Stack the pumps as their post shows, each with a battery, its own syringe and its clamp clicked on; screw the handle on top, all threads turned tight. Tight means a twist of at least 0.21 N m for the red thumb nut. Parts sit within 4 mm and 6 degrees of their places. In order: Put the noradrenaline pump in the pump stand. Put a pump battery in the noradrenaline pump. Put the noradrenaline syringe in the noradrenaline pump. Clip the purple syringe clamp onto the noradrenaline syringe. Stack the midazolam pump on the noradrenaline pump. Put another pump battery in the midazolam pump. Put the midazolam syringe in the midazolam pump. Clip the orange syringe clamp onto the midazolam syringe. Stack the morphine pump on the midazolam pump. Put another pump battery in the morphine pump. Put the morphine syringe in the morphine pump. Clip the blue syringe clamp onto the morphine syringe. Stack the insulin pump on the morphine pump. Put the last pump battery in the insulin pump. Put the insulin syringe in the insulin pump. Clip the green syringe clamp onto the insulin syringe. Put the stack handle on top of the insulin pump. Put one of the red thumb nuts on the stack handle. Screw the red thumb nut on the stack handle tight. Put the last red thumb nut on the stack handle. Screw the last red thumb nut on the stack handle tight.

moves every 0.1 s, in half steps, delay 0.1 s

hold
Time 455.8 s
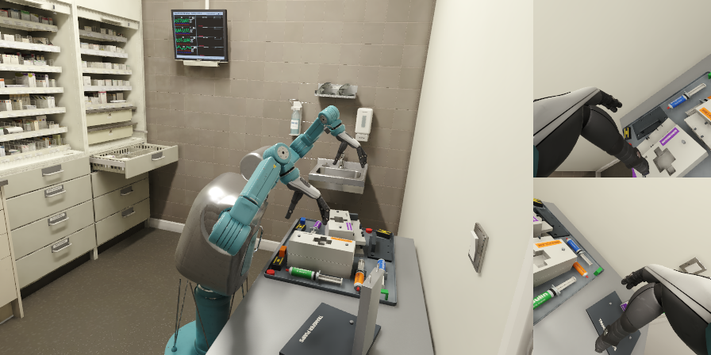C516 R537604512500600500598500481096t515488623i524605624m506606625e480602471 L593582617500600500402500519096t515512623i521394624m504394625e547576677

hold
Ri501500500
Ri502500500m501500500
Rm502500500
Rm502500500
hold
Ri501500500
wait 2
R499496501 L499496501
R497484500e511494499 L496484502e511500494
R494470500e516484500 L494468500e515494486
R496460502e514474502 L496458499499500499500e509482484
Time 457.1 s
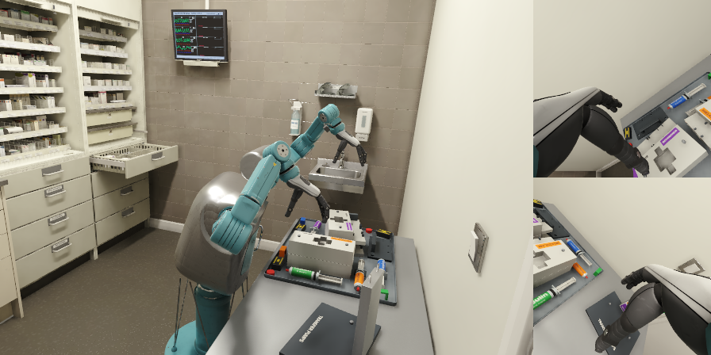C516 R536600512500600500598500481096t515488623i524605624m506606625e482600471 L592578617500600500402500519096t515512623i521394624m504394625e549576676

R497450500499500499500e516466506 L497450500e503476479
R500454500e513466506 L499454501e500474482
R500460500e506468505 L500460500e498472485
R500462500e503468505 L500462500501500499500e495470488
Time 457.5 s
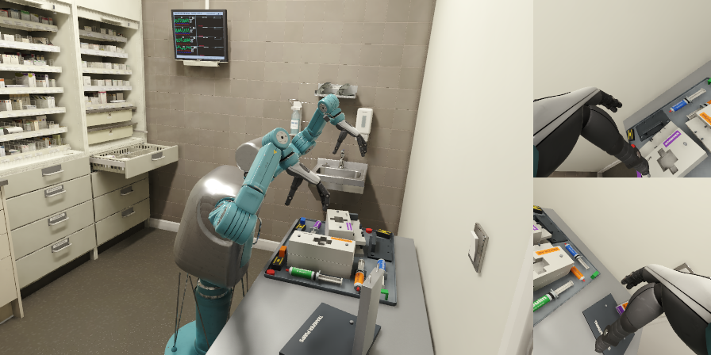C516 R536591512501600499598499481096t515488623i524605624m506606625e484595473 L591569617501600499402501519096t515512623i521394624m504394625e549572672

R500462500e503468505 L499462499e495470488
R500466500e500470503 L500466500e495470490
R500464500e499468504 L501464499e495470490
R500460500e500464506 L501462499e495468488
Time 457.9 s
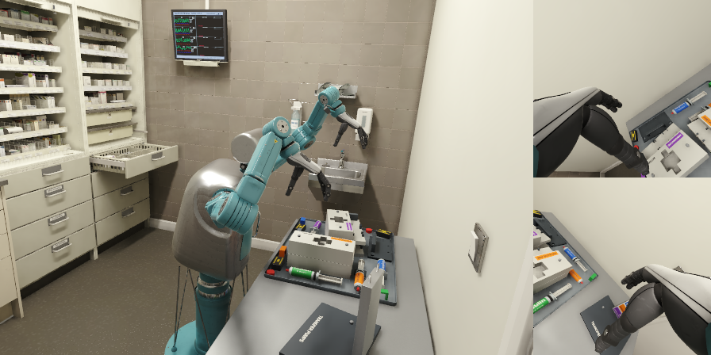C516 R536582512501600499598499481096t515488623i524605624m506606625e485586474 L591560617501600500402501519096t515512623i521394624m504394625e548563669

R501460499e499464504 L500460500e494468489
R501460499e498464506 L501460501e492466488
R503464500e498466506 L503464500e493470486
R503468500e499468504 L503468500e495474488
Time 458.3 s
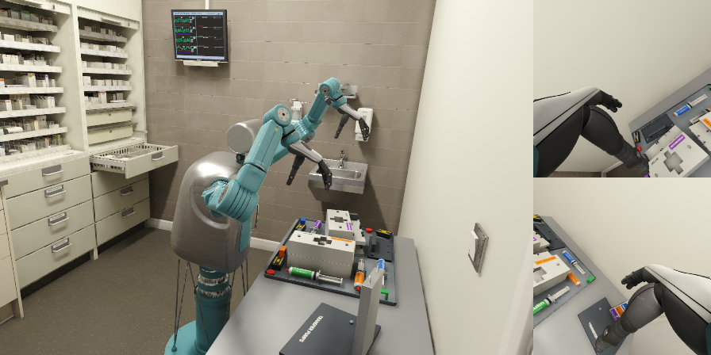C516 R536574512501600499598499481096t515488623i524605624m506606625e484580475 L591552617501600500402501519096t515512623i521394624m504394625e546558667

R501468501e499470504 L504470498e496474486
R501468501e499470504 L503470500500500500500e498476485
R503474500e496472502 L501476499500500503500e501480487
R504486498501500501500e491480498 L504488498e504488493
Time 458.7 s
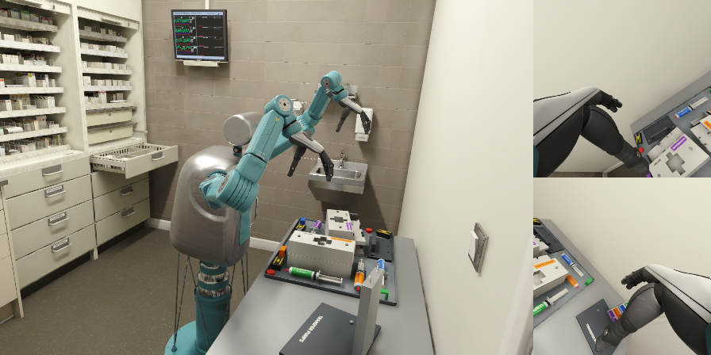C516 R537568512501600499598499481096t515488623i524605624m506606625e484573476 L592546617501600500402501519096t515512623i521394624m504394625e546553664

hold
R501502499 L503502500
hold
hold
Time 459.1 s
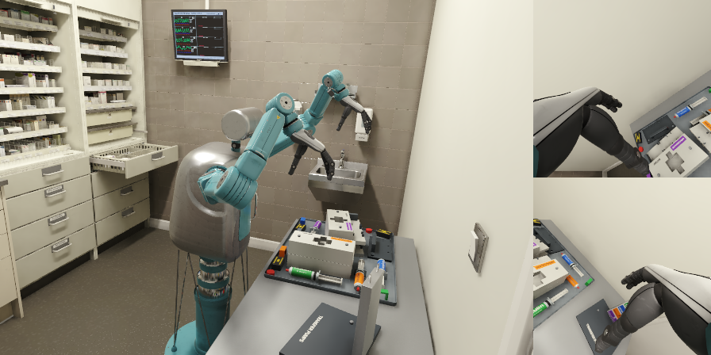C516 R537567512500600500598500481096t515488623i524605624m506606625e483571476 L593545617500600500402500519096t515512623i521394624m504394625e546551663

hold
B500500502
B500501511
B500503523
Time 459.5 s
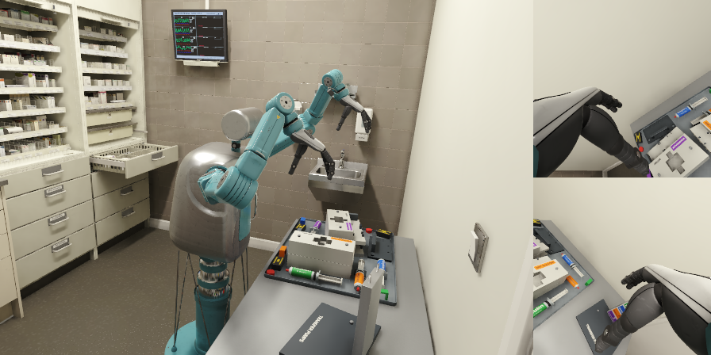C516 R538567512500600500598500482096t515488623i524605624m506606625e483571476 L593545618500600500402500519096t515512623i521394624m504394625e546551664

B499505535
B499507546
B499508556
B499509563
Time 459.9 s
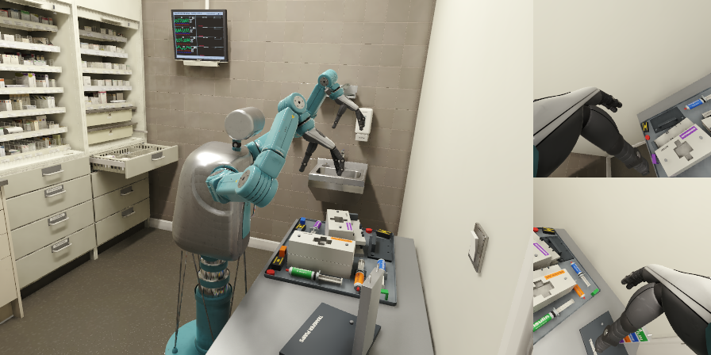C516 R549567526500600500600500494096t515488623i524605624m506606625e497571482 L590545637500600500400500507096t515512623i521394624m504394625e540551675

B498510569
B498510572
B498510574
B498510573
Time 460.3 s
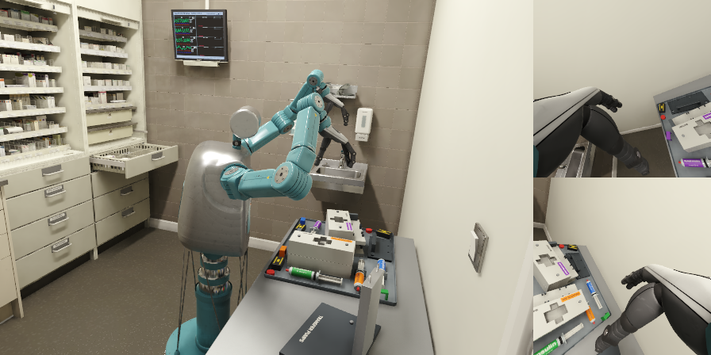C516 R564567554500600500599500516096t515488623i524605624m506606625e522571499 L580545672500600500401500485096t515512623i521394624m504394625e523551697

B499509569
B499509563
B499508556
B499506547
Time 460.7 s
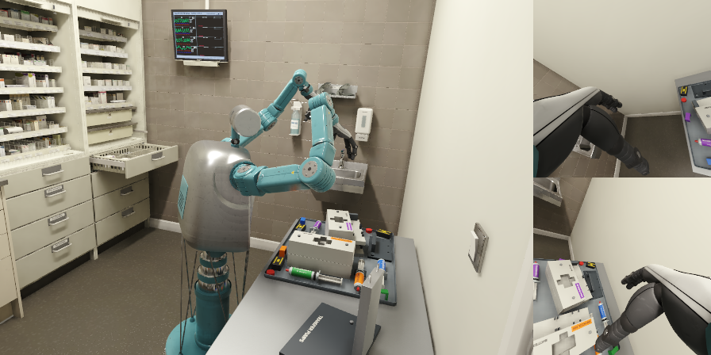C516 R573567583500600500593500536096t515488623i524605624m506606625e544571521 L564545701500600500407500465096t515512623i521394624m504394625e502551715

B499505537
B499504525
B500502512
hold
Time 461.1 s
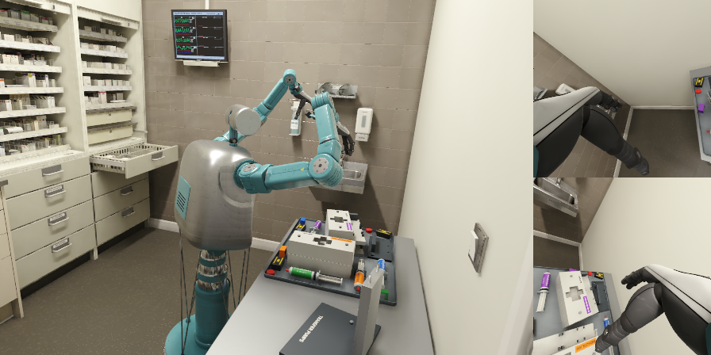C516 R574567597500600500589500545096t515488623i524605624m506606625e554571535 L554545715500600500411500455096t515512623i521394624m504394625e489551722

hold
hold
hold
hold
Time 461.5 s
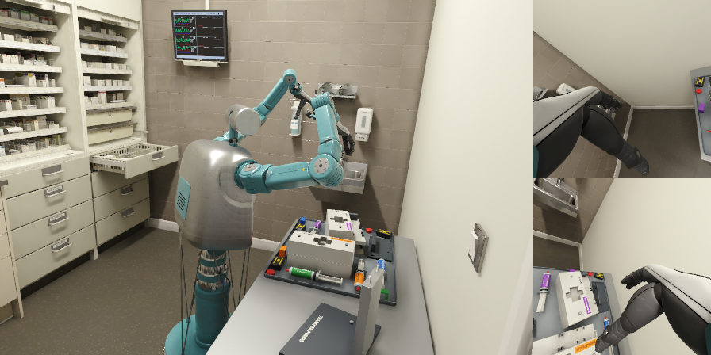C516 R574567597500600500589500545096t515488623i524605624m506606625e554571535 L554545714500600500411500455096t515512623i521394624m504394625e489551723

hold
hold
hold
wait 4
R504524504501520499500e492498491
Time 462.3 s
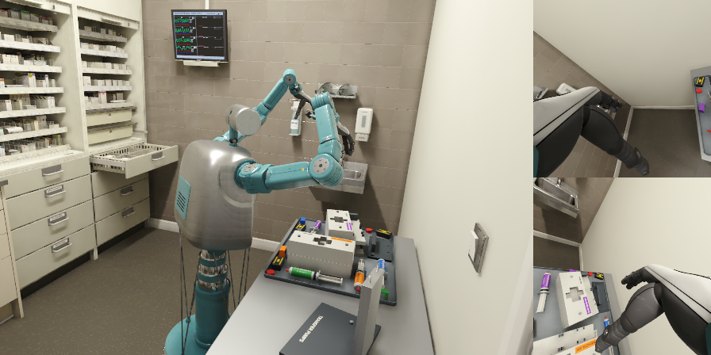C516 R574567597500600500589500545096t515488623i524605624m506606625e554571535 L554545714500600500411500455096t515512623i521394624m504394625e489551723

R509550508501540499500e488496484
R513564509500552497500e489492488
R515570510501558496500e491484498
R516574512501562496500e498482506
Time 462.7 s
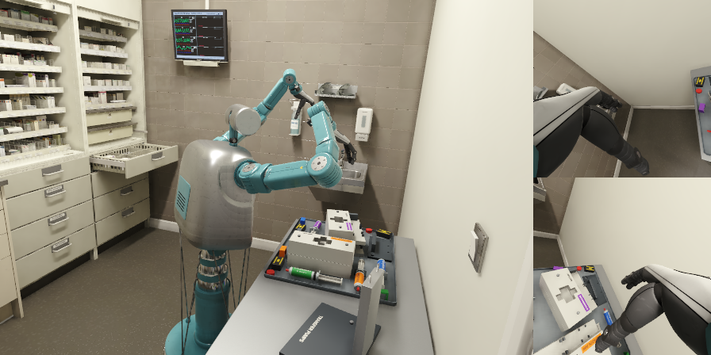C516 R577578599502600500599498517096t515488623i524605624m506606625e552570533 L554545714500600500411500455096t515512623i521394624m504394625e489551723

R515574513500562497500e503474518
R515574513500560497500e505466531
R515574513500560497500e508464539
R516574512498562496500e512462550
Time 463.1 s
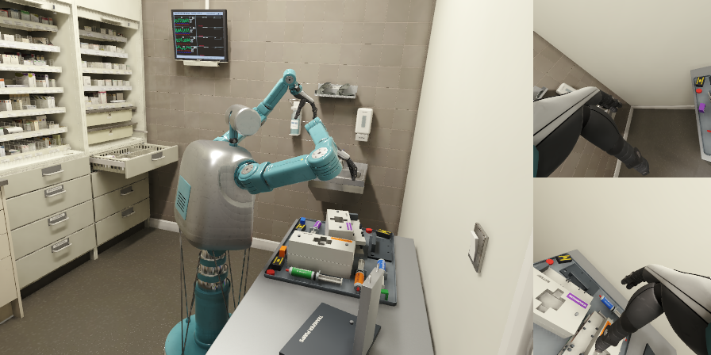C516 R580594601504600499596496472096t515488623i524605624m506606625e552564537 L554545714500600500411500455096t515512623i521394624m504394625e489551723

R516576512498562496500e512462562
R515576513498562496500e510460570
R515574513499562499500e509462580
R516572512499562499500e515480583
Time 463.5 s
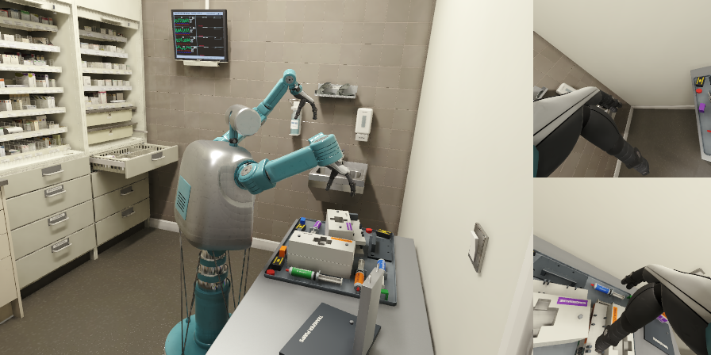C516 R584612604504600494569493428096t515488623i524605624m506606625e555554554 L554545715500600500411500455096t515512623i521394624m504394625e489551722

R516574512497562497500e525506578
R516576512497560497500
R518576513497560497500
R516574512497562497500
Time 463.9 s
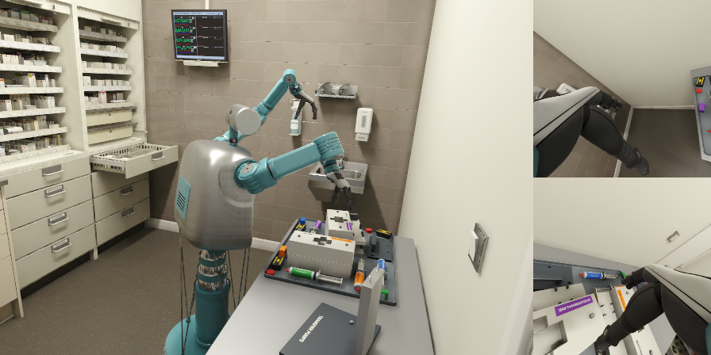C516 R587626606503600491535491407096t515488623i524605624m506606625e559556567 L554545715500600500411500455096t515512623i521394624m504394625e489551723

R516572512497560497500
R515564510497552500500
R512552508497542500500
R506530505500524500500
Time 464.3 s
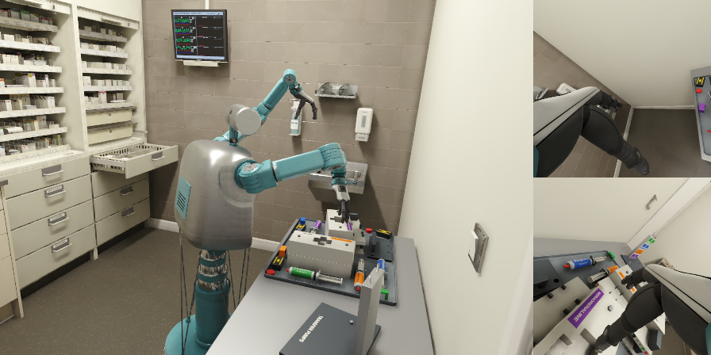C516 R590642609498599487490487401096t515488623i524605624m506606625e565571581 L554545715500600500411500455096t515512623i521394624m504394625e489551723

R501510501
hold
hold
hold
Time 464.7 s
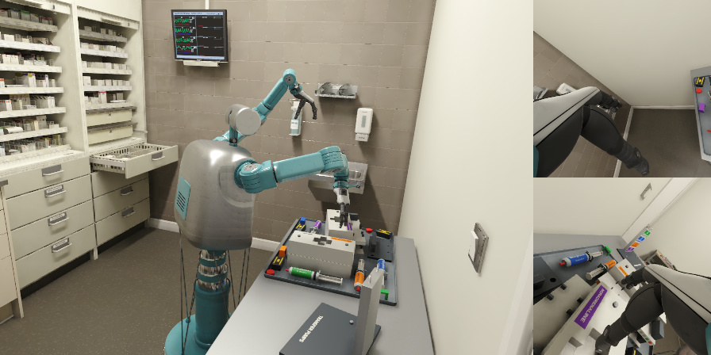C516 R591643609498599488487488402096t515488623i524605624m506606625e566572581 L554545714500600500411500455096t515512623i521394624m504394625e489551723

R504514498
R507528495e503512505
R507534495499500499500e502512507
R504532498
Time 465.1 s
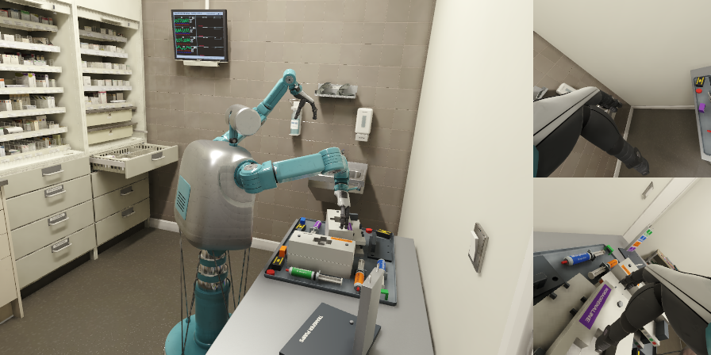C516 R592648608498599488487488402096t515488623i524605624m506606625e566574582 L554545714500600500411500455096t515512623i521394624m504394625e489551723

R501528499
R501522499
R501514499
hold
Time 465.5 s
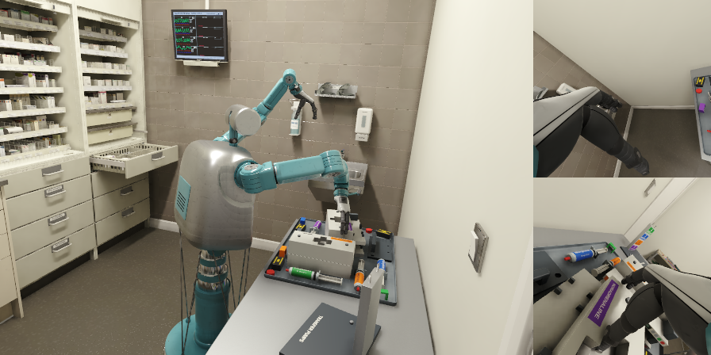C516 R592653608499599487487487402096t515488623i524605624m506606625e567576583 L554545714500600500411500455096t515512623i521394624m504394625e489551722

R500502500
hold
R500500500500500500500t501502501i500494501m500497500
Rt501505501i500492501m500495500
Ri500493501m500495500
R500500500500500500500t501503501i500497500m500495500
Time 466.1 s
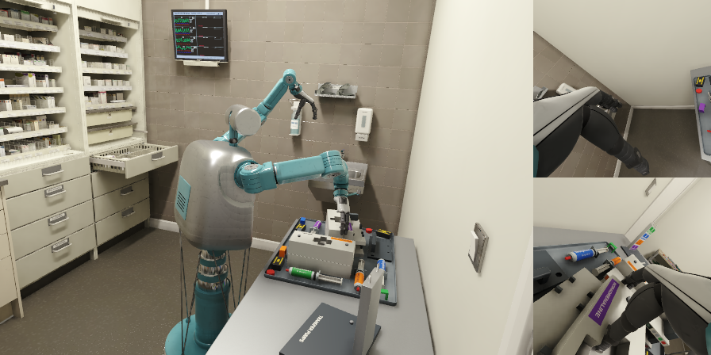C516 R592653608499599488487488402096t514489623i524600625m506604625e567576583 L554545715500600500411500455096t515512623i521394624m504394625e489551722

Rt501501501i500501500m500495500
Rm500495500
Rm500495500
Rt501511503i499494501
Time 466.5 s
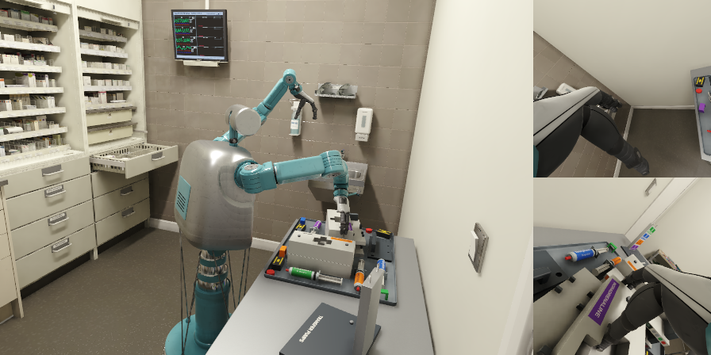C516 R592653608499599488488488402094t514490624i524600625m506598625e567576583 L554545714500600500411500455096t515512623i521394624m504394625e489551722

Rt501533504i499484502m500486500
Rt502553500i498474502m500476498
Rt503557496i498471500m500472496
R501502499t503554495i498469500m500470496
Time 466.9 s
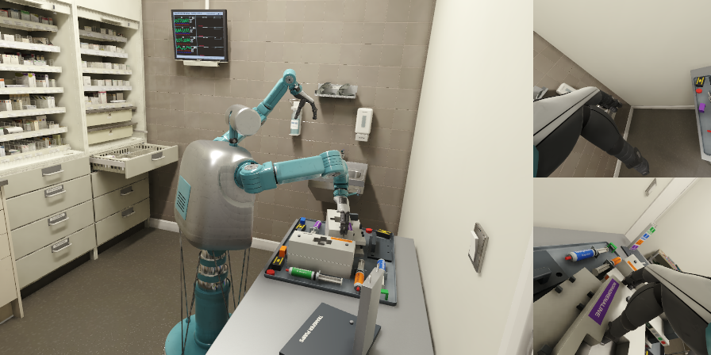C516 R592653608499599488487488402084t515498626i523597626m506596625e567576583 L554545715500600500411500455096t515512623i521394624m504394625e489551723

R501500499m499470495
R501488499
R501476499
R500464500
R500456500
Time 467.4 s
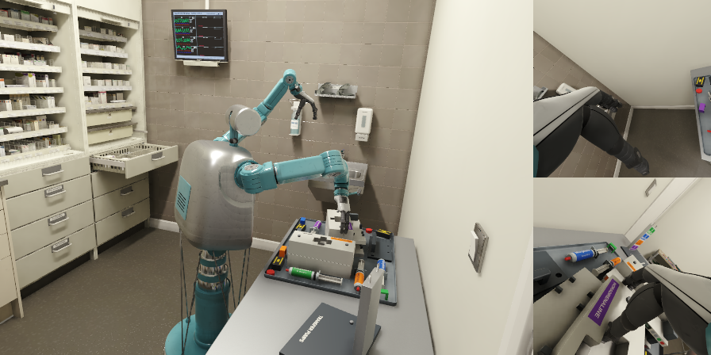C516 R592651608499599488488488402083t515498626i523596626m506596625e567576583 L554545715500600500411500455096t515512623i521394624m504394625e489551723

R500448500
R499440499
R499426486506490500500
R501424469507480498500t501553495i499471500m500471496e485448444
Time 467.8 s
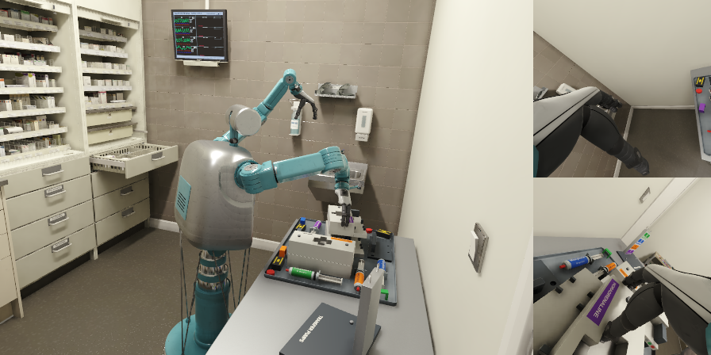C516 R592642608498599485487485402083t515498626i523596626m505596625e566571582 L554545714500600500411500455096t515512623i521394624m504394625e489551722

R501448450507470498500e484456427
R501474439506464500500e485472417
R500488433506462500500e483482413
R502492435508464499500e479488409
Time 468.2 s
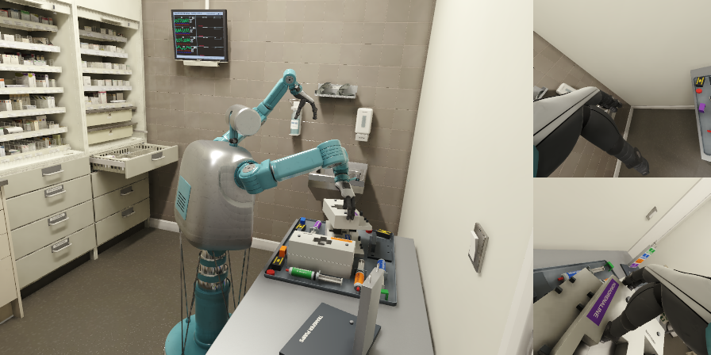C516 R593632596502599485511485402083t515498626i524596626m506596625e562562565 L554545714500600500411500455096t515512623i521394624m504394625e489551722

R502494435507464501500e476496409
R502492435506462500500e470500410
R500492433506462500500
R499492435506462502500t500553495e460528395
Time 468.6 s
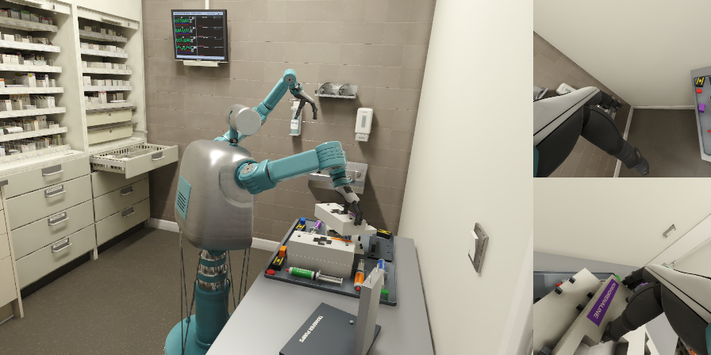C516 R594632584505599487535486407083t515498626i524596626m506596625e558562551 L554545714500600500411500455096t515512623i521394624m504394625e489551723

R500494436506462502500e455554388
R500494436506464502500e448576387
R498492436506464502500e437586393
R496492435504462501500e426594402
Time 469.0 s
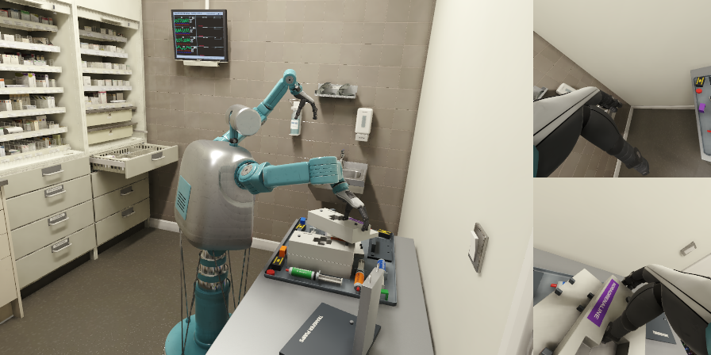C516 R594632570509599489560486421083t513498625i524596626m506596625e549572529 L554545714500600500411500455096t515512623i521394624m504394625e489551723

R495492437504462501500e417600416
R492492437503464503500e411600432
R491494438504464504500e406586443
R489494437504462504500t503552495
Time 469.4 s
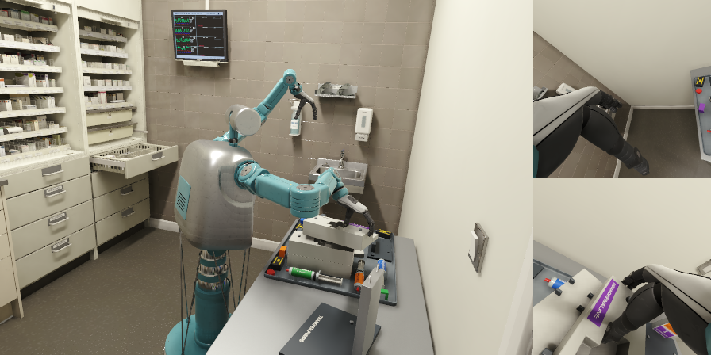C516 R593632556512599492579485441083t513498625i524596626m506596625e532593510 L554545714500600500411500455096t515512623i521394624m504394625e489551723

R486492434502462504500
R486490437502462504500
R484492440503462505500
R481494440503462505500
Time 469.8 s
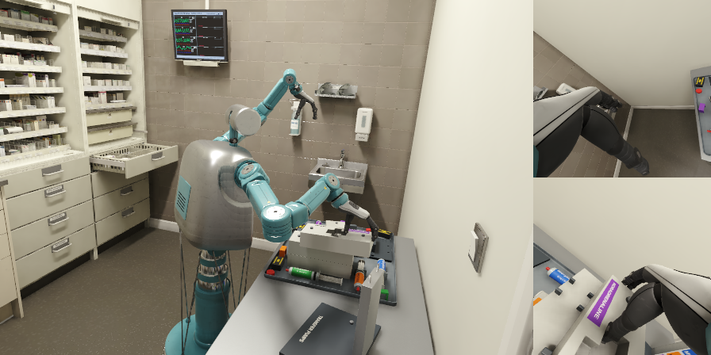C516 R591632542514599495593485465083t514498625i524596626m506596625e511608503 L554545714500600500411500455096t515512623i521394624m504394625e489551723

R479494442502462504500
R477494442500462506500
R475494443500462506500e458520505
R475492443500462506500e471518506
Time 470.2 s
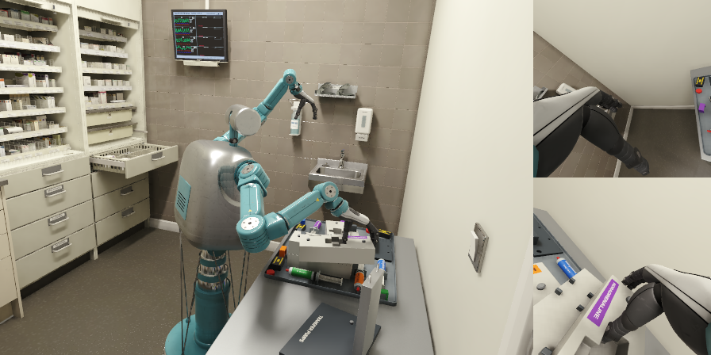C516 R586632528515599500599485496083t514498625i524596626m506596625e492618504 L554545714500600500411500455096t515512623i521394624m504394625e489551723

R474492445500462506500
R471494445499462507500
R467494447498462506500
R467492447498462506500
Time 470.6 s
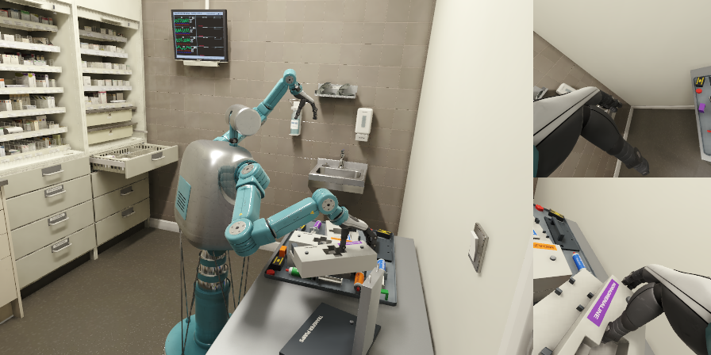C516 R581632517515599504597484520083t514498625i524596626m506596625e487620505 L554545714500600500411500455096t515512623i521394624m504394625e489551723

R467492447498462506500
R467492447496462507500e515490495
R467496447496462507500
R469498448496460507500
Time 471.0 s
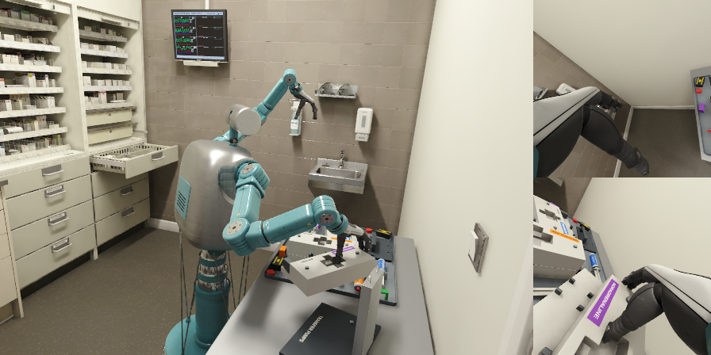C516 R574632505514599508587484546083t514498625i524596626m506596625e487620505 L554545714500600500411500455096t515512623i521394624m504394625e489551723

R469504448495462506500
R470512447495462506500
R473528446495464506500t503551495i498470499
R480544447495466506500
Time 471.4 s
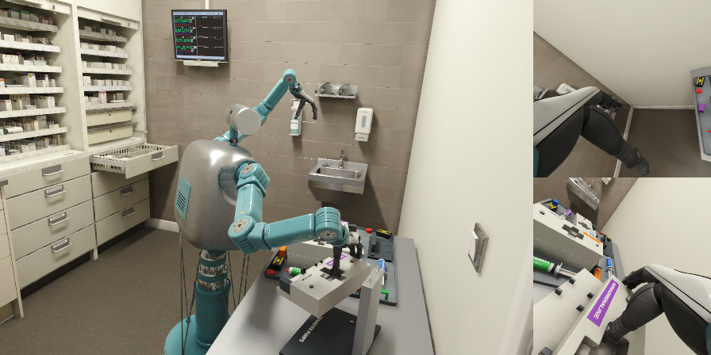C516 R567636492512599512568483571083t514498625i524596626m506596625e493615503 L554545714500600500411500455096t515512623i521394624m504394625e489551723

R489564458495472506500
R498574469493480505500
R503568481493490505500
R506552490493496505500
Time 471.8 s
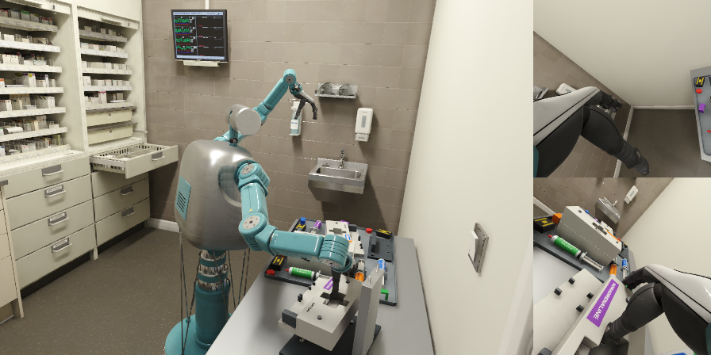C516 R565651484509599514554484583083t514497625i524595626m506595625e501614503 L554545714500600500411500455096t515512623i521394624m504394625e489551723

R505526497
hold
hold
hold
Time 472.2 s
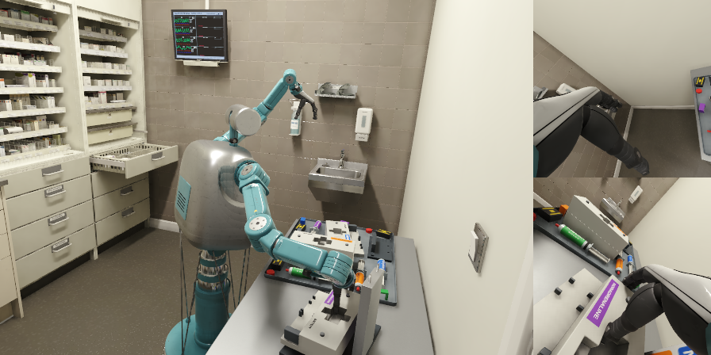C516 R566658483509599514553484583083t514497625i524595626m506595625e503615504 L554545714500600500411500455096t515512623i521394624m504394625e489551723

hold
hold
hold
R508498494492500506500
R516504488489500509500
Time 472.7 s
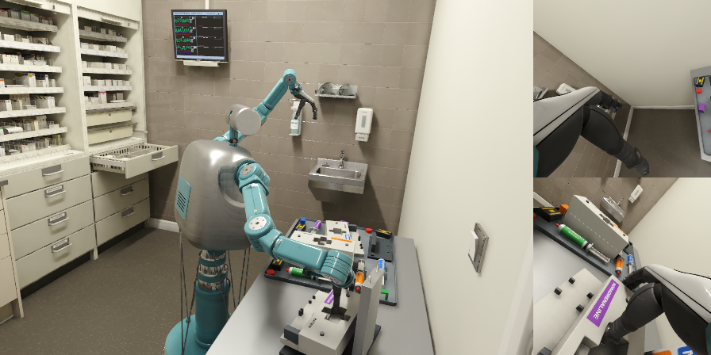C516 R567658483508599513553485583083t515497625i524595626m506595625e503615504 L554545714500600500411500455096t515512623i521394624m504394625e489551723

R520506486488500511500
R519506488488500511500
R512506489
R505504494
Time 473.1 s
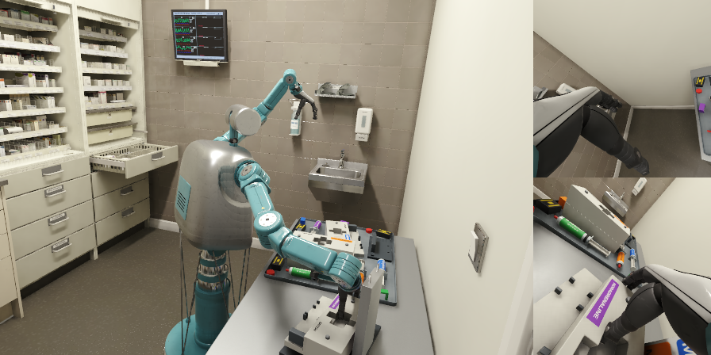C516 R570661480504600509554491584083t515497625i524595626m506595625e509612504 L554545714500600500411500455096t515512623i521394624m504394625e489551723

R503502497
R503500497
hold
R499494499t502551496i499471500
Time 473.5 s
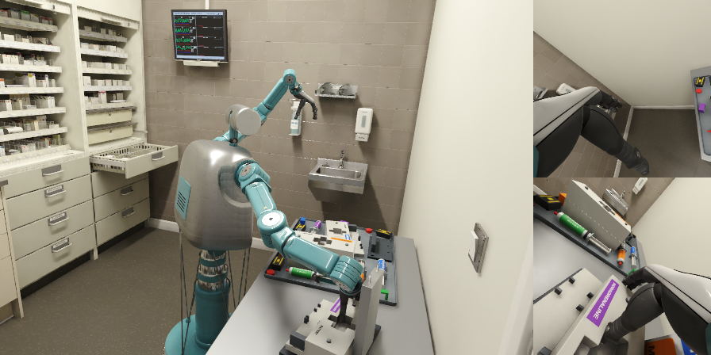C516 R571663480504600509554491584083t515497625i524595626m506595625e512612504 L554545714500600500411500455096t515512623i521394624m504394625e489551723

R496494499493500505500
R496494502492500506500
R497494503
R500496503
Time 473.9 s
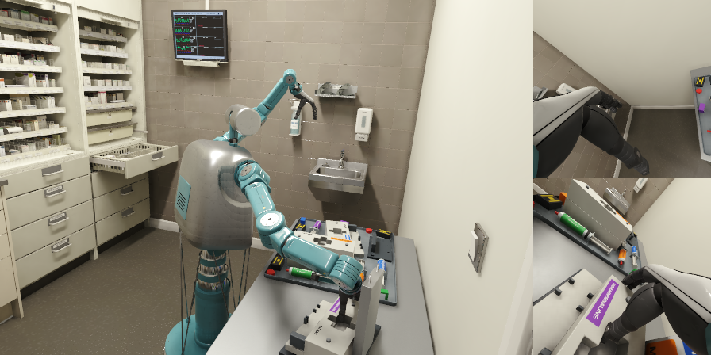C516 R570663480503600507554492584083t514497625i524595626m506595625e510612504 L554545714500600500411500455096t515512623i521394624m504394625e489551723

R503496500
R503494500
R503494500
R501496499493500505500
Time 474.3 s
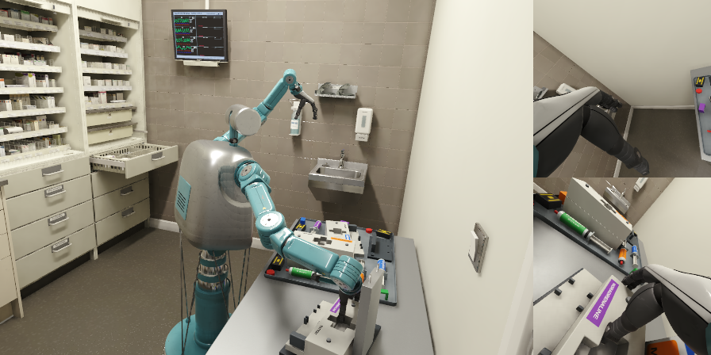C516 R570664480503600507554492584083t514497625i524595626m506595625e510612504 L554545714500600500411500455096t515512623i521394624m504394625e489551723

R500498497
R500500497493498505500
R499500499
R499498499493500505500
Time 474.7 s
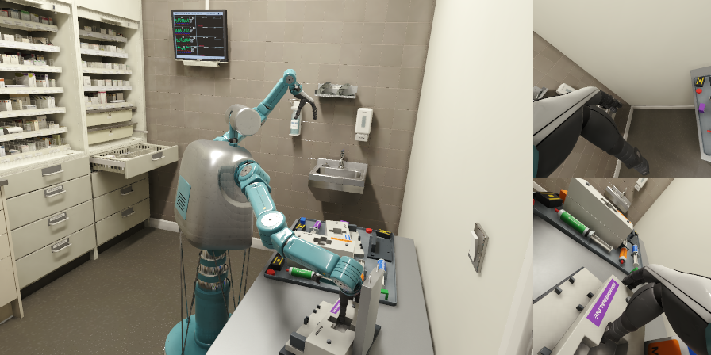C516 R571664480502600507554493584083t515497625i524595626m506595625e511612504 L554545714500600500411500455096t515512623i521394624m504394625e489551723

hold
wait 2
R500504500496500502500t501525502i499485502m500485500
Rt501500500i500500501m500499500
R499504499t500499500i500501500m500501500
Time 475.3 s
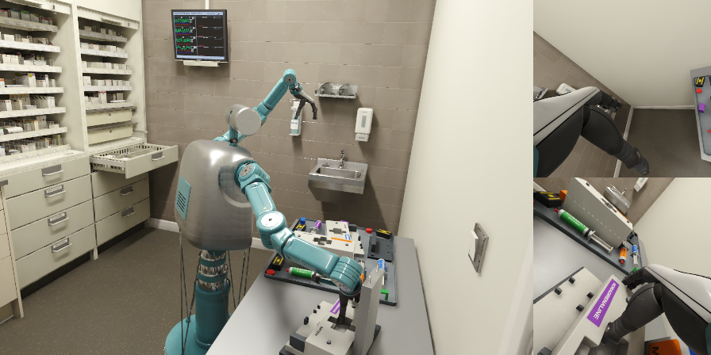C516 R571664480504600508554492584084t514497625i524595626m506595625e511613505 L554545714500600500411500455096t515512623i521394624m504394625e489551723

Ri500501500m500502500
Rt500500501i500501500m500502500
Rt501500500i500502500m500502500
Rt501496499i500506499m500509500
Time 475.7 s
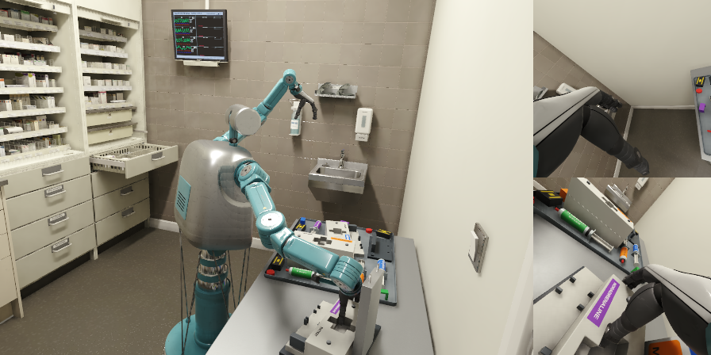C516 R570665480502600506554494584090t514494625i524599626m506598625e511613504 L554545715500600500411500455096t515512623i521394624m504394625e489551723

Rt501495499i500507498
Rt501495499i500506498m500505500
Rt501496499i500501500
hold
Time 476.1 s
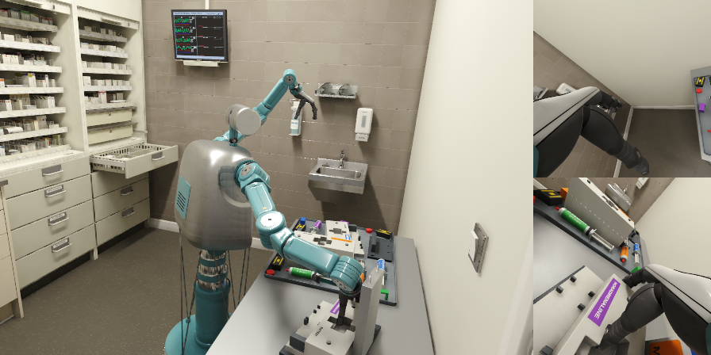C516 R570665480502600505554495584096t515489623i524605624m506606625e511613504 L554545715500600500411500455096t515512623i521394624m504394625e489551723

Rt501497499
hold
Rt501499500
R500492500t501500500
R501480501503500500500t501501500
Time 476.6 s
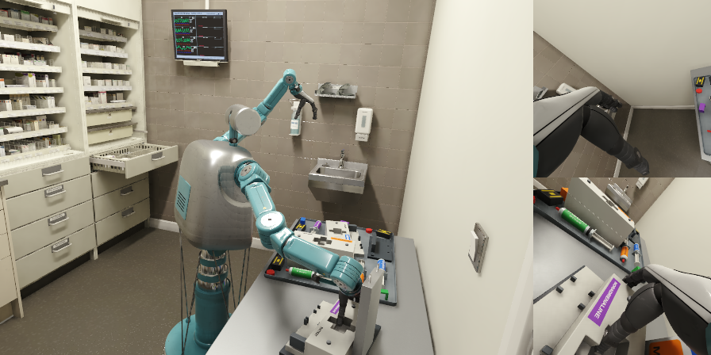C516 R570664480502600505554495584096t515486622i524606624m506606625e510612504 L554545714500600500411500455096t515512623i521394624m504394625e489551723

R501470501504500498500
R503464500503500497500
R501464501503500497500t500501500
R501466501
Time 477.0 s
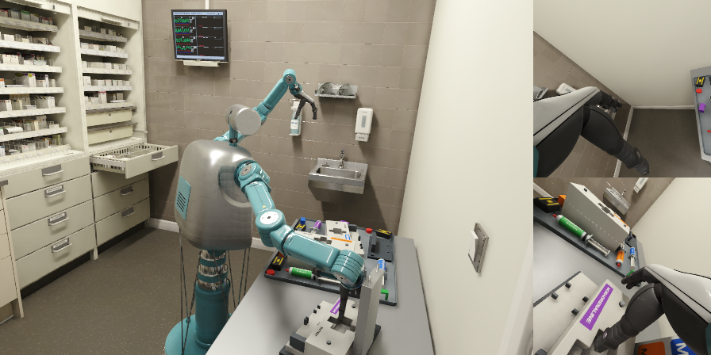C516 R571658480503600507554492584096t516487622i524606624m506606625e510611504 L554545714500600500411500455096t515512623i521394624m504394625e489551723

R500476500503500500500t499500501
R500488500
hold
hold
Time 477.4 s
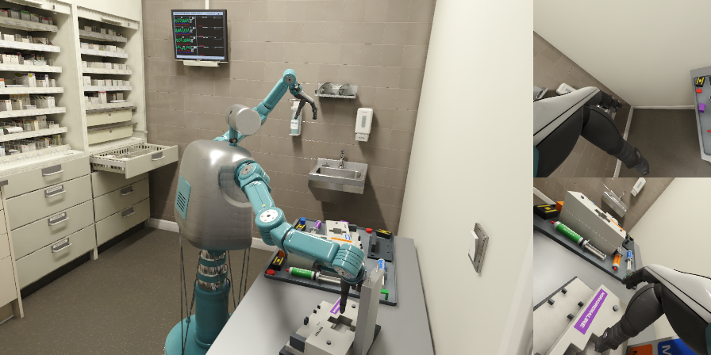C516 R571654480504600509554491584096t515487623i524606624m506606625e510609503 L554545714500600500411500455096t515512623i521394624m504394625e489551723

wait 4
Ri499500500
Ri497500500m499486500
Ri494500500m498460489
Ri493499500m499444466
Ri494499500m501456453
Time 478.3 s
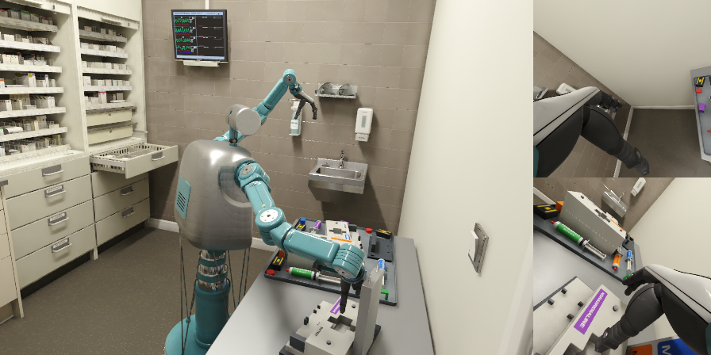C516 R571654480504600509554491584089t515487623i520606624m505576620e510609503 L554545714500600500411500455096t515512623i521394624m504394625e489551723

Rm501479463
hold
Rm501499494
hold
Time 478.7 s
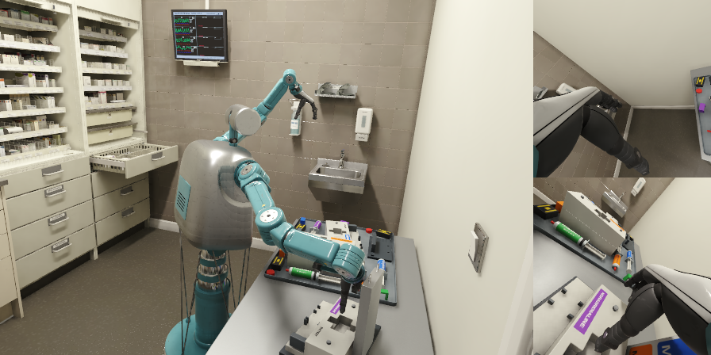C516 R571654480504600509554491584072t515488623i515605624m506544576e510609503 L554545714500600500411500455096t515512623i521394624m504394625e489551723

Rm500500499
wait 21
R493474507t500510502i500497501
R491450519500504500500t500515502i500491502
R506446548499512499500t500516501i500489501e454524497
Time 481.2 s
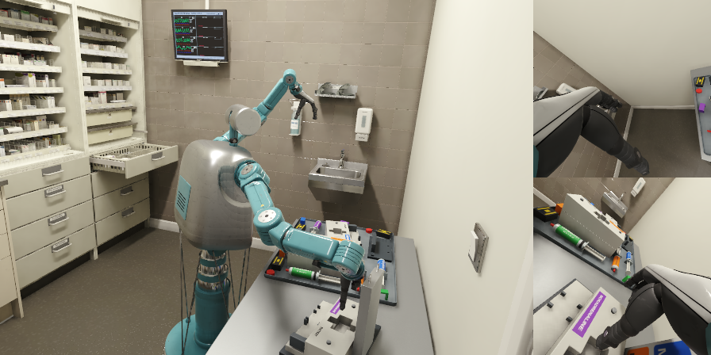C516 R570650482504600509554491583066t515493624i515603624m506544575e509609503 L554545714500600500411500455096t515512623i521394624m504394625e489551723

R529456579500520500500t500512500i500488500
R550474598500526500500t500511500i500489500
R561490603499530501500t500508500i500488500
R567498605500530500500t500508500i500488500
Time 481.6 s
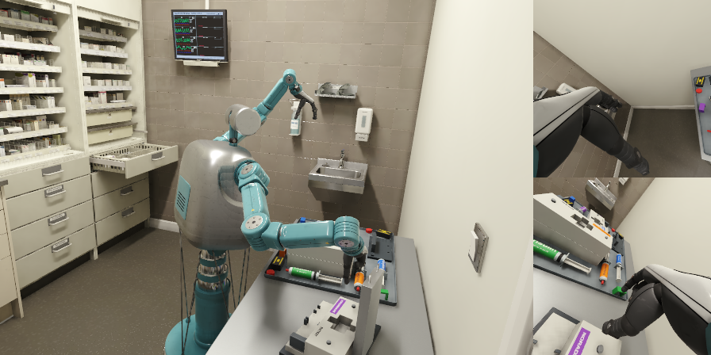C516 R579642501504600506569493572039t515511625i515585626m506544575e500615503 L554545715500600500411500455096t515512623i521394624m504394625e489551723

R567500605500530500500i500495500e510508504
R564500605500530500500i500495500e519504503
R562500608500530500500t500502500
R551500612500530500500t500502500i500495500
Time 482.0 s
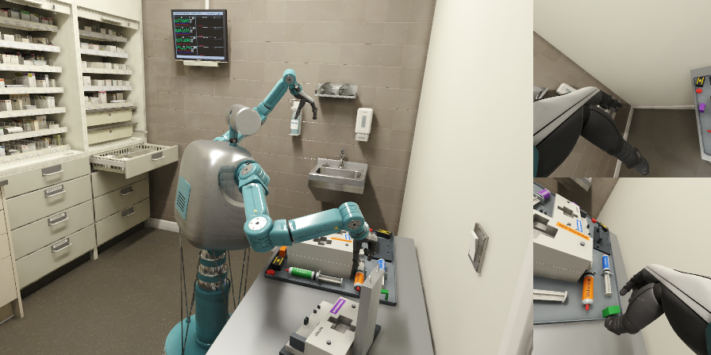C516 R591642521505600504582494557030t515515624i515578626m506544575e502616504 L554545714500600500411500455096t515512623i521394624m504394625e489551723

R538500617500530500500t501515497i502484497m500500497
R524500620500530500500t500503500i500497500m500500499e541474502
R515500622500530500500t500498500i500504500m500500501e547476504
R502500622501530501500i499509501e559466509
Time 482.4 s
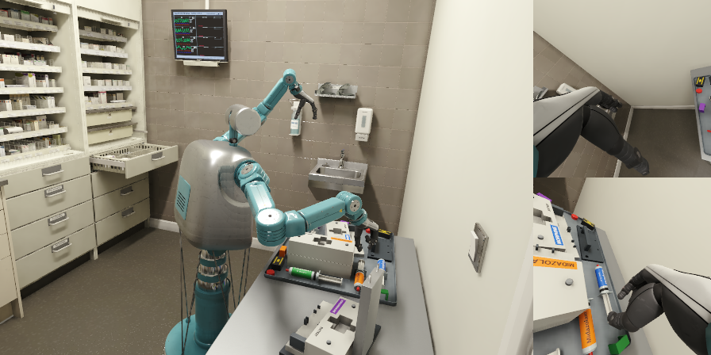C516 R598642546505600502592495538019t516523624i516570625m506543573e509610503 L554545714500600500411500455096t515512623i521394624m504394625e489551723

R490500620501528501500m500500501e564450512
R480498619501528501500e575436518
R470500618501526501500e587428532
R463502617501526501500e595432549
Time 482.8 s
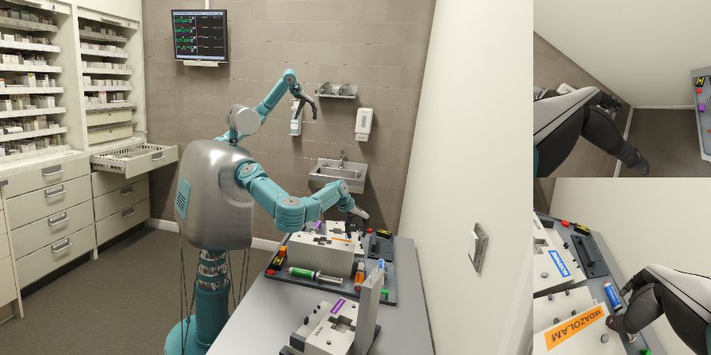C516 R594642575504600500599496516027t515518624i515576625m506543574e528596508 L554545714500600500411500455096t515512623i521394624m504394625e489551723

R457500615501524501500
R452500612501524501500
R449498609501524501500
R444498608501522501500
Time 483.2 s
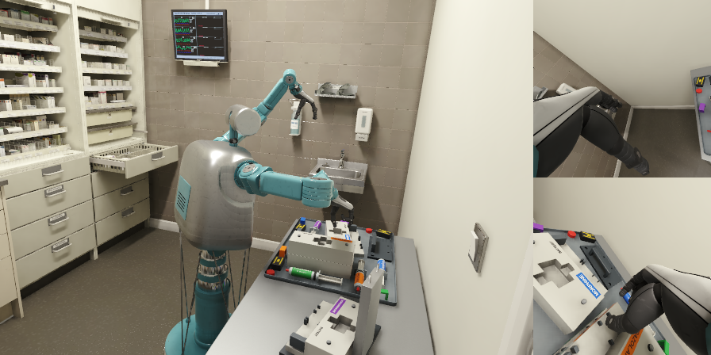C516 R585642596504600500600496501027t515518624i515577625m506543574e545585521 L554545714500600500411500455096t515512623i521394624m504394625e489551722

R441500608501520501500
R440500607500520503500e563462655
R440500607500520503500e545460660
R440498607501520501500e527470660
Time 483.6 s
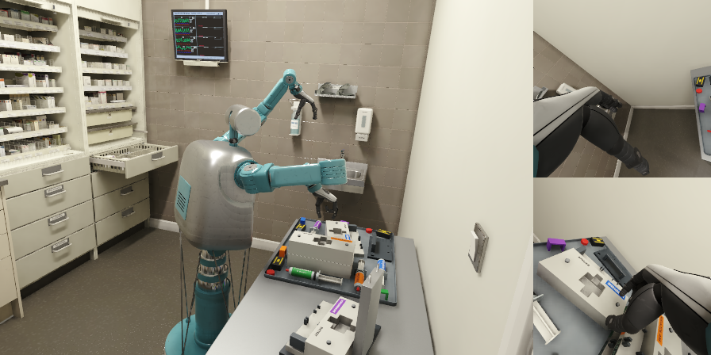C516 R573642619502600499599498485027t515518624i515577625m506543574e563575550 L554545714500600500411500455096t515512623i521394624m504394625e489551722

R440502604501520501500e511488654
R442508601501520501500e499504643
R446518597501518501500e487518635
R451538585501516501500e483532616
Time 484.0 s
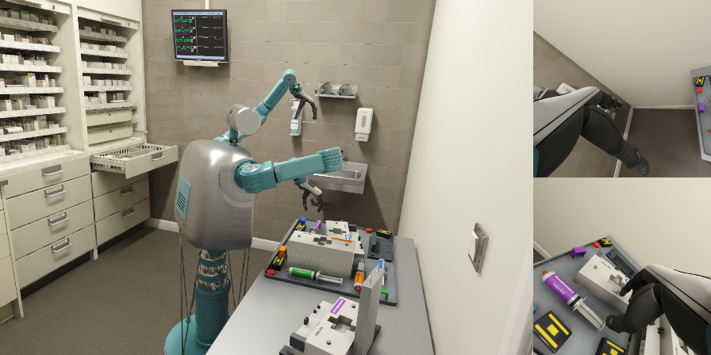C516 R560643641502600500596498471027t515518624i515577625m506543574e566572583 L554545715500600500411500455096t515512623i521394624m504394625e489551723

R460558569501512501500e480546598
R473574548501508501500e484550569
R483582531501506501500
R492574515e496560523
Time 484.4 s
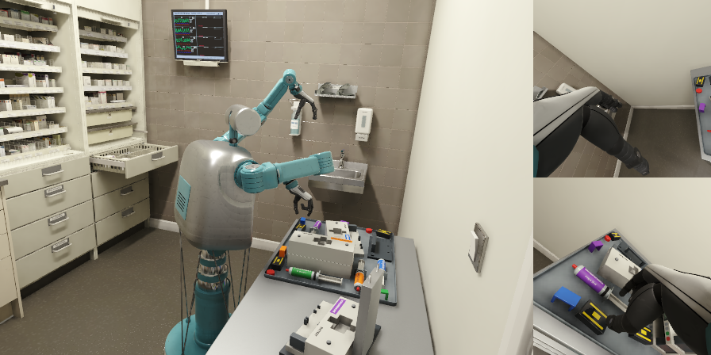C516 R552657654501600500593499462027t515518624i515577625m506543574e562581605 L554545715500600500411500455096t515512623i521394624m504394625e489551722

R497560503
R500534500
R500512500
hold
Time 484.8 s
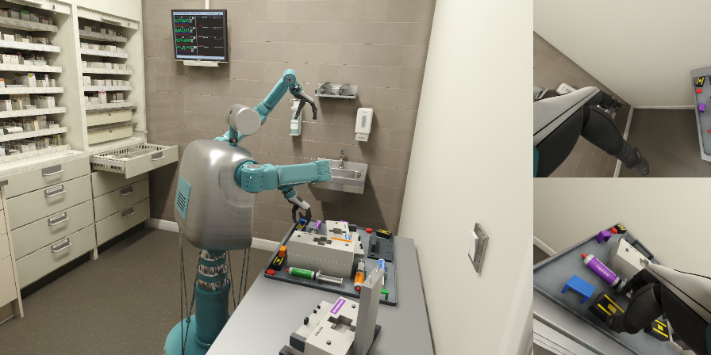C516 R552667655501600500592500462027t515518624i515577625m506543574e561590608 L554545714500600500411500455096t515512623i521394624m504394625e489551723

hold
hold
R500516500500502500500
R500532500499504501500
R500536500
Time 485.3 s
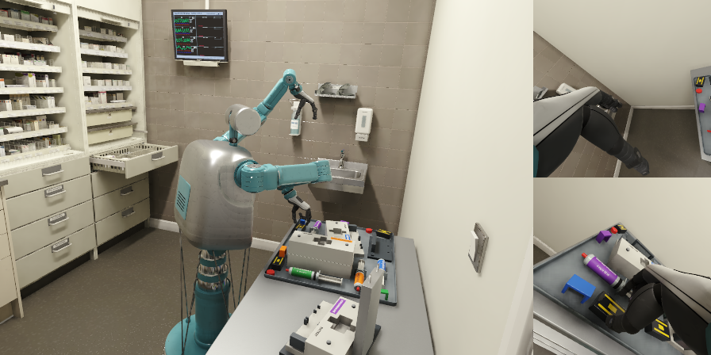C516 R552668655501600500592500461027t515518624i515577625m506543574e561591608 L554545714500600500411500455096t515512623i521394624m504394625e489551723

R501528501
R500516500
hold
Rt500497501
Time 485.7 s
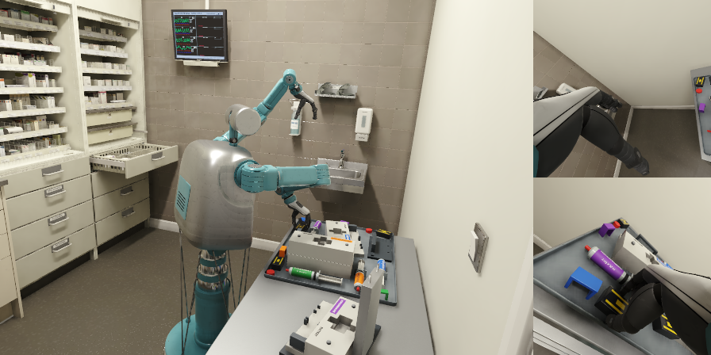C516 R552674655500600500592500460025t516520624i515577625m506543574e560595609 L554545714500600500411500455096t515512623i521394624m504394625e489551723

R499502501t499496501
Rt499500501i500498500
Rt500504500i500495500
Rt500504500
Rt500504500i500496500
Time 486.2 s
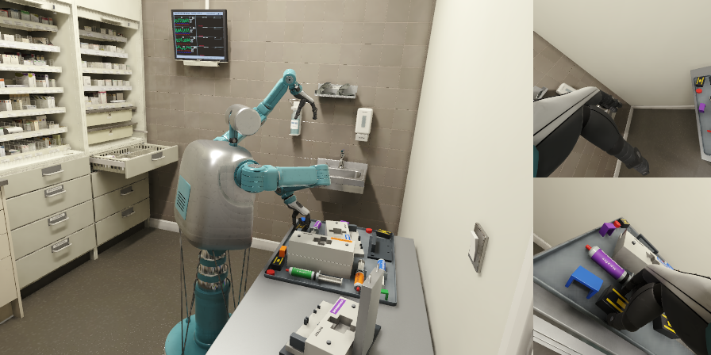C516 R552674656500600500592500460021t516522624i515574625m506543574e560596609 L554545714500600500411500455096t515512623i521394624m504394625e489551723

Rt500502500i500498500
Rt500507498i500492498m500500498
Rt500513497i501486497m500500497
Rt501515496i502485496m500500497
Rt501515497i502485497m500500497
Rm500500497
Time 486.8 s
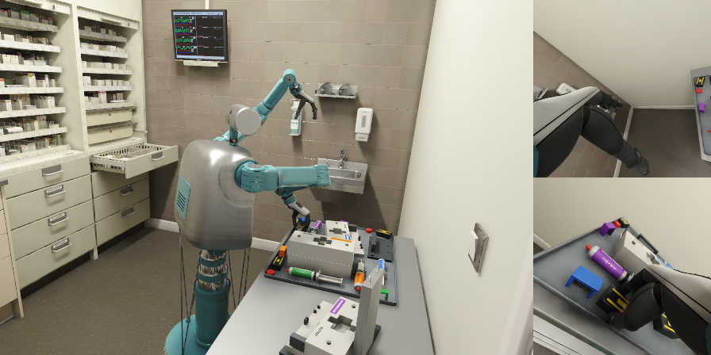C516 R552675656500600500592500460018t515524624i515572625m506543571e560596609 L554545714500600500411500455096t515512623i521394624m504394625e489551723

R500498500m500500497
R500486500m500500497
R500468500
R500440500t501515496m500500497
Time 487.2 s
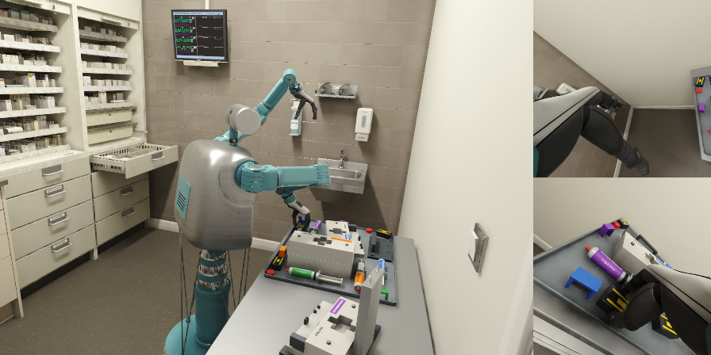C516 R552671656500600500592500460018t515524624i515572625m506543567e561594609 L554545715500600500411500455096t515512623i521394624m504394625e489551723

R501416499e505444488
R502398494m500500497e505434483
R508392485e505432470
R522404458500502500500e509428444
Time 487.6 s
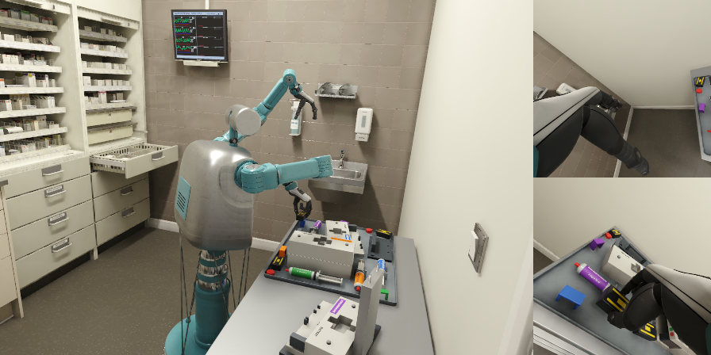C516 R552651654500600500592500460018t515524624i515572625m506544564e562581604 L554545715500600500411500455096t515512623i521394624m504394625e489551722

R534424429m500501499e505406422
R544450408497502500500e501420408
R549470399e505452392
R552488393497502500500
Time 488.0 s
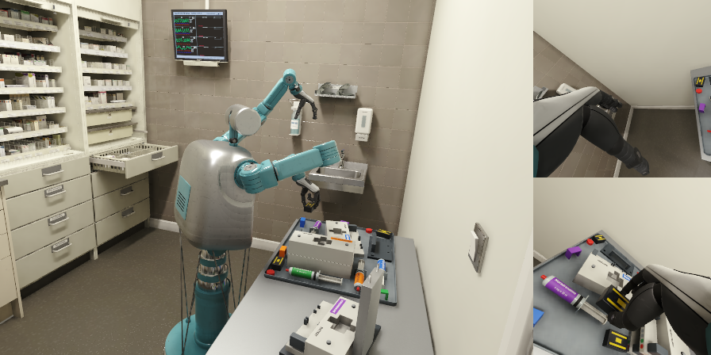C516 R561639636500600499591499459019t515524624i515572625m506544563e563566584 L554545715500600500411500455096t515512623i521394624m504394625e489551723

R553494392499504499500
R552498393
R552500393497502497500e481508379
R552500393e471520378
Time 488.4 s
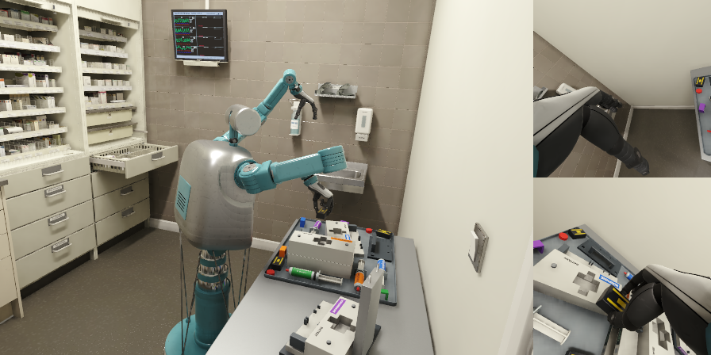C516 R571638616501600499590499457019t515524624i515572625m506544563e563567563 L554545714500600500411500455096t515512623i521394624m504394625e489551723

R550498392496502499500e464538375
R550500392497504500500e455546382
R547500392499504499500e442544387
R543500391e433556395
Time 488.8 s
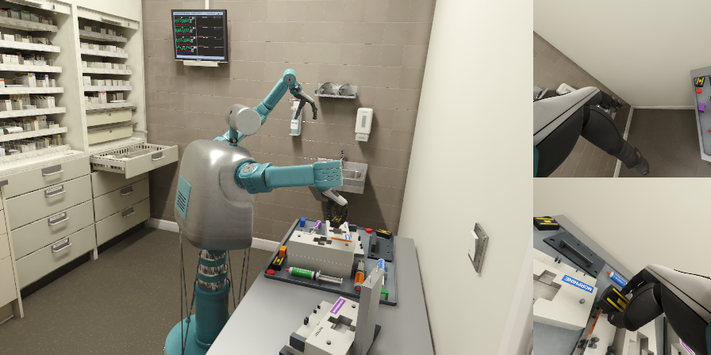C516 R582639592501600497590498456019t515524624i515572625m506544563e556574537 L554545714500600500411500455096t515512623i521394624m504394625e489551723

R540500388497502497500e426564405
R536498385497504497500
R530498385
R523498384497502497500
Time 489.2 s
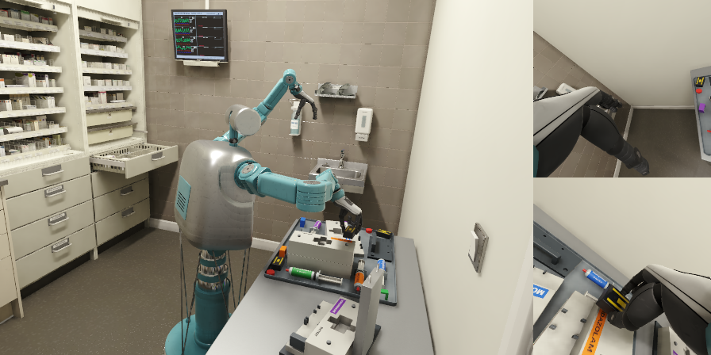C516 R591638565502600496589496454019t515524624i515572625m506544563e535590512 L554545714500600500411500455096t515512623i521394624m504394625e489551723

R516500383496504499500
R508500382496504499500
R501500381
R491500383497502497500e417556482
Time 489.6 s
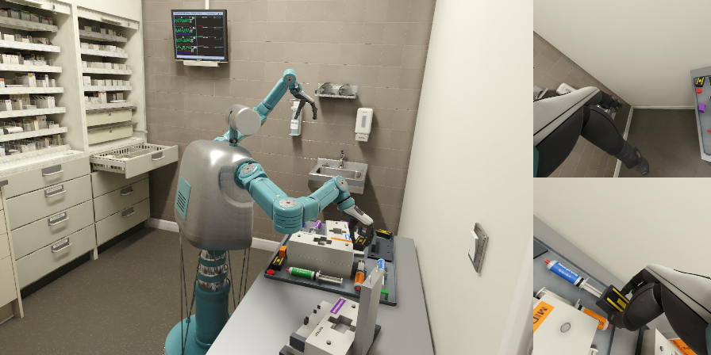C516 R594638543503600495588495452019t515524624i515572625m506544563e522600506 L554545714500600500411500455096t515512623i521394624m504394625e489551723

R483500383497504497500e423552491
R472498387496504499500e425544495
R462500389e423538499
R454498392497502500500
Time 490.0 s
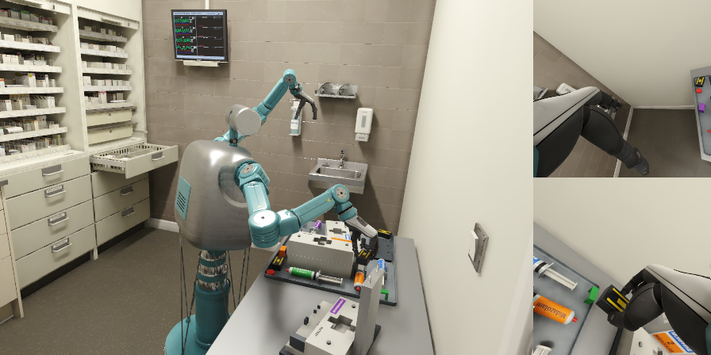C516 R588638515504600493587493450019t515524624i515572625m506544563e500613503 L554545715500600500411500455096t515512623i521394624m504394625e489551723

R444500394497504497500
R440500399497504497500e427524510
R439500400497504500500e436522512
R439498400497504500500e441514512
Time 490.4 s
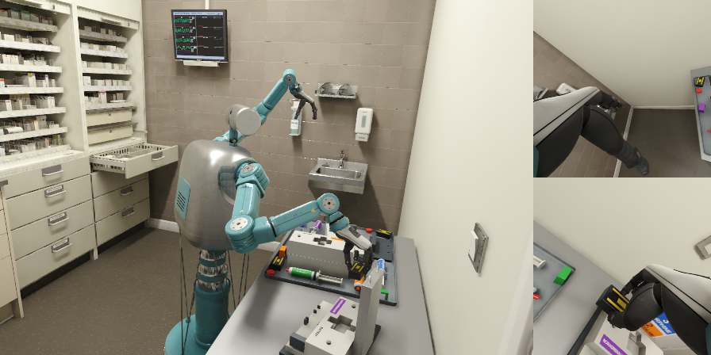C516 R577639495505600491585492449019t515524624i515572625m506544563e488617504 L554545714500600500411500455096t515512623i521394624m504394625e489551723

R436500400e447506512
R437504402497504500500e454508513
R445514406496504499500
R463538422
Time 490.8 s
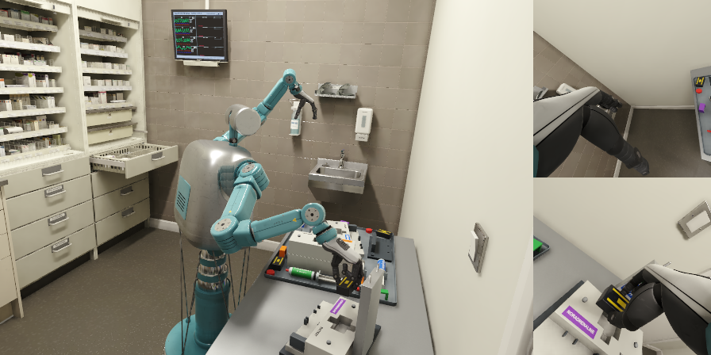C516 R564639473505599490584491446019t515524624i515572625m506544563e476619507 L554545714500600500411500455096t515512623i521394624m504394625e489551723

R482558439
R499562465
R509554484
R508530497499502499500e506516505
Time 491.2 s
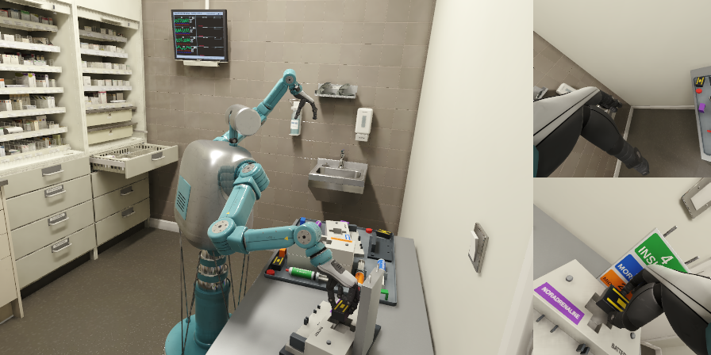C516 R561651462505599489584490446019t515524624i515572625m506544563e474622508 L554545714500600500411500455096t515512623i521394624m504394625e489551723

Re504512504
R499500501
hold
hold
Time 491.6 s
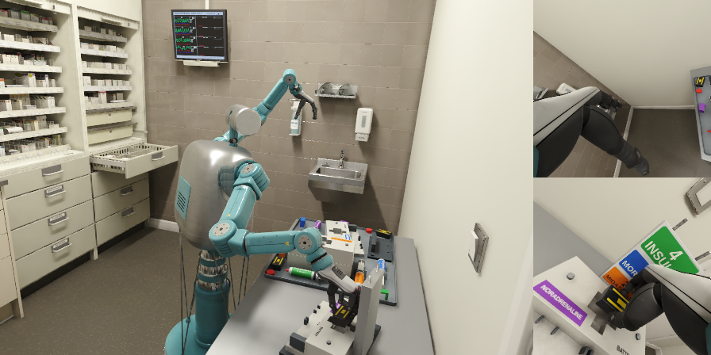C516 R562654462505599488583489446019t515524624i515572625m506544563e474624509 L554545714500600500411500455096t515512623i521394624m504394625e489551722

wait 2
R501508501
R501516501500498503500
R500516503
R499510504
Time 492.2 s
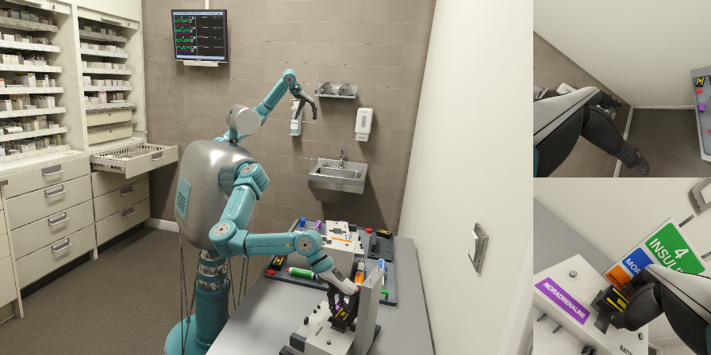C516 R562656462504599489584490446019t515524624i515572625m506544563e475625509 L554545714500600500411500455096t515512623i521394624m504394625e489551722

R498506509
R498504509
R500504503506500502500t502515497m500501500
R501506499513500506500
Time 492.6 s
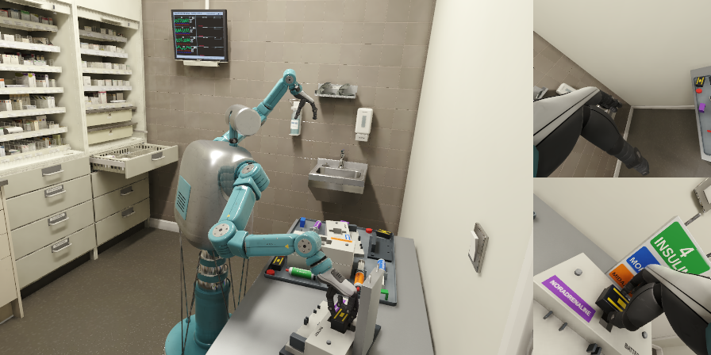C516 R561657463504599489584491446019t515525624i515572625m506545563e474625510 L554545714500600500411500455096t515512623i521394624m504394625e489551722

R501510496515498508500
R501514496515498508500
R501518496
R501518499
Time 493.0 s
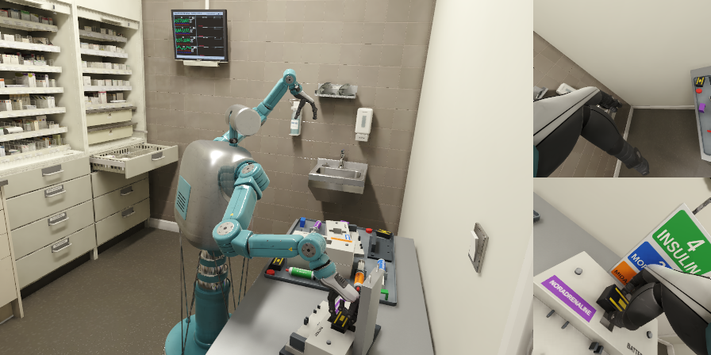C516 R562659462499600499584500446019t515525624i515572625m506545563e477623508 L554545714500600500411500455096t515512623i521394624m504394625e489551722

R501522499
R500532500
R500528500
hold
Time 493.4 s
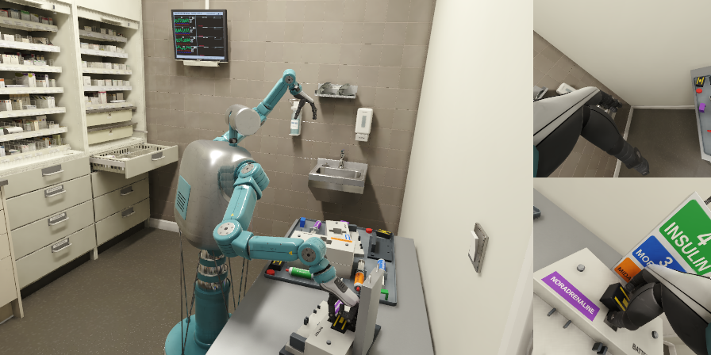C516 R562663462499600499585500447019t515525624i515572625m506545563e478623508 L554545715500600500411500455096t515512623i521394624m504394625e489551723

R499512499
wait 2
R499500499
R499486499
R500476500e501496499
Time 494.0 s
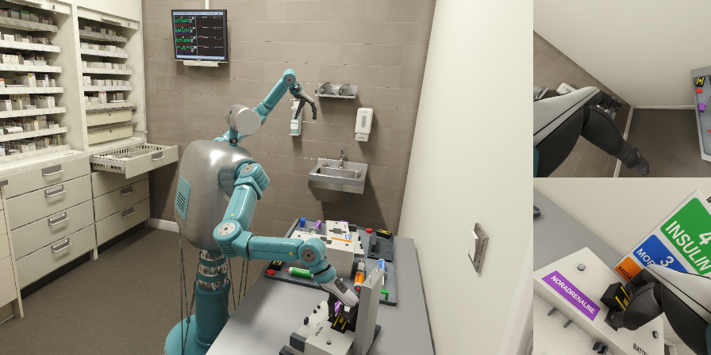C516 R562662462499600499585501447019t516524624i515572625m506545563e478623508 L554545715500600500411500455096t515512623i521394624m504394625e489551723

R500468500497500500500
R501474501482500505500
R503484503467500511500
R504494504457502513500
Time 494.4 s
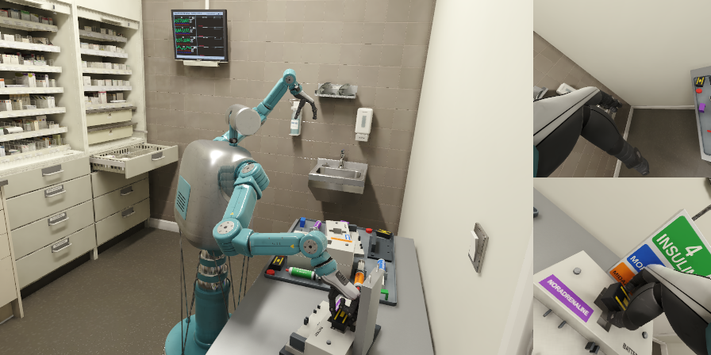C516 R562657462496599490585498447019t516524625i515572625m506545563e478622507 L554545714500600500411500455096t515512623i521394624m504394625e489551723

R503498503457502513500
R503500503472500507500
hold
hold
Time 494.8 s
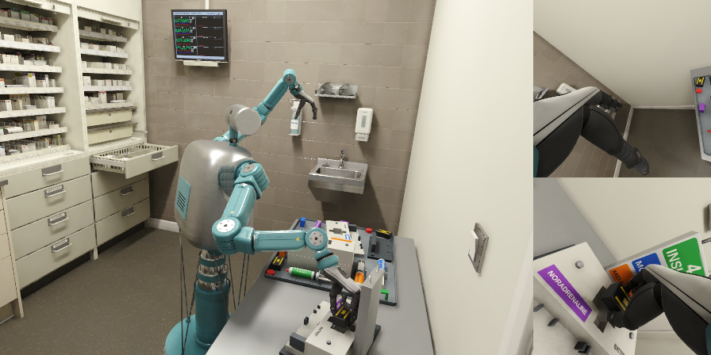C516 R562657462489594467585491447019t516524625i515572625m506545563e476621507 L554545714500600500411500455096t515512623i521394624m504394625e489551723

hold
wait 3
R499506501
R497514503499498501500e498512506
R497514503
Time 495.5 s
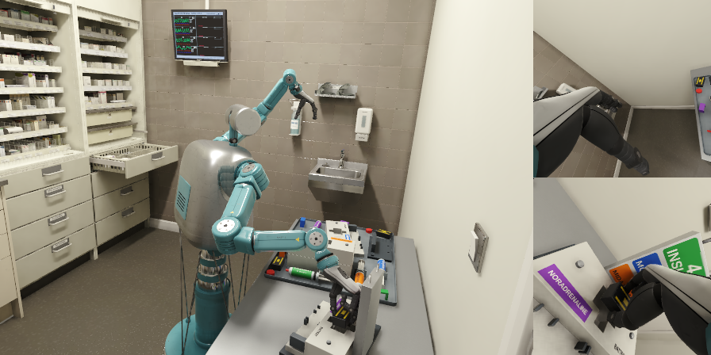C516 R562657462489594467585491447019t516524625i515572625m506545563e476621507 L554545714500600500411500455096t515512623i521394624m504394625e489551723

R498510506
R498504509
R499502507501500501500
R500504503507500504500
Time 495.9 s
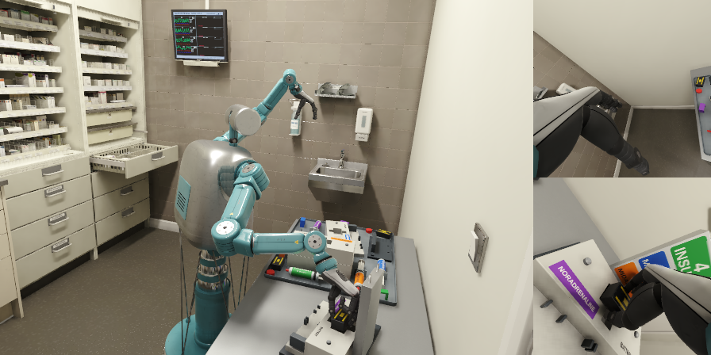C516 R561660463489593466585491448019t516524625i515572625m506545563e475623508 L554545714500600500411500455096t515512623i521394624m504394625e489551723

R501508499513500506500
R501512496516500506500
R501514496513500506500
R500520494507500504500
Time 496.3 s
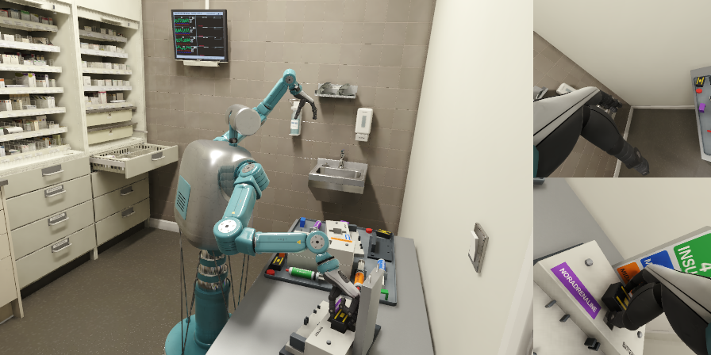C516 R562660463486595473585498448019t515524624i515572625m506545563e478621507 L554545715500600500411500455096t515512623i521394624m504394625e489551723

R500528494
R498536496
R499528499
R499522499t500515496i502484497
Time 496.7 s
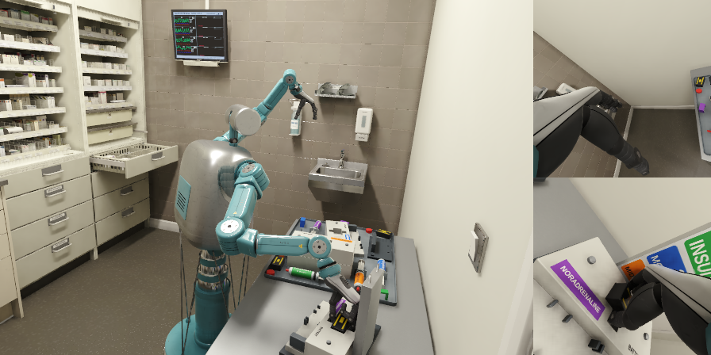C516 R562664463485596476585501448018t516525624i515571625m506545563e479621507 L554545715500600500411500455096t515512623i521394624m504394625e489551723

R499524499
hold
hold
hold
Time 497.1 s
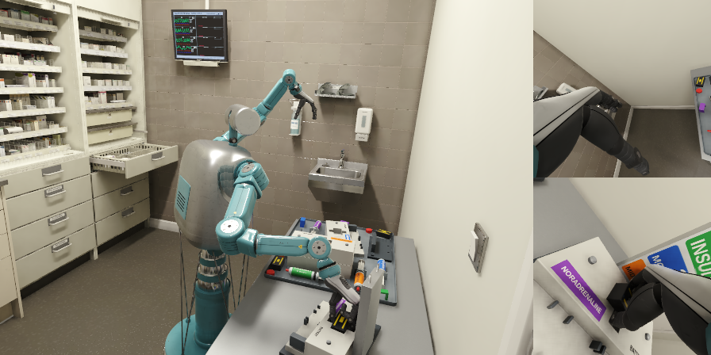C516 R562664463485596476585500448018t515525624i515570625m506545563e479621507 L553545715500600500411500455096t515512623i521394624m504394625e489551723

R496510499
R496496499
R497484497
R499470499e503494497
R500464500
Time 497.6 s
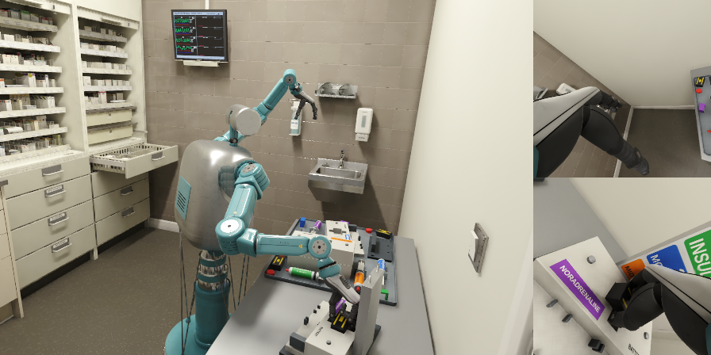C516 R562663462484596477585501448017t515525624i515569625m506545563e479620506 L554545714500600500411500455096t515512623i521394624m504394625e489551723

R501468501497500497500
R500480500485500492500
R499490499474500487500
R500496500480500490500
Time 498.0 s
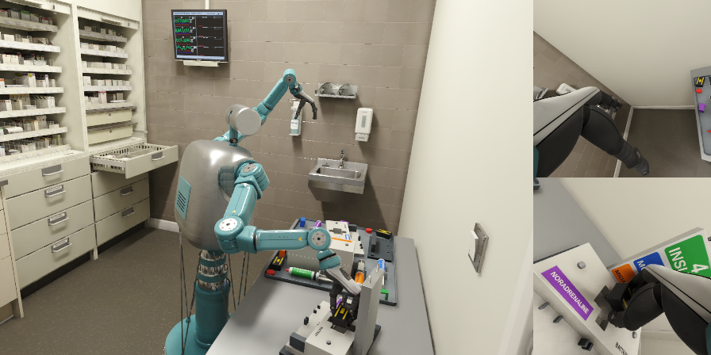C516 R562657462487595472585497448017t515525624i516569625m506545563e478619506 L554545714500600500411500455096t515512623i521394624m504394625e489551723

R501498501
hold
hold
hold
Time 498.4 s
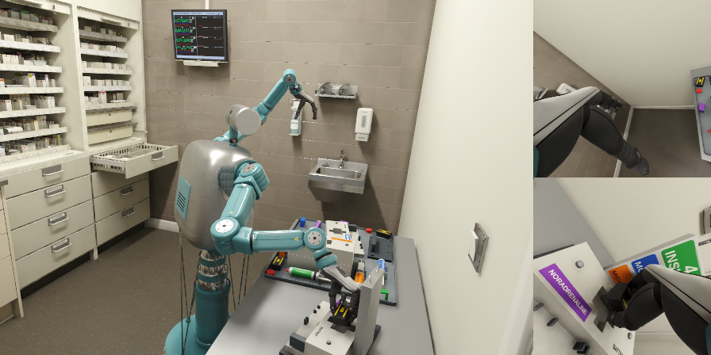C516 R562656462491593464585488448017t515525624i516569625m506545563e475621508 L554545714500600500411500455096t515512623i521394624m504394625e489551723

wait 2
R499506501493502507500
R500514503490506515500
R502518504488506519500
R502518504488504519500e525496493
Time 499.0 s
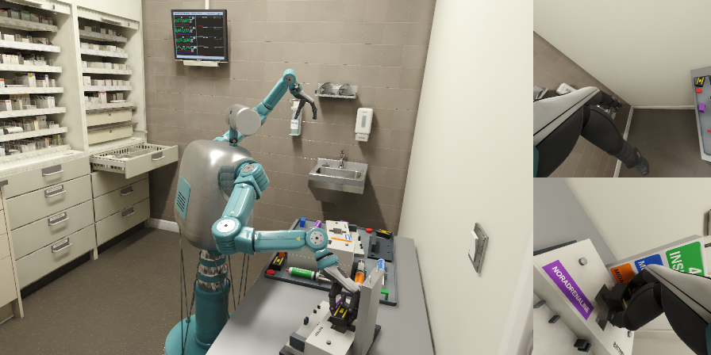C516 R562658462485591461584491447017t515525624i516569625m506545563e477620507 L554545714500600500411500455096t515512623i521394624m504394625e489551723

R500516503490504518500e522500496
R500512506492504515500
R499508507
R498504509500500503500
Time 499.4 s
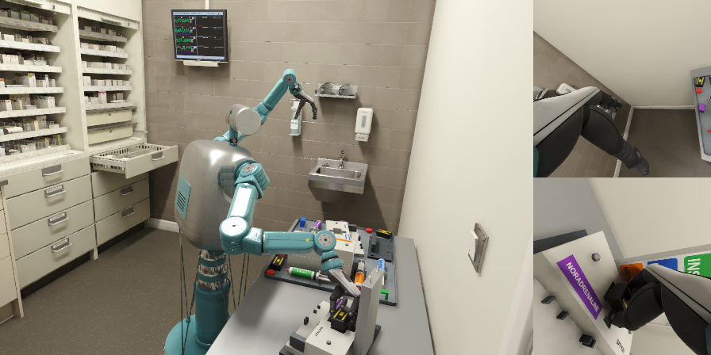C516 R561661463472584454583498445017t515525624i516569625m506545563e482620506 L554545714500600500411500455096t515512623i521394624m504394625e489551723

R498504506507500504500
R499506501512498505500
R501510499513498506500
R503512497515500508500
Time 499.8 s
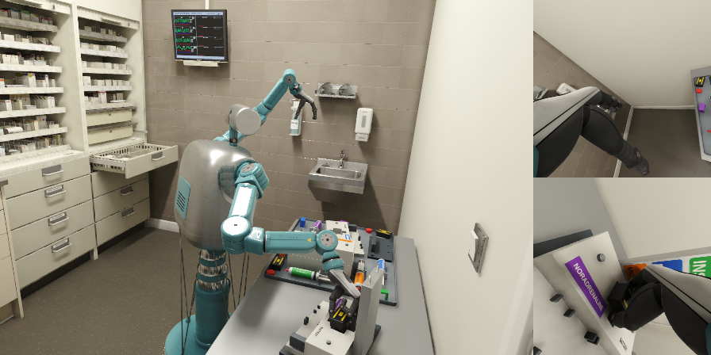C516 R561662464470586458584502445017t515525624i516569625m506546563e483619505 L554545715500600500411500455096t515512623i521394624m504394625e489551723

R501518496t502516496
R501526496
R501536499
R500542503
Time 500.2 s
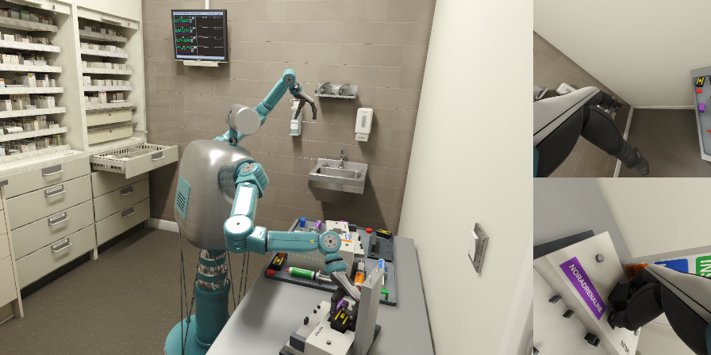C516 R562663463469588463583507445014t516526624i516564624m506546563e485618505 L554545715500600500411500455096t515512623i521394624m504394625e489551723

R499542504
hold
hold
R498540506503498508500
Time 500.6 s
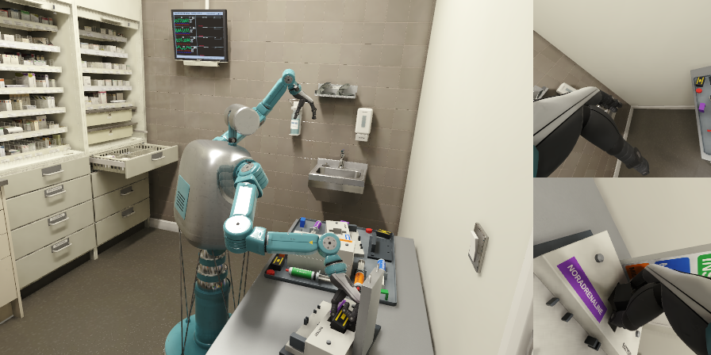C516 R562664462470588463583505445013t516526624i516562624m506547562e485618505 L553545715500600499411500455096t515512623i521394624m504394625e489551723

R505504497500500500500
L508500494
L505500497
R502506504499498504500
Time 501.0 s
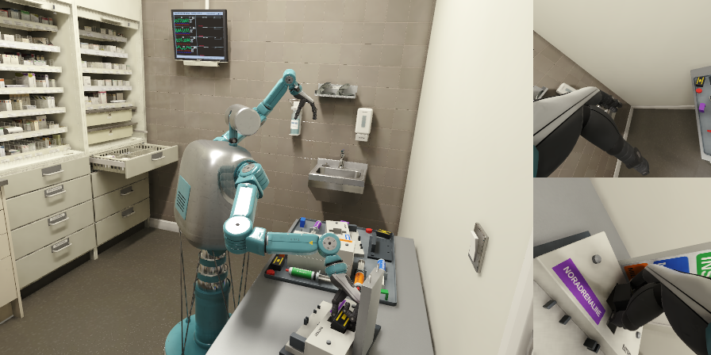C516 R563664462471589464583504444013t516526624i516562624m506547562e484618505 L554545714500600500411500455096t515512623i521394624m504394625e489551723

hold
R501506501
R501502501
R500502500
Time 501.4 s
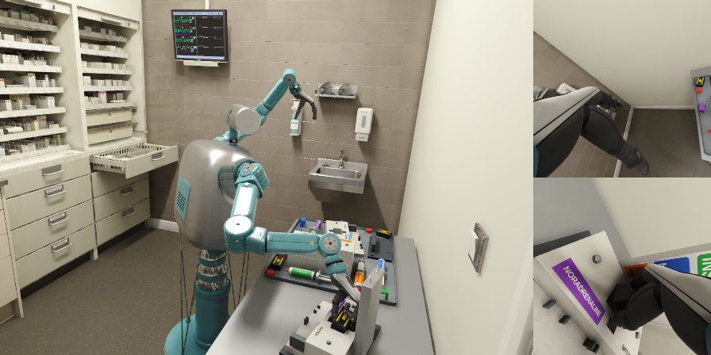C516 R563663462471589464583505445013t517527624i516562624m506547562e485618505 L554545715500600500411500455096t515512623i521394624m504394625e489551723

R500500500
R500488500
R501476501497500500500
R500474503489500501500t499512497i501492497
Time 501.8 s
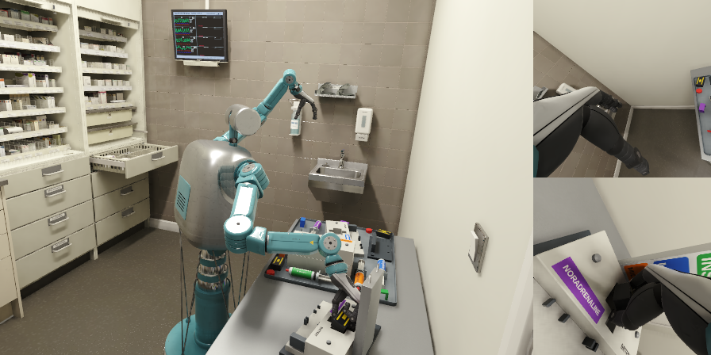C516 R562663462470588464583506445012t517528623i516563624m506547562e485617504 L554545714500600500411500455096t515512623i521394624m504394625e489551723

R500482503482500500500
R500490503484500500500
Re497508503
hold
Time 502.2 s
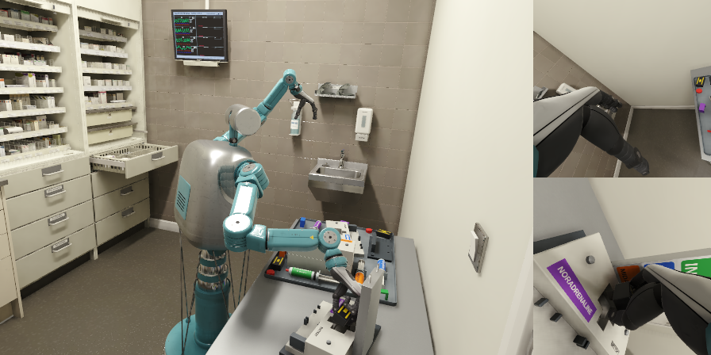C516 R563658462471584455583500445012t517528623i516563624m506546562e484616504 L554545715500600500411500455096t515512623i521394624m504394625e489551723

hold
hold
hold
R500500500
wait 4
R499500499
hold
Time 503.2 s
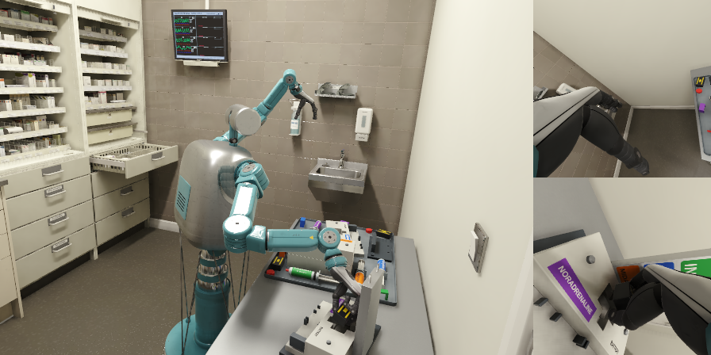C516 R562659462470584455583500445012t517528623i516563624m506546562e484617504 L554545714500600500411500455096t515512623i521394624m504394625e489551723

hold
hold
R491496492
R481492486
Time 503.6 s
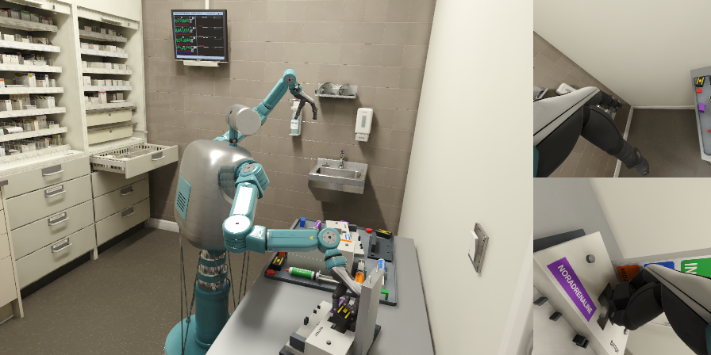C516 R562658461470584455583500445012t517528623i516563624m506546562e483617504 L554545714500600500411500455096t515512623i521394624m504394625e489551723

R475494480
R472498478
R470500476
R470500476
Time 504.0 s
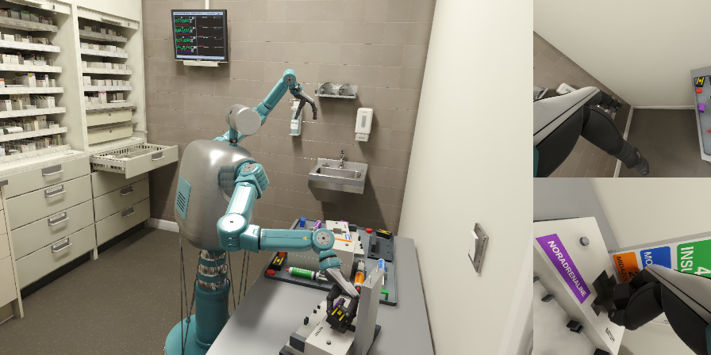C516 R557658457470584455583500445012t517528623i516563624m506546562e480617505 L554545714500600500411500455096t515512623i521394624m504394625e489551723

R473502479
R478506483
R488508489
R496510496
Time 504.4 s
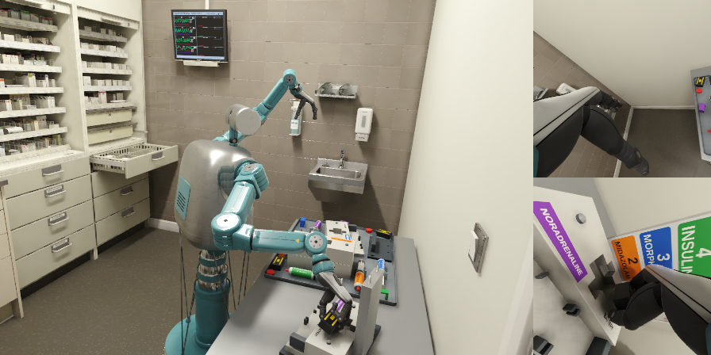C516 R551659453470584455583500445012t517528623i516563624m506546562e475616506 L554545714500600500411500455096t515512623i521394624m504394625e489551723

hold
hold
R500504500
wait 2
Rt500505499i500495499
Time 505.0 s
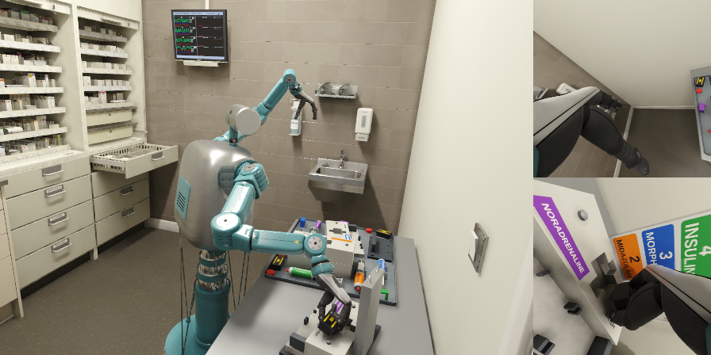C516 R551659453470584455583500445012t516528623i516563624m506546562e475616506 L554545715500600500411500455096t515512623i521394624m504394625e489551723

Rt501500500i501500500m500500501
Rt500499500i500501500
Rt500499500i500502500
Rt500498500i500502500
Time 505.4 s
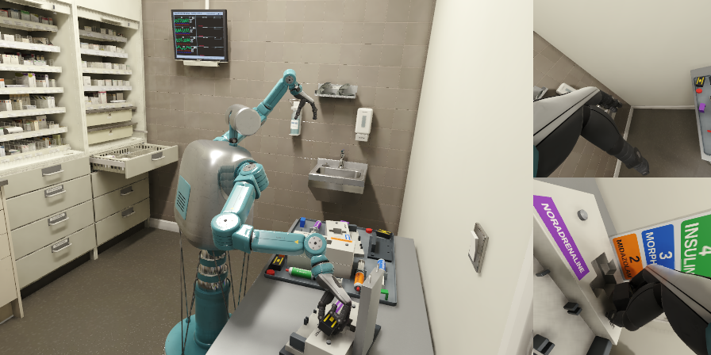C516 R551659453470584455583499445014t516527623i516564624m506547562e475616506 L554545715500600500411500455096t515512623i521394624m504394625e489551723

Rt500497500i500504500
Rt500489501i500512501m500498504
Rt500481501i499521501m500498508
Rt500479500i499524500m500499506
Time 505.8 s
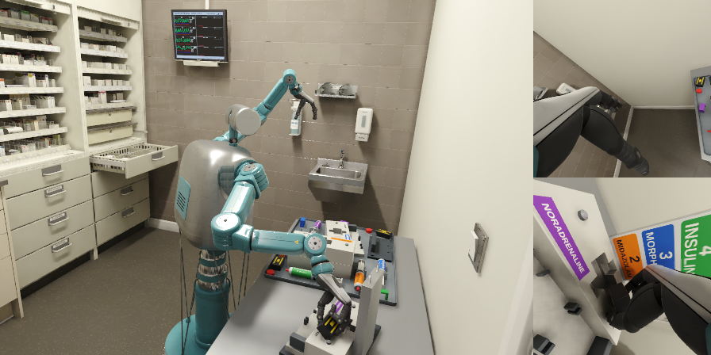C516 R551659453471584455583499445023t515520624i516572625m506545565e475616506 L554545715500600500411500455096t515512623i521394624m504394625e489551723

Rt501483499i500520499m500500506
Rt500494500i500512499m500499504
Rt500503500
Rt500506501i500501500m500499502
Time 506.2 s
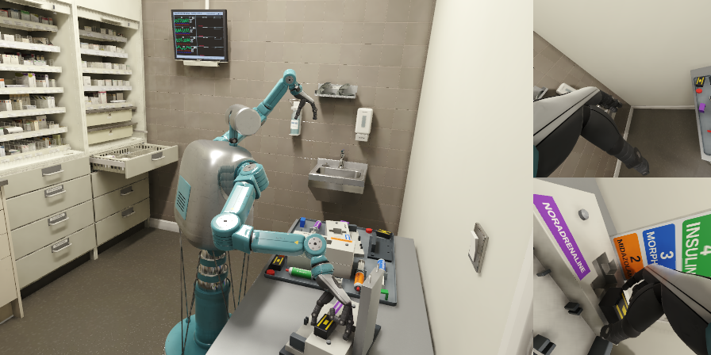C516 R551660453470584455583500445052t515502624i515595624m506544573e475617506 L554545715500600500411500455096t515512623i521394624m504394625e489551723

Rt500505500i500496500m500500501
Ri500493501
Ri500492501
Rt500505500i500492501
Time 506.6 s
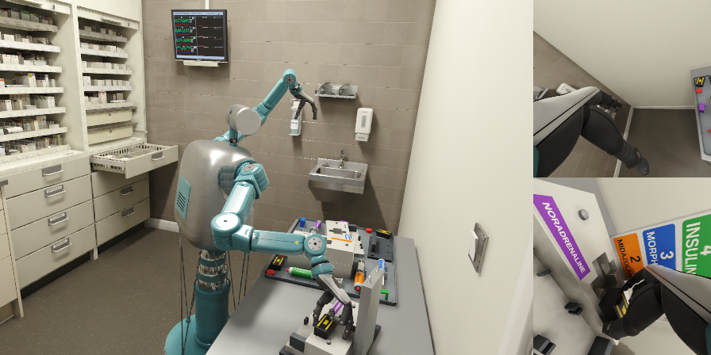C516 R551660453471584455583499445044t515508624i515590625m506544574e475617506 L554545715500600500411500455096t515512623i521394624m504394625e489551723

Rt500511500i501487501m500500497
Rt501517499i502482500
Rt500496500i501500500m500500501
Rt500494500
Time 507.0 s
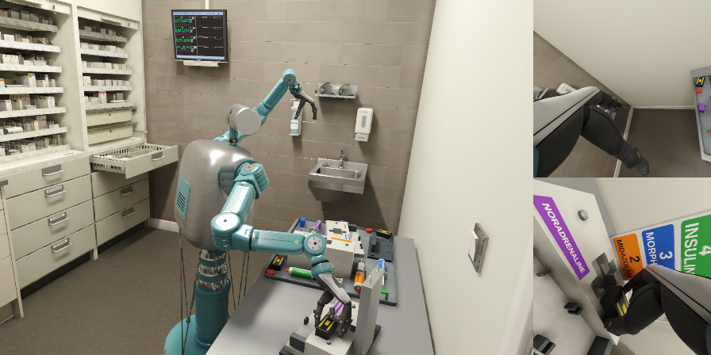C516 R551659453471584455583499445031t515514624i515578626m506544572e475617506 L554545715500600500411500455096t515512623i521394624m504394625e489551723

Rt499492500i500509500
Rt500497500i501507500
hold
Ri500508500
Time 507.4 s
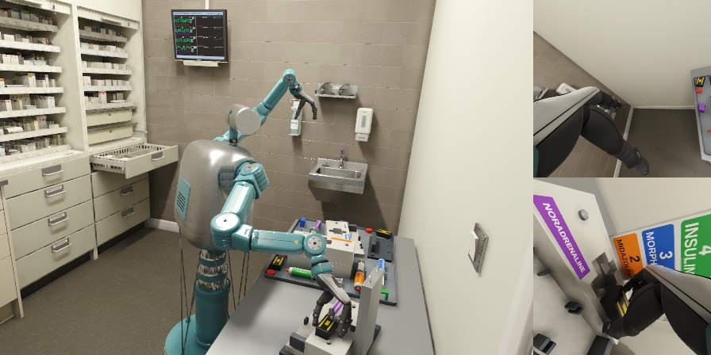C516 R551659453471584455583499445040t515508624i515582626m506544574e475617506 L554545715500600500411500455096t515512623i521394624m504394625e489551723

Ri500508499
hold
hold
Ri501500500
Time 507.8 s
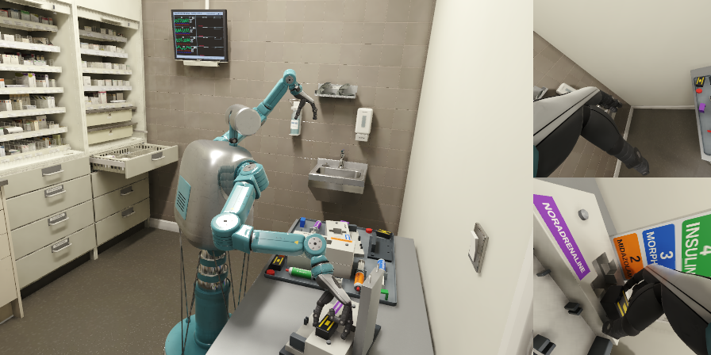C516 R551660453471584455583499445044t515508624i515590625m506544574e475617506 L554545715500600500411500455096t515512623i521394624m504394625e489551723

R500498500504500498500i501498501e501504501
R499492499510498495500t500506500i501491501m500500499e495504503
R497490497518498489500t500513499i500485500m500500497
R496492496525500484500t501516499i501483499
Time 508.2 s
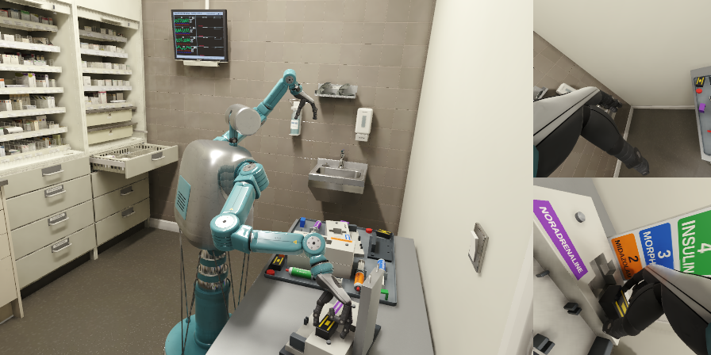C516 R551659453473587459584500445038t515511624i516584625m506544574e474617506 L554545714500600500411500455096t515512623i521394624m504394625e489551723

R494494498527500481500t501515498i501485498m500500497
R494496498527498481500t499492500i499507500m500500502
R494496498530498481500t499487501i499512501m500500503
R496496496530500481500t499486501i499512501
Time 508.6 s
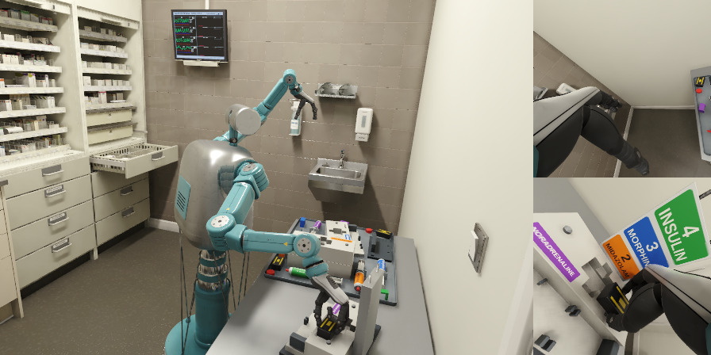C516 R550658453486596477584500446027t515518624i515576625m506544572e472617507 L554545714500600500411500455096t515512623i521394624m504394625e489551723

R496498496529500483500t500496500i500504500
R494498498526500483500i500499500e504514504
R496498499520500486500t500502500
Ri500499500
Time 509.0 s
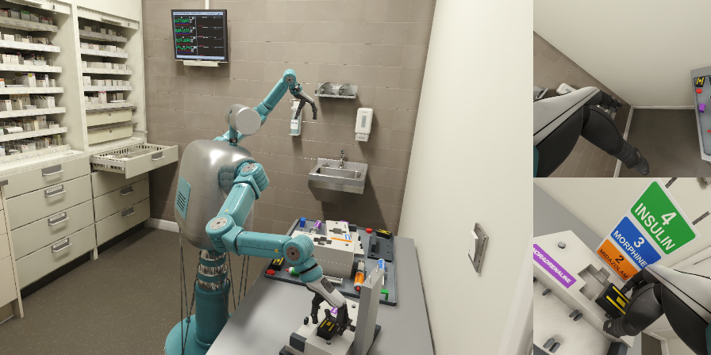C516 R550658453499600498584500446038t515510624i515583625m506544574e472619508 L554545714500600500411500455096t515512623i521394624m504394625e489551723

hold
R501500501500500500500
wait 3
R503500497t500504500i500495500
R504502496
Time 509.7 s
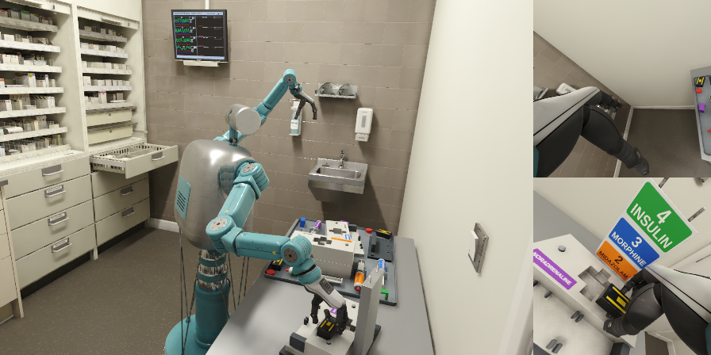C516 R550658453500600500584500446037t515511625i515582625m506544574e473620508 L554545715500600500411500455096t515512623i521394624m504394625e489551723

Rt500504500i500495500
R501500499t500504500i500495500
Rt500504500i500495500
Rt500504500i500495500
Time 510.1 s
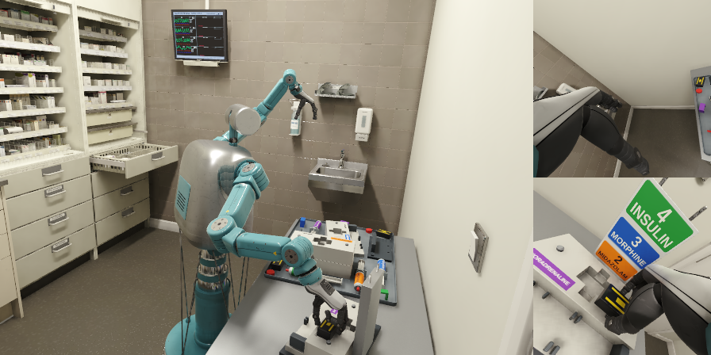C516 R551658453500600500584500446029t515516625i515576626m506544574e473620508 L554545714500600500411500455096t515512623i521394624m504394625e489551723

Rt500504500i500495500
R501498501t500504500i500495500
R504490504497500500500t500505500i500494500
R509484508496500499500t500502499i500497499
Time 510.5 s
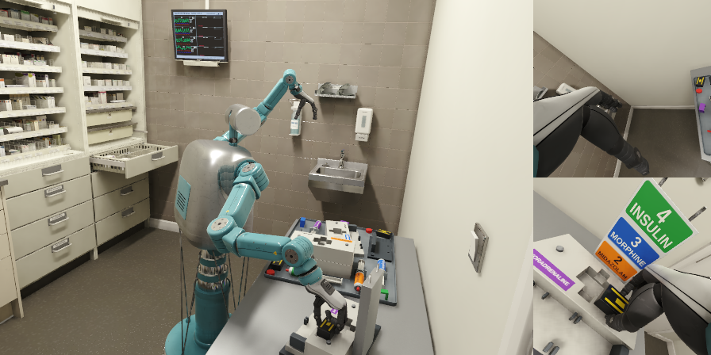C516 R551658453500600500584500446023t515520625i515571626m506544574e473620508 L554545714500600500411500455096t515512623i521394624m504394625e489551723

R518486516491500498500t501508498i501492498m500500498
R527490524488500495500t501514497i502486496m500500497
R531492528486500495500t501517497i502485496m500500497
R531494528486502495500i502485496m500500497
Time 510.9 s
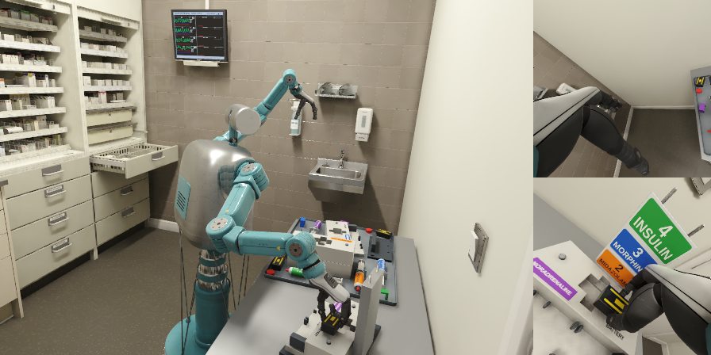C516 R554655456502600494584495446021t515521624i516569625m506544572e472620508 L554545714500600500411500455096t515512623i521394624m504394625e489551723

R530496527487502497500m500500497
R527494524488500495500m500500497
R516496515493500496500m500500497
hold
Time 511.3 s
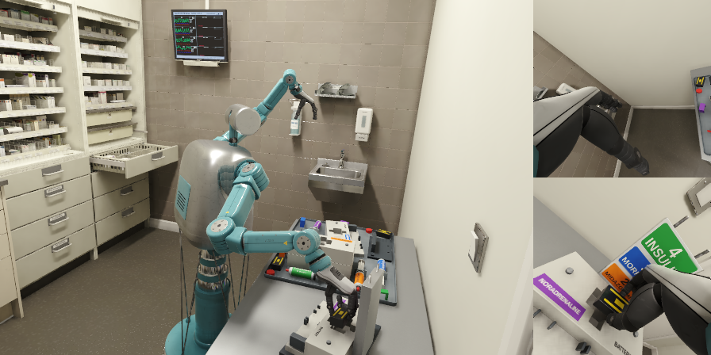C516 R561654461505599484584487446020t515522624i516569625m506544569e472622509 L554545714500600500411500455096t515512623i521394624m504394625e489551723

Rm500500497
hold
Rm500500497
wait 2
R500504500m500501499
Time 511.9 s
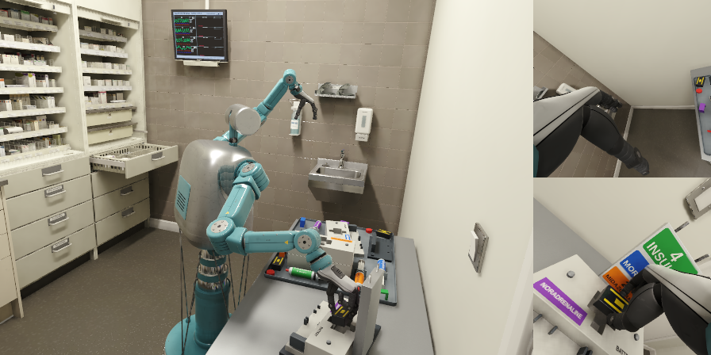C516 R562654461506598483583486446020t515522624i516569625m506544564e472622509 L554545714500600500411500455096t515512623i521394624m504394625e489551723

R500510500503500500500
R501514499e504512504
R501514499501500499500
R499508499501500499500
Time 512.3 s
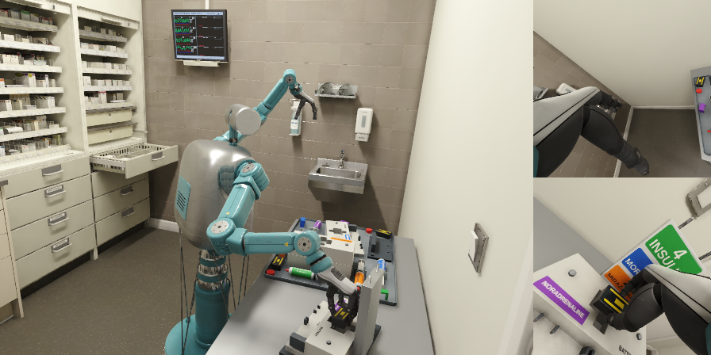C516 R562656461506599485583487446020t515522624i516569625m506545563e473623509 L554545715500600500411500455096t515512623i521394624m504394625e489551723

hold
R500498503
R499500507
R500502506504500501500
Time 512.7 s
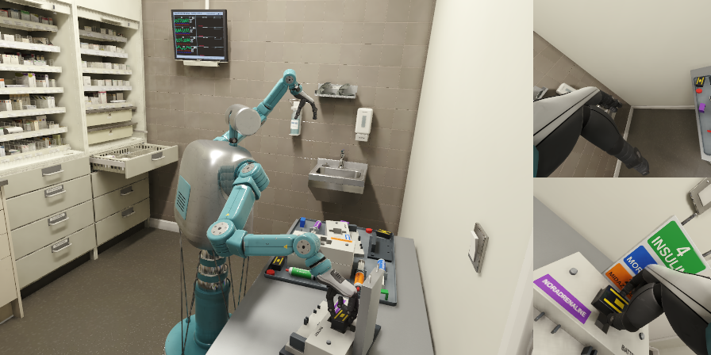C516 R562657462506599485583487446020t515522624i516569625m506545563e472624510 L554545714500600500411500455096t515512623i521394624m504394625e489551723

R499502501509500502500
R500504497514498505500
R501508496516498506500
R502510494517500507500
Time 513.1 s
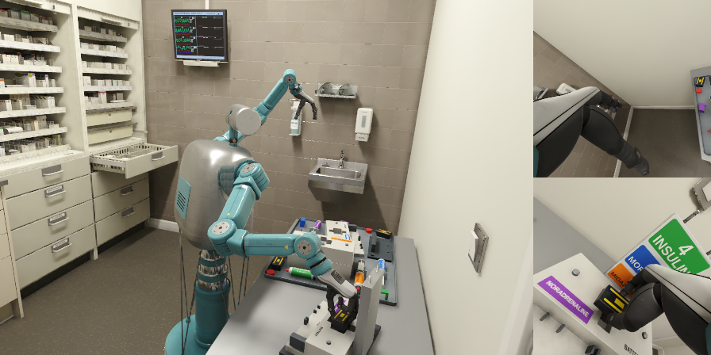C516 R562657462505599491584491446020t515522624i516570625m506545563e474623509 L554545714500600500411500455096t515512623i521394624m504394625e489551723

R501508496517500505500
R500504497511500502500
hold
hold
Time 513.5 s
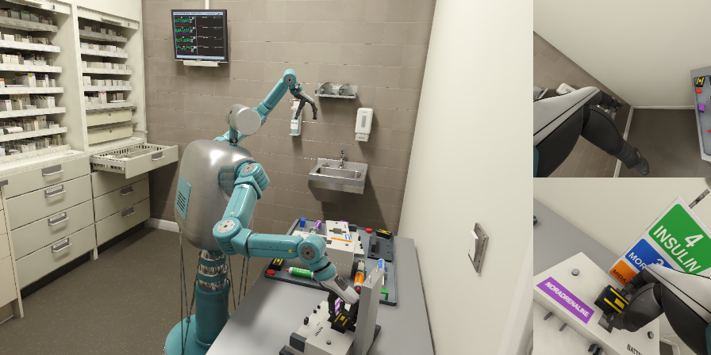C516 R562659461501600502584500446020t515522624i516569625m506545563e478621507 L554545714500600500411500455096t515512623i521394624m504394625e489551723

R501506499
R500516497
R500522497
R500524500
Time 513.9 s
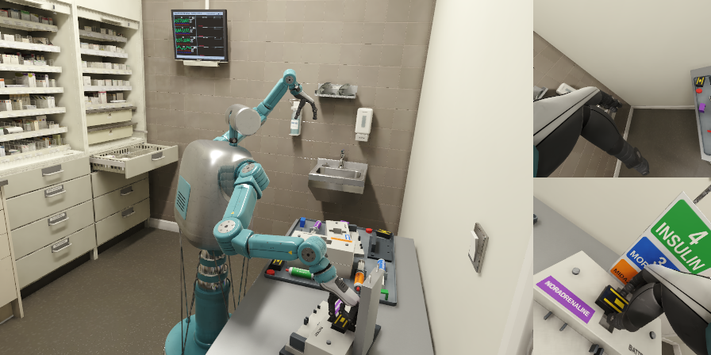C516 R562661461501600503584501446020t515522624i516569625m506545563e478621507 L554545715500600500411500455096t515512623i521394624m504394625e489551723

R500516500
hold
R500502500
hold
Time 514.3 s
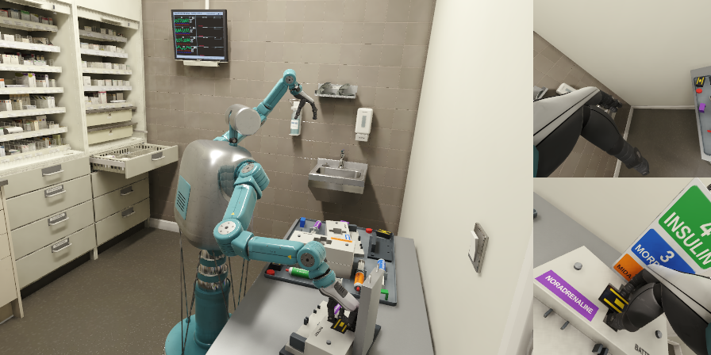C516 R562664461501600502584500446020t515522624i516569625m506545563e478622507 L554545715500600500411500455096t515512623i521394624m504394625e489551723

Rt502516496
hold
hold
Rt501508499i501492499
Rt499500500i500499500
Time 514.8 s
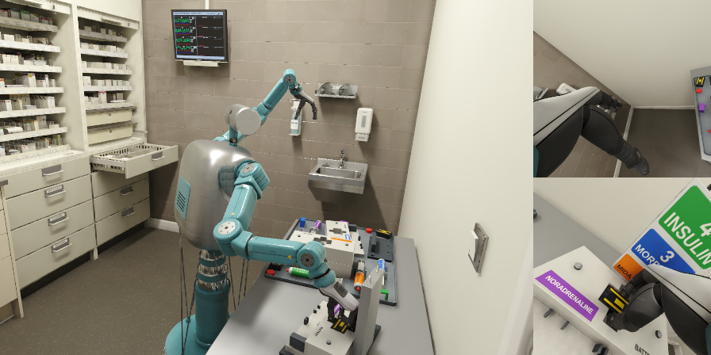C516 R562664461501600502584500446020t516522624i516569625m506545563e478622507 L554545715500600500411500455096t515512623i521394624m504394625e489551723

Rt500499500i500501500
Rt500499500i500502500
Rt500499500i500503500
Rt500498500i500503500
Rt500498500i500504500
Rt500497500i500504500
Ri500505501
Rt500496500
Ri500506501
Rt500495500i500506500
R500494500i500507500
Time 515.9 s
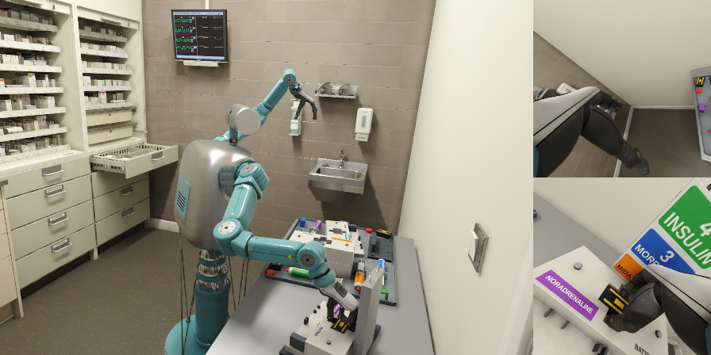C516 R562664461501600502584500446024t516519624i516571625m506545563e478622507 L554545715500600500411500455096t515512623i521394624m504394625e489551723

R500480500
R489468504t499494500i499507500
R468468512t500499500i499500500m500500502e469498508
R451474516t499500500i500497500m500499504e456502514
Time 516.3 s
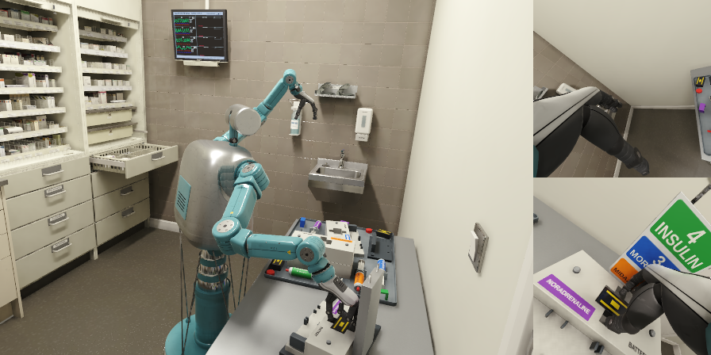C516 R560659462501600502584500446030t515517624i516578625m506545563e477621507 L554545714500600500411500455096t515512623i521394624m504394625e489551723

R450480514t500501500i500497500m500499505e455494511
R464486511t500502500m500500506e465488506
R483494507t500502500m500500506e482490503
Rm500500505e497498500
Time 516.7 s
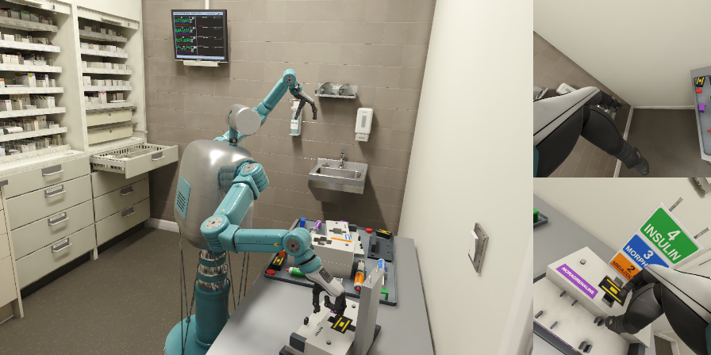C516 R551656465501600502584500446028t515517624i516575625m506544569e468620509 L554545715500600500411500455096t515512623i521394624m504394625e489551723

hold
Rm500500502
Ri500502500m500500502
Rt500493501i501509501m499500512
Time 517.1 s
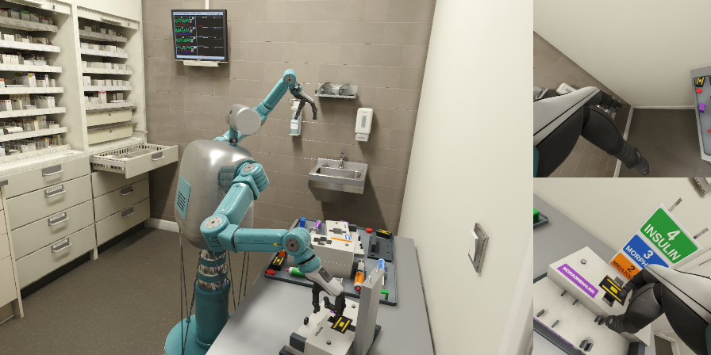C516 R551656465501600503584501446027t515518624i515575625m506544574e467620509 L554545715500600500411500455096t515512623i521394624m504394625e489551723

Rt500483502i504519502m499513534
Rt500475499i505525499m499543547
Rt500478497m500557537
Ri505511497m501544515
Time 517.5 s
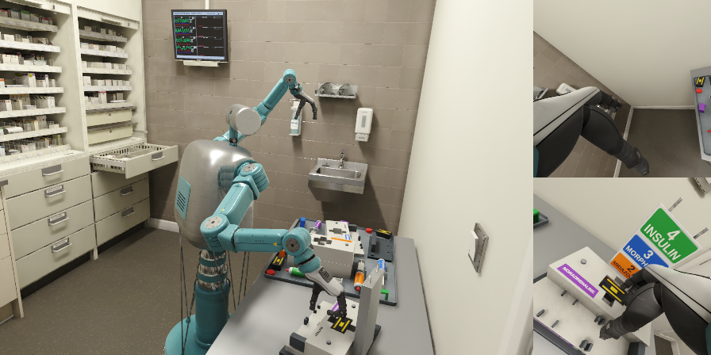C516 R551656465501600503584501446071t515498625i520598626m505569619e467620509 L554545714500600500411500455096t515512623i521394624m504394625e489551723

Rm501526502
Rm501511499
hold
hold
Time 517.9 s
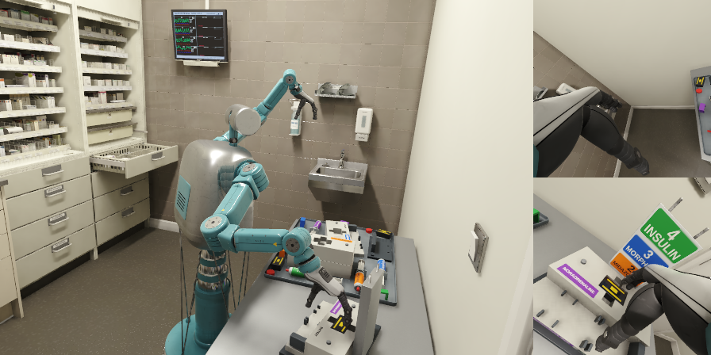C516 R551656465501600503584501446096t515488623i524606624m506606625e467620509 L554545714500600500411500455096t515512623i521394624m504394625e489551723

hold
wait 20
R514496523499486501500t500510501i500491501m500495500
R530490551500470503500t500515501i500485501m500490500
R544486579502454504500t500516501i500485501m500487500
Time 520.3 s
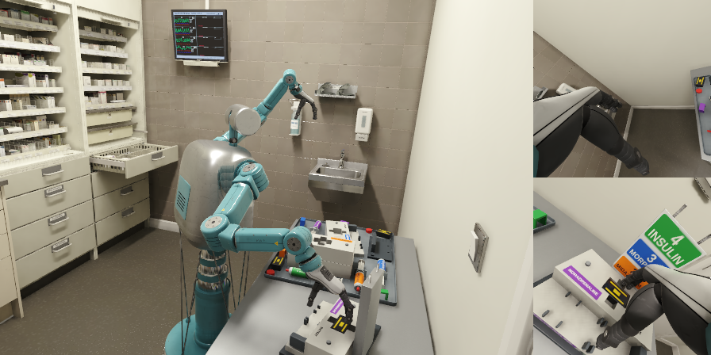C516 R553655468500600502588501452093t515494624i524600625m506604625e468619509 L554545714500600500411500455096t515512623i521394624m504394625e489551723

R553484597502444504500t500514500i500487500m500488500
R556482606500440503500t500514500i500487500m500488500e536494486
R556480609501440501500t500512500i500488500m500488500e544496486
R553478609502438504500t500505500i500495500m500488500e553488483
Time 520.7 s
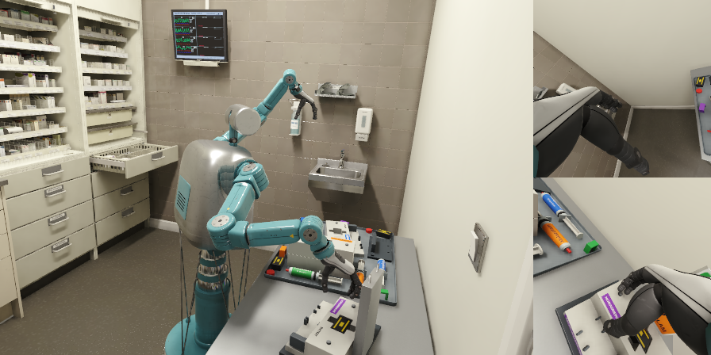C516 R564651489497600502600503491057t515512624i524582625m506588625e473617507 L554545714500600500411500455096t515512623i521394624m504394625e489551723

R549480610502438504500t500503500i500496500m500490500e558482482
R548480612500438503500t500502500i500497500m500495500e564482485
R547480613500438503500t501500500i500499500m501500500e573482487
R544480614499438504500t500506500i500496500m500498500e579478490
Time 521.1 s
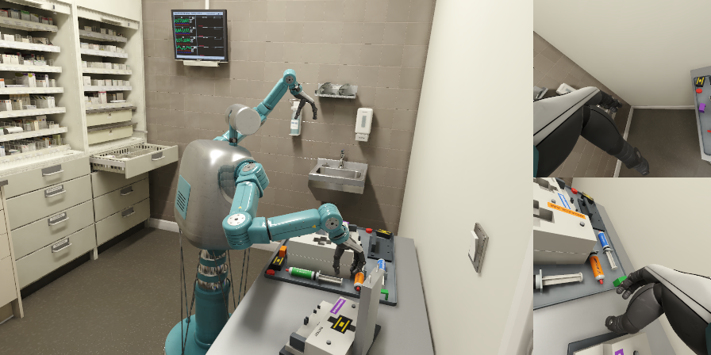C516 R576646516493600499591507542045t515517624i524576625m506577625e489613502 L554545714500600500411500455096t515512623i521394624m504394625e489551723

R540480615499440504500t500499500i500499500m500499500e580474494
R534480616499440501500t500506499i500497499m500496499e584470499
R530480617499438501500t500499500i500501500m500499500e591464506
R526480619499438501500
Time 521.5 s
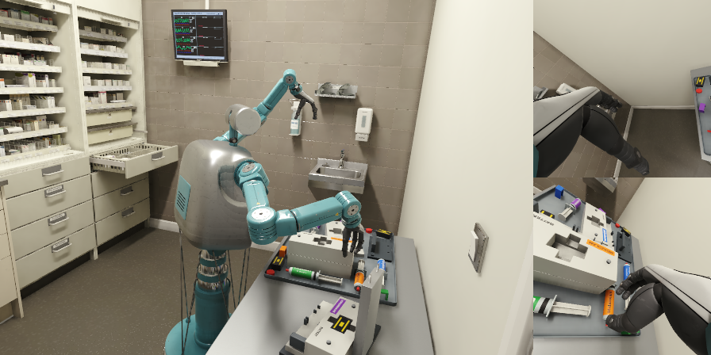C516 R583643538493600494567509574039t515520624i524573625m506575625e503608502 L554545714500600500411500455096t515512623i521394624m504394625e489551723

R523480619499440501500
R517480619499440501500
R512480620497440500500
R506482620497442500500
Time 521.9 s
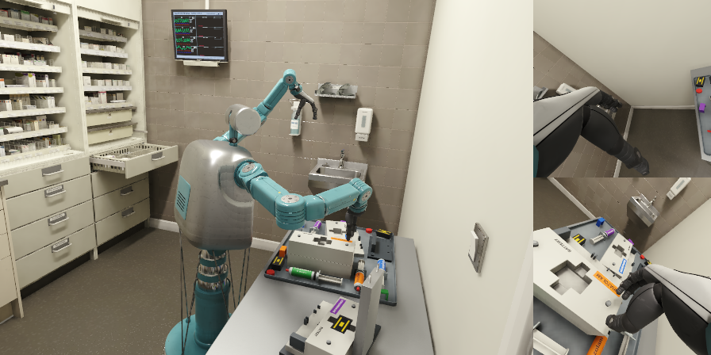C516 R587638563495599489527512596041t515519624i524575625m506575625e524597506 L554545714500600500411500455096t515512623i521394624m504394625e489551723

R499482622497442500500
R493482622497442500500e584444571
R487482620499444499500e577446579
R480482619499446499500e570454584
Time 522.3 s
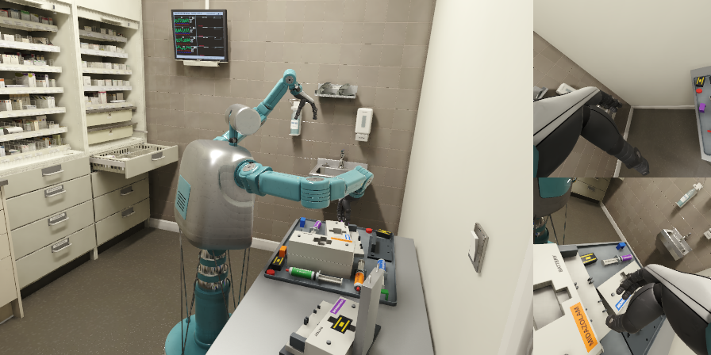C516 R586634593502599485479515597041t515518624i524575625m506575625e547582523 L554545714500600500411500455096t515512623i521394624m504394625e489551723

R475482619499446499500e564462591
R470482618499448499500e557464599
R469482617499448499500e549468605
R470488615500448497500
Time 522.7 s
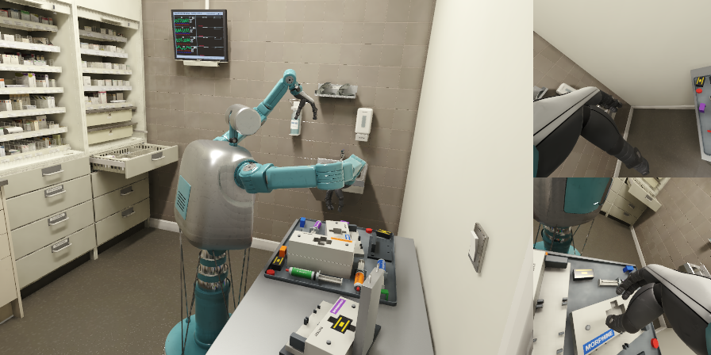C516 R580630618509598485443517581041t515518624i524575625m506575625e560574545 L554545714500600500411500455096t515512623i521394624m504394625e489551723

R470496612500450497500
R472508607500452497500e527498615
R473522599500456497500e518506612
R476542588500460497500e512518604
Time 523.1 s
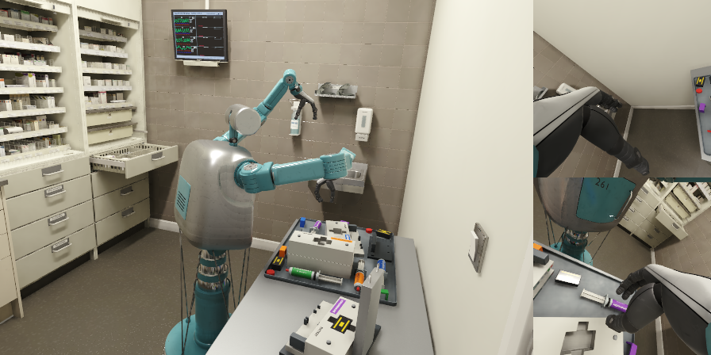C516 R575631639515598488421519558041t515518624i524575625m506575625e565573564 L554545715500600500411500455096t515512623i521394624m504394625e489551723

R481560576500466497500e505528590
R485576559500474497500e503540572
R490584542501482499500e502546552
R492588525501488499500e501546535
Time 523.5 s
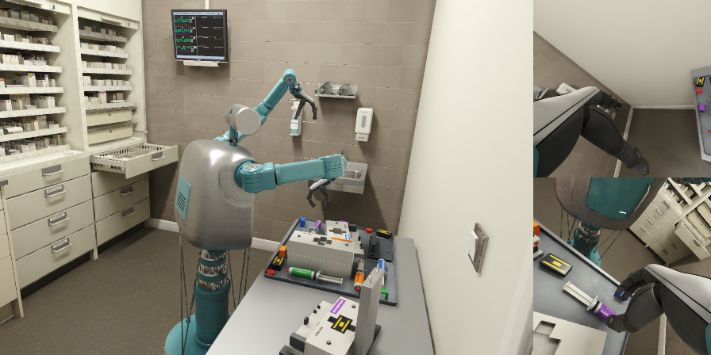C516 R571647655518598492409520537041t515518624i524575625m506575625e567581587 L554545715500600500411500455096t515512623i521394624m504394625e489551723

R497586513e502548525
R498574506500498500500e500540516
R499560501
R500534500
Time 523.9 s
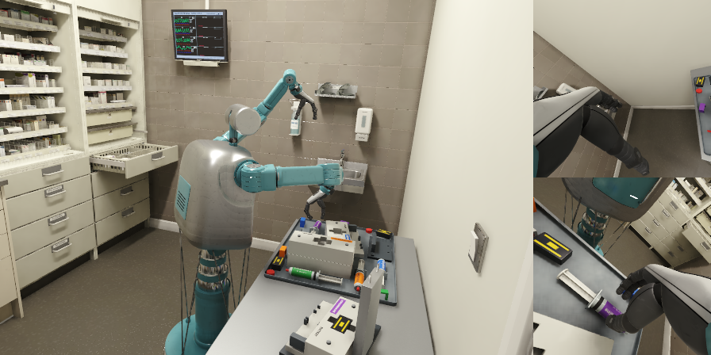C516 R570662657519598492408520535041t515518624i524575625m506575625e567588590 L554545715500600500411500455096t515512623i521394624m504394625e489551723

hold
hold
hold
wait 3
R503500500
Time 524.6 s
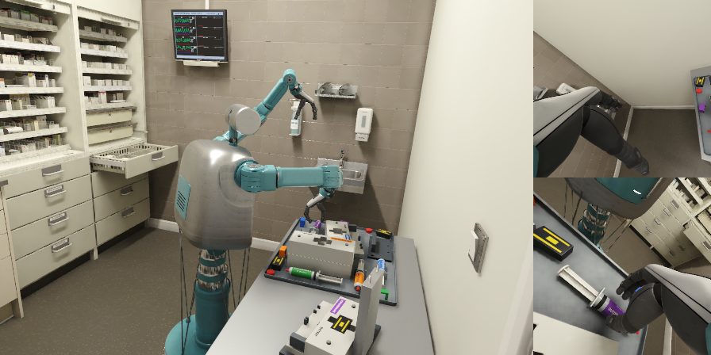C516 R570664657519598492408520535041t515518624i524575625m506575625e567591591 L554545715500600500411500455096t515512623i521394624m504394625e489551723

hold
hold
hold
R500514500501498499500
R501528499
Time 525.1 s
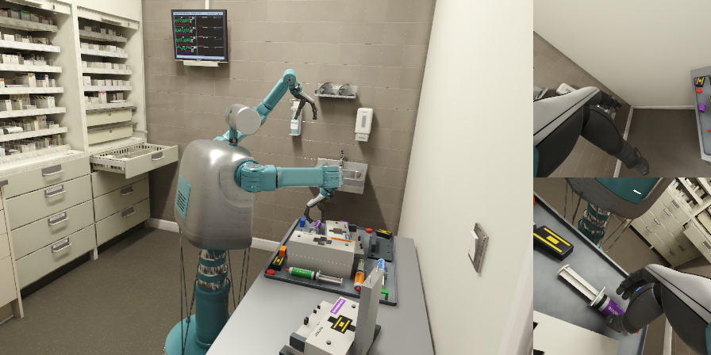C516 R570664657519598492408520535041t515518624i524575625m506575625e567591591 L554545715500600500411500455096t515512623i521394624m504394625e489551723

R501534499
R500532500
R500526500
R499522499
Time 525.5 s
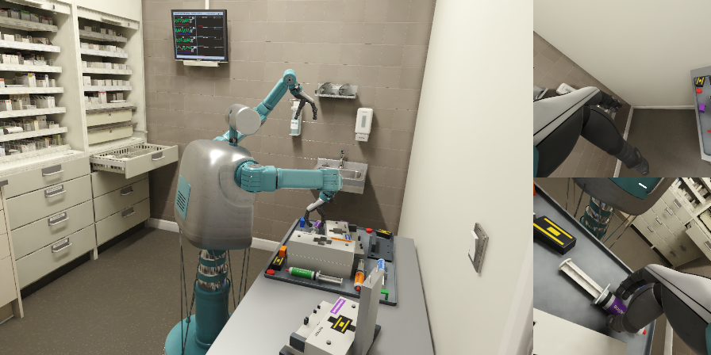C516 R571671657519598493408521534041t515518624i524575625m506575625e567595592 L554545715500600500411500455096t515512623i521394624m504394625e489551723

R500514500
hold
hold
hold
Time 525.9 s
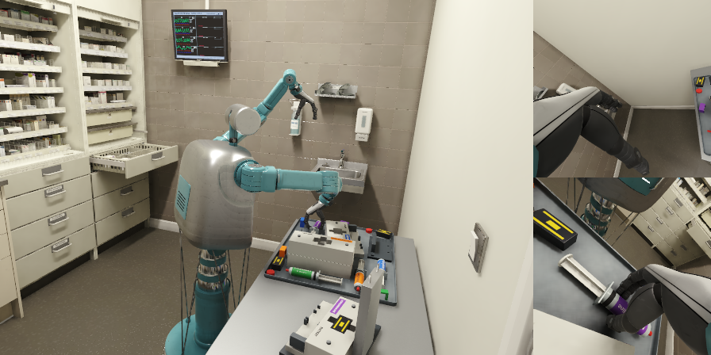C516 R571674657520598493408521534041t515518624i524575625m506575625e566597592 L554545714500600500411500455096t515512623i521394624m504394625e489551723

Rt500505500i500495500m500495500
hold
Ri500495500m500495500
Rt500504500i500495500m500495500
Rt500504500i500495500m500495500
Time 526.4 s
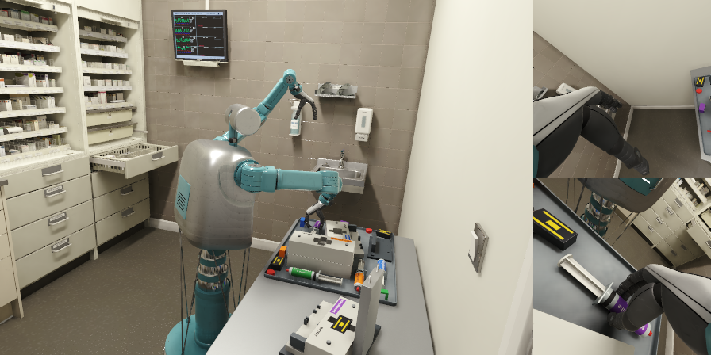C516 R571674657520598493408521534032t515523624i524570625m506570625e566597592 L554545715500600500411500455096t515512623i521394624m504394625e489551723

Rt500504500i500495500m500495500
Rt500502500i500499500m500499500
Rt501510498i499496499m500496498
Rt501518495i499493498m500493497
Rt501520494i499491497m500492496
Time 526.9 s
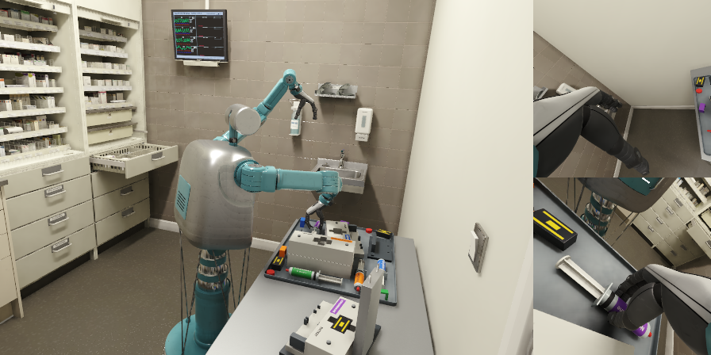C516 R571674657520598493408521534026t515525624i524566626m506567625e566597592 L554545714500600500411500455096t515512623i521394624m504394625e489551723

Rt501520494i499490497m499490496
hold
R500492500
R500476500e501476496
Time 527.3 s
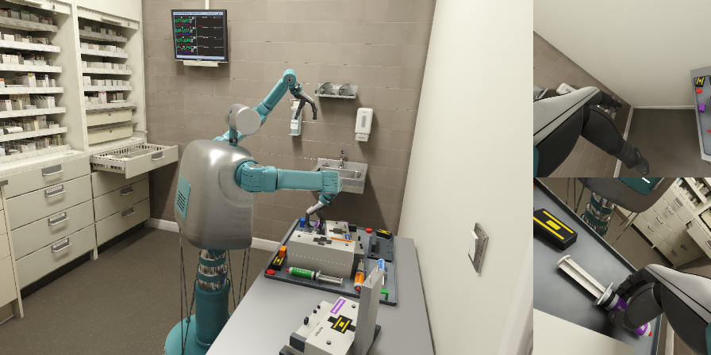C516 R571674657520598493408521534025t515526624i524566625m506567625e566597592 L554545715500600500411500455096t515512623i521394624m504394625e489551723

R500452500
R500426500
R498404496
R498390490e500438476
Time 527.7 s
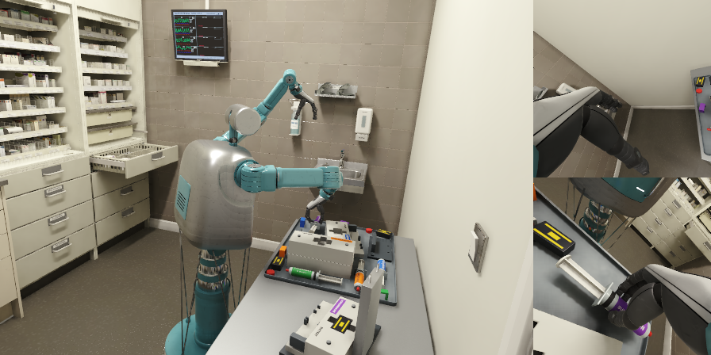C516 R571662657520598493408521534025t515526624i524566625m506566625e567588589 L554545715500600500411500455096t515512623i521394624m504394625e489551723

R495394466500502500500e500434455
R490412433
R486440405500504500500
R483464389
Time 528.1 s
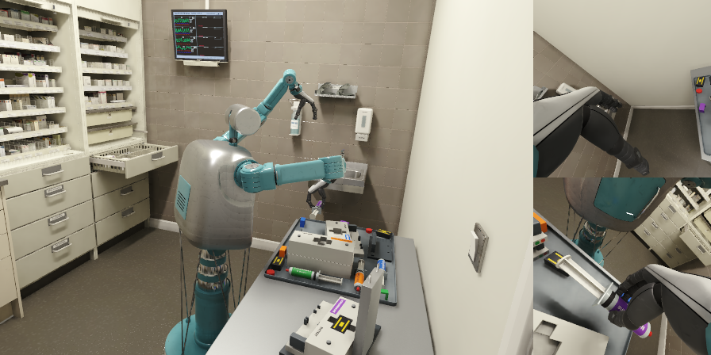C516 R569643649520598493409521535025t515526624i524566625m506567625e567578580 L554545715500600500411500455096t515512623i521394624m504394625e489551723

R482480382499504501500e483488381
R481490379499504501500e475494384
R481496379499504501500e466508382
R483500378499504501500e455518385
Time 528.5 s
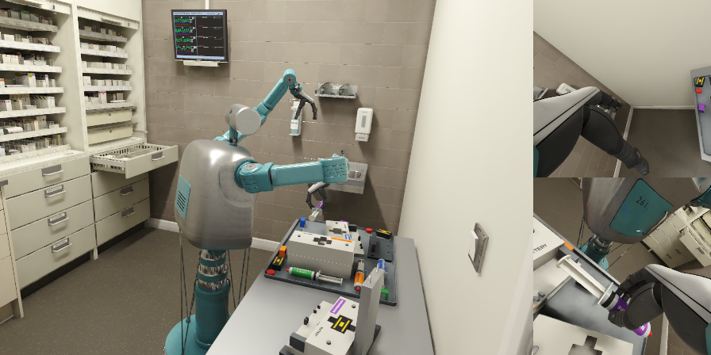C516 R566637624520598493410521538025t515526624i524566625m506566625e564575554 L554545715500600500411500455096t515512623i521394624m504394625e489551723

R483500378499504501500e445524387
R480500378499504501500e436528395
R481500379499504501500
R481500379497504500500
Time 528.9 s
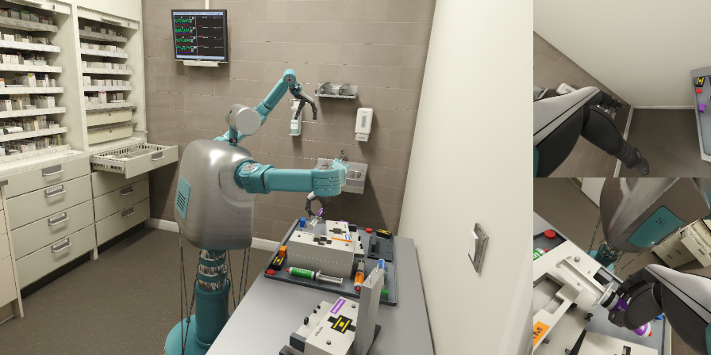C516 R561637595519598493411521541025t515526624i524566625m506566625e548582524 L554545714500600500411500455096t515512623i521394624m504394625e489551723

R483500378497504500500
R483498378499504501500
R483498378499506501500
R483500378
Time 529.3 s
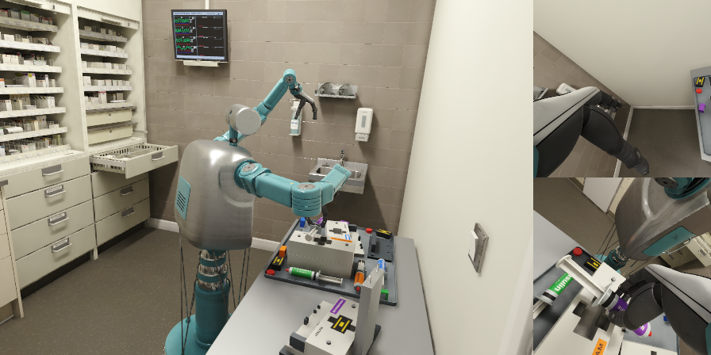C516 R558636573519598492412521543025t515526624i524566625m506566625e534591511 L554545714500600500411500455096t515512623i521394624m504394625e489551723

R481500379497504500500
R483500378497504500500e413528471
R483500378499504501500e415502475
R481498376499504501500e421478481 Le499498501
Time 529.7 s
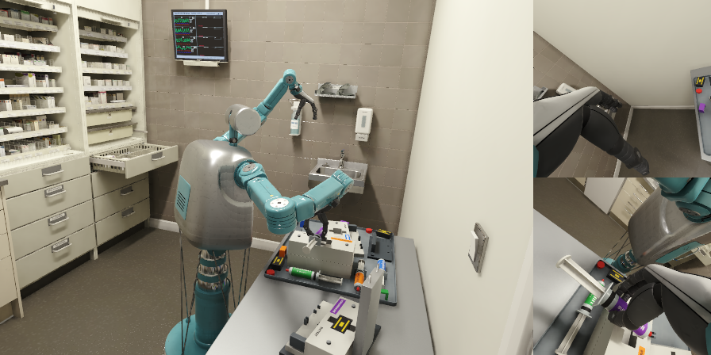C516 R554636547519598492414521546025t515526624i524566625m506566625e514600503 L554545714500600500411500455096t515512623i521394624m504394625e489551723

R481498376497504500500e427460486
R481498376497504500500e436448491
R484496376497504500500e447438496
R483496375497504500500e462432501
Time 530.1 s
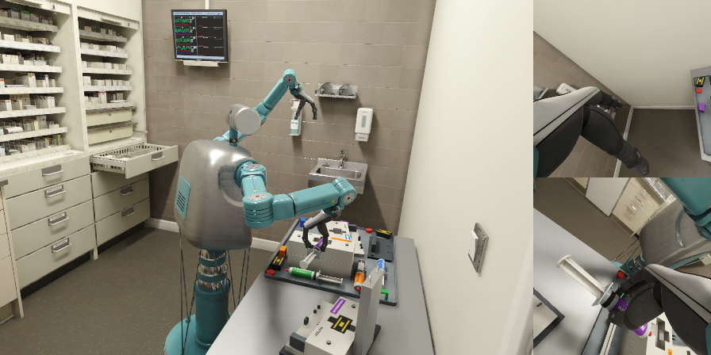C516 R550636521518598491415520549025t515526624i524566625m506566625e498593500 L554545715500600500411500455096t515512623i521394624m504394625e489551723

R483502378497504500500e476430506
R486510383497504500500e495436509
R492526394497504500500e509456508
R497546407
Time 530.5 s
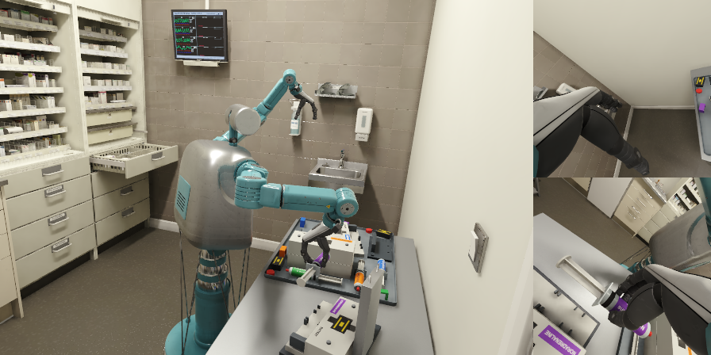C516 R546636496518598491417520551025t515526624i524566625m506567625e492580500 L554545715500600500411500455096t515512623i521394624m504394625e489551723

R501566426497502500500
R507580447
R511580467
R512568484
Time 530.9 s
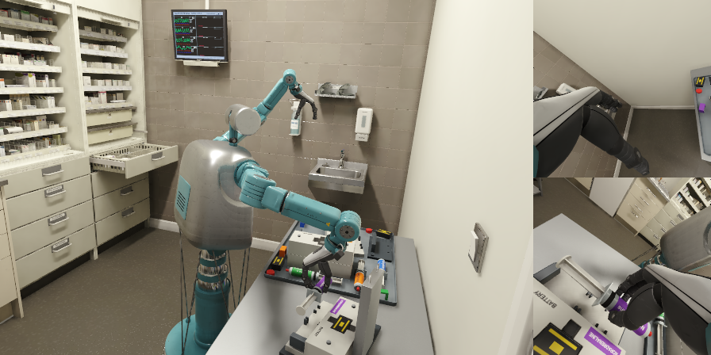C516 R547652479517598490418520553025t515526624i524566625m506566625e501582500 L554545714500600500411500455096t515512623i521394624m504394625e489551723

R508546494
R501520499499500499500
hold
hold
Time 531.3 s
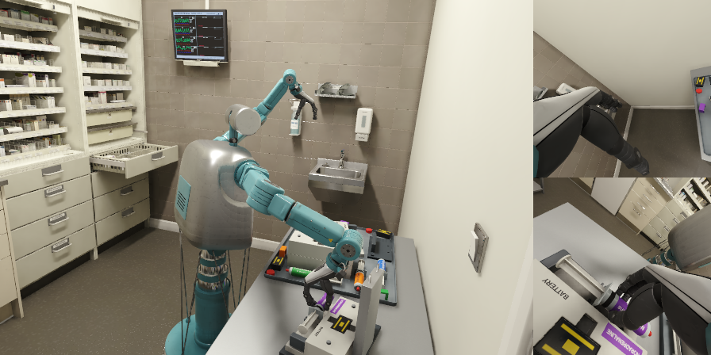C516 R548660478518598489418521553025t515526624i524566625m506566625e503584500 L554545714500600500411500455096t515512623i521394624m504394625e489551723

hold
hold
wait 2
R499508499501502501500
R497514500501504501500
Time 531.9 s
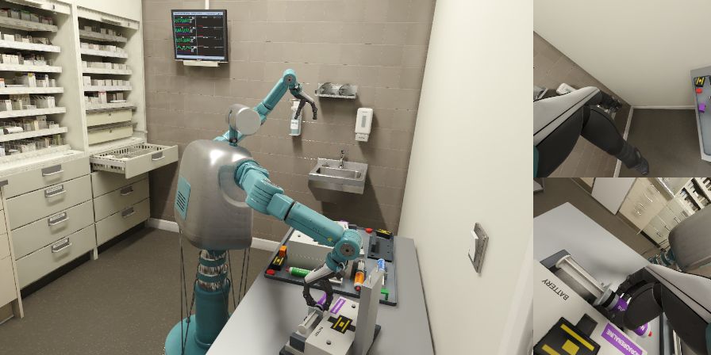C516 R548660478518598489418521553025t515526624i524566625m506566625e503584500 L554545714500600500411500455096t515512623i521394624m504394625e489551723

R497514500t503519495i498489497m500490497
R497508500501502501500
R499504499
R500504497
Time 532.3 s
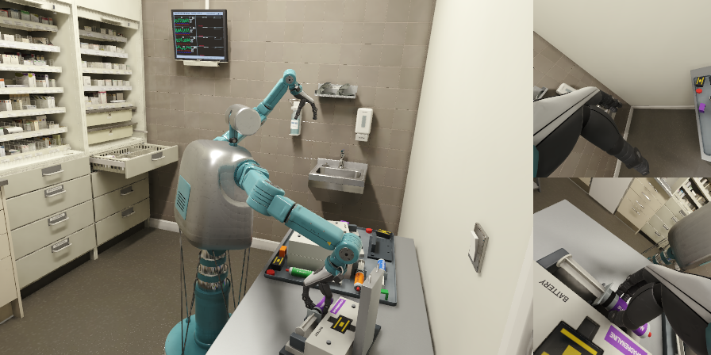C516 R548662478517598490419520555025t516526624i523566625m506566625e504585500 L554545715500600500411500455096t515512623i521394624m504394625e489551723

hold
R500502497
R500502497500500497500
R499504499497500495500
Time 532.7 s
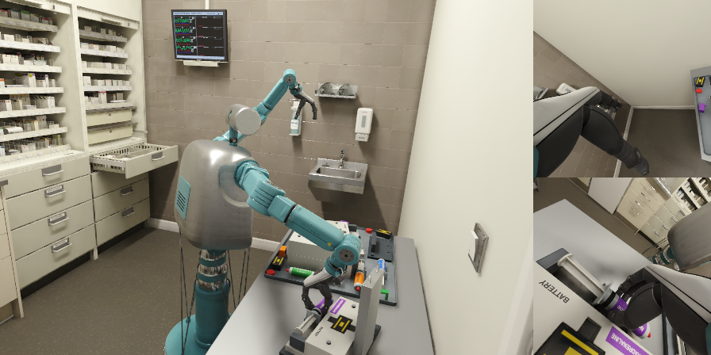C516 R547663478516598490419519555025t516526624i523566625m506566625e504585500 L554545715500600500411500455096t515512623i521394624m504394625e489551723

R497506500494500489500
R497510503489500485500
R497514503489500482500
R497516503491500484500
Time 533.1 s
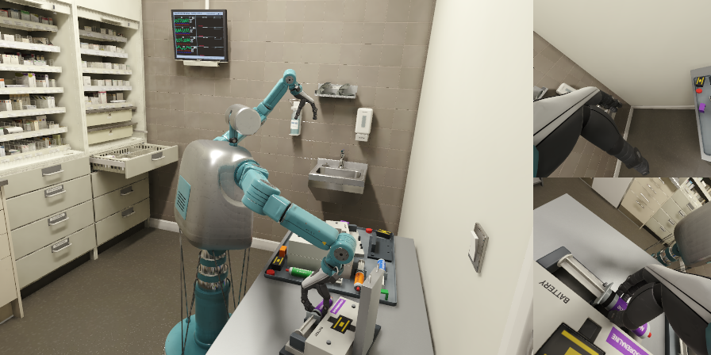C516 R547664478524596485420528554025t516526624i523566625m506566625e499584500 L554545714500600500411500455096t515512623i521394624m504394625e489551723

R499510501
Rt501519494i499489497
R500500500
hold
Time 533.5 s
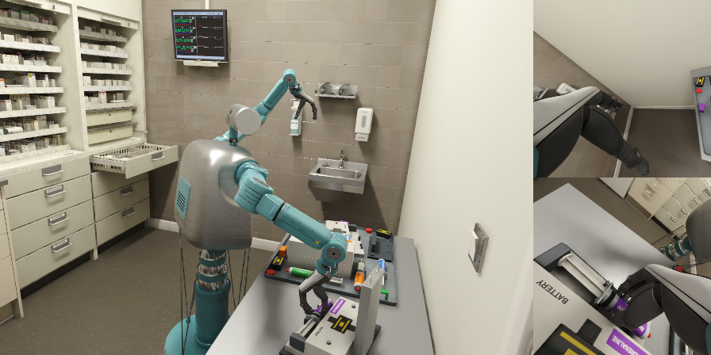C516 R547666478531593481423536552025t516526624i523566625m507566625e495583500 L554545714500600500411500455096t515512623i521394624m504394625e489551723

hold
R500500500499500499500
Rt500515496i499492498m500493497
R497498500t500505499i500497499m500497499
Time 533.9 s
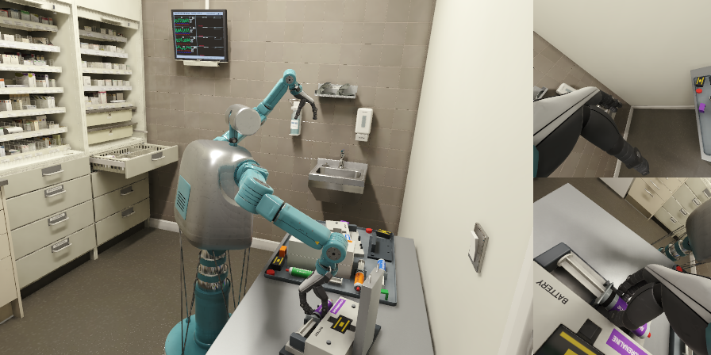C516 R547666478531593481423536552025t516526624i523566625m507566625e495583500 L554545714500600500411500455096t515512623i521394624m504394625e489551723

Rt500499500i500501500m500501500
Ri500502500m500501500
Rt501499500i500502500m500502500
Rt501498500i500502500m500502500
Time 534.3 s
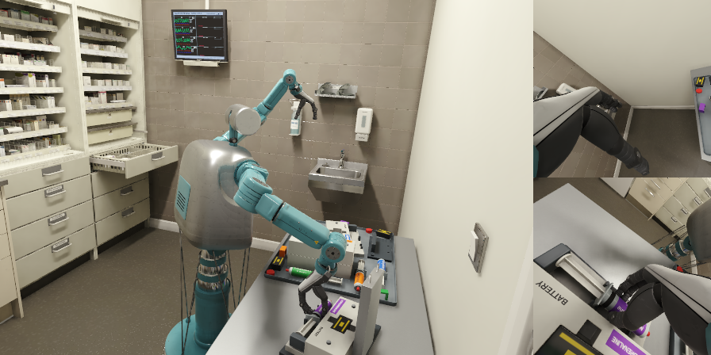C516 R547666478531593481423537552028t515524624i524568625m507568626e494583500 L554545714500600500411500455096t515512623i521394624m504394625e489551723

R499496501t500496500i500503500m500503500
R495484503i500503500
R489470506
R486456509m500501500
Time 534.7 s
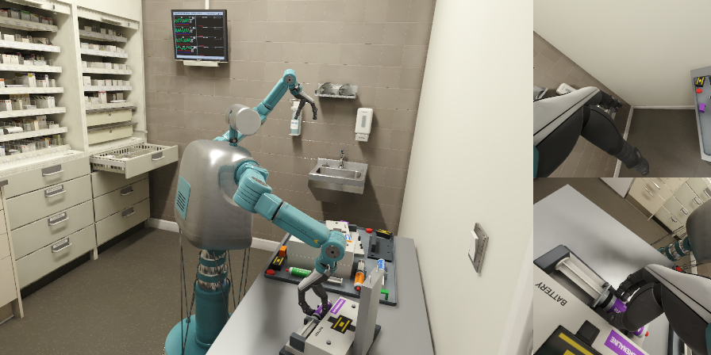C516 R546665478531593481423537552034t516522624i524571625m507571626e493582500 L554545714500600500411500455096t515512623i521394624m504394625e489551723

R491450516501502501500m500501500
R527462542503510503500
R565480565502520504500t500501500
R588492578503524505500
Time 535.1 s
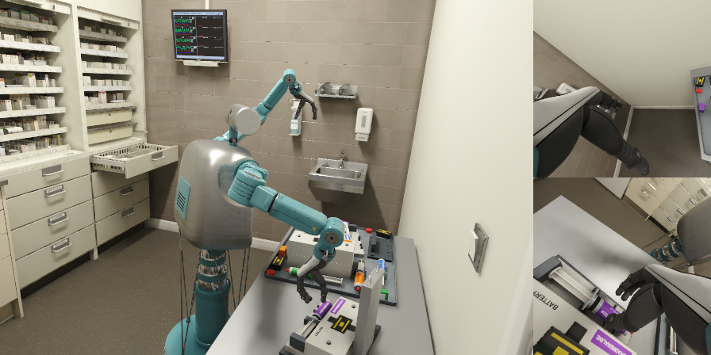C516 R546655483530593480424536555036t515521624i524572625m507572626e491579501 L554545714500600500411500455096t515512623i521394624m504394625e489551723

R593496582504524504500
R593496585504524504500
R594496584504524504500
R594498584504524504500
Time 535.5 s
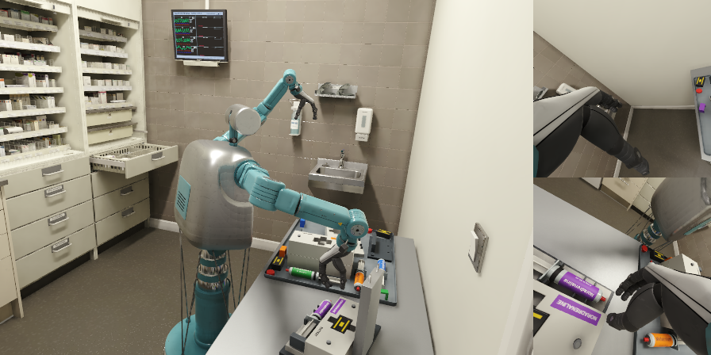C516 R566654500523595478434532568035t516522624i524572625m507572626e507582501 L554545714500600500411500455096t515512623i521394624m504394625e489551723

R593498582506526502500
R593496582504526501500
R590496582504524501500
R588496588504524501500
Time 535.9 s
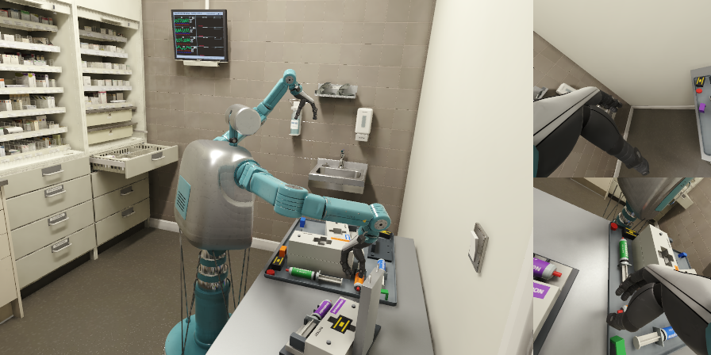C516 R585653518516596478447527581035t516522624i524572625m507572626e526589507 L554545714500600500411500455096t515512623i521394624m504394625e489551723

R584496593506526502500
R578496596506526502500
R571496601504526501500e564514557
R563496604506528500500
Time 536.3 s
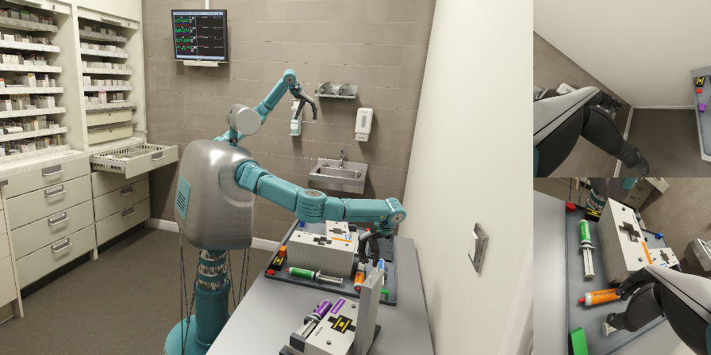C516 R603653538509597479463523590035t516522624i524572625m507572626e543596518 L554545714500600500411500455096t515512623i521394624m504394625e489551723

R557494607506528500500
R549496610507528501500
R542496615507528501500
R531496619506528500500
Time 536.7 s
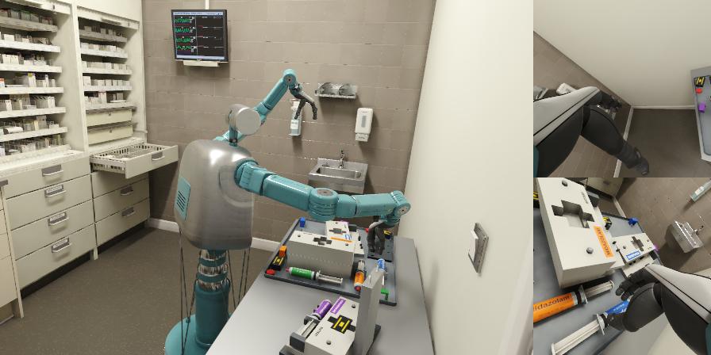C516 R615652562504598482482519597035t516522624i524572625m507572626e554598530 L554545714500600500411500455096t515512623i521394624m504394625e489551723

R523496619507528498500
R516496621507528498500e521500537
R507496621507526498500e521498537
R499496622508526499500e518498534
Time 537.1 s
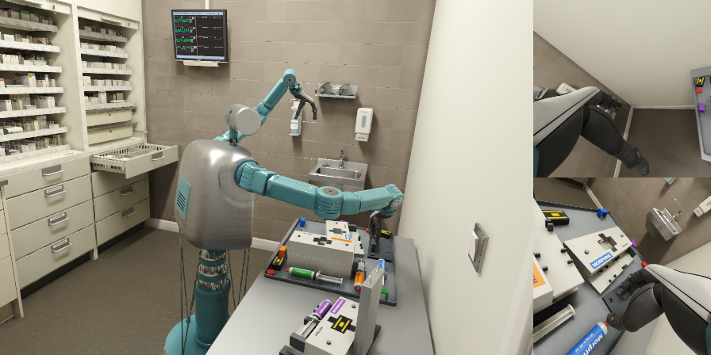C516 R621651588500599486503514599035t516522624i524572625m507572626e560600540 L554545714500600500411500455096t515512623i521394624m504394625e489551723

R492496621508526499500e516504536
R487496620507526498500e517504539
R482496620507526498500
R479496620507526498500
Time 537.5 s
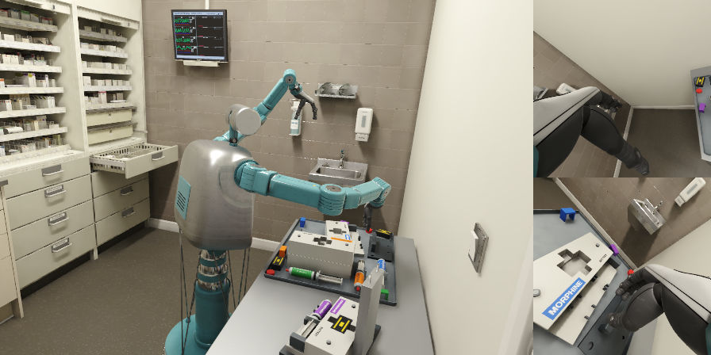C516 R619650614498600491522509597035t516522624i524572625m507572626e563600549 L554545714500600500411500455096t515512623i521394624m504394625e489551723

R479496620507524498500
R479496620507524498500
R480498619505526497500e514492574
R480500619505526497500e511492582
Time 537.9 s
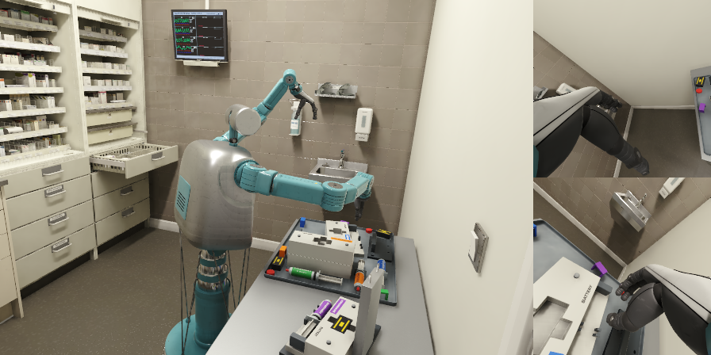C516 R615649640498600496539505592035t516522624i524572625m507572626e567600561 L554545714500600500411500455096t515512623i521394624m504394625e489551723

R481506614505524497500e505498585
R483534595504520498500e500514575
R487556572504516498500e495526560
R494566540
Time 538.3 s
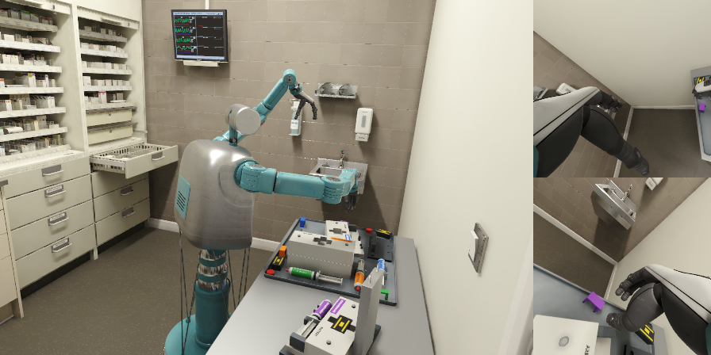C516 R611652664500600499555501584035t516522624i524572625m507572626e568600579 L554545715500600500411500455096t515512623i521394624m504394625e489551723

R497556516
R499534501
R500512500
hold
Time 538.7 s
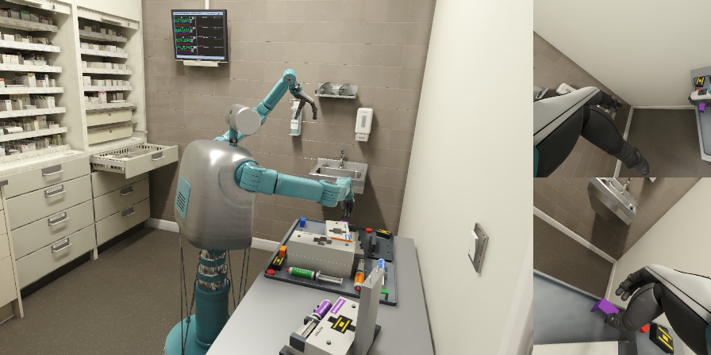C516 R610663670500600500558500582035t516522624i524572625m507572626e567606584 L554545714500600500411500455096t515512623i521394624m504394625e489551723

hold
hold
R497512500
R497526500
R497532500
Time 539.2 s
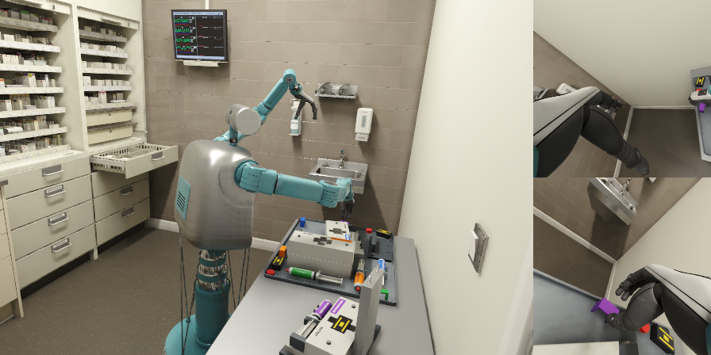C516 R610664670500600500558500582035t516522624i524572625m507572626e567607584 L554545714500600500411500455096t515512623i521394624m504394625e489551723

R497528500
R500516500
hold
hold
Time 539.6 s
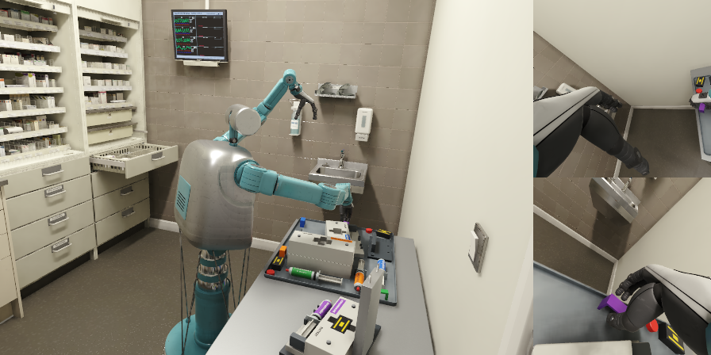C516 R609670670500600500558500582035t516522624i524572625m507572626e566609585 L554545715500600500411500455096t515512623i521394624m504394625e489551723

hold
Rt500505500i500495500m500494500
hold
Ri500495500m500494500
Rt499504500i500495500m500494499
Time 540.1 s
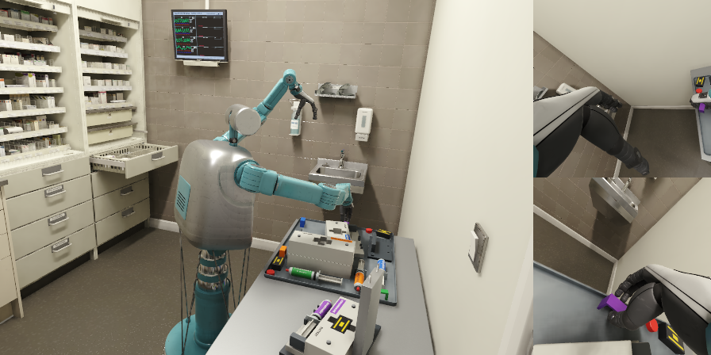C516 R609670670500600500558500582027t516526624i524567625m507567626e566609585 L554545715500600500411500455096t515512623i521394624m504394625e489551723

Rt499504500i500495500m500494500
Rt500504500i500495500m500494500
Rt500499500i500495500m499500500
Rt500503499i500499499m499498498
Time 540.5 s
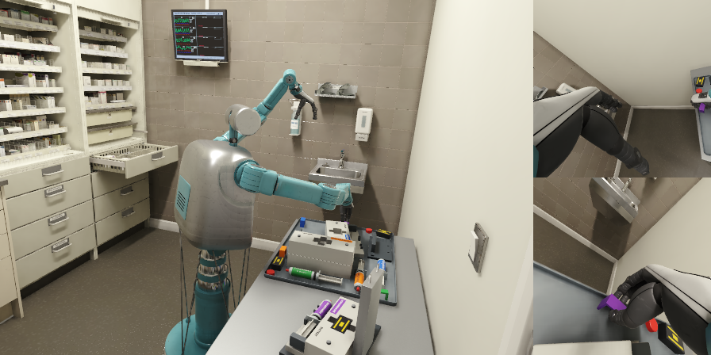C516 R609670670500600500558500582019t515528625i524562626m507562626e566609585 L554545715500600500411500455096t515512623i521394624m504394625e489551723

Rt501510498i499497499m499495498
Rt501516496i499495498m500493497
Rt501517495i499493498m500492497
Ri499492497
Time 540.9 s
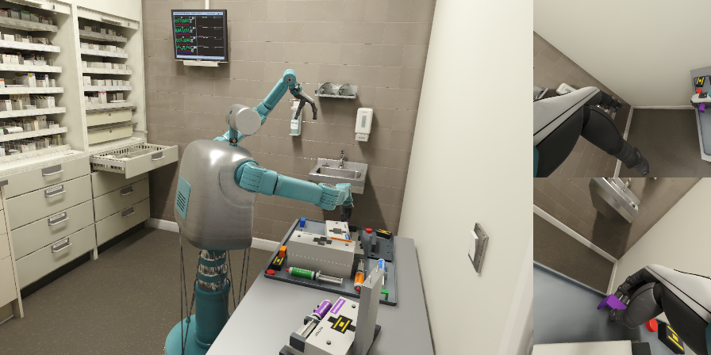C516 R609670670500600500558500582017t515529624i524562625m506561625e566609585 L554545715500600500411500455096t515512623i521394624m504394625e489551723

R500494500
R500486500m499491497
R500484500
R500490500
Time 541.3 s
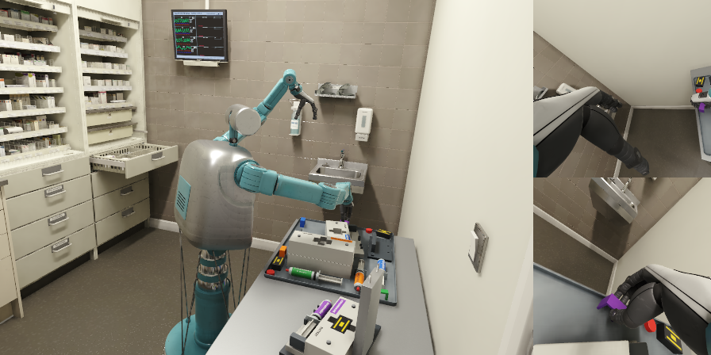C516 R609668670500600500558500582017t515529624i524561625m506561625e566609585 L554545715500600500411500455096t515512623i521394624m504394625e489551723

hold
hold
hold
R500494500501500499500 L499494499
R500478500e487510499 L496480499e497482495
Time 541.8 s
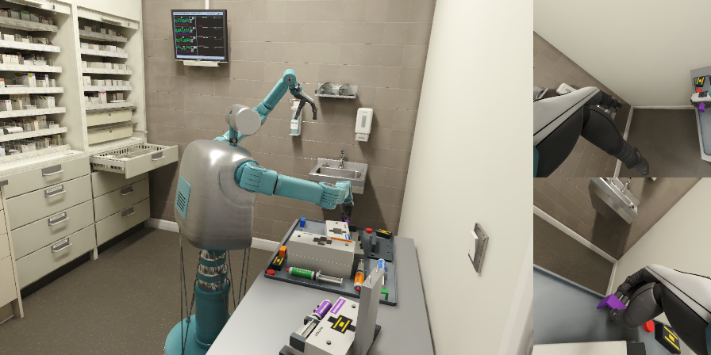C516 R609667670500600500558500582017t515529624i524561625m506561626e566608584 L554545715500600500411500455096t515512623i521394624m504394625e489551723

R500460500e475512507 L494462498e496466489
R499450499e471502512 L496450496e497456482
R499450499e471496515 L500450500e500456479
R500456500e471490517 L506456502e502460480
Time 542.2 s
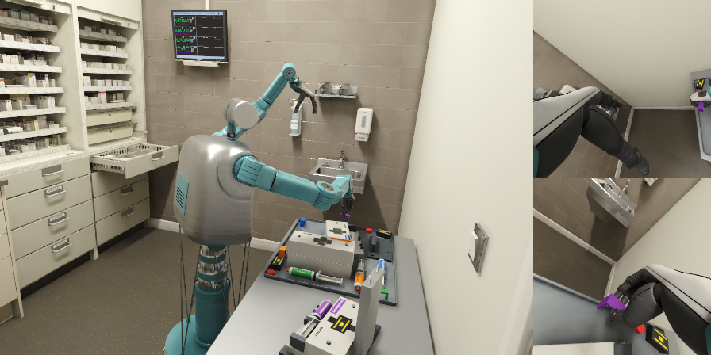C516 R609656670500600501558499582017t515529624i524561625m506561626e561609586 L553534714500600500411500455096t515512623i521394624m504394625e488542719

R500470500e470488522 L506466502e501468490
R499486501e473496521 L503482503e501482499
Re487506515 L503498503
R501504501
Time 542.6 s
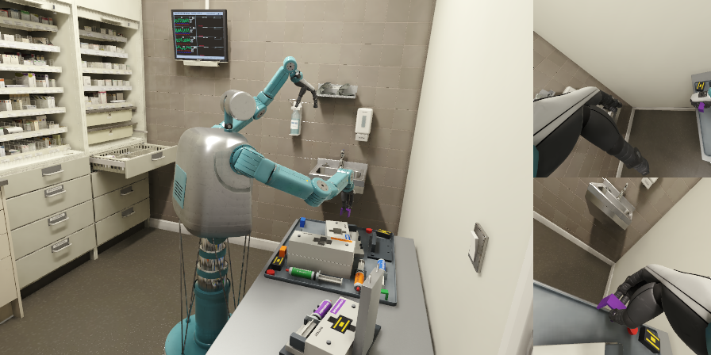C516 R609652670500600501558499582017t515529624i524561625m506561626e556607589 L553530714500600500411500455096t515512623i521394624m504394625e488537717

hold
hold
R499492499
R498472496500504500500
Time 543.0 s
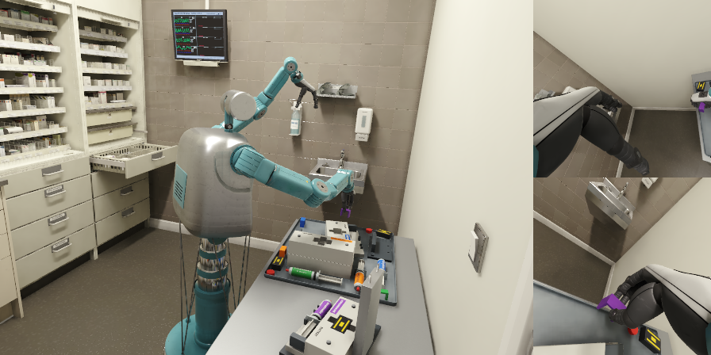C516 R609652670500600501558499582017t515529624i524561625m506561626e556608590 L554530715500600500411500455096t515512623i521394624m504394625e488538717

R496448486499512501500
R486442461499530501500
R478452435499550501500
R474472421497560503500
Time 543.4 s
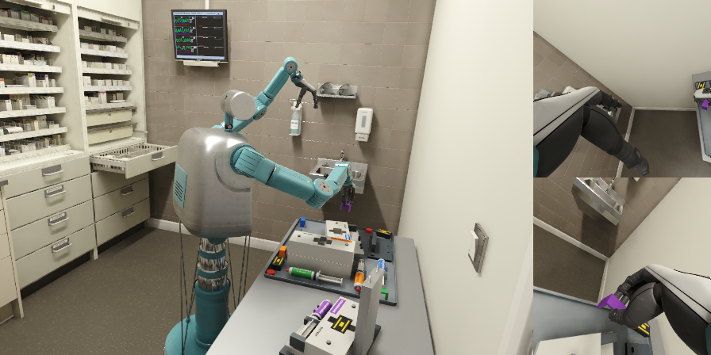C516 R607642664500600500570500572017t515529624i524561625m506561626e557607585 L554530715500600500411500455096t515512623i521394624m504394625e488538717

R475488419497564503500
R472496419496564504500 L500500500
R471496418498564506500
R472494417499564504500
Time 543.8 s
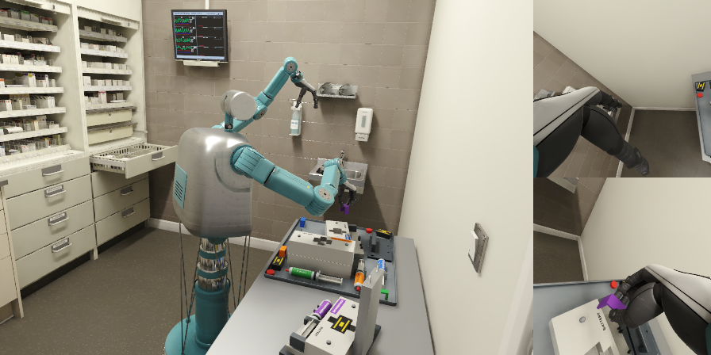C516 R601639647497600499595503532017t515529624i524561625m506561626e557611573 L554530715500600500411500455096t515512623i521394624m504394625e488538717

R474496418499564504500t500516495i499493498
R474496418499566504500
R472496417499566504500e496504475
R471496418499562504500e516458452
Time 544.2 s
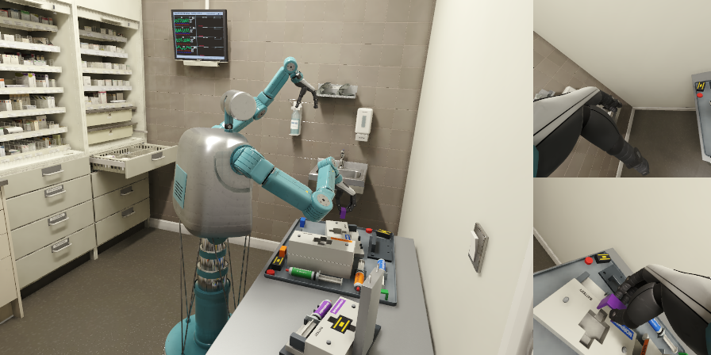C516 R596638629495600502599505485017t515529624i524562625m506561626e554614567 L554530715500600500411500455096t515512623i521394624m504394625e488538717

R471496418500562506500e531406432
R472494411500564506500e528388429
R472496405500564506500e513402434
R469496403502564507500e498420436
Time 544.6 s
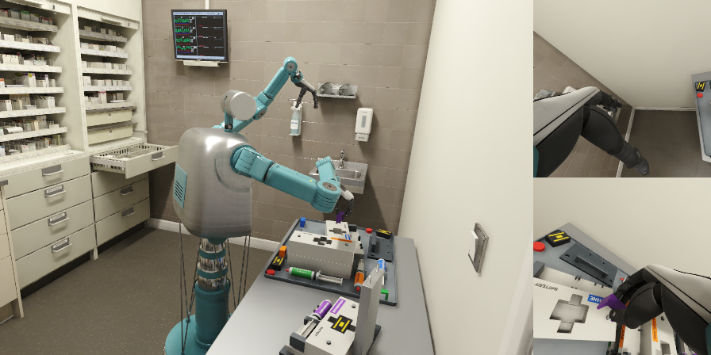C516 R590637611495600505582507443017t515529624i524562625m506561626e559599554 L554530714500600500411500455096t515512623i521394624m504394625e488538717

R466494400503564505500e488434436
R462492395503564505500e477444432
R462494389503562505500e464462423
R462492386502560504500e454470419
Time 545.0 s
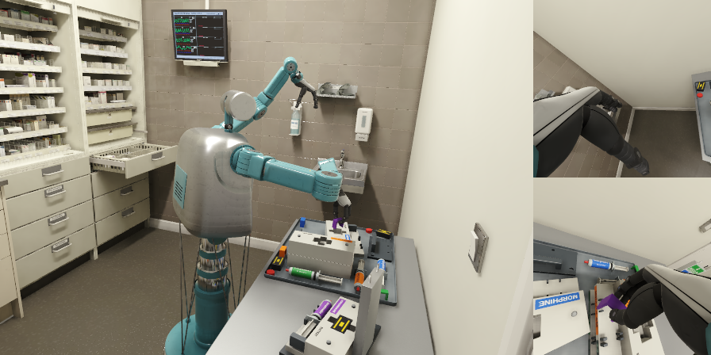C516 R582636589496599510547511412017t515529624i524562625m506561626e556585539 L554530715500600500411500455096t515512623i521394624m504394625e488538717

R459494383503558503500e443474417
R459492383503554503500
R459492383503548503500
R460492385501544501500
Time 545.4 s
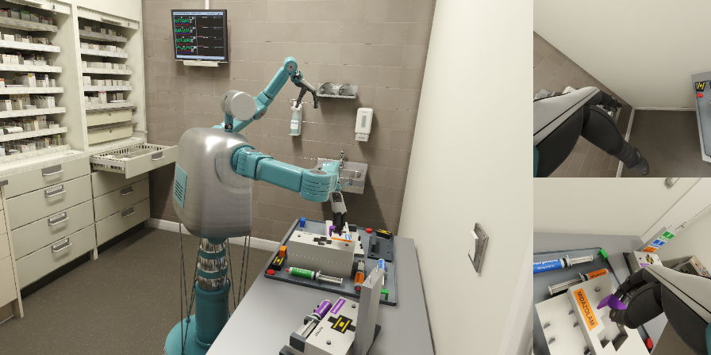C516 R573634561500599514503514401017t515529624i524562625m506561626e539579516 L554530714500600500411500455096t515512623i521394624m504394625e488538717

R460494385501538501500
R460492385501534501500
R460492385500530500500
R460492385500526500500
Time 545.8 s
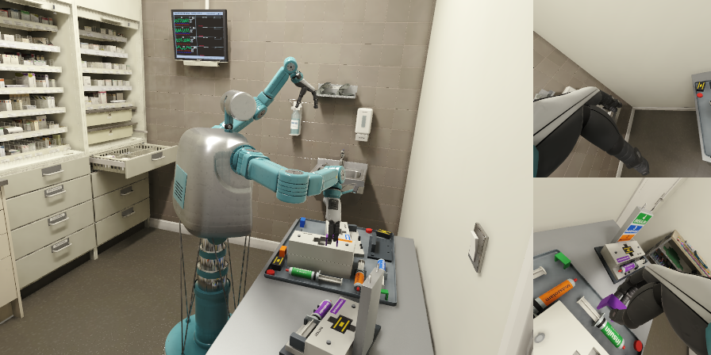C516 R566632540504599515480516403017t515529624i524562625m506561626e524576506 L554530714500600500411500455096t515512623i521394624m504394625e488538717

R460494385500524500500
R459494383500522500500e407454482
R460494385500522500500e419438492
R462496389500522500500
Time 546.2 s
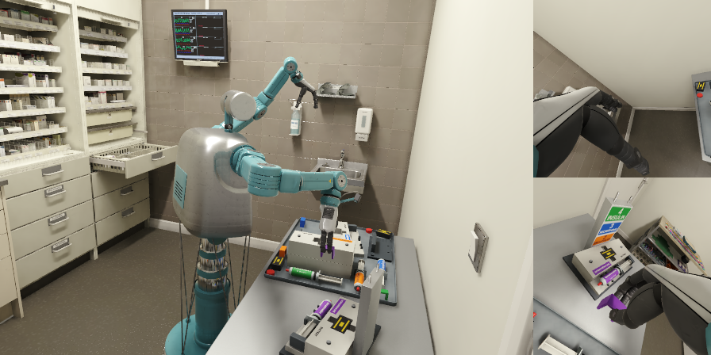C516 R557631514506599515463516409017t515529624i524562625m506561626e502570499 L554530714500600500411500455096t515512623i521394624m504394625e488538717

R468508394501520499500
R476532404500518500500
R482554417499514499500
R494572441499510499500
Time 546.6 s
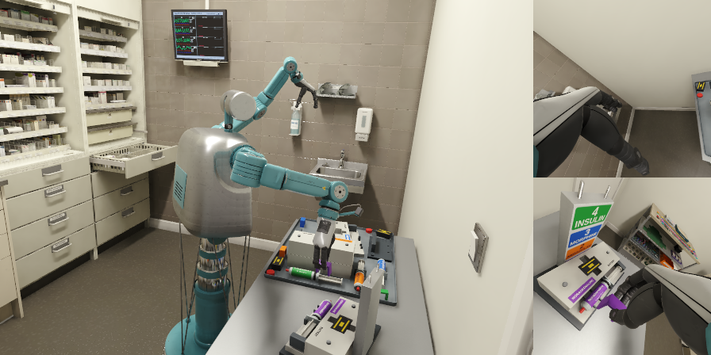C516 R551637491509598515449517416017t515529624i524562625m506561626e490564498 L554530714500600500411500455096t515512623i521394624m504394625e488538717

R502580462500508500500
R509574481e531524498
R509560492
R505532497
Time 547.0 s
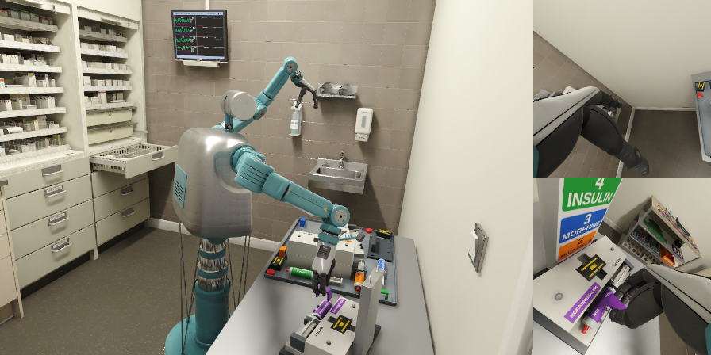C516 R552653485509598515446518418017t515529624i524562625m506561626e496568498 L554530714500600500411500455096t515512623i521394624m504394625e488538717

R501510499
hold
hold
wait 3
R501508501
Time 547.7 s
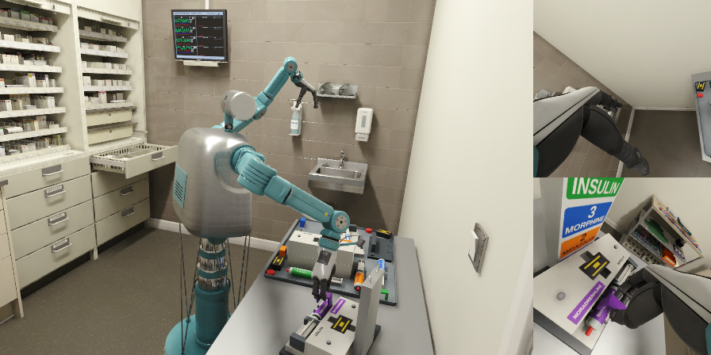C516 R552654485509598515446517417017t515529624i524562625m506561626e497568498 L554530714500600500411500455096t515512623i521394624m504394625e488538717

R501516501499498501500
R503520500
R503520500
R500520500
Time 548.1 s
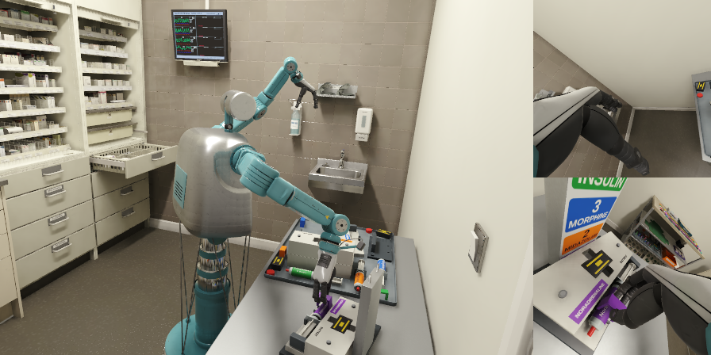C516 R552657485509599514447517417017t515529624i524562625m506561626e498569498 L554530714500600500411500455096t515512623i521394624m504394625e488538717

R501516499499500501500
R498510496
R497504495
R500502500493500505500
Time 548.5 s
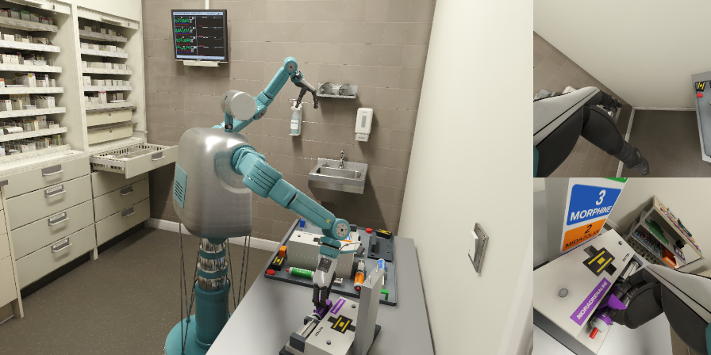C516 R552660484508599514447516417017t515529624i524562625m506561626e501570499 L554530714500600500411500455096t515512623i521394624m504394625e488538717

R503502505488500508500
R508502509484500509500i498492498m500491496
R506502508482500511500
R505504507486500509500
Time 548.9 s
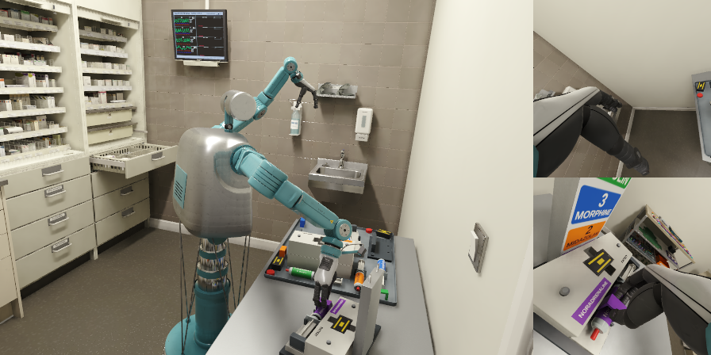C516 R553661485502600504446505416017t514529624i523561625m506561626e505570499 L554530715500600500411500455096t515512623i521394624m504394625e488538717

R503506505493500505500
hold
R500502503499500501500
hold
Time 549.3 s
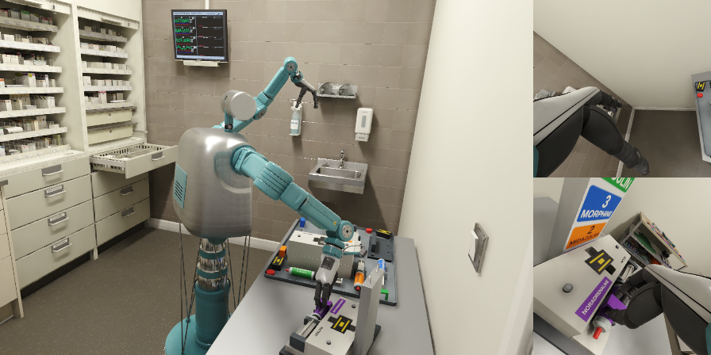C516 R553661486499600499446499416017t514529624i523561625m506561626e509572500 L554530714500600500411500455096t515512623i521394624m504394625e488538717

R500500500
hold
hold
Rt500508498i500496499m500495498
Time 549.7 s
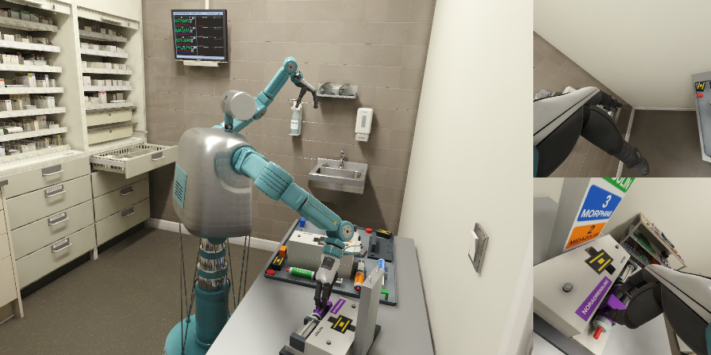C516 R553662486498600499446498416017t514529624i523561625m507561626e509572500 L554530714500600500411500455096t515512623i521394624m504394625e488538717

Rt500501500i500499500m500499500
Rt500499500i500501500m500501500
Rt500499500i500502500m500502500
Rt500498500i500502500m500502500
Rt500498500i500503500m500503500
Rt500495500i500506500m500507500
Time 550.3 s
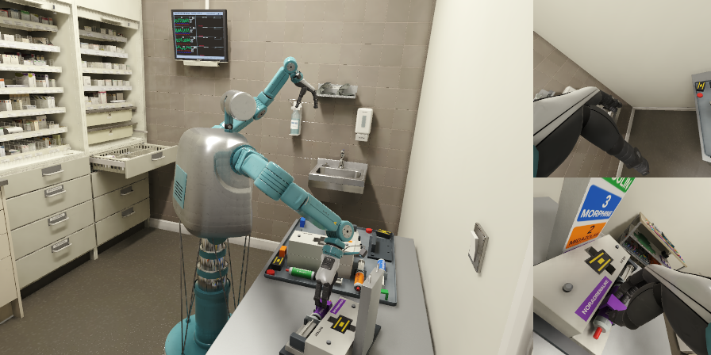C516 R553661486499600499446498416022t514527624i523564626m507564626e509572500 L554530715500600500411500455096t515512623i521394624m504394625e488538717

Rt501494500m500505499
Rt501495500
hold
Rt500501500
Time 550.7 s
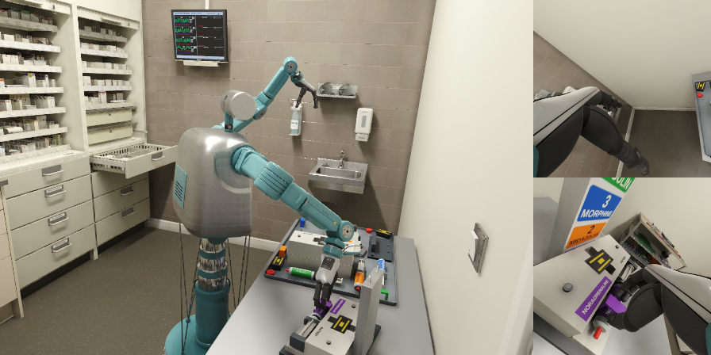C516 R553661486499600499446498416033t515521624i523569626m507569625e509572500 L554530715500600500411500455096t515512623i521394624m504394625e488538717

hold
R503494503
R505484507
R508482515501500499500t500501500
R514490523501500496500t500502500
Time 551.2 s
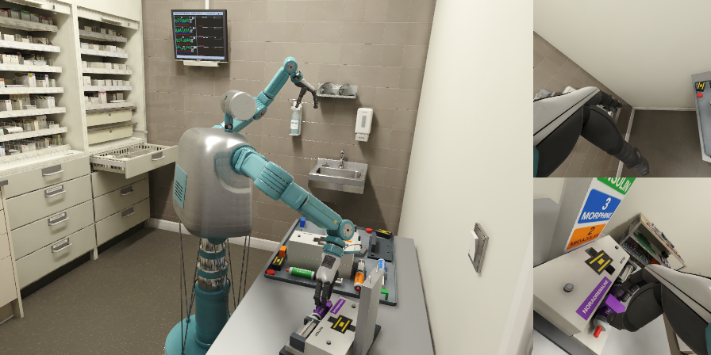C516 R554660487499600499446498416032t515522624i523569626m507569625e509572500 L554530714500600500411500455096t515512623i521394624m504394625e488538717

R516502525
R511514515
R504520504
R502524504i501500500
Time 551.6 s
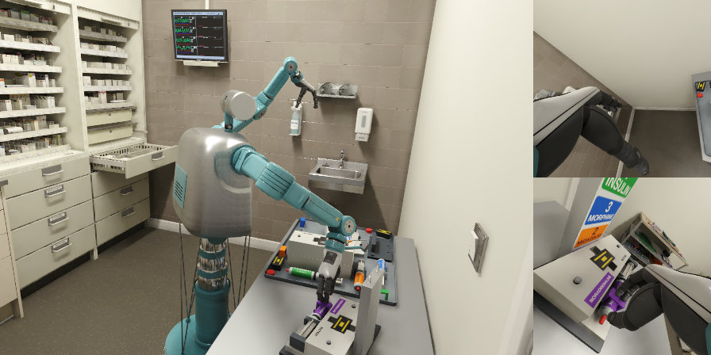C516 R556660491500600499446500416030t515524624i523569625m507569625e511572501 L554530715500600500411500455096t515512623i521394624m504394625e488538717

R502532504
R503538505m500502501
R506540505i501502501
Rm500503502
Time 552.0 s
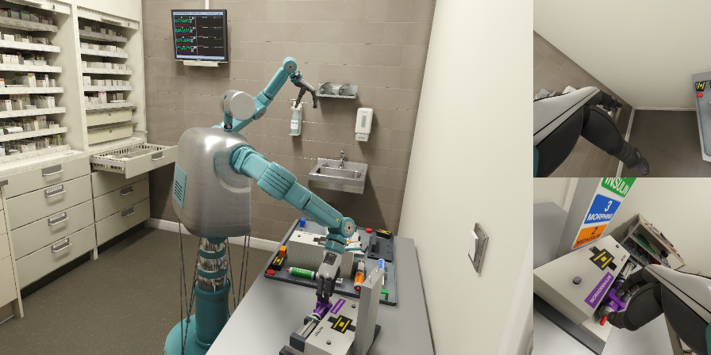C516 R556660490500600496445497416028t515524624i523568624m507567624e512573501 L553530715500600499411500455096t515512623i521394624m504394625e488538717

Ri501503502m500504503
hold
Ri501504503m500505504
R505538507510498498500
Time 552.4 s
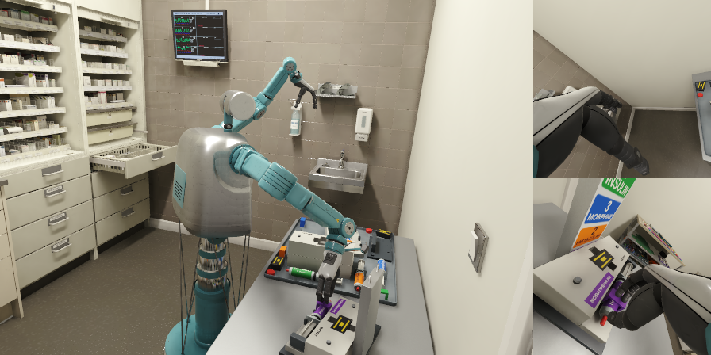C516 R556661490499600495445496416028t515524624i523568624m507567624e513573501 L553530715500600499411500455096t515512623i521394624m504394625e488538717

Rm499505504
R504532504t500497500i502508502m499509503
R503514503i502509502m499510503
R496504499510504498500m499510503
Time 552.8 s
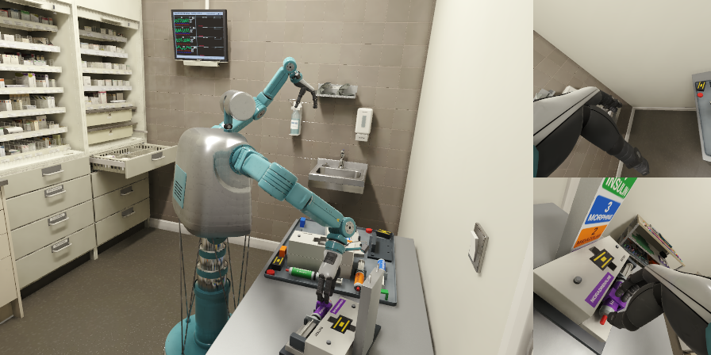C516 R556660491499600496446496416032t515523624i523570626m506570625e513573501 L553530715500600499411500455096t515512623i521394624m504394625e488538717

R481498491507516498500i502507501
R467498489504526498500m500506502e477500493
R460502491501534499500i500500499
R468512493501530499500i499496499m501498499
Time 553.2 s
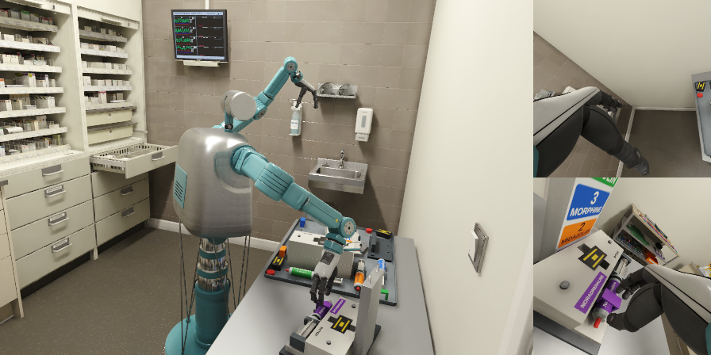C516 R552660490500600499435500424041t515521624i525577627m506578628e509572500 L554530714500600500411500455096t515512623i521394624m504394625e488537717

R486520495i499495499m501495498
R496520499500504500500i499497499m501495498
Rm500497499
R500502500
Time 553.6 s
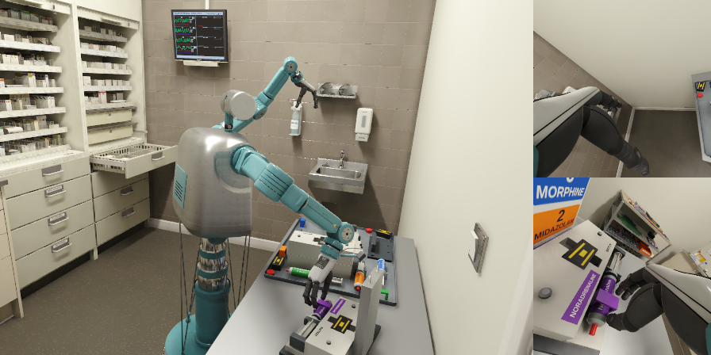C516 R549663489500600499427500432037t515521624i524572625m507574626e509573500 L554530714500600500411500455096t515512623i521394624m504394625e488537717

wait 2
Rt500505500i500495500m500494500
Rt500511500i500490500m500488500
Rt500503499i500499500m500498499
Rt501508498i499497499m500496498
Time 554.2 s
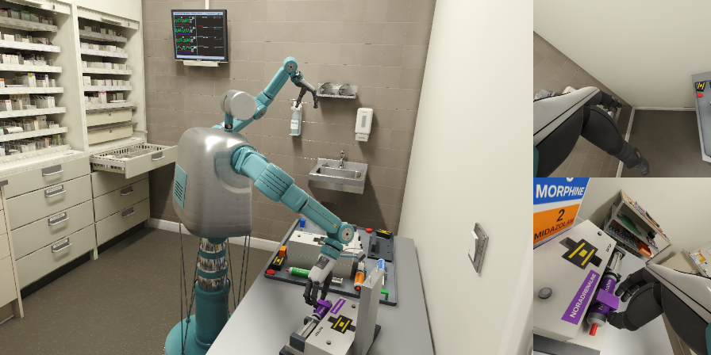C516 R549663489500600499427500431027t515526624i524568625m506567626e509573500 L554530714500600500411500455096t515512623i521394624m504394625e488537717

Rt500503500i500496500m500497500
Rt500501501i500496501
Rt500495501i500497501
Rt500502499i500500499m500499499
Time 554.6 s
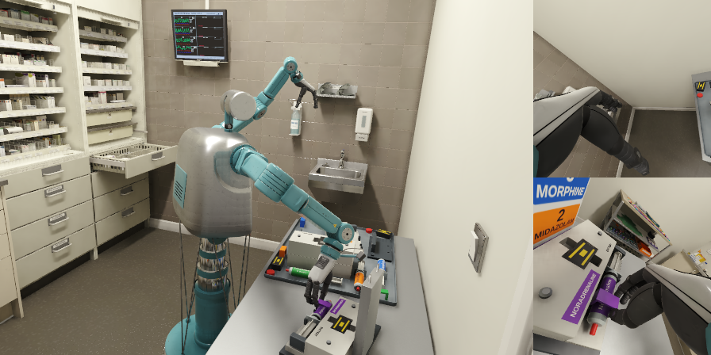C516 R549663489500600499427500431019t515530624i524564626m506563625e509573500 L554530715500600500411500455096t515512623i521394624m504394625e488538717

Rt501509497i499497498m500497498
Rt501516495i499494497m500495497
Rt501510498i499495499m500497499
Rt501509498i499494499m500498500
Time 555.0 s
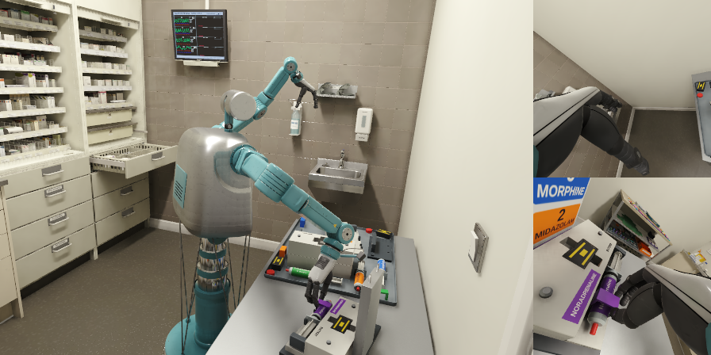C516 R549663489500600500427500431014t515533623i524564625m506558623e510573500 L554530715500600500411500455096t515512623i521394624m504394625e488538717

Rt501509498i499493498m500499500
Rt501510497i499492498m500498499
R499498499t501512497i499491498m500498499
R499492499
R499490499t502513497m500498500
Ri499490497
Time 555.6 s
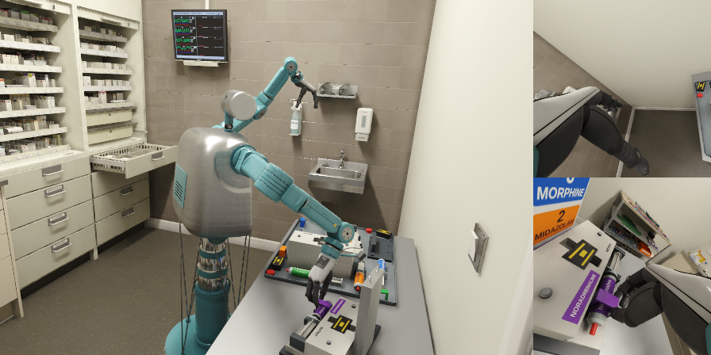C516 R549662489500600500427500431012t515533624i524564626m506555622e509573500 L554530714500600500411500455096t515512623i521394624m504394625e488538717

Rt501511497i499492498
Rt501508498i499493498m500501501
Rt501506498i499494498m500503501
Rt501504499i499495499m500503502
Rt501503499i499496499m500503501
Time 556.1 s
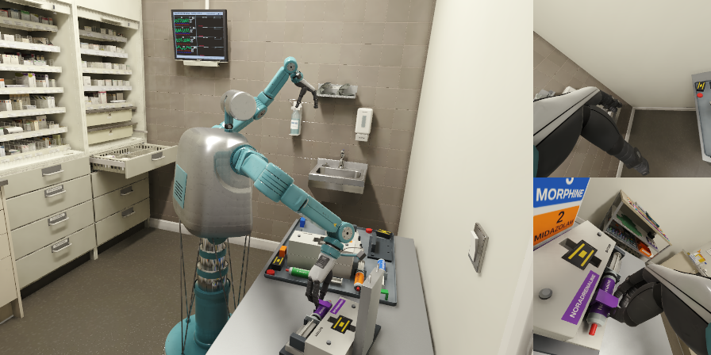C516 R549662489500600500427500432013t515532624i524563626m506556623e509573500 L554530714500600500411500455096t515512623i521394624m504394625e488537717

Rt500502499i499498499m500501500
Rt500501500i500500499m500498499
Rt501500500i500501500m500499499
Rt500499500i500502500m500501499
Rt500498500i500503500m500502500
Rt500497500i500503500m500503500
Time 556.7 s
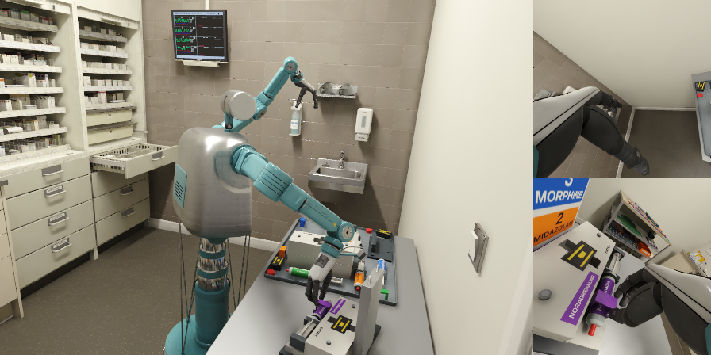C516 R549662489500600499427500431016t515530625i524565626m506557623e509573500 L554530714500600500411500455096t515512623i521394624m504394625e488538717

Rt500494500i500505500m500509501
Rt500496500i500503500m500509502
Rm500507502
Rm500504501
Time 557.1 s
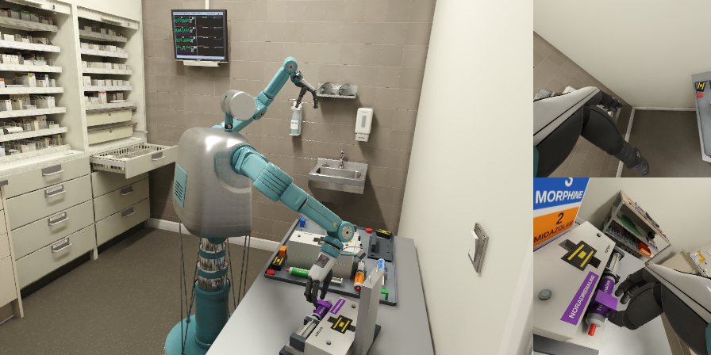C516 R549662489500600499427500431027t515525625i524570625m506565624e509573500 L554530715500600500411500455096t515512623i521394624m504394625e488538717

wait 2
Ri500499500
hold
R500490500
R500474500
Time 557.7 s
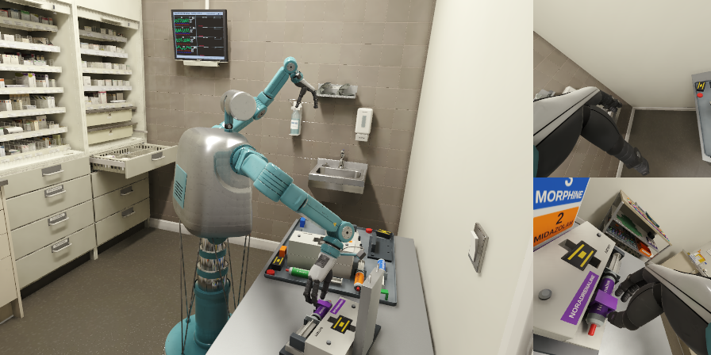C516 R549661489500600499427500431030t515524625i524569625m506569625e508572500 L554530715500600500411500455096t515512623i521394624m504394625e488538717

R510460509500492500500
R528454522500480500500
R551460539499464501500
R571474555497448503500
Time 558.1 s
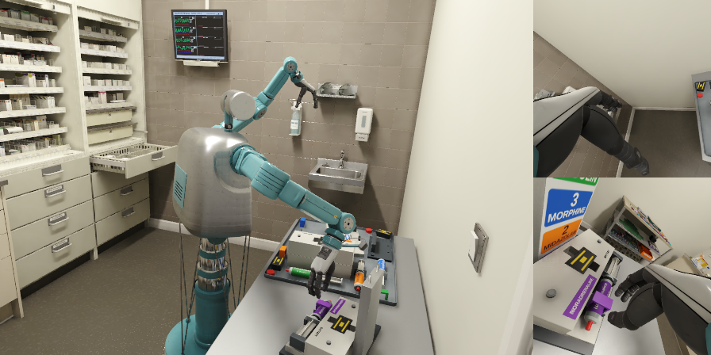C516 R553653492501600499434500424030t515524625i524569625m506569625e508571500 L554530714500600500411500455096t515512623i521394624m504394625e488538717

R582484564497440503500
R583486566496438502500
R579486567496438502500
R572488569497438500500
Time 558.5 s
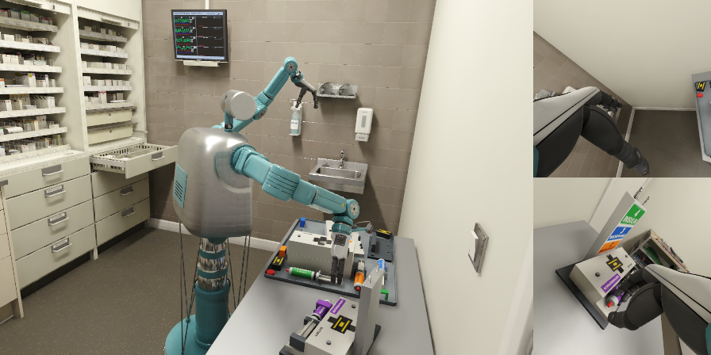C516 R570649506499600497473497404030t515524625i524569625m506569625e518574503 L554530715500600500411500455096t515512623i521394624m504394625e488538717

R563488574496438499500
R553486576496438499500
R544486579497438500500
R533488583499438499500
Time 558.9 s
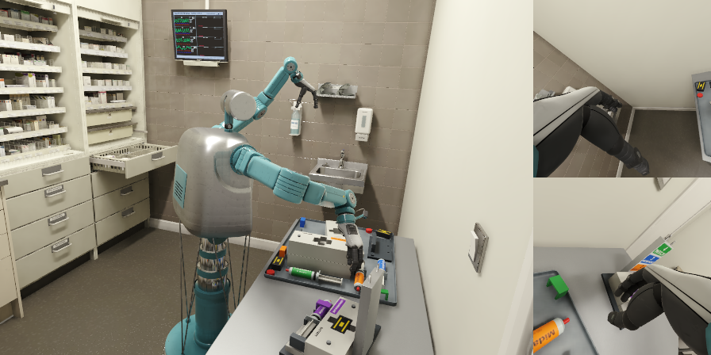C516 R582646520501600494514494401030t515524625i524569625m506569625e523576506 L554530715500600500411500455096t515512623i521394624m504394625e488538717

R522488586497438497500
R512486589497438497500
R504486592497438497500
R497488594499438499500
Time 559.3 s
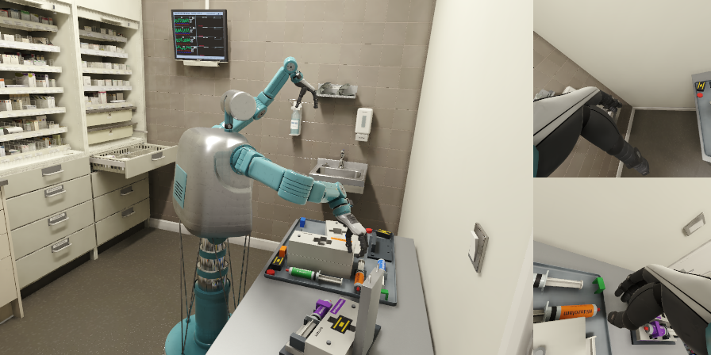C516 R587643538505600492557491418030t515524625i524569625m506569625e527578507 L554530715500600500411500455096t515512623i521394624m504394625e488538717

R493488595499438499500
R492488594500438497500
R489496579500448497500
R482514554500464497500
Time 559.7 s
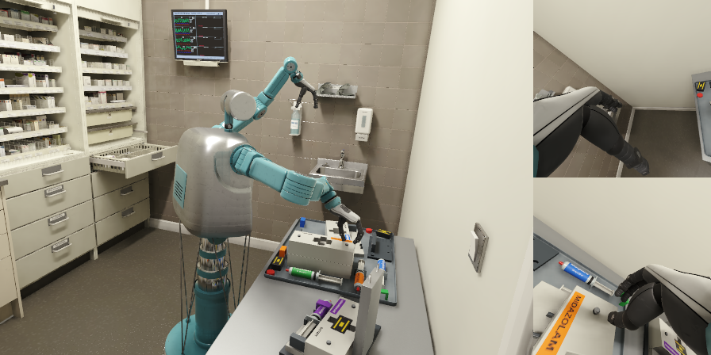C516 R586641559510599494587488453030t515524625i524569625m506569625e529579509 L554530715500600500411500455096t515512623i521394624m504394625e488538717

R483520528501480499500
R491512510
hold
R500500500
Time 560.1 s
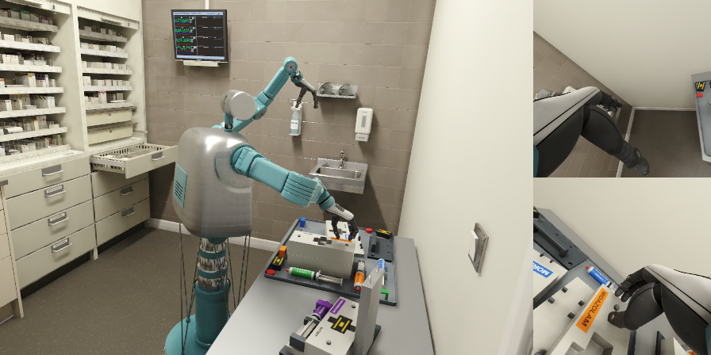C516 R583643567512599496594487469030t515524625i524569625m506569625e529580509 L554530714500600500411500455096t515512623i521394624m504394625e488538717

hold
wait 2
Rt500495500i500505500m500505500
Rt500489500i500511500m500511500
Rt500485500i500515500m500515500
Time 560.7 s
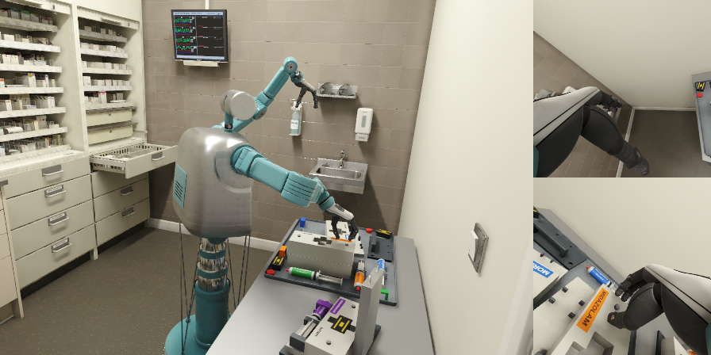C516 R583643567512599496594487469035t515522625i524572626m506572625e529580509 L554530715500600500411500455096t515512623i521394624m504394625e488538717

Rt500483500i500517500m500517500
Rt500482500i500517500m500517500
Rt501482500i500517500m500517500
Rt501484498i500515498m500516500
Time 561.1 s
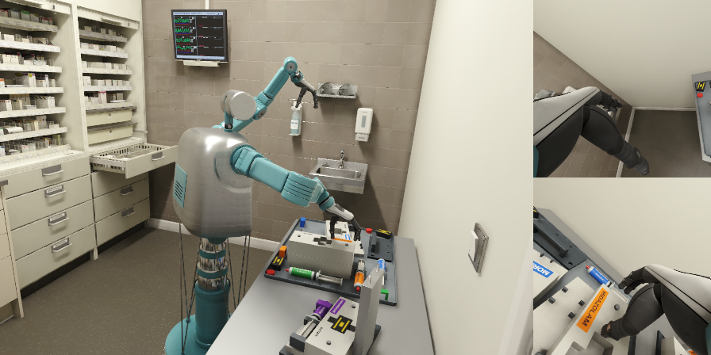C516 R583643567512599496594487469078t515501625i524594626m507593626e529580509 L554530715500600500411500455096t515512623i521394624m504394625e488538717

hold
hold
hold
Rt500499500
hold
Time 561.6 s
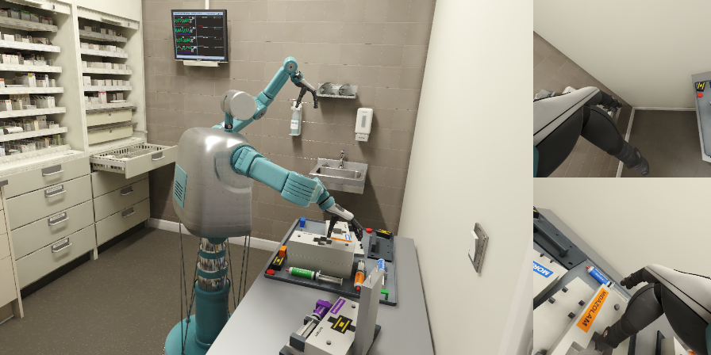C516 R583643567512599496594487469096t515488623i524601626m507606626e529580509 L554530715500600500411500455096t515512623i521394624m504394625e488538717

hold
hold
R501508499
R503520497499500501500
R501528499
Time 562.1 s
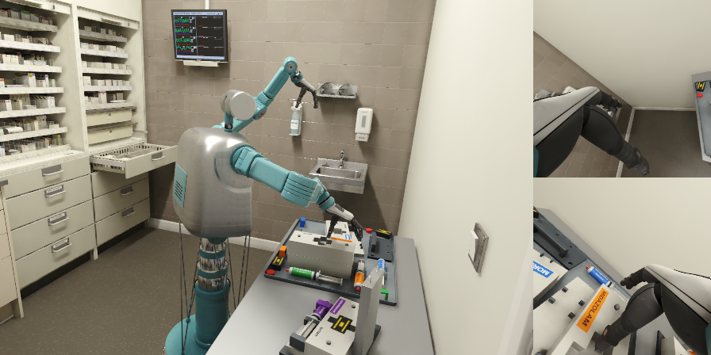C516 R584644566512599496594487469096t515488623i524601626m507606626e530580509 L554530715500600500411500455096t515512623i521394624m504394625e488538717

R501530499
R500530500
R500530500
R500524500
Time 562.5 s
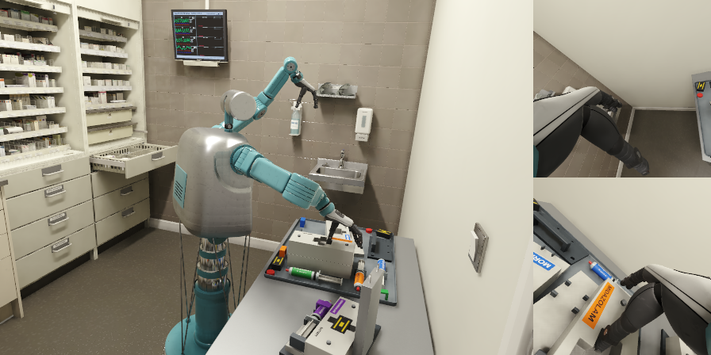C516 R584650566511599496594488469096t515488623i524601626m507606626e531582510 L554530714500600500411500455096t515512623i521394624m504394625e488538717

hold
hold
Ri500505498
Ri500506498
Rt500505501i500503499m500495500
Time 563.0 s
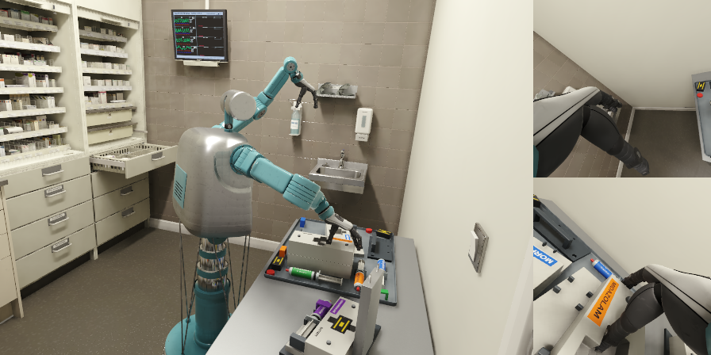C516 R584653566511599496594488469096t515488623i524602626m507606626e532582511 L554530714500600500411500455096t515512623i521394624m504394625e488538717

Ri500501500
Rt500505501i500501500
Rt500507501i500501500m500495500
Rt500505501
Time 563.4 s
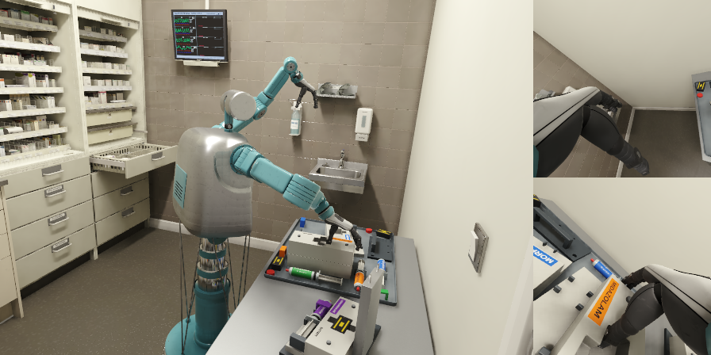C516 R584653566511599496594488469096t515492624i524605625m507602625e532582511 L554530715500600500411500455096t515512623i521394624m504394625e488538717

Rt500501500m500495500
Rm500495500
Rt500501500i500499500m500501500
Rt501522502i499490503m500492500
Rt502544499i499480504m500481499
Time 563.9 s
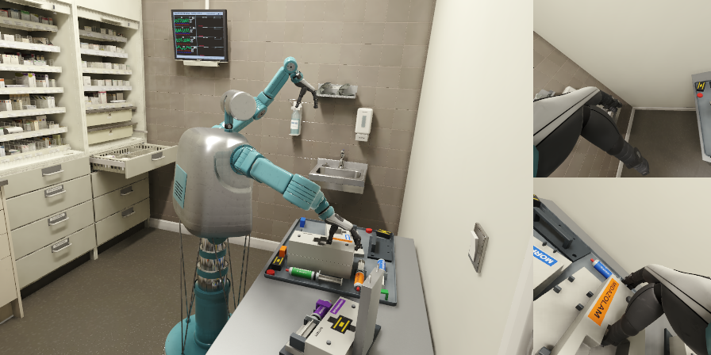C516 R584653566511599496594488469091t515494624i524604625m507597625e532583511 L554530714500600500411500455096t515512623i521394624m504394625e488538717

Rt504559492i499473503m499473496
Rm499473496
Rt504557490m499472495
hold
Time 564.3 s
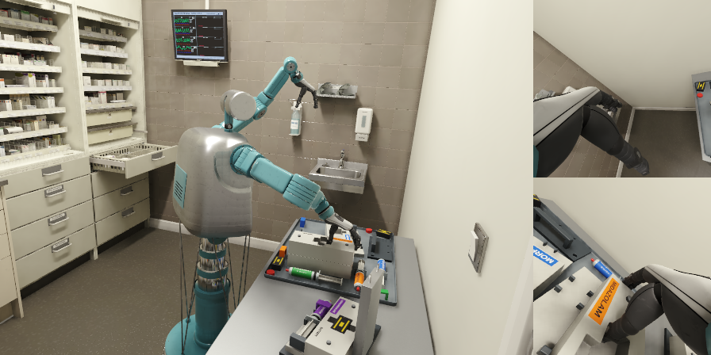C516 R583653566511599496594489469084t515498625i524599626m506596625e532582511 L554530715500600500411500455096t515512623i521394624m504394625e488538717

R501494499
R503482500
R501468501
R501460501
R504458496500498500500
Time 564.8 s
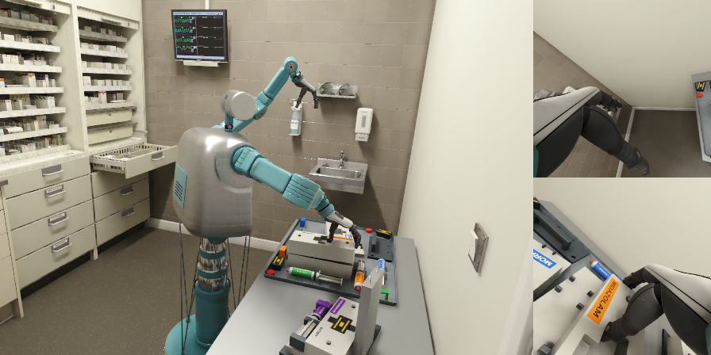C516 R584650566512599495594487469084t516498625i524598626m506596625e531582510 L554530714500600500411500455096t515512623i521394624m504394625e488538717

R511450488501496501500
R521448470502490504500
R536450447503482505500
R550454429503478505500t501556490m500472496
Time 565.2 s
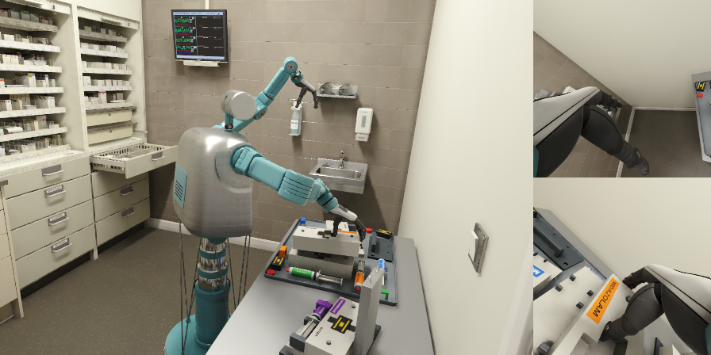C516 R587641561514599495596486474084t517499625i524599626m506596625e527578507 L554530714500600500411500455096t515512623i521394624m504394625e488537717

R555454420502476504500
R555452420502474504500
R555450420502474504500
R553450422500474506500
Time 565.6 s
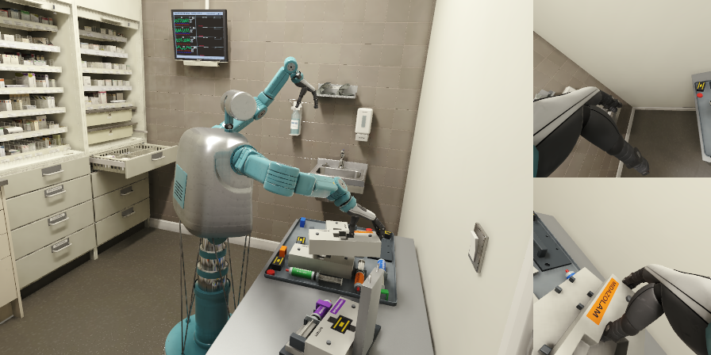C516 R601632542514599498599486495084t515499625i524599626m507596625e513569502 L554530714500600500411500455096t515512623i521394624m504394625e488538717

R552450420500474506500e496500499
R548446419500472506500
R538442418500470506500
R522440418500468506500
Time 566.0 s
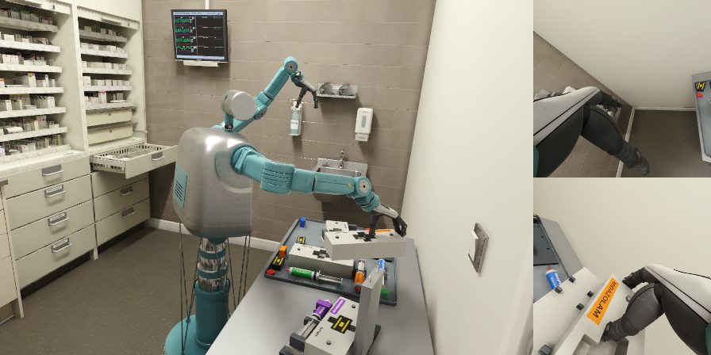C516 R610623527514599501598486512084t515499625i524599626m507596625e511568501 L554530714500600500411500455096t515512623i521394624m504394625e488538717

R508438419500464506500
R488434423500462506500
R467434428499462507500
R449436436498464506500
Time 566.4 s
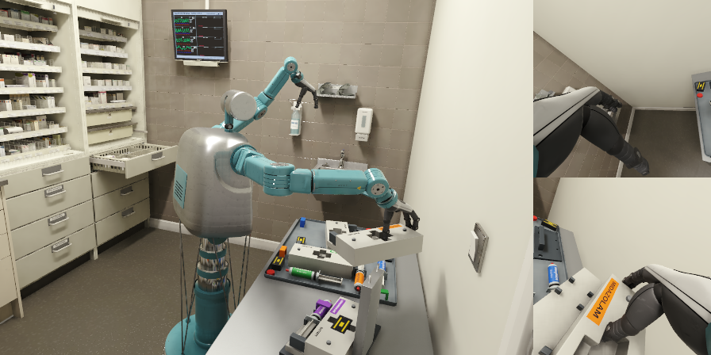C516 R610609507513599506591486540084t514499625i524599626m507596625e512570501 L554530714500600500411500455096t515512623i521394624m504394625e488538717

R434438444498466506500
R422442452498468506500
R413446460496470507500
R409456464496470507500
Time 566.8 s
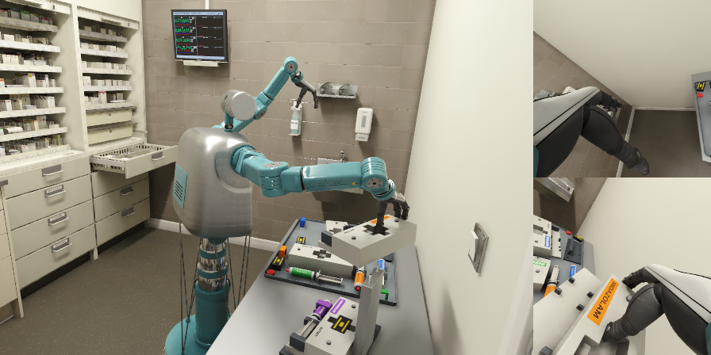C516 R595598496512599509578485560084t514499625i524599626m507597625e508570500 L554530714500600500411500455096t515512623i521394624m504394625e488538717

R404468466496472507500
R409490467496472507500
R413516468495472506500
R426542472495476506500
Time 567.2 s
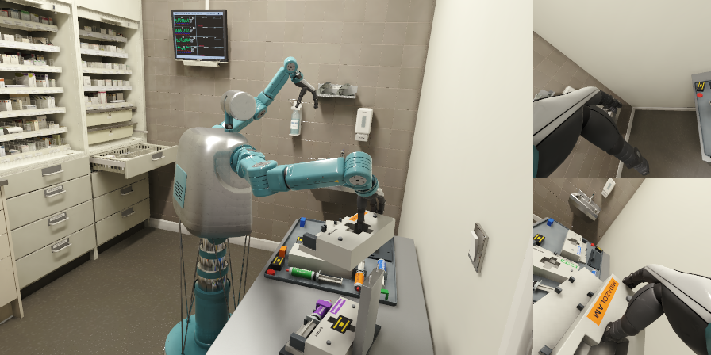C516 R578596489510599511566485574084t514499625i524599626m507596625e502569499 L554530714500600500411500455096t515512623i521394624m504394625e488538717

R443564477496482507500
R461576484496488507500
R475582489495490506500
R485582492
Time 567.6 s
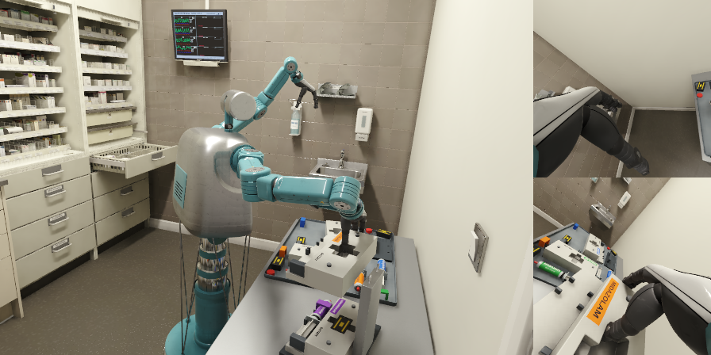C516 R567611485508599513556485581084t514499625i524599626m507596625e496573498 L554530714500600500411500455096t515512623i521394624m504394625e488538717

R493580493493496505500t504555491i498476503m499470497
R497580495
R500580497
R501572499
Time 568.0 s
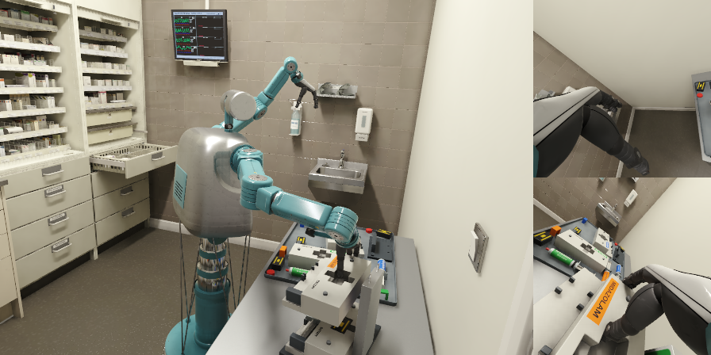C516 R566630483508599512554485583084t515499625i524600626m507597625e496579498 L554530714500600500411500455096t515512623i521394624m504394625e488538717

R503558497493498505500
R501536499
hold
R500494500
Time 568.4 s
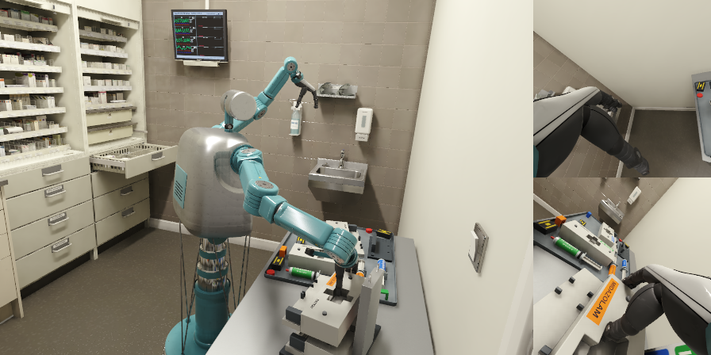C516 R566643483508599512553486583084t515499625i524600626m507596625e500584499 L554530714500600500411500455096t515512623i521394624m504394625e488538717

hold
hold
hold
hold
hold
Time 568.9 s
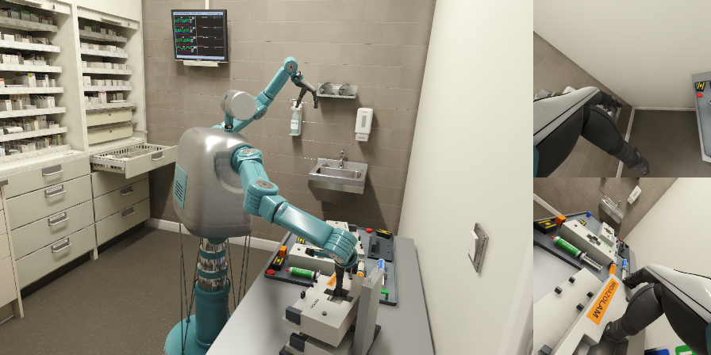C516 R566643483507599512554486583084t515499625i524600626m507596625e500584499 L554530714500600500411500455096t515512623i521394624m504394625e488538717

R507500493493500507500
R515508486494500510500
R520512486494500510500
R519510488491500510500
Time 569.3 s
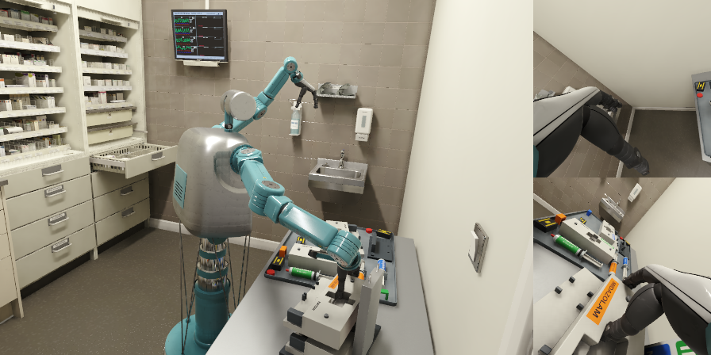C516 R568645481505599511554488583084t515499625i524600626m507596625e504584499 L554530714500600500411500455096t515512623i521394624m504394625e488538717

R512508489
R505506494
R504504496493500505500
R504502496e504506504
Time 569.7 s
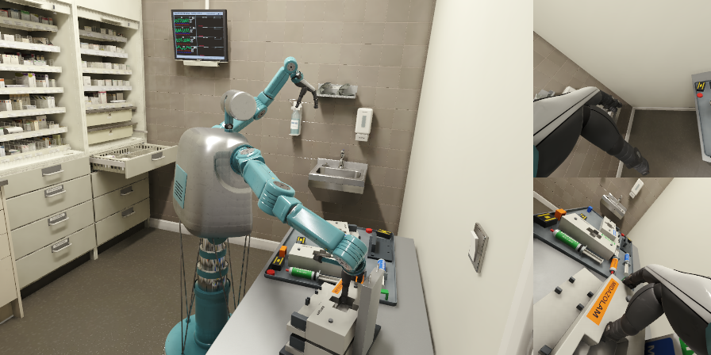C516 R570648480502600510554491583084t515499625i524600626m507596625e512585501 L554530714500600500411500455096t515512623i521394624m504394625e488538717

R501498496e501506501
R498496496493500505500e497496500
R497494497
R497496500493500505500
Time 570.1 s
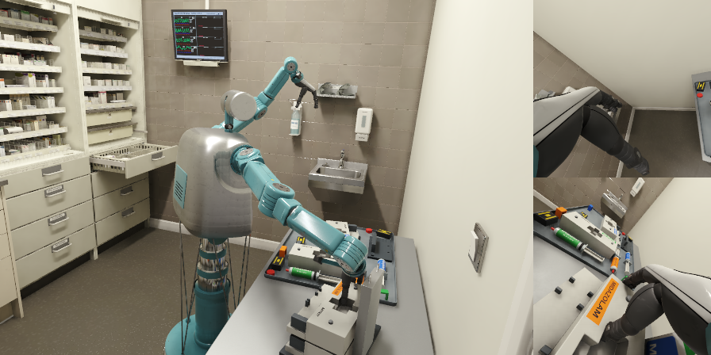C516 R570649480502600509554492584084t515499625i524600626m507597625e512587502 L554530714500600500411500455096t515512623i521394624m504394625e488538717

R500496500i498476503
R503496500
R504496501
R506496500
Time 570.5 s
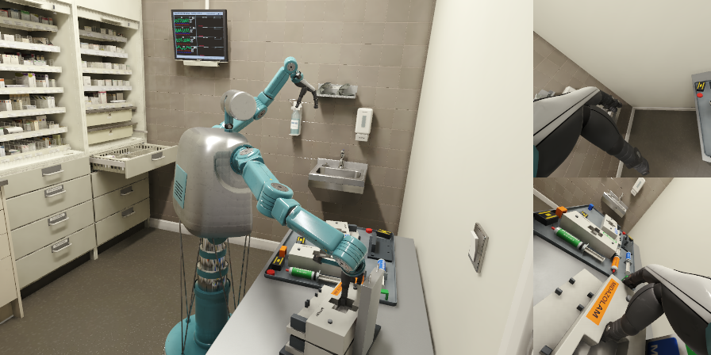C516 R570649480502600508554492584084t514499625i524600626m506597625e511586501 L554530714500600500411500455096t515512623i521394624m504394625e488538717

R503494497
R501496496
R500500497
R500502497493500505500
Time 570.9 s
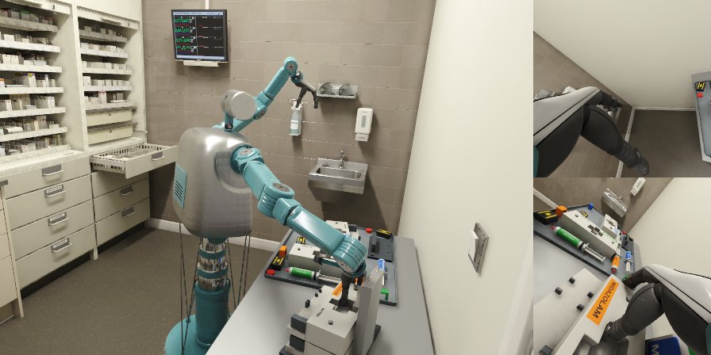C516 R570650480501600508554492584084t514499625i524600626m506597625e512587502 L554530714500600500411500455096t515512623i521394624m504394625e488538717

R500500497
hold
hold
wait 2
R500506497497500500500t502529500i499488502m500484500
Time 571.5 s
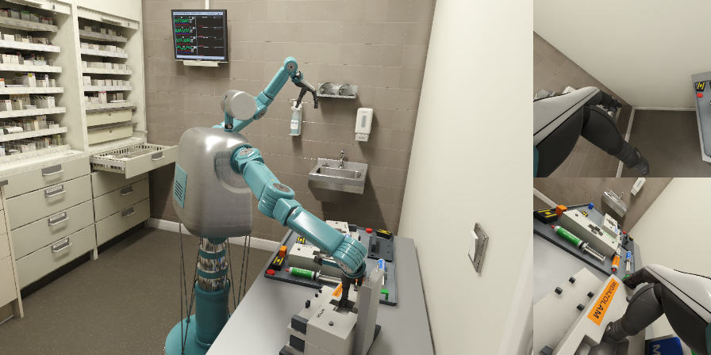C516 R570650480502600508555492583084t514499625i523600626m506597625e512587502 L554530714500600500411500455096t515512623i521394624m504394625e488538717

Rt501500500i500499500m500499500
Rt500499500i500501500m500501500
Rt500499500i500502499m500501500
R500504497497500503500t500499501i500501500m500502500
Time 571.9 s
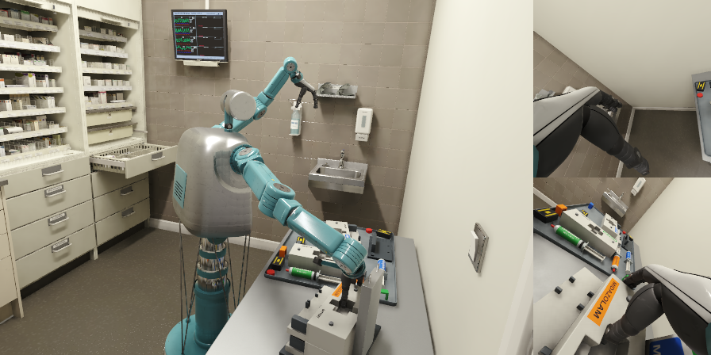C516 R571651480502600508554493584089t514496624i524602625m507599625e512587502 L554530715500600500411500455096t515512623i521394624m504394625e488538717

Rt500499500m500502500
Rt501494499i500501500m500508500
Rt501495499i500501500
Rt502496499i500501500m500504500
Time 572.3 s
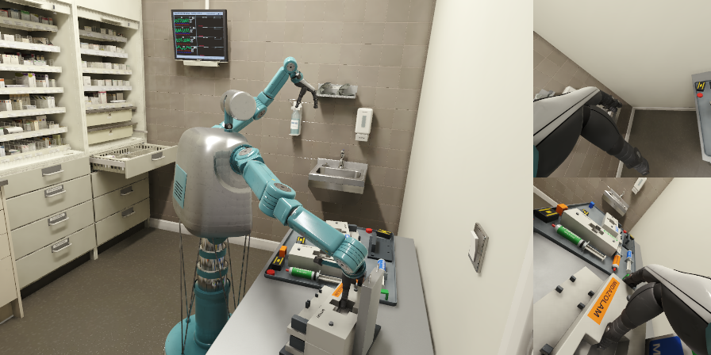C516 R570651480501600507554493584096t514490624i524605625m507604626e513587502 L554530715500600500411500455096t515512623i521394624m504394625e488538717

R499502499
Rt500499500i500501500
hold
R500492500
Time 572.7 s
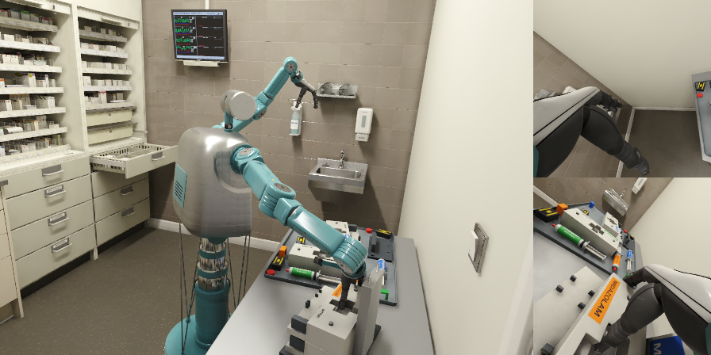C516 R570651479501600507554494584096t515487623i524607624m507606625e513587502 L554530715500600500411500455096t515512623i521394624m504394625e488538717

R500478500501500499500
R501466501
R501464501503500500500
R501472501
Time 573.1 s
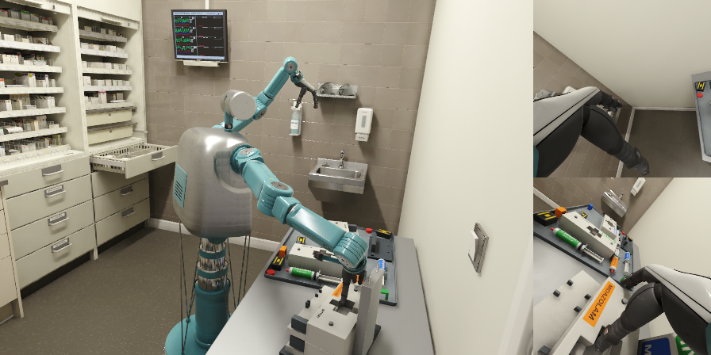C516 R570646480502600508554493584096t515488623i524605625m507606625e511586501 L554530714500600500411500455096t515512623i521394624m504394625e488538717

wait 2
R500500500
hold
Rm500499500
Ri498501499m499483499
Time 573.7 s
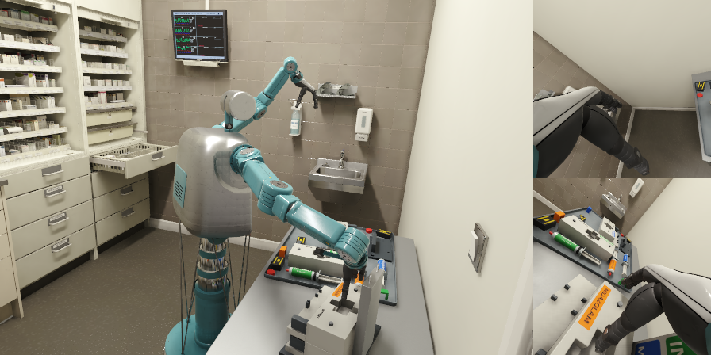C516 R571643480502600508554492583096t515488623i524605625m507606625e511584501 L554530715500600500411500455096t515512623i521394624m504394625e488538717

Ri495501499m498456487
Ri493502499m499444463
Ri494503498m501460455
Rm501482469
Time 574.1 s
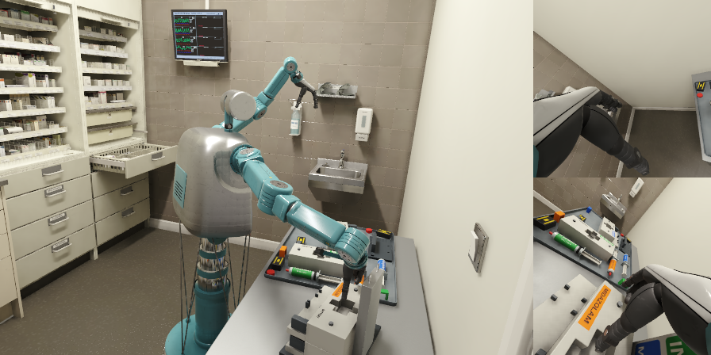C516 R571643480502600508554492584075t515488623i518604625m505552600e511584501 L554530715500600500411500455096t515512623i521394624m504394625e488538717

hold
Rm500498493
Rm500500495
hold
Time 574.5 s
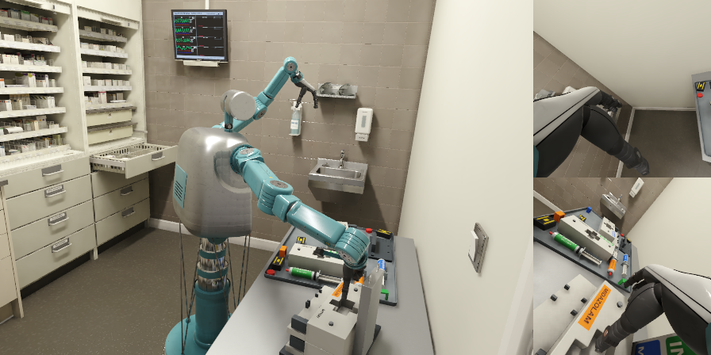C516 R571643480502600508554492584072t515488623i515605623m506543577e511584501 L554530715500600500411500455096t515512623i521394624m504394625e488538717

hold
Rm500500499
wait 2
R491484516500494500500t500504501i500489502
R484472536500486500500t500510501i500483502
R479482569499472499500t500511501i500483501
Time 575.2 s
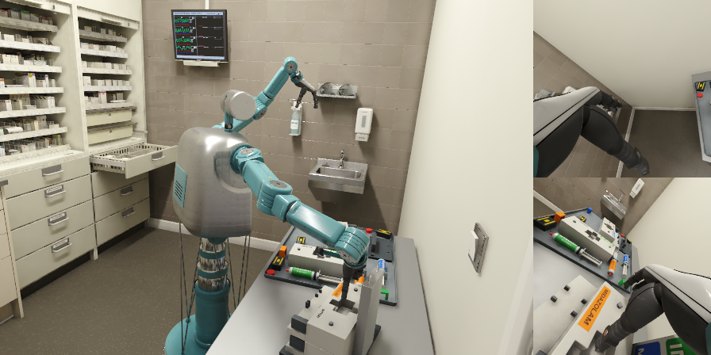C516 R570641482501600509552492585066t515490624i515599625m506543574e506584500 L554530714500600500411500455096t515512623i521394624m504394625e488538717

R482502599499460499500t500513500i500487500
R484514614499454501500t500512500i500489500
R484518617499452501500t500512500i500494500
R483518619500452500500t500502500i500498500
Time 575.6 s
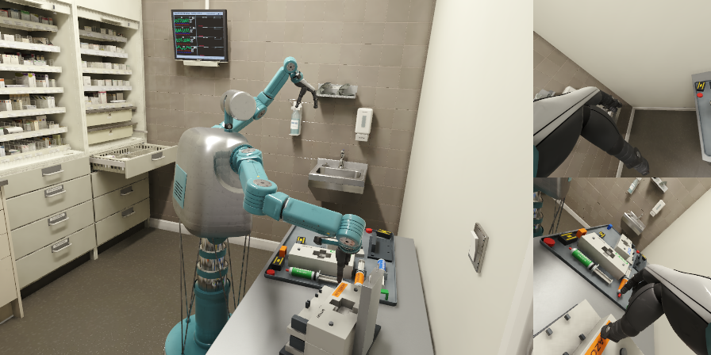C516 R566641503499600506525494597041t515506624i515581625m506543574e498583498 L554530715500600500411500455096t515512623i521394624m504394625e488538717

R483516619500452500500t501513500i501486499m500500499e509504502
R483518619500452500500t500501500i500498500m501500500e519504503
R483518619500452500500t500504500e530500505
R483518619500452500500t500501500m500500501e546496509
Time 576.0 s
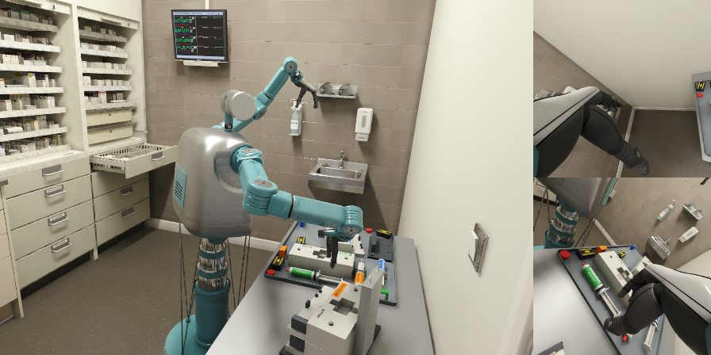C516 R562645525498600504494495600029t515514624i516573625m506543574e500584499 L554530715500600500411500455096t515512623i521394624m504394625e488538717

R484516617500452500500
R484516617501452499500
R483518619501452499500
R482518617499452499500
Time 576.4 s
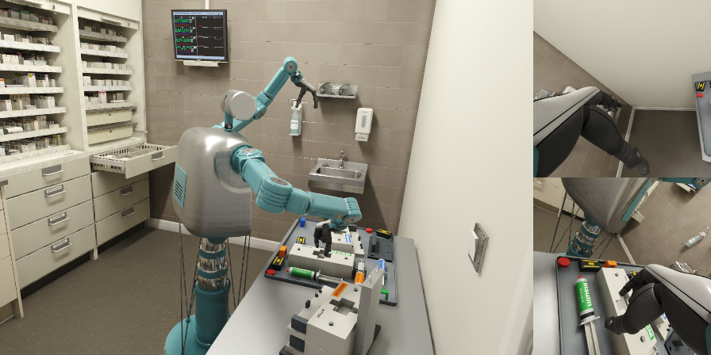C516 R558649553497600502455496589030t515515624i515578625m506543575e517581503 L554530714500600500411500455096t515512623i521394624m504394625e488538717

R483518616499452499500
R483516616501454499500
R483516616501454499500
R483516616501452499500e603486591
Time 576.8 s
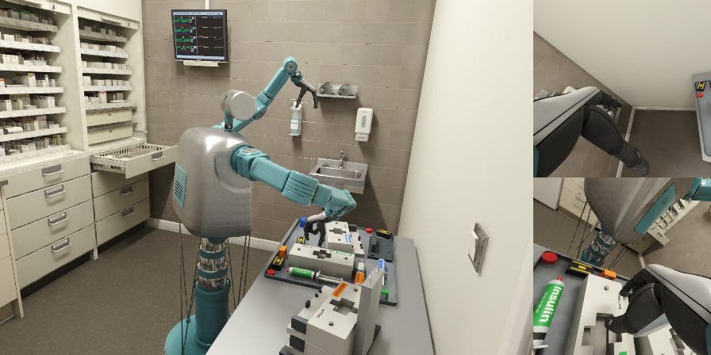C516 R555652575497600500430498571030t515515624i515578625m506543575e533579512 L554530714500600500411500455096t515512623i521394624m504394625e488538717

R484516617501452499500e600488610
R486516616500454497500e588494621
R483518613500456497500
R483528595501462499500
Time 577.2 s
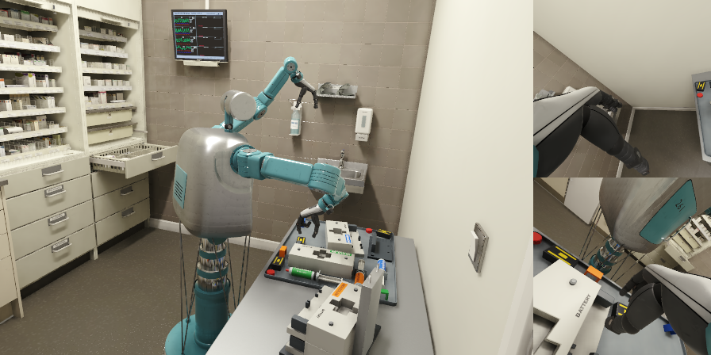C516 R551656603499600499408499538030t515515624i515578625m506543575e558577542 L554530715500600500411500455096t515512623i521394624m504394625e488538717

R487538572501470499500
R495544541501482499500
R498544517
R499528504503498500500e502510513
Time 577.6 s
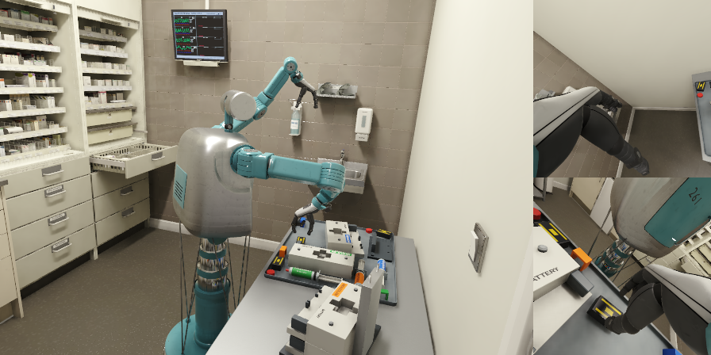C516 R549663616500600499402500520030t515515624i515578625m506543575e562582555 L554530715500600500411500455096t515512623i521394624m504394625e488538717

hold
hold
hold
hold
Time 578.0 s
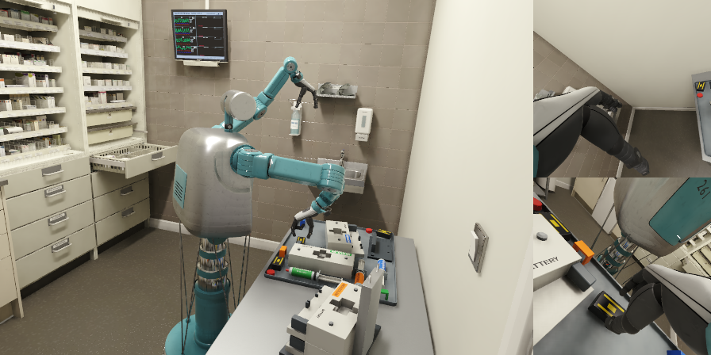C516 R548667617500600500402500519030t515515624i515578625m506543575e563583557 L554530715500600500411500455096t515512623i521394624m504394625e488538717

R500516500500502500500
R500532500
R500536500
R501530501
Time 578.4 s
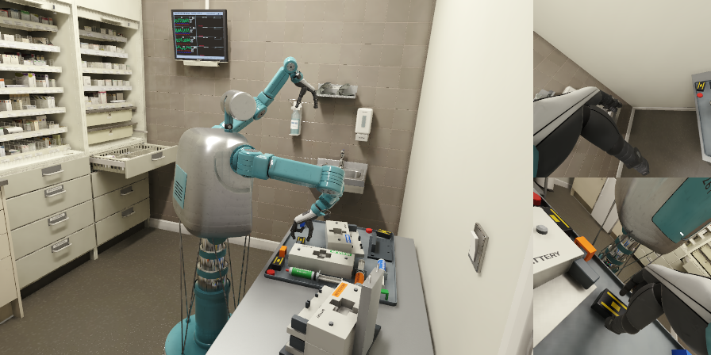C516 R548672617499600500402499520030t515515624i515578625m506543575e563586558 L554530715500600500411500455096t515512623i521394624m504394625e488538717

R499518501500500497500
hold
R500500500
hold
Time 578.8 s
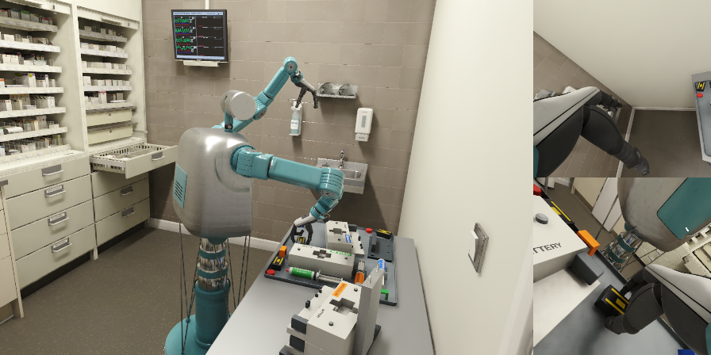C516 R548675617501600500402501520030t515515624i515578625m506543575e562587558 L554530714500600500411500455096t515512623i521394624m504394625e488538717

Rt500504500i500498500
Rt500506500i500496500
Ri500496500
Rt500505500i500496500
Rt500504500i500496500
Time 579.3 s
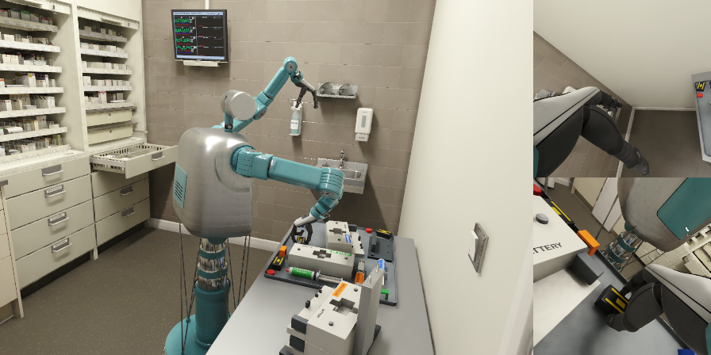C516 R548675617501600500402501520023t515520625i515574625m506543575e562587558 L554530714500600500411500455096t515512623i521394624m504394625e488538717

Rt500504500i500496500
Rt500502500i500498500
Rt500508498i500493499m500500498
Rt501514497i501487497m500500497
Rt501515496i502485496m500500497
Rt501516496i502483496m500500497
Rm500500497
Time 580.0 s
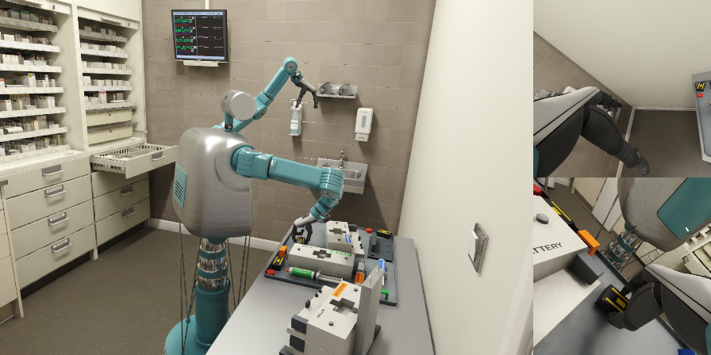C516 R548675617501600500402501520019t515524624i516571625m506544571e562587558 L554530715500600500411500455096t515512623i521394624m504394625e488538717

R500496500m500500497
R500484500m500500497
R500466500
R500436500m500500497e499462480
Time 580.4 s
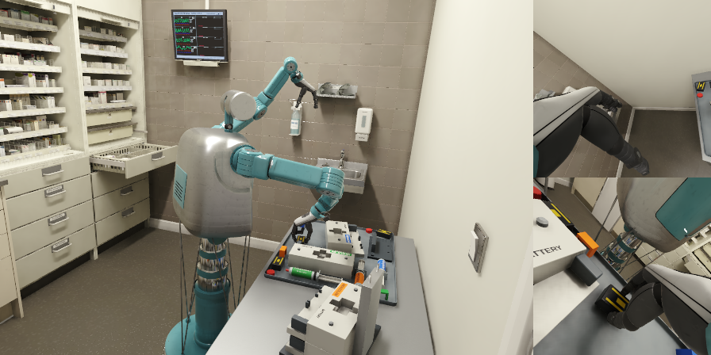C516 R548672617501600500402501520019t515524624i515571625m506544568e562587558 L554530715500600500411500455096t515512623i521394624m504394625e488538717

R502412494501504501500e497450473
R515408468501520501500m500500497
R530418436501536501500
R541442408501550501500
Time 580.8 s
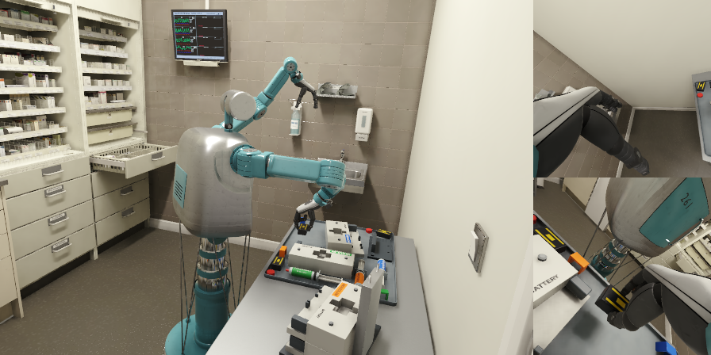C516 R551655613501600501405500530019t515524624i515571625m506544564e561577550 L554530715500600500411500455096t515512623i521394624m504394625e488538717

R547466392503560503500m500501499
R550482386503564503500e417504386
R551486388501564501500
R551488388503562500500
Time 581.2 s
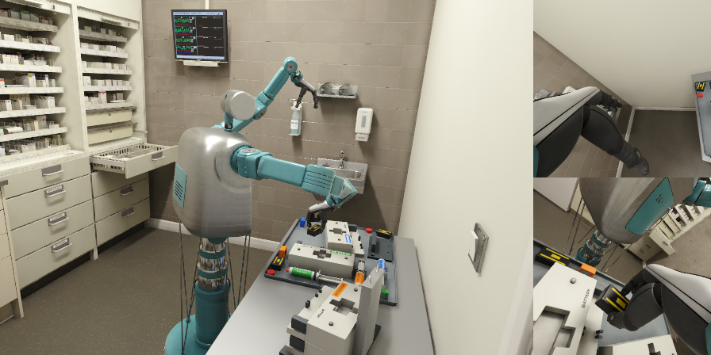C516 R561648590500600503427498568019t515524624i515571625m506544563e546576523 L554530714500600500411500455096t515512623i521394624m504394625e488538717

R553488386503562500500
R550486386503564500500
R544486390501564499500e417518455
R537486391501564499500e418524462
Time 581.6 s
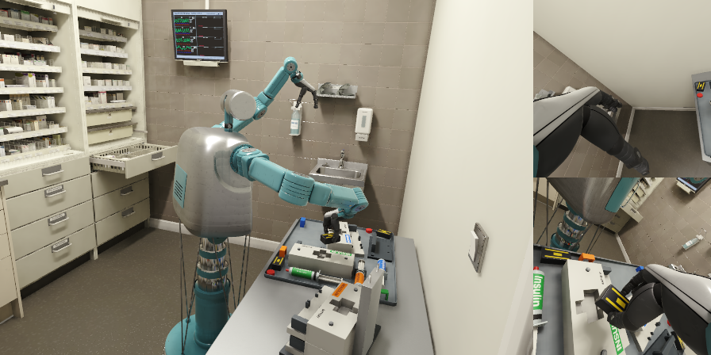C516 R572645565502600505466496594019t515524624i515571625m506545563e527578508 L554530714500600500411500455096t515512623i521394624m504394625e488538718

R533488393503564497500
R526488395503564497500
R519486397500564497500
R514486400500564497500
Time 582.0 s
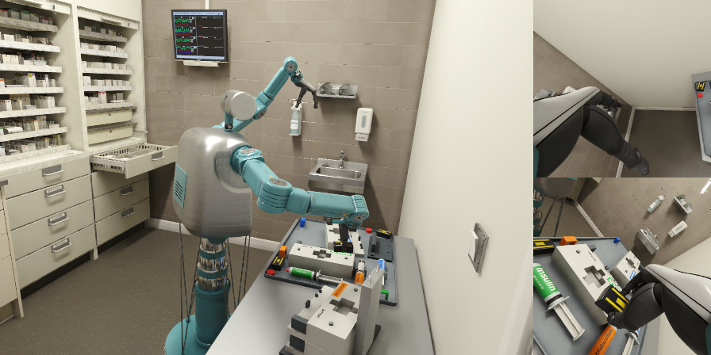C516 R579642542506600506514494599019t515524624i515571625m506545563e510583501 L554530714500600500411500455096t515512623i521394624m504394625e488538717

R508486403500564497500e434512490
R501486405501564496500
R494486407501564496500
R487486409500564497500
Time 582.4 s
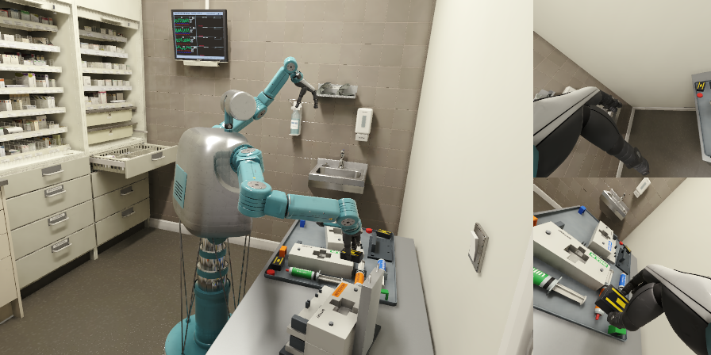C516 R580639519510599502563492577019t515524624i515571625m506545563e492585498 L554530714500600500411500455096t515512623i521394624m504394625e488538717

R482486412500564497500
R475486414498564496500
R469486414498566496500
R464486417498566496500
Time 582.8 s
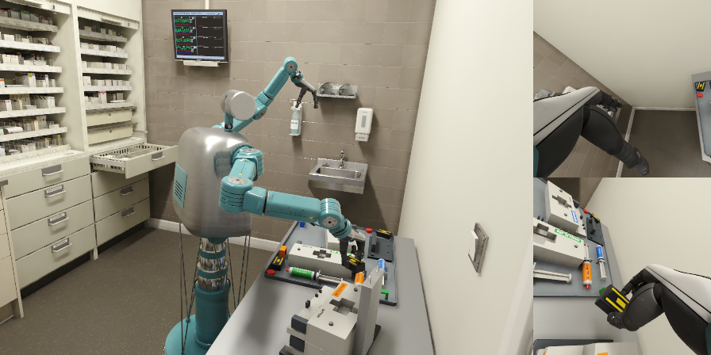C516 R576636502512599497589490545019t515524624i515571625m506545563e481582498 L554530714500600500411500455096t515512623i521394624m504394625e488538717

R460486419498564496500e445462510
R458484420498564496500e455458511
R458486420500566497500e467456511
R460486419499566499500e476468509
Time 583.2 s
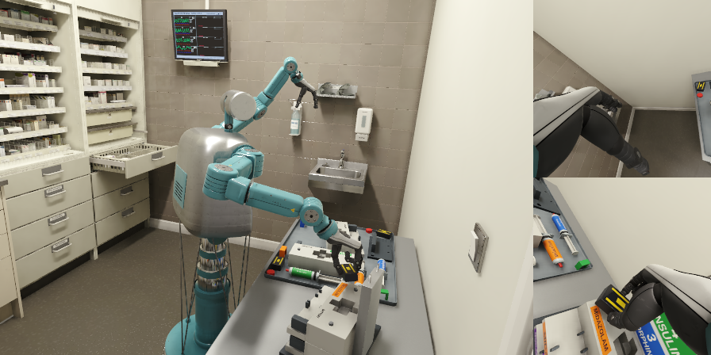C516 R567633484512599490599488498019t515524624i515571625m506545563e470574500 L554530714500600500411500455096t515512623i521394624m504394625e488538717

R461490420497564497500e481490507
R471502424497560497500e493512502
R482518433499552499500e510528495
R500532455499532499500
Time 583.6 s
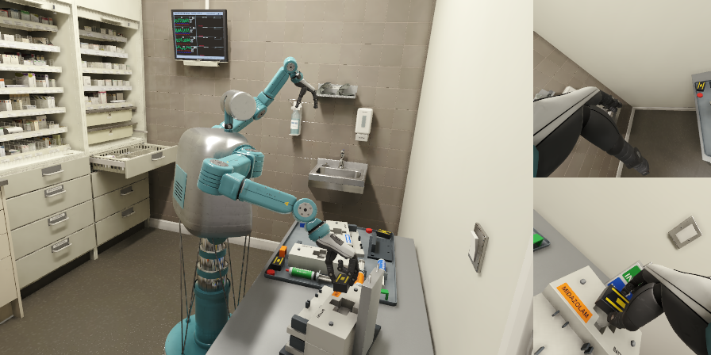C516 R560633467507598484588486455019t515524624i515571625m506545563e466571501 L554530715500600500411500455096t515512623i521394624m504394625e488538717

R511538475499514501500
R511526491499506501500
hold
hold
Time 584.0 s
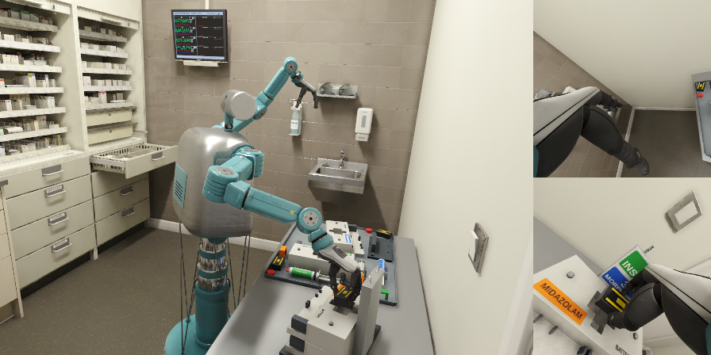C516 R561639462505598483583486446019t515524624i515571625m506545563e470576500 L554530714500600500411500455096t515512623i521394624m504394625e488538717

hold
R501500501
hold
hold
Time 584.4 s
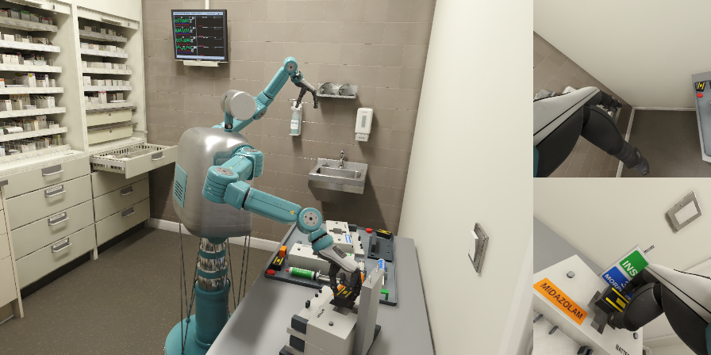C516 R561639462505598483583486446019t515524624i515571625m506545563e470576500 L554530714500600500411500455096t515512623i521394624m504394625e488538717

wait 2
R500508500500498500500
R501516499503496500500
R501518499
R501516499
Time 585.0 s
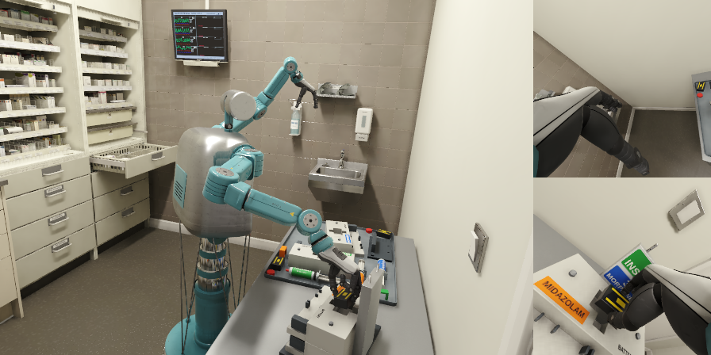C516 R561641462506598483584486447019t515524624i515571625m506545563e470577500 L554530715500600500411500455096t515512623i521394624m504394625e488538717

R500508500500498500500
hold
R499500504
R498500506
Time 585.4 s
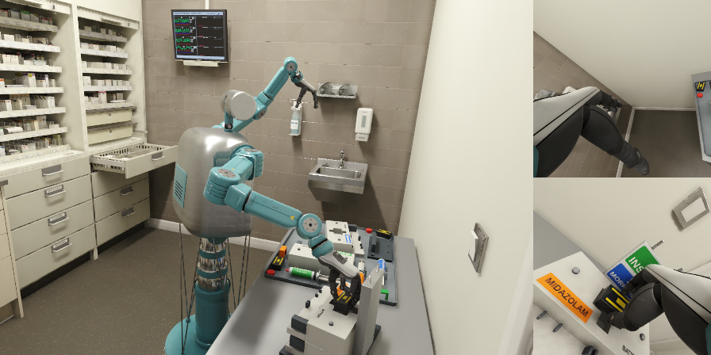C516 R562643462506599484584487448019t515524624i515571625m506545563e471577500 L554530714500600500411500455096t515512623i521394624m504394625e488538717

R499502504504500501500
R501504501509500502500
R501506499513500503500
R501506496516498506500
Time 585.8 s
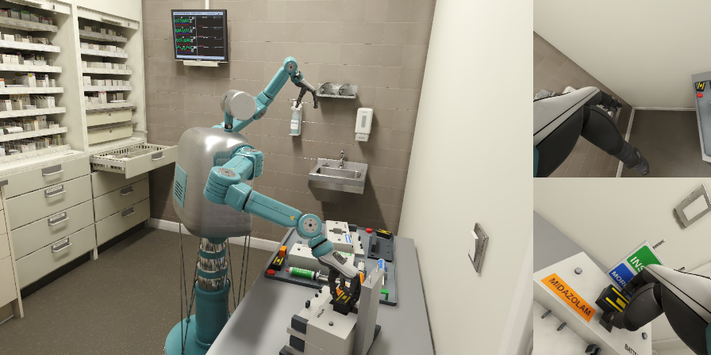C516 R562644463505599487584489448019t515524624i515571625m506545563e471576499 L554530714500600500411500455096t515512623i521394624m504394625e488538717

R502506494517498507500t500515496
R502506494516500506500
R501504499511500502500
R500500500
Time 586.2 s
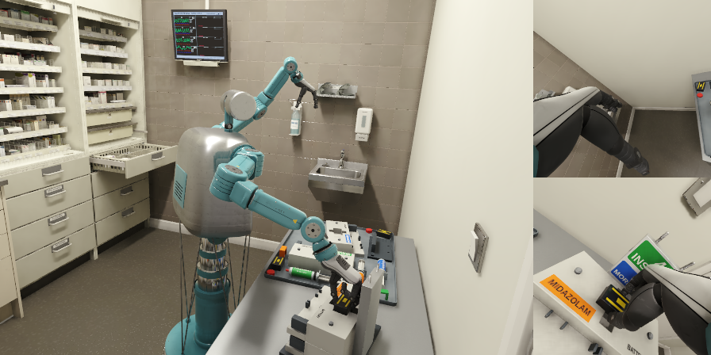C516 R562645462500600499585499447019t515524624i515571625m506545563e476574498 L554530714500600500411500455096t515512623i521394624m504394625e488538717

hold
hold
hold
hold
R499500501
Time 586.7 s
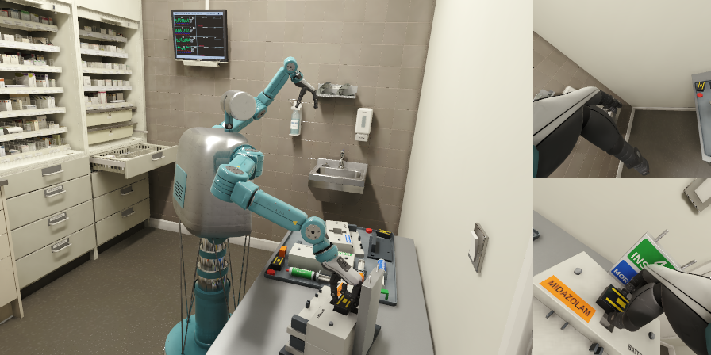C516 R562645462501600501585500447019t515524624i515571625m506545563e476574498 L554530714500600500411500455096t515512623i521394624m504394625e488538717

hold
hold
R499506499
R500516497
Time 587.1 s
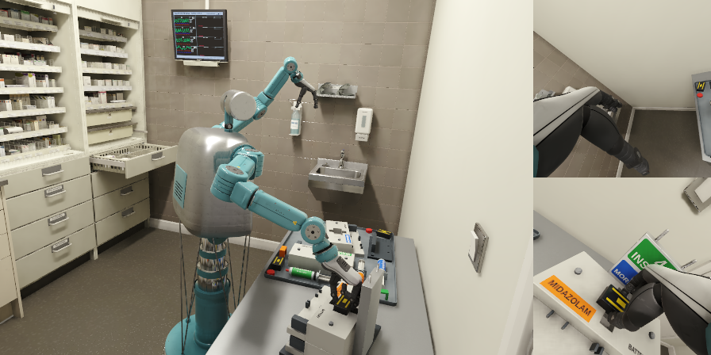C516 R562646462501600501585500447019t515524624i515571625m506545563e476574498 L554530714500600500411500455096t515512623i521394624m504394625e488538717

R500524497
R500524500
R500514500
hold
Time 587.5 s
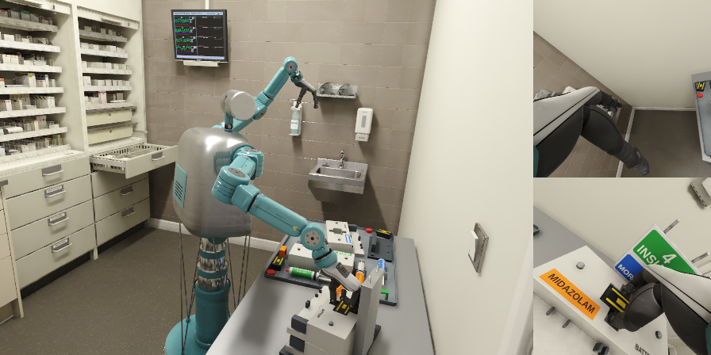C516 R562650462501600501585500447019t515524624i515571625m506545563e478576498 L554530715500600500411500455096t515512623i521394624m504394625e488538717

hold
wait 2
R499506501t500508499i501492499
Rt500499500i500499500
Ri500501500
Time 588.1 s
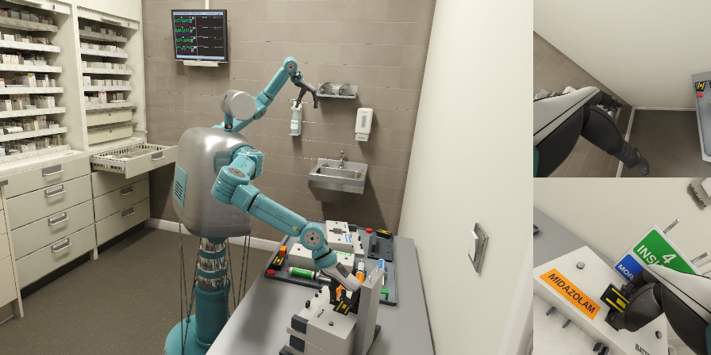C516 R562650462501600501585500447020t515523624i515571625m506545563e478576498 L554530715500600500411500455096t515512623i521394624m504394625e488538717

Rt500498500i500502500
Rt500498500i500503500
Rt500497500i500503500
Ri500503500
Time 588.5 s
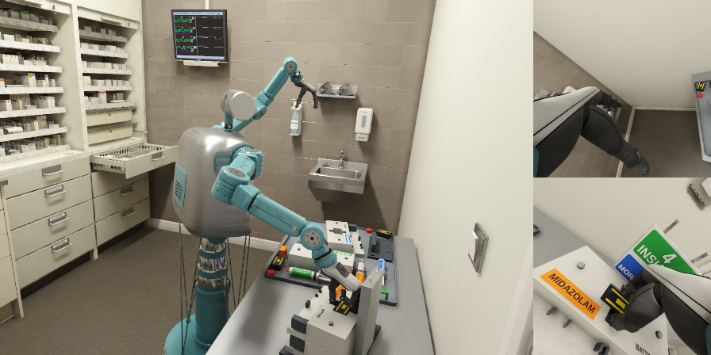C516 R562650462501600501585500447022t515522624i515573625m506545563e478576498 L554530715500600500411500455096t515512623i521394624m504394625e488538717

Rt500497500i500503500
Rt500496500i500504500
hold
R499498499
R499482499t500495501i500505501
R486470504t500494501
R465468512t500497500i500501500m500499502e458488508
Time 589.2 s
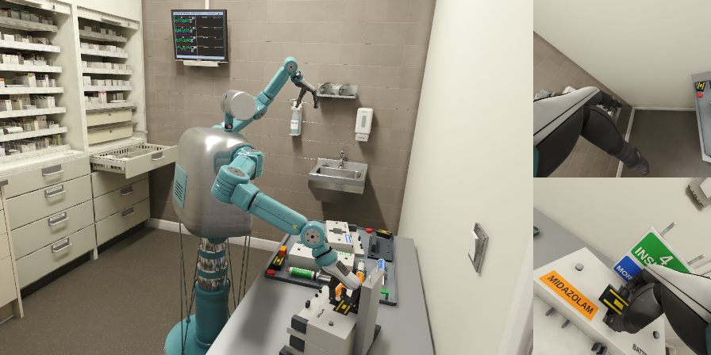C516 R561647462501600501585500447026t515520624i515577625m506545563e476574499 L554530714500600500411500455096t515512623i521394624m504394625e488538717

R453474517t500498500i500498500m500499504
R449480516
R462486512m500500506
Rm500500506
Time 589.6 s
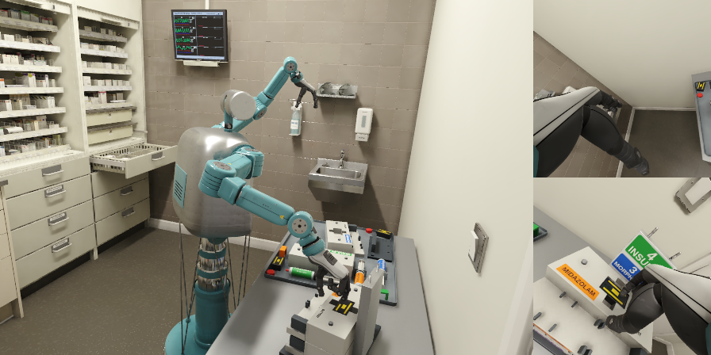C516 R552642465501600501585500447027t515518624i515575625m506543567e467572501 L554530715500600500411500455096t515512623i521394624m504394625e488537717

Rm500500505
Rm500500503
R500500500m500500502
Ri500502500m500500502
Rt500493501i501509501m499501512
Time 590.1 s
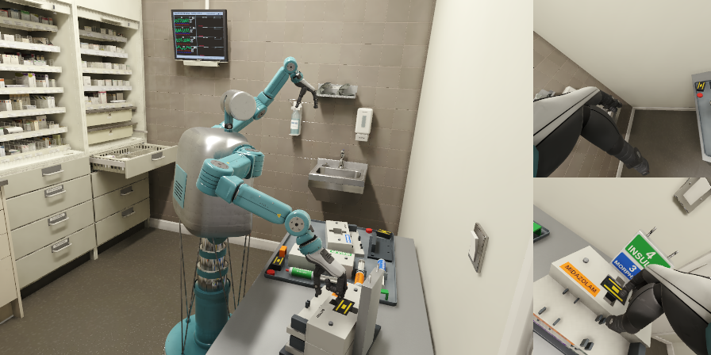C516 R551642465501600501585500447027t515518624i515576625m506543574e465571501 L554530715500600500411500455096t515512623i521394624m504394625e488538717

Rt500483501i502519501m498513534
Rt500475500i505522500m498544547
Rt501477498i507519498m499557537
Ri507512497m502544515
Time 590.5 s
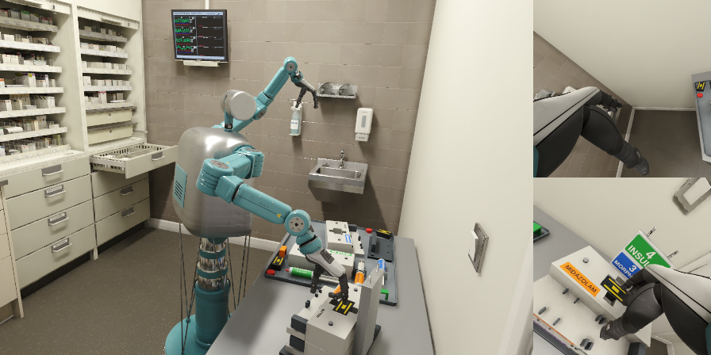C516 R551642465501600501585500447072t515497625i518598626m504569619e465571501 L554530715500600500411500455096t515512623i521394624m504394625e488538717

Ri504506498m503525501
Rm502511499
hold
R501490508t500505501i500490501m500491500
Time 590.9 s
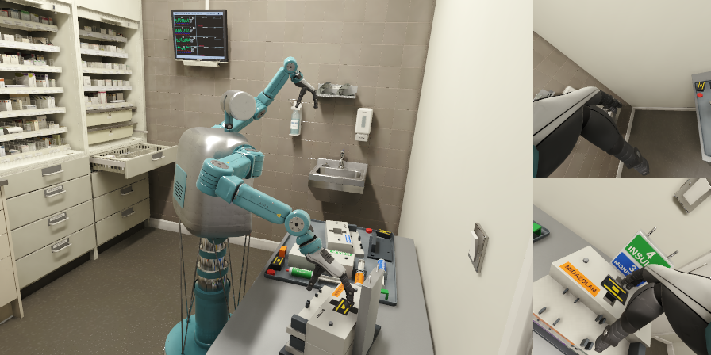C516 R551642465501600501585500447096t516488623i524606624m507606625e465571501 L554530715500600500411500455096t515512623i521394624m504394625e488538717

R500474521500498503500t500511501i500484501m500487500
R514474544503496505500t499515501i500485501m500487500
R537492573506494508500t499513500i500487500m500488500
R556508590505492510500t500512500i500487500m500488500e546496487
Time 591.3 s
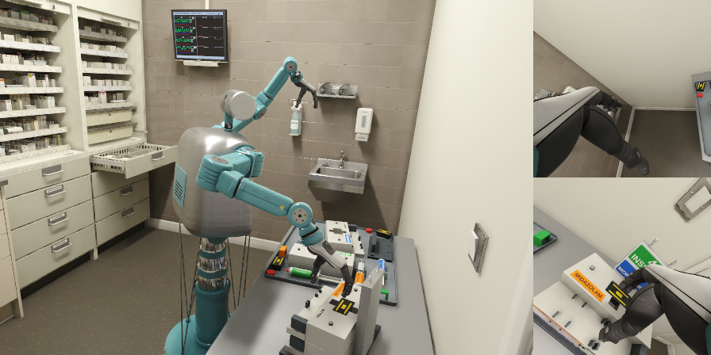C516 R553638472498600503586503449075t515501624i524589625m506592625e465568502 L554530715500600500411500455096t515512623i521394624m504394625e488538717

R562512595505492510500t500512500i500488500m500488500e559504485
R563512598506492511500t500512500i500494500m500488500e566504486
R561512600505492512500t500511500i500495500m500495500e577502488
R563512598505490512500t500503500i500496500m500495500e580510491
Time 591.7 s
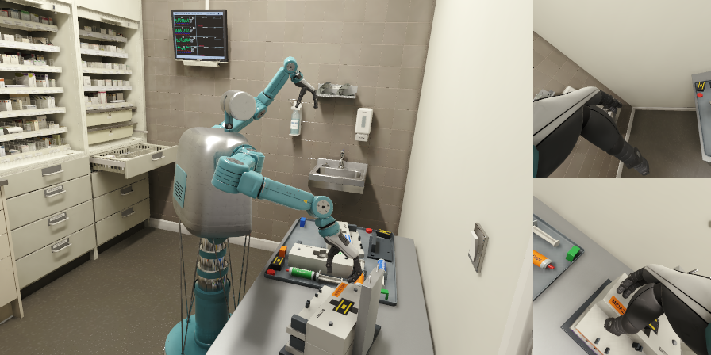C516 R566640493490599506588512455047t515515624i524577625m506577625e477568499 L554530714500600500411500455096t515512623i521394624m504394625e488538717

R563512598505490510500t500503500m500497500
R561512597505492510500t500501500i500499500m500499500
R561512597505492510500t500507499i500497499m500497499
R563512598506492511500t500501500i500499500m500499500
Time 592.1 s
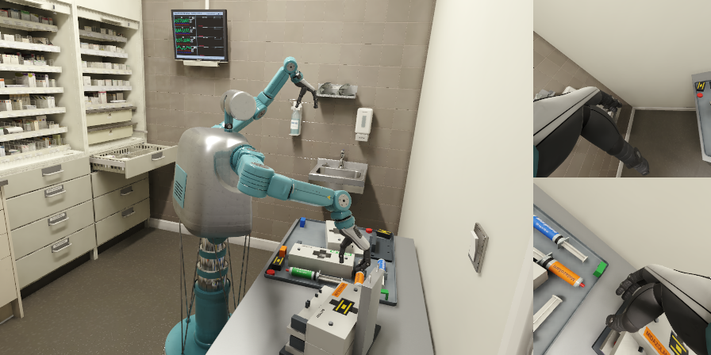C516 R579643514481598509590521461040t515519624i524573625m506574625e496570498 L554530714500600500411500455096t515512623i521394624m504394625e488538717

R563514598505490512500t501506499i500497500m500496500
R560516596504490511500t500498501i500501501m500501501
R558522591503492508500t500498500
R550536579503494508500i500502500
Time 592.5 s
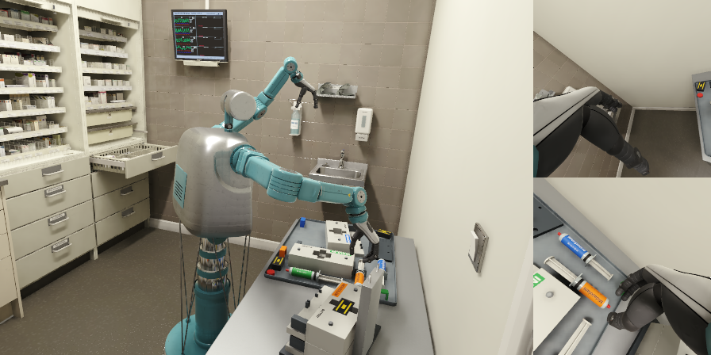C516 R591646535472595510590530468035t515522624i524572626m506572625e517575503 L554530714500600500411500455096t515512623i521394624m504394625e488538717

R538558560502494507500t500499500
R523568537
R511562518
R503542505501500499500
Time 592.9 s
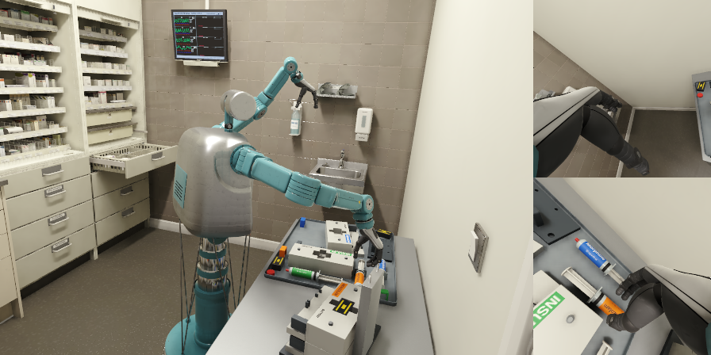C516 R598658547468594510590534471038t515520624i524573625m506574626e532580511 L554530715500600500411500455096t515512623i521394624m504394625e488538717

hold
R500504500500500500500
hold
hold
hold
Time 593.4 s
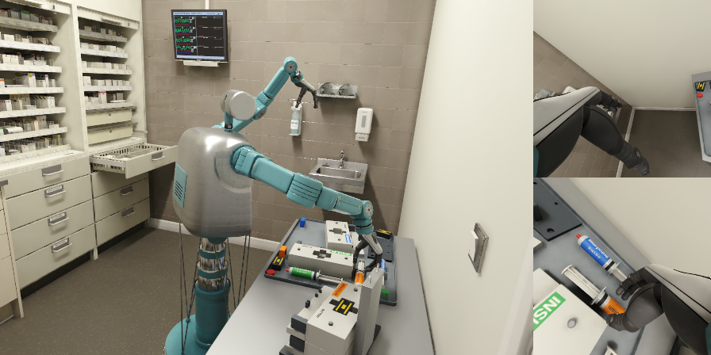C516 R599662547468594510590534472038t515520624i524573625m506574626e534582513 L554530714500600500411500455096t515512623i521394624m504394625e488538717

hold
R501498499
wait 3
R501518499
R503538497
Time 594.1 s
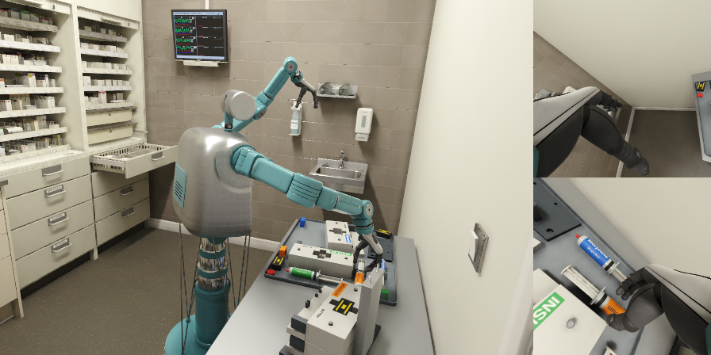C516 R599663547468594510590534472038t515520624i524573625m506574626e534582513 L554530715500600500411500455096t515512623i521394624m504394625e488538717

R501546499
R501542499
R500536500
R500530500
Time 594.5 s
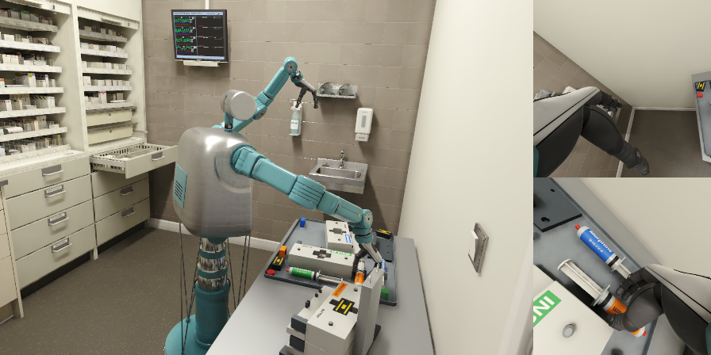C516 R599671547468594510590534472037t515521624i524573625m506574626e536584514 L554530714500600500411500455096t515512623i521394624m504394625e488538717

R500520500
Rt500498500
hold
Rt500499500
Rt500503500i500498500m500497500
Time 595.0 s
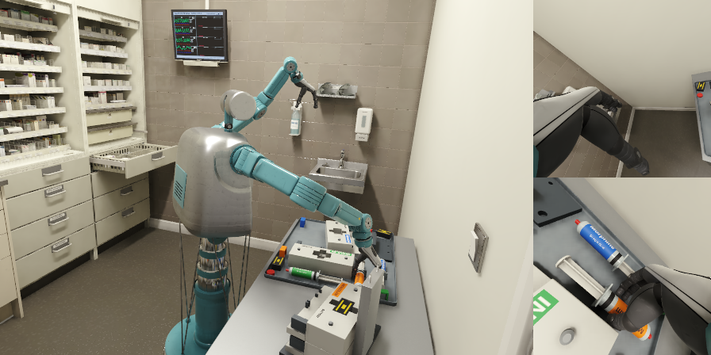C516 R600674547468594510590534472037t515521624i523572625m506574626e537585516 L554530715500600500411500455096t515512623i521394624m504394625e488538717

Rt500505500i500496500m500495500
Rm500494500
Rt500499500i500496500m500494500
R500500500i500496500m500494500
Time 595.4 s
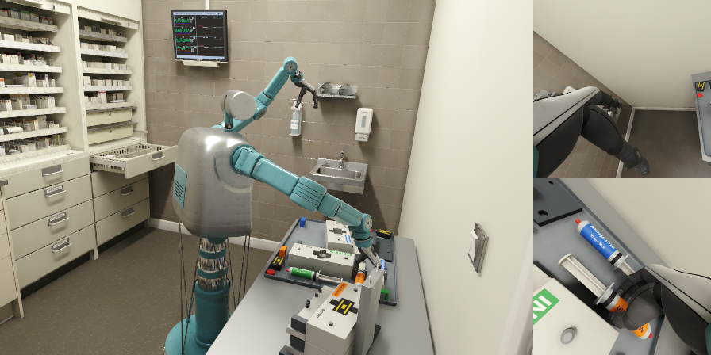C516 R599674547468594510590534472029t515524624i523569625m506568626e537585516 L554530715500600500411500455096t515512623i521394624m504394625e488538717

Ri500496500m500500499
Ri500496500
Ri500496500
Rt501508498i500498499m500495499
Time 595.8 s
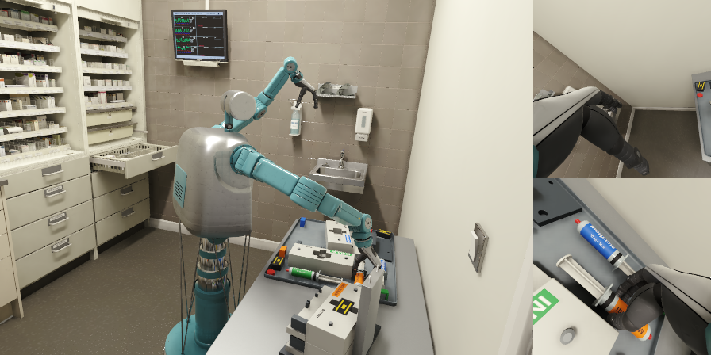C516 R599674547468594510590534472030t515521624i524565625m506567625e537585516 L554530715500600500411500455096t515512623i521394624m504394625e488538717

Rt501516497i499495498m500491498
Rt502521495i499492497m499489497
Rm499491497
R500498500t501519495i499490497m499491497
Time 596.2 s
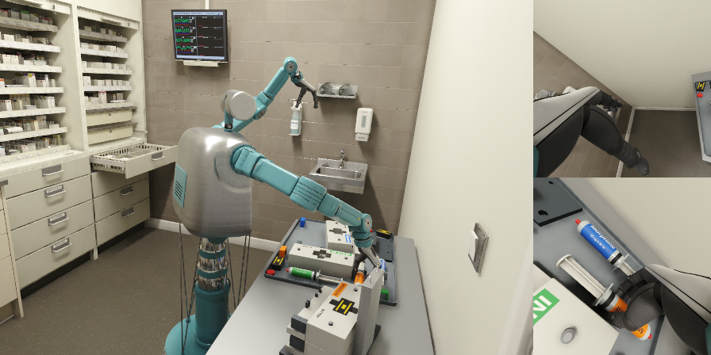C516 R599674547468594510590534472025t515524624i524565625m506564625e537585516 L554530715500600500411500455096t515512623i521394624m504394625e488538717

R500484500
R500464500
R500436500
R497414497500496500500
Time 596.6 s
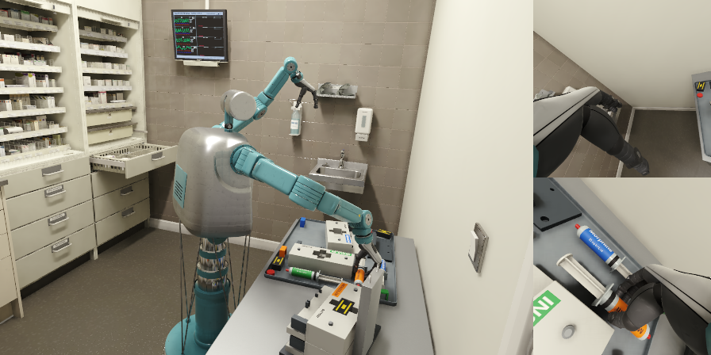C516 R599669547468594510590534472025t515524624i524565625m506564625e536584515 L554530714500600500411500455096t515512623i521394624m504394625e488538717

R486412482500478500500
R471424466501456501500
R462444456501442501500
R457464452499438501500e444484469
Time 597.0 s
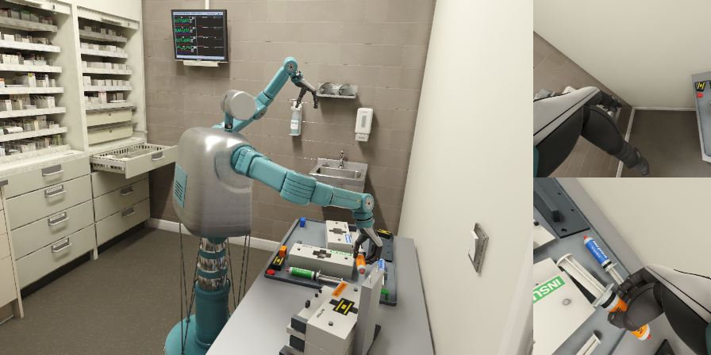C516 R595652542466594503594534492025t515524624i524564625m506564625e528578508 L554530715500600500411500455096t515512623i521394624m504394625e488538717

R456478450499436501500e446490474
R456486450501434501500e450492477
R456486450500434500500
R454488449500434500500
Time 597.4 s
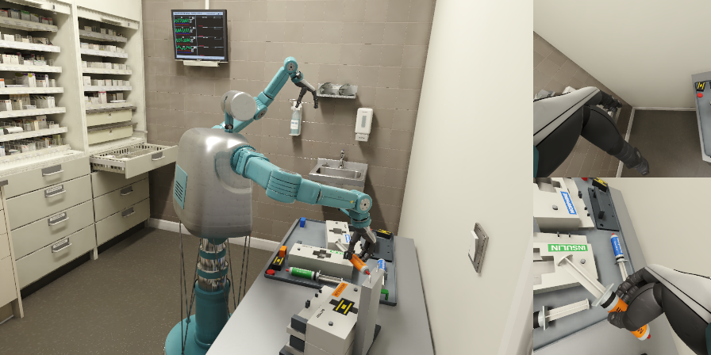C516 R586647530468594488587534536025t515524624i524564625m506564625e517575503 L554530714500600500411500455096t515512623i521394624m504394625e488537717

R453490450499434501500
R456490450500434500500
R454488449500434500500
R453488448499434501500
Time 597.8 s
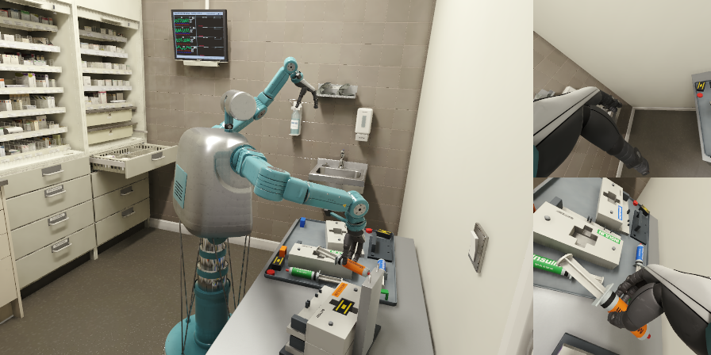C516 R576645519478594474560534572025t515524624i524564625m506564625e508573500 L554530715500600500411500455096t515512623i521394624m504394625e488538717

R453488448499434501500e468506493
R453488448500434500500
R454488449500434500500m500490496
R453488448499434501500
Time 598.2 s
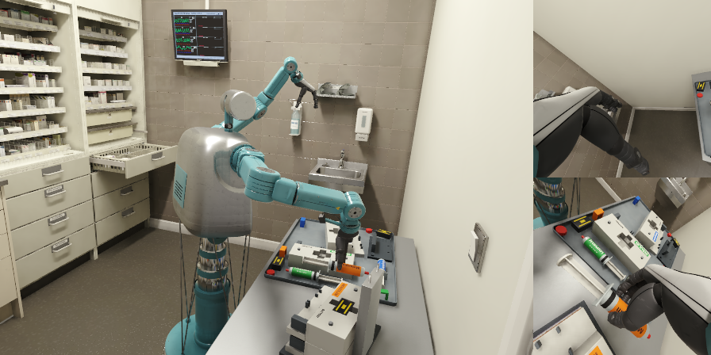C516 R565642506495594467514534593025t515524624i524564625m506564625e499573498 L554530714500600500411500455096t515512623i521394624m504394625e488538717

R453488448500434500500
R454488446500434500500
R453488445499434501500
R453488445499434501500
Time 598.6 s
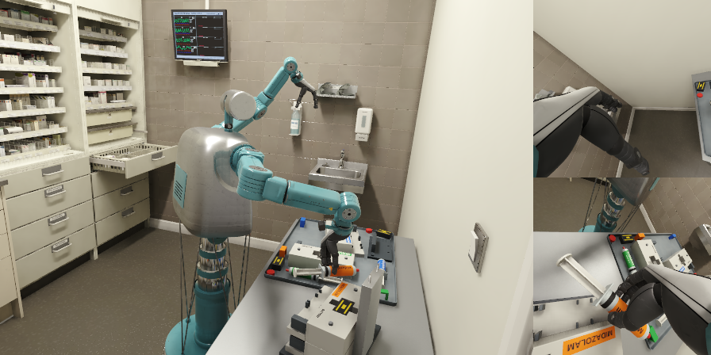C516 R556639494511594468468534589025t515524624i524564625m506564625e494572498 L554530714500600500411500455096t515512623i521394624m504394625e488538717

R454488446500434500500
R457492446500436500500
R466504445499438499500e482502500
R474518448499444499500
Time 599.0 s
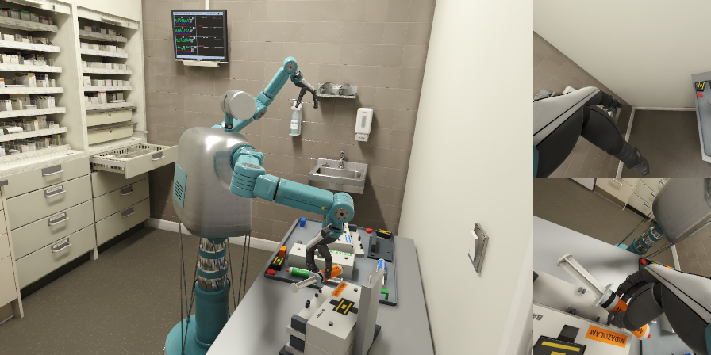C516 R547638483525594477431534564025t515524624i524564625m506564625e489571497 L554530715500600500411500455096t515512623i521394624m504394625e488538717

R493530462500462500500
R509538478499482501500
R509526492
R504508498
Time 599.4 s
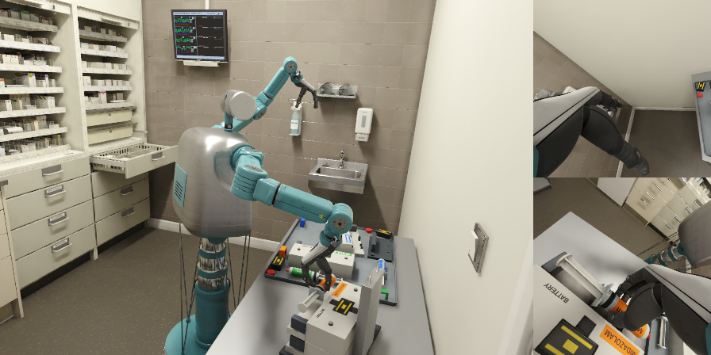C516 R547644478528594482421534551025t515524624i524564625m506564625e491573497 L554530714500600500411500455096t515512623i521394624m504394625e488538717

hold
hold
hold
hold
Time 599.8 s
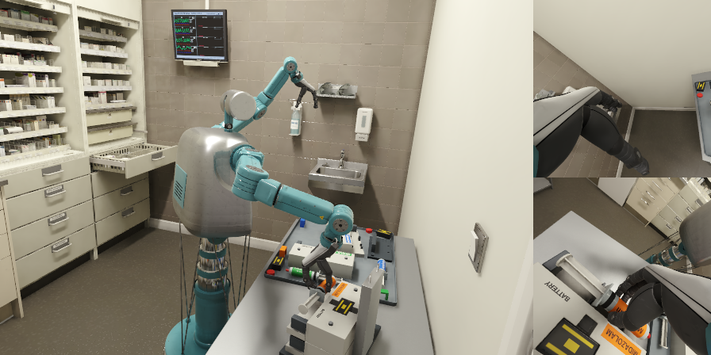C516 R547645477528594482421534551025t515524624i524564625m506564625e492573497 L554530714500600500411500455096t515512623i521394624m504394625e488538717

hold
R499508501503498497500
R497514503505498497500
R496516504505500497500
R496514502503500497500
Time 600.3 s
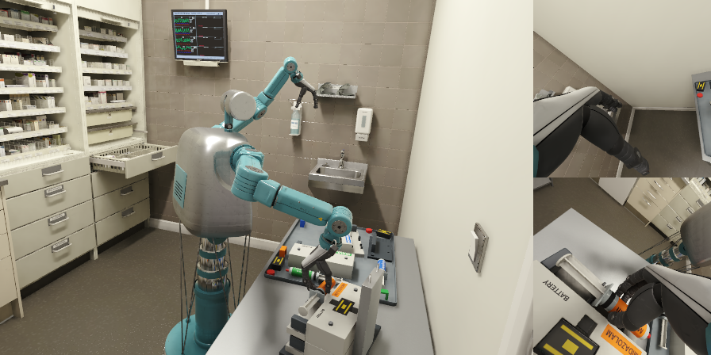C516 R547646478530594484421534551025t515524624i524564625m506564625e491573497 L554530714500600500411500455096t515512623i521394624m504394625e488538717

R497508500501498499500
R497504500
R499502499
hold
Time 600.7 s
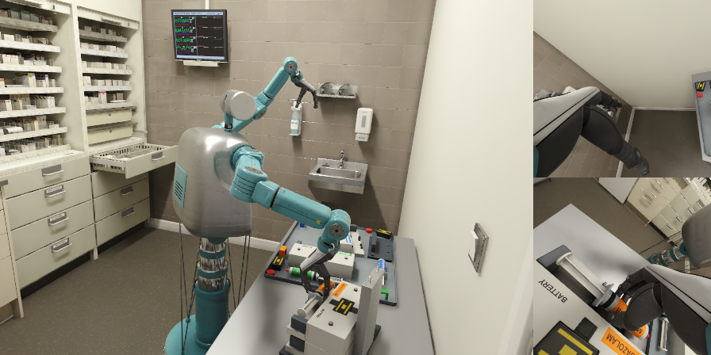C516 R546648478531594485421534551025t515524624i524564625m506564625e491574497 L554530715500600500411500455096t515512623i521394624m504394625e488538717

R500500497
hold
R499502499500500497500
R499506501
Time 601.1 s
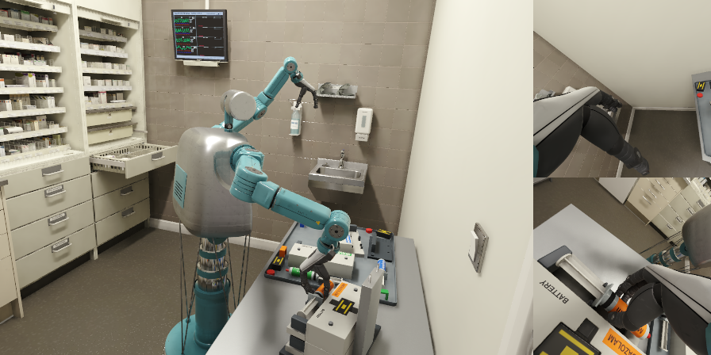C516 R546649478531594485421534551025t515524624i524564625m506564625e491574497 L554530714500600500411500455096t515512623i521394624m504394625e488538717

R499510501498500496500
R500512503496500496500
R499514501496500496500
R499514501498500496500
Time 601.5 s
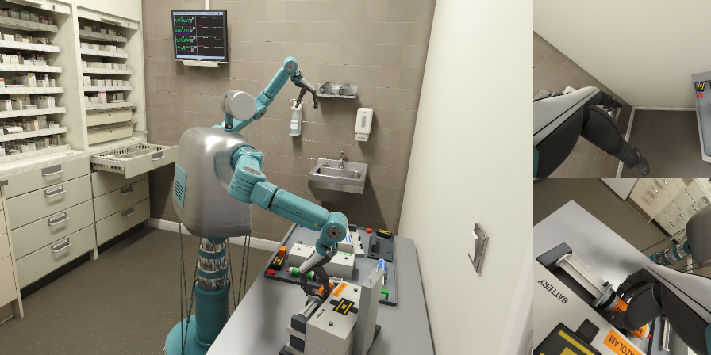C516 R546651478534593484422537550025t515524624i524564625m506564625e489574497 L554530714500600500411500455096t515512623i521394624m504394625e488538717

R500510500
hold
hold
hold
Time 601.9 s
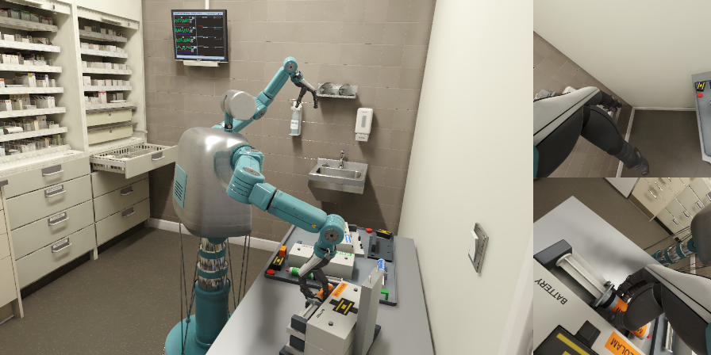C516 R546653478535592483423539550025t515524624i524564625m506564625e489575497 L554530714500600500411500455096t515512623i521394624m504394625e488538717

hold
R499498501t501510498i499496499m500495498
Rt499500500i500499500m500499500
R497498500t500499500i500501500m500501500
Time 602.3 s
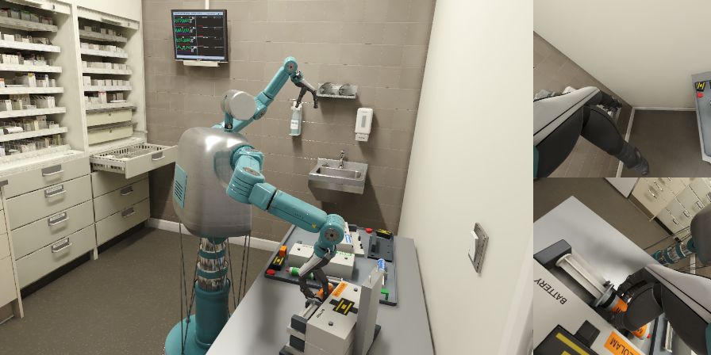C516 R546653478535592483423539550026t515523624i524565625m507565625e488575497 L554530714500600500411500455096t515512623i521394624m504394625e488538717

Rt500499500i500502500m500502500
Rt500499500i500503500m500502500
R499498501t500498500i500503500m500503500
R495486503t500497500i500503500m500504500
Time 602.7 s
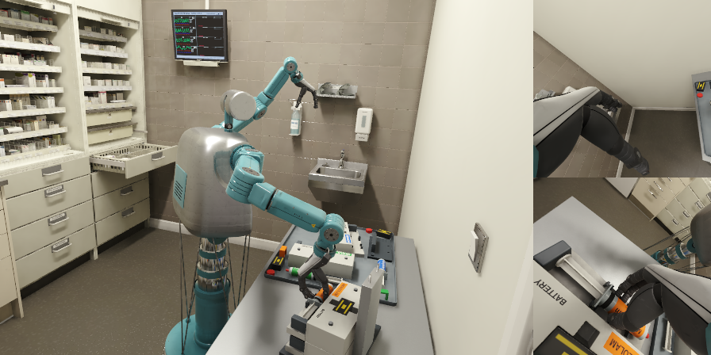C516 R546652478535592483423539550030t515522624i524567625m507567625e488575497 L554530714500600500411500455096t515512623i521394624m504394625e488538717

R491474508t500499500i500504500m500505500
R484474524500500503500t500501500
R484480545502498504500
R485492575505494507500i500501500e483498501
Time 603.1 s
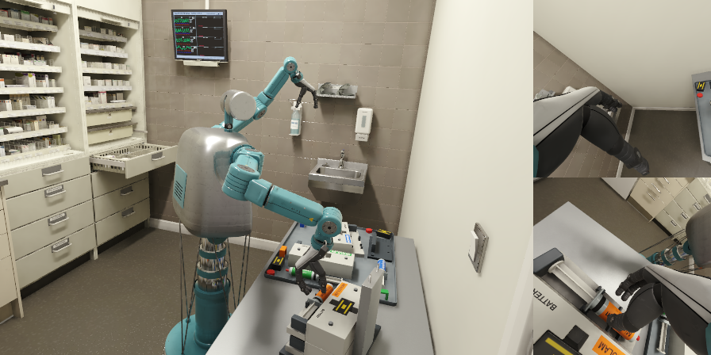C516 R544648482534592483422538550036t515521624i524571625m507572625e485573497 L554530714500600500411500455096t515512623i521394624m504394625e488538717

R485504599505492510500
R484508609505492510500
R484508611506492511500
R484508611506492511500e520502499
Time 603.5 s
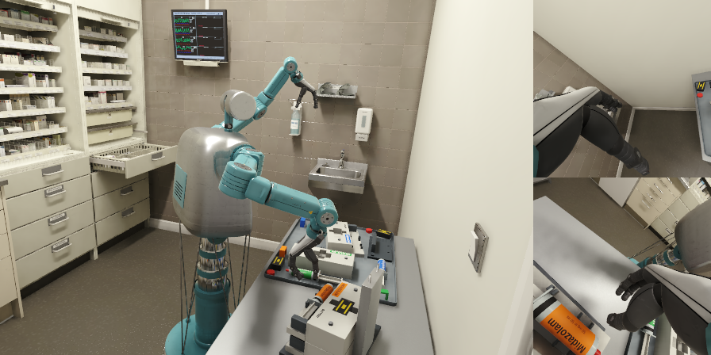C516 R539648506528595488416531546036t515521624i524572625m507572625e483571498 L554530715500600500411500455096t515512623i521394624m504394625e488538717

R486510613505492512500e531508498
R484510614505492512500e541510499
R483508613506492511500
R484508611506490511500
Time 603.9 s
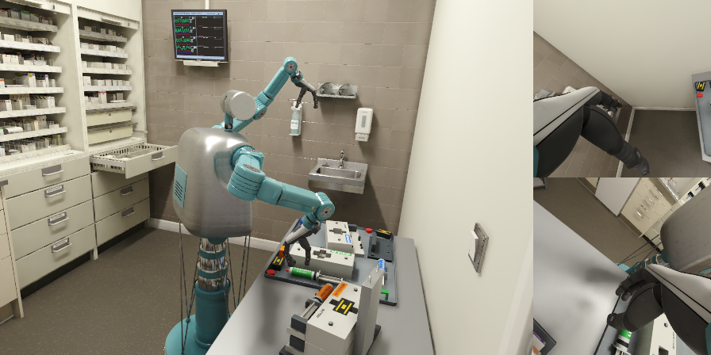C516 R536650528522597492412523542036t515521624i524572625m507572625e489572497 L554530715500600500411500455096t515512623i521394624m504394625e488538717

R484508611505490512500
R486508613505492512500
R486508613505492512500
R484508611505492512500
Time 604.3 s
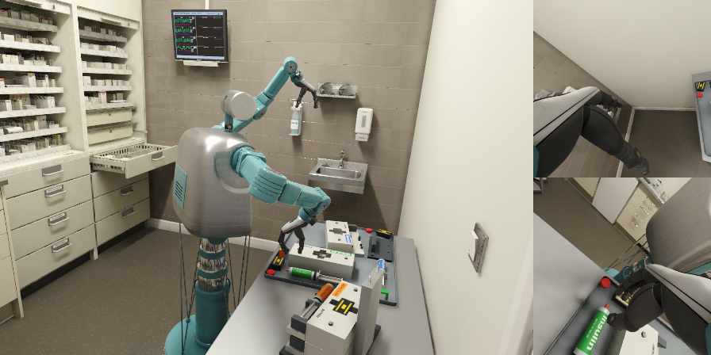C516 R532652552514599496408514536036t515521624i524572625m507572625e505574499 L554530714500600500411500455096t515512623i521394624m504394625e488538717

R483508613505492512500
R484508611504492511500
R485512607505492510500
R487522590505492510500e589522565
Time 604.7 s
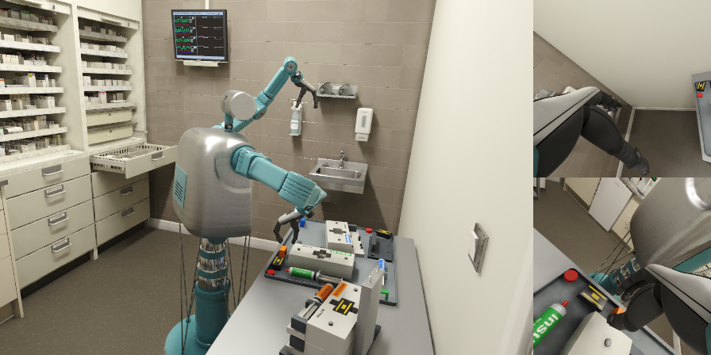C516 R528654576505600498405505530036t515521624i524572625m507572625e528580508 L554530714500600500411500455096t515512623i521394624m504394625e488538717

R491534567503494508500
R498542538
R498542517
R499526504
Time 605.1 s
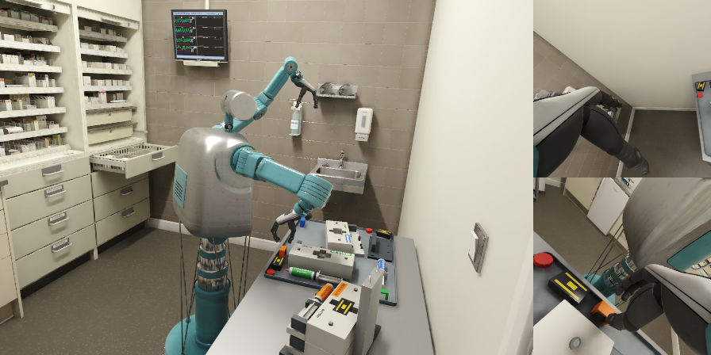C516 R526661589500600500404500527036t515521624i524572625m507572625e543585521 L554530715500600500411500455096t515512623i521394624m504394625e488538717

hold
hold
hold
hold
R501512499500498500500t500501500i500499500m500499500
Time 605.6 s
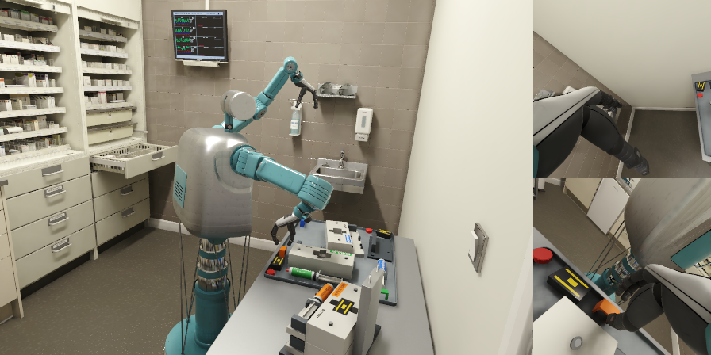C516 R526664589501600500404500527036t515521624i524572625m507572625e544586522 L554530714500600500411500455096t515512623i521394624m504394625e488538717

R503526500500496500500t501506499i500498500m500497499
R503530500t500502500i500499500m500498500
R500526500t500503500i500499500
R499516499t501509498i499496499m500496499
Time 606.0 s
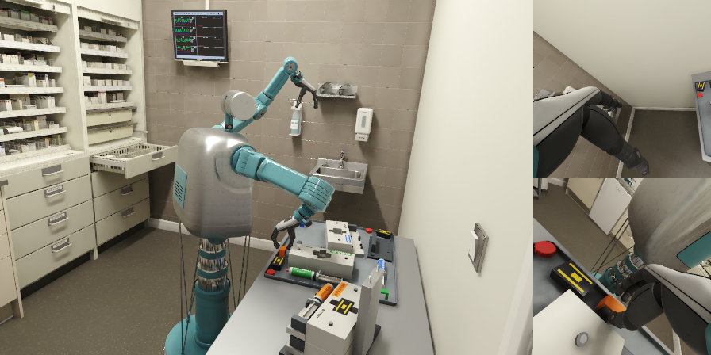C516 R527669589500600500403500526031t515525624i524571625m507570625e545588524 L554530715500600500411500455096t515512623i521394624m504394625e488538717

Rt500501500i499500500m500499500
Rt500506499i500497500m500496499
Rt499496501i501500501m500500501
Rt500501500m500499500
Rt500499501i500499500m500499501
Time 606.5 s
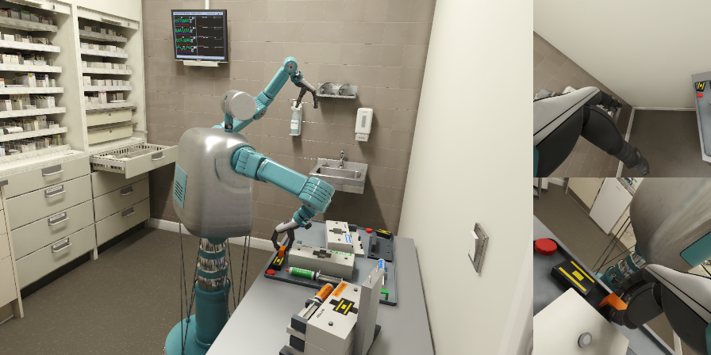C516 R527670589501600500403500526024t515529624i524568625m507567625e545588524 L554530715500600500411500455096t515512623i521394624m504394625e488538717

Rt500503501i500495500m500496500
Ri500495500m500495500
Rt500504500i500495500m500495500
Rt500503499i500499500m500499500
Rt501510497i499497499m500497498
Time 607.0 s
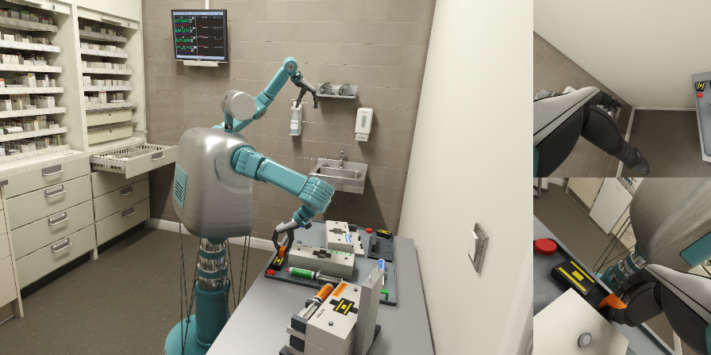C516 R526670589501600500403500526019t515529625i524564626m507563626e545588524 L554530715500600500411500455096t515512623i521394624m504394625e488538717

Rt501515495i499494498m499495497
Rt501516495i499492498m499493497
Ri499492497m499492497
R500496500m500492497
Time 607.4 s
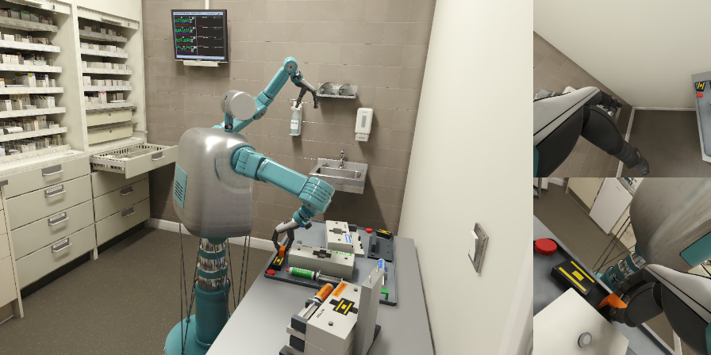C516 R527670589501600500403500526017t515532624i524564626m506564625e545588524 L554530715500600500411500455096t515512623i521394624m504394625e488538717

R500480500
R500458500
R503428497500502500500
R509406487500506500500
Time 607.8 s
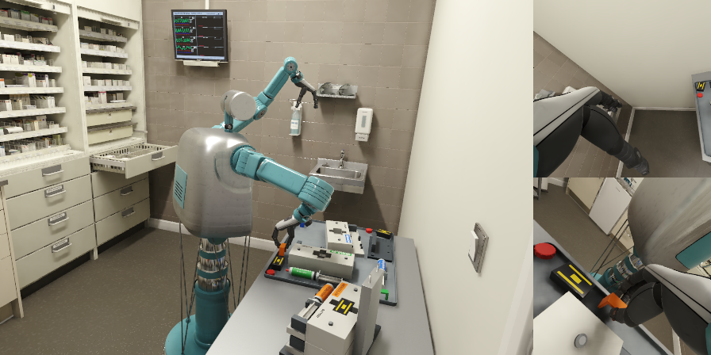C516 R526665589500600500403500526017t515532624i524564625m507563625e545587523 L554530715500600500411500455096t515512623i521394624m504394625e488538717

R523412456500520500500
R539432425499536499500
R549456405497546497500
R553474395497550497500
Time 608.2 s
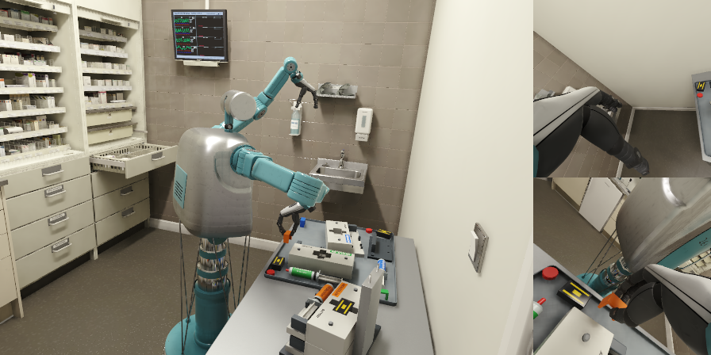C516 R531648580501600500408501540017t515532624i524564625m507563625e531580510 L554530715500600500411500455096t515512623i521394624m504394625e488538717

R556484392496552496500e397490454
R556486392496552496500e410498469
R550486392496554496500
R547486389494556498500
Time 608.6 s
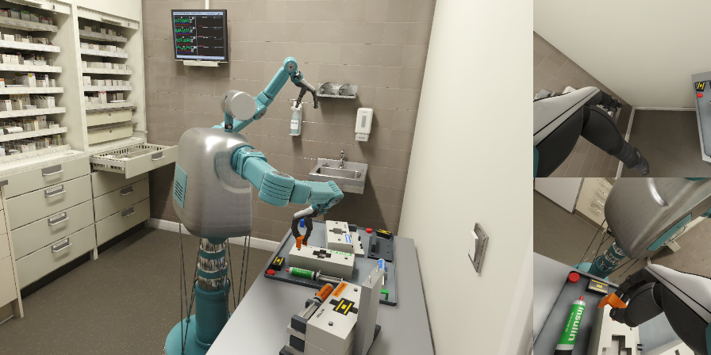C516 R543643557503600497430504571017t515532624i524564625m507563625e509577500 L554530715500600500411500455096t515512623i521394624m504394625e488538717

R540484388494558498500
R531484386494560498500
R522482388493562499500e443500495
R513482389491562498500
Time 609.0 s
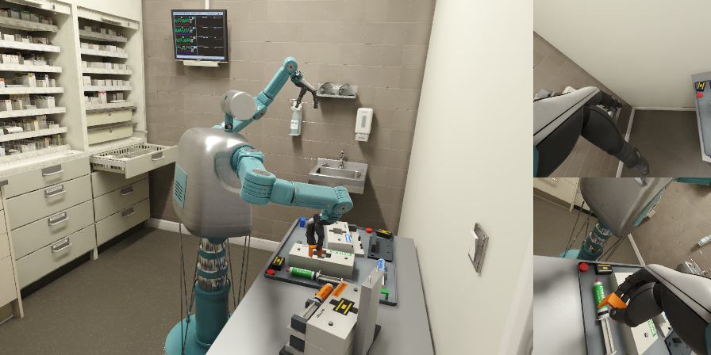C516 R552639530502600492472508596017t515532624i524564625m507563625e493576497 L554530715500600500411500455096t515512623i521394624m504394625e488538717

R502484392493562499500
R494484396492562501500
R490482397492562501500
R488486402493560502500
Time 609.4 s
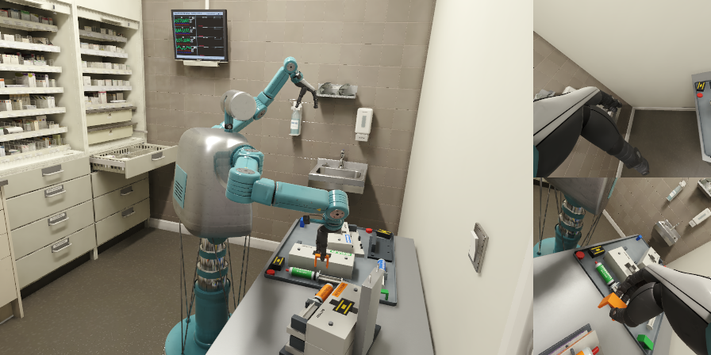C516 R552635506497599487518513597017t515532624i524564625m507563625e483574498 L554530714500600500411500455096t515512623i521394624m504394625e488538717

R495502412496552502500
R504518426496542502500
R514532451496526502500
R518536476497510500500
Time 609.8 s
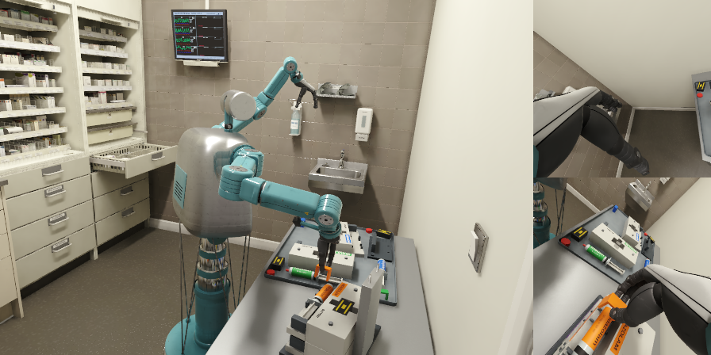C516 R551636490491599487549516586017t515532624i524564625m507563625e482574498 L554530714500600500411500455096t515512623i521394624m504394625e488538717

R512524492
hold
hold
hold
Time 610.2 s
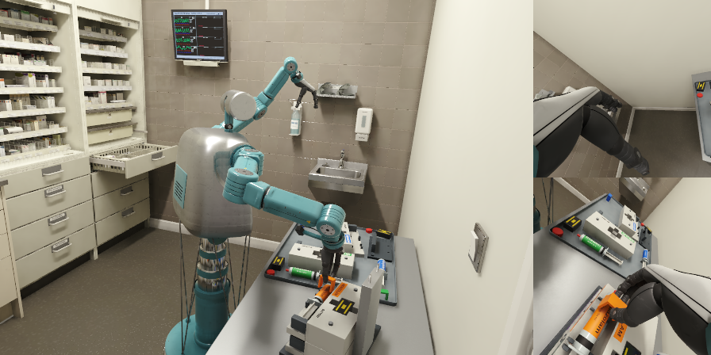C516 R554641487491599486553517583017t515532624i524564625m507563625e485576497 L554530715500600500411500455096t515512623i521394624m504394625e488538717

hold
hold
hold
R499510501499500499500
R499520501
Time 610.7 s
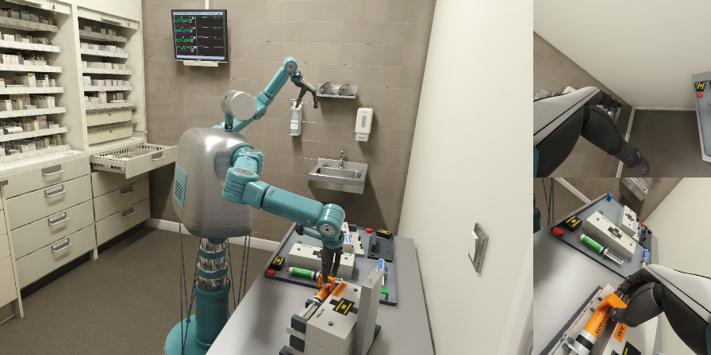C516 R554641487491599486553517583017t515532624i524564625m507563625e485575497 L554530715500600500411500455096t515512623i521394624m504394625e488538717

R497522500497500500500
R499520501497498500500
R502514504499498499500
R503506505
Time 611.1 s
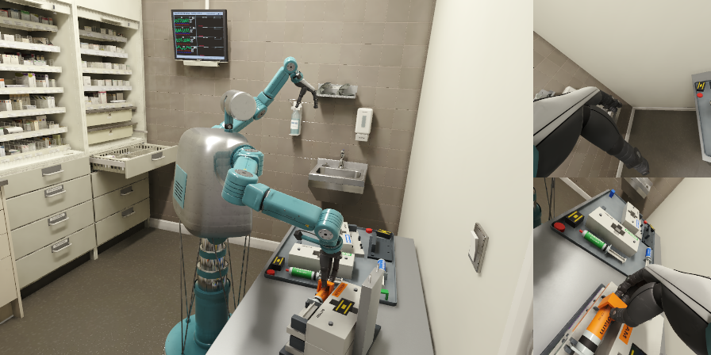C516 R553645487491598484552518583017t515532624i524564625m507563625e484576497 L554530714500600500411500455096t515512623i521394624m504394625e488538717

R501502501505500497500
R497502497512500492500
R495502493515500489500
R494504492516500488500
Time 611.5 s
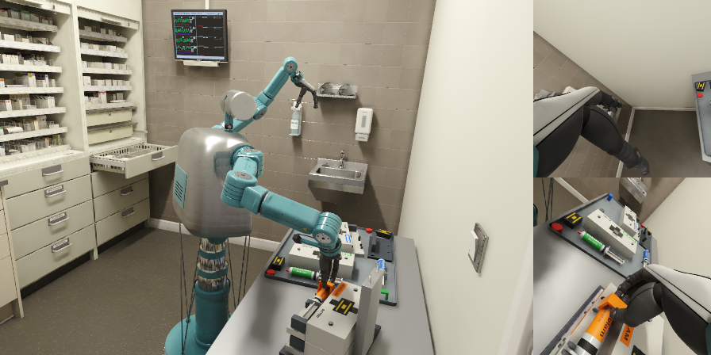C516 R553646487495599489553511584017t515532624i524564625m507563625e484578498 L554530714500600500411500455096t515512623i521394624m504394625e488538717

R494506492514500491500
R495506493510500495500
R498504496
hold
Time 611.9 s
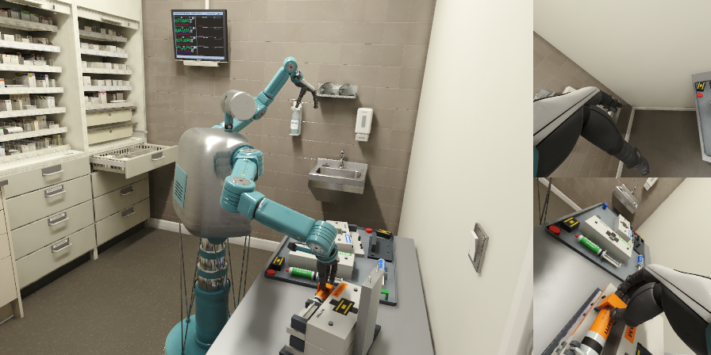C516 R553647486501600498553501585017t515532624i524564625m507563625e483582498 L554530714500600500411500455096t515512623i521394624m504394625e488538717

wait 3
Rt501508498i499496499m500496498
Rt499500500i500499500m500499500
Rt500499500i500501500m500501500
Rt500498500i500502500m500502500
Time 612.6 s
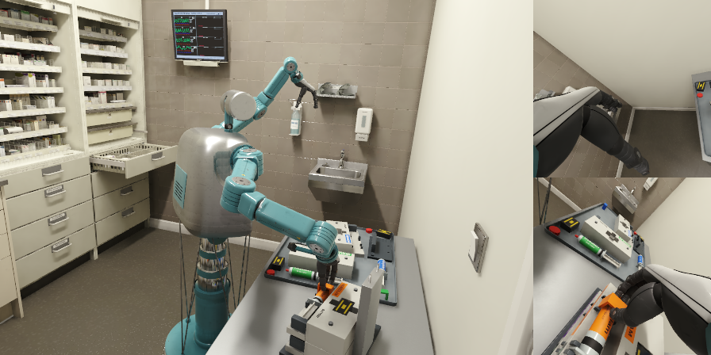C516 R553647486501600498553501585018t515531624i524564625m507564625e483582498 L554530715500600500411500455096t515512623i521394624m504394625e488538717

Rt500498500i500502500m500502500
Rt500497500i500503500m500503500
Rt500496500i500503500m500503500
Rt500496500i500501500
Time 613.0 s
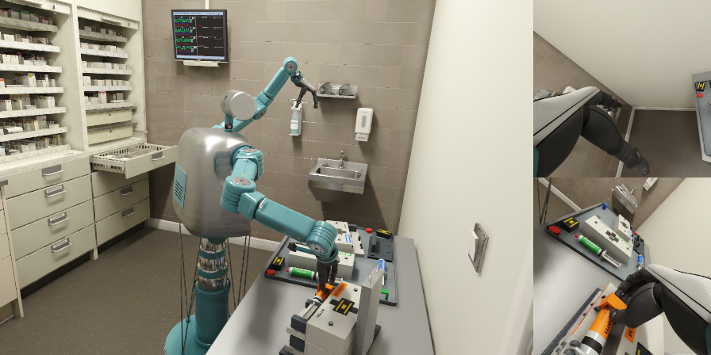C516 R553647486501600498553501585023t515529624i524567625m507567625e483582498 L554530715500600500411500455096t515512623i521394624m504394625e488538717

Rt500496500
hold
hold
hold
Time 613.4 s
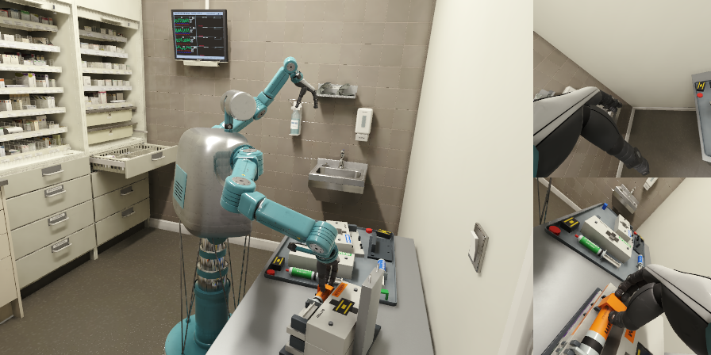C516 R553647486501600498553501585029t515525624i524568625m507569625e483582498 L554530715500600500411500455096t515512623i521394624m504394625e488538717

R499494499
R495484493t501500500
R491482486501502501500
R486490477504504501500i500501500
R486504477
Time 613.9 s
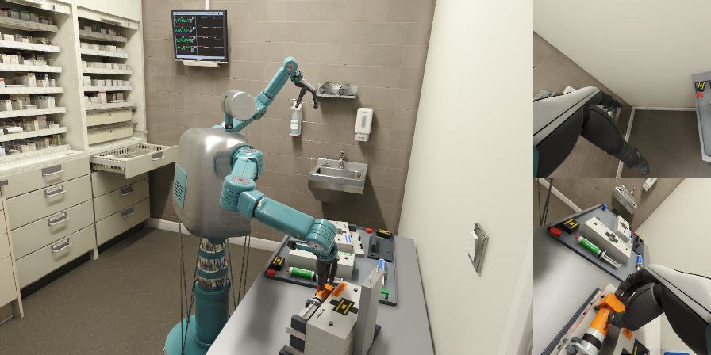C516 R552645484501600498554501584029t515524624i524568625m507569625e483582498 L554530715500600500411500455096t515512623i521394624m504394625e488538717

R492516485
R497520495
R498526496
R498534493m499501501
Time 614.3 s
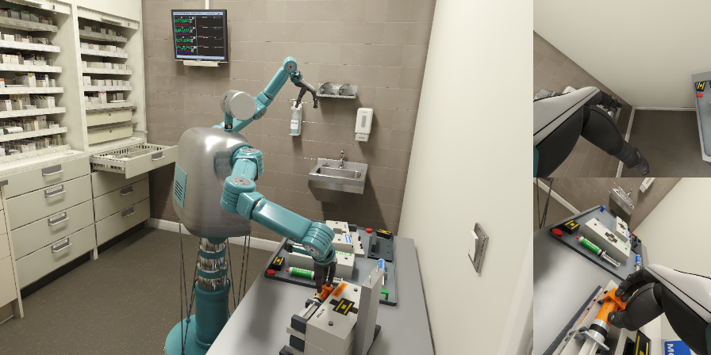C516 R550645482501600501555499584029t515525624i524568625m507568625e483583498 L554530715500600500411500455096t515512623i521394624m504394625e488538717

R497540492i500502501m499502501
R498540490496500504500i500503502m500503502
Ri500504502m500504502
R498538487i500505503m500505503
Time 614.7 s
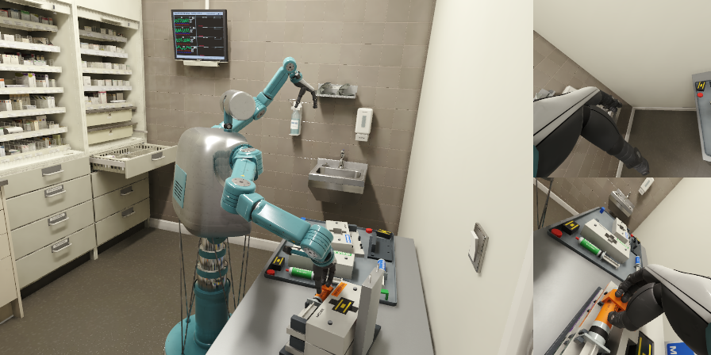C516 R550646482503600502554496584027t515525624i524567624m506567623e484584498 L553530716500600499411500455096t515512623i521394624m504394625e488538717

hold
Ri500505503m500506504
Ri500506502
Ri500506502
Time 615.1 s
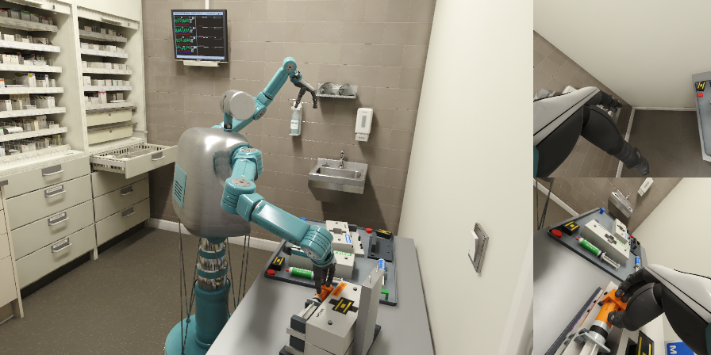C516 R550646482503600503554496584028t515525624i524567625m506568624e484584498 L553530716500600499411500455096t515512623i521394624m504394625e488538717

R499532489t500497500i500510502m500510503
R501514493i500511502m500511503
R501502501493496507500m500511503
R501496517495484503500i500509501
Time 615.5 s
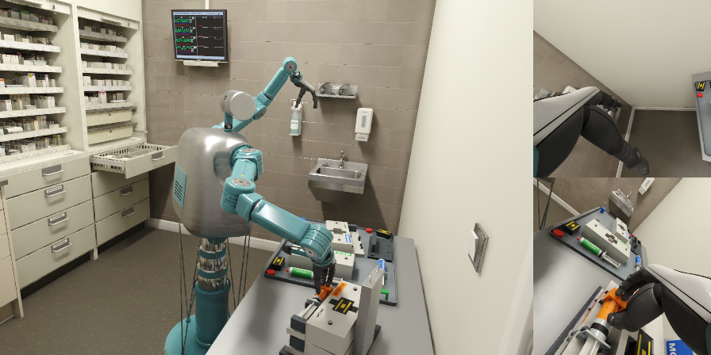C516 R549645481501600501553498585036t515522624i523572626m506573626e483583498 L554530714500600500411500455096t515512623i521394624m504394625e488538717

R498498533496474502500
R492504539499466501500i501502500
R495512530499472501500i500495499m500496499
R497522516499484501500i500494499m500493498
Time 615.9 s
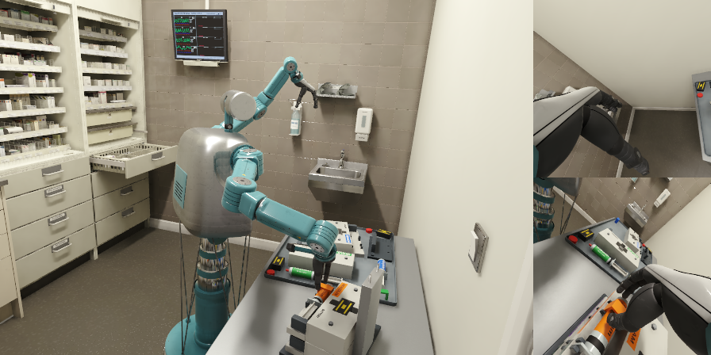C516 R549646488500600500537500593042t515522624i524579627m506579627e484582498 L554530715500600500411500455096t515512623i521394624m504394625e488538717

R499520504i500495499
hold
R500502500
R500502500
hold
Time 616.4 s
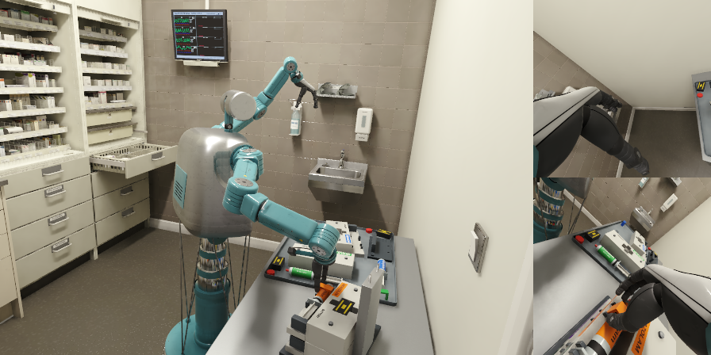C516 R548649489500600500533500595036t516522624i524573626m506573625e485583498 L554530715500600500411500455096t515512623i521394624m504394625e488537717

Rt500504500i500494500m500494500
Rt500509500i500489500m500489500
Rt500510500i500494500m500495500
Rt500503501i500494500m500494500
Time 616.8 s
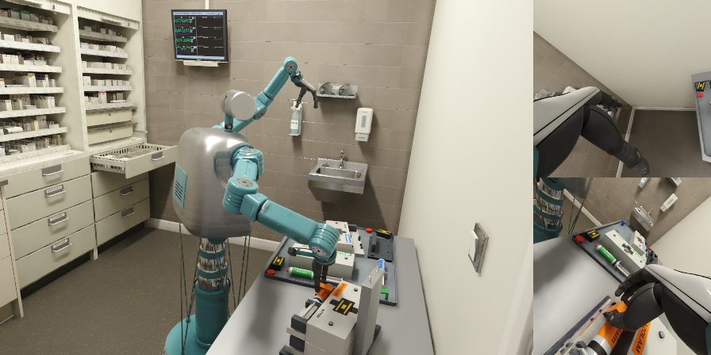C516 R548649489500600500533500595027t516525624i524567626m506567626e485583498 L554530715500600500411500455096t515512623i521394624m504394625e488538717

Rt499503500
Rt500501499i500498499m500498499
Rt500507498i499497499m500497498
Rt501512496i499495498m500494497
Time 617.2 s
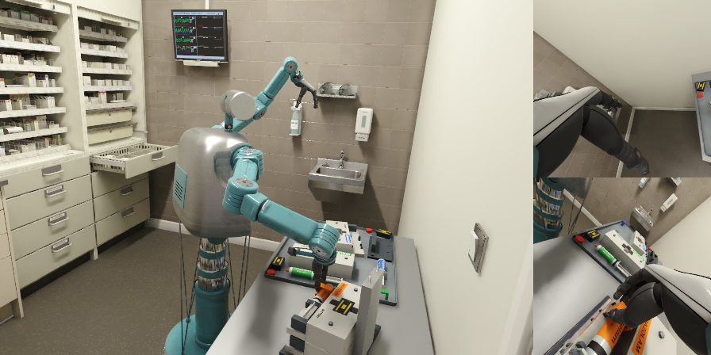C516 R548649489500600500533500595017t515530624i524561625m506563625e485583498 L554530715500600500411500455096t515512623i521394624m504394625e488538717

Rt501513496i499495498m500493497
Rt501513496i499495498m500492497
R501496501m499491497
R501490501i500498500
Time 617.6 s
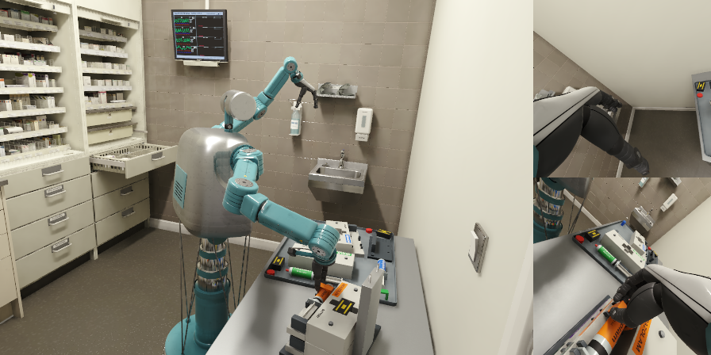C516 R548649489500600500533500594012t516532623i523555623m507563625e485583498 L554530714500600500411500455096t515512623i521394624m504394625e488538717

R501488501
Rm500490496
R499494501
hold
Rt500511497
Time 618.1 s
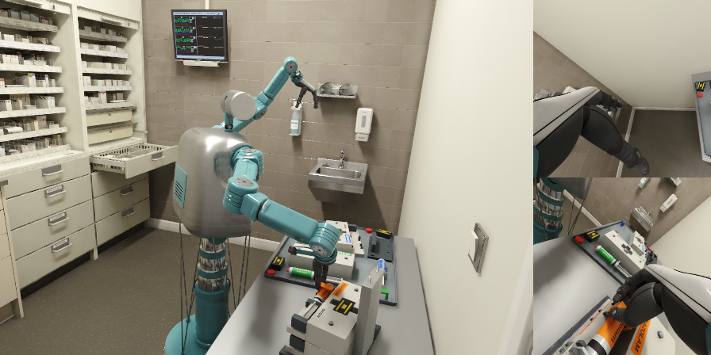C516 R548648489500600500533500595011t516532624i523554623m506563626e485583498 L554530714500600500411500455096t515512623i521394624m504394625e488538717

Rt500510497m500491496
Rt500509498i500501501m500491497
Rt500505499m500496498
Rt500501500i500499500m499500500
Rt500499499i500500499m499501499
Rt500499499i500502499m500501499
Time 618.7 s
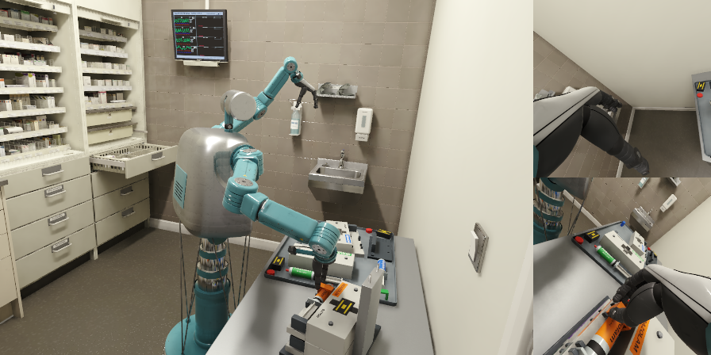C516 R548647489500600500533500594014t516531624i523554623m506564626e485583498 L554530714500600500411500455096t515512623i521394624m504394625e488538717

Rt500498500i500503500m500502500
Rt500498500i500504500m500503500
Rt500495500i501509501m500505500
Ri501510502
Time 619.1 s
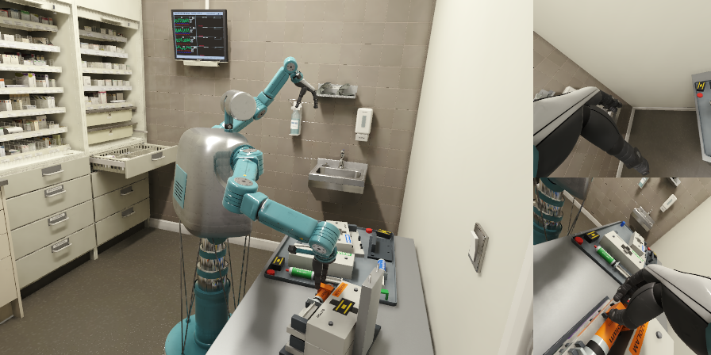C516 R548647489500600500533500595019t516529624i523558623m506567626e485583498 L554530714500600500411500455096t515512623i521394624m504394625e488538717

Rt499497501i501508502m500502500
Ri500505501
hold
hold
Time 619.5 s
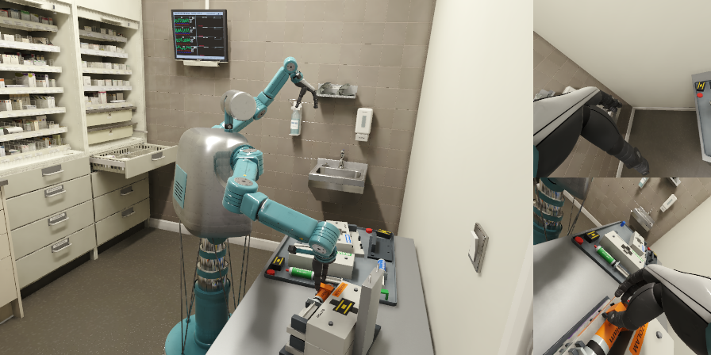C516 R548647489500600500533500594029t515525625i524568625m506570626e485583498 L554530715500600500411500455096t515512623i521394624m504394625e488538717

R500492500
R500478500
R500474500
hold
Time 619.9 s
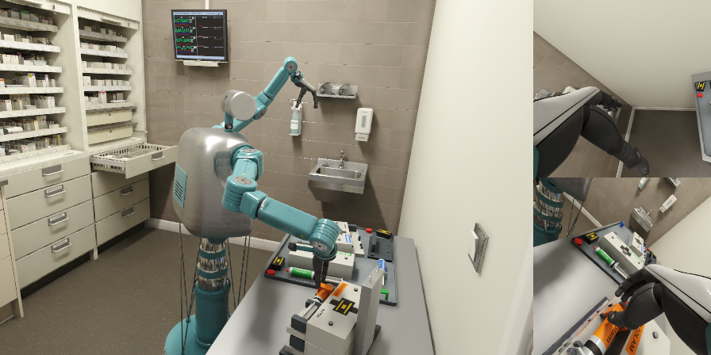C516 R548644489500600500533500594029t515525625i523569625m506570626e484582498 L554530714500600500411500455096t515512623i521394624m504394625e488538717

hold
R500500500
hold
R500494500 L499494499
R500482500e497488497 L497480500e497480495
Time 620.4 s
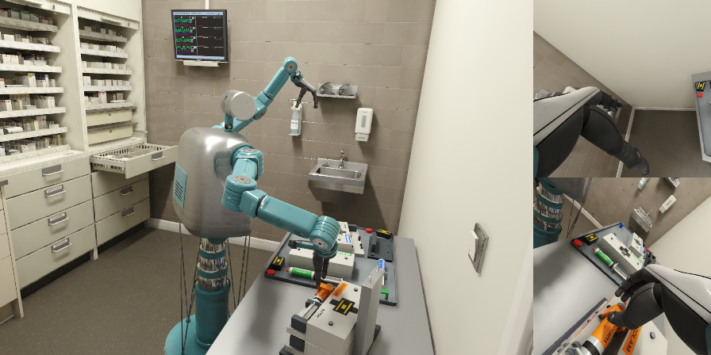C516 R548643489500600500533500594029t515525625i523569625m506570626e484581498 L554530714500600500411500455096t515512623i521394624m504394625e488538717

R500466500501500499500e496474496 L496462499e495466490
R499454499e494464495 L497450497e498456485
R499450499e496460496 L500450500e500454479
R501452501e497456495 L504454501e500456482
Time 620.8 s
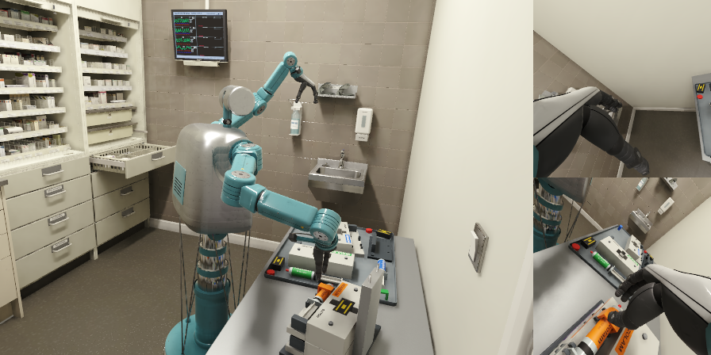C516 R548635489501600500533500594029t515525625i523569625m506570626e483574497 L553521714500600500411500455096t515512623i521394624m504394625e488528713

R501464501e498458496 L504466501e501466490
R500480500e500472497 L504482501e504482496
hold
L501502501
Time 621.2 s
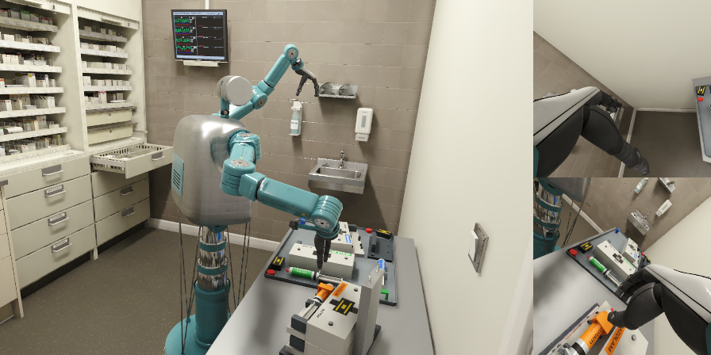C516 R548628489500600500533500594029t515525625i523569625m506570626e483568496 L554515714500600500411500455096t515512623i521394624m504394625e488523712

hold
hold
hold
R517506523500518500500t500495500i500505501m500504500
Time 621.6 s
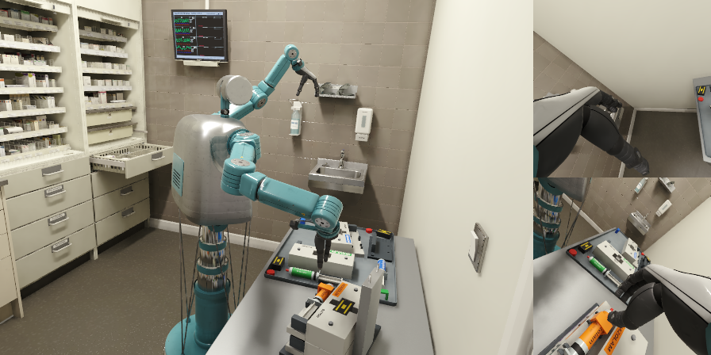C516 R548628489500600500533500595029t515525625i523569625m506570626e483568496 L554515715500600500411500455096t515512623i521394624m504394625e488523712

R537512546500536500500t500490500i500511501m500510500
R548518564500552500500t500485500i500515500m500515500
R554520575501560499500t500483500i500517500m500517500
R553522582503564497500t500482499i500517499m500517499
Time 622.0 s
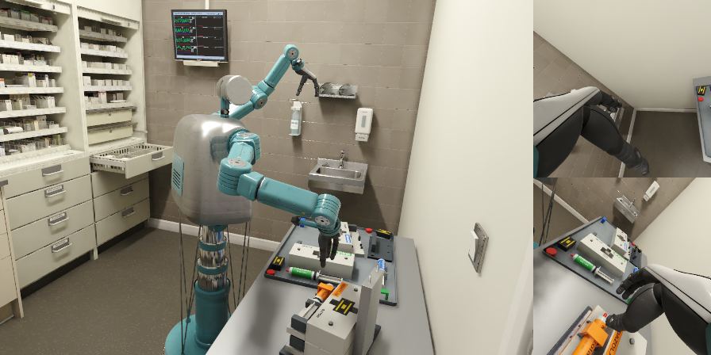C516 R555631497500600500554500584048t515516625i524579626m506579626e479568496 L554515715500600500411500455096t515512623i521394624m504394625e488523712

R552520580503564497500t500482499i500517499m500517499
R542518570501554496500t500483498i500513499m500516500
R533514556501542496500
R527512548500538497500i500505499
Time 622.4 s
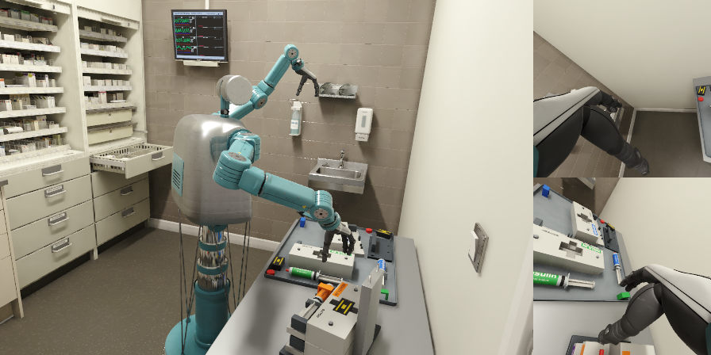C516 R565635513501600500585499553093t515493624i524601625m506601625e479563496 L554515715500600500411500455096t515512623i521394624m504394625e488523712

R524512548501534499500e540468500
R522512551504532498500e527504500
R521510545503532497500e517530499
R522510541500532497500
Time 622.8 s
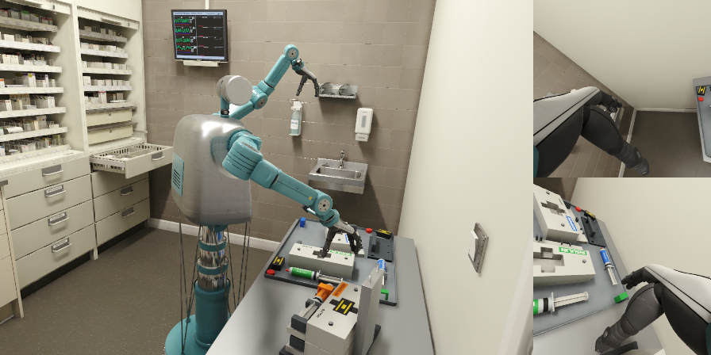C516 R571638525503600501596497527096t515488623i524606624m506606626e487559496 L554515715500600500411500455096t515512623i521394624m504394625e488523712

R524514548500538497500
R531518568500550497500
R539520583500562497500
R541518587498566496500e654496535
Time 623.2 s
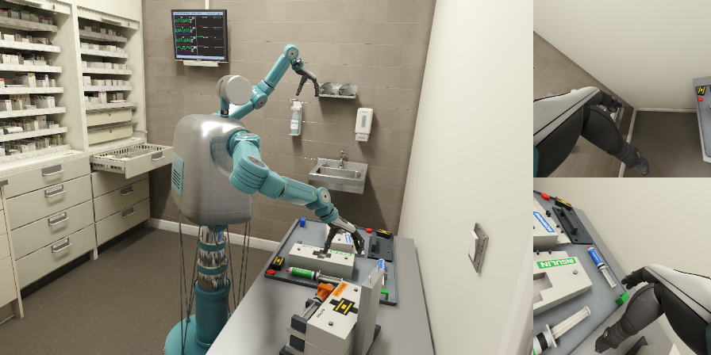C516 R576642535504600500600496501096t515488623i524606624m506606626e493568496 L554515714500600500411500455096t515512623i521394624m504394625e488523712

R536518586498566496500e684466564
R531522589498566496500e683474598
R530522593498566496500e666494620
R524524599500566497500
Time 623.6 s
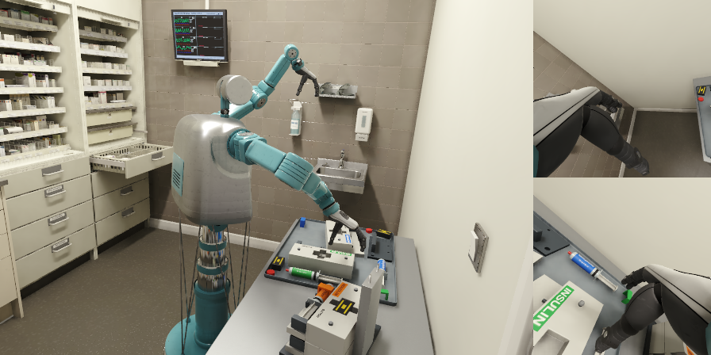C516 R584645554506600496589493455096t515488623i524606624m506606626e529565509 L554515714500600500411500455096t515512623i521394624m504394625e488523712

R523520598497564497500
R520522598497564497500
R517522598499564499500
R514522598499564499500e544530643
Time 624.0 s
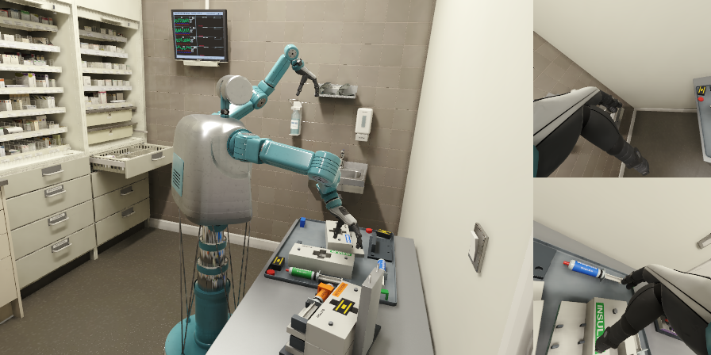C516 R589651574505600492557490419096t515488623i524606624m506606626e554569539 L554515715500600500411500455096t515512623i521394624m504394625e488523712

R513522600497562497500e527532644
R513522600497562497500e510542642
R508522593497560500500e492546632
R506516578499550499500e483538616
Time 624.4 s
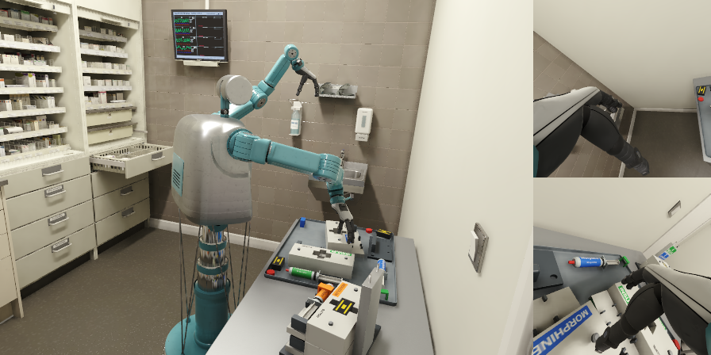C516 R591656595501599488513488402096t515488623i524606624m506606626e560577569 L554515715500600500411500455096t515512623i521394624m504394625e488523712

R505510555499534499500
R503504524500516500500
R502502504
R503500500501500499500
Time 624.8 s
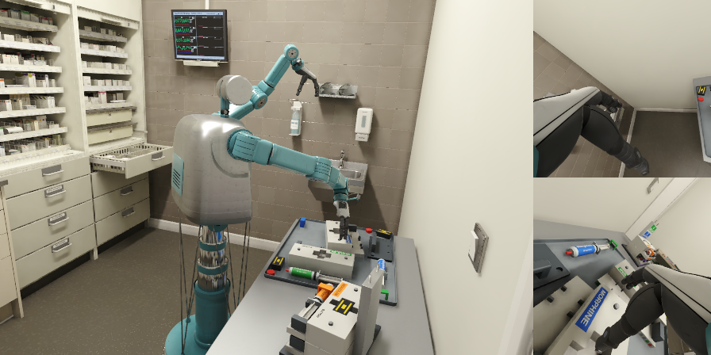C516 R592658608497599487487487402096t515488623i524606624m506606626e556583588 L554515715500600500411500455096t515512623i521394624m504394625e488523712

R503500500
hold
hold
hold
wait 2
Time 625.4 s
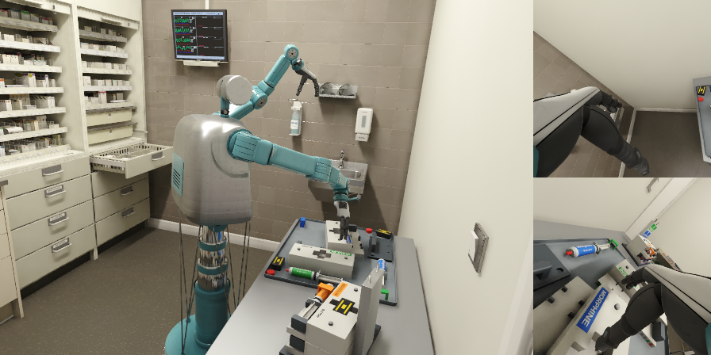C516 R592658608498599488486488402096t515488623i524606624m506606626e556583588 L554515715500600500411500455096t515512623i521394624m504394625e488523712

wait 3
R499514499
R499530499500498500500
R500534500
R500532500500498497500
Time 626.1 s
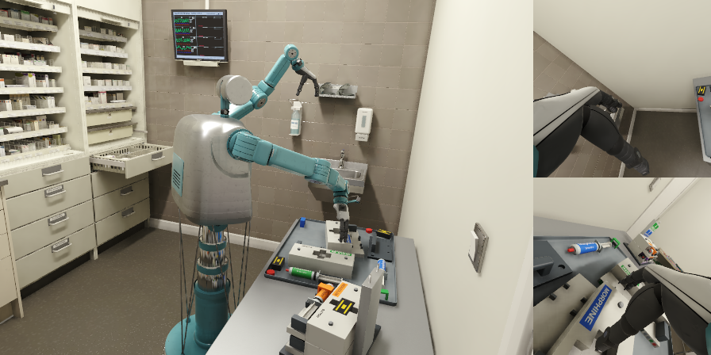C516 R592662607498599488487488402096t515488623i524606624m506606626e555585589 L554515715500600500411500455096t515512623i521394624m504394625e488523712

R500528500
R500524500
R501512499
hold
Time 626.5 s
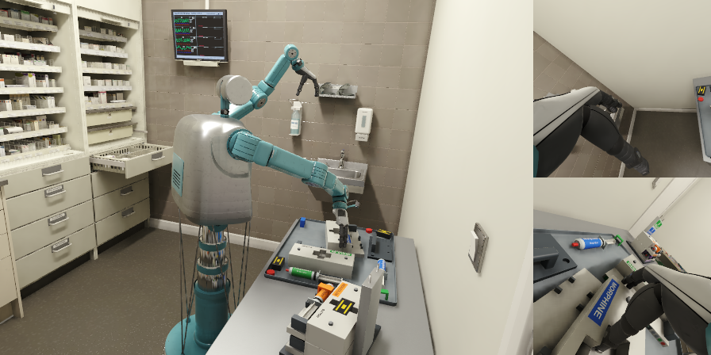C516 R592668607499599488488488402096t514488623i524606624m506606626e553589592 L554515715500600500411500455096t515512623i521394624m504394625e488523712

Rt501500500
hold
hold
hold
hold
Rt502501500
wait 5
Rt502501500
hold
Rt502502500
Rt501502500
hold
Rt501501500
Rt502501501
hold
hold
Rt502500500
hold
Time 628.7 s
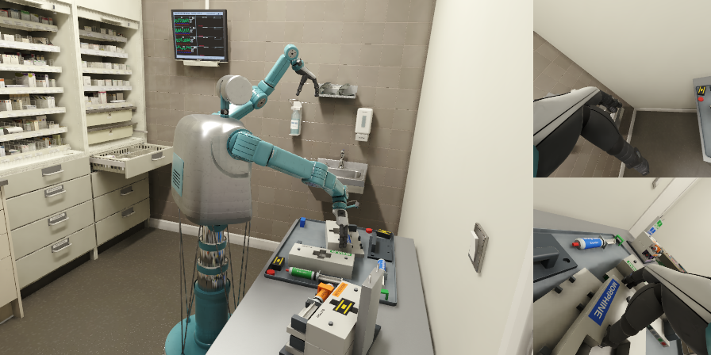C516 R592668607499599488488488401096t516492623i524606624m506606626e553589592 L554515715500600500411500455096t515512623i521394624m504394625e488523712

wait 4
Rt500510503i500492502m500496500
Rt499510502i500491502m500495500
Rt500508501i500493501
Rt500499500i500501500m500496500
Rt500499500m500496500
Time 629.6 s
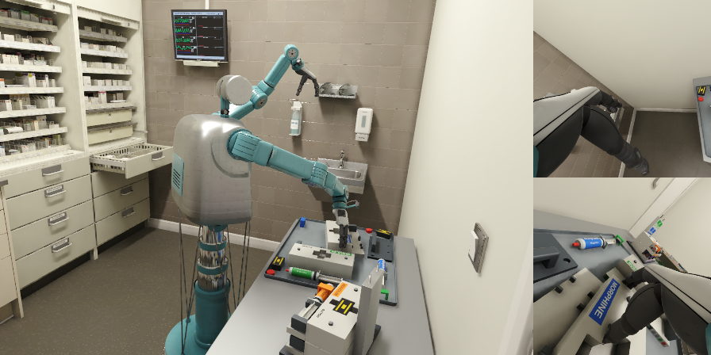C516 R592667608499599488488488401089t515496624i524599626m506602626e553589592 L554515715500600500411500455096t515512623i521394624m504394625e488523712

Rm500496500
Rm500495500
Rm500496500
Rt501503501m500499500
Rt501526502i499489502m500489500
Rt503547498i499478503m500479498
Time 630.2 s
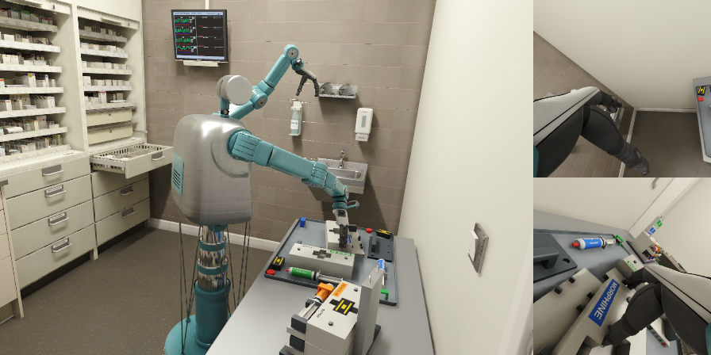C516 R592668607499599488488488401089t514494624i524600626m506596625e553589592 L554515715500600500411500455096t515512623i521394624m504394625e488523712

Rt504558492i499472502m500472496
hold
Rt504556491i498473501m499471495
R500498497
R500486497
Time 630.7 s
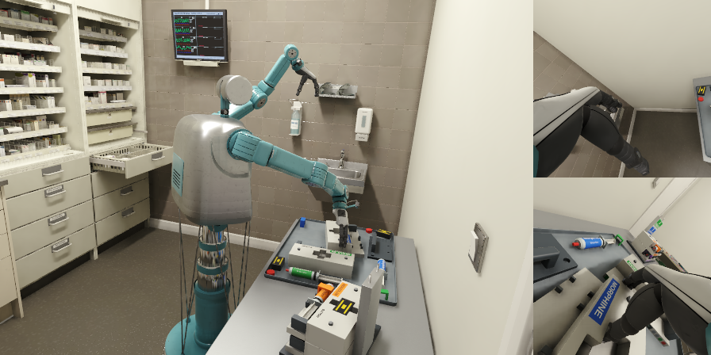C516 R592667608499599488488488401083t515498625i524597626m506595625e553589591 L554515715500600500411500455096t515512623i521394624m504394625e488523712

R499472499
R500462500
R502456504
R502440504
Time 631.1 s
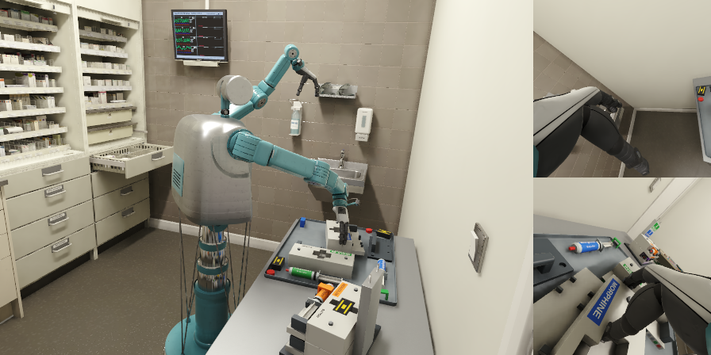C516 R592662607499599486488486402083t515498625i523596626m506595625e555586589 L554515714500600500411500455096t515512623i521394624m504394625e488523712

R505432497506498500500e523456465
R513426477506490500500e526446443
R520430456506480500500t502556491i499475501m500472496e525446426
R529448437506470500500e519452412
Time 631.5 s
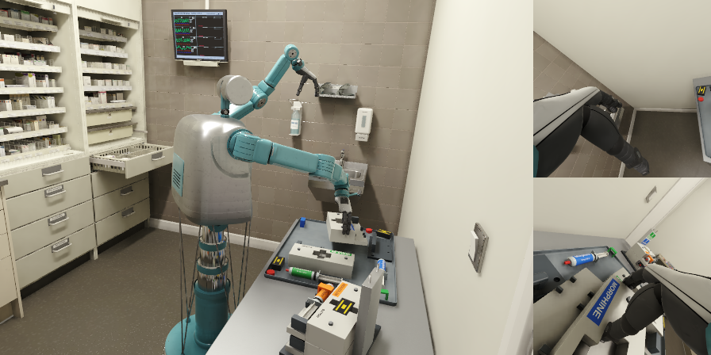C516 R594650604499599485493485401083t515498625i523596626m506595625e558579584 L554515715500600500411500455096t515512623i521394624m504394625e488523712

R534468429507464501500e510462407
R535480424507462501500e504468410
R536482423508462499500e499470411
R536482423508462499500e492472410
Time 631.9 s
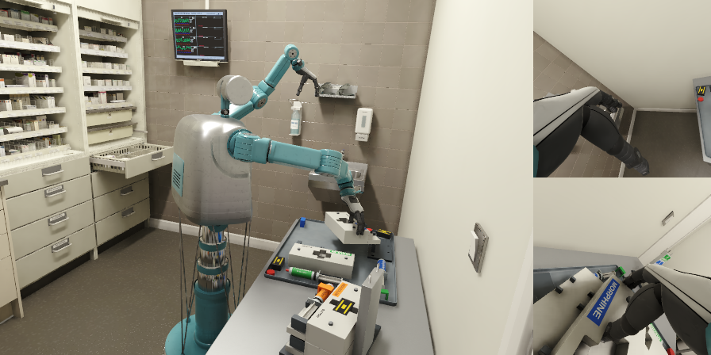C516 R601645588502599486520485403083t515498625i524596626m506595625e561571566 L554515714500600500411500455096t515512623i521394624m504394625e488523712

R535482424508462499500e486474413
R535480424507462501500e481476416
R534480423507462501500e475480417
R532482424507464501500e468484416
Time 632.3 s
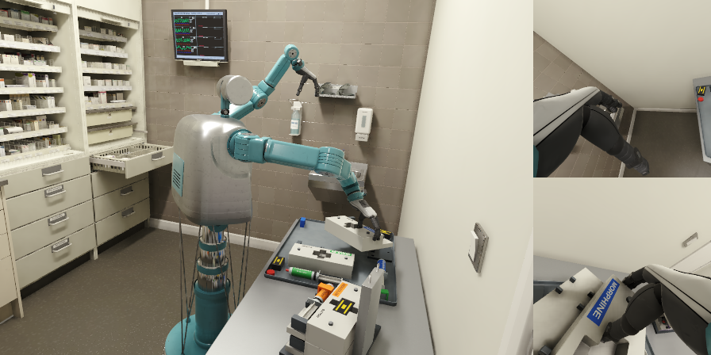C516 R609642572506599488546486412083t515498625i524596626m507595625e558566549 L554515714500600500411500455096t515512623i521394624m504394625e488523712

R529482425507464501500e464486420
R525480426504464501500
R520480429504464501500t501556491
R513482431506464502500
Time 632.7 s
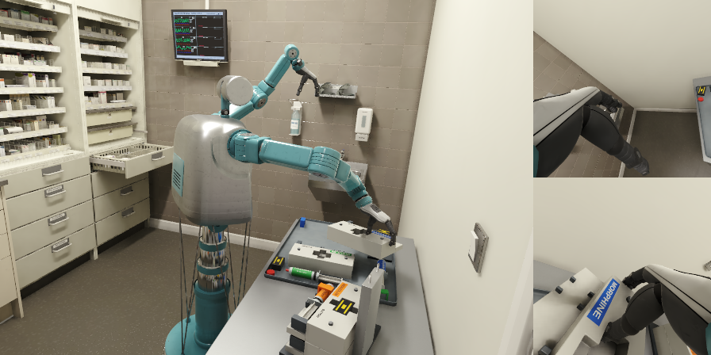C516 R616640556510599490568486428083t515498625i524596626m507595625e550563532 L554515714500600500411500455096t515512623i521394624m504394625e488523712

R509480433506462502500
R503480433504462504500
R499480435504464504500
R493482438504464504500
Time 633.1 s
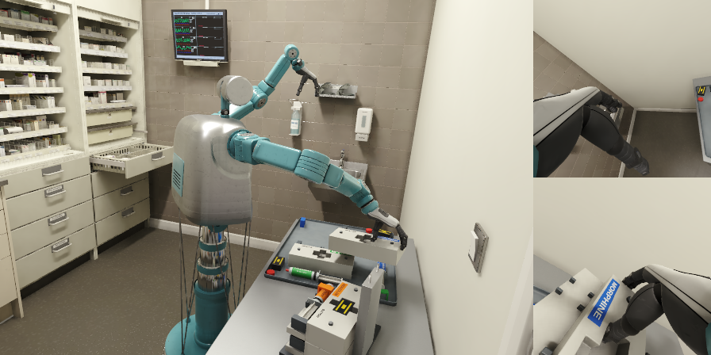C516 R618638541512599493586486450083t514498625i524596626m507596625e539563517 L554515714500600500411500455096t515512623i521394624m504394625e488523712

R489480440504464504500
R482480442504462504500
R477482442503462505500
R471484445502462504500
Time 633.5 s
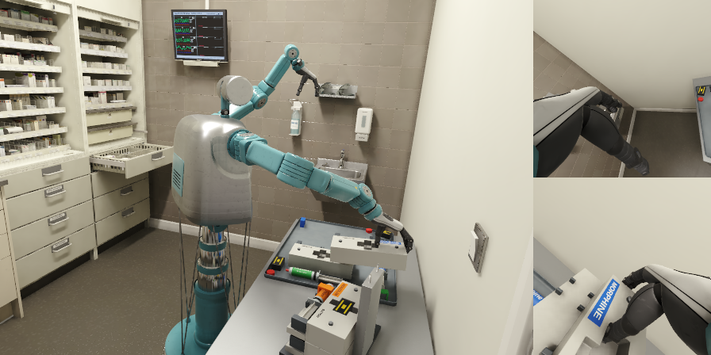C516 R616635528514599498596486476083t513498625i524596626m507596625e525564507 L554515714500600500411500455096t515512623i521394624m504394625e488523712

R467482447502464504500
R462482450500464506500
R457482452500462506500t504555491m499471496e454504483
R453482453500462506500e454510486
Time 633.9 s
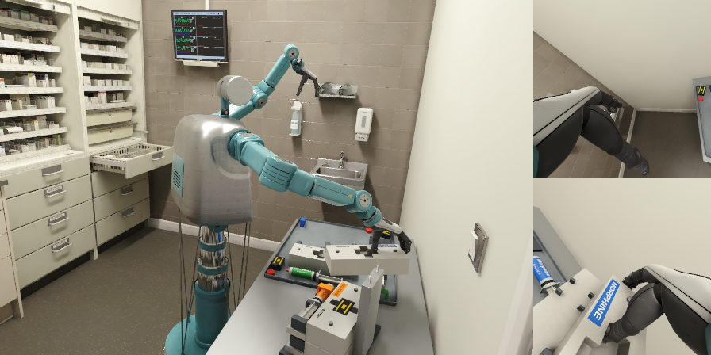C516 R609633516515599501599485503083t513498625i524596626m507596625e512566500 L554515714500600500411500455096t515512623i521394624m504394625e488523712

R449480455500462506500e457514488
R442482457499462507500e457518491
R438482458498460506500e460524494
R435482459498460506500e464528498
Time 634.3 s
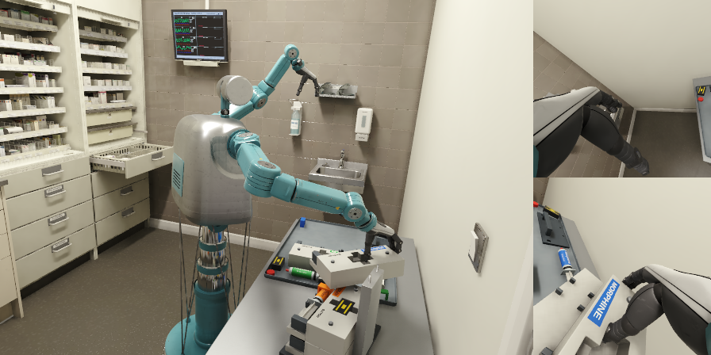C516 R597630506514599505594485529083t513498625i524596626m506596625e500569498 L554515714500600500411500455096t515512623i521394624m504394625e488523712

R434482460499460507500
R434482460499460507500
R432482459498460506500
R434480457498460506500
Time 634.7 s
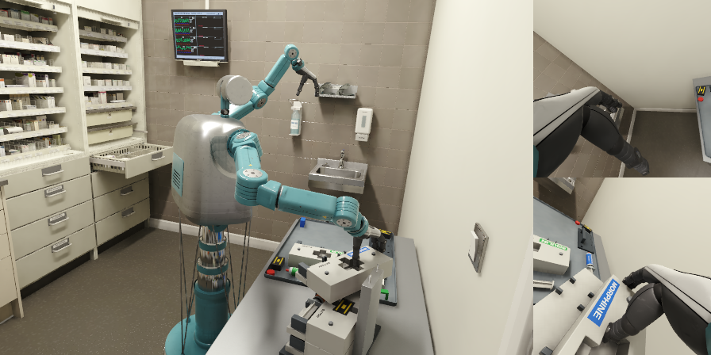C516 R583628497513599509582484555083t514498625i524596626m506596625e492576497 L554515714500600500411500455096t515512623i521394624m504394625e488523712

R434480457496462507500
R435482459495462506500
R441488461495464506500
R463502467495470506500
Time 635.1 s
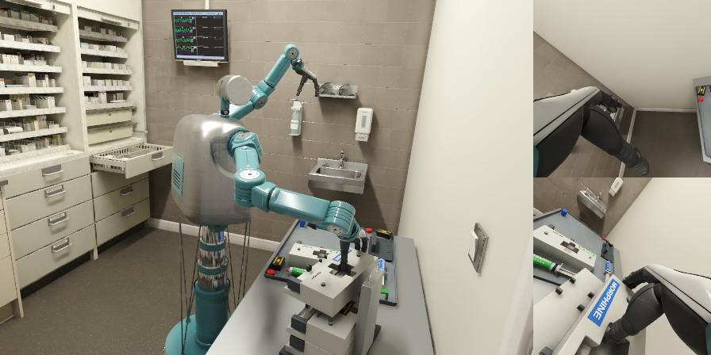C516 R568626486511598513561483577083t514498625i524596626m506596625e492576497 L554515714500600500411500455096t515512623i521394624m504394625e488523712

R484512475493480507500
R495508488493490507500
Rt504555491
R499492501491500508500
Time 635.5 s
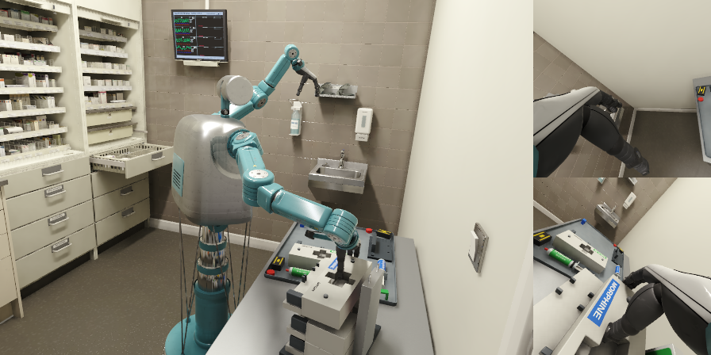C516 R566629483509599514554483583083t514498625i524596626m506596625e497576498 L554515714500600500411500455096t515512623i521394624m504394625e488523712

hold
R500492500491500508500
hold
hold
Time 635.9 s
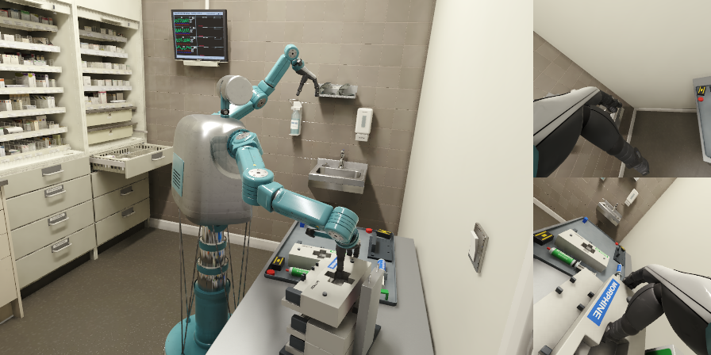C516 R566628483507599511554487583083t515498625i524596626m506596625e497575498 L554515714500600500411500455096t515512623i521394624m504394625e488523712

hold
R508498494492498506500
R518506489489498509500
R523512489489498509500
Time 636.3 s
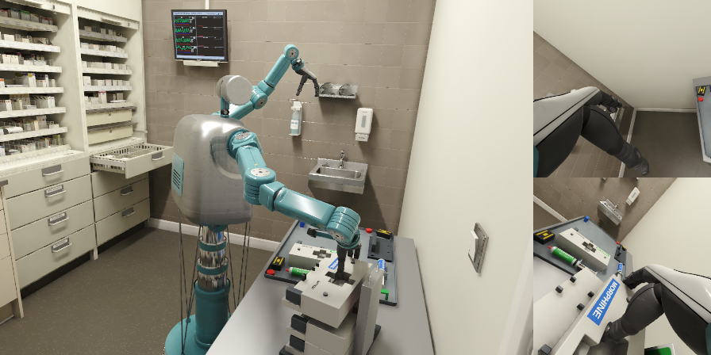C516 R567630482505599510554489584083t515498625i523597626m506596625e501574498 L554515714500600500411500455096t515512623i521394624m504394625e488523712

R519510488489498509500
R512508489
R505506494
R504504496
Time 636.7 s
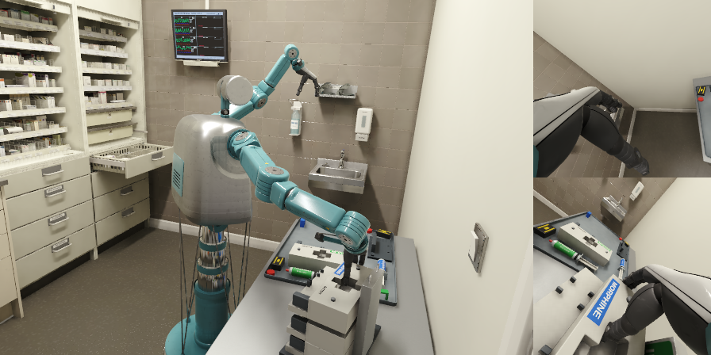C516 R570633480503600507553492584083t515498625i523597626m506596625e507574500 L554515714500600500411500455096t515512623i521394624m504394625e488523712

R503500497
R501498496
R498496496
R497494497
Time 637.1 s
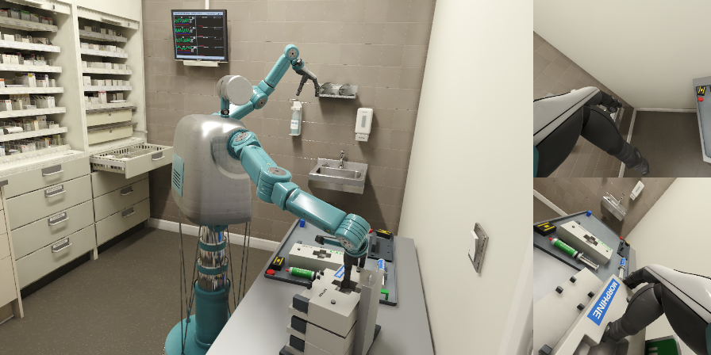C516 R570634480503600507553492584083t515498625i524597626m506596625e509574501 L554515714500600500411500455096t515512623i521394624m504394625e488523712

R497496500
R499496501
R501496501t502554491
R504496501
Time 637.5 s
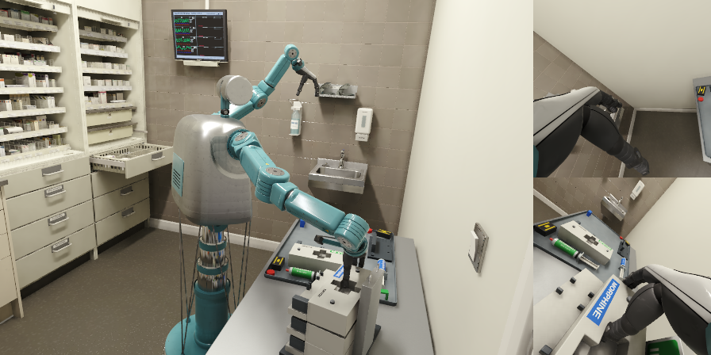C516 R570635480503600507553493584083t515498625i523597626m506596625e508574500 L554515714500600500411500455096t515512623i521394624m504394625e488523712

R506494500
R504494498
R501496499
R500500497
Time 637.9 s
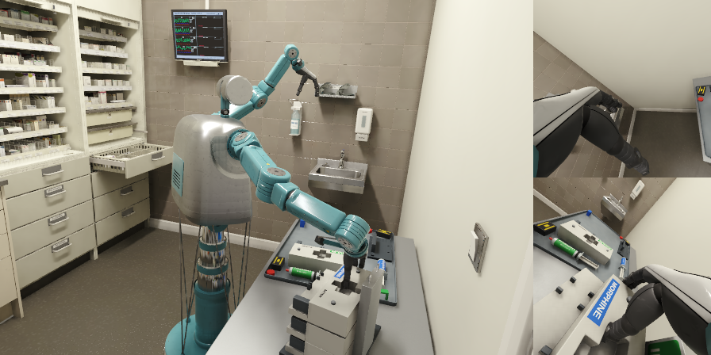C516 R570635480503600507553493584083t514498625i523597626m506596625e509574500 L554515714500600500411500455096t515512623i521394624m504394625e488523712

R500502497
R500500497
hold
hold
hold
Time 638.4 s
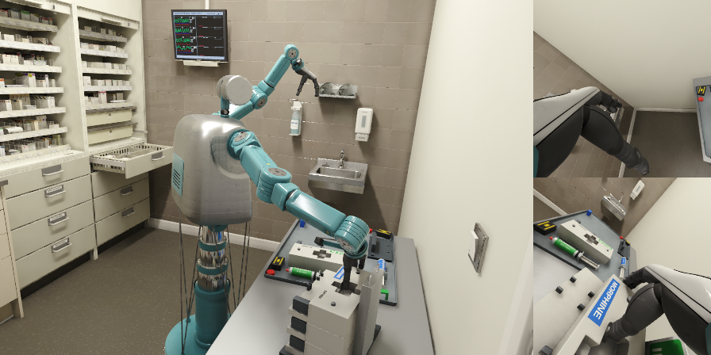C516 R570636480503600507553492584083t514498625i523597626m506596625e509575501 L554515714500600500411500455096t515512623i521394624m504394625e488523712

hold
R501506499500500500500t500528500i500487502m500485500
Rt501500500i500499500m500499500
Rt500500501i500501500m500501500
Rt500500501i500502500m500502500
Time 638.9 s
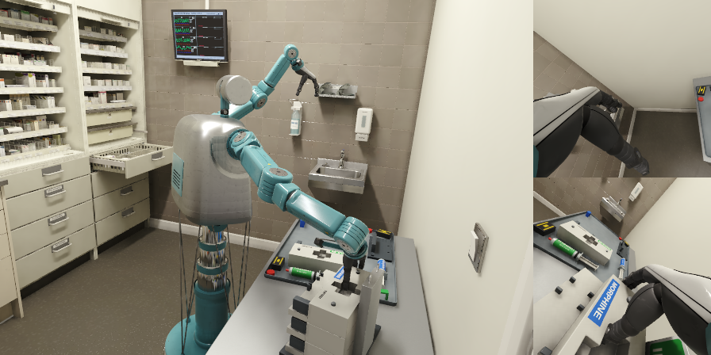C516 R570636480504600508553491584086t514496624i524597626m506596625e510575501 L554515715500600500411500455096t515512623i521394624m504394625e488523712

Rt500500501i500502500m500502500
Rt500501500i500501500m500502500
R500504500499500501500t501497499i500504499m500509500
Rt501497499i500505499m500509500
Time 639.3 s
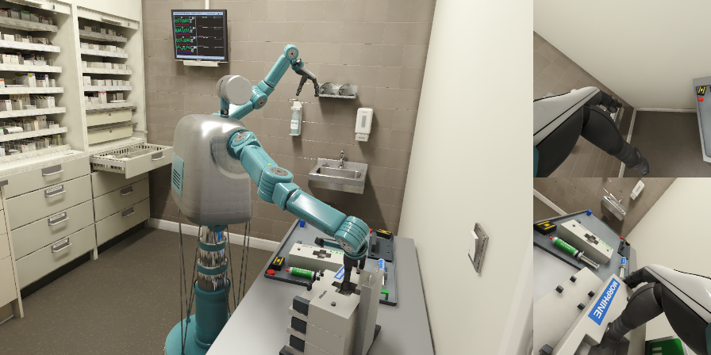C516 R570636480502600507553493584096t514491624i524602625m506602625e510575501 L554515715500600500411500455096t515512623i521394624m504394625e488523712

R500504500t501497499i500505498m500505500
Rt501497499i500502499
Rt500498500
Ri500501500
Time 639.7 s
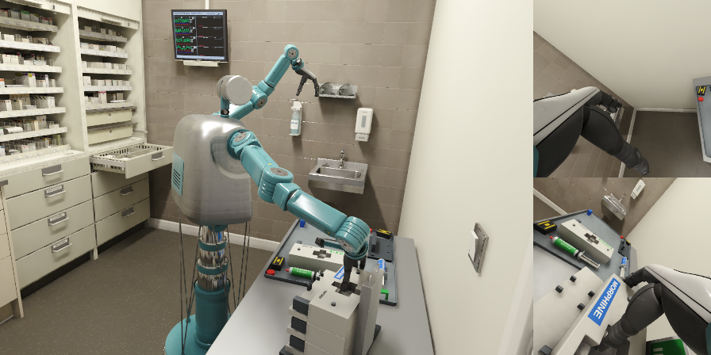C516 R570636480502600507553493584096t515488623i524605624m506607625e510575501 L554515715500600500411500455096t515512623i521394624m504394625e488523712

hold
hold
Rt501501500
hold
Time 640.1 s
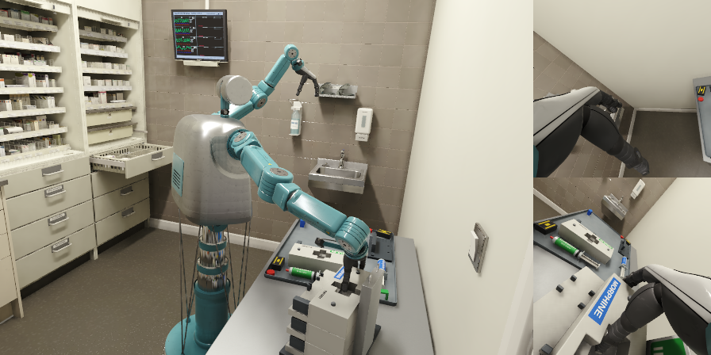C516 R570636480502600507553493584096t515487623i524606624m506607625e510575501 L554515714500600500411500455096t515512623i521394624m504394625e488523712

R500492500
R500478500t501502501
R500468500501500499500t501501501
R500466500
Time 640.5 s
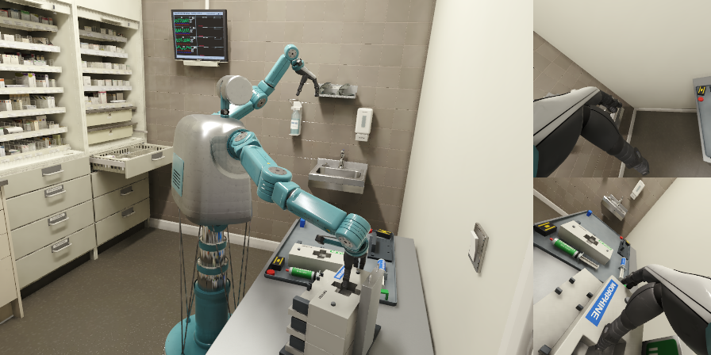C516 R570633480502600507553493584096t516489623i524606624m506607625e510574501 L554515714500600500411500455096t515512623i521394624m504394625e488523712

R500474500t500499500
hold
R500498500501500501500
hold
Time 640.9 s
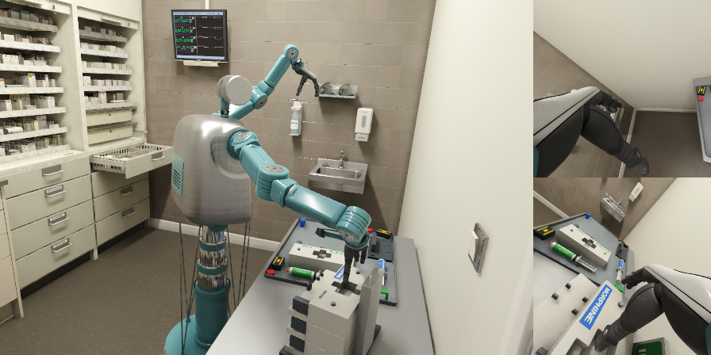C516 R570629480503600508553492584096t516488623i524606624m506607625e508572500 L554515715500600500411500455096t515512623i521394624m504394625e488523712

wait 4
Rm500499500
Ri498500500m499487500
Ri495500500m498461491
Ri493499500m499444468
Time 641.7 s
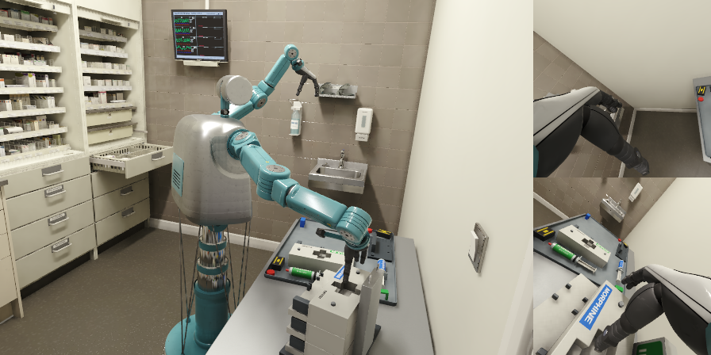C516 R570629480502600508553492584096t516488623i523606624m506603625e509572500 L554515715500600500411500455096t515512623i521394624m504394625e488523712

Ri494499500m501455454
Rm502478461
hold
hold
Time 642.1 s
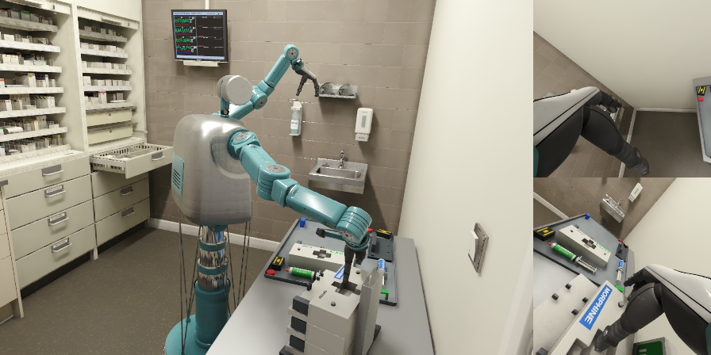C516 R570629480502600508553492584072t516488623i516605624m506544578e509572500 L554515715500600500411500455096t515512623i521394624m504394625e488523712

Rm500500498
R500494500t499509501i499496501
R500478500t499514501i499491501
R500462500t500515501i500489501
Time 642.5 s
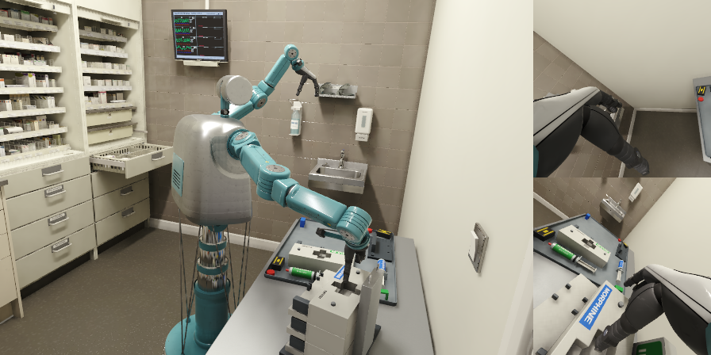C516 R570629480502600508553492584069t516490624i515604624m506544575e509572500 L554515715500600500411500455096t515512623i521394624m504394625e488523712

R499446501t500512500i500487500
R500442500t500513500i500487500
R500452500t500512500i500487500
R500468500t500506500i500494500
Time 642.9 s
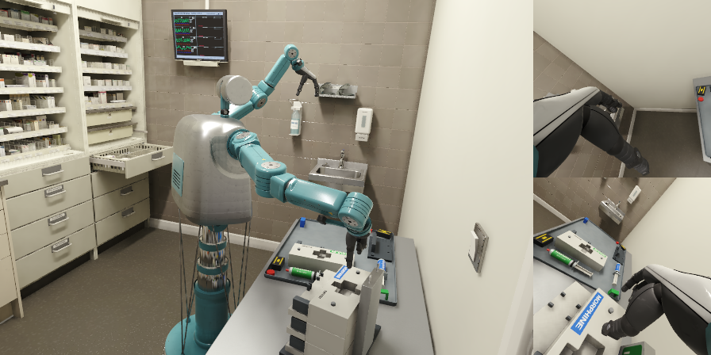C516 R570617480502600508553492584040t515510624i515586625m506544575e507569499 L554515715500600500411500455096t515512623i521394624m504394625e488523712

Rt500504500i500495500
Rt500501500
R500500500t501515498i502483498m500500498
Rt500501500i500498500m500499500
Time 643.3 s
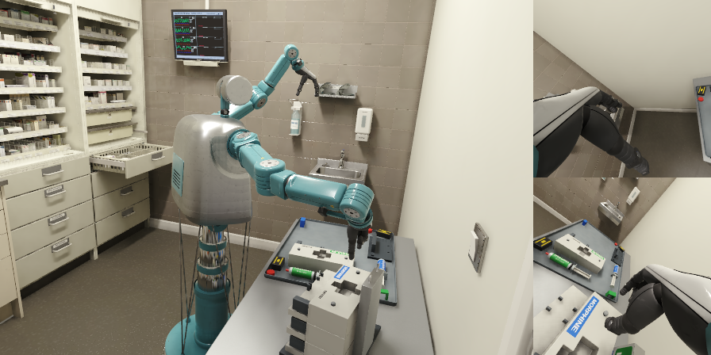C516 R570614480502600508553492584032t515515624i515579625m506544575e506568499 L554515715500600500411500455096t515512623i521394624m504394625e488523712

B501500502
Rm500500501 B504502510
B509506524
B514509539
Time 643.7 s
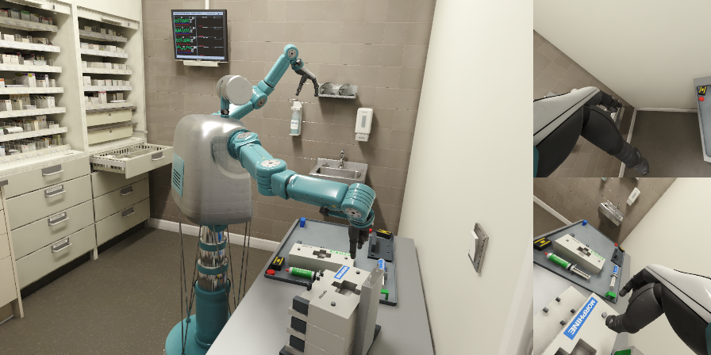C516 R572614482502600508552492585028t515517624i515577625m506543574e508568500 L553515716500600500411500454096t515512623i521394624m504394625e488523713

B518512551
B521514560
B523515566
B524516570
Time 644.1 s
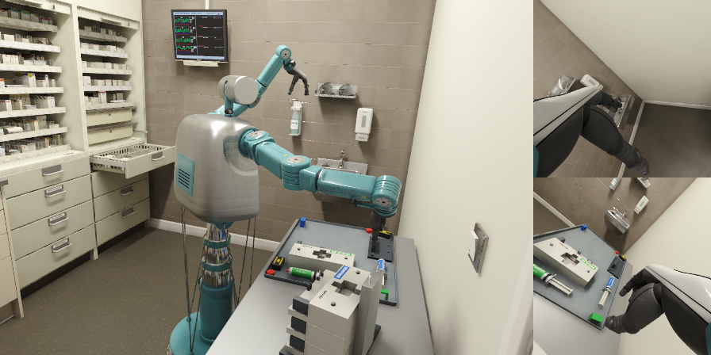C516 R596614510501600509539492592029t515516624i515577625m506544575e530568519 L542515739500600500419500441096t515512623i521394624m504394625e477523726

B524517570
B524516567
B522514562
B518512554
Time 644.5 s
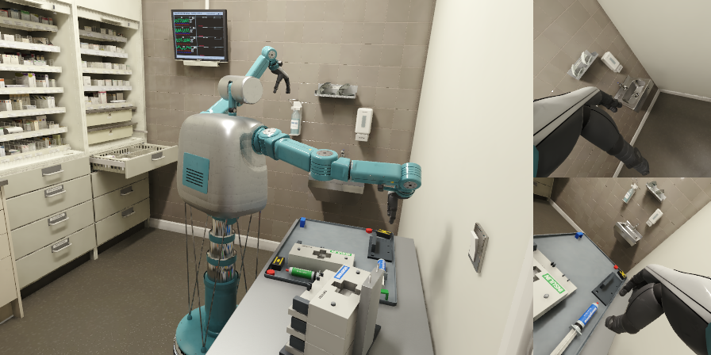C516 R624614562499600508516492598029t515516624i515577625m506544575e561568558 L517515772500600500436500424096t515512623i521394624m504394625e456523744

B514510543
B510507529
B506503515
hold
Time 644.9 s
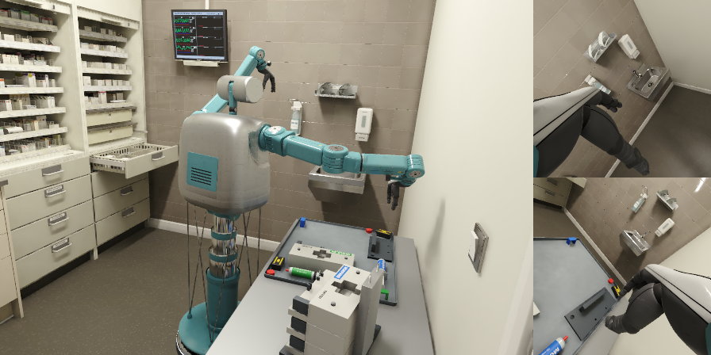C516 R633614589498600508504492600029t515516624i515577625m506544575e568568573 L502515784500600500445500417096t515512623i521394624m504394625e447523749

hold
hold
hold
hold
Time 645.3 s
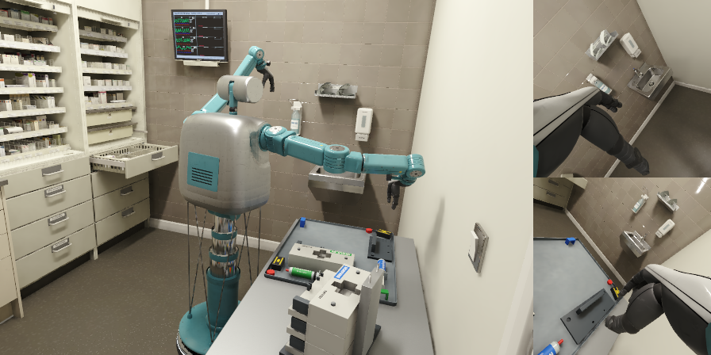C516 R634614589498600508504492600029t515516624i515577625m506544575e569568574 L502515784500600500445500416096t515512623i521394624m504394625e447523749

hold
hold
hold
hold
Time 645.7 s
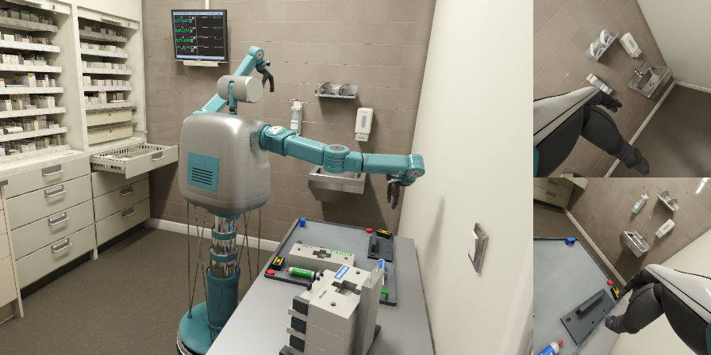C516 R634614590498600508504492600029t515516624i515577625m506544575e569568574 L502515784500600500445500416096t515512623i521394624m504394625e446523749

hold
hold
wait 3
R497512524499504499500
R495526551496508496500
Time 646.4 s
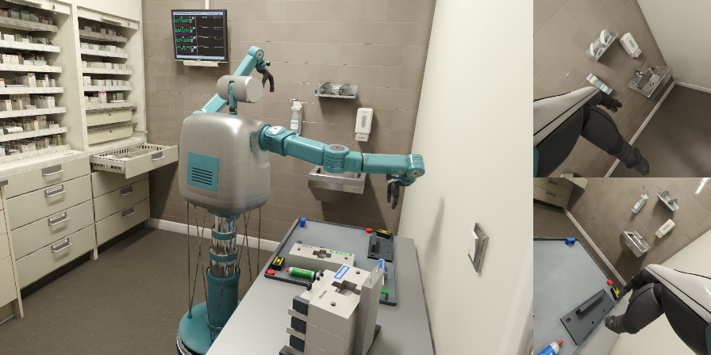C516 R634614590498600508504492600029t515516624i515577625m506544575e569568574 L502515785500600500445500416096t515512623i521394624m504394625e446523749

R491540577494514495500
R489550594494516492500
R494556604494518492500
R498560605494520495500
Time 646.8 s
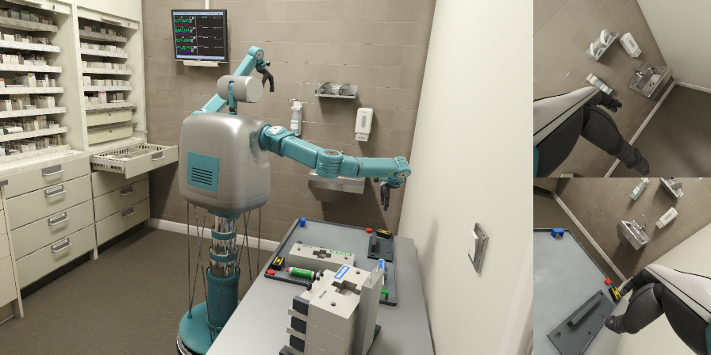C516 R632625610504600502516497599029t515516624i515577625m506544575e562572568 L502515785500600500445500416096t515512623i521394624m504394625e446523749

R505566603496522496500
R512570601496522496500
R521572596497522497500
R530574590499524499500
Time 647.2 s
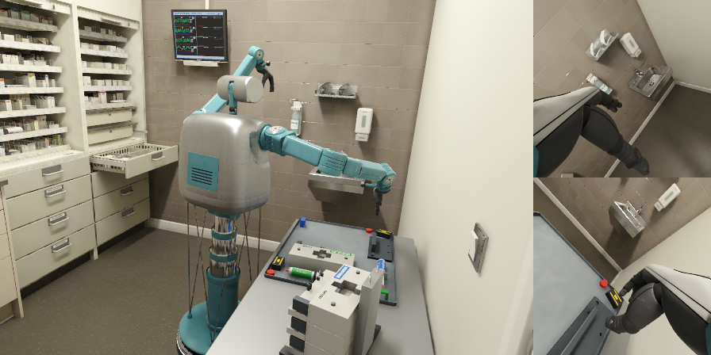C516 R634638629505600498529501596029t515516624i515577625m506544575e566571571 L502515785500600500445500416096t515512623i521394624m504394625e446523749

R543578581500526500500e576468589
R554580569500526503500e579472613
R560576553500526503500e565502619
R565570541503524503500e543538608
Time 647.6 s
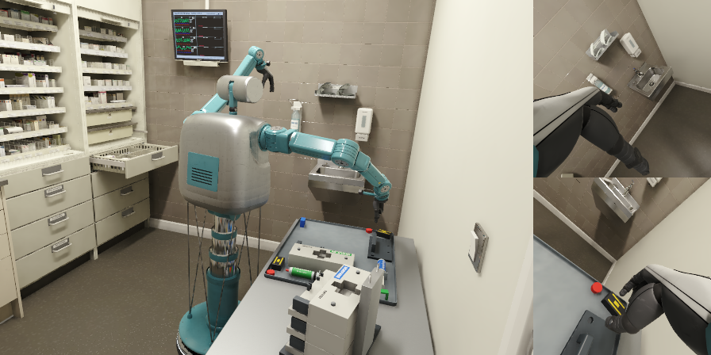C516 R643654645503600496546502589029t515516624i515577625m506544575e581566590 L502515785500600500445500416096t515512623i521394624m504394625e446523749

R557564532506520502500e524560591
R550558523506516502500e509572577
R531538514504510501500e501556547
R513514503
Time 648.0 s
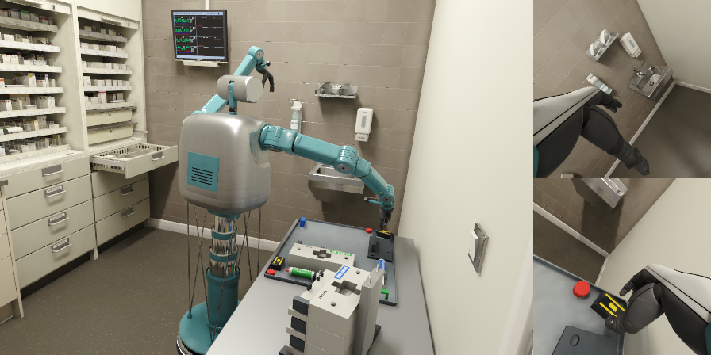C516 R654667651499600500558501582029t515516624i515577625m506544575e587579611 L502515785500600500445500416096t515512623i521394624m504394625e446523749

hold
hold
hold
hold
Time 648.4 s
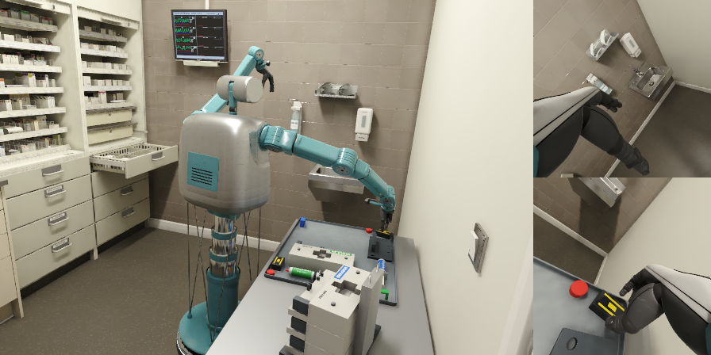C516 R654667651500600500558500581029t515516624i515577625m506544575e587579612 L502515784500600500445500416096t515512623i521394624m504394625e446523749

hold
R500514500
R500530500
R499536501
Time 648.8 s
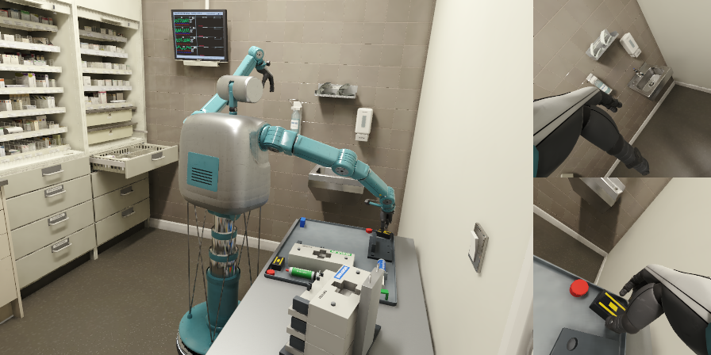C516 R654669651500600500558500581029t515516624i515577625m506544575e587580612 L502515784500600500445500416096t515512623i521394624m504394625e446523749

R500530500
R500518500
hold
hold
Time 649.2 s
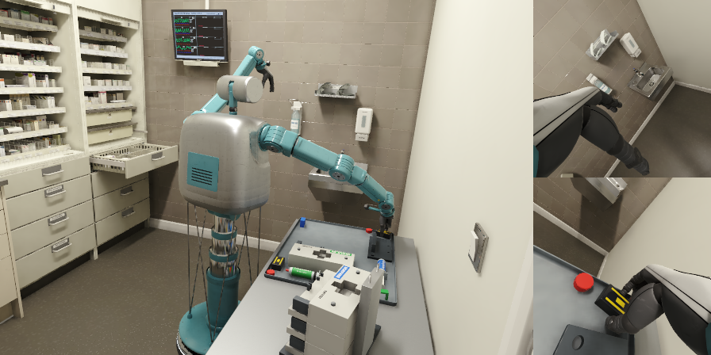C516 R654674651500600500558500581028t515516624i515575625m506544575e585587616 L502515784500600500445500416096t515512623i521394624m504394625e446523749

hold
Rt500506500i500496500
hold
Rt500506500i500496500
Rt500505500i500496500
Rt500502500i500498500
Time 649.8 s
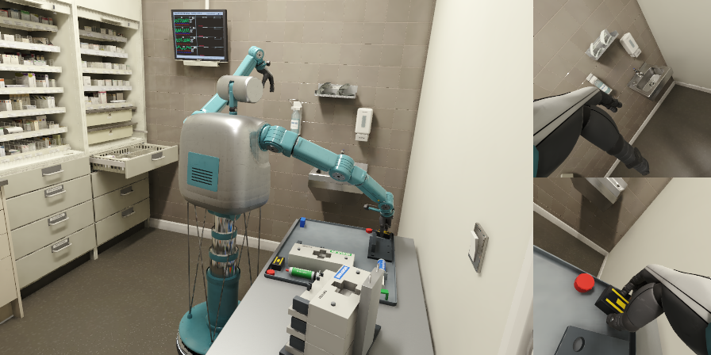C516 R654675651500600500558500581021t515522625i515572625m506544575e585587616 L502515785500600500445500416096t515512623i521394624m504394625e446523749

Rt501508499i501492499m500500498
Rt501513497i502487497m500500497
Rt501515496i502485496m500500497
Rt501517496i502484496m500500497
Rm500500497
R500492500m500500497
R500480500m500500497
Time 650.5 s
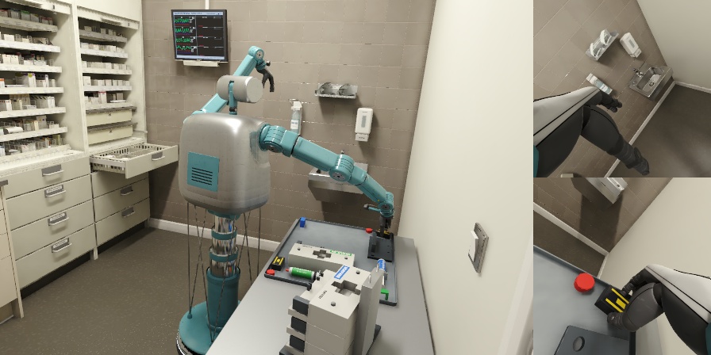C516 R654674651500600500558500581019t515523624i516570625m507544569e585587616 L502515785500600500445500416096t515512623i521394624m504394625e446523749

R500460500e505468467
R501438499m500500497e503456454
R501416499e502446446
R500402500m500500497e498436448
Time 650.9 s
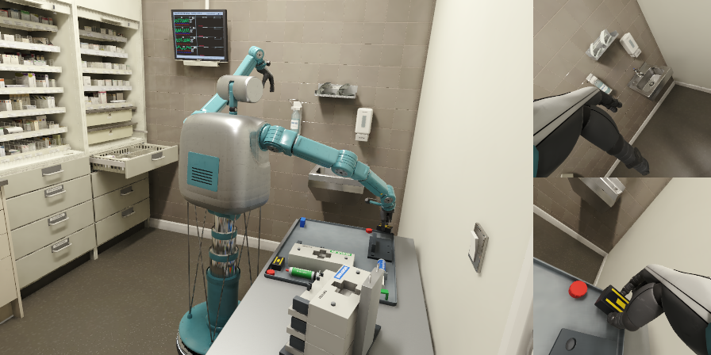C516 R655664651500600500558500581019t515523624i516570625m507544566e586581610 L502515785500600500445500416096t515512623i521394624m504394625e446523749

R499410501
R499430499
R499458499m500501499
R500480500
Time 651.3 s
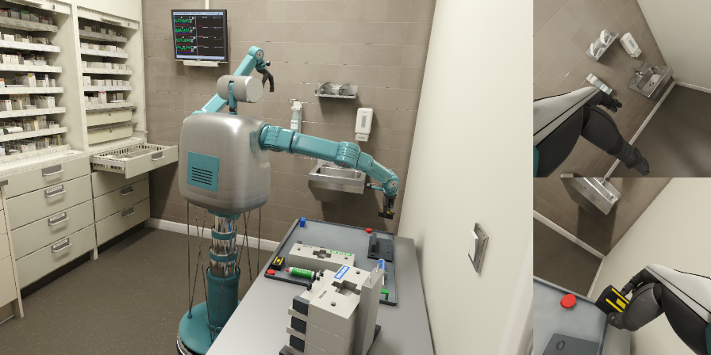C516 R654647651500600500558500581019t515523624i516570625m507544564e585570600 L502515785500600500445500416096t515512623i521394624m504394625e446523749

hold
hold
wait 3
R501500501
hold
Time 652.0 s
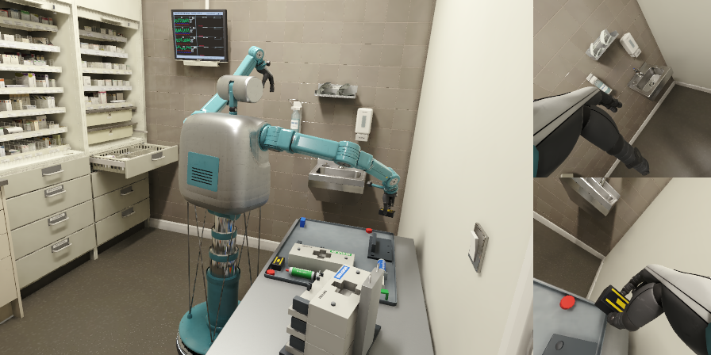C516 R654646651500600500558500581020t515523624i516570625m507545563e585569600 L502515785500600500445500416096t515512623i521394624m504394625e446523749

R499500501
hold
hold
hold
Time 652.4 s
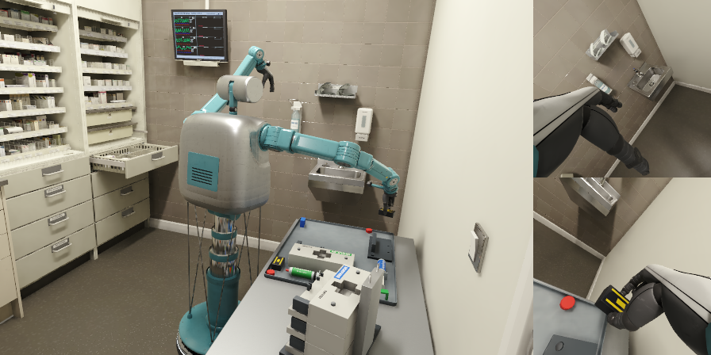C516 R654646652500600500558500581020t515523624i516570625m507545563e585569600 L502515785500600500445500416096t515512623i521394624m504394625e446523749

B500500494
B499499484
B498499472
B497498462
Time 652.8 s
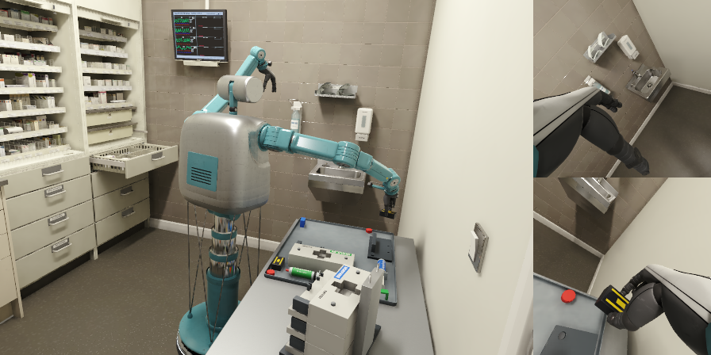C516 R654646642500600500562500579020t515523624i516570625m507545563e582569593 L508515782500600500441500419096t515512623i521394624m504394625e451523749

Rt502517496 B497498452
B497498444
B496497437
B496497431
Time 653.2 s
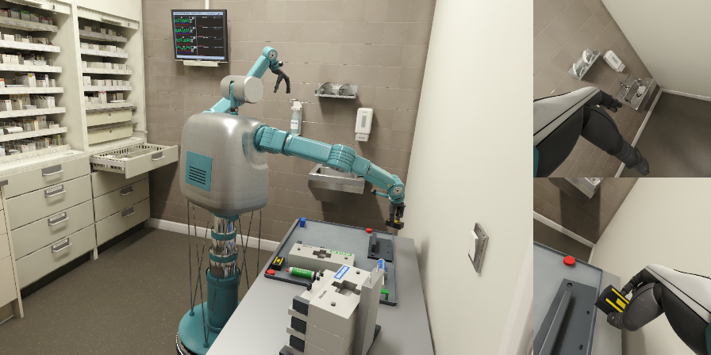C516 R651646612500600500572500569020t515523624i516570625m507545563e575569577 L527515772500600500430500428096t515512623i521394624m504394625e463523748

B496497427
B495497425
B495497425
B496497426
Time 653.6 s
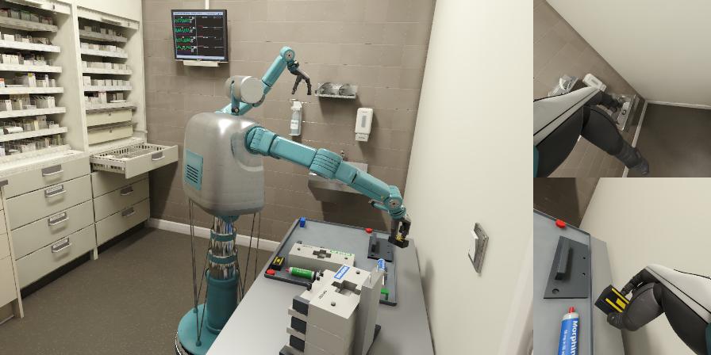C516 R637646566500600500586500551020t515523624i516570625m507545563e556569551 L553515750500600500416500446096t515512623i521394624m504394625e485523742

B496497429
B496498434
B496498441
B497498448
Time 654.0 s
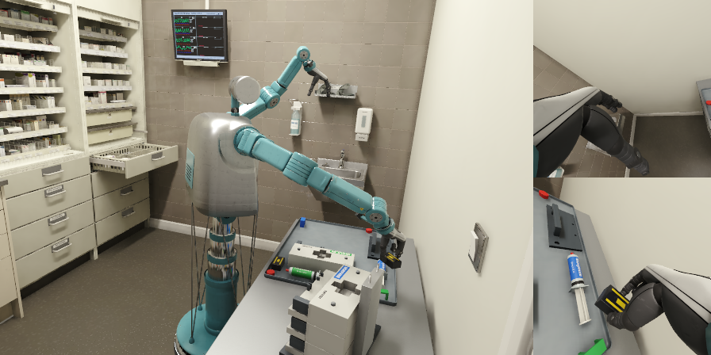C516 R615646527500600500595500531020t515523624i516570625m507545563e531569529 L572515725500600500406500466096t515512623i521394624m504394625e505523731

B497498457
B498498467
B499499478
B500500489
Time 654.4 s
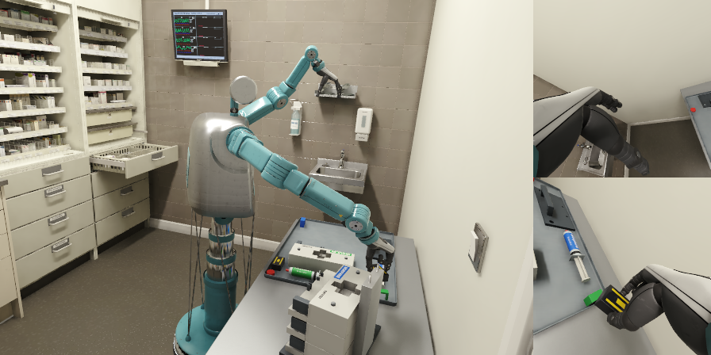C516 R598646507500600500598500518020t515523624i516570625m507545563e512569518 L581515708500600500402500478096t515512623i521394624m504394625e517523722

hold
hold
hold
hold
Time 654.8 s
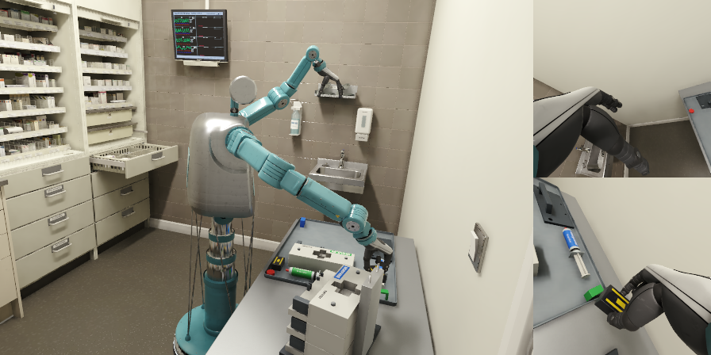C516 R597646506500600500598500518020t515523624i516570625m507545563e511569518 L581515708500600500402500478096t515512623i521394624m504394625e517523722

hold
hold
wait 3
R499474499
R497448497500502500500
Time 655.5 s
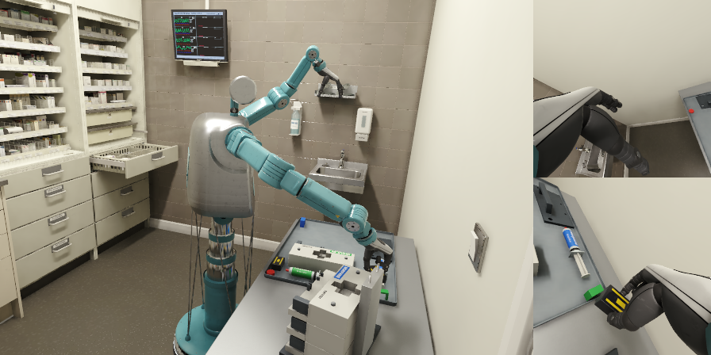C516 R597646506500600500598500518020t515523624i516570625m507545563e511569517 L581515708500600500402500478096t515512623i521394624m504394625e517523722

R486424485499508499500
R471414472498514496500t503517496
R453420453497524495500
R438438437497532495500
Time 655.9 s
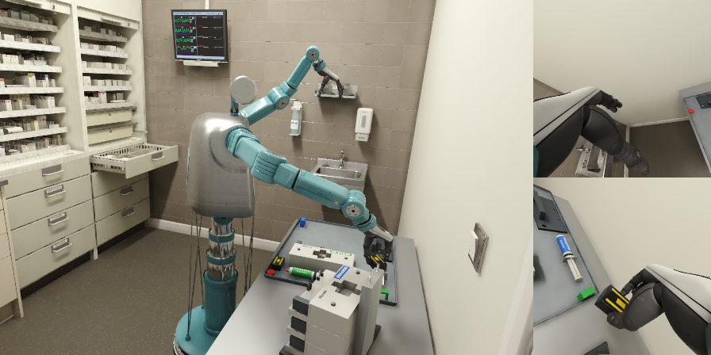C516 R594632503502600499599499512020t516523624i516570625m507545563e503564514 L581515708500600500402500478096t515512623i521394624m504394625e517523721

R430458428495538493500
R426472424494540495500
R424478422494540495500
R424480420493540493500e438484498
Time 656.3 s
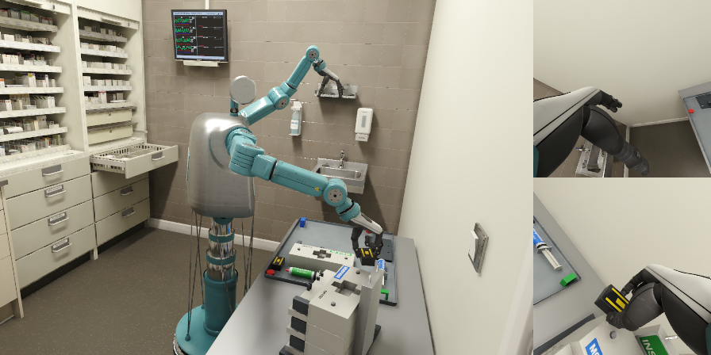C516 R580622488505600494599494486020t517523624i516570625m507545563e486558511 L581515708500600500402500478096t515512623i521394624m504394625e517523721

R426482421491540495500
R429484424493540496500
R446500434493536496500
R467520444494528498500
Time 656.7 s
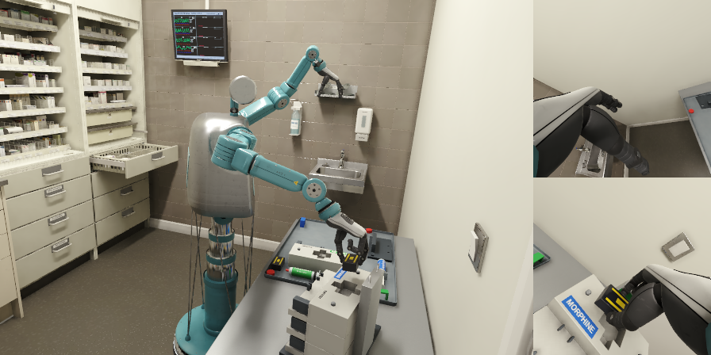C516 R564618470506599487590489458020t517523624i516570625m507545563e474554511 L581515708500600500402500478096t515512623i521394624m504394625e517523722

R492532464497516500500
R507534483t500517496
R510522495
hold
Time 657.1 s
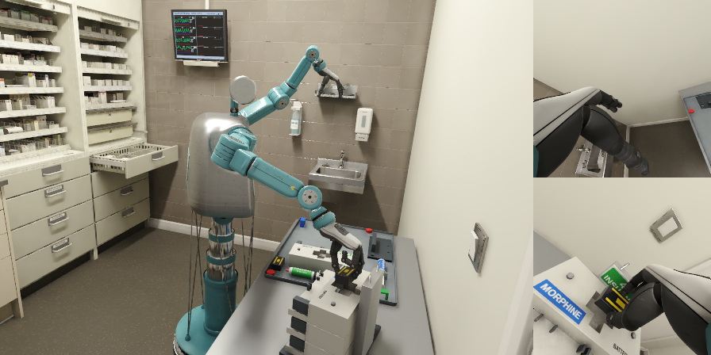C516 R561623462505599484583487446020t517523624i516570625m507545563e476554511 L581515708500600500402500478096t515512623i521394624m504394625e517523722

R500500500499500499500
hold
hold
hold
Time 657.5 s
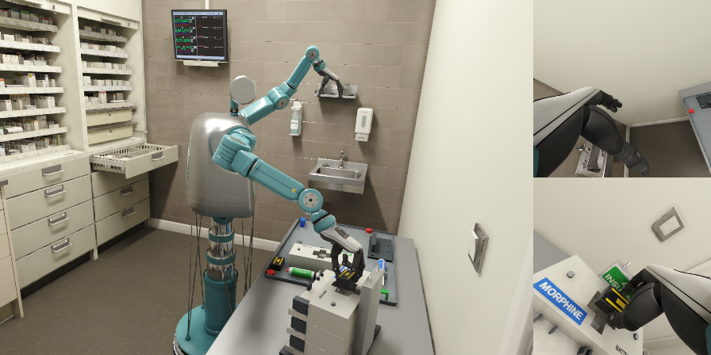C516 R561625462506598483583486446019t516523624i516570625m507545563e476555511 L581515708500600500402500478096t515512623i521394624m504394625e517523722

hold
R500506500
R501514501500500503500
R501516501
R501514501500500503500
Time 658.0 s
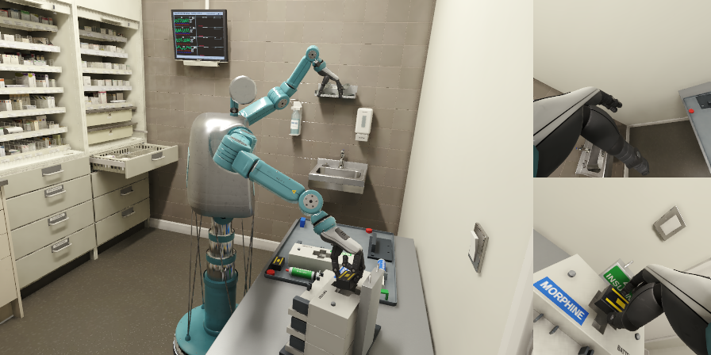C516 R561626462505598483583487447019t516523624i516570625m507545563e477555511 L581515708500600500402500478096t515512623i521394624m504394625e517523722

R501508501
hold
R500500503
R498500506
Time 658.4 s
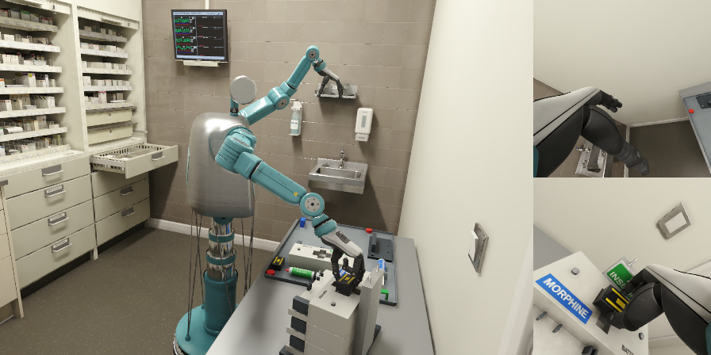C516 R562628462504599483584488447019t516523624i516570625m507545563e479556510 L581515708500600500402500478096t515512623i521394624m504394625e517523722

R498502506504500501500
R500504503507500504500
R501506499512498505500
R501506496516498506500
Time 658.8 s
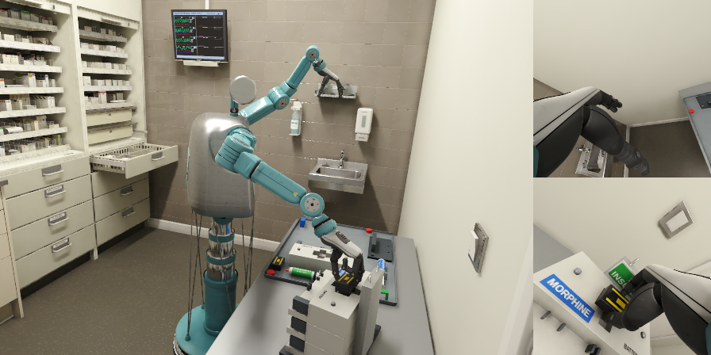C516 R562629463503599486584490446019t516524624i516571625m507545563e479555510 L581515708500600500402500478096t515512623i521394624m504394625e517523722

R502506494519500506500
R502506494517500505500
R501504496511500502500
hold
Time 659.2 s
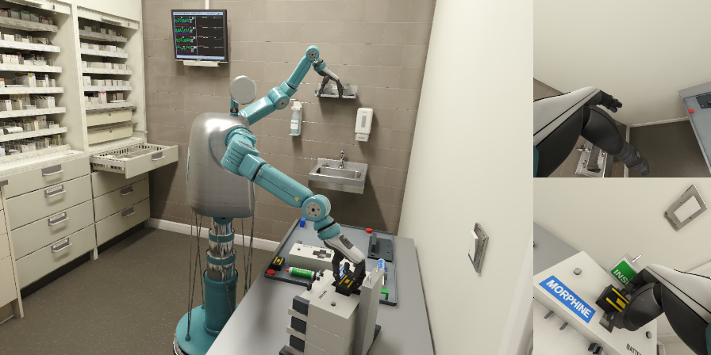C516 R562630462499600500584501446019t516524624i516571625m507545563e484558510 L581515708500600500402500478096t515512623i521394624m504394625e517523722

hold
hold
R500506500
R500514497
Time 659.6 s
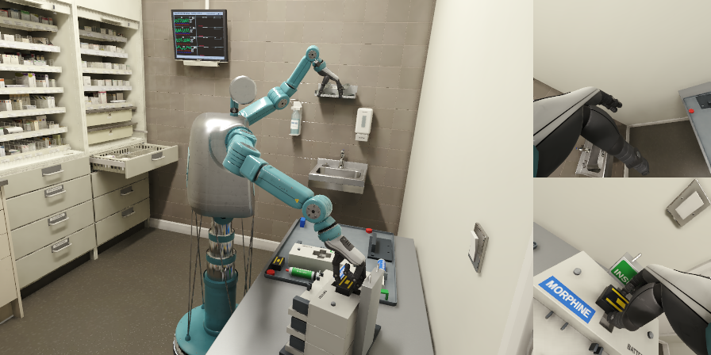C516 R562631462498600500584502446019t516524624i516571625m507545563e484559510 L581515708500600500402500478096t515512623i521394624m504394625e517523722

R501522499
R500524500
R500516500
hold
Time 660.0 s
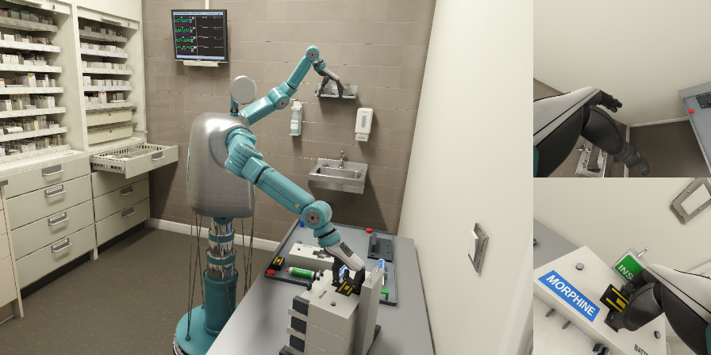C516 R562635462499600500584501446019t516523624i516571625m507545563e486559510 L581515708500600500402500478096t515512623i521394624m504394625e517523722

hold
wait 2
R500504500t500508499i500492499
Rt500499500i500499500
Ri500501500
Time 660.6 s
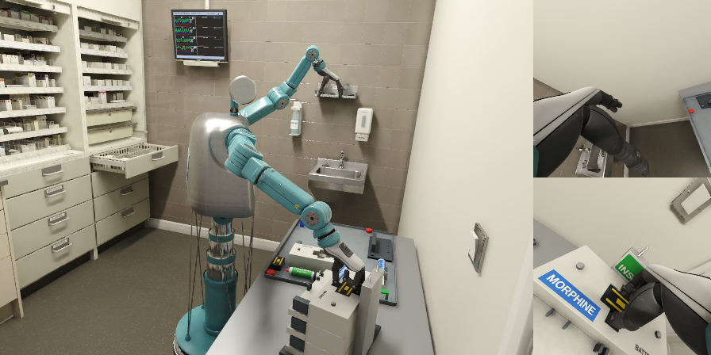C516 R562635462499600500584501446020t515522625i515571625m507545563e486560511 L581515708500600500402500478096t515512623i521394624m504394625e517523722

Rt500499500i500502500
Rt500499500i500503500
Rt500498499i500504500
Ri500504500
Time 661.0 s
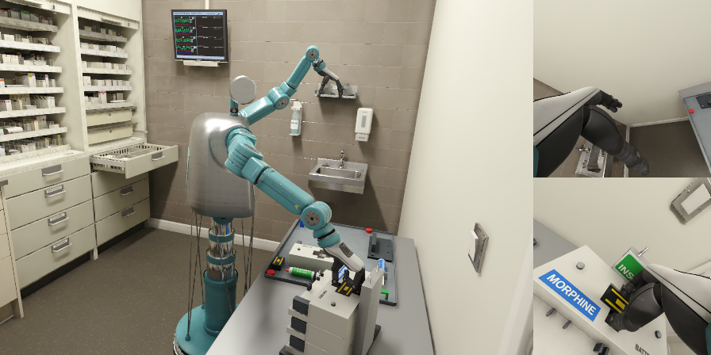C516 R562635462499600500584501446023t516520625i515572625m507545563e486560511 L581515708500600500402500478096t515512623i521394624m504394625e517523722

Rt500498500i500505501
hold
Ri500506501
R500494500t500497500i500506500
R500480500i500507500
R489470504t500497500
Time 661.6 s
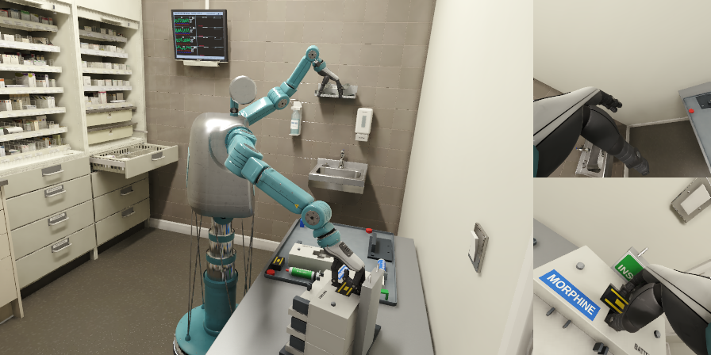C516 R562634462499600500584501446026t516519624i516575625m507545563e486559510 L581515708500600500402500478096t515512623i521394624m504394625e517523722

R467468511i500499500m500499503
R453472517i500497500m500499506
R450480517t500499500i500497500m500500506
R465486512m500500506
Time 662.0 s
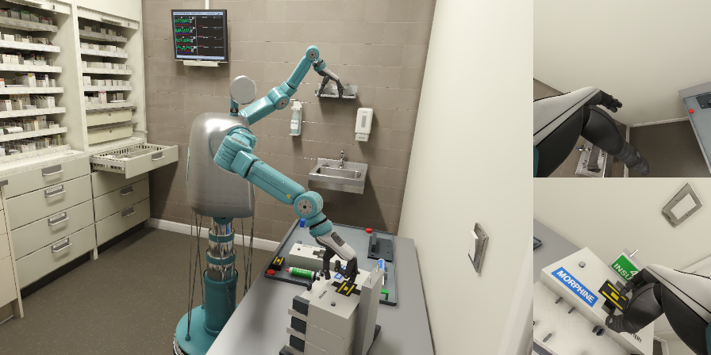C516 R555628464499600500584501446027t516518624i516576625m507544567e478556511 L581515708500600500402500478096t515512623i521394624m504394625e517523722

R485494505m500500505
R496500502
Rm500500502
hold
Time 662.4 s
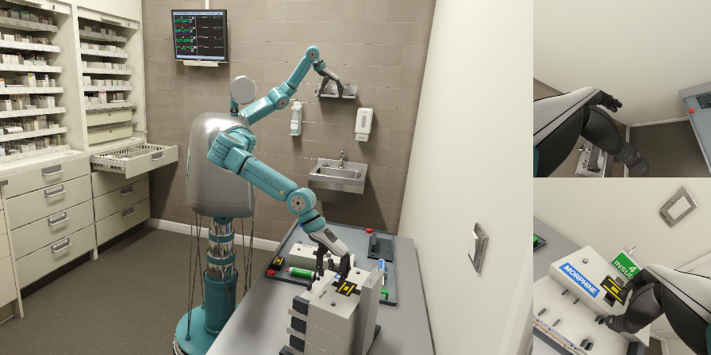C516 R551627465499600500584501446027t516518624i516576625m507544573e472553511 L581515708500600500402500478096t515512623i521394624m504394625e517523722

Ri500501501m500500502
Rt499493502i501509502m499501512
Rt499482501i504519501m498511533
Rt500475499i505522499m499541546
Rt500478497i506520497m501555536
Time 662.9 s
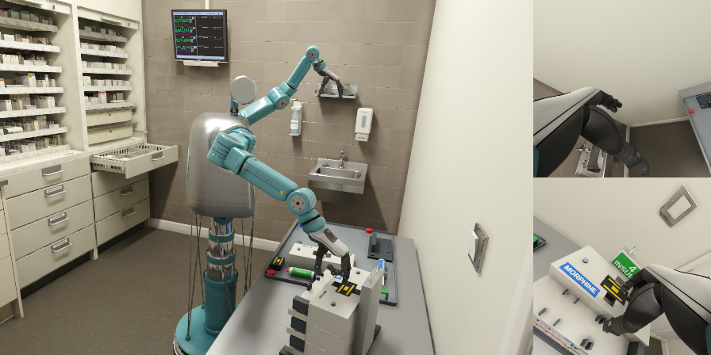C516 R551627465499600500584501446048t515506626i518590627m505548599e472553511 L581515708500600500402500478096t515512623i521394624m504394625e517523722

Ri505512498m502544518
Rm502527503
hold
hold
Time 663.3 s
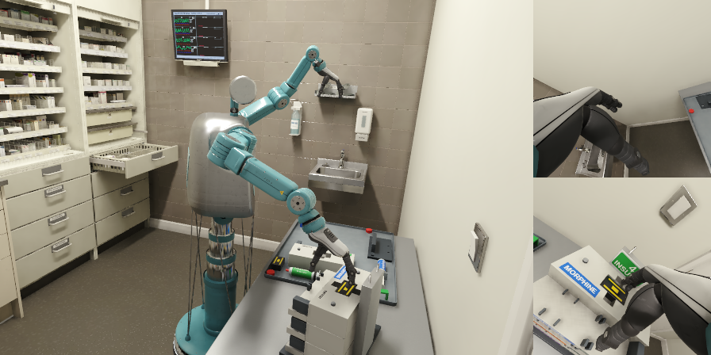C516 R551627465499600500584501446096t515489623i524605625m507603626e472553511 L581515708500600500402500478096t515512623i521394624m504394625e517523722

Rm500502499
hold
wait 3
R495474503t500510501i500496500m500496500e485496502
R494446510t500515501i500491500m500490500e472492505
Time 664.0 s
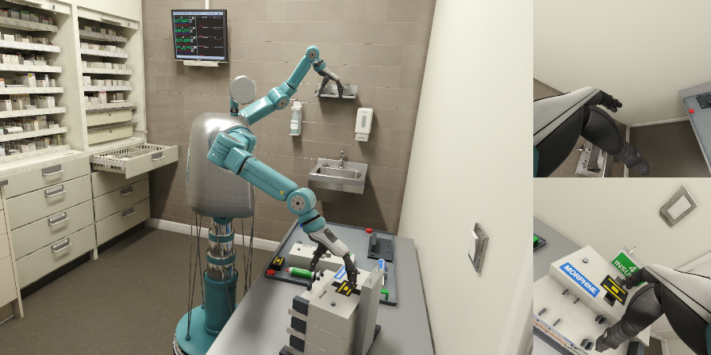C516 R551626465498600500584502446096t515489623i524604625m507606625e472553511 L581515708500600500402500478096t515512623i521394624m504394625e517523722

R506432535497498497500t500516501i500490500m500488500e469480508
R525440562497494495500t500514501i500493499m500488500
R544480579495494493500t500514500i500492499m500488500
R560522586495494490500t500512500i500489500m500488500
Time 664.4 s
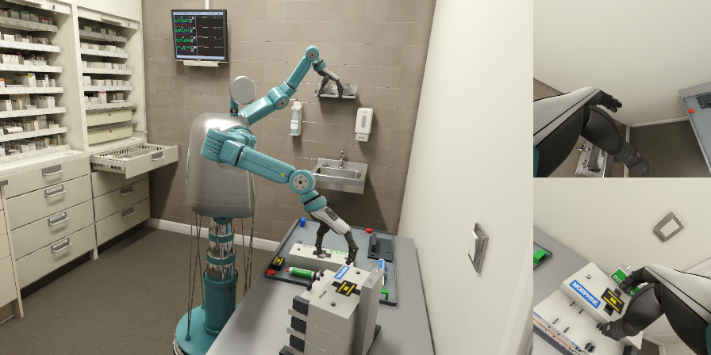C516 R555614477502600497586497448065t515510625i523590625m507590625e467549512 L581515708500600500402500478096t515512623i521394624m504394625e517523721

R569546588495494490500t500504500i500489500m500488500
R568552587497494492500t500502500i500489500m500490500
R568552587498494490500t500502500i500495500m500495500
R569552585496492489500i500496500m500497500
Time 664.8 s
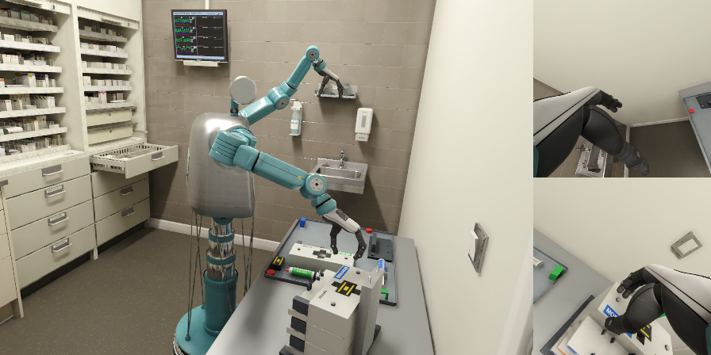C516 R568623493508600495587491452047t515516624i523578625m507577625e474551511 L581515708500600500402500478096t515512623i521394624m504394625e517523721

R567552584495492490500i500499500
R567552584495494490500t501506499i500496499m500496499
R567552584495494490500t500501500i500499500m500499500
R567552584495494490500
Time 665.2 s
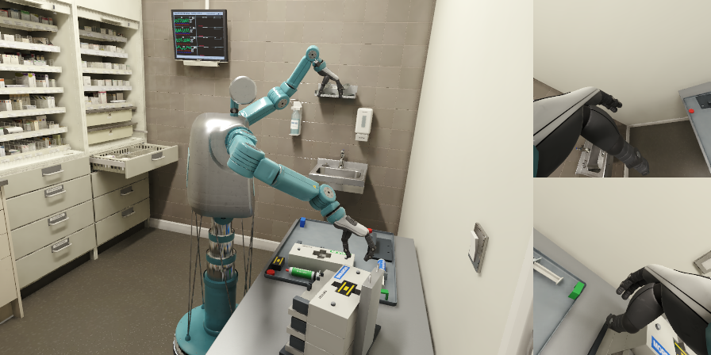C516 R583635512515599492589483457039t515520624i523574625m507574625e488559511 L581515708500600500402500478096t515512623i521394624m504394625e517523721

R567552584496494489500
R567552584496494489500m500501500
R567552584495494490500
R566554585495494490500e588540546
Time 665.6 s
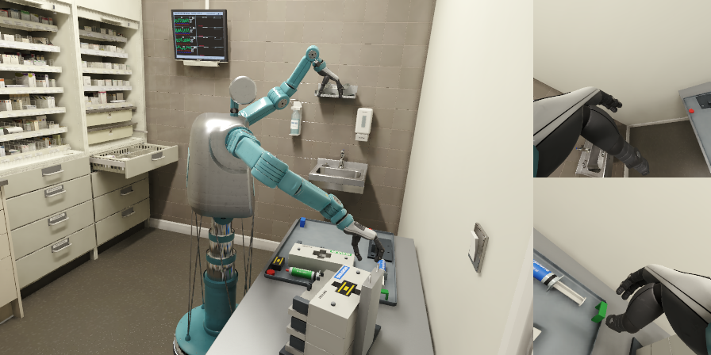C516 R598646530523597490589475462042t515519624i523575625m507575625e506567515 L581515708500600500402500478096t515512623i521394624m504394625e517523721

R566552585496494489500
R567550584496494489500
R566552582497494492500
R561550578497494492500
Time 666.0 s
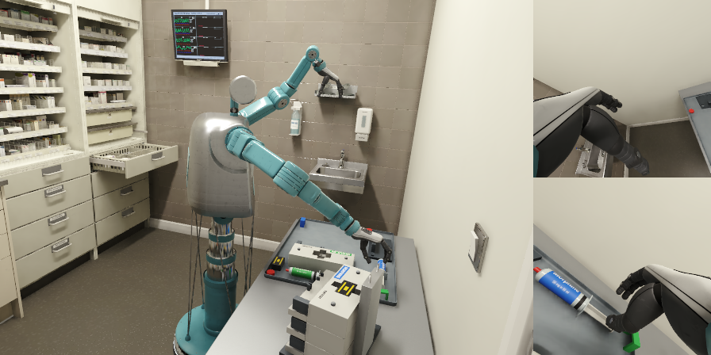C516 R615659550531594488589467468042t515518624i523575625m507575625e528580530 L581515708500600500402500478096t515512623i521394624m504394625e517523722

R549540565498494493500
R535528545498496493500e533526548
R518512522
R506502508
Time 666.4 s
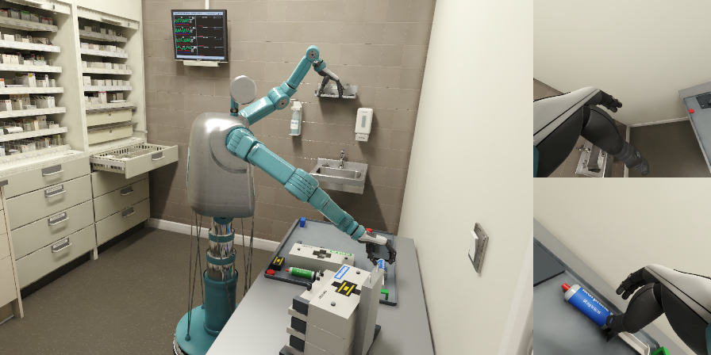C516 R623665560535593488588463471042t515518624i523575625m507575625e534586540 L581515708500600500402500478096t515512623i521394624m504394625e517523722

hold
hold
hold
R499516499
R497530497
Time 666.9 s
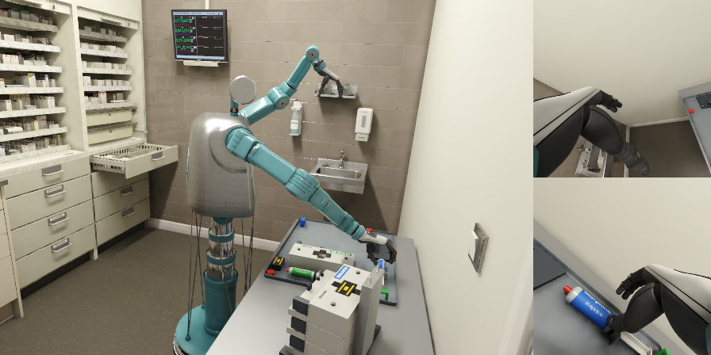C516 R623665561535593488588463470042t515518624i523575625m507575625e535587541 L581515708500600500402500478096t515512623i521394624m504394625e517523722

R497534500
R499530501
R500526500
R499524499
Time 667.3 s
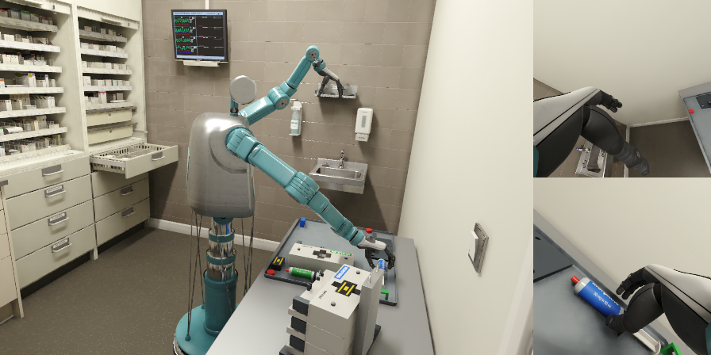C516 R623671561535593488588463470042t515518624i523575625m507575625e535590543 L581515708500600500402500478096t515512623i521394624m504394625e517523722

hold
R499506501
R500506500
hold
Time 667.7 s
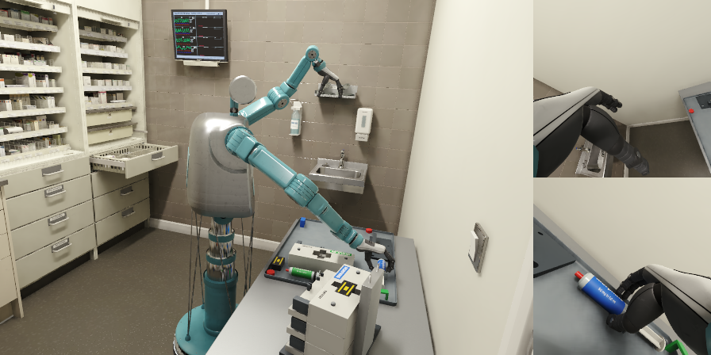C516 R622674561535593488588463470040t515520624i523575625m507575625e536592545 L581515708500600500402500478096t515512623i521394624m504394625e517523722

Rt501501500i500497500m500498500
Rt501504500i500495500m500495500
Ri500495500
Ri500495500m500495500
Rt500503500i500495500m500495500
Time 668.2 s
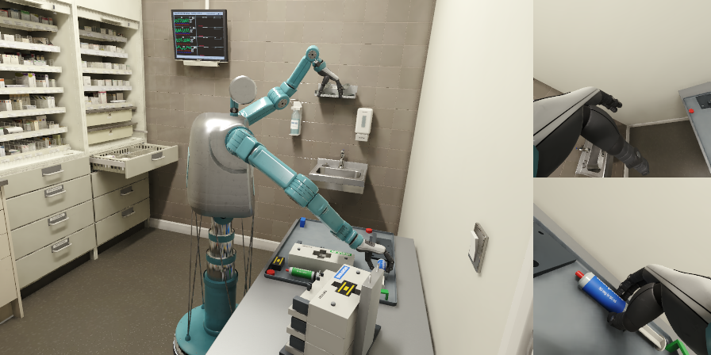C516 R622674561535593488588463470031t515524624i523569625m507570625e536592545 L581515708500600500402500478096t515512623i521394624m504394625e517523722

Ri500495500m500495500
Rt500498500i500499500m500495500
Rt500503499i500498499m500499499
Rt501511498i499494498m499496498
Rt501518496i499491498m499493497
Rt501518495
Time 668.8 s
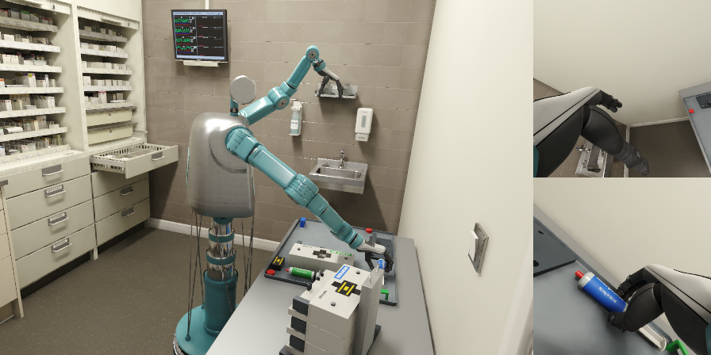C516 R622674561535593488588463470026t515525624i523566625m506567625e535592545 L581515708500600500402500478096t515512623i521394624m504394625e517523722

Rt502518495i499490497m500491497
R500500500i499489497
R500486500
R500468500
R501440499
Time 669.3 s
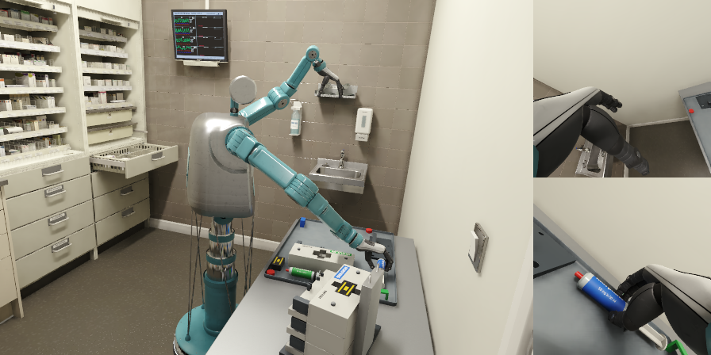C516 R622673561535593488588463471025t515526624i524566625m507566625e535592544 L581515708500600500402500478096t515512623i521394624m504394625e517523722

R501416499e493448462
R496396496e489436455
R485390492
R462400477500502500500
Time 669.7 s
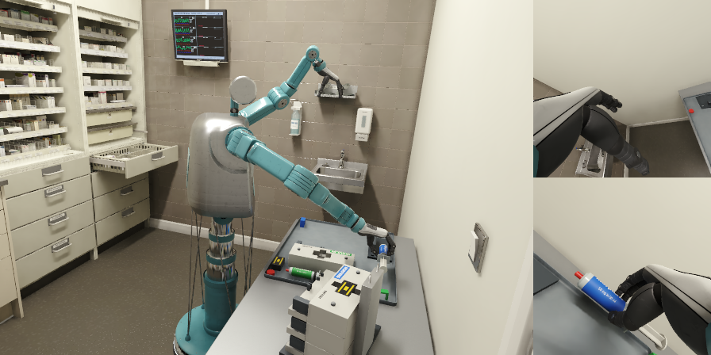C516 R622654560536593488588462471025t515526624i524566625m507566625e534582537 L581515708500600500402500478096t515512623i521394624m504394625e517523721

R435418459500504500500
R416442447501504501500
R404462442501506501500
R400476438500506500500
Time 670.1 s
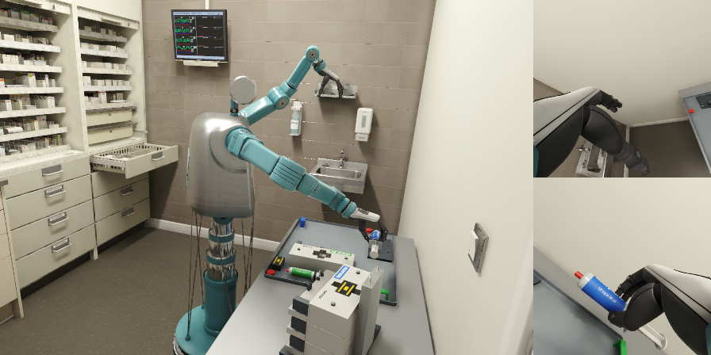C516 R607638551535593487587463468025t515526624i524566625m507566625e521572523 L581515708500600500402500478096t515512623i521394624m504394625e517523721

R398484437500506500500
R401490434500508500500
R404490431500508500500
R405490426500506500500e395464479
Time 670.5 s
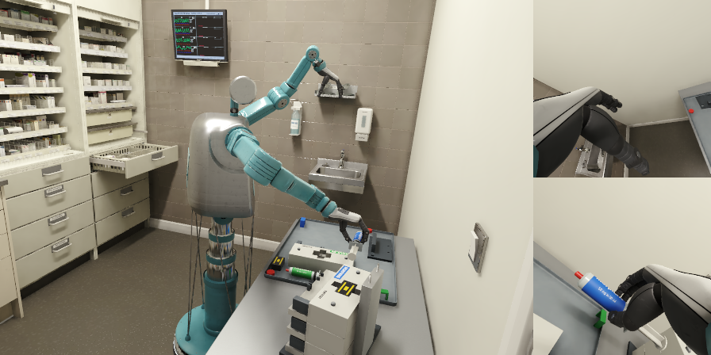C516 R585634537535593485585462464025t515526624i524566625m507566625e500565513 L581515708500600500402500478096t515512623i521394624m504394625e517523721

R409488422501506501500
R416488417501508501500
R421490411499508501500
R431488406499508501500
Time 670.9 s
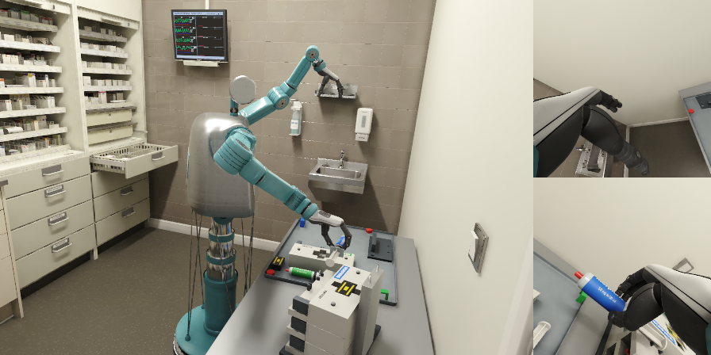C516 R566632520534593484583463459025t515526624i524566625m507566625e478556510 L581515708500600500402500478096t515512623i521394624m504394625e517523722

R437486399500508500500
R444486394500508500500
R451486392500510500500
R454486392500510500500
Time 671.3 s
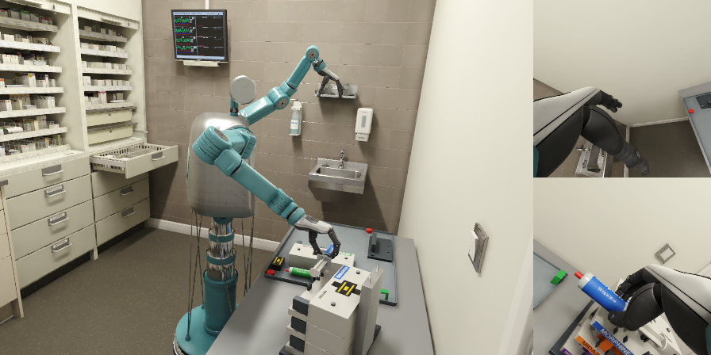C516 R553629498533593482581463454025t515526624i524566625m507566625e461550513 L581515708500600500402500478096t515512623i521394624m504394625e517523722

R458490399500508500500
R477504423500506500500
R496518454
R504516480
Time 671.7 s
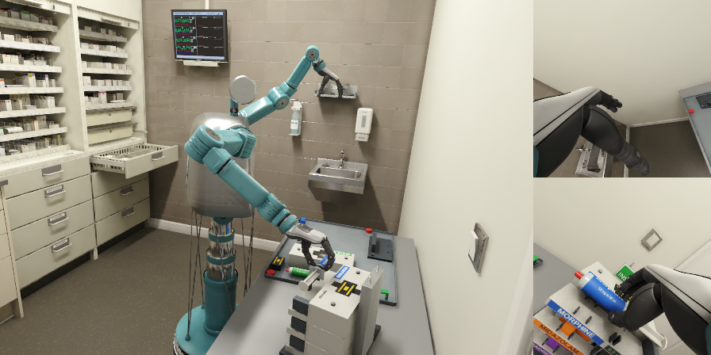C516 R546629479532593481578463450025t515526624i524566625m507566625e455550515 L581515708500600500402500478096t515512623i521394624m504394625e517523722

R502506494
R500500500
hold
hold
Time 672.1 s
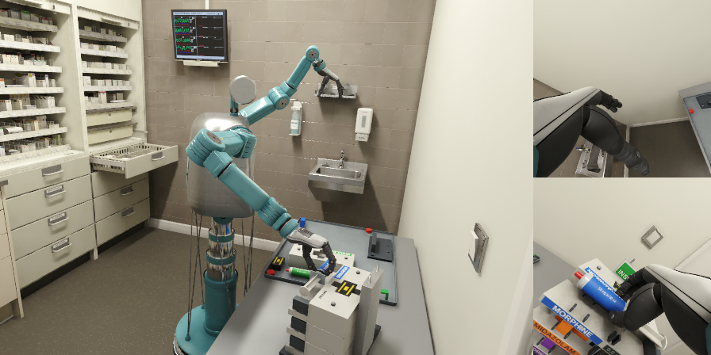C516 R547630477532593480578463450025t515526624i524566625m507566625e456553515 L581515708500600500402500478096t515512623i521394624m504394625e517523722

hold
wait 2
R501508501501500501500
R501516501504502501500
R501516501
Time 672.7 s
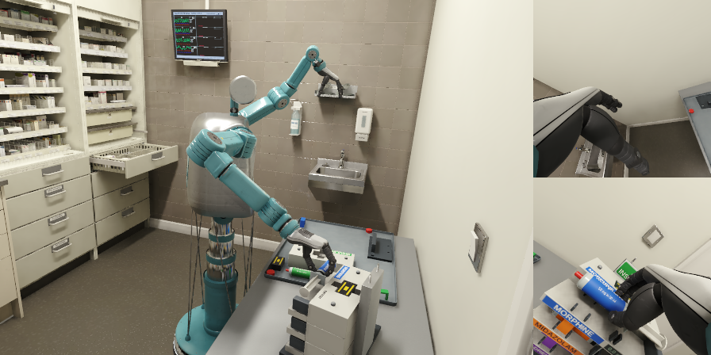C516 R547631477531593481578464450025t515526624i524566625m507566625e457553514 L581515708500600500402500478096t515512623i521394624m504394625e517523722

R500512500503502500500
R499506499
hold
R499502499
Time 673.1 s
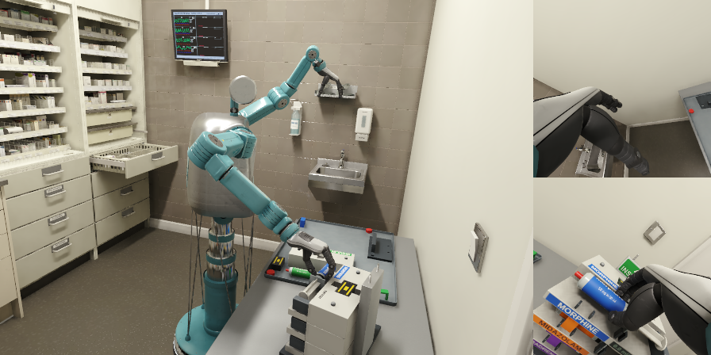C516 R547634477531593482578464448025t515526624i524566625m507566625e457554514 L581515708500600500402500478096t515512623i521394624m504394625e517523722

R497502497
hold
R499502499498500496500
R497506500495500493500
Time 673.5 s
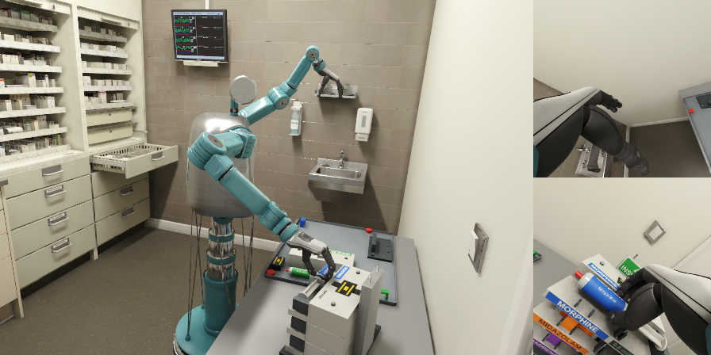C516 R547634477531593482578464448025t516526624i524566625m507566625e457555514 L581515708500600500402500478096t515512623i521394624m504394625e517523722

R499510501494500489500
R499516501492500488500
R499518501492500488500
R499514501
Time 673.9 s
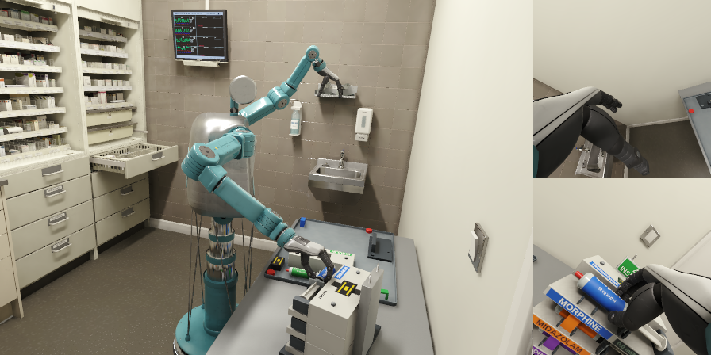C516 R547636477539589477574455450025t516526624i524566625m507566625e452564516 L581515708500600500402500478096t515512623i521394624m504394625e517523722

hold
hold
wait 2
R501504501t501510498i499495499m500496499
R499504501t500499500i500499500m500499500
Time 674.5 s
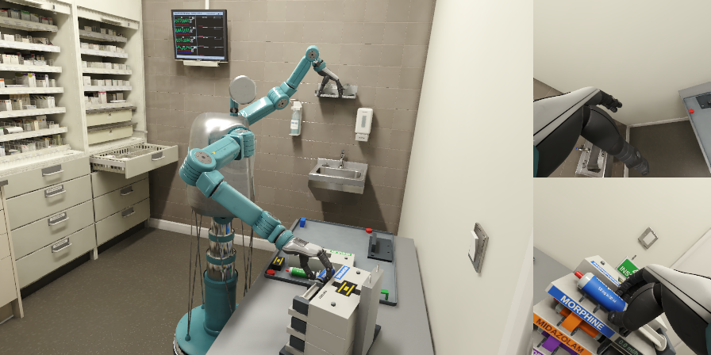C516 R547637477541588476573453451025t516526624i524566625m507566625e450569517 L581515708500600500402500478096t515512623i521394624m504394625e517523722

Ri500501500m500501500
Rt500499500i500501500m500501500
Rt500498500i500502500m500502500
R500500500t500497500i500503500m500503500
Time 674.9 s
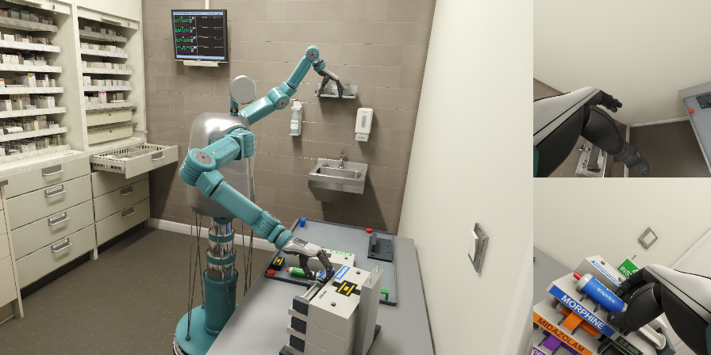C516 R546637477540588476573453451029t515524624i524567626m507567625e450569517 L581515708500600500402500478096t515512623i521394624m504394625e517523722

R496488504t500498500m500504500
R489472509
R482458511i500502500m500502500
R486454519500498500500i500502500
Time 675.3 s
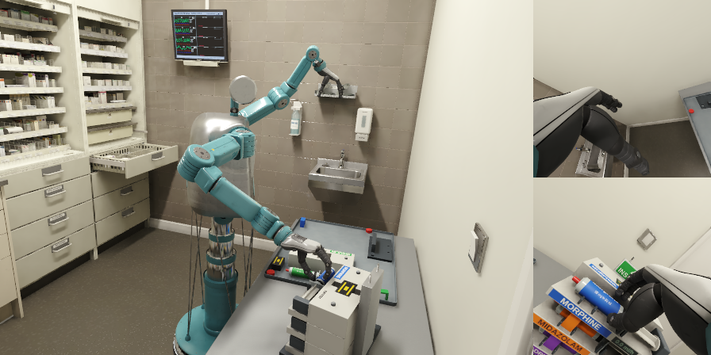C516 R545633479540589477574454451034t515522624i524570626m507571625e448565517 L581515708500600500402500478096t515512623i521394624m504394625e517523722

R512472550502496504500
R538498584503496505500
R554518602505494507500
R556524606503494508500
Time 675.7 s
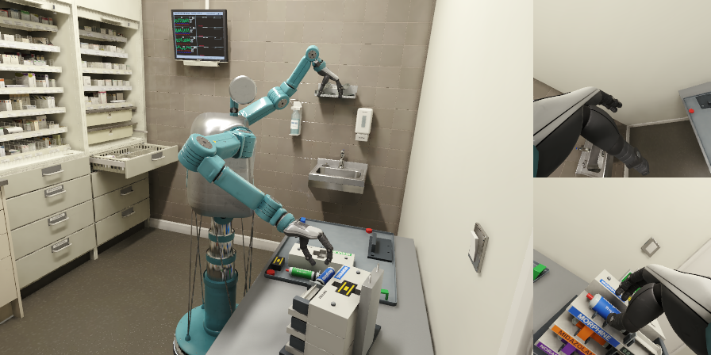C516 R548629492538590479576456452035t515522624i524572626m507572625e449557517 L581515708500600500402500478096t515512623i521394624m504394625e517523722

R557524607503494508500
R557524607503494508500
R557524607506494508500m500501500
R555522607506494508500
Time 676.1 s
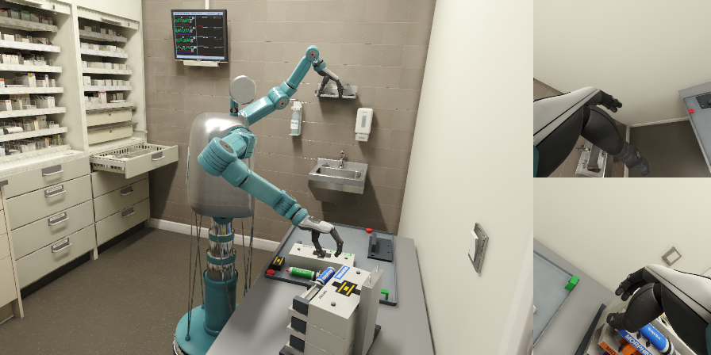C516 R562635518533593484581463454035t515522624i524572626m507572625e471559511 L581515708500600500402500478096t515512623i521394624m504394625e517523722

R551522609503494508500
R544522611503492508500
R535524614503492508500
R527524617503494508500
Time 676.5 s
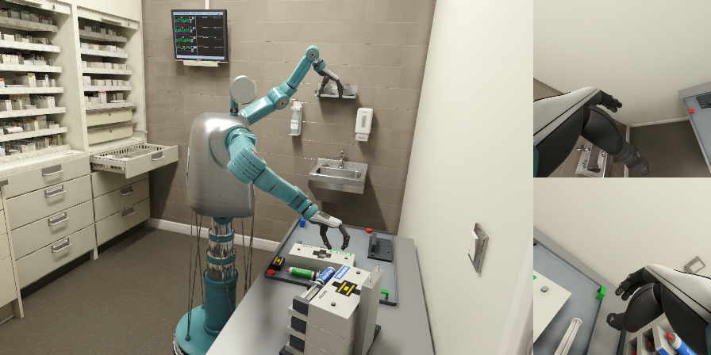C516 R571640542528595488585470458036t515522624i524572626m507573625e494564512 L581515708500600500402500478096t515512623i521394624m504394625e517523722

R520524619503494508500
R514522620505494507500
R509522620503494508500
R504522619503494508500e603528567
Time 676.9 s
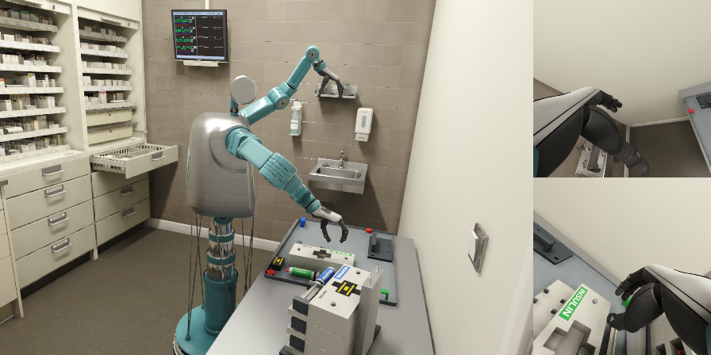C516 R574645565523597491588475460036t515522624i524572626m507573625e513569518 L581515708500600500402500478096t515512623i521394624m504394625e517523722

R500524620503494508500
R496522619503494508500
R492522621503494508500
R489522621503494508500e568534598
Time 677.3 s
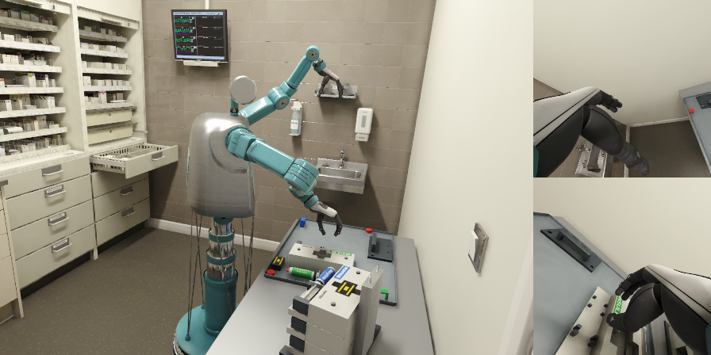C516 R573650594517598494592482464036t515522624i524572626m507573625e537578539 L581515708500600500402500478096t515512623i521394624m504394625e517523721

R486522621503494508500e559532603
R485520620502494507500e546534602
R480520619502494507500e535536606
R477520619503494508500e525534605
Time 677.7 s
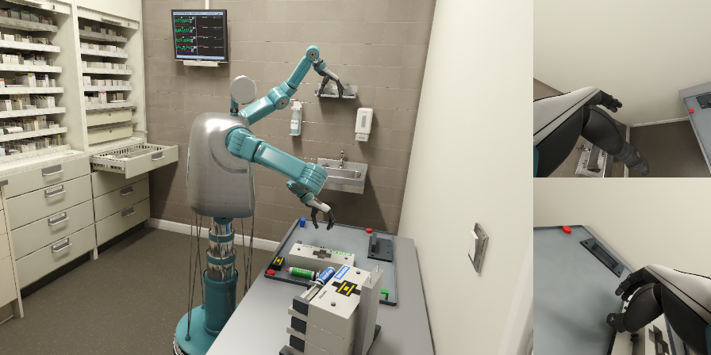C516 R569655620511599496594488468036t515522624i524572626m507573625e547586562 L581515708500600500402500478096t515512623i521394624m504394625e517523721

R477520619503494508500e515532604
R476522618502494507500e505530606
R473520618503494505500e498528605
R472520616502494507500e491526604
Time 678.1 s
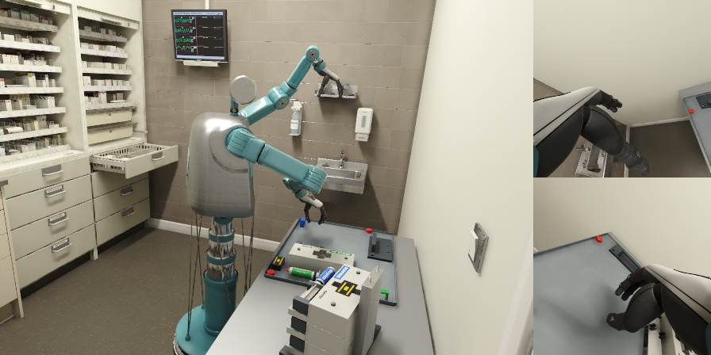C516 R564660646506600498596494471036t515522624i524572626m507573625e549592585 L581515708500600500402500478096t515512623i521394624m504394625e517523722

R473518615503494508500e482522602
R471518611505494507500e475518598
R476516591503496505500
R484510563
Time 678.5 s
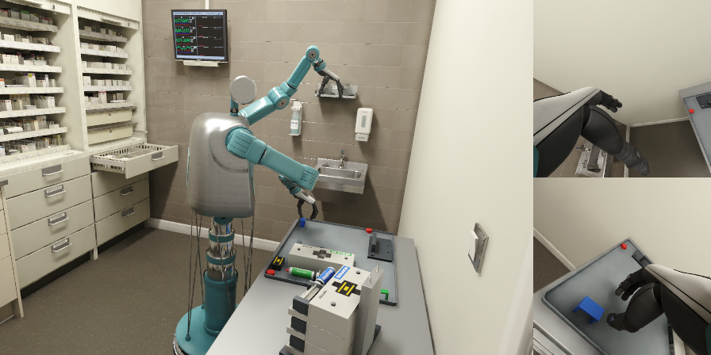C516 R558663667501600499597499475036t515522624i524572626m507573625e546596602 L581515708500600500402500478096t515512623i521394624m504394625e517523721

R493504532501498501500
R498502509
hold
hold
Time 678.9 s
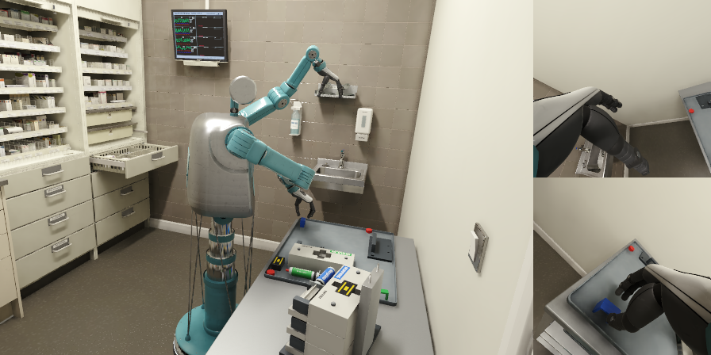C516 R557664673500600500597500475036t515522624i524572626m507573625e543597609 L581515708500600500402500478096t515512623i521394624m504394625e517523721

R500500500
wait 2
R500512500500498500500
R497522500
R497526500500498500500e486524498
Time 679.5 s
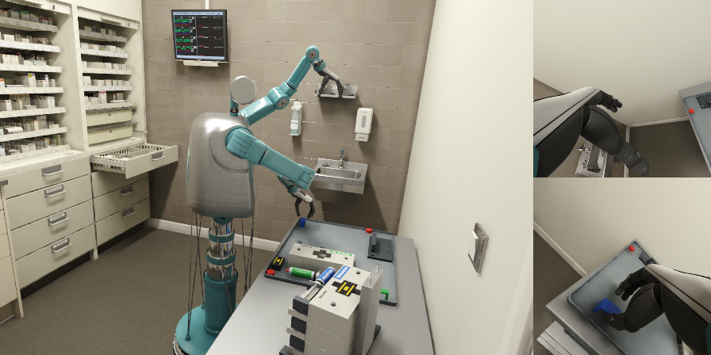C516 R557665673500600500597500476036t515522624i524572626m507573625e542597609 L581515708500600500402500478096t515512623i521394624m504394625e517523721

R499522501e486526495
R501514499
hold
hold
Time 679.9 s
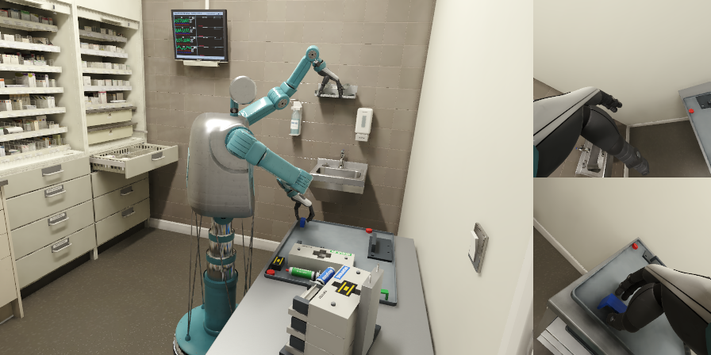C516 R556670673500600500597500477036t515522624i524572626m507573625e540602609 L581515708500600500402500478096t515512623i521394624m504394625e517523721

hold
Rt500504500i500494499m500495500
hold
Rt500504500i500494500
Rt500503500i500496500m500495500
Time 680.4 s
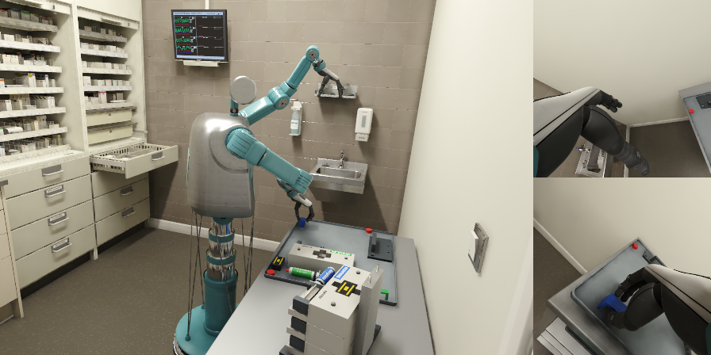C516 R556670673500600500597500477028t515525624i524567625m507568625e540602609 L581515708500600500402500478096t515512623i521394624m504394625e517523721

Rt500503500i500496500
Rt500503500i500495500m500495500
Rt500503500m500495500
Rt500499500i499500500m500495500
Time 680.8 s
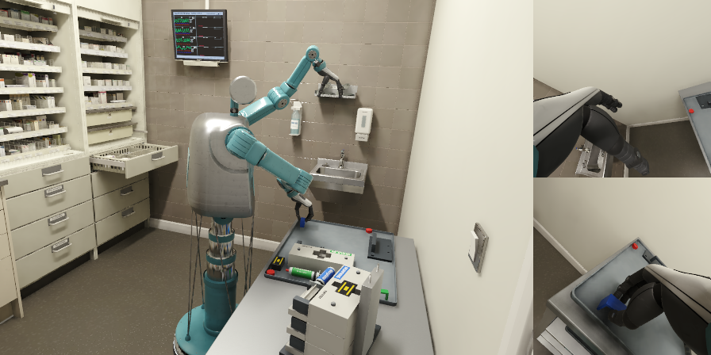C516 R556670673500600500597500477020t516527624i524562626m507563625e540602609 L581515708500600500402500478096t515512623i521394624m504394625e517523721

Rt500502500i499499500m500499500
Rt500509498i499496499m499498499
Rt501515496i499493498m499496497
Rt501516496i499492498m499494497
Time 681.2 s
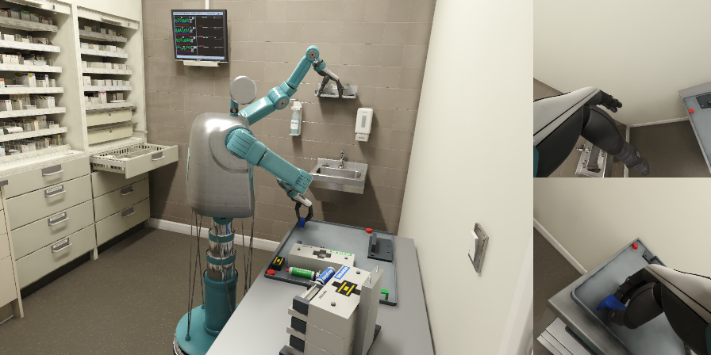C516 R556670673500600500597500477018t515528624i524561625m506562625e540602609 L581515708500600500402500478096t515512623i521394624m504394625e517523721

Rt501516496i499491497m500493497
Rt501515496
R500494500
R500480500
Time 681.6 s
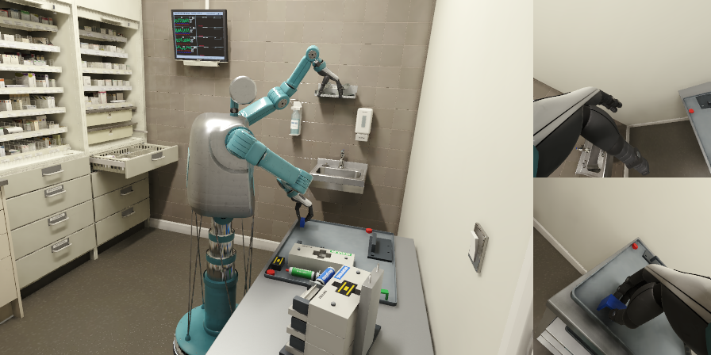C516 R556669673500600500597500477017t515529624i524561625m507562625e540602609 L581515708500600500402500478096t515512623i521394624m504394625e517523721

R500456500
R500434500
R500418500e521464497
R500412500e523458499
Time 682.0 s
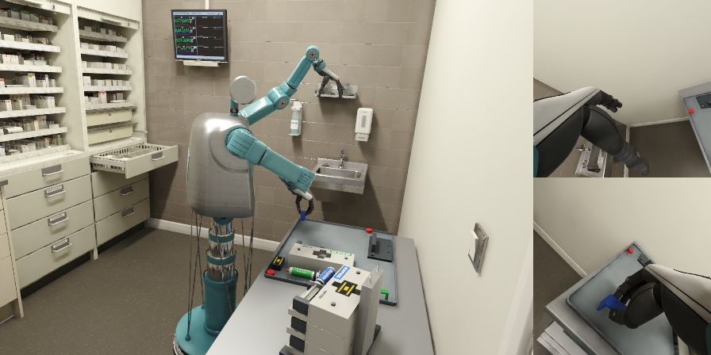C516 R556659673500600500597500477017t515529624i524561625m507562625e542598607 L581515708500600500402500478096t515512623i521394624m504394625e517523721

R500418500e518462500
R500438500
R500464500
R500486500
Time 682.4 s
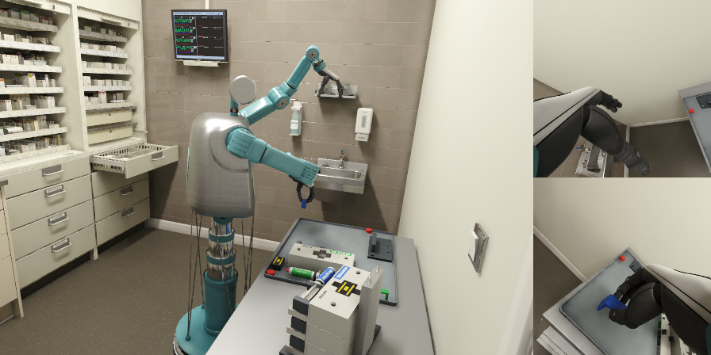C516 R556643673500600500597500477017t515529624i524561625m507562625e547590607 L581515708500600500402500478096t515512623i521394624m504394625e517523722

hold
hold
B500499499
B497492492
R500500500 B491480478
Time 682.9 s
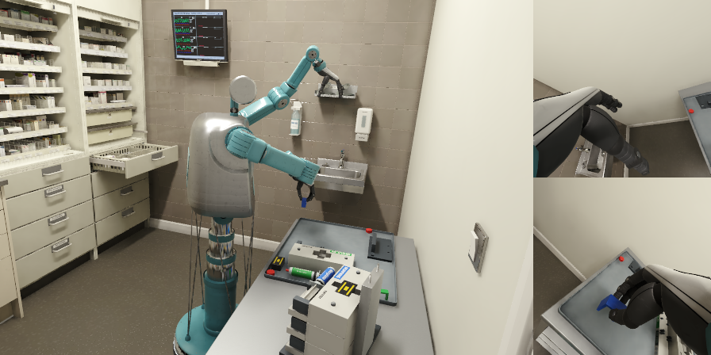C516 R556642672500600500597500477017t515529624i524561625m507562625e547590607 L582515707500600500402500479096t515512623i521394624m504394625e517523721

Rt503515496 B484467464
B480457453
B477451447
B477451447
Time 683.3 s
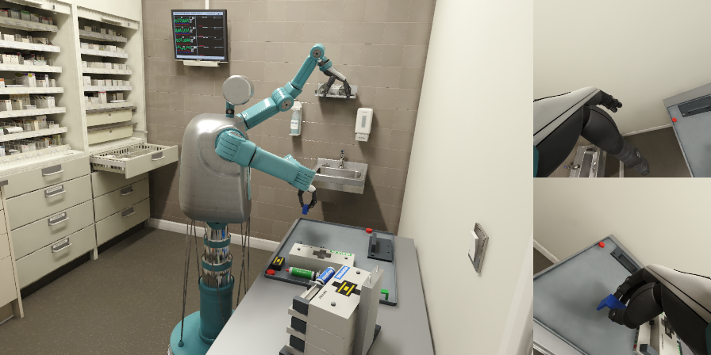C516 R555642637500600500593500463017t516529624i524561625m507561625e535590574 L584515668500600500400500493096t515512623i521394624m504394625e523523691

B479455452
B483464460
B488475472
B495489487
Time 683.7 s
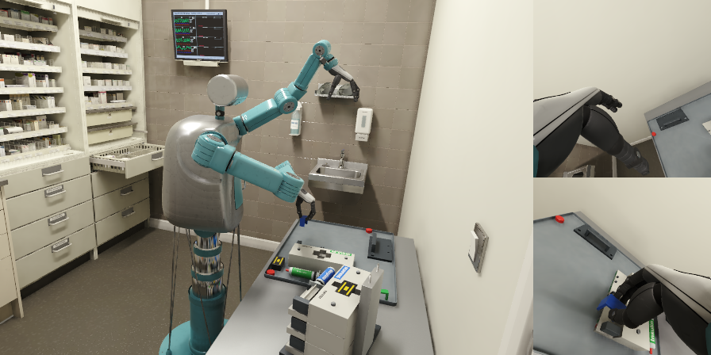C516 R548642606500600500588500452017t516529624i524561625m507561625e522590546 L582515633500600500400500506096t515512623i521394624m504394625e524523664

hold
hold
hold
hold
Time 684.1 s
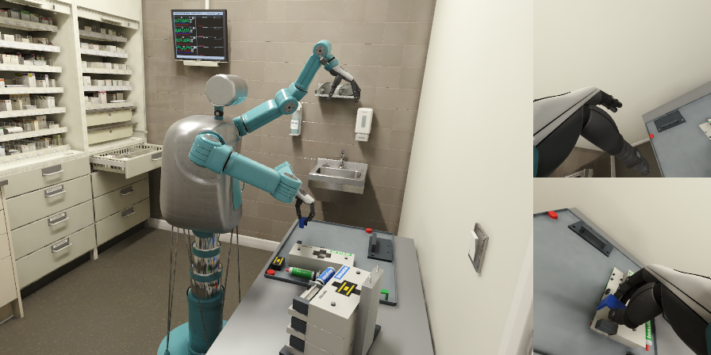C516 R549642607500600500587500451017t516529624i524561625m507561625e521590546 L582515634500600500400500506096t515512623i521394624m504394625e524523664

hold
hold
Rt501516495
hold
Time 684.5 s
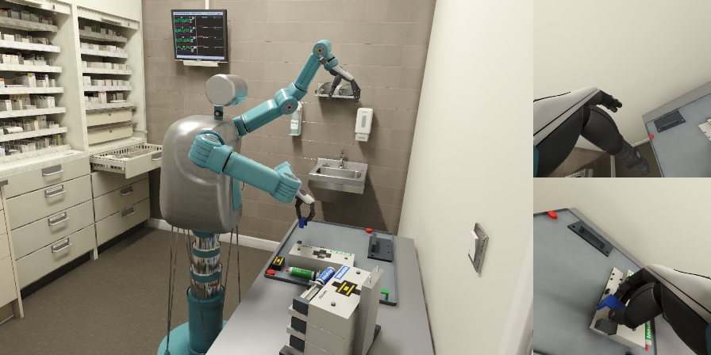C516 R548642607500600500587500451017t516529624i524561625m507561625e521590546 L582515633500600500400500506096t515512623i521394624m504394625e524523664

hold
hold
hold
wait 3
R500494473501490501500
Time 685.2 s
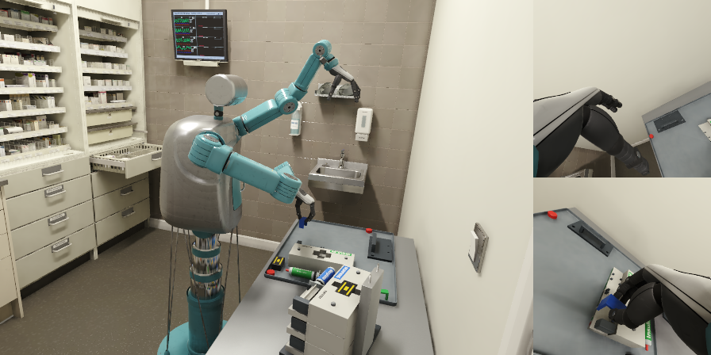C516 R548642606500600500587500451017t516529624i524561625m507561625e521590546 L582515633500600500400500506096t515512623i521394624m504394625e524523664

R501488442500478503500
R502480411502468504500
R502476389502460504500e483462357
R501474381502458504500e465452346
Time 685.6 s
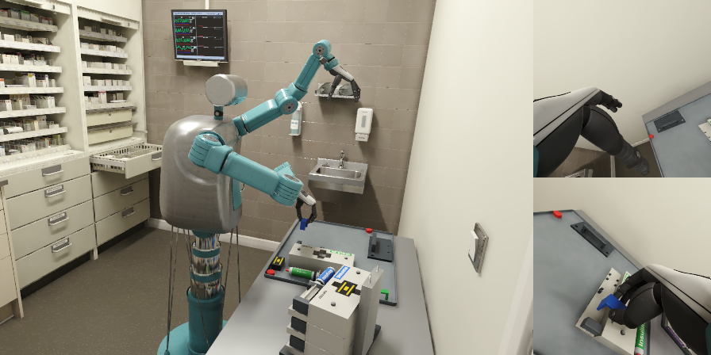C516 R549640595498600500593502464017t516529624i524561625m507561625e521588531 L582515633500600500400500506096t515512623i521394624m504394625e524523664

R501476381500456506500e446452350
R501476381500456506500e426452357
R501474381500456506500e411452371
R501474378499458507500e401452388
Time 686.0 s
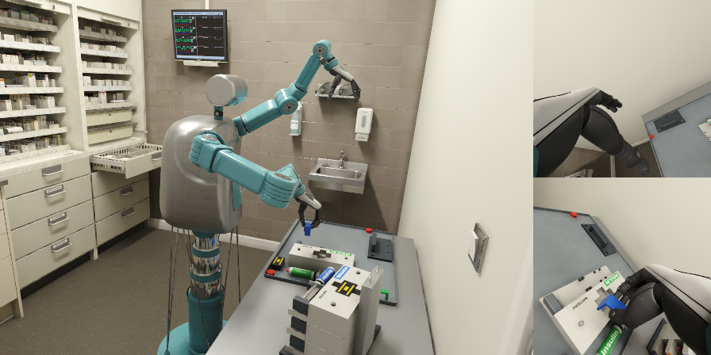C516 R549634567495600500600505500017t516529624i524561625m507561625e505575492 L582515633500600500400500506096t515512623i521394624m504394625e524523664

R501474378499458507500e397452406
R501474381499456504500
R501476381499456504500
R504474381498456506500
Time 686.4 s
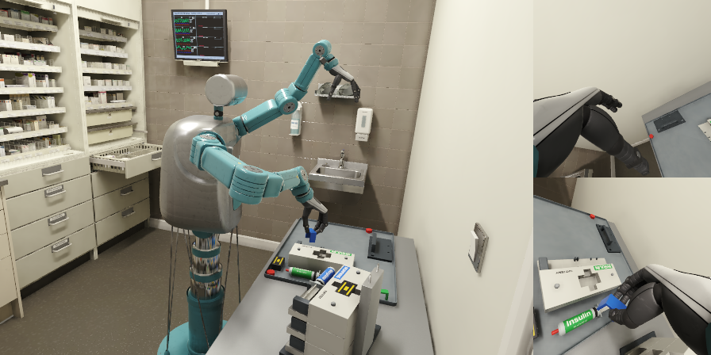C516 R549629544491600498596509528017t516529624i524561625m507561625e489568478 L582515633500600500400500506096t515512623i521394624m504394625e524523664

R503474379498454506500
R501474381496454504500
R500476382496454504500
R501476384496454504500
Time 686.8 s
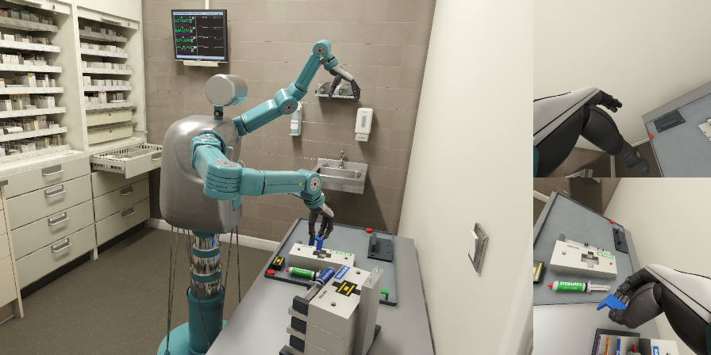C516 R549623518489599493581513557017t516529624i524561625m507561625e474564471 L582515633500600500400500506096t515512623i521394624m504394625e524523664

R502478387496456504500
R507494402496464502500
R514514424496472502500
R520532453496482502500
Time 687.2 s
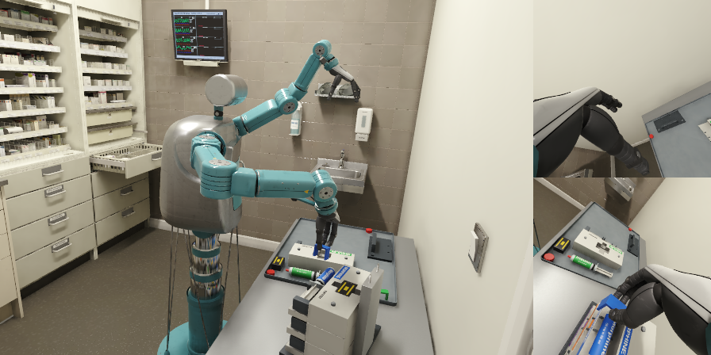C516 R550620492491599487558516580017t516529624i524561625m507561625e474564471 L582515633500600500400500506096t515512623i521394624m504394625e524523664

R520538478
R512526492i498491497m500494498e519500506
hold
hold
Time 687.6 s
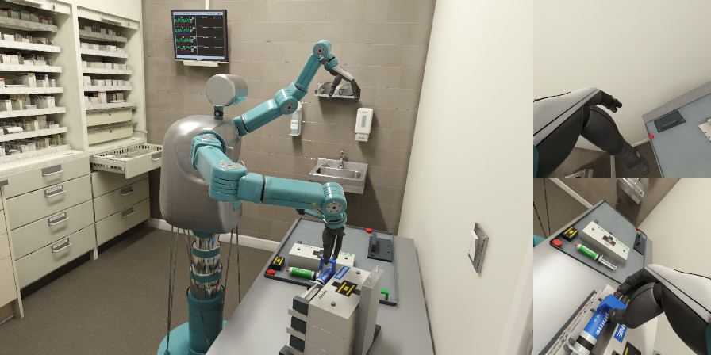C516 R554626487490598486554517583017t516529624i524561625m507562625e478565473 L582515633500600500400500506096t515512623i521394624m504394625e524523664

hold
hold
R500500500500498500500
hold
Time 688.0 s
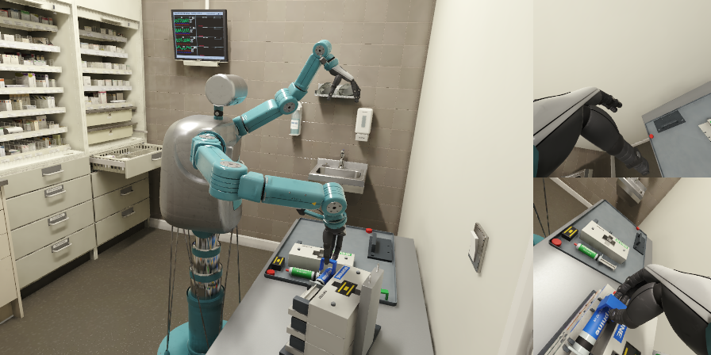C516 R554626487491598485554517583017t516529624i523561625m507562625e478565473 L582515633500600500400500506096t515512623i521394624m504394625e524523664

R500500500500500500500
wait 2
R500510500
R500518500501502501500
R501522501501504501500
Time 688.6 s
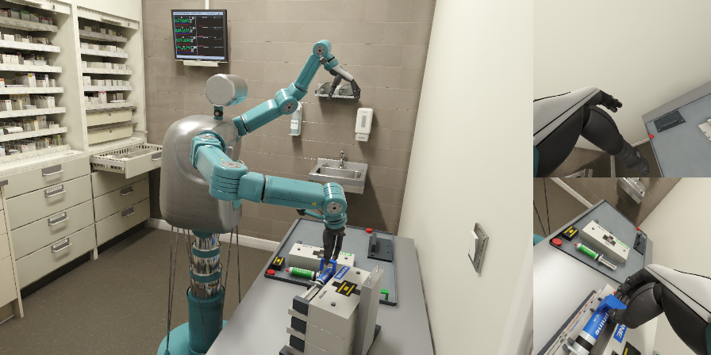C516 R554626487491598485553517583017t516529624i523561625m507562625e478565473 L582515633500600500400500506096t515512623i521394624m504394625e524523664

R501520501
R503514503
R504508504501500499500
R501504501507500495500
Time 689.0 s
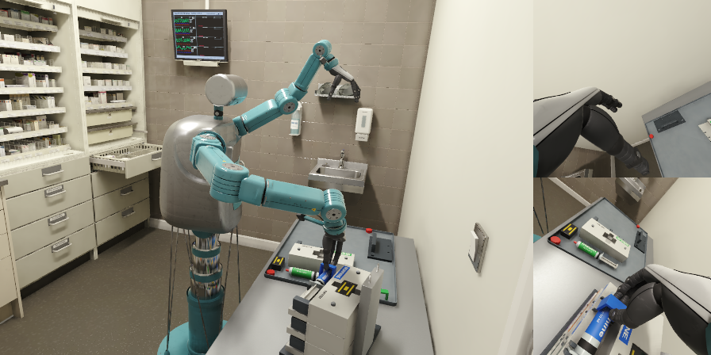C516 R554631487490599486555517582017t516529624i523561625m507562625e479566473 L582515633500600500400500506096t515512623i521394624m504394625e524523664

R497502497512500492500
R495502493515502489500
R495502490516502488500
R495504490514500491500
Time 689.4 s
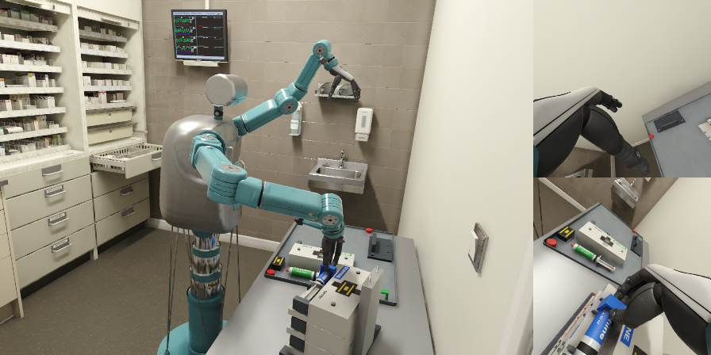C516 R554631487495600494556508583017t516529624i523561625m507562625e477567473 L582515633500600500400500506096t515512623i521394624m504394625e524523664

R495506493510500495500
hold
hold
hold
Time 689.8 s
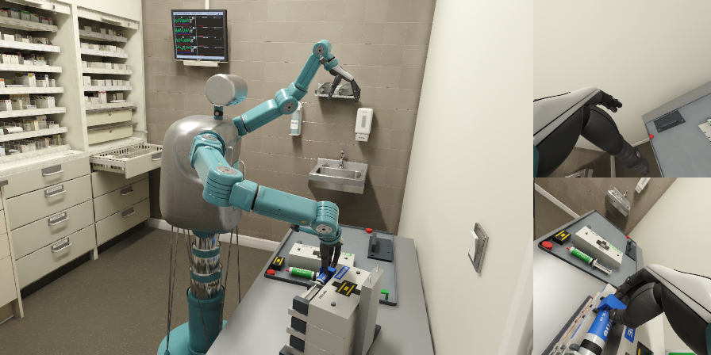C516 R553632486499600501556499583017t516529624i523561625m507562625e475568472 L582515633500600500400500506096t515512623i521394624m504394625e524523664

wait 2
Rt501508498i499495499m499497499
Rt500499500i500499500m500499500
Ri500501500m500501500
Rt500499500i500502500m500502500
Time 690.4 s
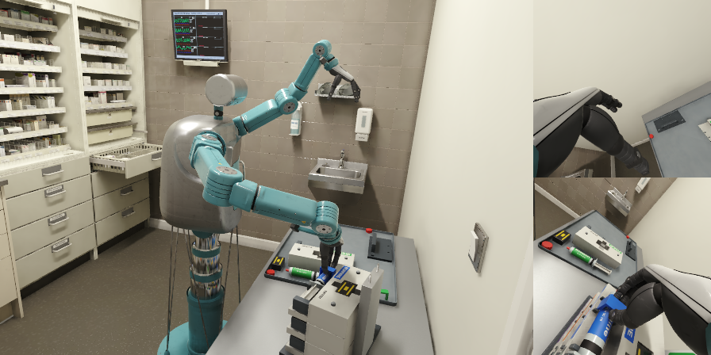C516 R553632486499600501556500583019t515527624i524561626m507562625e475568472 L582515633500600500400500506096t515512623i521394624m504394625e524523664

Rt500499500i500503500m500503500
Rt500498500i500503500m500503500
Rt500496500i500506500m500505500
Rt500498500
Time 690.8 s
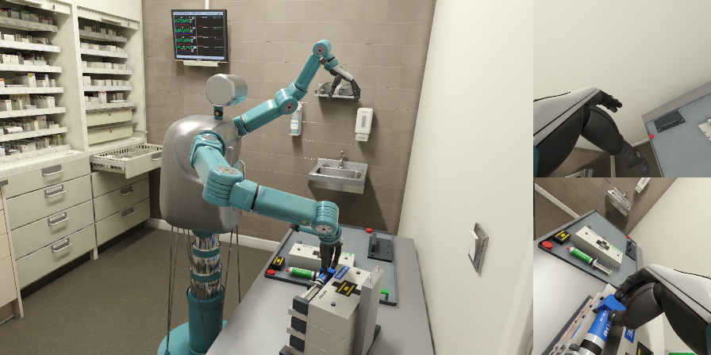C516 R553632486499600501556500583024t515526624i524565626m507566625e475568472 L582515633500600500400500506096t515512623i521394624m504394625e524523664

hold
hold
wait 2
R497496497
R494486492500498500500
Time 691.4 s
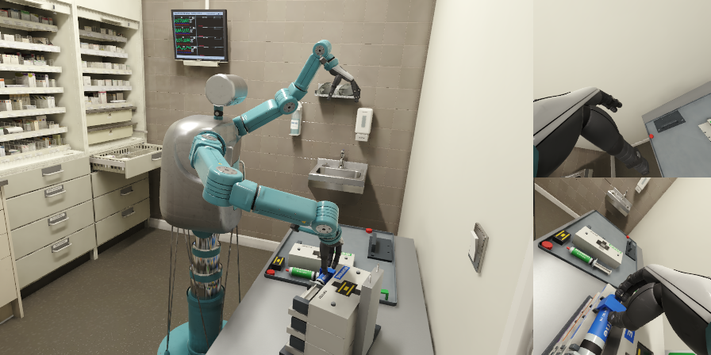C516 R553632486499600501556500583030t515524624i524569626m507569625e475568472 L582515633500600500400500506096t515512623i521394624m504394625e524523664

R489484482
R483492474499498499500
R485504478499498499500
R491514486
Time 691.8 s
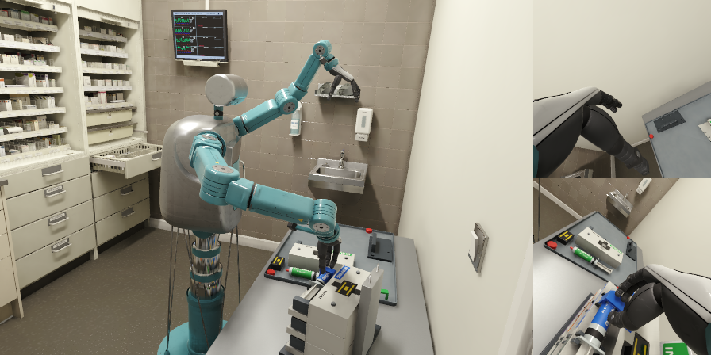C516 R551630482500600500555500583030t515524624i524569626m507569625e472567471 L582515633500600500400500506096t515512623i521394624m504394625e524523664

R497520495
R498526496
R497534495m499501500
R497540492
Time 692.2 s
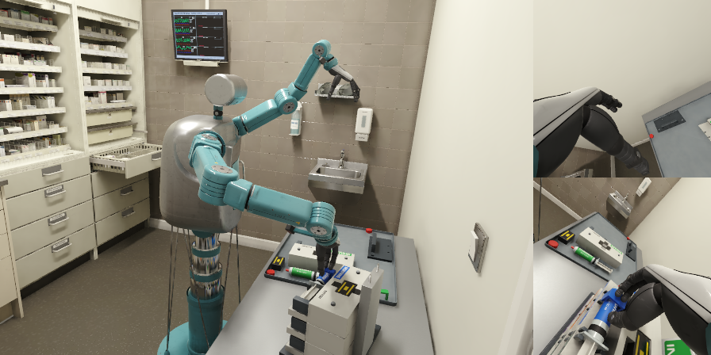C516 R550631482501600502555498584029t515524624i524568625m507568625e472568471 L582515634500600500400500506096t515512623i521394624m504394625e524523664

R495542490
Rm500502501
R496540489m500503502
Ri500502501
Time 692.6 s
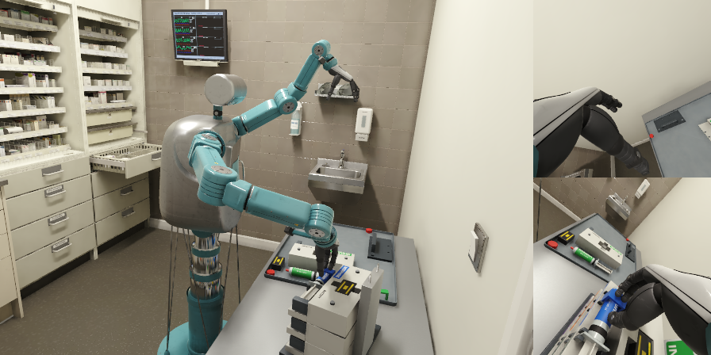C516 R550632482503600503555496584029t515524624i524568625m506568624e472568471 L581515634500600500400500506096t515512623i521394624m504394625e524523664

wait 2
R498542490m500504503
R498544490
hold
Ri500503502m500505504
hold
Ri500504502m500506504
R496542489t500497500i500507502m500509504
R498528490i500508501m500511503
R500510494493498507500i500509501m500511503
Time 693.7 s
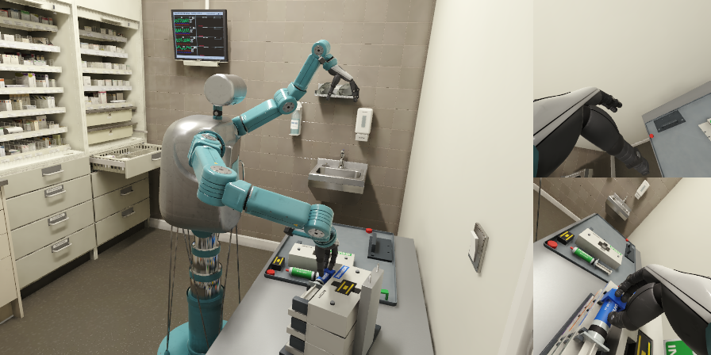C516 R550631482503600503555495584030t515524624i524569625m506568625e472568471 L581515634500600500400500506096t515512623i521394624m504394625e524523664

R501502508495490506500
R499496526496480504500m500508503
R495498539497470503500m500507502
R492506539497466503500i500497499m500504501
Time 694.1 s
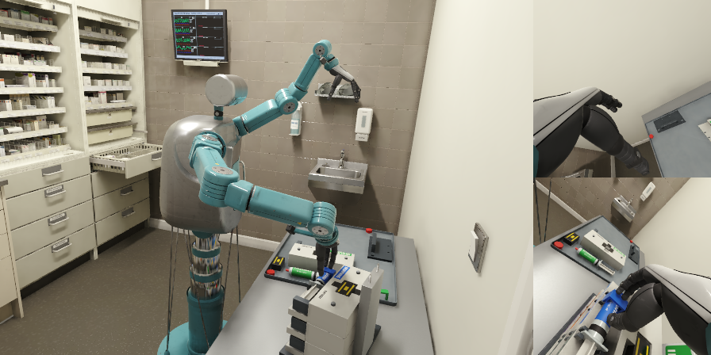C516 R550630483501600501548498588040t515522624i524577626m506576627e473568471 L582515633500600500400500506096t515512623i521394624m504394625e524523664

R494518524499476501500i500496499m500495498
R496524510500490500500i500496499m500493497
R499516501
R500506500
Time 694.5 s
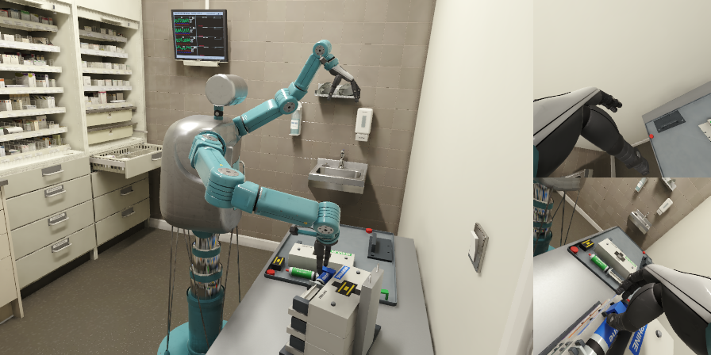C516 R548634488500600500533500594037t515521624i524573625m506574626e476570472 L582515633500600500400500506096t515512623i521394624m504394625e524523664

hold
hold
Rt499501500i500498500m500498500
Rt499507500i500492500m500492500
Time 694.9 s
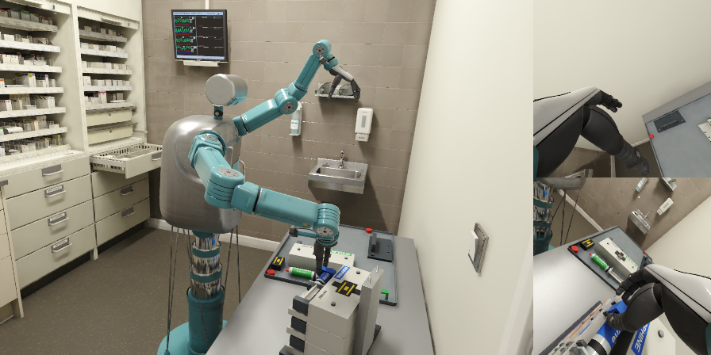C516 R548634488500600500533500594036t516522624i524573625m506573625e476570472 L582515633500600500400500506096t515512623i521394624m504394625e524523664

Rt499505500i500494500m500494500
Rt500505499i500498499m500498499
Rt501510498i499496499m500496499
Rt501515496i499493499m500493498
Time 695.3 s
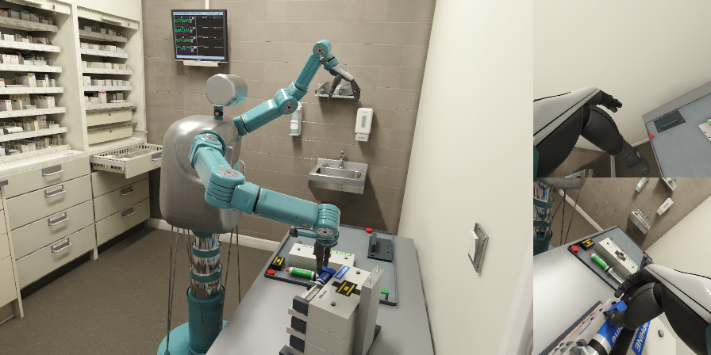C516 R548634488500600500533500594025t515527624i524566625m506567625e476570472 L582515633500600500400500506096t515512623i521394624m504394625e524523664

Ri499494499
Rt501511497i500495499m500494498
hold
R500500503m500493498
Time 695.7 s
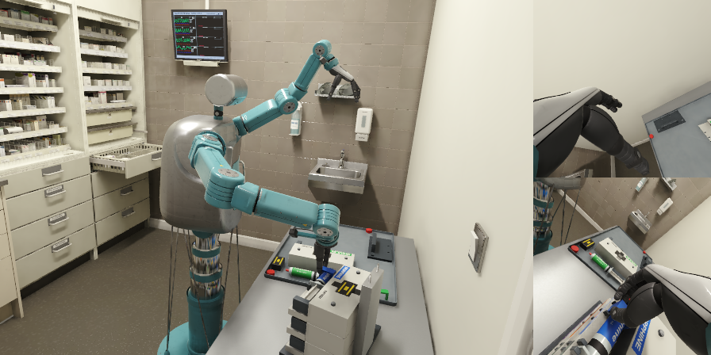C516 R548634488500600500533500594013t516533623i523559624m506565624e476570472 L582515633500600500400500506096t515512623i521394624m504394625e524523664

Rt500511497i500498500
R500494503m500492498
R501490501
R501490501t501512496
Rt501513496i500498500m499491497
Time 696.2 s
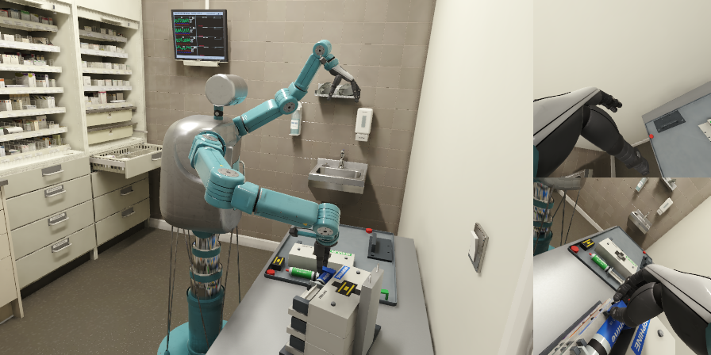C516 R548634488500600500533500594012t516533623i523557623m507564625e476570472 L582515633500600500400500506096t515512623i521394624m504394625e524523664

hold
Rm499490496
Rt500513496
Rt500512497
Rt500509498m500493497
Rt500503499m500498499
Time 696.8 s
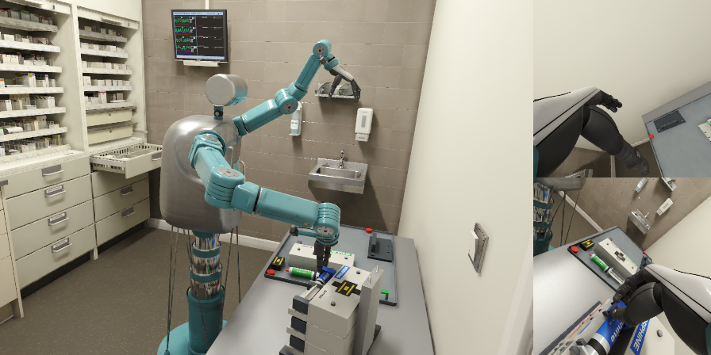C516 R548633488500600500533500594011t516534624i523555623m506564626e476570472 L582515633500600500400500506096t515512623i521394624m504394625e524523664

Rt500500499i500501500m500501500
Rt500499499i500502500m500501500
Rt500499499i500503500m500502500
Rt500498500i500503500m500503500
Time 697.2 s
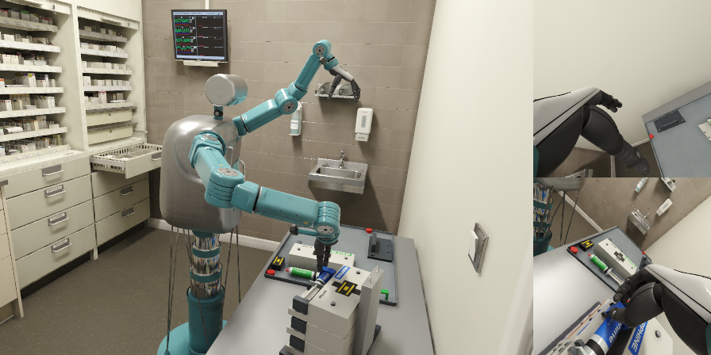C516 R549632489500600500533499594015t516531624i523556623m506565626e476569472 L582515633500600500400500506096t515512623i521394624m504394625e524523664

Rt500495500i500508501m500505500
Rt499494501i501509502m500503500
Ri501508502
hold
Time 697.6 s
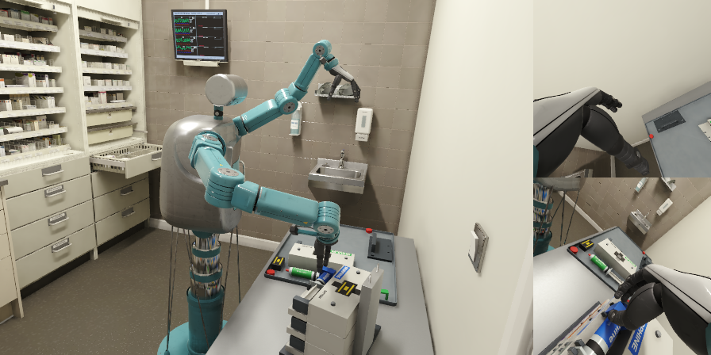C516 R548633489500600500533500594027t516526624i524566625m506570626e476569472 L582515633500600500400500506096t515512623i521394624m504394625e524523664

Ri500503500
hold
R500498500
R500482500e499490499
R501462501e497484497
R513442506500504500500e501480499
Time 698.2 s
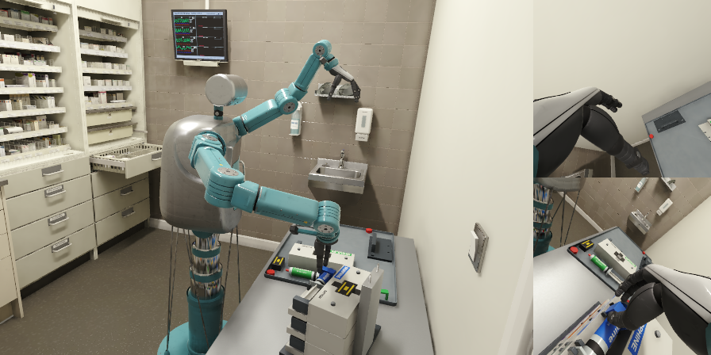C516 R549631488500600500533500594030t515524624i524569625m506570626e475569472 L582515633500600500400500506096t515512623i521394624m504394625e524523664

R528438514500512500500
R560468529503524500500
R589508541503536500500
R602530548503540500500
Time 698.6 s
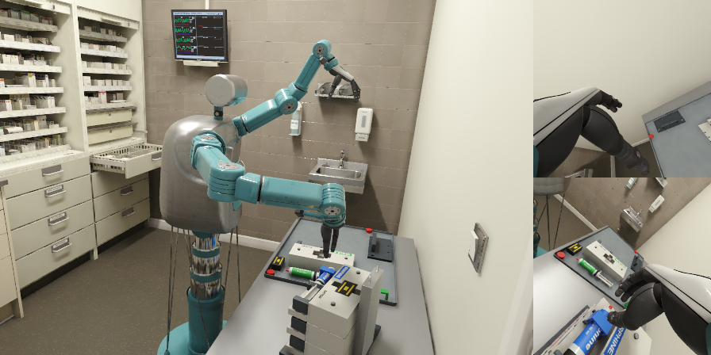C516 R555621492500600501542499591030t515524624i524569625m506570626e478566473 L582515633500600500400500506096t515512623i521394624m504394625e524523664

R602536550503542497500
R597540554501544496500e560512535
R593542558501544496500
R581544569501548496500
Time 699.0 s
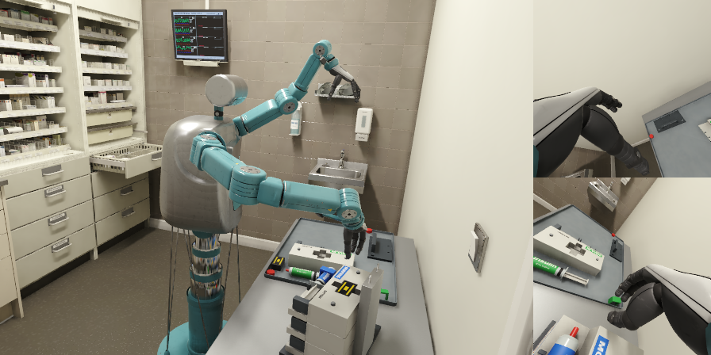C516 R576628503501600503567497574030t515525624i524569625m506570626e492569480 L582515633500600500400500506096t515512623i521394624m504394625e524523664

R566548580501552496500
R544544579501548496500
R526538576501542496500
R513536576501538496500
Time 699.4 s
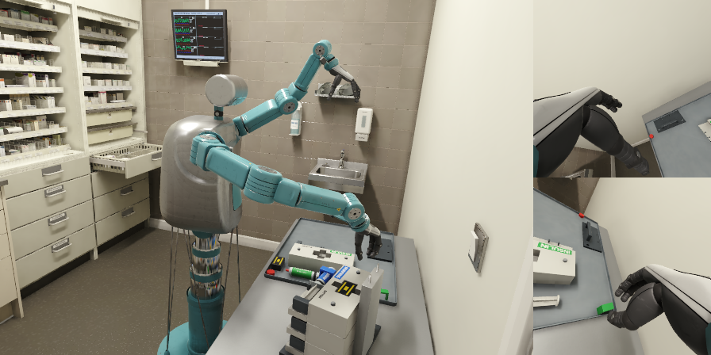C516 R591637518504600503589495546030t515525624i524569625m506570626e502570488 L582515633500600500400500506096t515512623i521394624m504394625e524523664

R505536579501538496500e524518527
R500534578501538496500e516544527
R495536581501542496500
R487538590500546494500
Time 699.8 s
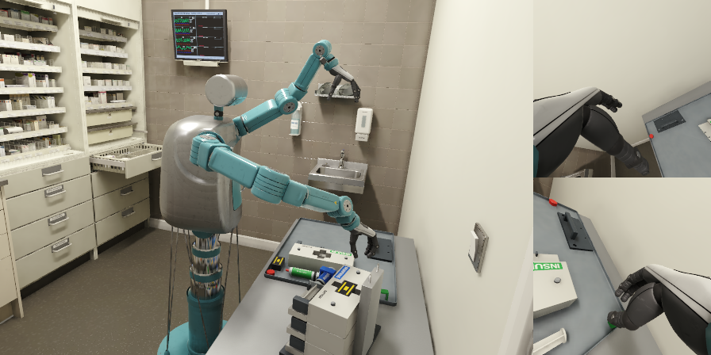C516 R592646537507600501598493516030t515525624i524569625m506570626e508576496 L582515633500600500400500506096t515512623i521394624m504394625e524523664

R481540600500548494500
R475540604500546494500
R473536594500542494500e529544579
R475526571498532496500
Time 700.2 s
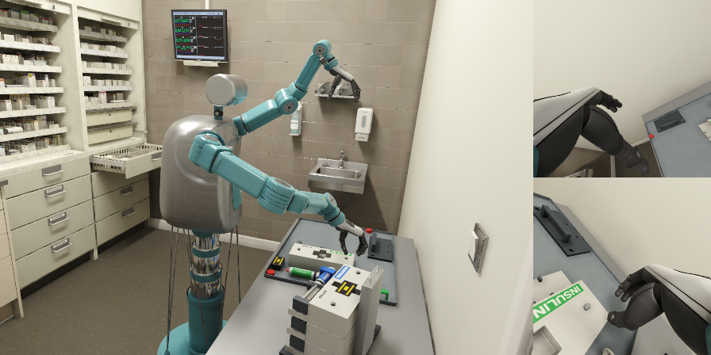C516 R588653556510600499599490486030t515525624i524569625m506570626e513586507 L582515633500600500400500506096t515512623i521394624m504394625e524523664

R483518546500522497500
R493510520
hold
hold
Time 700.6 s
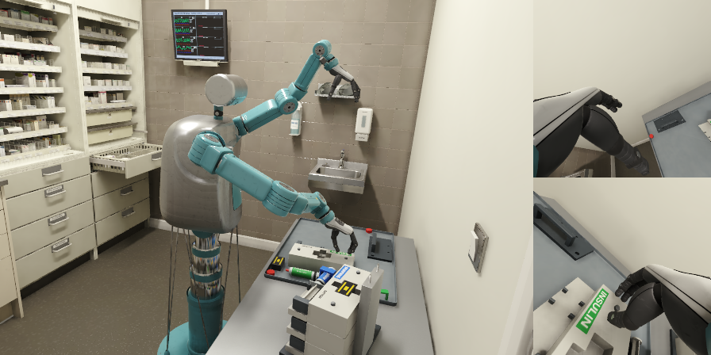C516 R585658567512599497594488469030t515525624i524569625m506570626e516591517 L582515633500600500400500506096t515512623i521394624m504394625e524523664

hold
hold
Rt500496500i500504500m500504499
Rt500490500i500510500m500509499
Rt500485500i500514500m500514500
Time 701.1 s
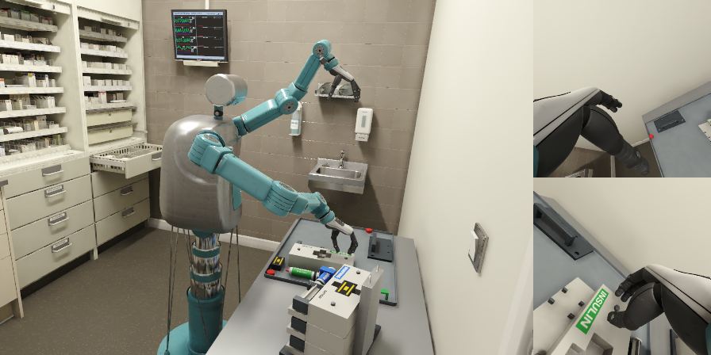C516 R585658566512599497594488470031t515524624i524570625m506571626e516591517 L582515633500600500400500506096t515512623i521394624m504394625e524523664

Rt500483500i500517500m500516500
Rt500482500i500517500m500517500
Rt500482500i500517500m500518500
Rt500483498i500512500m500517500
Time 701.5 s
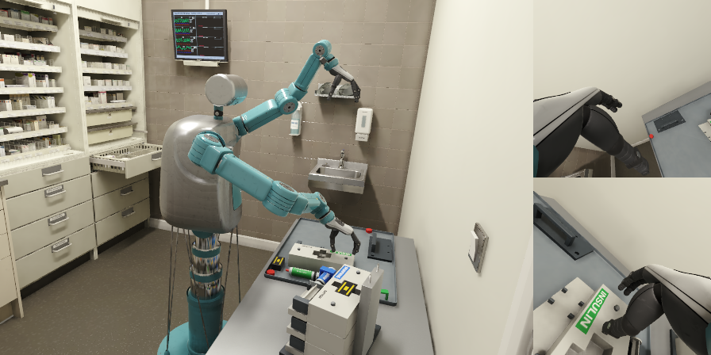C516 R585658566512599497594488470070t515505625i524590626m506589625e516591517 L582515633500600500400500506096t515512623i521394624m504394625e524523664

Ri500508499
Ri500505499
hold
hold
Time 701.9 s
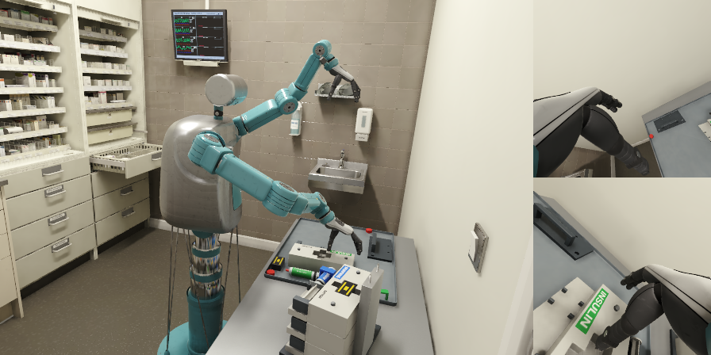C516 R585658566512599497594488470096t515489623i524604625m506606625e516591517 L582515633500600500400500506096t515512623i521394624m504394625e524523664

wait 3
R500504500
R499518499499500501500
R497530497
R499532499
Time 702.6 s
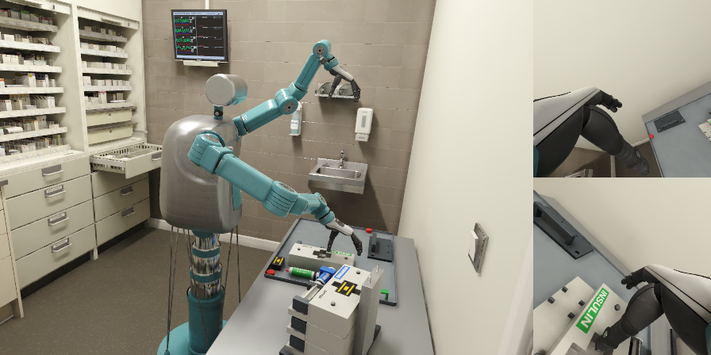C516 R585659566511599496595488470096t515488623i524606624m506606625e515592518 L582515633500600500400500506096t515512623i521394624m504394625e524523664

R500530500
R499530501
R500524500
R499514499
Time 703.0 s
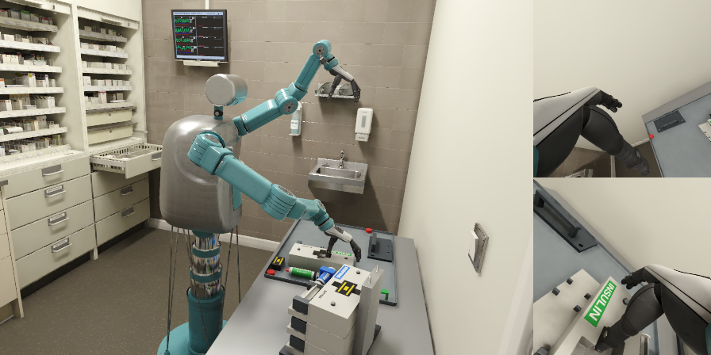C516 R584667566511599496595488470096t515488623i524606624m506606625e514596520 L582515633500600500400500506096t515512623i521394624m504394625e524523664

hold
hold
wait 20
Rt500510502i500495501m500495500
hold
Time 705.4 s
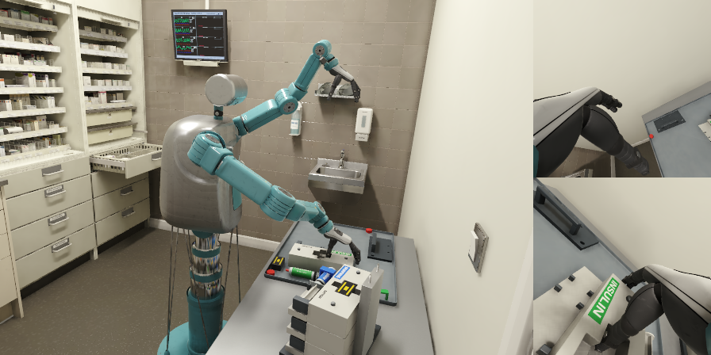C516 R584668566511599496595488470096t515488623i524606624m506606625e514596520 L582515633500600500400500506096t515512623i521394624m504394625e524523664

Rt500509501i500495501m500495500
Rt500503500i500495500m500495500
Rt500499500i500499500m500495500
Ri500501500m500495500
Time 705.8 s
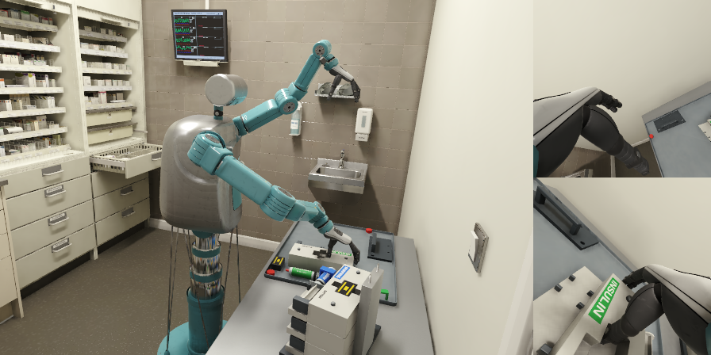C516 R584668566511599496595488470089t515496624i524600625m506600625e514596520 L582515633500600500400500506096t515512623i521394624m504394625e524523664

Rm500499500
Rt500521502i499489502m500492500
Rt502542498i499478502m500481499
Rt503559490i498470500m500472496
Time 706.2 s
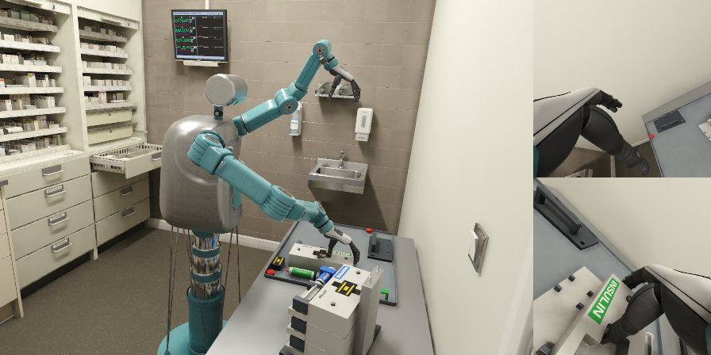C516 R584668566511599496595488470085t515497625i524598626m506597625e514596520 L582515633500600500400500506096t515512623i521394624m504394625e524523664

Rm500472496
R501500501499500499500
R501494501m499472496
R503482500t504556490
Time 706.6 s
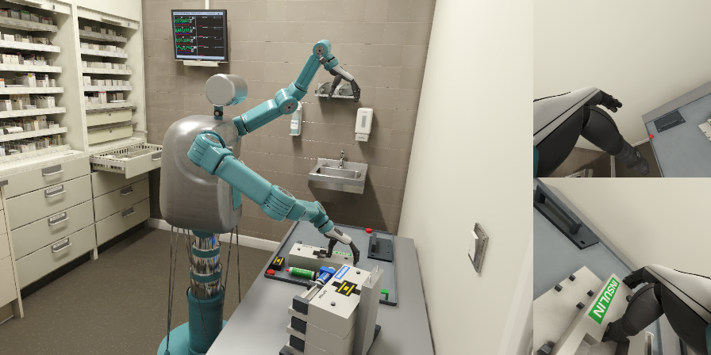C516 R584668566510599496595489469083t515499625i524597625m506596625e514596520 L582515633500600500400500506096t515512623i521394624m504394625e524523664

R503470500e506482490
R501462501e508478488
R497460497e505478483
R493448493501496501500
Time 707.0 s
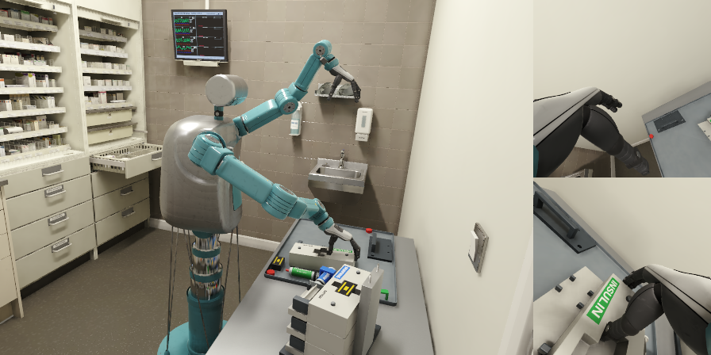C516 R584663566513599495594487470083t516499625i523597626m506596625e515594519 L582515633500600500400500506096t515512623i521394624m504394625e524523664

R480444480502488504500
R464442460503478505500
R448442441502470507500
R444438434502464507500t500556490e446444396
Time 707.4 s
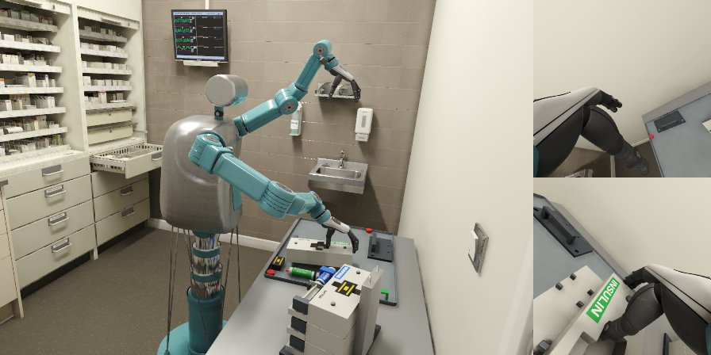C516 R579653560514599496597485481083t517499625i523597625m506596625e512589508 L582515633500600500400500506096t515512623i521394624m504394625e524523664

R442436433502464507500e436440400
R444436434502464507500e428440409
R448436432502464507500e420438418
R455436430502464507500e417440431
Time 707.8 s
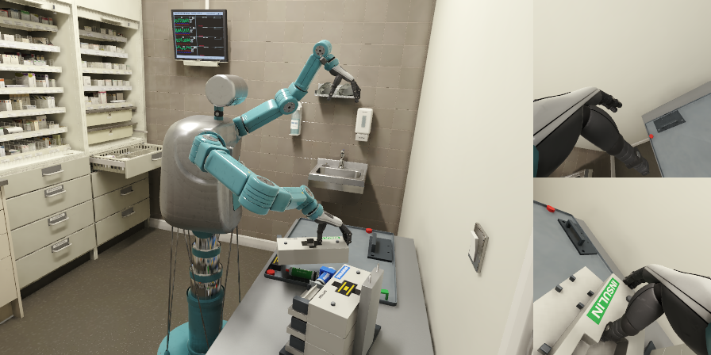C516 R567641545515599500599485507083t515499625i523597625m506596625e498578487 L582515633500600500400500506096t515512623i521394624m504394625e524523664

R460438427501464508500e416444444
R467438425499464507500e421446457
R475436422499464507500e426454466
R485436420500464506500e438464477
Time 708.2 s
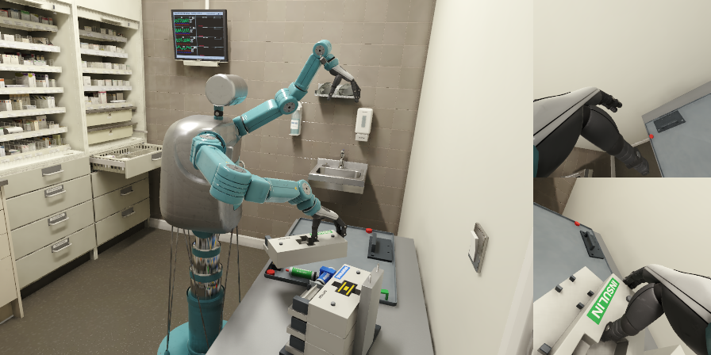C516 R559629530513599503593486533083t515499625i523597625m506596625e480567474 L582515633500600500400500506096t515512623i521394624m504394625e524523664

R492436418500464506500
R499434416500464506500
R506434415499464507500
R513432413498464506500
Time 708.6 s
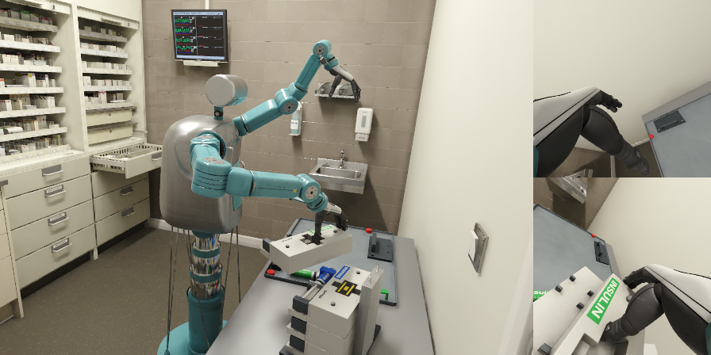C516 R558617512512599507581486557083t515499625i523597625m506596625e467562470 L582515633500600500400500506096t515512623i521394624m504394625e524523664

R516436413499466504500
R516440413499466504500
R519460418498466506500
R525494426496472504500t501555490i499472501
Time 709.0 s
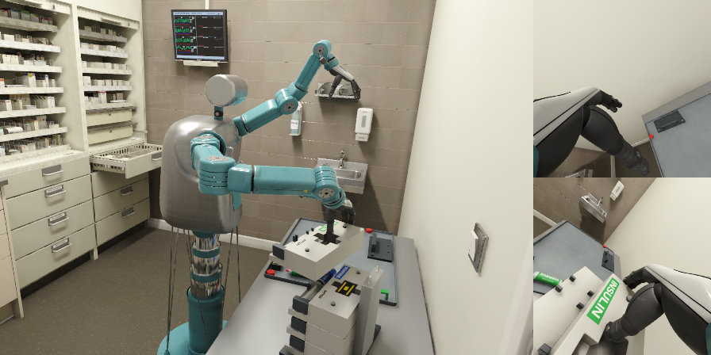C516 R561605491509599511561486578083t515499625i523597625m506596625e474560471 L582515633500600500400500506096t515512623i521394624m504394625e524523664

R528526444496480504500
R522542469495490506500e560508523
R513536488e534508516
R505514497e515500508
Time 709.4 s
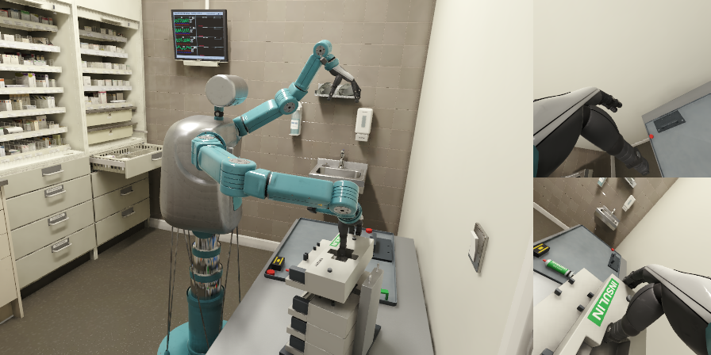C516 R566612483508599512553485583083t512499625i524597626m506597625e484563475 L583515633500600500400500506096t515512623i521394624m504394625e524523664

R500498500e506494502
Rt505555490e504494501
R500492500493500505500
R499494501492500506500
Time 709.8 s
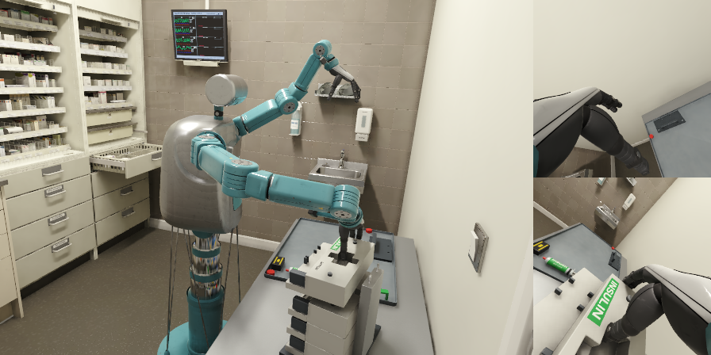C516 R566614483507599512554486583083t513499625i524597626m506597625e485563476 L582515633500600500400500506096t515512623i521394624m504394625e524523664

hold
R499492501493500505500
hold
hold
Rt505555490
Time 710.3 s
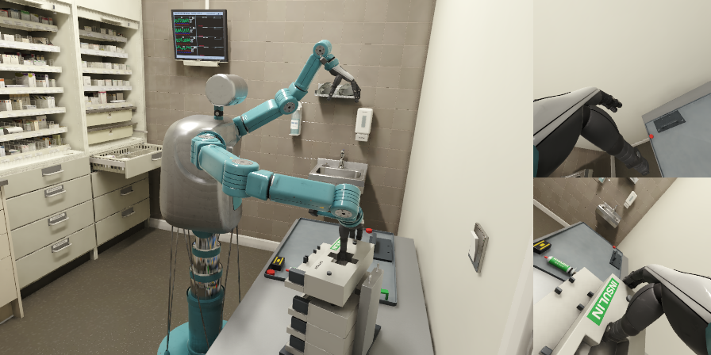C516 R566614483506599511554488583083t514499625i524597626m506597625e486563476 L582515633500600500400500506096t515512623i521394624m504394625e524523664

hold
R500490503493500505500
hold
R500490503
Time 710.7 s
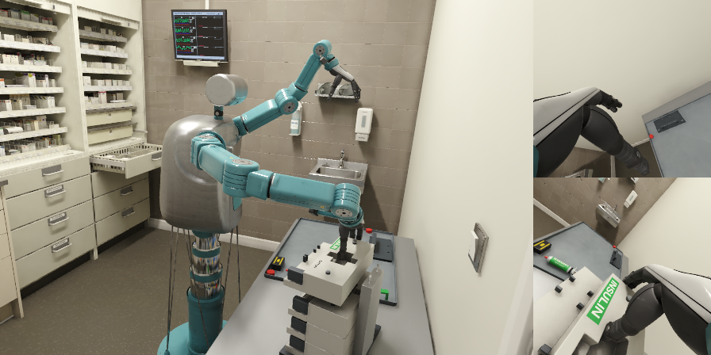C516 R566614483506599510554488583083t515499625i524597626m506597625e486563476 L582515633500600500400500506096t515512623i521394624m504394625e524523664

hold
hold
R507498495493500505500
R515506489492500506500
R518510486491498508500
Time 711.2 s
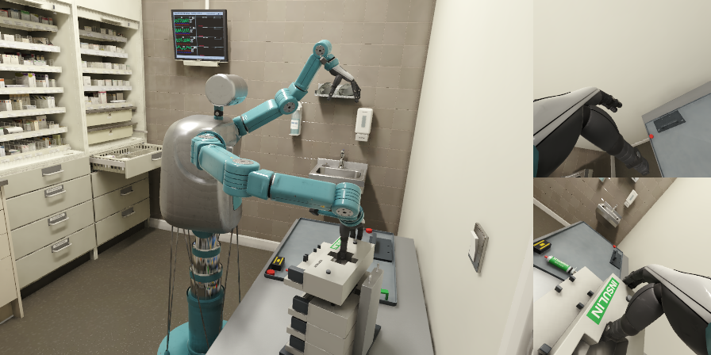C516 R567614483506599509554489583083t516499625i524597626m506596625e487563477 L582515633500600500400500506096t515512623i521394624m504394625e524523664

R516510488
R512510492493500507500
R505508497
R501504499
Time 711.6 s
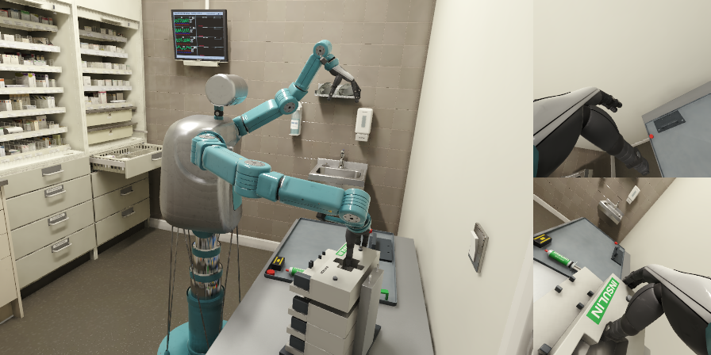C516 R570618480503600508554492584083t515499625i524597626m506597625e495565482 L582515633500600500400500506096t515512623i521394624m504394625e524523664

R501500499
R500496497
R499494499
R496494502
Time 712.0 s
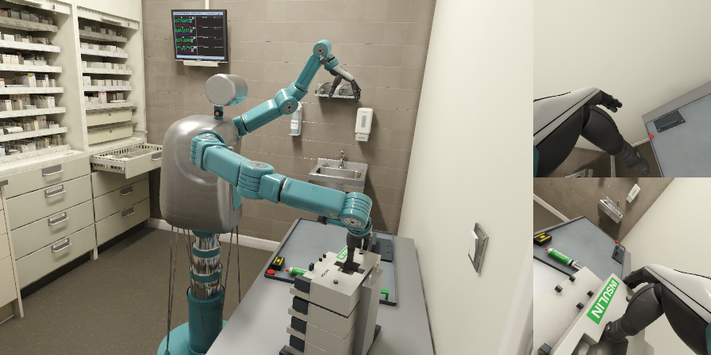C516 R571620479503600508554492584083t516499625i524597626m506597625e496566482 L582515633500600500400500506096t515512623i521394624m504394625e524523664

R495496503
hold
R499494504
R502494504
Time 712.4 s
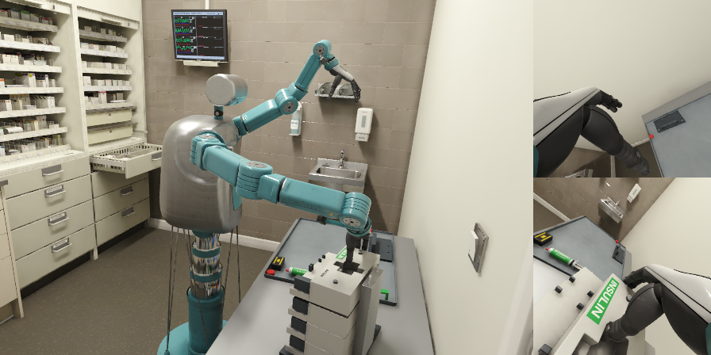C516 R570620480503600507554493584083t515499625i524597626m506597625e495566482 L582515633500600500400500506096t515512623i521394624m504394625e524523664

R503494503
R501494501
R500494500
R499498499
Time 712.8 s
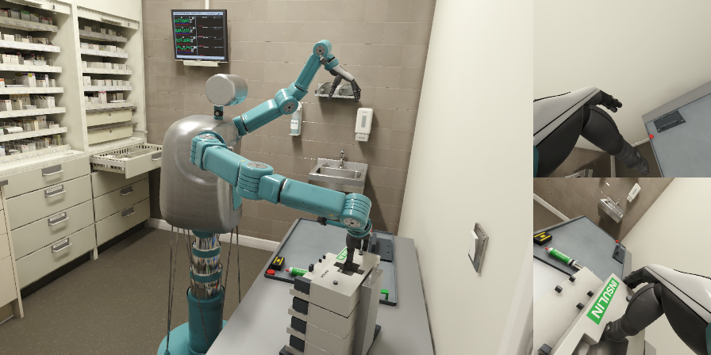C516 R571621480503600507554492584083t515499625i524597626m506597625e495566482 L582515633500600500400500506096t515512623i521394624m504394625e524523664

R499500499
R499498501
R499498501
hold
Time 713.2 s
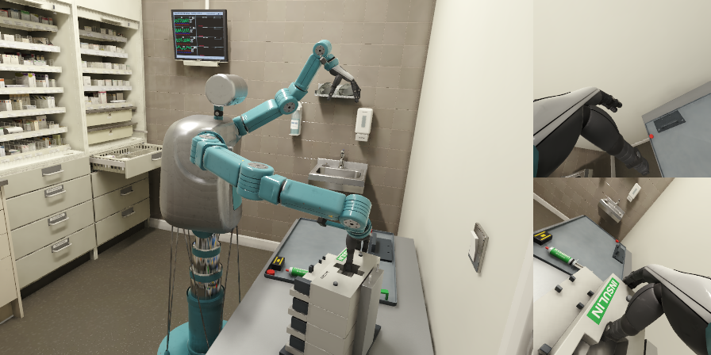C516 R571621480503600507554492584083t515499625i524597626m506597625e495567482 L582515633500600500400500506096t515512623i521394624m504394625e524523664

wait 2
R500504500500500500500t501529500i499486502m500485500
Rt500499500i500499500m500499500
Ri500501500m500501500
Rt500499500i500501500m500502500
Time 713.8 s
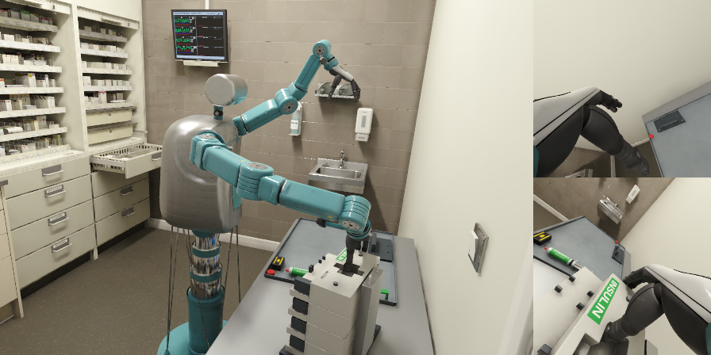C516 R571621480503600508554491584086t515496625i524598625m506597625e496567483 L582515633500600500400500506096t515512623i521394624m504394625e524523664

Ri500502500m500502500
Rt500499500i500502500m500502500
Rt500493499i500505499m500508500
Rt500492498i500506498m500507500
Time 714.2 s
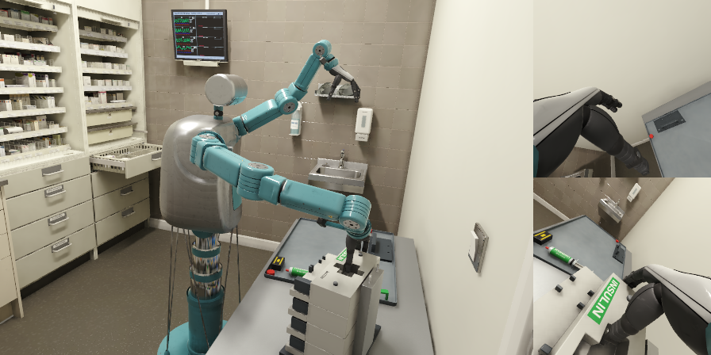C516 R571622480503600507554492584091t515495624i524602625m506600625e496567483 L582515633500600500400500506096t515512623i521394624m504394625e524523664

Rt500495499
Ri500501500
hold
hold
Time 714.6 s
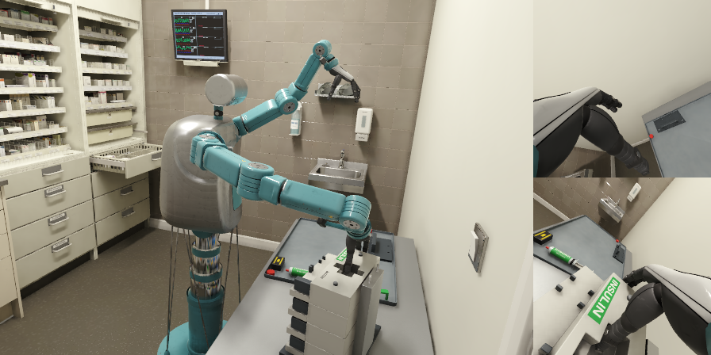C516 R570622480503600507554493584096t515488623i524607624m506606625e496567483 L582515633500600500400500506096t515512623i521394624m504394625e524523664

hold
hold
R500492500
R500476500
R501464501
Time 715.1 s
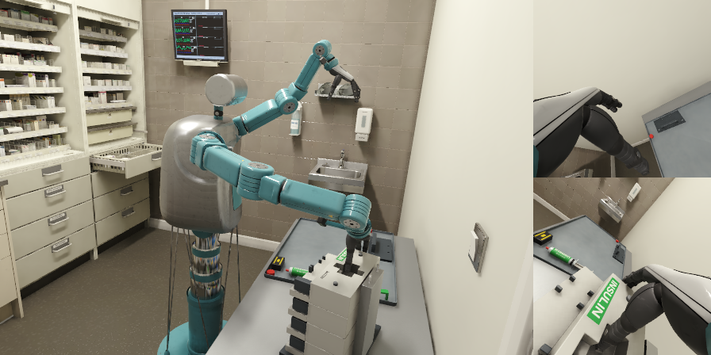C516 R571620480502600507554493584096t515488623i524606624m506606625e495566482 L582515633500600500400500506096t515512623i521394624m504394625e524523664

R502462504e498476496
R501472501
hold
R500498500
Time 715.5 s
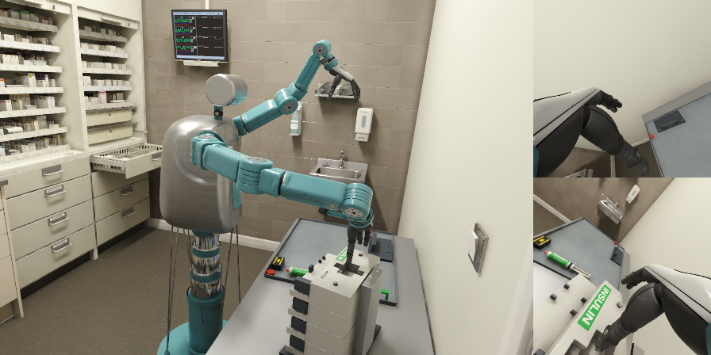C516 R571614480503600507554493584096t515488623i524606624m506606625e495563482 L582515633500600500400500506096t515512623i521394624m504394625e524523664

hold
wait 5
Rm500499500
Ri497500500m499485500
Ri494500500m498453485
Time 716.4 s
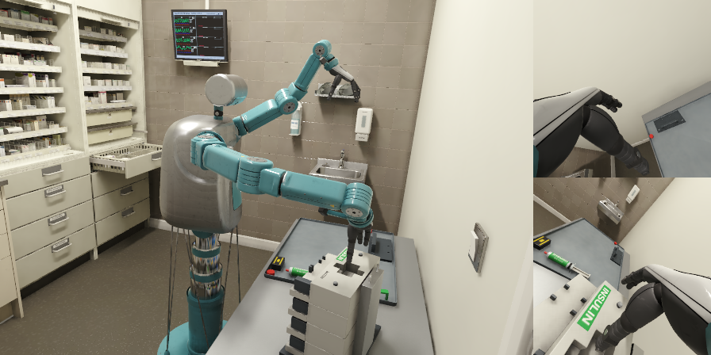C516 R571614480503600507554493584096t515488623i523606624m506602625e495563482 L582515633500600500400500506096t515512623i521394624m504394625e524523664

Ri493500500m499445465
Ri494500500m501459454
Rm502483465
Rm501495483
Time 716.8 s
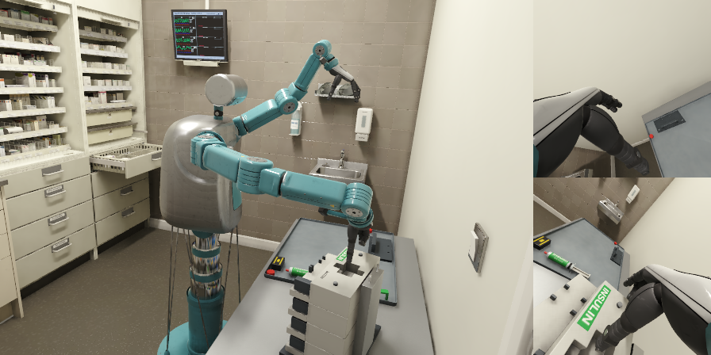C516 R571614480503600507554493584072t515488623i516605624m505546585e495563482 L582515633500600500400500506096t515512623i521394624m504394625e524523664

hold
hold
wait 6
R493474502t500505501i500488502
R484448509500496500500t500510501i500483502
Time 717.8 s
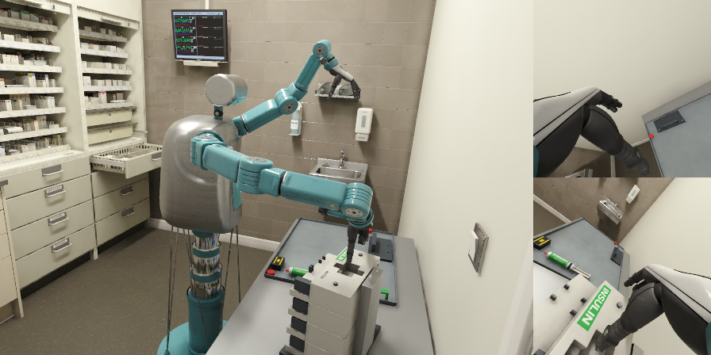C516 R571614480503600507554493584071t515488623i515606624m506543575e495563482 L582515633500600500400500506096t515512623i521394624m504394625e524523664

R467440535500482500500t500512501i500484501
R453452560500466500500t500512500i500488500
R448496577500454500500t500511500i500489500
R450540587501448501500t500511500i500495500
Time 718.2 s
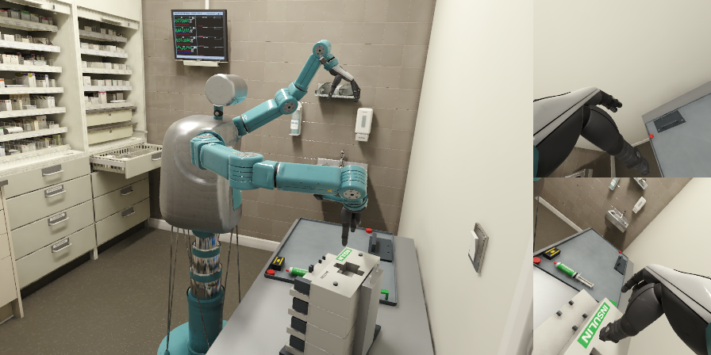C516 R563603489502600507539493592046t515503624i515585625m506543575e487559477 L582515633500600500400500506096t515512623i521394624m504394625e524523664

R453566589501446501500t500511500i500495500e499518499
R454572588503446500500t501512500i501488499m500500498e510518504
R454572588503446500500t500499500i500498500m500500499e519522509
R456572586503446500500t500499500i500499500e521524513
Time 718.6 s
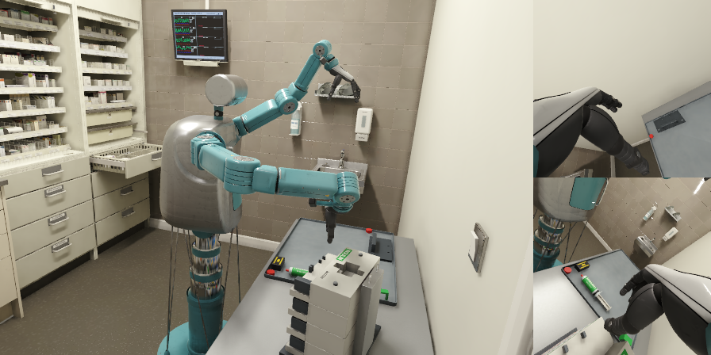C516 R554615506499600507505493600030t515515625i515576625m506543574e487562477 L582515633500600500400500506096t515512623i521394624m504394625e524523664

R456574586501446501500t500499500i500505500m500500501e531526519
R456574586501446501500e537528525
R456572586501446501500i500502500e539530529
R456572586503448500500e542532534
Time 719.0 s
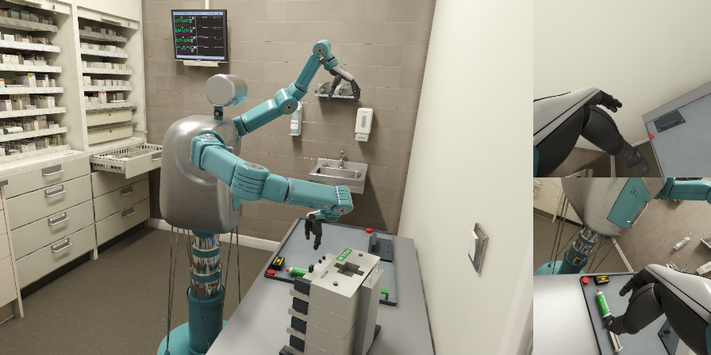C516 R543633527495600507461491591031t515515625i516578625m506543574e495569482 L582515633500600500400500506096t515512623i521394624m504394625e524523664

R456572586503448500500e544536541
R454572585501446501500e548536551
R456572586500446500500e550538558
R457570585501448499500e549540565
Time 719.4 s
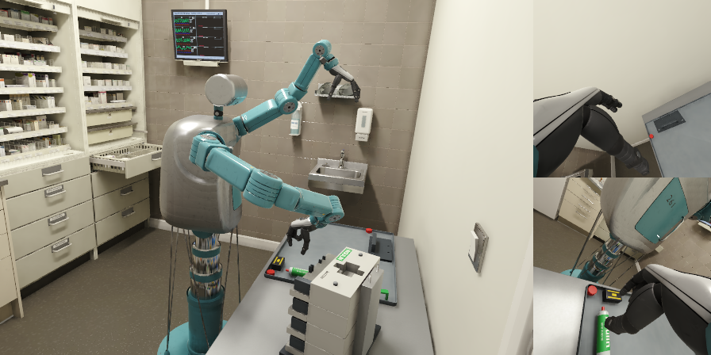C516 R534646543492600506432490572031t515515625i515578625m506543574e503575490 L582515633500600500400500506096t515512623i521394624m504394625e524523664

R457570585503448500500e546544575
R458566580501450501500e542544582
R466554566500460500500e531536570
R475538547500472500500
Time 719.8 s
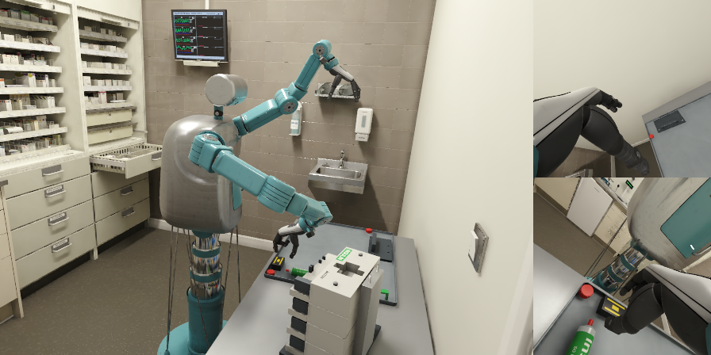C516 R524661561490599504409489541031t515515625i515578625m506543574e513584506 L582515633500600500400500506096t515512623i521394624m504394625e524523664

R489520525500486500500
R496506507
hold
hold
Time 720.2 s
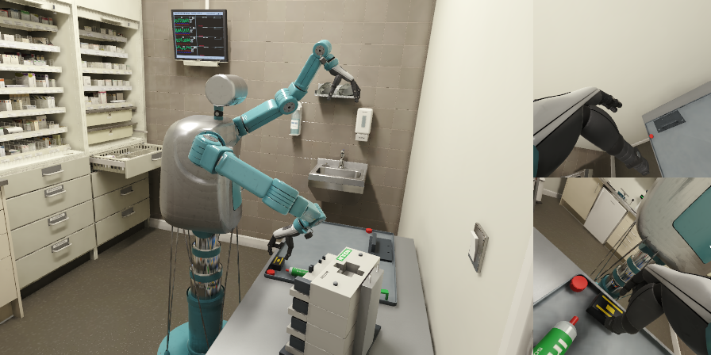C516 R521667567490599502405489528031t515515625i515578625m506543574e515588513 L582515633500600500400500506096t515512623i521394624m504394625e524523664

hold
R501518499503500500500
R501534499
R501538499
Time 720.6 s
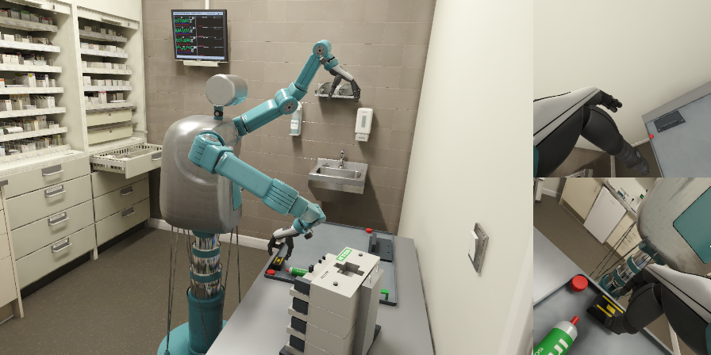C516 R521668567490599503405489528031t515515625i515578625m506543574e515589513 L582515633500600500400500506096t515512623i521394624m504394625e524523664

R500530500
R500518500
hold
hold
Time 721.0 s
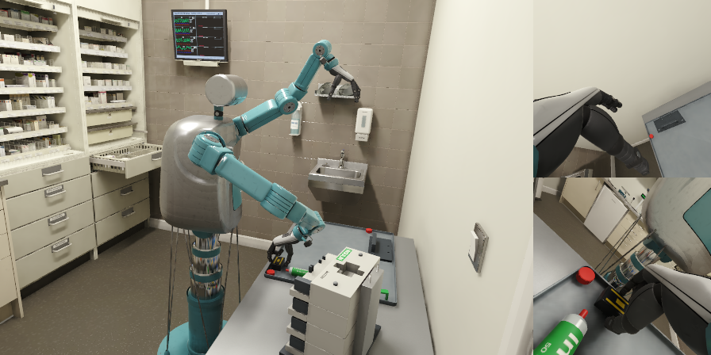C516 R521674567489599503405489528031t515515625i515578625m506543574e514593515 L582515633500600500400500506096t515512623i521394624m504394625e524523664

Rt500503500i500497500
Rt500506500i500495500
hold
Rt500505500i500495500
Rt500504500i500495500
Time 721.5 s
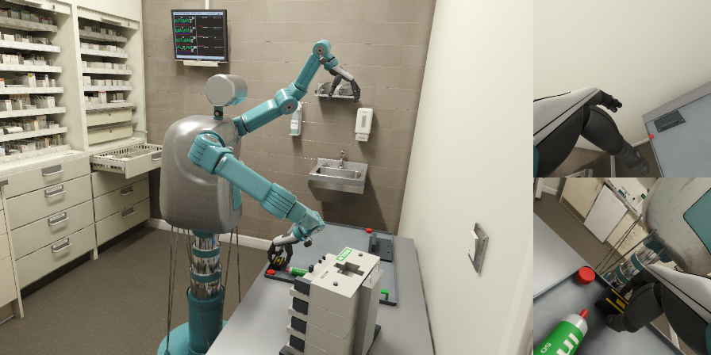C516 R521674567489599503405489528025t515520625i515576625m506543574e514593515 L582515633500600500400500506096t515512623i521394624m504394625e524523664

Rt500504500i500495500
Rt500505500i500495500
Rt499505500i500494500
Rt500502499i501496499
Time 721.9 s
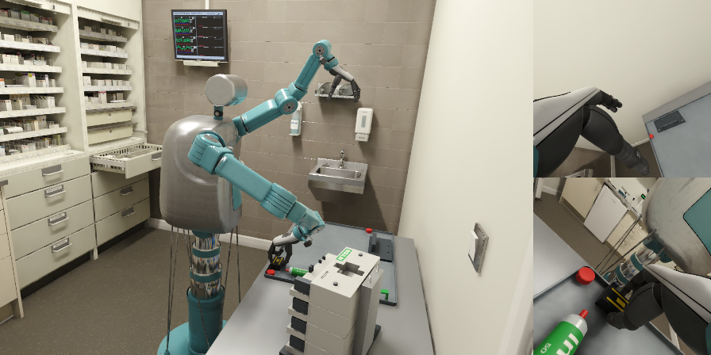C516 R521674567489599503405489528021t516523625i515575626m506543574e514592515 L582515633500600500400500506096t515512623i521394624m504394625e524523664

Rt500507498i501490498m500500498
Rt501513497i502485497m500500497
Rt501515496i502482496m500500497
Rm500500497
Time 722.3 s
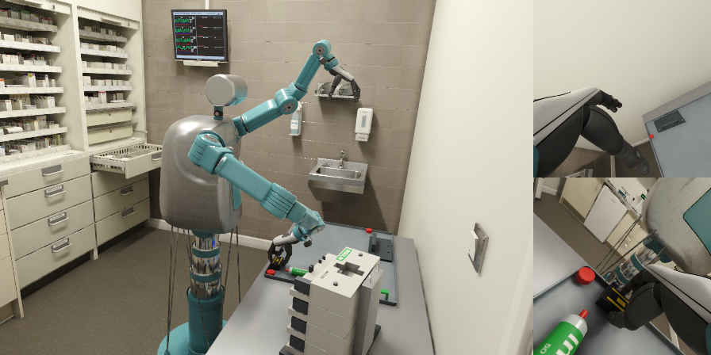C516 R521674567489599504405489528018t515526624i515574625m506543572e514593515 L582515633500600500400500506096t515512623i521394624m504394625e524523664

Rm500500497
R503500500m500500497
R503486500m500500497
R503466500
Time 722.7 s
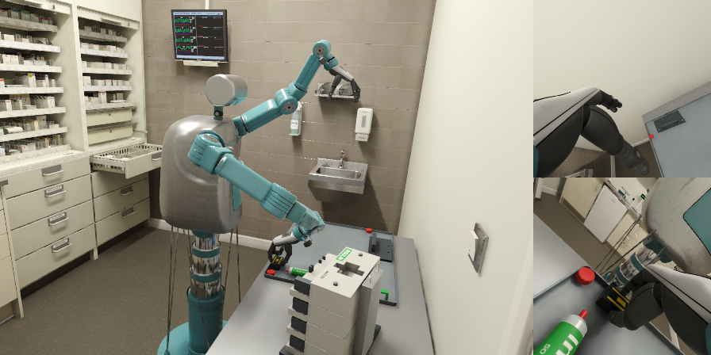C516 R521673567489599503405489528018t515526624i515573625m506543568e514592515 L582515633500600500400500506096t515512623i521394624m504394625e524523664

R501436499m500500497e506458476
R500410500e507446468
R500390500500502500500m500500497e504440466
R501380499e501438466
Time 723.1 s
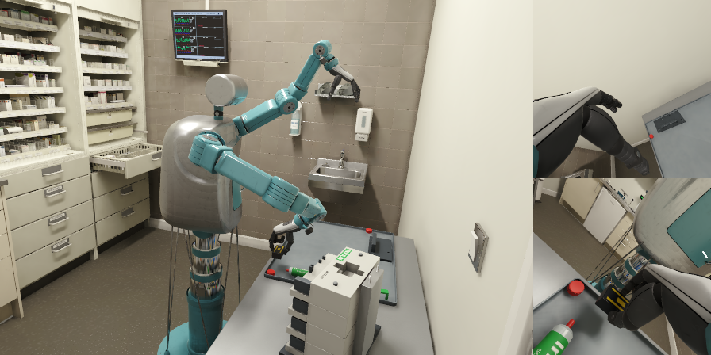C516 R521659567490599503405490528018t515525624i515573625m506543565e515585511 L582515633500600500400500506096t515512623i521394624m504394625e524523664

R506376490501508501500e495438463
R511380478501518501500t502515497m500501499e484440454
R524394457501534501500e468448442
R535410440503550503500e452456431
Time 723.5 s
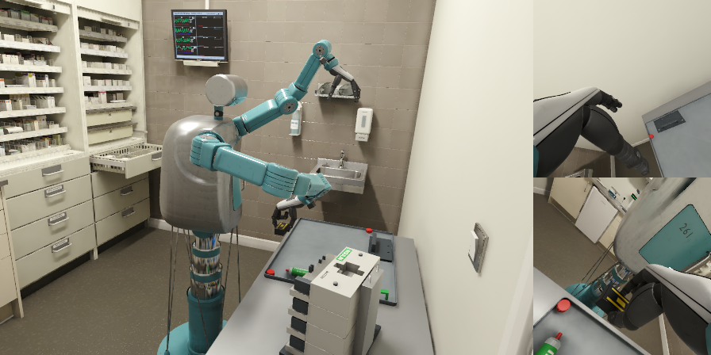C516 R523633564491599505408490538018t515525624i515572625m506544563e514571502 L582515633500600500400500506096t515512623i521394624m504394625e524523664

R542432428503560503500e442468430
R546450424503562503500e438480437
R549464423504564501500e439488446
R546474424504564501500e440492453
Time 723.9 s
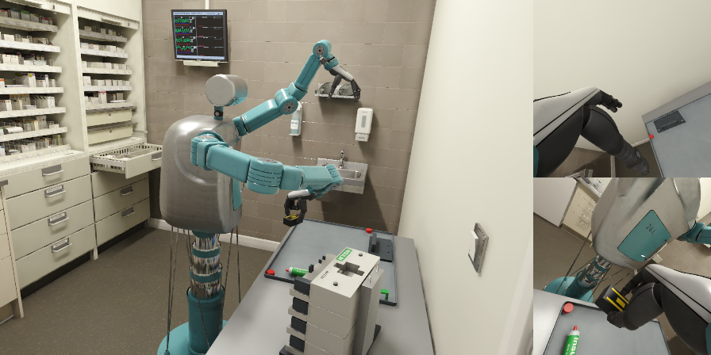C516 R534618546494599512438487577019t516525625i515572625m506544563e499564484 L582515633500600500400500506096t515512623i521394624m504394625e524523664

R545482422503564500500e441494458
R544486424501564499500e440494463
R541488427501564499500e443496468
R538488427504564498500e443498471
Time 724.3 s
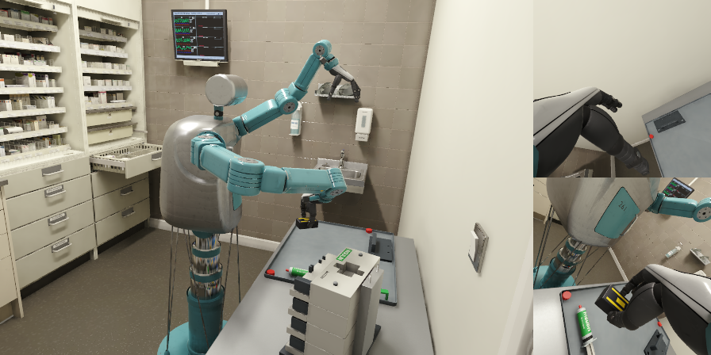C516 R543615532500599515475485596019t516524625i515572625m506544563e489563478 L582515633500600500400500506096t515512623i521394624m504394625e524523664

R535488427504564498500e440496474
R532486427503564497500
R527486430500564497500
R524488433500564497500
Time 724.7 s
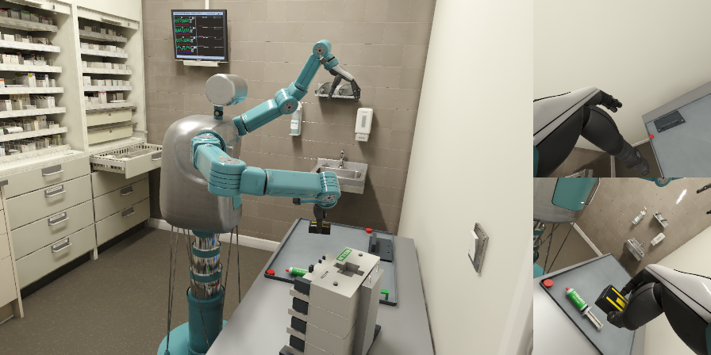C516 R551612516508598516522483596019t516524625i515572625m506544563e477562472 L582515633500600500400500506096t515512623i521394624m504394625e524523664

R523486435501564496500
R517486435501564496500
R513486437500564497500
R512488438500564497500
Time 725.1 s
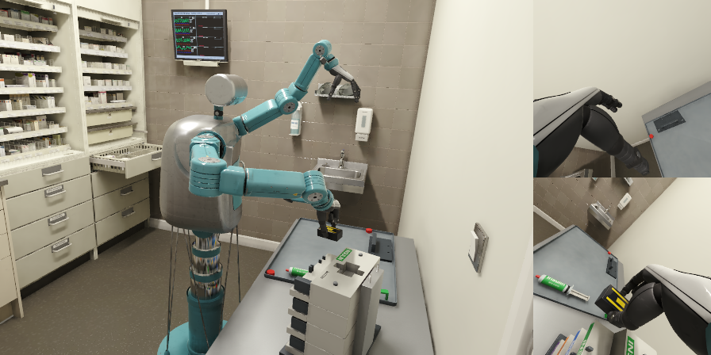C516 R556609500518598509568481571019t516524625i515572625m506544563e462561469 L582515633500600500400500506096t515512623i521394624m504394625e524523664

R509488439501564496500
R505486440500566497500
R502486443500566497500
R502486443498566496500
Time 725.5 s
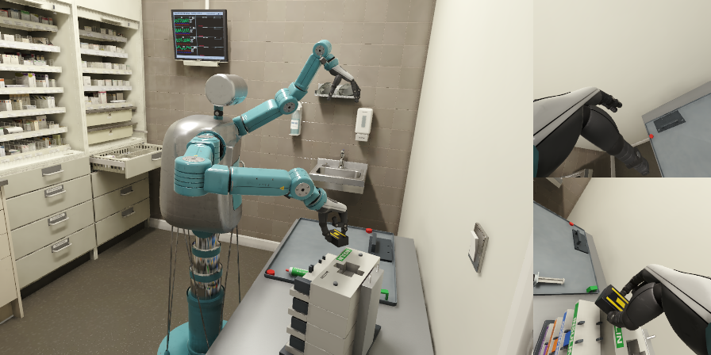C516 R557607488522598500591480537019t516524625i515572625m506544563e455561468 L582515633500600500400500506096t515512623i521394624m504394625e524523664

R501488442497566497500
R499488441499566499500
R501486442497566497500
R504488442497566497500
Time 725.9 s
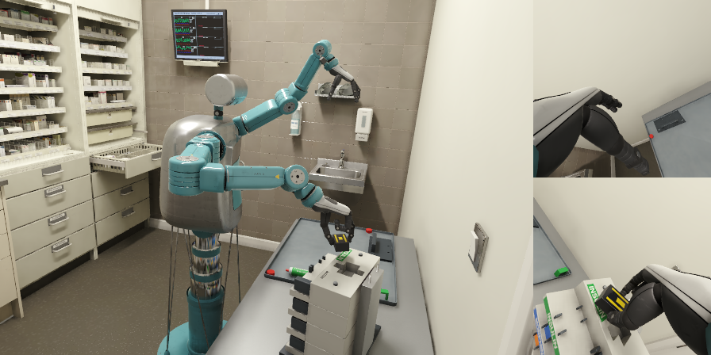C516 R557605475521597489597478491019t516524625i515572625m506544563e452561468 L582515633500600500400500506096t515512623i521394624m504394625e524523664

R508502443497562497500
R515518447497556497500
R520532462497538500500
R520538480499518501500
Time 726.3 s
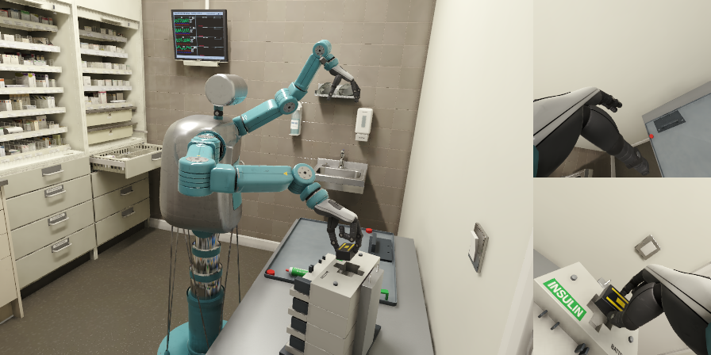C516 R559606463516597479584476452019t516524625i515572625m506544563e458561468 L582515633500600500400500506096t515512623i521394624m504394625e524523664

R512526492
hold
hold
hold
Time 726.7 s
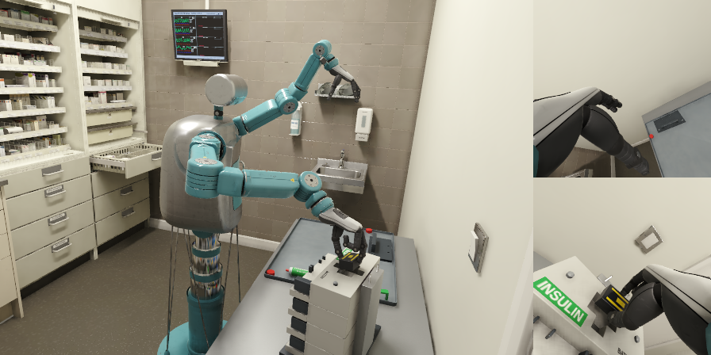C516 R561611462514597478582476448019t516524625i515572625m506544563e463562469 L582515633500600500400500506096t515512623i521394624m504394625e524523664

hold
Rt501516496i502485497m500501500
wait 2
R500504500
R499510501499498501500
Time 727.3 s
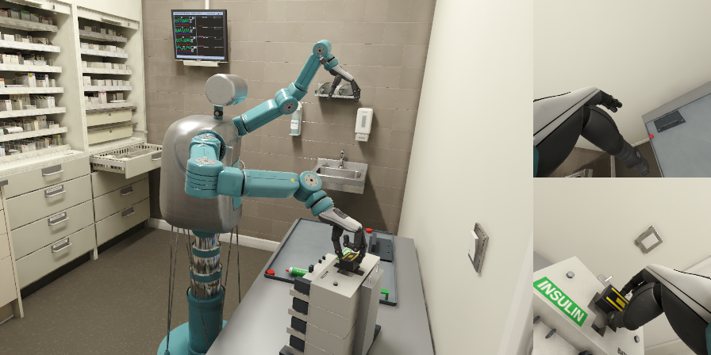C516 R561611462514597478582476448019t516524625i516572625m506545563e463562469 L582515633500600500400500506096t515512623i521394624m504394625e524523664

R499512501500498503500
R500512503500498503500
R500508503
hold
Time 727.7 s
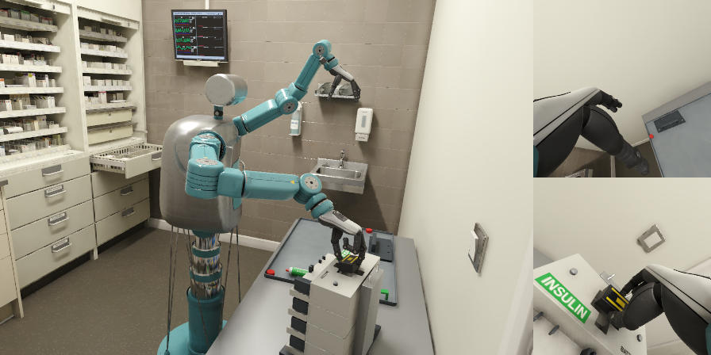C516 R561613462513597478583478449019t516524625i516572625m506545563e463563469 L582515633500600500400500506096t515512623i521394624m504394625e524523664

R499500504
R498500506
R498500506504500501500
R500502503509498502500
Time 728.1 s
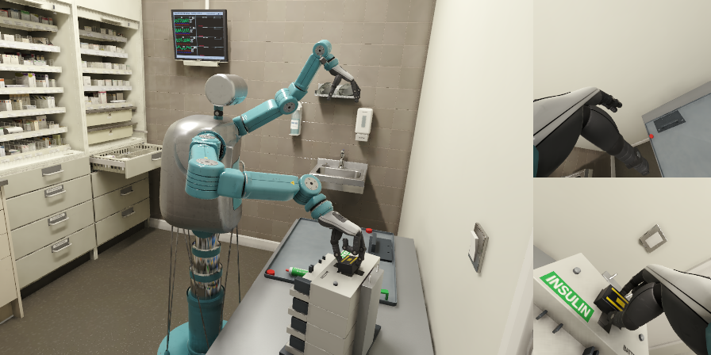C516 R561614463513597478583478449019t516524625i516572625m506545563e463563469 L582515633500600500400500506096t515512623i521394624m504394625e524523664

R503504497513498503500
R502506494516498506500
R502506494517500507500
R501506496517500505500
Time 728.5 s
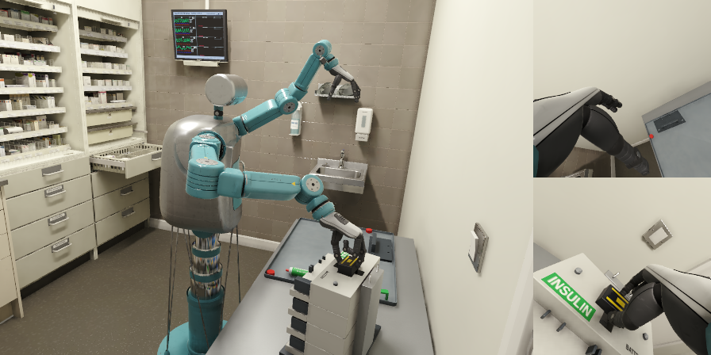C516 R561615463510599487584485449019t516525625i516572625m506545563e464563469 L582515633500600500400500506096t515512623i521394624m504394625e524523664

R500504497511500502500
hold
R500498500
hold
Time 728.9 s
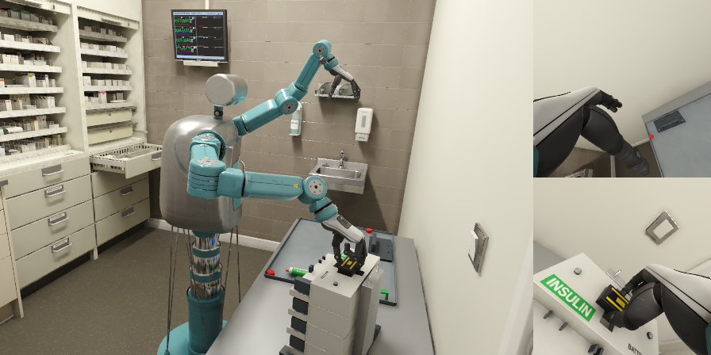C516 R561616462507600495585491447019t516525624i516572625m506545563e464563469 L582515633500600500400500506096t515512623i521394624m504394625e524523664

hold
hold
R501508499
R500516497
R500524497
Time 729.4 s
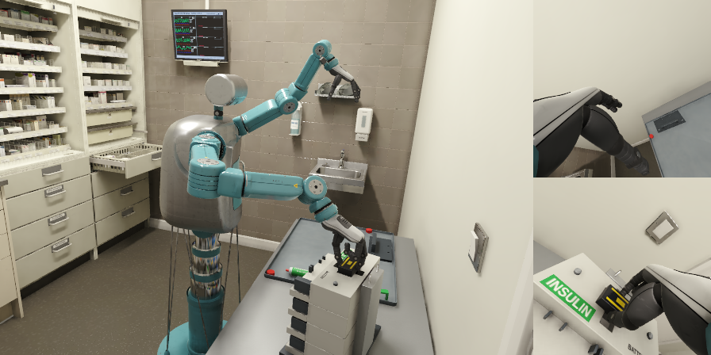C516 R562617462507600495585491448019t516525625i516572625m506545563e464563469 L582515633500600500400500506096t515512623i521394624m504394625e524523664

R500524500
R500516500
hold
hold
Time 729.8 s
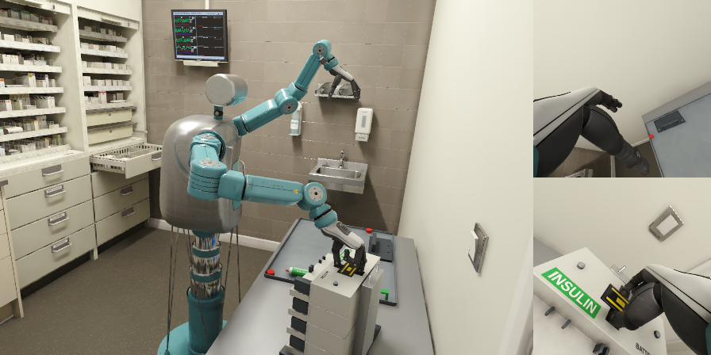C516 R562620462508600495585491448019t516525624i516572625m506545563e465563469 L582515633500600500400500506096t515512623i521394624m504394625e524523664

R500504500
hold
hold
R500506500t500508498i500492498
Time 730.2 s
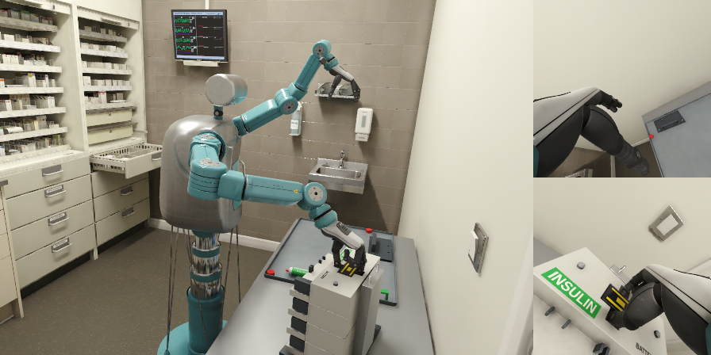C516 R561620462507600495585491447019t516525624i516572625m506545563e465563469 L582515633500600500400500506096t515512623i521394624m504394625e524523664

Rt501500500i500499500
Rt500499500i500501500
Rt500498500i500501500
Rt500497500i500502500
Rt500496500i500502500
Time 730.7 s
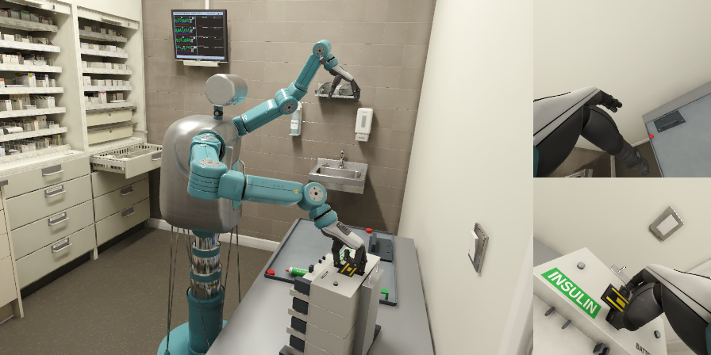C516 R562620462508600495585491447021t516524624i515575625m506545563e465563469 L582515633500600500400500506096t515512623i521394624m504394625e524523664

hold
Rt500496501
Rt500495501i500499500
hold
R497496500t501495501
R497482500t501494501
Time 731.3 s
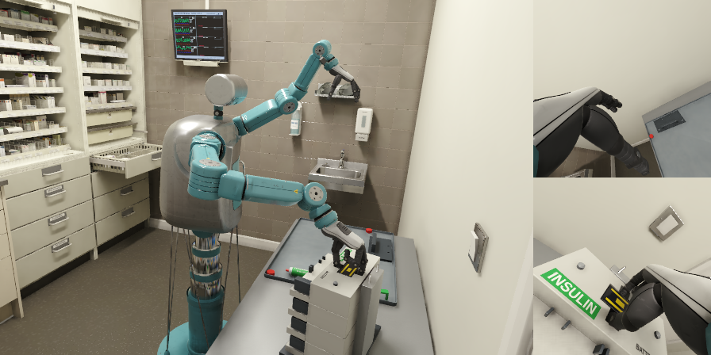C516 R562620462508600495585491447023t516522624i515575625m506545563e465563469 L582515633500600500400500506096t515512623i521394624m504394625e524523664

R497466500t500495500
R499458501t500498500m500500501
R500466500t499500499m500499505
R500484500t499501500m500498507
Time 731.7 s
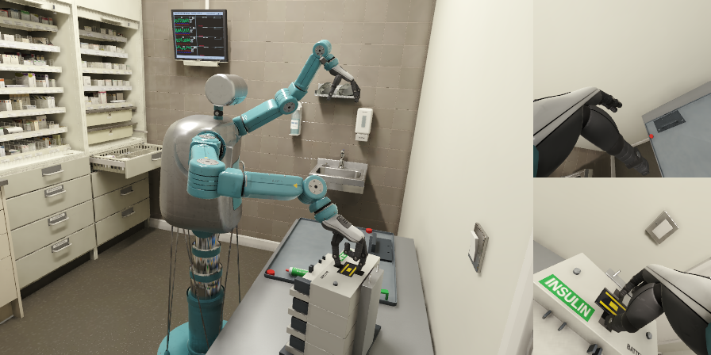C516 R561614462508600495585491447028t516517625i515575625m506545563e464562469 L582515633500600500400500506096t515512623i521394624m504394625e524523664

Rm500498508
Rm500500506
hold
Ri500502501m500500503
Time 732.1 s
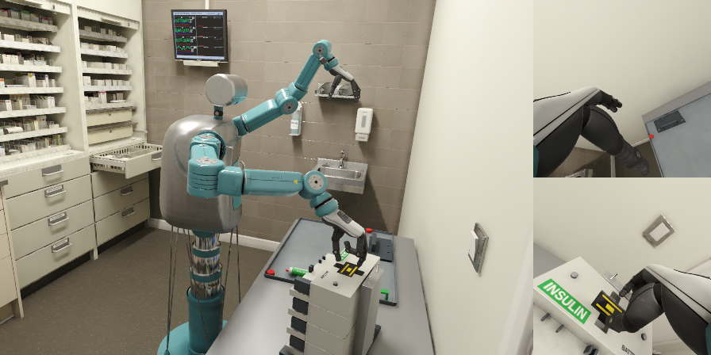C516 R561612462507600495585491447026t515518625i515575625m506543573e464562469 L582515633500600500400500506096t515512623i521394624m504394625e524523664

Rt500493501i501509502m499501513
Rt499482501i502519501m499510532
Rt500475499i506523499m498539546
Rt500478497i505519497m500559536
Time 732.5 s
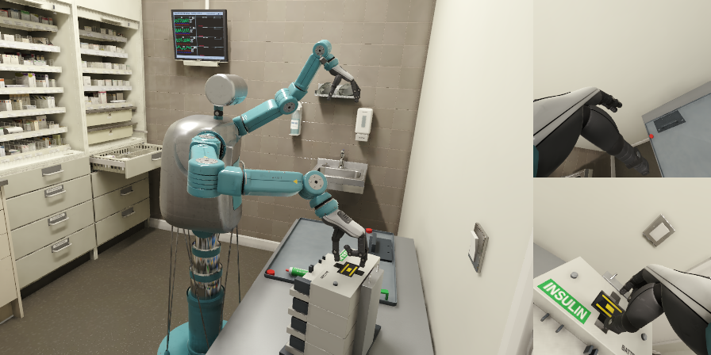C516 R561612462507600495585491447048t515506626i517590627m505548598e464562469 L582515633500600500400500506096t515512623i521394624m504394625e524523664

Ri503511497m501545517
Rt500494498i504505498m502527502
Ri503504499m501511500
hold
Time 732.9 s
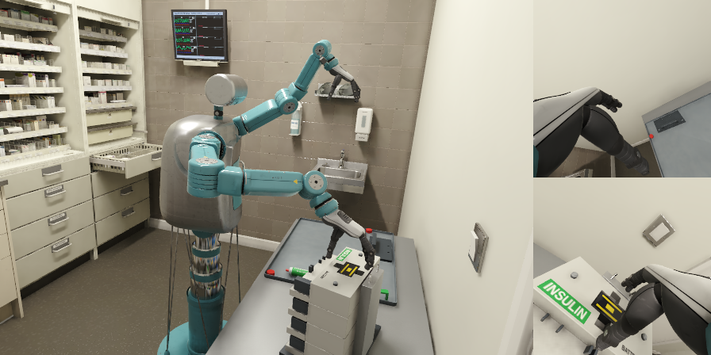C516 R561612462507600495585491447096t515489623i521602625m506600625e464562469 L582515633500600500400500506096t515512623i521394624m504394625e524523664

Rt500499500
hold
hold
hold
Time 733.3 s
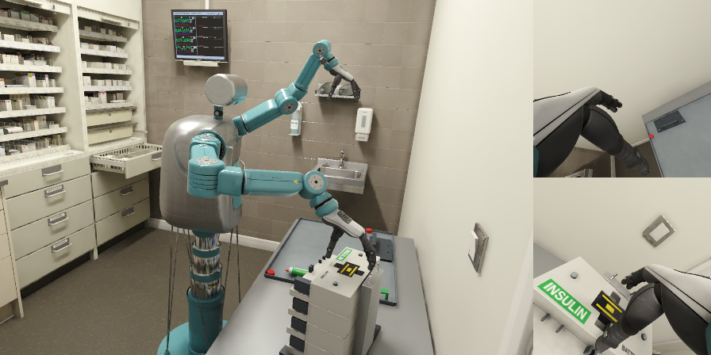C516 R561612462507600495585491448096t515487623i524606624m506606625e464562469 L582515633500600500400500506096t515512623i521394624m504394625e524523664

R492484515499492499500t500511502i500494501m500495500
R485472535499480499500t500516502i500489501m500489500
R481484563498462496500t500515501i500488501m500488500
R484508585497448492500t500510500i500489500m500488500
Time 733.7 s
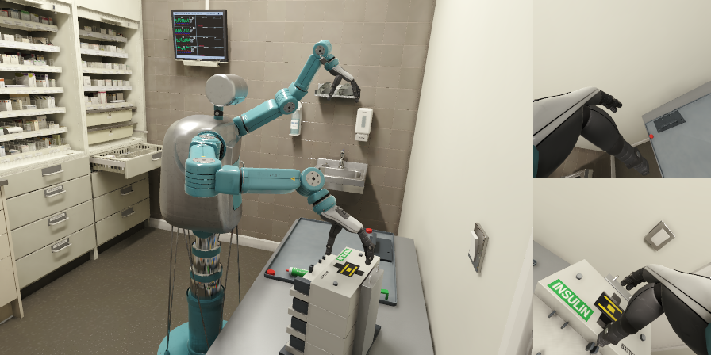C516 R560609465508600495588490453088t515497625i523599626m506601625e461562469 L582515633500600500400500506096t515512623i521394624m504394625e524523664

R487520596498442490500t500509500i500489500m500488500
R488522599499440492500t500511500i500490500m500488500
R488522599501438490500t500511500i500489500m500488500
R488524599501438490500t500499500i501500500m500499500
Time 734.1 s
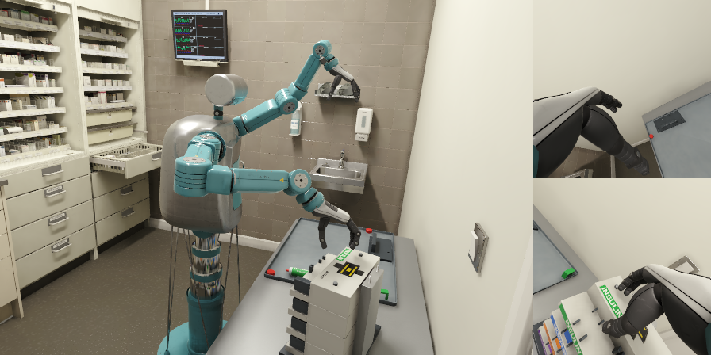C516 R557612488517598499598483498056t515512625i523583626m506583626e455562468 L582515633500600500400500506096t515512623i521394624m504394625e524523664

R489522597504438490500t500504499i500497499m500497499
R490522596505438491500t500502500i500496500m500495500
R489524594505440491500i500495500m500495500
R489528594505440491500t500502500i500499500m500499500
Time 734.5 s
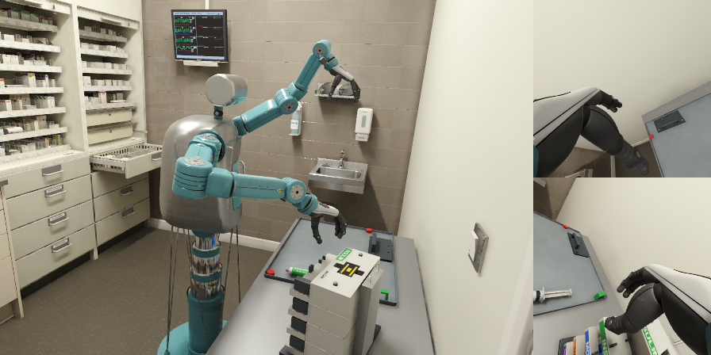C516 R554617509523597510588475541046t515516625i524578625m506577625e458563468 L582515633500600500400500506096t515512623i521394624m504394625e524523664

R491536591507440493500t500509498i500496499m500497499
R493544590507442493500t500502500i500499500m500499500e560518511
R492552584508446494500t500506499i500496500m500495499
R495560575507450495500t500497500i500500501m500500501
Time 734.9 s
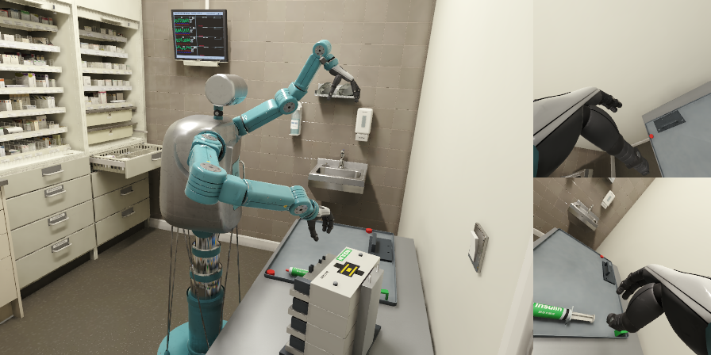C516 R552624527521595522565469570038t515522624i524575625m506575625e466566469 L582515633500600500400500506096t515512623i521394624m504394625e524523664

R493574566505458497500t500497500
R495578554505466497500i500501500
R497582540504474498500m500501500
R499586528503480497500
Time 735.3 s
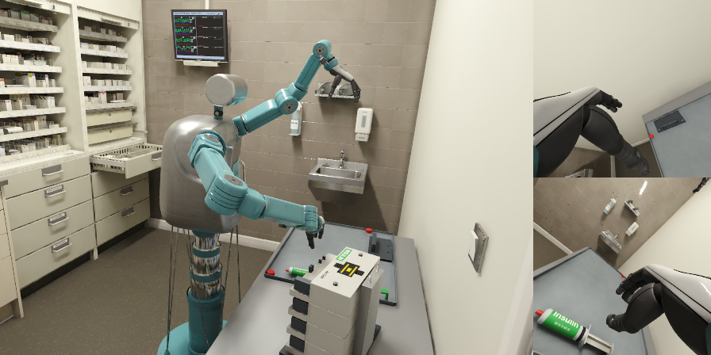C516 R551639541515593533539464585041t515519624i524575626m506575626e478576474 L582515633500600500400500506096t515512623i521394624m504394625e524523664

R500588518501488499500
R498584511500494500500
R499572504500496500500
R499556501
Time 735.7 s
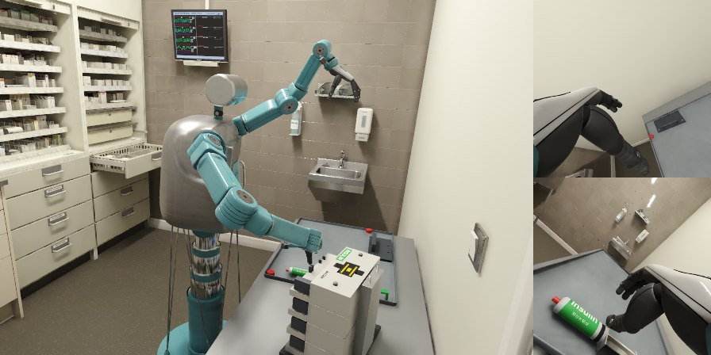C516 R551657546512593536530463588042t515519624i524575625m506575626e484588481 L582515633500600500400500506096t515512623i521394624m504394625e524523664

R500532500
hold
hold
hold
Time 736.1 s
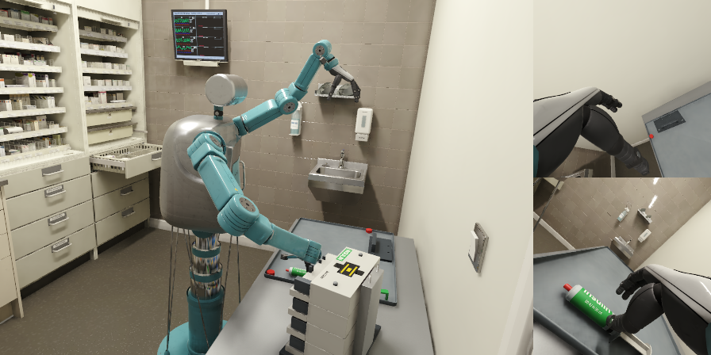C516 R550665546512593536529462588042t515519624i524575625m506575626e485594484 L582515633500600500400500506096t515512623i521394624m504394625e524523664

R500500500
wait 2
R500520500
R499540499e495534517
R497546500
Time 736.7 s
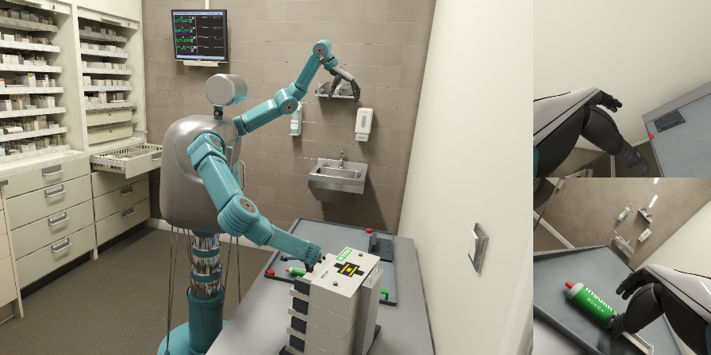C516 R550668546512593536529463588042t515519624i524575625m506575626e485594485 L582515633500600500400500506096t515512623i521394624m504394625e524523664

R500538500
R500520500
hold
hold
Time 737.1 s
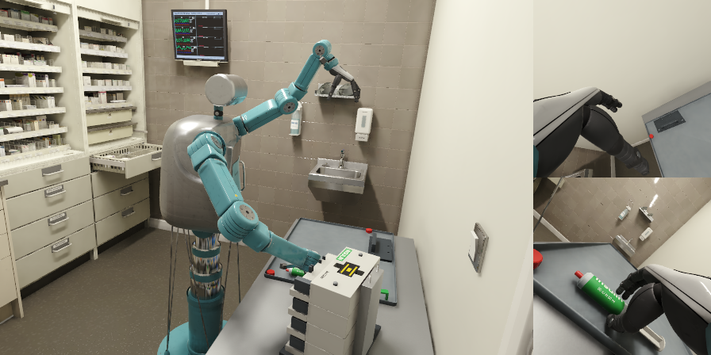C516 R550674546512593536529462588041t515520624i524575625m506575626e484600488 L582515633500600500400500506096t515512623i521394624m504394625e524523664

hold
Rt500504501i500495500m500495500
hold
Rt500504500i500495500m500495500
R500502503t500505500i500495500m500494500
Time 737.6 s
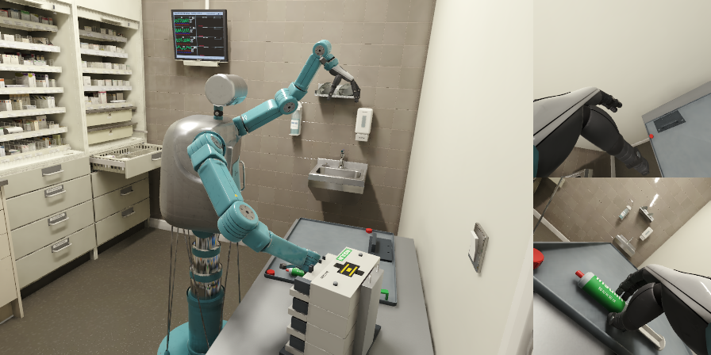C516 R550674546512593535529463588033t515523625i524571625m506571626e484600488 L582515633500600500400500506096t515512623i521394624m504394625e524523664

Ri500495500m500495500
Rt500499500i500495500m500494500
Rt500504499i500498499m500498499
Rt501512497i499495499m500495498
Rt502520494i499493497m500493496
Rt502520494i499491497m500491496
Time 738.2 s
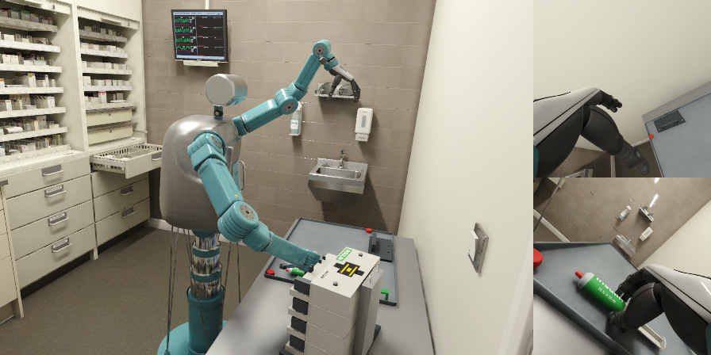C516 R550674546512593536529463588026t515526624i524567625m506567626e484600488 L582515633500600500400500506096t515512623i521394624m504394625e524523664

Rt502520494i499490497m500490496
hold
R500492500
R500476500
R501450499
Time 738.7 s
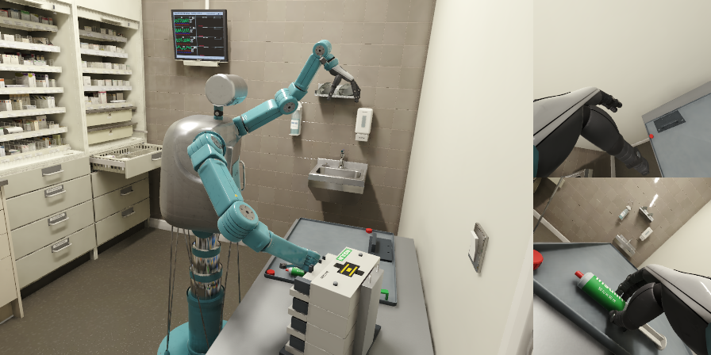C516 R550673547512593536529463588025t515527624i524566625m507567625e484600488 L582515633500600500400500506096t515512623i521394624m504394625e524523664

R501424499
R500400500
R500384500e488432462
R500376500e488428465
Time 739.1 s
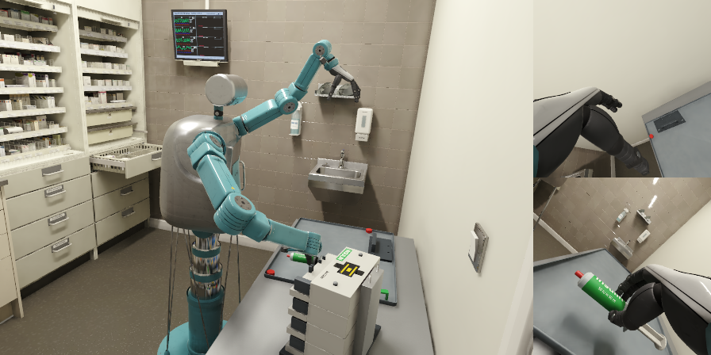C516 R550652546512593535529463588025t515527624i524566625m507567625e482588480 L582515633500600500400500506096t515512623i521394624m504394625e524523664

R500374500e485434471
R497378495500504500500e476442473
R498378485500512500500e469444475
R497384468501524501500e450444472
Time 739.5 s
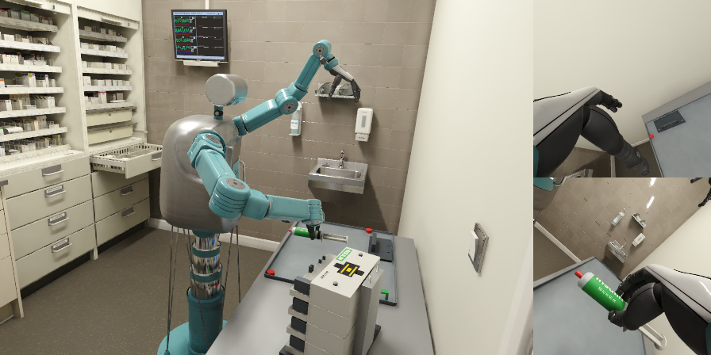C516 R550625545514593534533463587025t515527624i524566625m507567625e477574474 L582515633500600500400500506096t515512623i521394624m504394625e524523664

R495398448503540500500e433446473
R493420432503552500500
R491444423501560501500
R492470418500564500500
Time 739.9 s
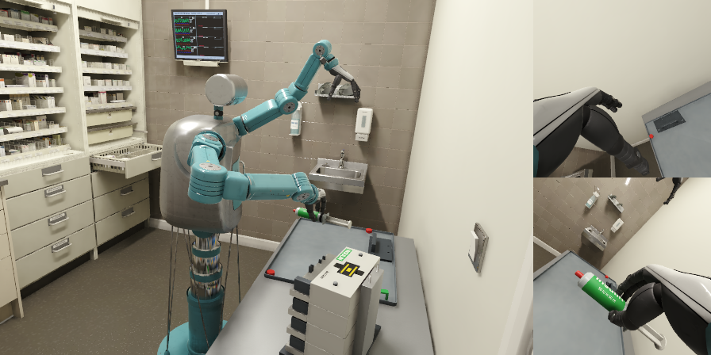C516 R549608533524593529557462573025t515527624i524566625m507567625e465566469 L582515633500600500400500506096t515512623i521394624m504394625e524523664

R494486420500564500500
R494496420501564501500
R494504422501562501500
R494510425500560500500
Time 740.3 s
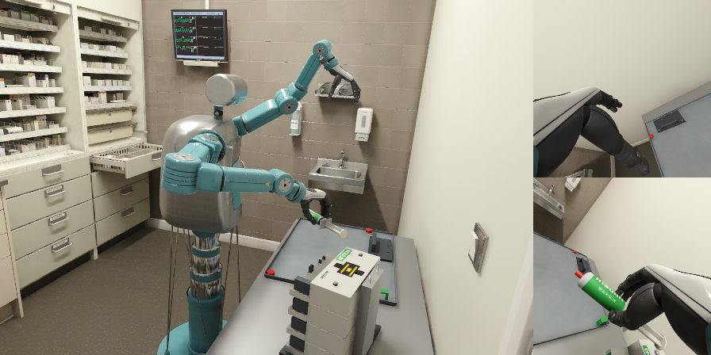C516 R548606513535593514586463534025t515527624i524566625m507567625e446559468 L582515633500600500400500506096t515512623i521394624m504394625e524523664

R495512421500562500500
R498512418501566499500
R496512417500568497500
R496510417499566499500
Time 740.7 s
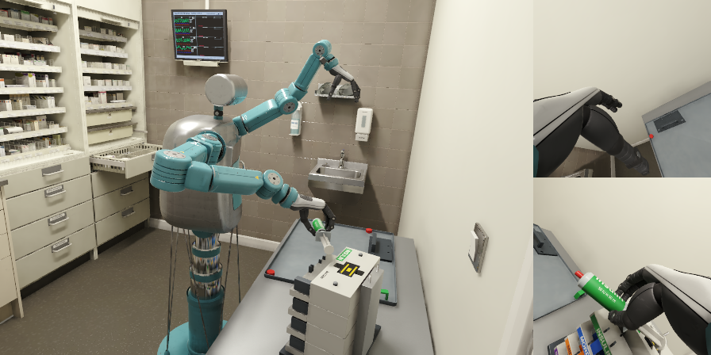C516 R547609498537593499593463497025t515527624i524566625m507567625e442559469 L582515633500600500400500506096t515512623i521394624m504394625e524523664

R496512417500566500500
R500518425500560500500
R501528448500546500500
R502530470500528500500
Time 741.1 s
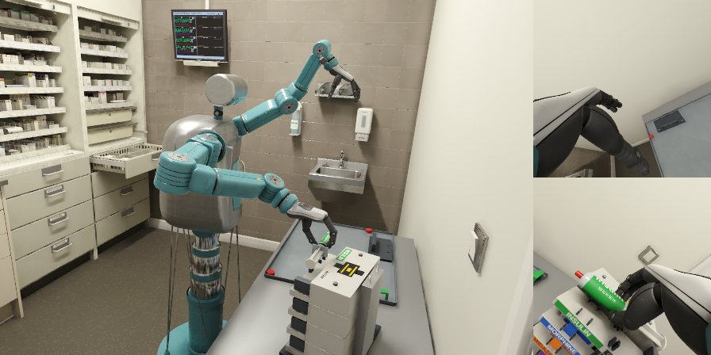C516 R546612480534593483582462457025t515527624i524566625m507567625e444560468 L582515633500600500400500506096t515512623i521394624m504394625e524523664

R501518487499512501500
R500506497499504501500
R500500500
hold
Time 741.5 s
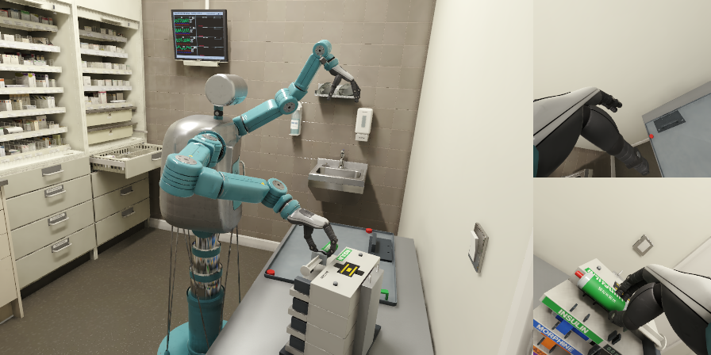C516 R547615478532593480578462450025t515527624i524566625m507567625e448561468 L582515633500600500400500506096t515512623i521394624m504394625e524523664

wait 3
R503508500501500501500
R503516500504500501500
R503518500504500501500
R501512499
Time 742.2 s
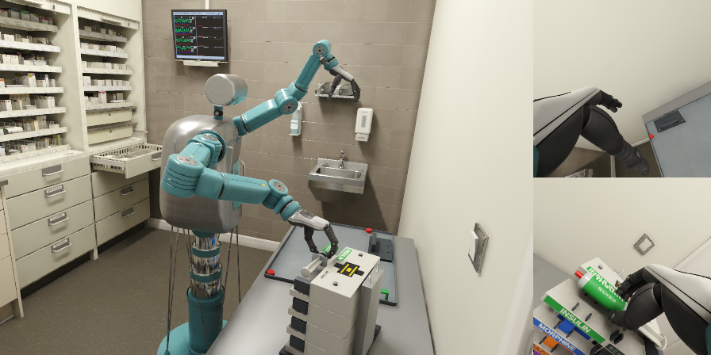C516 R547617478531593481578464449025t515527624i524566625m507567625e449562468 L582515633500600500400500506096t515512623i521394624m504394625e524523664

R501508499501500501500
R499504499
R499502499
R497502497
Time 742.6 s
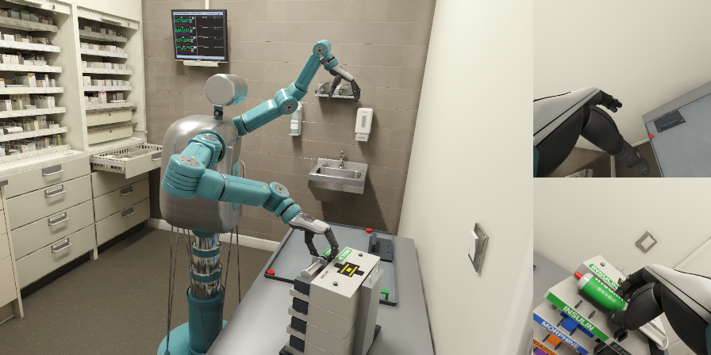C516 R547619477530594482578465449025t515527624i524566625m507567625e449562468 L582515633500600500400500506096t515512623i521394624m504394625e524523664

R497502497499500499500
R499502499498500496500t503520495m499490497
R499506501495500493500
R499512501494500489500
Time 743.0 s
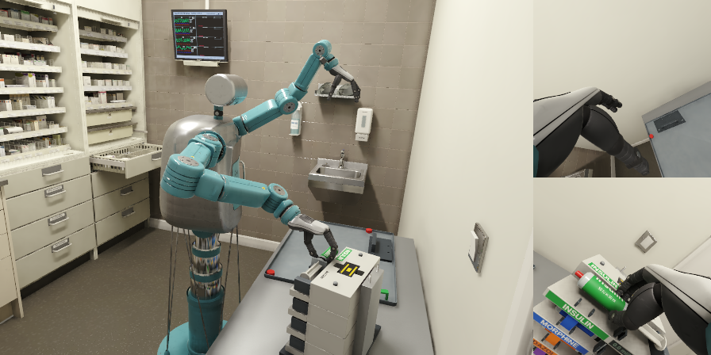C516 R547620477532593481578463449025t516527624i524566625m507567625e449562468 L582515633500600500400500506096t515512623i521394624m504394625e524523664

R499516501492500488500
R499518501494500489500
R500514503495500493500
hold
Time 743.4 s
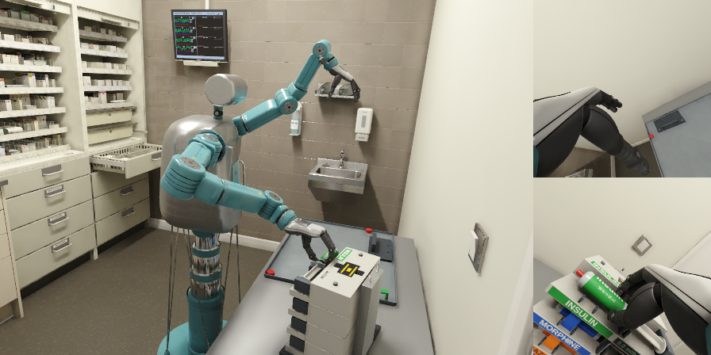C516 R547622477539589477574454451025t517526625i524566625m506566625e450563468 L582515633500600500400500506096t515512623i521394624m504394625e524523664

R501506499
hold
hold
R501494499
R501482499
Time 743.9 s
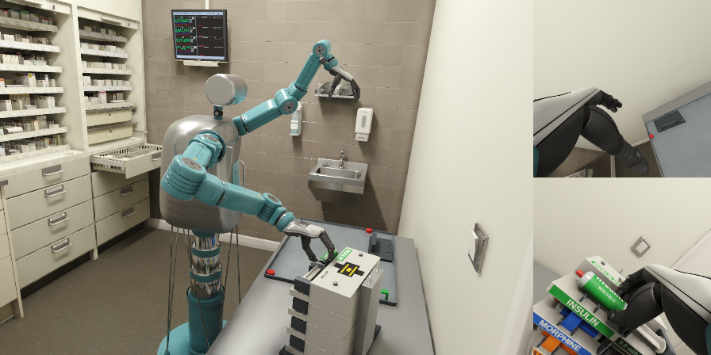C516 R547622478541588475574452452025t516526625i524566625m506566625e450563468 L582515633500600500400500506096t515512623i521394624m504394625e524523664

R503472500
R501470501
R504474501496508504500
R507482501491514508500
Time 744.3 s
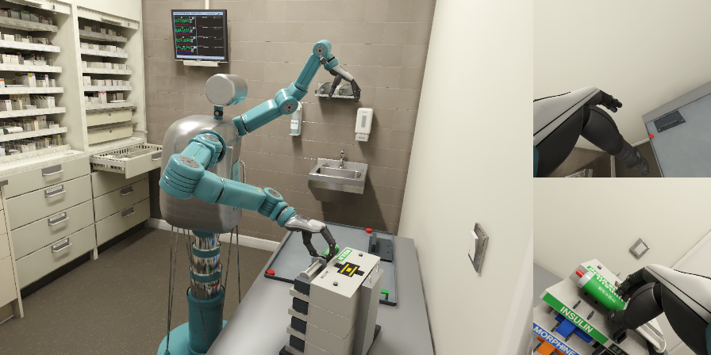C516 R547618477540588476574453452025t516526625i524566625m506566625e448562468 L582515633500600500400500506096t515512623i521394624m504394625e524523664

R507490501492510506500t501520494m499491497
hold
R499498499500502500500
hold
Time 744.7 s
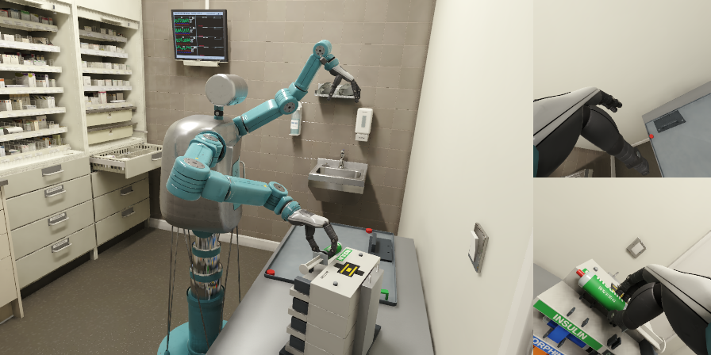C516 R548615477535589469572454449025t516526625i524566625m506566625e453563468 L582515633500600500400500506096t515512623i521394624m504394625e524523664

hold
hold
hold
hold
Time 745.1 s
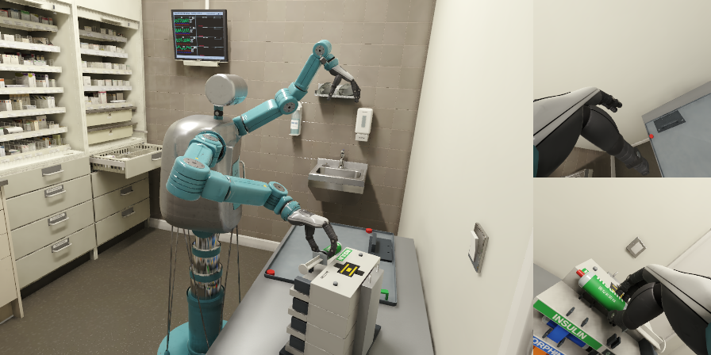C516 R548615477535589469572454448025t516526624i524566625m506566625e453563468 L582515633500600500400500506096t515512623i521394624m504394625e524523664

R499502501504494504500
R499506501512486508500
R497510500512486508500
R497512500509490505500
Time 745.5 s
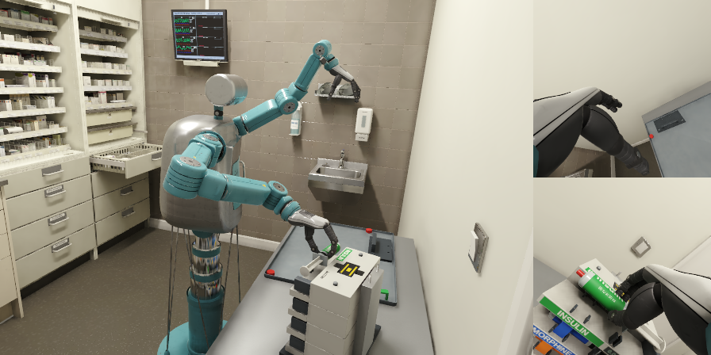C516 R547616478533591476577459451025t516526624i524566625m506566625e451562468 L582515633500600500400500506096t515512623i521394624m504394625e524523664

R497512500t500520494i499491498
R500510500
R500508500
R499504499
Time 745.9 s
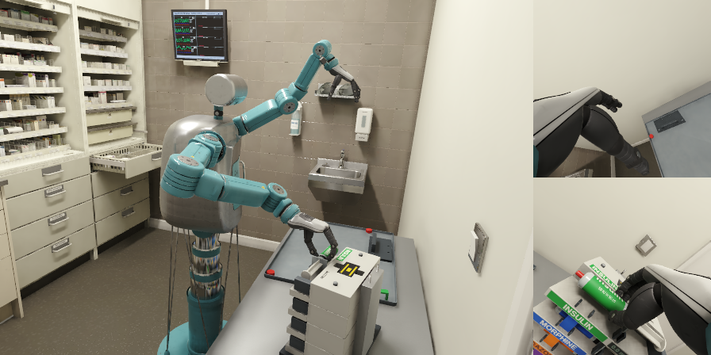C516 R547619478532592479579462452025t515526624i524566625m506566626e449562468 L582515633500600500400500506096t515512623i521394624m504394625e524523664

R497502497
hold
R499502499
R499504499498500496500
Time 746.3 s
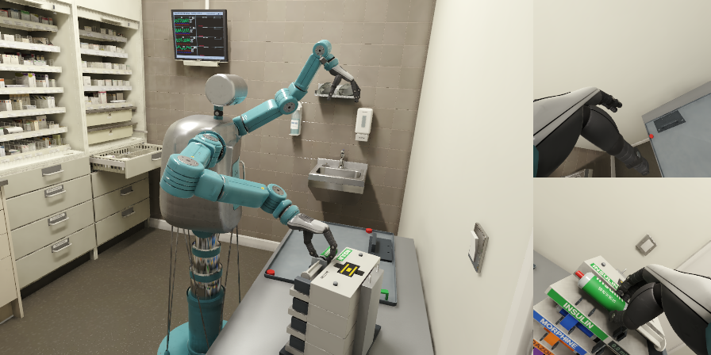C516 R547619478532592479579462452025t515526624i524566625m506566626e449562468 L582515633500600500400500506096t515512623i521394624m504394625e524523664

R499508499495500493500
R497510500492500491500
R497516503492500488500
R497518503494500489500
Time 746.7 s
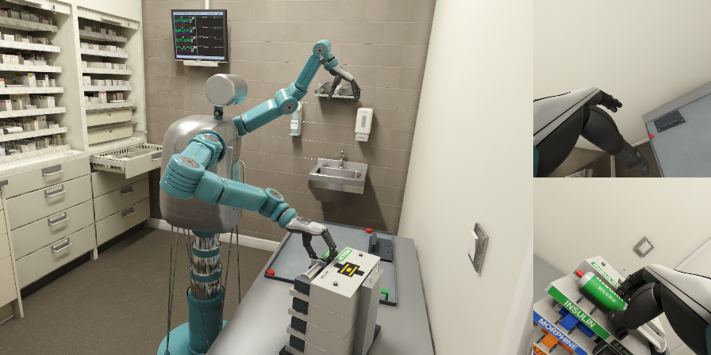C516 R547621477537589476576455454025t515527624i524567625m506566626e449562468 L582515633500600500400500506096t515512623i521394624m504394625e524523664

R499512501
R500504500499500499500
hold
hold
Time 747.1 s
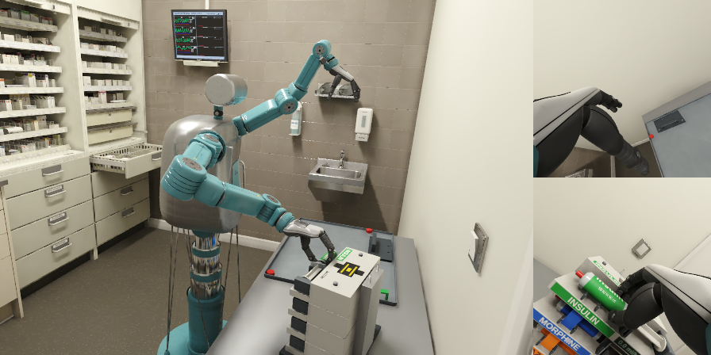C516 R546623478541587473574451455025t515526624i524566625m506566626e450563468 L582515633500600500400500506096t515512623i521394624m504394625e524523664

hold
R500502500t500510497i499495499m500495498
R499502501t500499500i500499500m500499500
Ri500501500m500501500
Rt500499500i500502500m500502500
Rt500499500i500502500m500502500
R500498500t500498500i500503500m500503500
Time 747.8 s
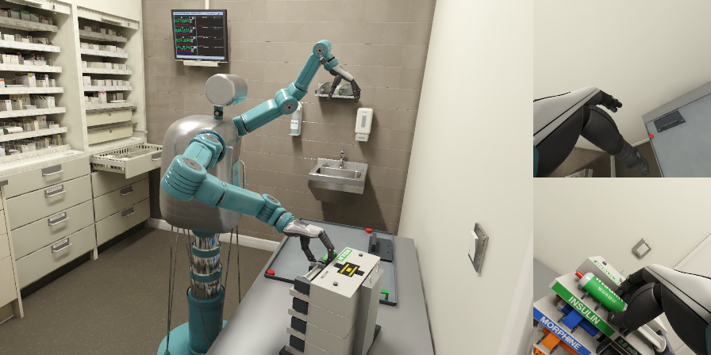C516 R546623478541587473575451455029t515524625i524569626m506568626e450563468 L582515633500600500400500506096t515512623i521394624m504394625e524523664

R495488503t500496500i500504500m500506500
R490476505t500497500
R488466508m501502500
R488458508
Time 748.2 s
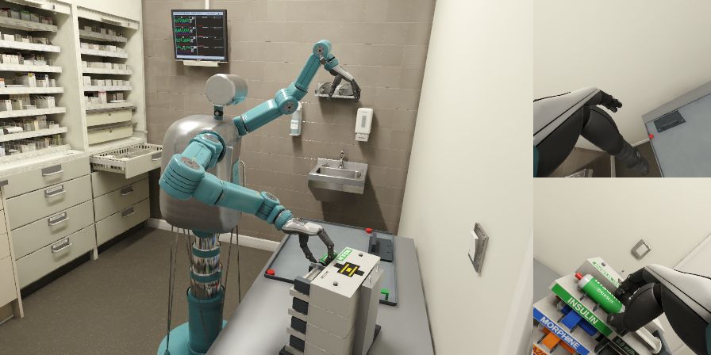C516 R545620479541587474575451455037t515521624i524572626m506574626e447562468 L582515633500600500400500506096t515512623i521394624m504394625e524523664

R493442505
R499430501
R500436500
R500452500
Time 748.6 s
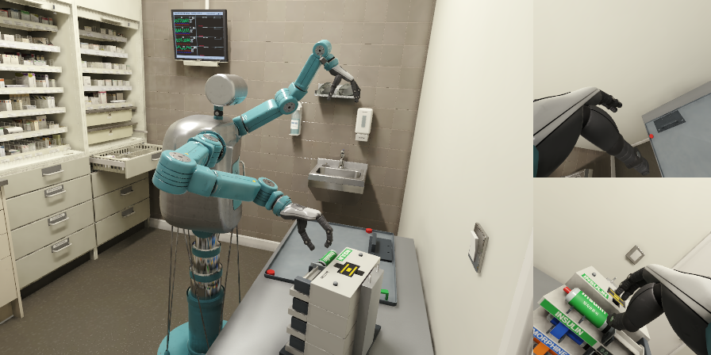C516 R543607480541587474575451455037t515521624i524573626m507573626e442559468 L582515633500600500400500506096t515512623i521394624m504394625e524523664

R500476500
hold
R501500499
hold
hold
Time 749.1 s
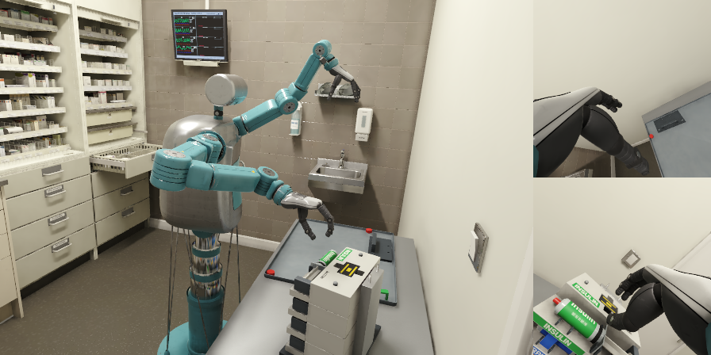C516 R543602480541587474575451455037t515521624i524573626m507573626e442558469 L582515633500600500400500506096t515512623i521394624m504394625e524523664

hold
B500501503
B501503513
B503505528
B504507542
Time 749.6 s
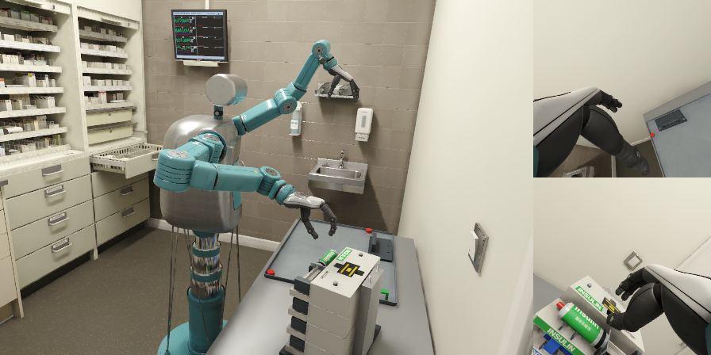C516 R547602483542587475576451457037t515521624i524573626m507573626e444558469 L581515637500600500400500503096t515512623i521394624m504394625e523523666

B505509553
B505511561
B505512567
B506513570
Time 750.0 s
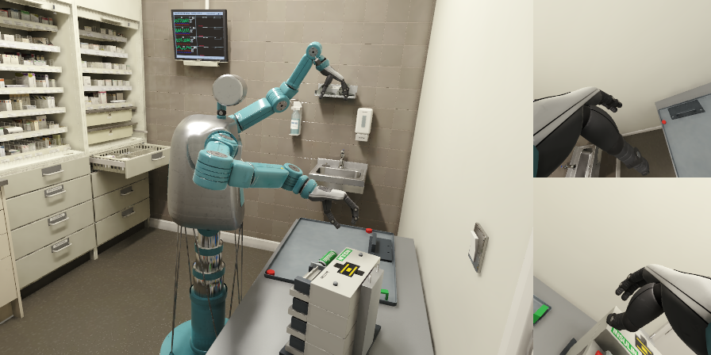C516 R569602507545587482582451470037t515521624i524573626m507573626e468558475 L576515665500600500401500486096t515512623i521394624m504394625e515523682

B506513570
B505512567
B505511561
B505509551
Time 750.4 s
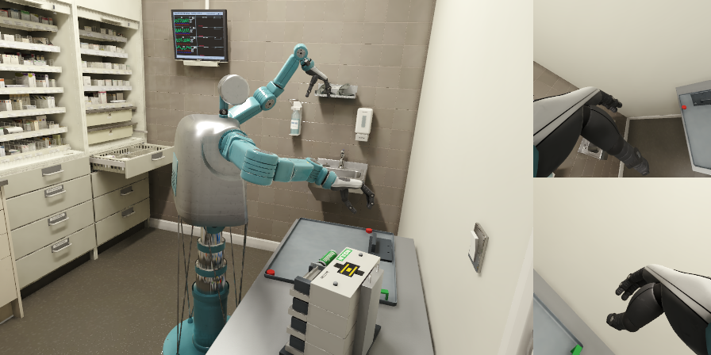C516 R591602546548587493587451491037t515521624i524573626m507573626e504558493 L561515702500600500407500463096t515512623i521394624m504394625e495523705

B503507540
B502505527
B501502513
hold
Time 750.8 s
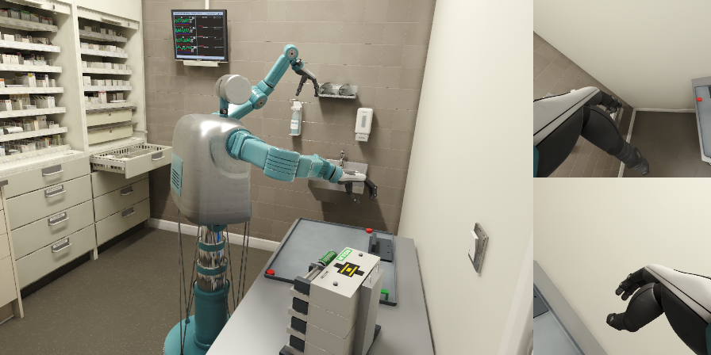C516 R597602562549587497587451498037t515521624i524573626m507573626e514558500 L553515714500600499411500455096t515512623i521394624m504394625e488523711

hold
hold
hold
hold
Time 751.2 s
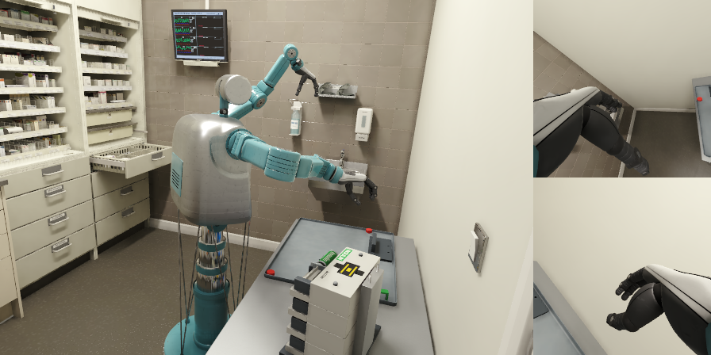C516 R597602561549587498587451498037t515521624i524573626m507573626e514558500 L553515713500600500411500455096t515512623i521394624m504394625e487523711

hold
hold
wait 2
R500504497500502500500
R506522484500508503500
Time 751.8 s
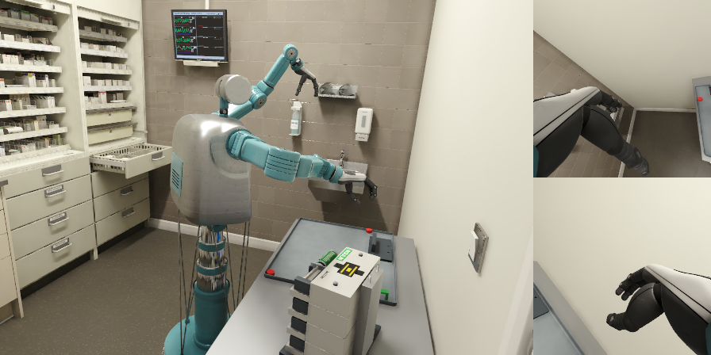C516 R597602561549587498587451498037t515521624i524573626m507573626e514558500 L553515713500600500411500455096t515512623i521394624m504394625e487523711

R511546470500516506500
R516570452501528508500
R518586441504540511500
R520592438505550512500
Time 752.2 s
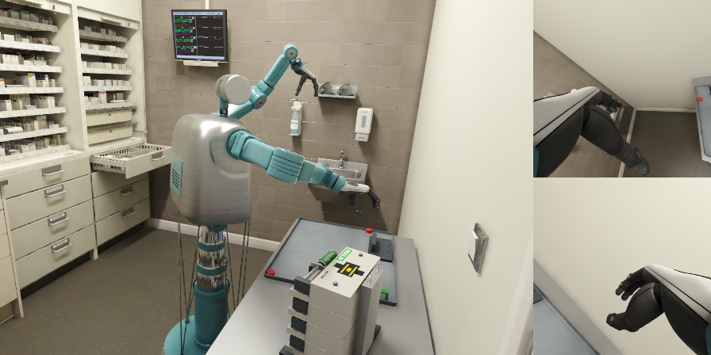C516 R599614553543590491588456484037t515521624i524573626m507573626e517560502 L553515713500600500411500455096t515512623i521394624m504394625e487523711

R520590441505556515500
R519582445505558515500
R518574446508558515500
R517566451511560512500
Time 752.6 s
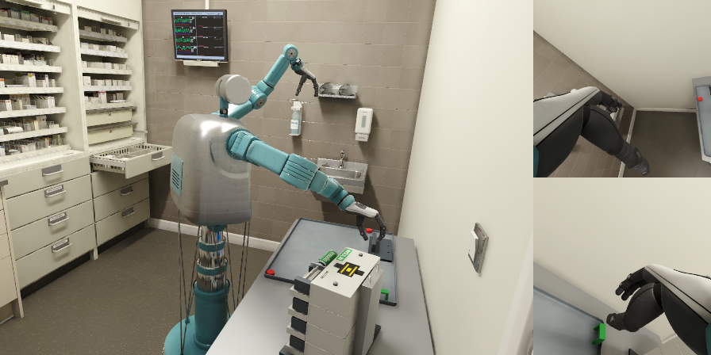C516 R603635538525595480576468443037t515521624i524573626m507573626e530567510 L553515714500600500411500455096t515512623i521394624m504394625e487523711

R516562455512560511500
R515560459513560512500
R515556459515558510500
R515552459515558508500e537522543
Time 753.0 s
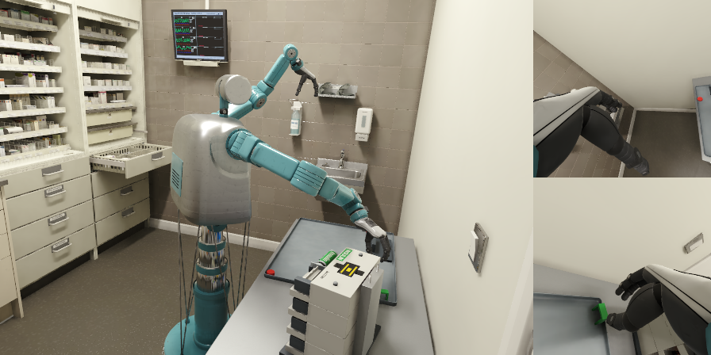C516 R606646530510598482549480415037t515521624i524573626m507573626e537573516 L553515713500600500411500455096t515512623i521394624m504394625e487523711

R512550460514560505500
R512546462516560500500
R509548463516560500500
R511542464516556500500
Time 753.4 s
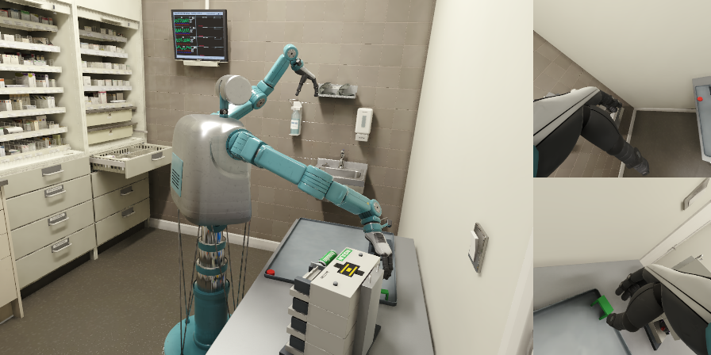C516 R608659521500600493502493400037t515521624i524573626m507573626e545580529 L553515713500600500411500455096t515512623i521394624m504394625e487523711

R508536470514548499500
R503520481507528498500
R501506493
hold
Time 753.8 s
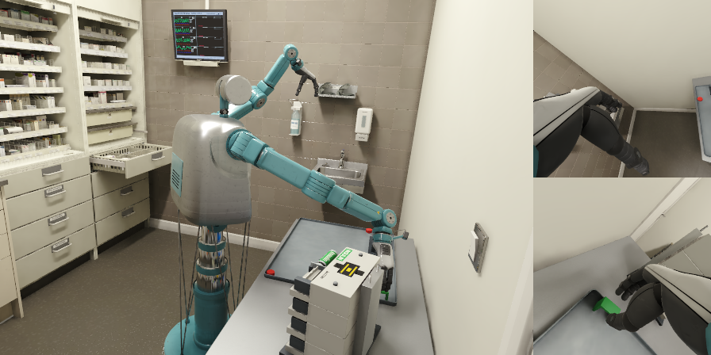C516 R609664518499600500479500402037t515521624i524573626m507573626e548585536 L553515713500600500411500455096t515512623i521394624m504394625e487523711

hold
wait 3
R500500497
hold
R500500497
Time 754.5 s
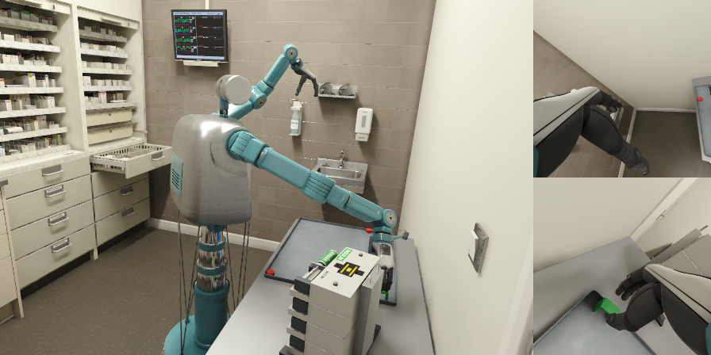C516 R609664518500600500480500402037t515521624i524573626m507573626e548585536 L553515713500600500411500455096t515512623i521394624m504394625e487523711

hold
hold
hold
R499512501501502499500
R499524501
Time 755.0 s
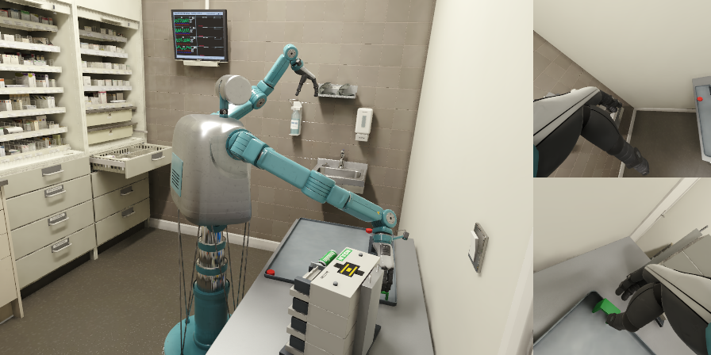C516 R609664517500600500480500402037t515521624i524573626m507573626e548585536 L553515713500600500411500455096t515512623i521394624m504394625e487523711

R499528501
R500524503
R500516500
R500506500
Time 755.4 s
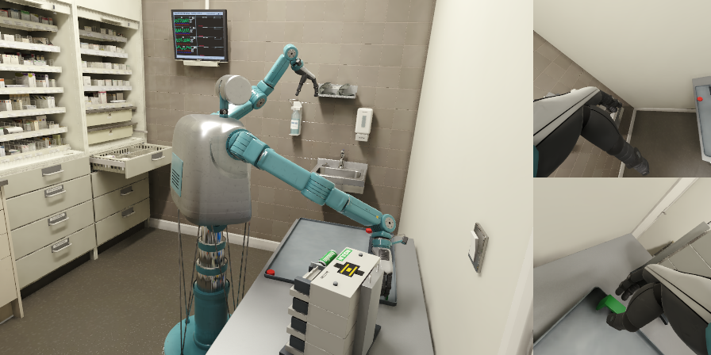C516 R609669518500600501479501402037t515521624i524573626m507573626e549589540 L553515713500600500411500455096t515512623i521394624m504394625e487523711

hold
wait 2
Rt500504500i500496500m500496500
Rt500506500i500494500m500494500
Ri500494500m500494500
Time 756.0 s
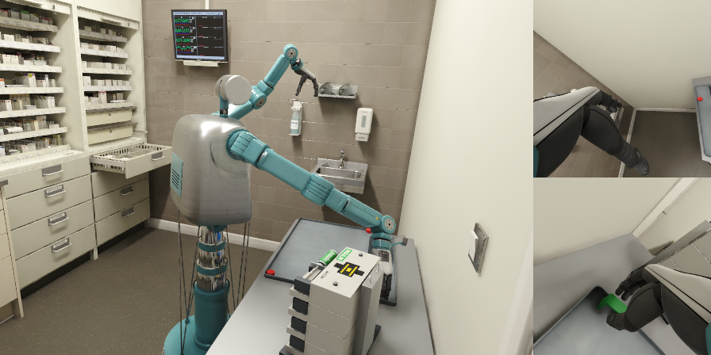C516 R609670518500600500479500402035t515522625i524572626m507572626e549589540 L553515713500600500411500455096t515512623i521394624m504394625e487523711

Rt500505500i500493500m500494500
Rt500505500i500493500m500494500
Ri500493500m500494500
Rt500499500i500498500m500494500
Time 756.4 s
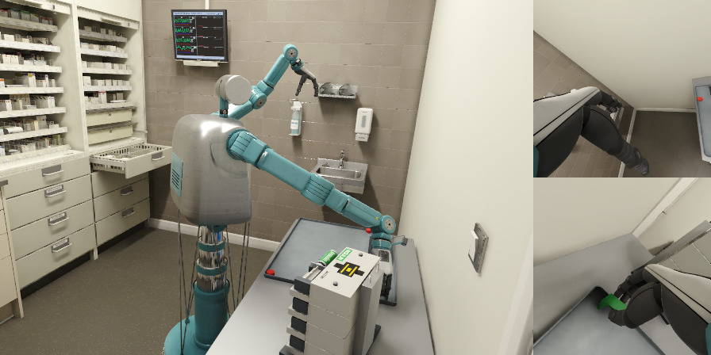C516 R609670518500600500479500402021t515528625i524563626m507564626e549589540 L553515713500600500411500455096t515512623i521394624m504394625e487523711

Rt500506498i499496498m500497498
Rt501513496i498495498m499496497
Rt502519494i498493497m499495496
Rt502517495m499494497
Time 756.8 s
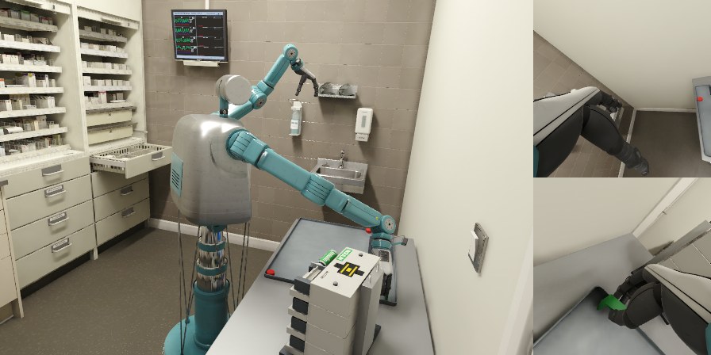C516 R609670518500600500479500402018t515528624i524561625m507562625e549589540 L553515713500600500411500455096t515512623i521394624m504394625e487523711

Ri499491497m500493497
R500496500
R500480500t501515496
R500458500
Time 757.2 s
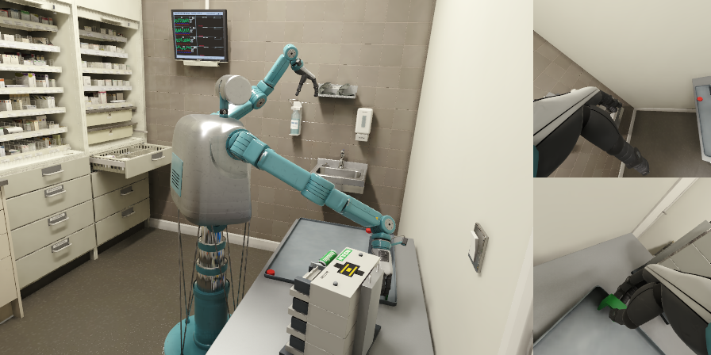C516 R609669518500600500479500402017t515530624i524561625m507562625e549588540 L553515713500600500411500455096t515512623i521394624m504394625e487523711

R500426500
R500398500
R499384499e486438453
R496380499500496500500
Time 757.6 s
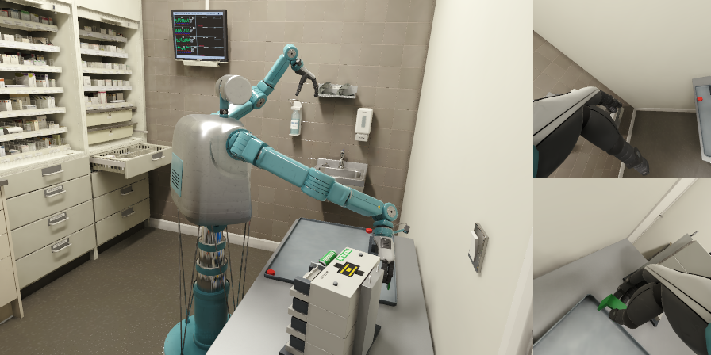C516 R609651518501600500479500402017t515530624i524561625m507562625e546577528 L553515713500600500411500455096t515512623i521394624m504394625e487523711

R485382492501482501500
R475390486501466501500
R463408481503452500500
R458428478504442501500
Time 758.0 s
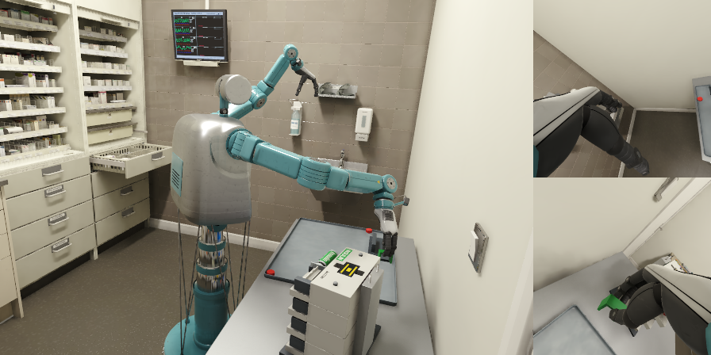C516 R605627515501600501497501400017t515530624i524561625m507562625e535566514 L553515714500600500411500455096t515512623i521394624m504394625e487523711

R453444477504438501500
R453454477504438501500
R453462477504438504500
R453468477504436504500e403478459
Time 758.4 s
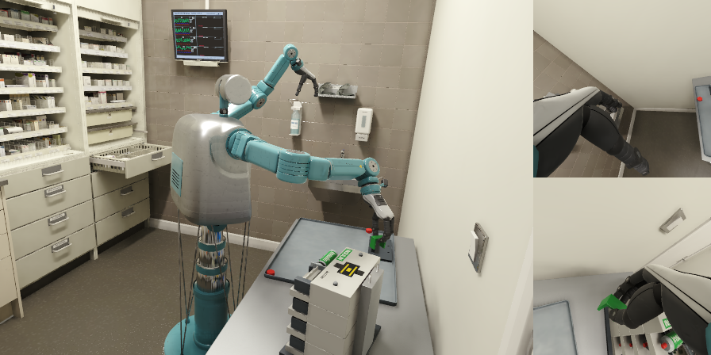C516 R596616511500600503536503407017t515530624i524561625m507562625e520560503 L553515713500600500411500455096t515512623i521394624m504394625e487523711

R453474477503436503500e403482468
R453476477504436504500
R455478476504436504500
R455480476503436503500
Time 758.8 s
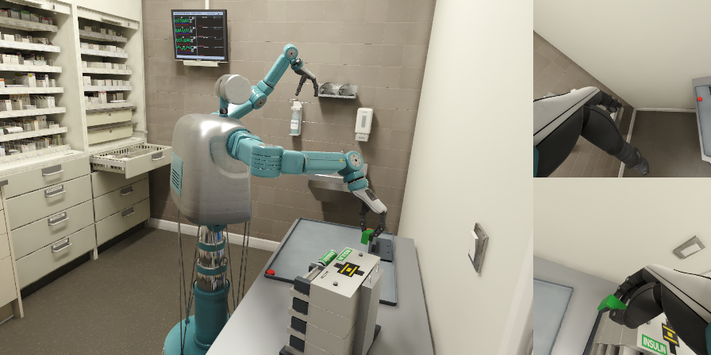C516 R586610506495600504574506434017t515530624i524561625m507562625e500555496 L553515713500600500411500455096t515512623i521394624m504394625e487523711

R453482477502434504500
R453482477502434504500e438502498
R455484476502436504500e448512499
R453484477499436504500e462512501
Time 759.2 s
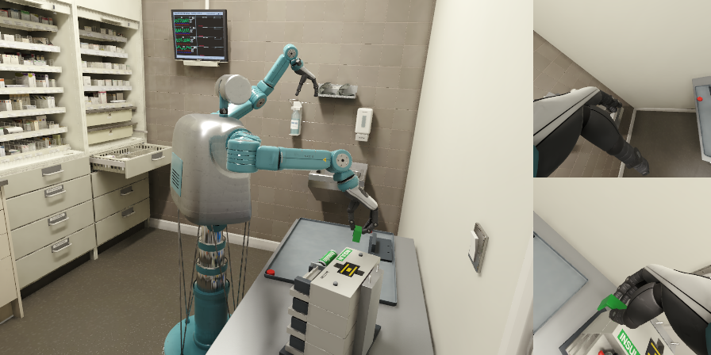C516 R575605501491600502598509482017t515530624i524561625m507562625e482554495 L553515714500600500411500455096t515512623i521394624m504394625e487523711

R453484477499434504500t502516495i499492498m499493498e473518500
R453484477499434504500
R453484477499434504500
R452486479498434506500
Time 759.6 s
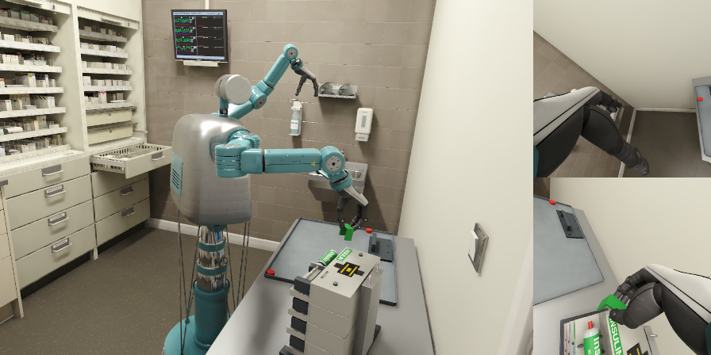C516 R565602495489599497595512529017t515530624i524561626m506562626e477557495 L553515713500600500411500455096t515512623i521394624m504394625e487523711

R453490477498434506500
R457498476496436504500
R466520475497440503500
R476542476497446503500
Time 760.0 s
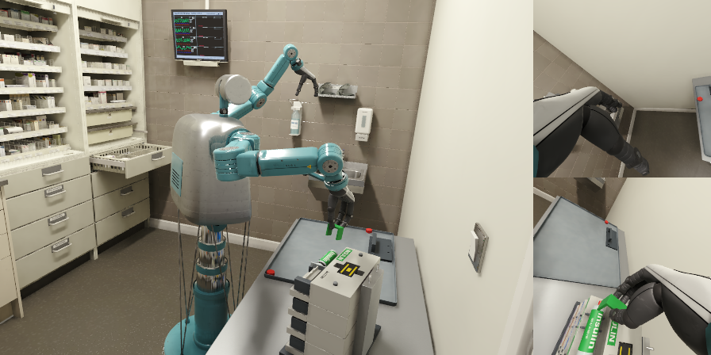C516 R556600491489599490575515565017t515530624i524561626m506562626e478559495 L553515713500600500411500455096t515512623i521394624m504394625e487523711

R492554482497464503500
R505552491497484500500
R507534495
hold
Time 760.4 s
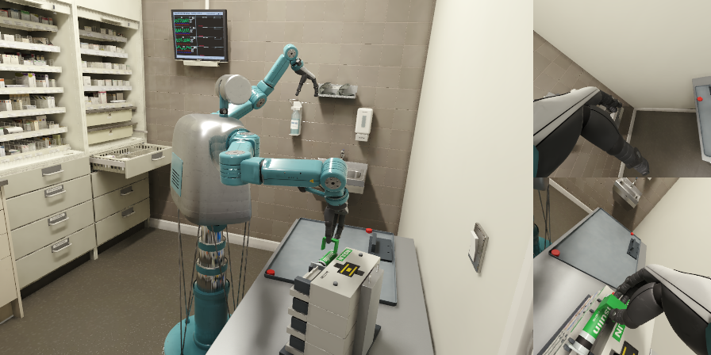C516 R554610487491599486554516582017t515530624i524561626m506562626e481562494 L553515713500600500411500455096t515512623i521394624m504394625e487523711

R500500500499500501500
hold
hold
hold
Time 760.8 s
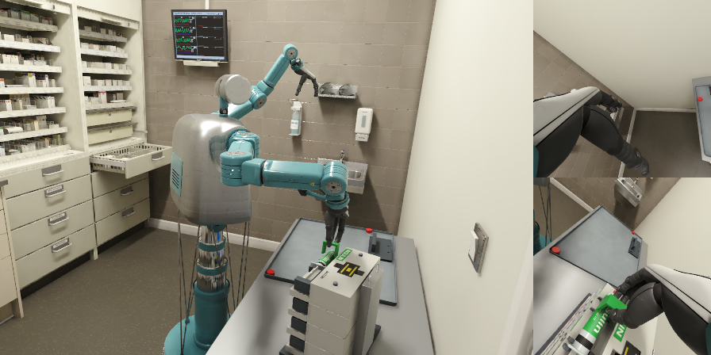C516 R554611487491598485554517582017t515530624i524561626m506562626e482562494 L553515713500600500411500455096t515512623i521394624m504394625e487523711

hold
R500510500501502499500
R500518503
R500520503504502498500
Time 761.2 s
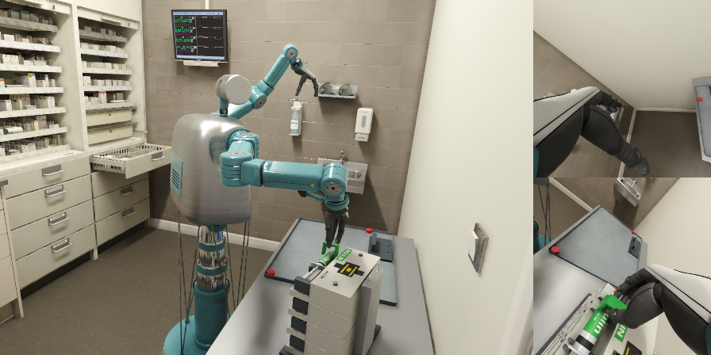C516 R554613487491599486555517582017t515530624i524561626m506562626e482562494 L553515713500600500411500455096t515512623i521394624m504394625e487523711

R500518503504504498500
R502512504
R503506505
R501502501505500497500
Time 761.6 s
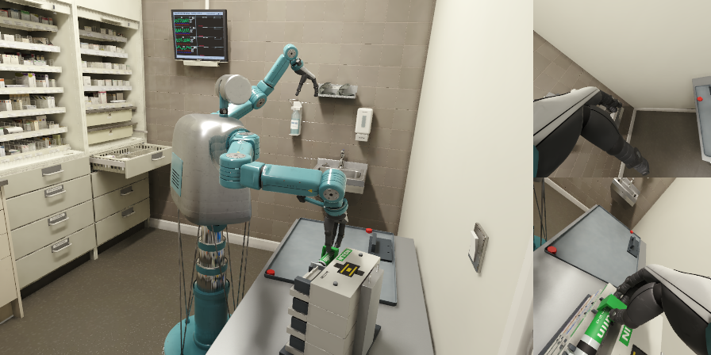C516 R554616488492599488556515581017t515530624i524561626m506562626e481563495 L553515713500600500411500455096t515512623i521394624m504394625e487523711

R498502496512500492500
R494502492516500488500
R494504492516500488500
R495504493512500492500
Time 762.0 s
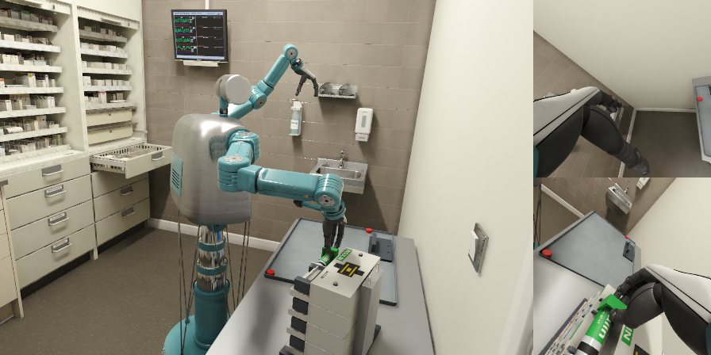C516 R554617487498600497557504582017t515530624i524561626m506562626e480566495 L553515713500600500411500455096t515512623i521394624m504394625e487523711

R497506495508500497500
R498504496504500498500
R499502499
hold
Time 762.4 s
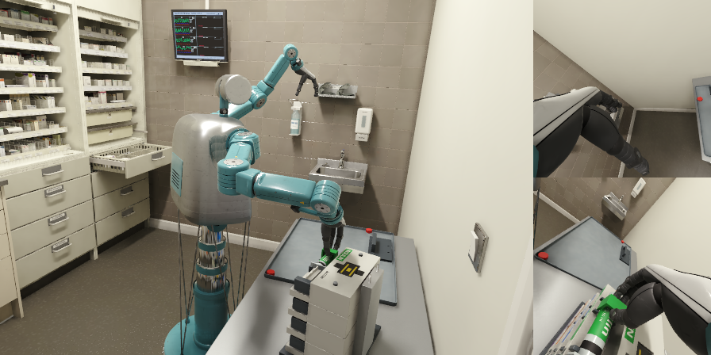C516 R553617486501600502557498582017t515530624i524561626m506562626e479568495 L553515713500600500411500455096t515512623i521394624m504394625e487523711

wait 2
Rt501508498i499495498m500496498
Rt501500500i500499500m500499500
Rt500499500i500501500m500501500
Rt500499500i500502500m500502500
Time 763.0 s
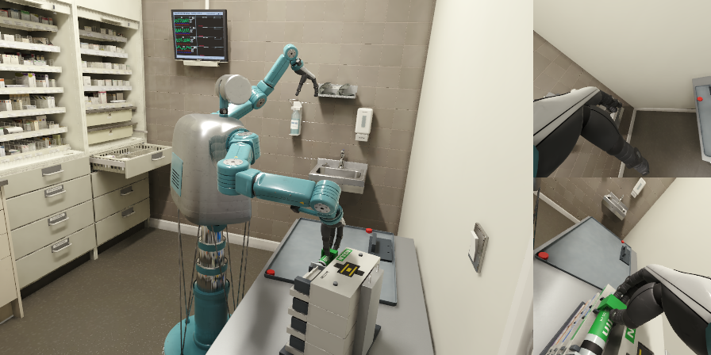C516 R553618486501600502557498582019t515528624i524562626m506563626e479568495 L553515713500600500411500455096t515512623i521394624m504394625e487523711

Rt500499500i500503500m500503500
Rt500498500i500503500m500503500
Rt500495500i500506500m500505500
Rt500497500
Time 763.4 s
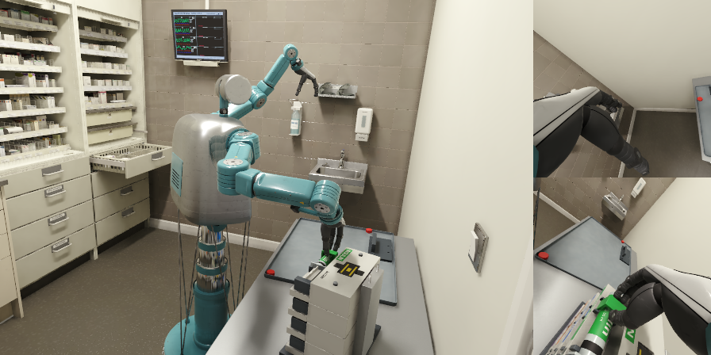C516 R553618486501600502557498582023t515527624i524565626m506566626e479568495 L553515713500600500411500455096t515512623i521394624m504394625e487523711

Rt500499500
hold
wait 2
R498494496
R494486489500498500500
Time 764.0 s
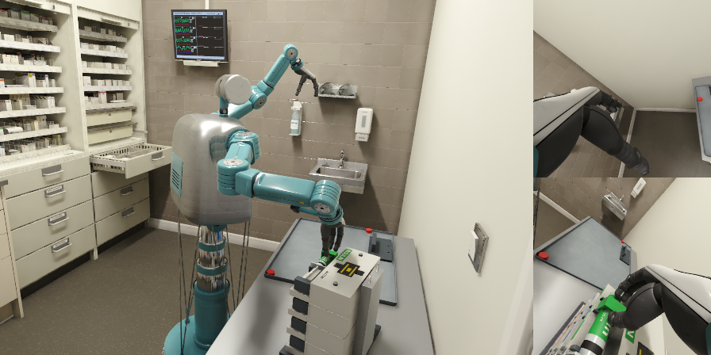C516 R553618486501600502557498582030t515524624i524570626m506569626e479568495 L553515713500600500411500455096t515512623i521394624m504394625e487523711

R489486482499496501500
R483494477496496502500
R486506480
R492516488
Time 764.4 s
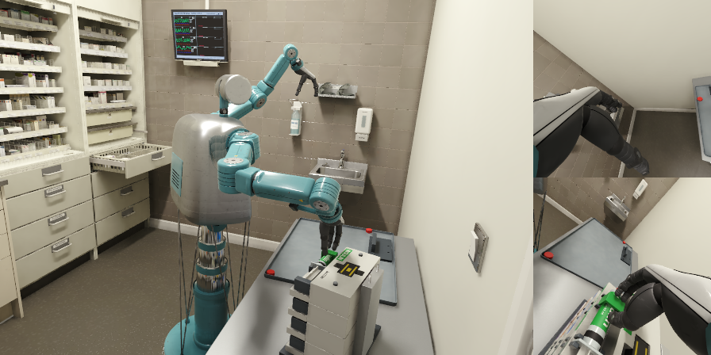C516 R551615483500600501555499583030t515524624i524570626m506569626e480567495 L553515713500600500411500455096t515512623i521394624m504394625e487523711

R497520495
R497528495i499499500
R497536492
R498540490i499500500m500501500
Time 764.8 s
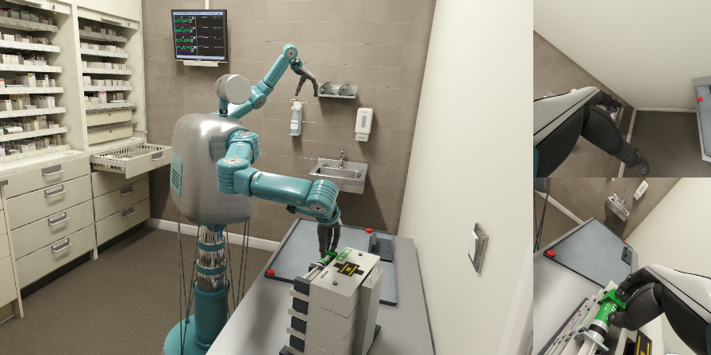C516 R550617482502600501555498584029t515524624i524569625m506569625e480568495 L552515714500600500411500455096t515512623i521394624m504394625e487523711

R496542489496500504500m500501501
R498542487
Rm501503502
Ri499502502m501504503
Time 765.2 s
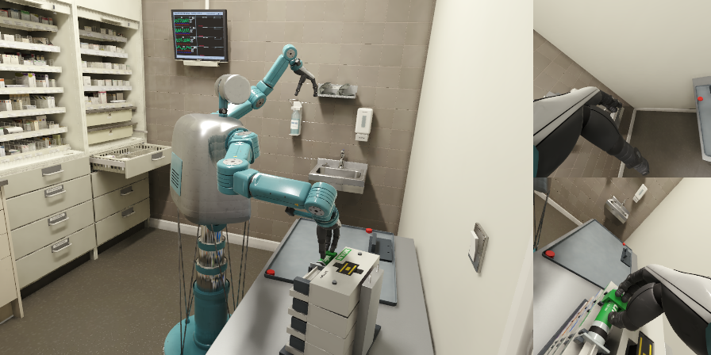C516 R550617483503600503554495584028t515524624i524568624m506567623e480569495 L552515715500600499411500455096t515512623i521394624m504394625e487523711

hold
hold
R498522487t500497500i499506502m501508503
R499506492493500507500i499507502m501509503
R500498506495492506500i499506501m501509503
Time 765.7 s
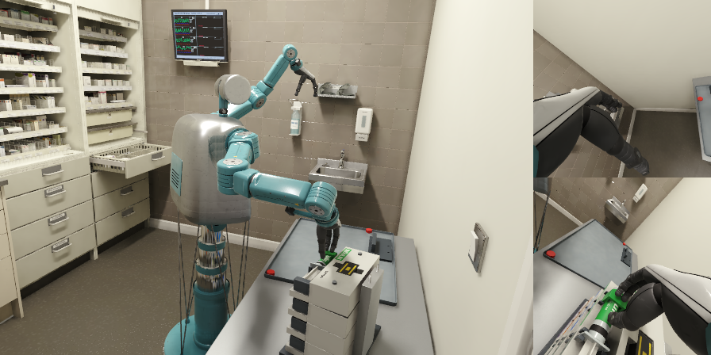C516 R550617482502600503554497584032t515523624i524571626m506570625e480568495 L552515714500600500411500455096t515512623i521394624m504394625e487523711

R499494523496480504500i499505501
R495498536496470502500
R494506537497466500500i501499499m500502500
R494518524499476501500i501497499m499496499
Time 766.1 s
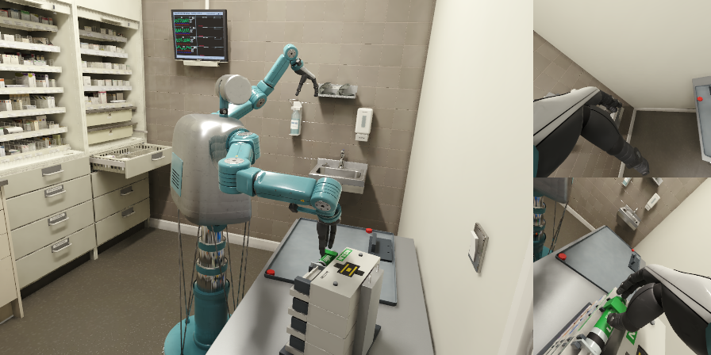C516 R549616487501600500540499592040t515522624i523576627m507578627e480567495 L553515714500600500411500455096t515512623i521394624m504394625e487523711

R498524509i501497499m499495498
R499516501
Rm500498499
hold
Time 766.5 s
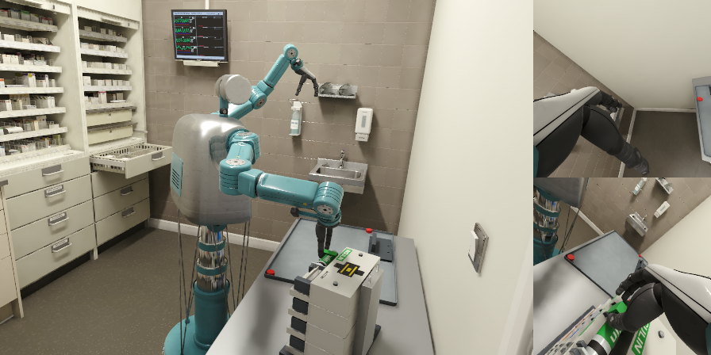C516 R548620489500600500533500594036t515522624i524573625m506573625e481568495 L553515713500600500411500455096t515512623i521394624m504394625e487523711

hold
Rt500502500i500497500m500497500
Rt500507500i500492500m500492500
Rt500503500i500497500m500497500
Rt500505499i500498499m500498499
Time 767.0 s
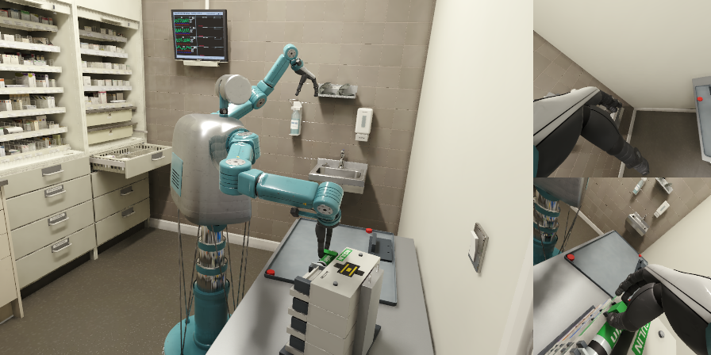C516 R548620489500600500533500594031t515524624i524569625m506569625e481568495 L553515713500600500411500455096t515512623i521394624m504394625e487523711

Rt500501500i500498500m500498500
Rt500503500i500496500m500496500
hold
Rt500503500i500496500m500496500
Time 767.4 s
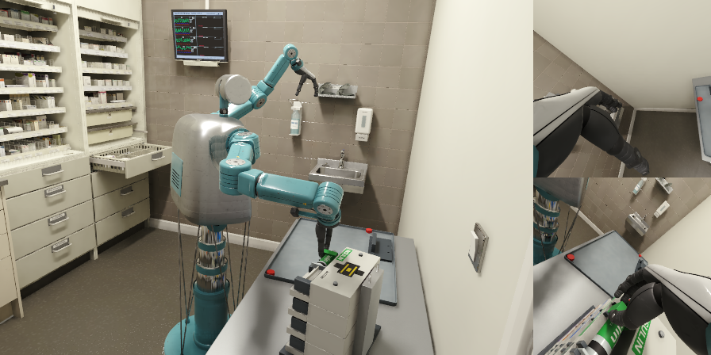C516 R548620489500600500533500594022t515528624i524565625m506565625e481568495 L553515713500600500411500455096t515512623i521394624m504394625e487523711

Rt500503500i500497500
Ri500499500m500499500
Rt500508498i499498499m500497498
Rt501513496i499495498m500494497
Rt501513496
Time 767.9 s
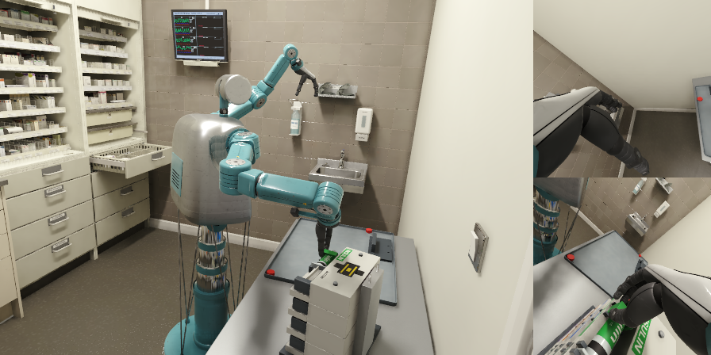C516 R548620489500600500533500594016t516531624i523561625m506563625e481568495 L553515713500600500411500455096t515512623i521394624m504394625e487523711

Rt501513496i500496499m500492497
hold
R501494501
R501488501i500499500m499491497
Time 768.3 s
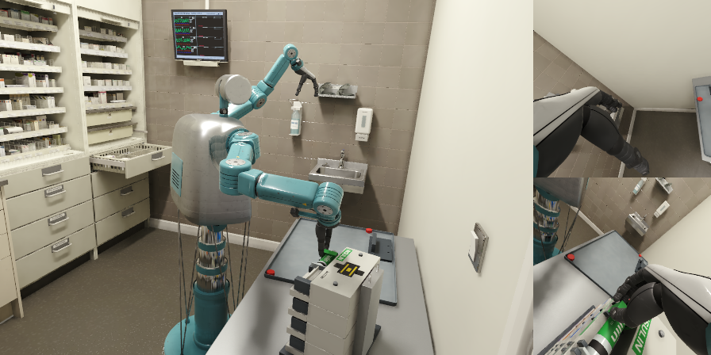C516 R548620488500600500533500594013t516532624i523556623m507563625e481568495 L553515713500600500411500455096t515512623i521394624m504394625e487523711

hold
Ri500499500
hold
hold
Rt500507498m500495498
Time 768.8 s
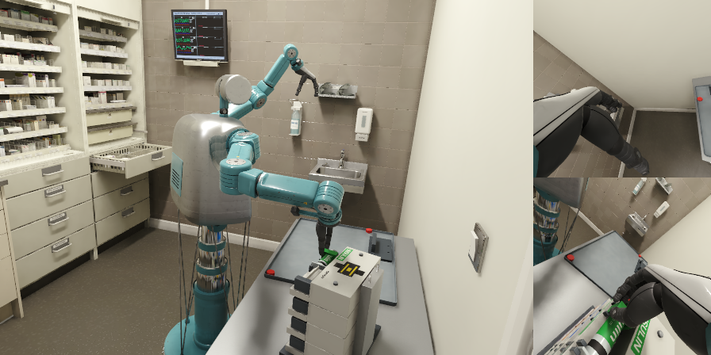C516 R548619488500600500533500594012t516532624i523555623m506563626e481568495 L553515713500600500411500455096t515512623i521394624m504394625e487523711

Rt500499500m500499500
Ri500501500m500501500
Rt500499500i500503500m500502500
Rt500499499i500504500m500502499
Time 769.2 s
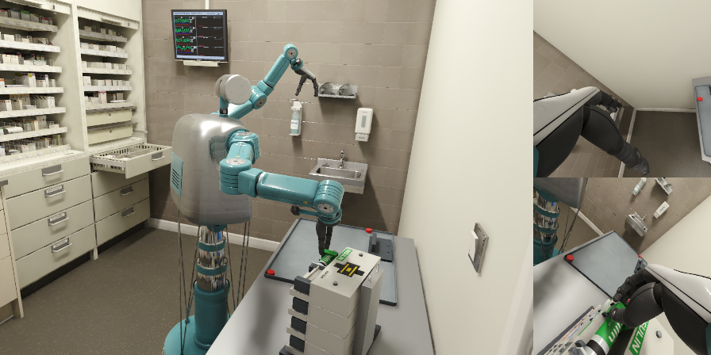C516 R548618489500600500533500594015t516530624i523556623m506565626e481567495 L553515713500600500411500455096t515512623i521394624m504394625e487523711

Rt500498500m500503500
Rt500495500i501508501m500504500
Rt499495501i501509502
hold
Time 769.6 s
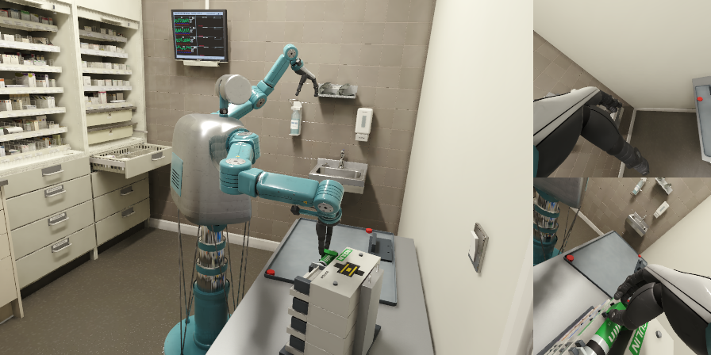C516 R548618489500600500533500594023t516527624i524563624m507568626e481567495 L553515713500600500411500455096t515512623i521394624m504394625e487523711

Ri500504501
Ri500502500
hold
R500490500i500501500
R500472500
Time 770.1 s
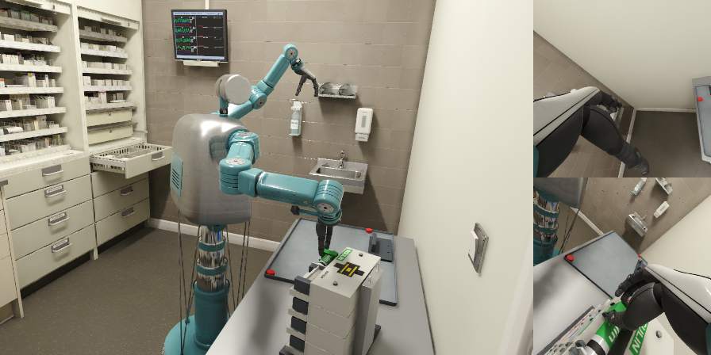C516 R548618489500600500533500594029t515524624i524568625m507569626e481567495 L553515713500600500411500455096t515512623i521394624m504394625e487523711

R508466515501504499500
R524474540503512500500
R542494564503522500500
R556518584501530499500
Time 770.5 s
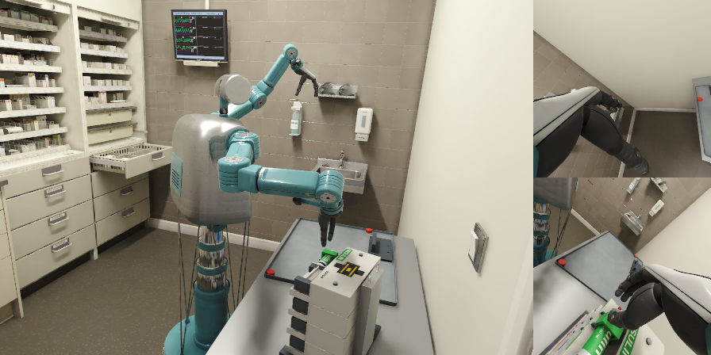C516 R552612494500600501539499592030t515524624i524569625m507569626e480566495 L553515713500600500411500455096t515512623i521394624m504394625e487523711

R562534595503532497500e503518500
R564540600504534498500
R566540601505536497500
R564540600504536496500
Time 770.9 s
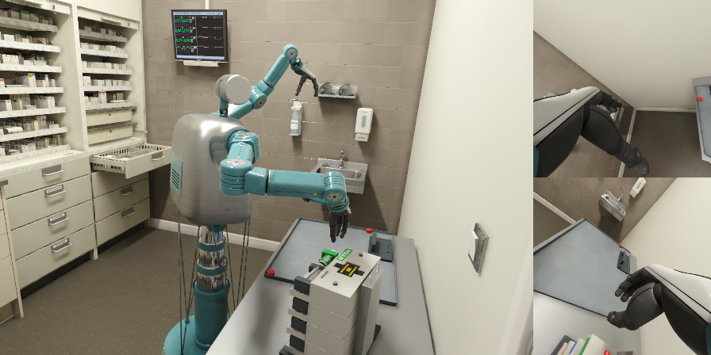C516 R567620517501600503563497578030t515524624i524569625m507570626e483568495 L553515713500600500411500455096t515512623i521394624m504394625e487523711

R564540600501534496500
R564540600501534496500
R564540600503534497500e575484505
R563540598504534496500e587492513
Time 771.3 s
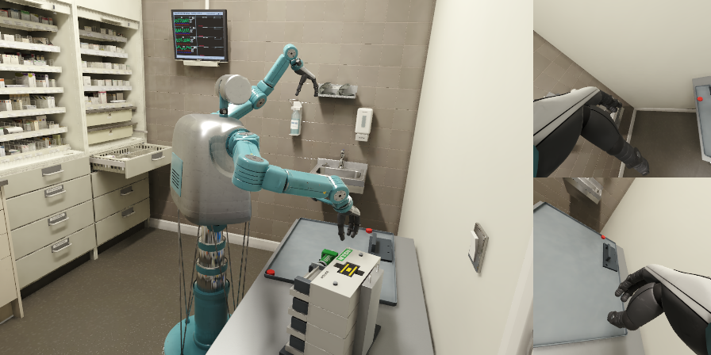C516 R580629538504600503580495559030t515524624i524569625m507570626e496564495 L553515713500600500411500455096t515512623i521394624m504394625e487523711

R561538597502534494500e595500520
R561538597501532496500
R563536598501532496500
R565536598501534496500
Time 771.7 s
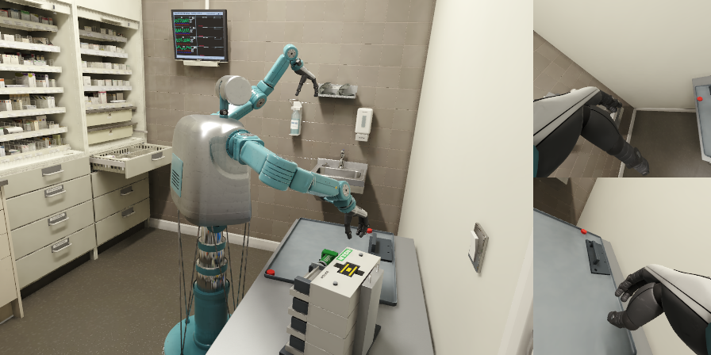C516 R593637559507600504592493538030t515525624i524569625m507570626e518564502 L553515713500600500411500455096t515512623i521394624m504394625e487523710

R567538599500536494500e625494579
R567540599500536494500
R568538601501536493500
R564542600500534494500
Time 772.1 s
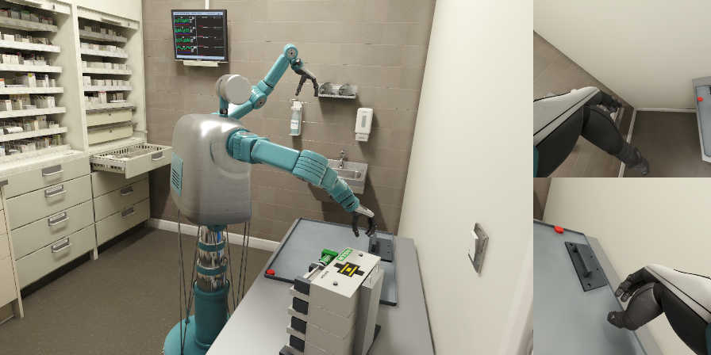C516 R606644578510600502598490516030t515525624i524569625m507570626e538564516 L553515713500600500411500455096t515512623i521394624m504394625e487523711

R566538601500534494500
R566538601500536494500
R564540600498536496500e549540647
R565540598498534496500e531542658
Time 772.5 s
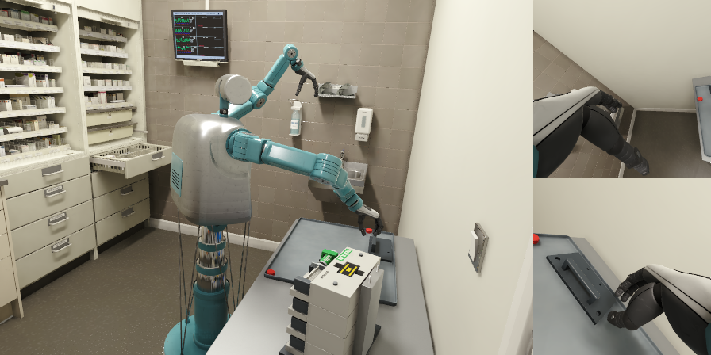C516 R620653599513599500599487491030t515525624i524569625m507570626e555571543 L553515713500600500411500455096t515512623i521394624m504394625e487523711

R559534590498530496500e512546652 L500500500
R545526572498524496500
R530518548498518496500
R514508520
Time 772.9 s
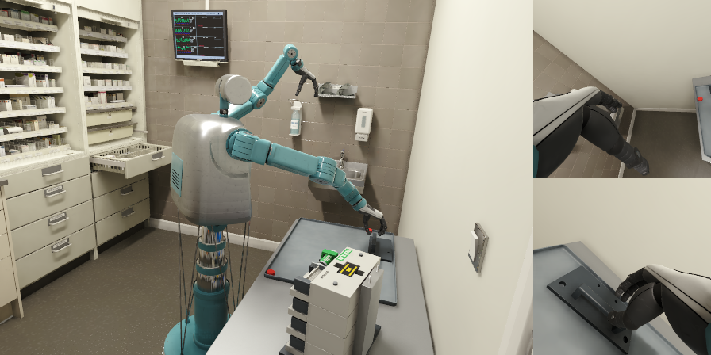C516 R631659617514599496595485471030t515525624i524569625m507570626e558580574 L553515714500600500411500455096t515512623i521394624m504394625e487523711

hold
hold
hold
R501500501
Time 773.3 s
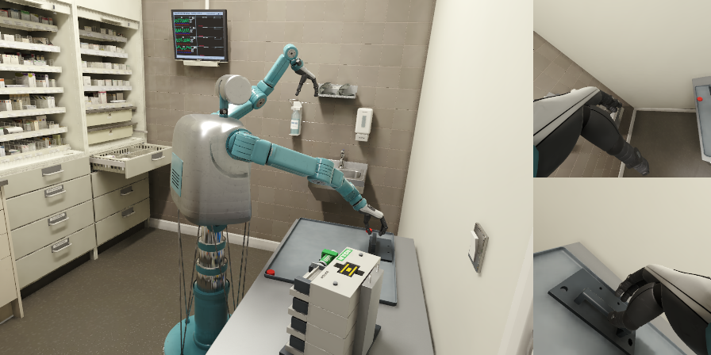C516 R632660618515599496594484469030t515525624i524569625m507570626e557583579 L553515713500600500411500455096t515512623i521394624m504394625e487523711

hold
hold
hold
R501518499t500497500i500503500m500503500
R501534499499500501500
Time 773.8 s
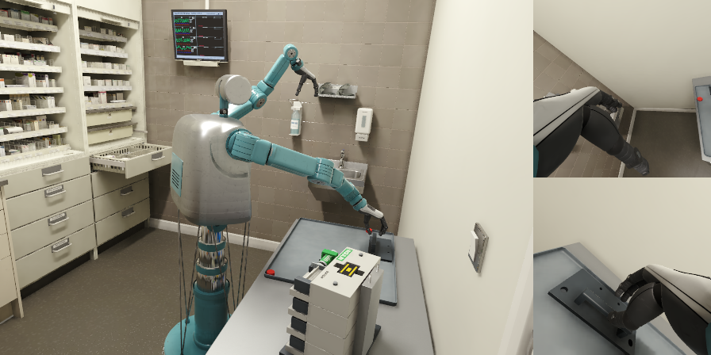C516 R632660618515599496594484469030t515525624i524569625m507570626e557583580 L553515713500600500411500455096t515512623i521394624m504394625e487523711

R501538499
R501530499
R499520499
hold
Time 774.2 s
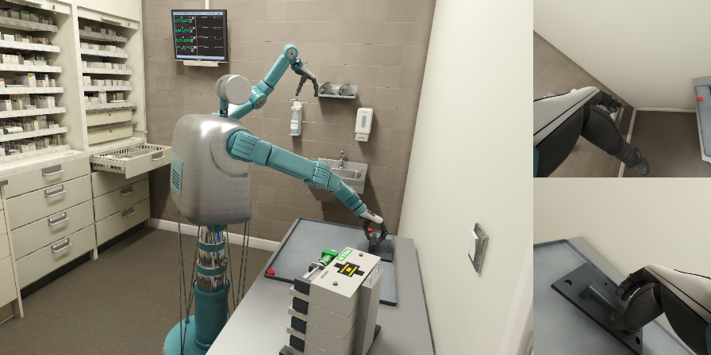C516 R632667618514599495594485469035t515522625i524572625m507572626e554588584 L553515713500600500411500455096t515512623i521394624m504394625e487523711

hold
hold
Rt500506500i500496500m500494500
hold
Rt500506500i500496500m500494500
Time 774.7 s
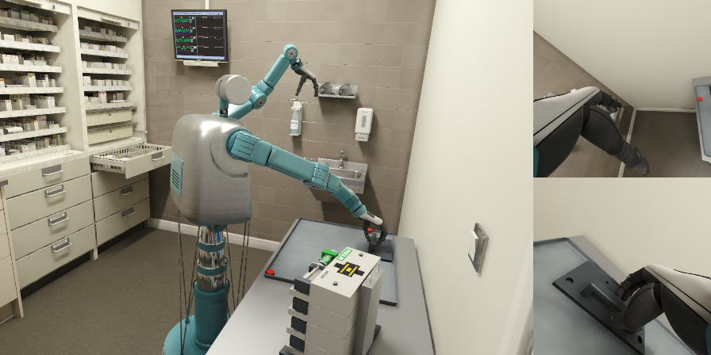C516 R632668618515599495594485469028t515526625i524569625m507568626e554589584 L553515713500600500411500455096t515512623i521394624m504394625e487523711

Rt500505500i500496501m500494500
Rt500504500i500496500m500494500
Rt500504500i500495500m500494500
Rt500505500i500494500m500494500
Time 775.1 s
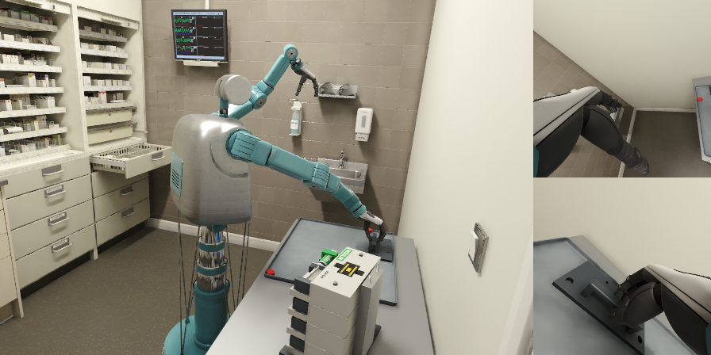C516 R632668618515599495594485469018t515530625i524565626m507562626e554589584 L553515713500600500411500455096t515512623i521394624m504394625e487523711

Rt500500499i500495500m500499499
Ri500494500
Rt500506498i499497499m500495498
Rt501515496i499495498m499491497
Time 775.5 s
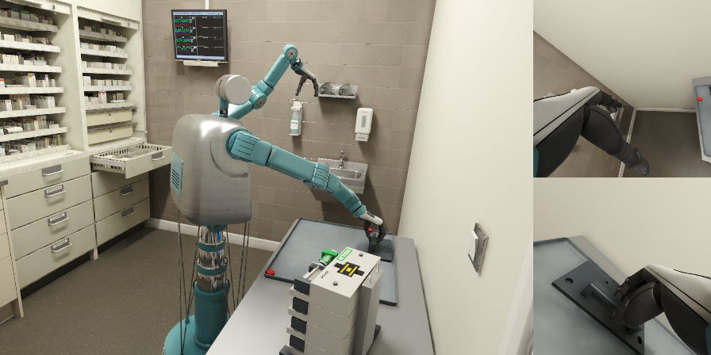C516 R632668618515599495594485469016t515529624i524560626m507561625e554589584 L553515713500600500411500455096t515512623i521394624m504394625e487523711

Rt502523493i498492496m499489496
Rt502524492i498491496m499489495
hold
R500490500m499488495
R499476501
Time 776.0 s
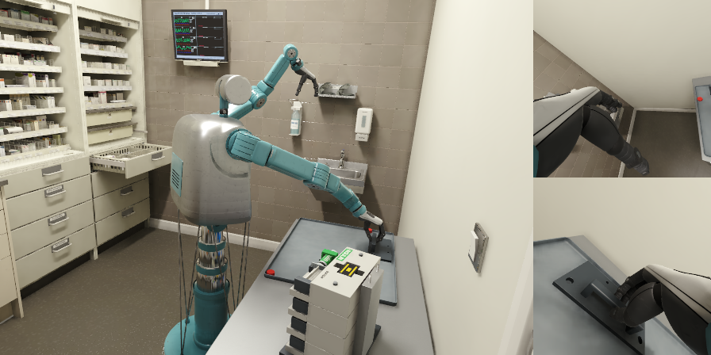C516 R632668618514599495594485469013t515532624i523560625m506559626e554588584 L553515713500600500411500455096t515512623i521394624m504394625e487523711

R495452503
R488428505e523444462
R481406507
R474392509
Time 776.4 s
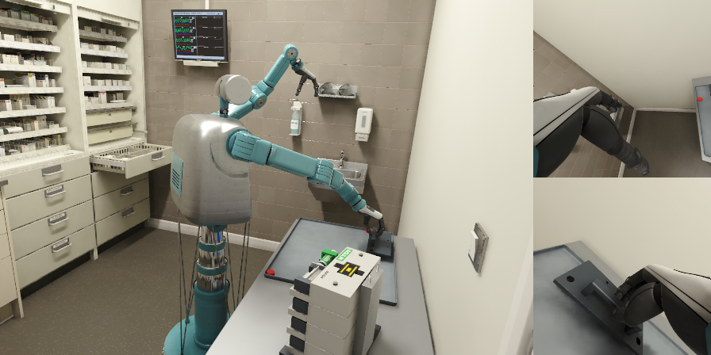C516 R630659619515599495594485469013t515532624i523560625m506560626e557582579 L553515713500600500411500455096t515512623i521394624m504394625e487523711

R472388510
R472386510e509434468
R472386510e506432476
R472386510
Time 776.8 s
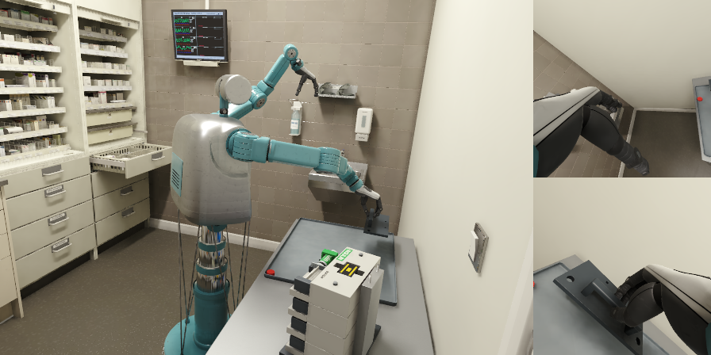C516 R625636620515599495594484469013t515532624i523560625m506560626e560568569 L553515713500600500411500455096t515512623i521394624m504394625e487523711

R472386510
R472386510
R474388509e495444490
R474390509t502521493m499487494e494442498
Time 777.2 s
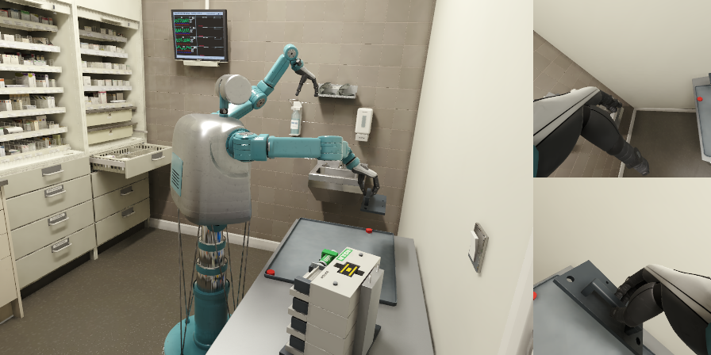C516 R619612622515599495594485469013t515532624i523560625m506560626e560556565 L553515713500600500411500455096t515512623i521394624m504394625e487523711

R476404509
R482428508
R490456505
R496480502
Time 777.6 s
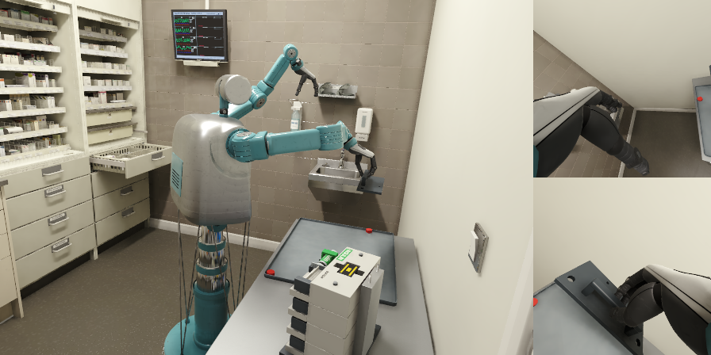C516 R614592624515599495594485469013t515532624i523560625m505559626e559546564 L553515713500600500411500455096t515512623i521394624m504394625e487523711

hold
hold
B499499499
B496495496
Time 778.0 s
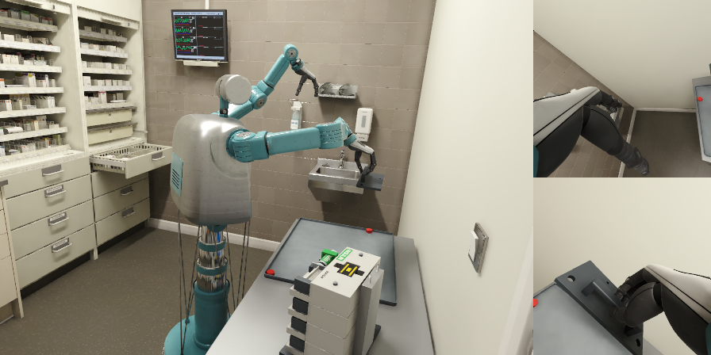C516 R613590624514599495594485469013t515532624i523560625m505559626e559545564 L553515713500600500411500455096t515512623i521394624m504394625e487523711

B489486490
B482476483
B474467477
Rt500521493m500487493 B468460472
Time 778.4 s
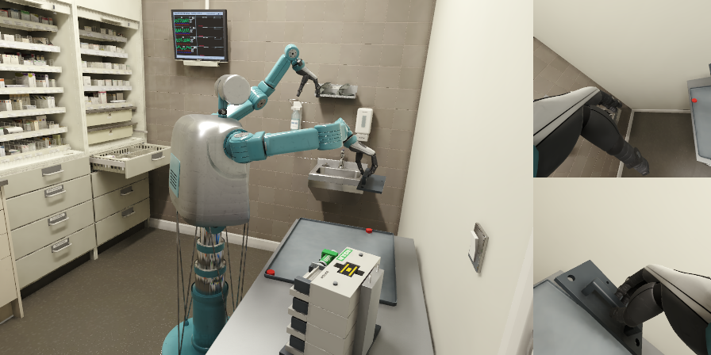C516 R612590613514599494593485467013t515532624i523560625m505559626e556545554 L554516704500600499409500458096t515512623i521394624m504394625e489523703

B464456468
B462453466
B462452465
B462453466
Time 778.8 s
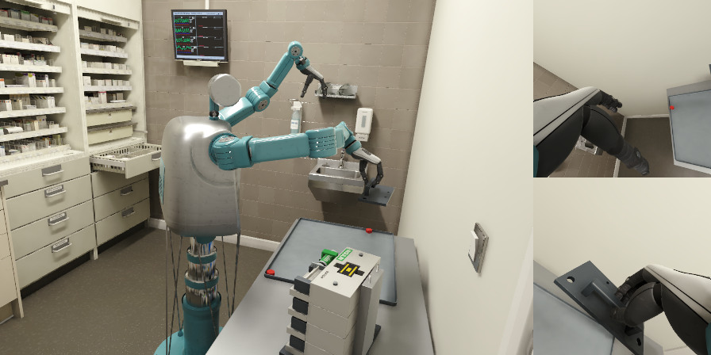C516 R605590572514599493589485458013t515532624i523560625m506559626e543545520 L556515668500600500406500467096t515512623i521394624m504394625e491523674

R499498501 B465456468
B469462472
B475469477
B481477483
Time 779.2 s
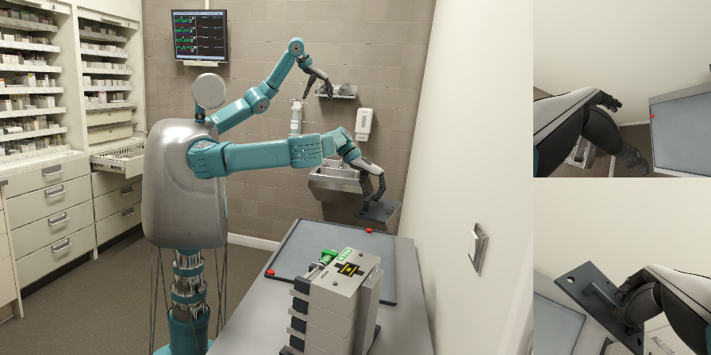C516 R592590528513599492584485448013t515532624i523560625m506559626e524545480 L554515628500600500403500477096t515512623i521394624m504394625e490523640

B489486490
B496495496
hold
hold
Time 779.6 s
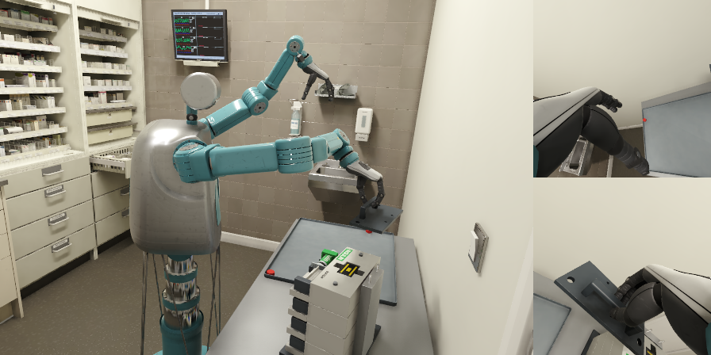C516 R588590517513599492583485446013t515532624i523560625m506559626e520545474 L553515618500600500402500480096t515512623i521394624m504394625e489523634

hold
hold
hold
hold
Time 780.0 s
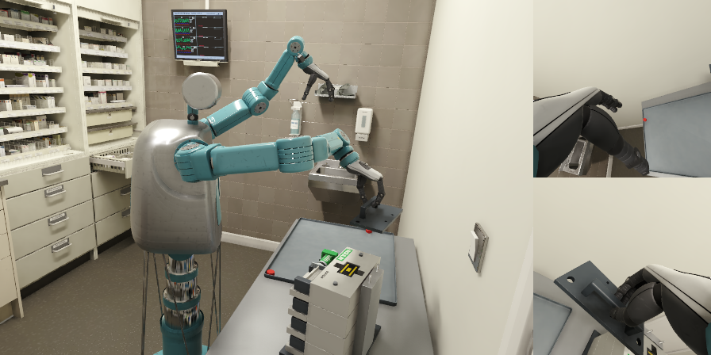C516 R589590518513599491583485446013t515532624i523560625m506559626e521545475 L554515620500600500402500480096t515512623i521394624m504394625e490523634

hold
hold
hold
Ri499491498m500487493
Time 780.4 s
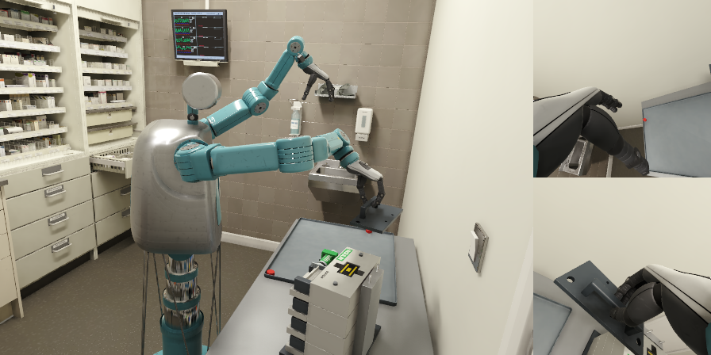C516 R589590518513599491583485446013t515532624i523560625m506559626e521545474 L554515620500600500402500480096t515512623i521394624m504394625e490523634

hold
hold
R489502477
R474506451
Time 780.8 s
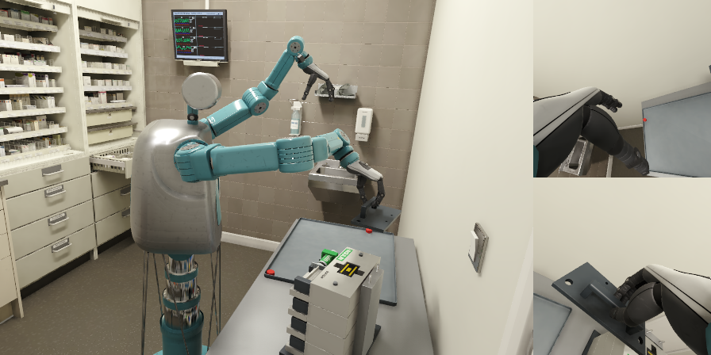C516 R589590518513599491583485446013t515532624i524559626m507559626e521545474 L554515620500600500402500480096t515512623i521394624m504394625e490523634

R460510422
R450512405
R447514397
R447514397e432514411
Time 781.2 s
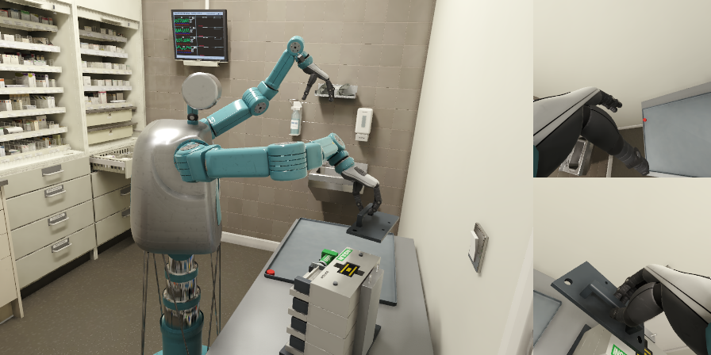C516 R581592503513599491583484446013t515532624i524559626m507559626e514547459 L554515620500600500402500480096t515512623i521394624m504394625e490523634

R447514397e422518413
R447514397e417522421
R448514398
R452512404
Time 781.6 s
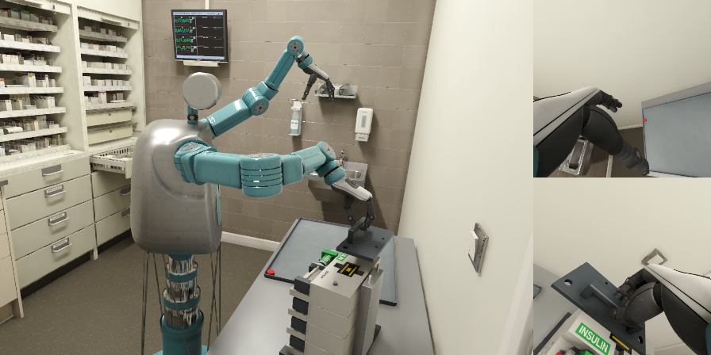C516 R568596478513599492583485446013t515532624i524559626m507559626e492553436 L554515620500600500402500480096t515512623i521394624m504394625e490523634

R461510423
R473508446
R484504473
hold
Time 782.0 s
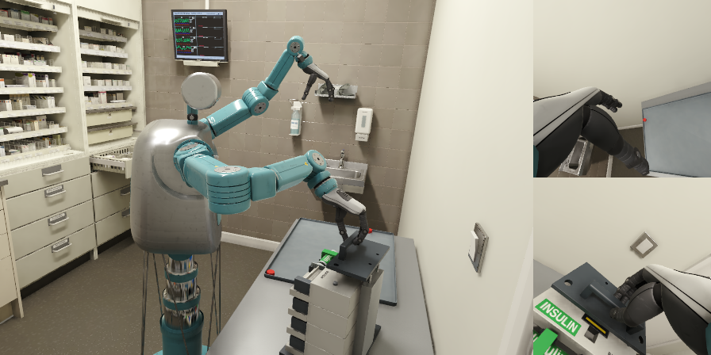C516 R561598463513599492583485446013t515532624i524559626m507559626e481557430 L553515619500600500402500480096t515512623i521394624m504394625e490523634

hold
R501498501
Rt502521493i499492497m498486492
hold
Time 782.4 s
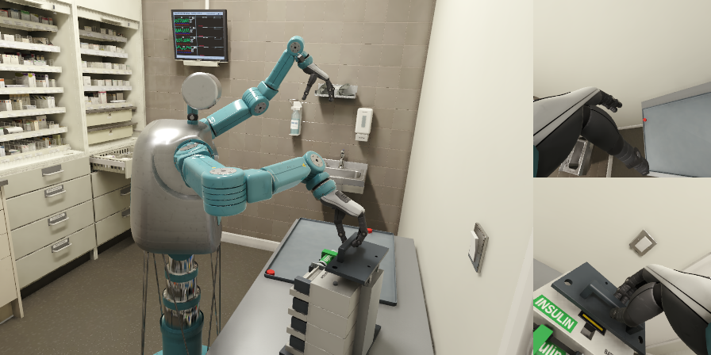C516 R561598462513599491583485446013t515532624i524559626m507559626e480558429 L554515620500600500402500480096t515512623i521394624m504394625e490523634

hold
hold
hold
R501498501
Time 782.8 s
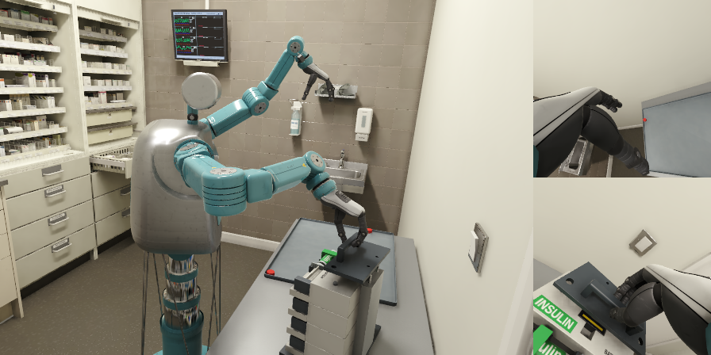C516 R561598462513599491583485446013t515531625i524559626m506559625e480558429 L554515620500600500402500480096t515512623i521394624m504394625e490523634

hold
hold
hold
R504504498501496499500
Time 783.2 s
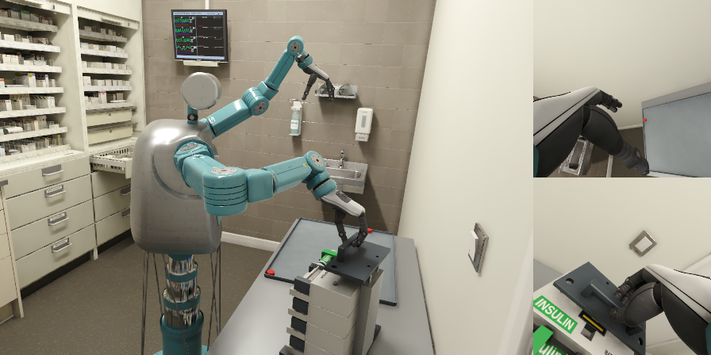C516 R561598463513599491583485446013t515531625i524559626m506559625e480558429 L554515620500600500402500480096t515512623i521394624m504394625e490523634

R507510495503494497500
R505512494503494497500
R504508496503496497500
R503504497
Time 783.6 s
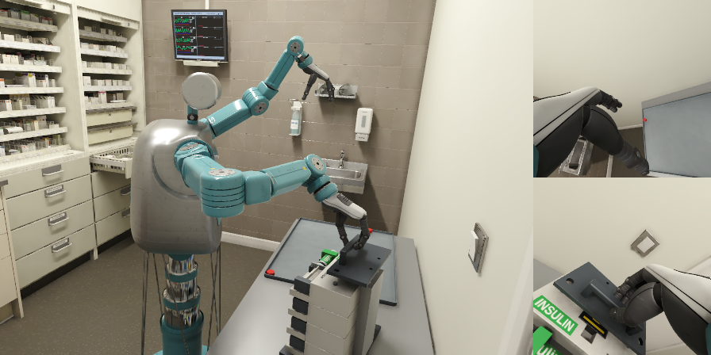C516 R562600462514599493584485448013t515531625i524559626m506559625e479559429 L554515620500600500402500480096t515512623i521394624m504394625e490523634

R501502499
R501502501
R503500503
R502500504
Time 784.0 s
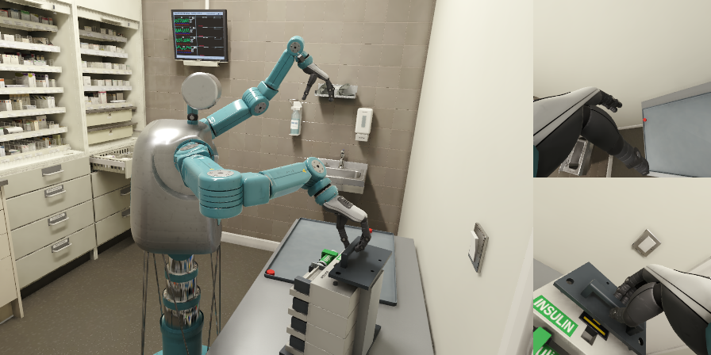C516 R563601462515599494585484449013t515531625i524559626m506558625e478559429 L554515620500600500402500480096t515512623i521394624m504394625e490523634

R499500504
R497500503
R496500502
R496500499
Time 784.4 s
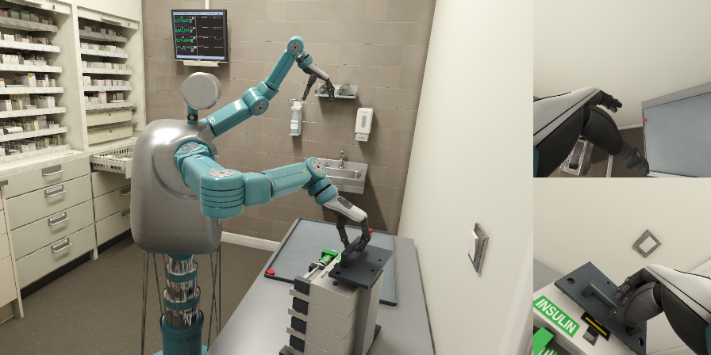C516 R563602462515599494584484449012t515531625i524559626m506558625e479559429 L554515620500600500402500480096t515512623i521394624m504394625e490523634

R496500496
R498500496
R500500497
R503502500
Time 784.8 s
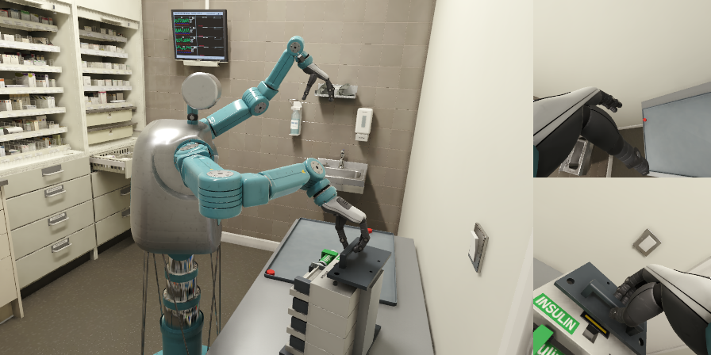C516 R562602462515599494585484449013t515531625i524559626m506558625e478559428 L554515620500600500402500480096t515512623i521394624m504394625e490523634

R503504503
R501504501
hold
R500498500
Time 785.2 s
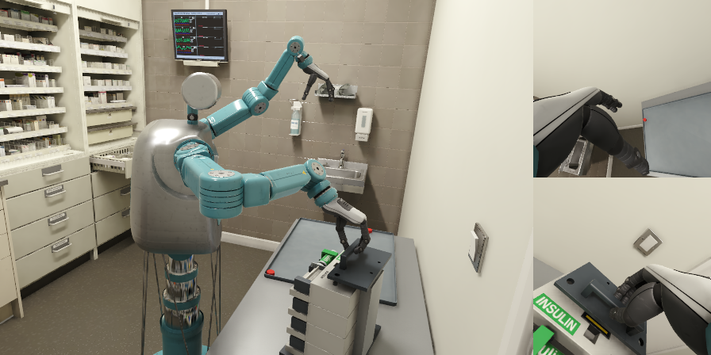C516 R562603462515599494585484449013t515531625i524559626m506558625e479559429 L554515620500600500402500480096t515512623i521394624m504394625e490523634

hold
hold
R500506500500498500500
R500514500
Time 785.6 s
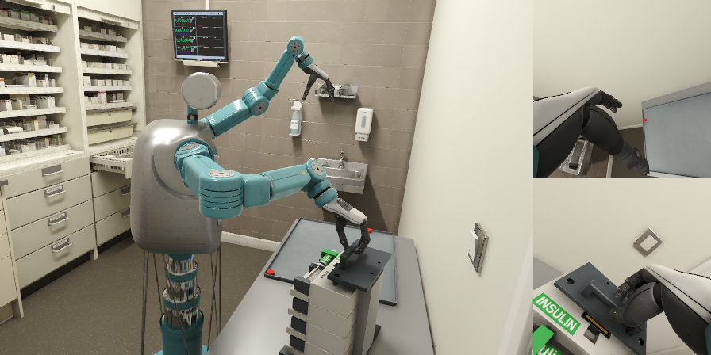C516 R563603462515599494585484449013t515531625i524559626m506558625e479559429 L554515620500600500402500480096t515512623i521394624m504394625e490523634

R499520499503498500500
R499518499
hold
R500502500
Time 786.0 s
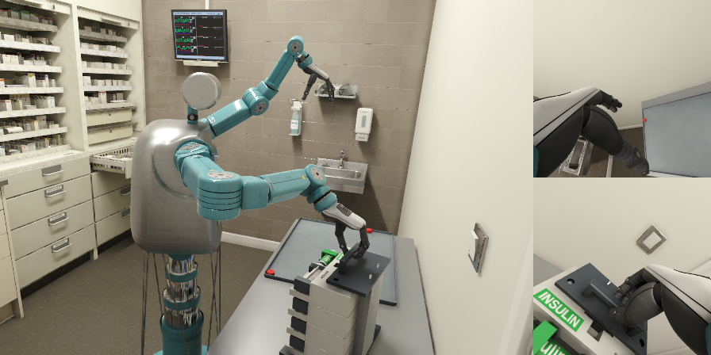C516 R562607462514599496585485450013t516531625i524559626m506558625e478560428 L554515620500600500402500480096t515512623i521394624m504394625e490523634

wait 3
R501500501t500511497i499496498m500494497
Rt499500500i500499500m500499500
Rt500499500i500501500m500501500
Rt500499500i500502500m500501500
Rt500499500i500502500m500502500
Rt500498500i500503500m500503500
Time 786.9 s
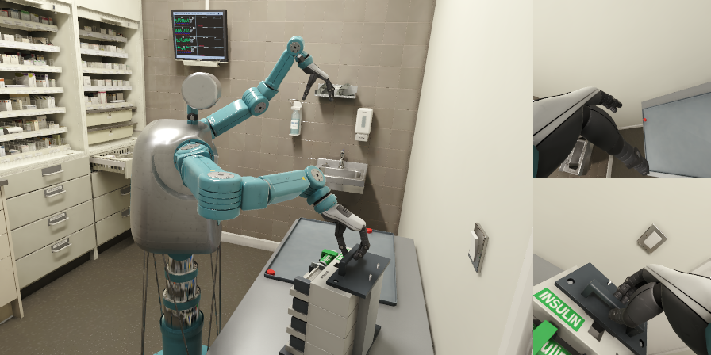C516 R562607462515599496585485450017t515529625i524561626m507560625e478560428 L554515620500600500402500480096t515512623i521394624m504394625e490523634

Rt500492499i500509500m500509500
Rt500489499i500512500m500513500
Rt500493500
Rt500497500
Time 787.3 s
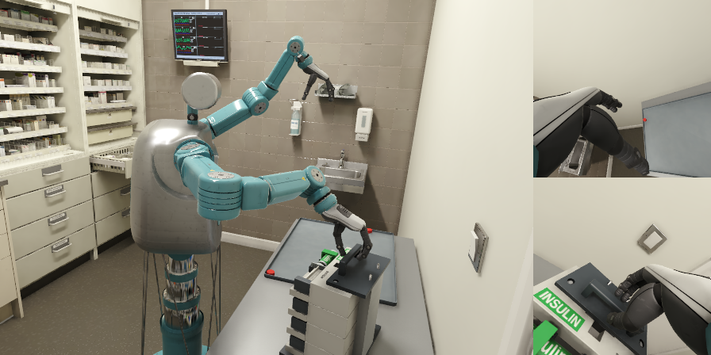C516 R562607462515599496585485450036t515520624i524571626m507571625e478560428 L554515620500600500402500480096t515512623i521394624m504394625e490523634

hold
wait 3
R500492500
R500476500
R496460507500498500500
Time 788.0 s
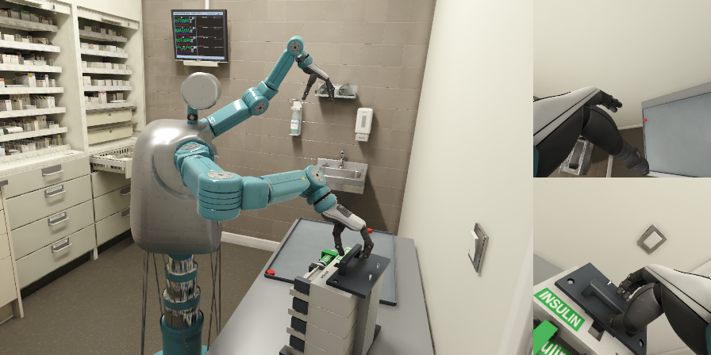C516 R562606462515599496585485450040t515519624i524574626m507574625e478560428 L554515620500600500402500480096t515512623i521394624m504394625e490523634

R490452518
R493464547501498501500
R502488585502496504500
R511506611500494506500e580470542 Le499500501
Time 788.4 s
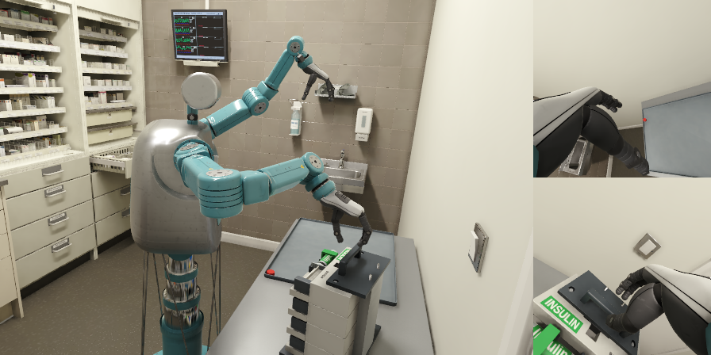C516 R561598469514599497586486451040t515519624i524574626m507574625e484557431 L553515619500600500402500480096t515512623i521394624m504394625e490523634

R512514620502492507500e587470553
R506514620502492507500e584474561
R495516621500492506500e581478569
R483514619502494504500
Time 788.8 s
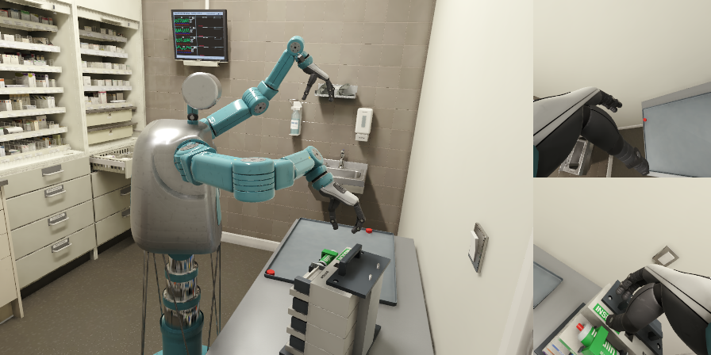C516 R562601495510600498589490456040t515519624i524574626m507574625e502551444 L554515620500600500402500480096t515512623i521394624m504394625e489523634

R473512618502494504500
R462512616502494504500
R454510612502494504500e553488587
R449510609502494504500e549488589
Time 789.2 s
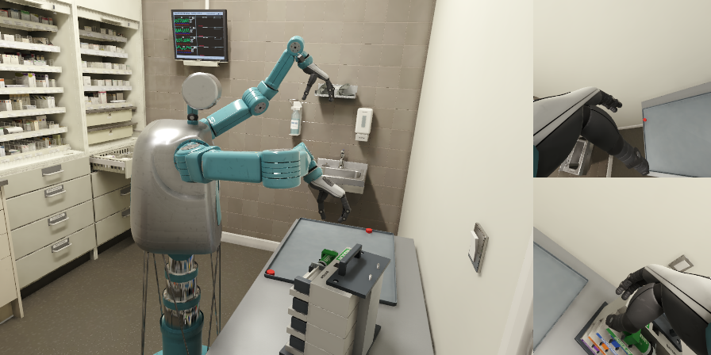C516 R557603517507600499591493459040t515519624i524574626m507574625e513550457 L554515620500600500402500480096t515512623i521394624m504394625e489523634

R444510605502494504500e543492594
R438516600500494506500e537496594
R435522595500496506500e529488603
R436534585502496504500e520490598
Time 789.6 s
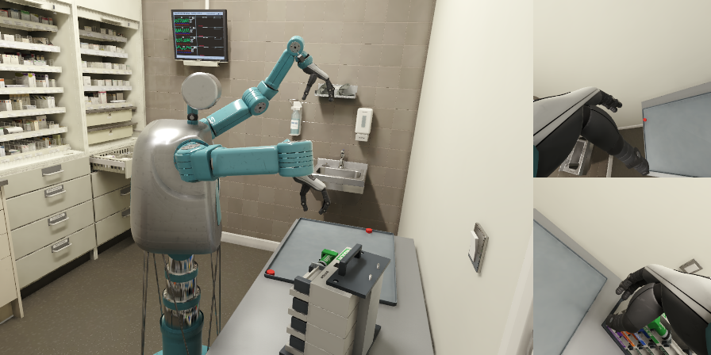C516 R543607542504600500593496464040t515519624i524574626m507574625e523547483 L554515620500600500402500480096t515512623i521394624m504394625e489523634

R438548570500496503500e513492591
R441566552500496503500e509512580
R448578534e508536563
R454586518500498503500e507554546
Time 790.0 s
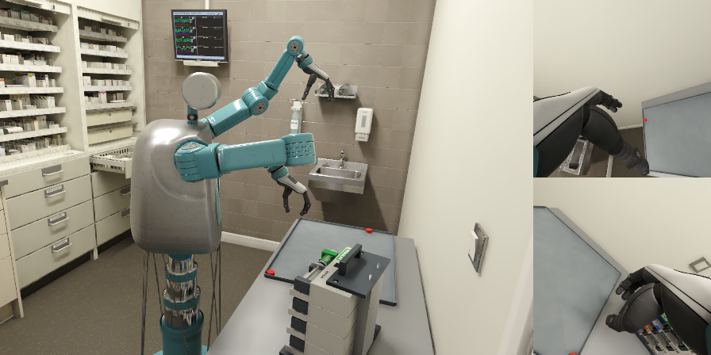C516 R531616555502600499594498466040t515519624i524574626m507574625e525547497 L553515620500600500402500480096t515512623i521394624m504394625e489523634

R459588507500498503500e505562531
R463590497501498501500e502574515
R468590491e499570510
R472588486e496562510
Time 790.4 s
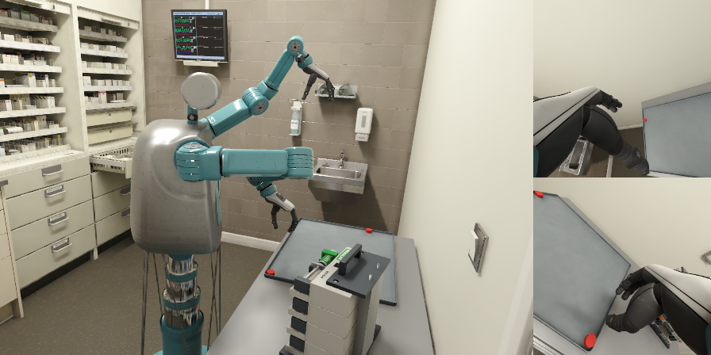C516 R521638557501600500594499467040t515519624i524574626m507574625e526565506 L553515620500600500402500480096t515512623i521394624m504394625e489523634

R476586482e494570495
R477586477e489580485
R479584473e486574482
R483576474500498500500e485562481
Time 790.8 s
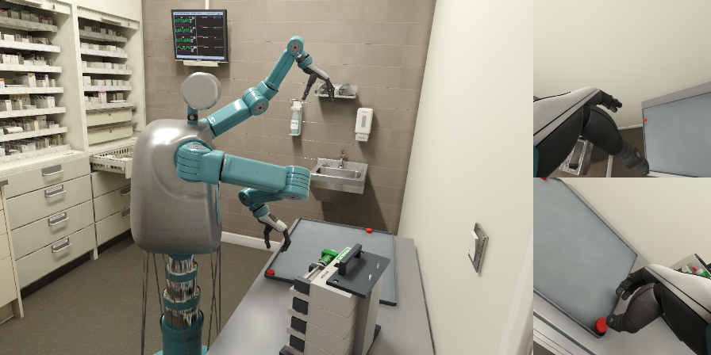C516 R516654554501600500594499467040t515519624i524574626m507574625e525576505 L554515620500600500402500480096t515512623i521394624m504394625e489523634

R486564480
R489544485
R495520493
hold
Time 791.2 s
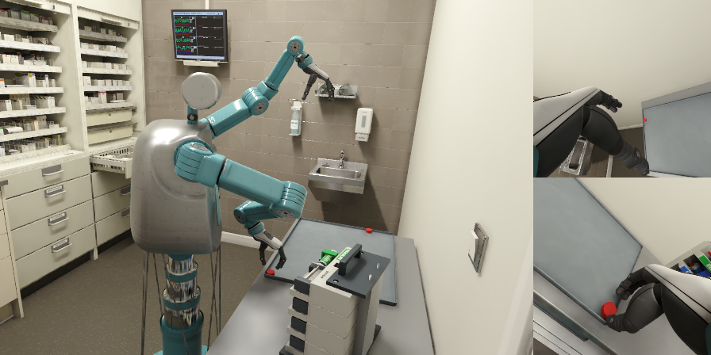C516 R513668549501600500595499468040t515519624i524574626m507574625e521588502 L554515620500600500402500480096t515512623i521394624m504394625e489523634

hold
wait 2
R503516500501502501500t500499500i500501500m500501500
R504532501e490526494
R503536500499502501500e485536490
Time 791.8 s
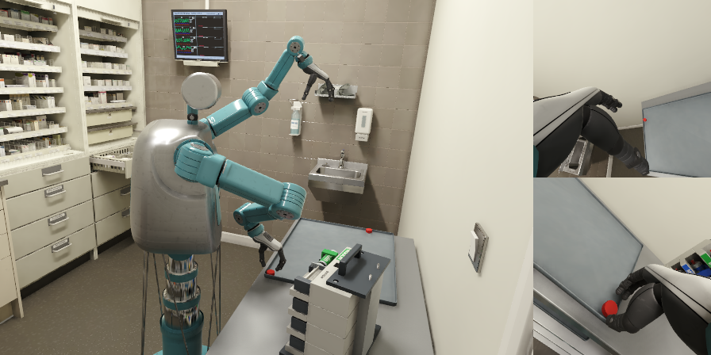C516 R513671549500600501595500467041t515519624i524575626m507575625e521590502 L553515620500600500402500480096t515512623i521394624m504394625e489523634

R500528500
R499516499500500500500
Rt500501500
R501502499
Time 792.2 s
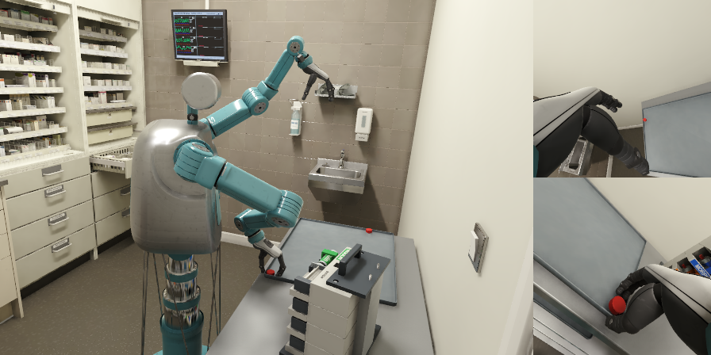C516 R513675549500600500594500467043t515517624i524575626m507575625e519594501 L553515620500600500402500480096t515512623i521394624m504394625e489523634

Rt500502500
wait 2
Rt500501500i499494500m500494500
Rm500490500
Ri500494500m500495500
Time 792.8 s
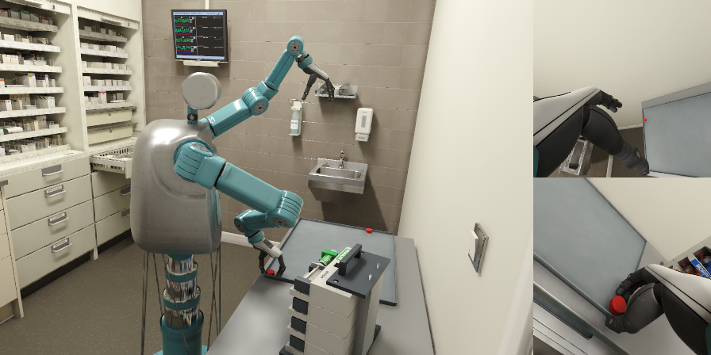C516 R513676549500600500594500467040t515517624i524572626m507572625e519594501 L553515620500600500402500480096t515512623i521394624m504394625e489523634

Ri500494500m500495500
Rt501520496i499491497m499493497
Rt503538488i498483494m499484493
Rt506550477i497479491m499480489
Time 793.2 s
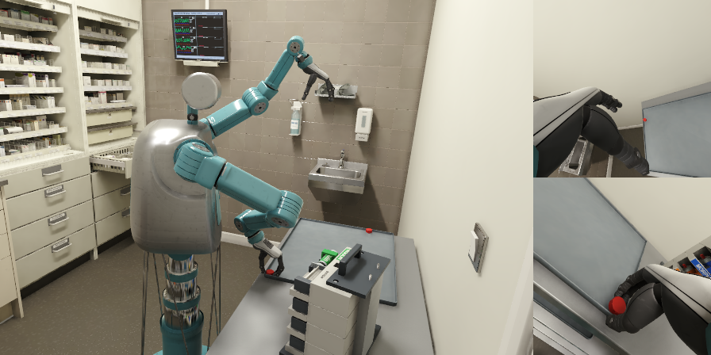C516 R513676549499600500594501467026t515522624i523563624m506563624e519594501 L553515620500600500402500480096t515512623i521394624m504394625e489523634

Rt506544479
Rt506544479i497478491m498479490
Rt505540483i497480493m497480492
R501488501t505535486i497483494m499483493
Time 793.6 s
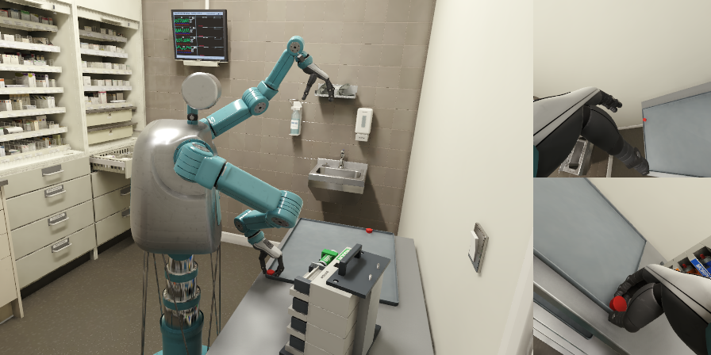C516 R513676549500600500594500467023t513525624i523562624m503563624e519594501 L554515620500600500402500480096t515512623i521394624m504394625e489523634

R500470500t506530490i498487496m502487495
R500440500t505523493i500490497m502490496
R500408500t503515496i500494498m501494497e521452489
R501388501t501507499i500497499m501497499e523438489
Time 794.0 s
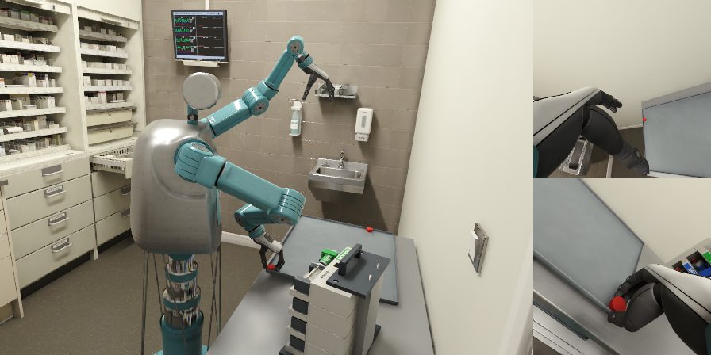C516 R513667549500600500594500467024t515524624i523563625m506563625e520591500 L554515620500600500402500480096t515512623i521394624m504394625e489523634

R500372500t500502500i500499500m501500500e521434489
R508374494499498501500t499502500i500498500m500498500e517430478
R524390482499496501500t500509498i499495499m500495498e517402469
R543406466500492500500t501517495i498491497m499491496e509392441
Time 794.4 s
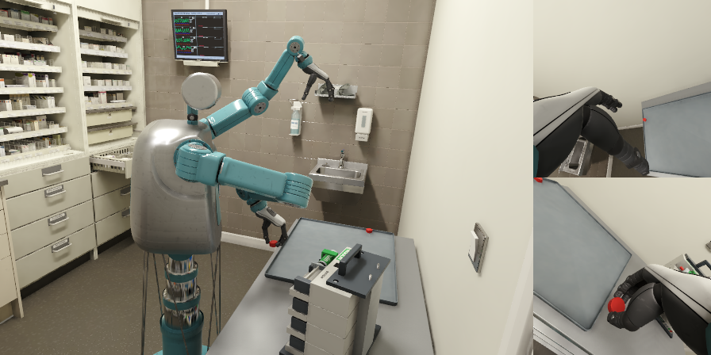C516 R515641548500600500595500468024t515524624i524563625m506564625e525577496 L553515620500600500402500480096t515512623i521394624m504394625e489523634

R561416452500488500500t502517495e492408413
R574430443499484501500t501519495i499490497m500490496e476428388
R585446437499482501500t502520495i499489497m500489496e462448380
R592460432500482500500t502521494i499488496e450476381
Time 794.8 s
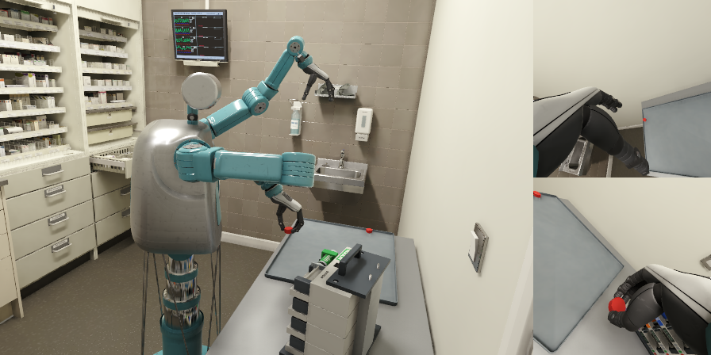C516 R529624537499600500597501478022t515526624i523562625m506563624e524557479 L554515620500600500402500480096t515512623i521394624m504394625e489523634

R595468432500482500500t501520495i498490497
R596476430500480500500t501517496i498492497m499492497
R596480428500480500500t501514497i499493498m500493498
R596484425500478497500t501512497i499495498m500494498
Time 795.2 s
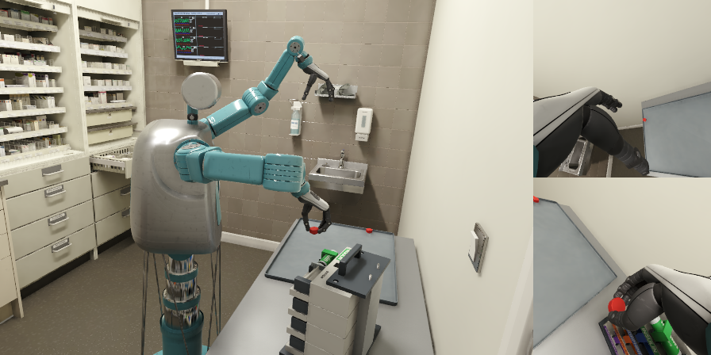C516 R552617521499600500600501493022t515525624i524561625m506562625e510553452 L554515620500600500402500480096t515512623i521394624m504394625e489523635

R596484425500478497500t500510498i499496499m500495498
R593484425499478499500t500507499i499497499m500496498e471498469
R590482422500476500500t500506499e479494479
R586478418500472500500
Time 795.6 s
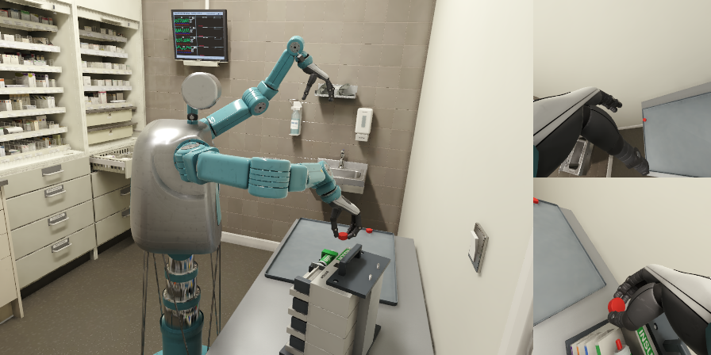C516 R570614507499600500600501508023t515524624i523562625m507563625e504554446 L554515620500600500402500480096t515512623i521394624m504394625e489523635

R581476411499468499500
R569472407500462497500
R550468398500456497500t501508498
R518462395499450499500i499496499m499495498
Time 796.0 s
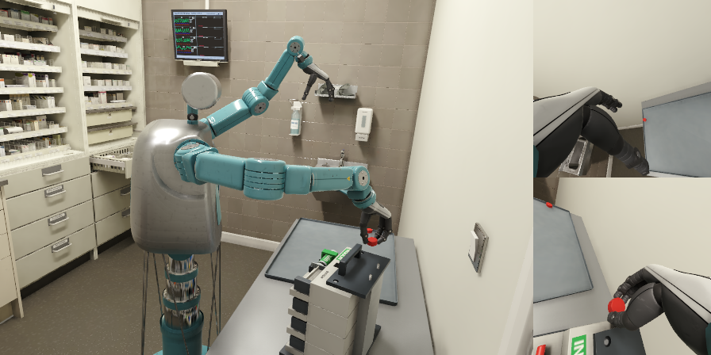C516 R586609487499600501595501532023t515524624i523562625m507563625e501554443 L554515620500600500402500480096t515512623i521394624m504394625e489523635

R477456399499446499500t501509498
R455464409500446500500t501511498i499494499m500494498
R454482419500448500500t501513497i499493498m500493497
R472506441500460500500
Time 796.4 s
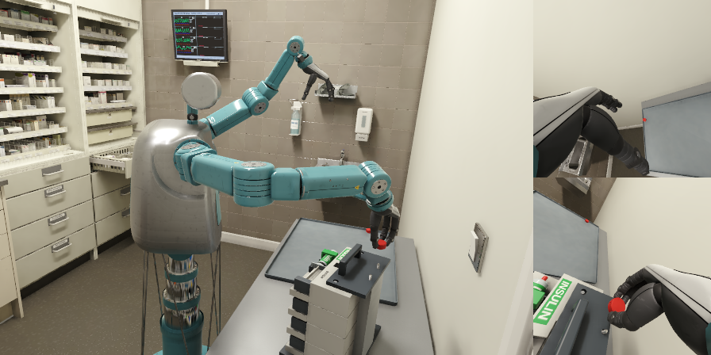C516 R582601466500600501576500565022t515524624i523562625m506562625e496556438 L553515620500600500402500480096t515512623i521394624m504394625e489523635

R496530465500480500500t500512498i499494498m500494498
R509532487t500511498i500495498
R507516495497498500500t500510498m500495498
Rt501509498i500497499m500496498
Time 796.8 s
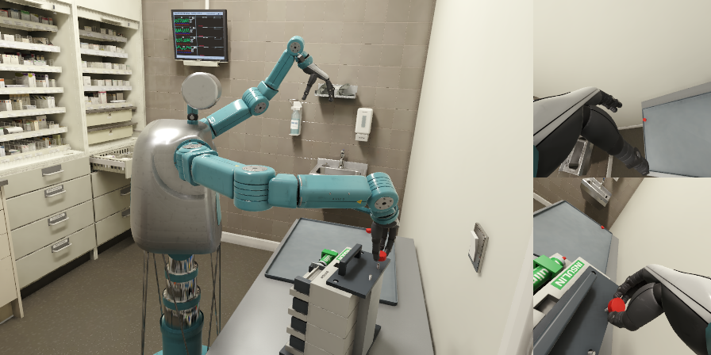C516 R581605459500600501566499575022t515524624i524561625m507562625e496558438 L554515620500600500402500480096t515512623i521394624m504394625e489523635

R499500501t501508498i499497499
Rt501507498
hold
Rt501511498i499495498m499494498
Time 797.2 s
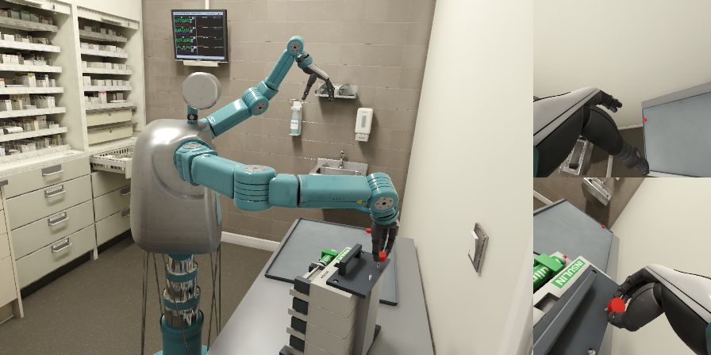C516 R581605459500600500566500575023t515524624i524561625m507562625e496558438 L554515620500600500402500480096t515512623i521394624m504394625e489523635

Rt501516497i499493498m499492497
Rt501518496i499492498m499491497
hold
Rt501515497m500492497
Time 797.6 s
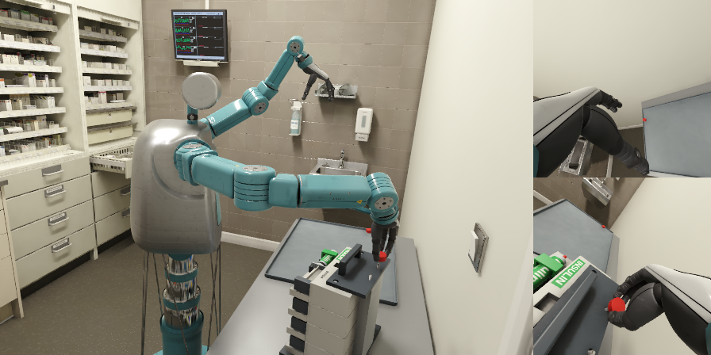C516 R581605459500600500566500575022t515525624i524561625m506562625e496558438 L554515620500600500402500480096t515512623i521394624m504394625e489523635

R501504501501500501500t501510498i499495498m500495498
R503510503502500504500t500507498i499497498m500496498
R504516504502498504500t500506499i499498499m500497499
R503516503502498504500t500505499
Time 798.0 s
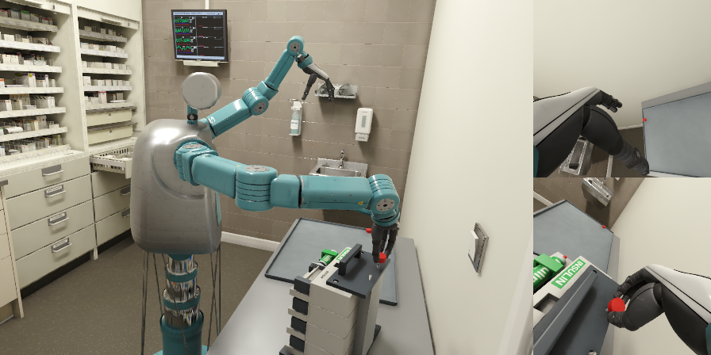C516 R581607460498600501566501575023t515524624i524562625m506562625e498558440 L554515620500600500402500480096t515512623i521394624m504394625e489523635

R500512503t501508498i499496499m500495498
R500506500t501512497i499494498m500494497
R501506499
R503506500t501513497i499494498m500493497
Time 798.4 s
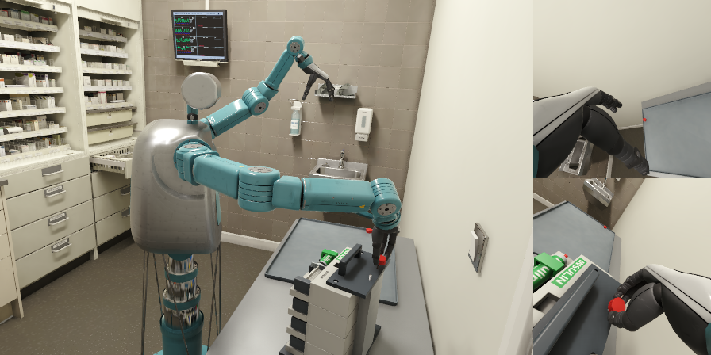C516 R581609460497600501565501576022t515525624i523561625m506562624e499559440 L553515620500600500402500480096t515512623i521394624m504394625e489523635

R504504501t501516497i499493498m499492497
R503504503t501517496i499492498m499491497
R499504504i499493498
R496504502t501515496i499494498m500493497
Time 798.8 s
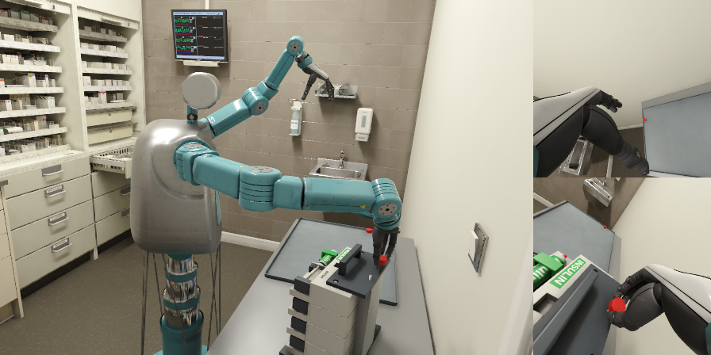C516 R582609461497600501565501576021t515525624i523560625m506561624e499559441 L553515620500600500402500480096t515512623i521394624m504394625e489523635

R494504500t501513497i499495498m500494497
R494504498t501511498i499496499m500495498
R497504495t501510498e494494498
R500504494m500494498
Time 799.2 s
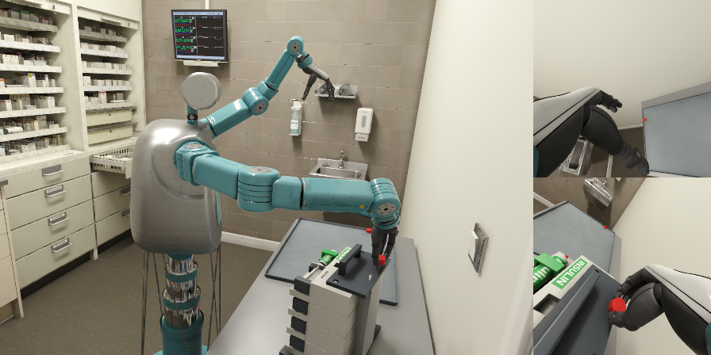C516 R581609461497600501565501576022t515525624i523561625m506562624e498559440 L553515620500600500402500480096t515512623i521394624m504394625e489523635

R503504497
R503504500t500506499i500497499m500496498
R501506501t500505499
R501508501
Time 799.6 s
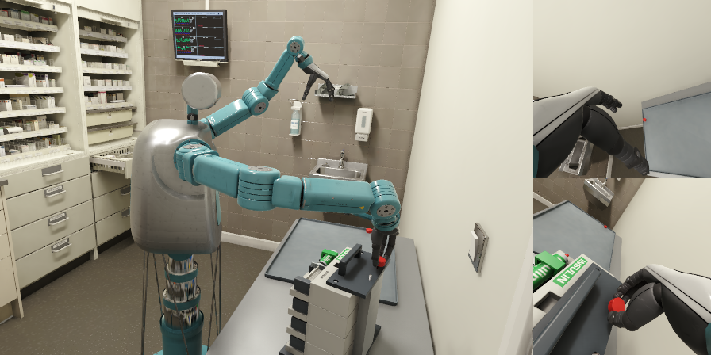C516 R581610460497600501565501576022t515524624i524561625m506562624e498559440 L553515620500600500402500480096t515512623i521394624m504394625e489523634

R501508501i499498499
Rt500508499
Rt499510498i499496499m500496499
Rt500514497i499494498m500494498
Rt500515496i499493498m500493497
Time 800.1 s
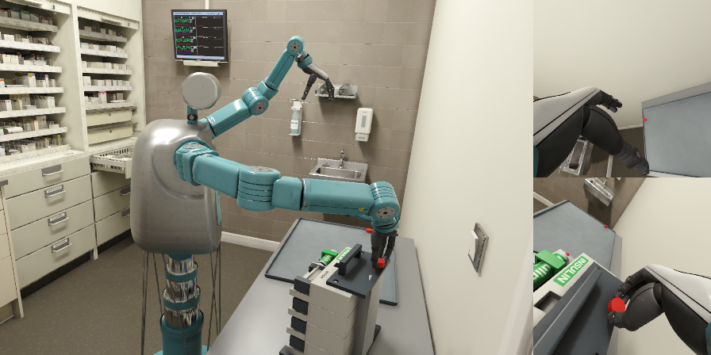C516 R581611461497600501565501576021t516525624i523561625m507561624e498559440 L553515620500600500402500480096t515512623i521394624m504394625e489523634

Rt500514497i499494498
Rt499513497
Rt499512497m499495498
Ri499495498
R503500500500506500500t499506499i500498499m500497499
R503500500500516500500t500501500i500500501m501500500
R501500499500516500500t500499500i500501500m501501500
R501498499t500499500i500502500m500502500
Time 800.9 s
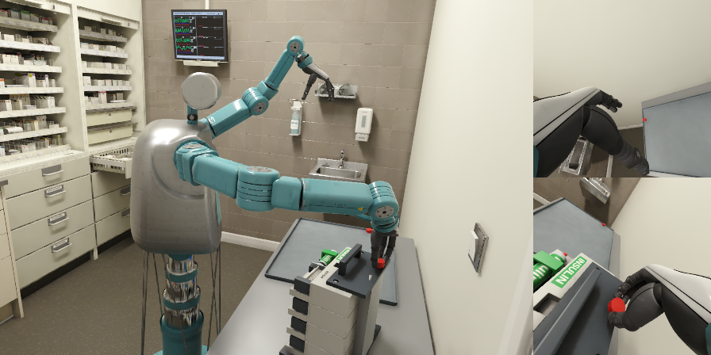C516 R581611461497600501569502572023t515523624i523561625m507562624e497559439 L553515620500600500402500480096t515512623i521394624m504394625e489523634

R501490499t501498500i500502500m500502500
R501476499t501498500i500503500m500503500
R504470504504500496500t500492499i500511500m500511500
R509474511509496490500t499488500i500517501m500516501
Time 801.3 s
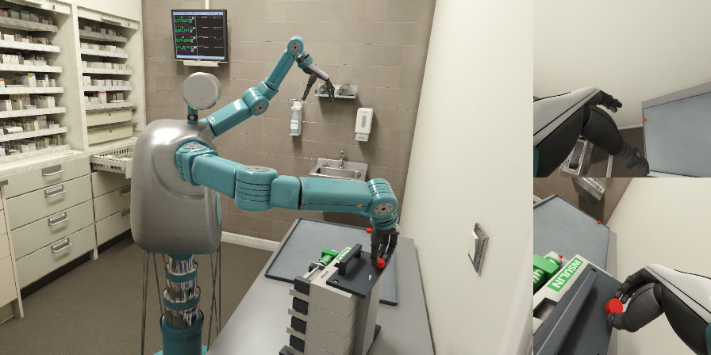C516 R581608460497600501572502570028t516521624i523564625m507564624e497558439 L554515620500600500402500480096t515512623i521394624m504394625e489523634

R514482518513490482500t499485500i500520500m500519501
R520488523516488479500t500483500i500519500m500519500
R515494519515490484500t500483500i500518500m499518500
R508498509t500483499i500516500m499518500
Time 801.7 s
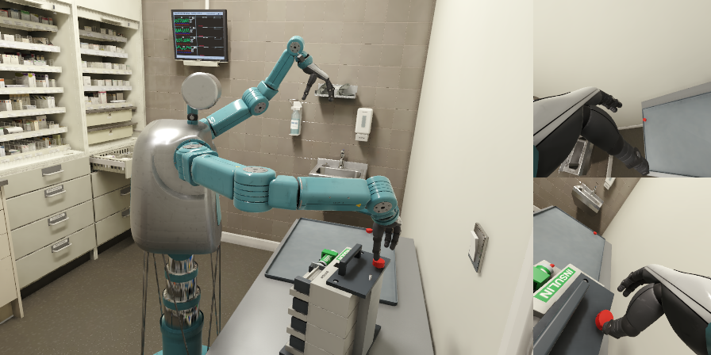C516 R585604464508599510567487573066t515505624i524586626m507586625e496559438 L554515620500600500402500480096t515512623i521394624m504394625e489523634

Ri500511500m500515500
Ri500508499
R500502500
Rm500501500
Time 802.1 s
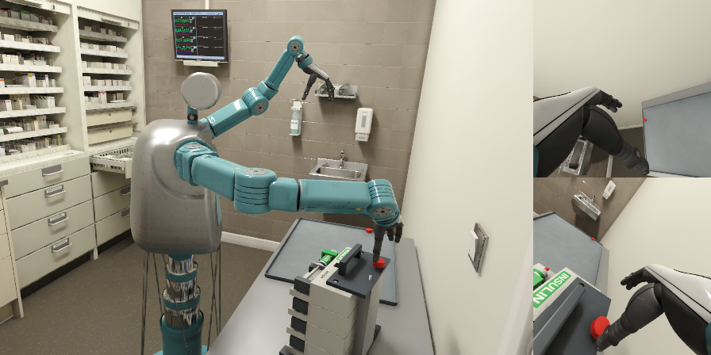C516 R586604465511598514565483574096t515489623i524603625m507606625e496560439 L553515620500600500402500480096t515512623i521394624m504394625e489523634

hold
hold
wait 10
R500508500
R501516501
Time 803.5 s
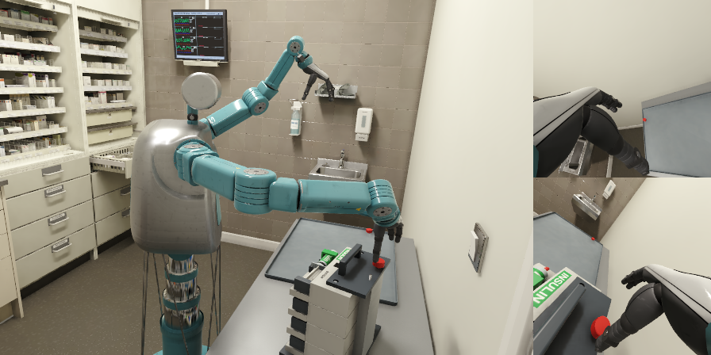C516 R586604465511598514565483574096t515488623i524606624m507607625e496560439 L554515620500600500402500480096t515512623i521394624m504394625e489523634

R501520501
R502516507
R500510524
R498502541
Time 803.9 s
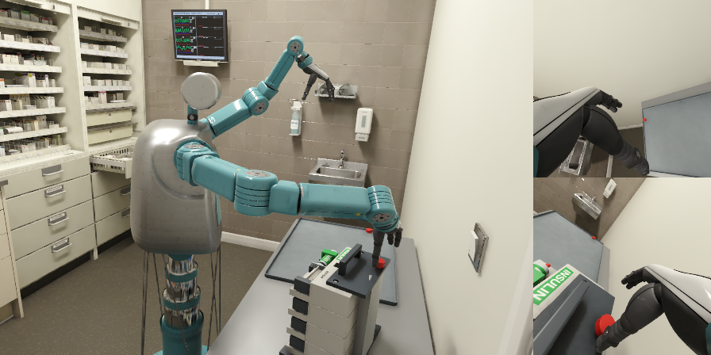C516 R586608467510598514565483574096t515488623i524606624m507607625e497561439 L554515620500600500402500480096t515512623i521394624m504394625e489523634

R510500543
R525500538e525494520
R538500520t499507503e533494529
R544498499500500497500t496509503
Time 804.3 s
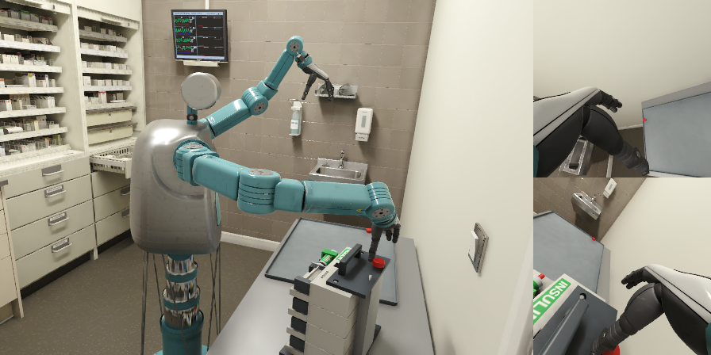C516 R588608475510599514565483574096t520483621i524606624m507607625e499561441 L553515620500600500402500480096t515512623i521394624m504394625e489523634

R534500477t492508502
R519502461t489504501
R497502458t493499499
R478500464t494494498
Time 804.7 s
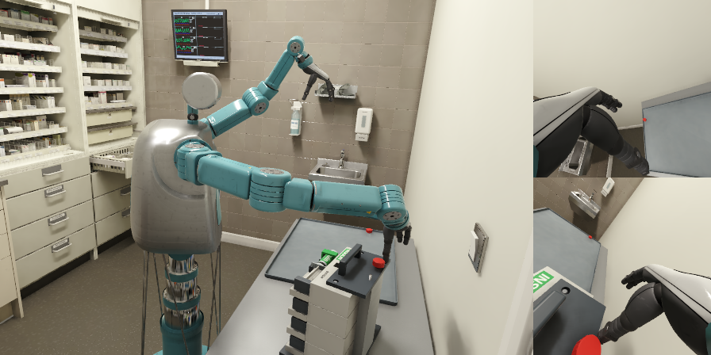C516 R594608469511598514565482574095t514496625i524606624m507607625e504561446 L554515620500600500402500480096t515512623i521394624m504394625e489523635

R463500481t498493498
R459500501t502492498
R467500522t506493499
R481500539t508496500
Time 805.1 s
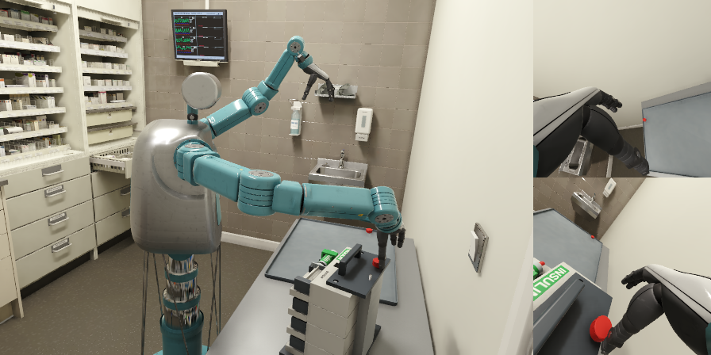C516 R587608468512598513565483574096t507486621i524606624m507607625e497561439 L554515619500600500402500480096t515512623i521394624m504394625e489523634

R501498544t509500501
R522498538t508505503
R538500523t505508504
R544500502t500510504
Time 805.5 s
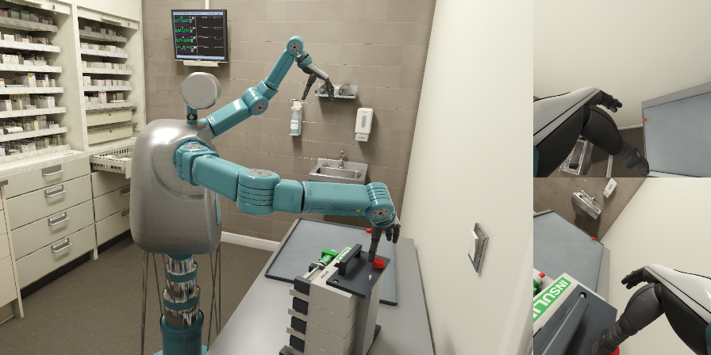C516 R589608475511599514565483574096t523481621i524606624m507607625e500561442 L553515620500600500402500480096t515512623i521394624m504394625e489523635

R537500479t494510504
R522500463t488507503
R499504456e503496500
R478502462t490495498
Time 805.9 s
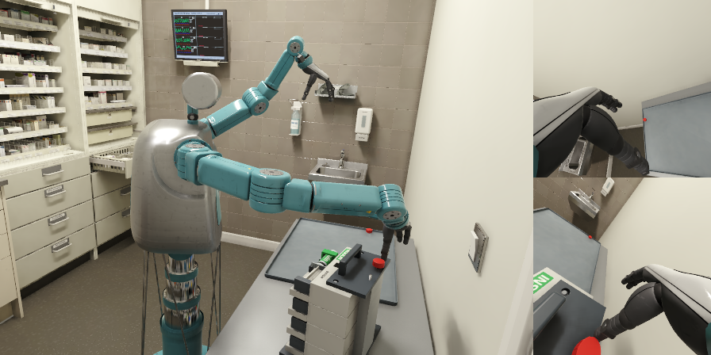C516 R594608471511598514565482574094t520498626i524606624m507607625e505562446 L554515620500600500402500479096t515512623i521394624m504394625e489523635

R463502478t493490497
R457500500t499488497
R464500522t504488497
R480500538t509491498
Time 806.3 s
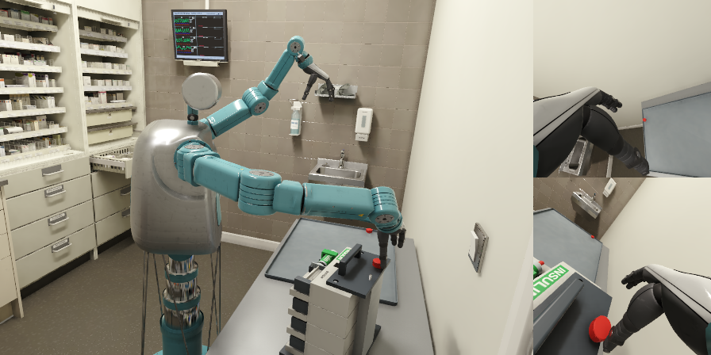C516 R588608467512598513565482574096t505490622i524606624m507607625e499561440 L554515619500600500402500480096t515512623i521394624m504394625e489523634

R501500544t511496500
R522498538t511502502
R535498523t507507503
R543500503t501511505
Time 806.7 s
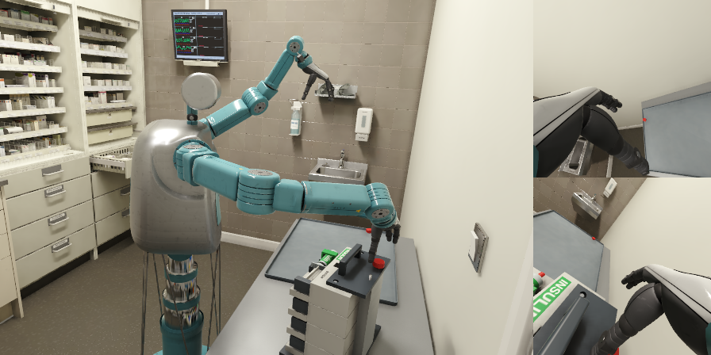C516 R588608474511599513565483574096t520477619i524606624m507607625e498561440 L553515620500600500402500480096t515512623i521394624m504394625e489523634

R536500481t495513505
R523502462t489510504
R503504454t484505502
R480506459t487497499
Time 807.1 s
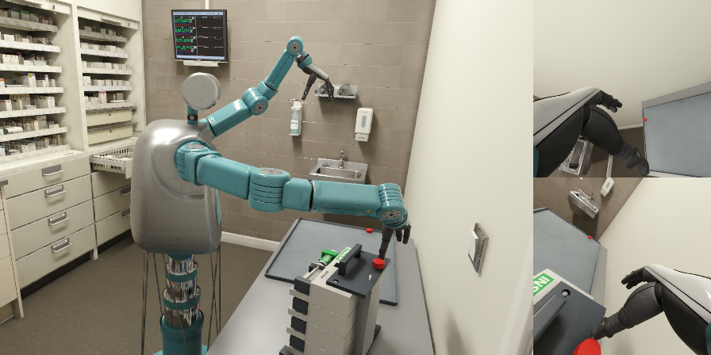C516 R594608471511598514566482573094t524498626i524606624m507607625e505561446 L553515620500600500402500479096t515512623i521394624m504394625e489523634

R463504472t488489497
R456502496t495484496
R463500521t501484496e466490472
R478500540t507489497
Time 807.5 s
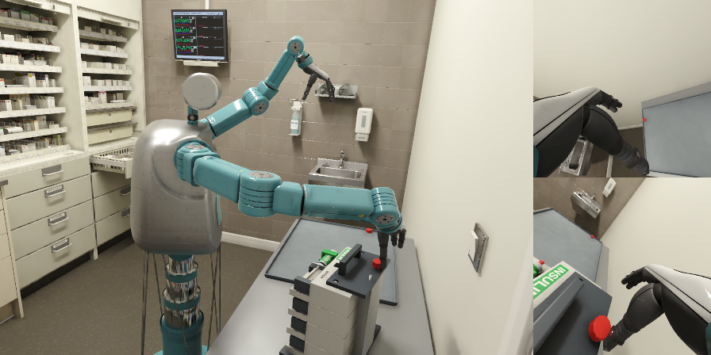C516 R587608467511598513565483574096t505490623i524606624m507607625e499562440 L554515619500600500402500480096t515512623i521394624m504394625e489523634

R501500544t510495499
R522500538t510501502
R537500522t508508504
R544498504t503513506
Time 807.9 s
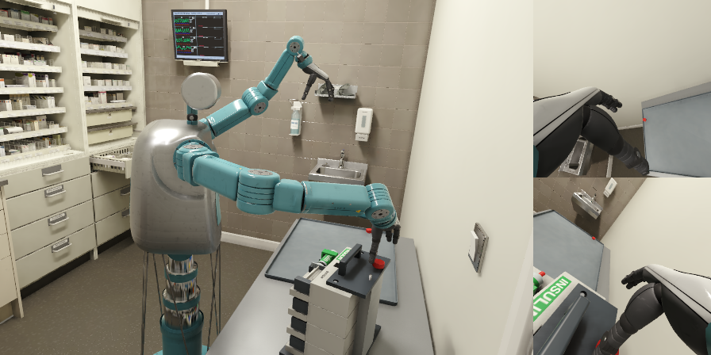C516 R589609474510599513565483574096t522474617i524606624m507607625e500561442 L553515620500600500402500480096t515512623i521394624m504394625e489523634

R537500482t496516507
R525504466t493516506
R504508456t487513505
R486510456t481508504
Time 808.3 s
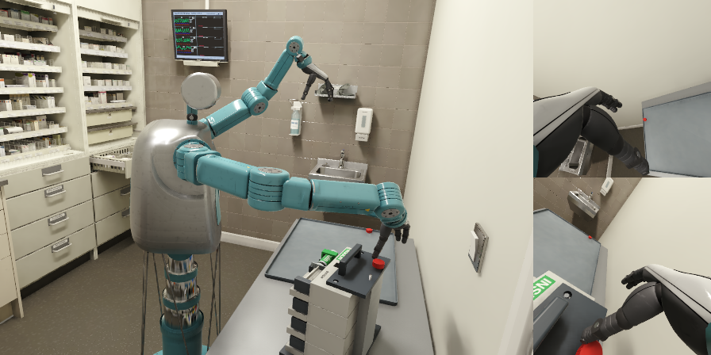C516 R593607472510599514566483573096t537491623i524606624m507607625e504561446 L553515621500600500402500479096t515512623i521394624m504394625e489523634

R470514468t478498501
R458514487t480486497
R462514507t477478494
R476514518t482469492
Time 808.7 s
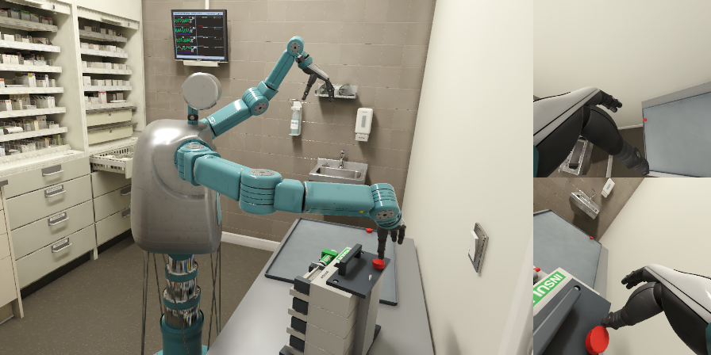C516 R588607470511598514565482573076t517515627i524606624m507607625e499561441 L554515620500600500402500479096t515512623i521394624m504394625e489523634

R497514524t488464490
R514512520t496464490
R529512504t501467489e531500525
R536510486t505472490e532498531
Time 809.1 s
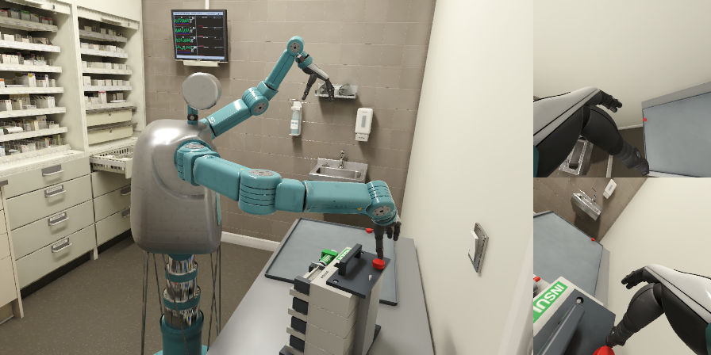C516 R590607476511598514565482574096t505492623i524606624m507607625e501561442 L553515620500600500402500480096t515512623i521394624m504394625e489523634

R529510467t505477491
R514508454
R491508450t501483492
R475502462t506489496
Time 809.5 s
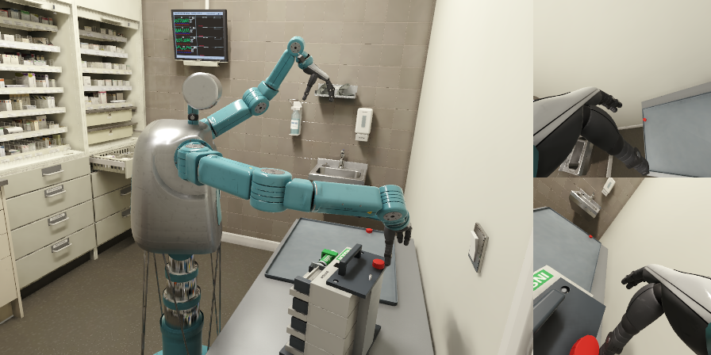C516 R594609470511598513565483574096t509476617i524606624m507607625e505561446 L554515620500600500402500480096t515512623i521394624m504394625e489523635

R466500484t505507504
R463500505t503514507
R470500522t502513506
R482500532
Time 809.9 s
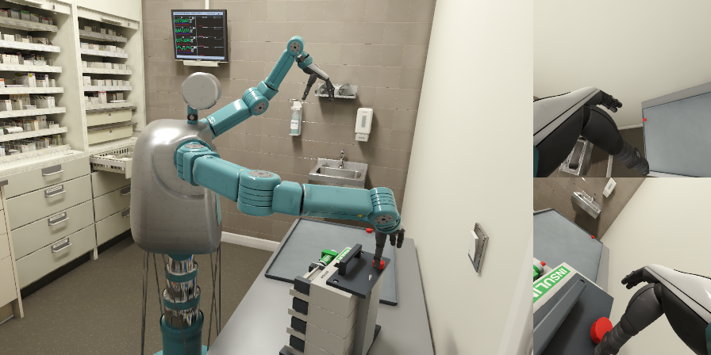C516 R587609468511598513565482574096t514481620i524606624m507607625e498561440 L554515620500600500402500480096t515512623i521394624m504394625e489523634

R504500538t501506502
R523500537t501507503
R538500520
R543500500t496509503
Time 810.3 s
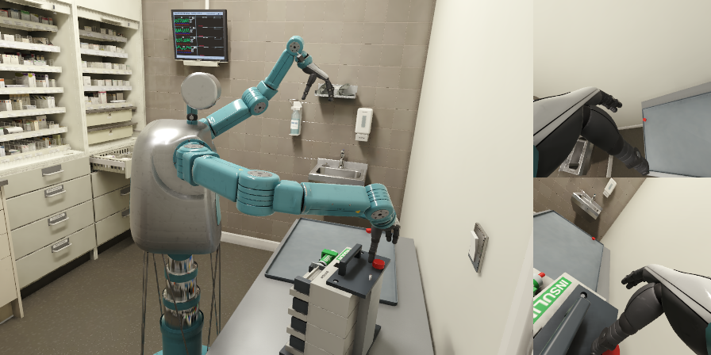C516 R588609474511598514565483574096t520483622i524606624m507607625e498561440 L553515620500600500402500480096t515512623i521394624m504394625e489523634

R537502477t492507502
R522504460t488504501
R499502459t492499499
R477500463t495495498e485494481
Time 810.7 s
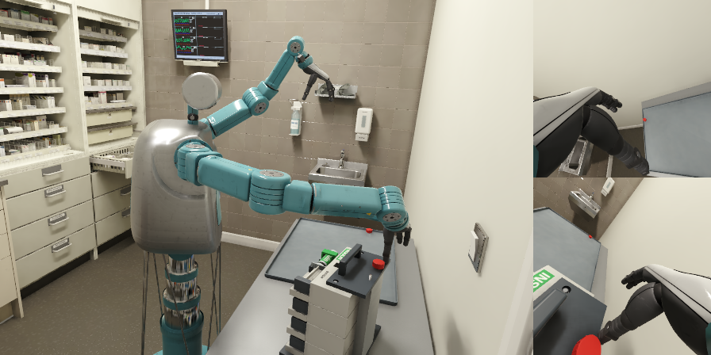C516 R594609469511598514565482574096t512495625i524606624m507607625e504562445 L554515620500600500402500480096t515512623i521394624m504394625e489523634

R459500474t500494498
R452500487t503493498
R466500496t506493499
Rt504497500
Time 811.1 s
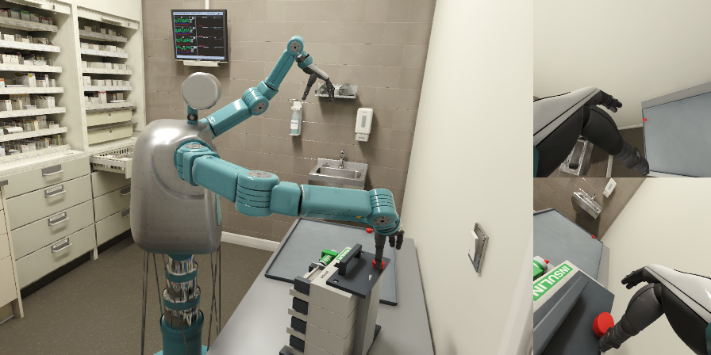C516 R585609465511598514565482574096t513488623i524606624m507607625e496561438 L553515620500600500402500480096t515512623i521394624m504394625e489523634

R500500500
Rt501501501
hold
hold
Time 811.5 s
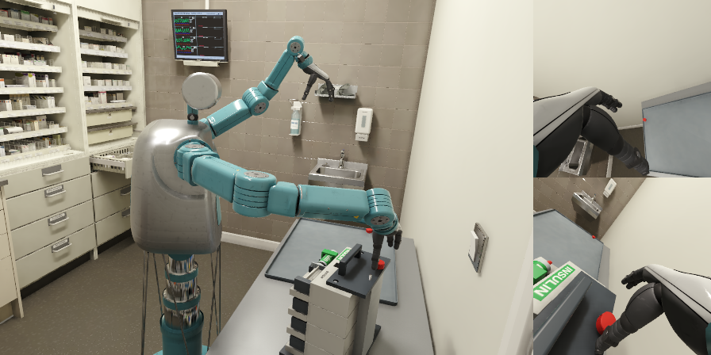C516 R586609465511598514565482574096t515488623i524606624m507607625e496561438 L554515620500600500402500480096t515512623i521394624m504394625e489523634

R499500526
R503500548
R513500549
R524498540
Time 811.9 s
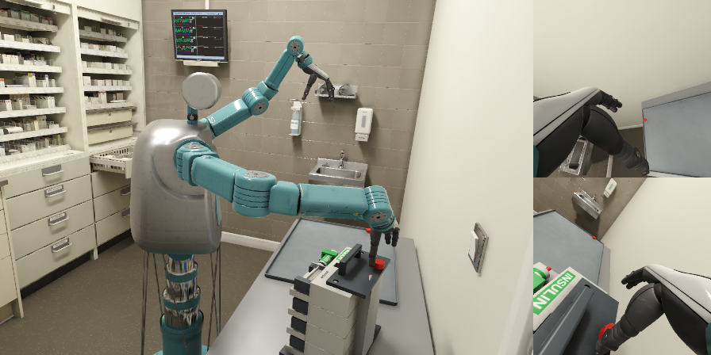C516 R586609471511599513565483574096t515483621i524606624m507607625e496561438 L553515620500600500402500480096t515512623i521394624m504394625e489523634

R537498522t499506502
R544500499t496507503
R535502475t493507502
R522504460t489504501
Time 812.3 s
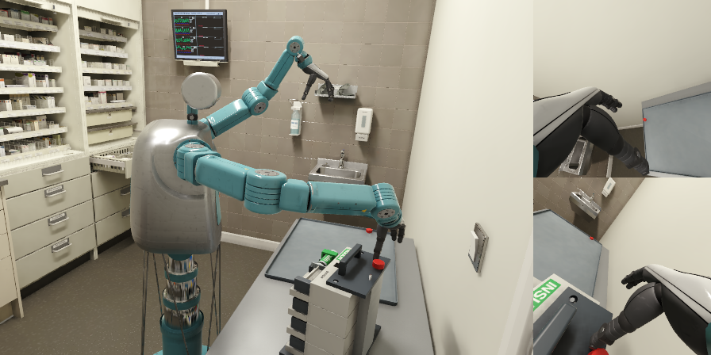C516 R593609475511598514565483574096t522489624i524606624m507607625e502562444 L553515620500600500402500480096t515512623i521394624m504394625e489523634

R499502456t492500499
R478500462500498500500t494495498
R463500481t498494498
R459500501t502493498e461490466
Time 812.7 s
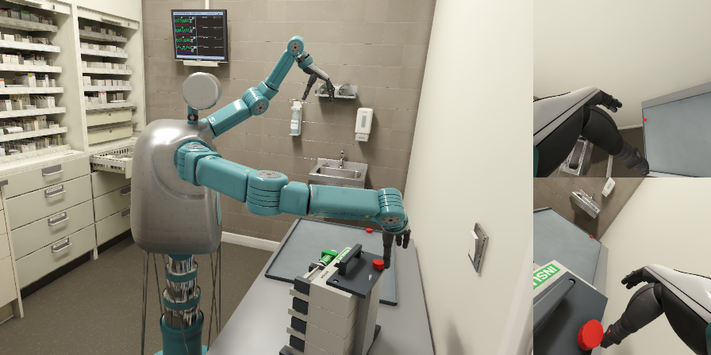C516 R590609467511598514564482574096t507493624i524606624m507607625e501562442 L554515620500600500402500480096t515512623i521394624m504394625e489523634

R467500522t506493499
R480500538t510495500
R501500544t511500501
R522500538t510505502
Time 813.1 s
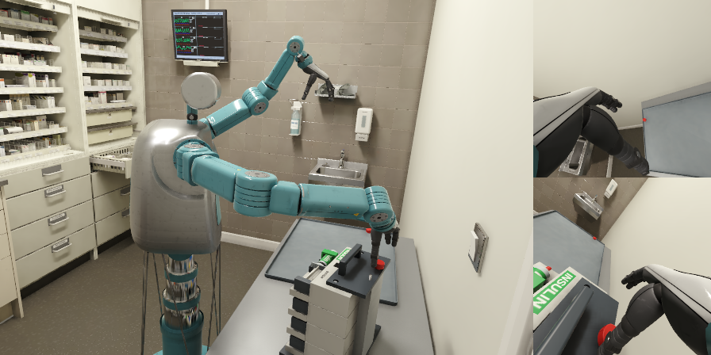C516 R586609471511598513564483574096t511480620i524606624m507607625e497561439 L553515619500600500402500480096t515512623i521394624m504394625e489523634

R537500522t505508503
R544500502t500510504
R537500479t496509504
R522504463t490507503
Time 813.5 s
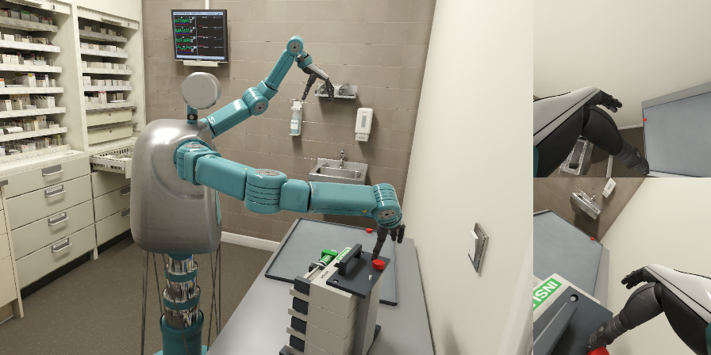C516 R592609475510598514565483574096t527488623i524606624m507607625e503562444 L553515620500600500402500480096t515512623i521394624m504394625e489523635

R499506456t489501500
R479502460t490496498
R465500477t492490497
R457502497t498484496
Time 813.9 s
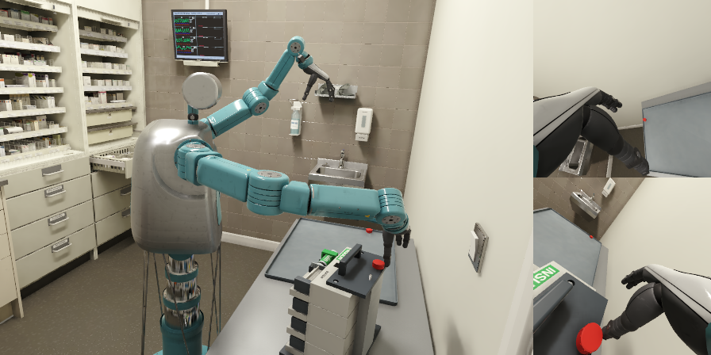C516 R592609467511598514565482574090t510501625i524606624m507607625e503562445 L554515620500600500402500480096t515512623i521394624m504394625e489523635

R463502518t505484496
R475502537t512487497
R501498544t513495499e503492503
R522498538t510501501e522492517
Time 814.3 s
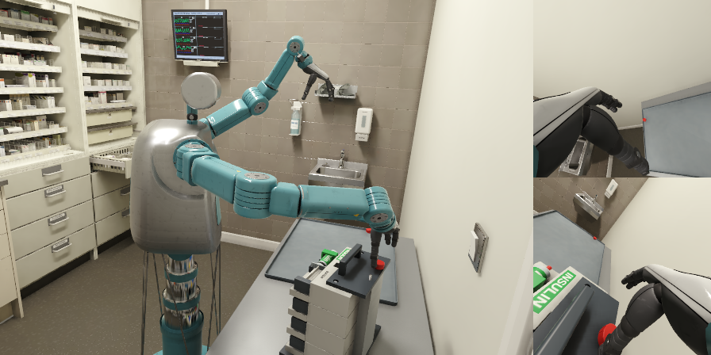C516 R586609472511599513564483575096t514480620i524606624m507607625e497562439 L553515619500600500402500480096t515512623i521394624m504394625e489523634

R538500520t505505502
R543500500t500508503
R534500480t495509503
R522500463t492508503
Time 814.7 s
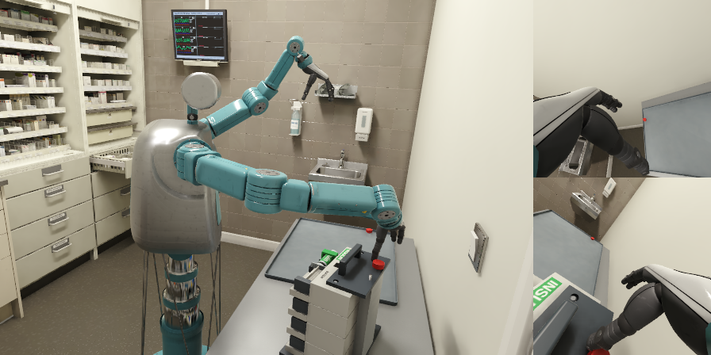C516 R593609474510598514565482574096t529489623i524606624m507607625e504562445 L553515620500600500402500480096t515512623i521394624m504394625e489523635

R502502456t490505502
R480502459t489499500
R464502474t489493498
R457502488t489485496
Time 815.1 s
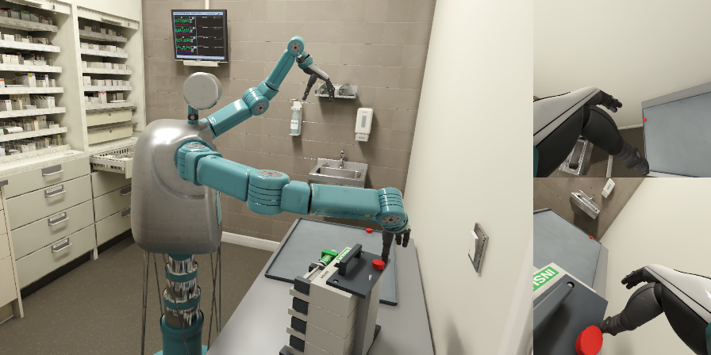C516 R592609469511598514565482574082t519509627i524606624m507607625e503562445 L554515620500600500402500479096t515512623i521394624m504394625e489523635

R462504507t493477495
R471502520t500469494
R489502528t507467494
R506502527t512468495
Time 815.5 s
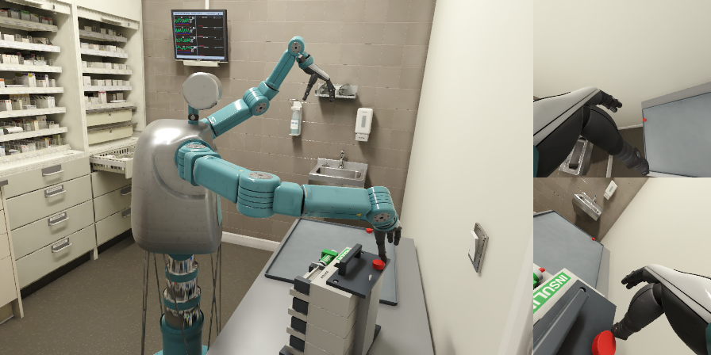C516 R588609473512598514564481575081t500510623i524606624m507607625e498562440 L554516620500600500402500480096t515512623i521394624m504394625e489523635

R523502510t515472495
R533504489t514479495
R530504473t511485496e526498525
R517504459t504490497e512498516
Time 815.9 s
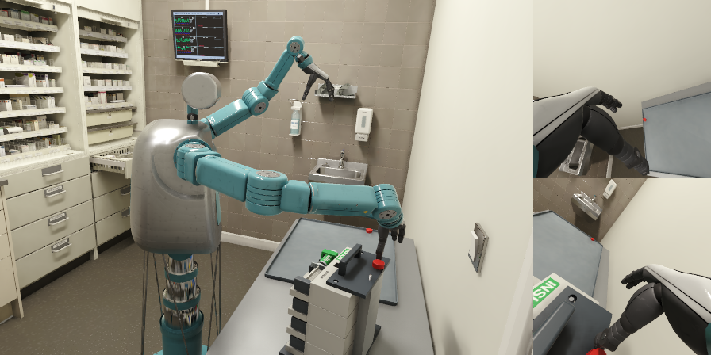C516 R593609475511598514564482574096t522489622i524606624m507607625e503562444 L554515620500600500402500480096t515512623i521394624m504394625e489523634

R497504452t499492498e499500499
R477506453t495491498
R461506466t490487498
R452508482t490481496
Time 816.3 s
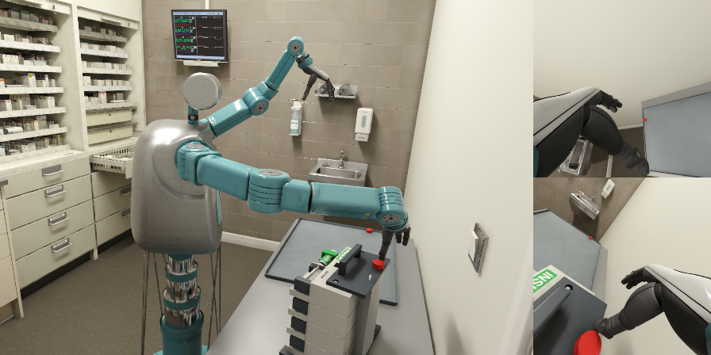C516 R593608470511598515565481574085t527506625i524606624m507607625e504562445 L554516620500600500402500480096t515512623i521394624m504394625e489523634

R451510502t490474494
R453510514t493467492
R466508508t497463491
R489502501t496477492
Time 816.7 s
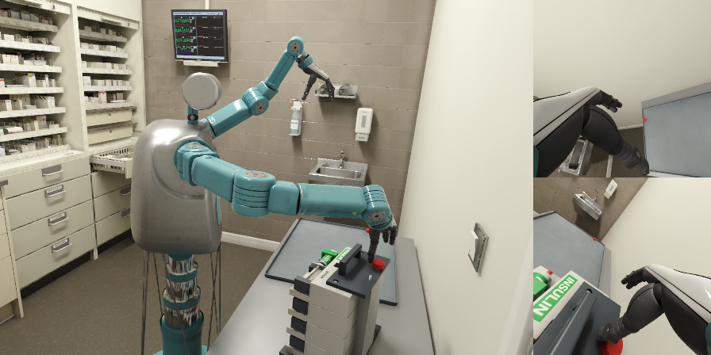C516 R584609472511598514565483574096t516489622i524606624m507607625e496561438 L553515620500600500402500480096t515512623i521394624m504394625e489523634

Rt501500501
Rt501509505
hold
hold
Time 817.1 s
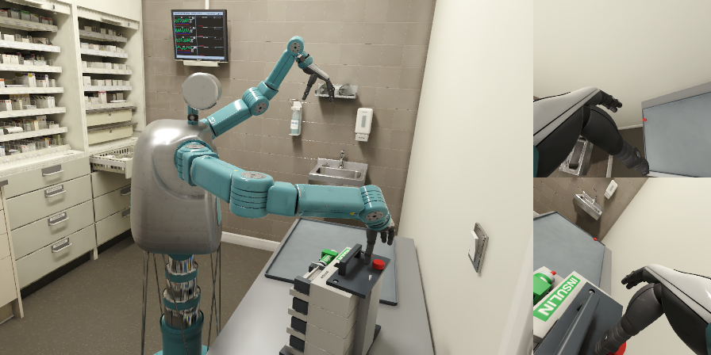C516 R583609472511598514565482574096t515484622i524606624m507607625e494561437 L554515620500600500402500480096t515512623i521394624m504394625e489523634

hold
hold
Rt500501500
hold
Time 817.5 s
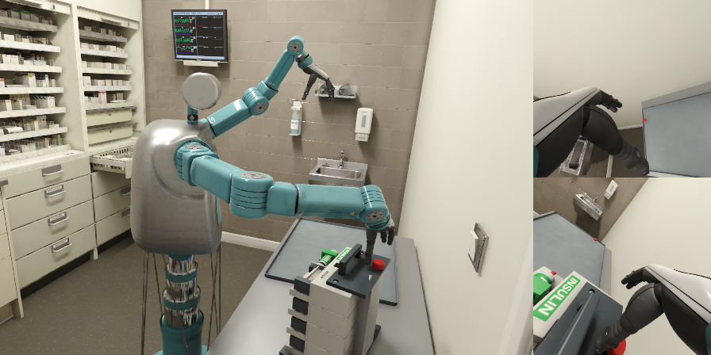C516 R583609472511598514565482574096t515487623i524606624m507607625e494561437 L554515620500600500402500480096t515512623i521394624m504394625e489523634

hold
hold
R498486493499498501500t500504501i500497501m500499500
R495474485495494503500t500513502i500488502m500493500
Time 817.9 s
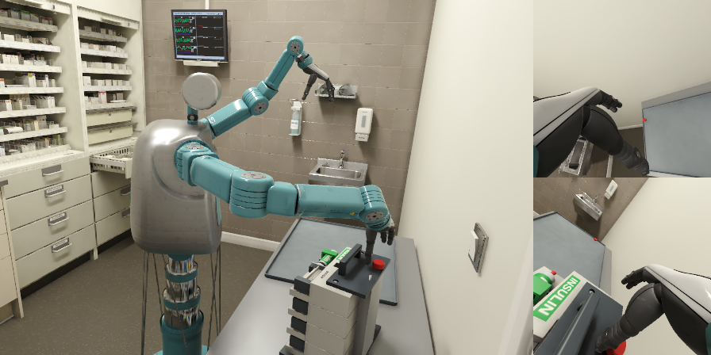C516 R583609472511598514564483574096t515488623i524606624m507607625e494561437 L554515620500600500402500480096t515512623i521394624m504394625e489523634

R492484469488488508500t500517501i500484501m500488500
R489504455484484512500t500514501i500487501m500488500
R490518454484484512500t500512500i500489500m500488500
R491524462486486509500t500513500i500489500m500488500
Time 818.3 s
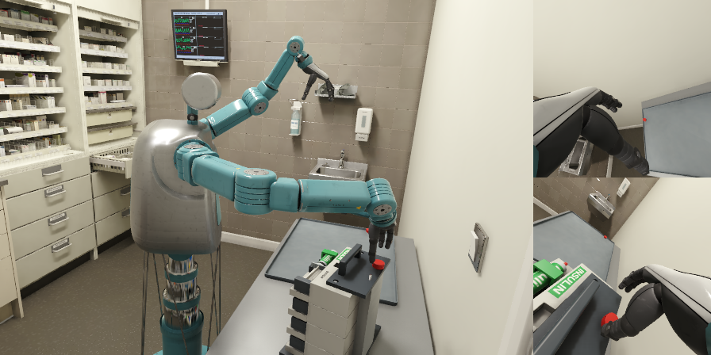C516 R581607464504600505558493581071t516505625i524589626m507594625e497560439 L554515620500600500402500480096t515512623i521394624m504394625e489523634

R494528479492492506500t500513500i500490500m500488500
R497528495t500510500i500490500m500488500
R500518500t500502500i500495500m500489500
R500506500t500502500i500496500m500495500
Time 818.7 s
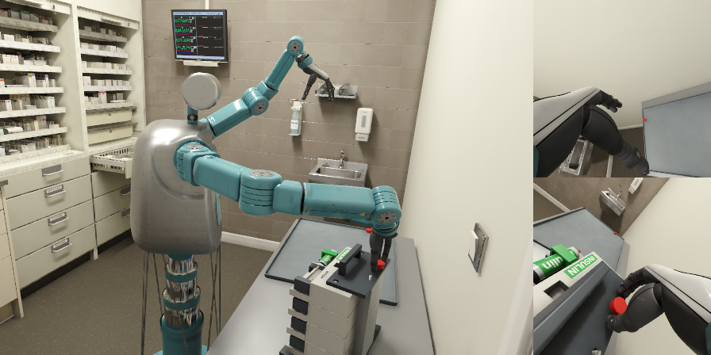C516 R580613460500600501554500584043t515519625i524576626m506579626e499561441 L554515620500600500402500480096t515512623i521394624m504394625e489523634

Rt500504499i500496499m500497499
Rt501520495i499488497m500491497
Rt503532490i498483496m499485495
Rt499495501i500503501m500501501
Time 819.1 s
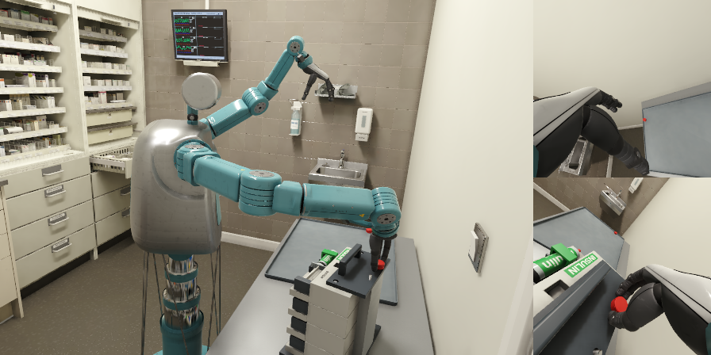C516 R580613460500600500554500584023t516529622i523566624m506568623e499562441 L554515620500600500402500480096t515512623i521394624m504394625e489523634

Rt499500501i500501501m500500501
Rt501520494i499491498m500491498
Rt504540482i498480493m499481492
Rt506544477i498480492m499480491
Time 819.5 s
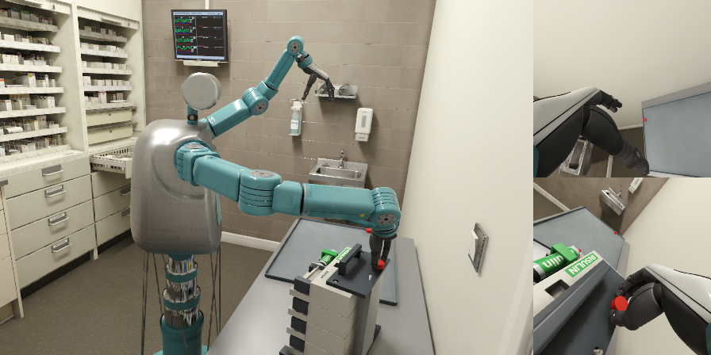C516 R580613460500600500554500584022t516529623i523565624m506567624e499561441 L553515620500600500402500480096t515512623i521394624m504394625e489523634

Rt506544476i498478492m499478490
Rt505543476m500477490
R504498501500512500500t500539479i497482493
R504498501500532500500t497534483i497487495m501480492e479488481
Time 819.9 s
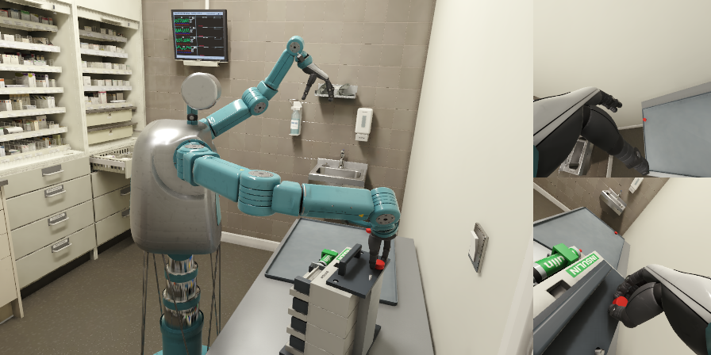C516 R579613460499600501557500582014t521533623i524559623m506566624e498561440 L553515620500600500402500480096t515512623i521394624m504394625e489523634

R506498500500546500500t496529487i497490497m499484494
R504500498499554499500t494523490i498494498m499487495
R506500500499554499500t493517494i499496499m500490497
R507500498501550499500t492513495i499498499m501491497
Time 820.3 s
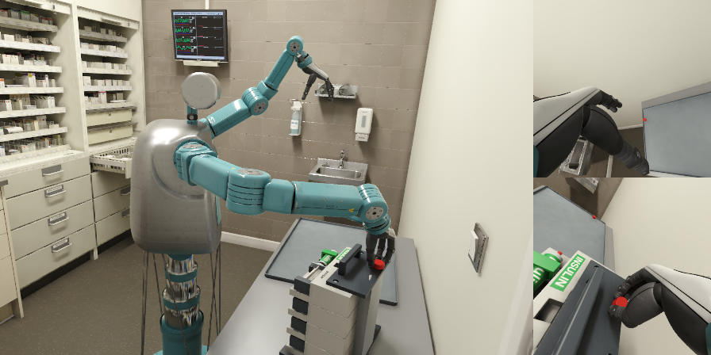C516 R579613461499600500579501561016t520533623i523560624m506567624e493560436 L553515620500600500402500480096t515512623i521394624m504394625e489523635

R505500497501538499500t493511497i499500500m501492498
R505500497t494510497i500501500m500493498
Rt497514496i499500500m500491497
R505500494500502500500t498516495i500499500m499490496
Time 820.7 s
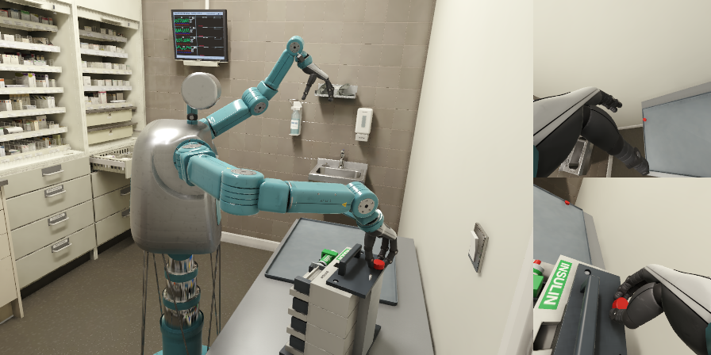C516 R580613461500600501590500543019t516530624i523561624m507567625e489559434 L553515620500600500402500480096t515512623i521394624m504394625e489523635

Rt498518494i499498499
Rt498518494i499497499m500489496
Rm500489496
R505500494499508499500t498521493i499496499m500488496
R504502496500524500500t498521492m499488495
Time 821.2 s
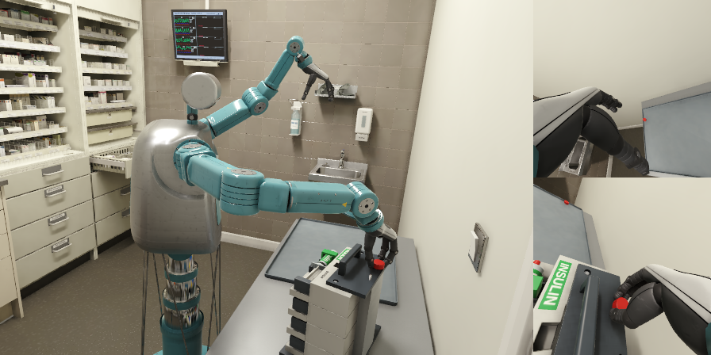C516 R580613461499600501591500542018t516530624i523561624m507567625e489559434 L553515620500600500402500480096t515512623i521394624m504394625e489523635

R505500494500536500500
R505500494499542499500t498520493
R505500494499540499500
R505500494500538500500
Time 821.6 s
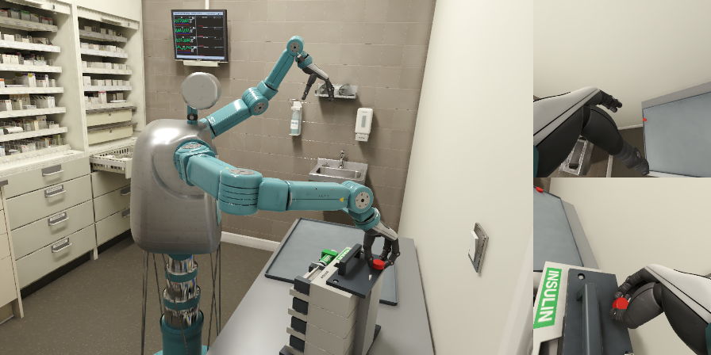C516 R580613461499600501598501522018t516531624i523560624m506567625e488559433 L553515620500600500402500480096t515512623i521394624m504394625e489523635

R504500493500528500500t498519493i500498499
R504500493499514499500
Rt498518494m500489496
hold
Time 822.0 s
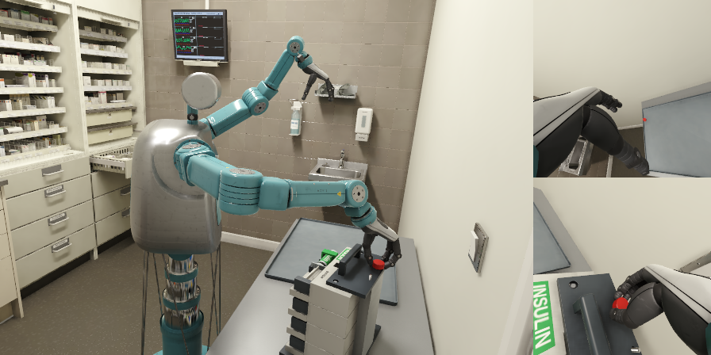C516 R580613462500600501600500503018t516531624i524560624m506567625e489559433 L553515620500600500402500480096t515512623i521394624m504394625e489523634

hold
R502500494500516500500
R504500493500532500500
R504500493500540500500e513490506
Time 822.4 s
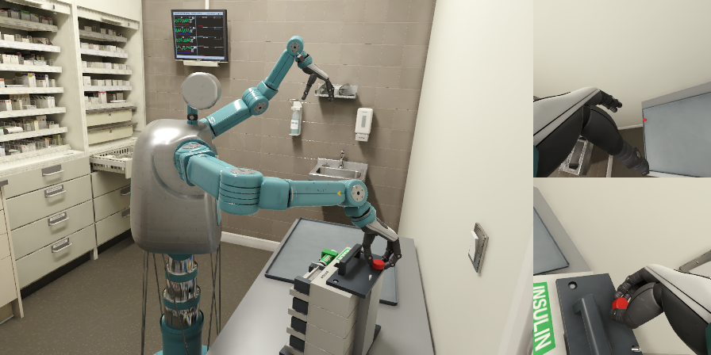C516 R580613462500600501600500498018t515531624i524560624m506567625e489559434 L553515620500600500402500480096t515512623i521394624m504394625e489523634

R504500493500542500500
R504500493499540499500
R501500493497534500500
R501500493499522501500
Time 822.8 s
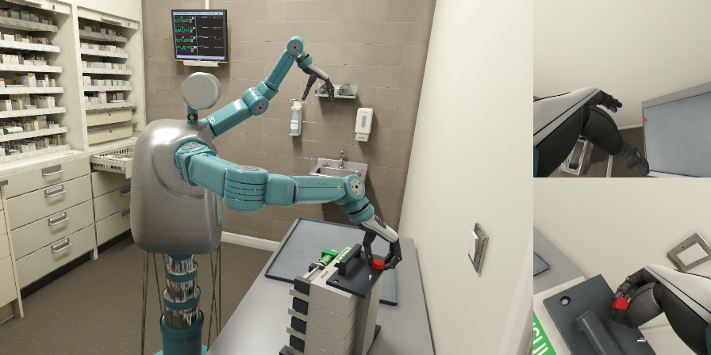C516 R581613461500600501595500470018t515530624i524560624m506567625e492557435 L553515620500600500402500480096t515512623i521394624m504394625e489523634

Rm500488495
hold
hold
Rt499510497i499499500m500494498
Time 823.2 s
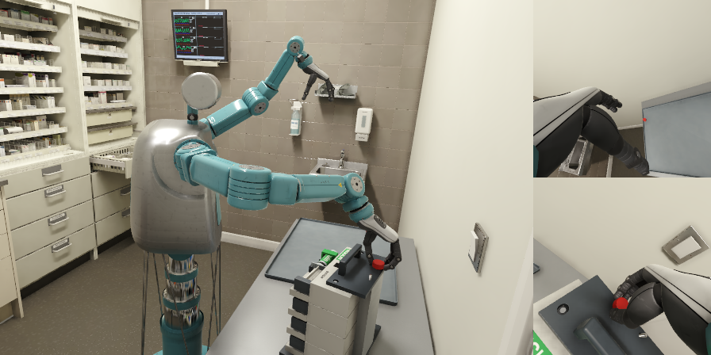C516 R581613461499600501592501462018t515531624i524560624m506567625e493557436 L554515620500600500402500480096t515512623i521394624m504394625e489523634

Rt500501500i499500500m499500500
Rt500499500i500501500m500501500
Rt500499500i500502500m500501500
Rt499498500i500502500m500502500
Rt499498500i500503500m500503500
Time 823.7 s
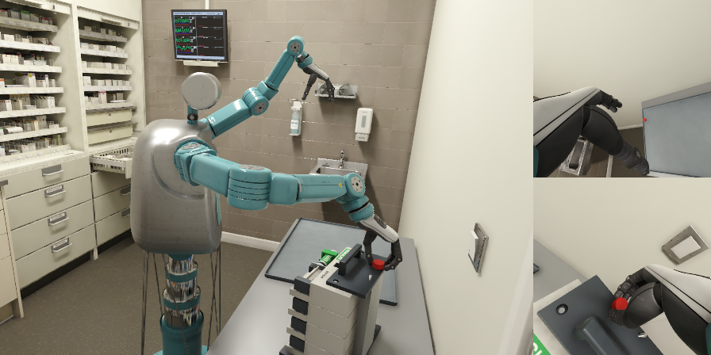C516 R581613461499600501592501461023t516528624i524563624m506569625e493557436 L554515620500600500402500480096t515512623i521394624m504394625e489523634

Rt499497500i500504500
Rt499497499m500501500
Ri500501500m500499500
Rt499498500m500499500
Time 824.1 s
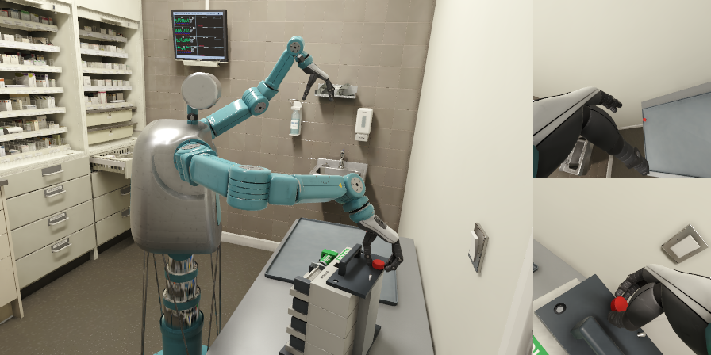C516 R581613460499600500592501461029t516525624i524567624m506571625e493557436 L554515620500600500402500480096t515512623i521394624m504394625e489523634

Ri500502500m500500501
Ri500503501m500501500
Ri500504501
hold
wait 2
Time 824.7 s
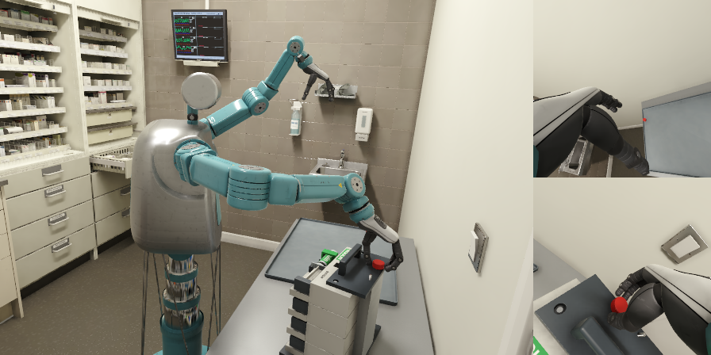C516 R581613461499600500592501461033t515523624i524571625m506571625e493557436 L554515620500600500402500480096t515512623i521394624m504394625e489523634

R500500500500474500500t500499500
R497500500500448500500
R496502499501430499500
R499500499501420499500
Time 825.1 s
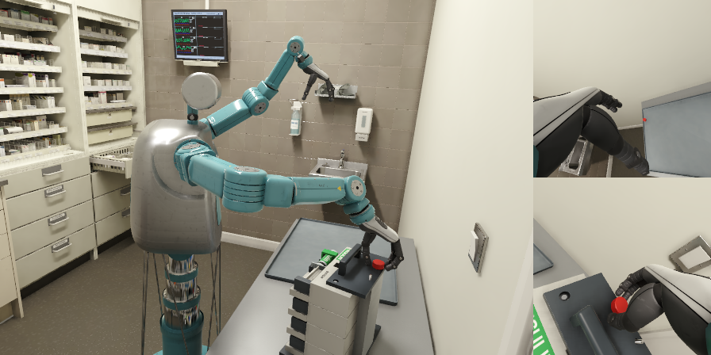C516 R580613461500600500600501493034t515522624i524571625m506571625e489558434 L553515620500600500402500480096t515512623i521394624m504394625e489523634

R500500500500416500500
R499500499500418500500
R497502500500418500500
R497500500501418499500
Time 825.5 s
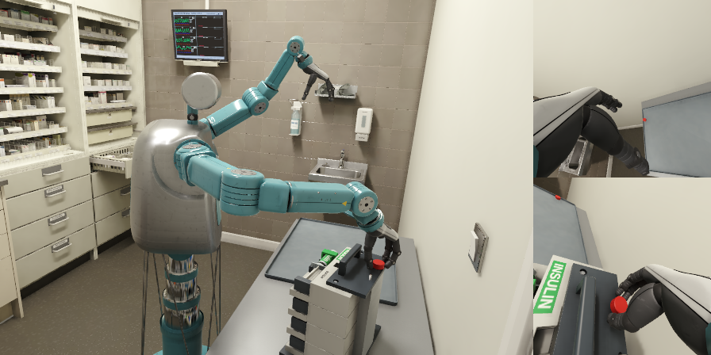C516 R580613460499600500590501544034t515522624i524571625m506571625e489559434 L554515620500600500402500480096t515512623i521394624m504394625e489523634

R499500501501424499500e546500530
R500500500501436499500
R500500500500460500500
R499500501500484500500
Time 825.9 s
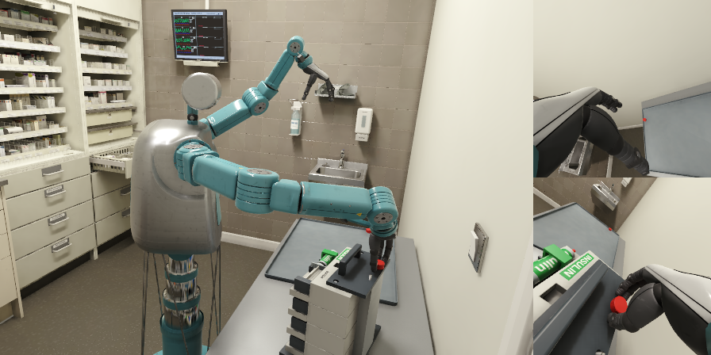C516 R580613460500600501557499582034t515522624i524571625m506571625e498560439 L554515620500600500402500480096t515512623i521394624m504394625e489523634

hold
hold
hold
hold
hold
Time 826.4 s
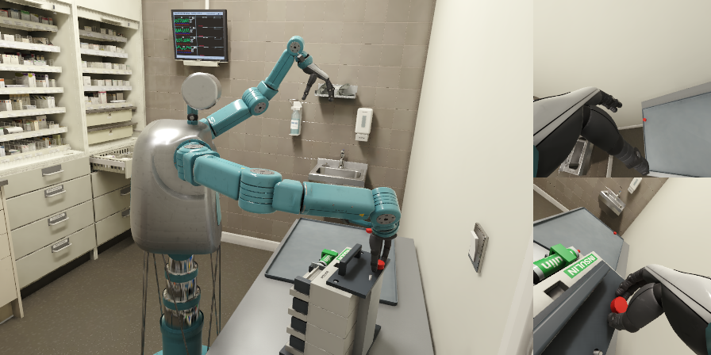C516 R580613460500600501554499584034t515522624i524571625m506571625e499560441 L554515620500600500402500480096t515512623i521394624m504394625e489523634

R500502497
hold
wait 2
Rt500504500i500496500m500496500
hold
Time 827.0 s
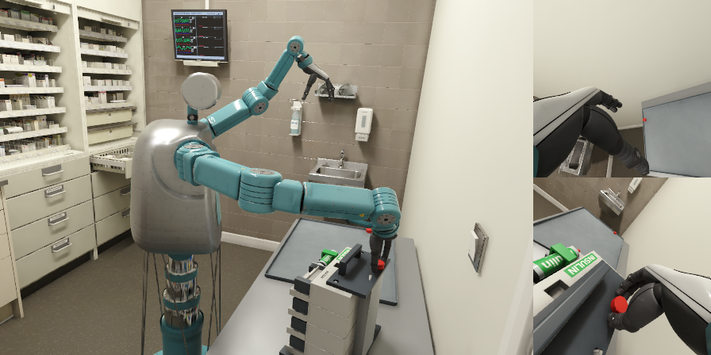C516 R580613460500600501555499584034t515522624i524571625m506571625e499560441 L553515620500600500402500480096t515512623i521394624m504394625e489523634

Ri500496500m500496500
Rt500503500i500496500m500496500
Rt500503500i500496500m500496500
Rt500503500m500501500
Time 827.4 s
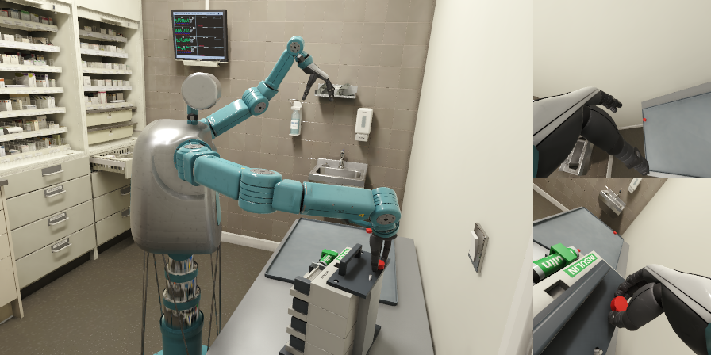C516 R580613460500600501555499584025t515526624i524565625m506567625e499560441 L553515620500600500402500480096t515512623i521394624m504394625e489523634

Rt500504500
Rt501511498i499495499m500494498
Rt502526491i498488496m500486495
Rt504533486i497483494m499482493
Rt502525491i498488496m499487495
Rt502521492i499490496m499488495
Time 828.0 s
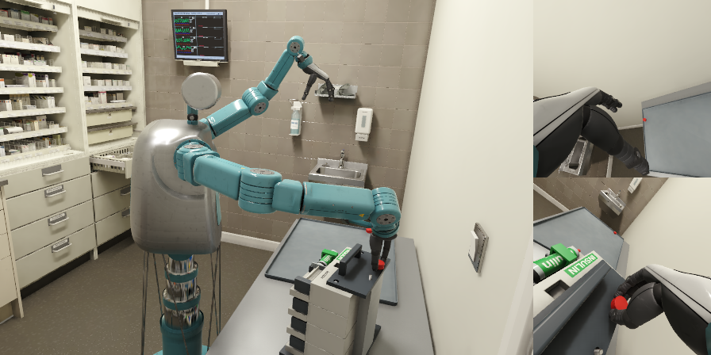C516 R580613460500600501554499584019t516530624i523562625m506565625e499560441 L553515620500600500402500480096t515512623i521394624m504394625e489523634

R503500500500514500500m500489496
R503502500500534500500t501516495i499492498m500491497
R503502500499548501500t501513496i499494498m500493497
R503502500499554501500t500512497i499495499m500493498
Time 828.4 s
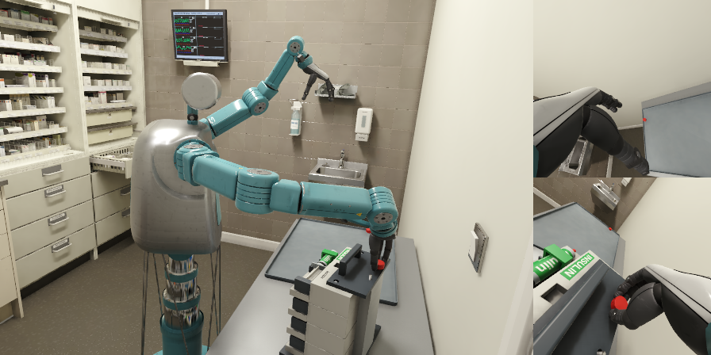C516 R580613460500600501567500574020t516529624i524562625m506565625e495560437 L553515620500600500402500480096t515512623i521394624m504394625e489523634

R503500500500552500500t501514496i499494498
R503500500501548499500t501516495m500492497
R503500500501534499500
Rt501517495i499494498
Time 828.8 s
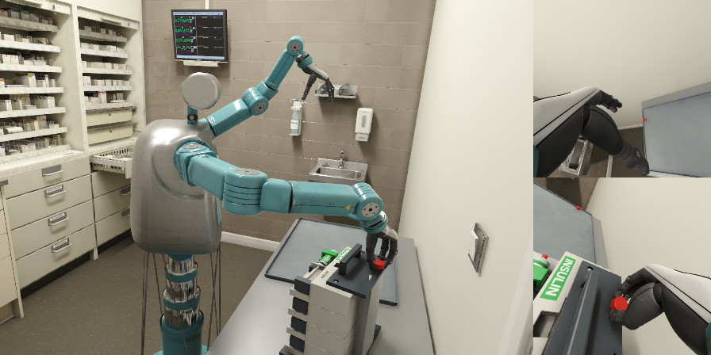C516 R580613460500600501589500545020t515528624i524562625m507565625e490559434 L553515620500600500402500480096t515512623i521394624m504394625e489523634

Rt502520493i498492497m499490496
hold
Rt502521493
Rt502522493i499491497m500489496
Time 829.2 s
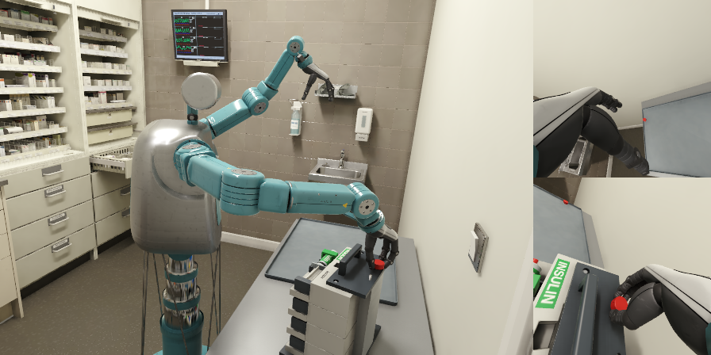C516 R580613461500600501590500543020t515529624i523562624m506565625e489559434 L553515620500600500402500480096t515512623i521394624m504394625e489523634

R501500499
R501500499500512500500
R501502499499526501500t502520493i498492497m499490496
R503500500499536501500t502519494i498493498
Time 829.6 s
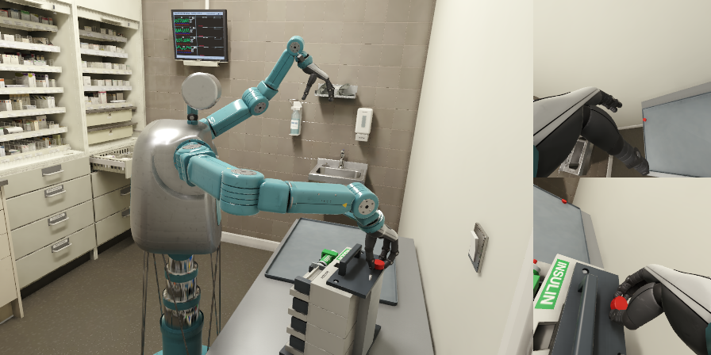C516 R580613460500600501592500540020t515529624i524562624m507565625e489559434 L553515620500600500402500480096t515512623i521394624m504394625e489523634

R503500500500540500500m499491497
R503500500501540499500t502518495i499494498
R501500499500536500500e503490500
R503500497500526500500t503517495m500491497
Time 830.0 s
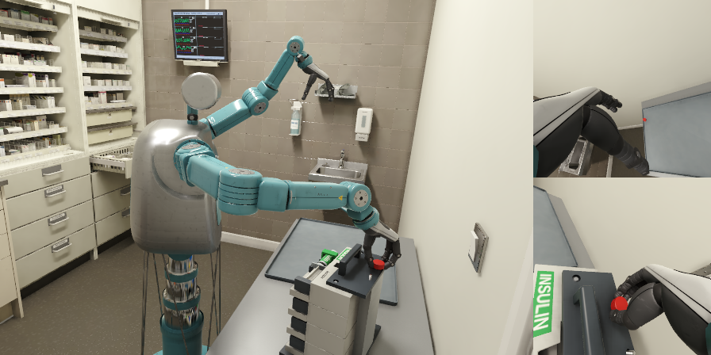C516 R580613461500600501599500510020t514528624i524561624m506565625e488558433 L553515620500600500402500480096t515512623i521394624m504394625e489523634

Ri499495499m500491497
Rt504516495m500492497
Rm499492497
Rt504515496
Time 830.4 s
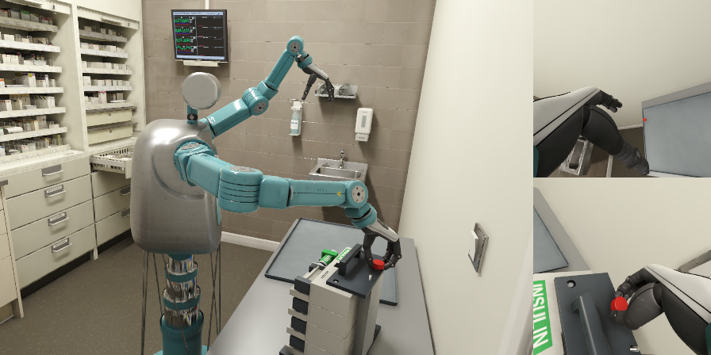C516 R580613461500600501600500502020t514528624i524561625m507565625e488558433 L553515620500600500402500480096t515512623i521394624m504394625e489523635

Ri499496498
hold
R501502499499512501500
R501502499499526501500t505518495i499495499m500491497
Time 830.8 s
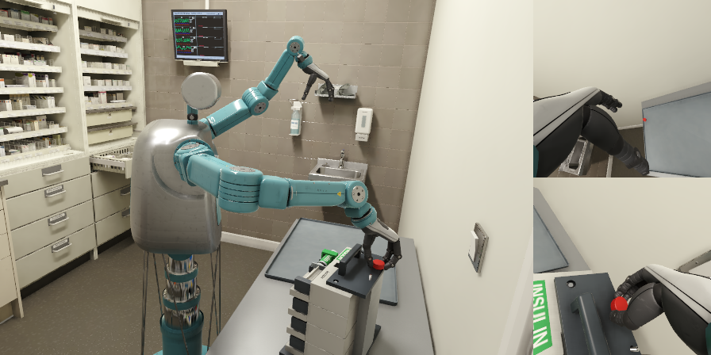C516 R580613461500600501600500501020t514528624i524561624m506565625e488558433 L553515620500600500402500480096t515512623i521394624m504394625e489523635

R501502499501536501500t505520494i499494498m500490496
R503500497500542500500m499490496
R503500497500542500500t506521494i498493498m499488496
R503500497500538500500
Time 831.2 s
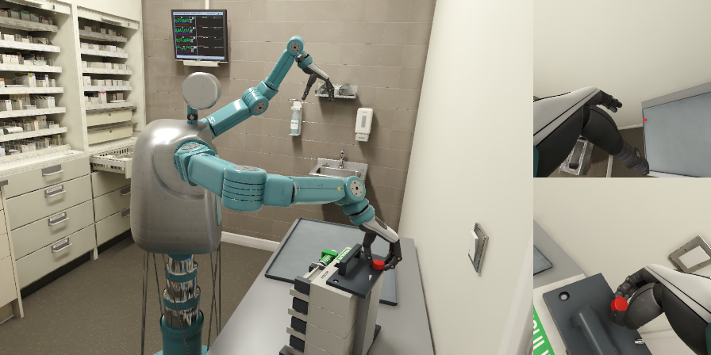C516 R581613461500600501596500472020t513528624i524561624m507565625e491557435 L553515620500600500402500480096t515512623i521394624m504394625e489523635

R501500499500526500500t507520494m499489496
Rt507518495i499495499
Rt507516496i499496499m499491497
Rt508515496i500497499m499492497
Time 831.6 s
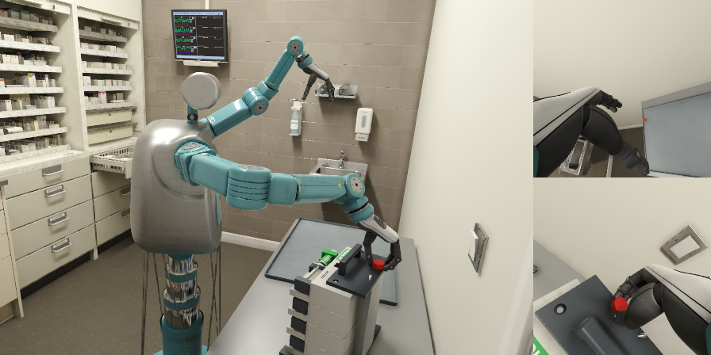C516 R581613461500600501592500461020t513528624i523561625m506565625e493557436 L554515620500600500402500480096t515512623i521394624m504394625e489523635

Rt507513497i500497499m500493497
Rt506512497i499498499
Rt505511498m500494498
Rt502505499i500499500m499497499
Rt499500500i501500500m499500500
Rt500499500i500501500m500501500
Rt500499500i500502500m500502500
Rt501498500i500503500m500502500
Rt501496500i500504500m500504500
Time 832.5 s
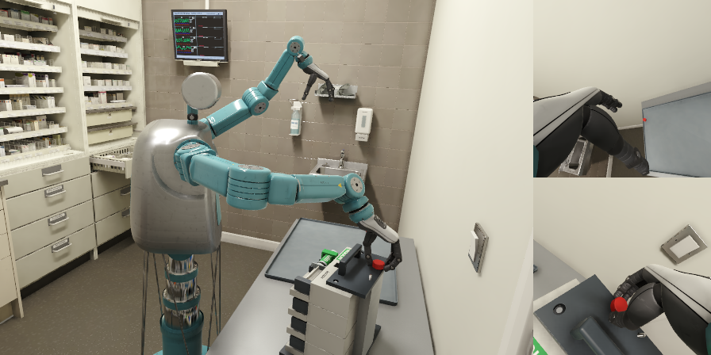C516 R581613460500600501592500461025t514525624i524563625m506567625e493557436 L554515620500600500402500480096t515512623i521394624m504394625e489523635

Rt501495500i500507500m500504500
R500502500
Rt501497500
Ri500502500
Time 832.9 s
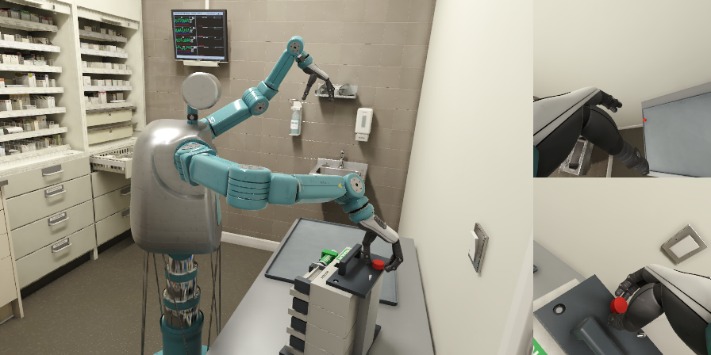C516 R581613460500600501592500461035t515521624i524570625m506571626e493557436 L553515620500600500402500480096t515512623i521394624m504394625e489523635

Rt501498500
hold
Rt501499500
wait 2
R500500500500474500500
R500502500500448500500t501500501
R499502499500430500500
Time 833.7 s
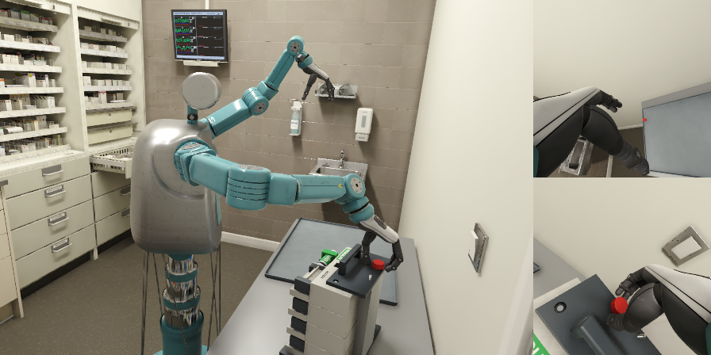C516 R581613461500600501596500473036t516520624i524571625m506571626e491558435 L554515620500600500402500480096t515512623i521394624m504394625e489523635

R497502497500420500500
R497502497500416500500t498500500
R498502496501418499500
R500502497501420499500
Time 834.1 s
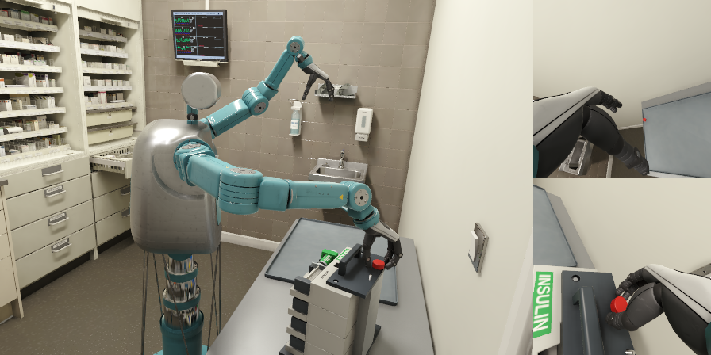C516 R580613460499600500597501523035t517521625i524571625m506571626e489559433 L553515620500600500402500480096t515512623i521394624m504394625e489523635

R499502499501418499500t498500500e537500522
R499502501500424500500
R500502500500438500500t498500500
R500502500500460500500
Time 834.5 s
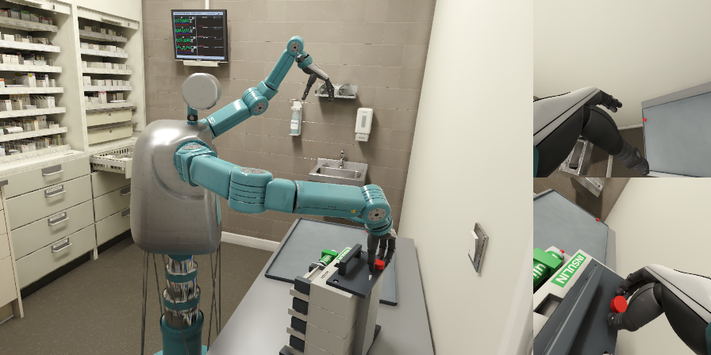C516 R580613460500600500565500576035t515521625i524571625m506571625e498560439 L553515620500600500402500480096t515512623i521394624m504394625e489523634

R500502500500482500500
hold
hold
Rt499502500m500499500
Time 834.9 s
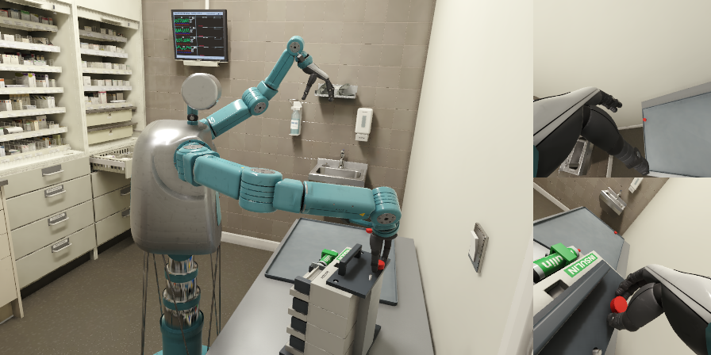C516 R580613460500600500554500584035t515522625i524571625m506571625e500560441 L553515620500600500402500480096t515512623i521394624m504394625e489523634

Rt500506500i500496501m500495500
hold
Rt500506500i500495500m500495500
Rt500504499i499497499m500498499
Rt502522493i498489497m500490496
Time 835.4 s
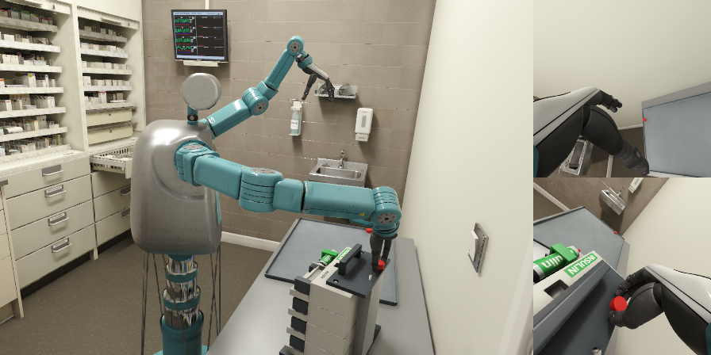C516 R580613460500600500554500584026t515526625i524567626m506567626e500560441 L553515620500600500402500480096t515512623i521394624m504394625e489523634

Rt504535486i498484495m499484493
Rt504532487i498485495
Rt503530488
R501500501501514499500t503527490i498487496
R501500501500536500500t503524491i498489496m500487495
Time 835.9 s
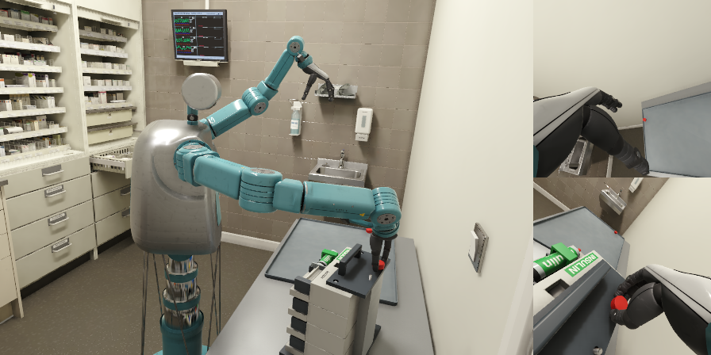C516 R580613460499600500554500584020t515529624i524564625m505566625e500560441 L553515620500600500402500480096t515512623i521394624m504394625e489523634

R503502500500550500500t503517495i498492498m500491497
R503502500500554500500t505517495i498493498
R504500501500552500500t507515496i498494499m500493498
R504500501501548499500
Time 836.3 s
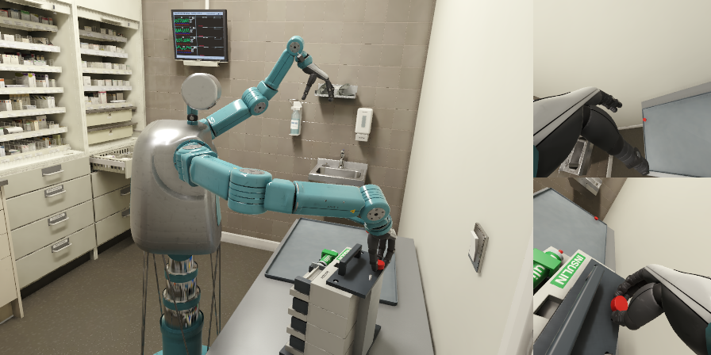C516 R580613460499600500580501559021t511528624i524563625m506566625e492559435 L553515620500600500402500480096t515512623i521394624m504394625e489523634

R503500503501534499500t509516496
Rt508515496i499496498
R503502500500504500500t507513497i500498499
Rt507514497
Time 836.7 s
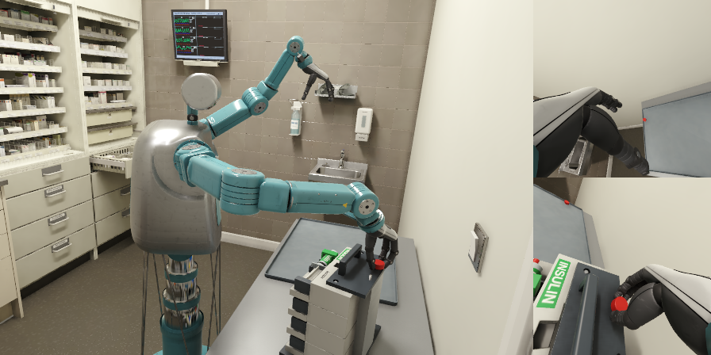C516 R580613461500600501590500543021t512528624i523562625m506566625e490559434 L553515620500600500402500480096t515512623i521394624m504394625e489523634

Rt507517496i499496499m500492497
Rt507517495
hold
R501502499500512500500t507516496m499492497
R503502500500528500500t507515496e496490496
R503502500500538500500t508515496
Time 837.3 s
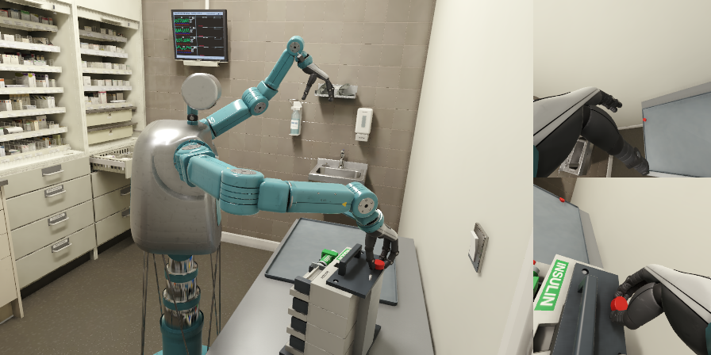C516 R580613461500600501593500538021t513528624i524562625m507566625e489559434 L553515620500600500402500480096t515512623i521394624m504394625e489523634

R504502498500542500500i499497499
R505502497500540500500t509515496
R504502496500538500500
R503502497500526500500t510517495
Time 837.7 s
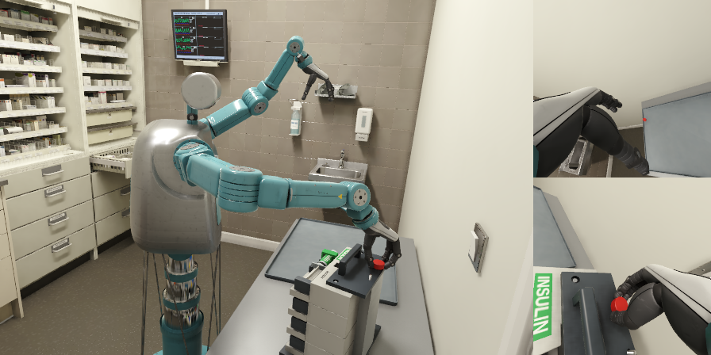C516 R580613461500600501600500508021t512528624i524561625m506566625e488557433 L553515620500600500402500480096t515512623i521394624m504394625e489523635

Rt511518495i499497499m499491496
hold
R503502497499504501500i499496499
Rt512518495m500491497
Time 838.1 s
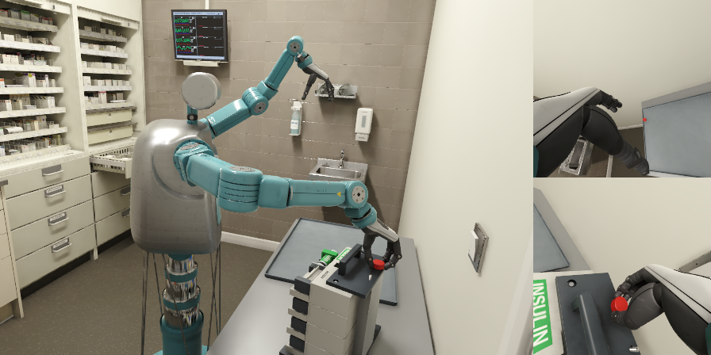C516 R580613461500600501600500503021t512528624i524561625m506566625e488557433 L553515620500600500402500480096t515512623i521394624m504394625e489523634

hold
hold
R503502497500512500500
R503502497501528501500
R504502498499538501500t512517496m500492497
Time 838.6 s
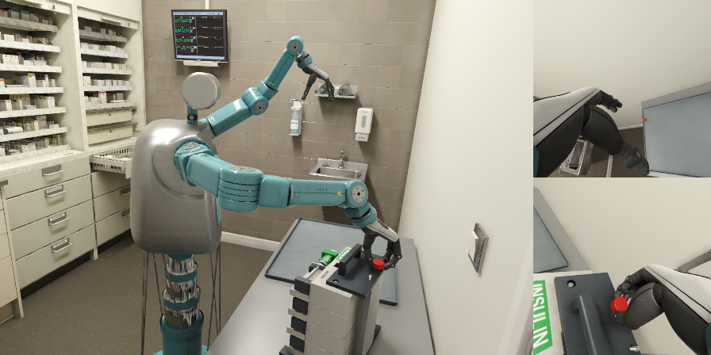C516 R580613461500600501600500498020t512528624i525561625m506566625e489557434 L553515620500600500402500480096t515512623i521394624m504394625e489523634

R504502498499544501500
R503502497500544500500t512516496i498497499
R502502494500540500500t504514496
R501500493499526501500t500511497m500492498
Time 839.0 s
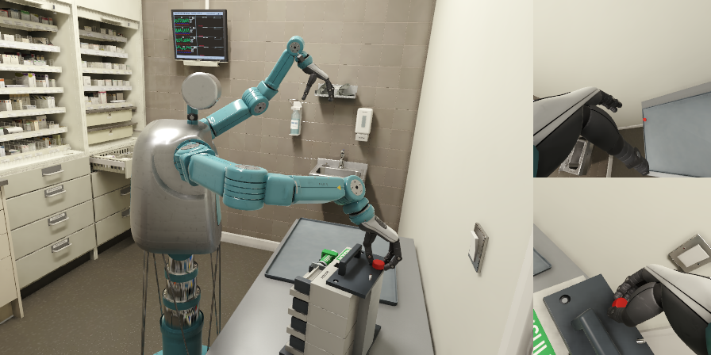C516 R581613461500600501596500472017t520531624i524559624m506566625e491557435 L554515620500600500402500480096t515512623i521394624m504394625e489523635

Rt493506498m500493498
R497500492499504501500t493505499m500494499
Rt493504499i500501500m500495498
Rt494503499
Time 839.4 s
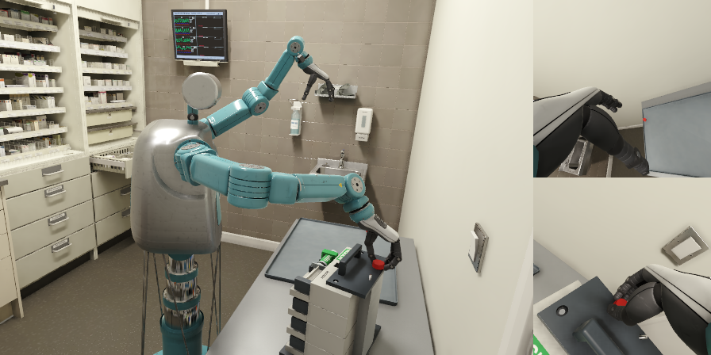C516 R581613461500600501592500462013t522534623i523559624m507565625e493557436 L554515620500600500402500480096t515512623i521394624m504394625e489523635

R497502492t494501500i500502501m500496499
Rt495501500m499497499
Rt498501500i501500500m500499500
Rt500501500i500499499m500500499
Rt500499500i500500499m500501500
Rt499498500i500502500m500502500
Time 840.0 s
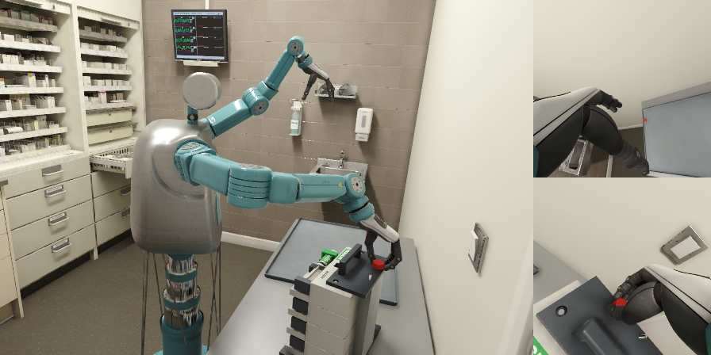C516 R581613461500600501592500461016t524533624i523561624m507566625e493557436 L554515620500600500402500480096t515512623i521394624m504394625e489523634

Rt498497500i500503500m500502500
Rt498495500i500504500m500504500
Rt494491500i500507501m500504500
Rt491490500i500506501
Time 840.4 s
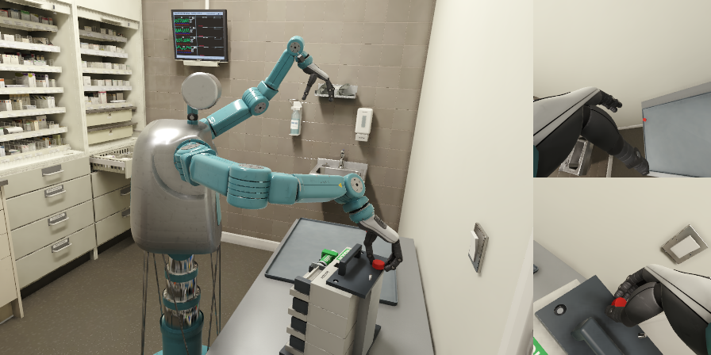C516 R581613461500600501592500461023t524529624i523564624m507569625e493557436 L554515620500600500402500480096t515512623i521394624m504394625e489523634

Rt490492500i500505501
Rt494497500
Rt496499500
hold
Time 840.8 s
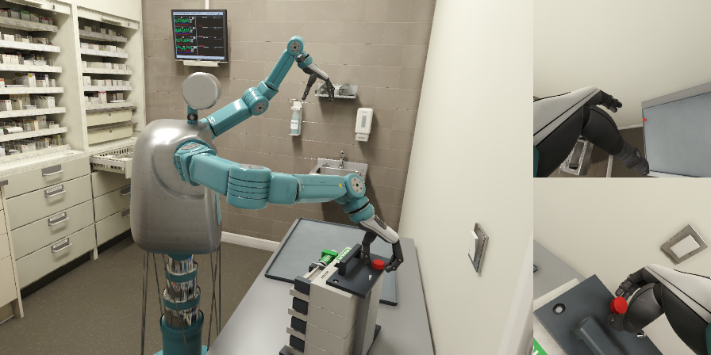C516 R581613460500600501592500461035t513521624i523571625m507571626e493557436 L553515620500600500402500480096t515512623i521394624m504394625e489523634

hold
Rt500501501
Rt501501501
hold
Rt502501500
Rt502502500
hold
R500502500500482500500t502502500
R500502500500458500500
R499502499500438500500t502501499
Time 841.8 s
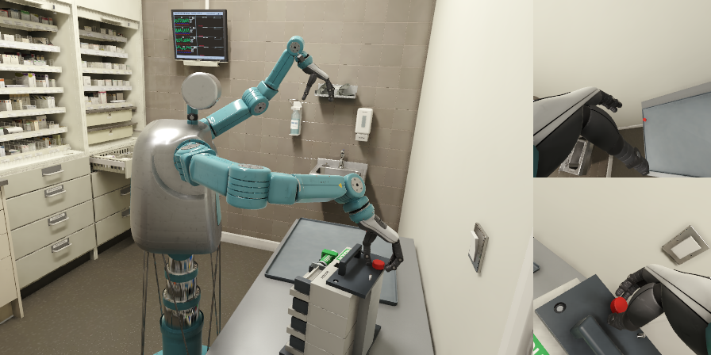C516 R581613461499600501594501466034t514522625i523571625m507571626e492557436 L553515620500600500402500480096t515512623i521394624m504394625e489523634

R497502497500424500500
R497502497501418499500e491502492
R497502500501416499500t499499500
R496500504501424499500i501496499
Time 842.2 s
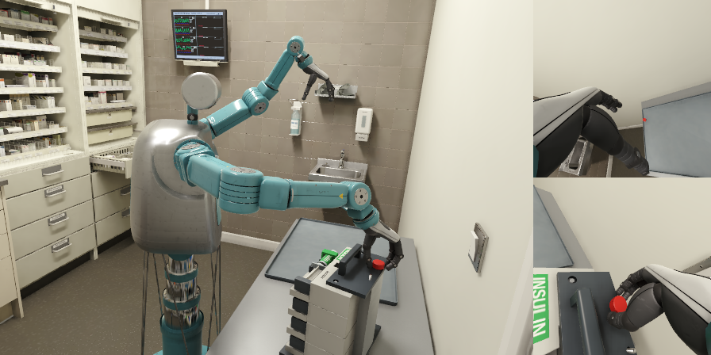C516 R581613460499600501599501517035t517524624i523575626m507571626e489558433 L554515619500600500402500480096t515512623i521394624m504394625e489523634

R495500509500436500500t499500500i502497499m500498499
R494500513500456500500t499506499i503493499m500496499
R490500518501476501500t499513497i503489498m499493498
Rt500522494i503485497m499490496
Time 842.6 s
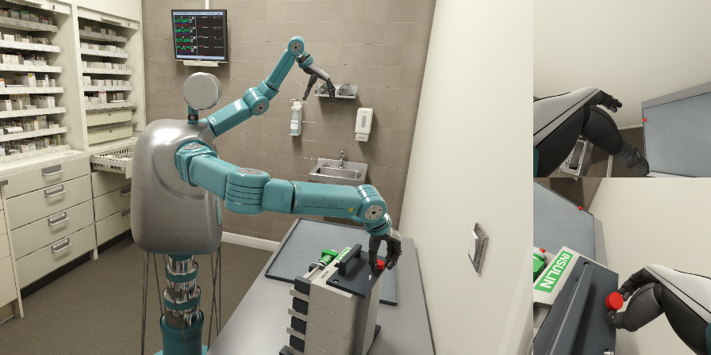C516 R582613458501600500583500556035t517524624i520577626m507570625e492559435 L554515619500600500402500480096t515512623i521394624m504394625e490523634

Rt501519494i503484497m500491497
Rt499493502i505497500m501504502
Ri505495500m501502504
Ri505489500
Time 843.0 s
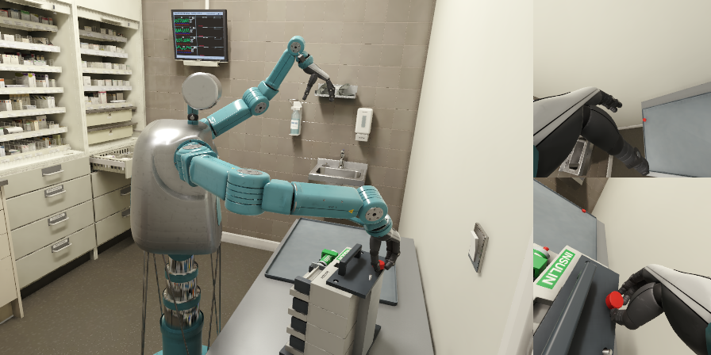C516 R582613458501600500582499558024t516531623i519578626m506562623e492559435 L554515619500600500402500480096t515512623i521394624m504394625e489523634

hold
Ri504488500
Rt500501500i504497499m500500499
Rt502522494i503487497m499490496
Rt505540483i502477493m499482491
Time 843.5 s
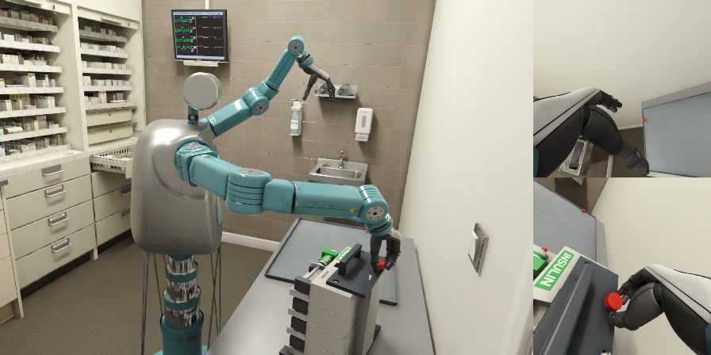C516 R582613458502600500582499558029t515525624i519576627m506562625e492559436 L554515619500600500402500480096t515512623i521394624m504394625e489523634

Rt506546475i501470490m499477488
Rm499486492
Rt506536480i502471492m500494498
R496496529502500504500t504531483i503474493m500498500
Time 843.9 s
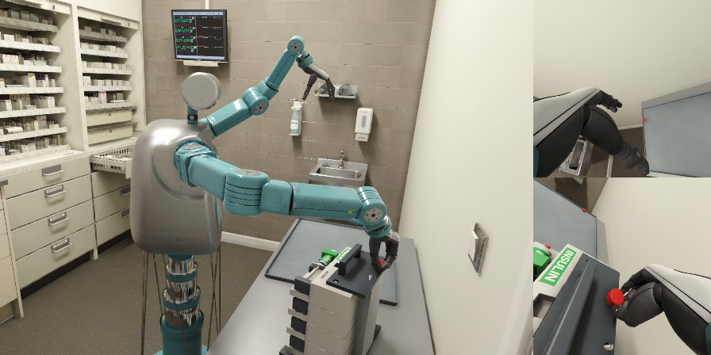C516 R581614456501600500582499558005t516539621i518575625m505543616e491559435 L554515618500600500402500480096t515512623i521394624m504394625e489523634

R496496529502512504500t503526487i504477494m500500501
R496498529502520504500t503520491i504481496m500504503
R498498530503520503500t502513495i503485497m501506504
R498498530501514501500t501507498i503489498m501509505
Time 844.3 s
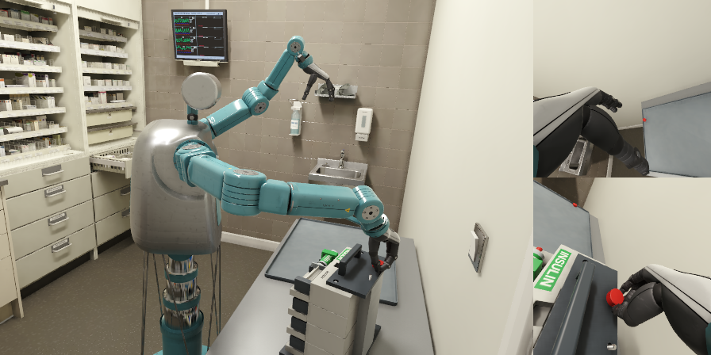C516 R581614456501600500588499548006t515538622i520574626m505544618e490559434 L554515619500600500402500480096t515512623i521394624m504394625e489523634

Rt502504499i503492498m501508504
Rt503501500i503494499m500508504
Rt503500500i503496499m500507503
Rt503500500
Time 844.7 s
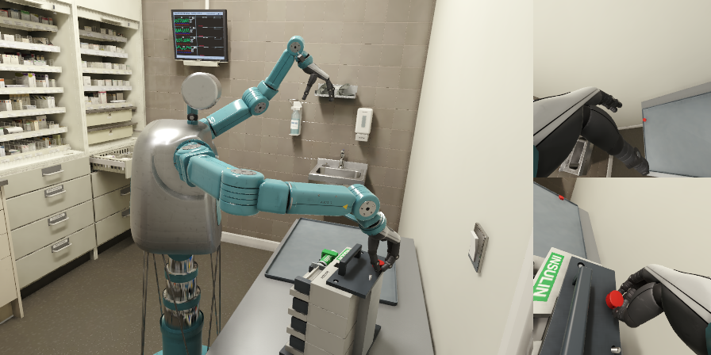C516 R581613457501600500591499541012t513535623i521572625m506551622e489559434 L554515619500600500402500480096t515512623i521394624m504394625e489523634

R494500524503496503500t503503499i502495499m501503501
Rt504509498i502492499m500499500
Rt505517495i502489498m500495498
R493500520502506504500t505522493i501486497m499493497
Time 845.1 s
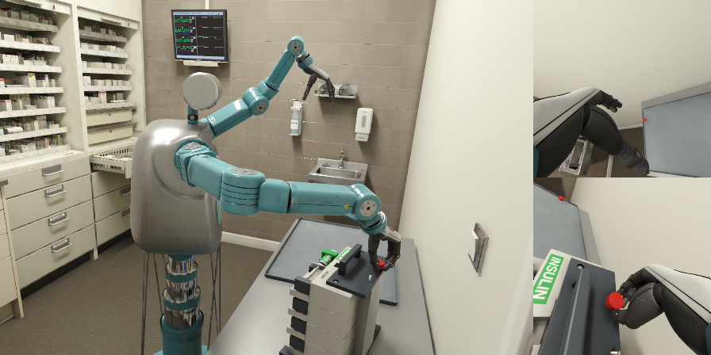C516 R581613458501600500591499541017t512532623i521572625m506555624e489559434 L554515619500600500402500480096t515512623i521394624m504394625e489523635

R494500522502522504500t505520493
R494500522500530503500t506515495i501489498m500496498
R496500520501532501500t507512497i501491498m501497499e497492497
R497500519501524501500t507510498i501493499m501497499e503490500
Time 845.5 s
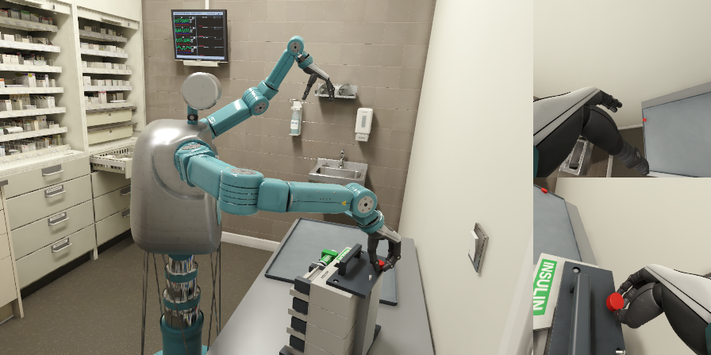C516 R581613458500600500596500527014t509534623i522571625m505555623e488558433 L554515619500600500402500480096t515512623i521394624m504394625e489523634

R497500519501512501500t507505499i501497499m500499499
Rt508502500i501500500m499500500
Rt508501500i501501500
Rm500499500
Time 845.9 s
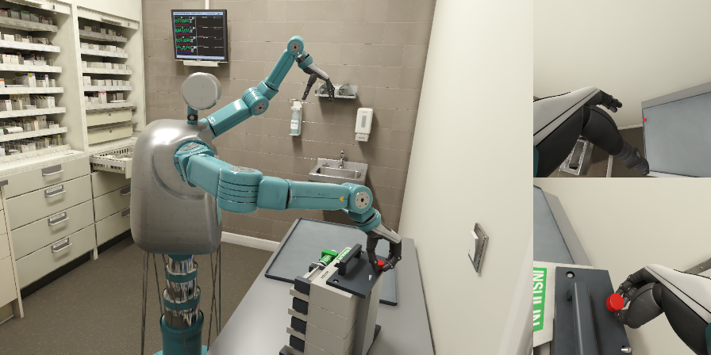C516 R581613458500600501599499515015t508533623i523569625m506557624e488557433 L554515619500600500402500480096t515512623i521394624m504394625e489523634

Rt508506499i500498499m501497499
Rt509509498i499496499
R498500517500508503500t509510498i499496499m500496498
R498500517500524503500t508511498i500497500m500495498
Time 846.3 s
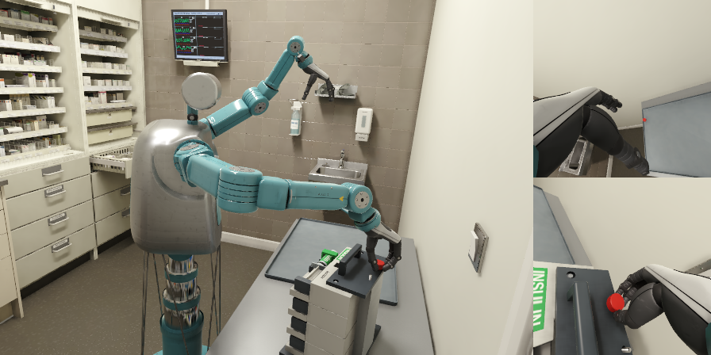C516 R581613458500600501599500515014t508533623i523567624m506557624e488557433 L554515619500600500402500480096t515512623i521394624m504394625e489523634

R498500517500534500500t508510498
R498500517500538500500t509509498
R500500516500528500500t510507499i500500499m500496499
Rt511503500i500501500m500496499
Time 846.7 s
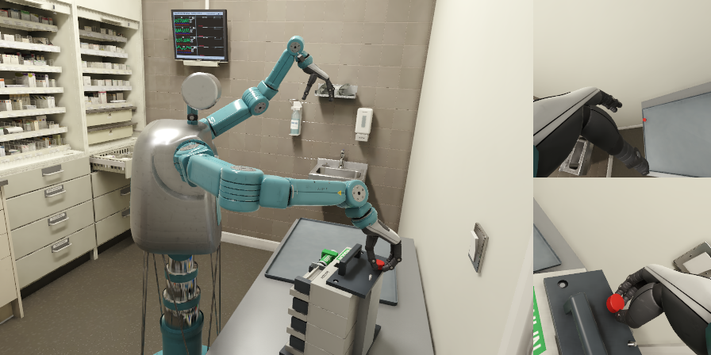C516 R581613458500600500599500489013t506534623i523566624m506558625e489557434 L554515619500600500402500480096t515512623i521394624m504394625e489523634

Rt512501500i500503500m500497499
Rt512500501
Rm499497499
Rt512504500i500499500m499496498
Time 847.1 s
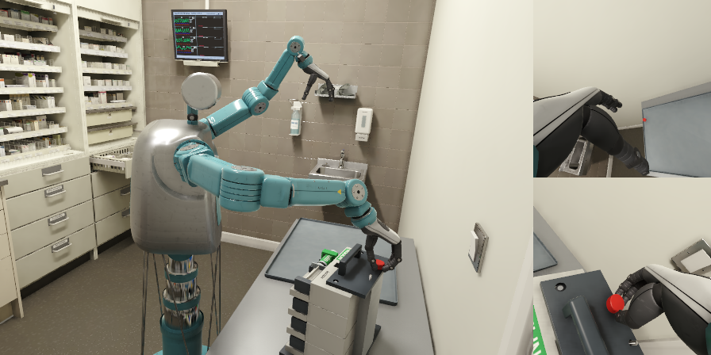C516 R581613458500600500599500489016t506533623i523568624m506558625e489557434 L554515619500600500402500480096t515512623i521394624m504394625e489523634

R500500516501502501500t513508499i500497500m499494498
R500500516501512501500t513509498
R501500517500526500500t513509498i500496499m500493497
R503498518500534500500t509506499i500497500m501496499
R505498518501536499500t509500501i500500501m501500501
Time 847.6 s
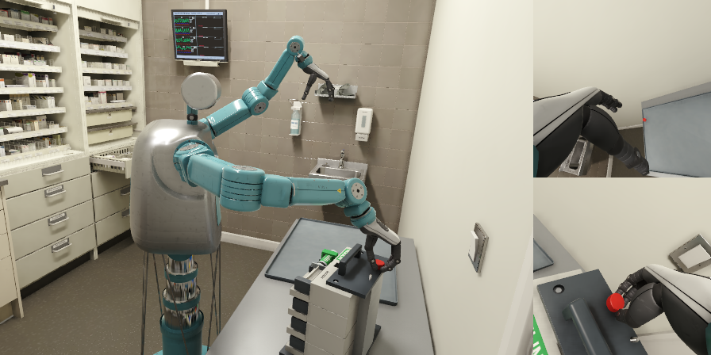C516 R580614458499600500597501476009t506536622i524566624m506555623e491557435 L553515619500600500402500480096t515512623i521394624m504394625e489523634

R505498518501528499500t509496502i500502501m500501501
Rt510496502m500506501
Rm500500501
Rt511498502
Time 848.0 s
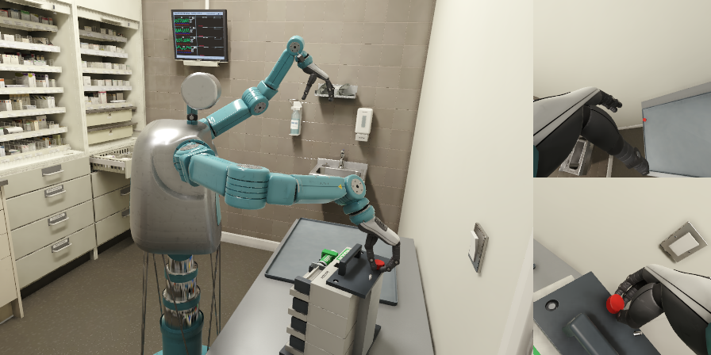C516 R580614458499600500592501461013t504534622i524568625m506557624e492556436 L553515619500600500402500480096t515512623i521394624m504394625e489523634

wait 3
Rt505499501
Rt500499500
Ri500501500m500501500
Rt501498500i500502500m500502500
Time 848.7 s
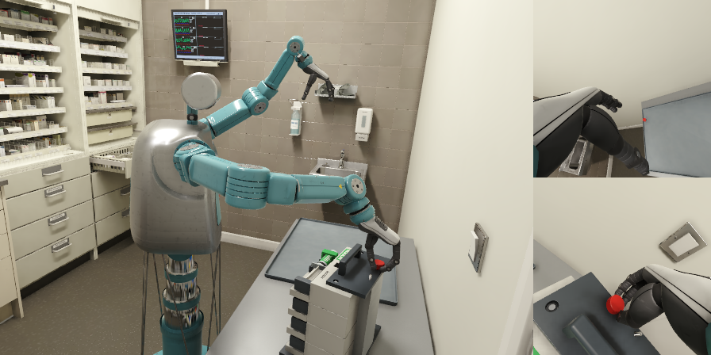C516 R581613458500600500592501461013t503533622i524568625m506556625e492556436 L553515619500600500402500480096t515512623i521394624m504394625e489523634

Rt502497500i500503500m500503500
Rt503495500i500504500m500504500
Rt508490502i500507500m501515501
Rt511490502i500504500m501517501
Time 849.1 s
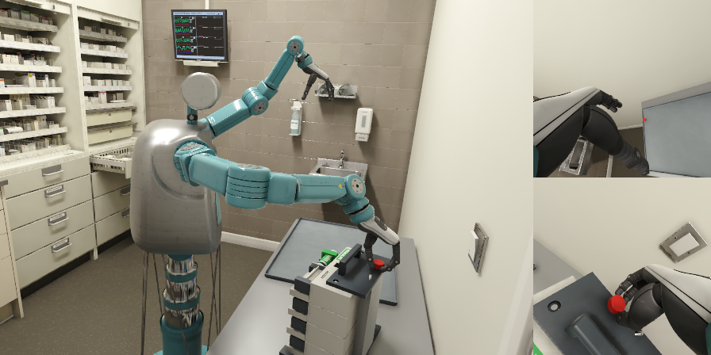C516 R580614459499600500592501461021t504529622i524572625m505559624e493556436 L553515619500600500402500480096t515512623i521394624m504394625e489523634

Rt511492502i500501500m502516501
Rt510496501i500497500m500504500
Rt508498501i500496500m500498500
Rm500496500
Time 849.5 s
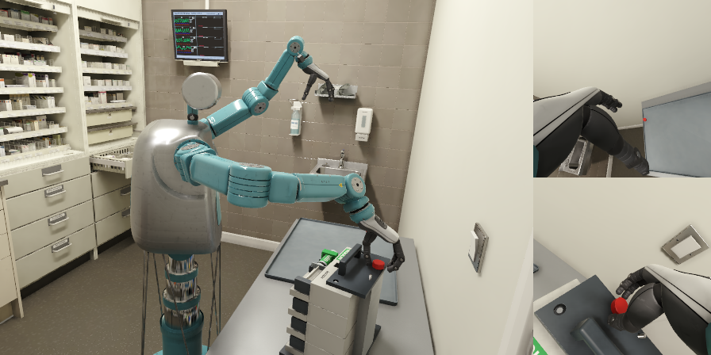C516 R581613461500600501592501462039t515521624i524574625m507576625e493556436 L553515620500600500402500479096t515512623i521394624m504394625e489523635

hold
Rt501500500
Rt500501500
hold
Rt499502499
Rt498502499
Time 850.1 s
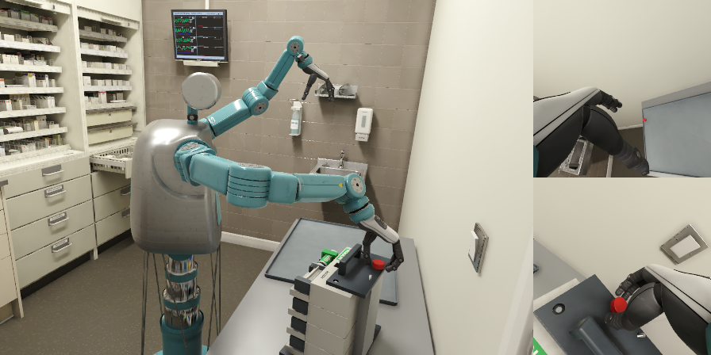C516 R581613460500600501592501461035t518521624i524571625m507572625e493556436 L554515620500600500402500480096t515512623i521394624m504394625e489523634

Rt498502499
Rt497502500
R500500500500496500500
R500500500500480500500
R499500499500460500500t498500500
R497502497500448500500
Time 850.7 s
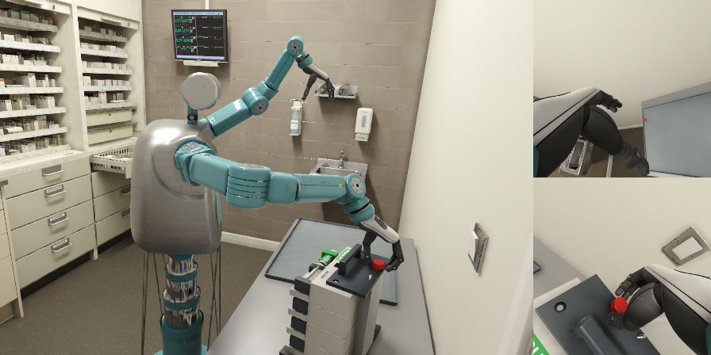C516 R581613461499600501594501467033t516523624i524571625m507572625e492556436 L554515620500600500402500480096t515512623i521394624m504394625e489523634

R499502499500442500500
R499502499500440500500t500499500
R500500497501440499500e494498495
R499500499501446499500
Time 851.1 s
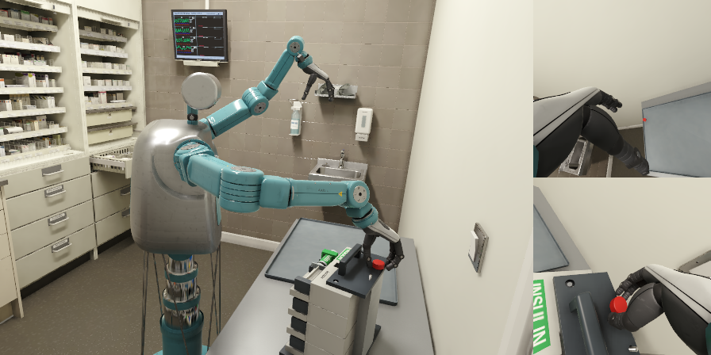C516 R581613460499600501599501513035t515523624i523574626m507572625e489557433 L554515620500600500402500480096t515512623i521394624m504394625e489523634

R497500503500458500500i501496499
R496500507500476500500i501494499
R495500509500490500500t500501500i501496499m500499500
Rt500507499i501494499m499496499
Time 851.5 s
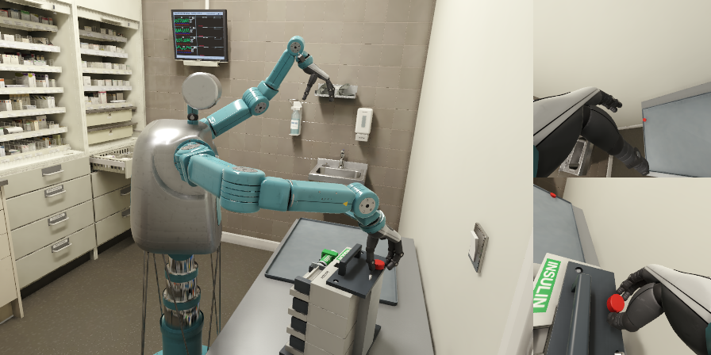C516 R581613459500600501593500536036t516523624i522576626m507572625e489558434 L554515619500600500402500480096t515512623i521394624m504394625e489523634

Rt500513497i501491498m499494498
Rt501517496i501488498m500492498
Rt501513497i501489498m500496499
R496500510t502516496i501486498m500496499
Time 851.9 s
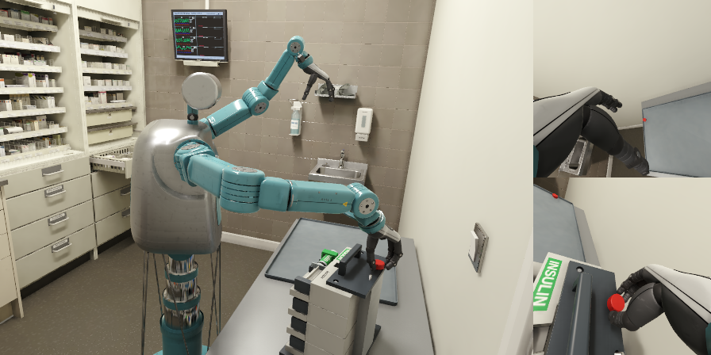C516 R581613459500600500593500536030t515527623i522577626m506566624e489558434 L554515619500600500402500480096t515512623i521394624m504394625e489523635

Rt504531488i500478495m499491496
Rt506543478i499470491m499485492
hold
Rt508539478i499468489m500489495
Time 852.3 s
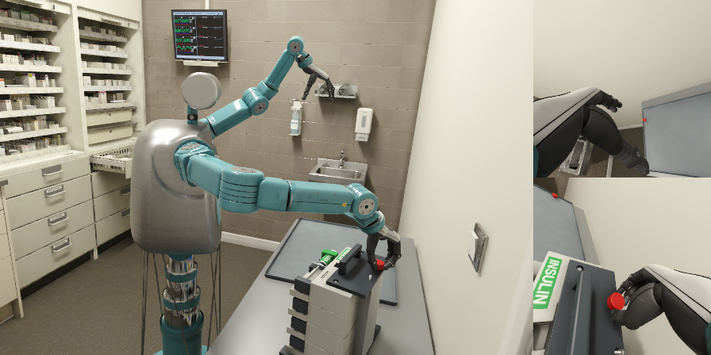C516 R581614458500600500593500536017t513534622i522574626m505557620e489558434 L554515619500600500402500480096t515512623i521394624m504394625e489523634

Rt508531483i499473491m500495500
Rt507525488i500476493m500500502
Rt506520492i500480495m500503503
Rt505513496i501485497m501506504
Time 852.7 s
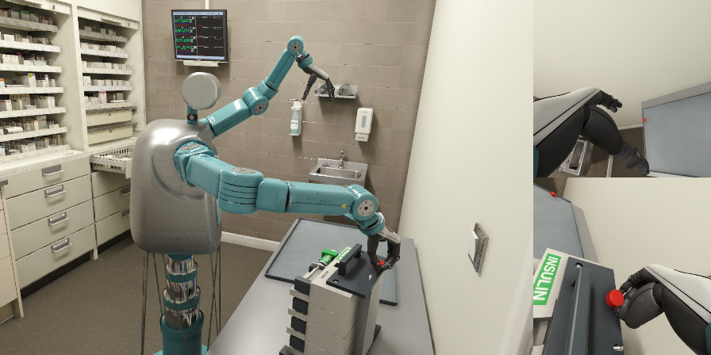C516 R581614457501600500594499535007t512538621i521570625m505550618e488558433 L554515619500600500402500480096t515512623i521394624m504394625e489523634

Rt504506499i502489498m501508505
Rt504501501i502493499m501509504
Rt503496501i503496499m500509503
Rt503494502i503498500m500508502
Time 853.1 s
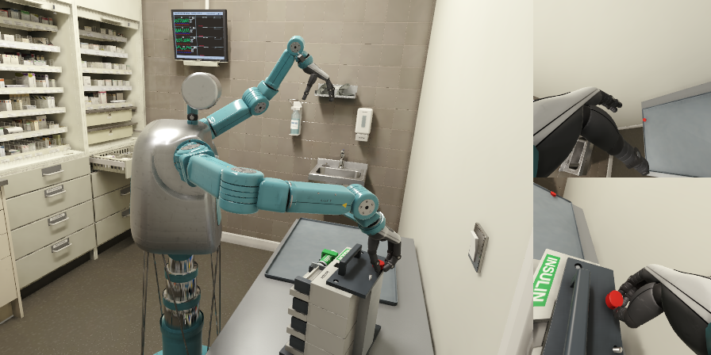C516 R581613457501600500593499535013t512535623i521569626m506558623e489558434 L554515619500600500402500480096t515512623i521394624m504394625e489523635

Ri501498499
Rt504496501i501498499m500504501
Rt504494500i501500499m500506500
Rt504493500i503501499m500507500
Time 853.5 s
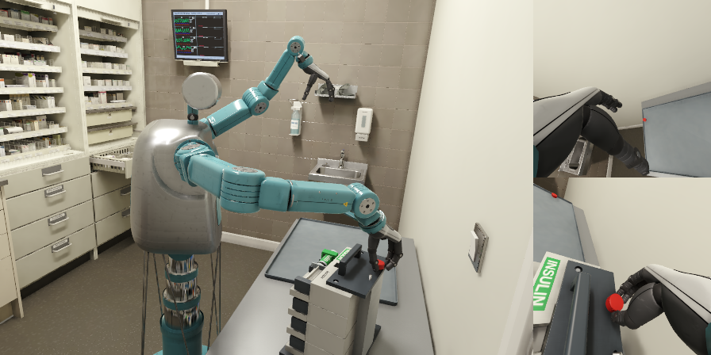C516 R581613459500600500593500537026t511527624i522570625m506566625e489558434 L554515620500600500402500480096t515512623i521394624m504394625e489523635

Ri502503500
hold
hold
R499496499t501499500
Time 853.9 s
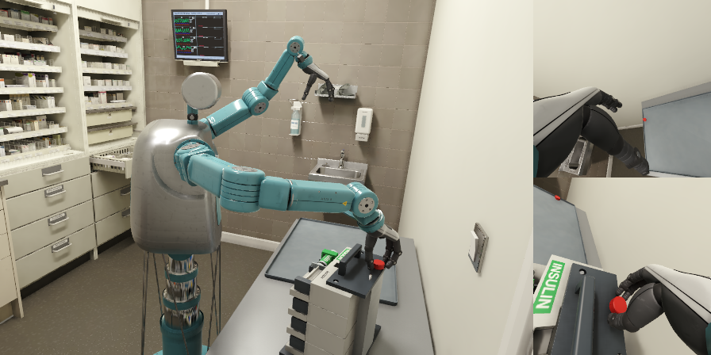C516 R581613460500600501593500537035t515522624i524572625m506572625e489558434 L554515620500600500402500480096t515512623i521394624m504394625e489523635

R500494500
hold
R500498500500496500500
R500500500500482500500
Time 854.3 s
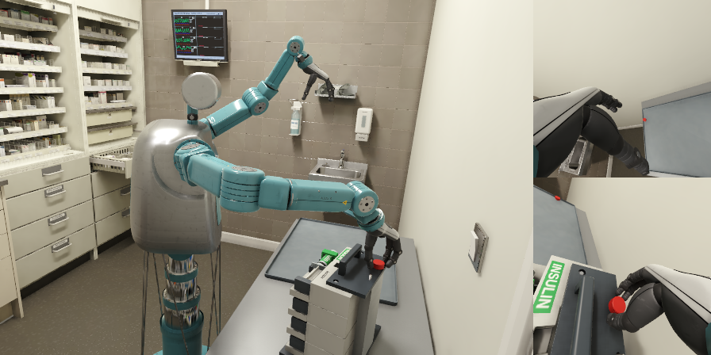C516 R581612460500600501593500537036t516521624i524572625m506572625e489557434 L554515620500600500402500480096t515512623i521394624m504394625e489523635

R499500501500468500500t499500500
R497502500500460500500
R500500500500456500500
R500502500500460500500
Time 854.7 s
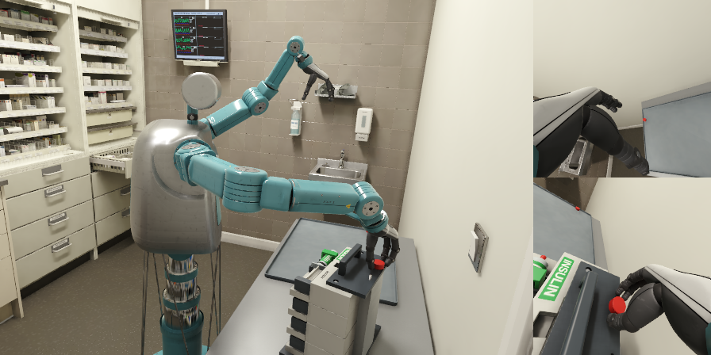C516 R580613460500600501581500559036t515521624i524572625m506572625e493558436 L554515620500600500402500480096t515512623i521394624m504394625e489523635

R499502501500468500500
R500500500500482500500
hold
hold
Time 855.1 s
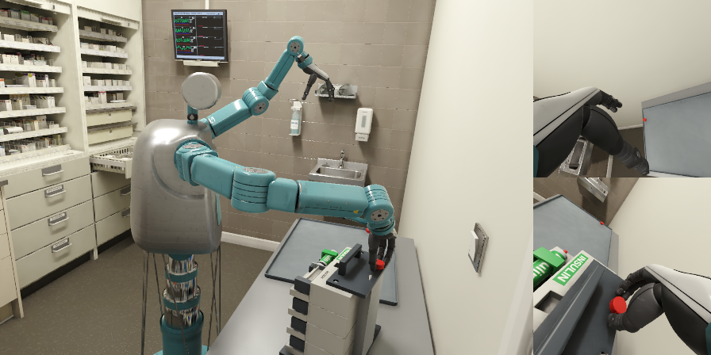C516 R580613460500600501568500573036t515521624i524572625m506572625e495559438 L554515620500600500402500480096t515512623i521394624m504394625e489523635

R500500500500500500500
Rt500504500i500496500m500495500
hold
Rt500504500i500495500m500495500
Rt500504500i500495500m500495500
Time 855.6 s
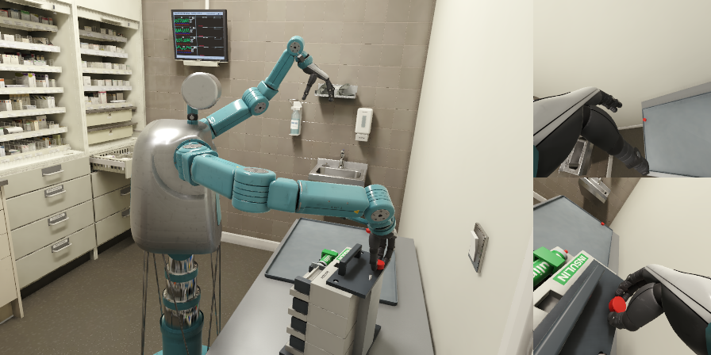C516 R580612460500600501568500573029t515524624i524569625m506568625e496559438 L554515620500600500402500480096t515512623i521394624m504394625e489523635

Ri500496500
Rt501504499i499498499m500498499
Rt502519494i498492497m500492496
Rt503532488i498486495m499486493
Rt504534486i498485495m499485493
Rt504534485i498483494m499484493
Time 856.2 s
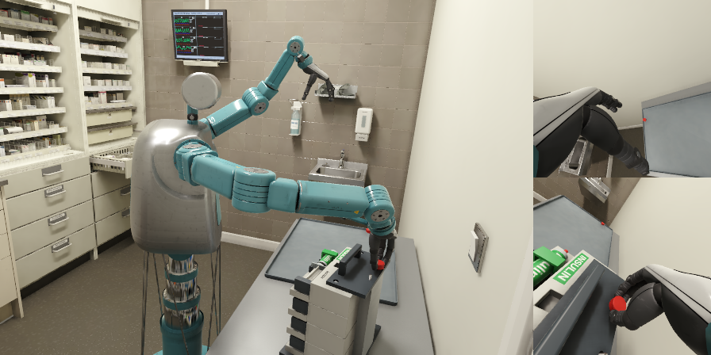C516 R580613460499600501568500573021t515529623i524564624m506564624e496559438 L554515620500600500402500480096t515512623i521394624m504394625e489523635

Rt504529489i498485496m500486495
Rt504530488i498485495m500485494
R501500501500512500500m500486494
R500500500500528500500t503525491i498489496m500489495
R500500500500540500500t503520494i498492498m500491497
R501500501500546500500t504518495m500492497
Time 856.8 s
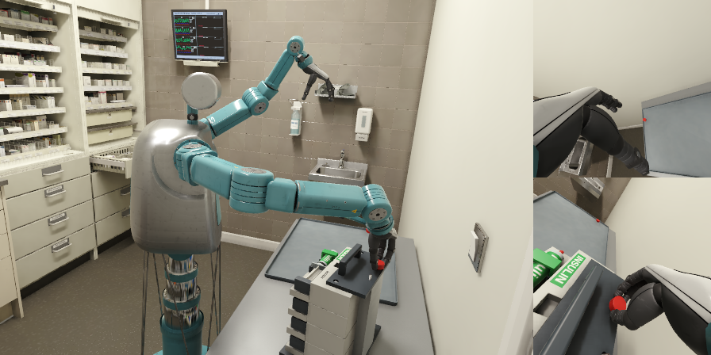C516 R580613460500600501575500566020t513529624i525564625m506564625e494559437 L553515620500600500402500480096t515512623i521394624m504394625e489523635

R501500501500546500500t506516495i498494498e479490487
R503500500500544500500t508514496i498496498m500493497
R501500501500532500500t509512497i499497499m499494498
R501500501t510513497
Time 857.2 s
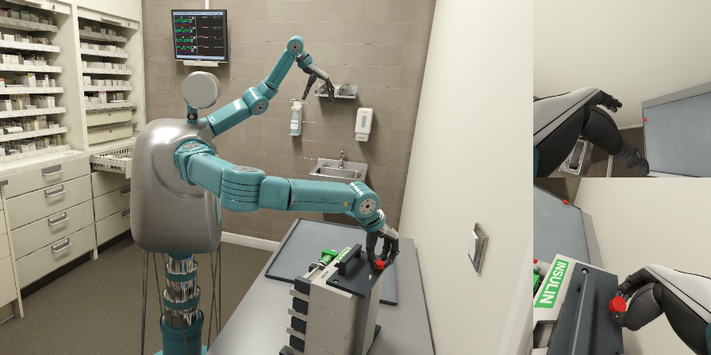C516 R580613460500600501593500536021t510528623i524563624m507565625e489557434 L553515620500600500402500480096t515512623i521394624m504394625e490523635

Rt511519495i499494498m499491496
R501500501500502500500t511521494i498492498m499490496
Rt511522494m500489496
Rt511524493i498491498m499488496
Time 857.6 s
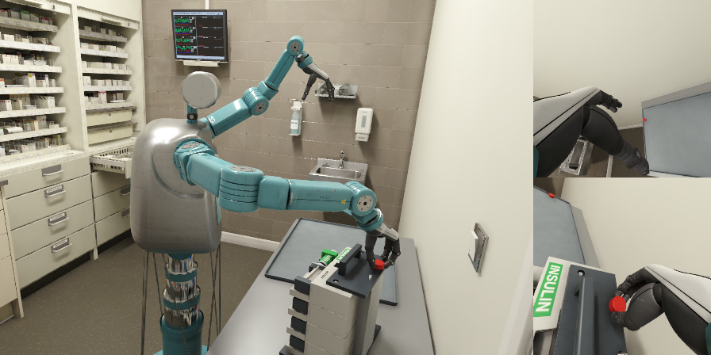C516 R580613460500600501594500533021t511528624i524563625m506565625e489557434 L553515620500600500402500480096t515512623i521394624m504394625e490523635

hold
Rt508522493
Rt508518495i499494498m500491497
R501500501500510500500t507515496i499495498m500493497
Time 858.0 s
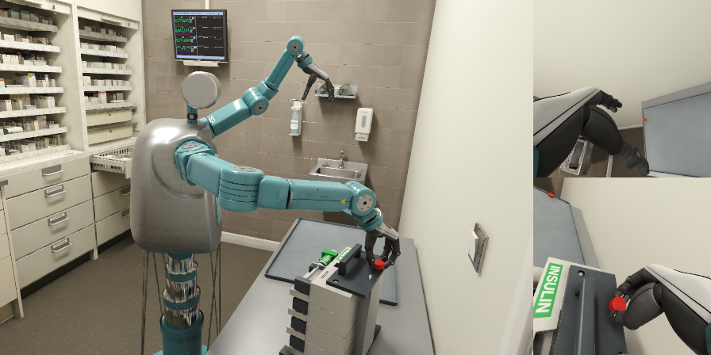C516 R580613460500600501594500533020t514528624i524562625m505564625e489557434 L553515620500600500402500480096t515512623i521394624m504394625e490523635

R503500500500524500500t507514497i499496499
R501500499499534501500t507512497i499497499m500494498
R501500499499536501500
R501500499500536500500i499498500
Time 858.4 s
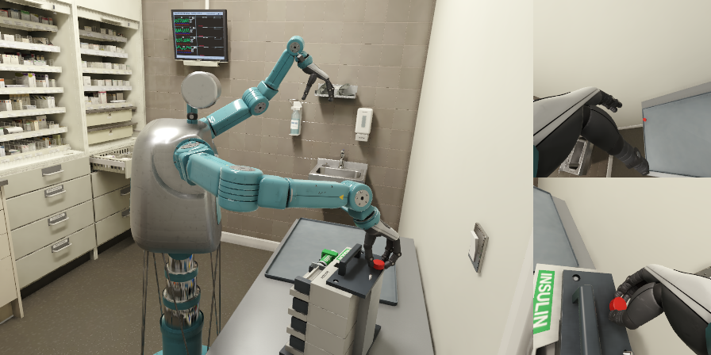C516 R580613461500600500599500516021t515527624i524562625m506565626e488557433 L553515620500600500402500480096t515512623i521394624m504394625e490523635

R503500497500536500500t506512497
R503500497500526500500
R501500499500512500500
Rt505511497m500496498
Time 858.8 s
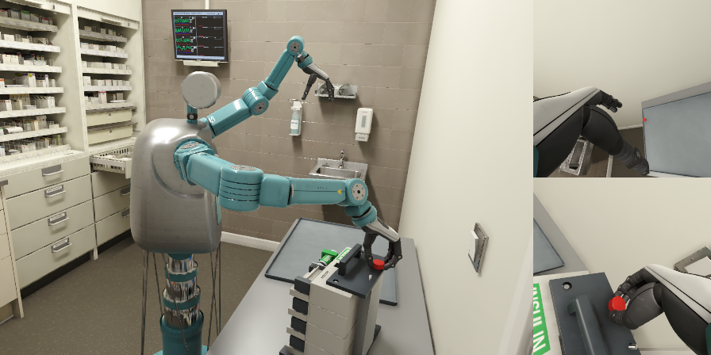C516 R581613460500600500600500496022t516527624i524564626m506563625e489557434 L553515620500600500402500480096t515512623i521394624m504394625e490523635

Rt504510498
Rt504509498m500497499
Rt504510498
Rt504511497
Rm500496498
Ri499496498
R502500504500510500500t504512497i499495498
R503500503500522500500t504515496i499494498m500494498
R501500501500530500500t505520494i499492497m500492497
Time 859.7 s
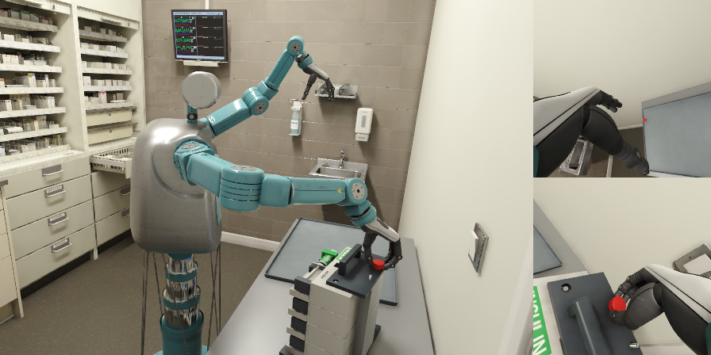C516 R581613460500600500600500491022t514527624i523564625m506564625e489557434 L553515620500600500402500480096t515512623i521394624m504394625e490523635

R503500503500532500500t506522493i499491497m499491496e513490506
R503500503500532500500t507522493
R501498501500532500500t509522494
R501500501500524500500t511521494m500491497
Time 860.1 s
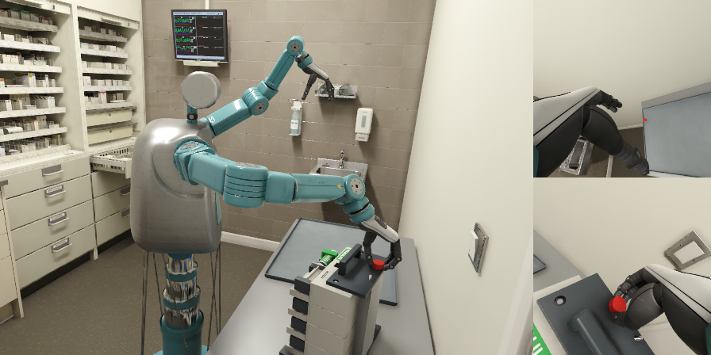C516 R581613460500600500595500469020t511528624i524562624m506563625e491556435 L553515620500600500402500480096t515512623i521394624m504394625e490523635

R503500500500512500500i498493498
Rt512519494i498494498m500492497
Rt513517495i498495498
Rt512515496i499495499m499493498
Ri499496499m499494498
R503500503
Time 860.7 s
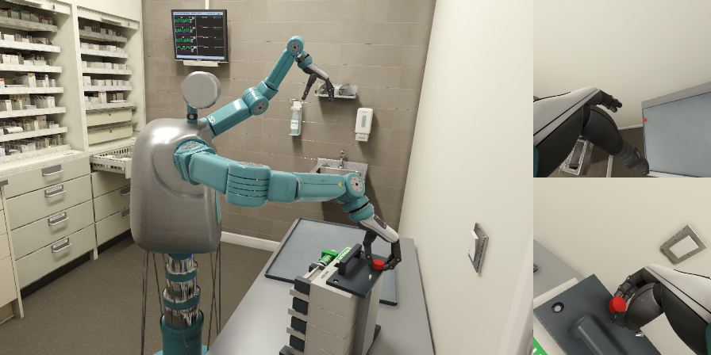C516 R581613460500600500592500462021t511527624i524563625m506564625e493555436 L553515620500600500402500480096t515512623i521394624m504394625e490523635

R503500503
Rt510514497
Rt505507499i499498500m500497499
Rt500500499i500501500m501500500
Rt500499500m500501500
Rt501499500i500502500m500502500
Rt501499500i500503500m499503500
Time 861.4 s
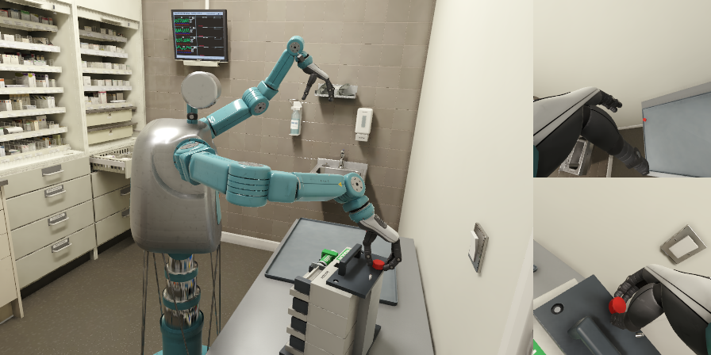C516 R581613460500600501592500461025t510524624i524564625m506564625e493555436 L553515620500600500402500480096t515512623i521394624m504394625e490523635

Rt501498500i500504500m500504500
Rt503496500i500506500m500506500
Rt504497500i500505500
Rt503499500i500504500
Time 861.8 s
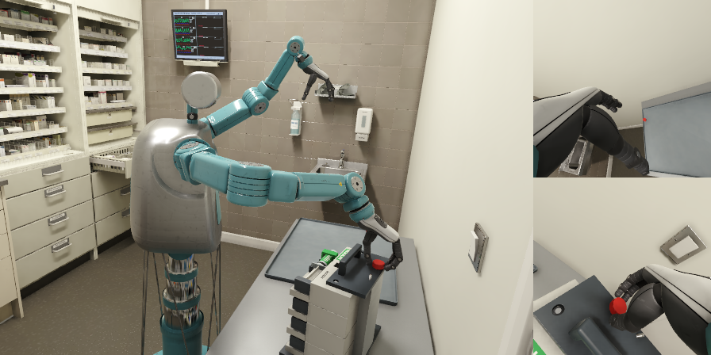C516 R581613460500600501592500461032t511522624i524568625m506569625e493555436 L554515620500600500402500480096t515512623i521394624m504394625e490523635

hold
Rt501501500
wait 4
R500500500500478500500
R499500499500452500500
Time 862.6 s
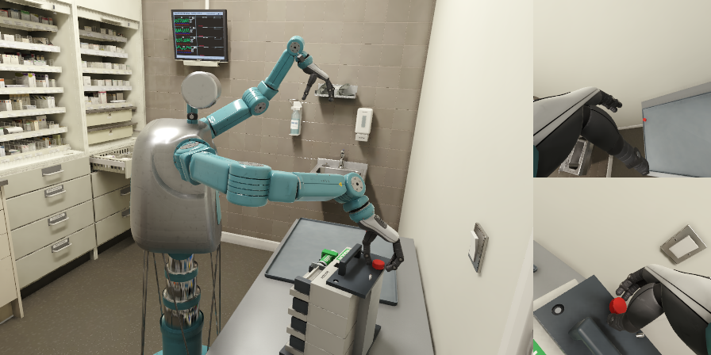C516 R581613460500600501593500463036t515521624i524572625m506572625e492555436 L554515620500600500402500480096t515512623i521394624m504394625e490523635

R497500497500436500500
R499500499501430501500
R499500499500426500500
R499500499500426500500
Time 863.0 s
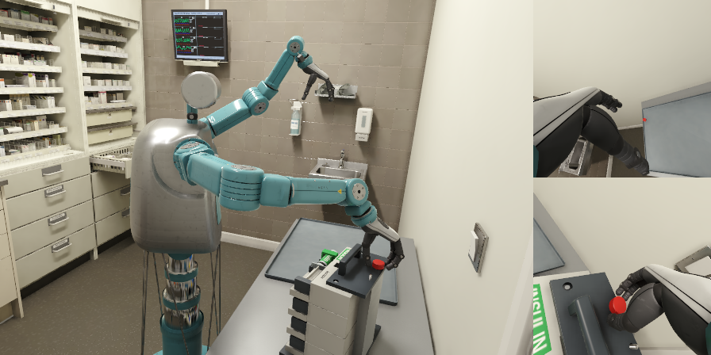C516 R580613460499600501600501510036t515521624i524572625m506572625e489557433 L553515620500600500402500480096t515512623i521394624m504394625e490523635

R499500499500426500500
R500500500501426499500
R501500501501434499500e528500520
R500500503501446499500
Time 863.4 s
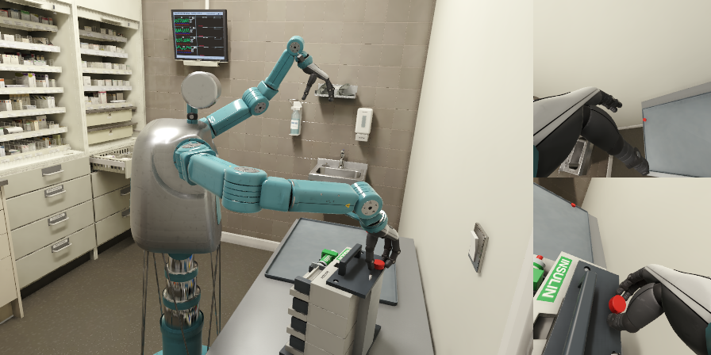C516 R580613460499600500584501554036t515521624i524572625m506572625e491558435 L553515620500600500402500480096t515512623i521394624m504394625e490523635

R500498503501468499500
hold
hold
hold
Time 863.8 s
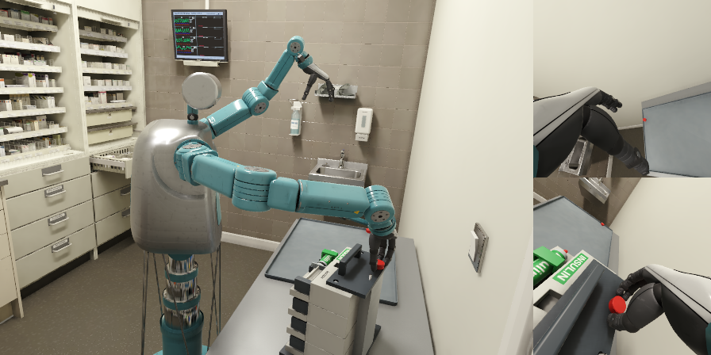C516 R580613460500600501568499573036t515521624i524572625m506572625e496558438 L554515620500600500402500480096t515512623i521394624m504394625e489523635

R500500500
hold
Rt500502500i500499500m501497500
Rt500508500i500493500m501492500
Rt500510500i500490500m500495500
Rt500504500i500494500m500495500
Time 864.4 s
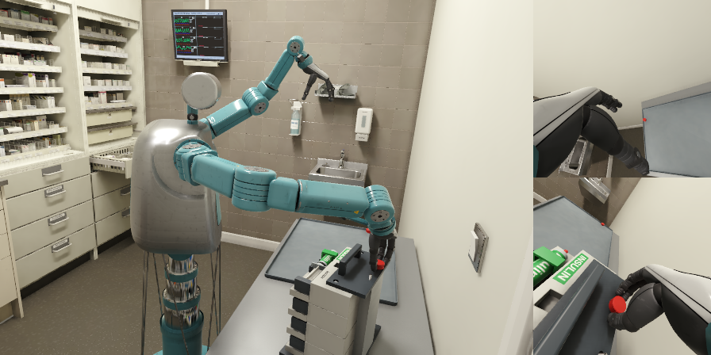C516 R580613460500600501568499573031t515524624i524570625m507569625e496558438 L553515620500600500402500480096t515512623i521394624m504394625e489523635

Rt500498500i500499500m500499500
Rt502517495i499493498m499491497
Rt504536485i498483494m499483492
Rt505540482i497481493m499481491
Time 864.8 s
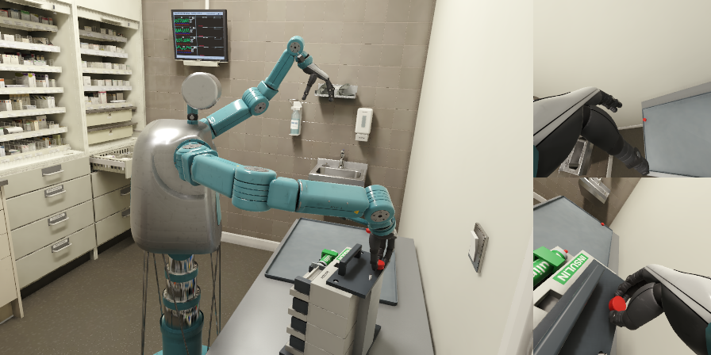C516 R580613460500600501568499573021t515529624i524564625m506564625e496558438 L554515620500600500402500480096t515512623i521394624m504394625e489523635

Rt504533486i497484494m499485493
Rt504533486i497483494m499484493
Rt504531488i497484495m500485494
Rt505533486i497483494m500484493
R501500501500504500500
R501500501499518501500t504531488i498485495m500485494
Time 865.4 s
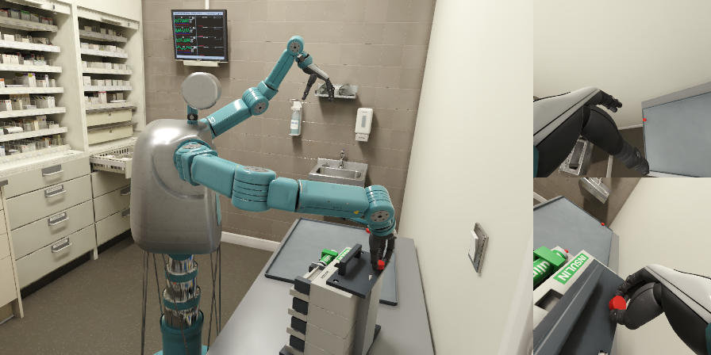C516 R580613460500600501568499573020t514529624i524564625m506564625e496558438 L553515620500600500402500480096t515512623i521394624m504394625e489523635

R503500500497532500500t504532487i498484494m500485493
R501500499499540499500t505531488i498485495m500486494
R500500500500542500500t506529489i497486495
R503500500500544500500t508527490i497488496m499487494
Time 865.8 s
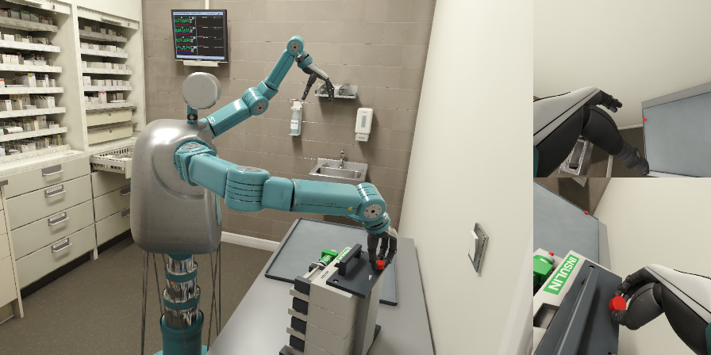C516 R580613460500600500583500555019t511529624i525563625m506564625e492558436 L553515620500600500402500480096t515512623i521394624m504394625e489523635

R503500500500544500500t509526491
R504500498500542500500t511525492i498490497m499488495
R503498497500538500500t513524492i498491497
R501498499500524500500
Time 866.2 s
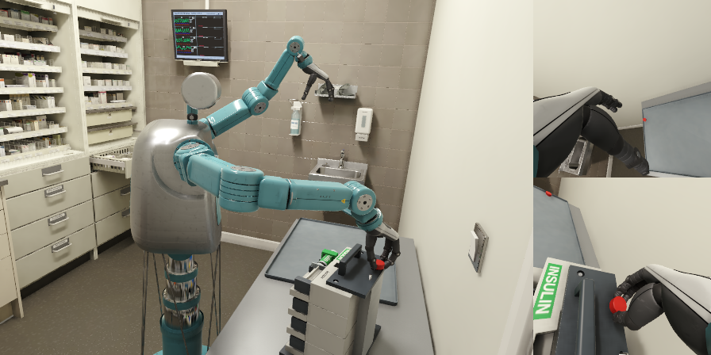C516 R580613460500600501596500528019t508529623i525562625m506564625e489557434 L553515620500600500402500480096t515512623i521394624m504394625e489523635

Rt515523492i497492497m500489495
hold
hold
Rt516524492i498490497m499488495
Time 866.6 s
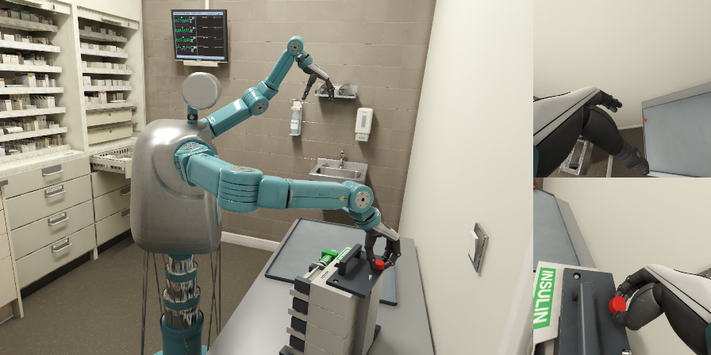C516 R580613460500600501598500522020t509529623i524563625m507564625e488557433 L554515620500600500402500480096t515512623i521394624m504394625e489523635

Rt516526491m498487495
Ri498489496
Rt516526491i497489496
R501500501500506500500t517525491
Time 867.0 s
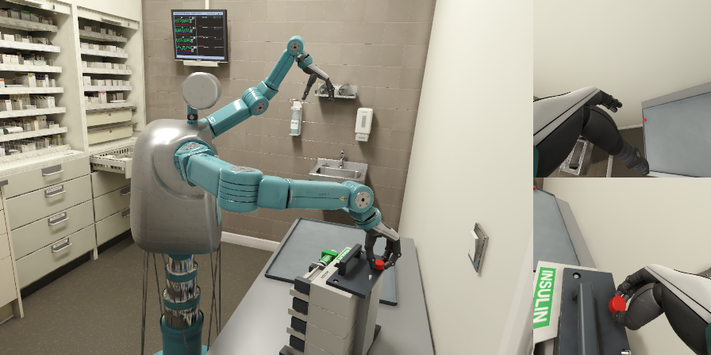C516 R580613460500600501597500522019t509529624i524563625m506564625e488557433 L554515620500600500402500480096t515512623i521394624m504394625e489523635

R501500501500520500500e501490501 Le499500501
R501500501500534500500
R501500501500542500500
R501500501500546500500t517526490m500488495
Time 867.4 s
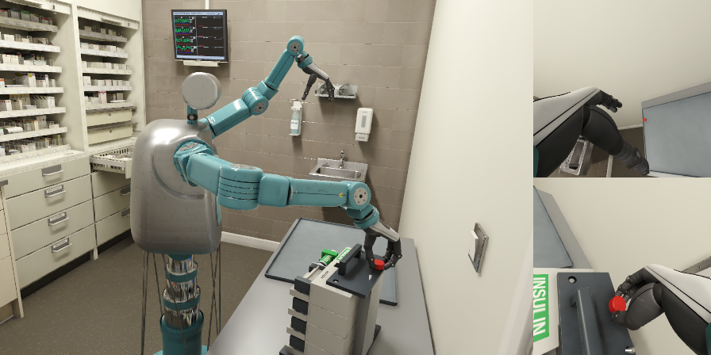C516 R580613460500600501600500507020t510529624i524563625m506564625e488556433 L553515620500600500402500480096t515512623i521394624m504394625e489523635

R503500500499546501500
R503500500499546501500
R501500501500546500500
R502498504500540500500
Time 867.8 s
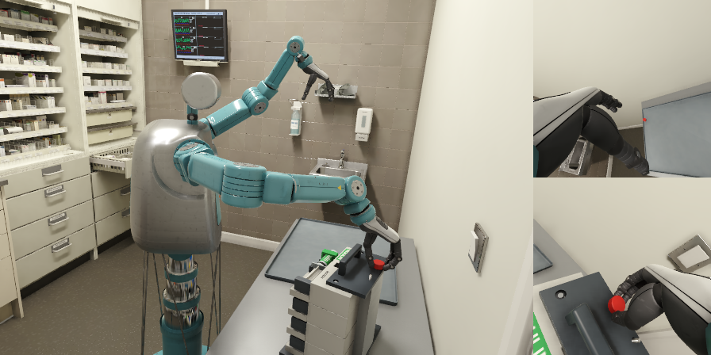C516 R580613459499600501597501476019t509528624i524563625m506562625e490555435 L553515620500600500402500480096t515512623i521394624m504394625e489523635

R503500503500526500500
Rt515528489i497487495
Rt513530488
Rm499487494
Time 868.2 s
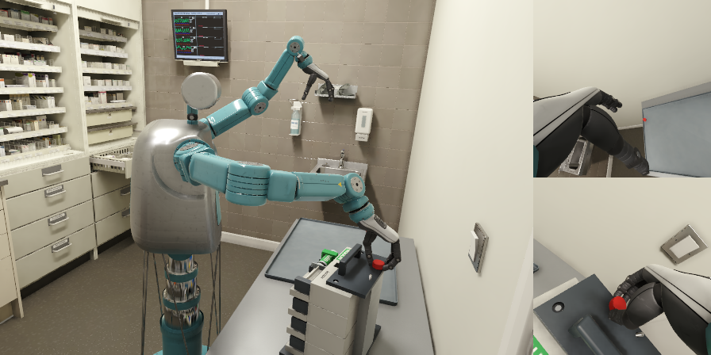C516 R581613460500600501593501462020t517528624i524562624m506563625e492555436 L553515620500600500402500480096t515512623i521394624m504394625e489523635

hold
Rt511531487i497487495m500487494
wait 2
Rt506517495i498493498m500493497
Rt499500500i500499500m499500500
Rt500499500i500501500m499501500
R501500499t501499500i500502500m500501500
Rt502499500i500503500m500502500
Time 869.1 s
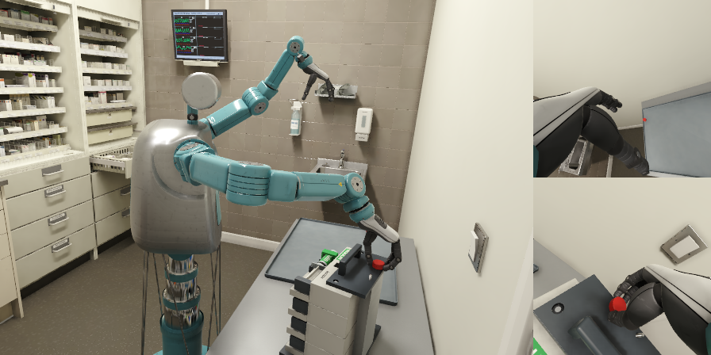C516 R581613460500600501592501462024t515525624i525563625m505565625e493555436 L554515620500600500402500480096t515512623i521394624m504394625e489523635

Rt502499500i500503500m500503500
Rt501495499i500507500m500506500
Rt500495499m501506500
Rt499497500i499504501
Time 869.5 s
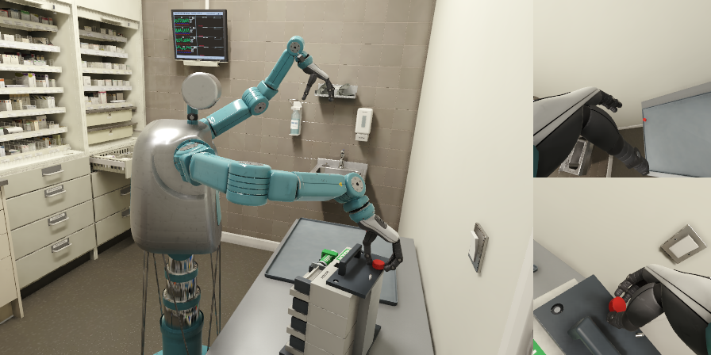C516 R581613460500600501592501461032t517522624i525569625m505569625e493555436 L554515620500600500402500480096t515512623i521394624m504394625e489523635

Rt499500500m501502500
hold
Rt499501500
hold
Ri500501500
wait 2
R500482500t500499500m500501500
R500460500
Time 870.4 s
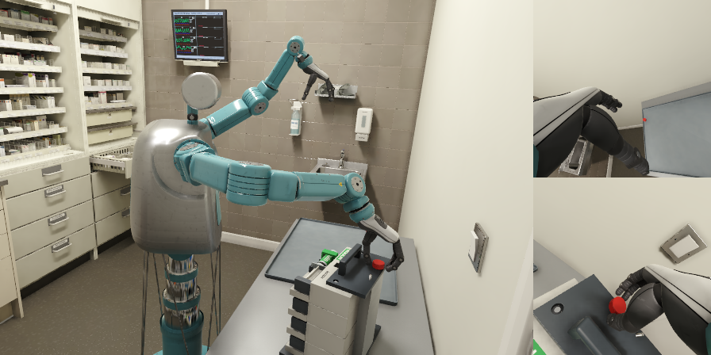C516 R581613460500600501592501461036t515521624i524573626m506572625e493555436 L554515620500600500402500480096t515512623i521394624m504394625e489523635

R500436500
R500422500e496476502
R500426500
R500442500
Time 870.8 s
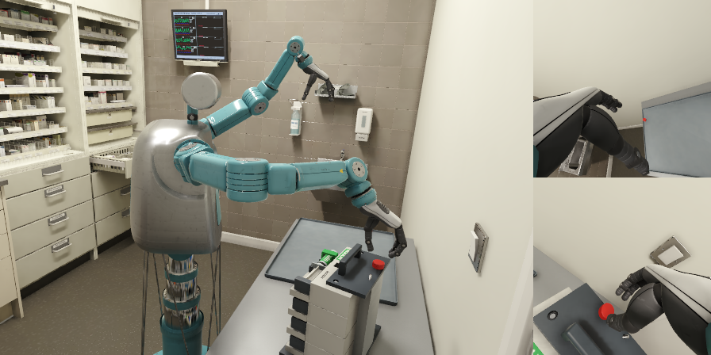C516 R581600460500600501592501461038t515520624i524573626m506573625e492552436 L554515620500600500402500480096t515512623i521394624m504394625e489523635

R500468500
R500488500
hold
hold
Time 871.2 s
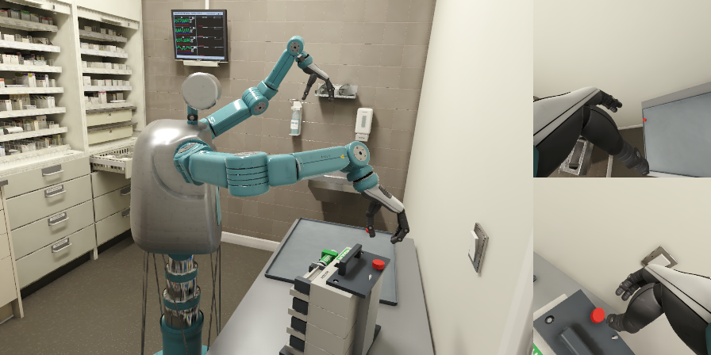C516 R581592460500600501592501461038t515520624i524573626m506573625e492550437 L554515620500600500402500480096t515512623i521394624m504394625e489523635

B501501501
B504504509
B509511523
B515519540
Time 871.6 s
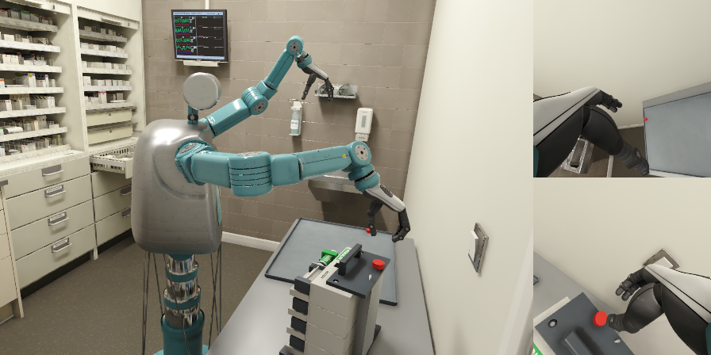C516 R583592464500600501593501463038t515520624i524573626m506573625e494550438 L553515623500600500403500478096t515512623i521394624m504394625e489523636

B520526553
B524531562
B525533566
B525532565
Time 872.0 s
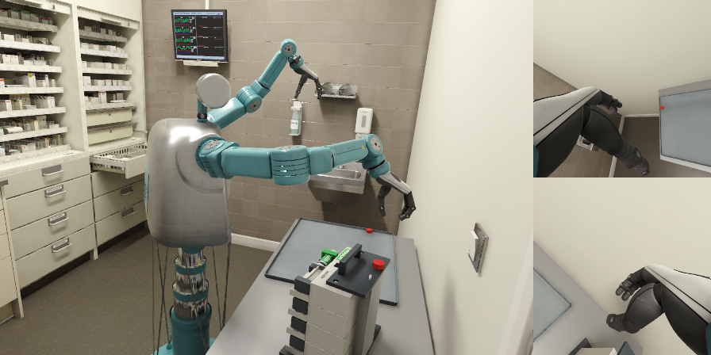C516 R606592513499600501598501482038t515520624i524573626m506573625e524549471 L544515664500600500409500459096t515512623i521394624m504394625e478523664

B523529560
B519525551
B514519539
B509511523
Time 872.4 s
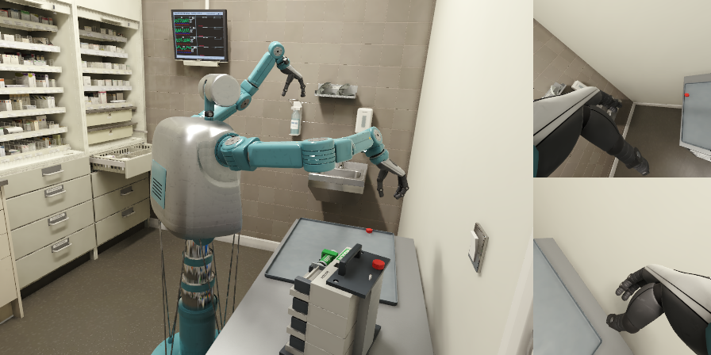C516 R615592553499600500600501497038t515520624i524573626m506573625e540549496 L533516693500600499416500446096t515512623i521394624m504394625e468523681

B504504510
B506503512
B514507526
B524513542
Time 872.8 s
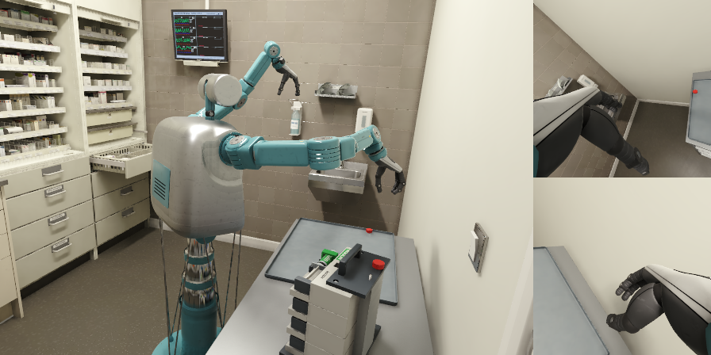C516 R619592568499600501600501503038t515520624i524573626m506573625e548550511 L527514701500600500420500440096t515512623i521394624m504394625e462523690

B531517555
B535520563
B536521566
B535520564
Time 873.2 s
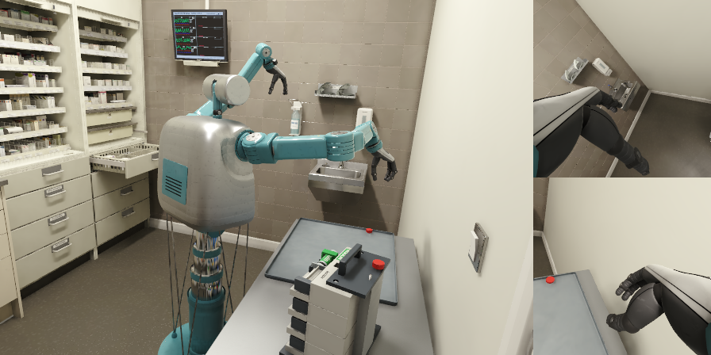C516 R626593613499600500598501520038t515520624i524573626m506573625e563550538 L514515730500600500430500428096t515512623i521394624m504394625e454523703

B532518558
B526515547
B518510533
B509505517
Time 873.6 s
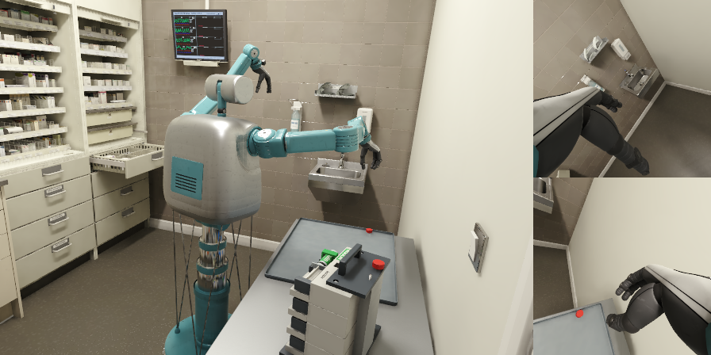C516 R625592658499600500593501536038t515520624i524573626m506573625e577549577 L495516755500600499443500418096t515512623i521394624m504394625e440523719

hold
hold
hold
hold
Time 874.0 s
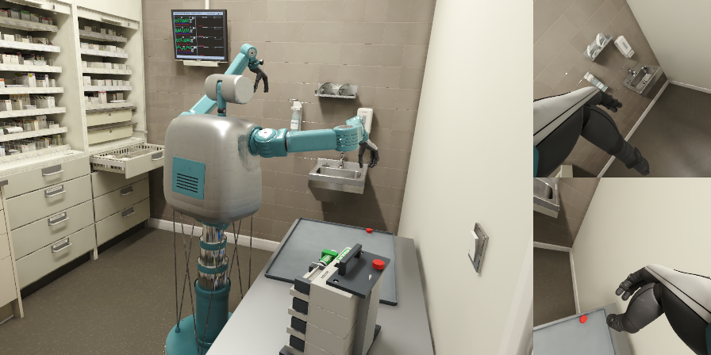C516 R625592661499600500593501537038t515520624i524573626m506573625e578550583 L493515756500600500445500417096t515512623i521394624m504394625e437523722

hold
hold
hold
hold
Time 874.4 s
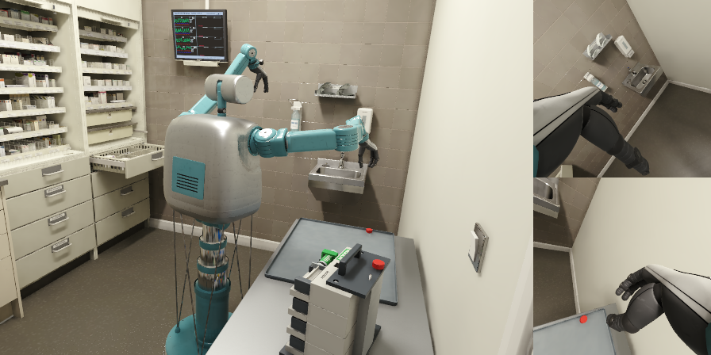C516 R625592662499600500593501537038t515520624i524573626m506573625e578550583 L493515756500600500445500417096t515512623i521394624m504394625e437523722

hold
hold
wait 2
R506526500500508500500t500498500i500503499m500502500
R511558499500516500500
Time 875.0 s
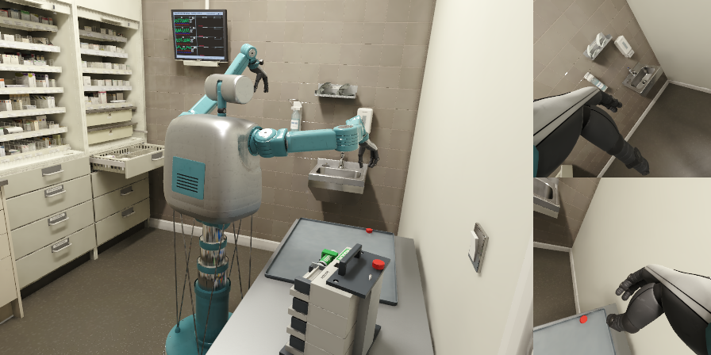C516 R625592662499600500593501537038t515520624i524573626m506573625e578550583 L493515756500600500445500417096t515512623i521394624m504394625e437523722

R516588500500522500500i500502500
R520606499500528500500
R521616497500532500500
R520618499500532497500e507522546
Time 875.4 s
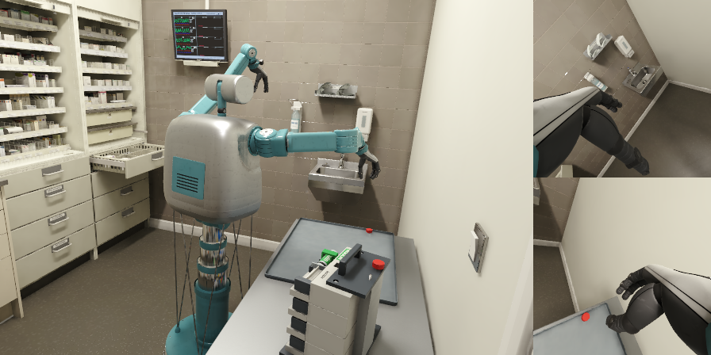C516 R629613662499600500598501519042t515518624i524575625m506575625e580555589 L493515756500600500445500417096t515512623i521394624m504394625e437523722

R520618499500532497500
R523616499500532500500
R521618497500532500500
R520618499500532497500
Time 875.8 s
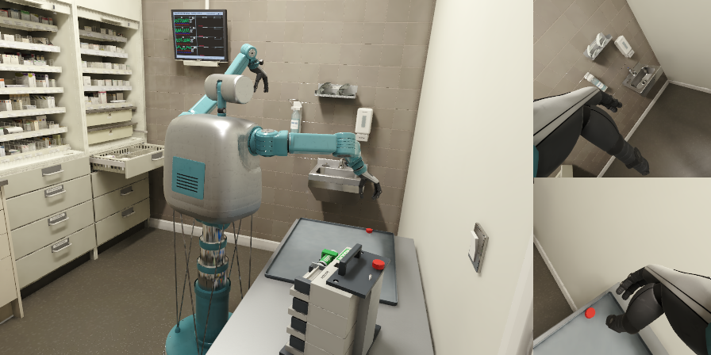C516 R633635661499600500600501498042t515518624i524575625m506575625e581560598 L493515756500600500445500417096t515512623i521394624m504394625e437523722

R521616500500530497500e485562577
R521608500500530500500e475568579
R517586499500524500500e472566568
R511564499501516499500
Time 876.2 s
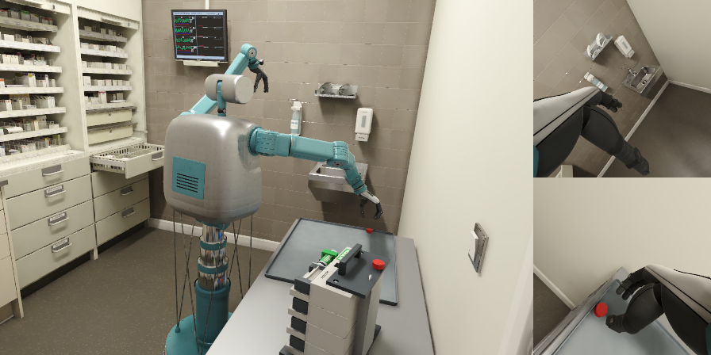C516 R638662661499600500596501473042t515518624i524575625m506575625e576578618 L493515756500600500445500417096t515512623i521394624m504394625e437523722

R506532500500508497500
hold
hold
R500500500500500500500
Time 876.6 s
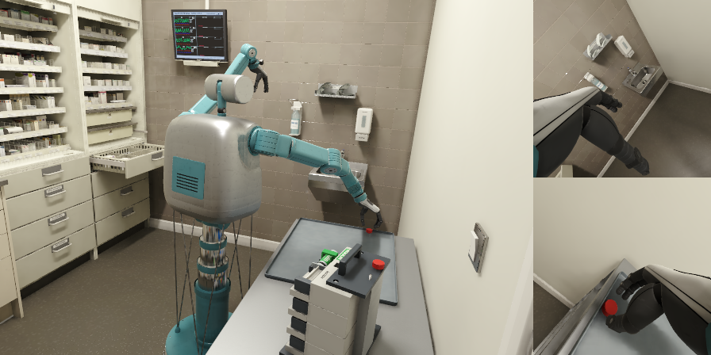C516 R638668661500600500595500468042t515518624i524575625m506575625e574582622 L493515756500600500445500417096t515512623i521394624m504394625e437523722

hold
R500500500
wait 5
R499498499
hold
R500500500
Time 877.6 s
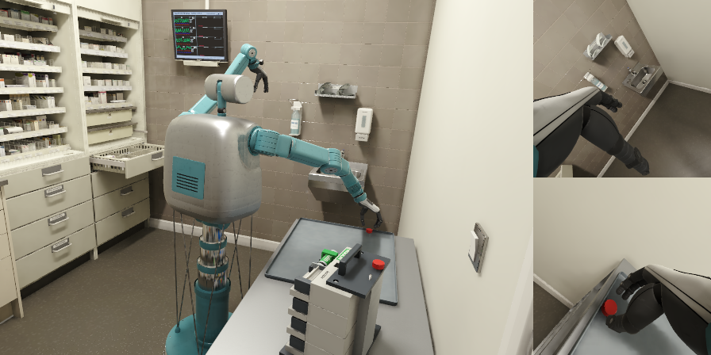C516 R638668661500600500595500468042t515518624i524575625m506575625e574582622 L493515756500600500445500417096t515512623i521394624m504394625e437523722

hold
R500504500
R504518498
R504532498
R503536500
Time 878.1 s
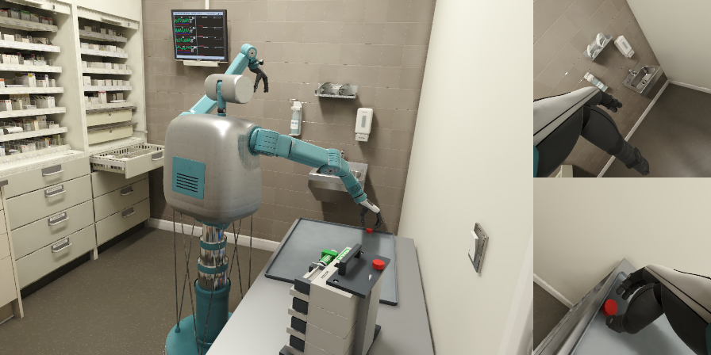C516 R639670661500600500595500468042t515518624i524575625m506575625e573583622 L493515756500600500445500417096t515512623i521394624m504394625e437523722

R503530500
R501518501
R500506500
hold
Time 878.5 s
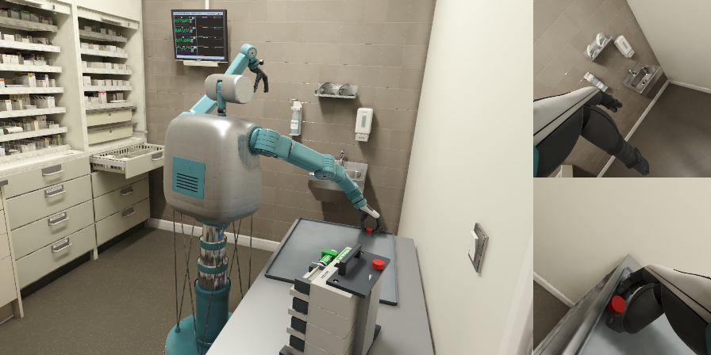C516 R639676661500600500595500468042t515518624i524575625m506575625e569590627 L493515756500600500445500417096t515512623i521394624m504394625e437523722

hold
Rt500502500i500497500m500498500
Rt500508500i500492500m500492500
Rt500505500i500498500m500498500
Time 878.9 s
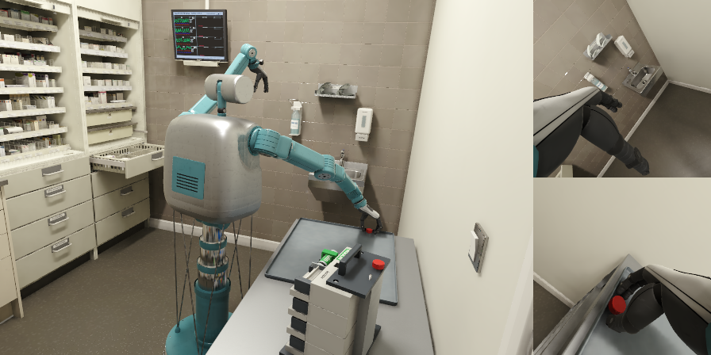C516 R639676660500600500595500468039t515519624i524573625m506574625e569590627 L493515756500600500445500417096t515512623i521394624m504394625e437523722

Rt502520495i499491498m500491497
Rt500501500i500496500m500497500
Rt500500501m500497501
Rt500508499i500495499m500497499
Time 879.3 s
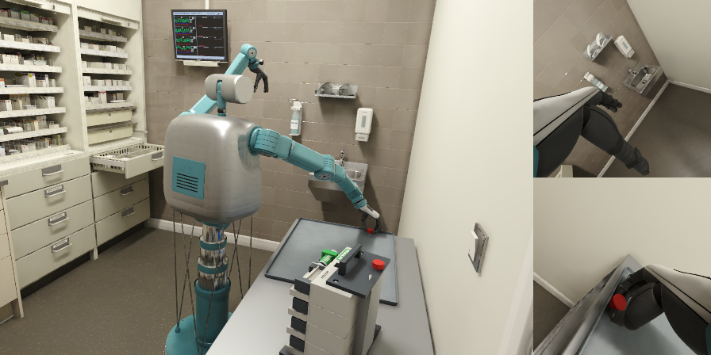C516 R639676660500600500595500468025t515528623i524568625m506567625e569590627 L493515756500600500445500417096t515512623i521394624m504394625e437523722

Rt503530489i498488496m500488495
Rt506542478i497480492m499481490
Rt505536482i497481493m499484492
R500496500t503530487i498480494m499484494
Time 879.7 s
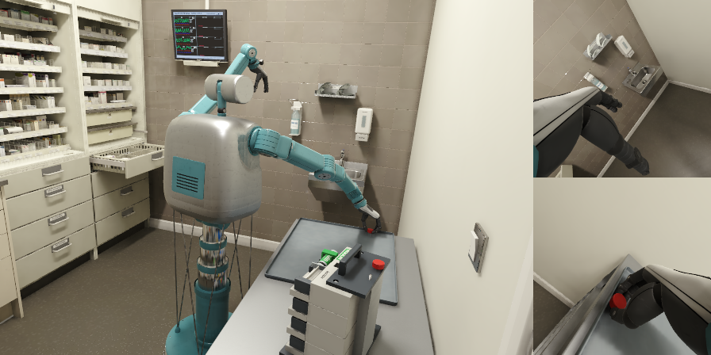C516 R639676660500600500595500468019t516533622i523568625m506566624e569590627 L493515756500600500445500417096t515512623i521394624m504394625e437523722

R500480500t502522491i499483495m500488496
R501456501t501517495i499486497m501491498
R500424500t500514495i498490497m501494498
R500398500t500511497i498492498m500495499e540416452
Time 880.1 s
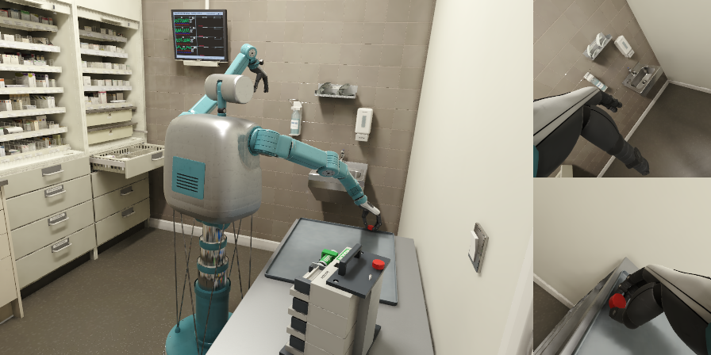C516 R639670661500600500595500468020t516531624i524567625m506565624e572585624 L493515756500600500445500417096t515512623i521394624m504394625e437523722

R501382499t500510497i499493498m500497499e531414453
R499376499e523422453
R500374500t501512497m500496499e516434461
R500376500t501514496i499492498m500495498e509442465
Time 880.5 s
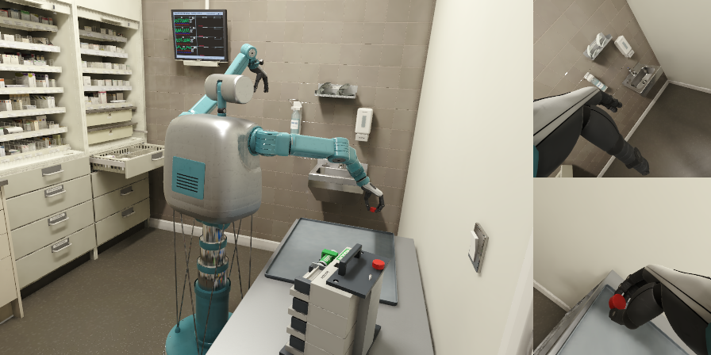C516 R639644661501600500595499468021t516530624i524567625m506566625e579568613 L493515756500600500445500417096t515512623i521394624m504394625e437523722

R500376500t501516495i498491498m500494498e504444469
R500376500i498490498m500493498e501448477
R500378500t501516495e499450486
R500384500
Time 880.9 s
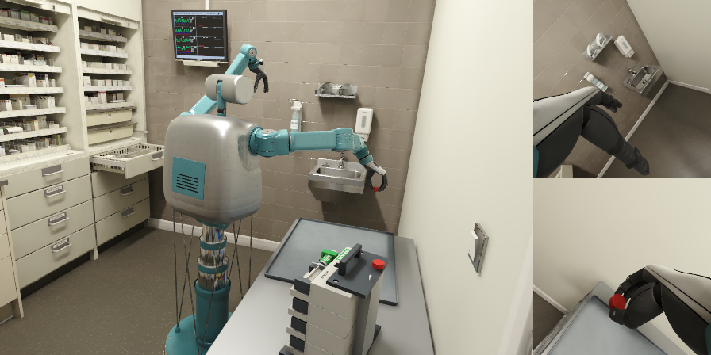C516 R639617660500600500595500468021t516530624i524567626m506565625e580555606 L493515756500600500445500417096t515512623i521394624m504394625e437523722

R500406500t501512497i499492498m500495499
R500434500t501509498i499494498m500497499
R501466501t500508498
R501488501t500507498m500498499
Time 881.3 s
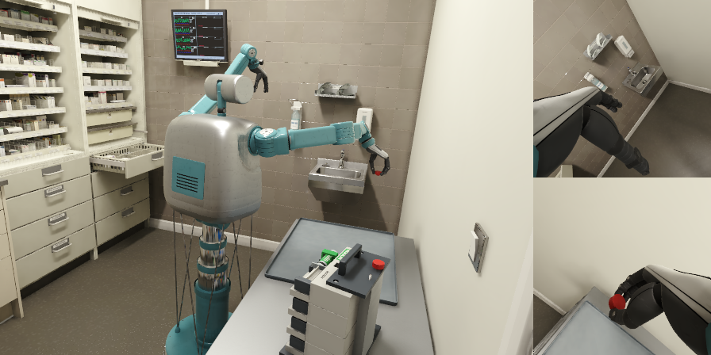C516 R639599660500600500595500468022t516529624i524567625m506565625e579548604 L493515756500600500445500417096t515512623i521394624m504394625e437523722

Ri500495499
Rt501509498
Rt501511497i499494499m500497499 B499500499
B495497491
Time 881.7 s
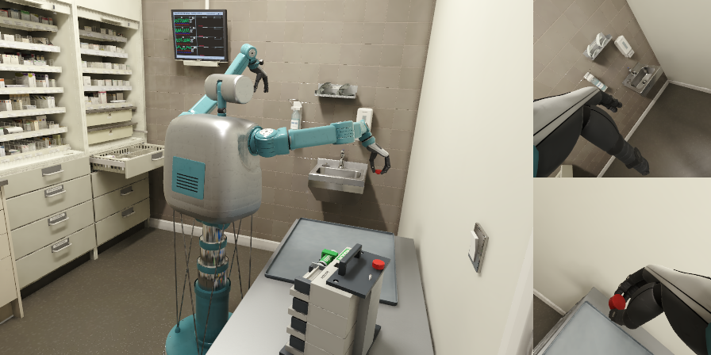C516 R639598660500600500595500468022t515530624i524567625m506566625e579548604 L493515756500600500445500417096t515512623i521394624m504394625e437523722

Ri499493498m500496499 B487493476
B478490460
R501500490501502501500 B470487448
B465484439
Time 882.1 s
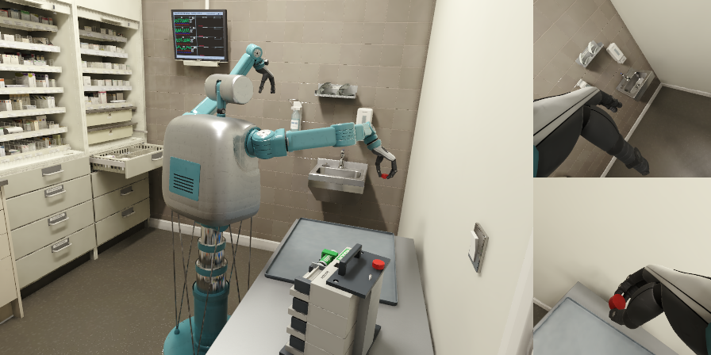C516 R641599629500600500590500457021t515530624i524567625m506566625e575548580 L507515741500600500436500423096t515512623i521394624m504394625e447523712

B463483434
B463484434
B466485439
B471487449
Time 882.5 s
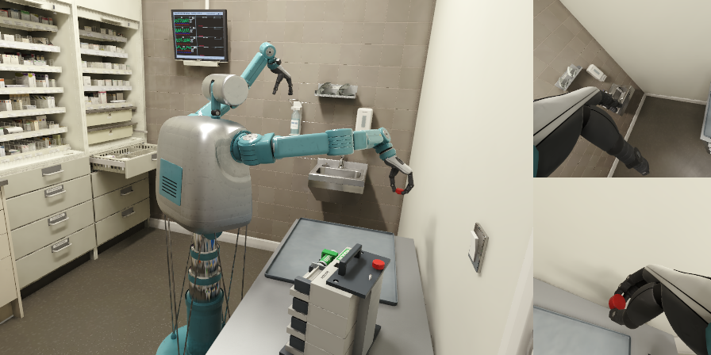C516 R635599572500600500579501439021t515530624i524567625m506566625e560548538 L526515708500600500422500438096t515512623i521394624m504394625e461523693

B478490462
R502500507 B487494477
B495497490
B496495489
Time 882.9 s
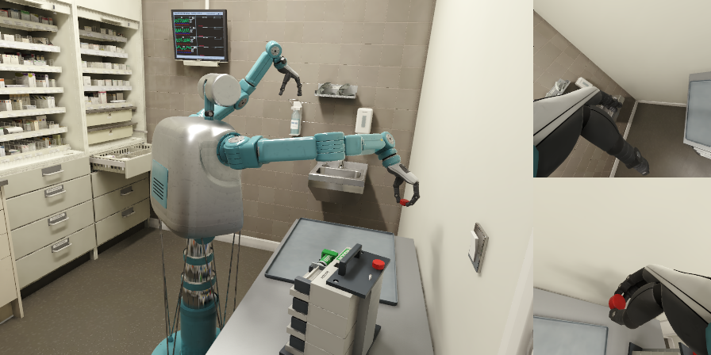C516 R629598549500600501574501433021t515530624i524567625m506566625e552548521 L531515694500600500417500445096t515512623i521394624m504394625e466523685

B491489475
B483481458
B477475445
B473471437
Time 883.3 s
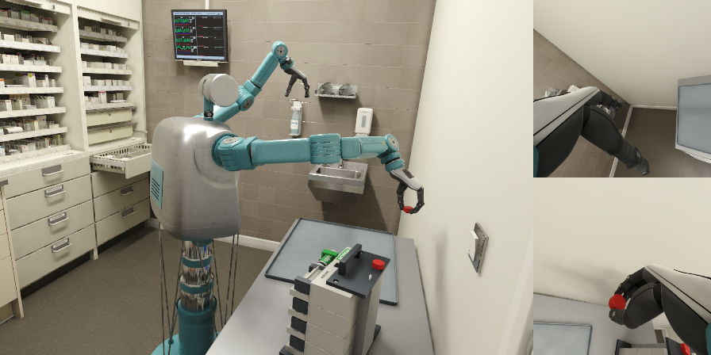C516 R624599525500600500568500426021t515530624i524567625m506566625e546548508 L540516678500600499412500453096t515512623i521394624m504394625e472523677

B471470434
B472471435
Rt502510497m500497499 B475474441
B479478451
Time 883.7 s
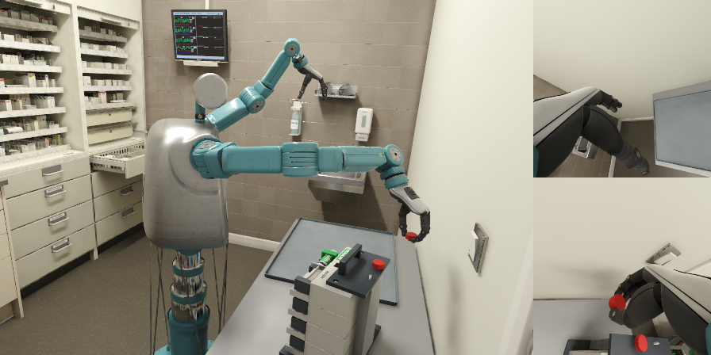C516 R603599470500600500551500414021t515530624i524567625m506566625e524548470 L552515637500600500404500471096t515512623i521394624m504394625e485523650

B485484464
B492491480
hold
Rt501511497i498492498
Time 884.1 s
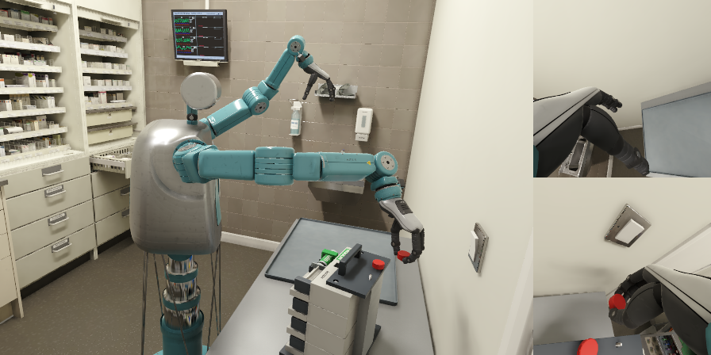C516 R589599447500600501543501410022t516530624i524567625m506566625e507548450 L554515618500600500402500480096t515512623i521394624m504394625e490523634

hold
hold
hold
Rt501512497
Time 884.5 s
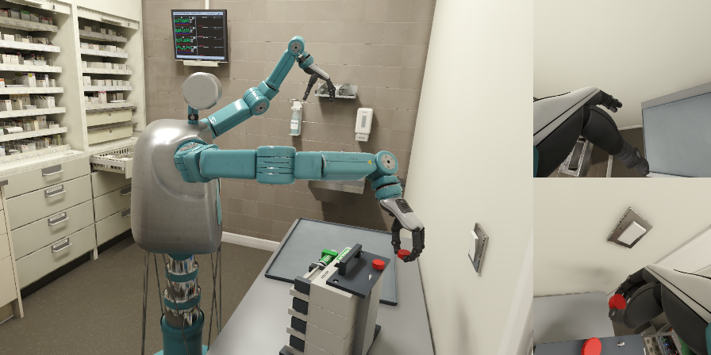C516 R590599448500600500543500410021t516530624i523567625m506566625e508548451 L554515619500600500402500480096t515512623i521394624m504394625e490523635

Rm500496499
hold
hold
hold
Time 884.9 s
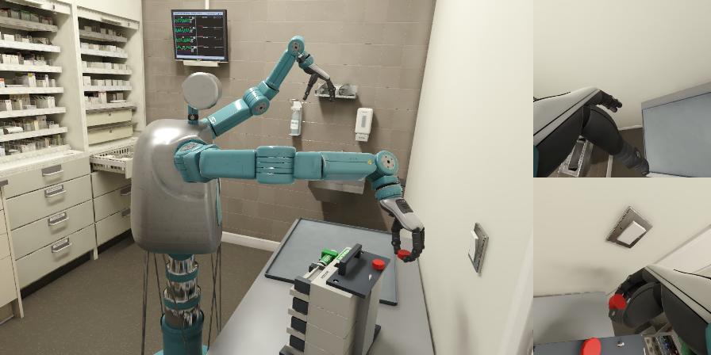C516 R590599448500600500543500410021t516530624i523567625m506565625e508548451 L554515619500600500402500480096t515512623i521394624m504394625e490523634

Rt501511497i499493498m500497499
Rt501510497m500498499
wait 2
R493502499500478500500
R486506498500456500500t501512497i499492498m500496499
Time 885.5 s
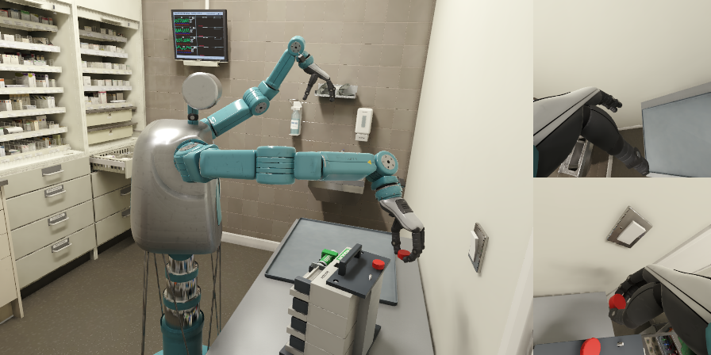C516 R590599448500600500543500410022t516530624i523568625m506566625e508548451 L554515619500600500402500480096t515512623i521394624m504394625e490523634

R480506496500444500500
R480506498500440500500i499491498
R480506498500440500500
R480508498500440500500t500512497i499492498m500497499
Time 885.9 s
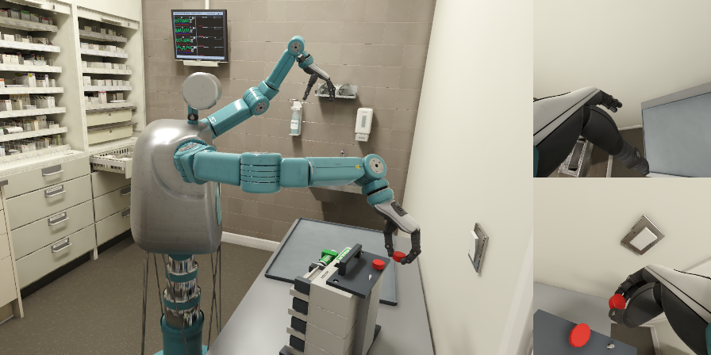C516 R586600447500600500574500432021t516530624i523568625m506566625e498550441 L554515619500600500402500480096t515512623i521394624m504394625e490523634

R480508498501438499500t500511497
R479508497503438500500
R479508497501440501500
R480508498500440500500t501512496m500496499
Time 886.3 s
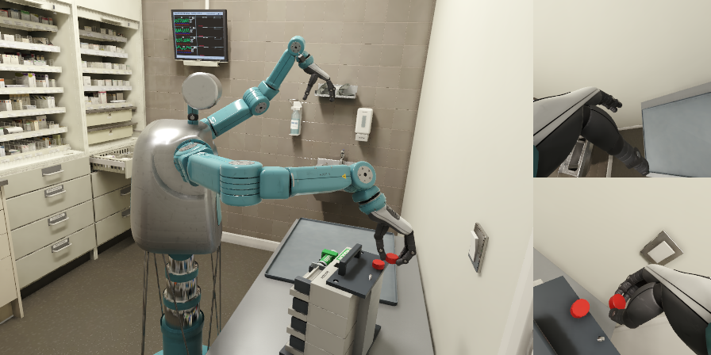C516 R582601447500600500596500472021t516530624i524567625m506566625e488555433 L554515619500600500402500480096t515512623i521394624m504394625e490523634

R480508498500438500500
R479508497500438500500
R480506496500438500500
R480508498500438500500t501514496i499491498
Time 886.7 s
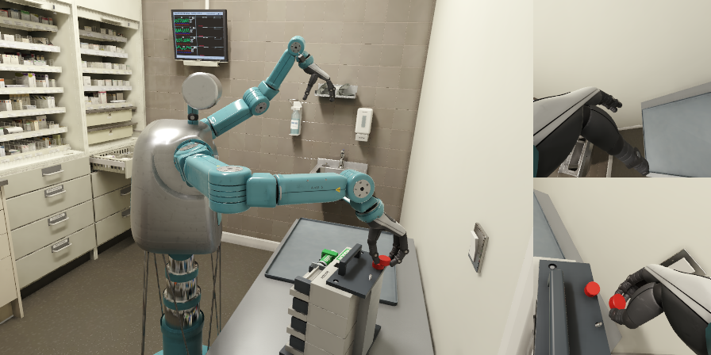C516 R577603446500600500599500517021t516530624i524567625m506566626e483557430 L554515619500600500402500480096t515512623i521394624m504394625e490523634

R480508498500438500500m500495499e510496504
R480508498500438500500i499490498e517494507
R482506500500444500500m500495498e523496510
R484506500500452500500t501512496i499491497e523500510
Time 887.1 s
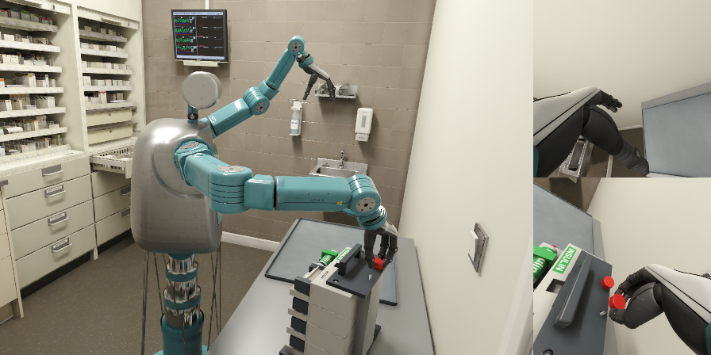C516 R573605446500600500581499558021t516531623i524568626m506566626e484557431 L554515619500600500402500480096t515512623i521394624m504394625e490523635

R493502499500470500500t501511497i498492498m500497499e516498509
R497500500t500506499i499495499m500498500
Rt501507498i499494499m500498499
hold
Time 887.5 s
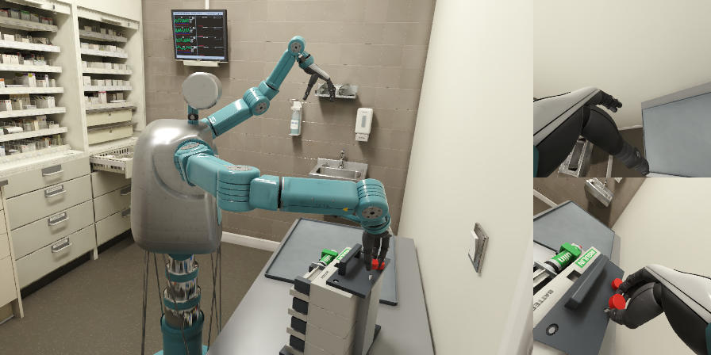C516 R571605446500600501566499575022t516530624i524568626m506566626e487557433 L554515619500600500402500480096t515512623i521394624m504394625e490523634

Rt501507498
Ri499495499
Rt501509498i499494498
hold
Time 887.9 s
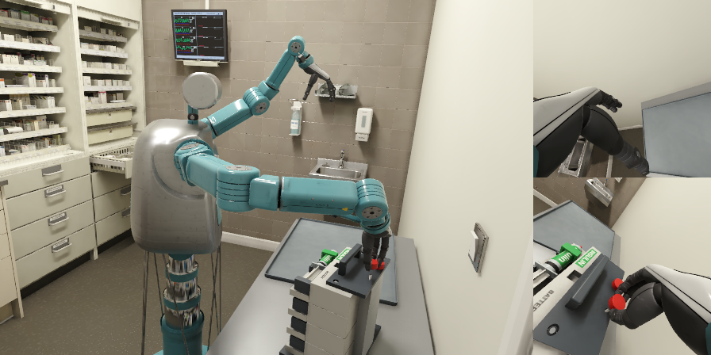C516 R571605446500600500566499575022t516529624i524567626m506566625e487557433 L554515619500600500402500480096t515512623i521394624m504394625e490523634

hold
R501508499t501511497i499493498m500497499
R501516496
R501520496t501512497
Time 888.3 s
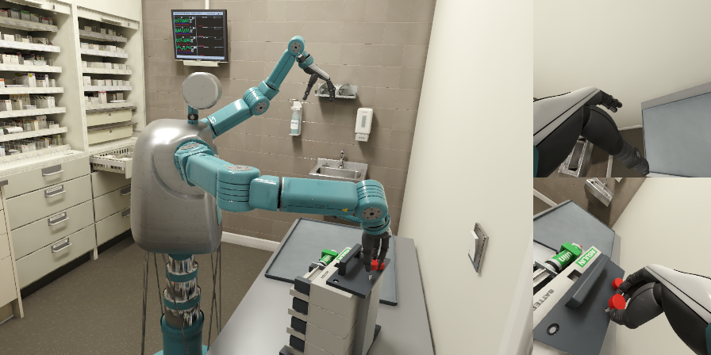C516 R571607445500600501566499575022t516530624i524567625m506566625e487557433 L554515619500600500402500480096t515512623i521394624m504394625e490523634

R501518496
R501512496m500496499
R501506496
R501504499
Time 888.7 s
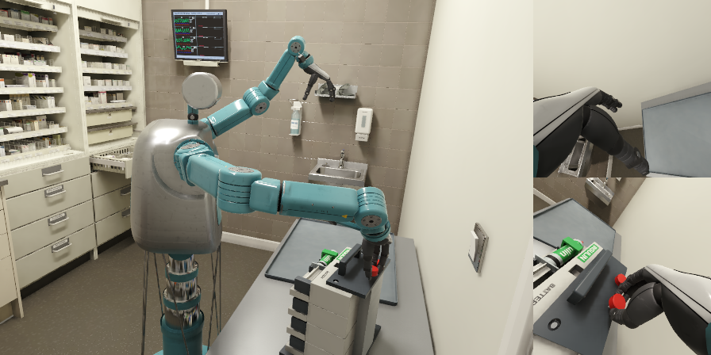C516 R571610445500600500566499575021t516530624i524567625m506566625e488558433 L554515619500600500402500480096t515512623i521394624m504394625e490523634

R503502500t501510497m500497499
R503502503
R502500504
R499500504t501511497
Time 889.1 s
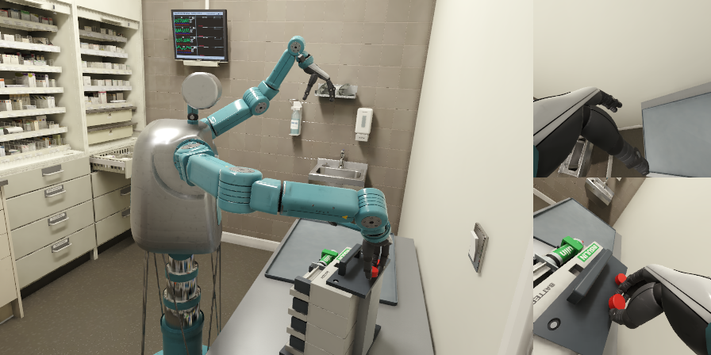C516 R571610445500600500566500575022t516530624i524567625m506565625e488558433 L554515619500600500402500480096t515512623i521394624m504394625e490523634

R497500503t501514496i499492498m500496499
R496500502t501513496
R497500500t501511497i499493499m500497499
R498500496
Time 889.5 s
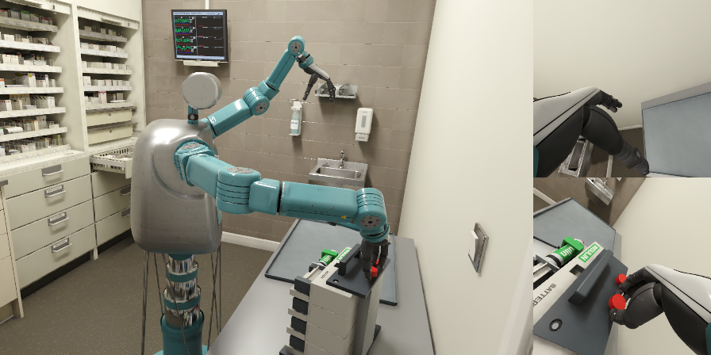C516 R571610445500600500566499575021t515530624i524567625m506565626e487558433 L554515619500600500402500480096t515512623i521394624m504394625e490523634

hold
R501502499t501510497m500497499
R503504500t501508498i499493498m500498499
R501506501i499494498
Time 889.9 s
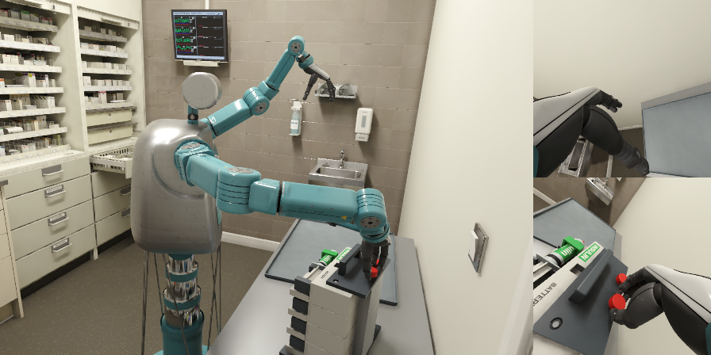C516 R571610445500600501566499575022t516530624i524567626m506566626e487558433 L554515619500600500402500480096t515512623i521394624m504394625e490523634

R501508501t501507498
R500508500
Rt501510497m500497499
Rt501513496i499493498m500496499
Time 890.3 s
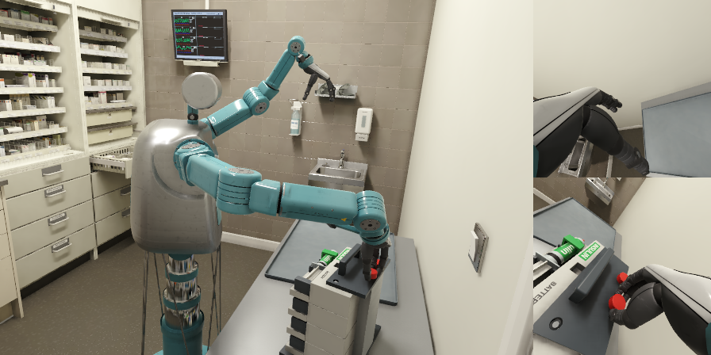C516 R571612445500600501566499575022t516530624i524567625m506565625e488558433 L554515619500600500402500480096t515512623i521394624m504394625e490523634

Rt502516496i498491498m500495499
Rt502518494i498490497m500494498
Rt502520494i498489497m500493498
Rt502518494m500494498
Rt502517495i499490498
Rt501512497i499493499m500496499
R501502501500508500500t500504499i500497500m500499500
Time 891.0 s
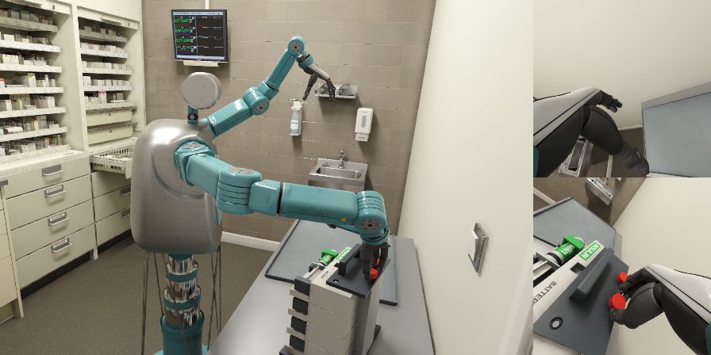C516 R571612445500600501566499575021t516530624i524567625m507565625e488558433 L554515619500600500402500480096t515512623i521394624m504394625e490523634

R501502501500516500500t500499500i500501500m500501500
R500500500500514500500
R501498499t501499500i499503500m500502500
R500488500t501498500i499503500m500502500
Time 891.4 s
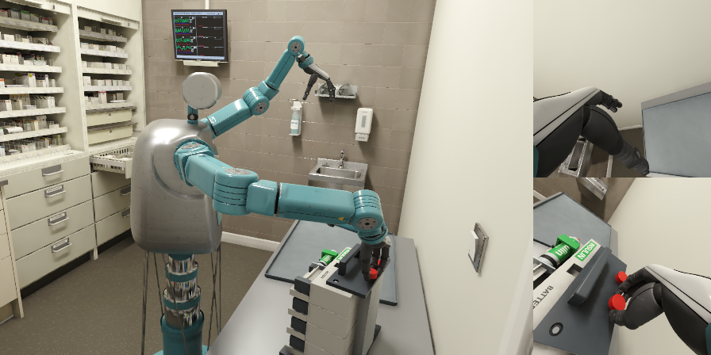C516 R571611445500600501572499570025t515528624i524568626m507567625e486558432 L554515619500600500402500480096t515512623i521394624m504394625e490523634

R501476501t500494500i500506500m500506500
R503470505501498499500t500487500i500510500m500511500
R508472509504496496500t499484500i500514500m500515500
R512482516508494491500t500482501i500517500m500517500
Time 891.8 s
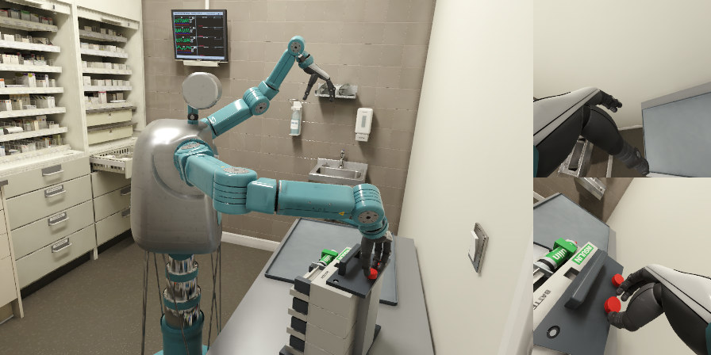C516 R572607445501600501571499570037t516522624i523575626m507573625e486558432 L554515619500600500402500480096t515512623i521394624m504394625e490523634

R517490520513492488500t500482500i500518499m500518499
R518494522515490486500t500482500i500514500m500518500
R515494519511492488500t500483498i500512499m500517500
R508496512507494493500i500508499
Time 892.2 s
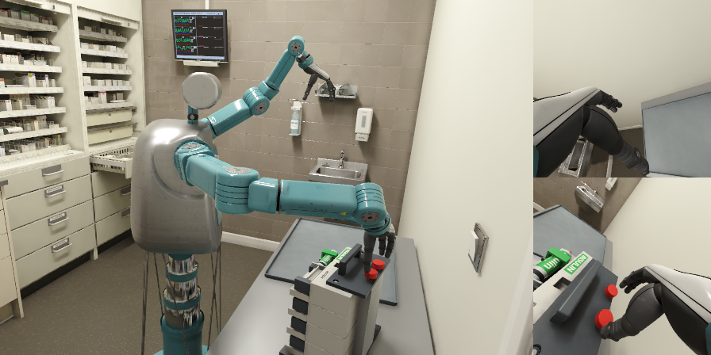C516 R575604449509599509567487573082t515499625i523597626m507595625e487558433 L554515619500600500402500480096t515512623i521394624m504394625e490523634

R503498505i500505499
hold
Ri500501500
hold
hold
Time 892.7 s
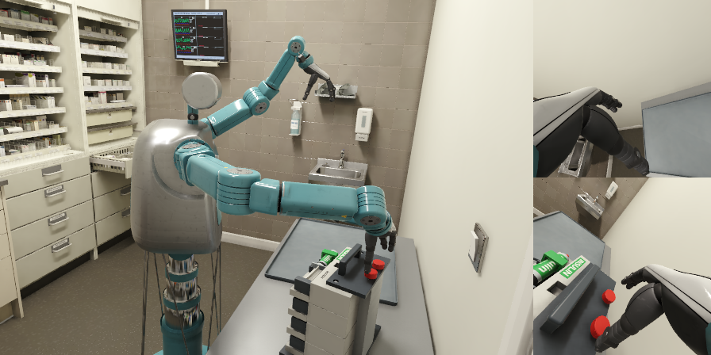C516 R576604451512599513564483575096t515488623i524605625m507606625e487558433 L554515619500600500402500480096t515512623i521394624m504394625e490523634

hold
hold
hold
R501500501
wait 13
R500510500
R500518500
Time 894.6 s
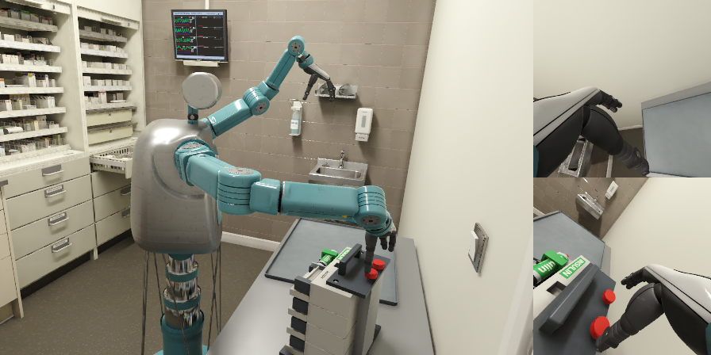C516 R576604451511599512564483575096t515488623i524604625m507606625e488558433 L554515619500600500402500480096t515512623i521394624m504394625e490523634

R501520501
R500516506
R497510524
R497502540
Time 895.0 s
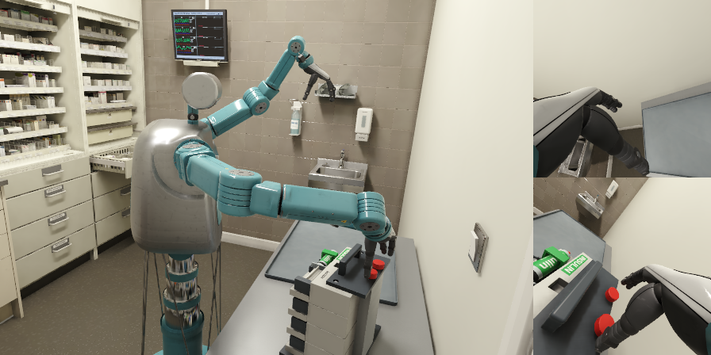C516 R577608452511599512564483575096t515488623i524604625m507606625e487560433 L554515619500600500402500480096t515512623i521394624m504394625e490523634

R508498545
R522498538e520490510
R537500522t499506502
R544498502t497507503
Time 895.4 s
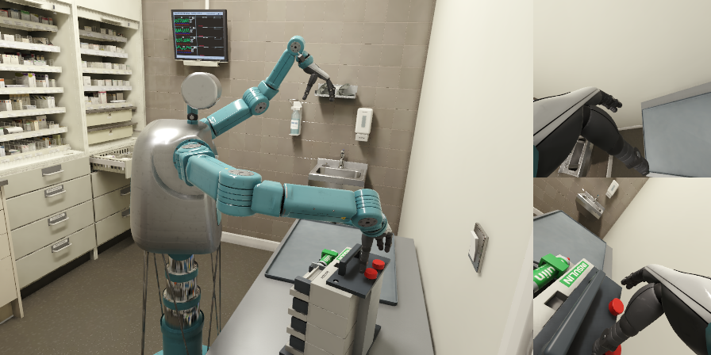C516 R578608461511599512564483575096t519483621i524604625m507606625e491558435 L554515619500600500402500480096t515512623i521394624m504394625e490523634

R537500479t493507502
R522502460t489505501
R499502456t492500500
R479500463t494495499
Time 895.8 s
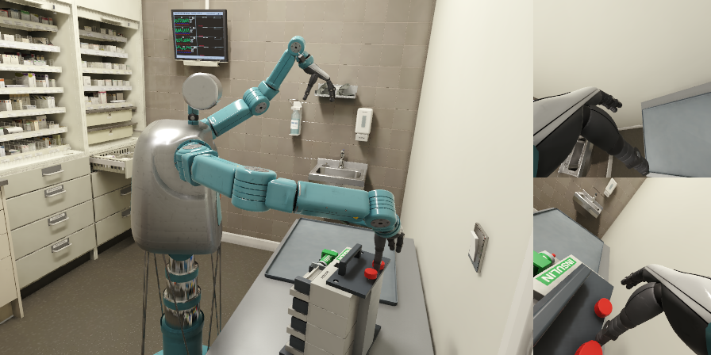C516 R585608456511599513564483575096t514494625i524604625m507606625e496559438 L555515619500600500402500480096t515512623i521394624m504394625e490523634

R465498482t499494498
R459500501t503493498
R466500520t507493499
R478500537t510496500
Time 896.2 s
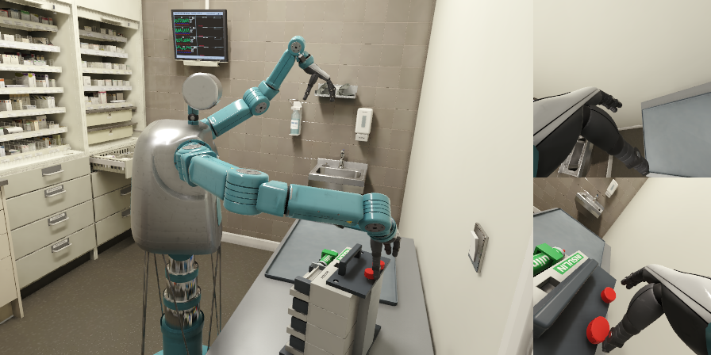C516 R578608453512599512564483575096t506488622i524604625m507606625e488559433 L555515619500600500402500480096t515512623i521394624m504394625e490523634

R500500543t511500501
R521500540t509505503
R537500522t505507503
R541502502t500508503
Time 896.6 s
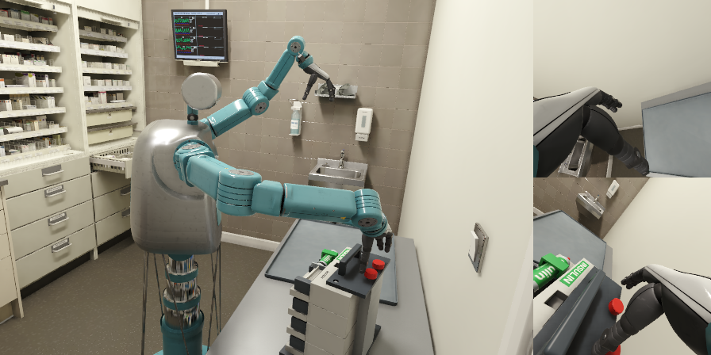C516 R579608461511599512564483575096t521483621i524604625m507606625e491559435 L554515619500600500402500480096t515512623i521394624m504394625e490523634

R533502481t495506502
R522500463t493505502
R502502456t490500500
R482502460t489495498e487496491
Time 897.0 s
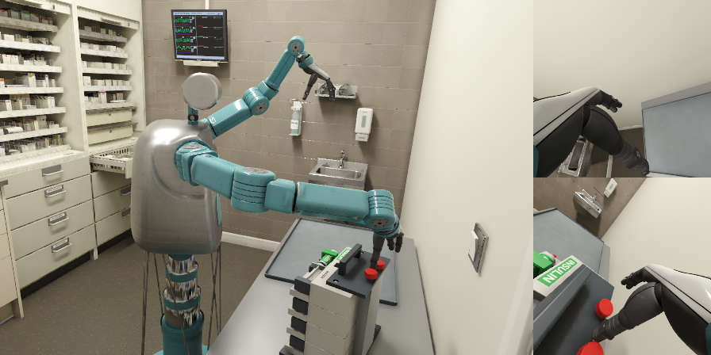C516 R585608458511599513565483574095t524495625i524604625m507606625e496559438 L554515619500600500402500480096t515512623i521394624m504394625e490523634

R462504474t489488496
R454504494t495483495
R461504517t503483496
R477500535t510489498
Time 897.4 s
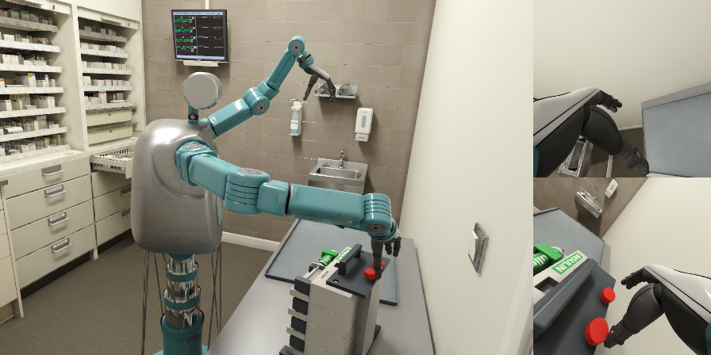C516 R578608453512599512564483575096t504489622i524604625m507606625e488559433 L555515618500600500402500480096t515512623i521394624m504394625e490523634

R500500543t511496500
R519500538t510502502
R534500522t506506503
R543500503t502510504
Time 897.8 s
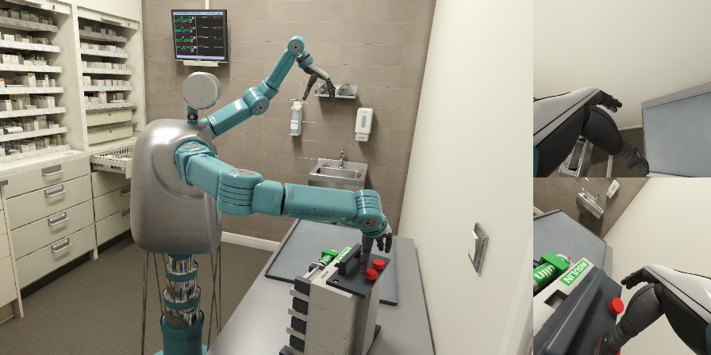C516 R578609460511599512564483575096t517476619i524604625m507606625e489559434 L554515619500600500402500480096t515512623i521394624m504394625e490523634

R536500484t496512505
R523502465t489510504
R503504454t485507503
R483508456t483499500
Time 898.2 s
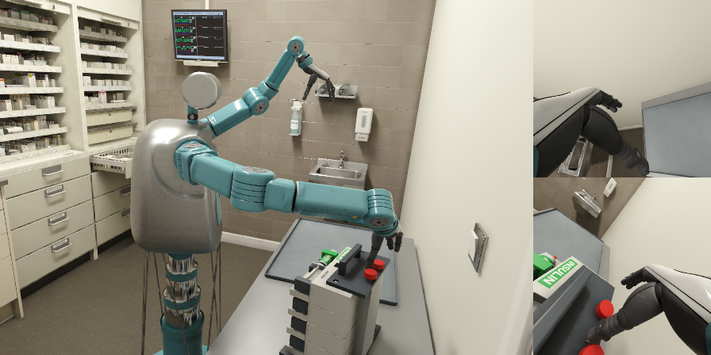C516 R584608459511599513565483574096t530492624i524604625m507606625e496559438 L554515620500600500402500480096t515512623i521394624m504394625e490523635

R464506471t485491497
R454504489t490483495
R460502515t500481495
R474500536t508484496
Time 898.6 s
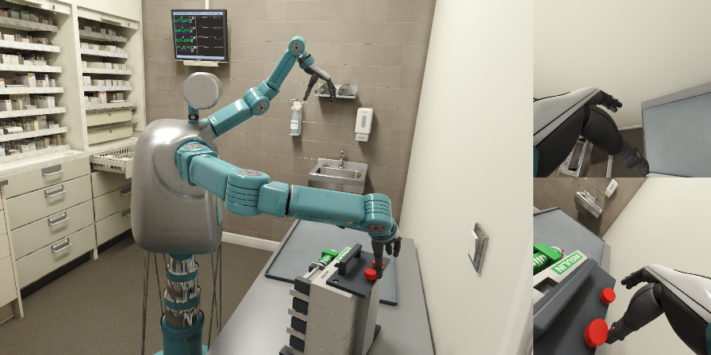C516 R580609453512599512564483575092t502498624i524604625m507606625e491560435 L555515619500600500402500480096t515512623i521394624m504394625e490523634

R497500543t512492499
R518500540t513499501e519492509
R536500526t510505503e535490521
R543500506t505511505
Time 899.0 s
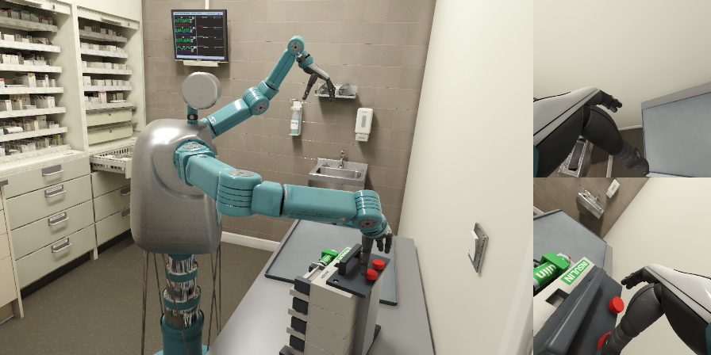C516 R577609459511599512564484575096t514474617i524604625m507606625e489559433 L554515619500600500402500480096t515512623i521394624m504394625e490523634

R537500482t498516507
R526502464t492515506
R506504454t489511504
R484508454t485503502
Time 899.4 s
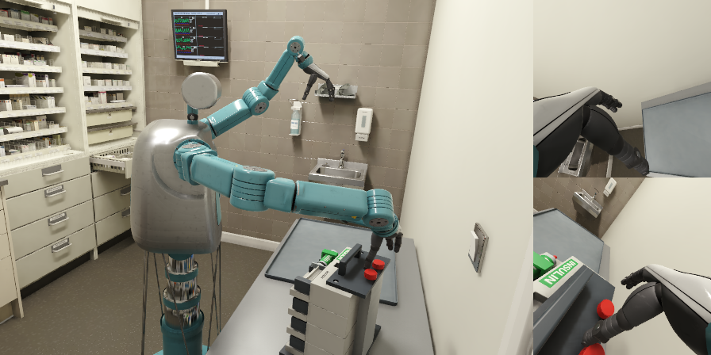C516 R584608459511599513565483574096t534490623i524604625m507606625e496559438 L554515620500600500402500480096t515512623i521394624m504394625e490523634

R466510470t485495499
R455510487t481486497
R458512505t483477494
R471512517t489469492
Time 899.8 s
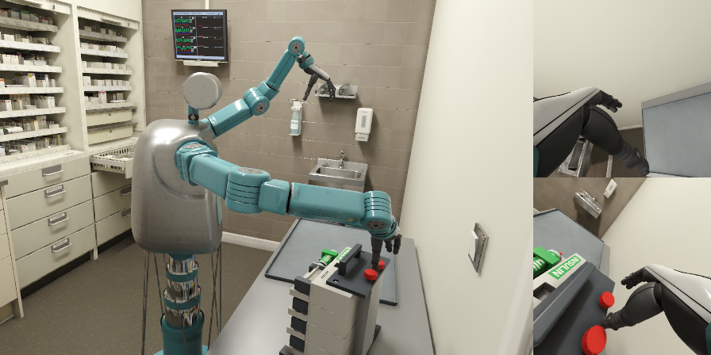C516 R580607455512598513564482574076t516515627i524604625m507606625e491559435 L555515620500600500402500480096t515512623i521394624m504394625e490523634

R490510523t496464491
R511510521t501463491
R526510507t504468491
R533510489t506474491
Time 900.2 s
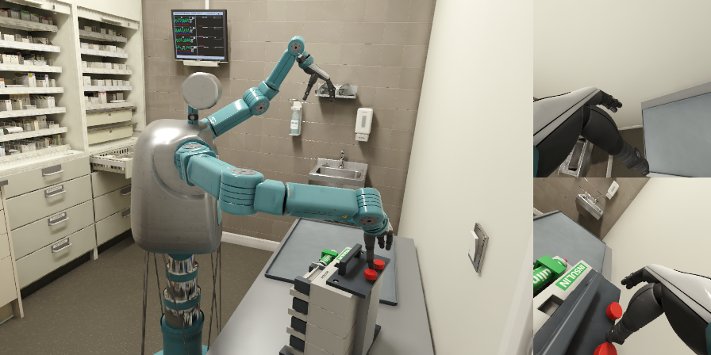C516 R579608461512598513564483575092t506498624i524604625m507606625e490559434 L554515619500600500402500480096t515512623i521394624m504394625e490523634

R527508470t504480492
R516508455t501484493
R495506448t500485494
R474508451t497484493
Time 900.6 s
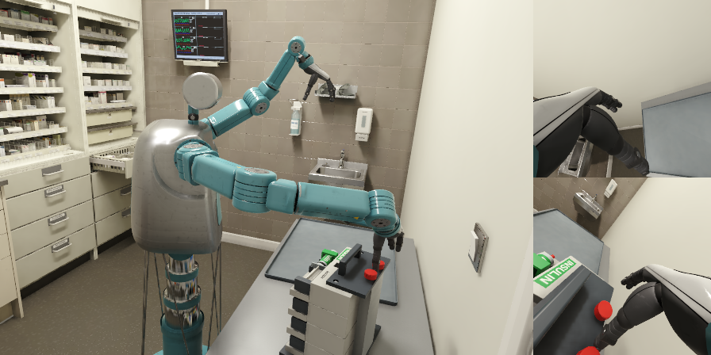C516 R586608459512598513564482575096t517489623i524604625m507606625e496560439 L555515620500600500402500480096t515512623i521394624m504394625e490523634

R459502474t502487494e464494474
R457498500t502499500
R469500523t501510505
R484502534t501513506
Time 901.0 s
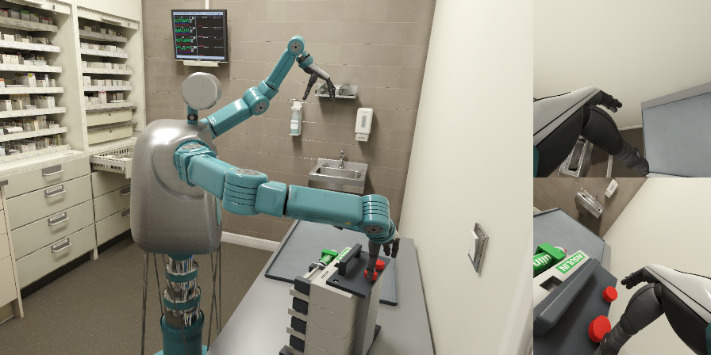C516 R578609453512599512564483575096t514474617i524604625m507606625e490559434 L554515618500600500402500480096t515512623i521394624m504394625e490523634

R501500535
R519500533t500508503
R534500522t500509504
R544500504t497510504
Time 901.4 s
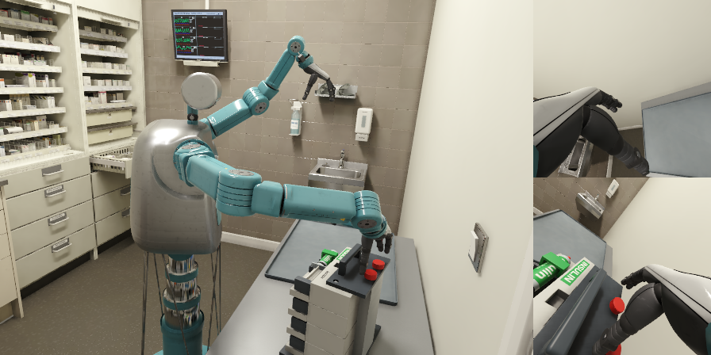C516 R577609460511599512565483575096t518481621i524604625m507606625e489559433 L554515619500600500402500480096t515512623i521394624m504394625e490523634

R538500481
R523502462t490505501
R500502457t493500500
R478502462t494496499
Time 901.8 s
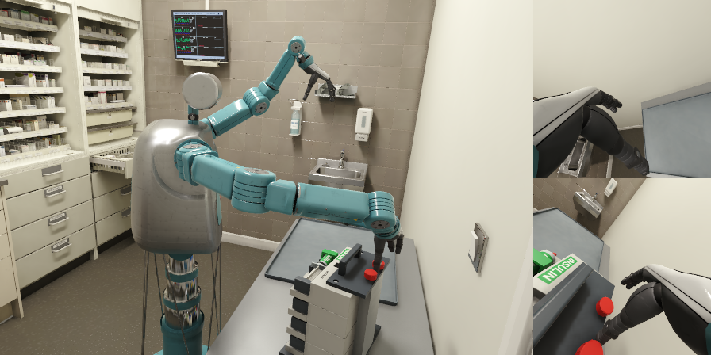C516 R585609458511599513565483574095t517495625i524604625m507606625e496559438 L555515619500600500402500480096t515512623i521394624m504394625e490523634

R460500473t498493498
R451500483t503490498
R466500494t507491498
R487500499t506494499
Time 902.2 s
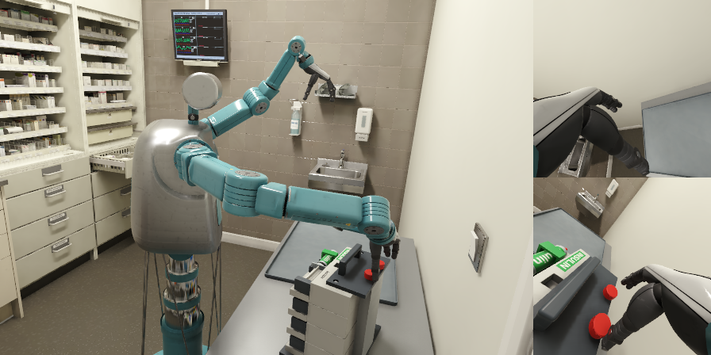C516 R578609451511599512564483575096t509491623i524604625m507606625e489560434 L555515619500600500402500480096t515512623i521394624m504394625e490523634

Rt503499500
hold
hold
hold
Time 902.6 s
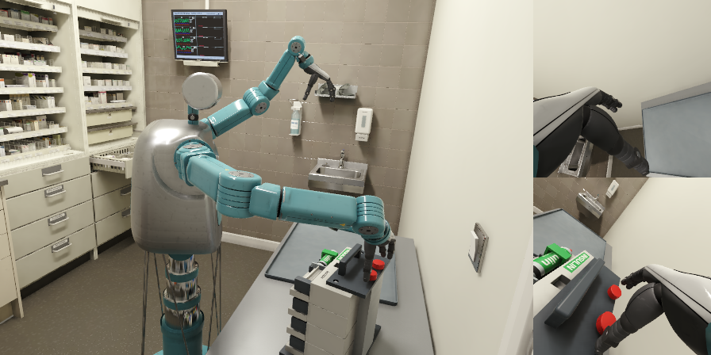C516 R576609451512599512564483575096t515487623i524604625m507606625e488560433 L555515619500600500402500480096t515512623i521394624m504394625e490523634

R499500526
R500502548
R510500549e510494504
R524498540t500504502e523490513
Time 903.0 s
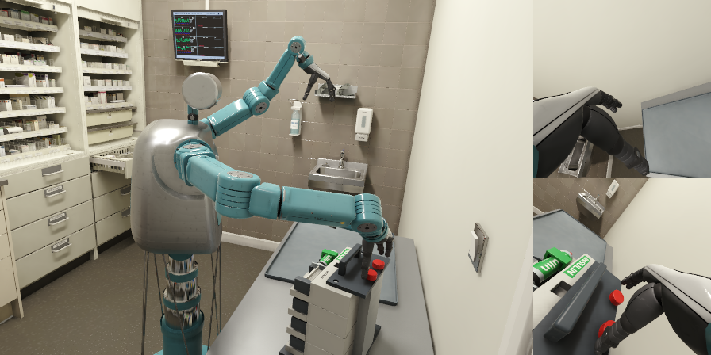C516 R576610456511599512564483575096t515484622i524604625m507606625e487560432 L554515619500600500402500480096t515512623i521394624m504394625e490523634

R537498522t499506502
R544500502t497507503
R537500479t493507502
R523502462t490504501
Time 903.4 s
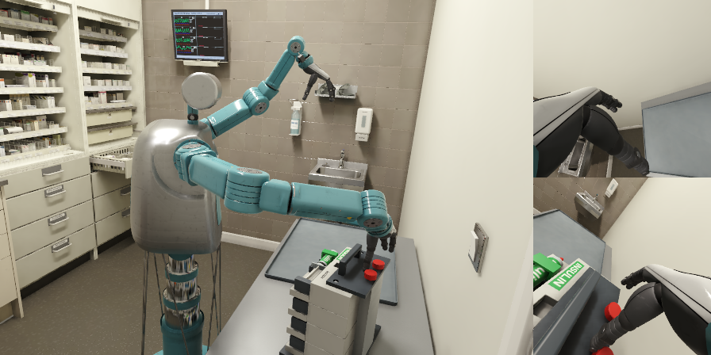C516 R582609461511599513565483574096t523487623i524604625m507606625e493559436 L554515619500600500402500480096t515512623i521394624m504394625e490523634

R499502459
R479500463t495495499
R463500478t497492498
R457502497t502490498
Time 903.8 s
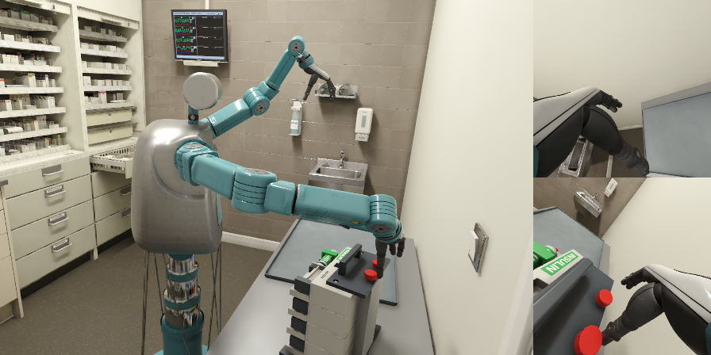C516 R584609454512598513564483575094t511496625i524604625m507606625e495560438 L555515619500600500402500480096t515512623i521394624m504394625e490523634

R464502519t507490498
R477500538t511494500
R498500544t512500502
R521500540t510505503
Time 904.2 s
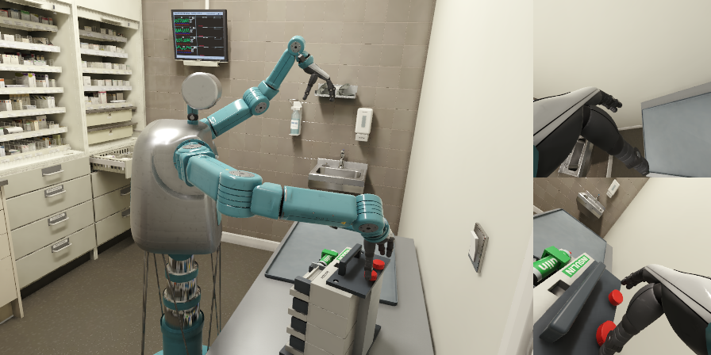C516 R576610456511599512564483575096t509480620i524604625m507606625e488560433 L554515618500600500402500480096t515512623i521394624m504394625e490523634

R535500523t506508504
R541500502t501509504
R534498480t496507503
R522500463
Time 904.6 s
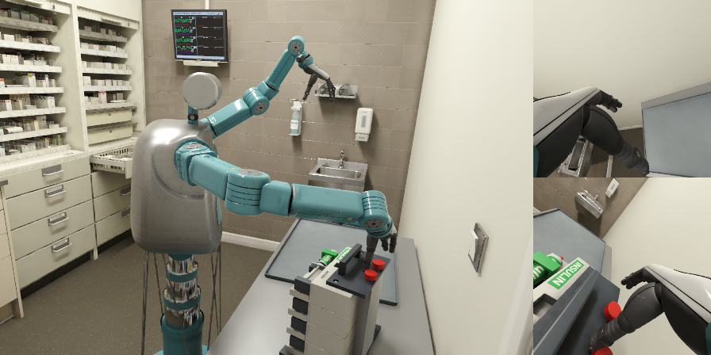C516 R582610461511599513565483575096t525486623i524604625m507606625e493560436 L554515619500600500402500480096t515512623i521394624m504394625e490523634

R500502457t491500500e504496504
R478502462t491495499
R462500477t493491497
R454500494t498486496
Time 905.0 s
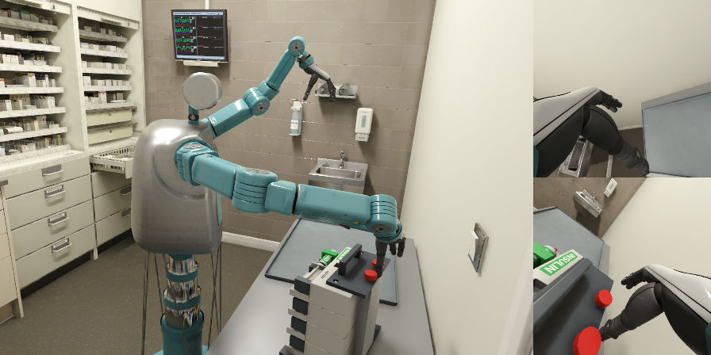C516 R584609454512598513564483575091t514500626i524604625m507606625e495559438 L555516619500600500402500480096t515512623i521394624m504394625e490523634

R461500517t505485497
R475500537t511489498
R498500544t513497500
R519500538t510503502
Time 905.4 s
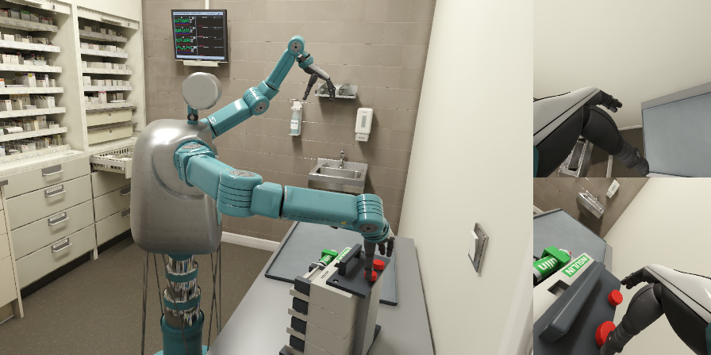C516 R577610456512599512564483575096t509480619i524604625m507606625e488560433 L554515618500600500402500480096t515512623i521394624m504394625e490523634

R534500522t506507504
R541500502t503509504
R536500481t497508504
R522500466t493506503
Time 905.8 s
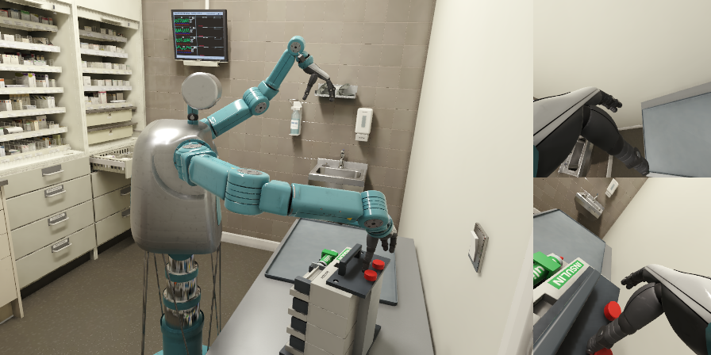C516 R583610461511599513565483574096t530484621i524604625m507606625e495560438 L554515619500600500402500480096t515512623i521394624m504394625e490523634

R503500457t483505503
R487502457t475502502
R473502468t474496500
R462506482t469490498
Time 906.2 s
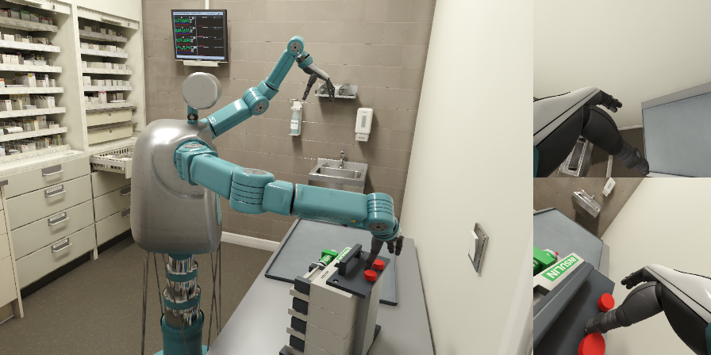C516 R582609456511598514566483573089t538501625i524604625m507606625e492560436 L554515620500600500402500480096t515512623i521394624m504394625e490523634

R460508500t469483495
R461506514t471478492
R474506509t474476490
Rt482483491
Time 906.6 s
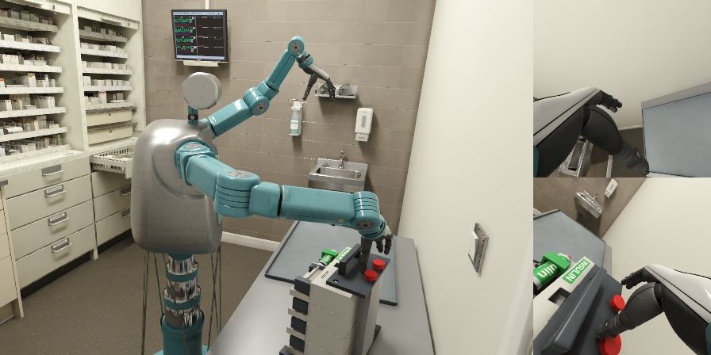C516 R575609458511599512565483574095t515495625i524604625m507606625e486560432 L554515619500600500402500480096t515512623i521394624m504394625e490523634

Rt492491494
Rt510502503
R499500501t516508506
Rt514508506
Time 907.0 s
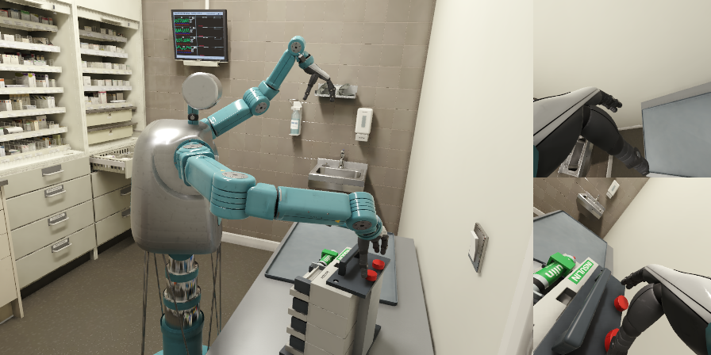C516 R574610458512599512564483575096t501479617i524604625m507606625e484560431 L554515619500600500402500480096t515512623i521394624m504394625e490523634

hold
Rt503502501
R500498500t501504502i500497501m500498500
R498484496499498501500t501509502i500491501m500492500
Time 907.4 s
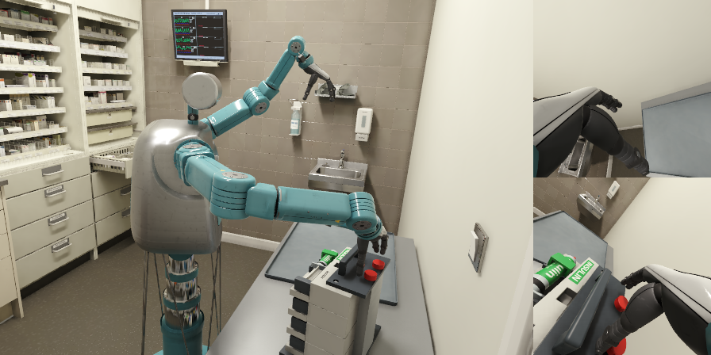C516 R574610458511599512564483575096t514487623i524604625m507606625e484560431 L554515619500600500402500480096t515512623i521394624m504394625e490523634

R498474487496496504500t500511501i500489500m500488500
R494484471491490508500t500514501i500491500m500488500
R490504457485484511500t500511500i500491499m500488500e522488511
R489516453484484512500t500511500i500489500m500488500e525486514
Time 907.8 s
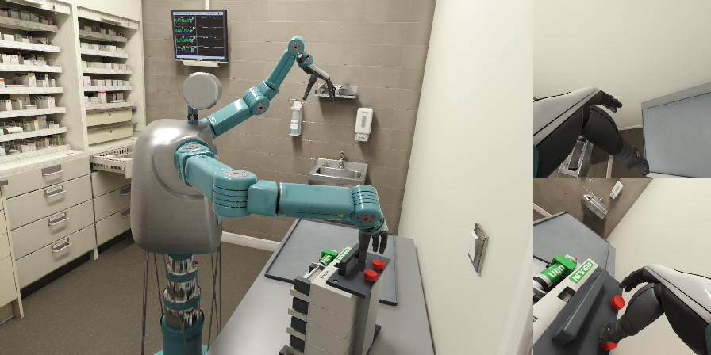C516 R573606455508599509562487578079t515500625i523593626m507594625e486559432 L554515619500600500402500480096t515512623i521394624m504394625e490523634

R490518459485486511500t500511500i500490500m500488500e526494515
R494524476491492508500t500511500i500488500m500488500
R497528492t500510500i500494500m500495500
R500518497t500503500i500495500m500495500
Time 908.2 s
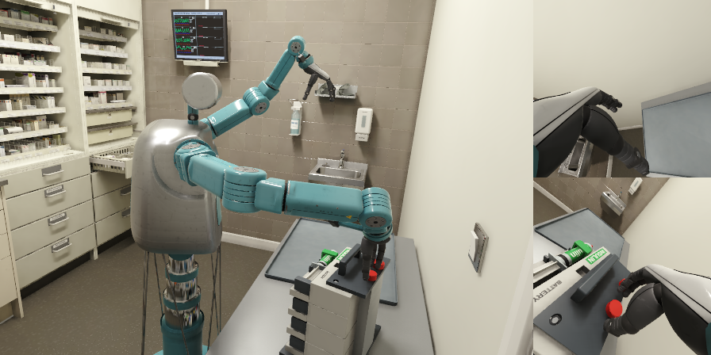C516 R571610446500600500554500584051t515513625i523580626m507579626e491558435 L554515619500600500402500480096t515512623i521394624m504394625e490523634

Rt500503500i500497500m500496500
R500500500t500502499m500498499
Rt501515497i500492499m499493498
Rt500503500i500496500m500496500
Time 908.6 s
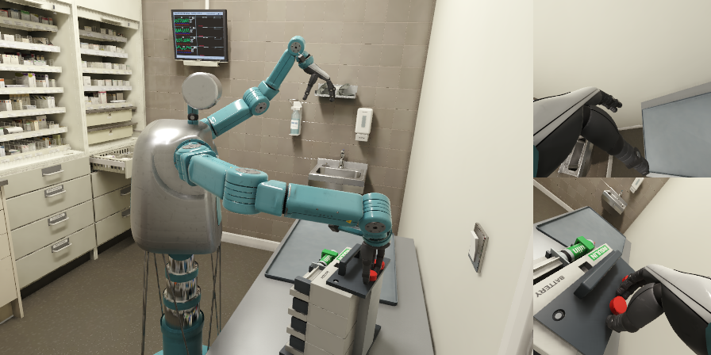C516 R571613446500600500554500584040t515519625i523574626m507574625e491559435 L554515619500600500402500480096t515512623i521394624m504394625e490523634

Rt500506501i500493500m500492501
Rt499495501m500492501
Ri500495500m500495500
Rt500504499i500498499m500498499
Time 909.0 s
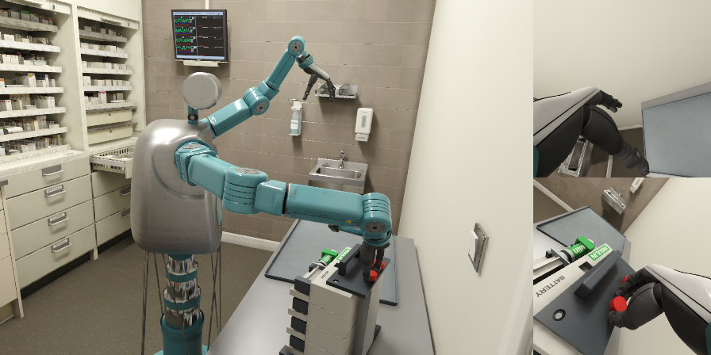C516 R571613446500600500554500584027t515525625i523566625m506567626e491559435 L554515619500600500402500480096t515512623i521394624m504394625e490523634

Rt502525493i499490497m499490495
Rt505542483i498482493m499482491
Rt504539483i498481493m499481491
Rt503533486i497483494m500483492
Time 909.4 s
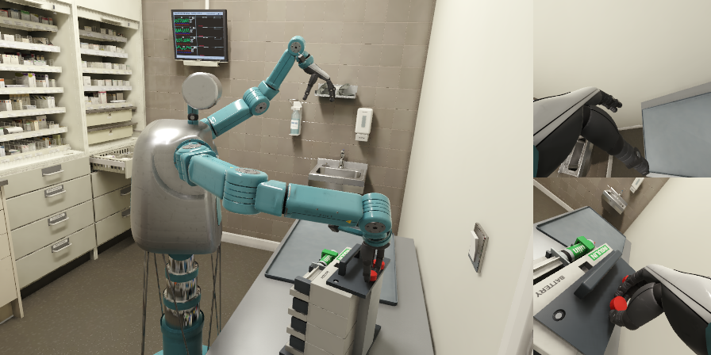C516 R571613446500600500554500584021t516528624i524564625m506565625e491559435 L554515619500600500402500480096t515512623i521394624m504394625e490523634

hold
Rt503530488i497485495m499483493
Rt502528489i498486495m499484493
R500500500500502500500t502526490i498487496m499485494
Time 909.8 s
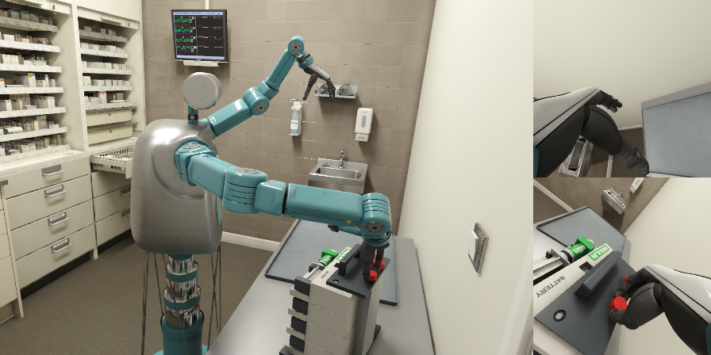C516 R570613446500600500554500584020t516529624i524563625m506565625e491559435 L554515619500600500402500480096t515512623i521394624m504394625e490523634

R501500501500518500500t502525491i498488496m500486494
R501500501500534500500t502523492i498489496m499487495
R503500500499542499500
R501500499500546500500t502522493i498490497m499488495
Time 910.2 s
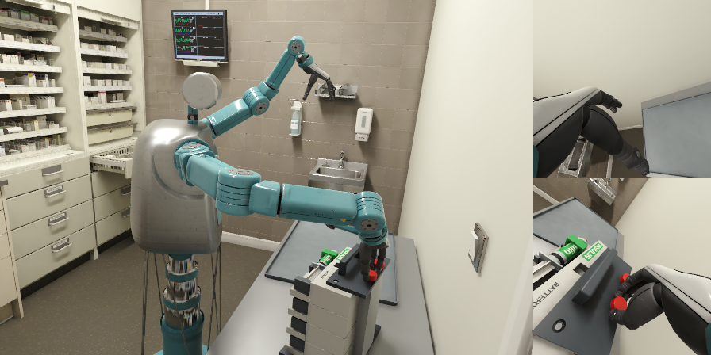C516 R571613446500600500568500574020t515528624i524563625m507565625e487559433 L554515619500600500402500480096t515512623i521394624m504394625e490523634

R501500499500548500500t502523492m499487495
R501500499500548500500t503527490i498488496m499486494
R501500499501546499500t503530488i498486495m499484493
R501500499501546499500t503531488
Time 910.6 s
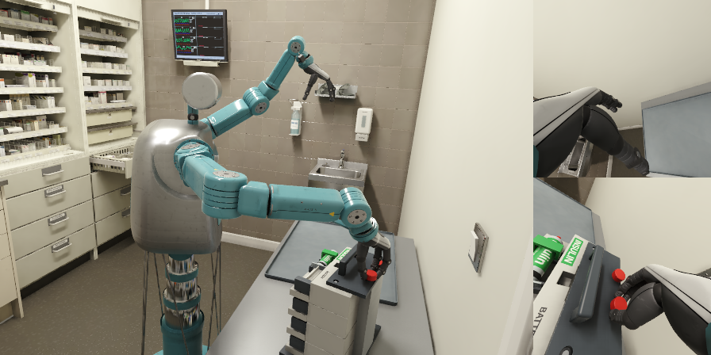C516 R571613446500600500591500542020t515529624i523563625m506565625e479560429 L554515619500600500402500480096t515512623i521394624m504394625e490523634

R501500499500544500500
R501500499500540500500t503530488
R501500499500526500500
hold
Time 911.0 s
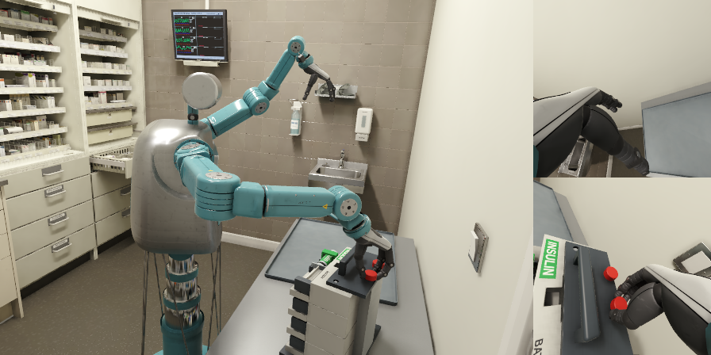C516 R571613446500600500598500518020t515529624i524563625m505565625e477560428 L554515619500600500402500480096t515512623i521394624m504394625e490523634

hold
hold
hold
R500500497499514501500
R500500497499530501500
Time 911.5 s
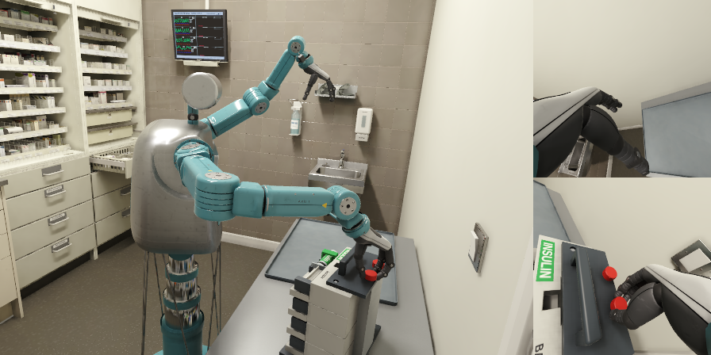C516 R571613446500600500599500515020t515529624i524563625m505565625e476560428 L554515619500600500402500480096t515512623i521394624m504394625e490523634

R503500497500538500500t503529489
R501500496500540500500
R500500497500540500500
R501500496500540500500
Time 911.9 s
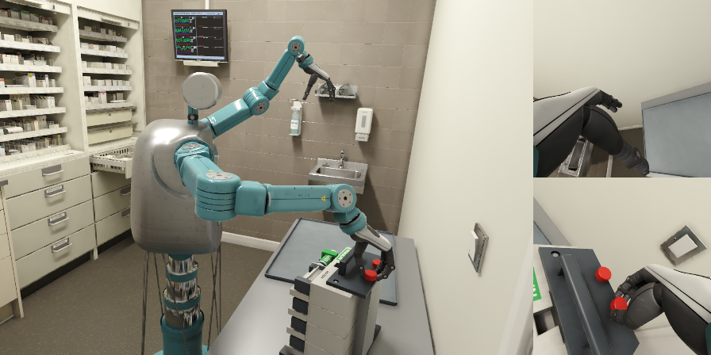C516 R571613447500600500599500484020t513529624i524562625m505565625e477560428 L554515619500600500402500480096t515512623i521394624m504394625e490523634

R501500496500540500500t505527489i498488495m500485493
R500500494499534501500m500485494
R498500496499522501500t506527490i498489496
Rt506528489
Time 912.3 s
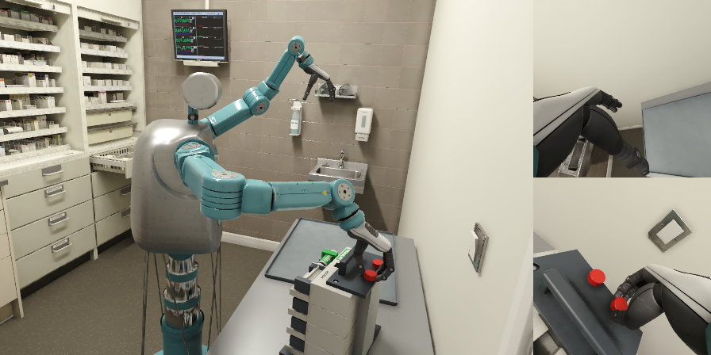C516 R571613447500600500593500463019t512529624i524561624m506565625e479560429 L554515619500600500402500480096t515512623i521394624m504394625e490523634

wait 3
Rt504515496i499494498m500492497
Rt500499500i500499500m500499500
Ri500501500m500501500
R498500496t500499500i500502500m500501500
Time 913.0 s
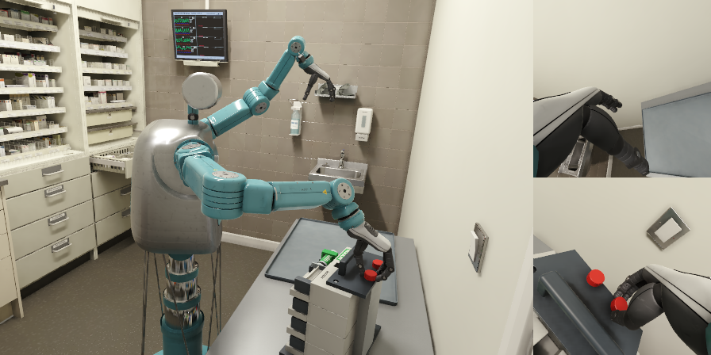C516 R571613447501600499592499462021t512528624i524562625m507566626e480560429 L554515619500600500402500480096t515512623i521394624m504394625e490523634

Rt500499500i500502500m500502500
Rt500498500i500502500m500503500
Rt501494500i499507500m500505500
Rt502495500i499509500
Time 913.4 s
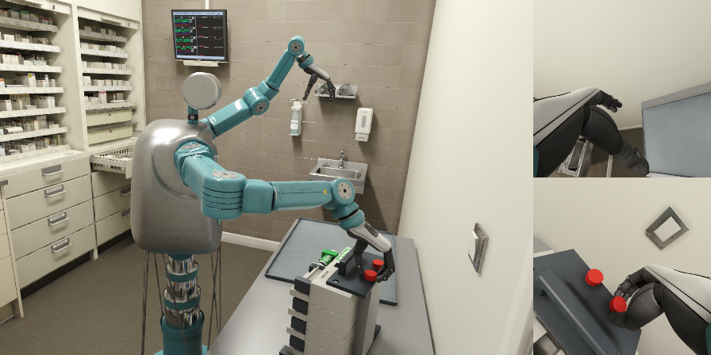C516 R571613446500600499592500461027t512525624i524565625m507569626e480560429 L554515619500600500402500480096t515512623i521394624m504394625e490523634

Rt502497500i500506500
hold
hold
hold
hold
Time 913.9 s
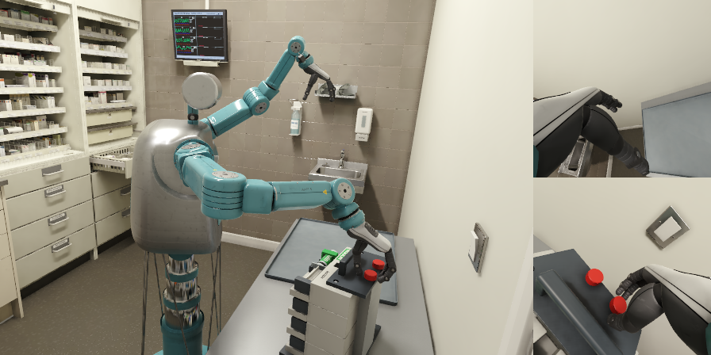C516 R571613446500600499592500461037t514521624i524573625m507572626e480560429 L554515619500600500402500480096t515512623i521394624m504394625e490523634

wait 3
R500500500500472500500
R500500500500444500500
R499500499500428500500
R499500499500420500500
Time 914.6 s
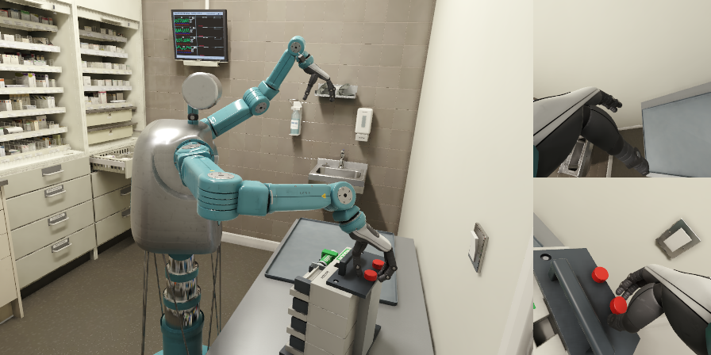C516 R571613446500600499599500487037t514521624i524573625m507572626e478560428 L554515619500600500402500480096t515512623i521394624m504394625e490523634

R500500500500416500500
R500500500500416500500
R500500500500416500500
R499500499500416500500
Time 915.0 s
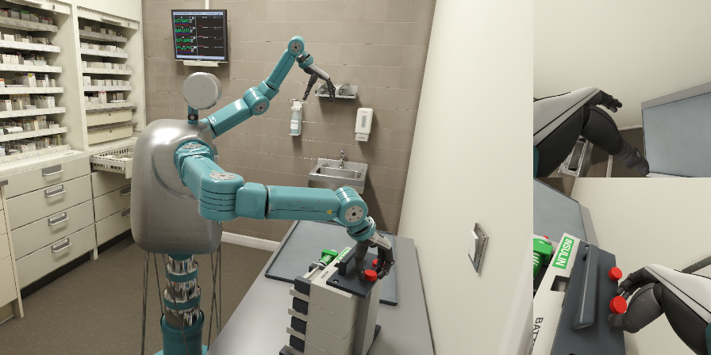C516 R571613446500600499585501553037t514521624i524573625m507573626e481560429 L554515619500600500402500480096t515512623i521394624m504394625e490523634

R499500501500426500500
R500498503500440500500
R499500501500464500500
R500500500500486500500
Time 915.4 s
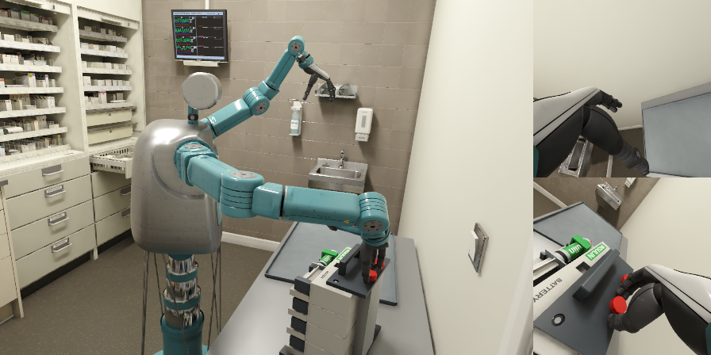C516 R571613446500600500555500584037t514521624i524573625m507573626e490561434 L554515619500600500402500480096t515512623i521394624m504394625e490523634

hold
R500500500
Rt501502500i500499500m500496499
Rt501508500i500493500m500494499
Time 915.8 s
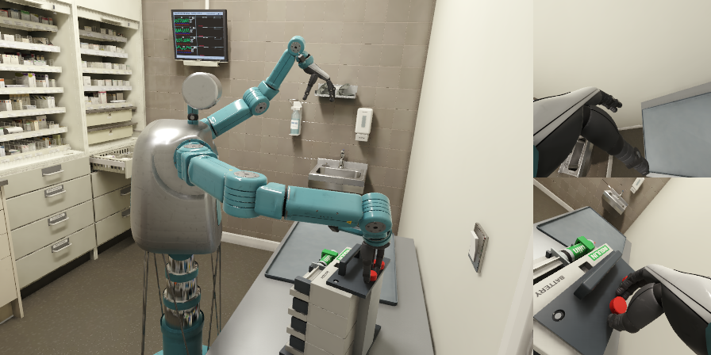C516 R571613446500600500554500584036t515521624i524573625m507572626e491561435 L554515619500600500402500480096t515512623i521394624m504394625e490523634

Rt501511501i500490501
Rt500506500i500491500m500495500
Rt500498500m500496500
Rt501509498i499496499m499496499
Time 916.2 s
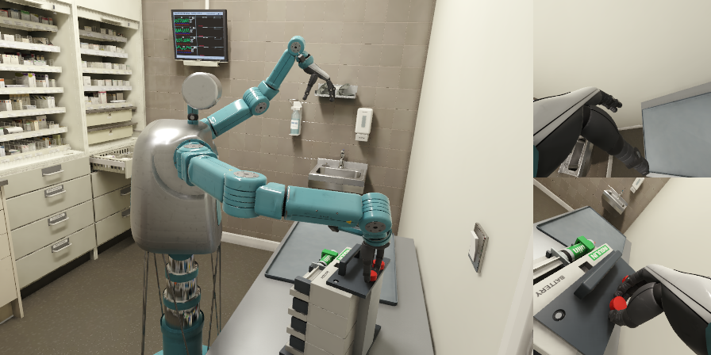C516 R571613446500600499554500584023t515527625i524564626m507567625e491561435 L554515619500600500402500480096t515512623i521394624m504394625e490523634

Rt503529490i498489496m499489495
Rt505544479i497482492m499482491
Rt505543478i497481492m499481490
Rt505540480m499480491
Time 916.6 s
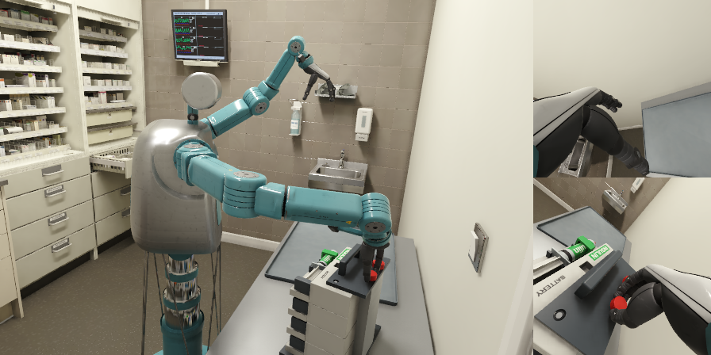C516 R570613446500600499554500584019t515530624i525562625m507566625e491561435 L554515619500600500402500480096t515512623i521394624m504394625e490523634

Rt504538482i496483494m499481492
Rt504535485i496485495m499483493
R501500501500504500500t503531487i497487495m498485494
R501500501500518500500t503526490i498488496m498487495
R501500501500534500500t502523492i499490497m499489496
R503500500500544500500t503521493i499492497m500490496
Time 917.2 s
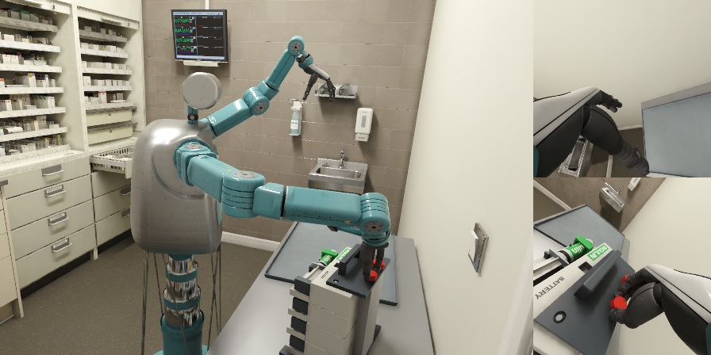C516 R570613446500600500558500581019t514530624i524562625m506566625e489561434 L554515619500600500402500480096t515512623i521394624m504394625e490523634

R503500500500548500500t504520494i498493498
R503500500500548500500
R504500498500548500500t507522493i498493498m499488495
R504500498499548499500t508524492i498492497m499487495
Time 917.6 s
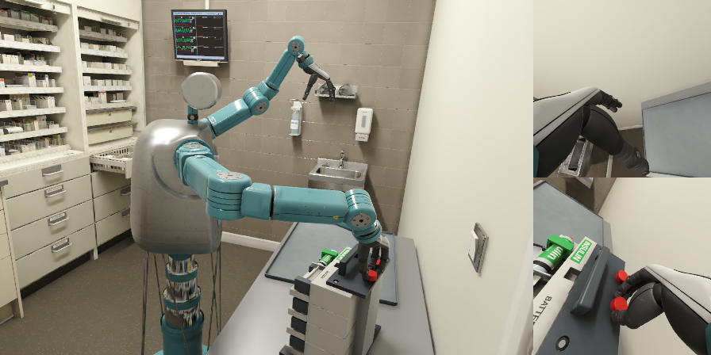C516 R570613446499600500582501558020t511529624i524561625m507567625e482561430 L554515619500600500402500480096t515512623i521394624m504394625e490523634

R503500497500548497500t509525492
R503500497501546499500t510525491i498492497m499486495
R503500497500542500500t511526491
R504500496499526499500t512526491i498491497m498485494
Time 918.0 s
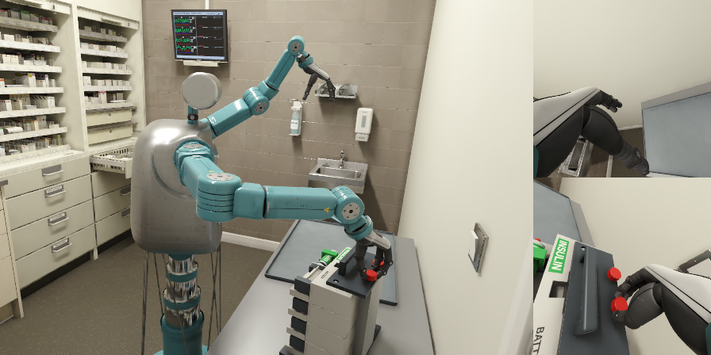C516 R571613447500600500597500524020t510529624i524561625m507567625e477561428 L554515619500600500402500480096t515512623i521394624m504394625e490523634

R504500496499512499500
Rt514526491
Rm500487494
hold
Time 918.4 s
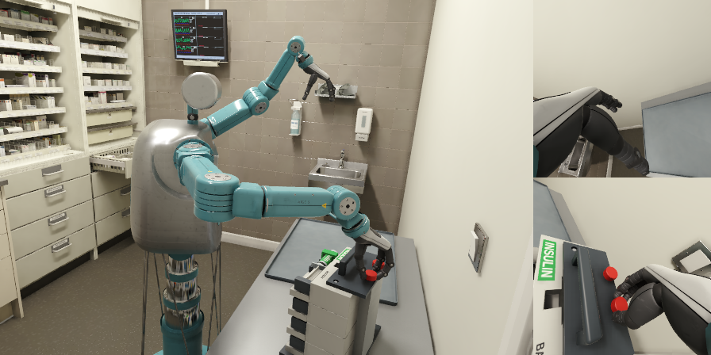C516 R571613447500600499599500517019t509529624i525560625m506566625e476561428 L554515619500600500402500480096t515512623i521394624m504394625e490523634

R501498496500502500500
Rt515525491m499487495
hold
R503500497500504500500t516526491
R503500497500518500500
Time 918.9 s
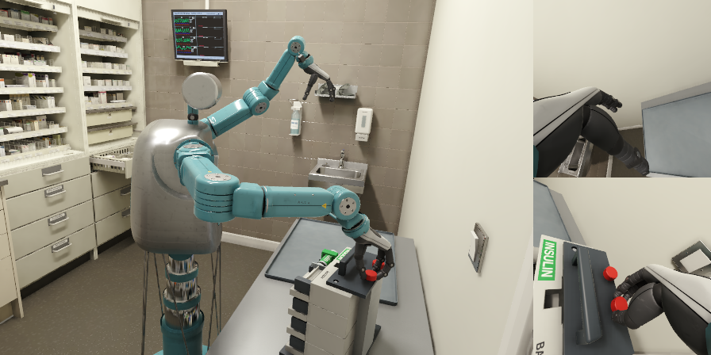C516 R571613446500600500599500517019t510530624i525561625m506566625e476561428 L554515619500600500402500480096t515512623i521394624m504394625e490523634

R503500497499532501500
R503500497500540500500
R503500497500542500500t516525491
R504500496500544500500
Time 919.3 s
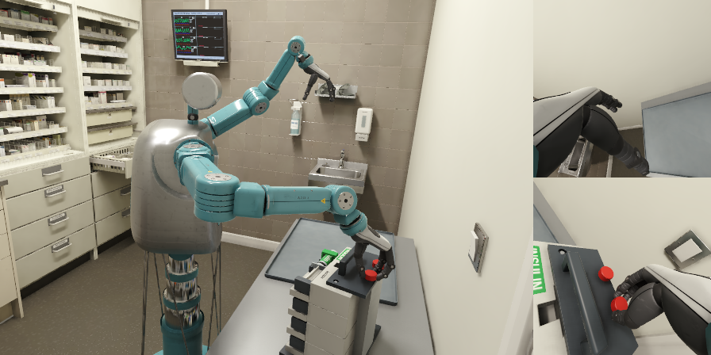C516 R571613447500600500600500496019t511529624i525561625m506567625e476561428 L554515619500600500402500480096t515512623i521394624m504394625e490523634

R502500494499544499500
R501500493497540500500i497492497m500485494
R498498490499536501500t499514495i498493498m500484493
R494498489499524501500t490506498m500489496
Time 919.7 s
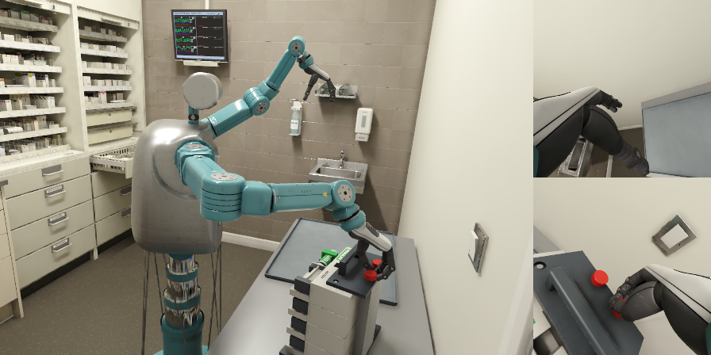C516 R572613447501600500595499468000t528547619i523556623m506564624e479561429 L555516619500600500402500480096t515512623i521394624m504394625e490523634

Rt490503500i499495499m500491497
Rt490500501i500497499m500493498
R491500489t490496501i500499499m500494498
Rt490494502i501500500m500495498
Rt490492503i500501501m500496499
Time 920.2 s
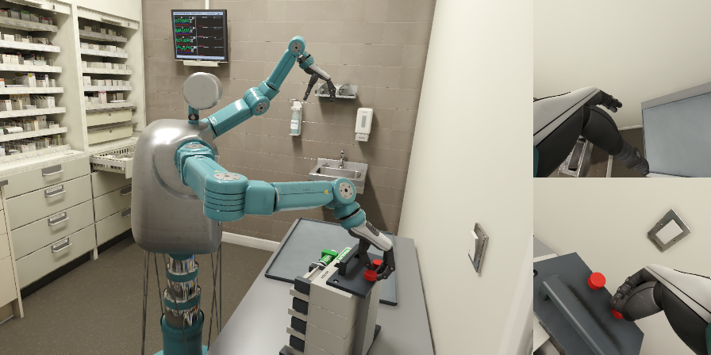C516 R572613447501600500592499462000t526545620i523557624m507564625e480561429 L555515619500600500402500480096t515512623i521394624m504394625e490523634

Rt489491504i500502501m500497499
Rt489490503m500498499
Rt491490503
Rt490487503i500504500m500500499
Rt490482504i500509501m500504500
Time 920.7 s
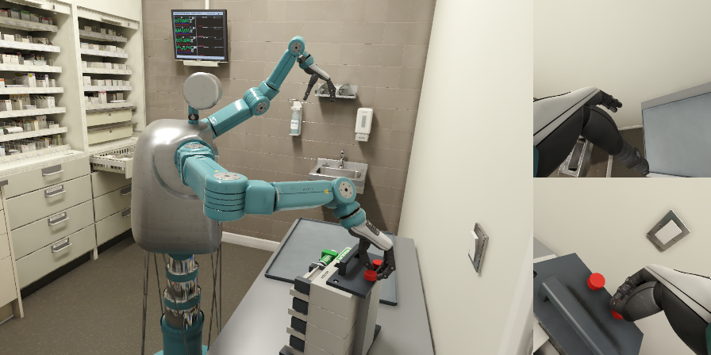C516 R572612447501600500592499462003t526544621i523559625m507565626e480561429 L555515619500600500402500480096t515512623i521394624m504394625e490523634

Rt489478504i500512501m500507500
Rt488476504
Rt488481502
Rt495492500
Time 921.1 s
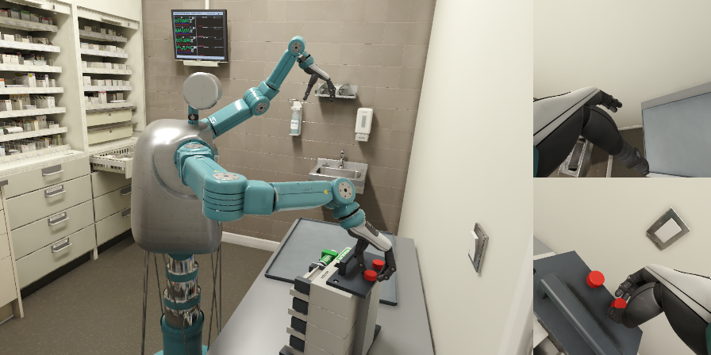C516 R571612446500600499592499461034t516523625i523571626m507571625e480561429 L554515619500600500402500480096t515512623i521394624m504394625e490523634

Rt499500500
Rt502503500
hold
Rt501502500
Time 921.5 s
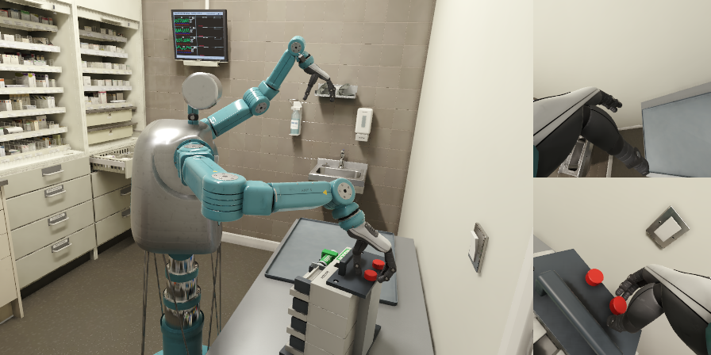C516 R571613446500600499592500461037t514519625i523572626m507572625e480561429 L554515619500600500402500480096t515512623i521394624m504394625e490523634

hold
hold
hold
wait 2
R500500500500476500500
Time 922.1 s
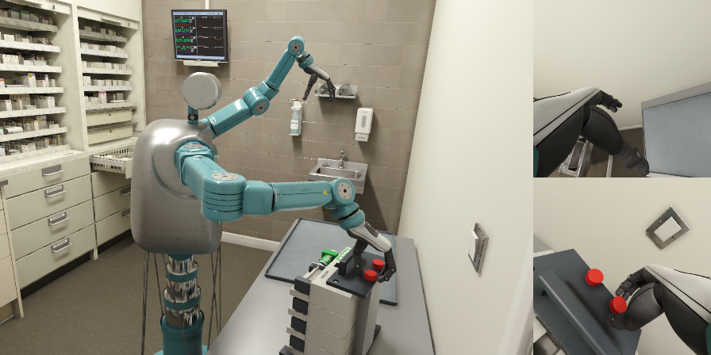C516 R571613446500600499592500461036t515521625i523572626m507572625e480561429 L554515619500600500402500480096t515512623i521394624m504394625e490523634

R499500501500452500500
R499500499500438500500
R499500499500434500500
R500500500500438500500
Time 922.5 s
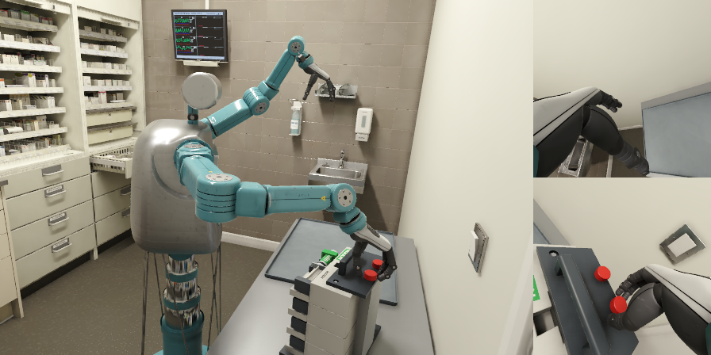C516 R571613446500600499600500496036t515521625i523572626m507572625e477561428 L554515619500600500402500480096t515512623i521394624m504394625e490523634

R499498501500448500500
R499500501500470500500
R500500500
R500500500500498500500
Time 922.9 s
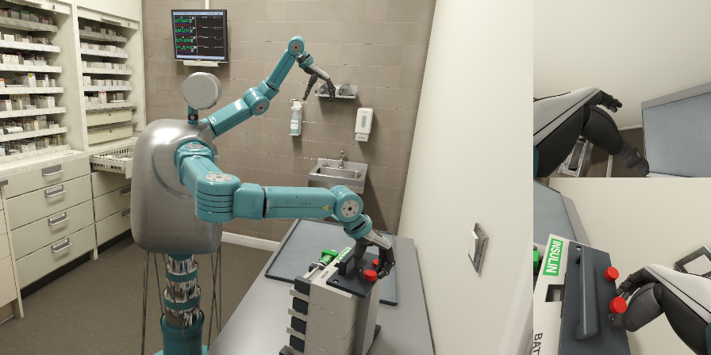C516 R571613446500600499597500526036t515521625i523572626m507572625e477561428 L554515619500600500402500480096t515512623i521394624m504394625e490523634

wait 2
Rt500504500i500495500m500497500
Rt500506500i500493500m500495500
Rt500506500i500493500m500495500
Rt500505500i500494500m500495500
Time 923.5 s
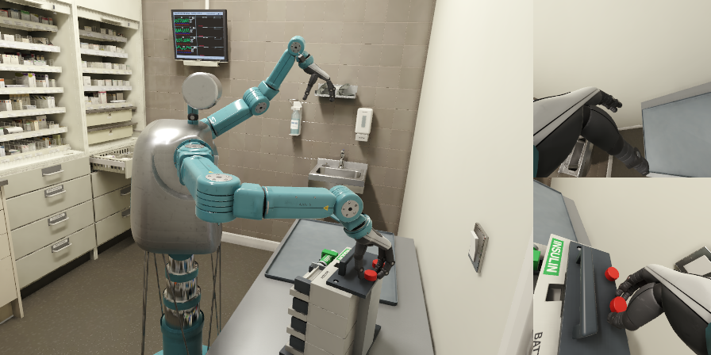C516 R571612446500600499597500526029t515524625i523568626m507569625e477561428 L554515619500600500402500480096t515512623i521394624m504394625e490523634

Rt500505500m499499500
Rt501509498i500494498m499495498
Rt503526491i498487495m499487495
Rt504537483i497481492m499481491
Rt504532486i497484494m499483493
Rt504529487i498485494m499484493
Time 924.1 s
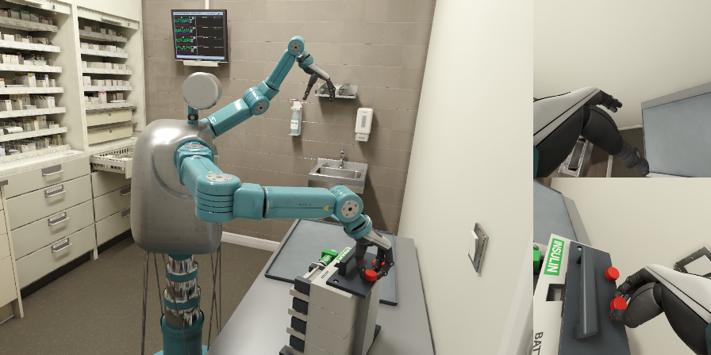C516 R571613446500600499596500526019t515530624i524562625m506566625e477561428 L554515619500600500402500480096t515512623i521394624m504394625e490523634

Rt504528489i498486495m500485494
Rt503526490i498487495m500486494
R501500499500504500500
R501500499500518500500t503524491i497489496m499487495
R501500499500534500500m499488495
R501500499500544500500t503523492i498490497
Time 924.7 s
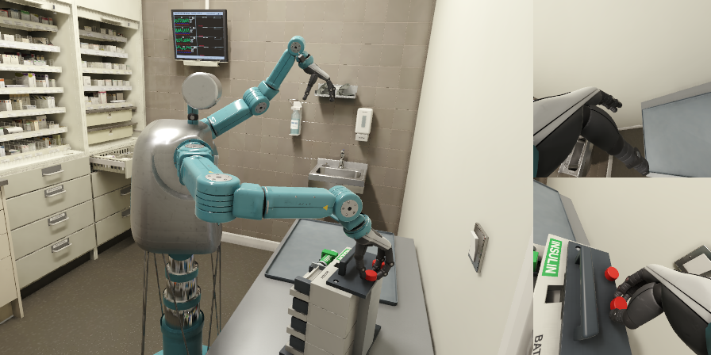C516 R571613446500600499598500521020t514529624i524561625m506566625e477561428 L554515619500600500402500480096t515512623i521394624m504394625e490523634

R501500499500548500500t505524492m500488495
R503500497500548500500t508524492m500487495
R503500497500548500500
R502498494500548500500t512523492
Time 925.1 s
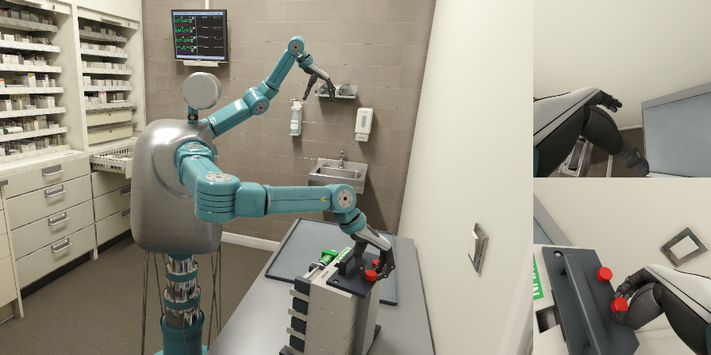C516 R571613447500600500599500489019t508529624i525560625m506567625e477561428 L554515619500600500402500480096t515512623i521394624m504394625e490523634

R502498494500544500500
R499498492497528500500t508520493i498495498
Rt507522492m499486494
hold
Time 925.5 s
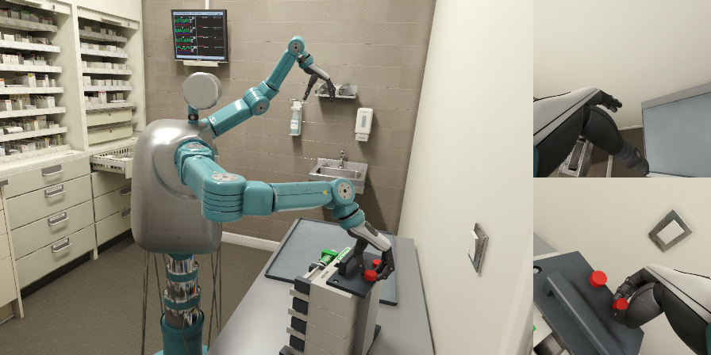C516 R571613448500600500593500463016t513531623i524557624m507567625e480561429 L554515619500600500402500480096t515512623i521394624m504394625e490523634

Rt507524492i498493498m499483494
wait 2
Rt508522493i498495498m499486495
Rt507518494i499497498m499488495
Rt506513497i499498499m499491497
Rt502504499i500499500m500497499
Rt499500500i500499500m500501500
Rt499499500i500501500
Rt500499500m500501500
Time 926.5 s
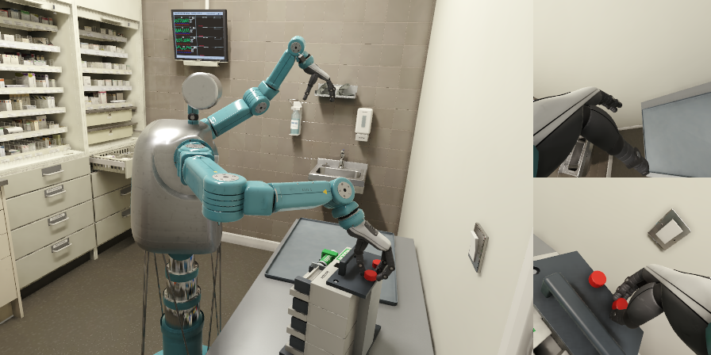C516 R571612448500600500593500462019t513529624i525558625m507569626e480561429 L554515619500600500402500480096t515512623i521394624m504394625e490523634

R498502490500502500500t500498500i499502500m500502500
Rt500496499i499506499m500505499
Rt500493499i500512499m500506499
Rt501493500i499513500m499503500
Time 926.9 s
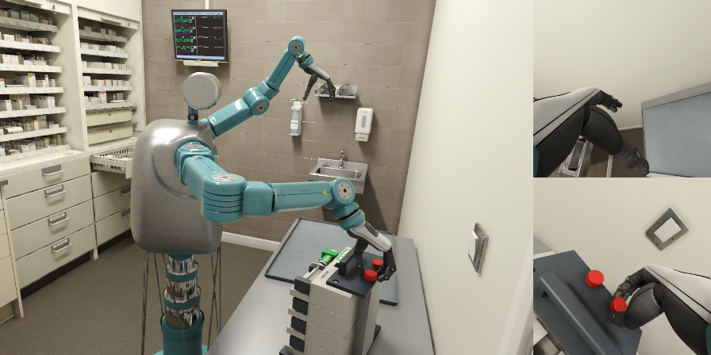C516 R571613446501600500592499461028t514525624i524564625m507572625e480561429 L554515619500600500402500480096t515512623i521394624m504394625e490523634

R500500500t501497500i499508500m499499500
Ri500501500
Rt500501500i500498500
hold
hold
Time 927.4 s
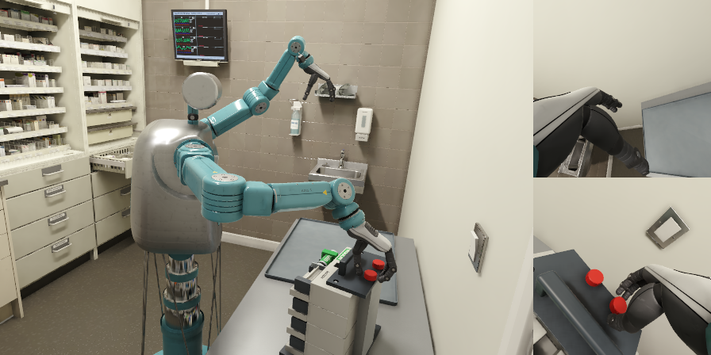C516 R571613446500600499592500461036t515521624i524572625m506572625e480561429 L554515619500600500402500480096t515512623i521394624m504394625e490523634

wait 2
R499484501t500494500i500507500m500507500
R499466501t500488500i500513500m500512500
R500452500t500483500i500517500m500516500
R496444502t500482500i500517500m500517500
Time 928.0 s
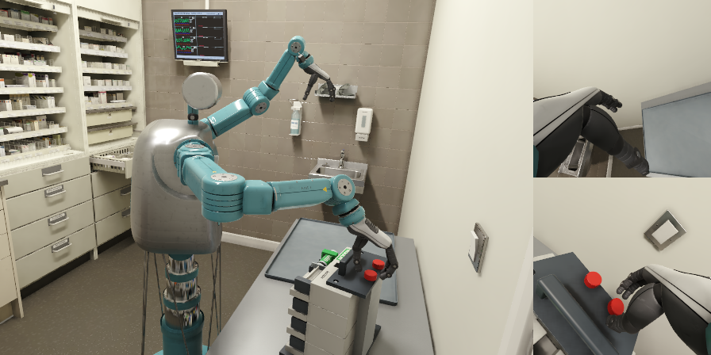C516 R571609446500600499592500461048t515516624i524579625m506579625e480561429 L554515619500600500402500480096t515512623i521394624m504394625e490523634

R469446510t500482500i500517500m500517500
R440454519t501483499i500512500m500517500
R417466528i500507500
R403476531t500495499i500505499
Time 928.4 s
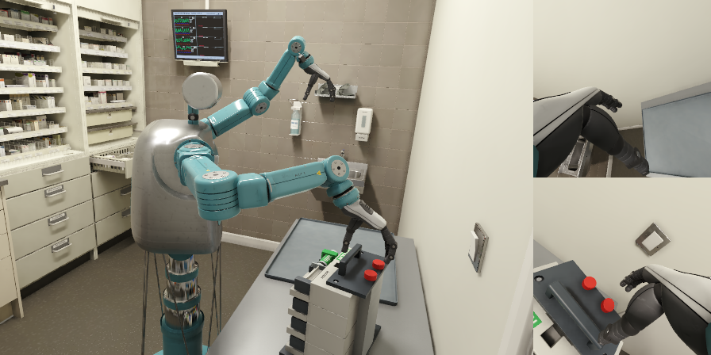C516 R563597449501600499592499461096t515490624i524602625m506603626e472560426 L554515619500600500402500480096t515512623i521394624m504394625e490523634

R397480535e434512484 Le501500499
R397480535
R400482534
R406484531
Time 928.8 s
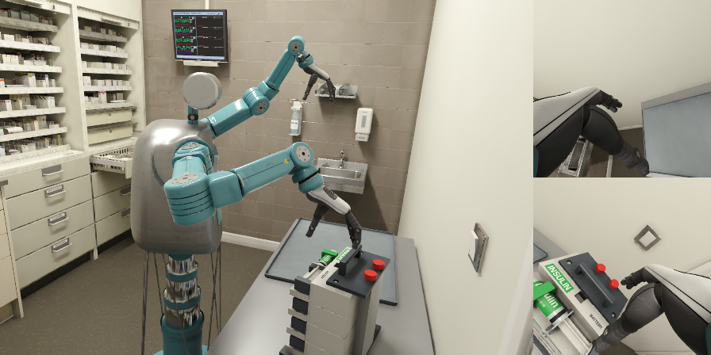C516 R544593455501600499592498461096t515488623i524604625m506606625e461561424 L554515619500600500402500480096t515512623i521394624m504394625e490523634

R424486526
R447492517
R474496509
hold
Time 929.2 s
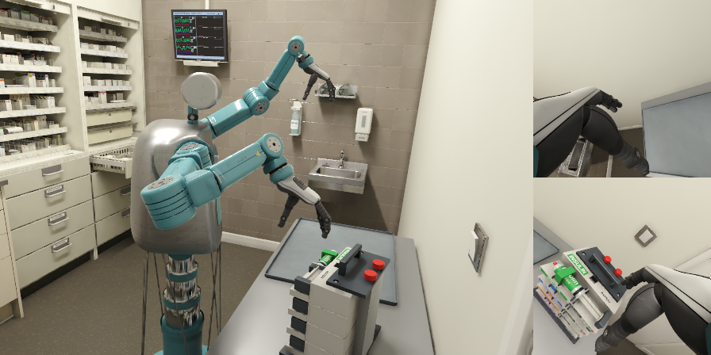C516 R526590461501600499592499461096t515488623i524604625m506606625e451564423 L554515619500600500402500480096t515512623i521394624m504394625e490523634

R500500500
hold
hold
hold
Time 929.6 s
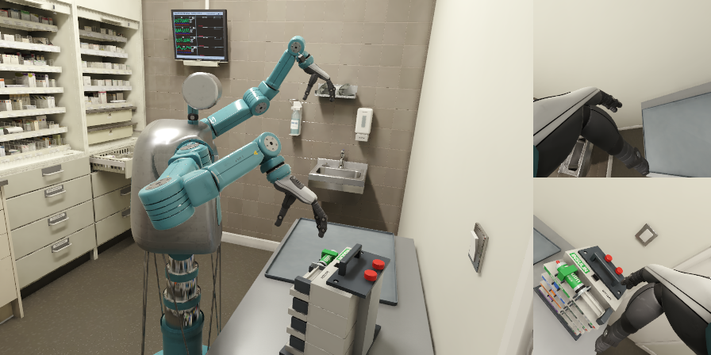C516 R526590461500600499592499461096t515488623i524604625m506606625e451564423 L554515619500600500402500480096t515512623i521394624m504394625e490523634

hold
hold
hold
hold
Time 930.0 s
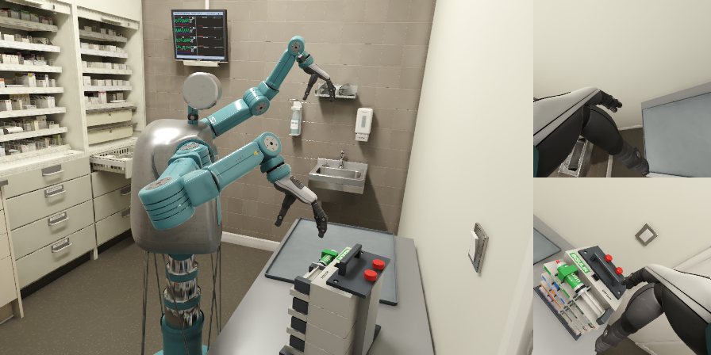C516 R526590461500600499592500461096t515488623i524604625m506606625e451564423 L554515619500600500402500480096t515512623i521394624m504394625e490523634

hold
hold
hold
hold
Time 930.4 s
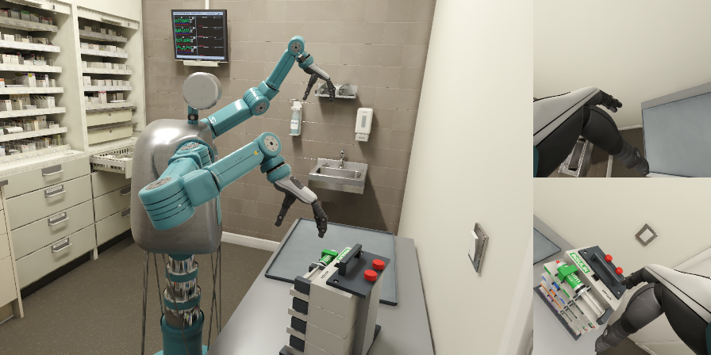C516 R526590461500600499592500461096t515488623i524604625m506606625e451564423 L554515619500600500402500480096t515512623i521394624m504394625e490523634

done
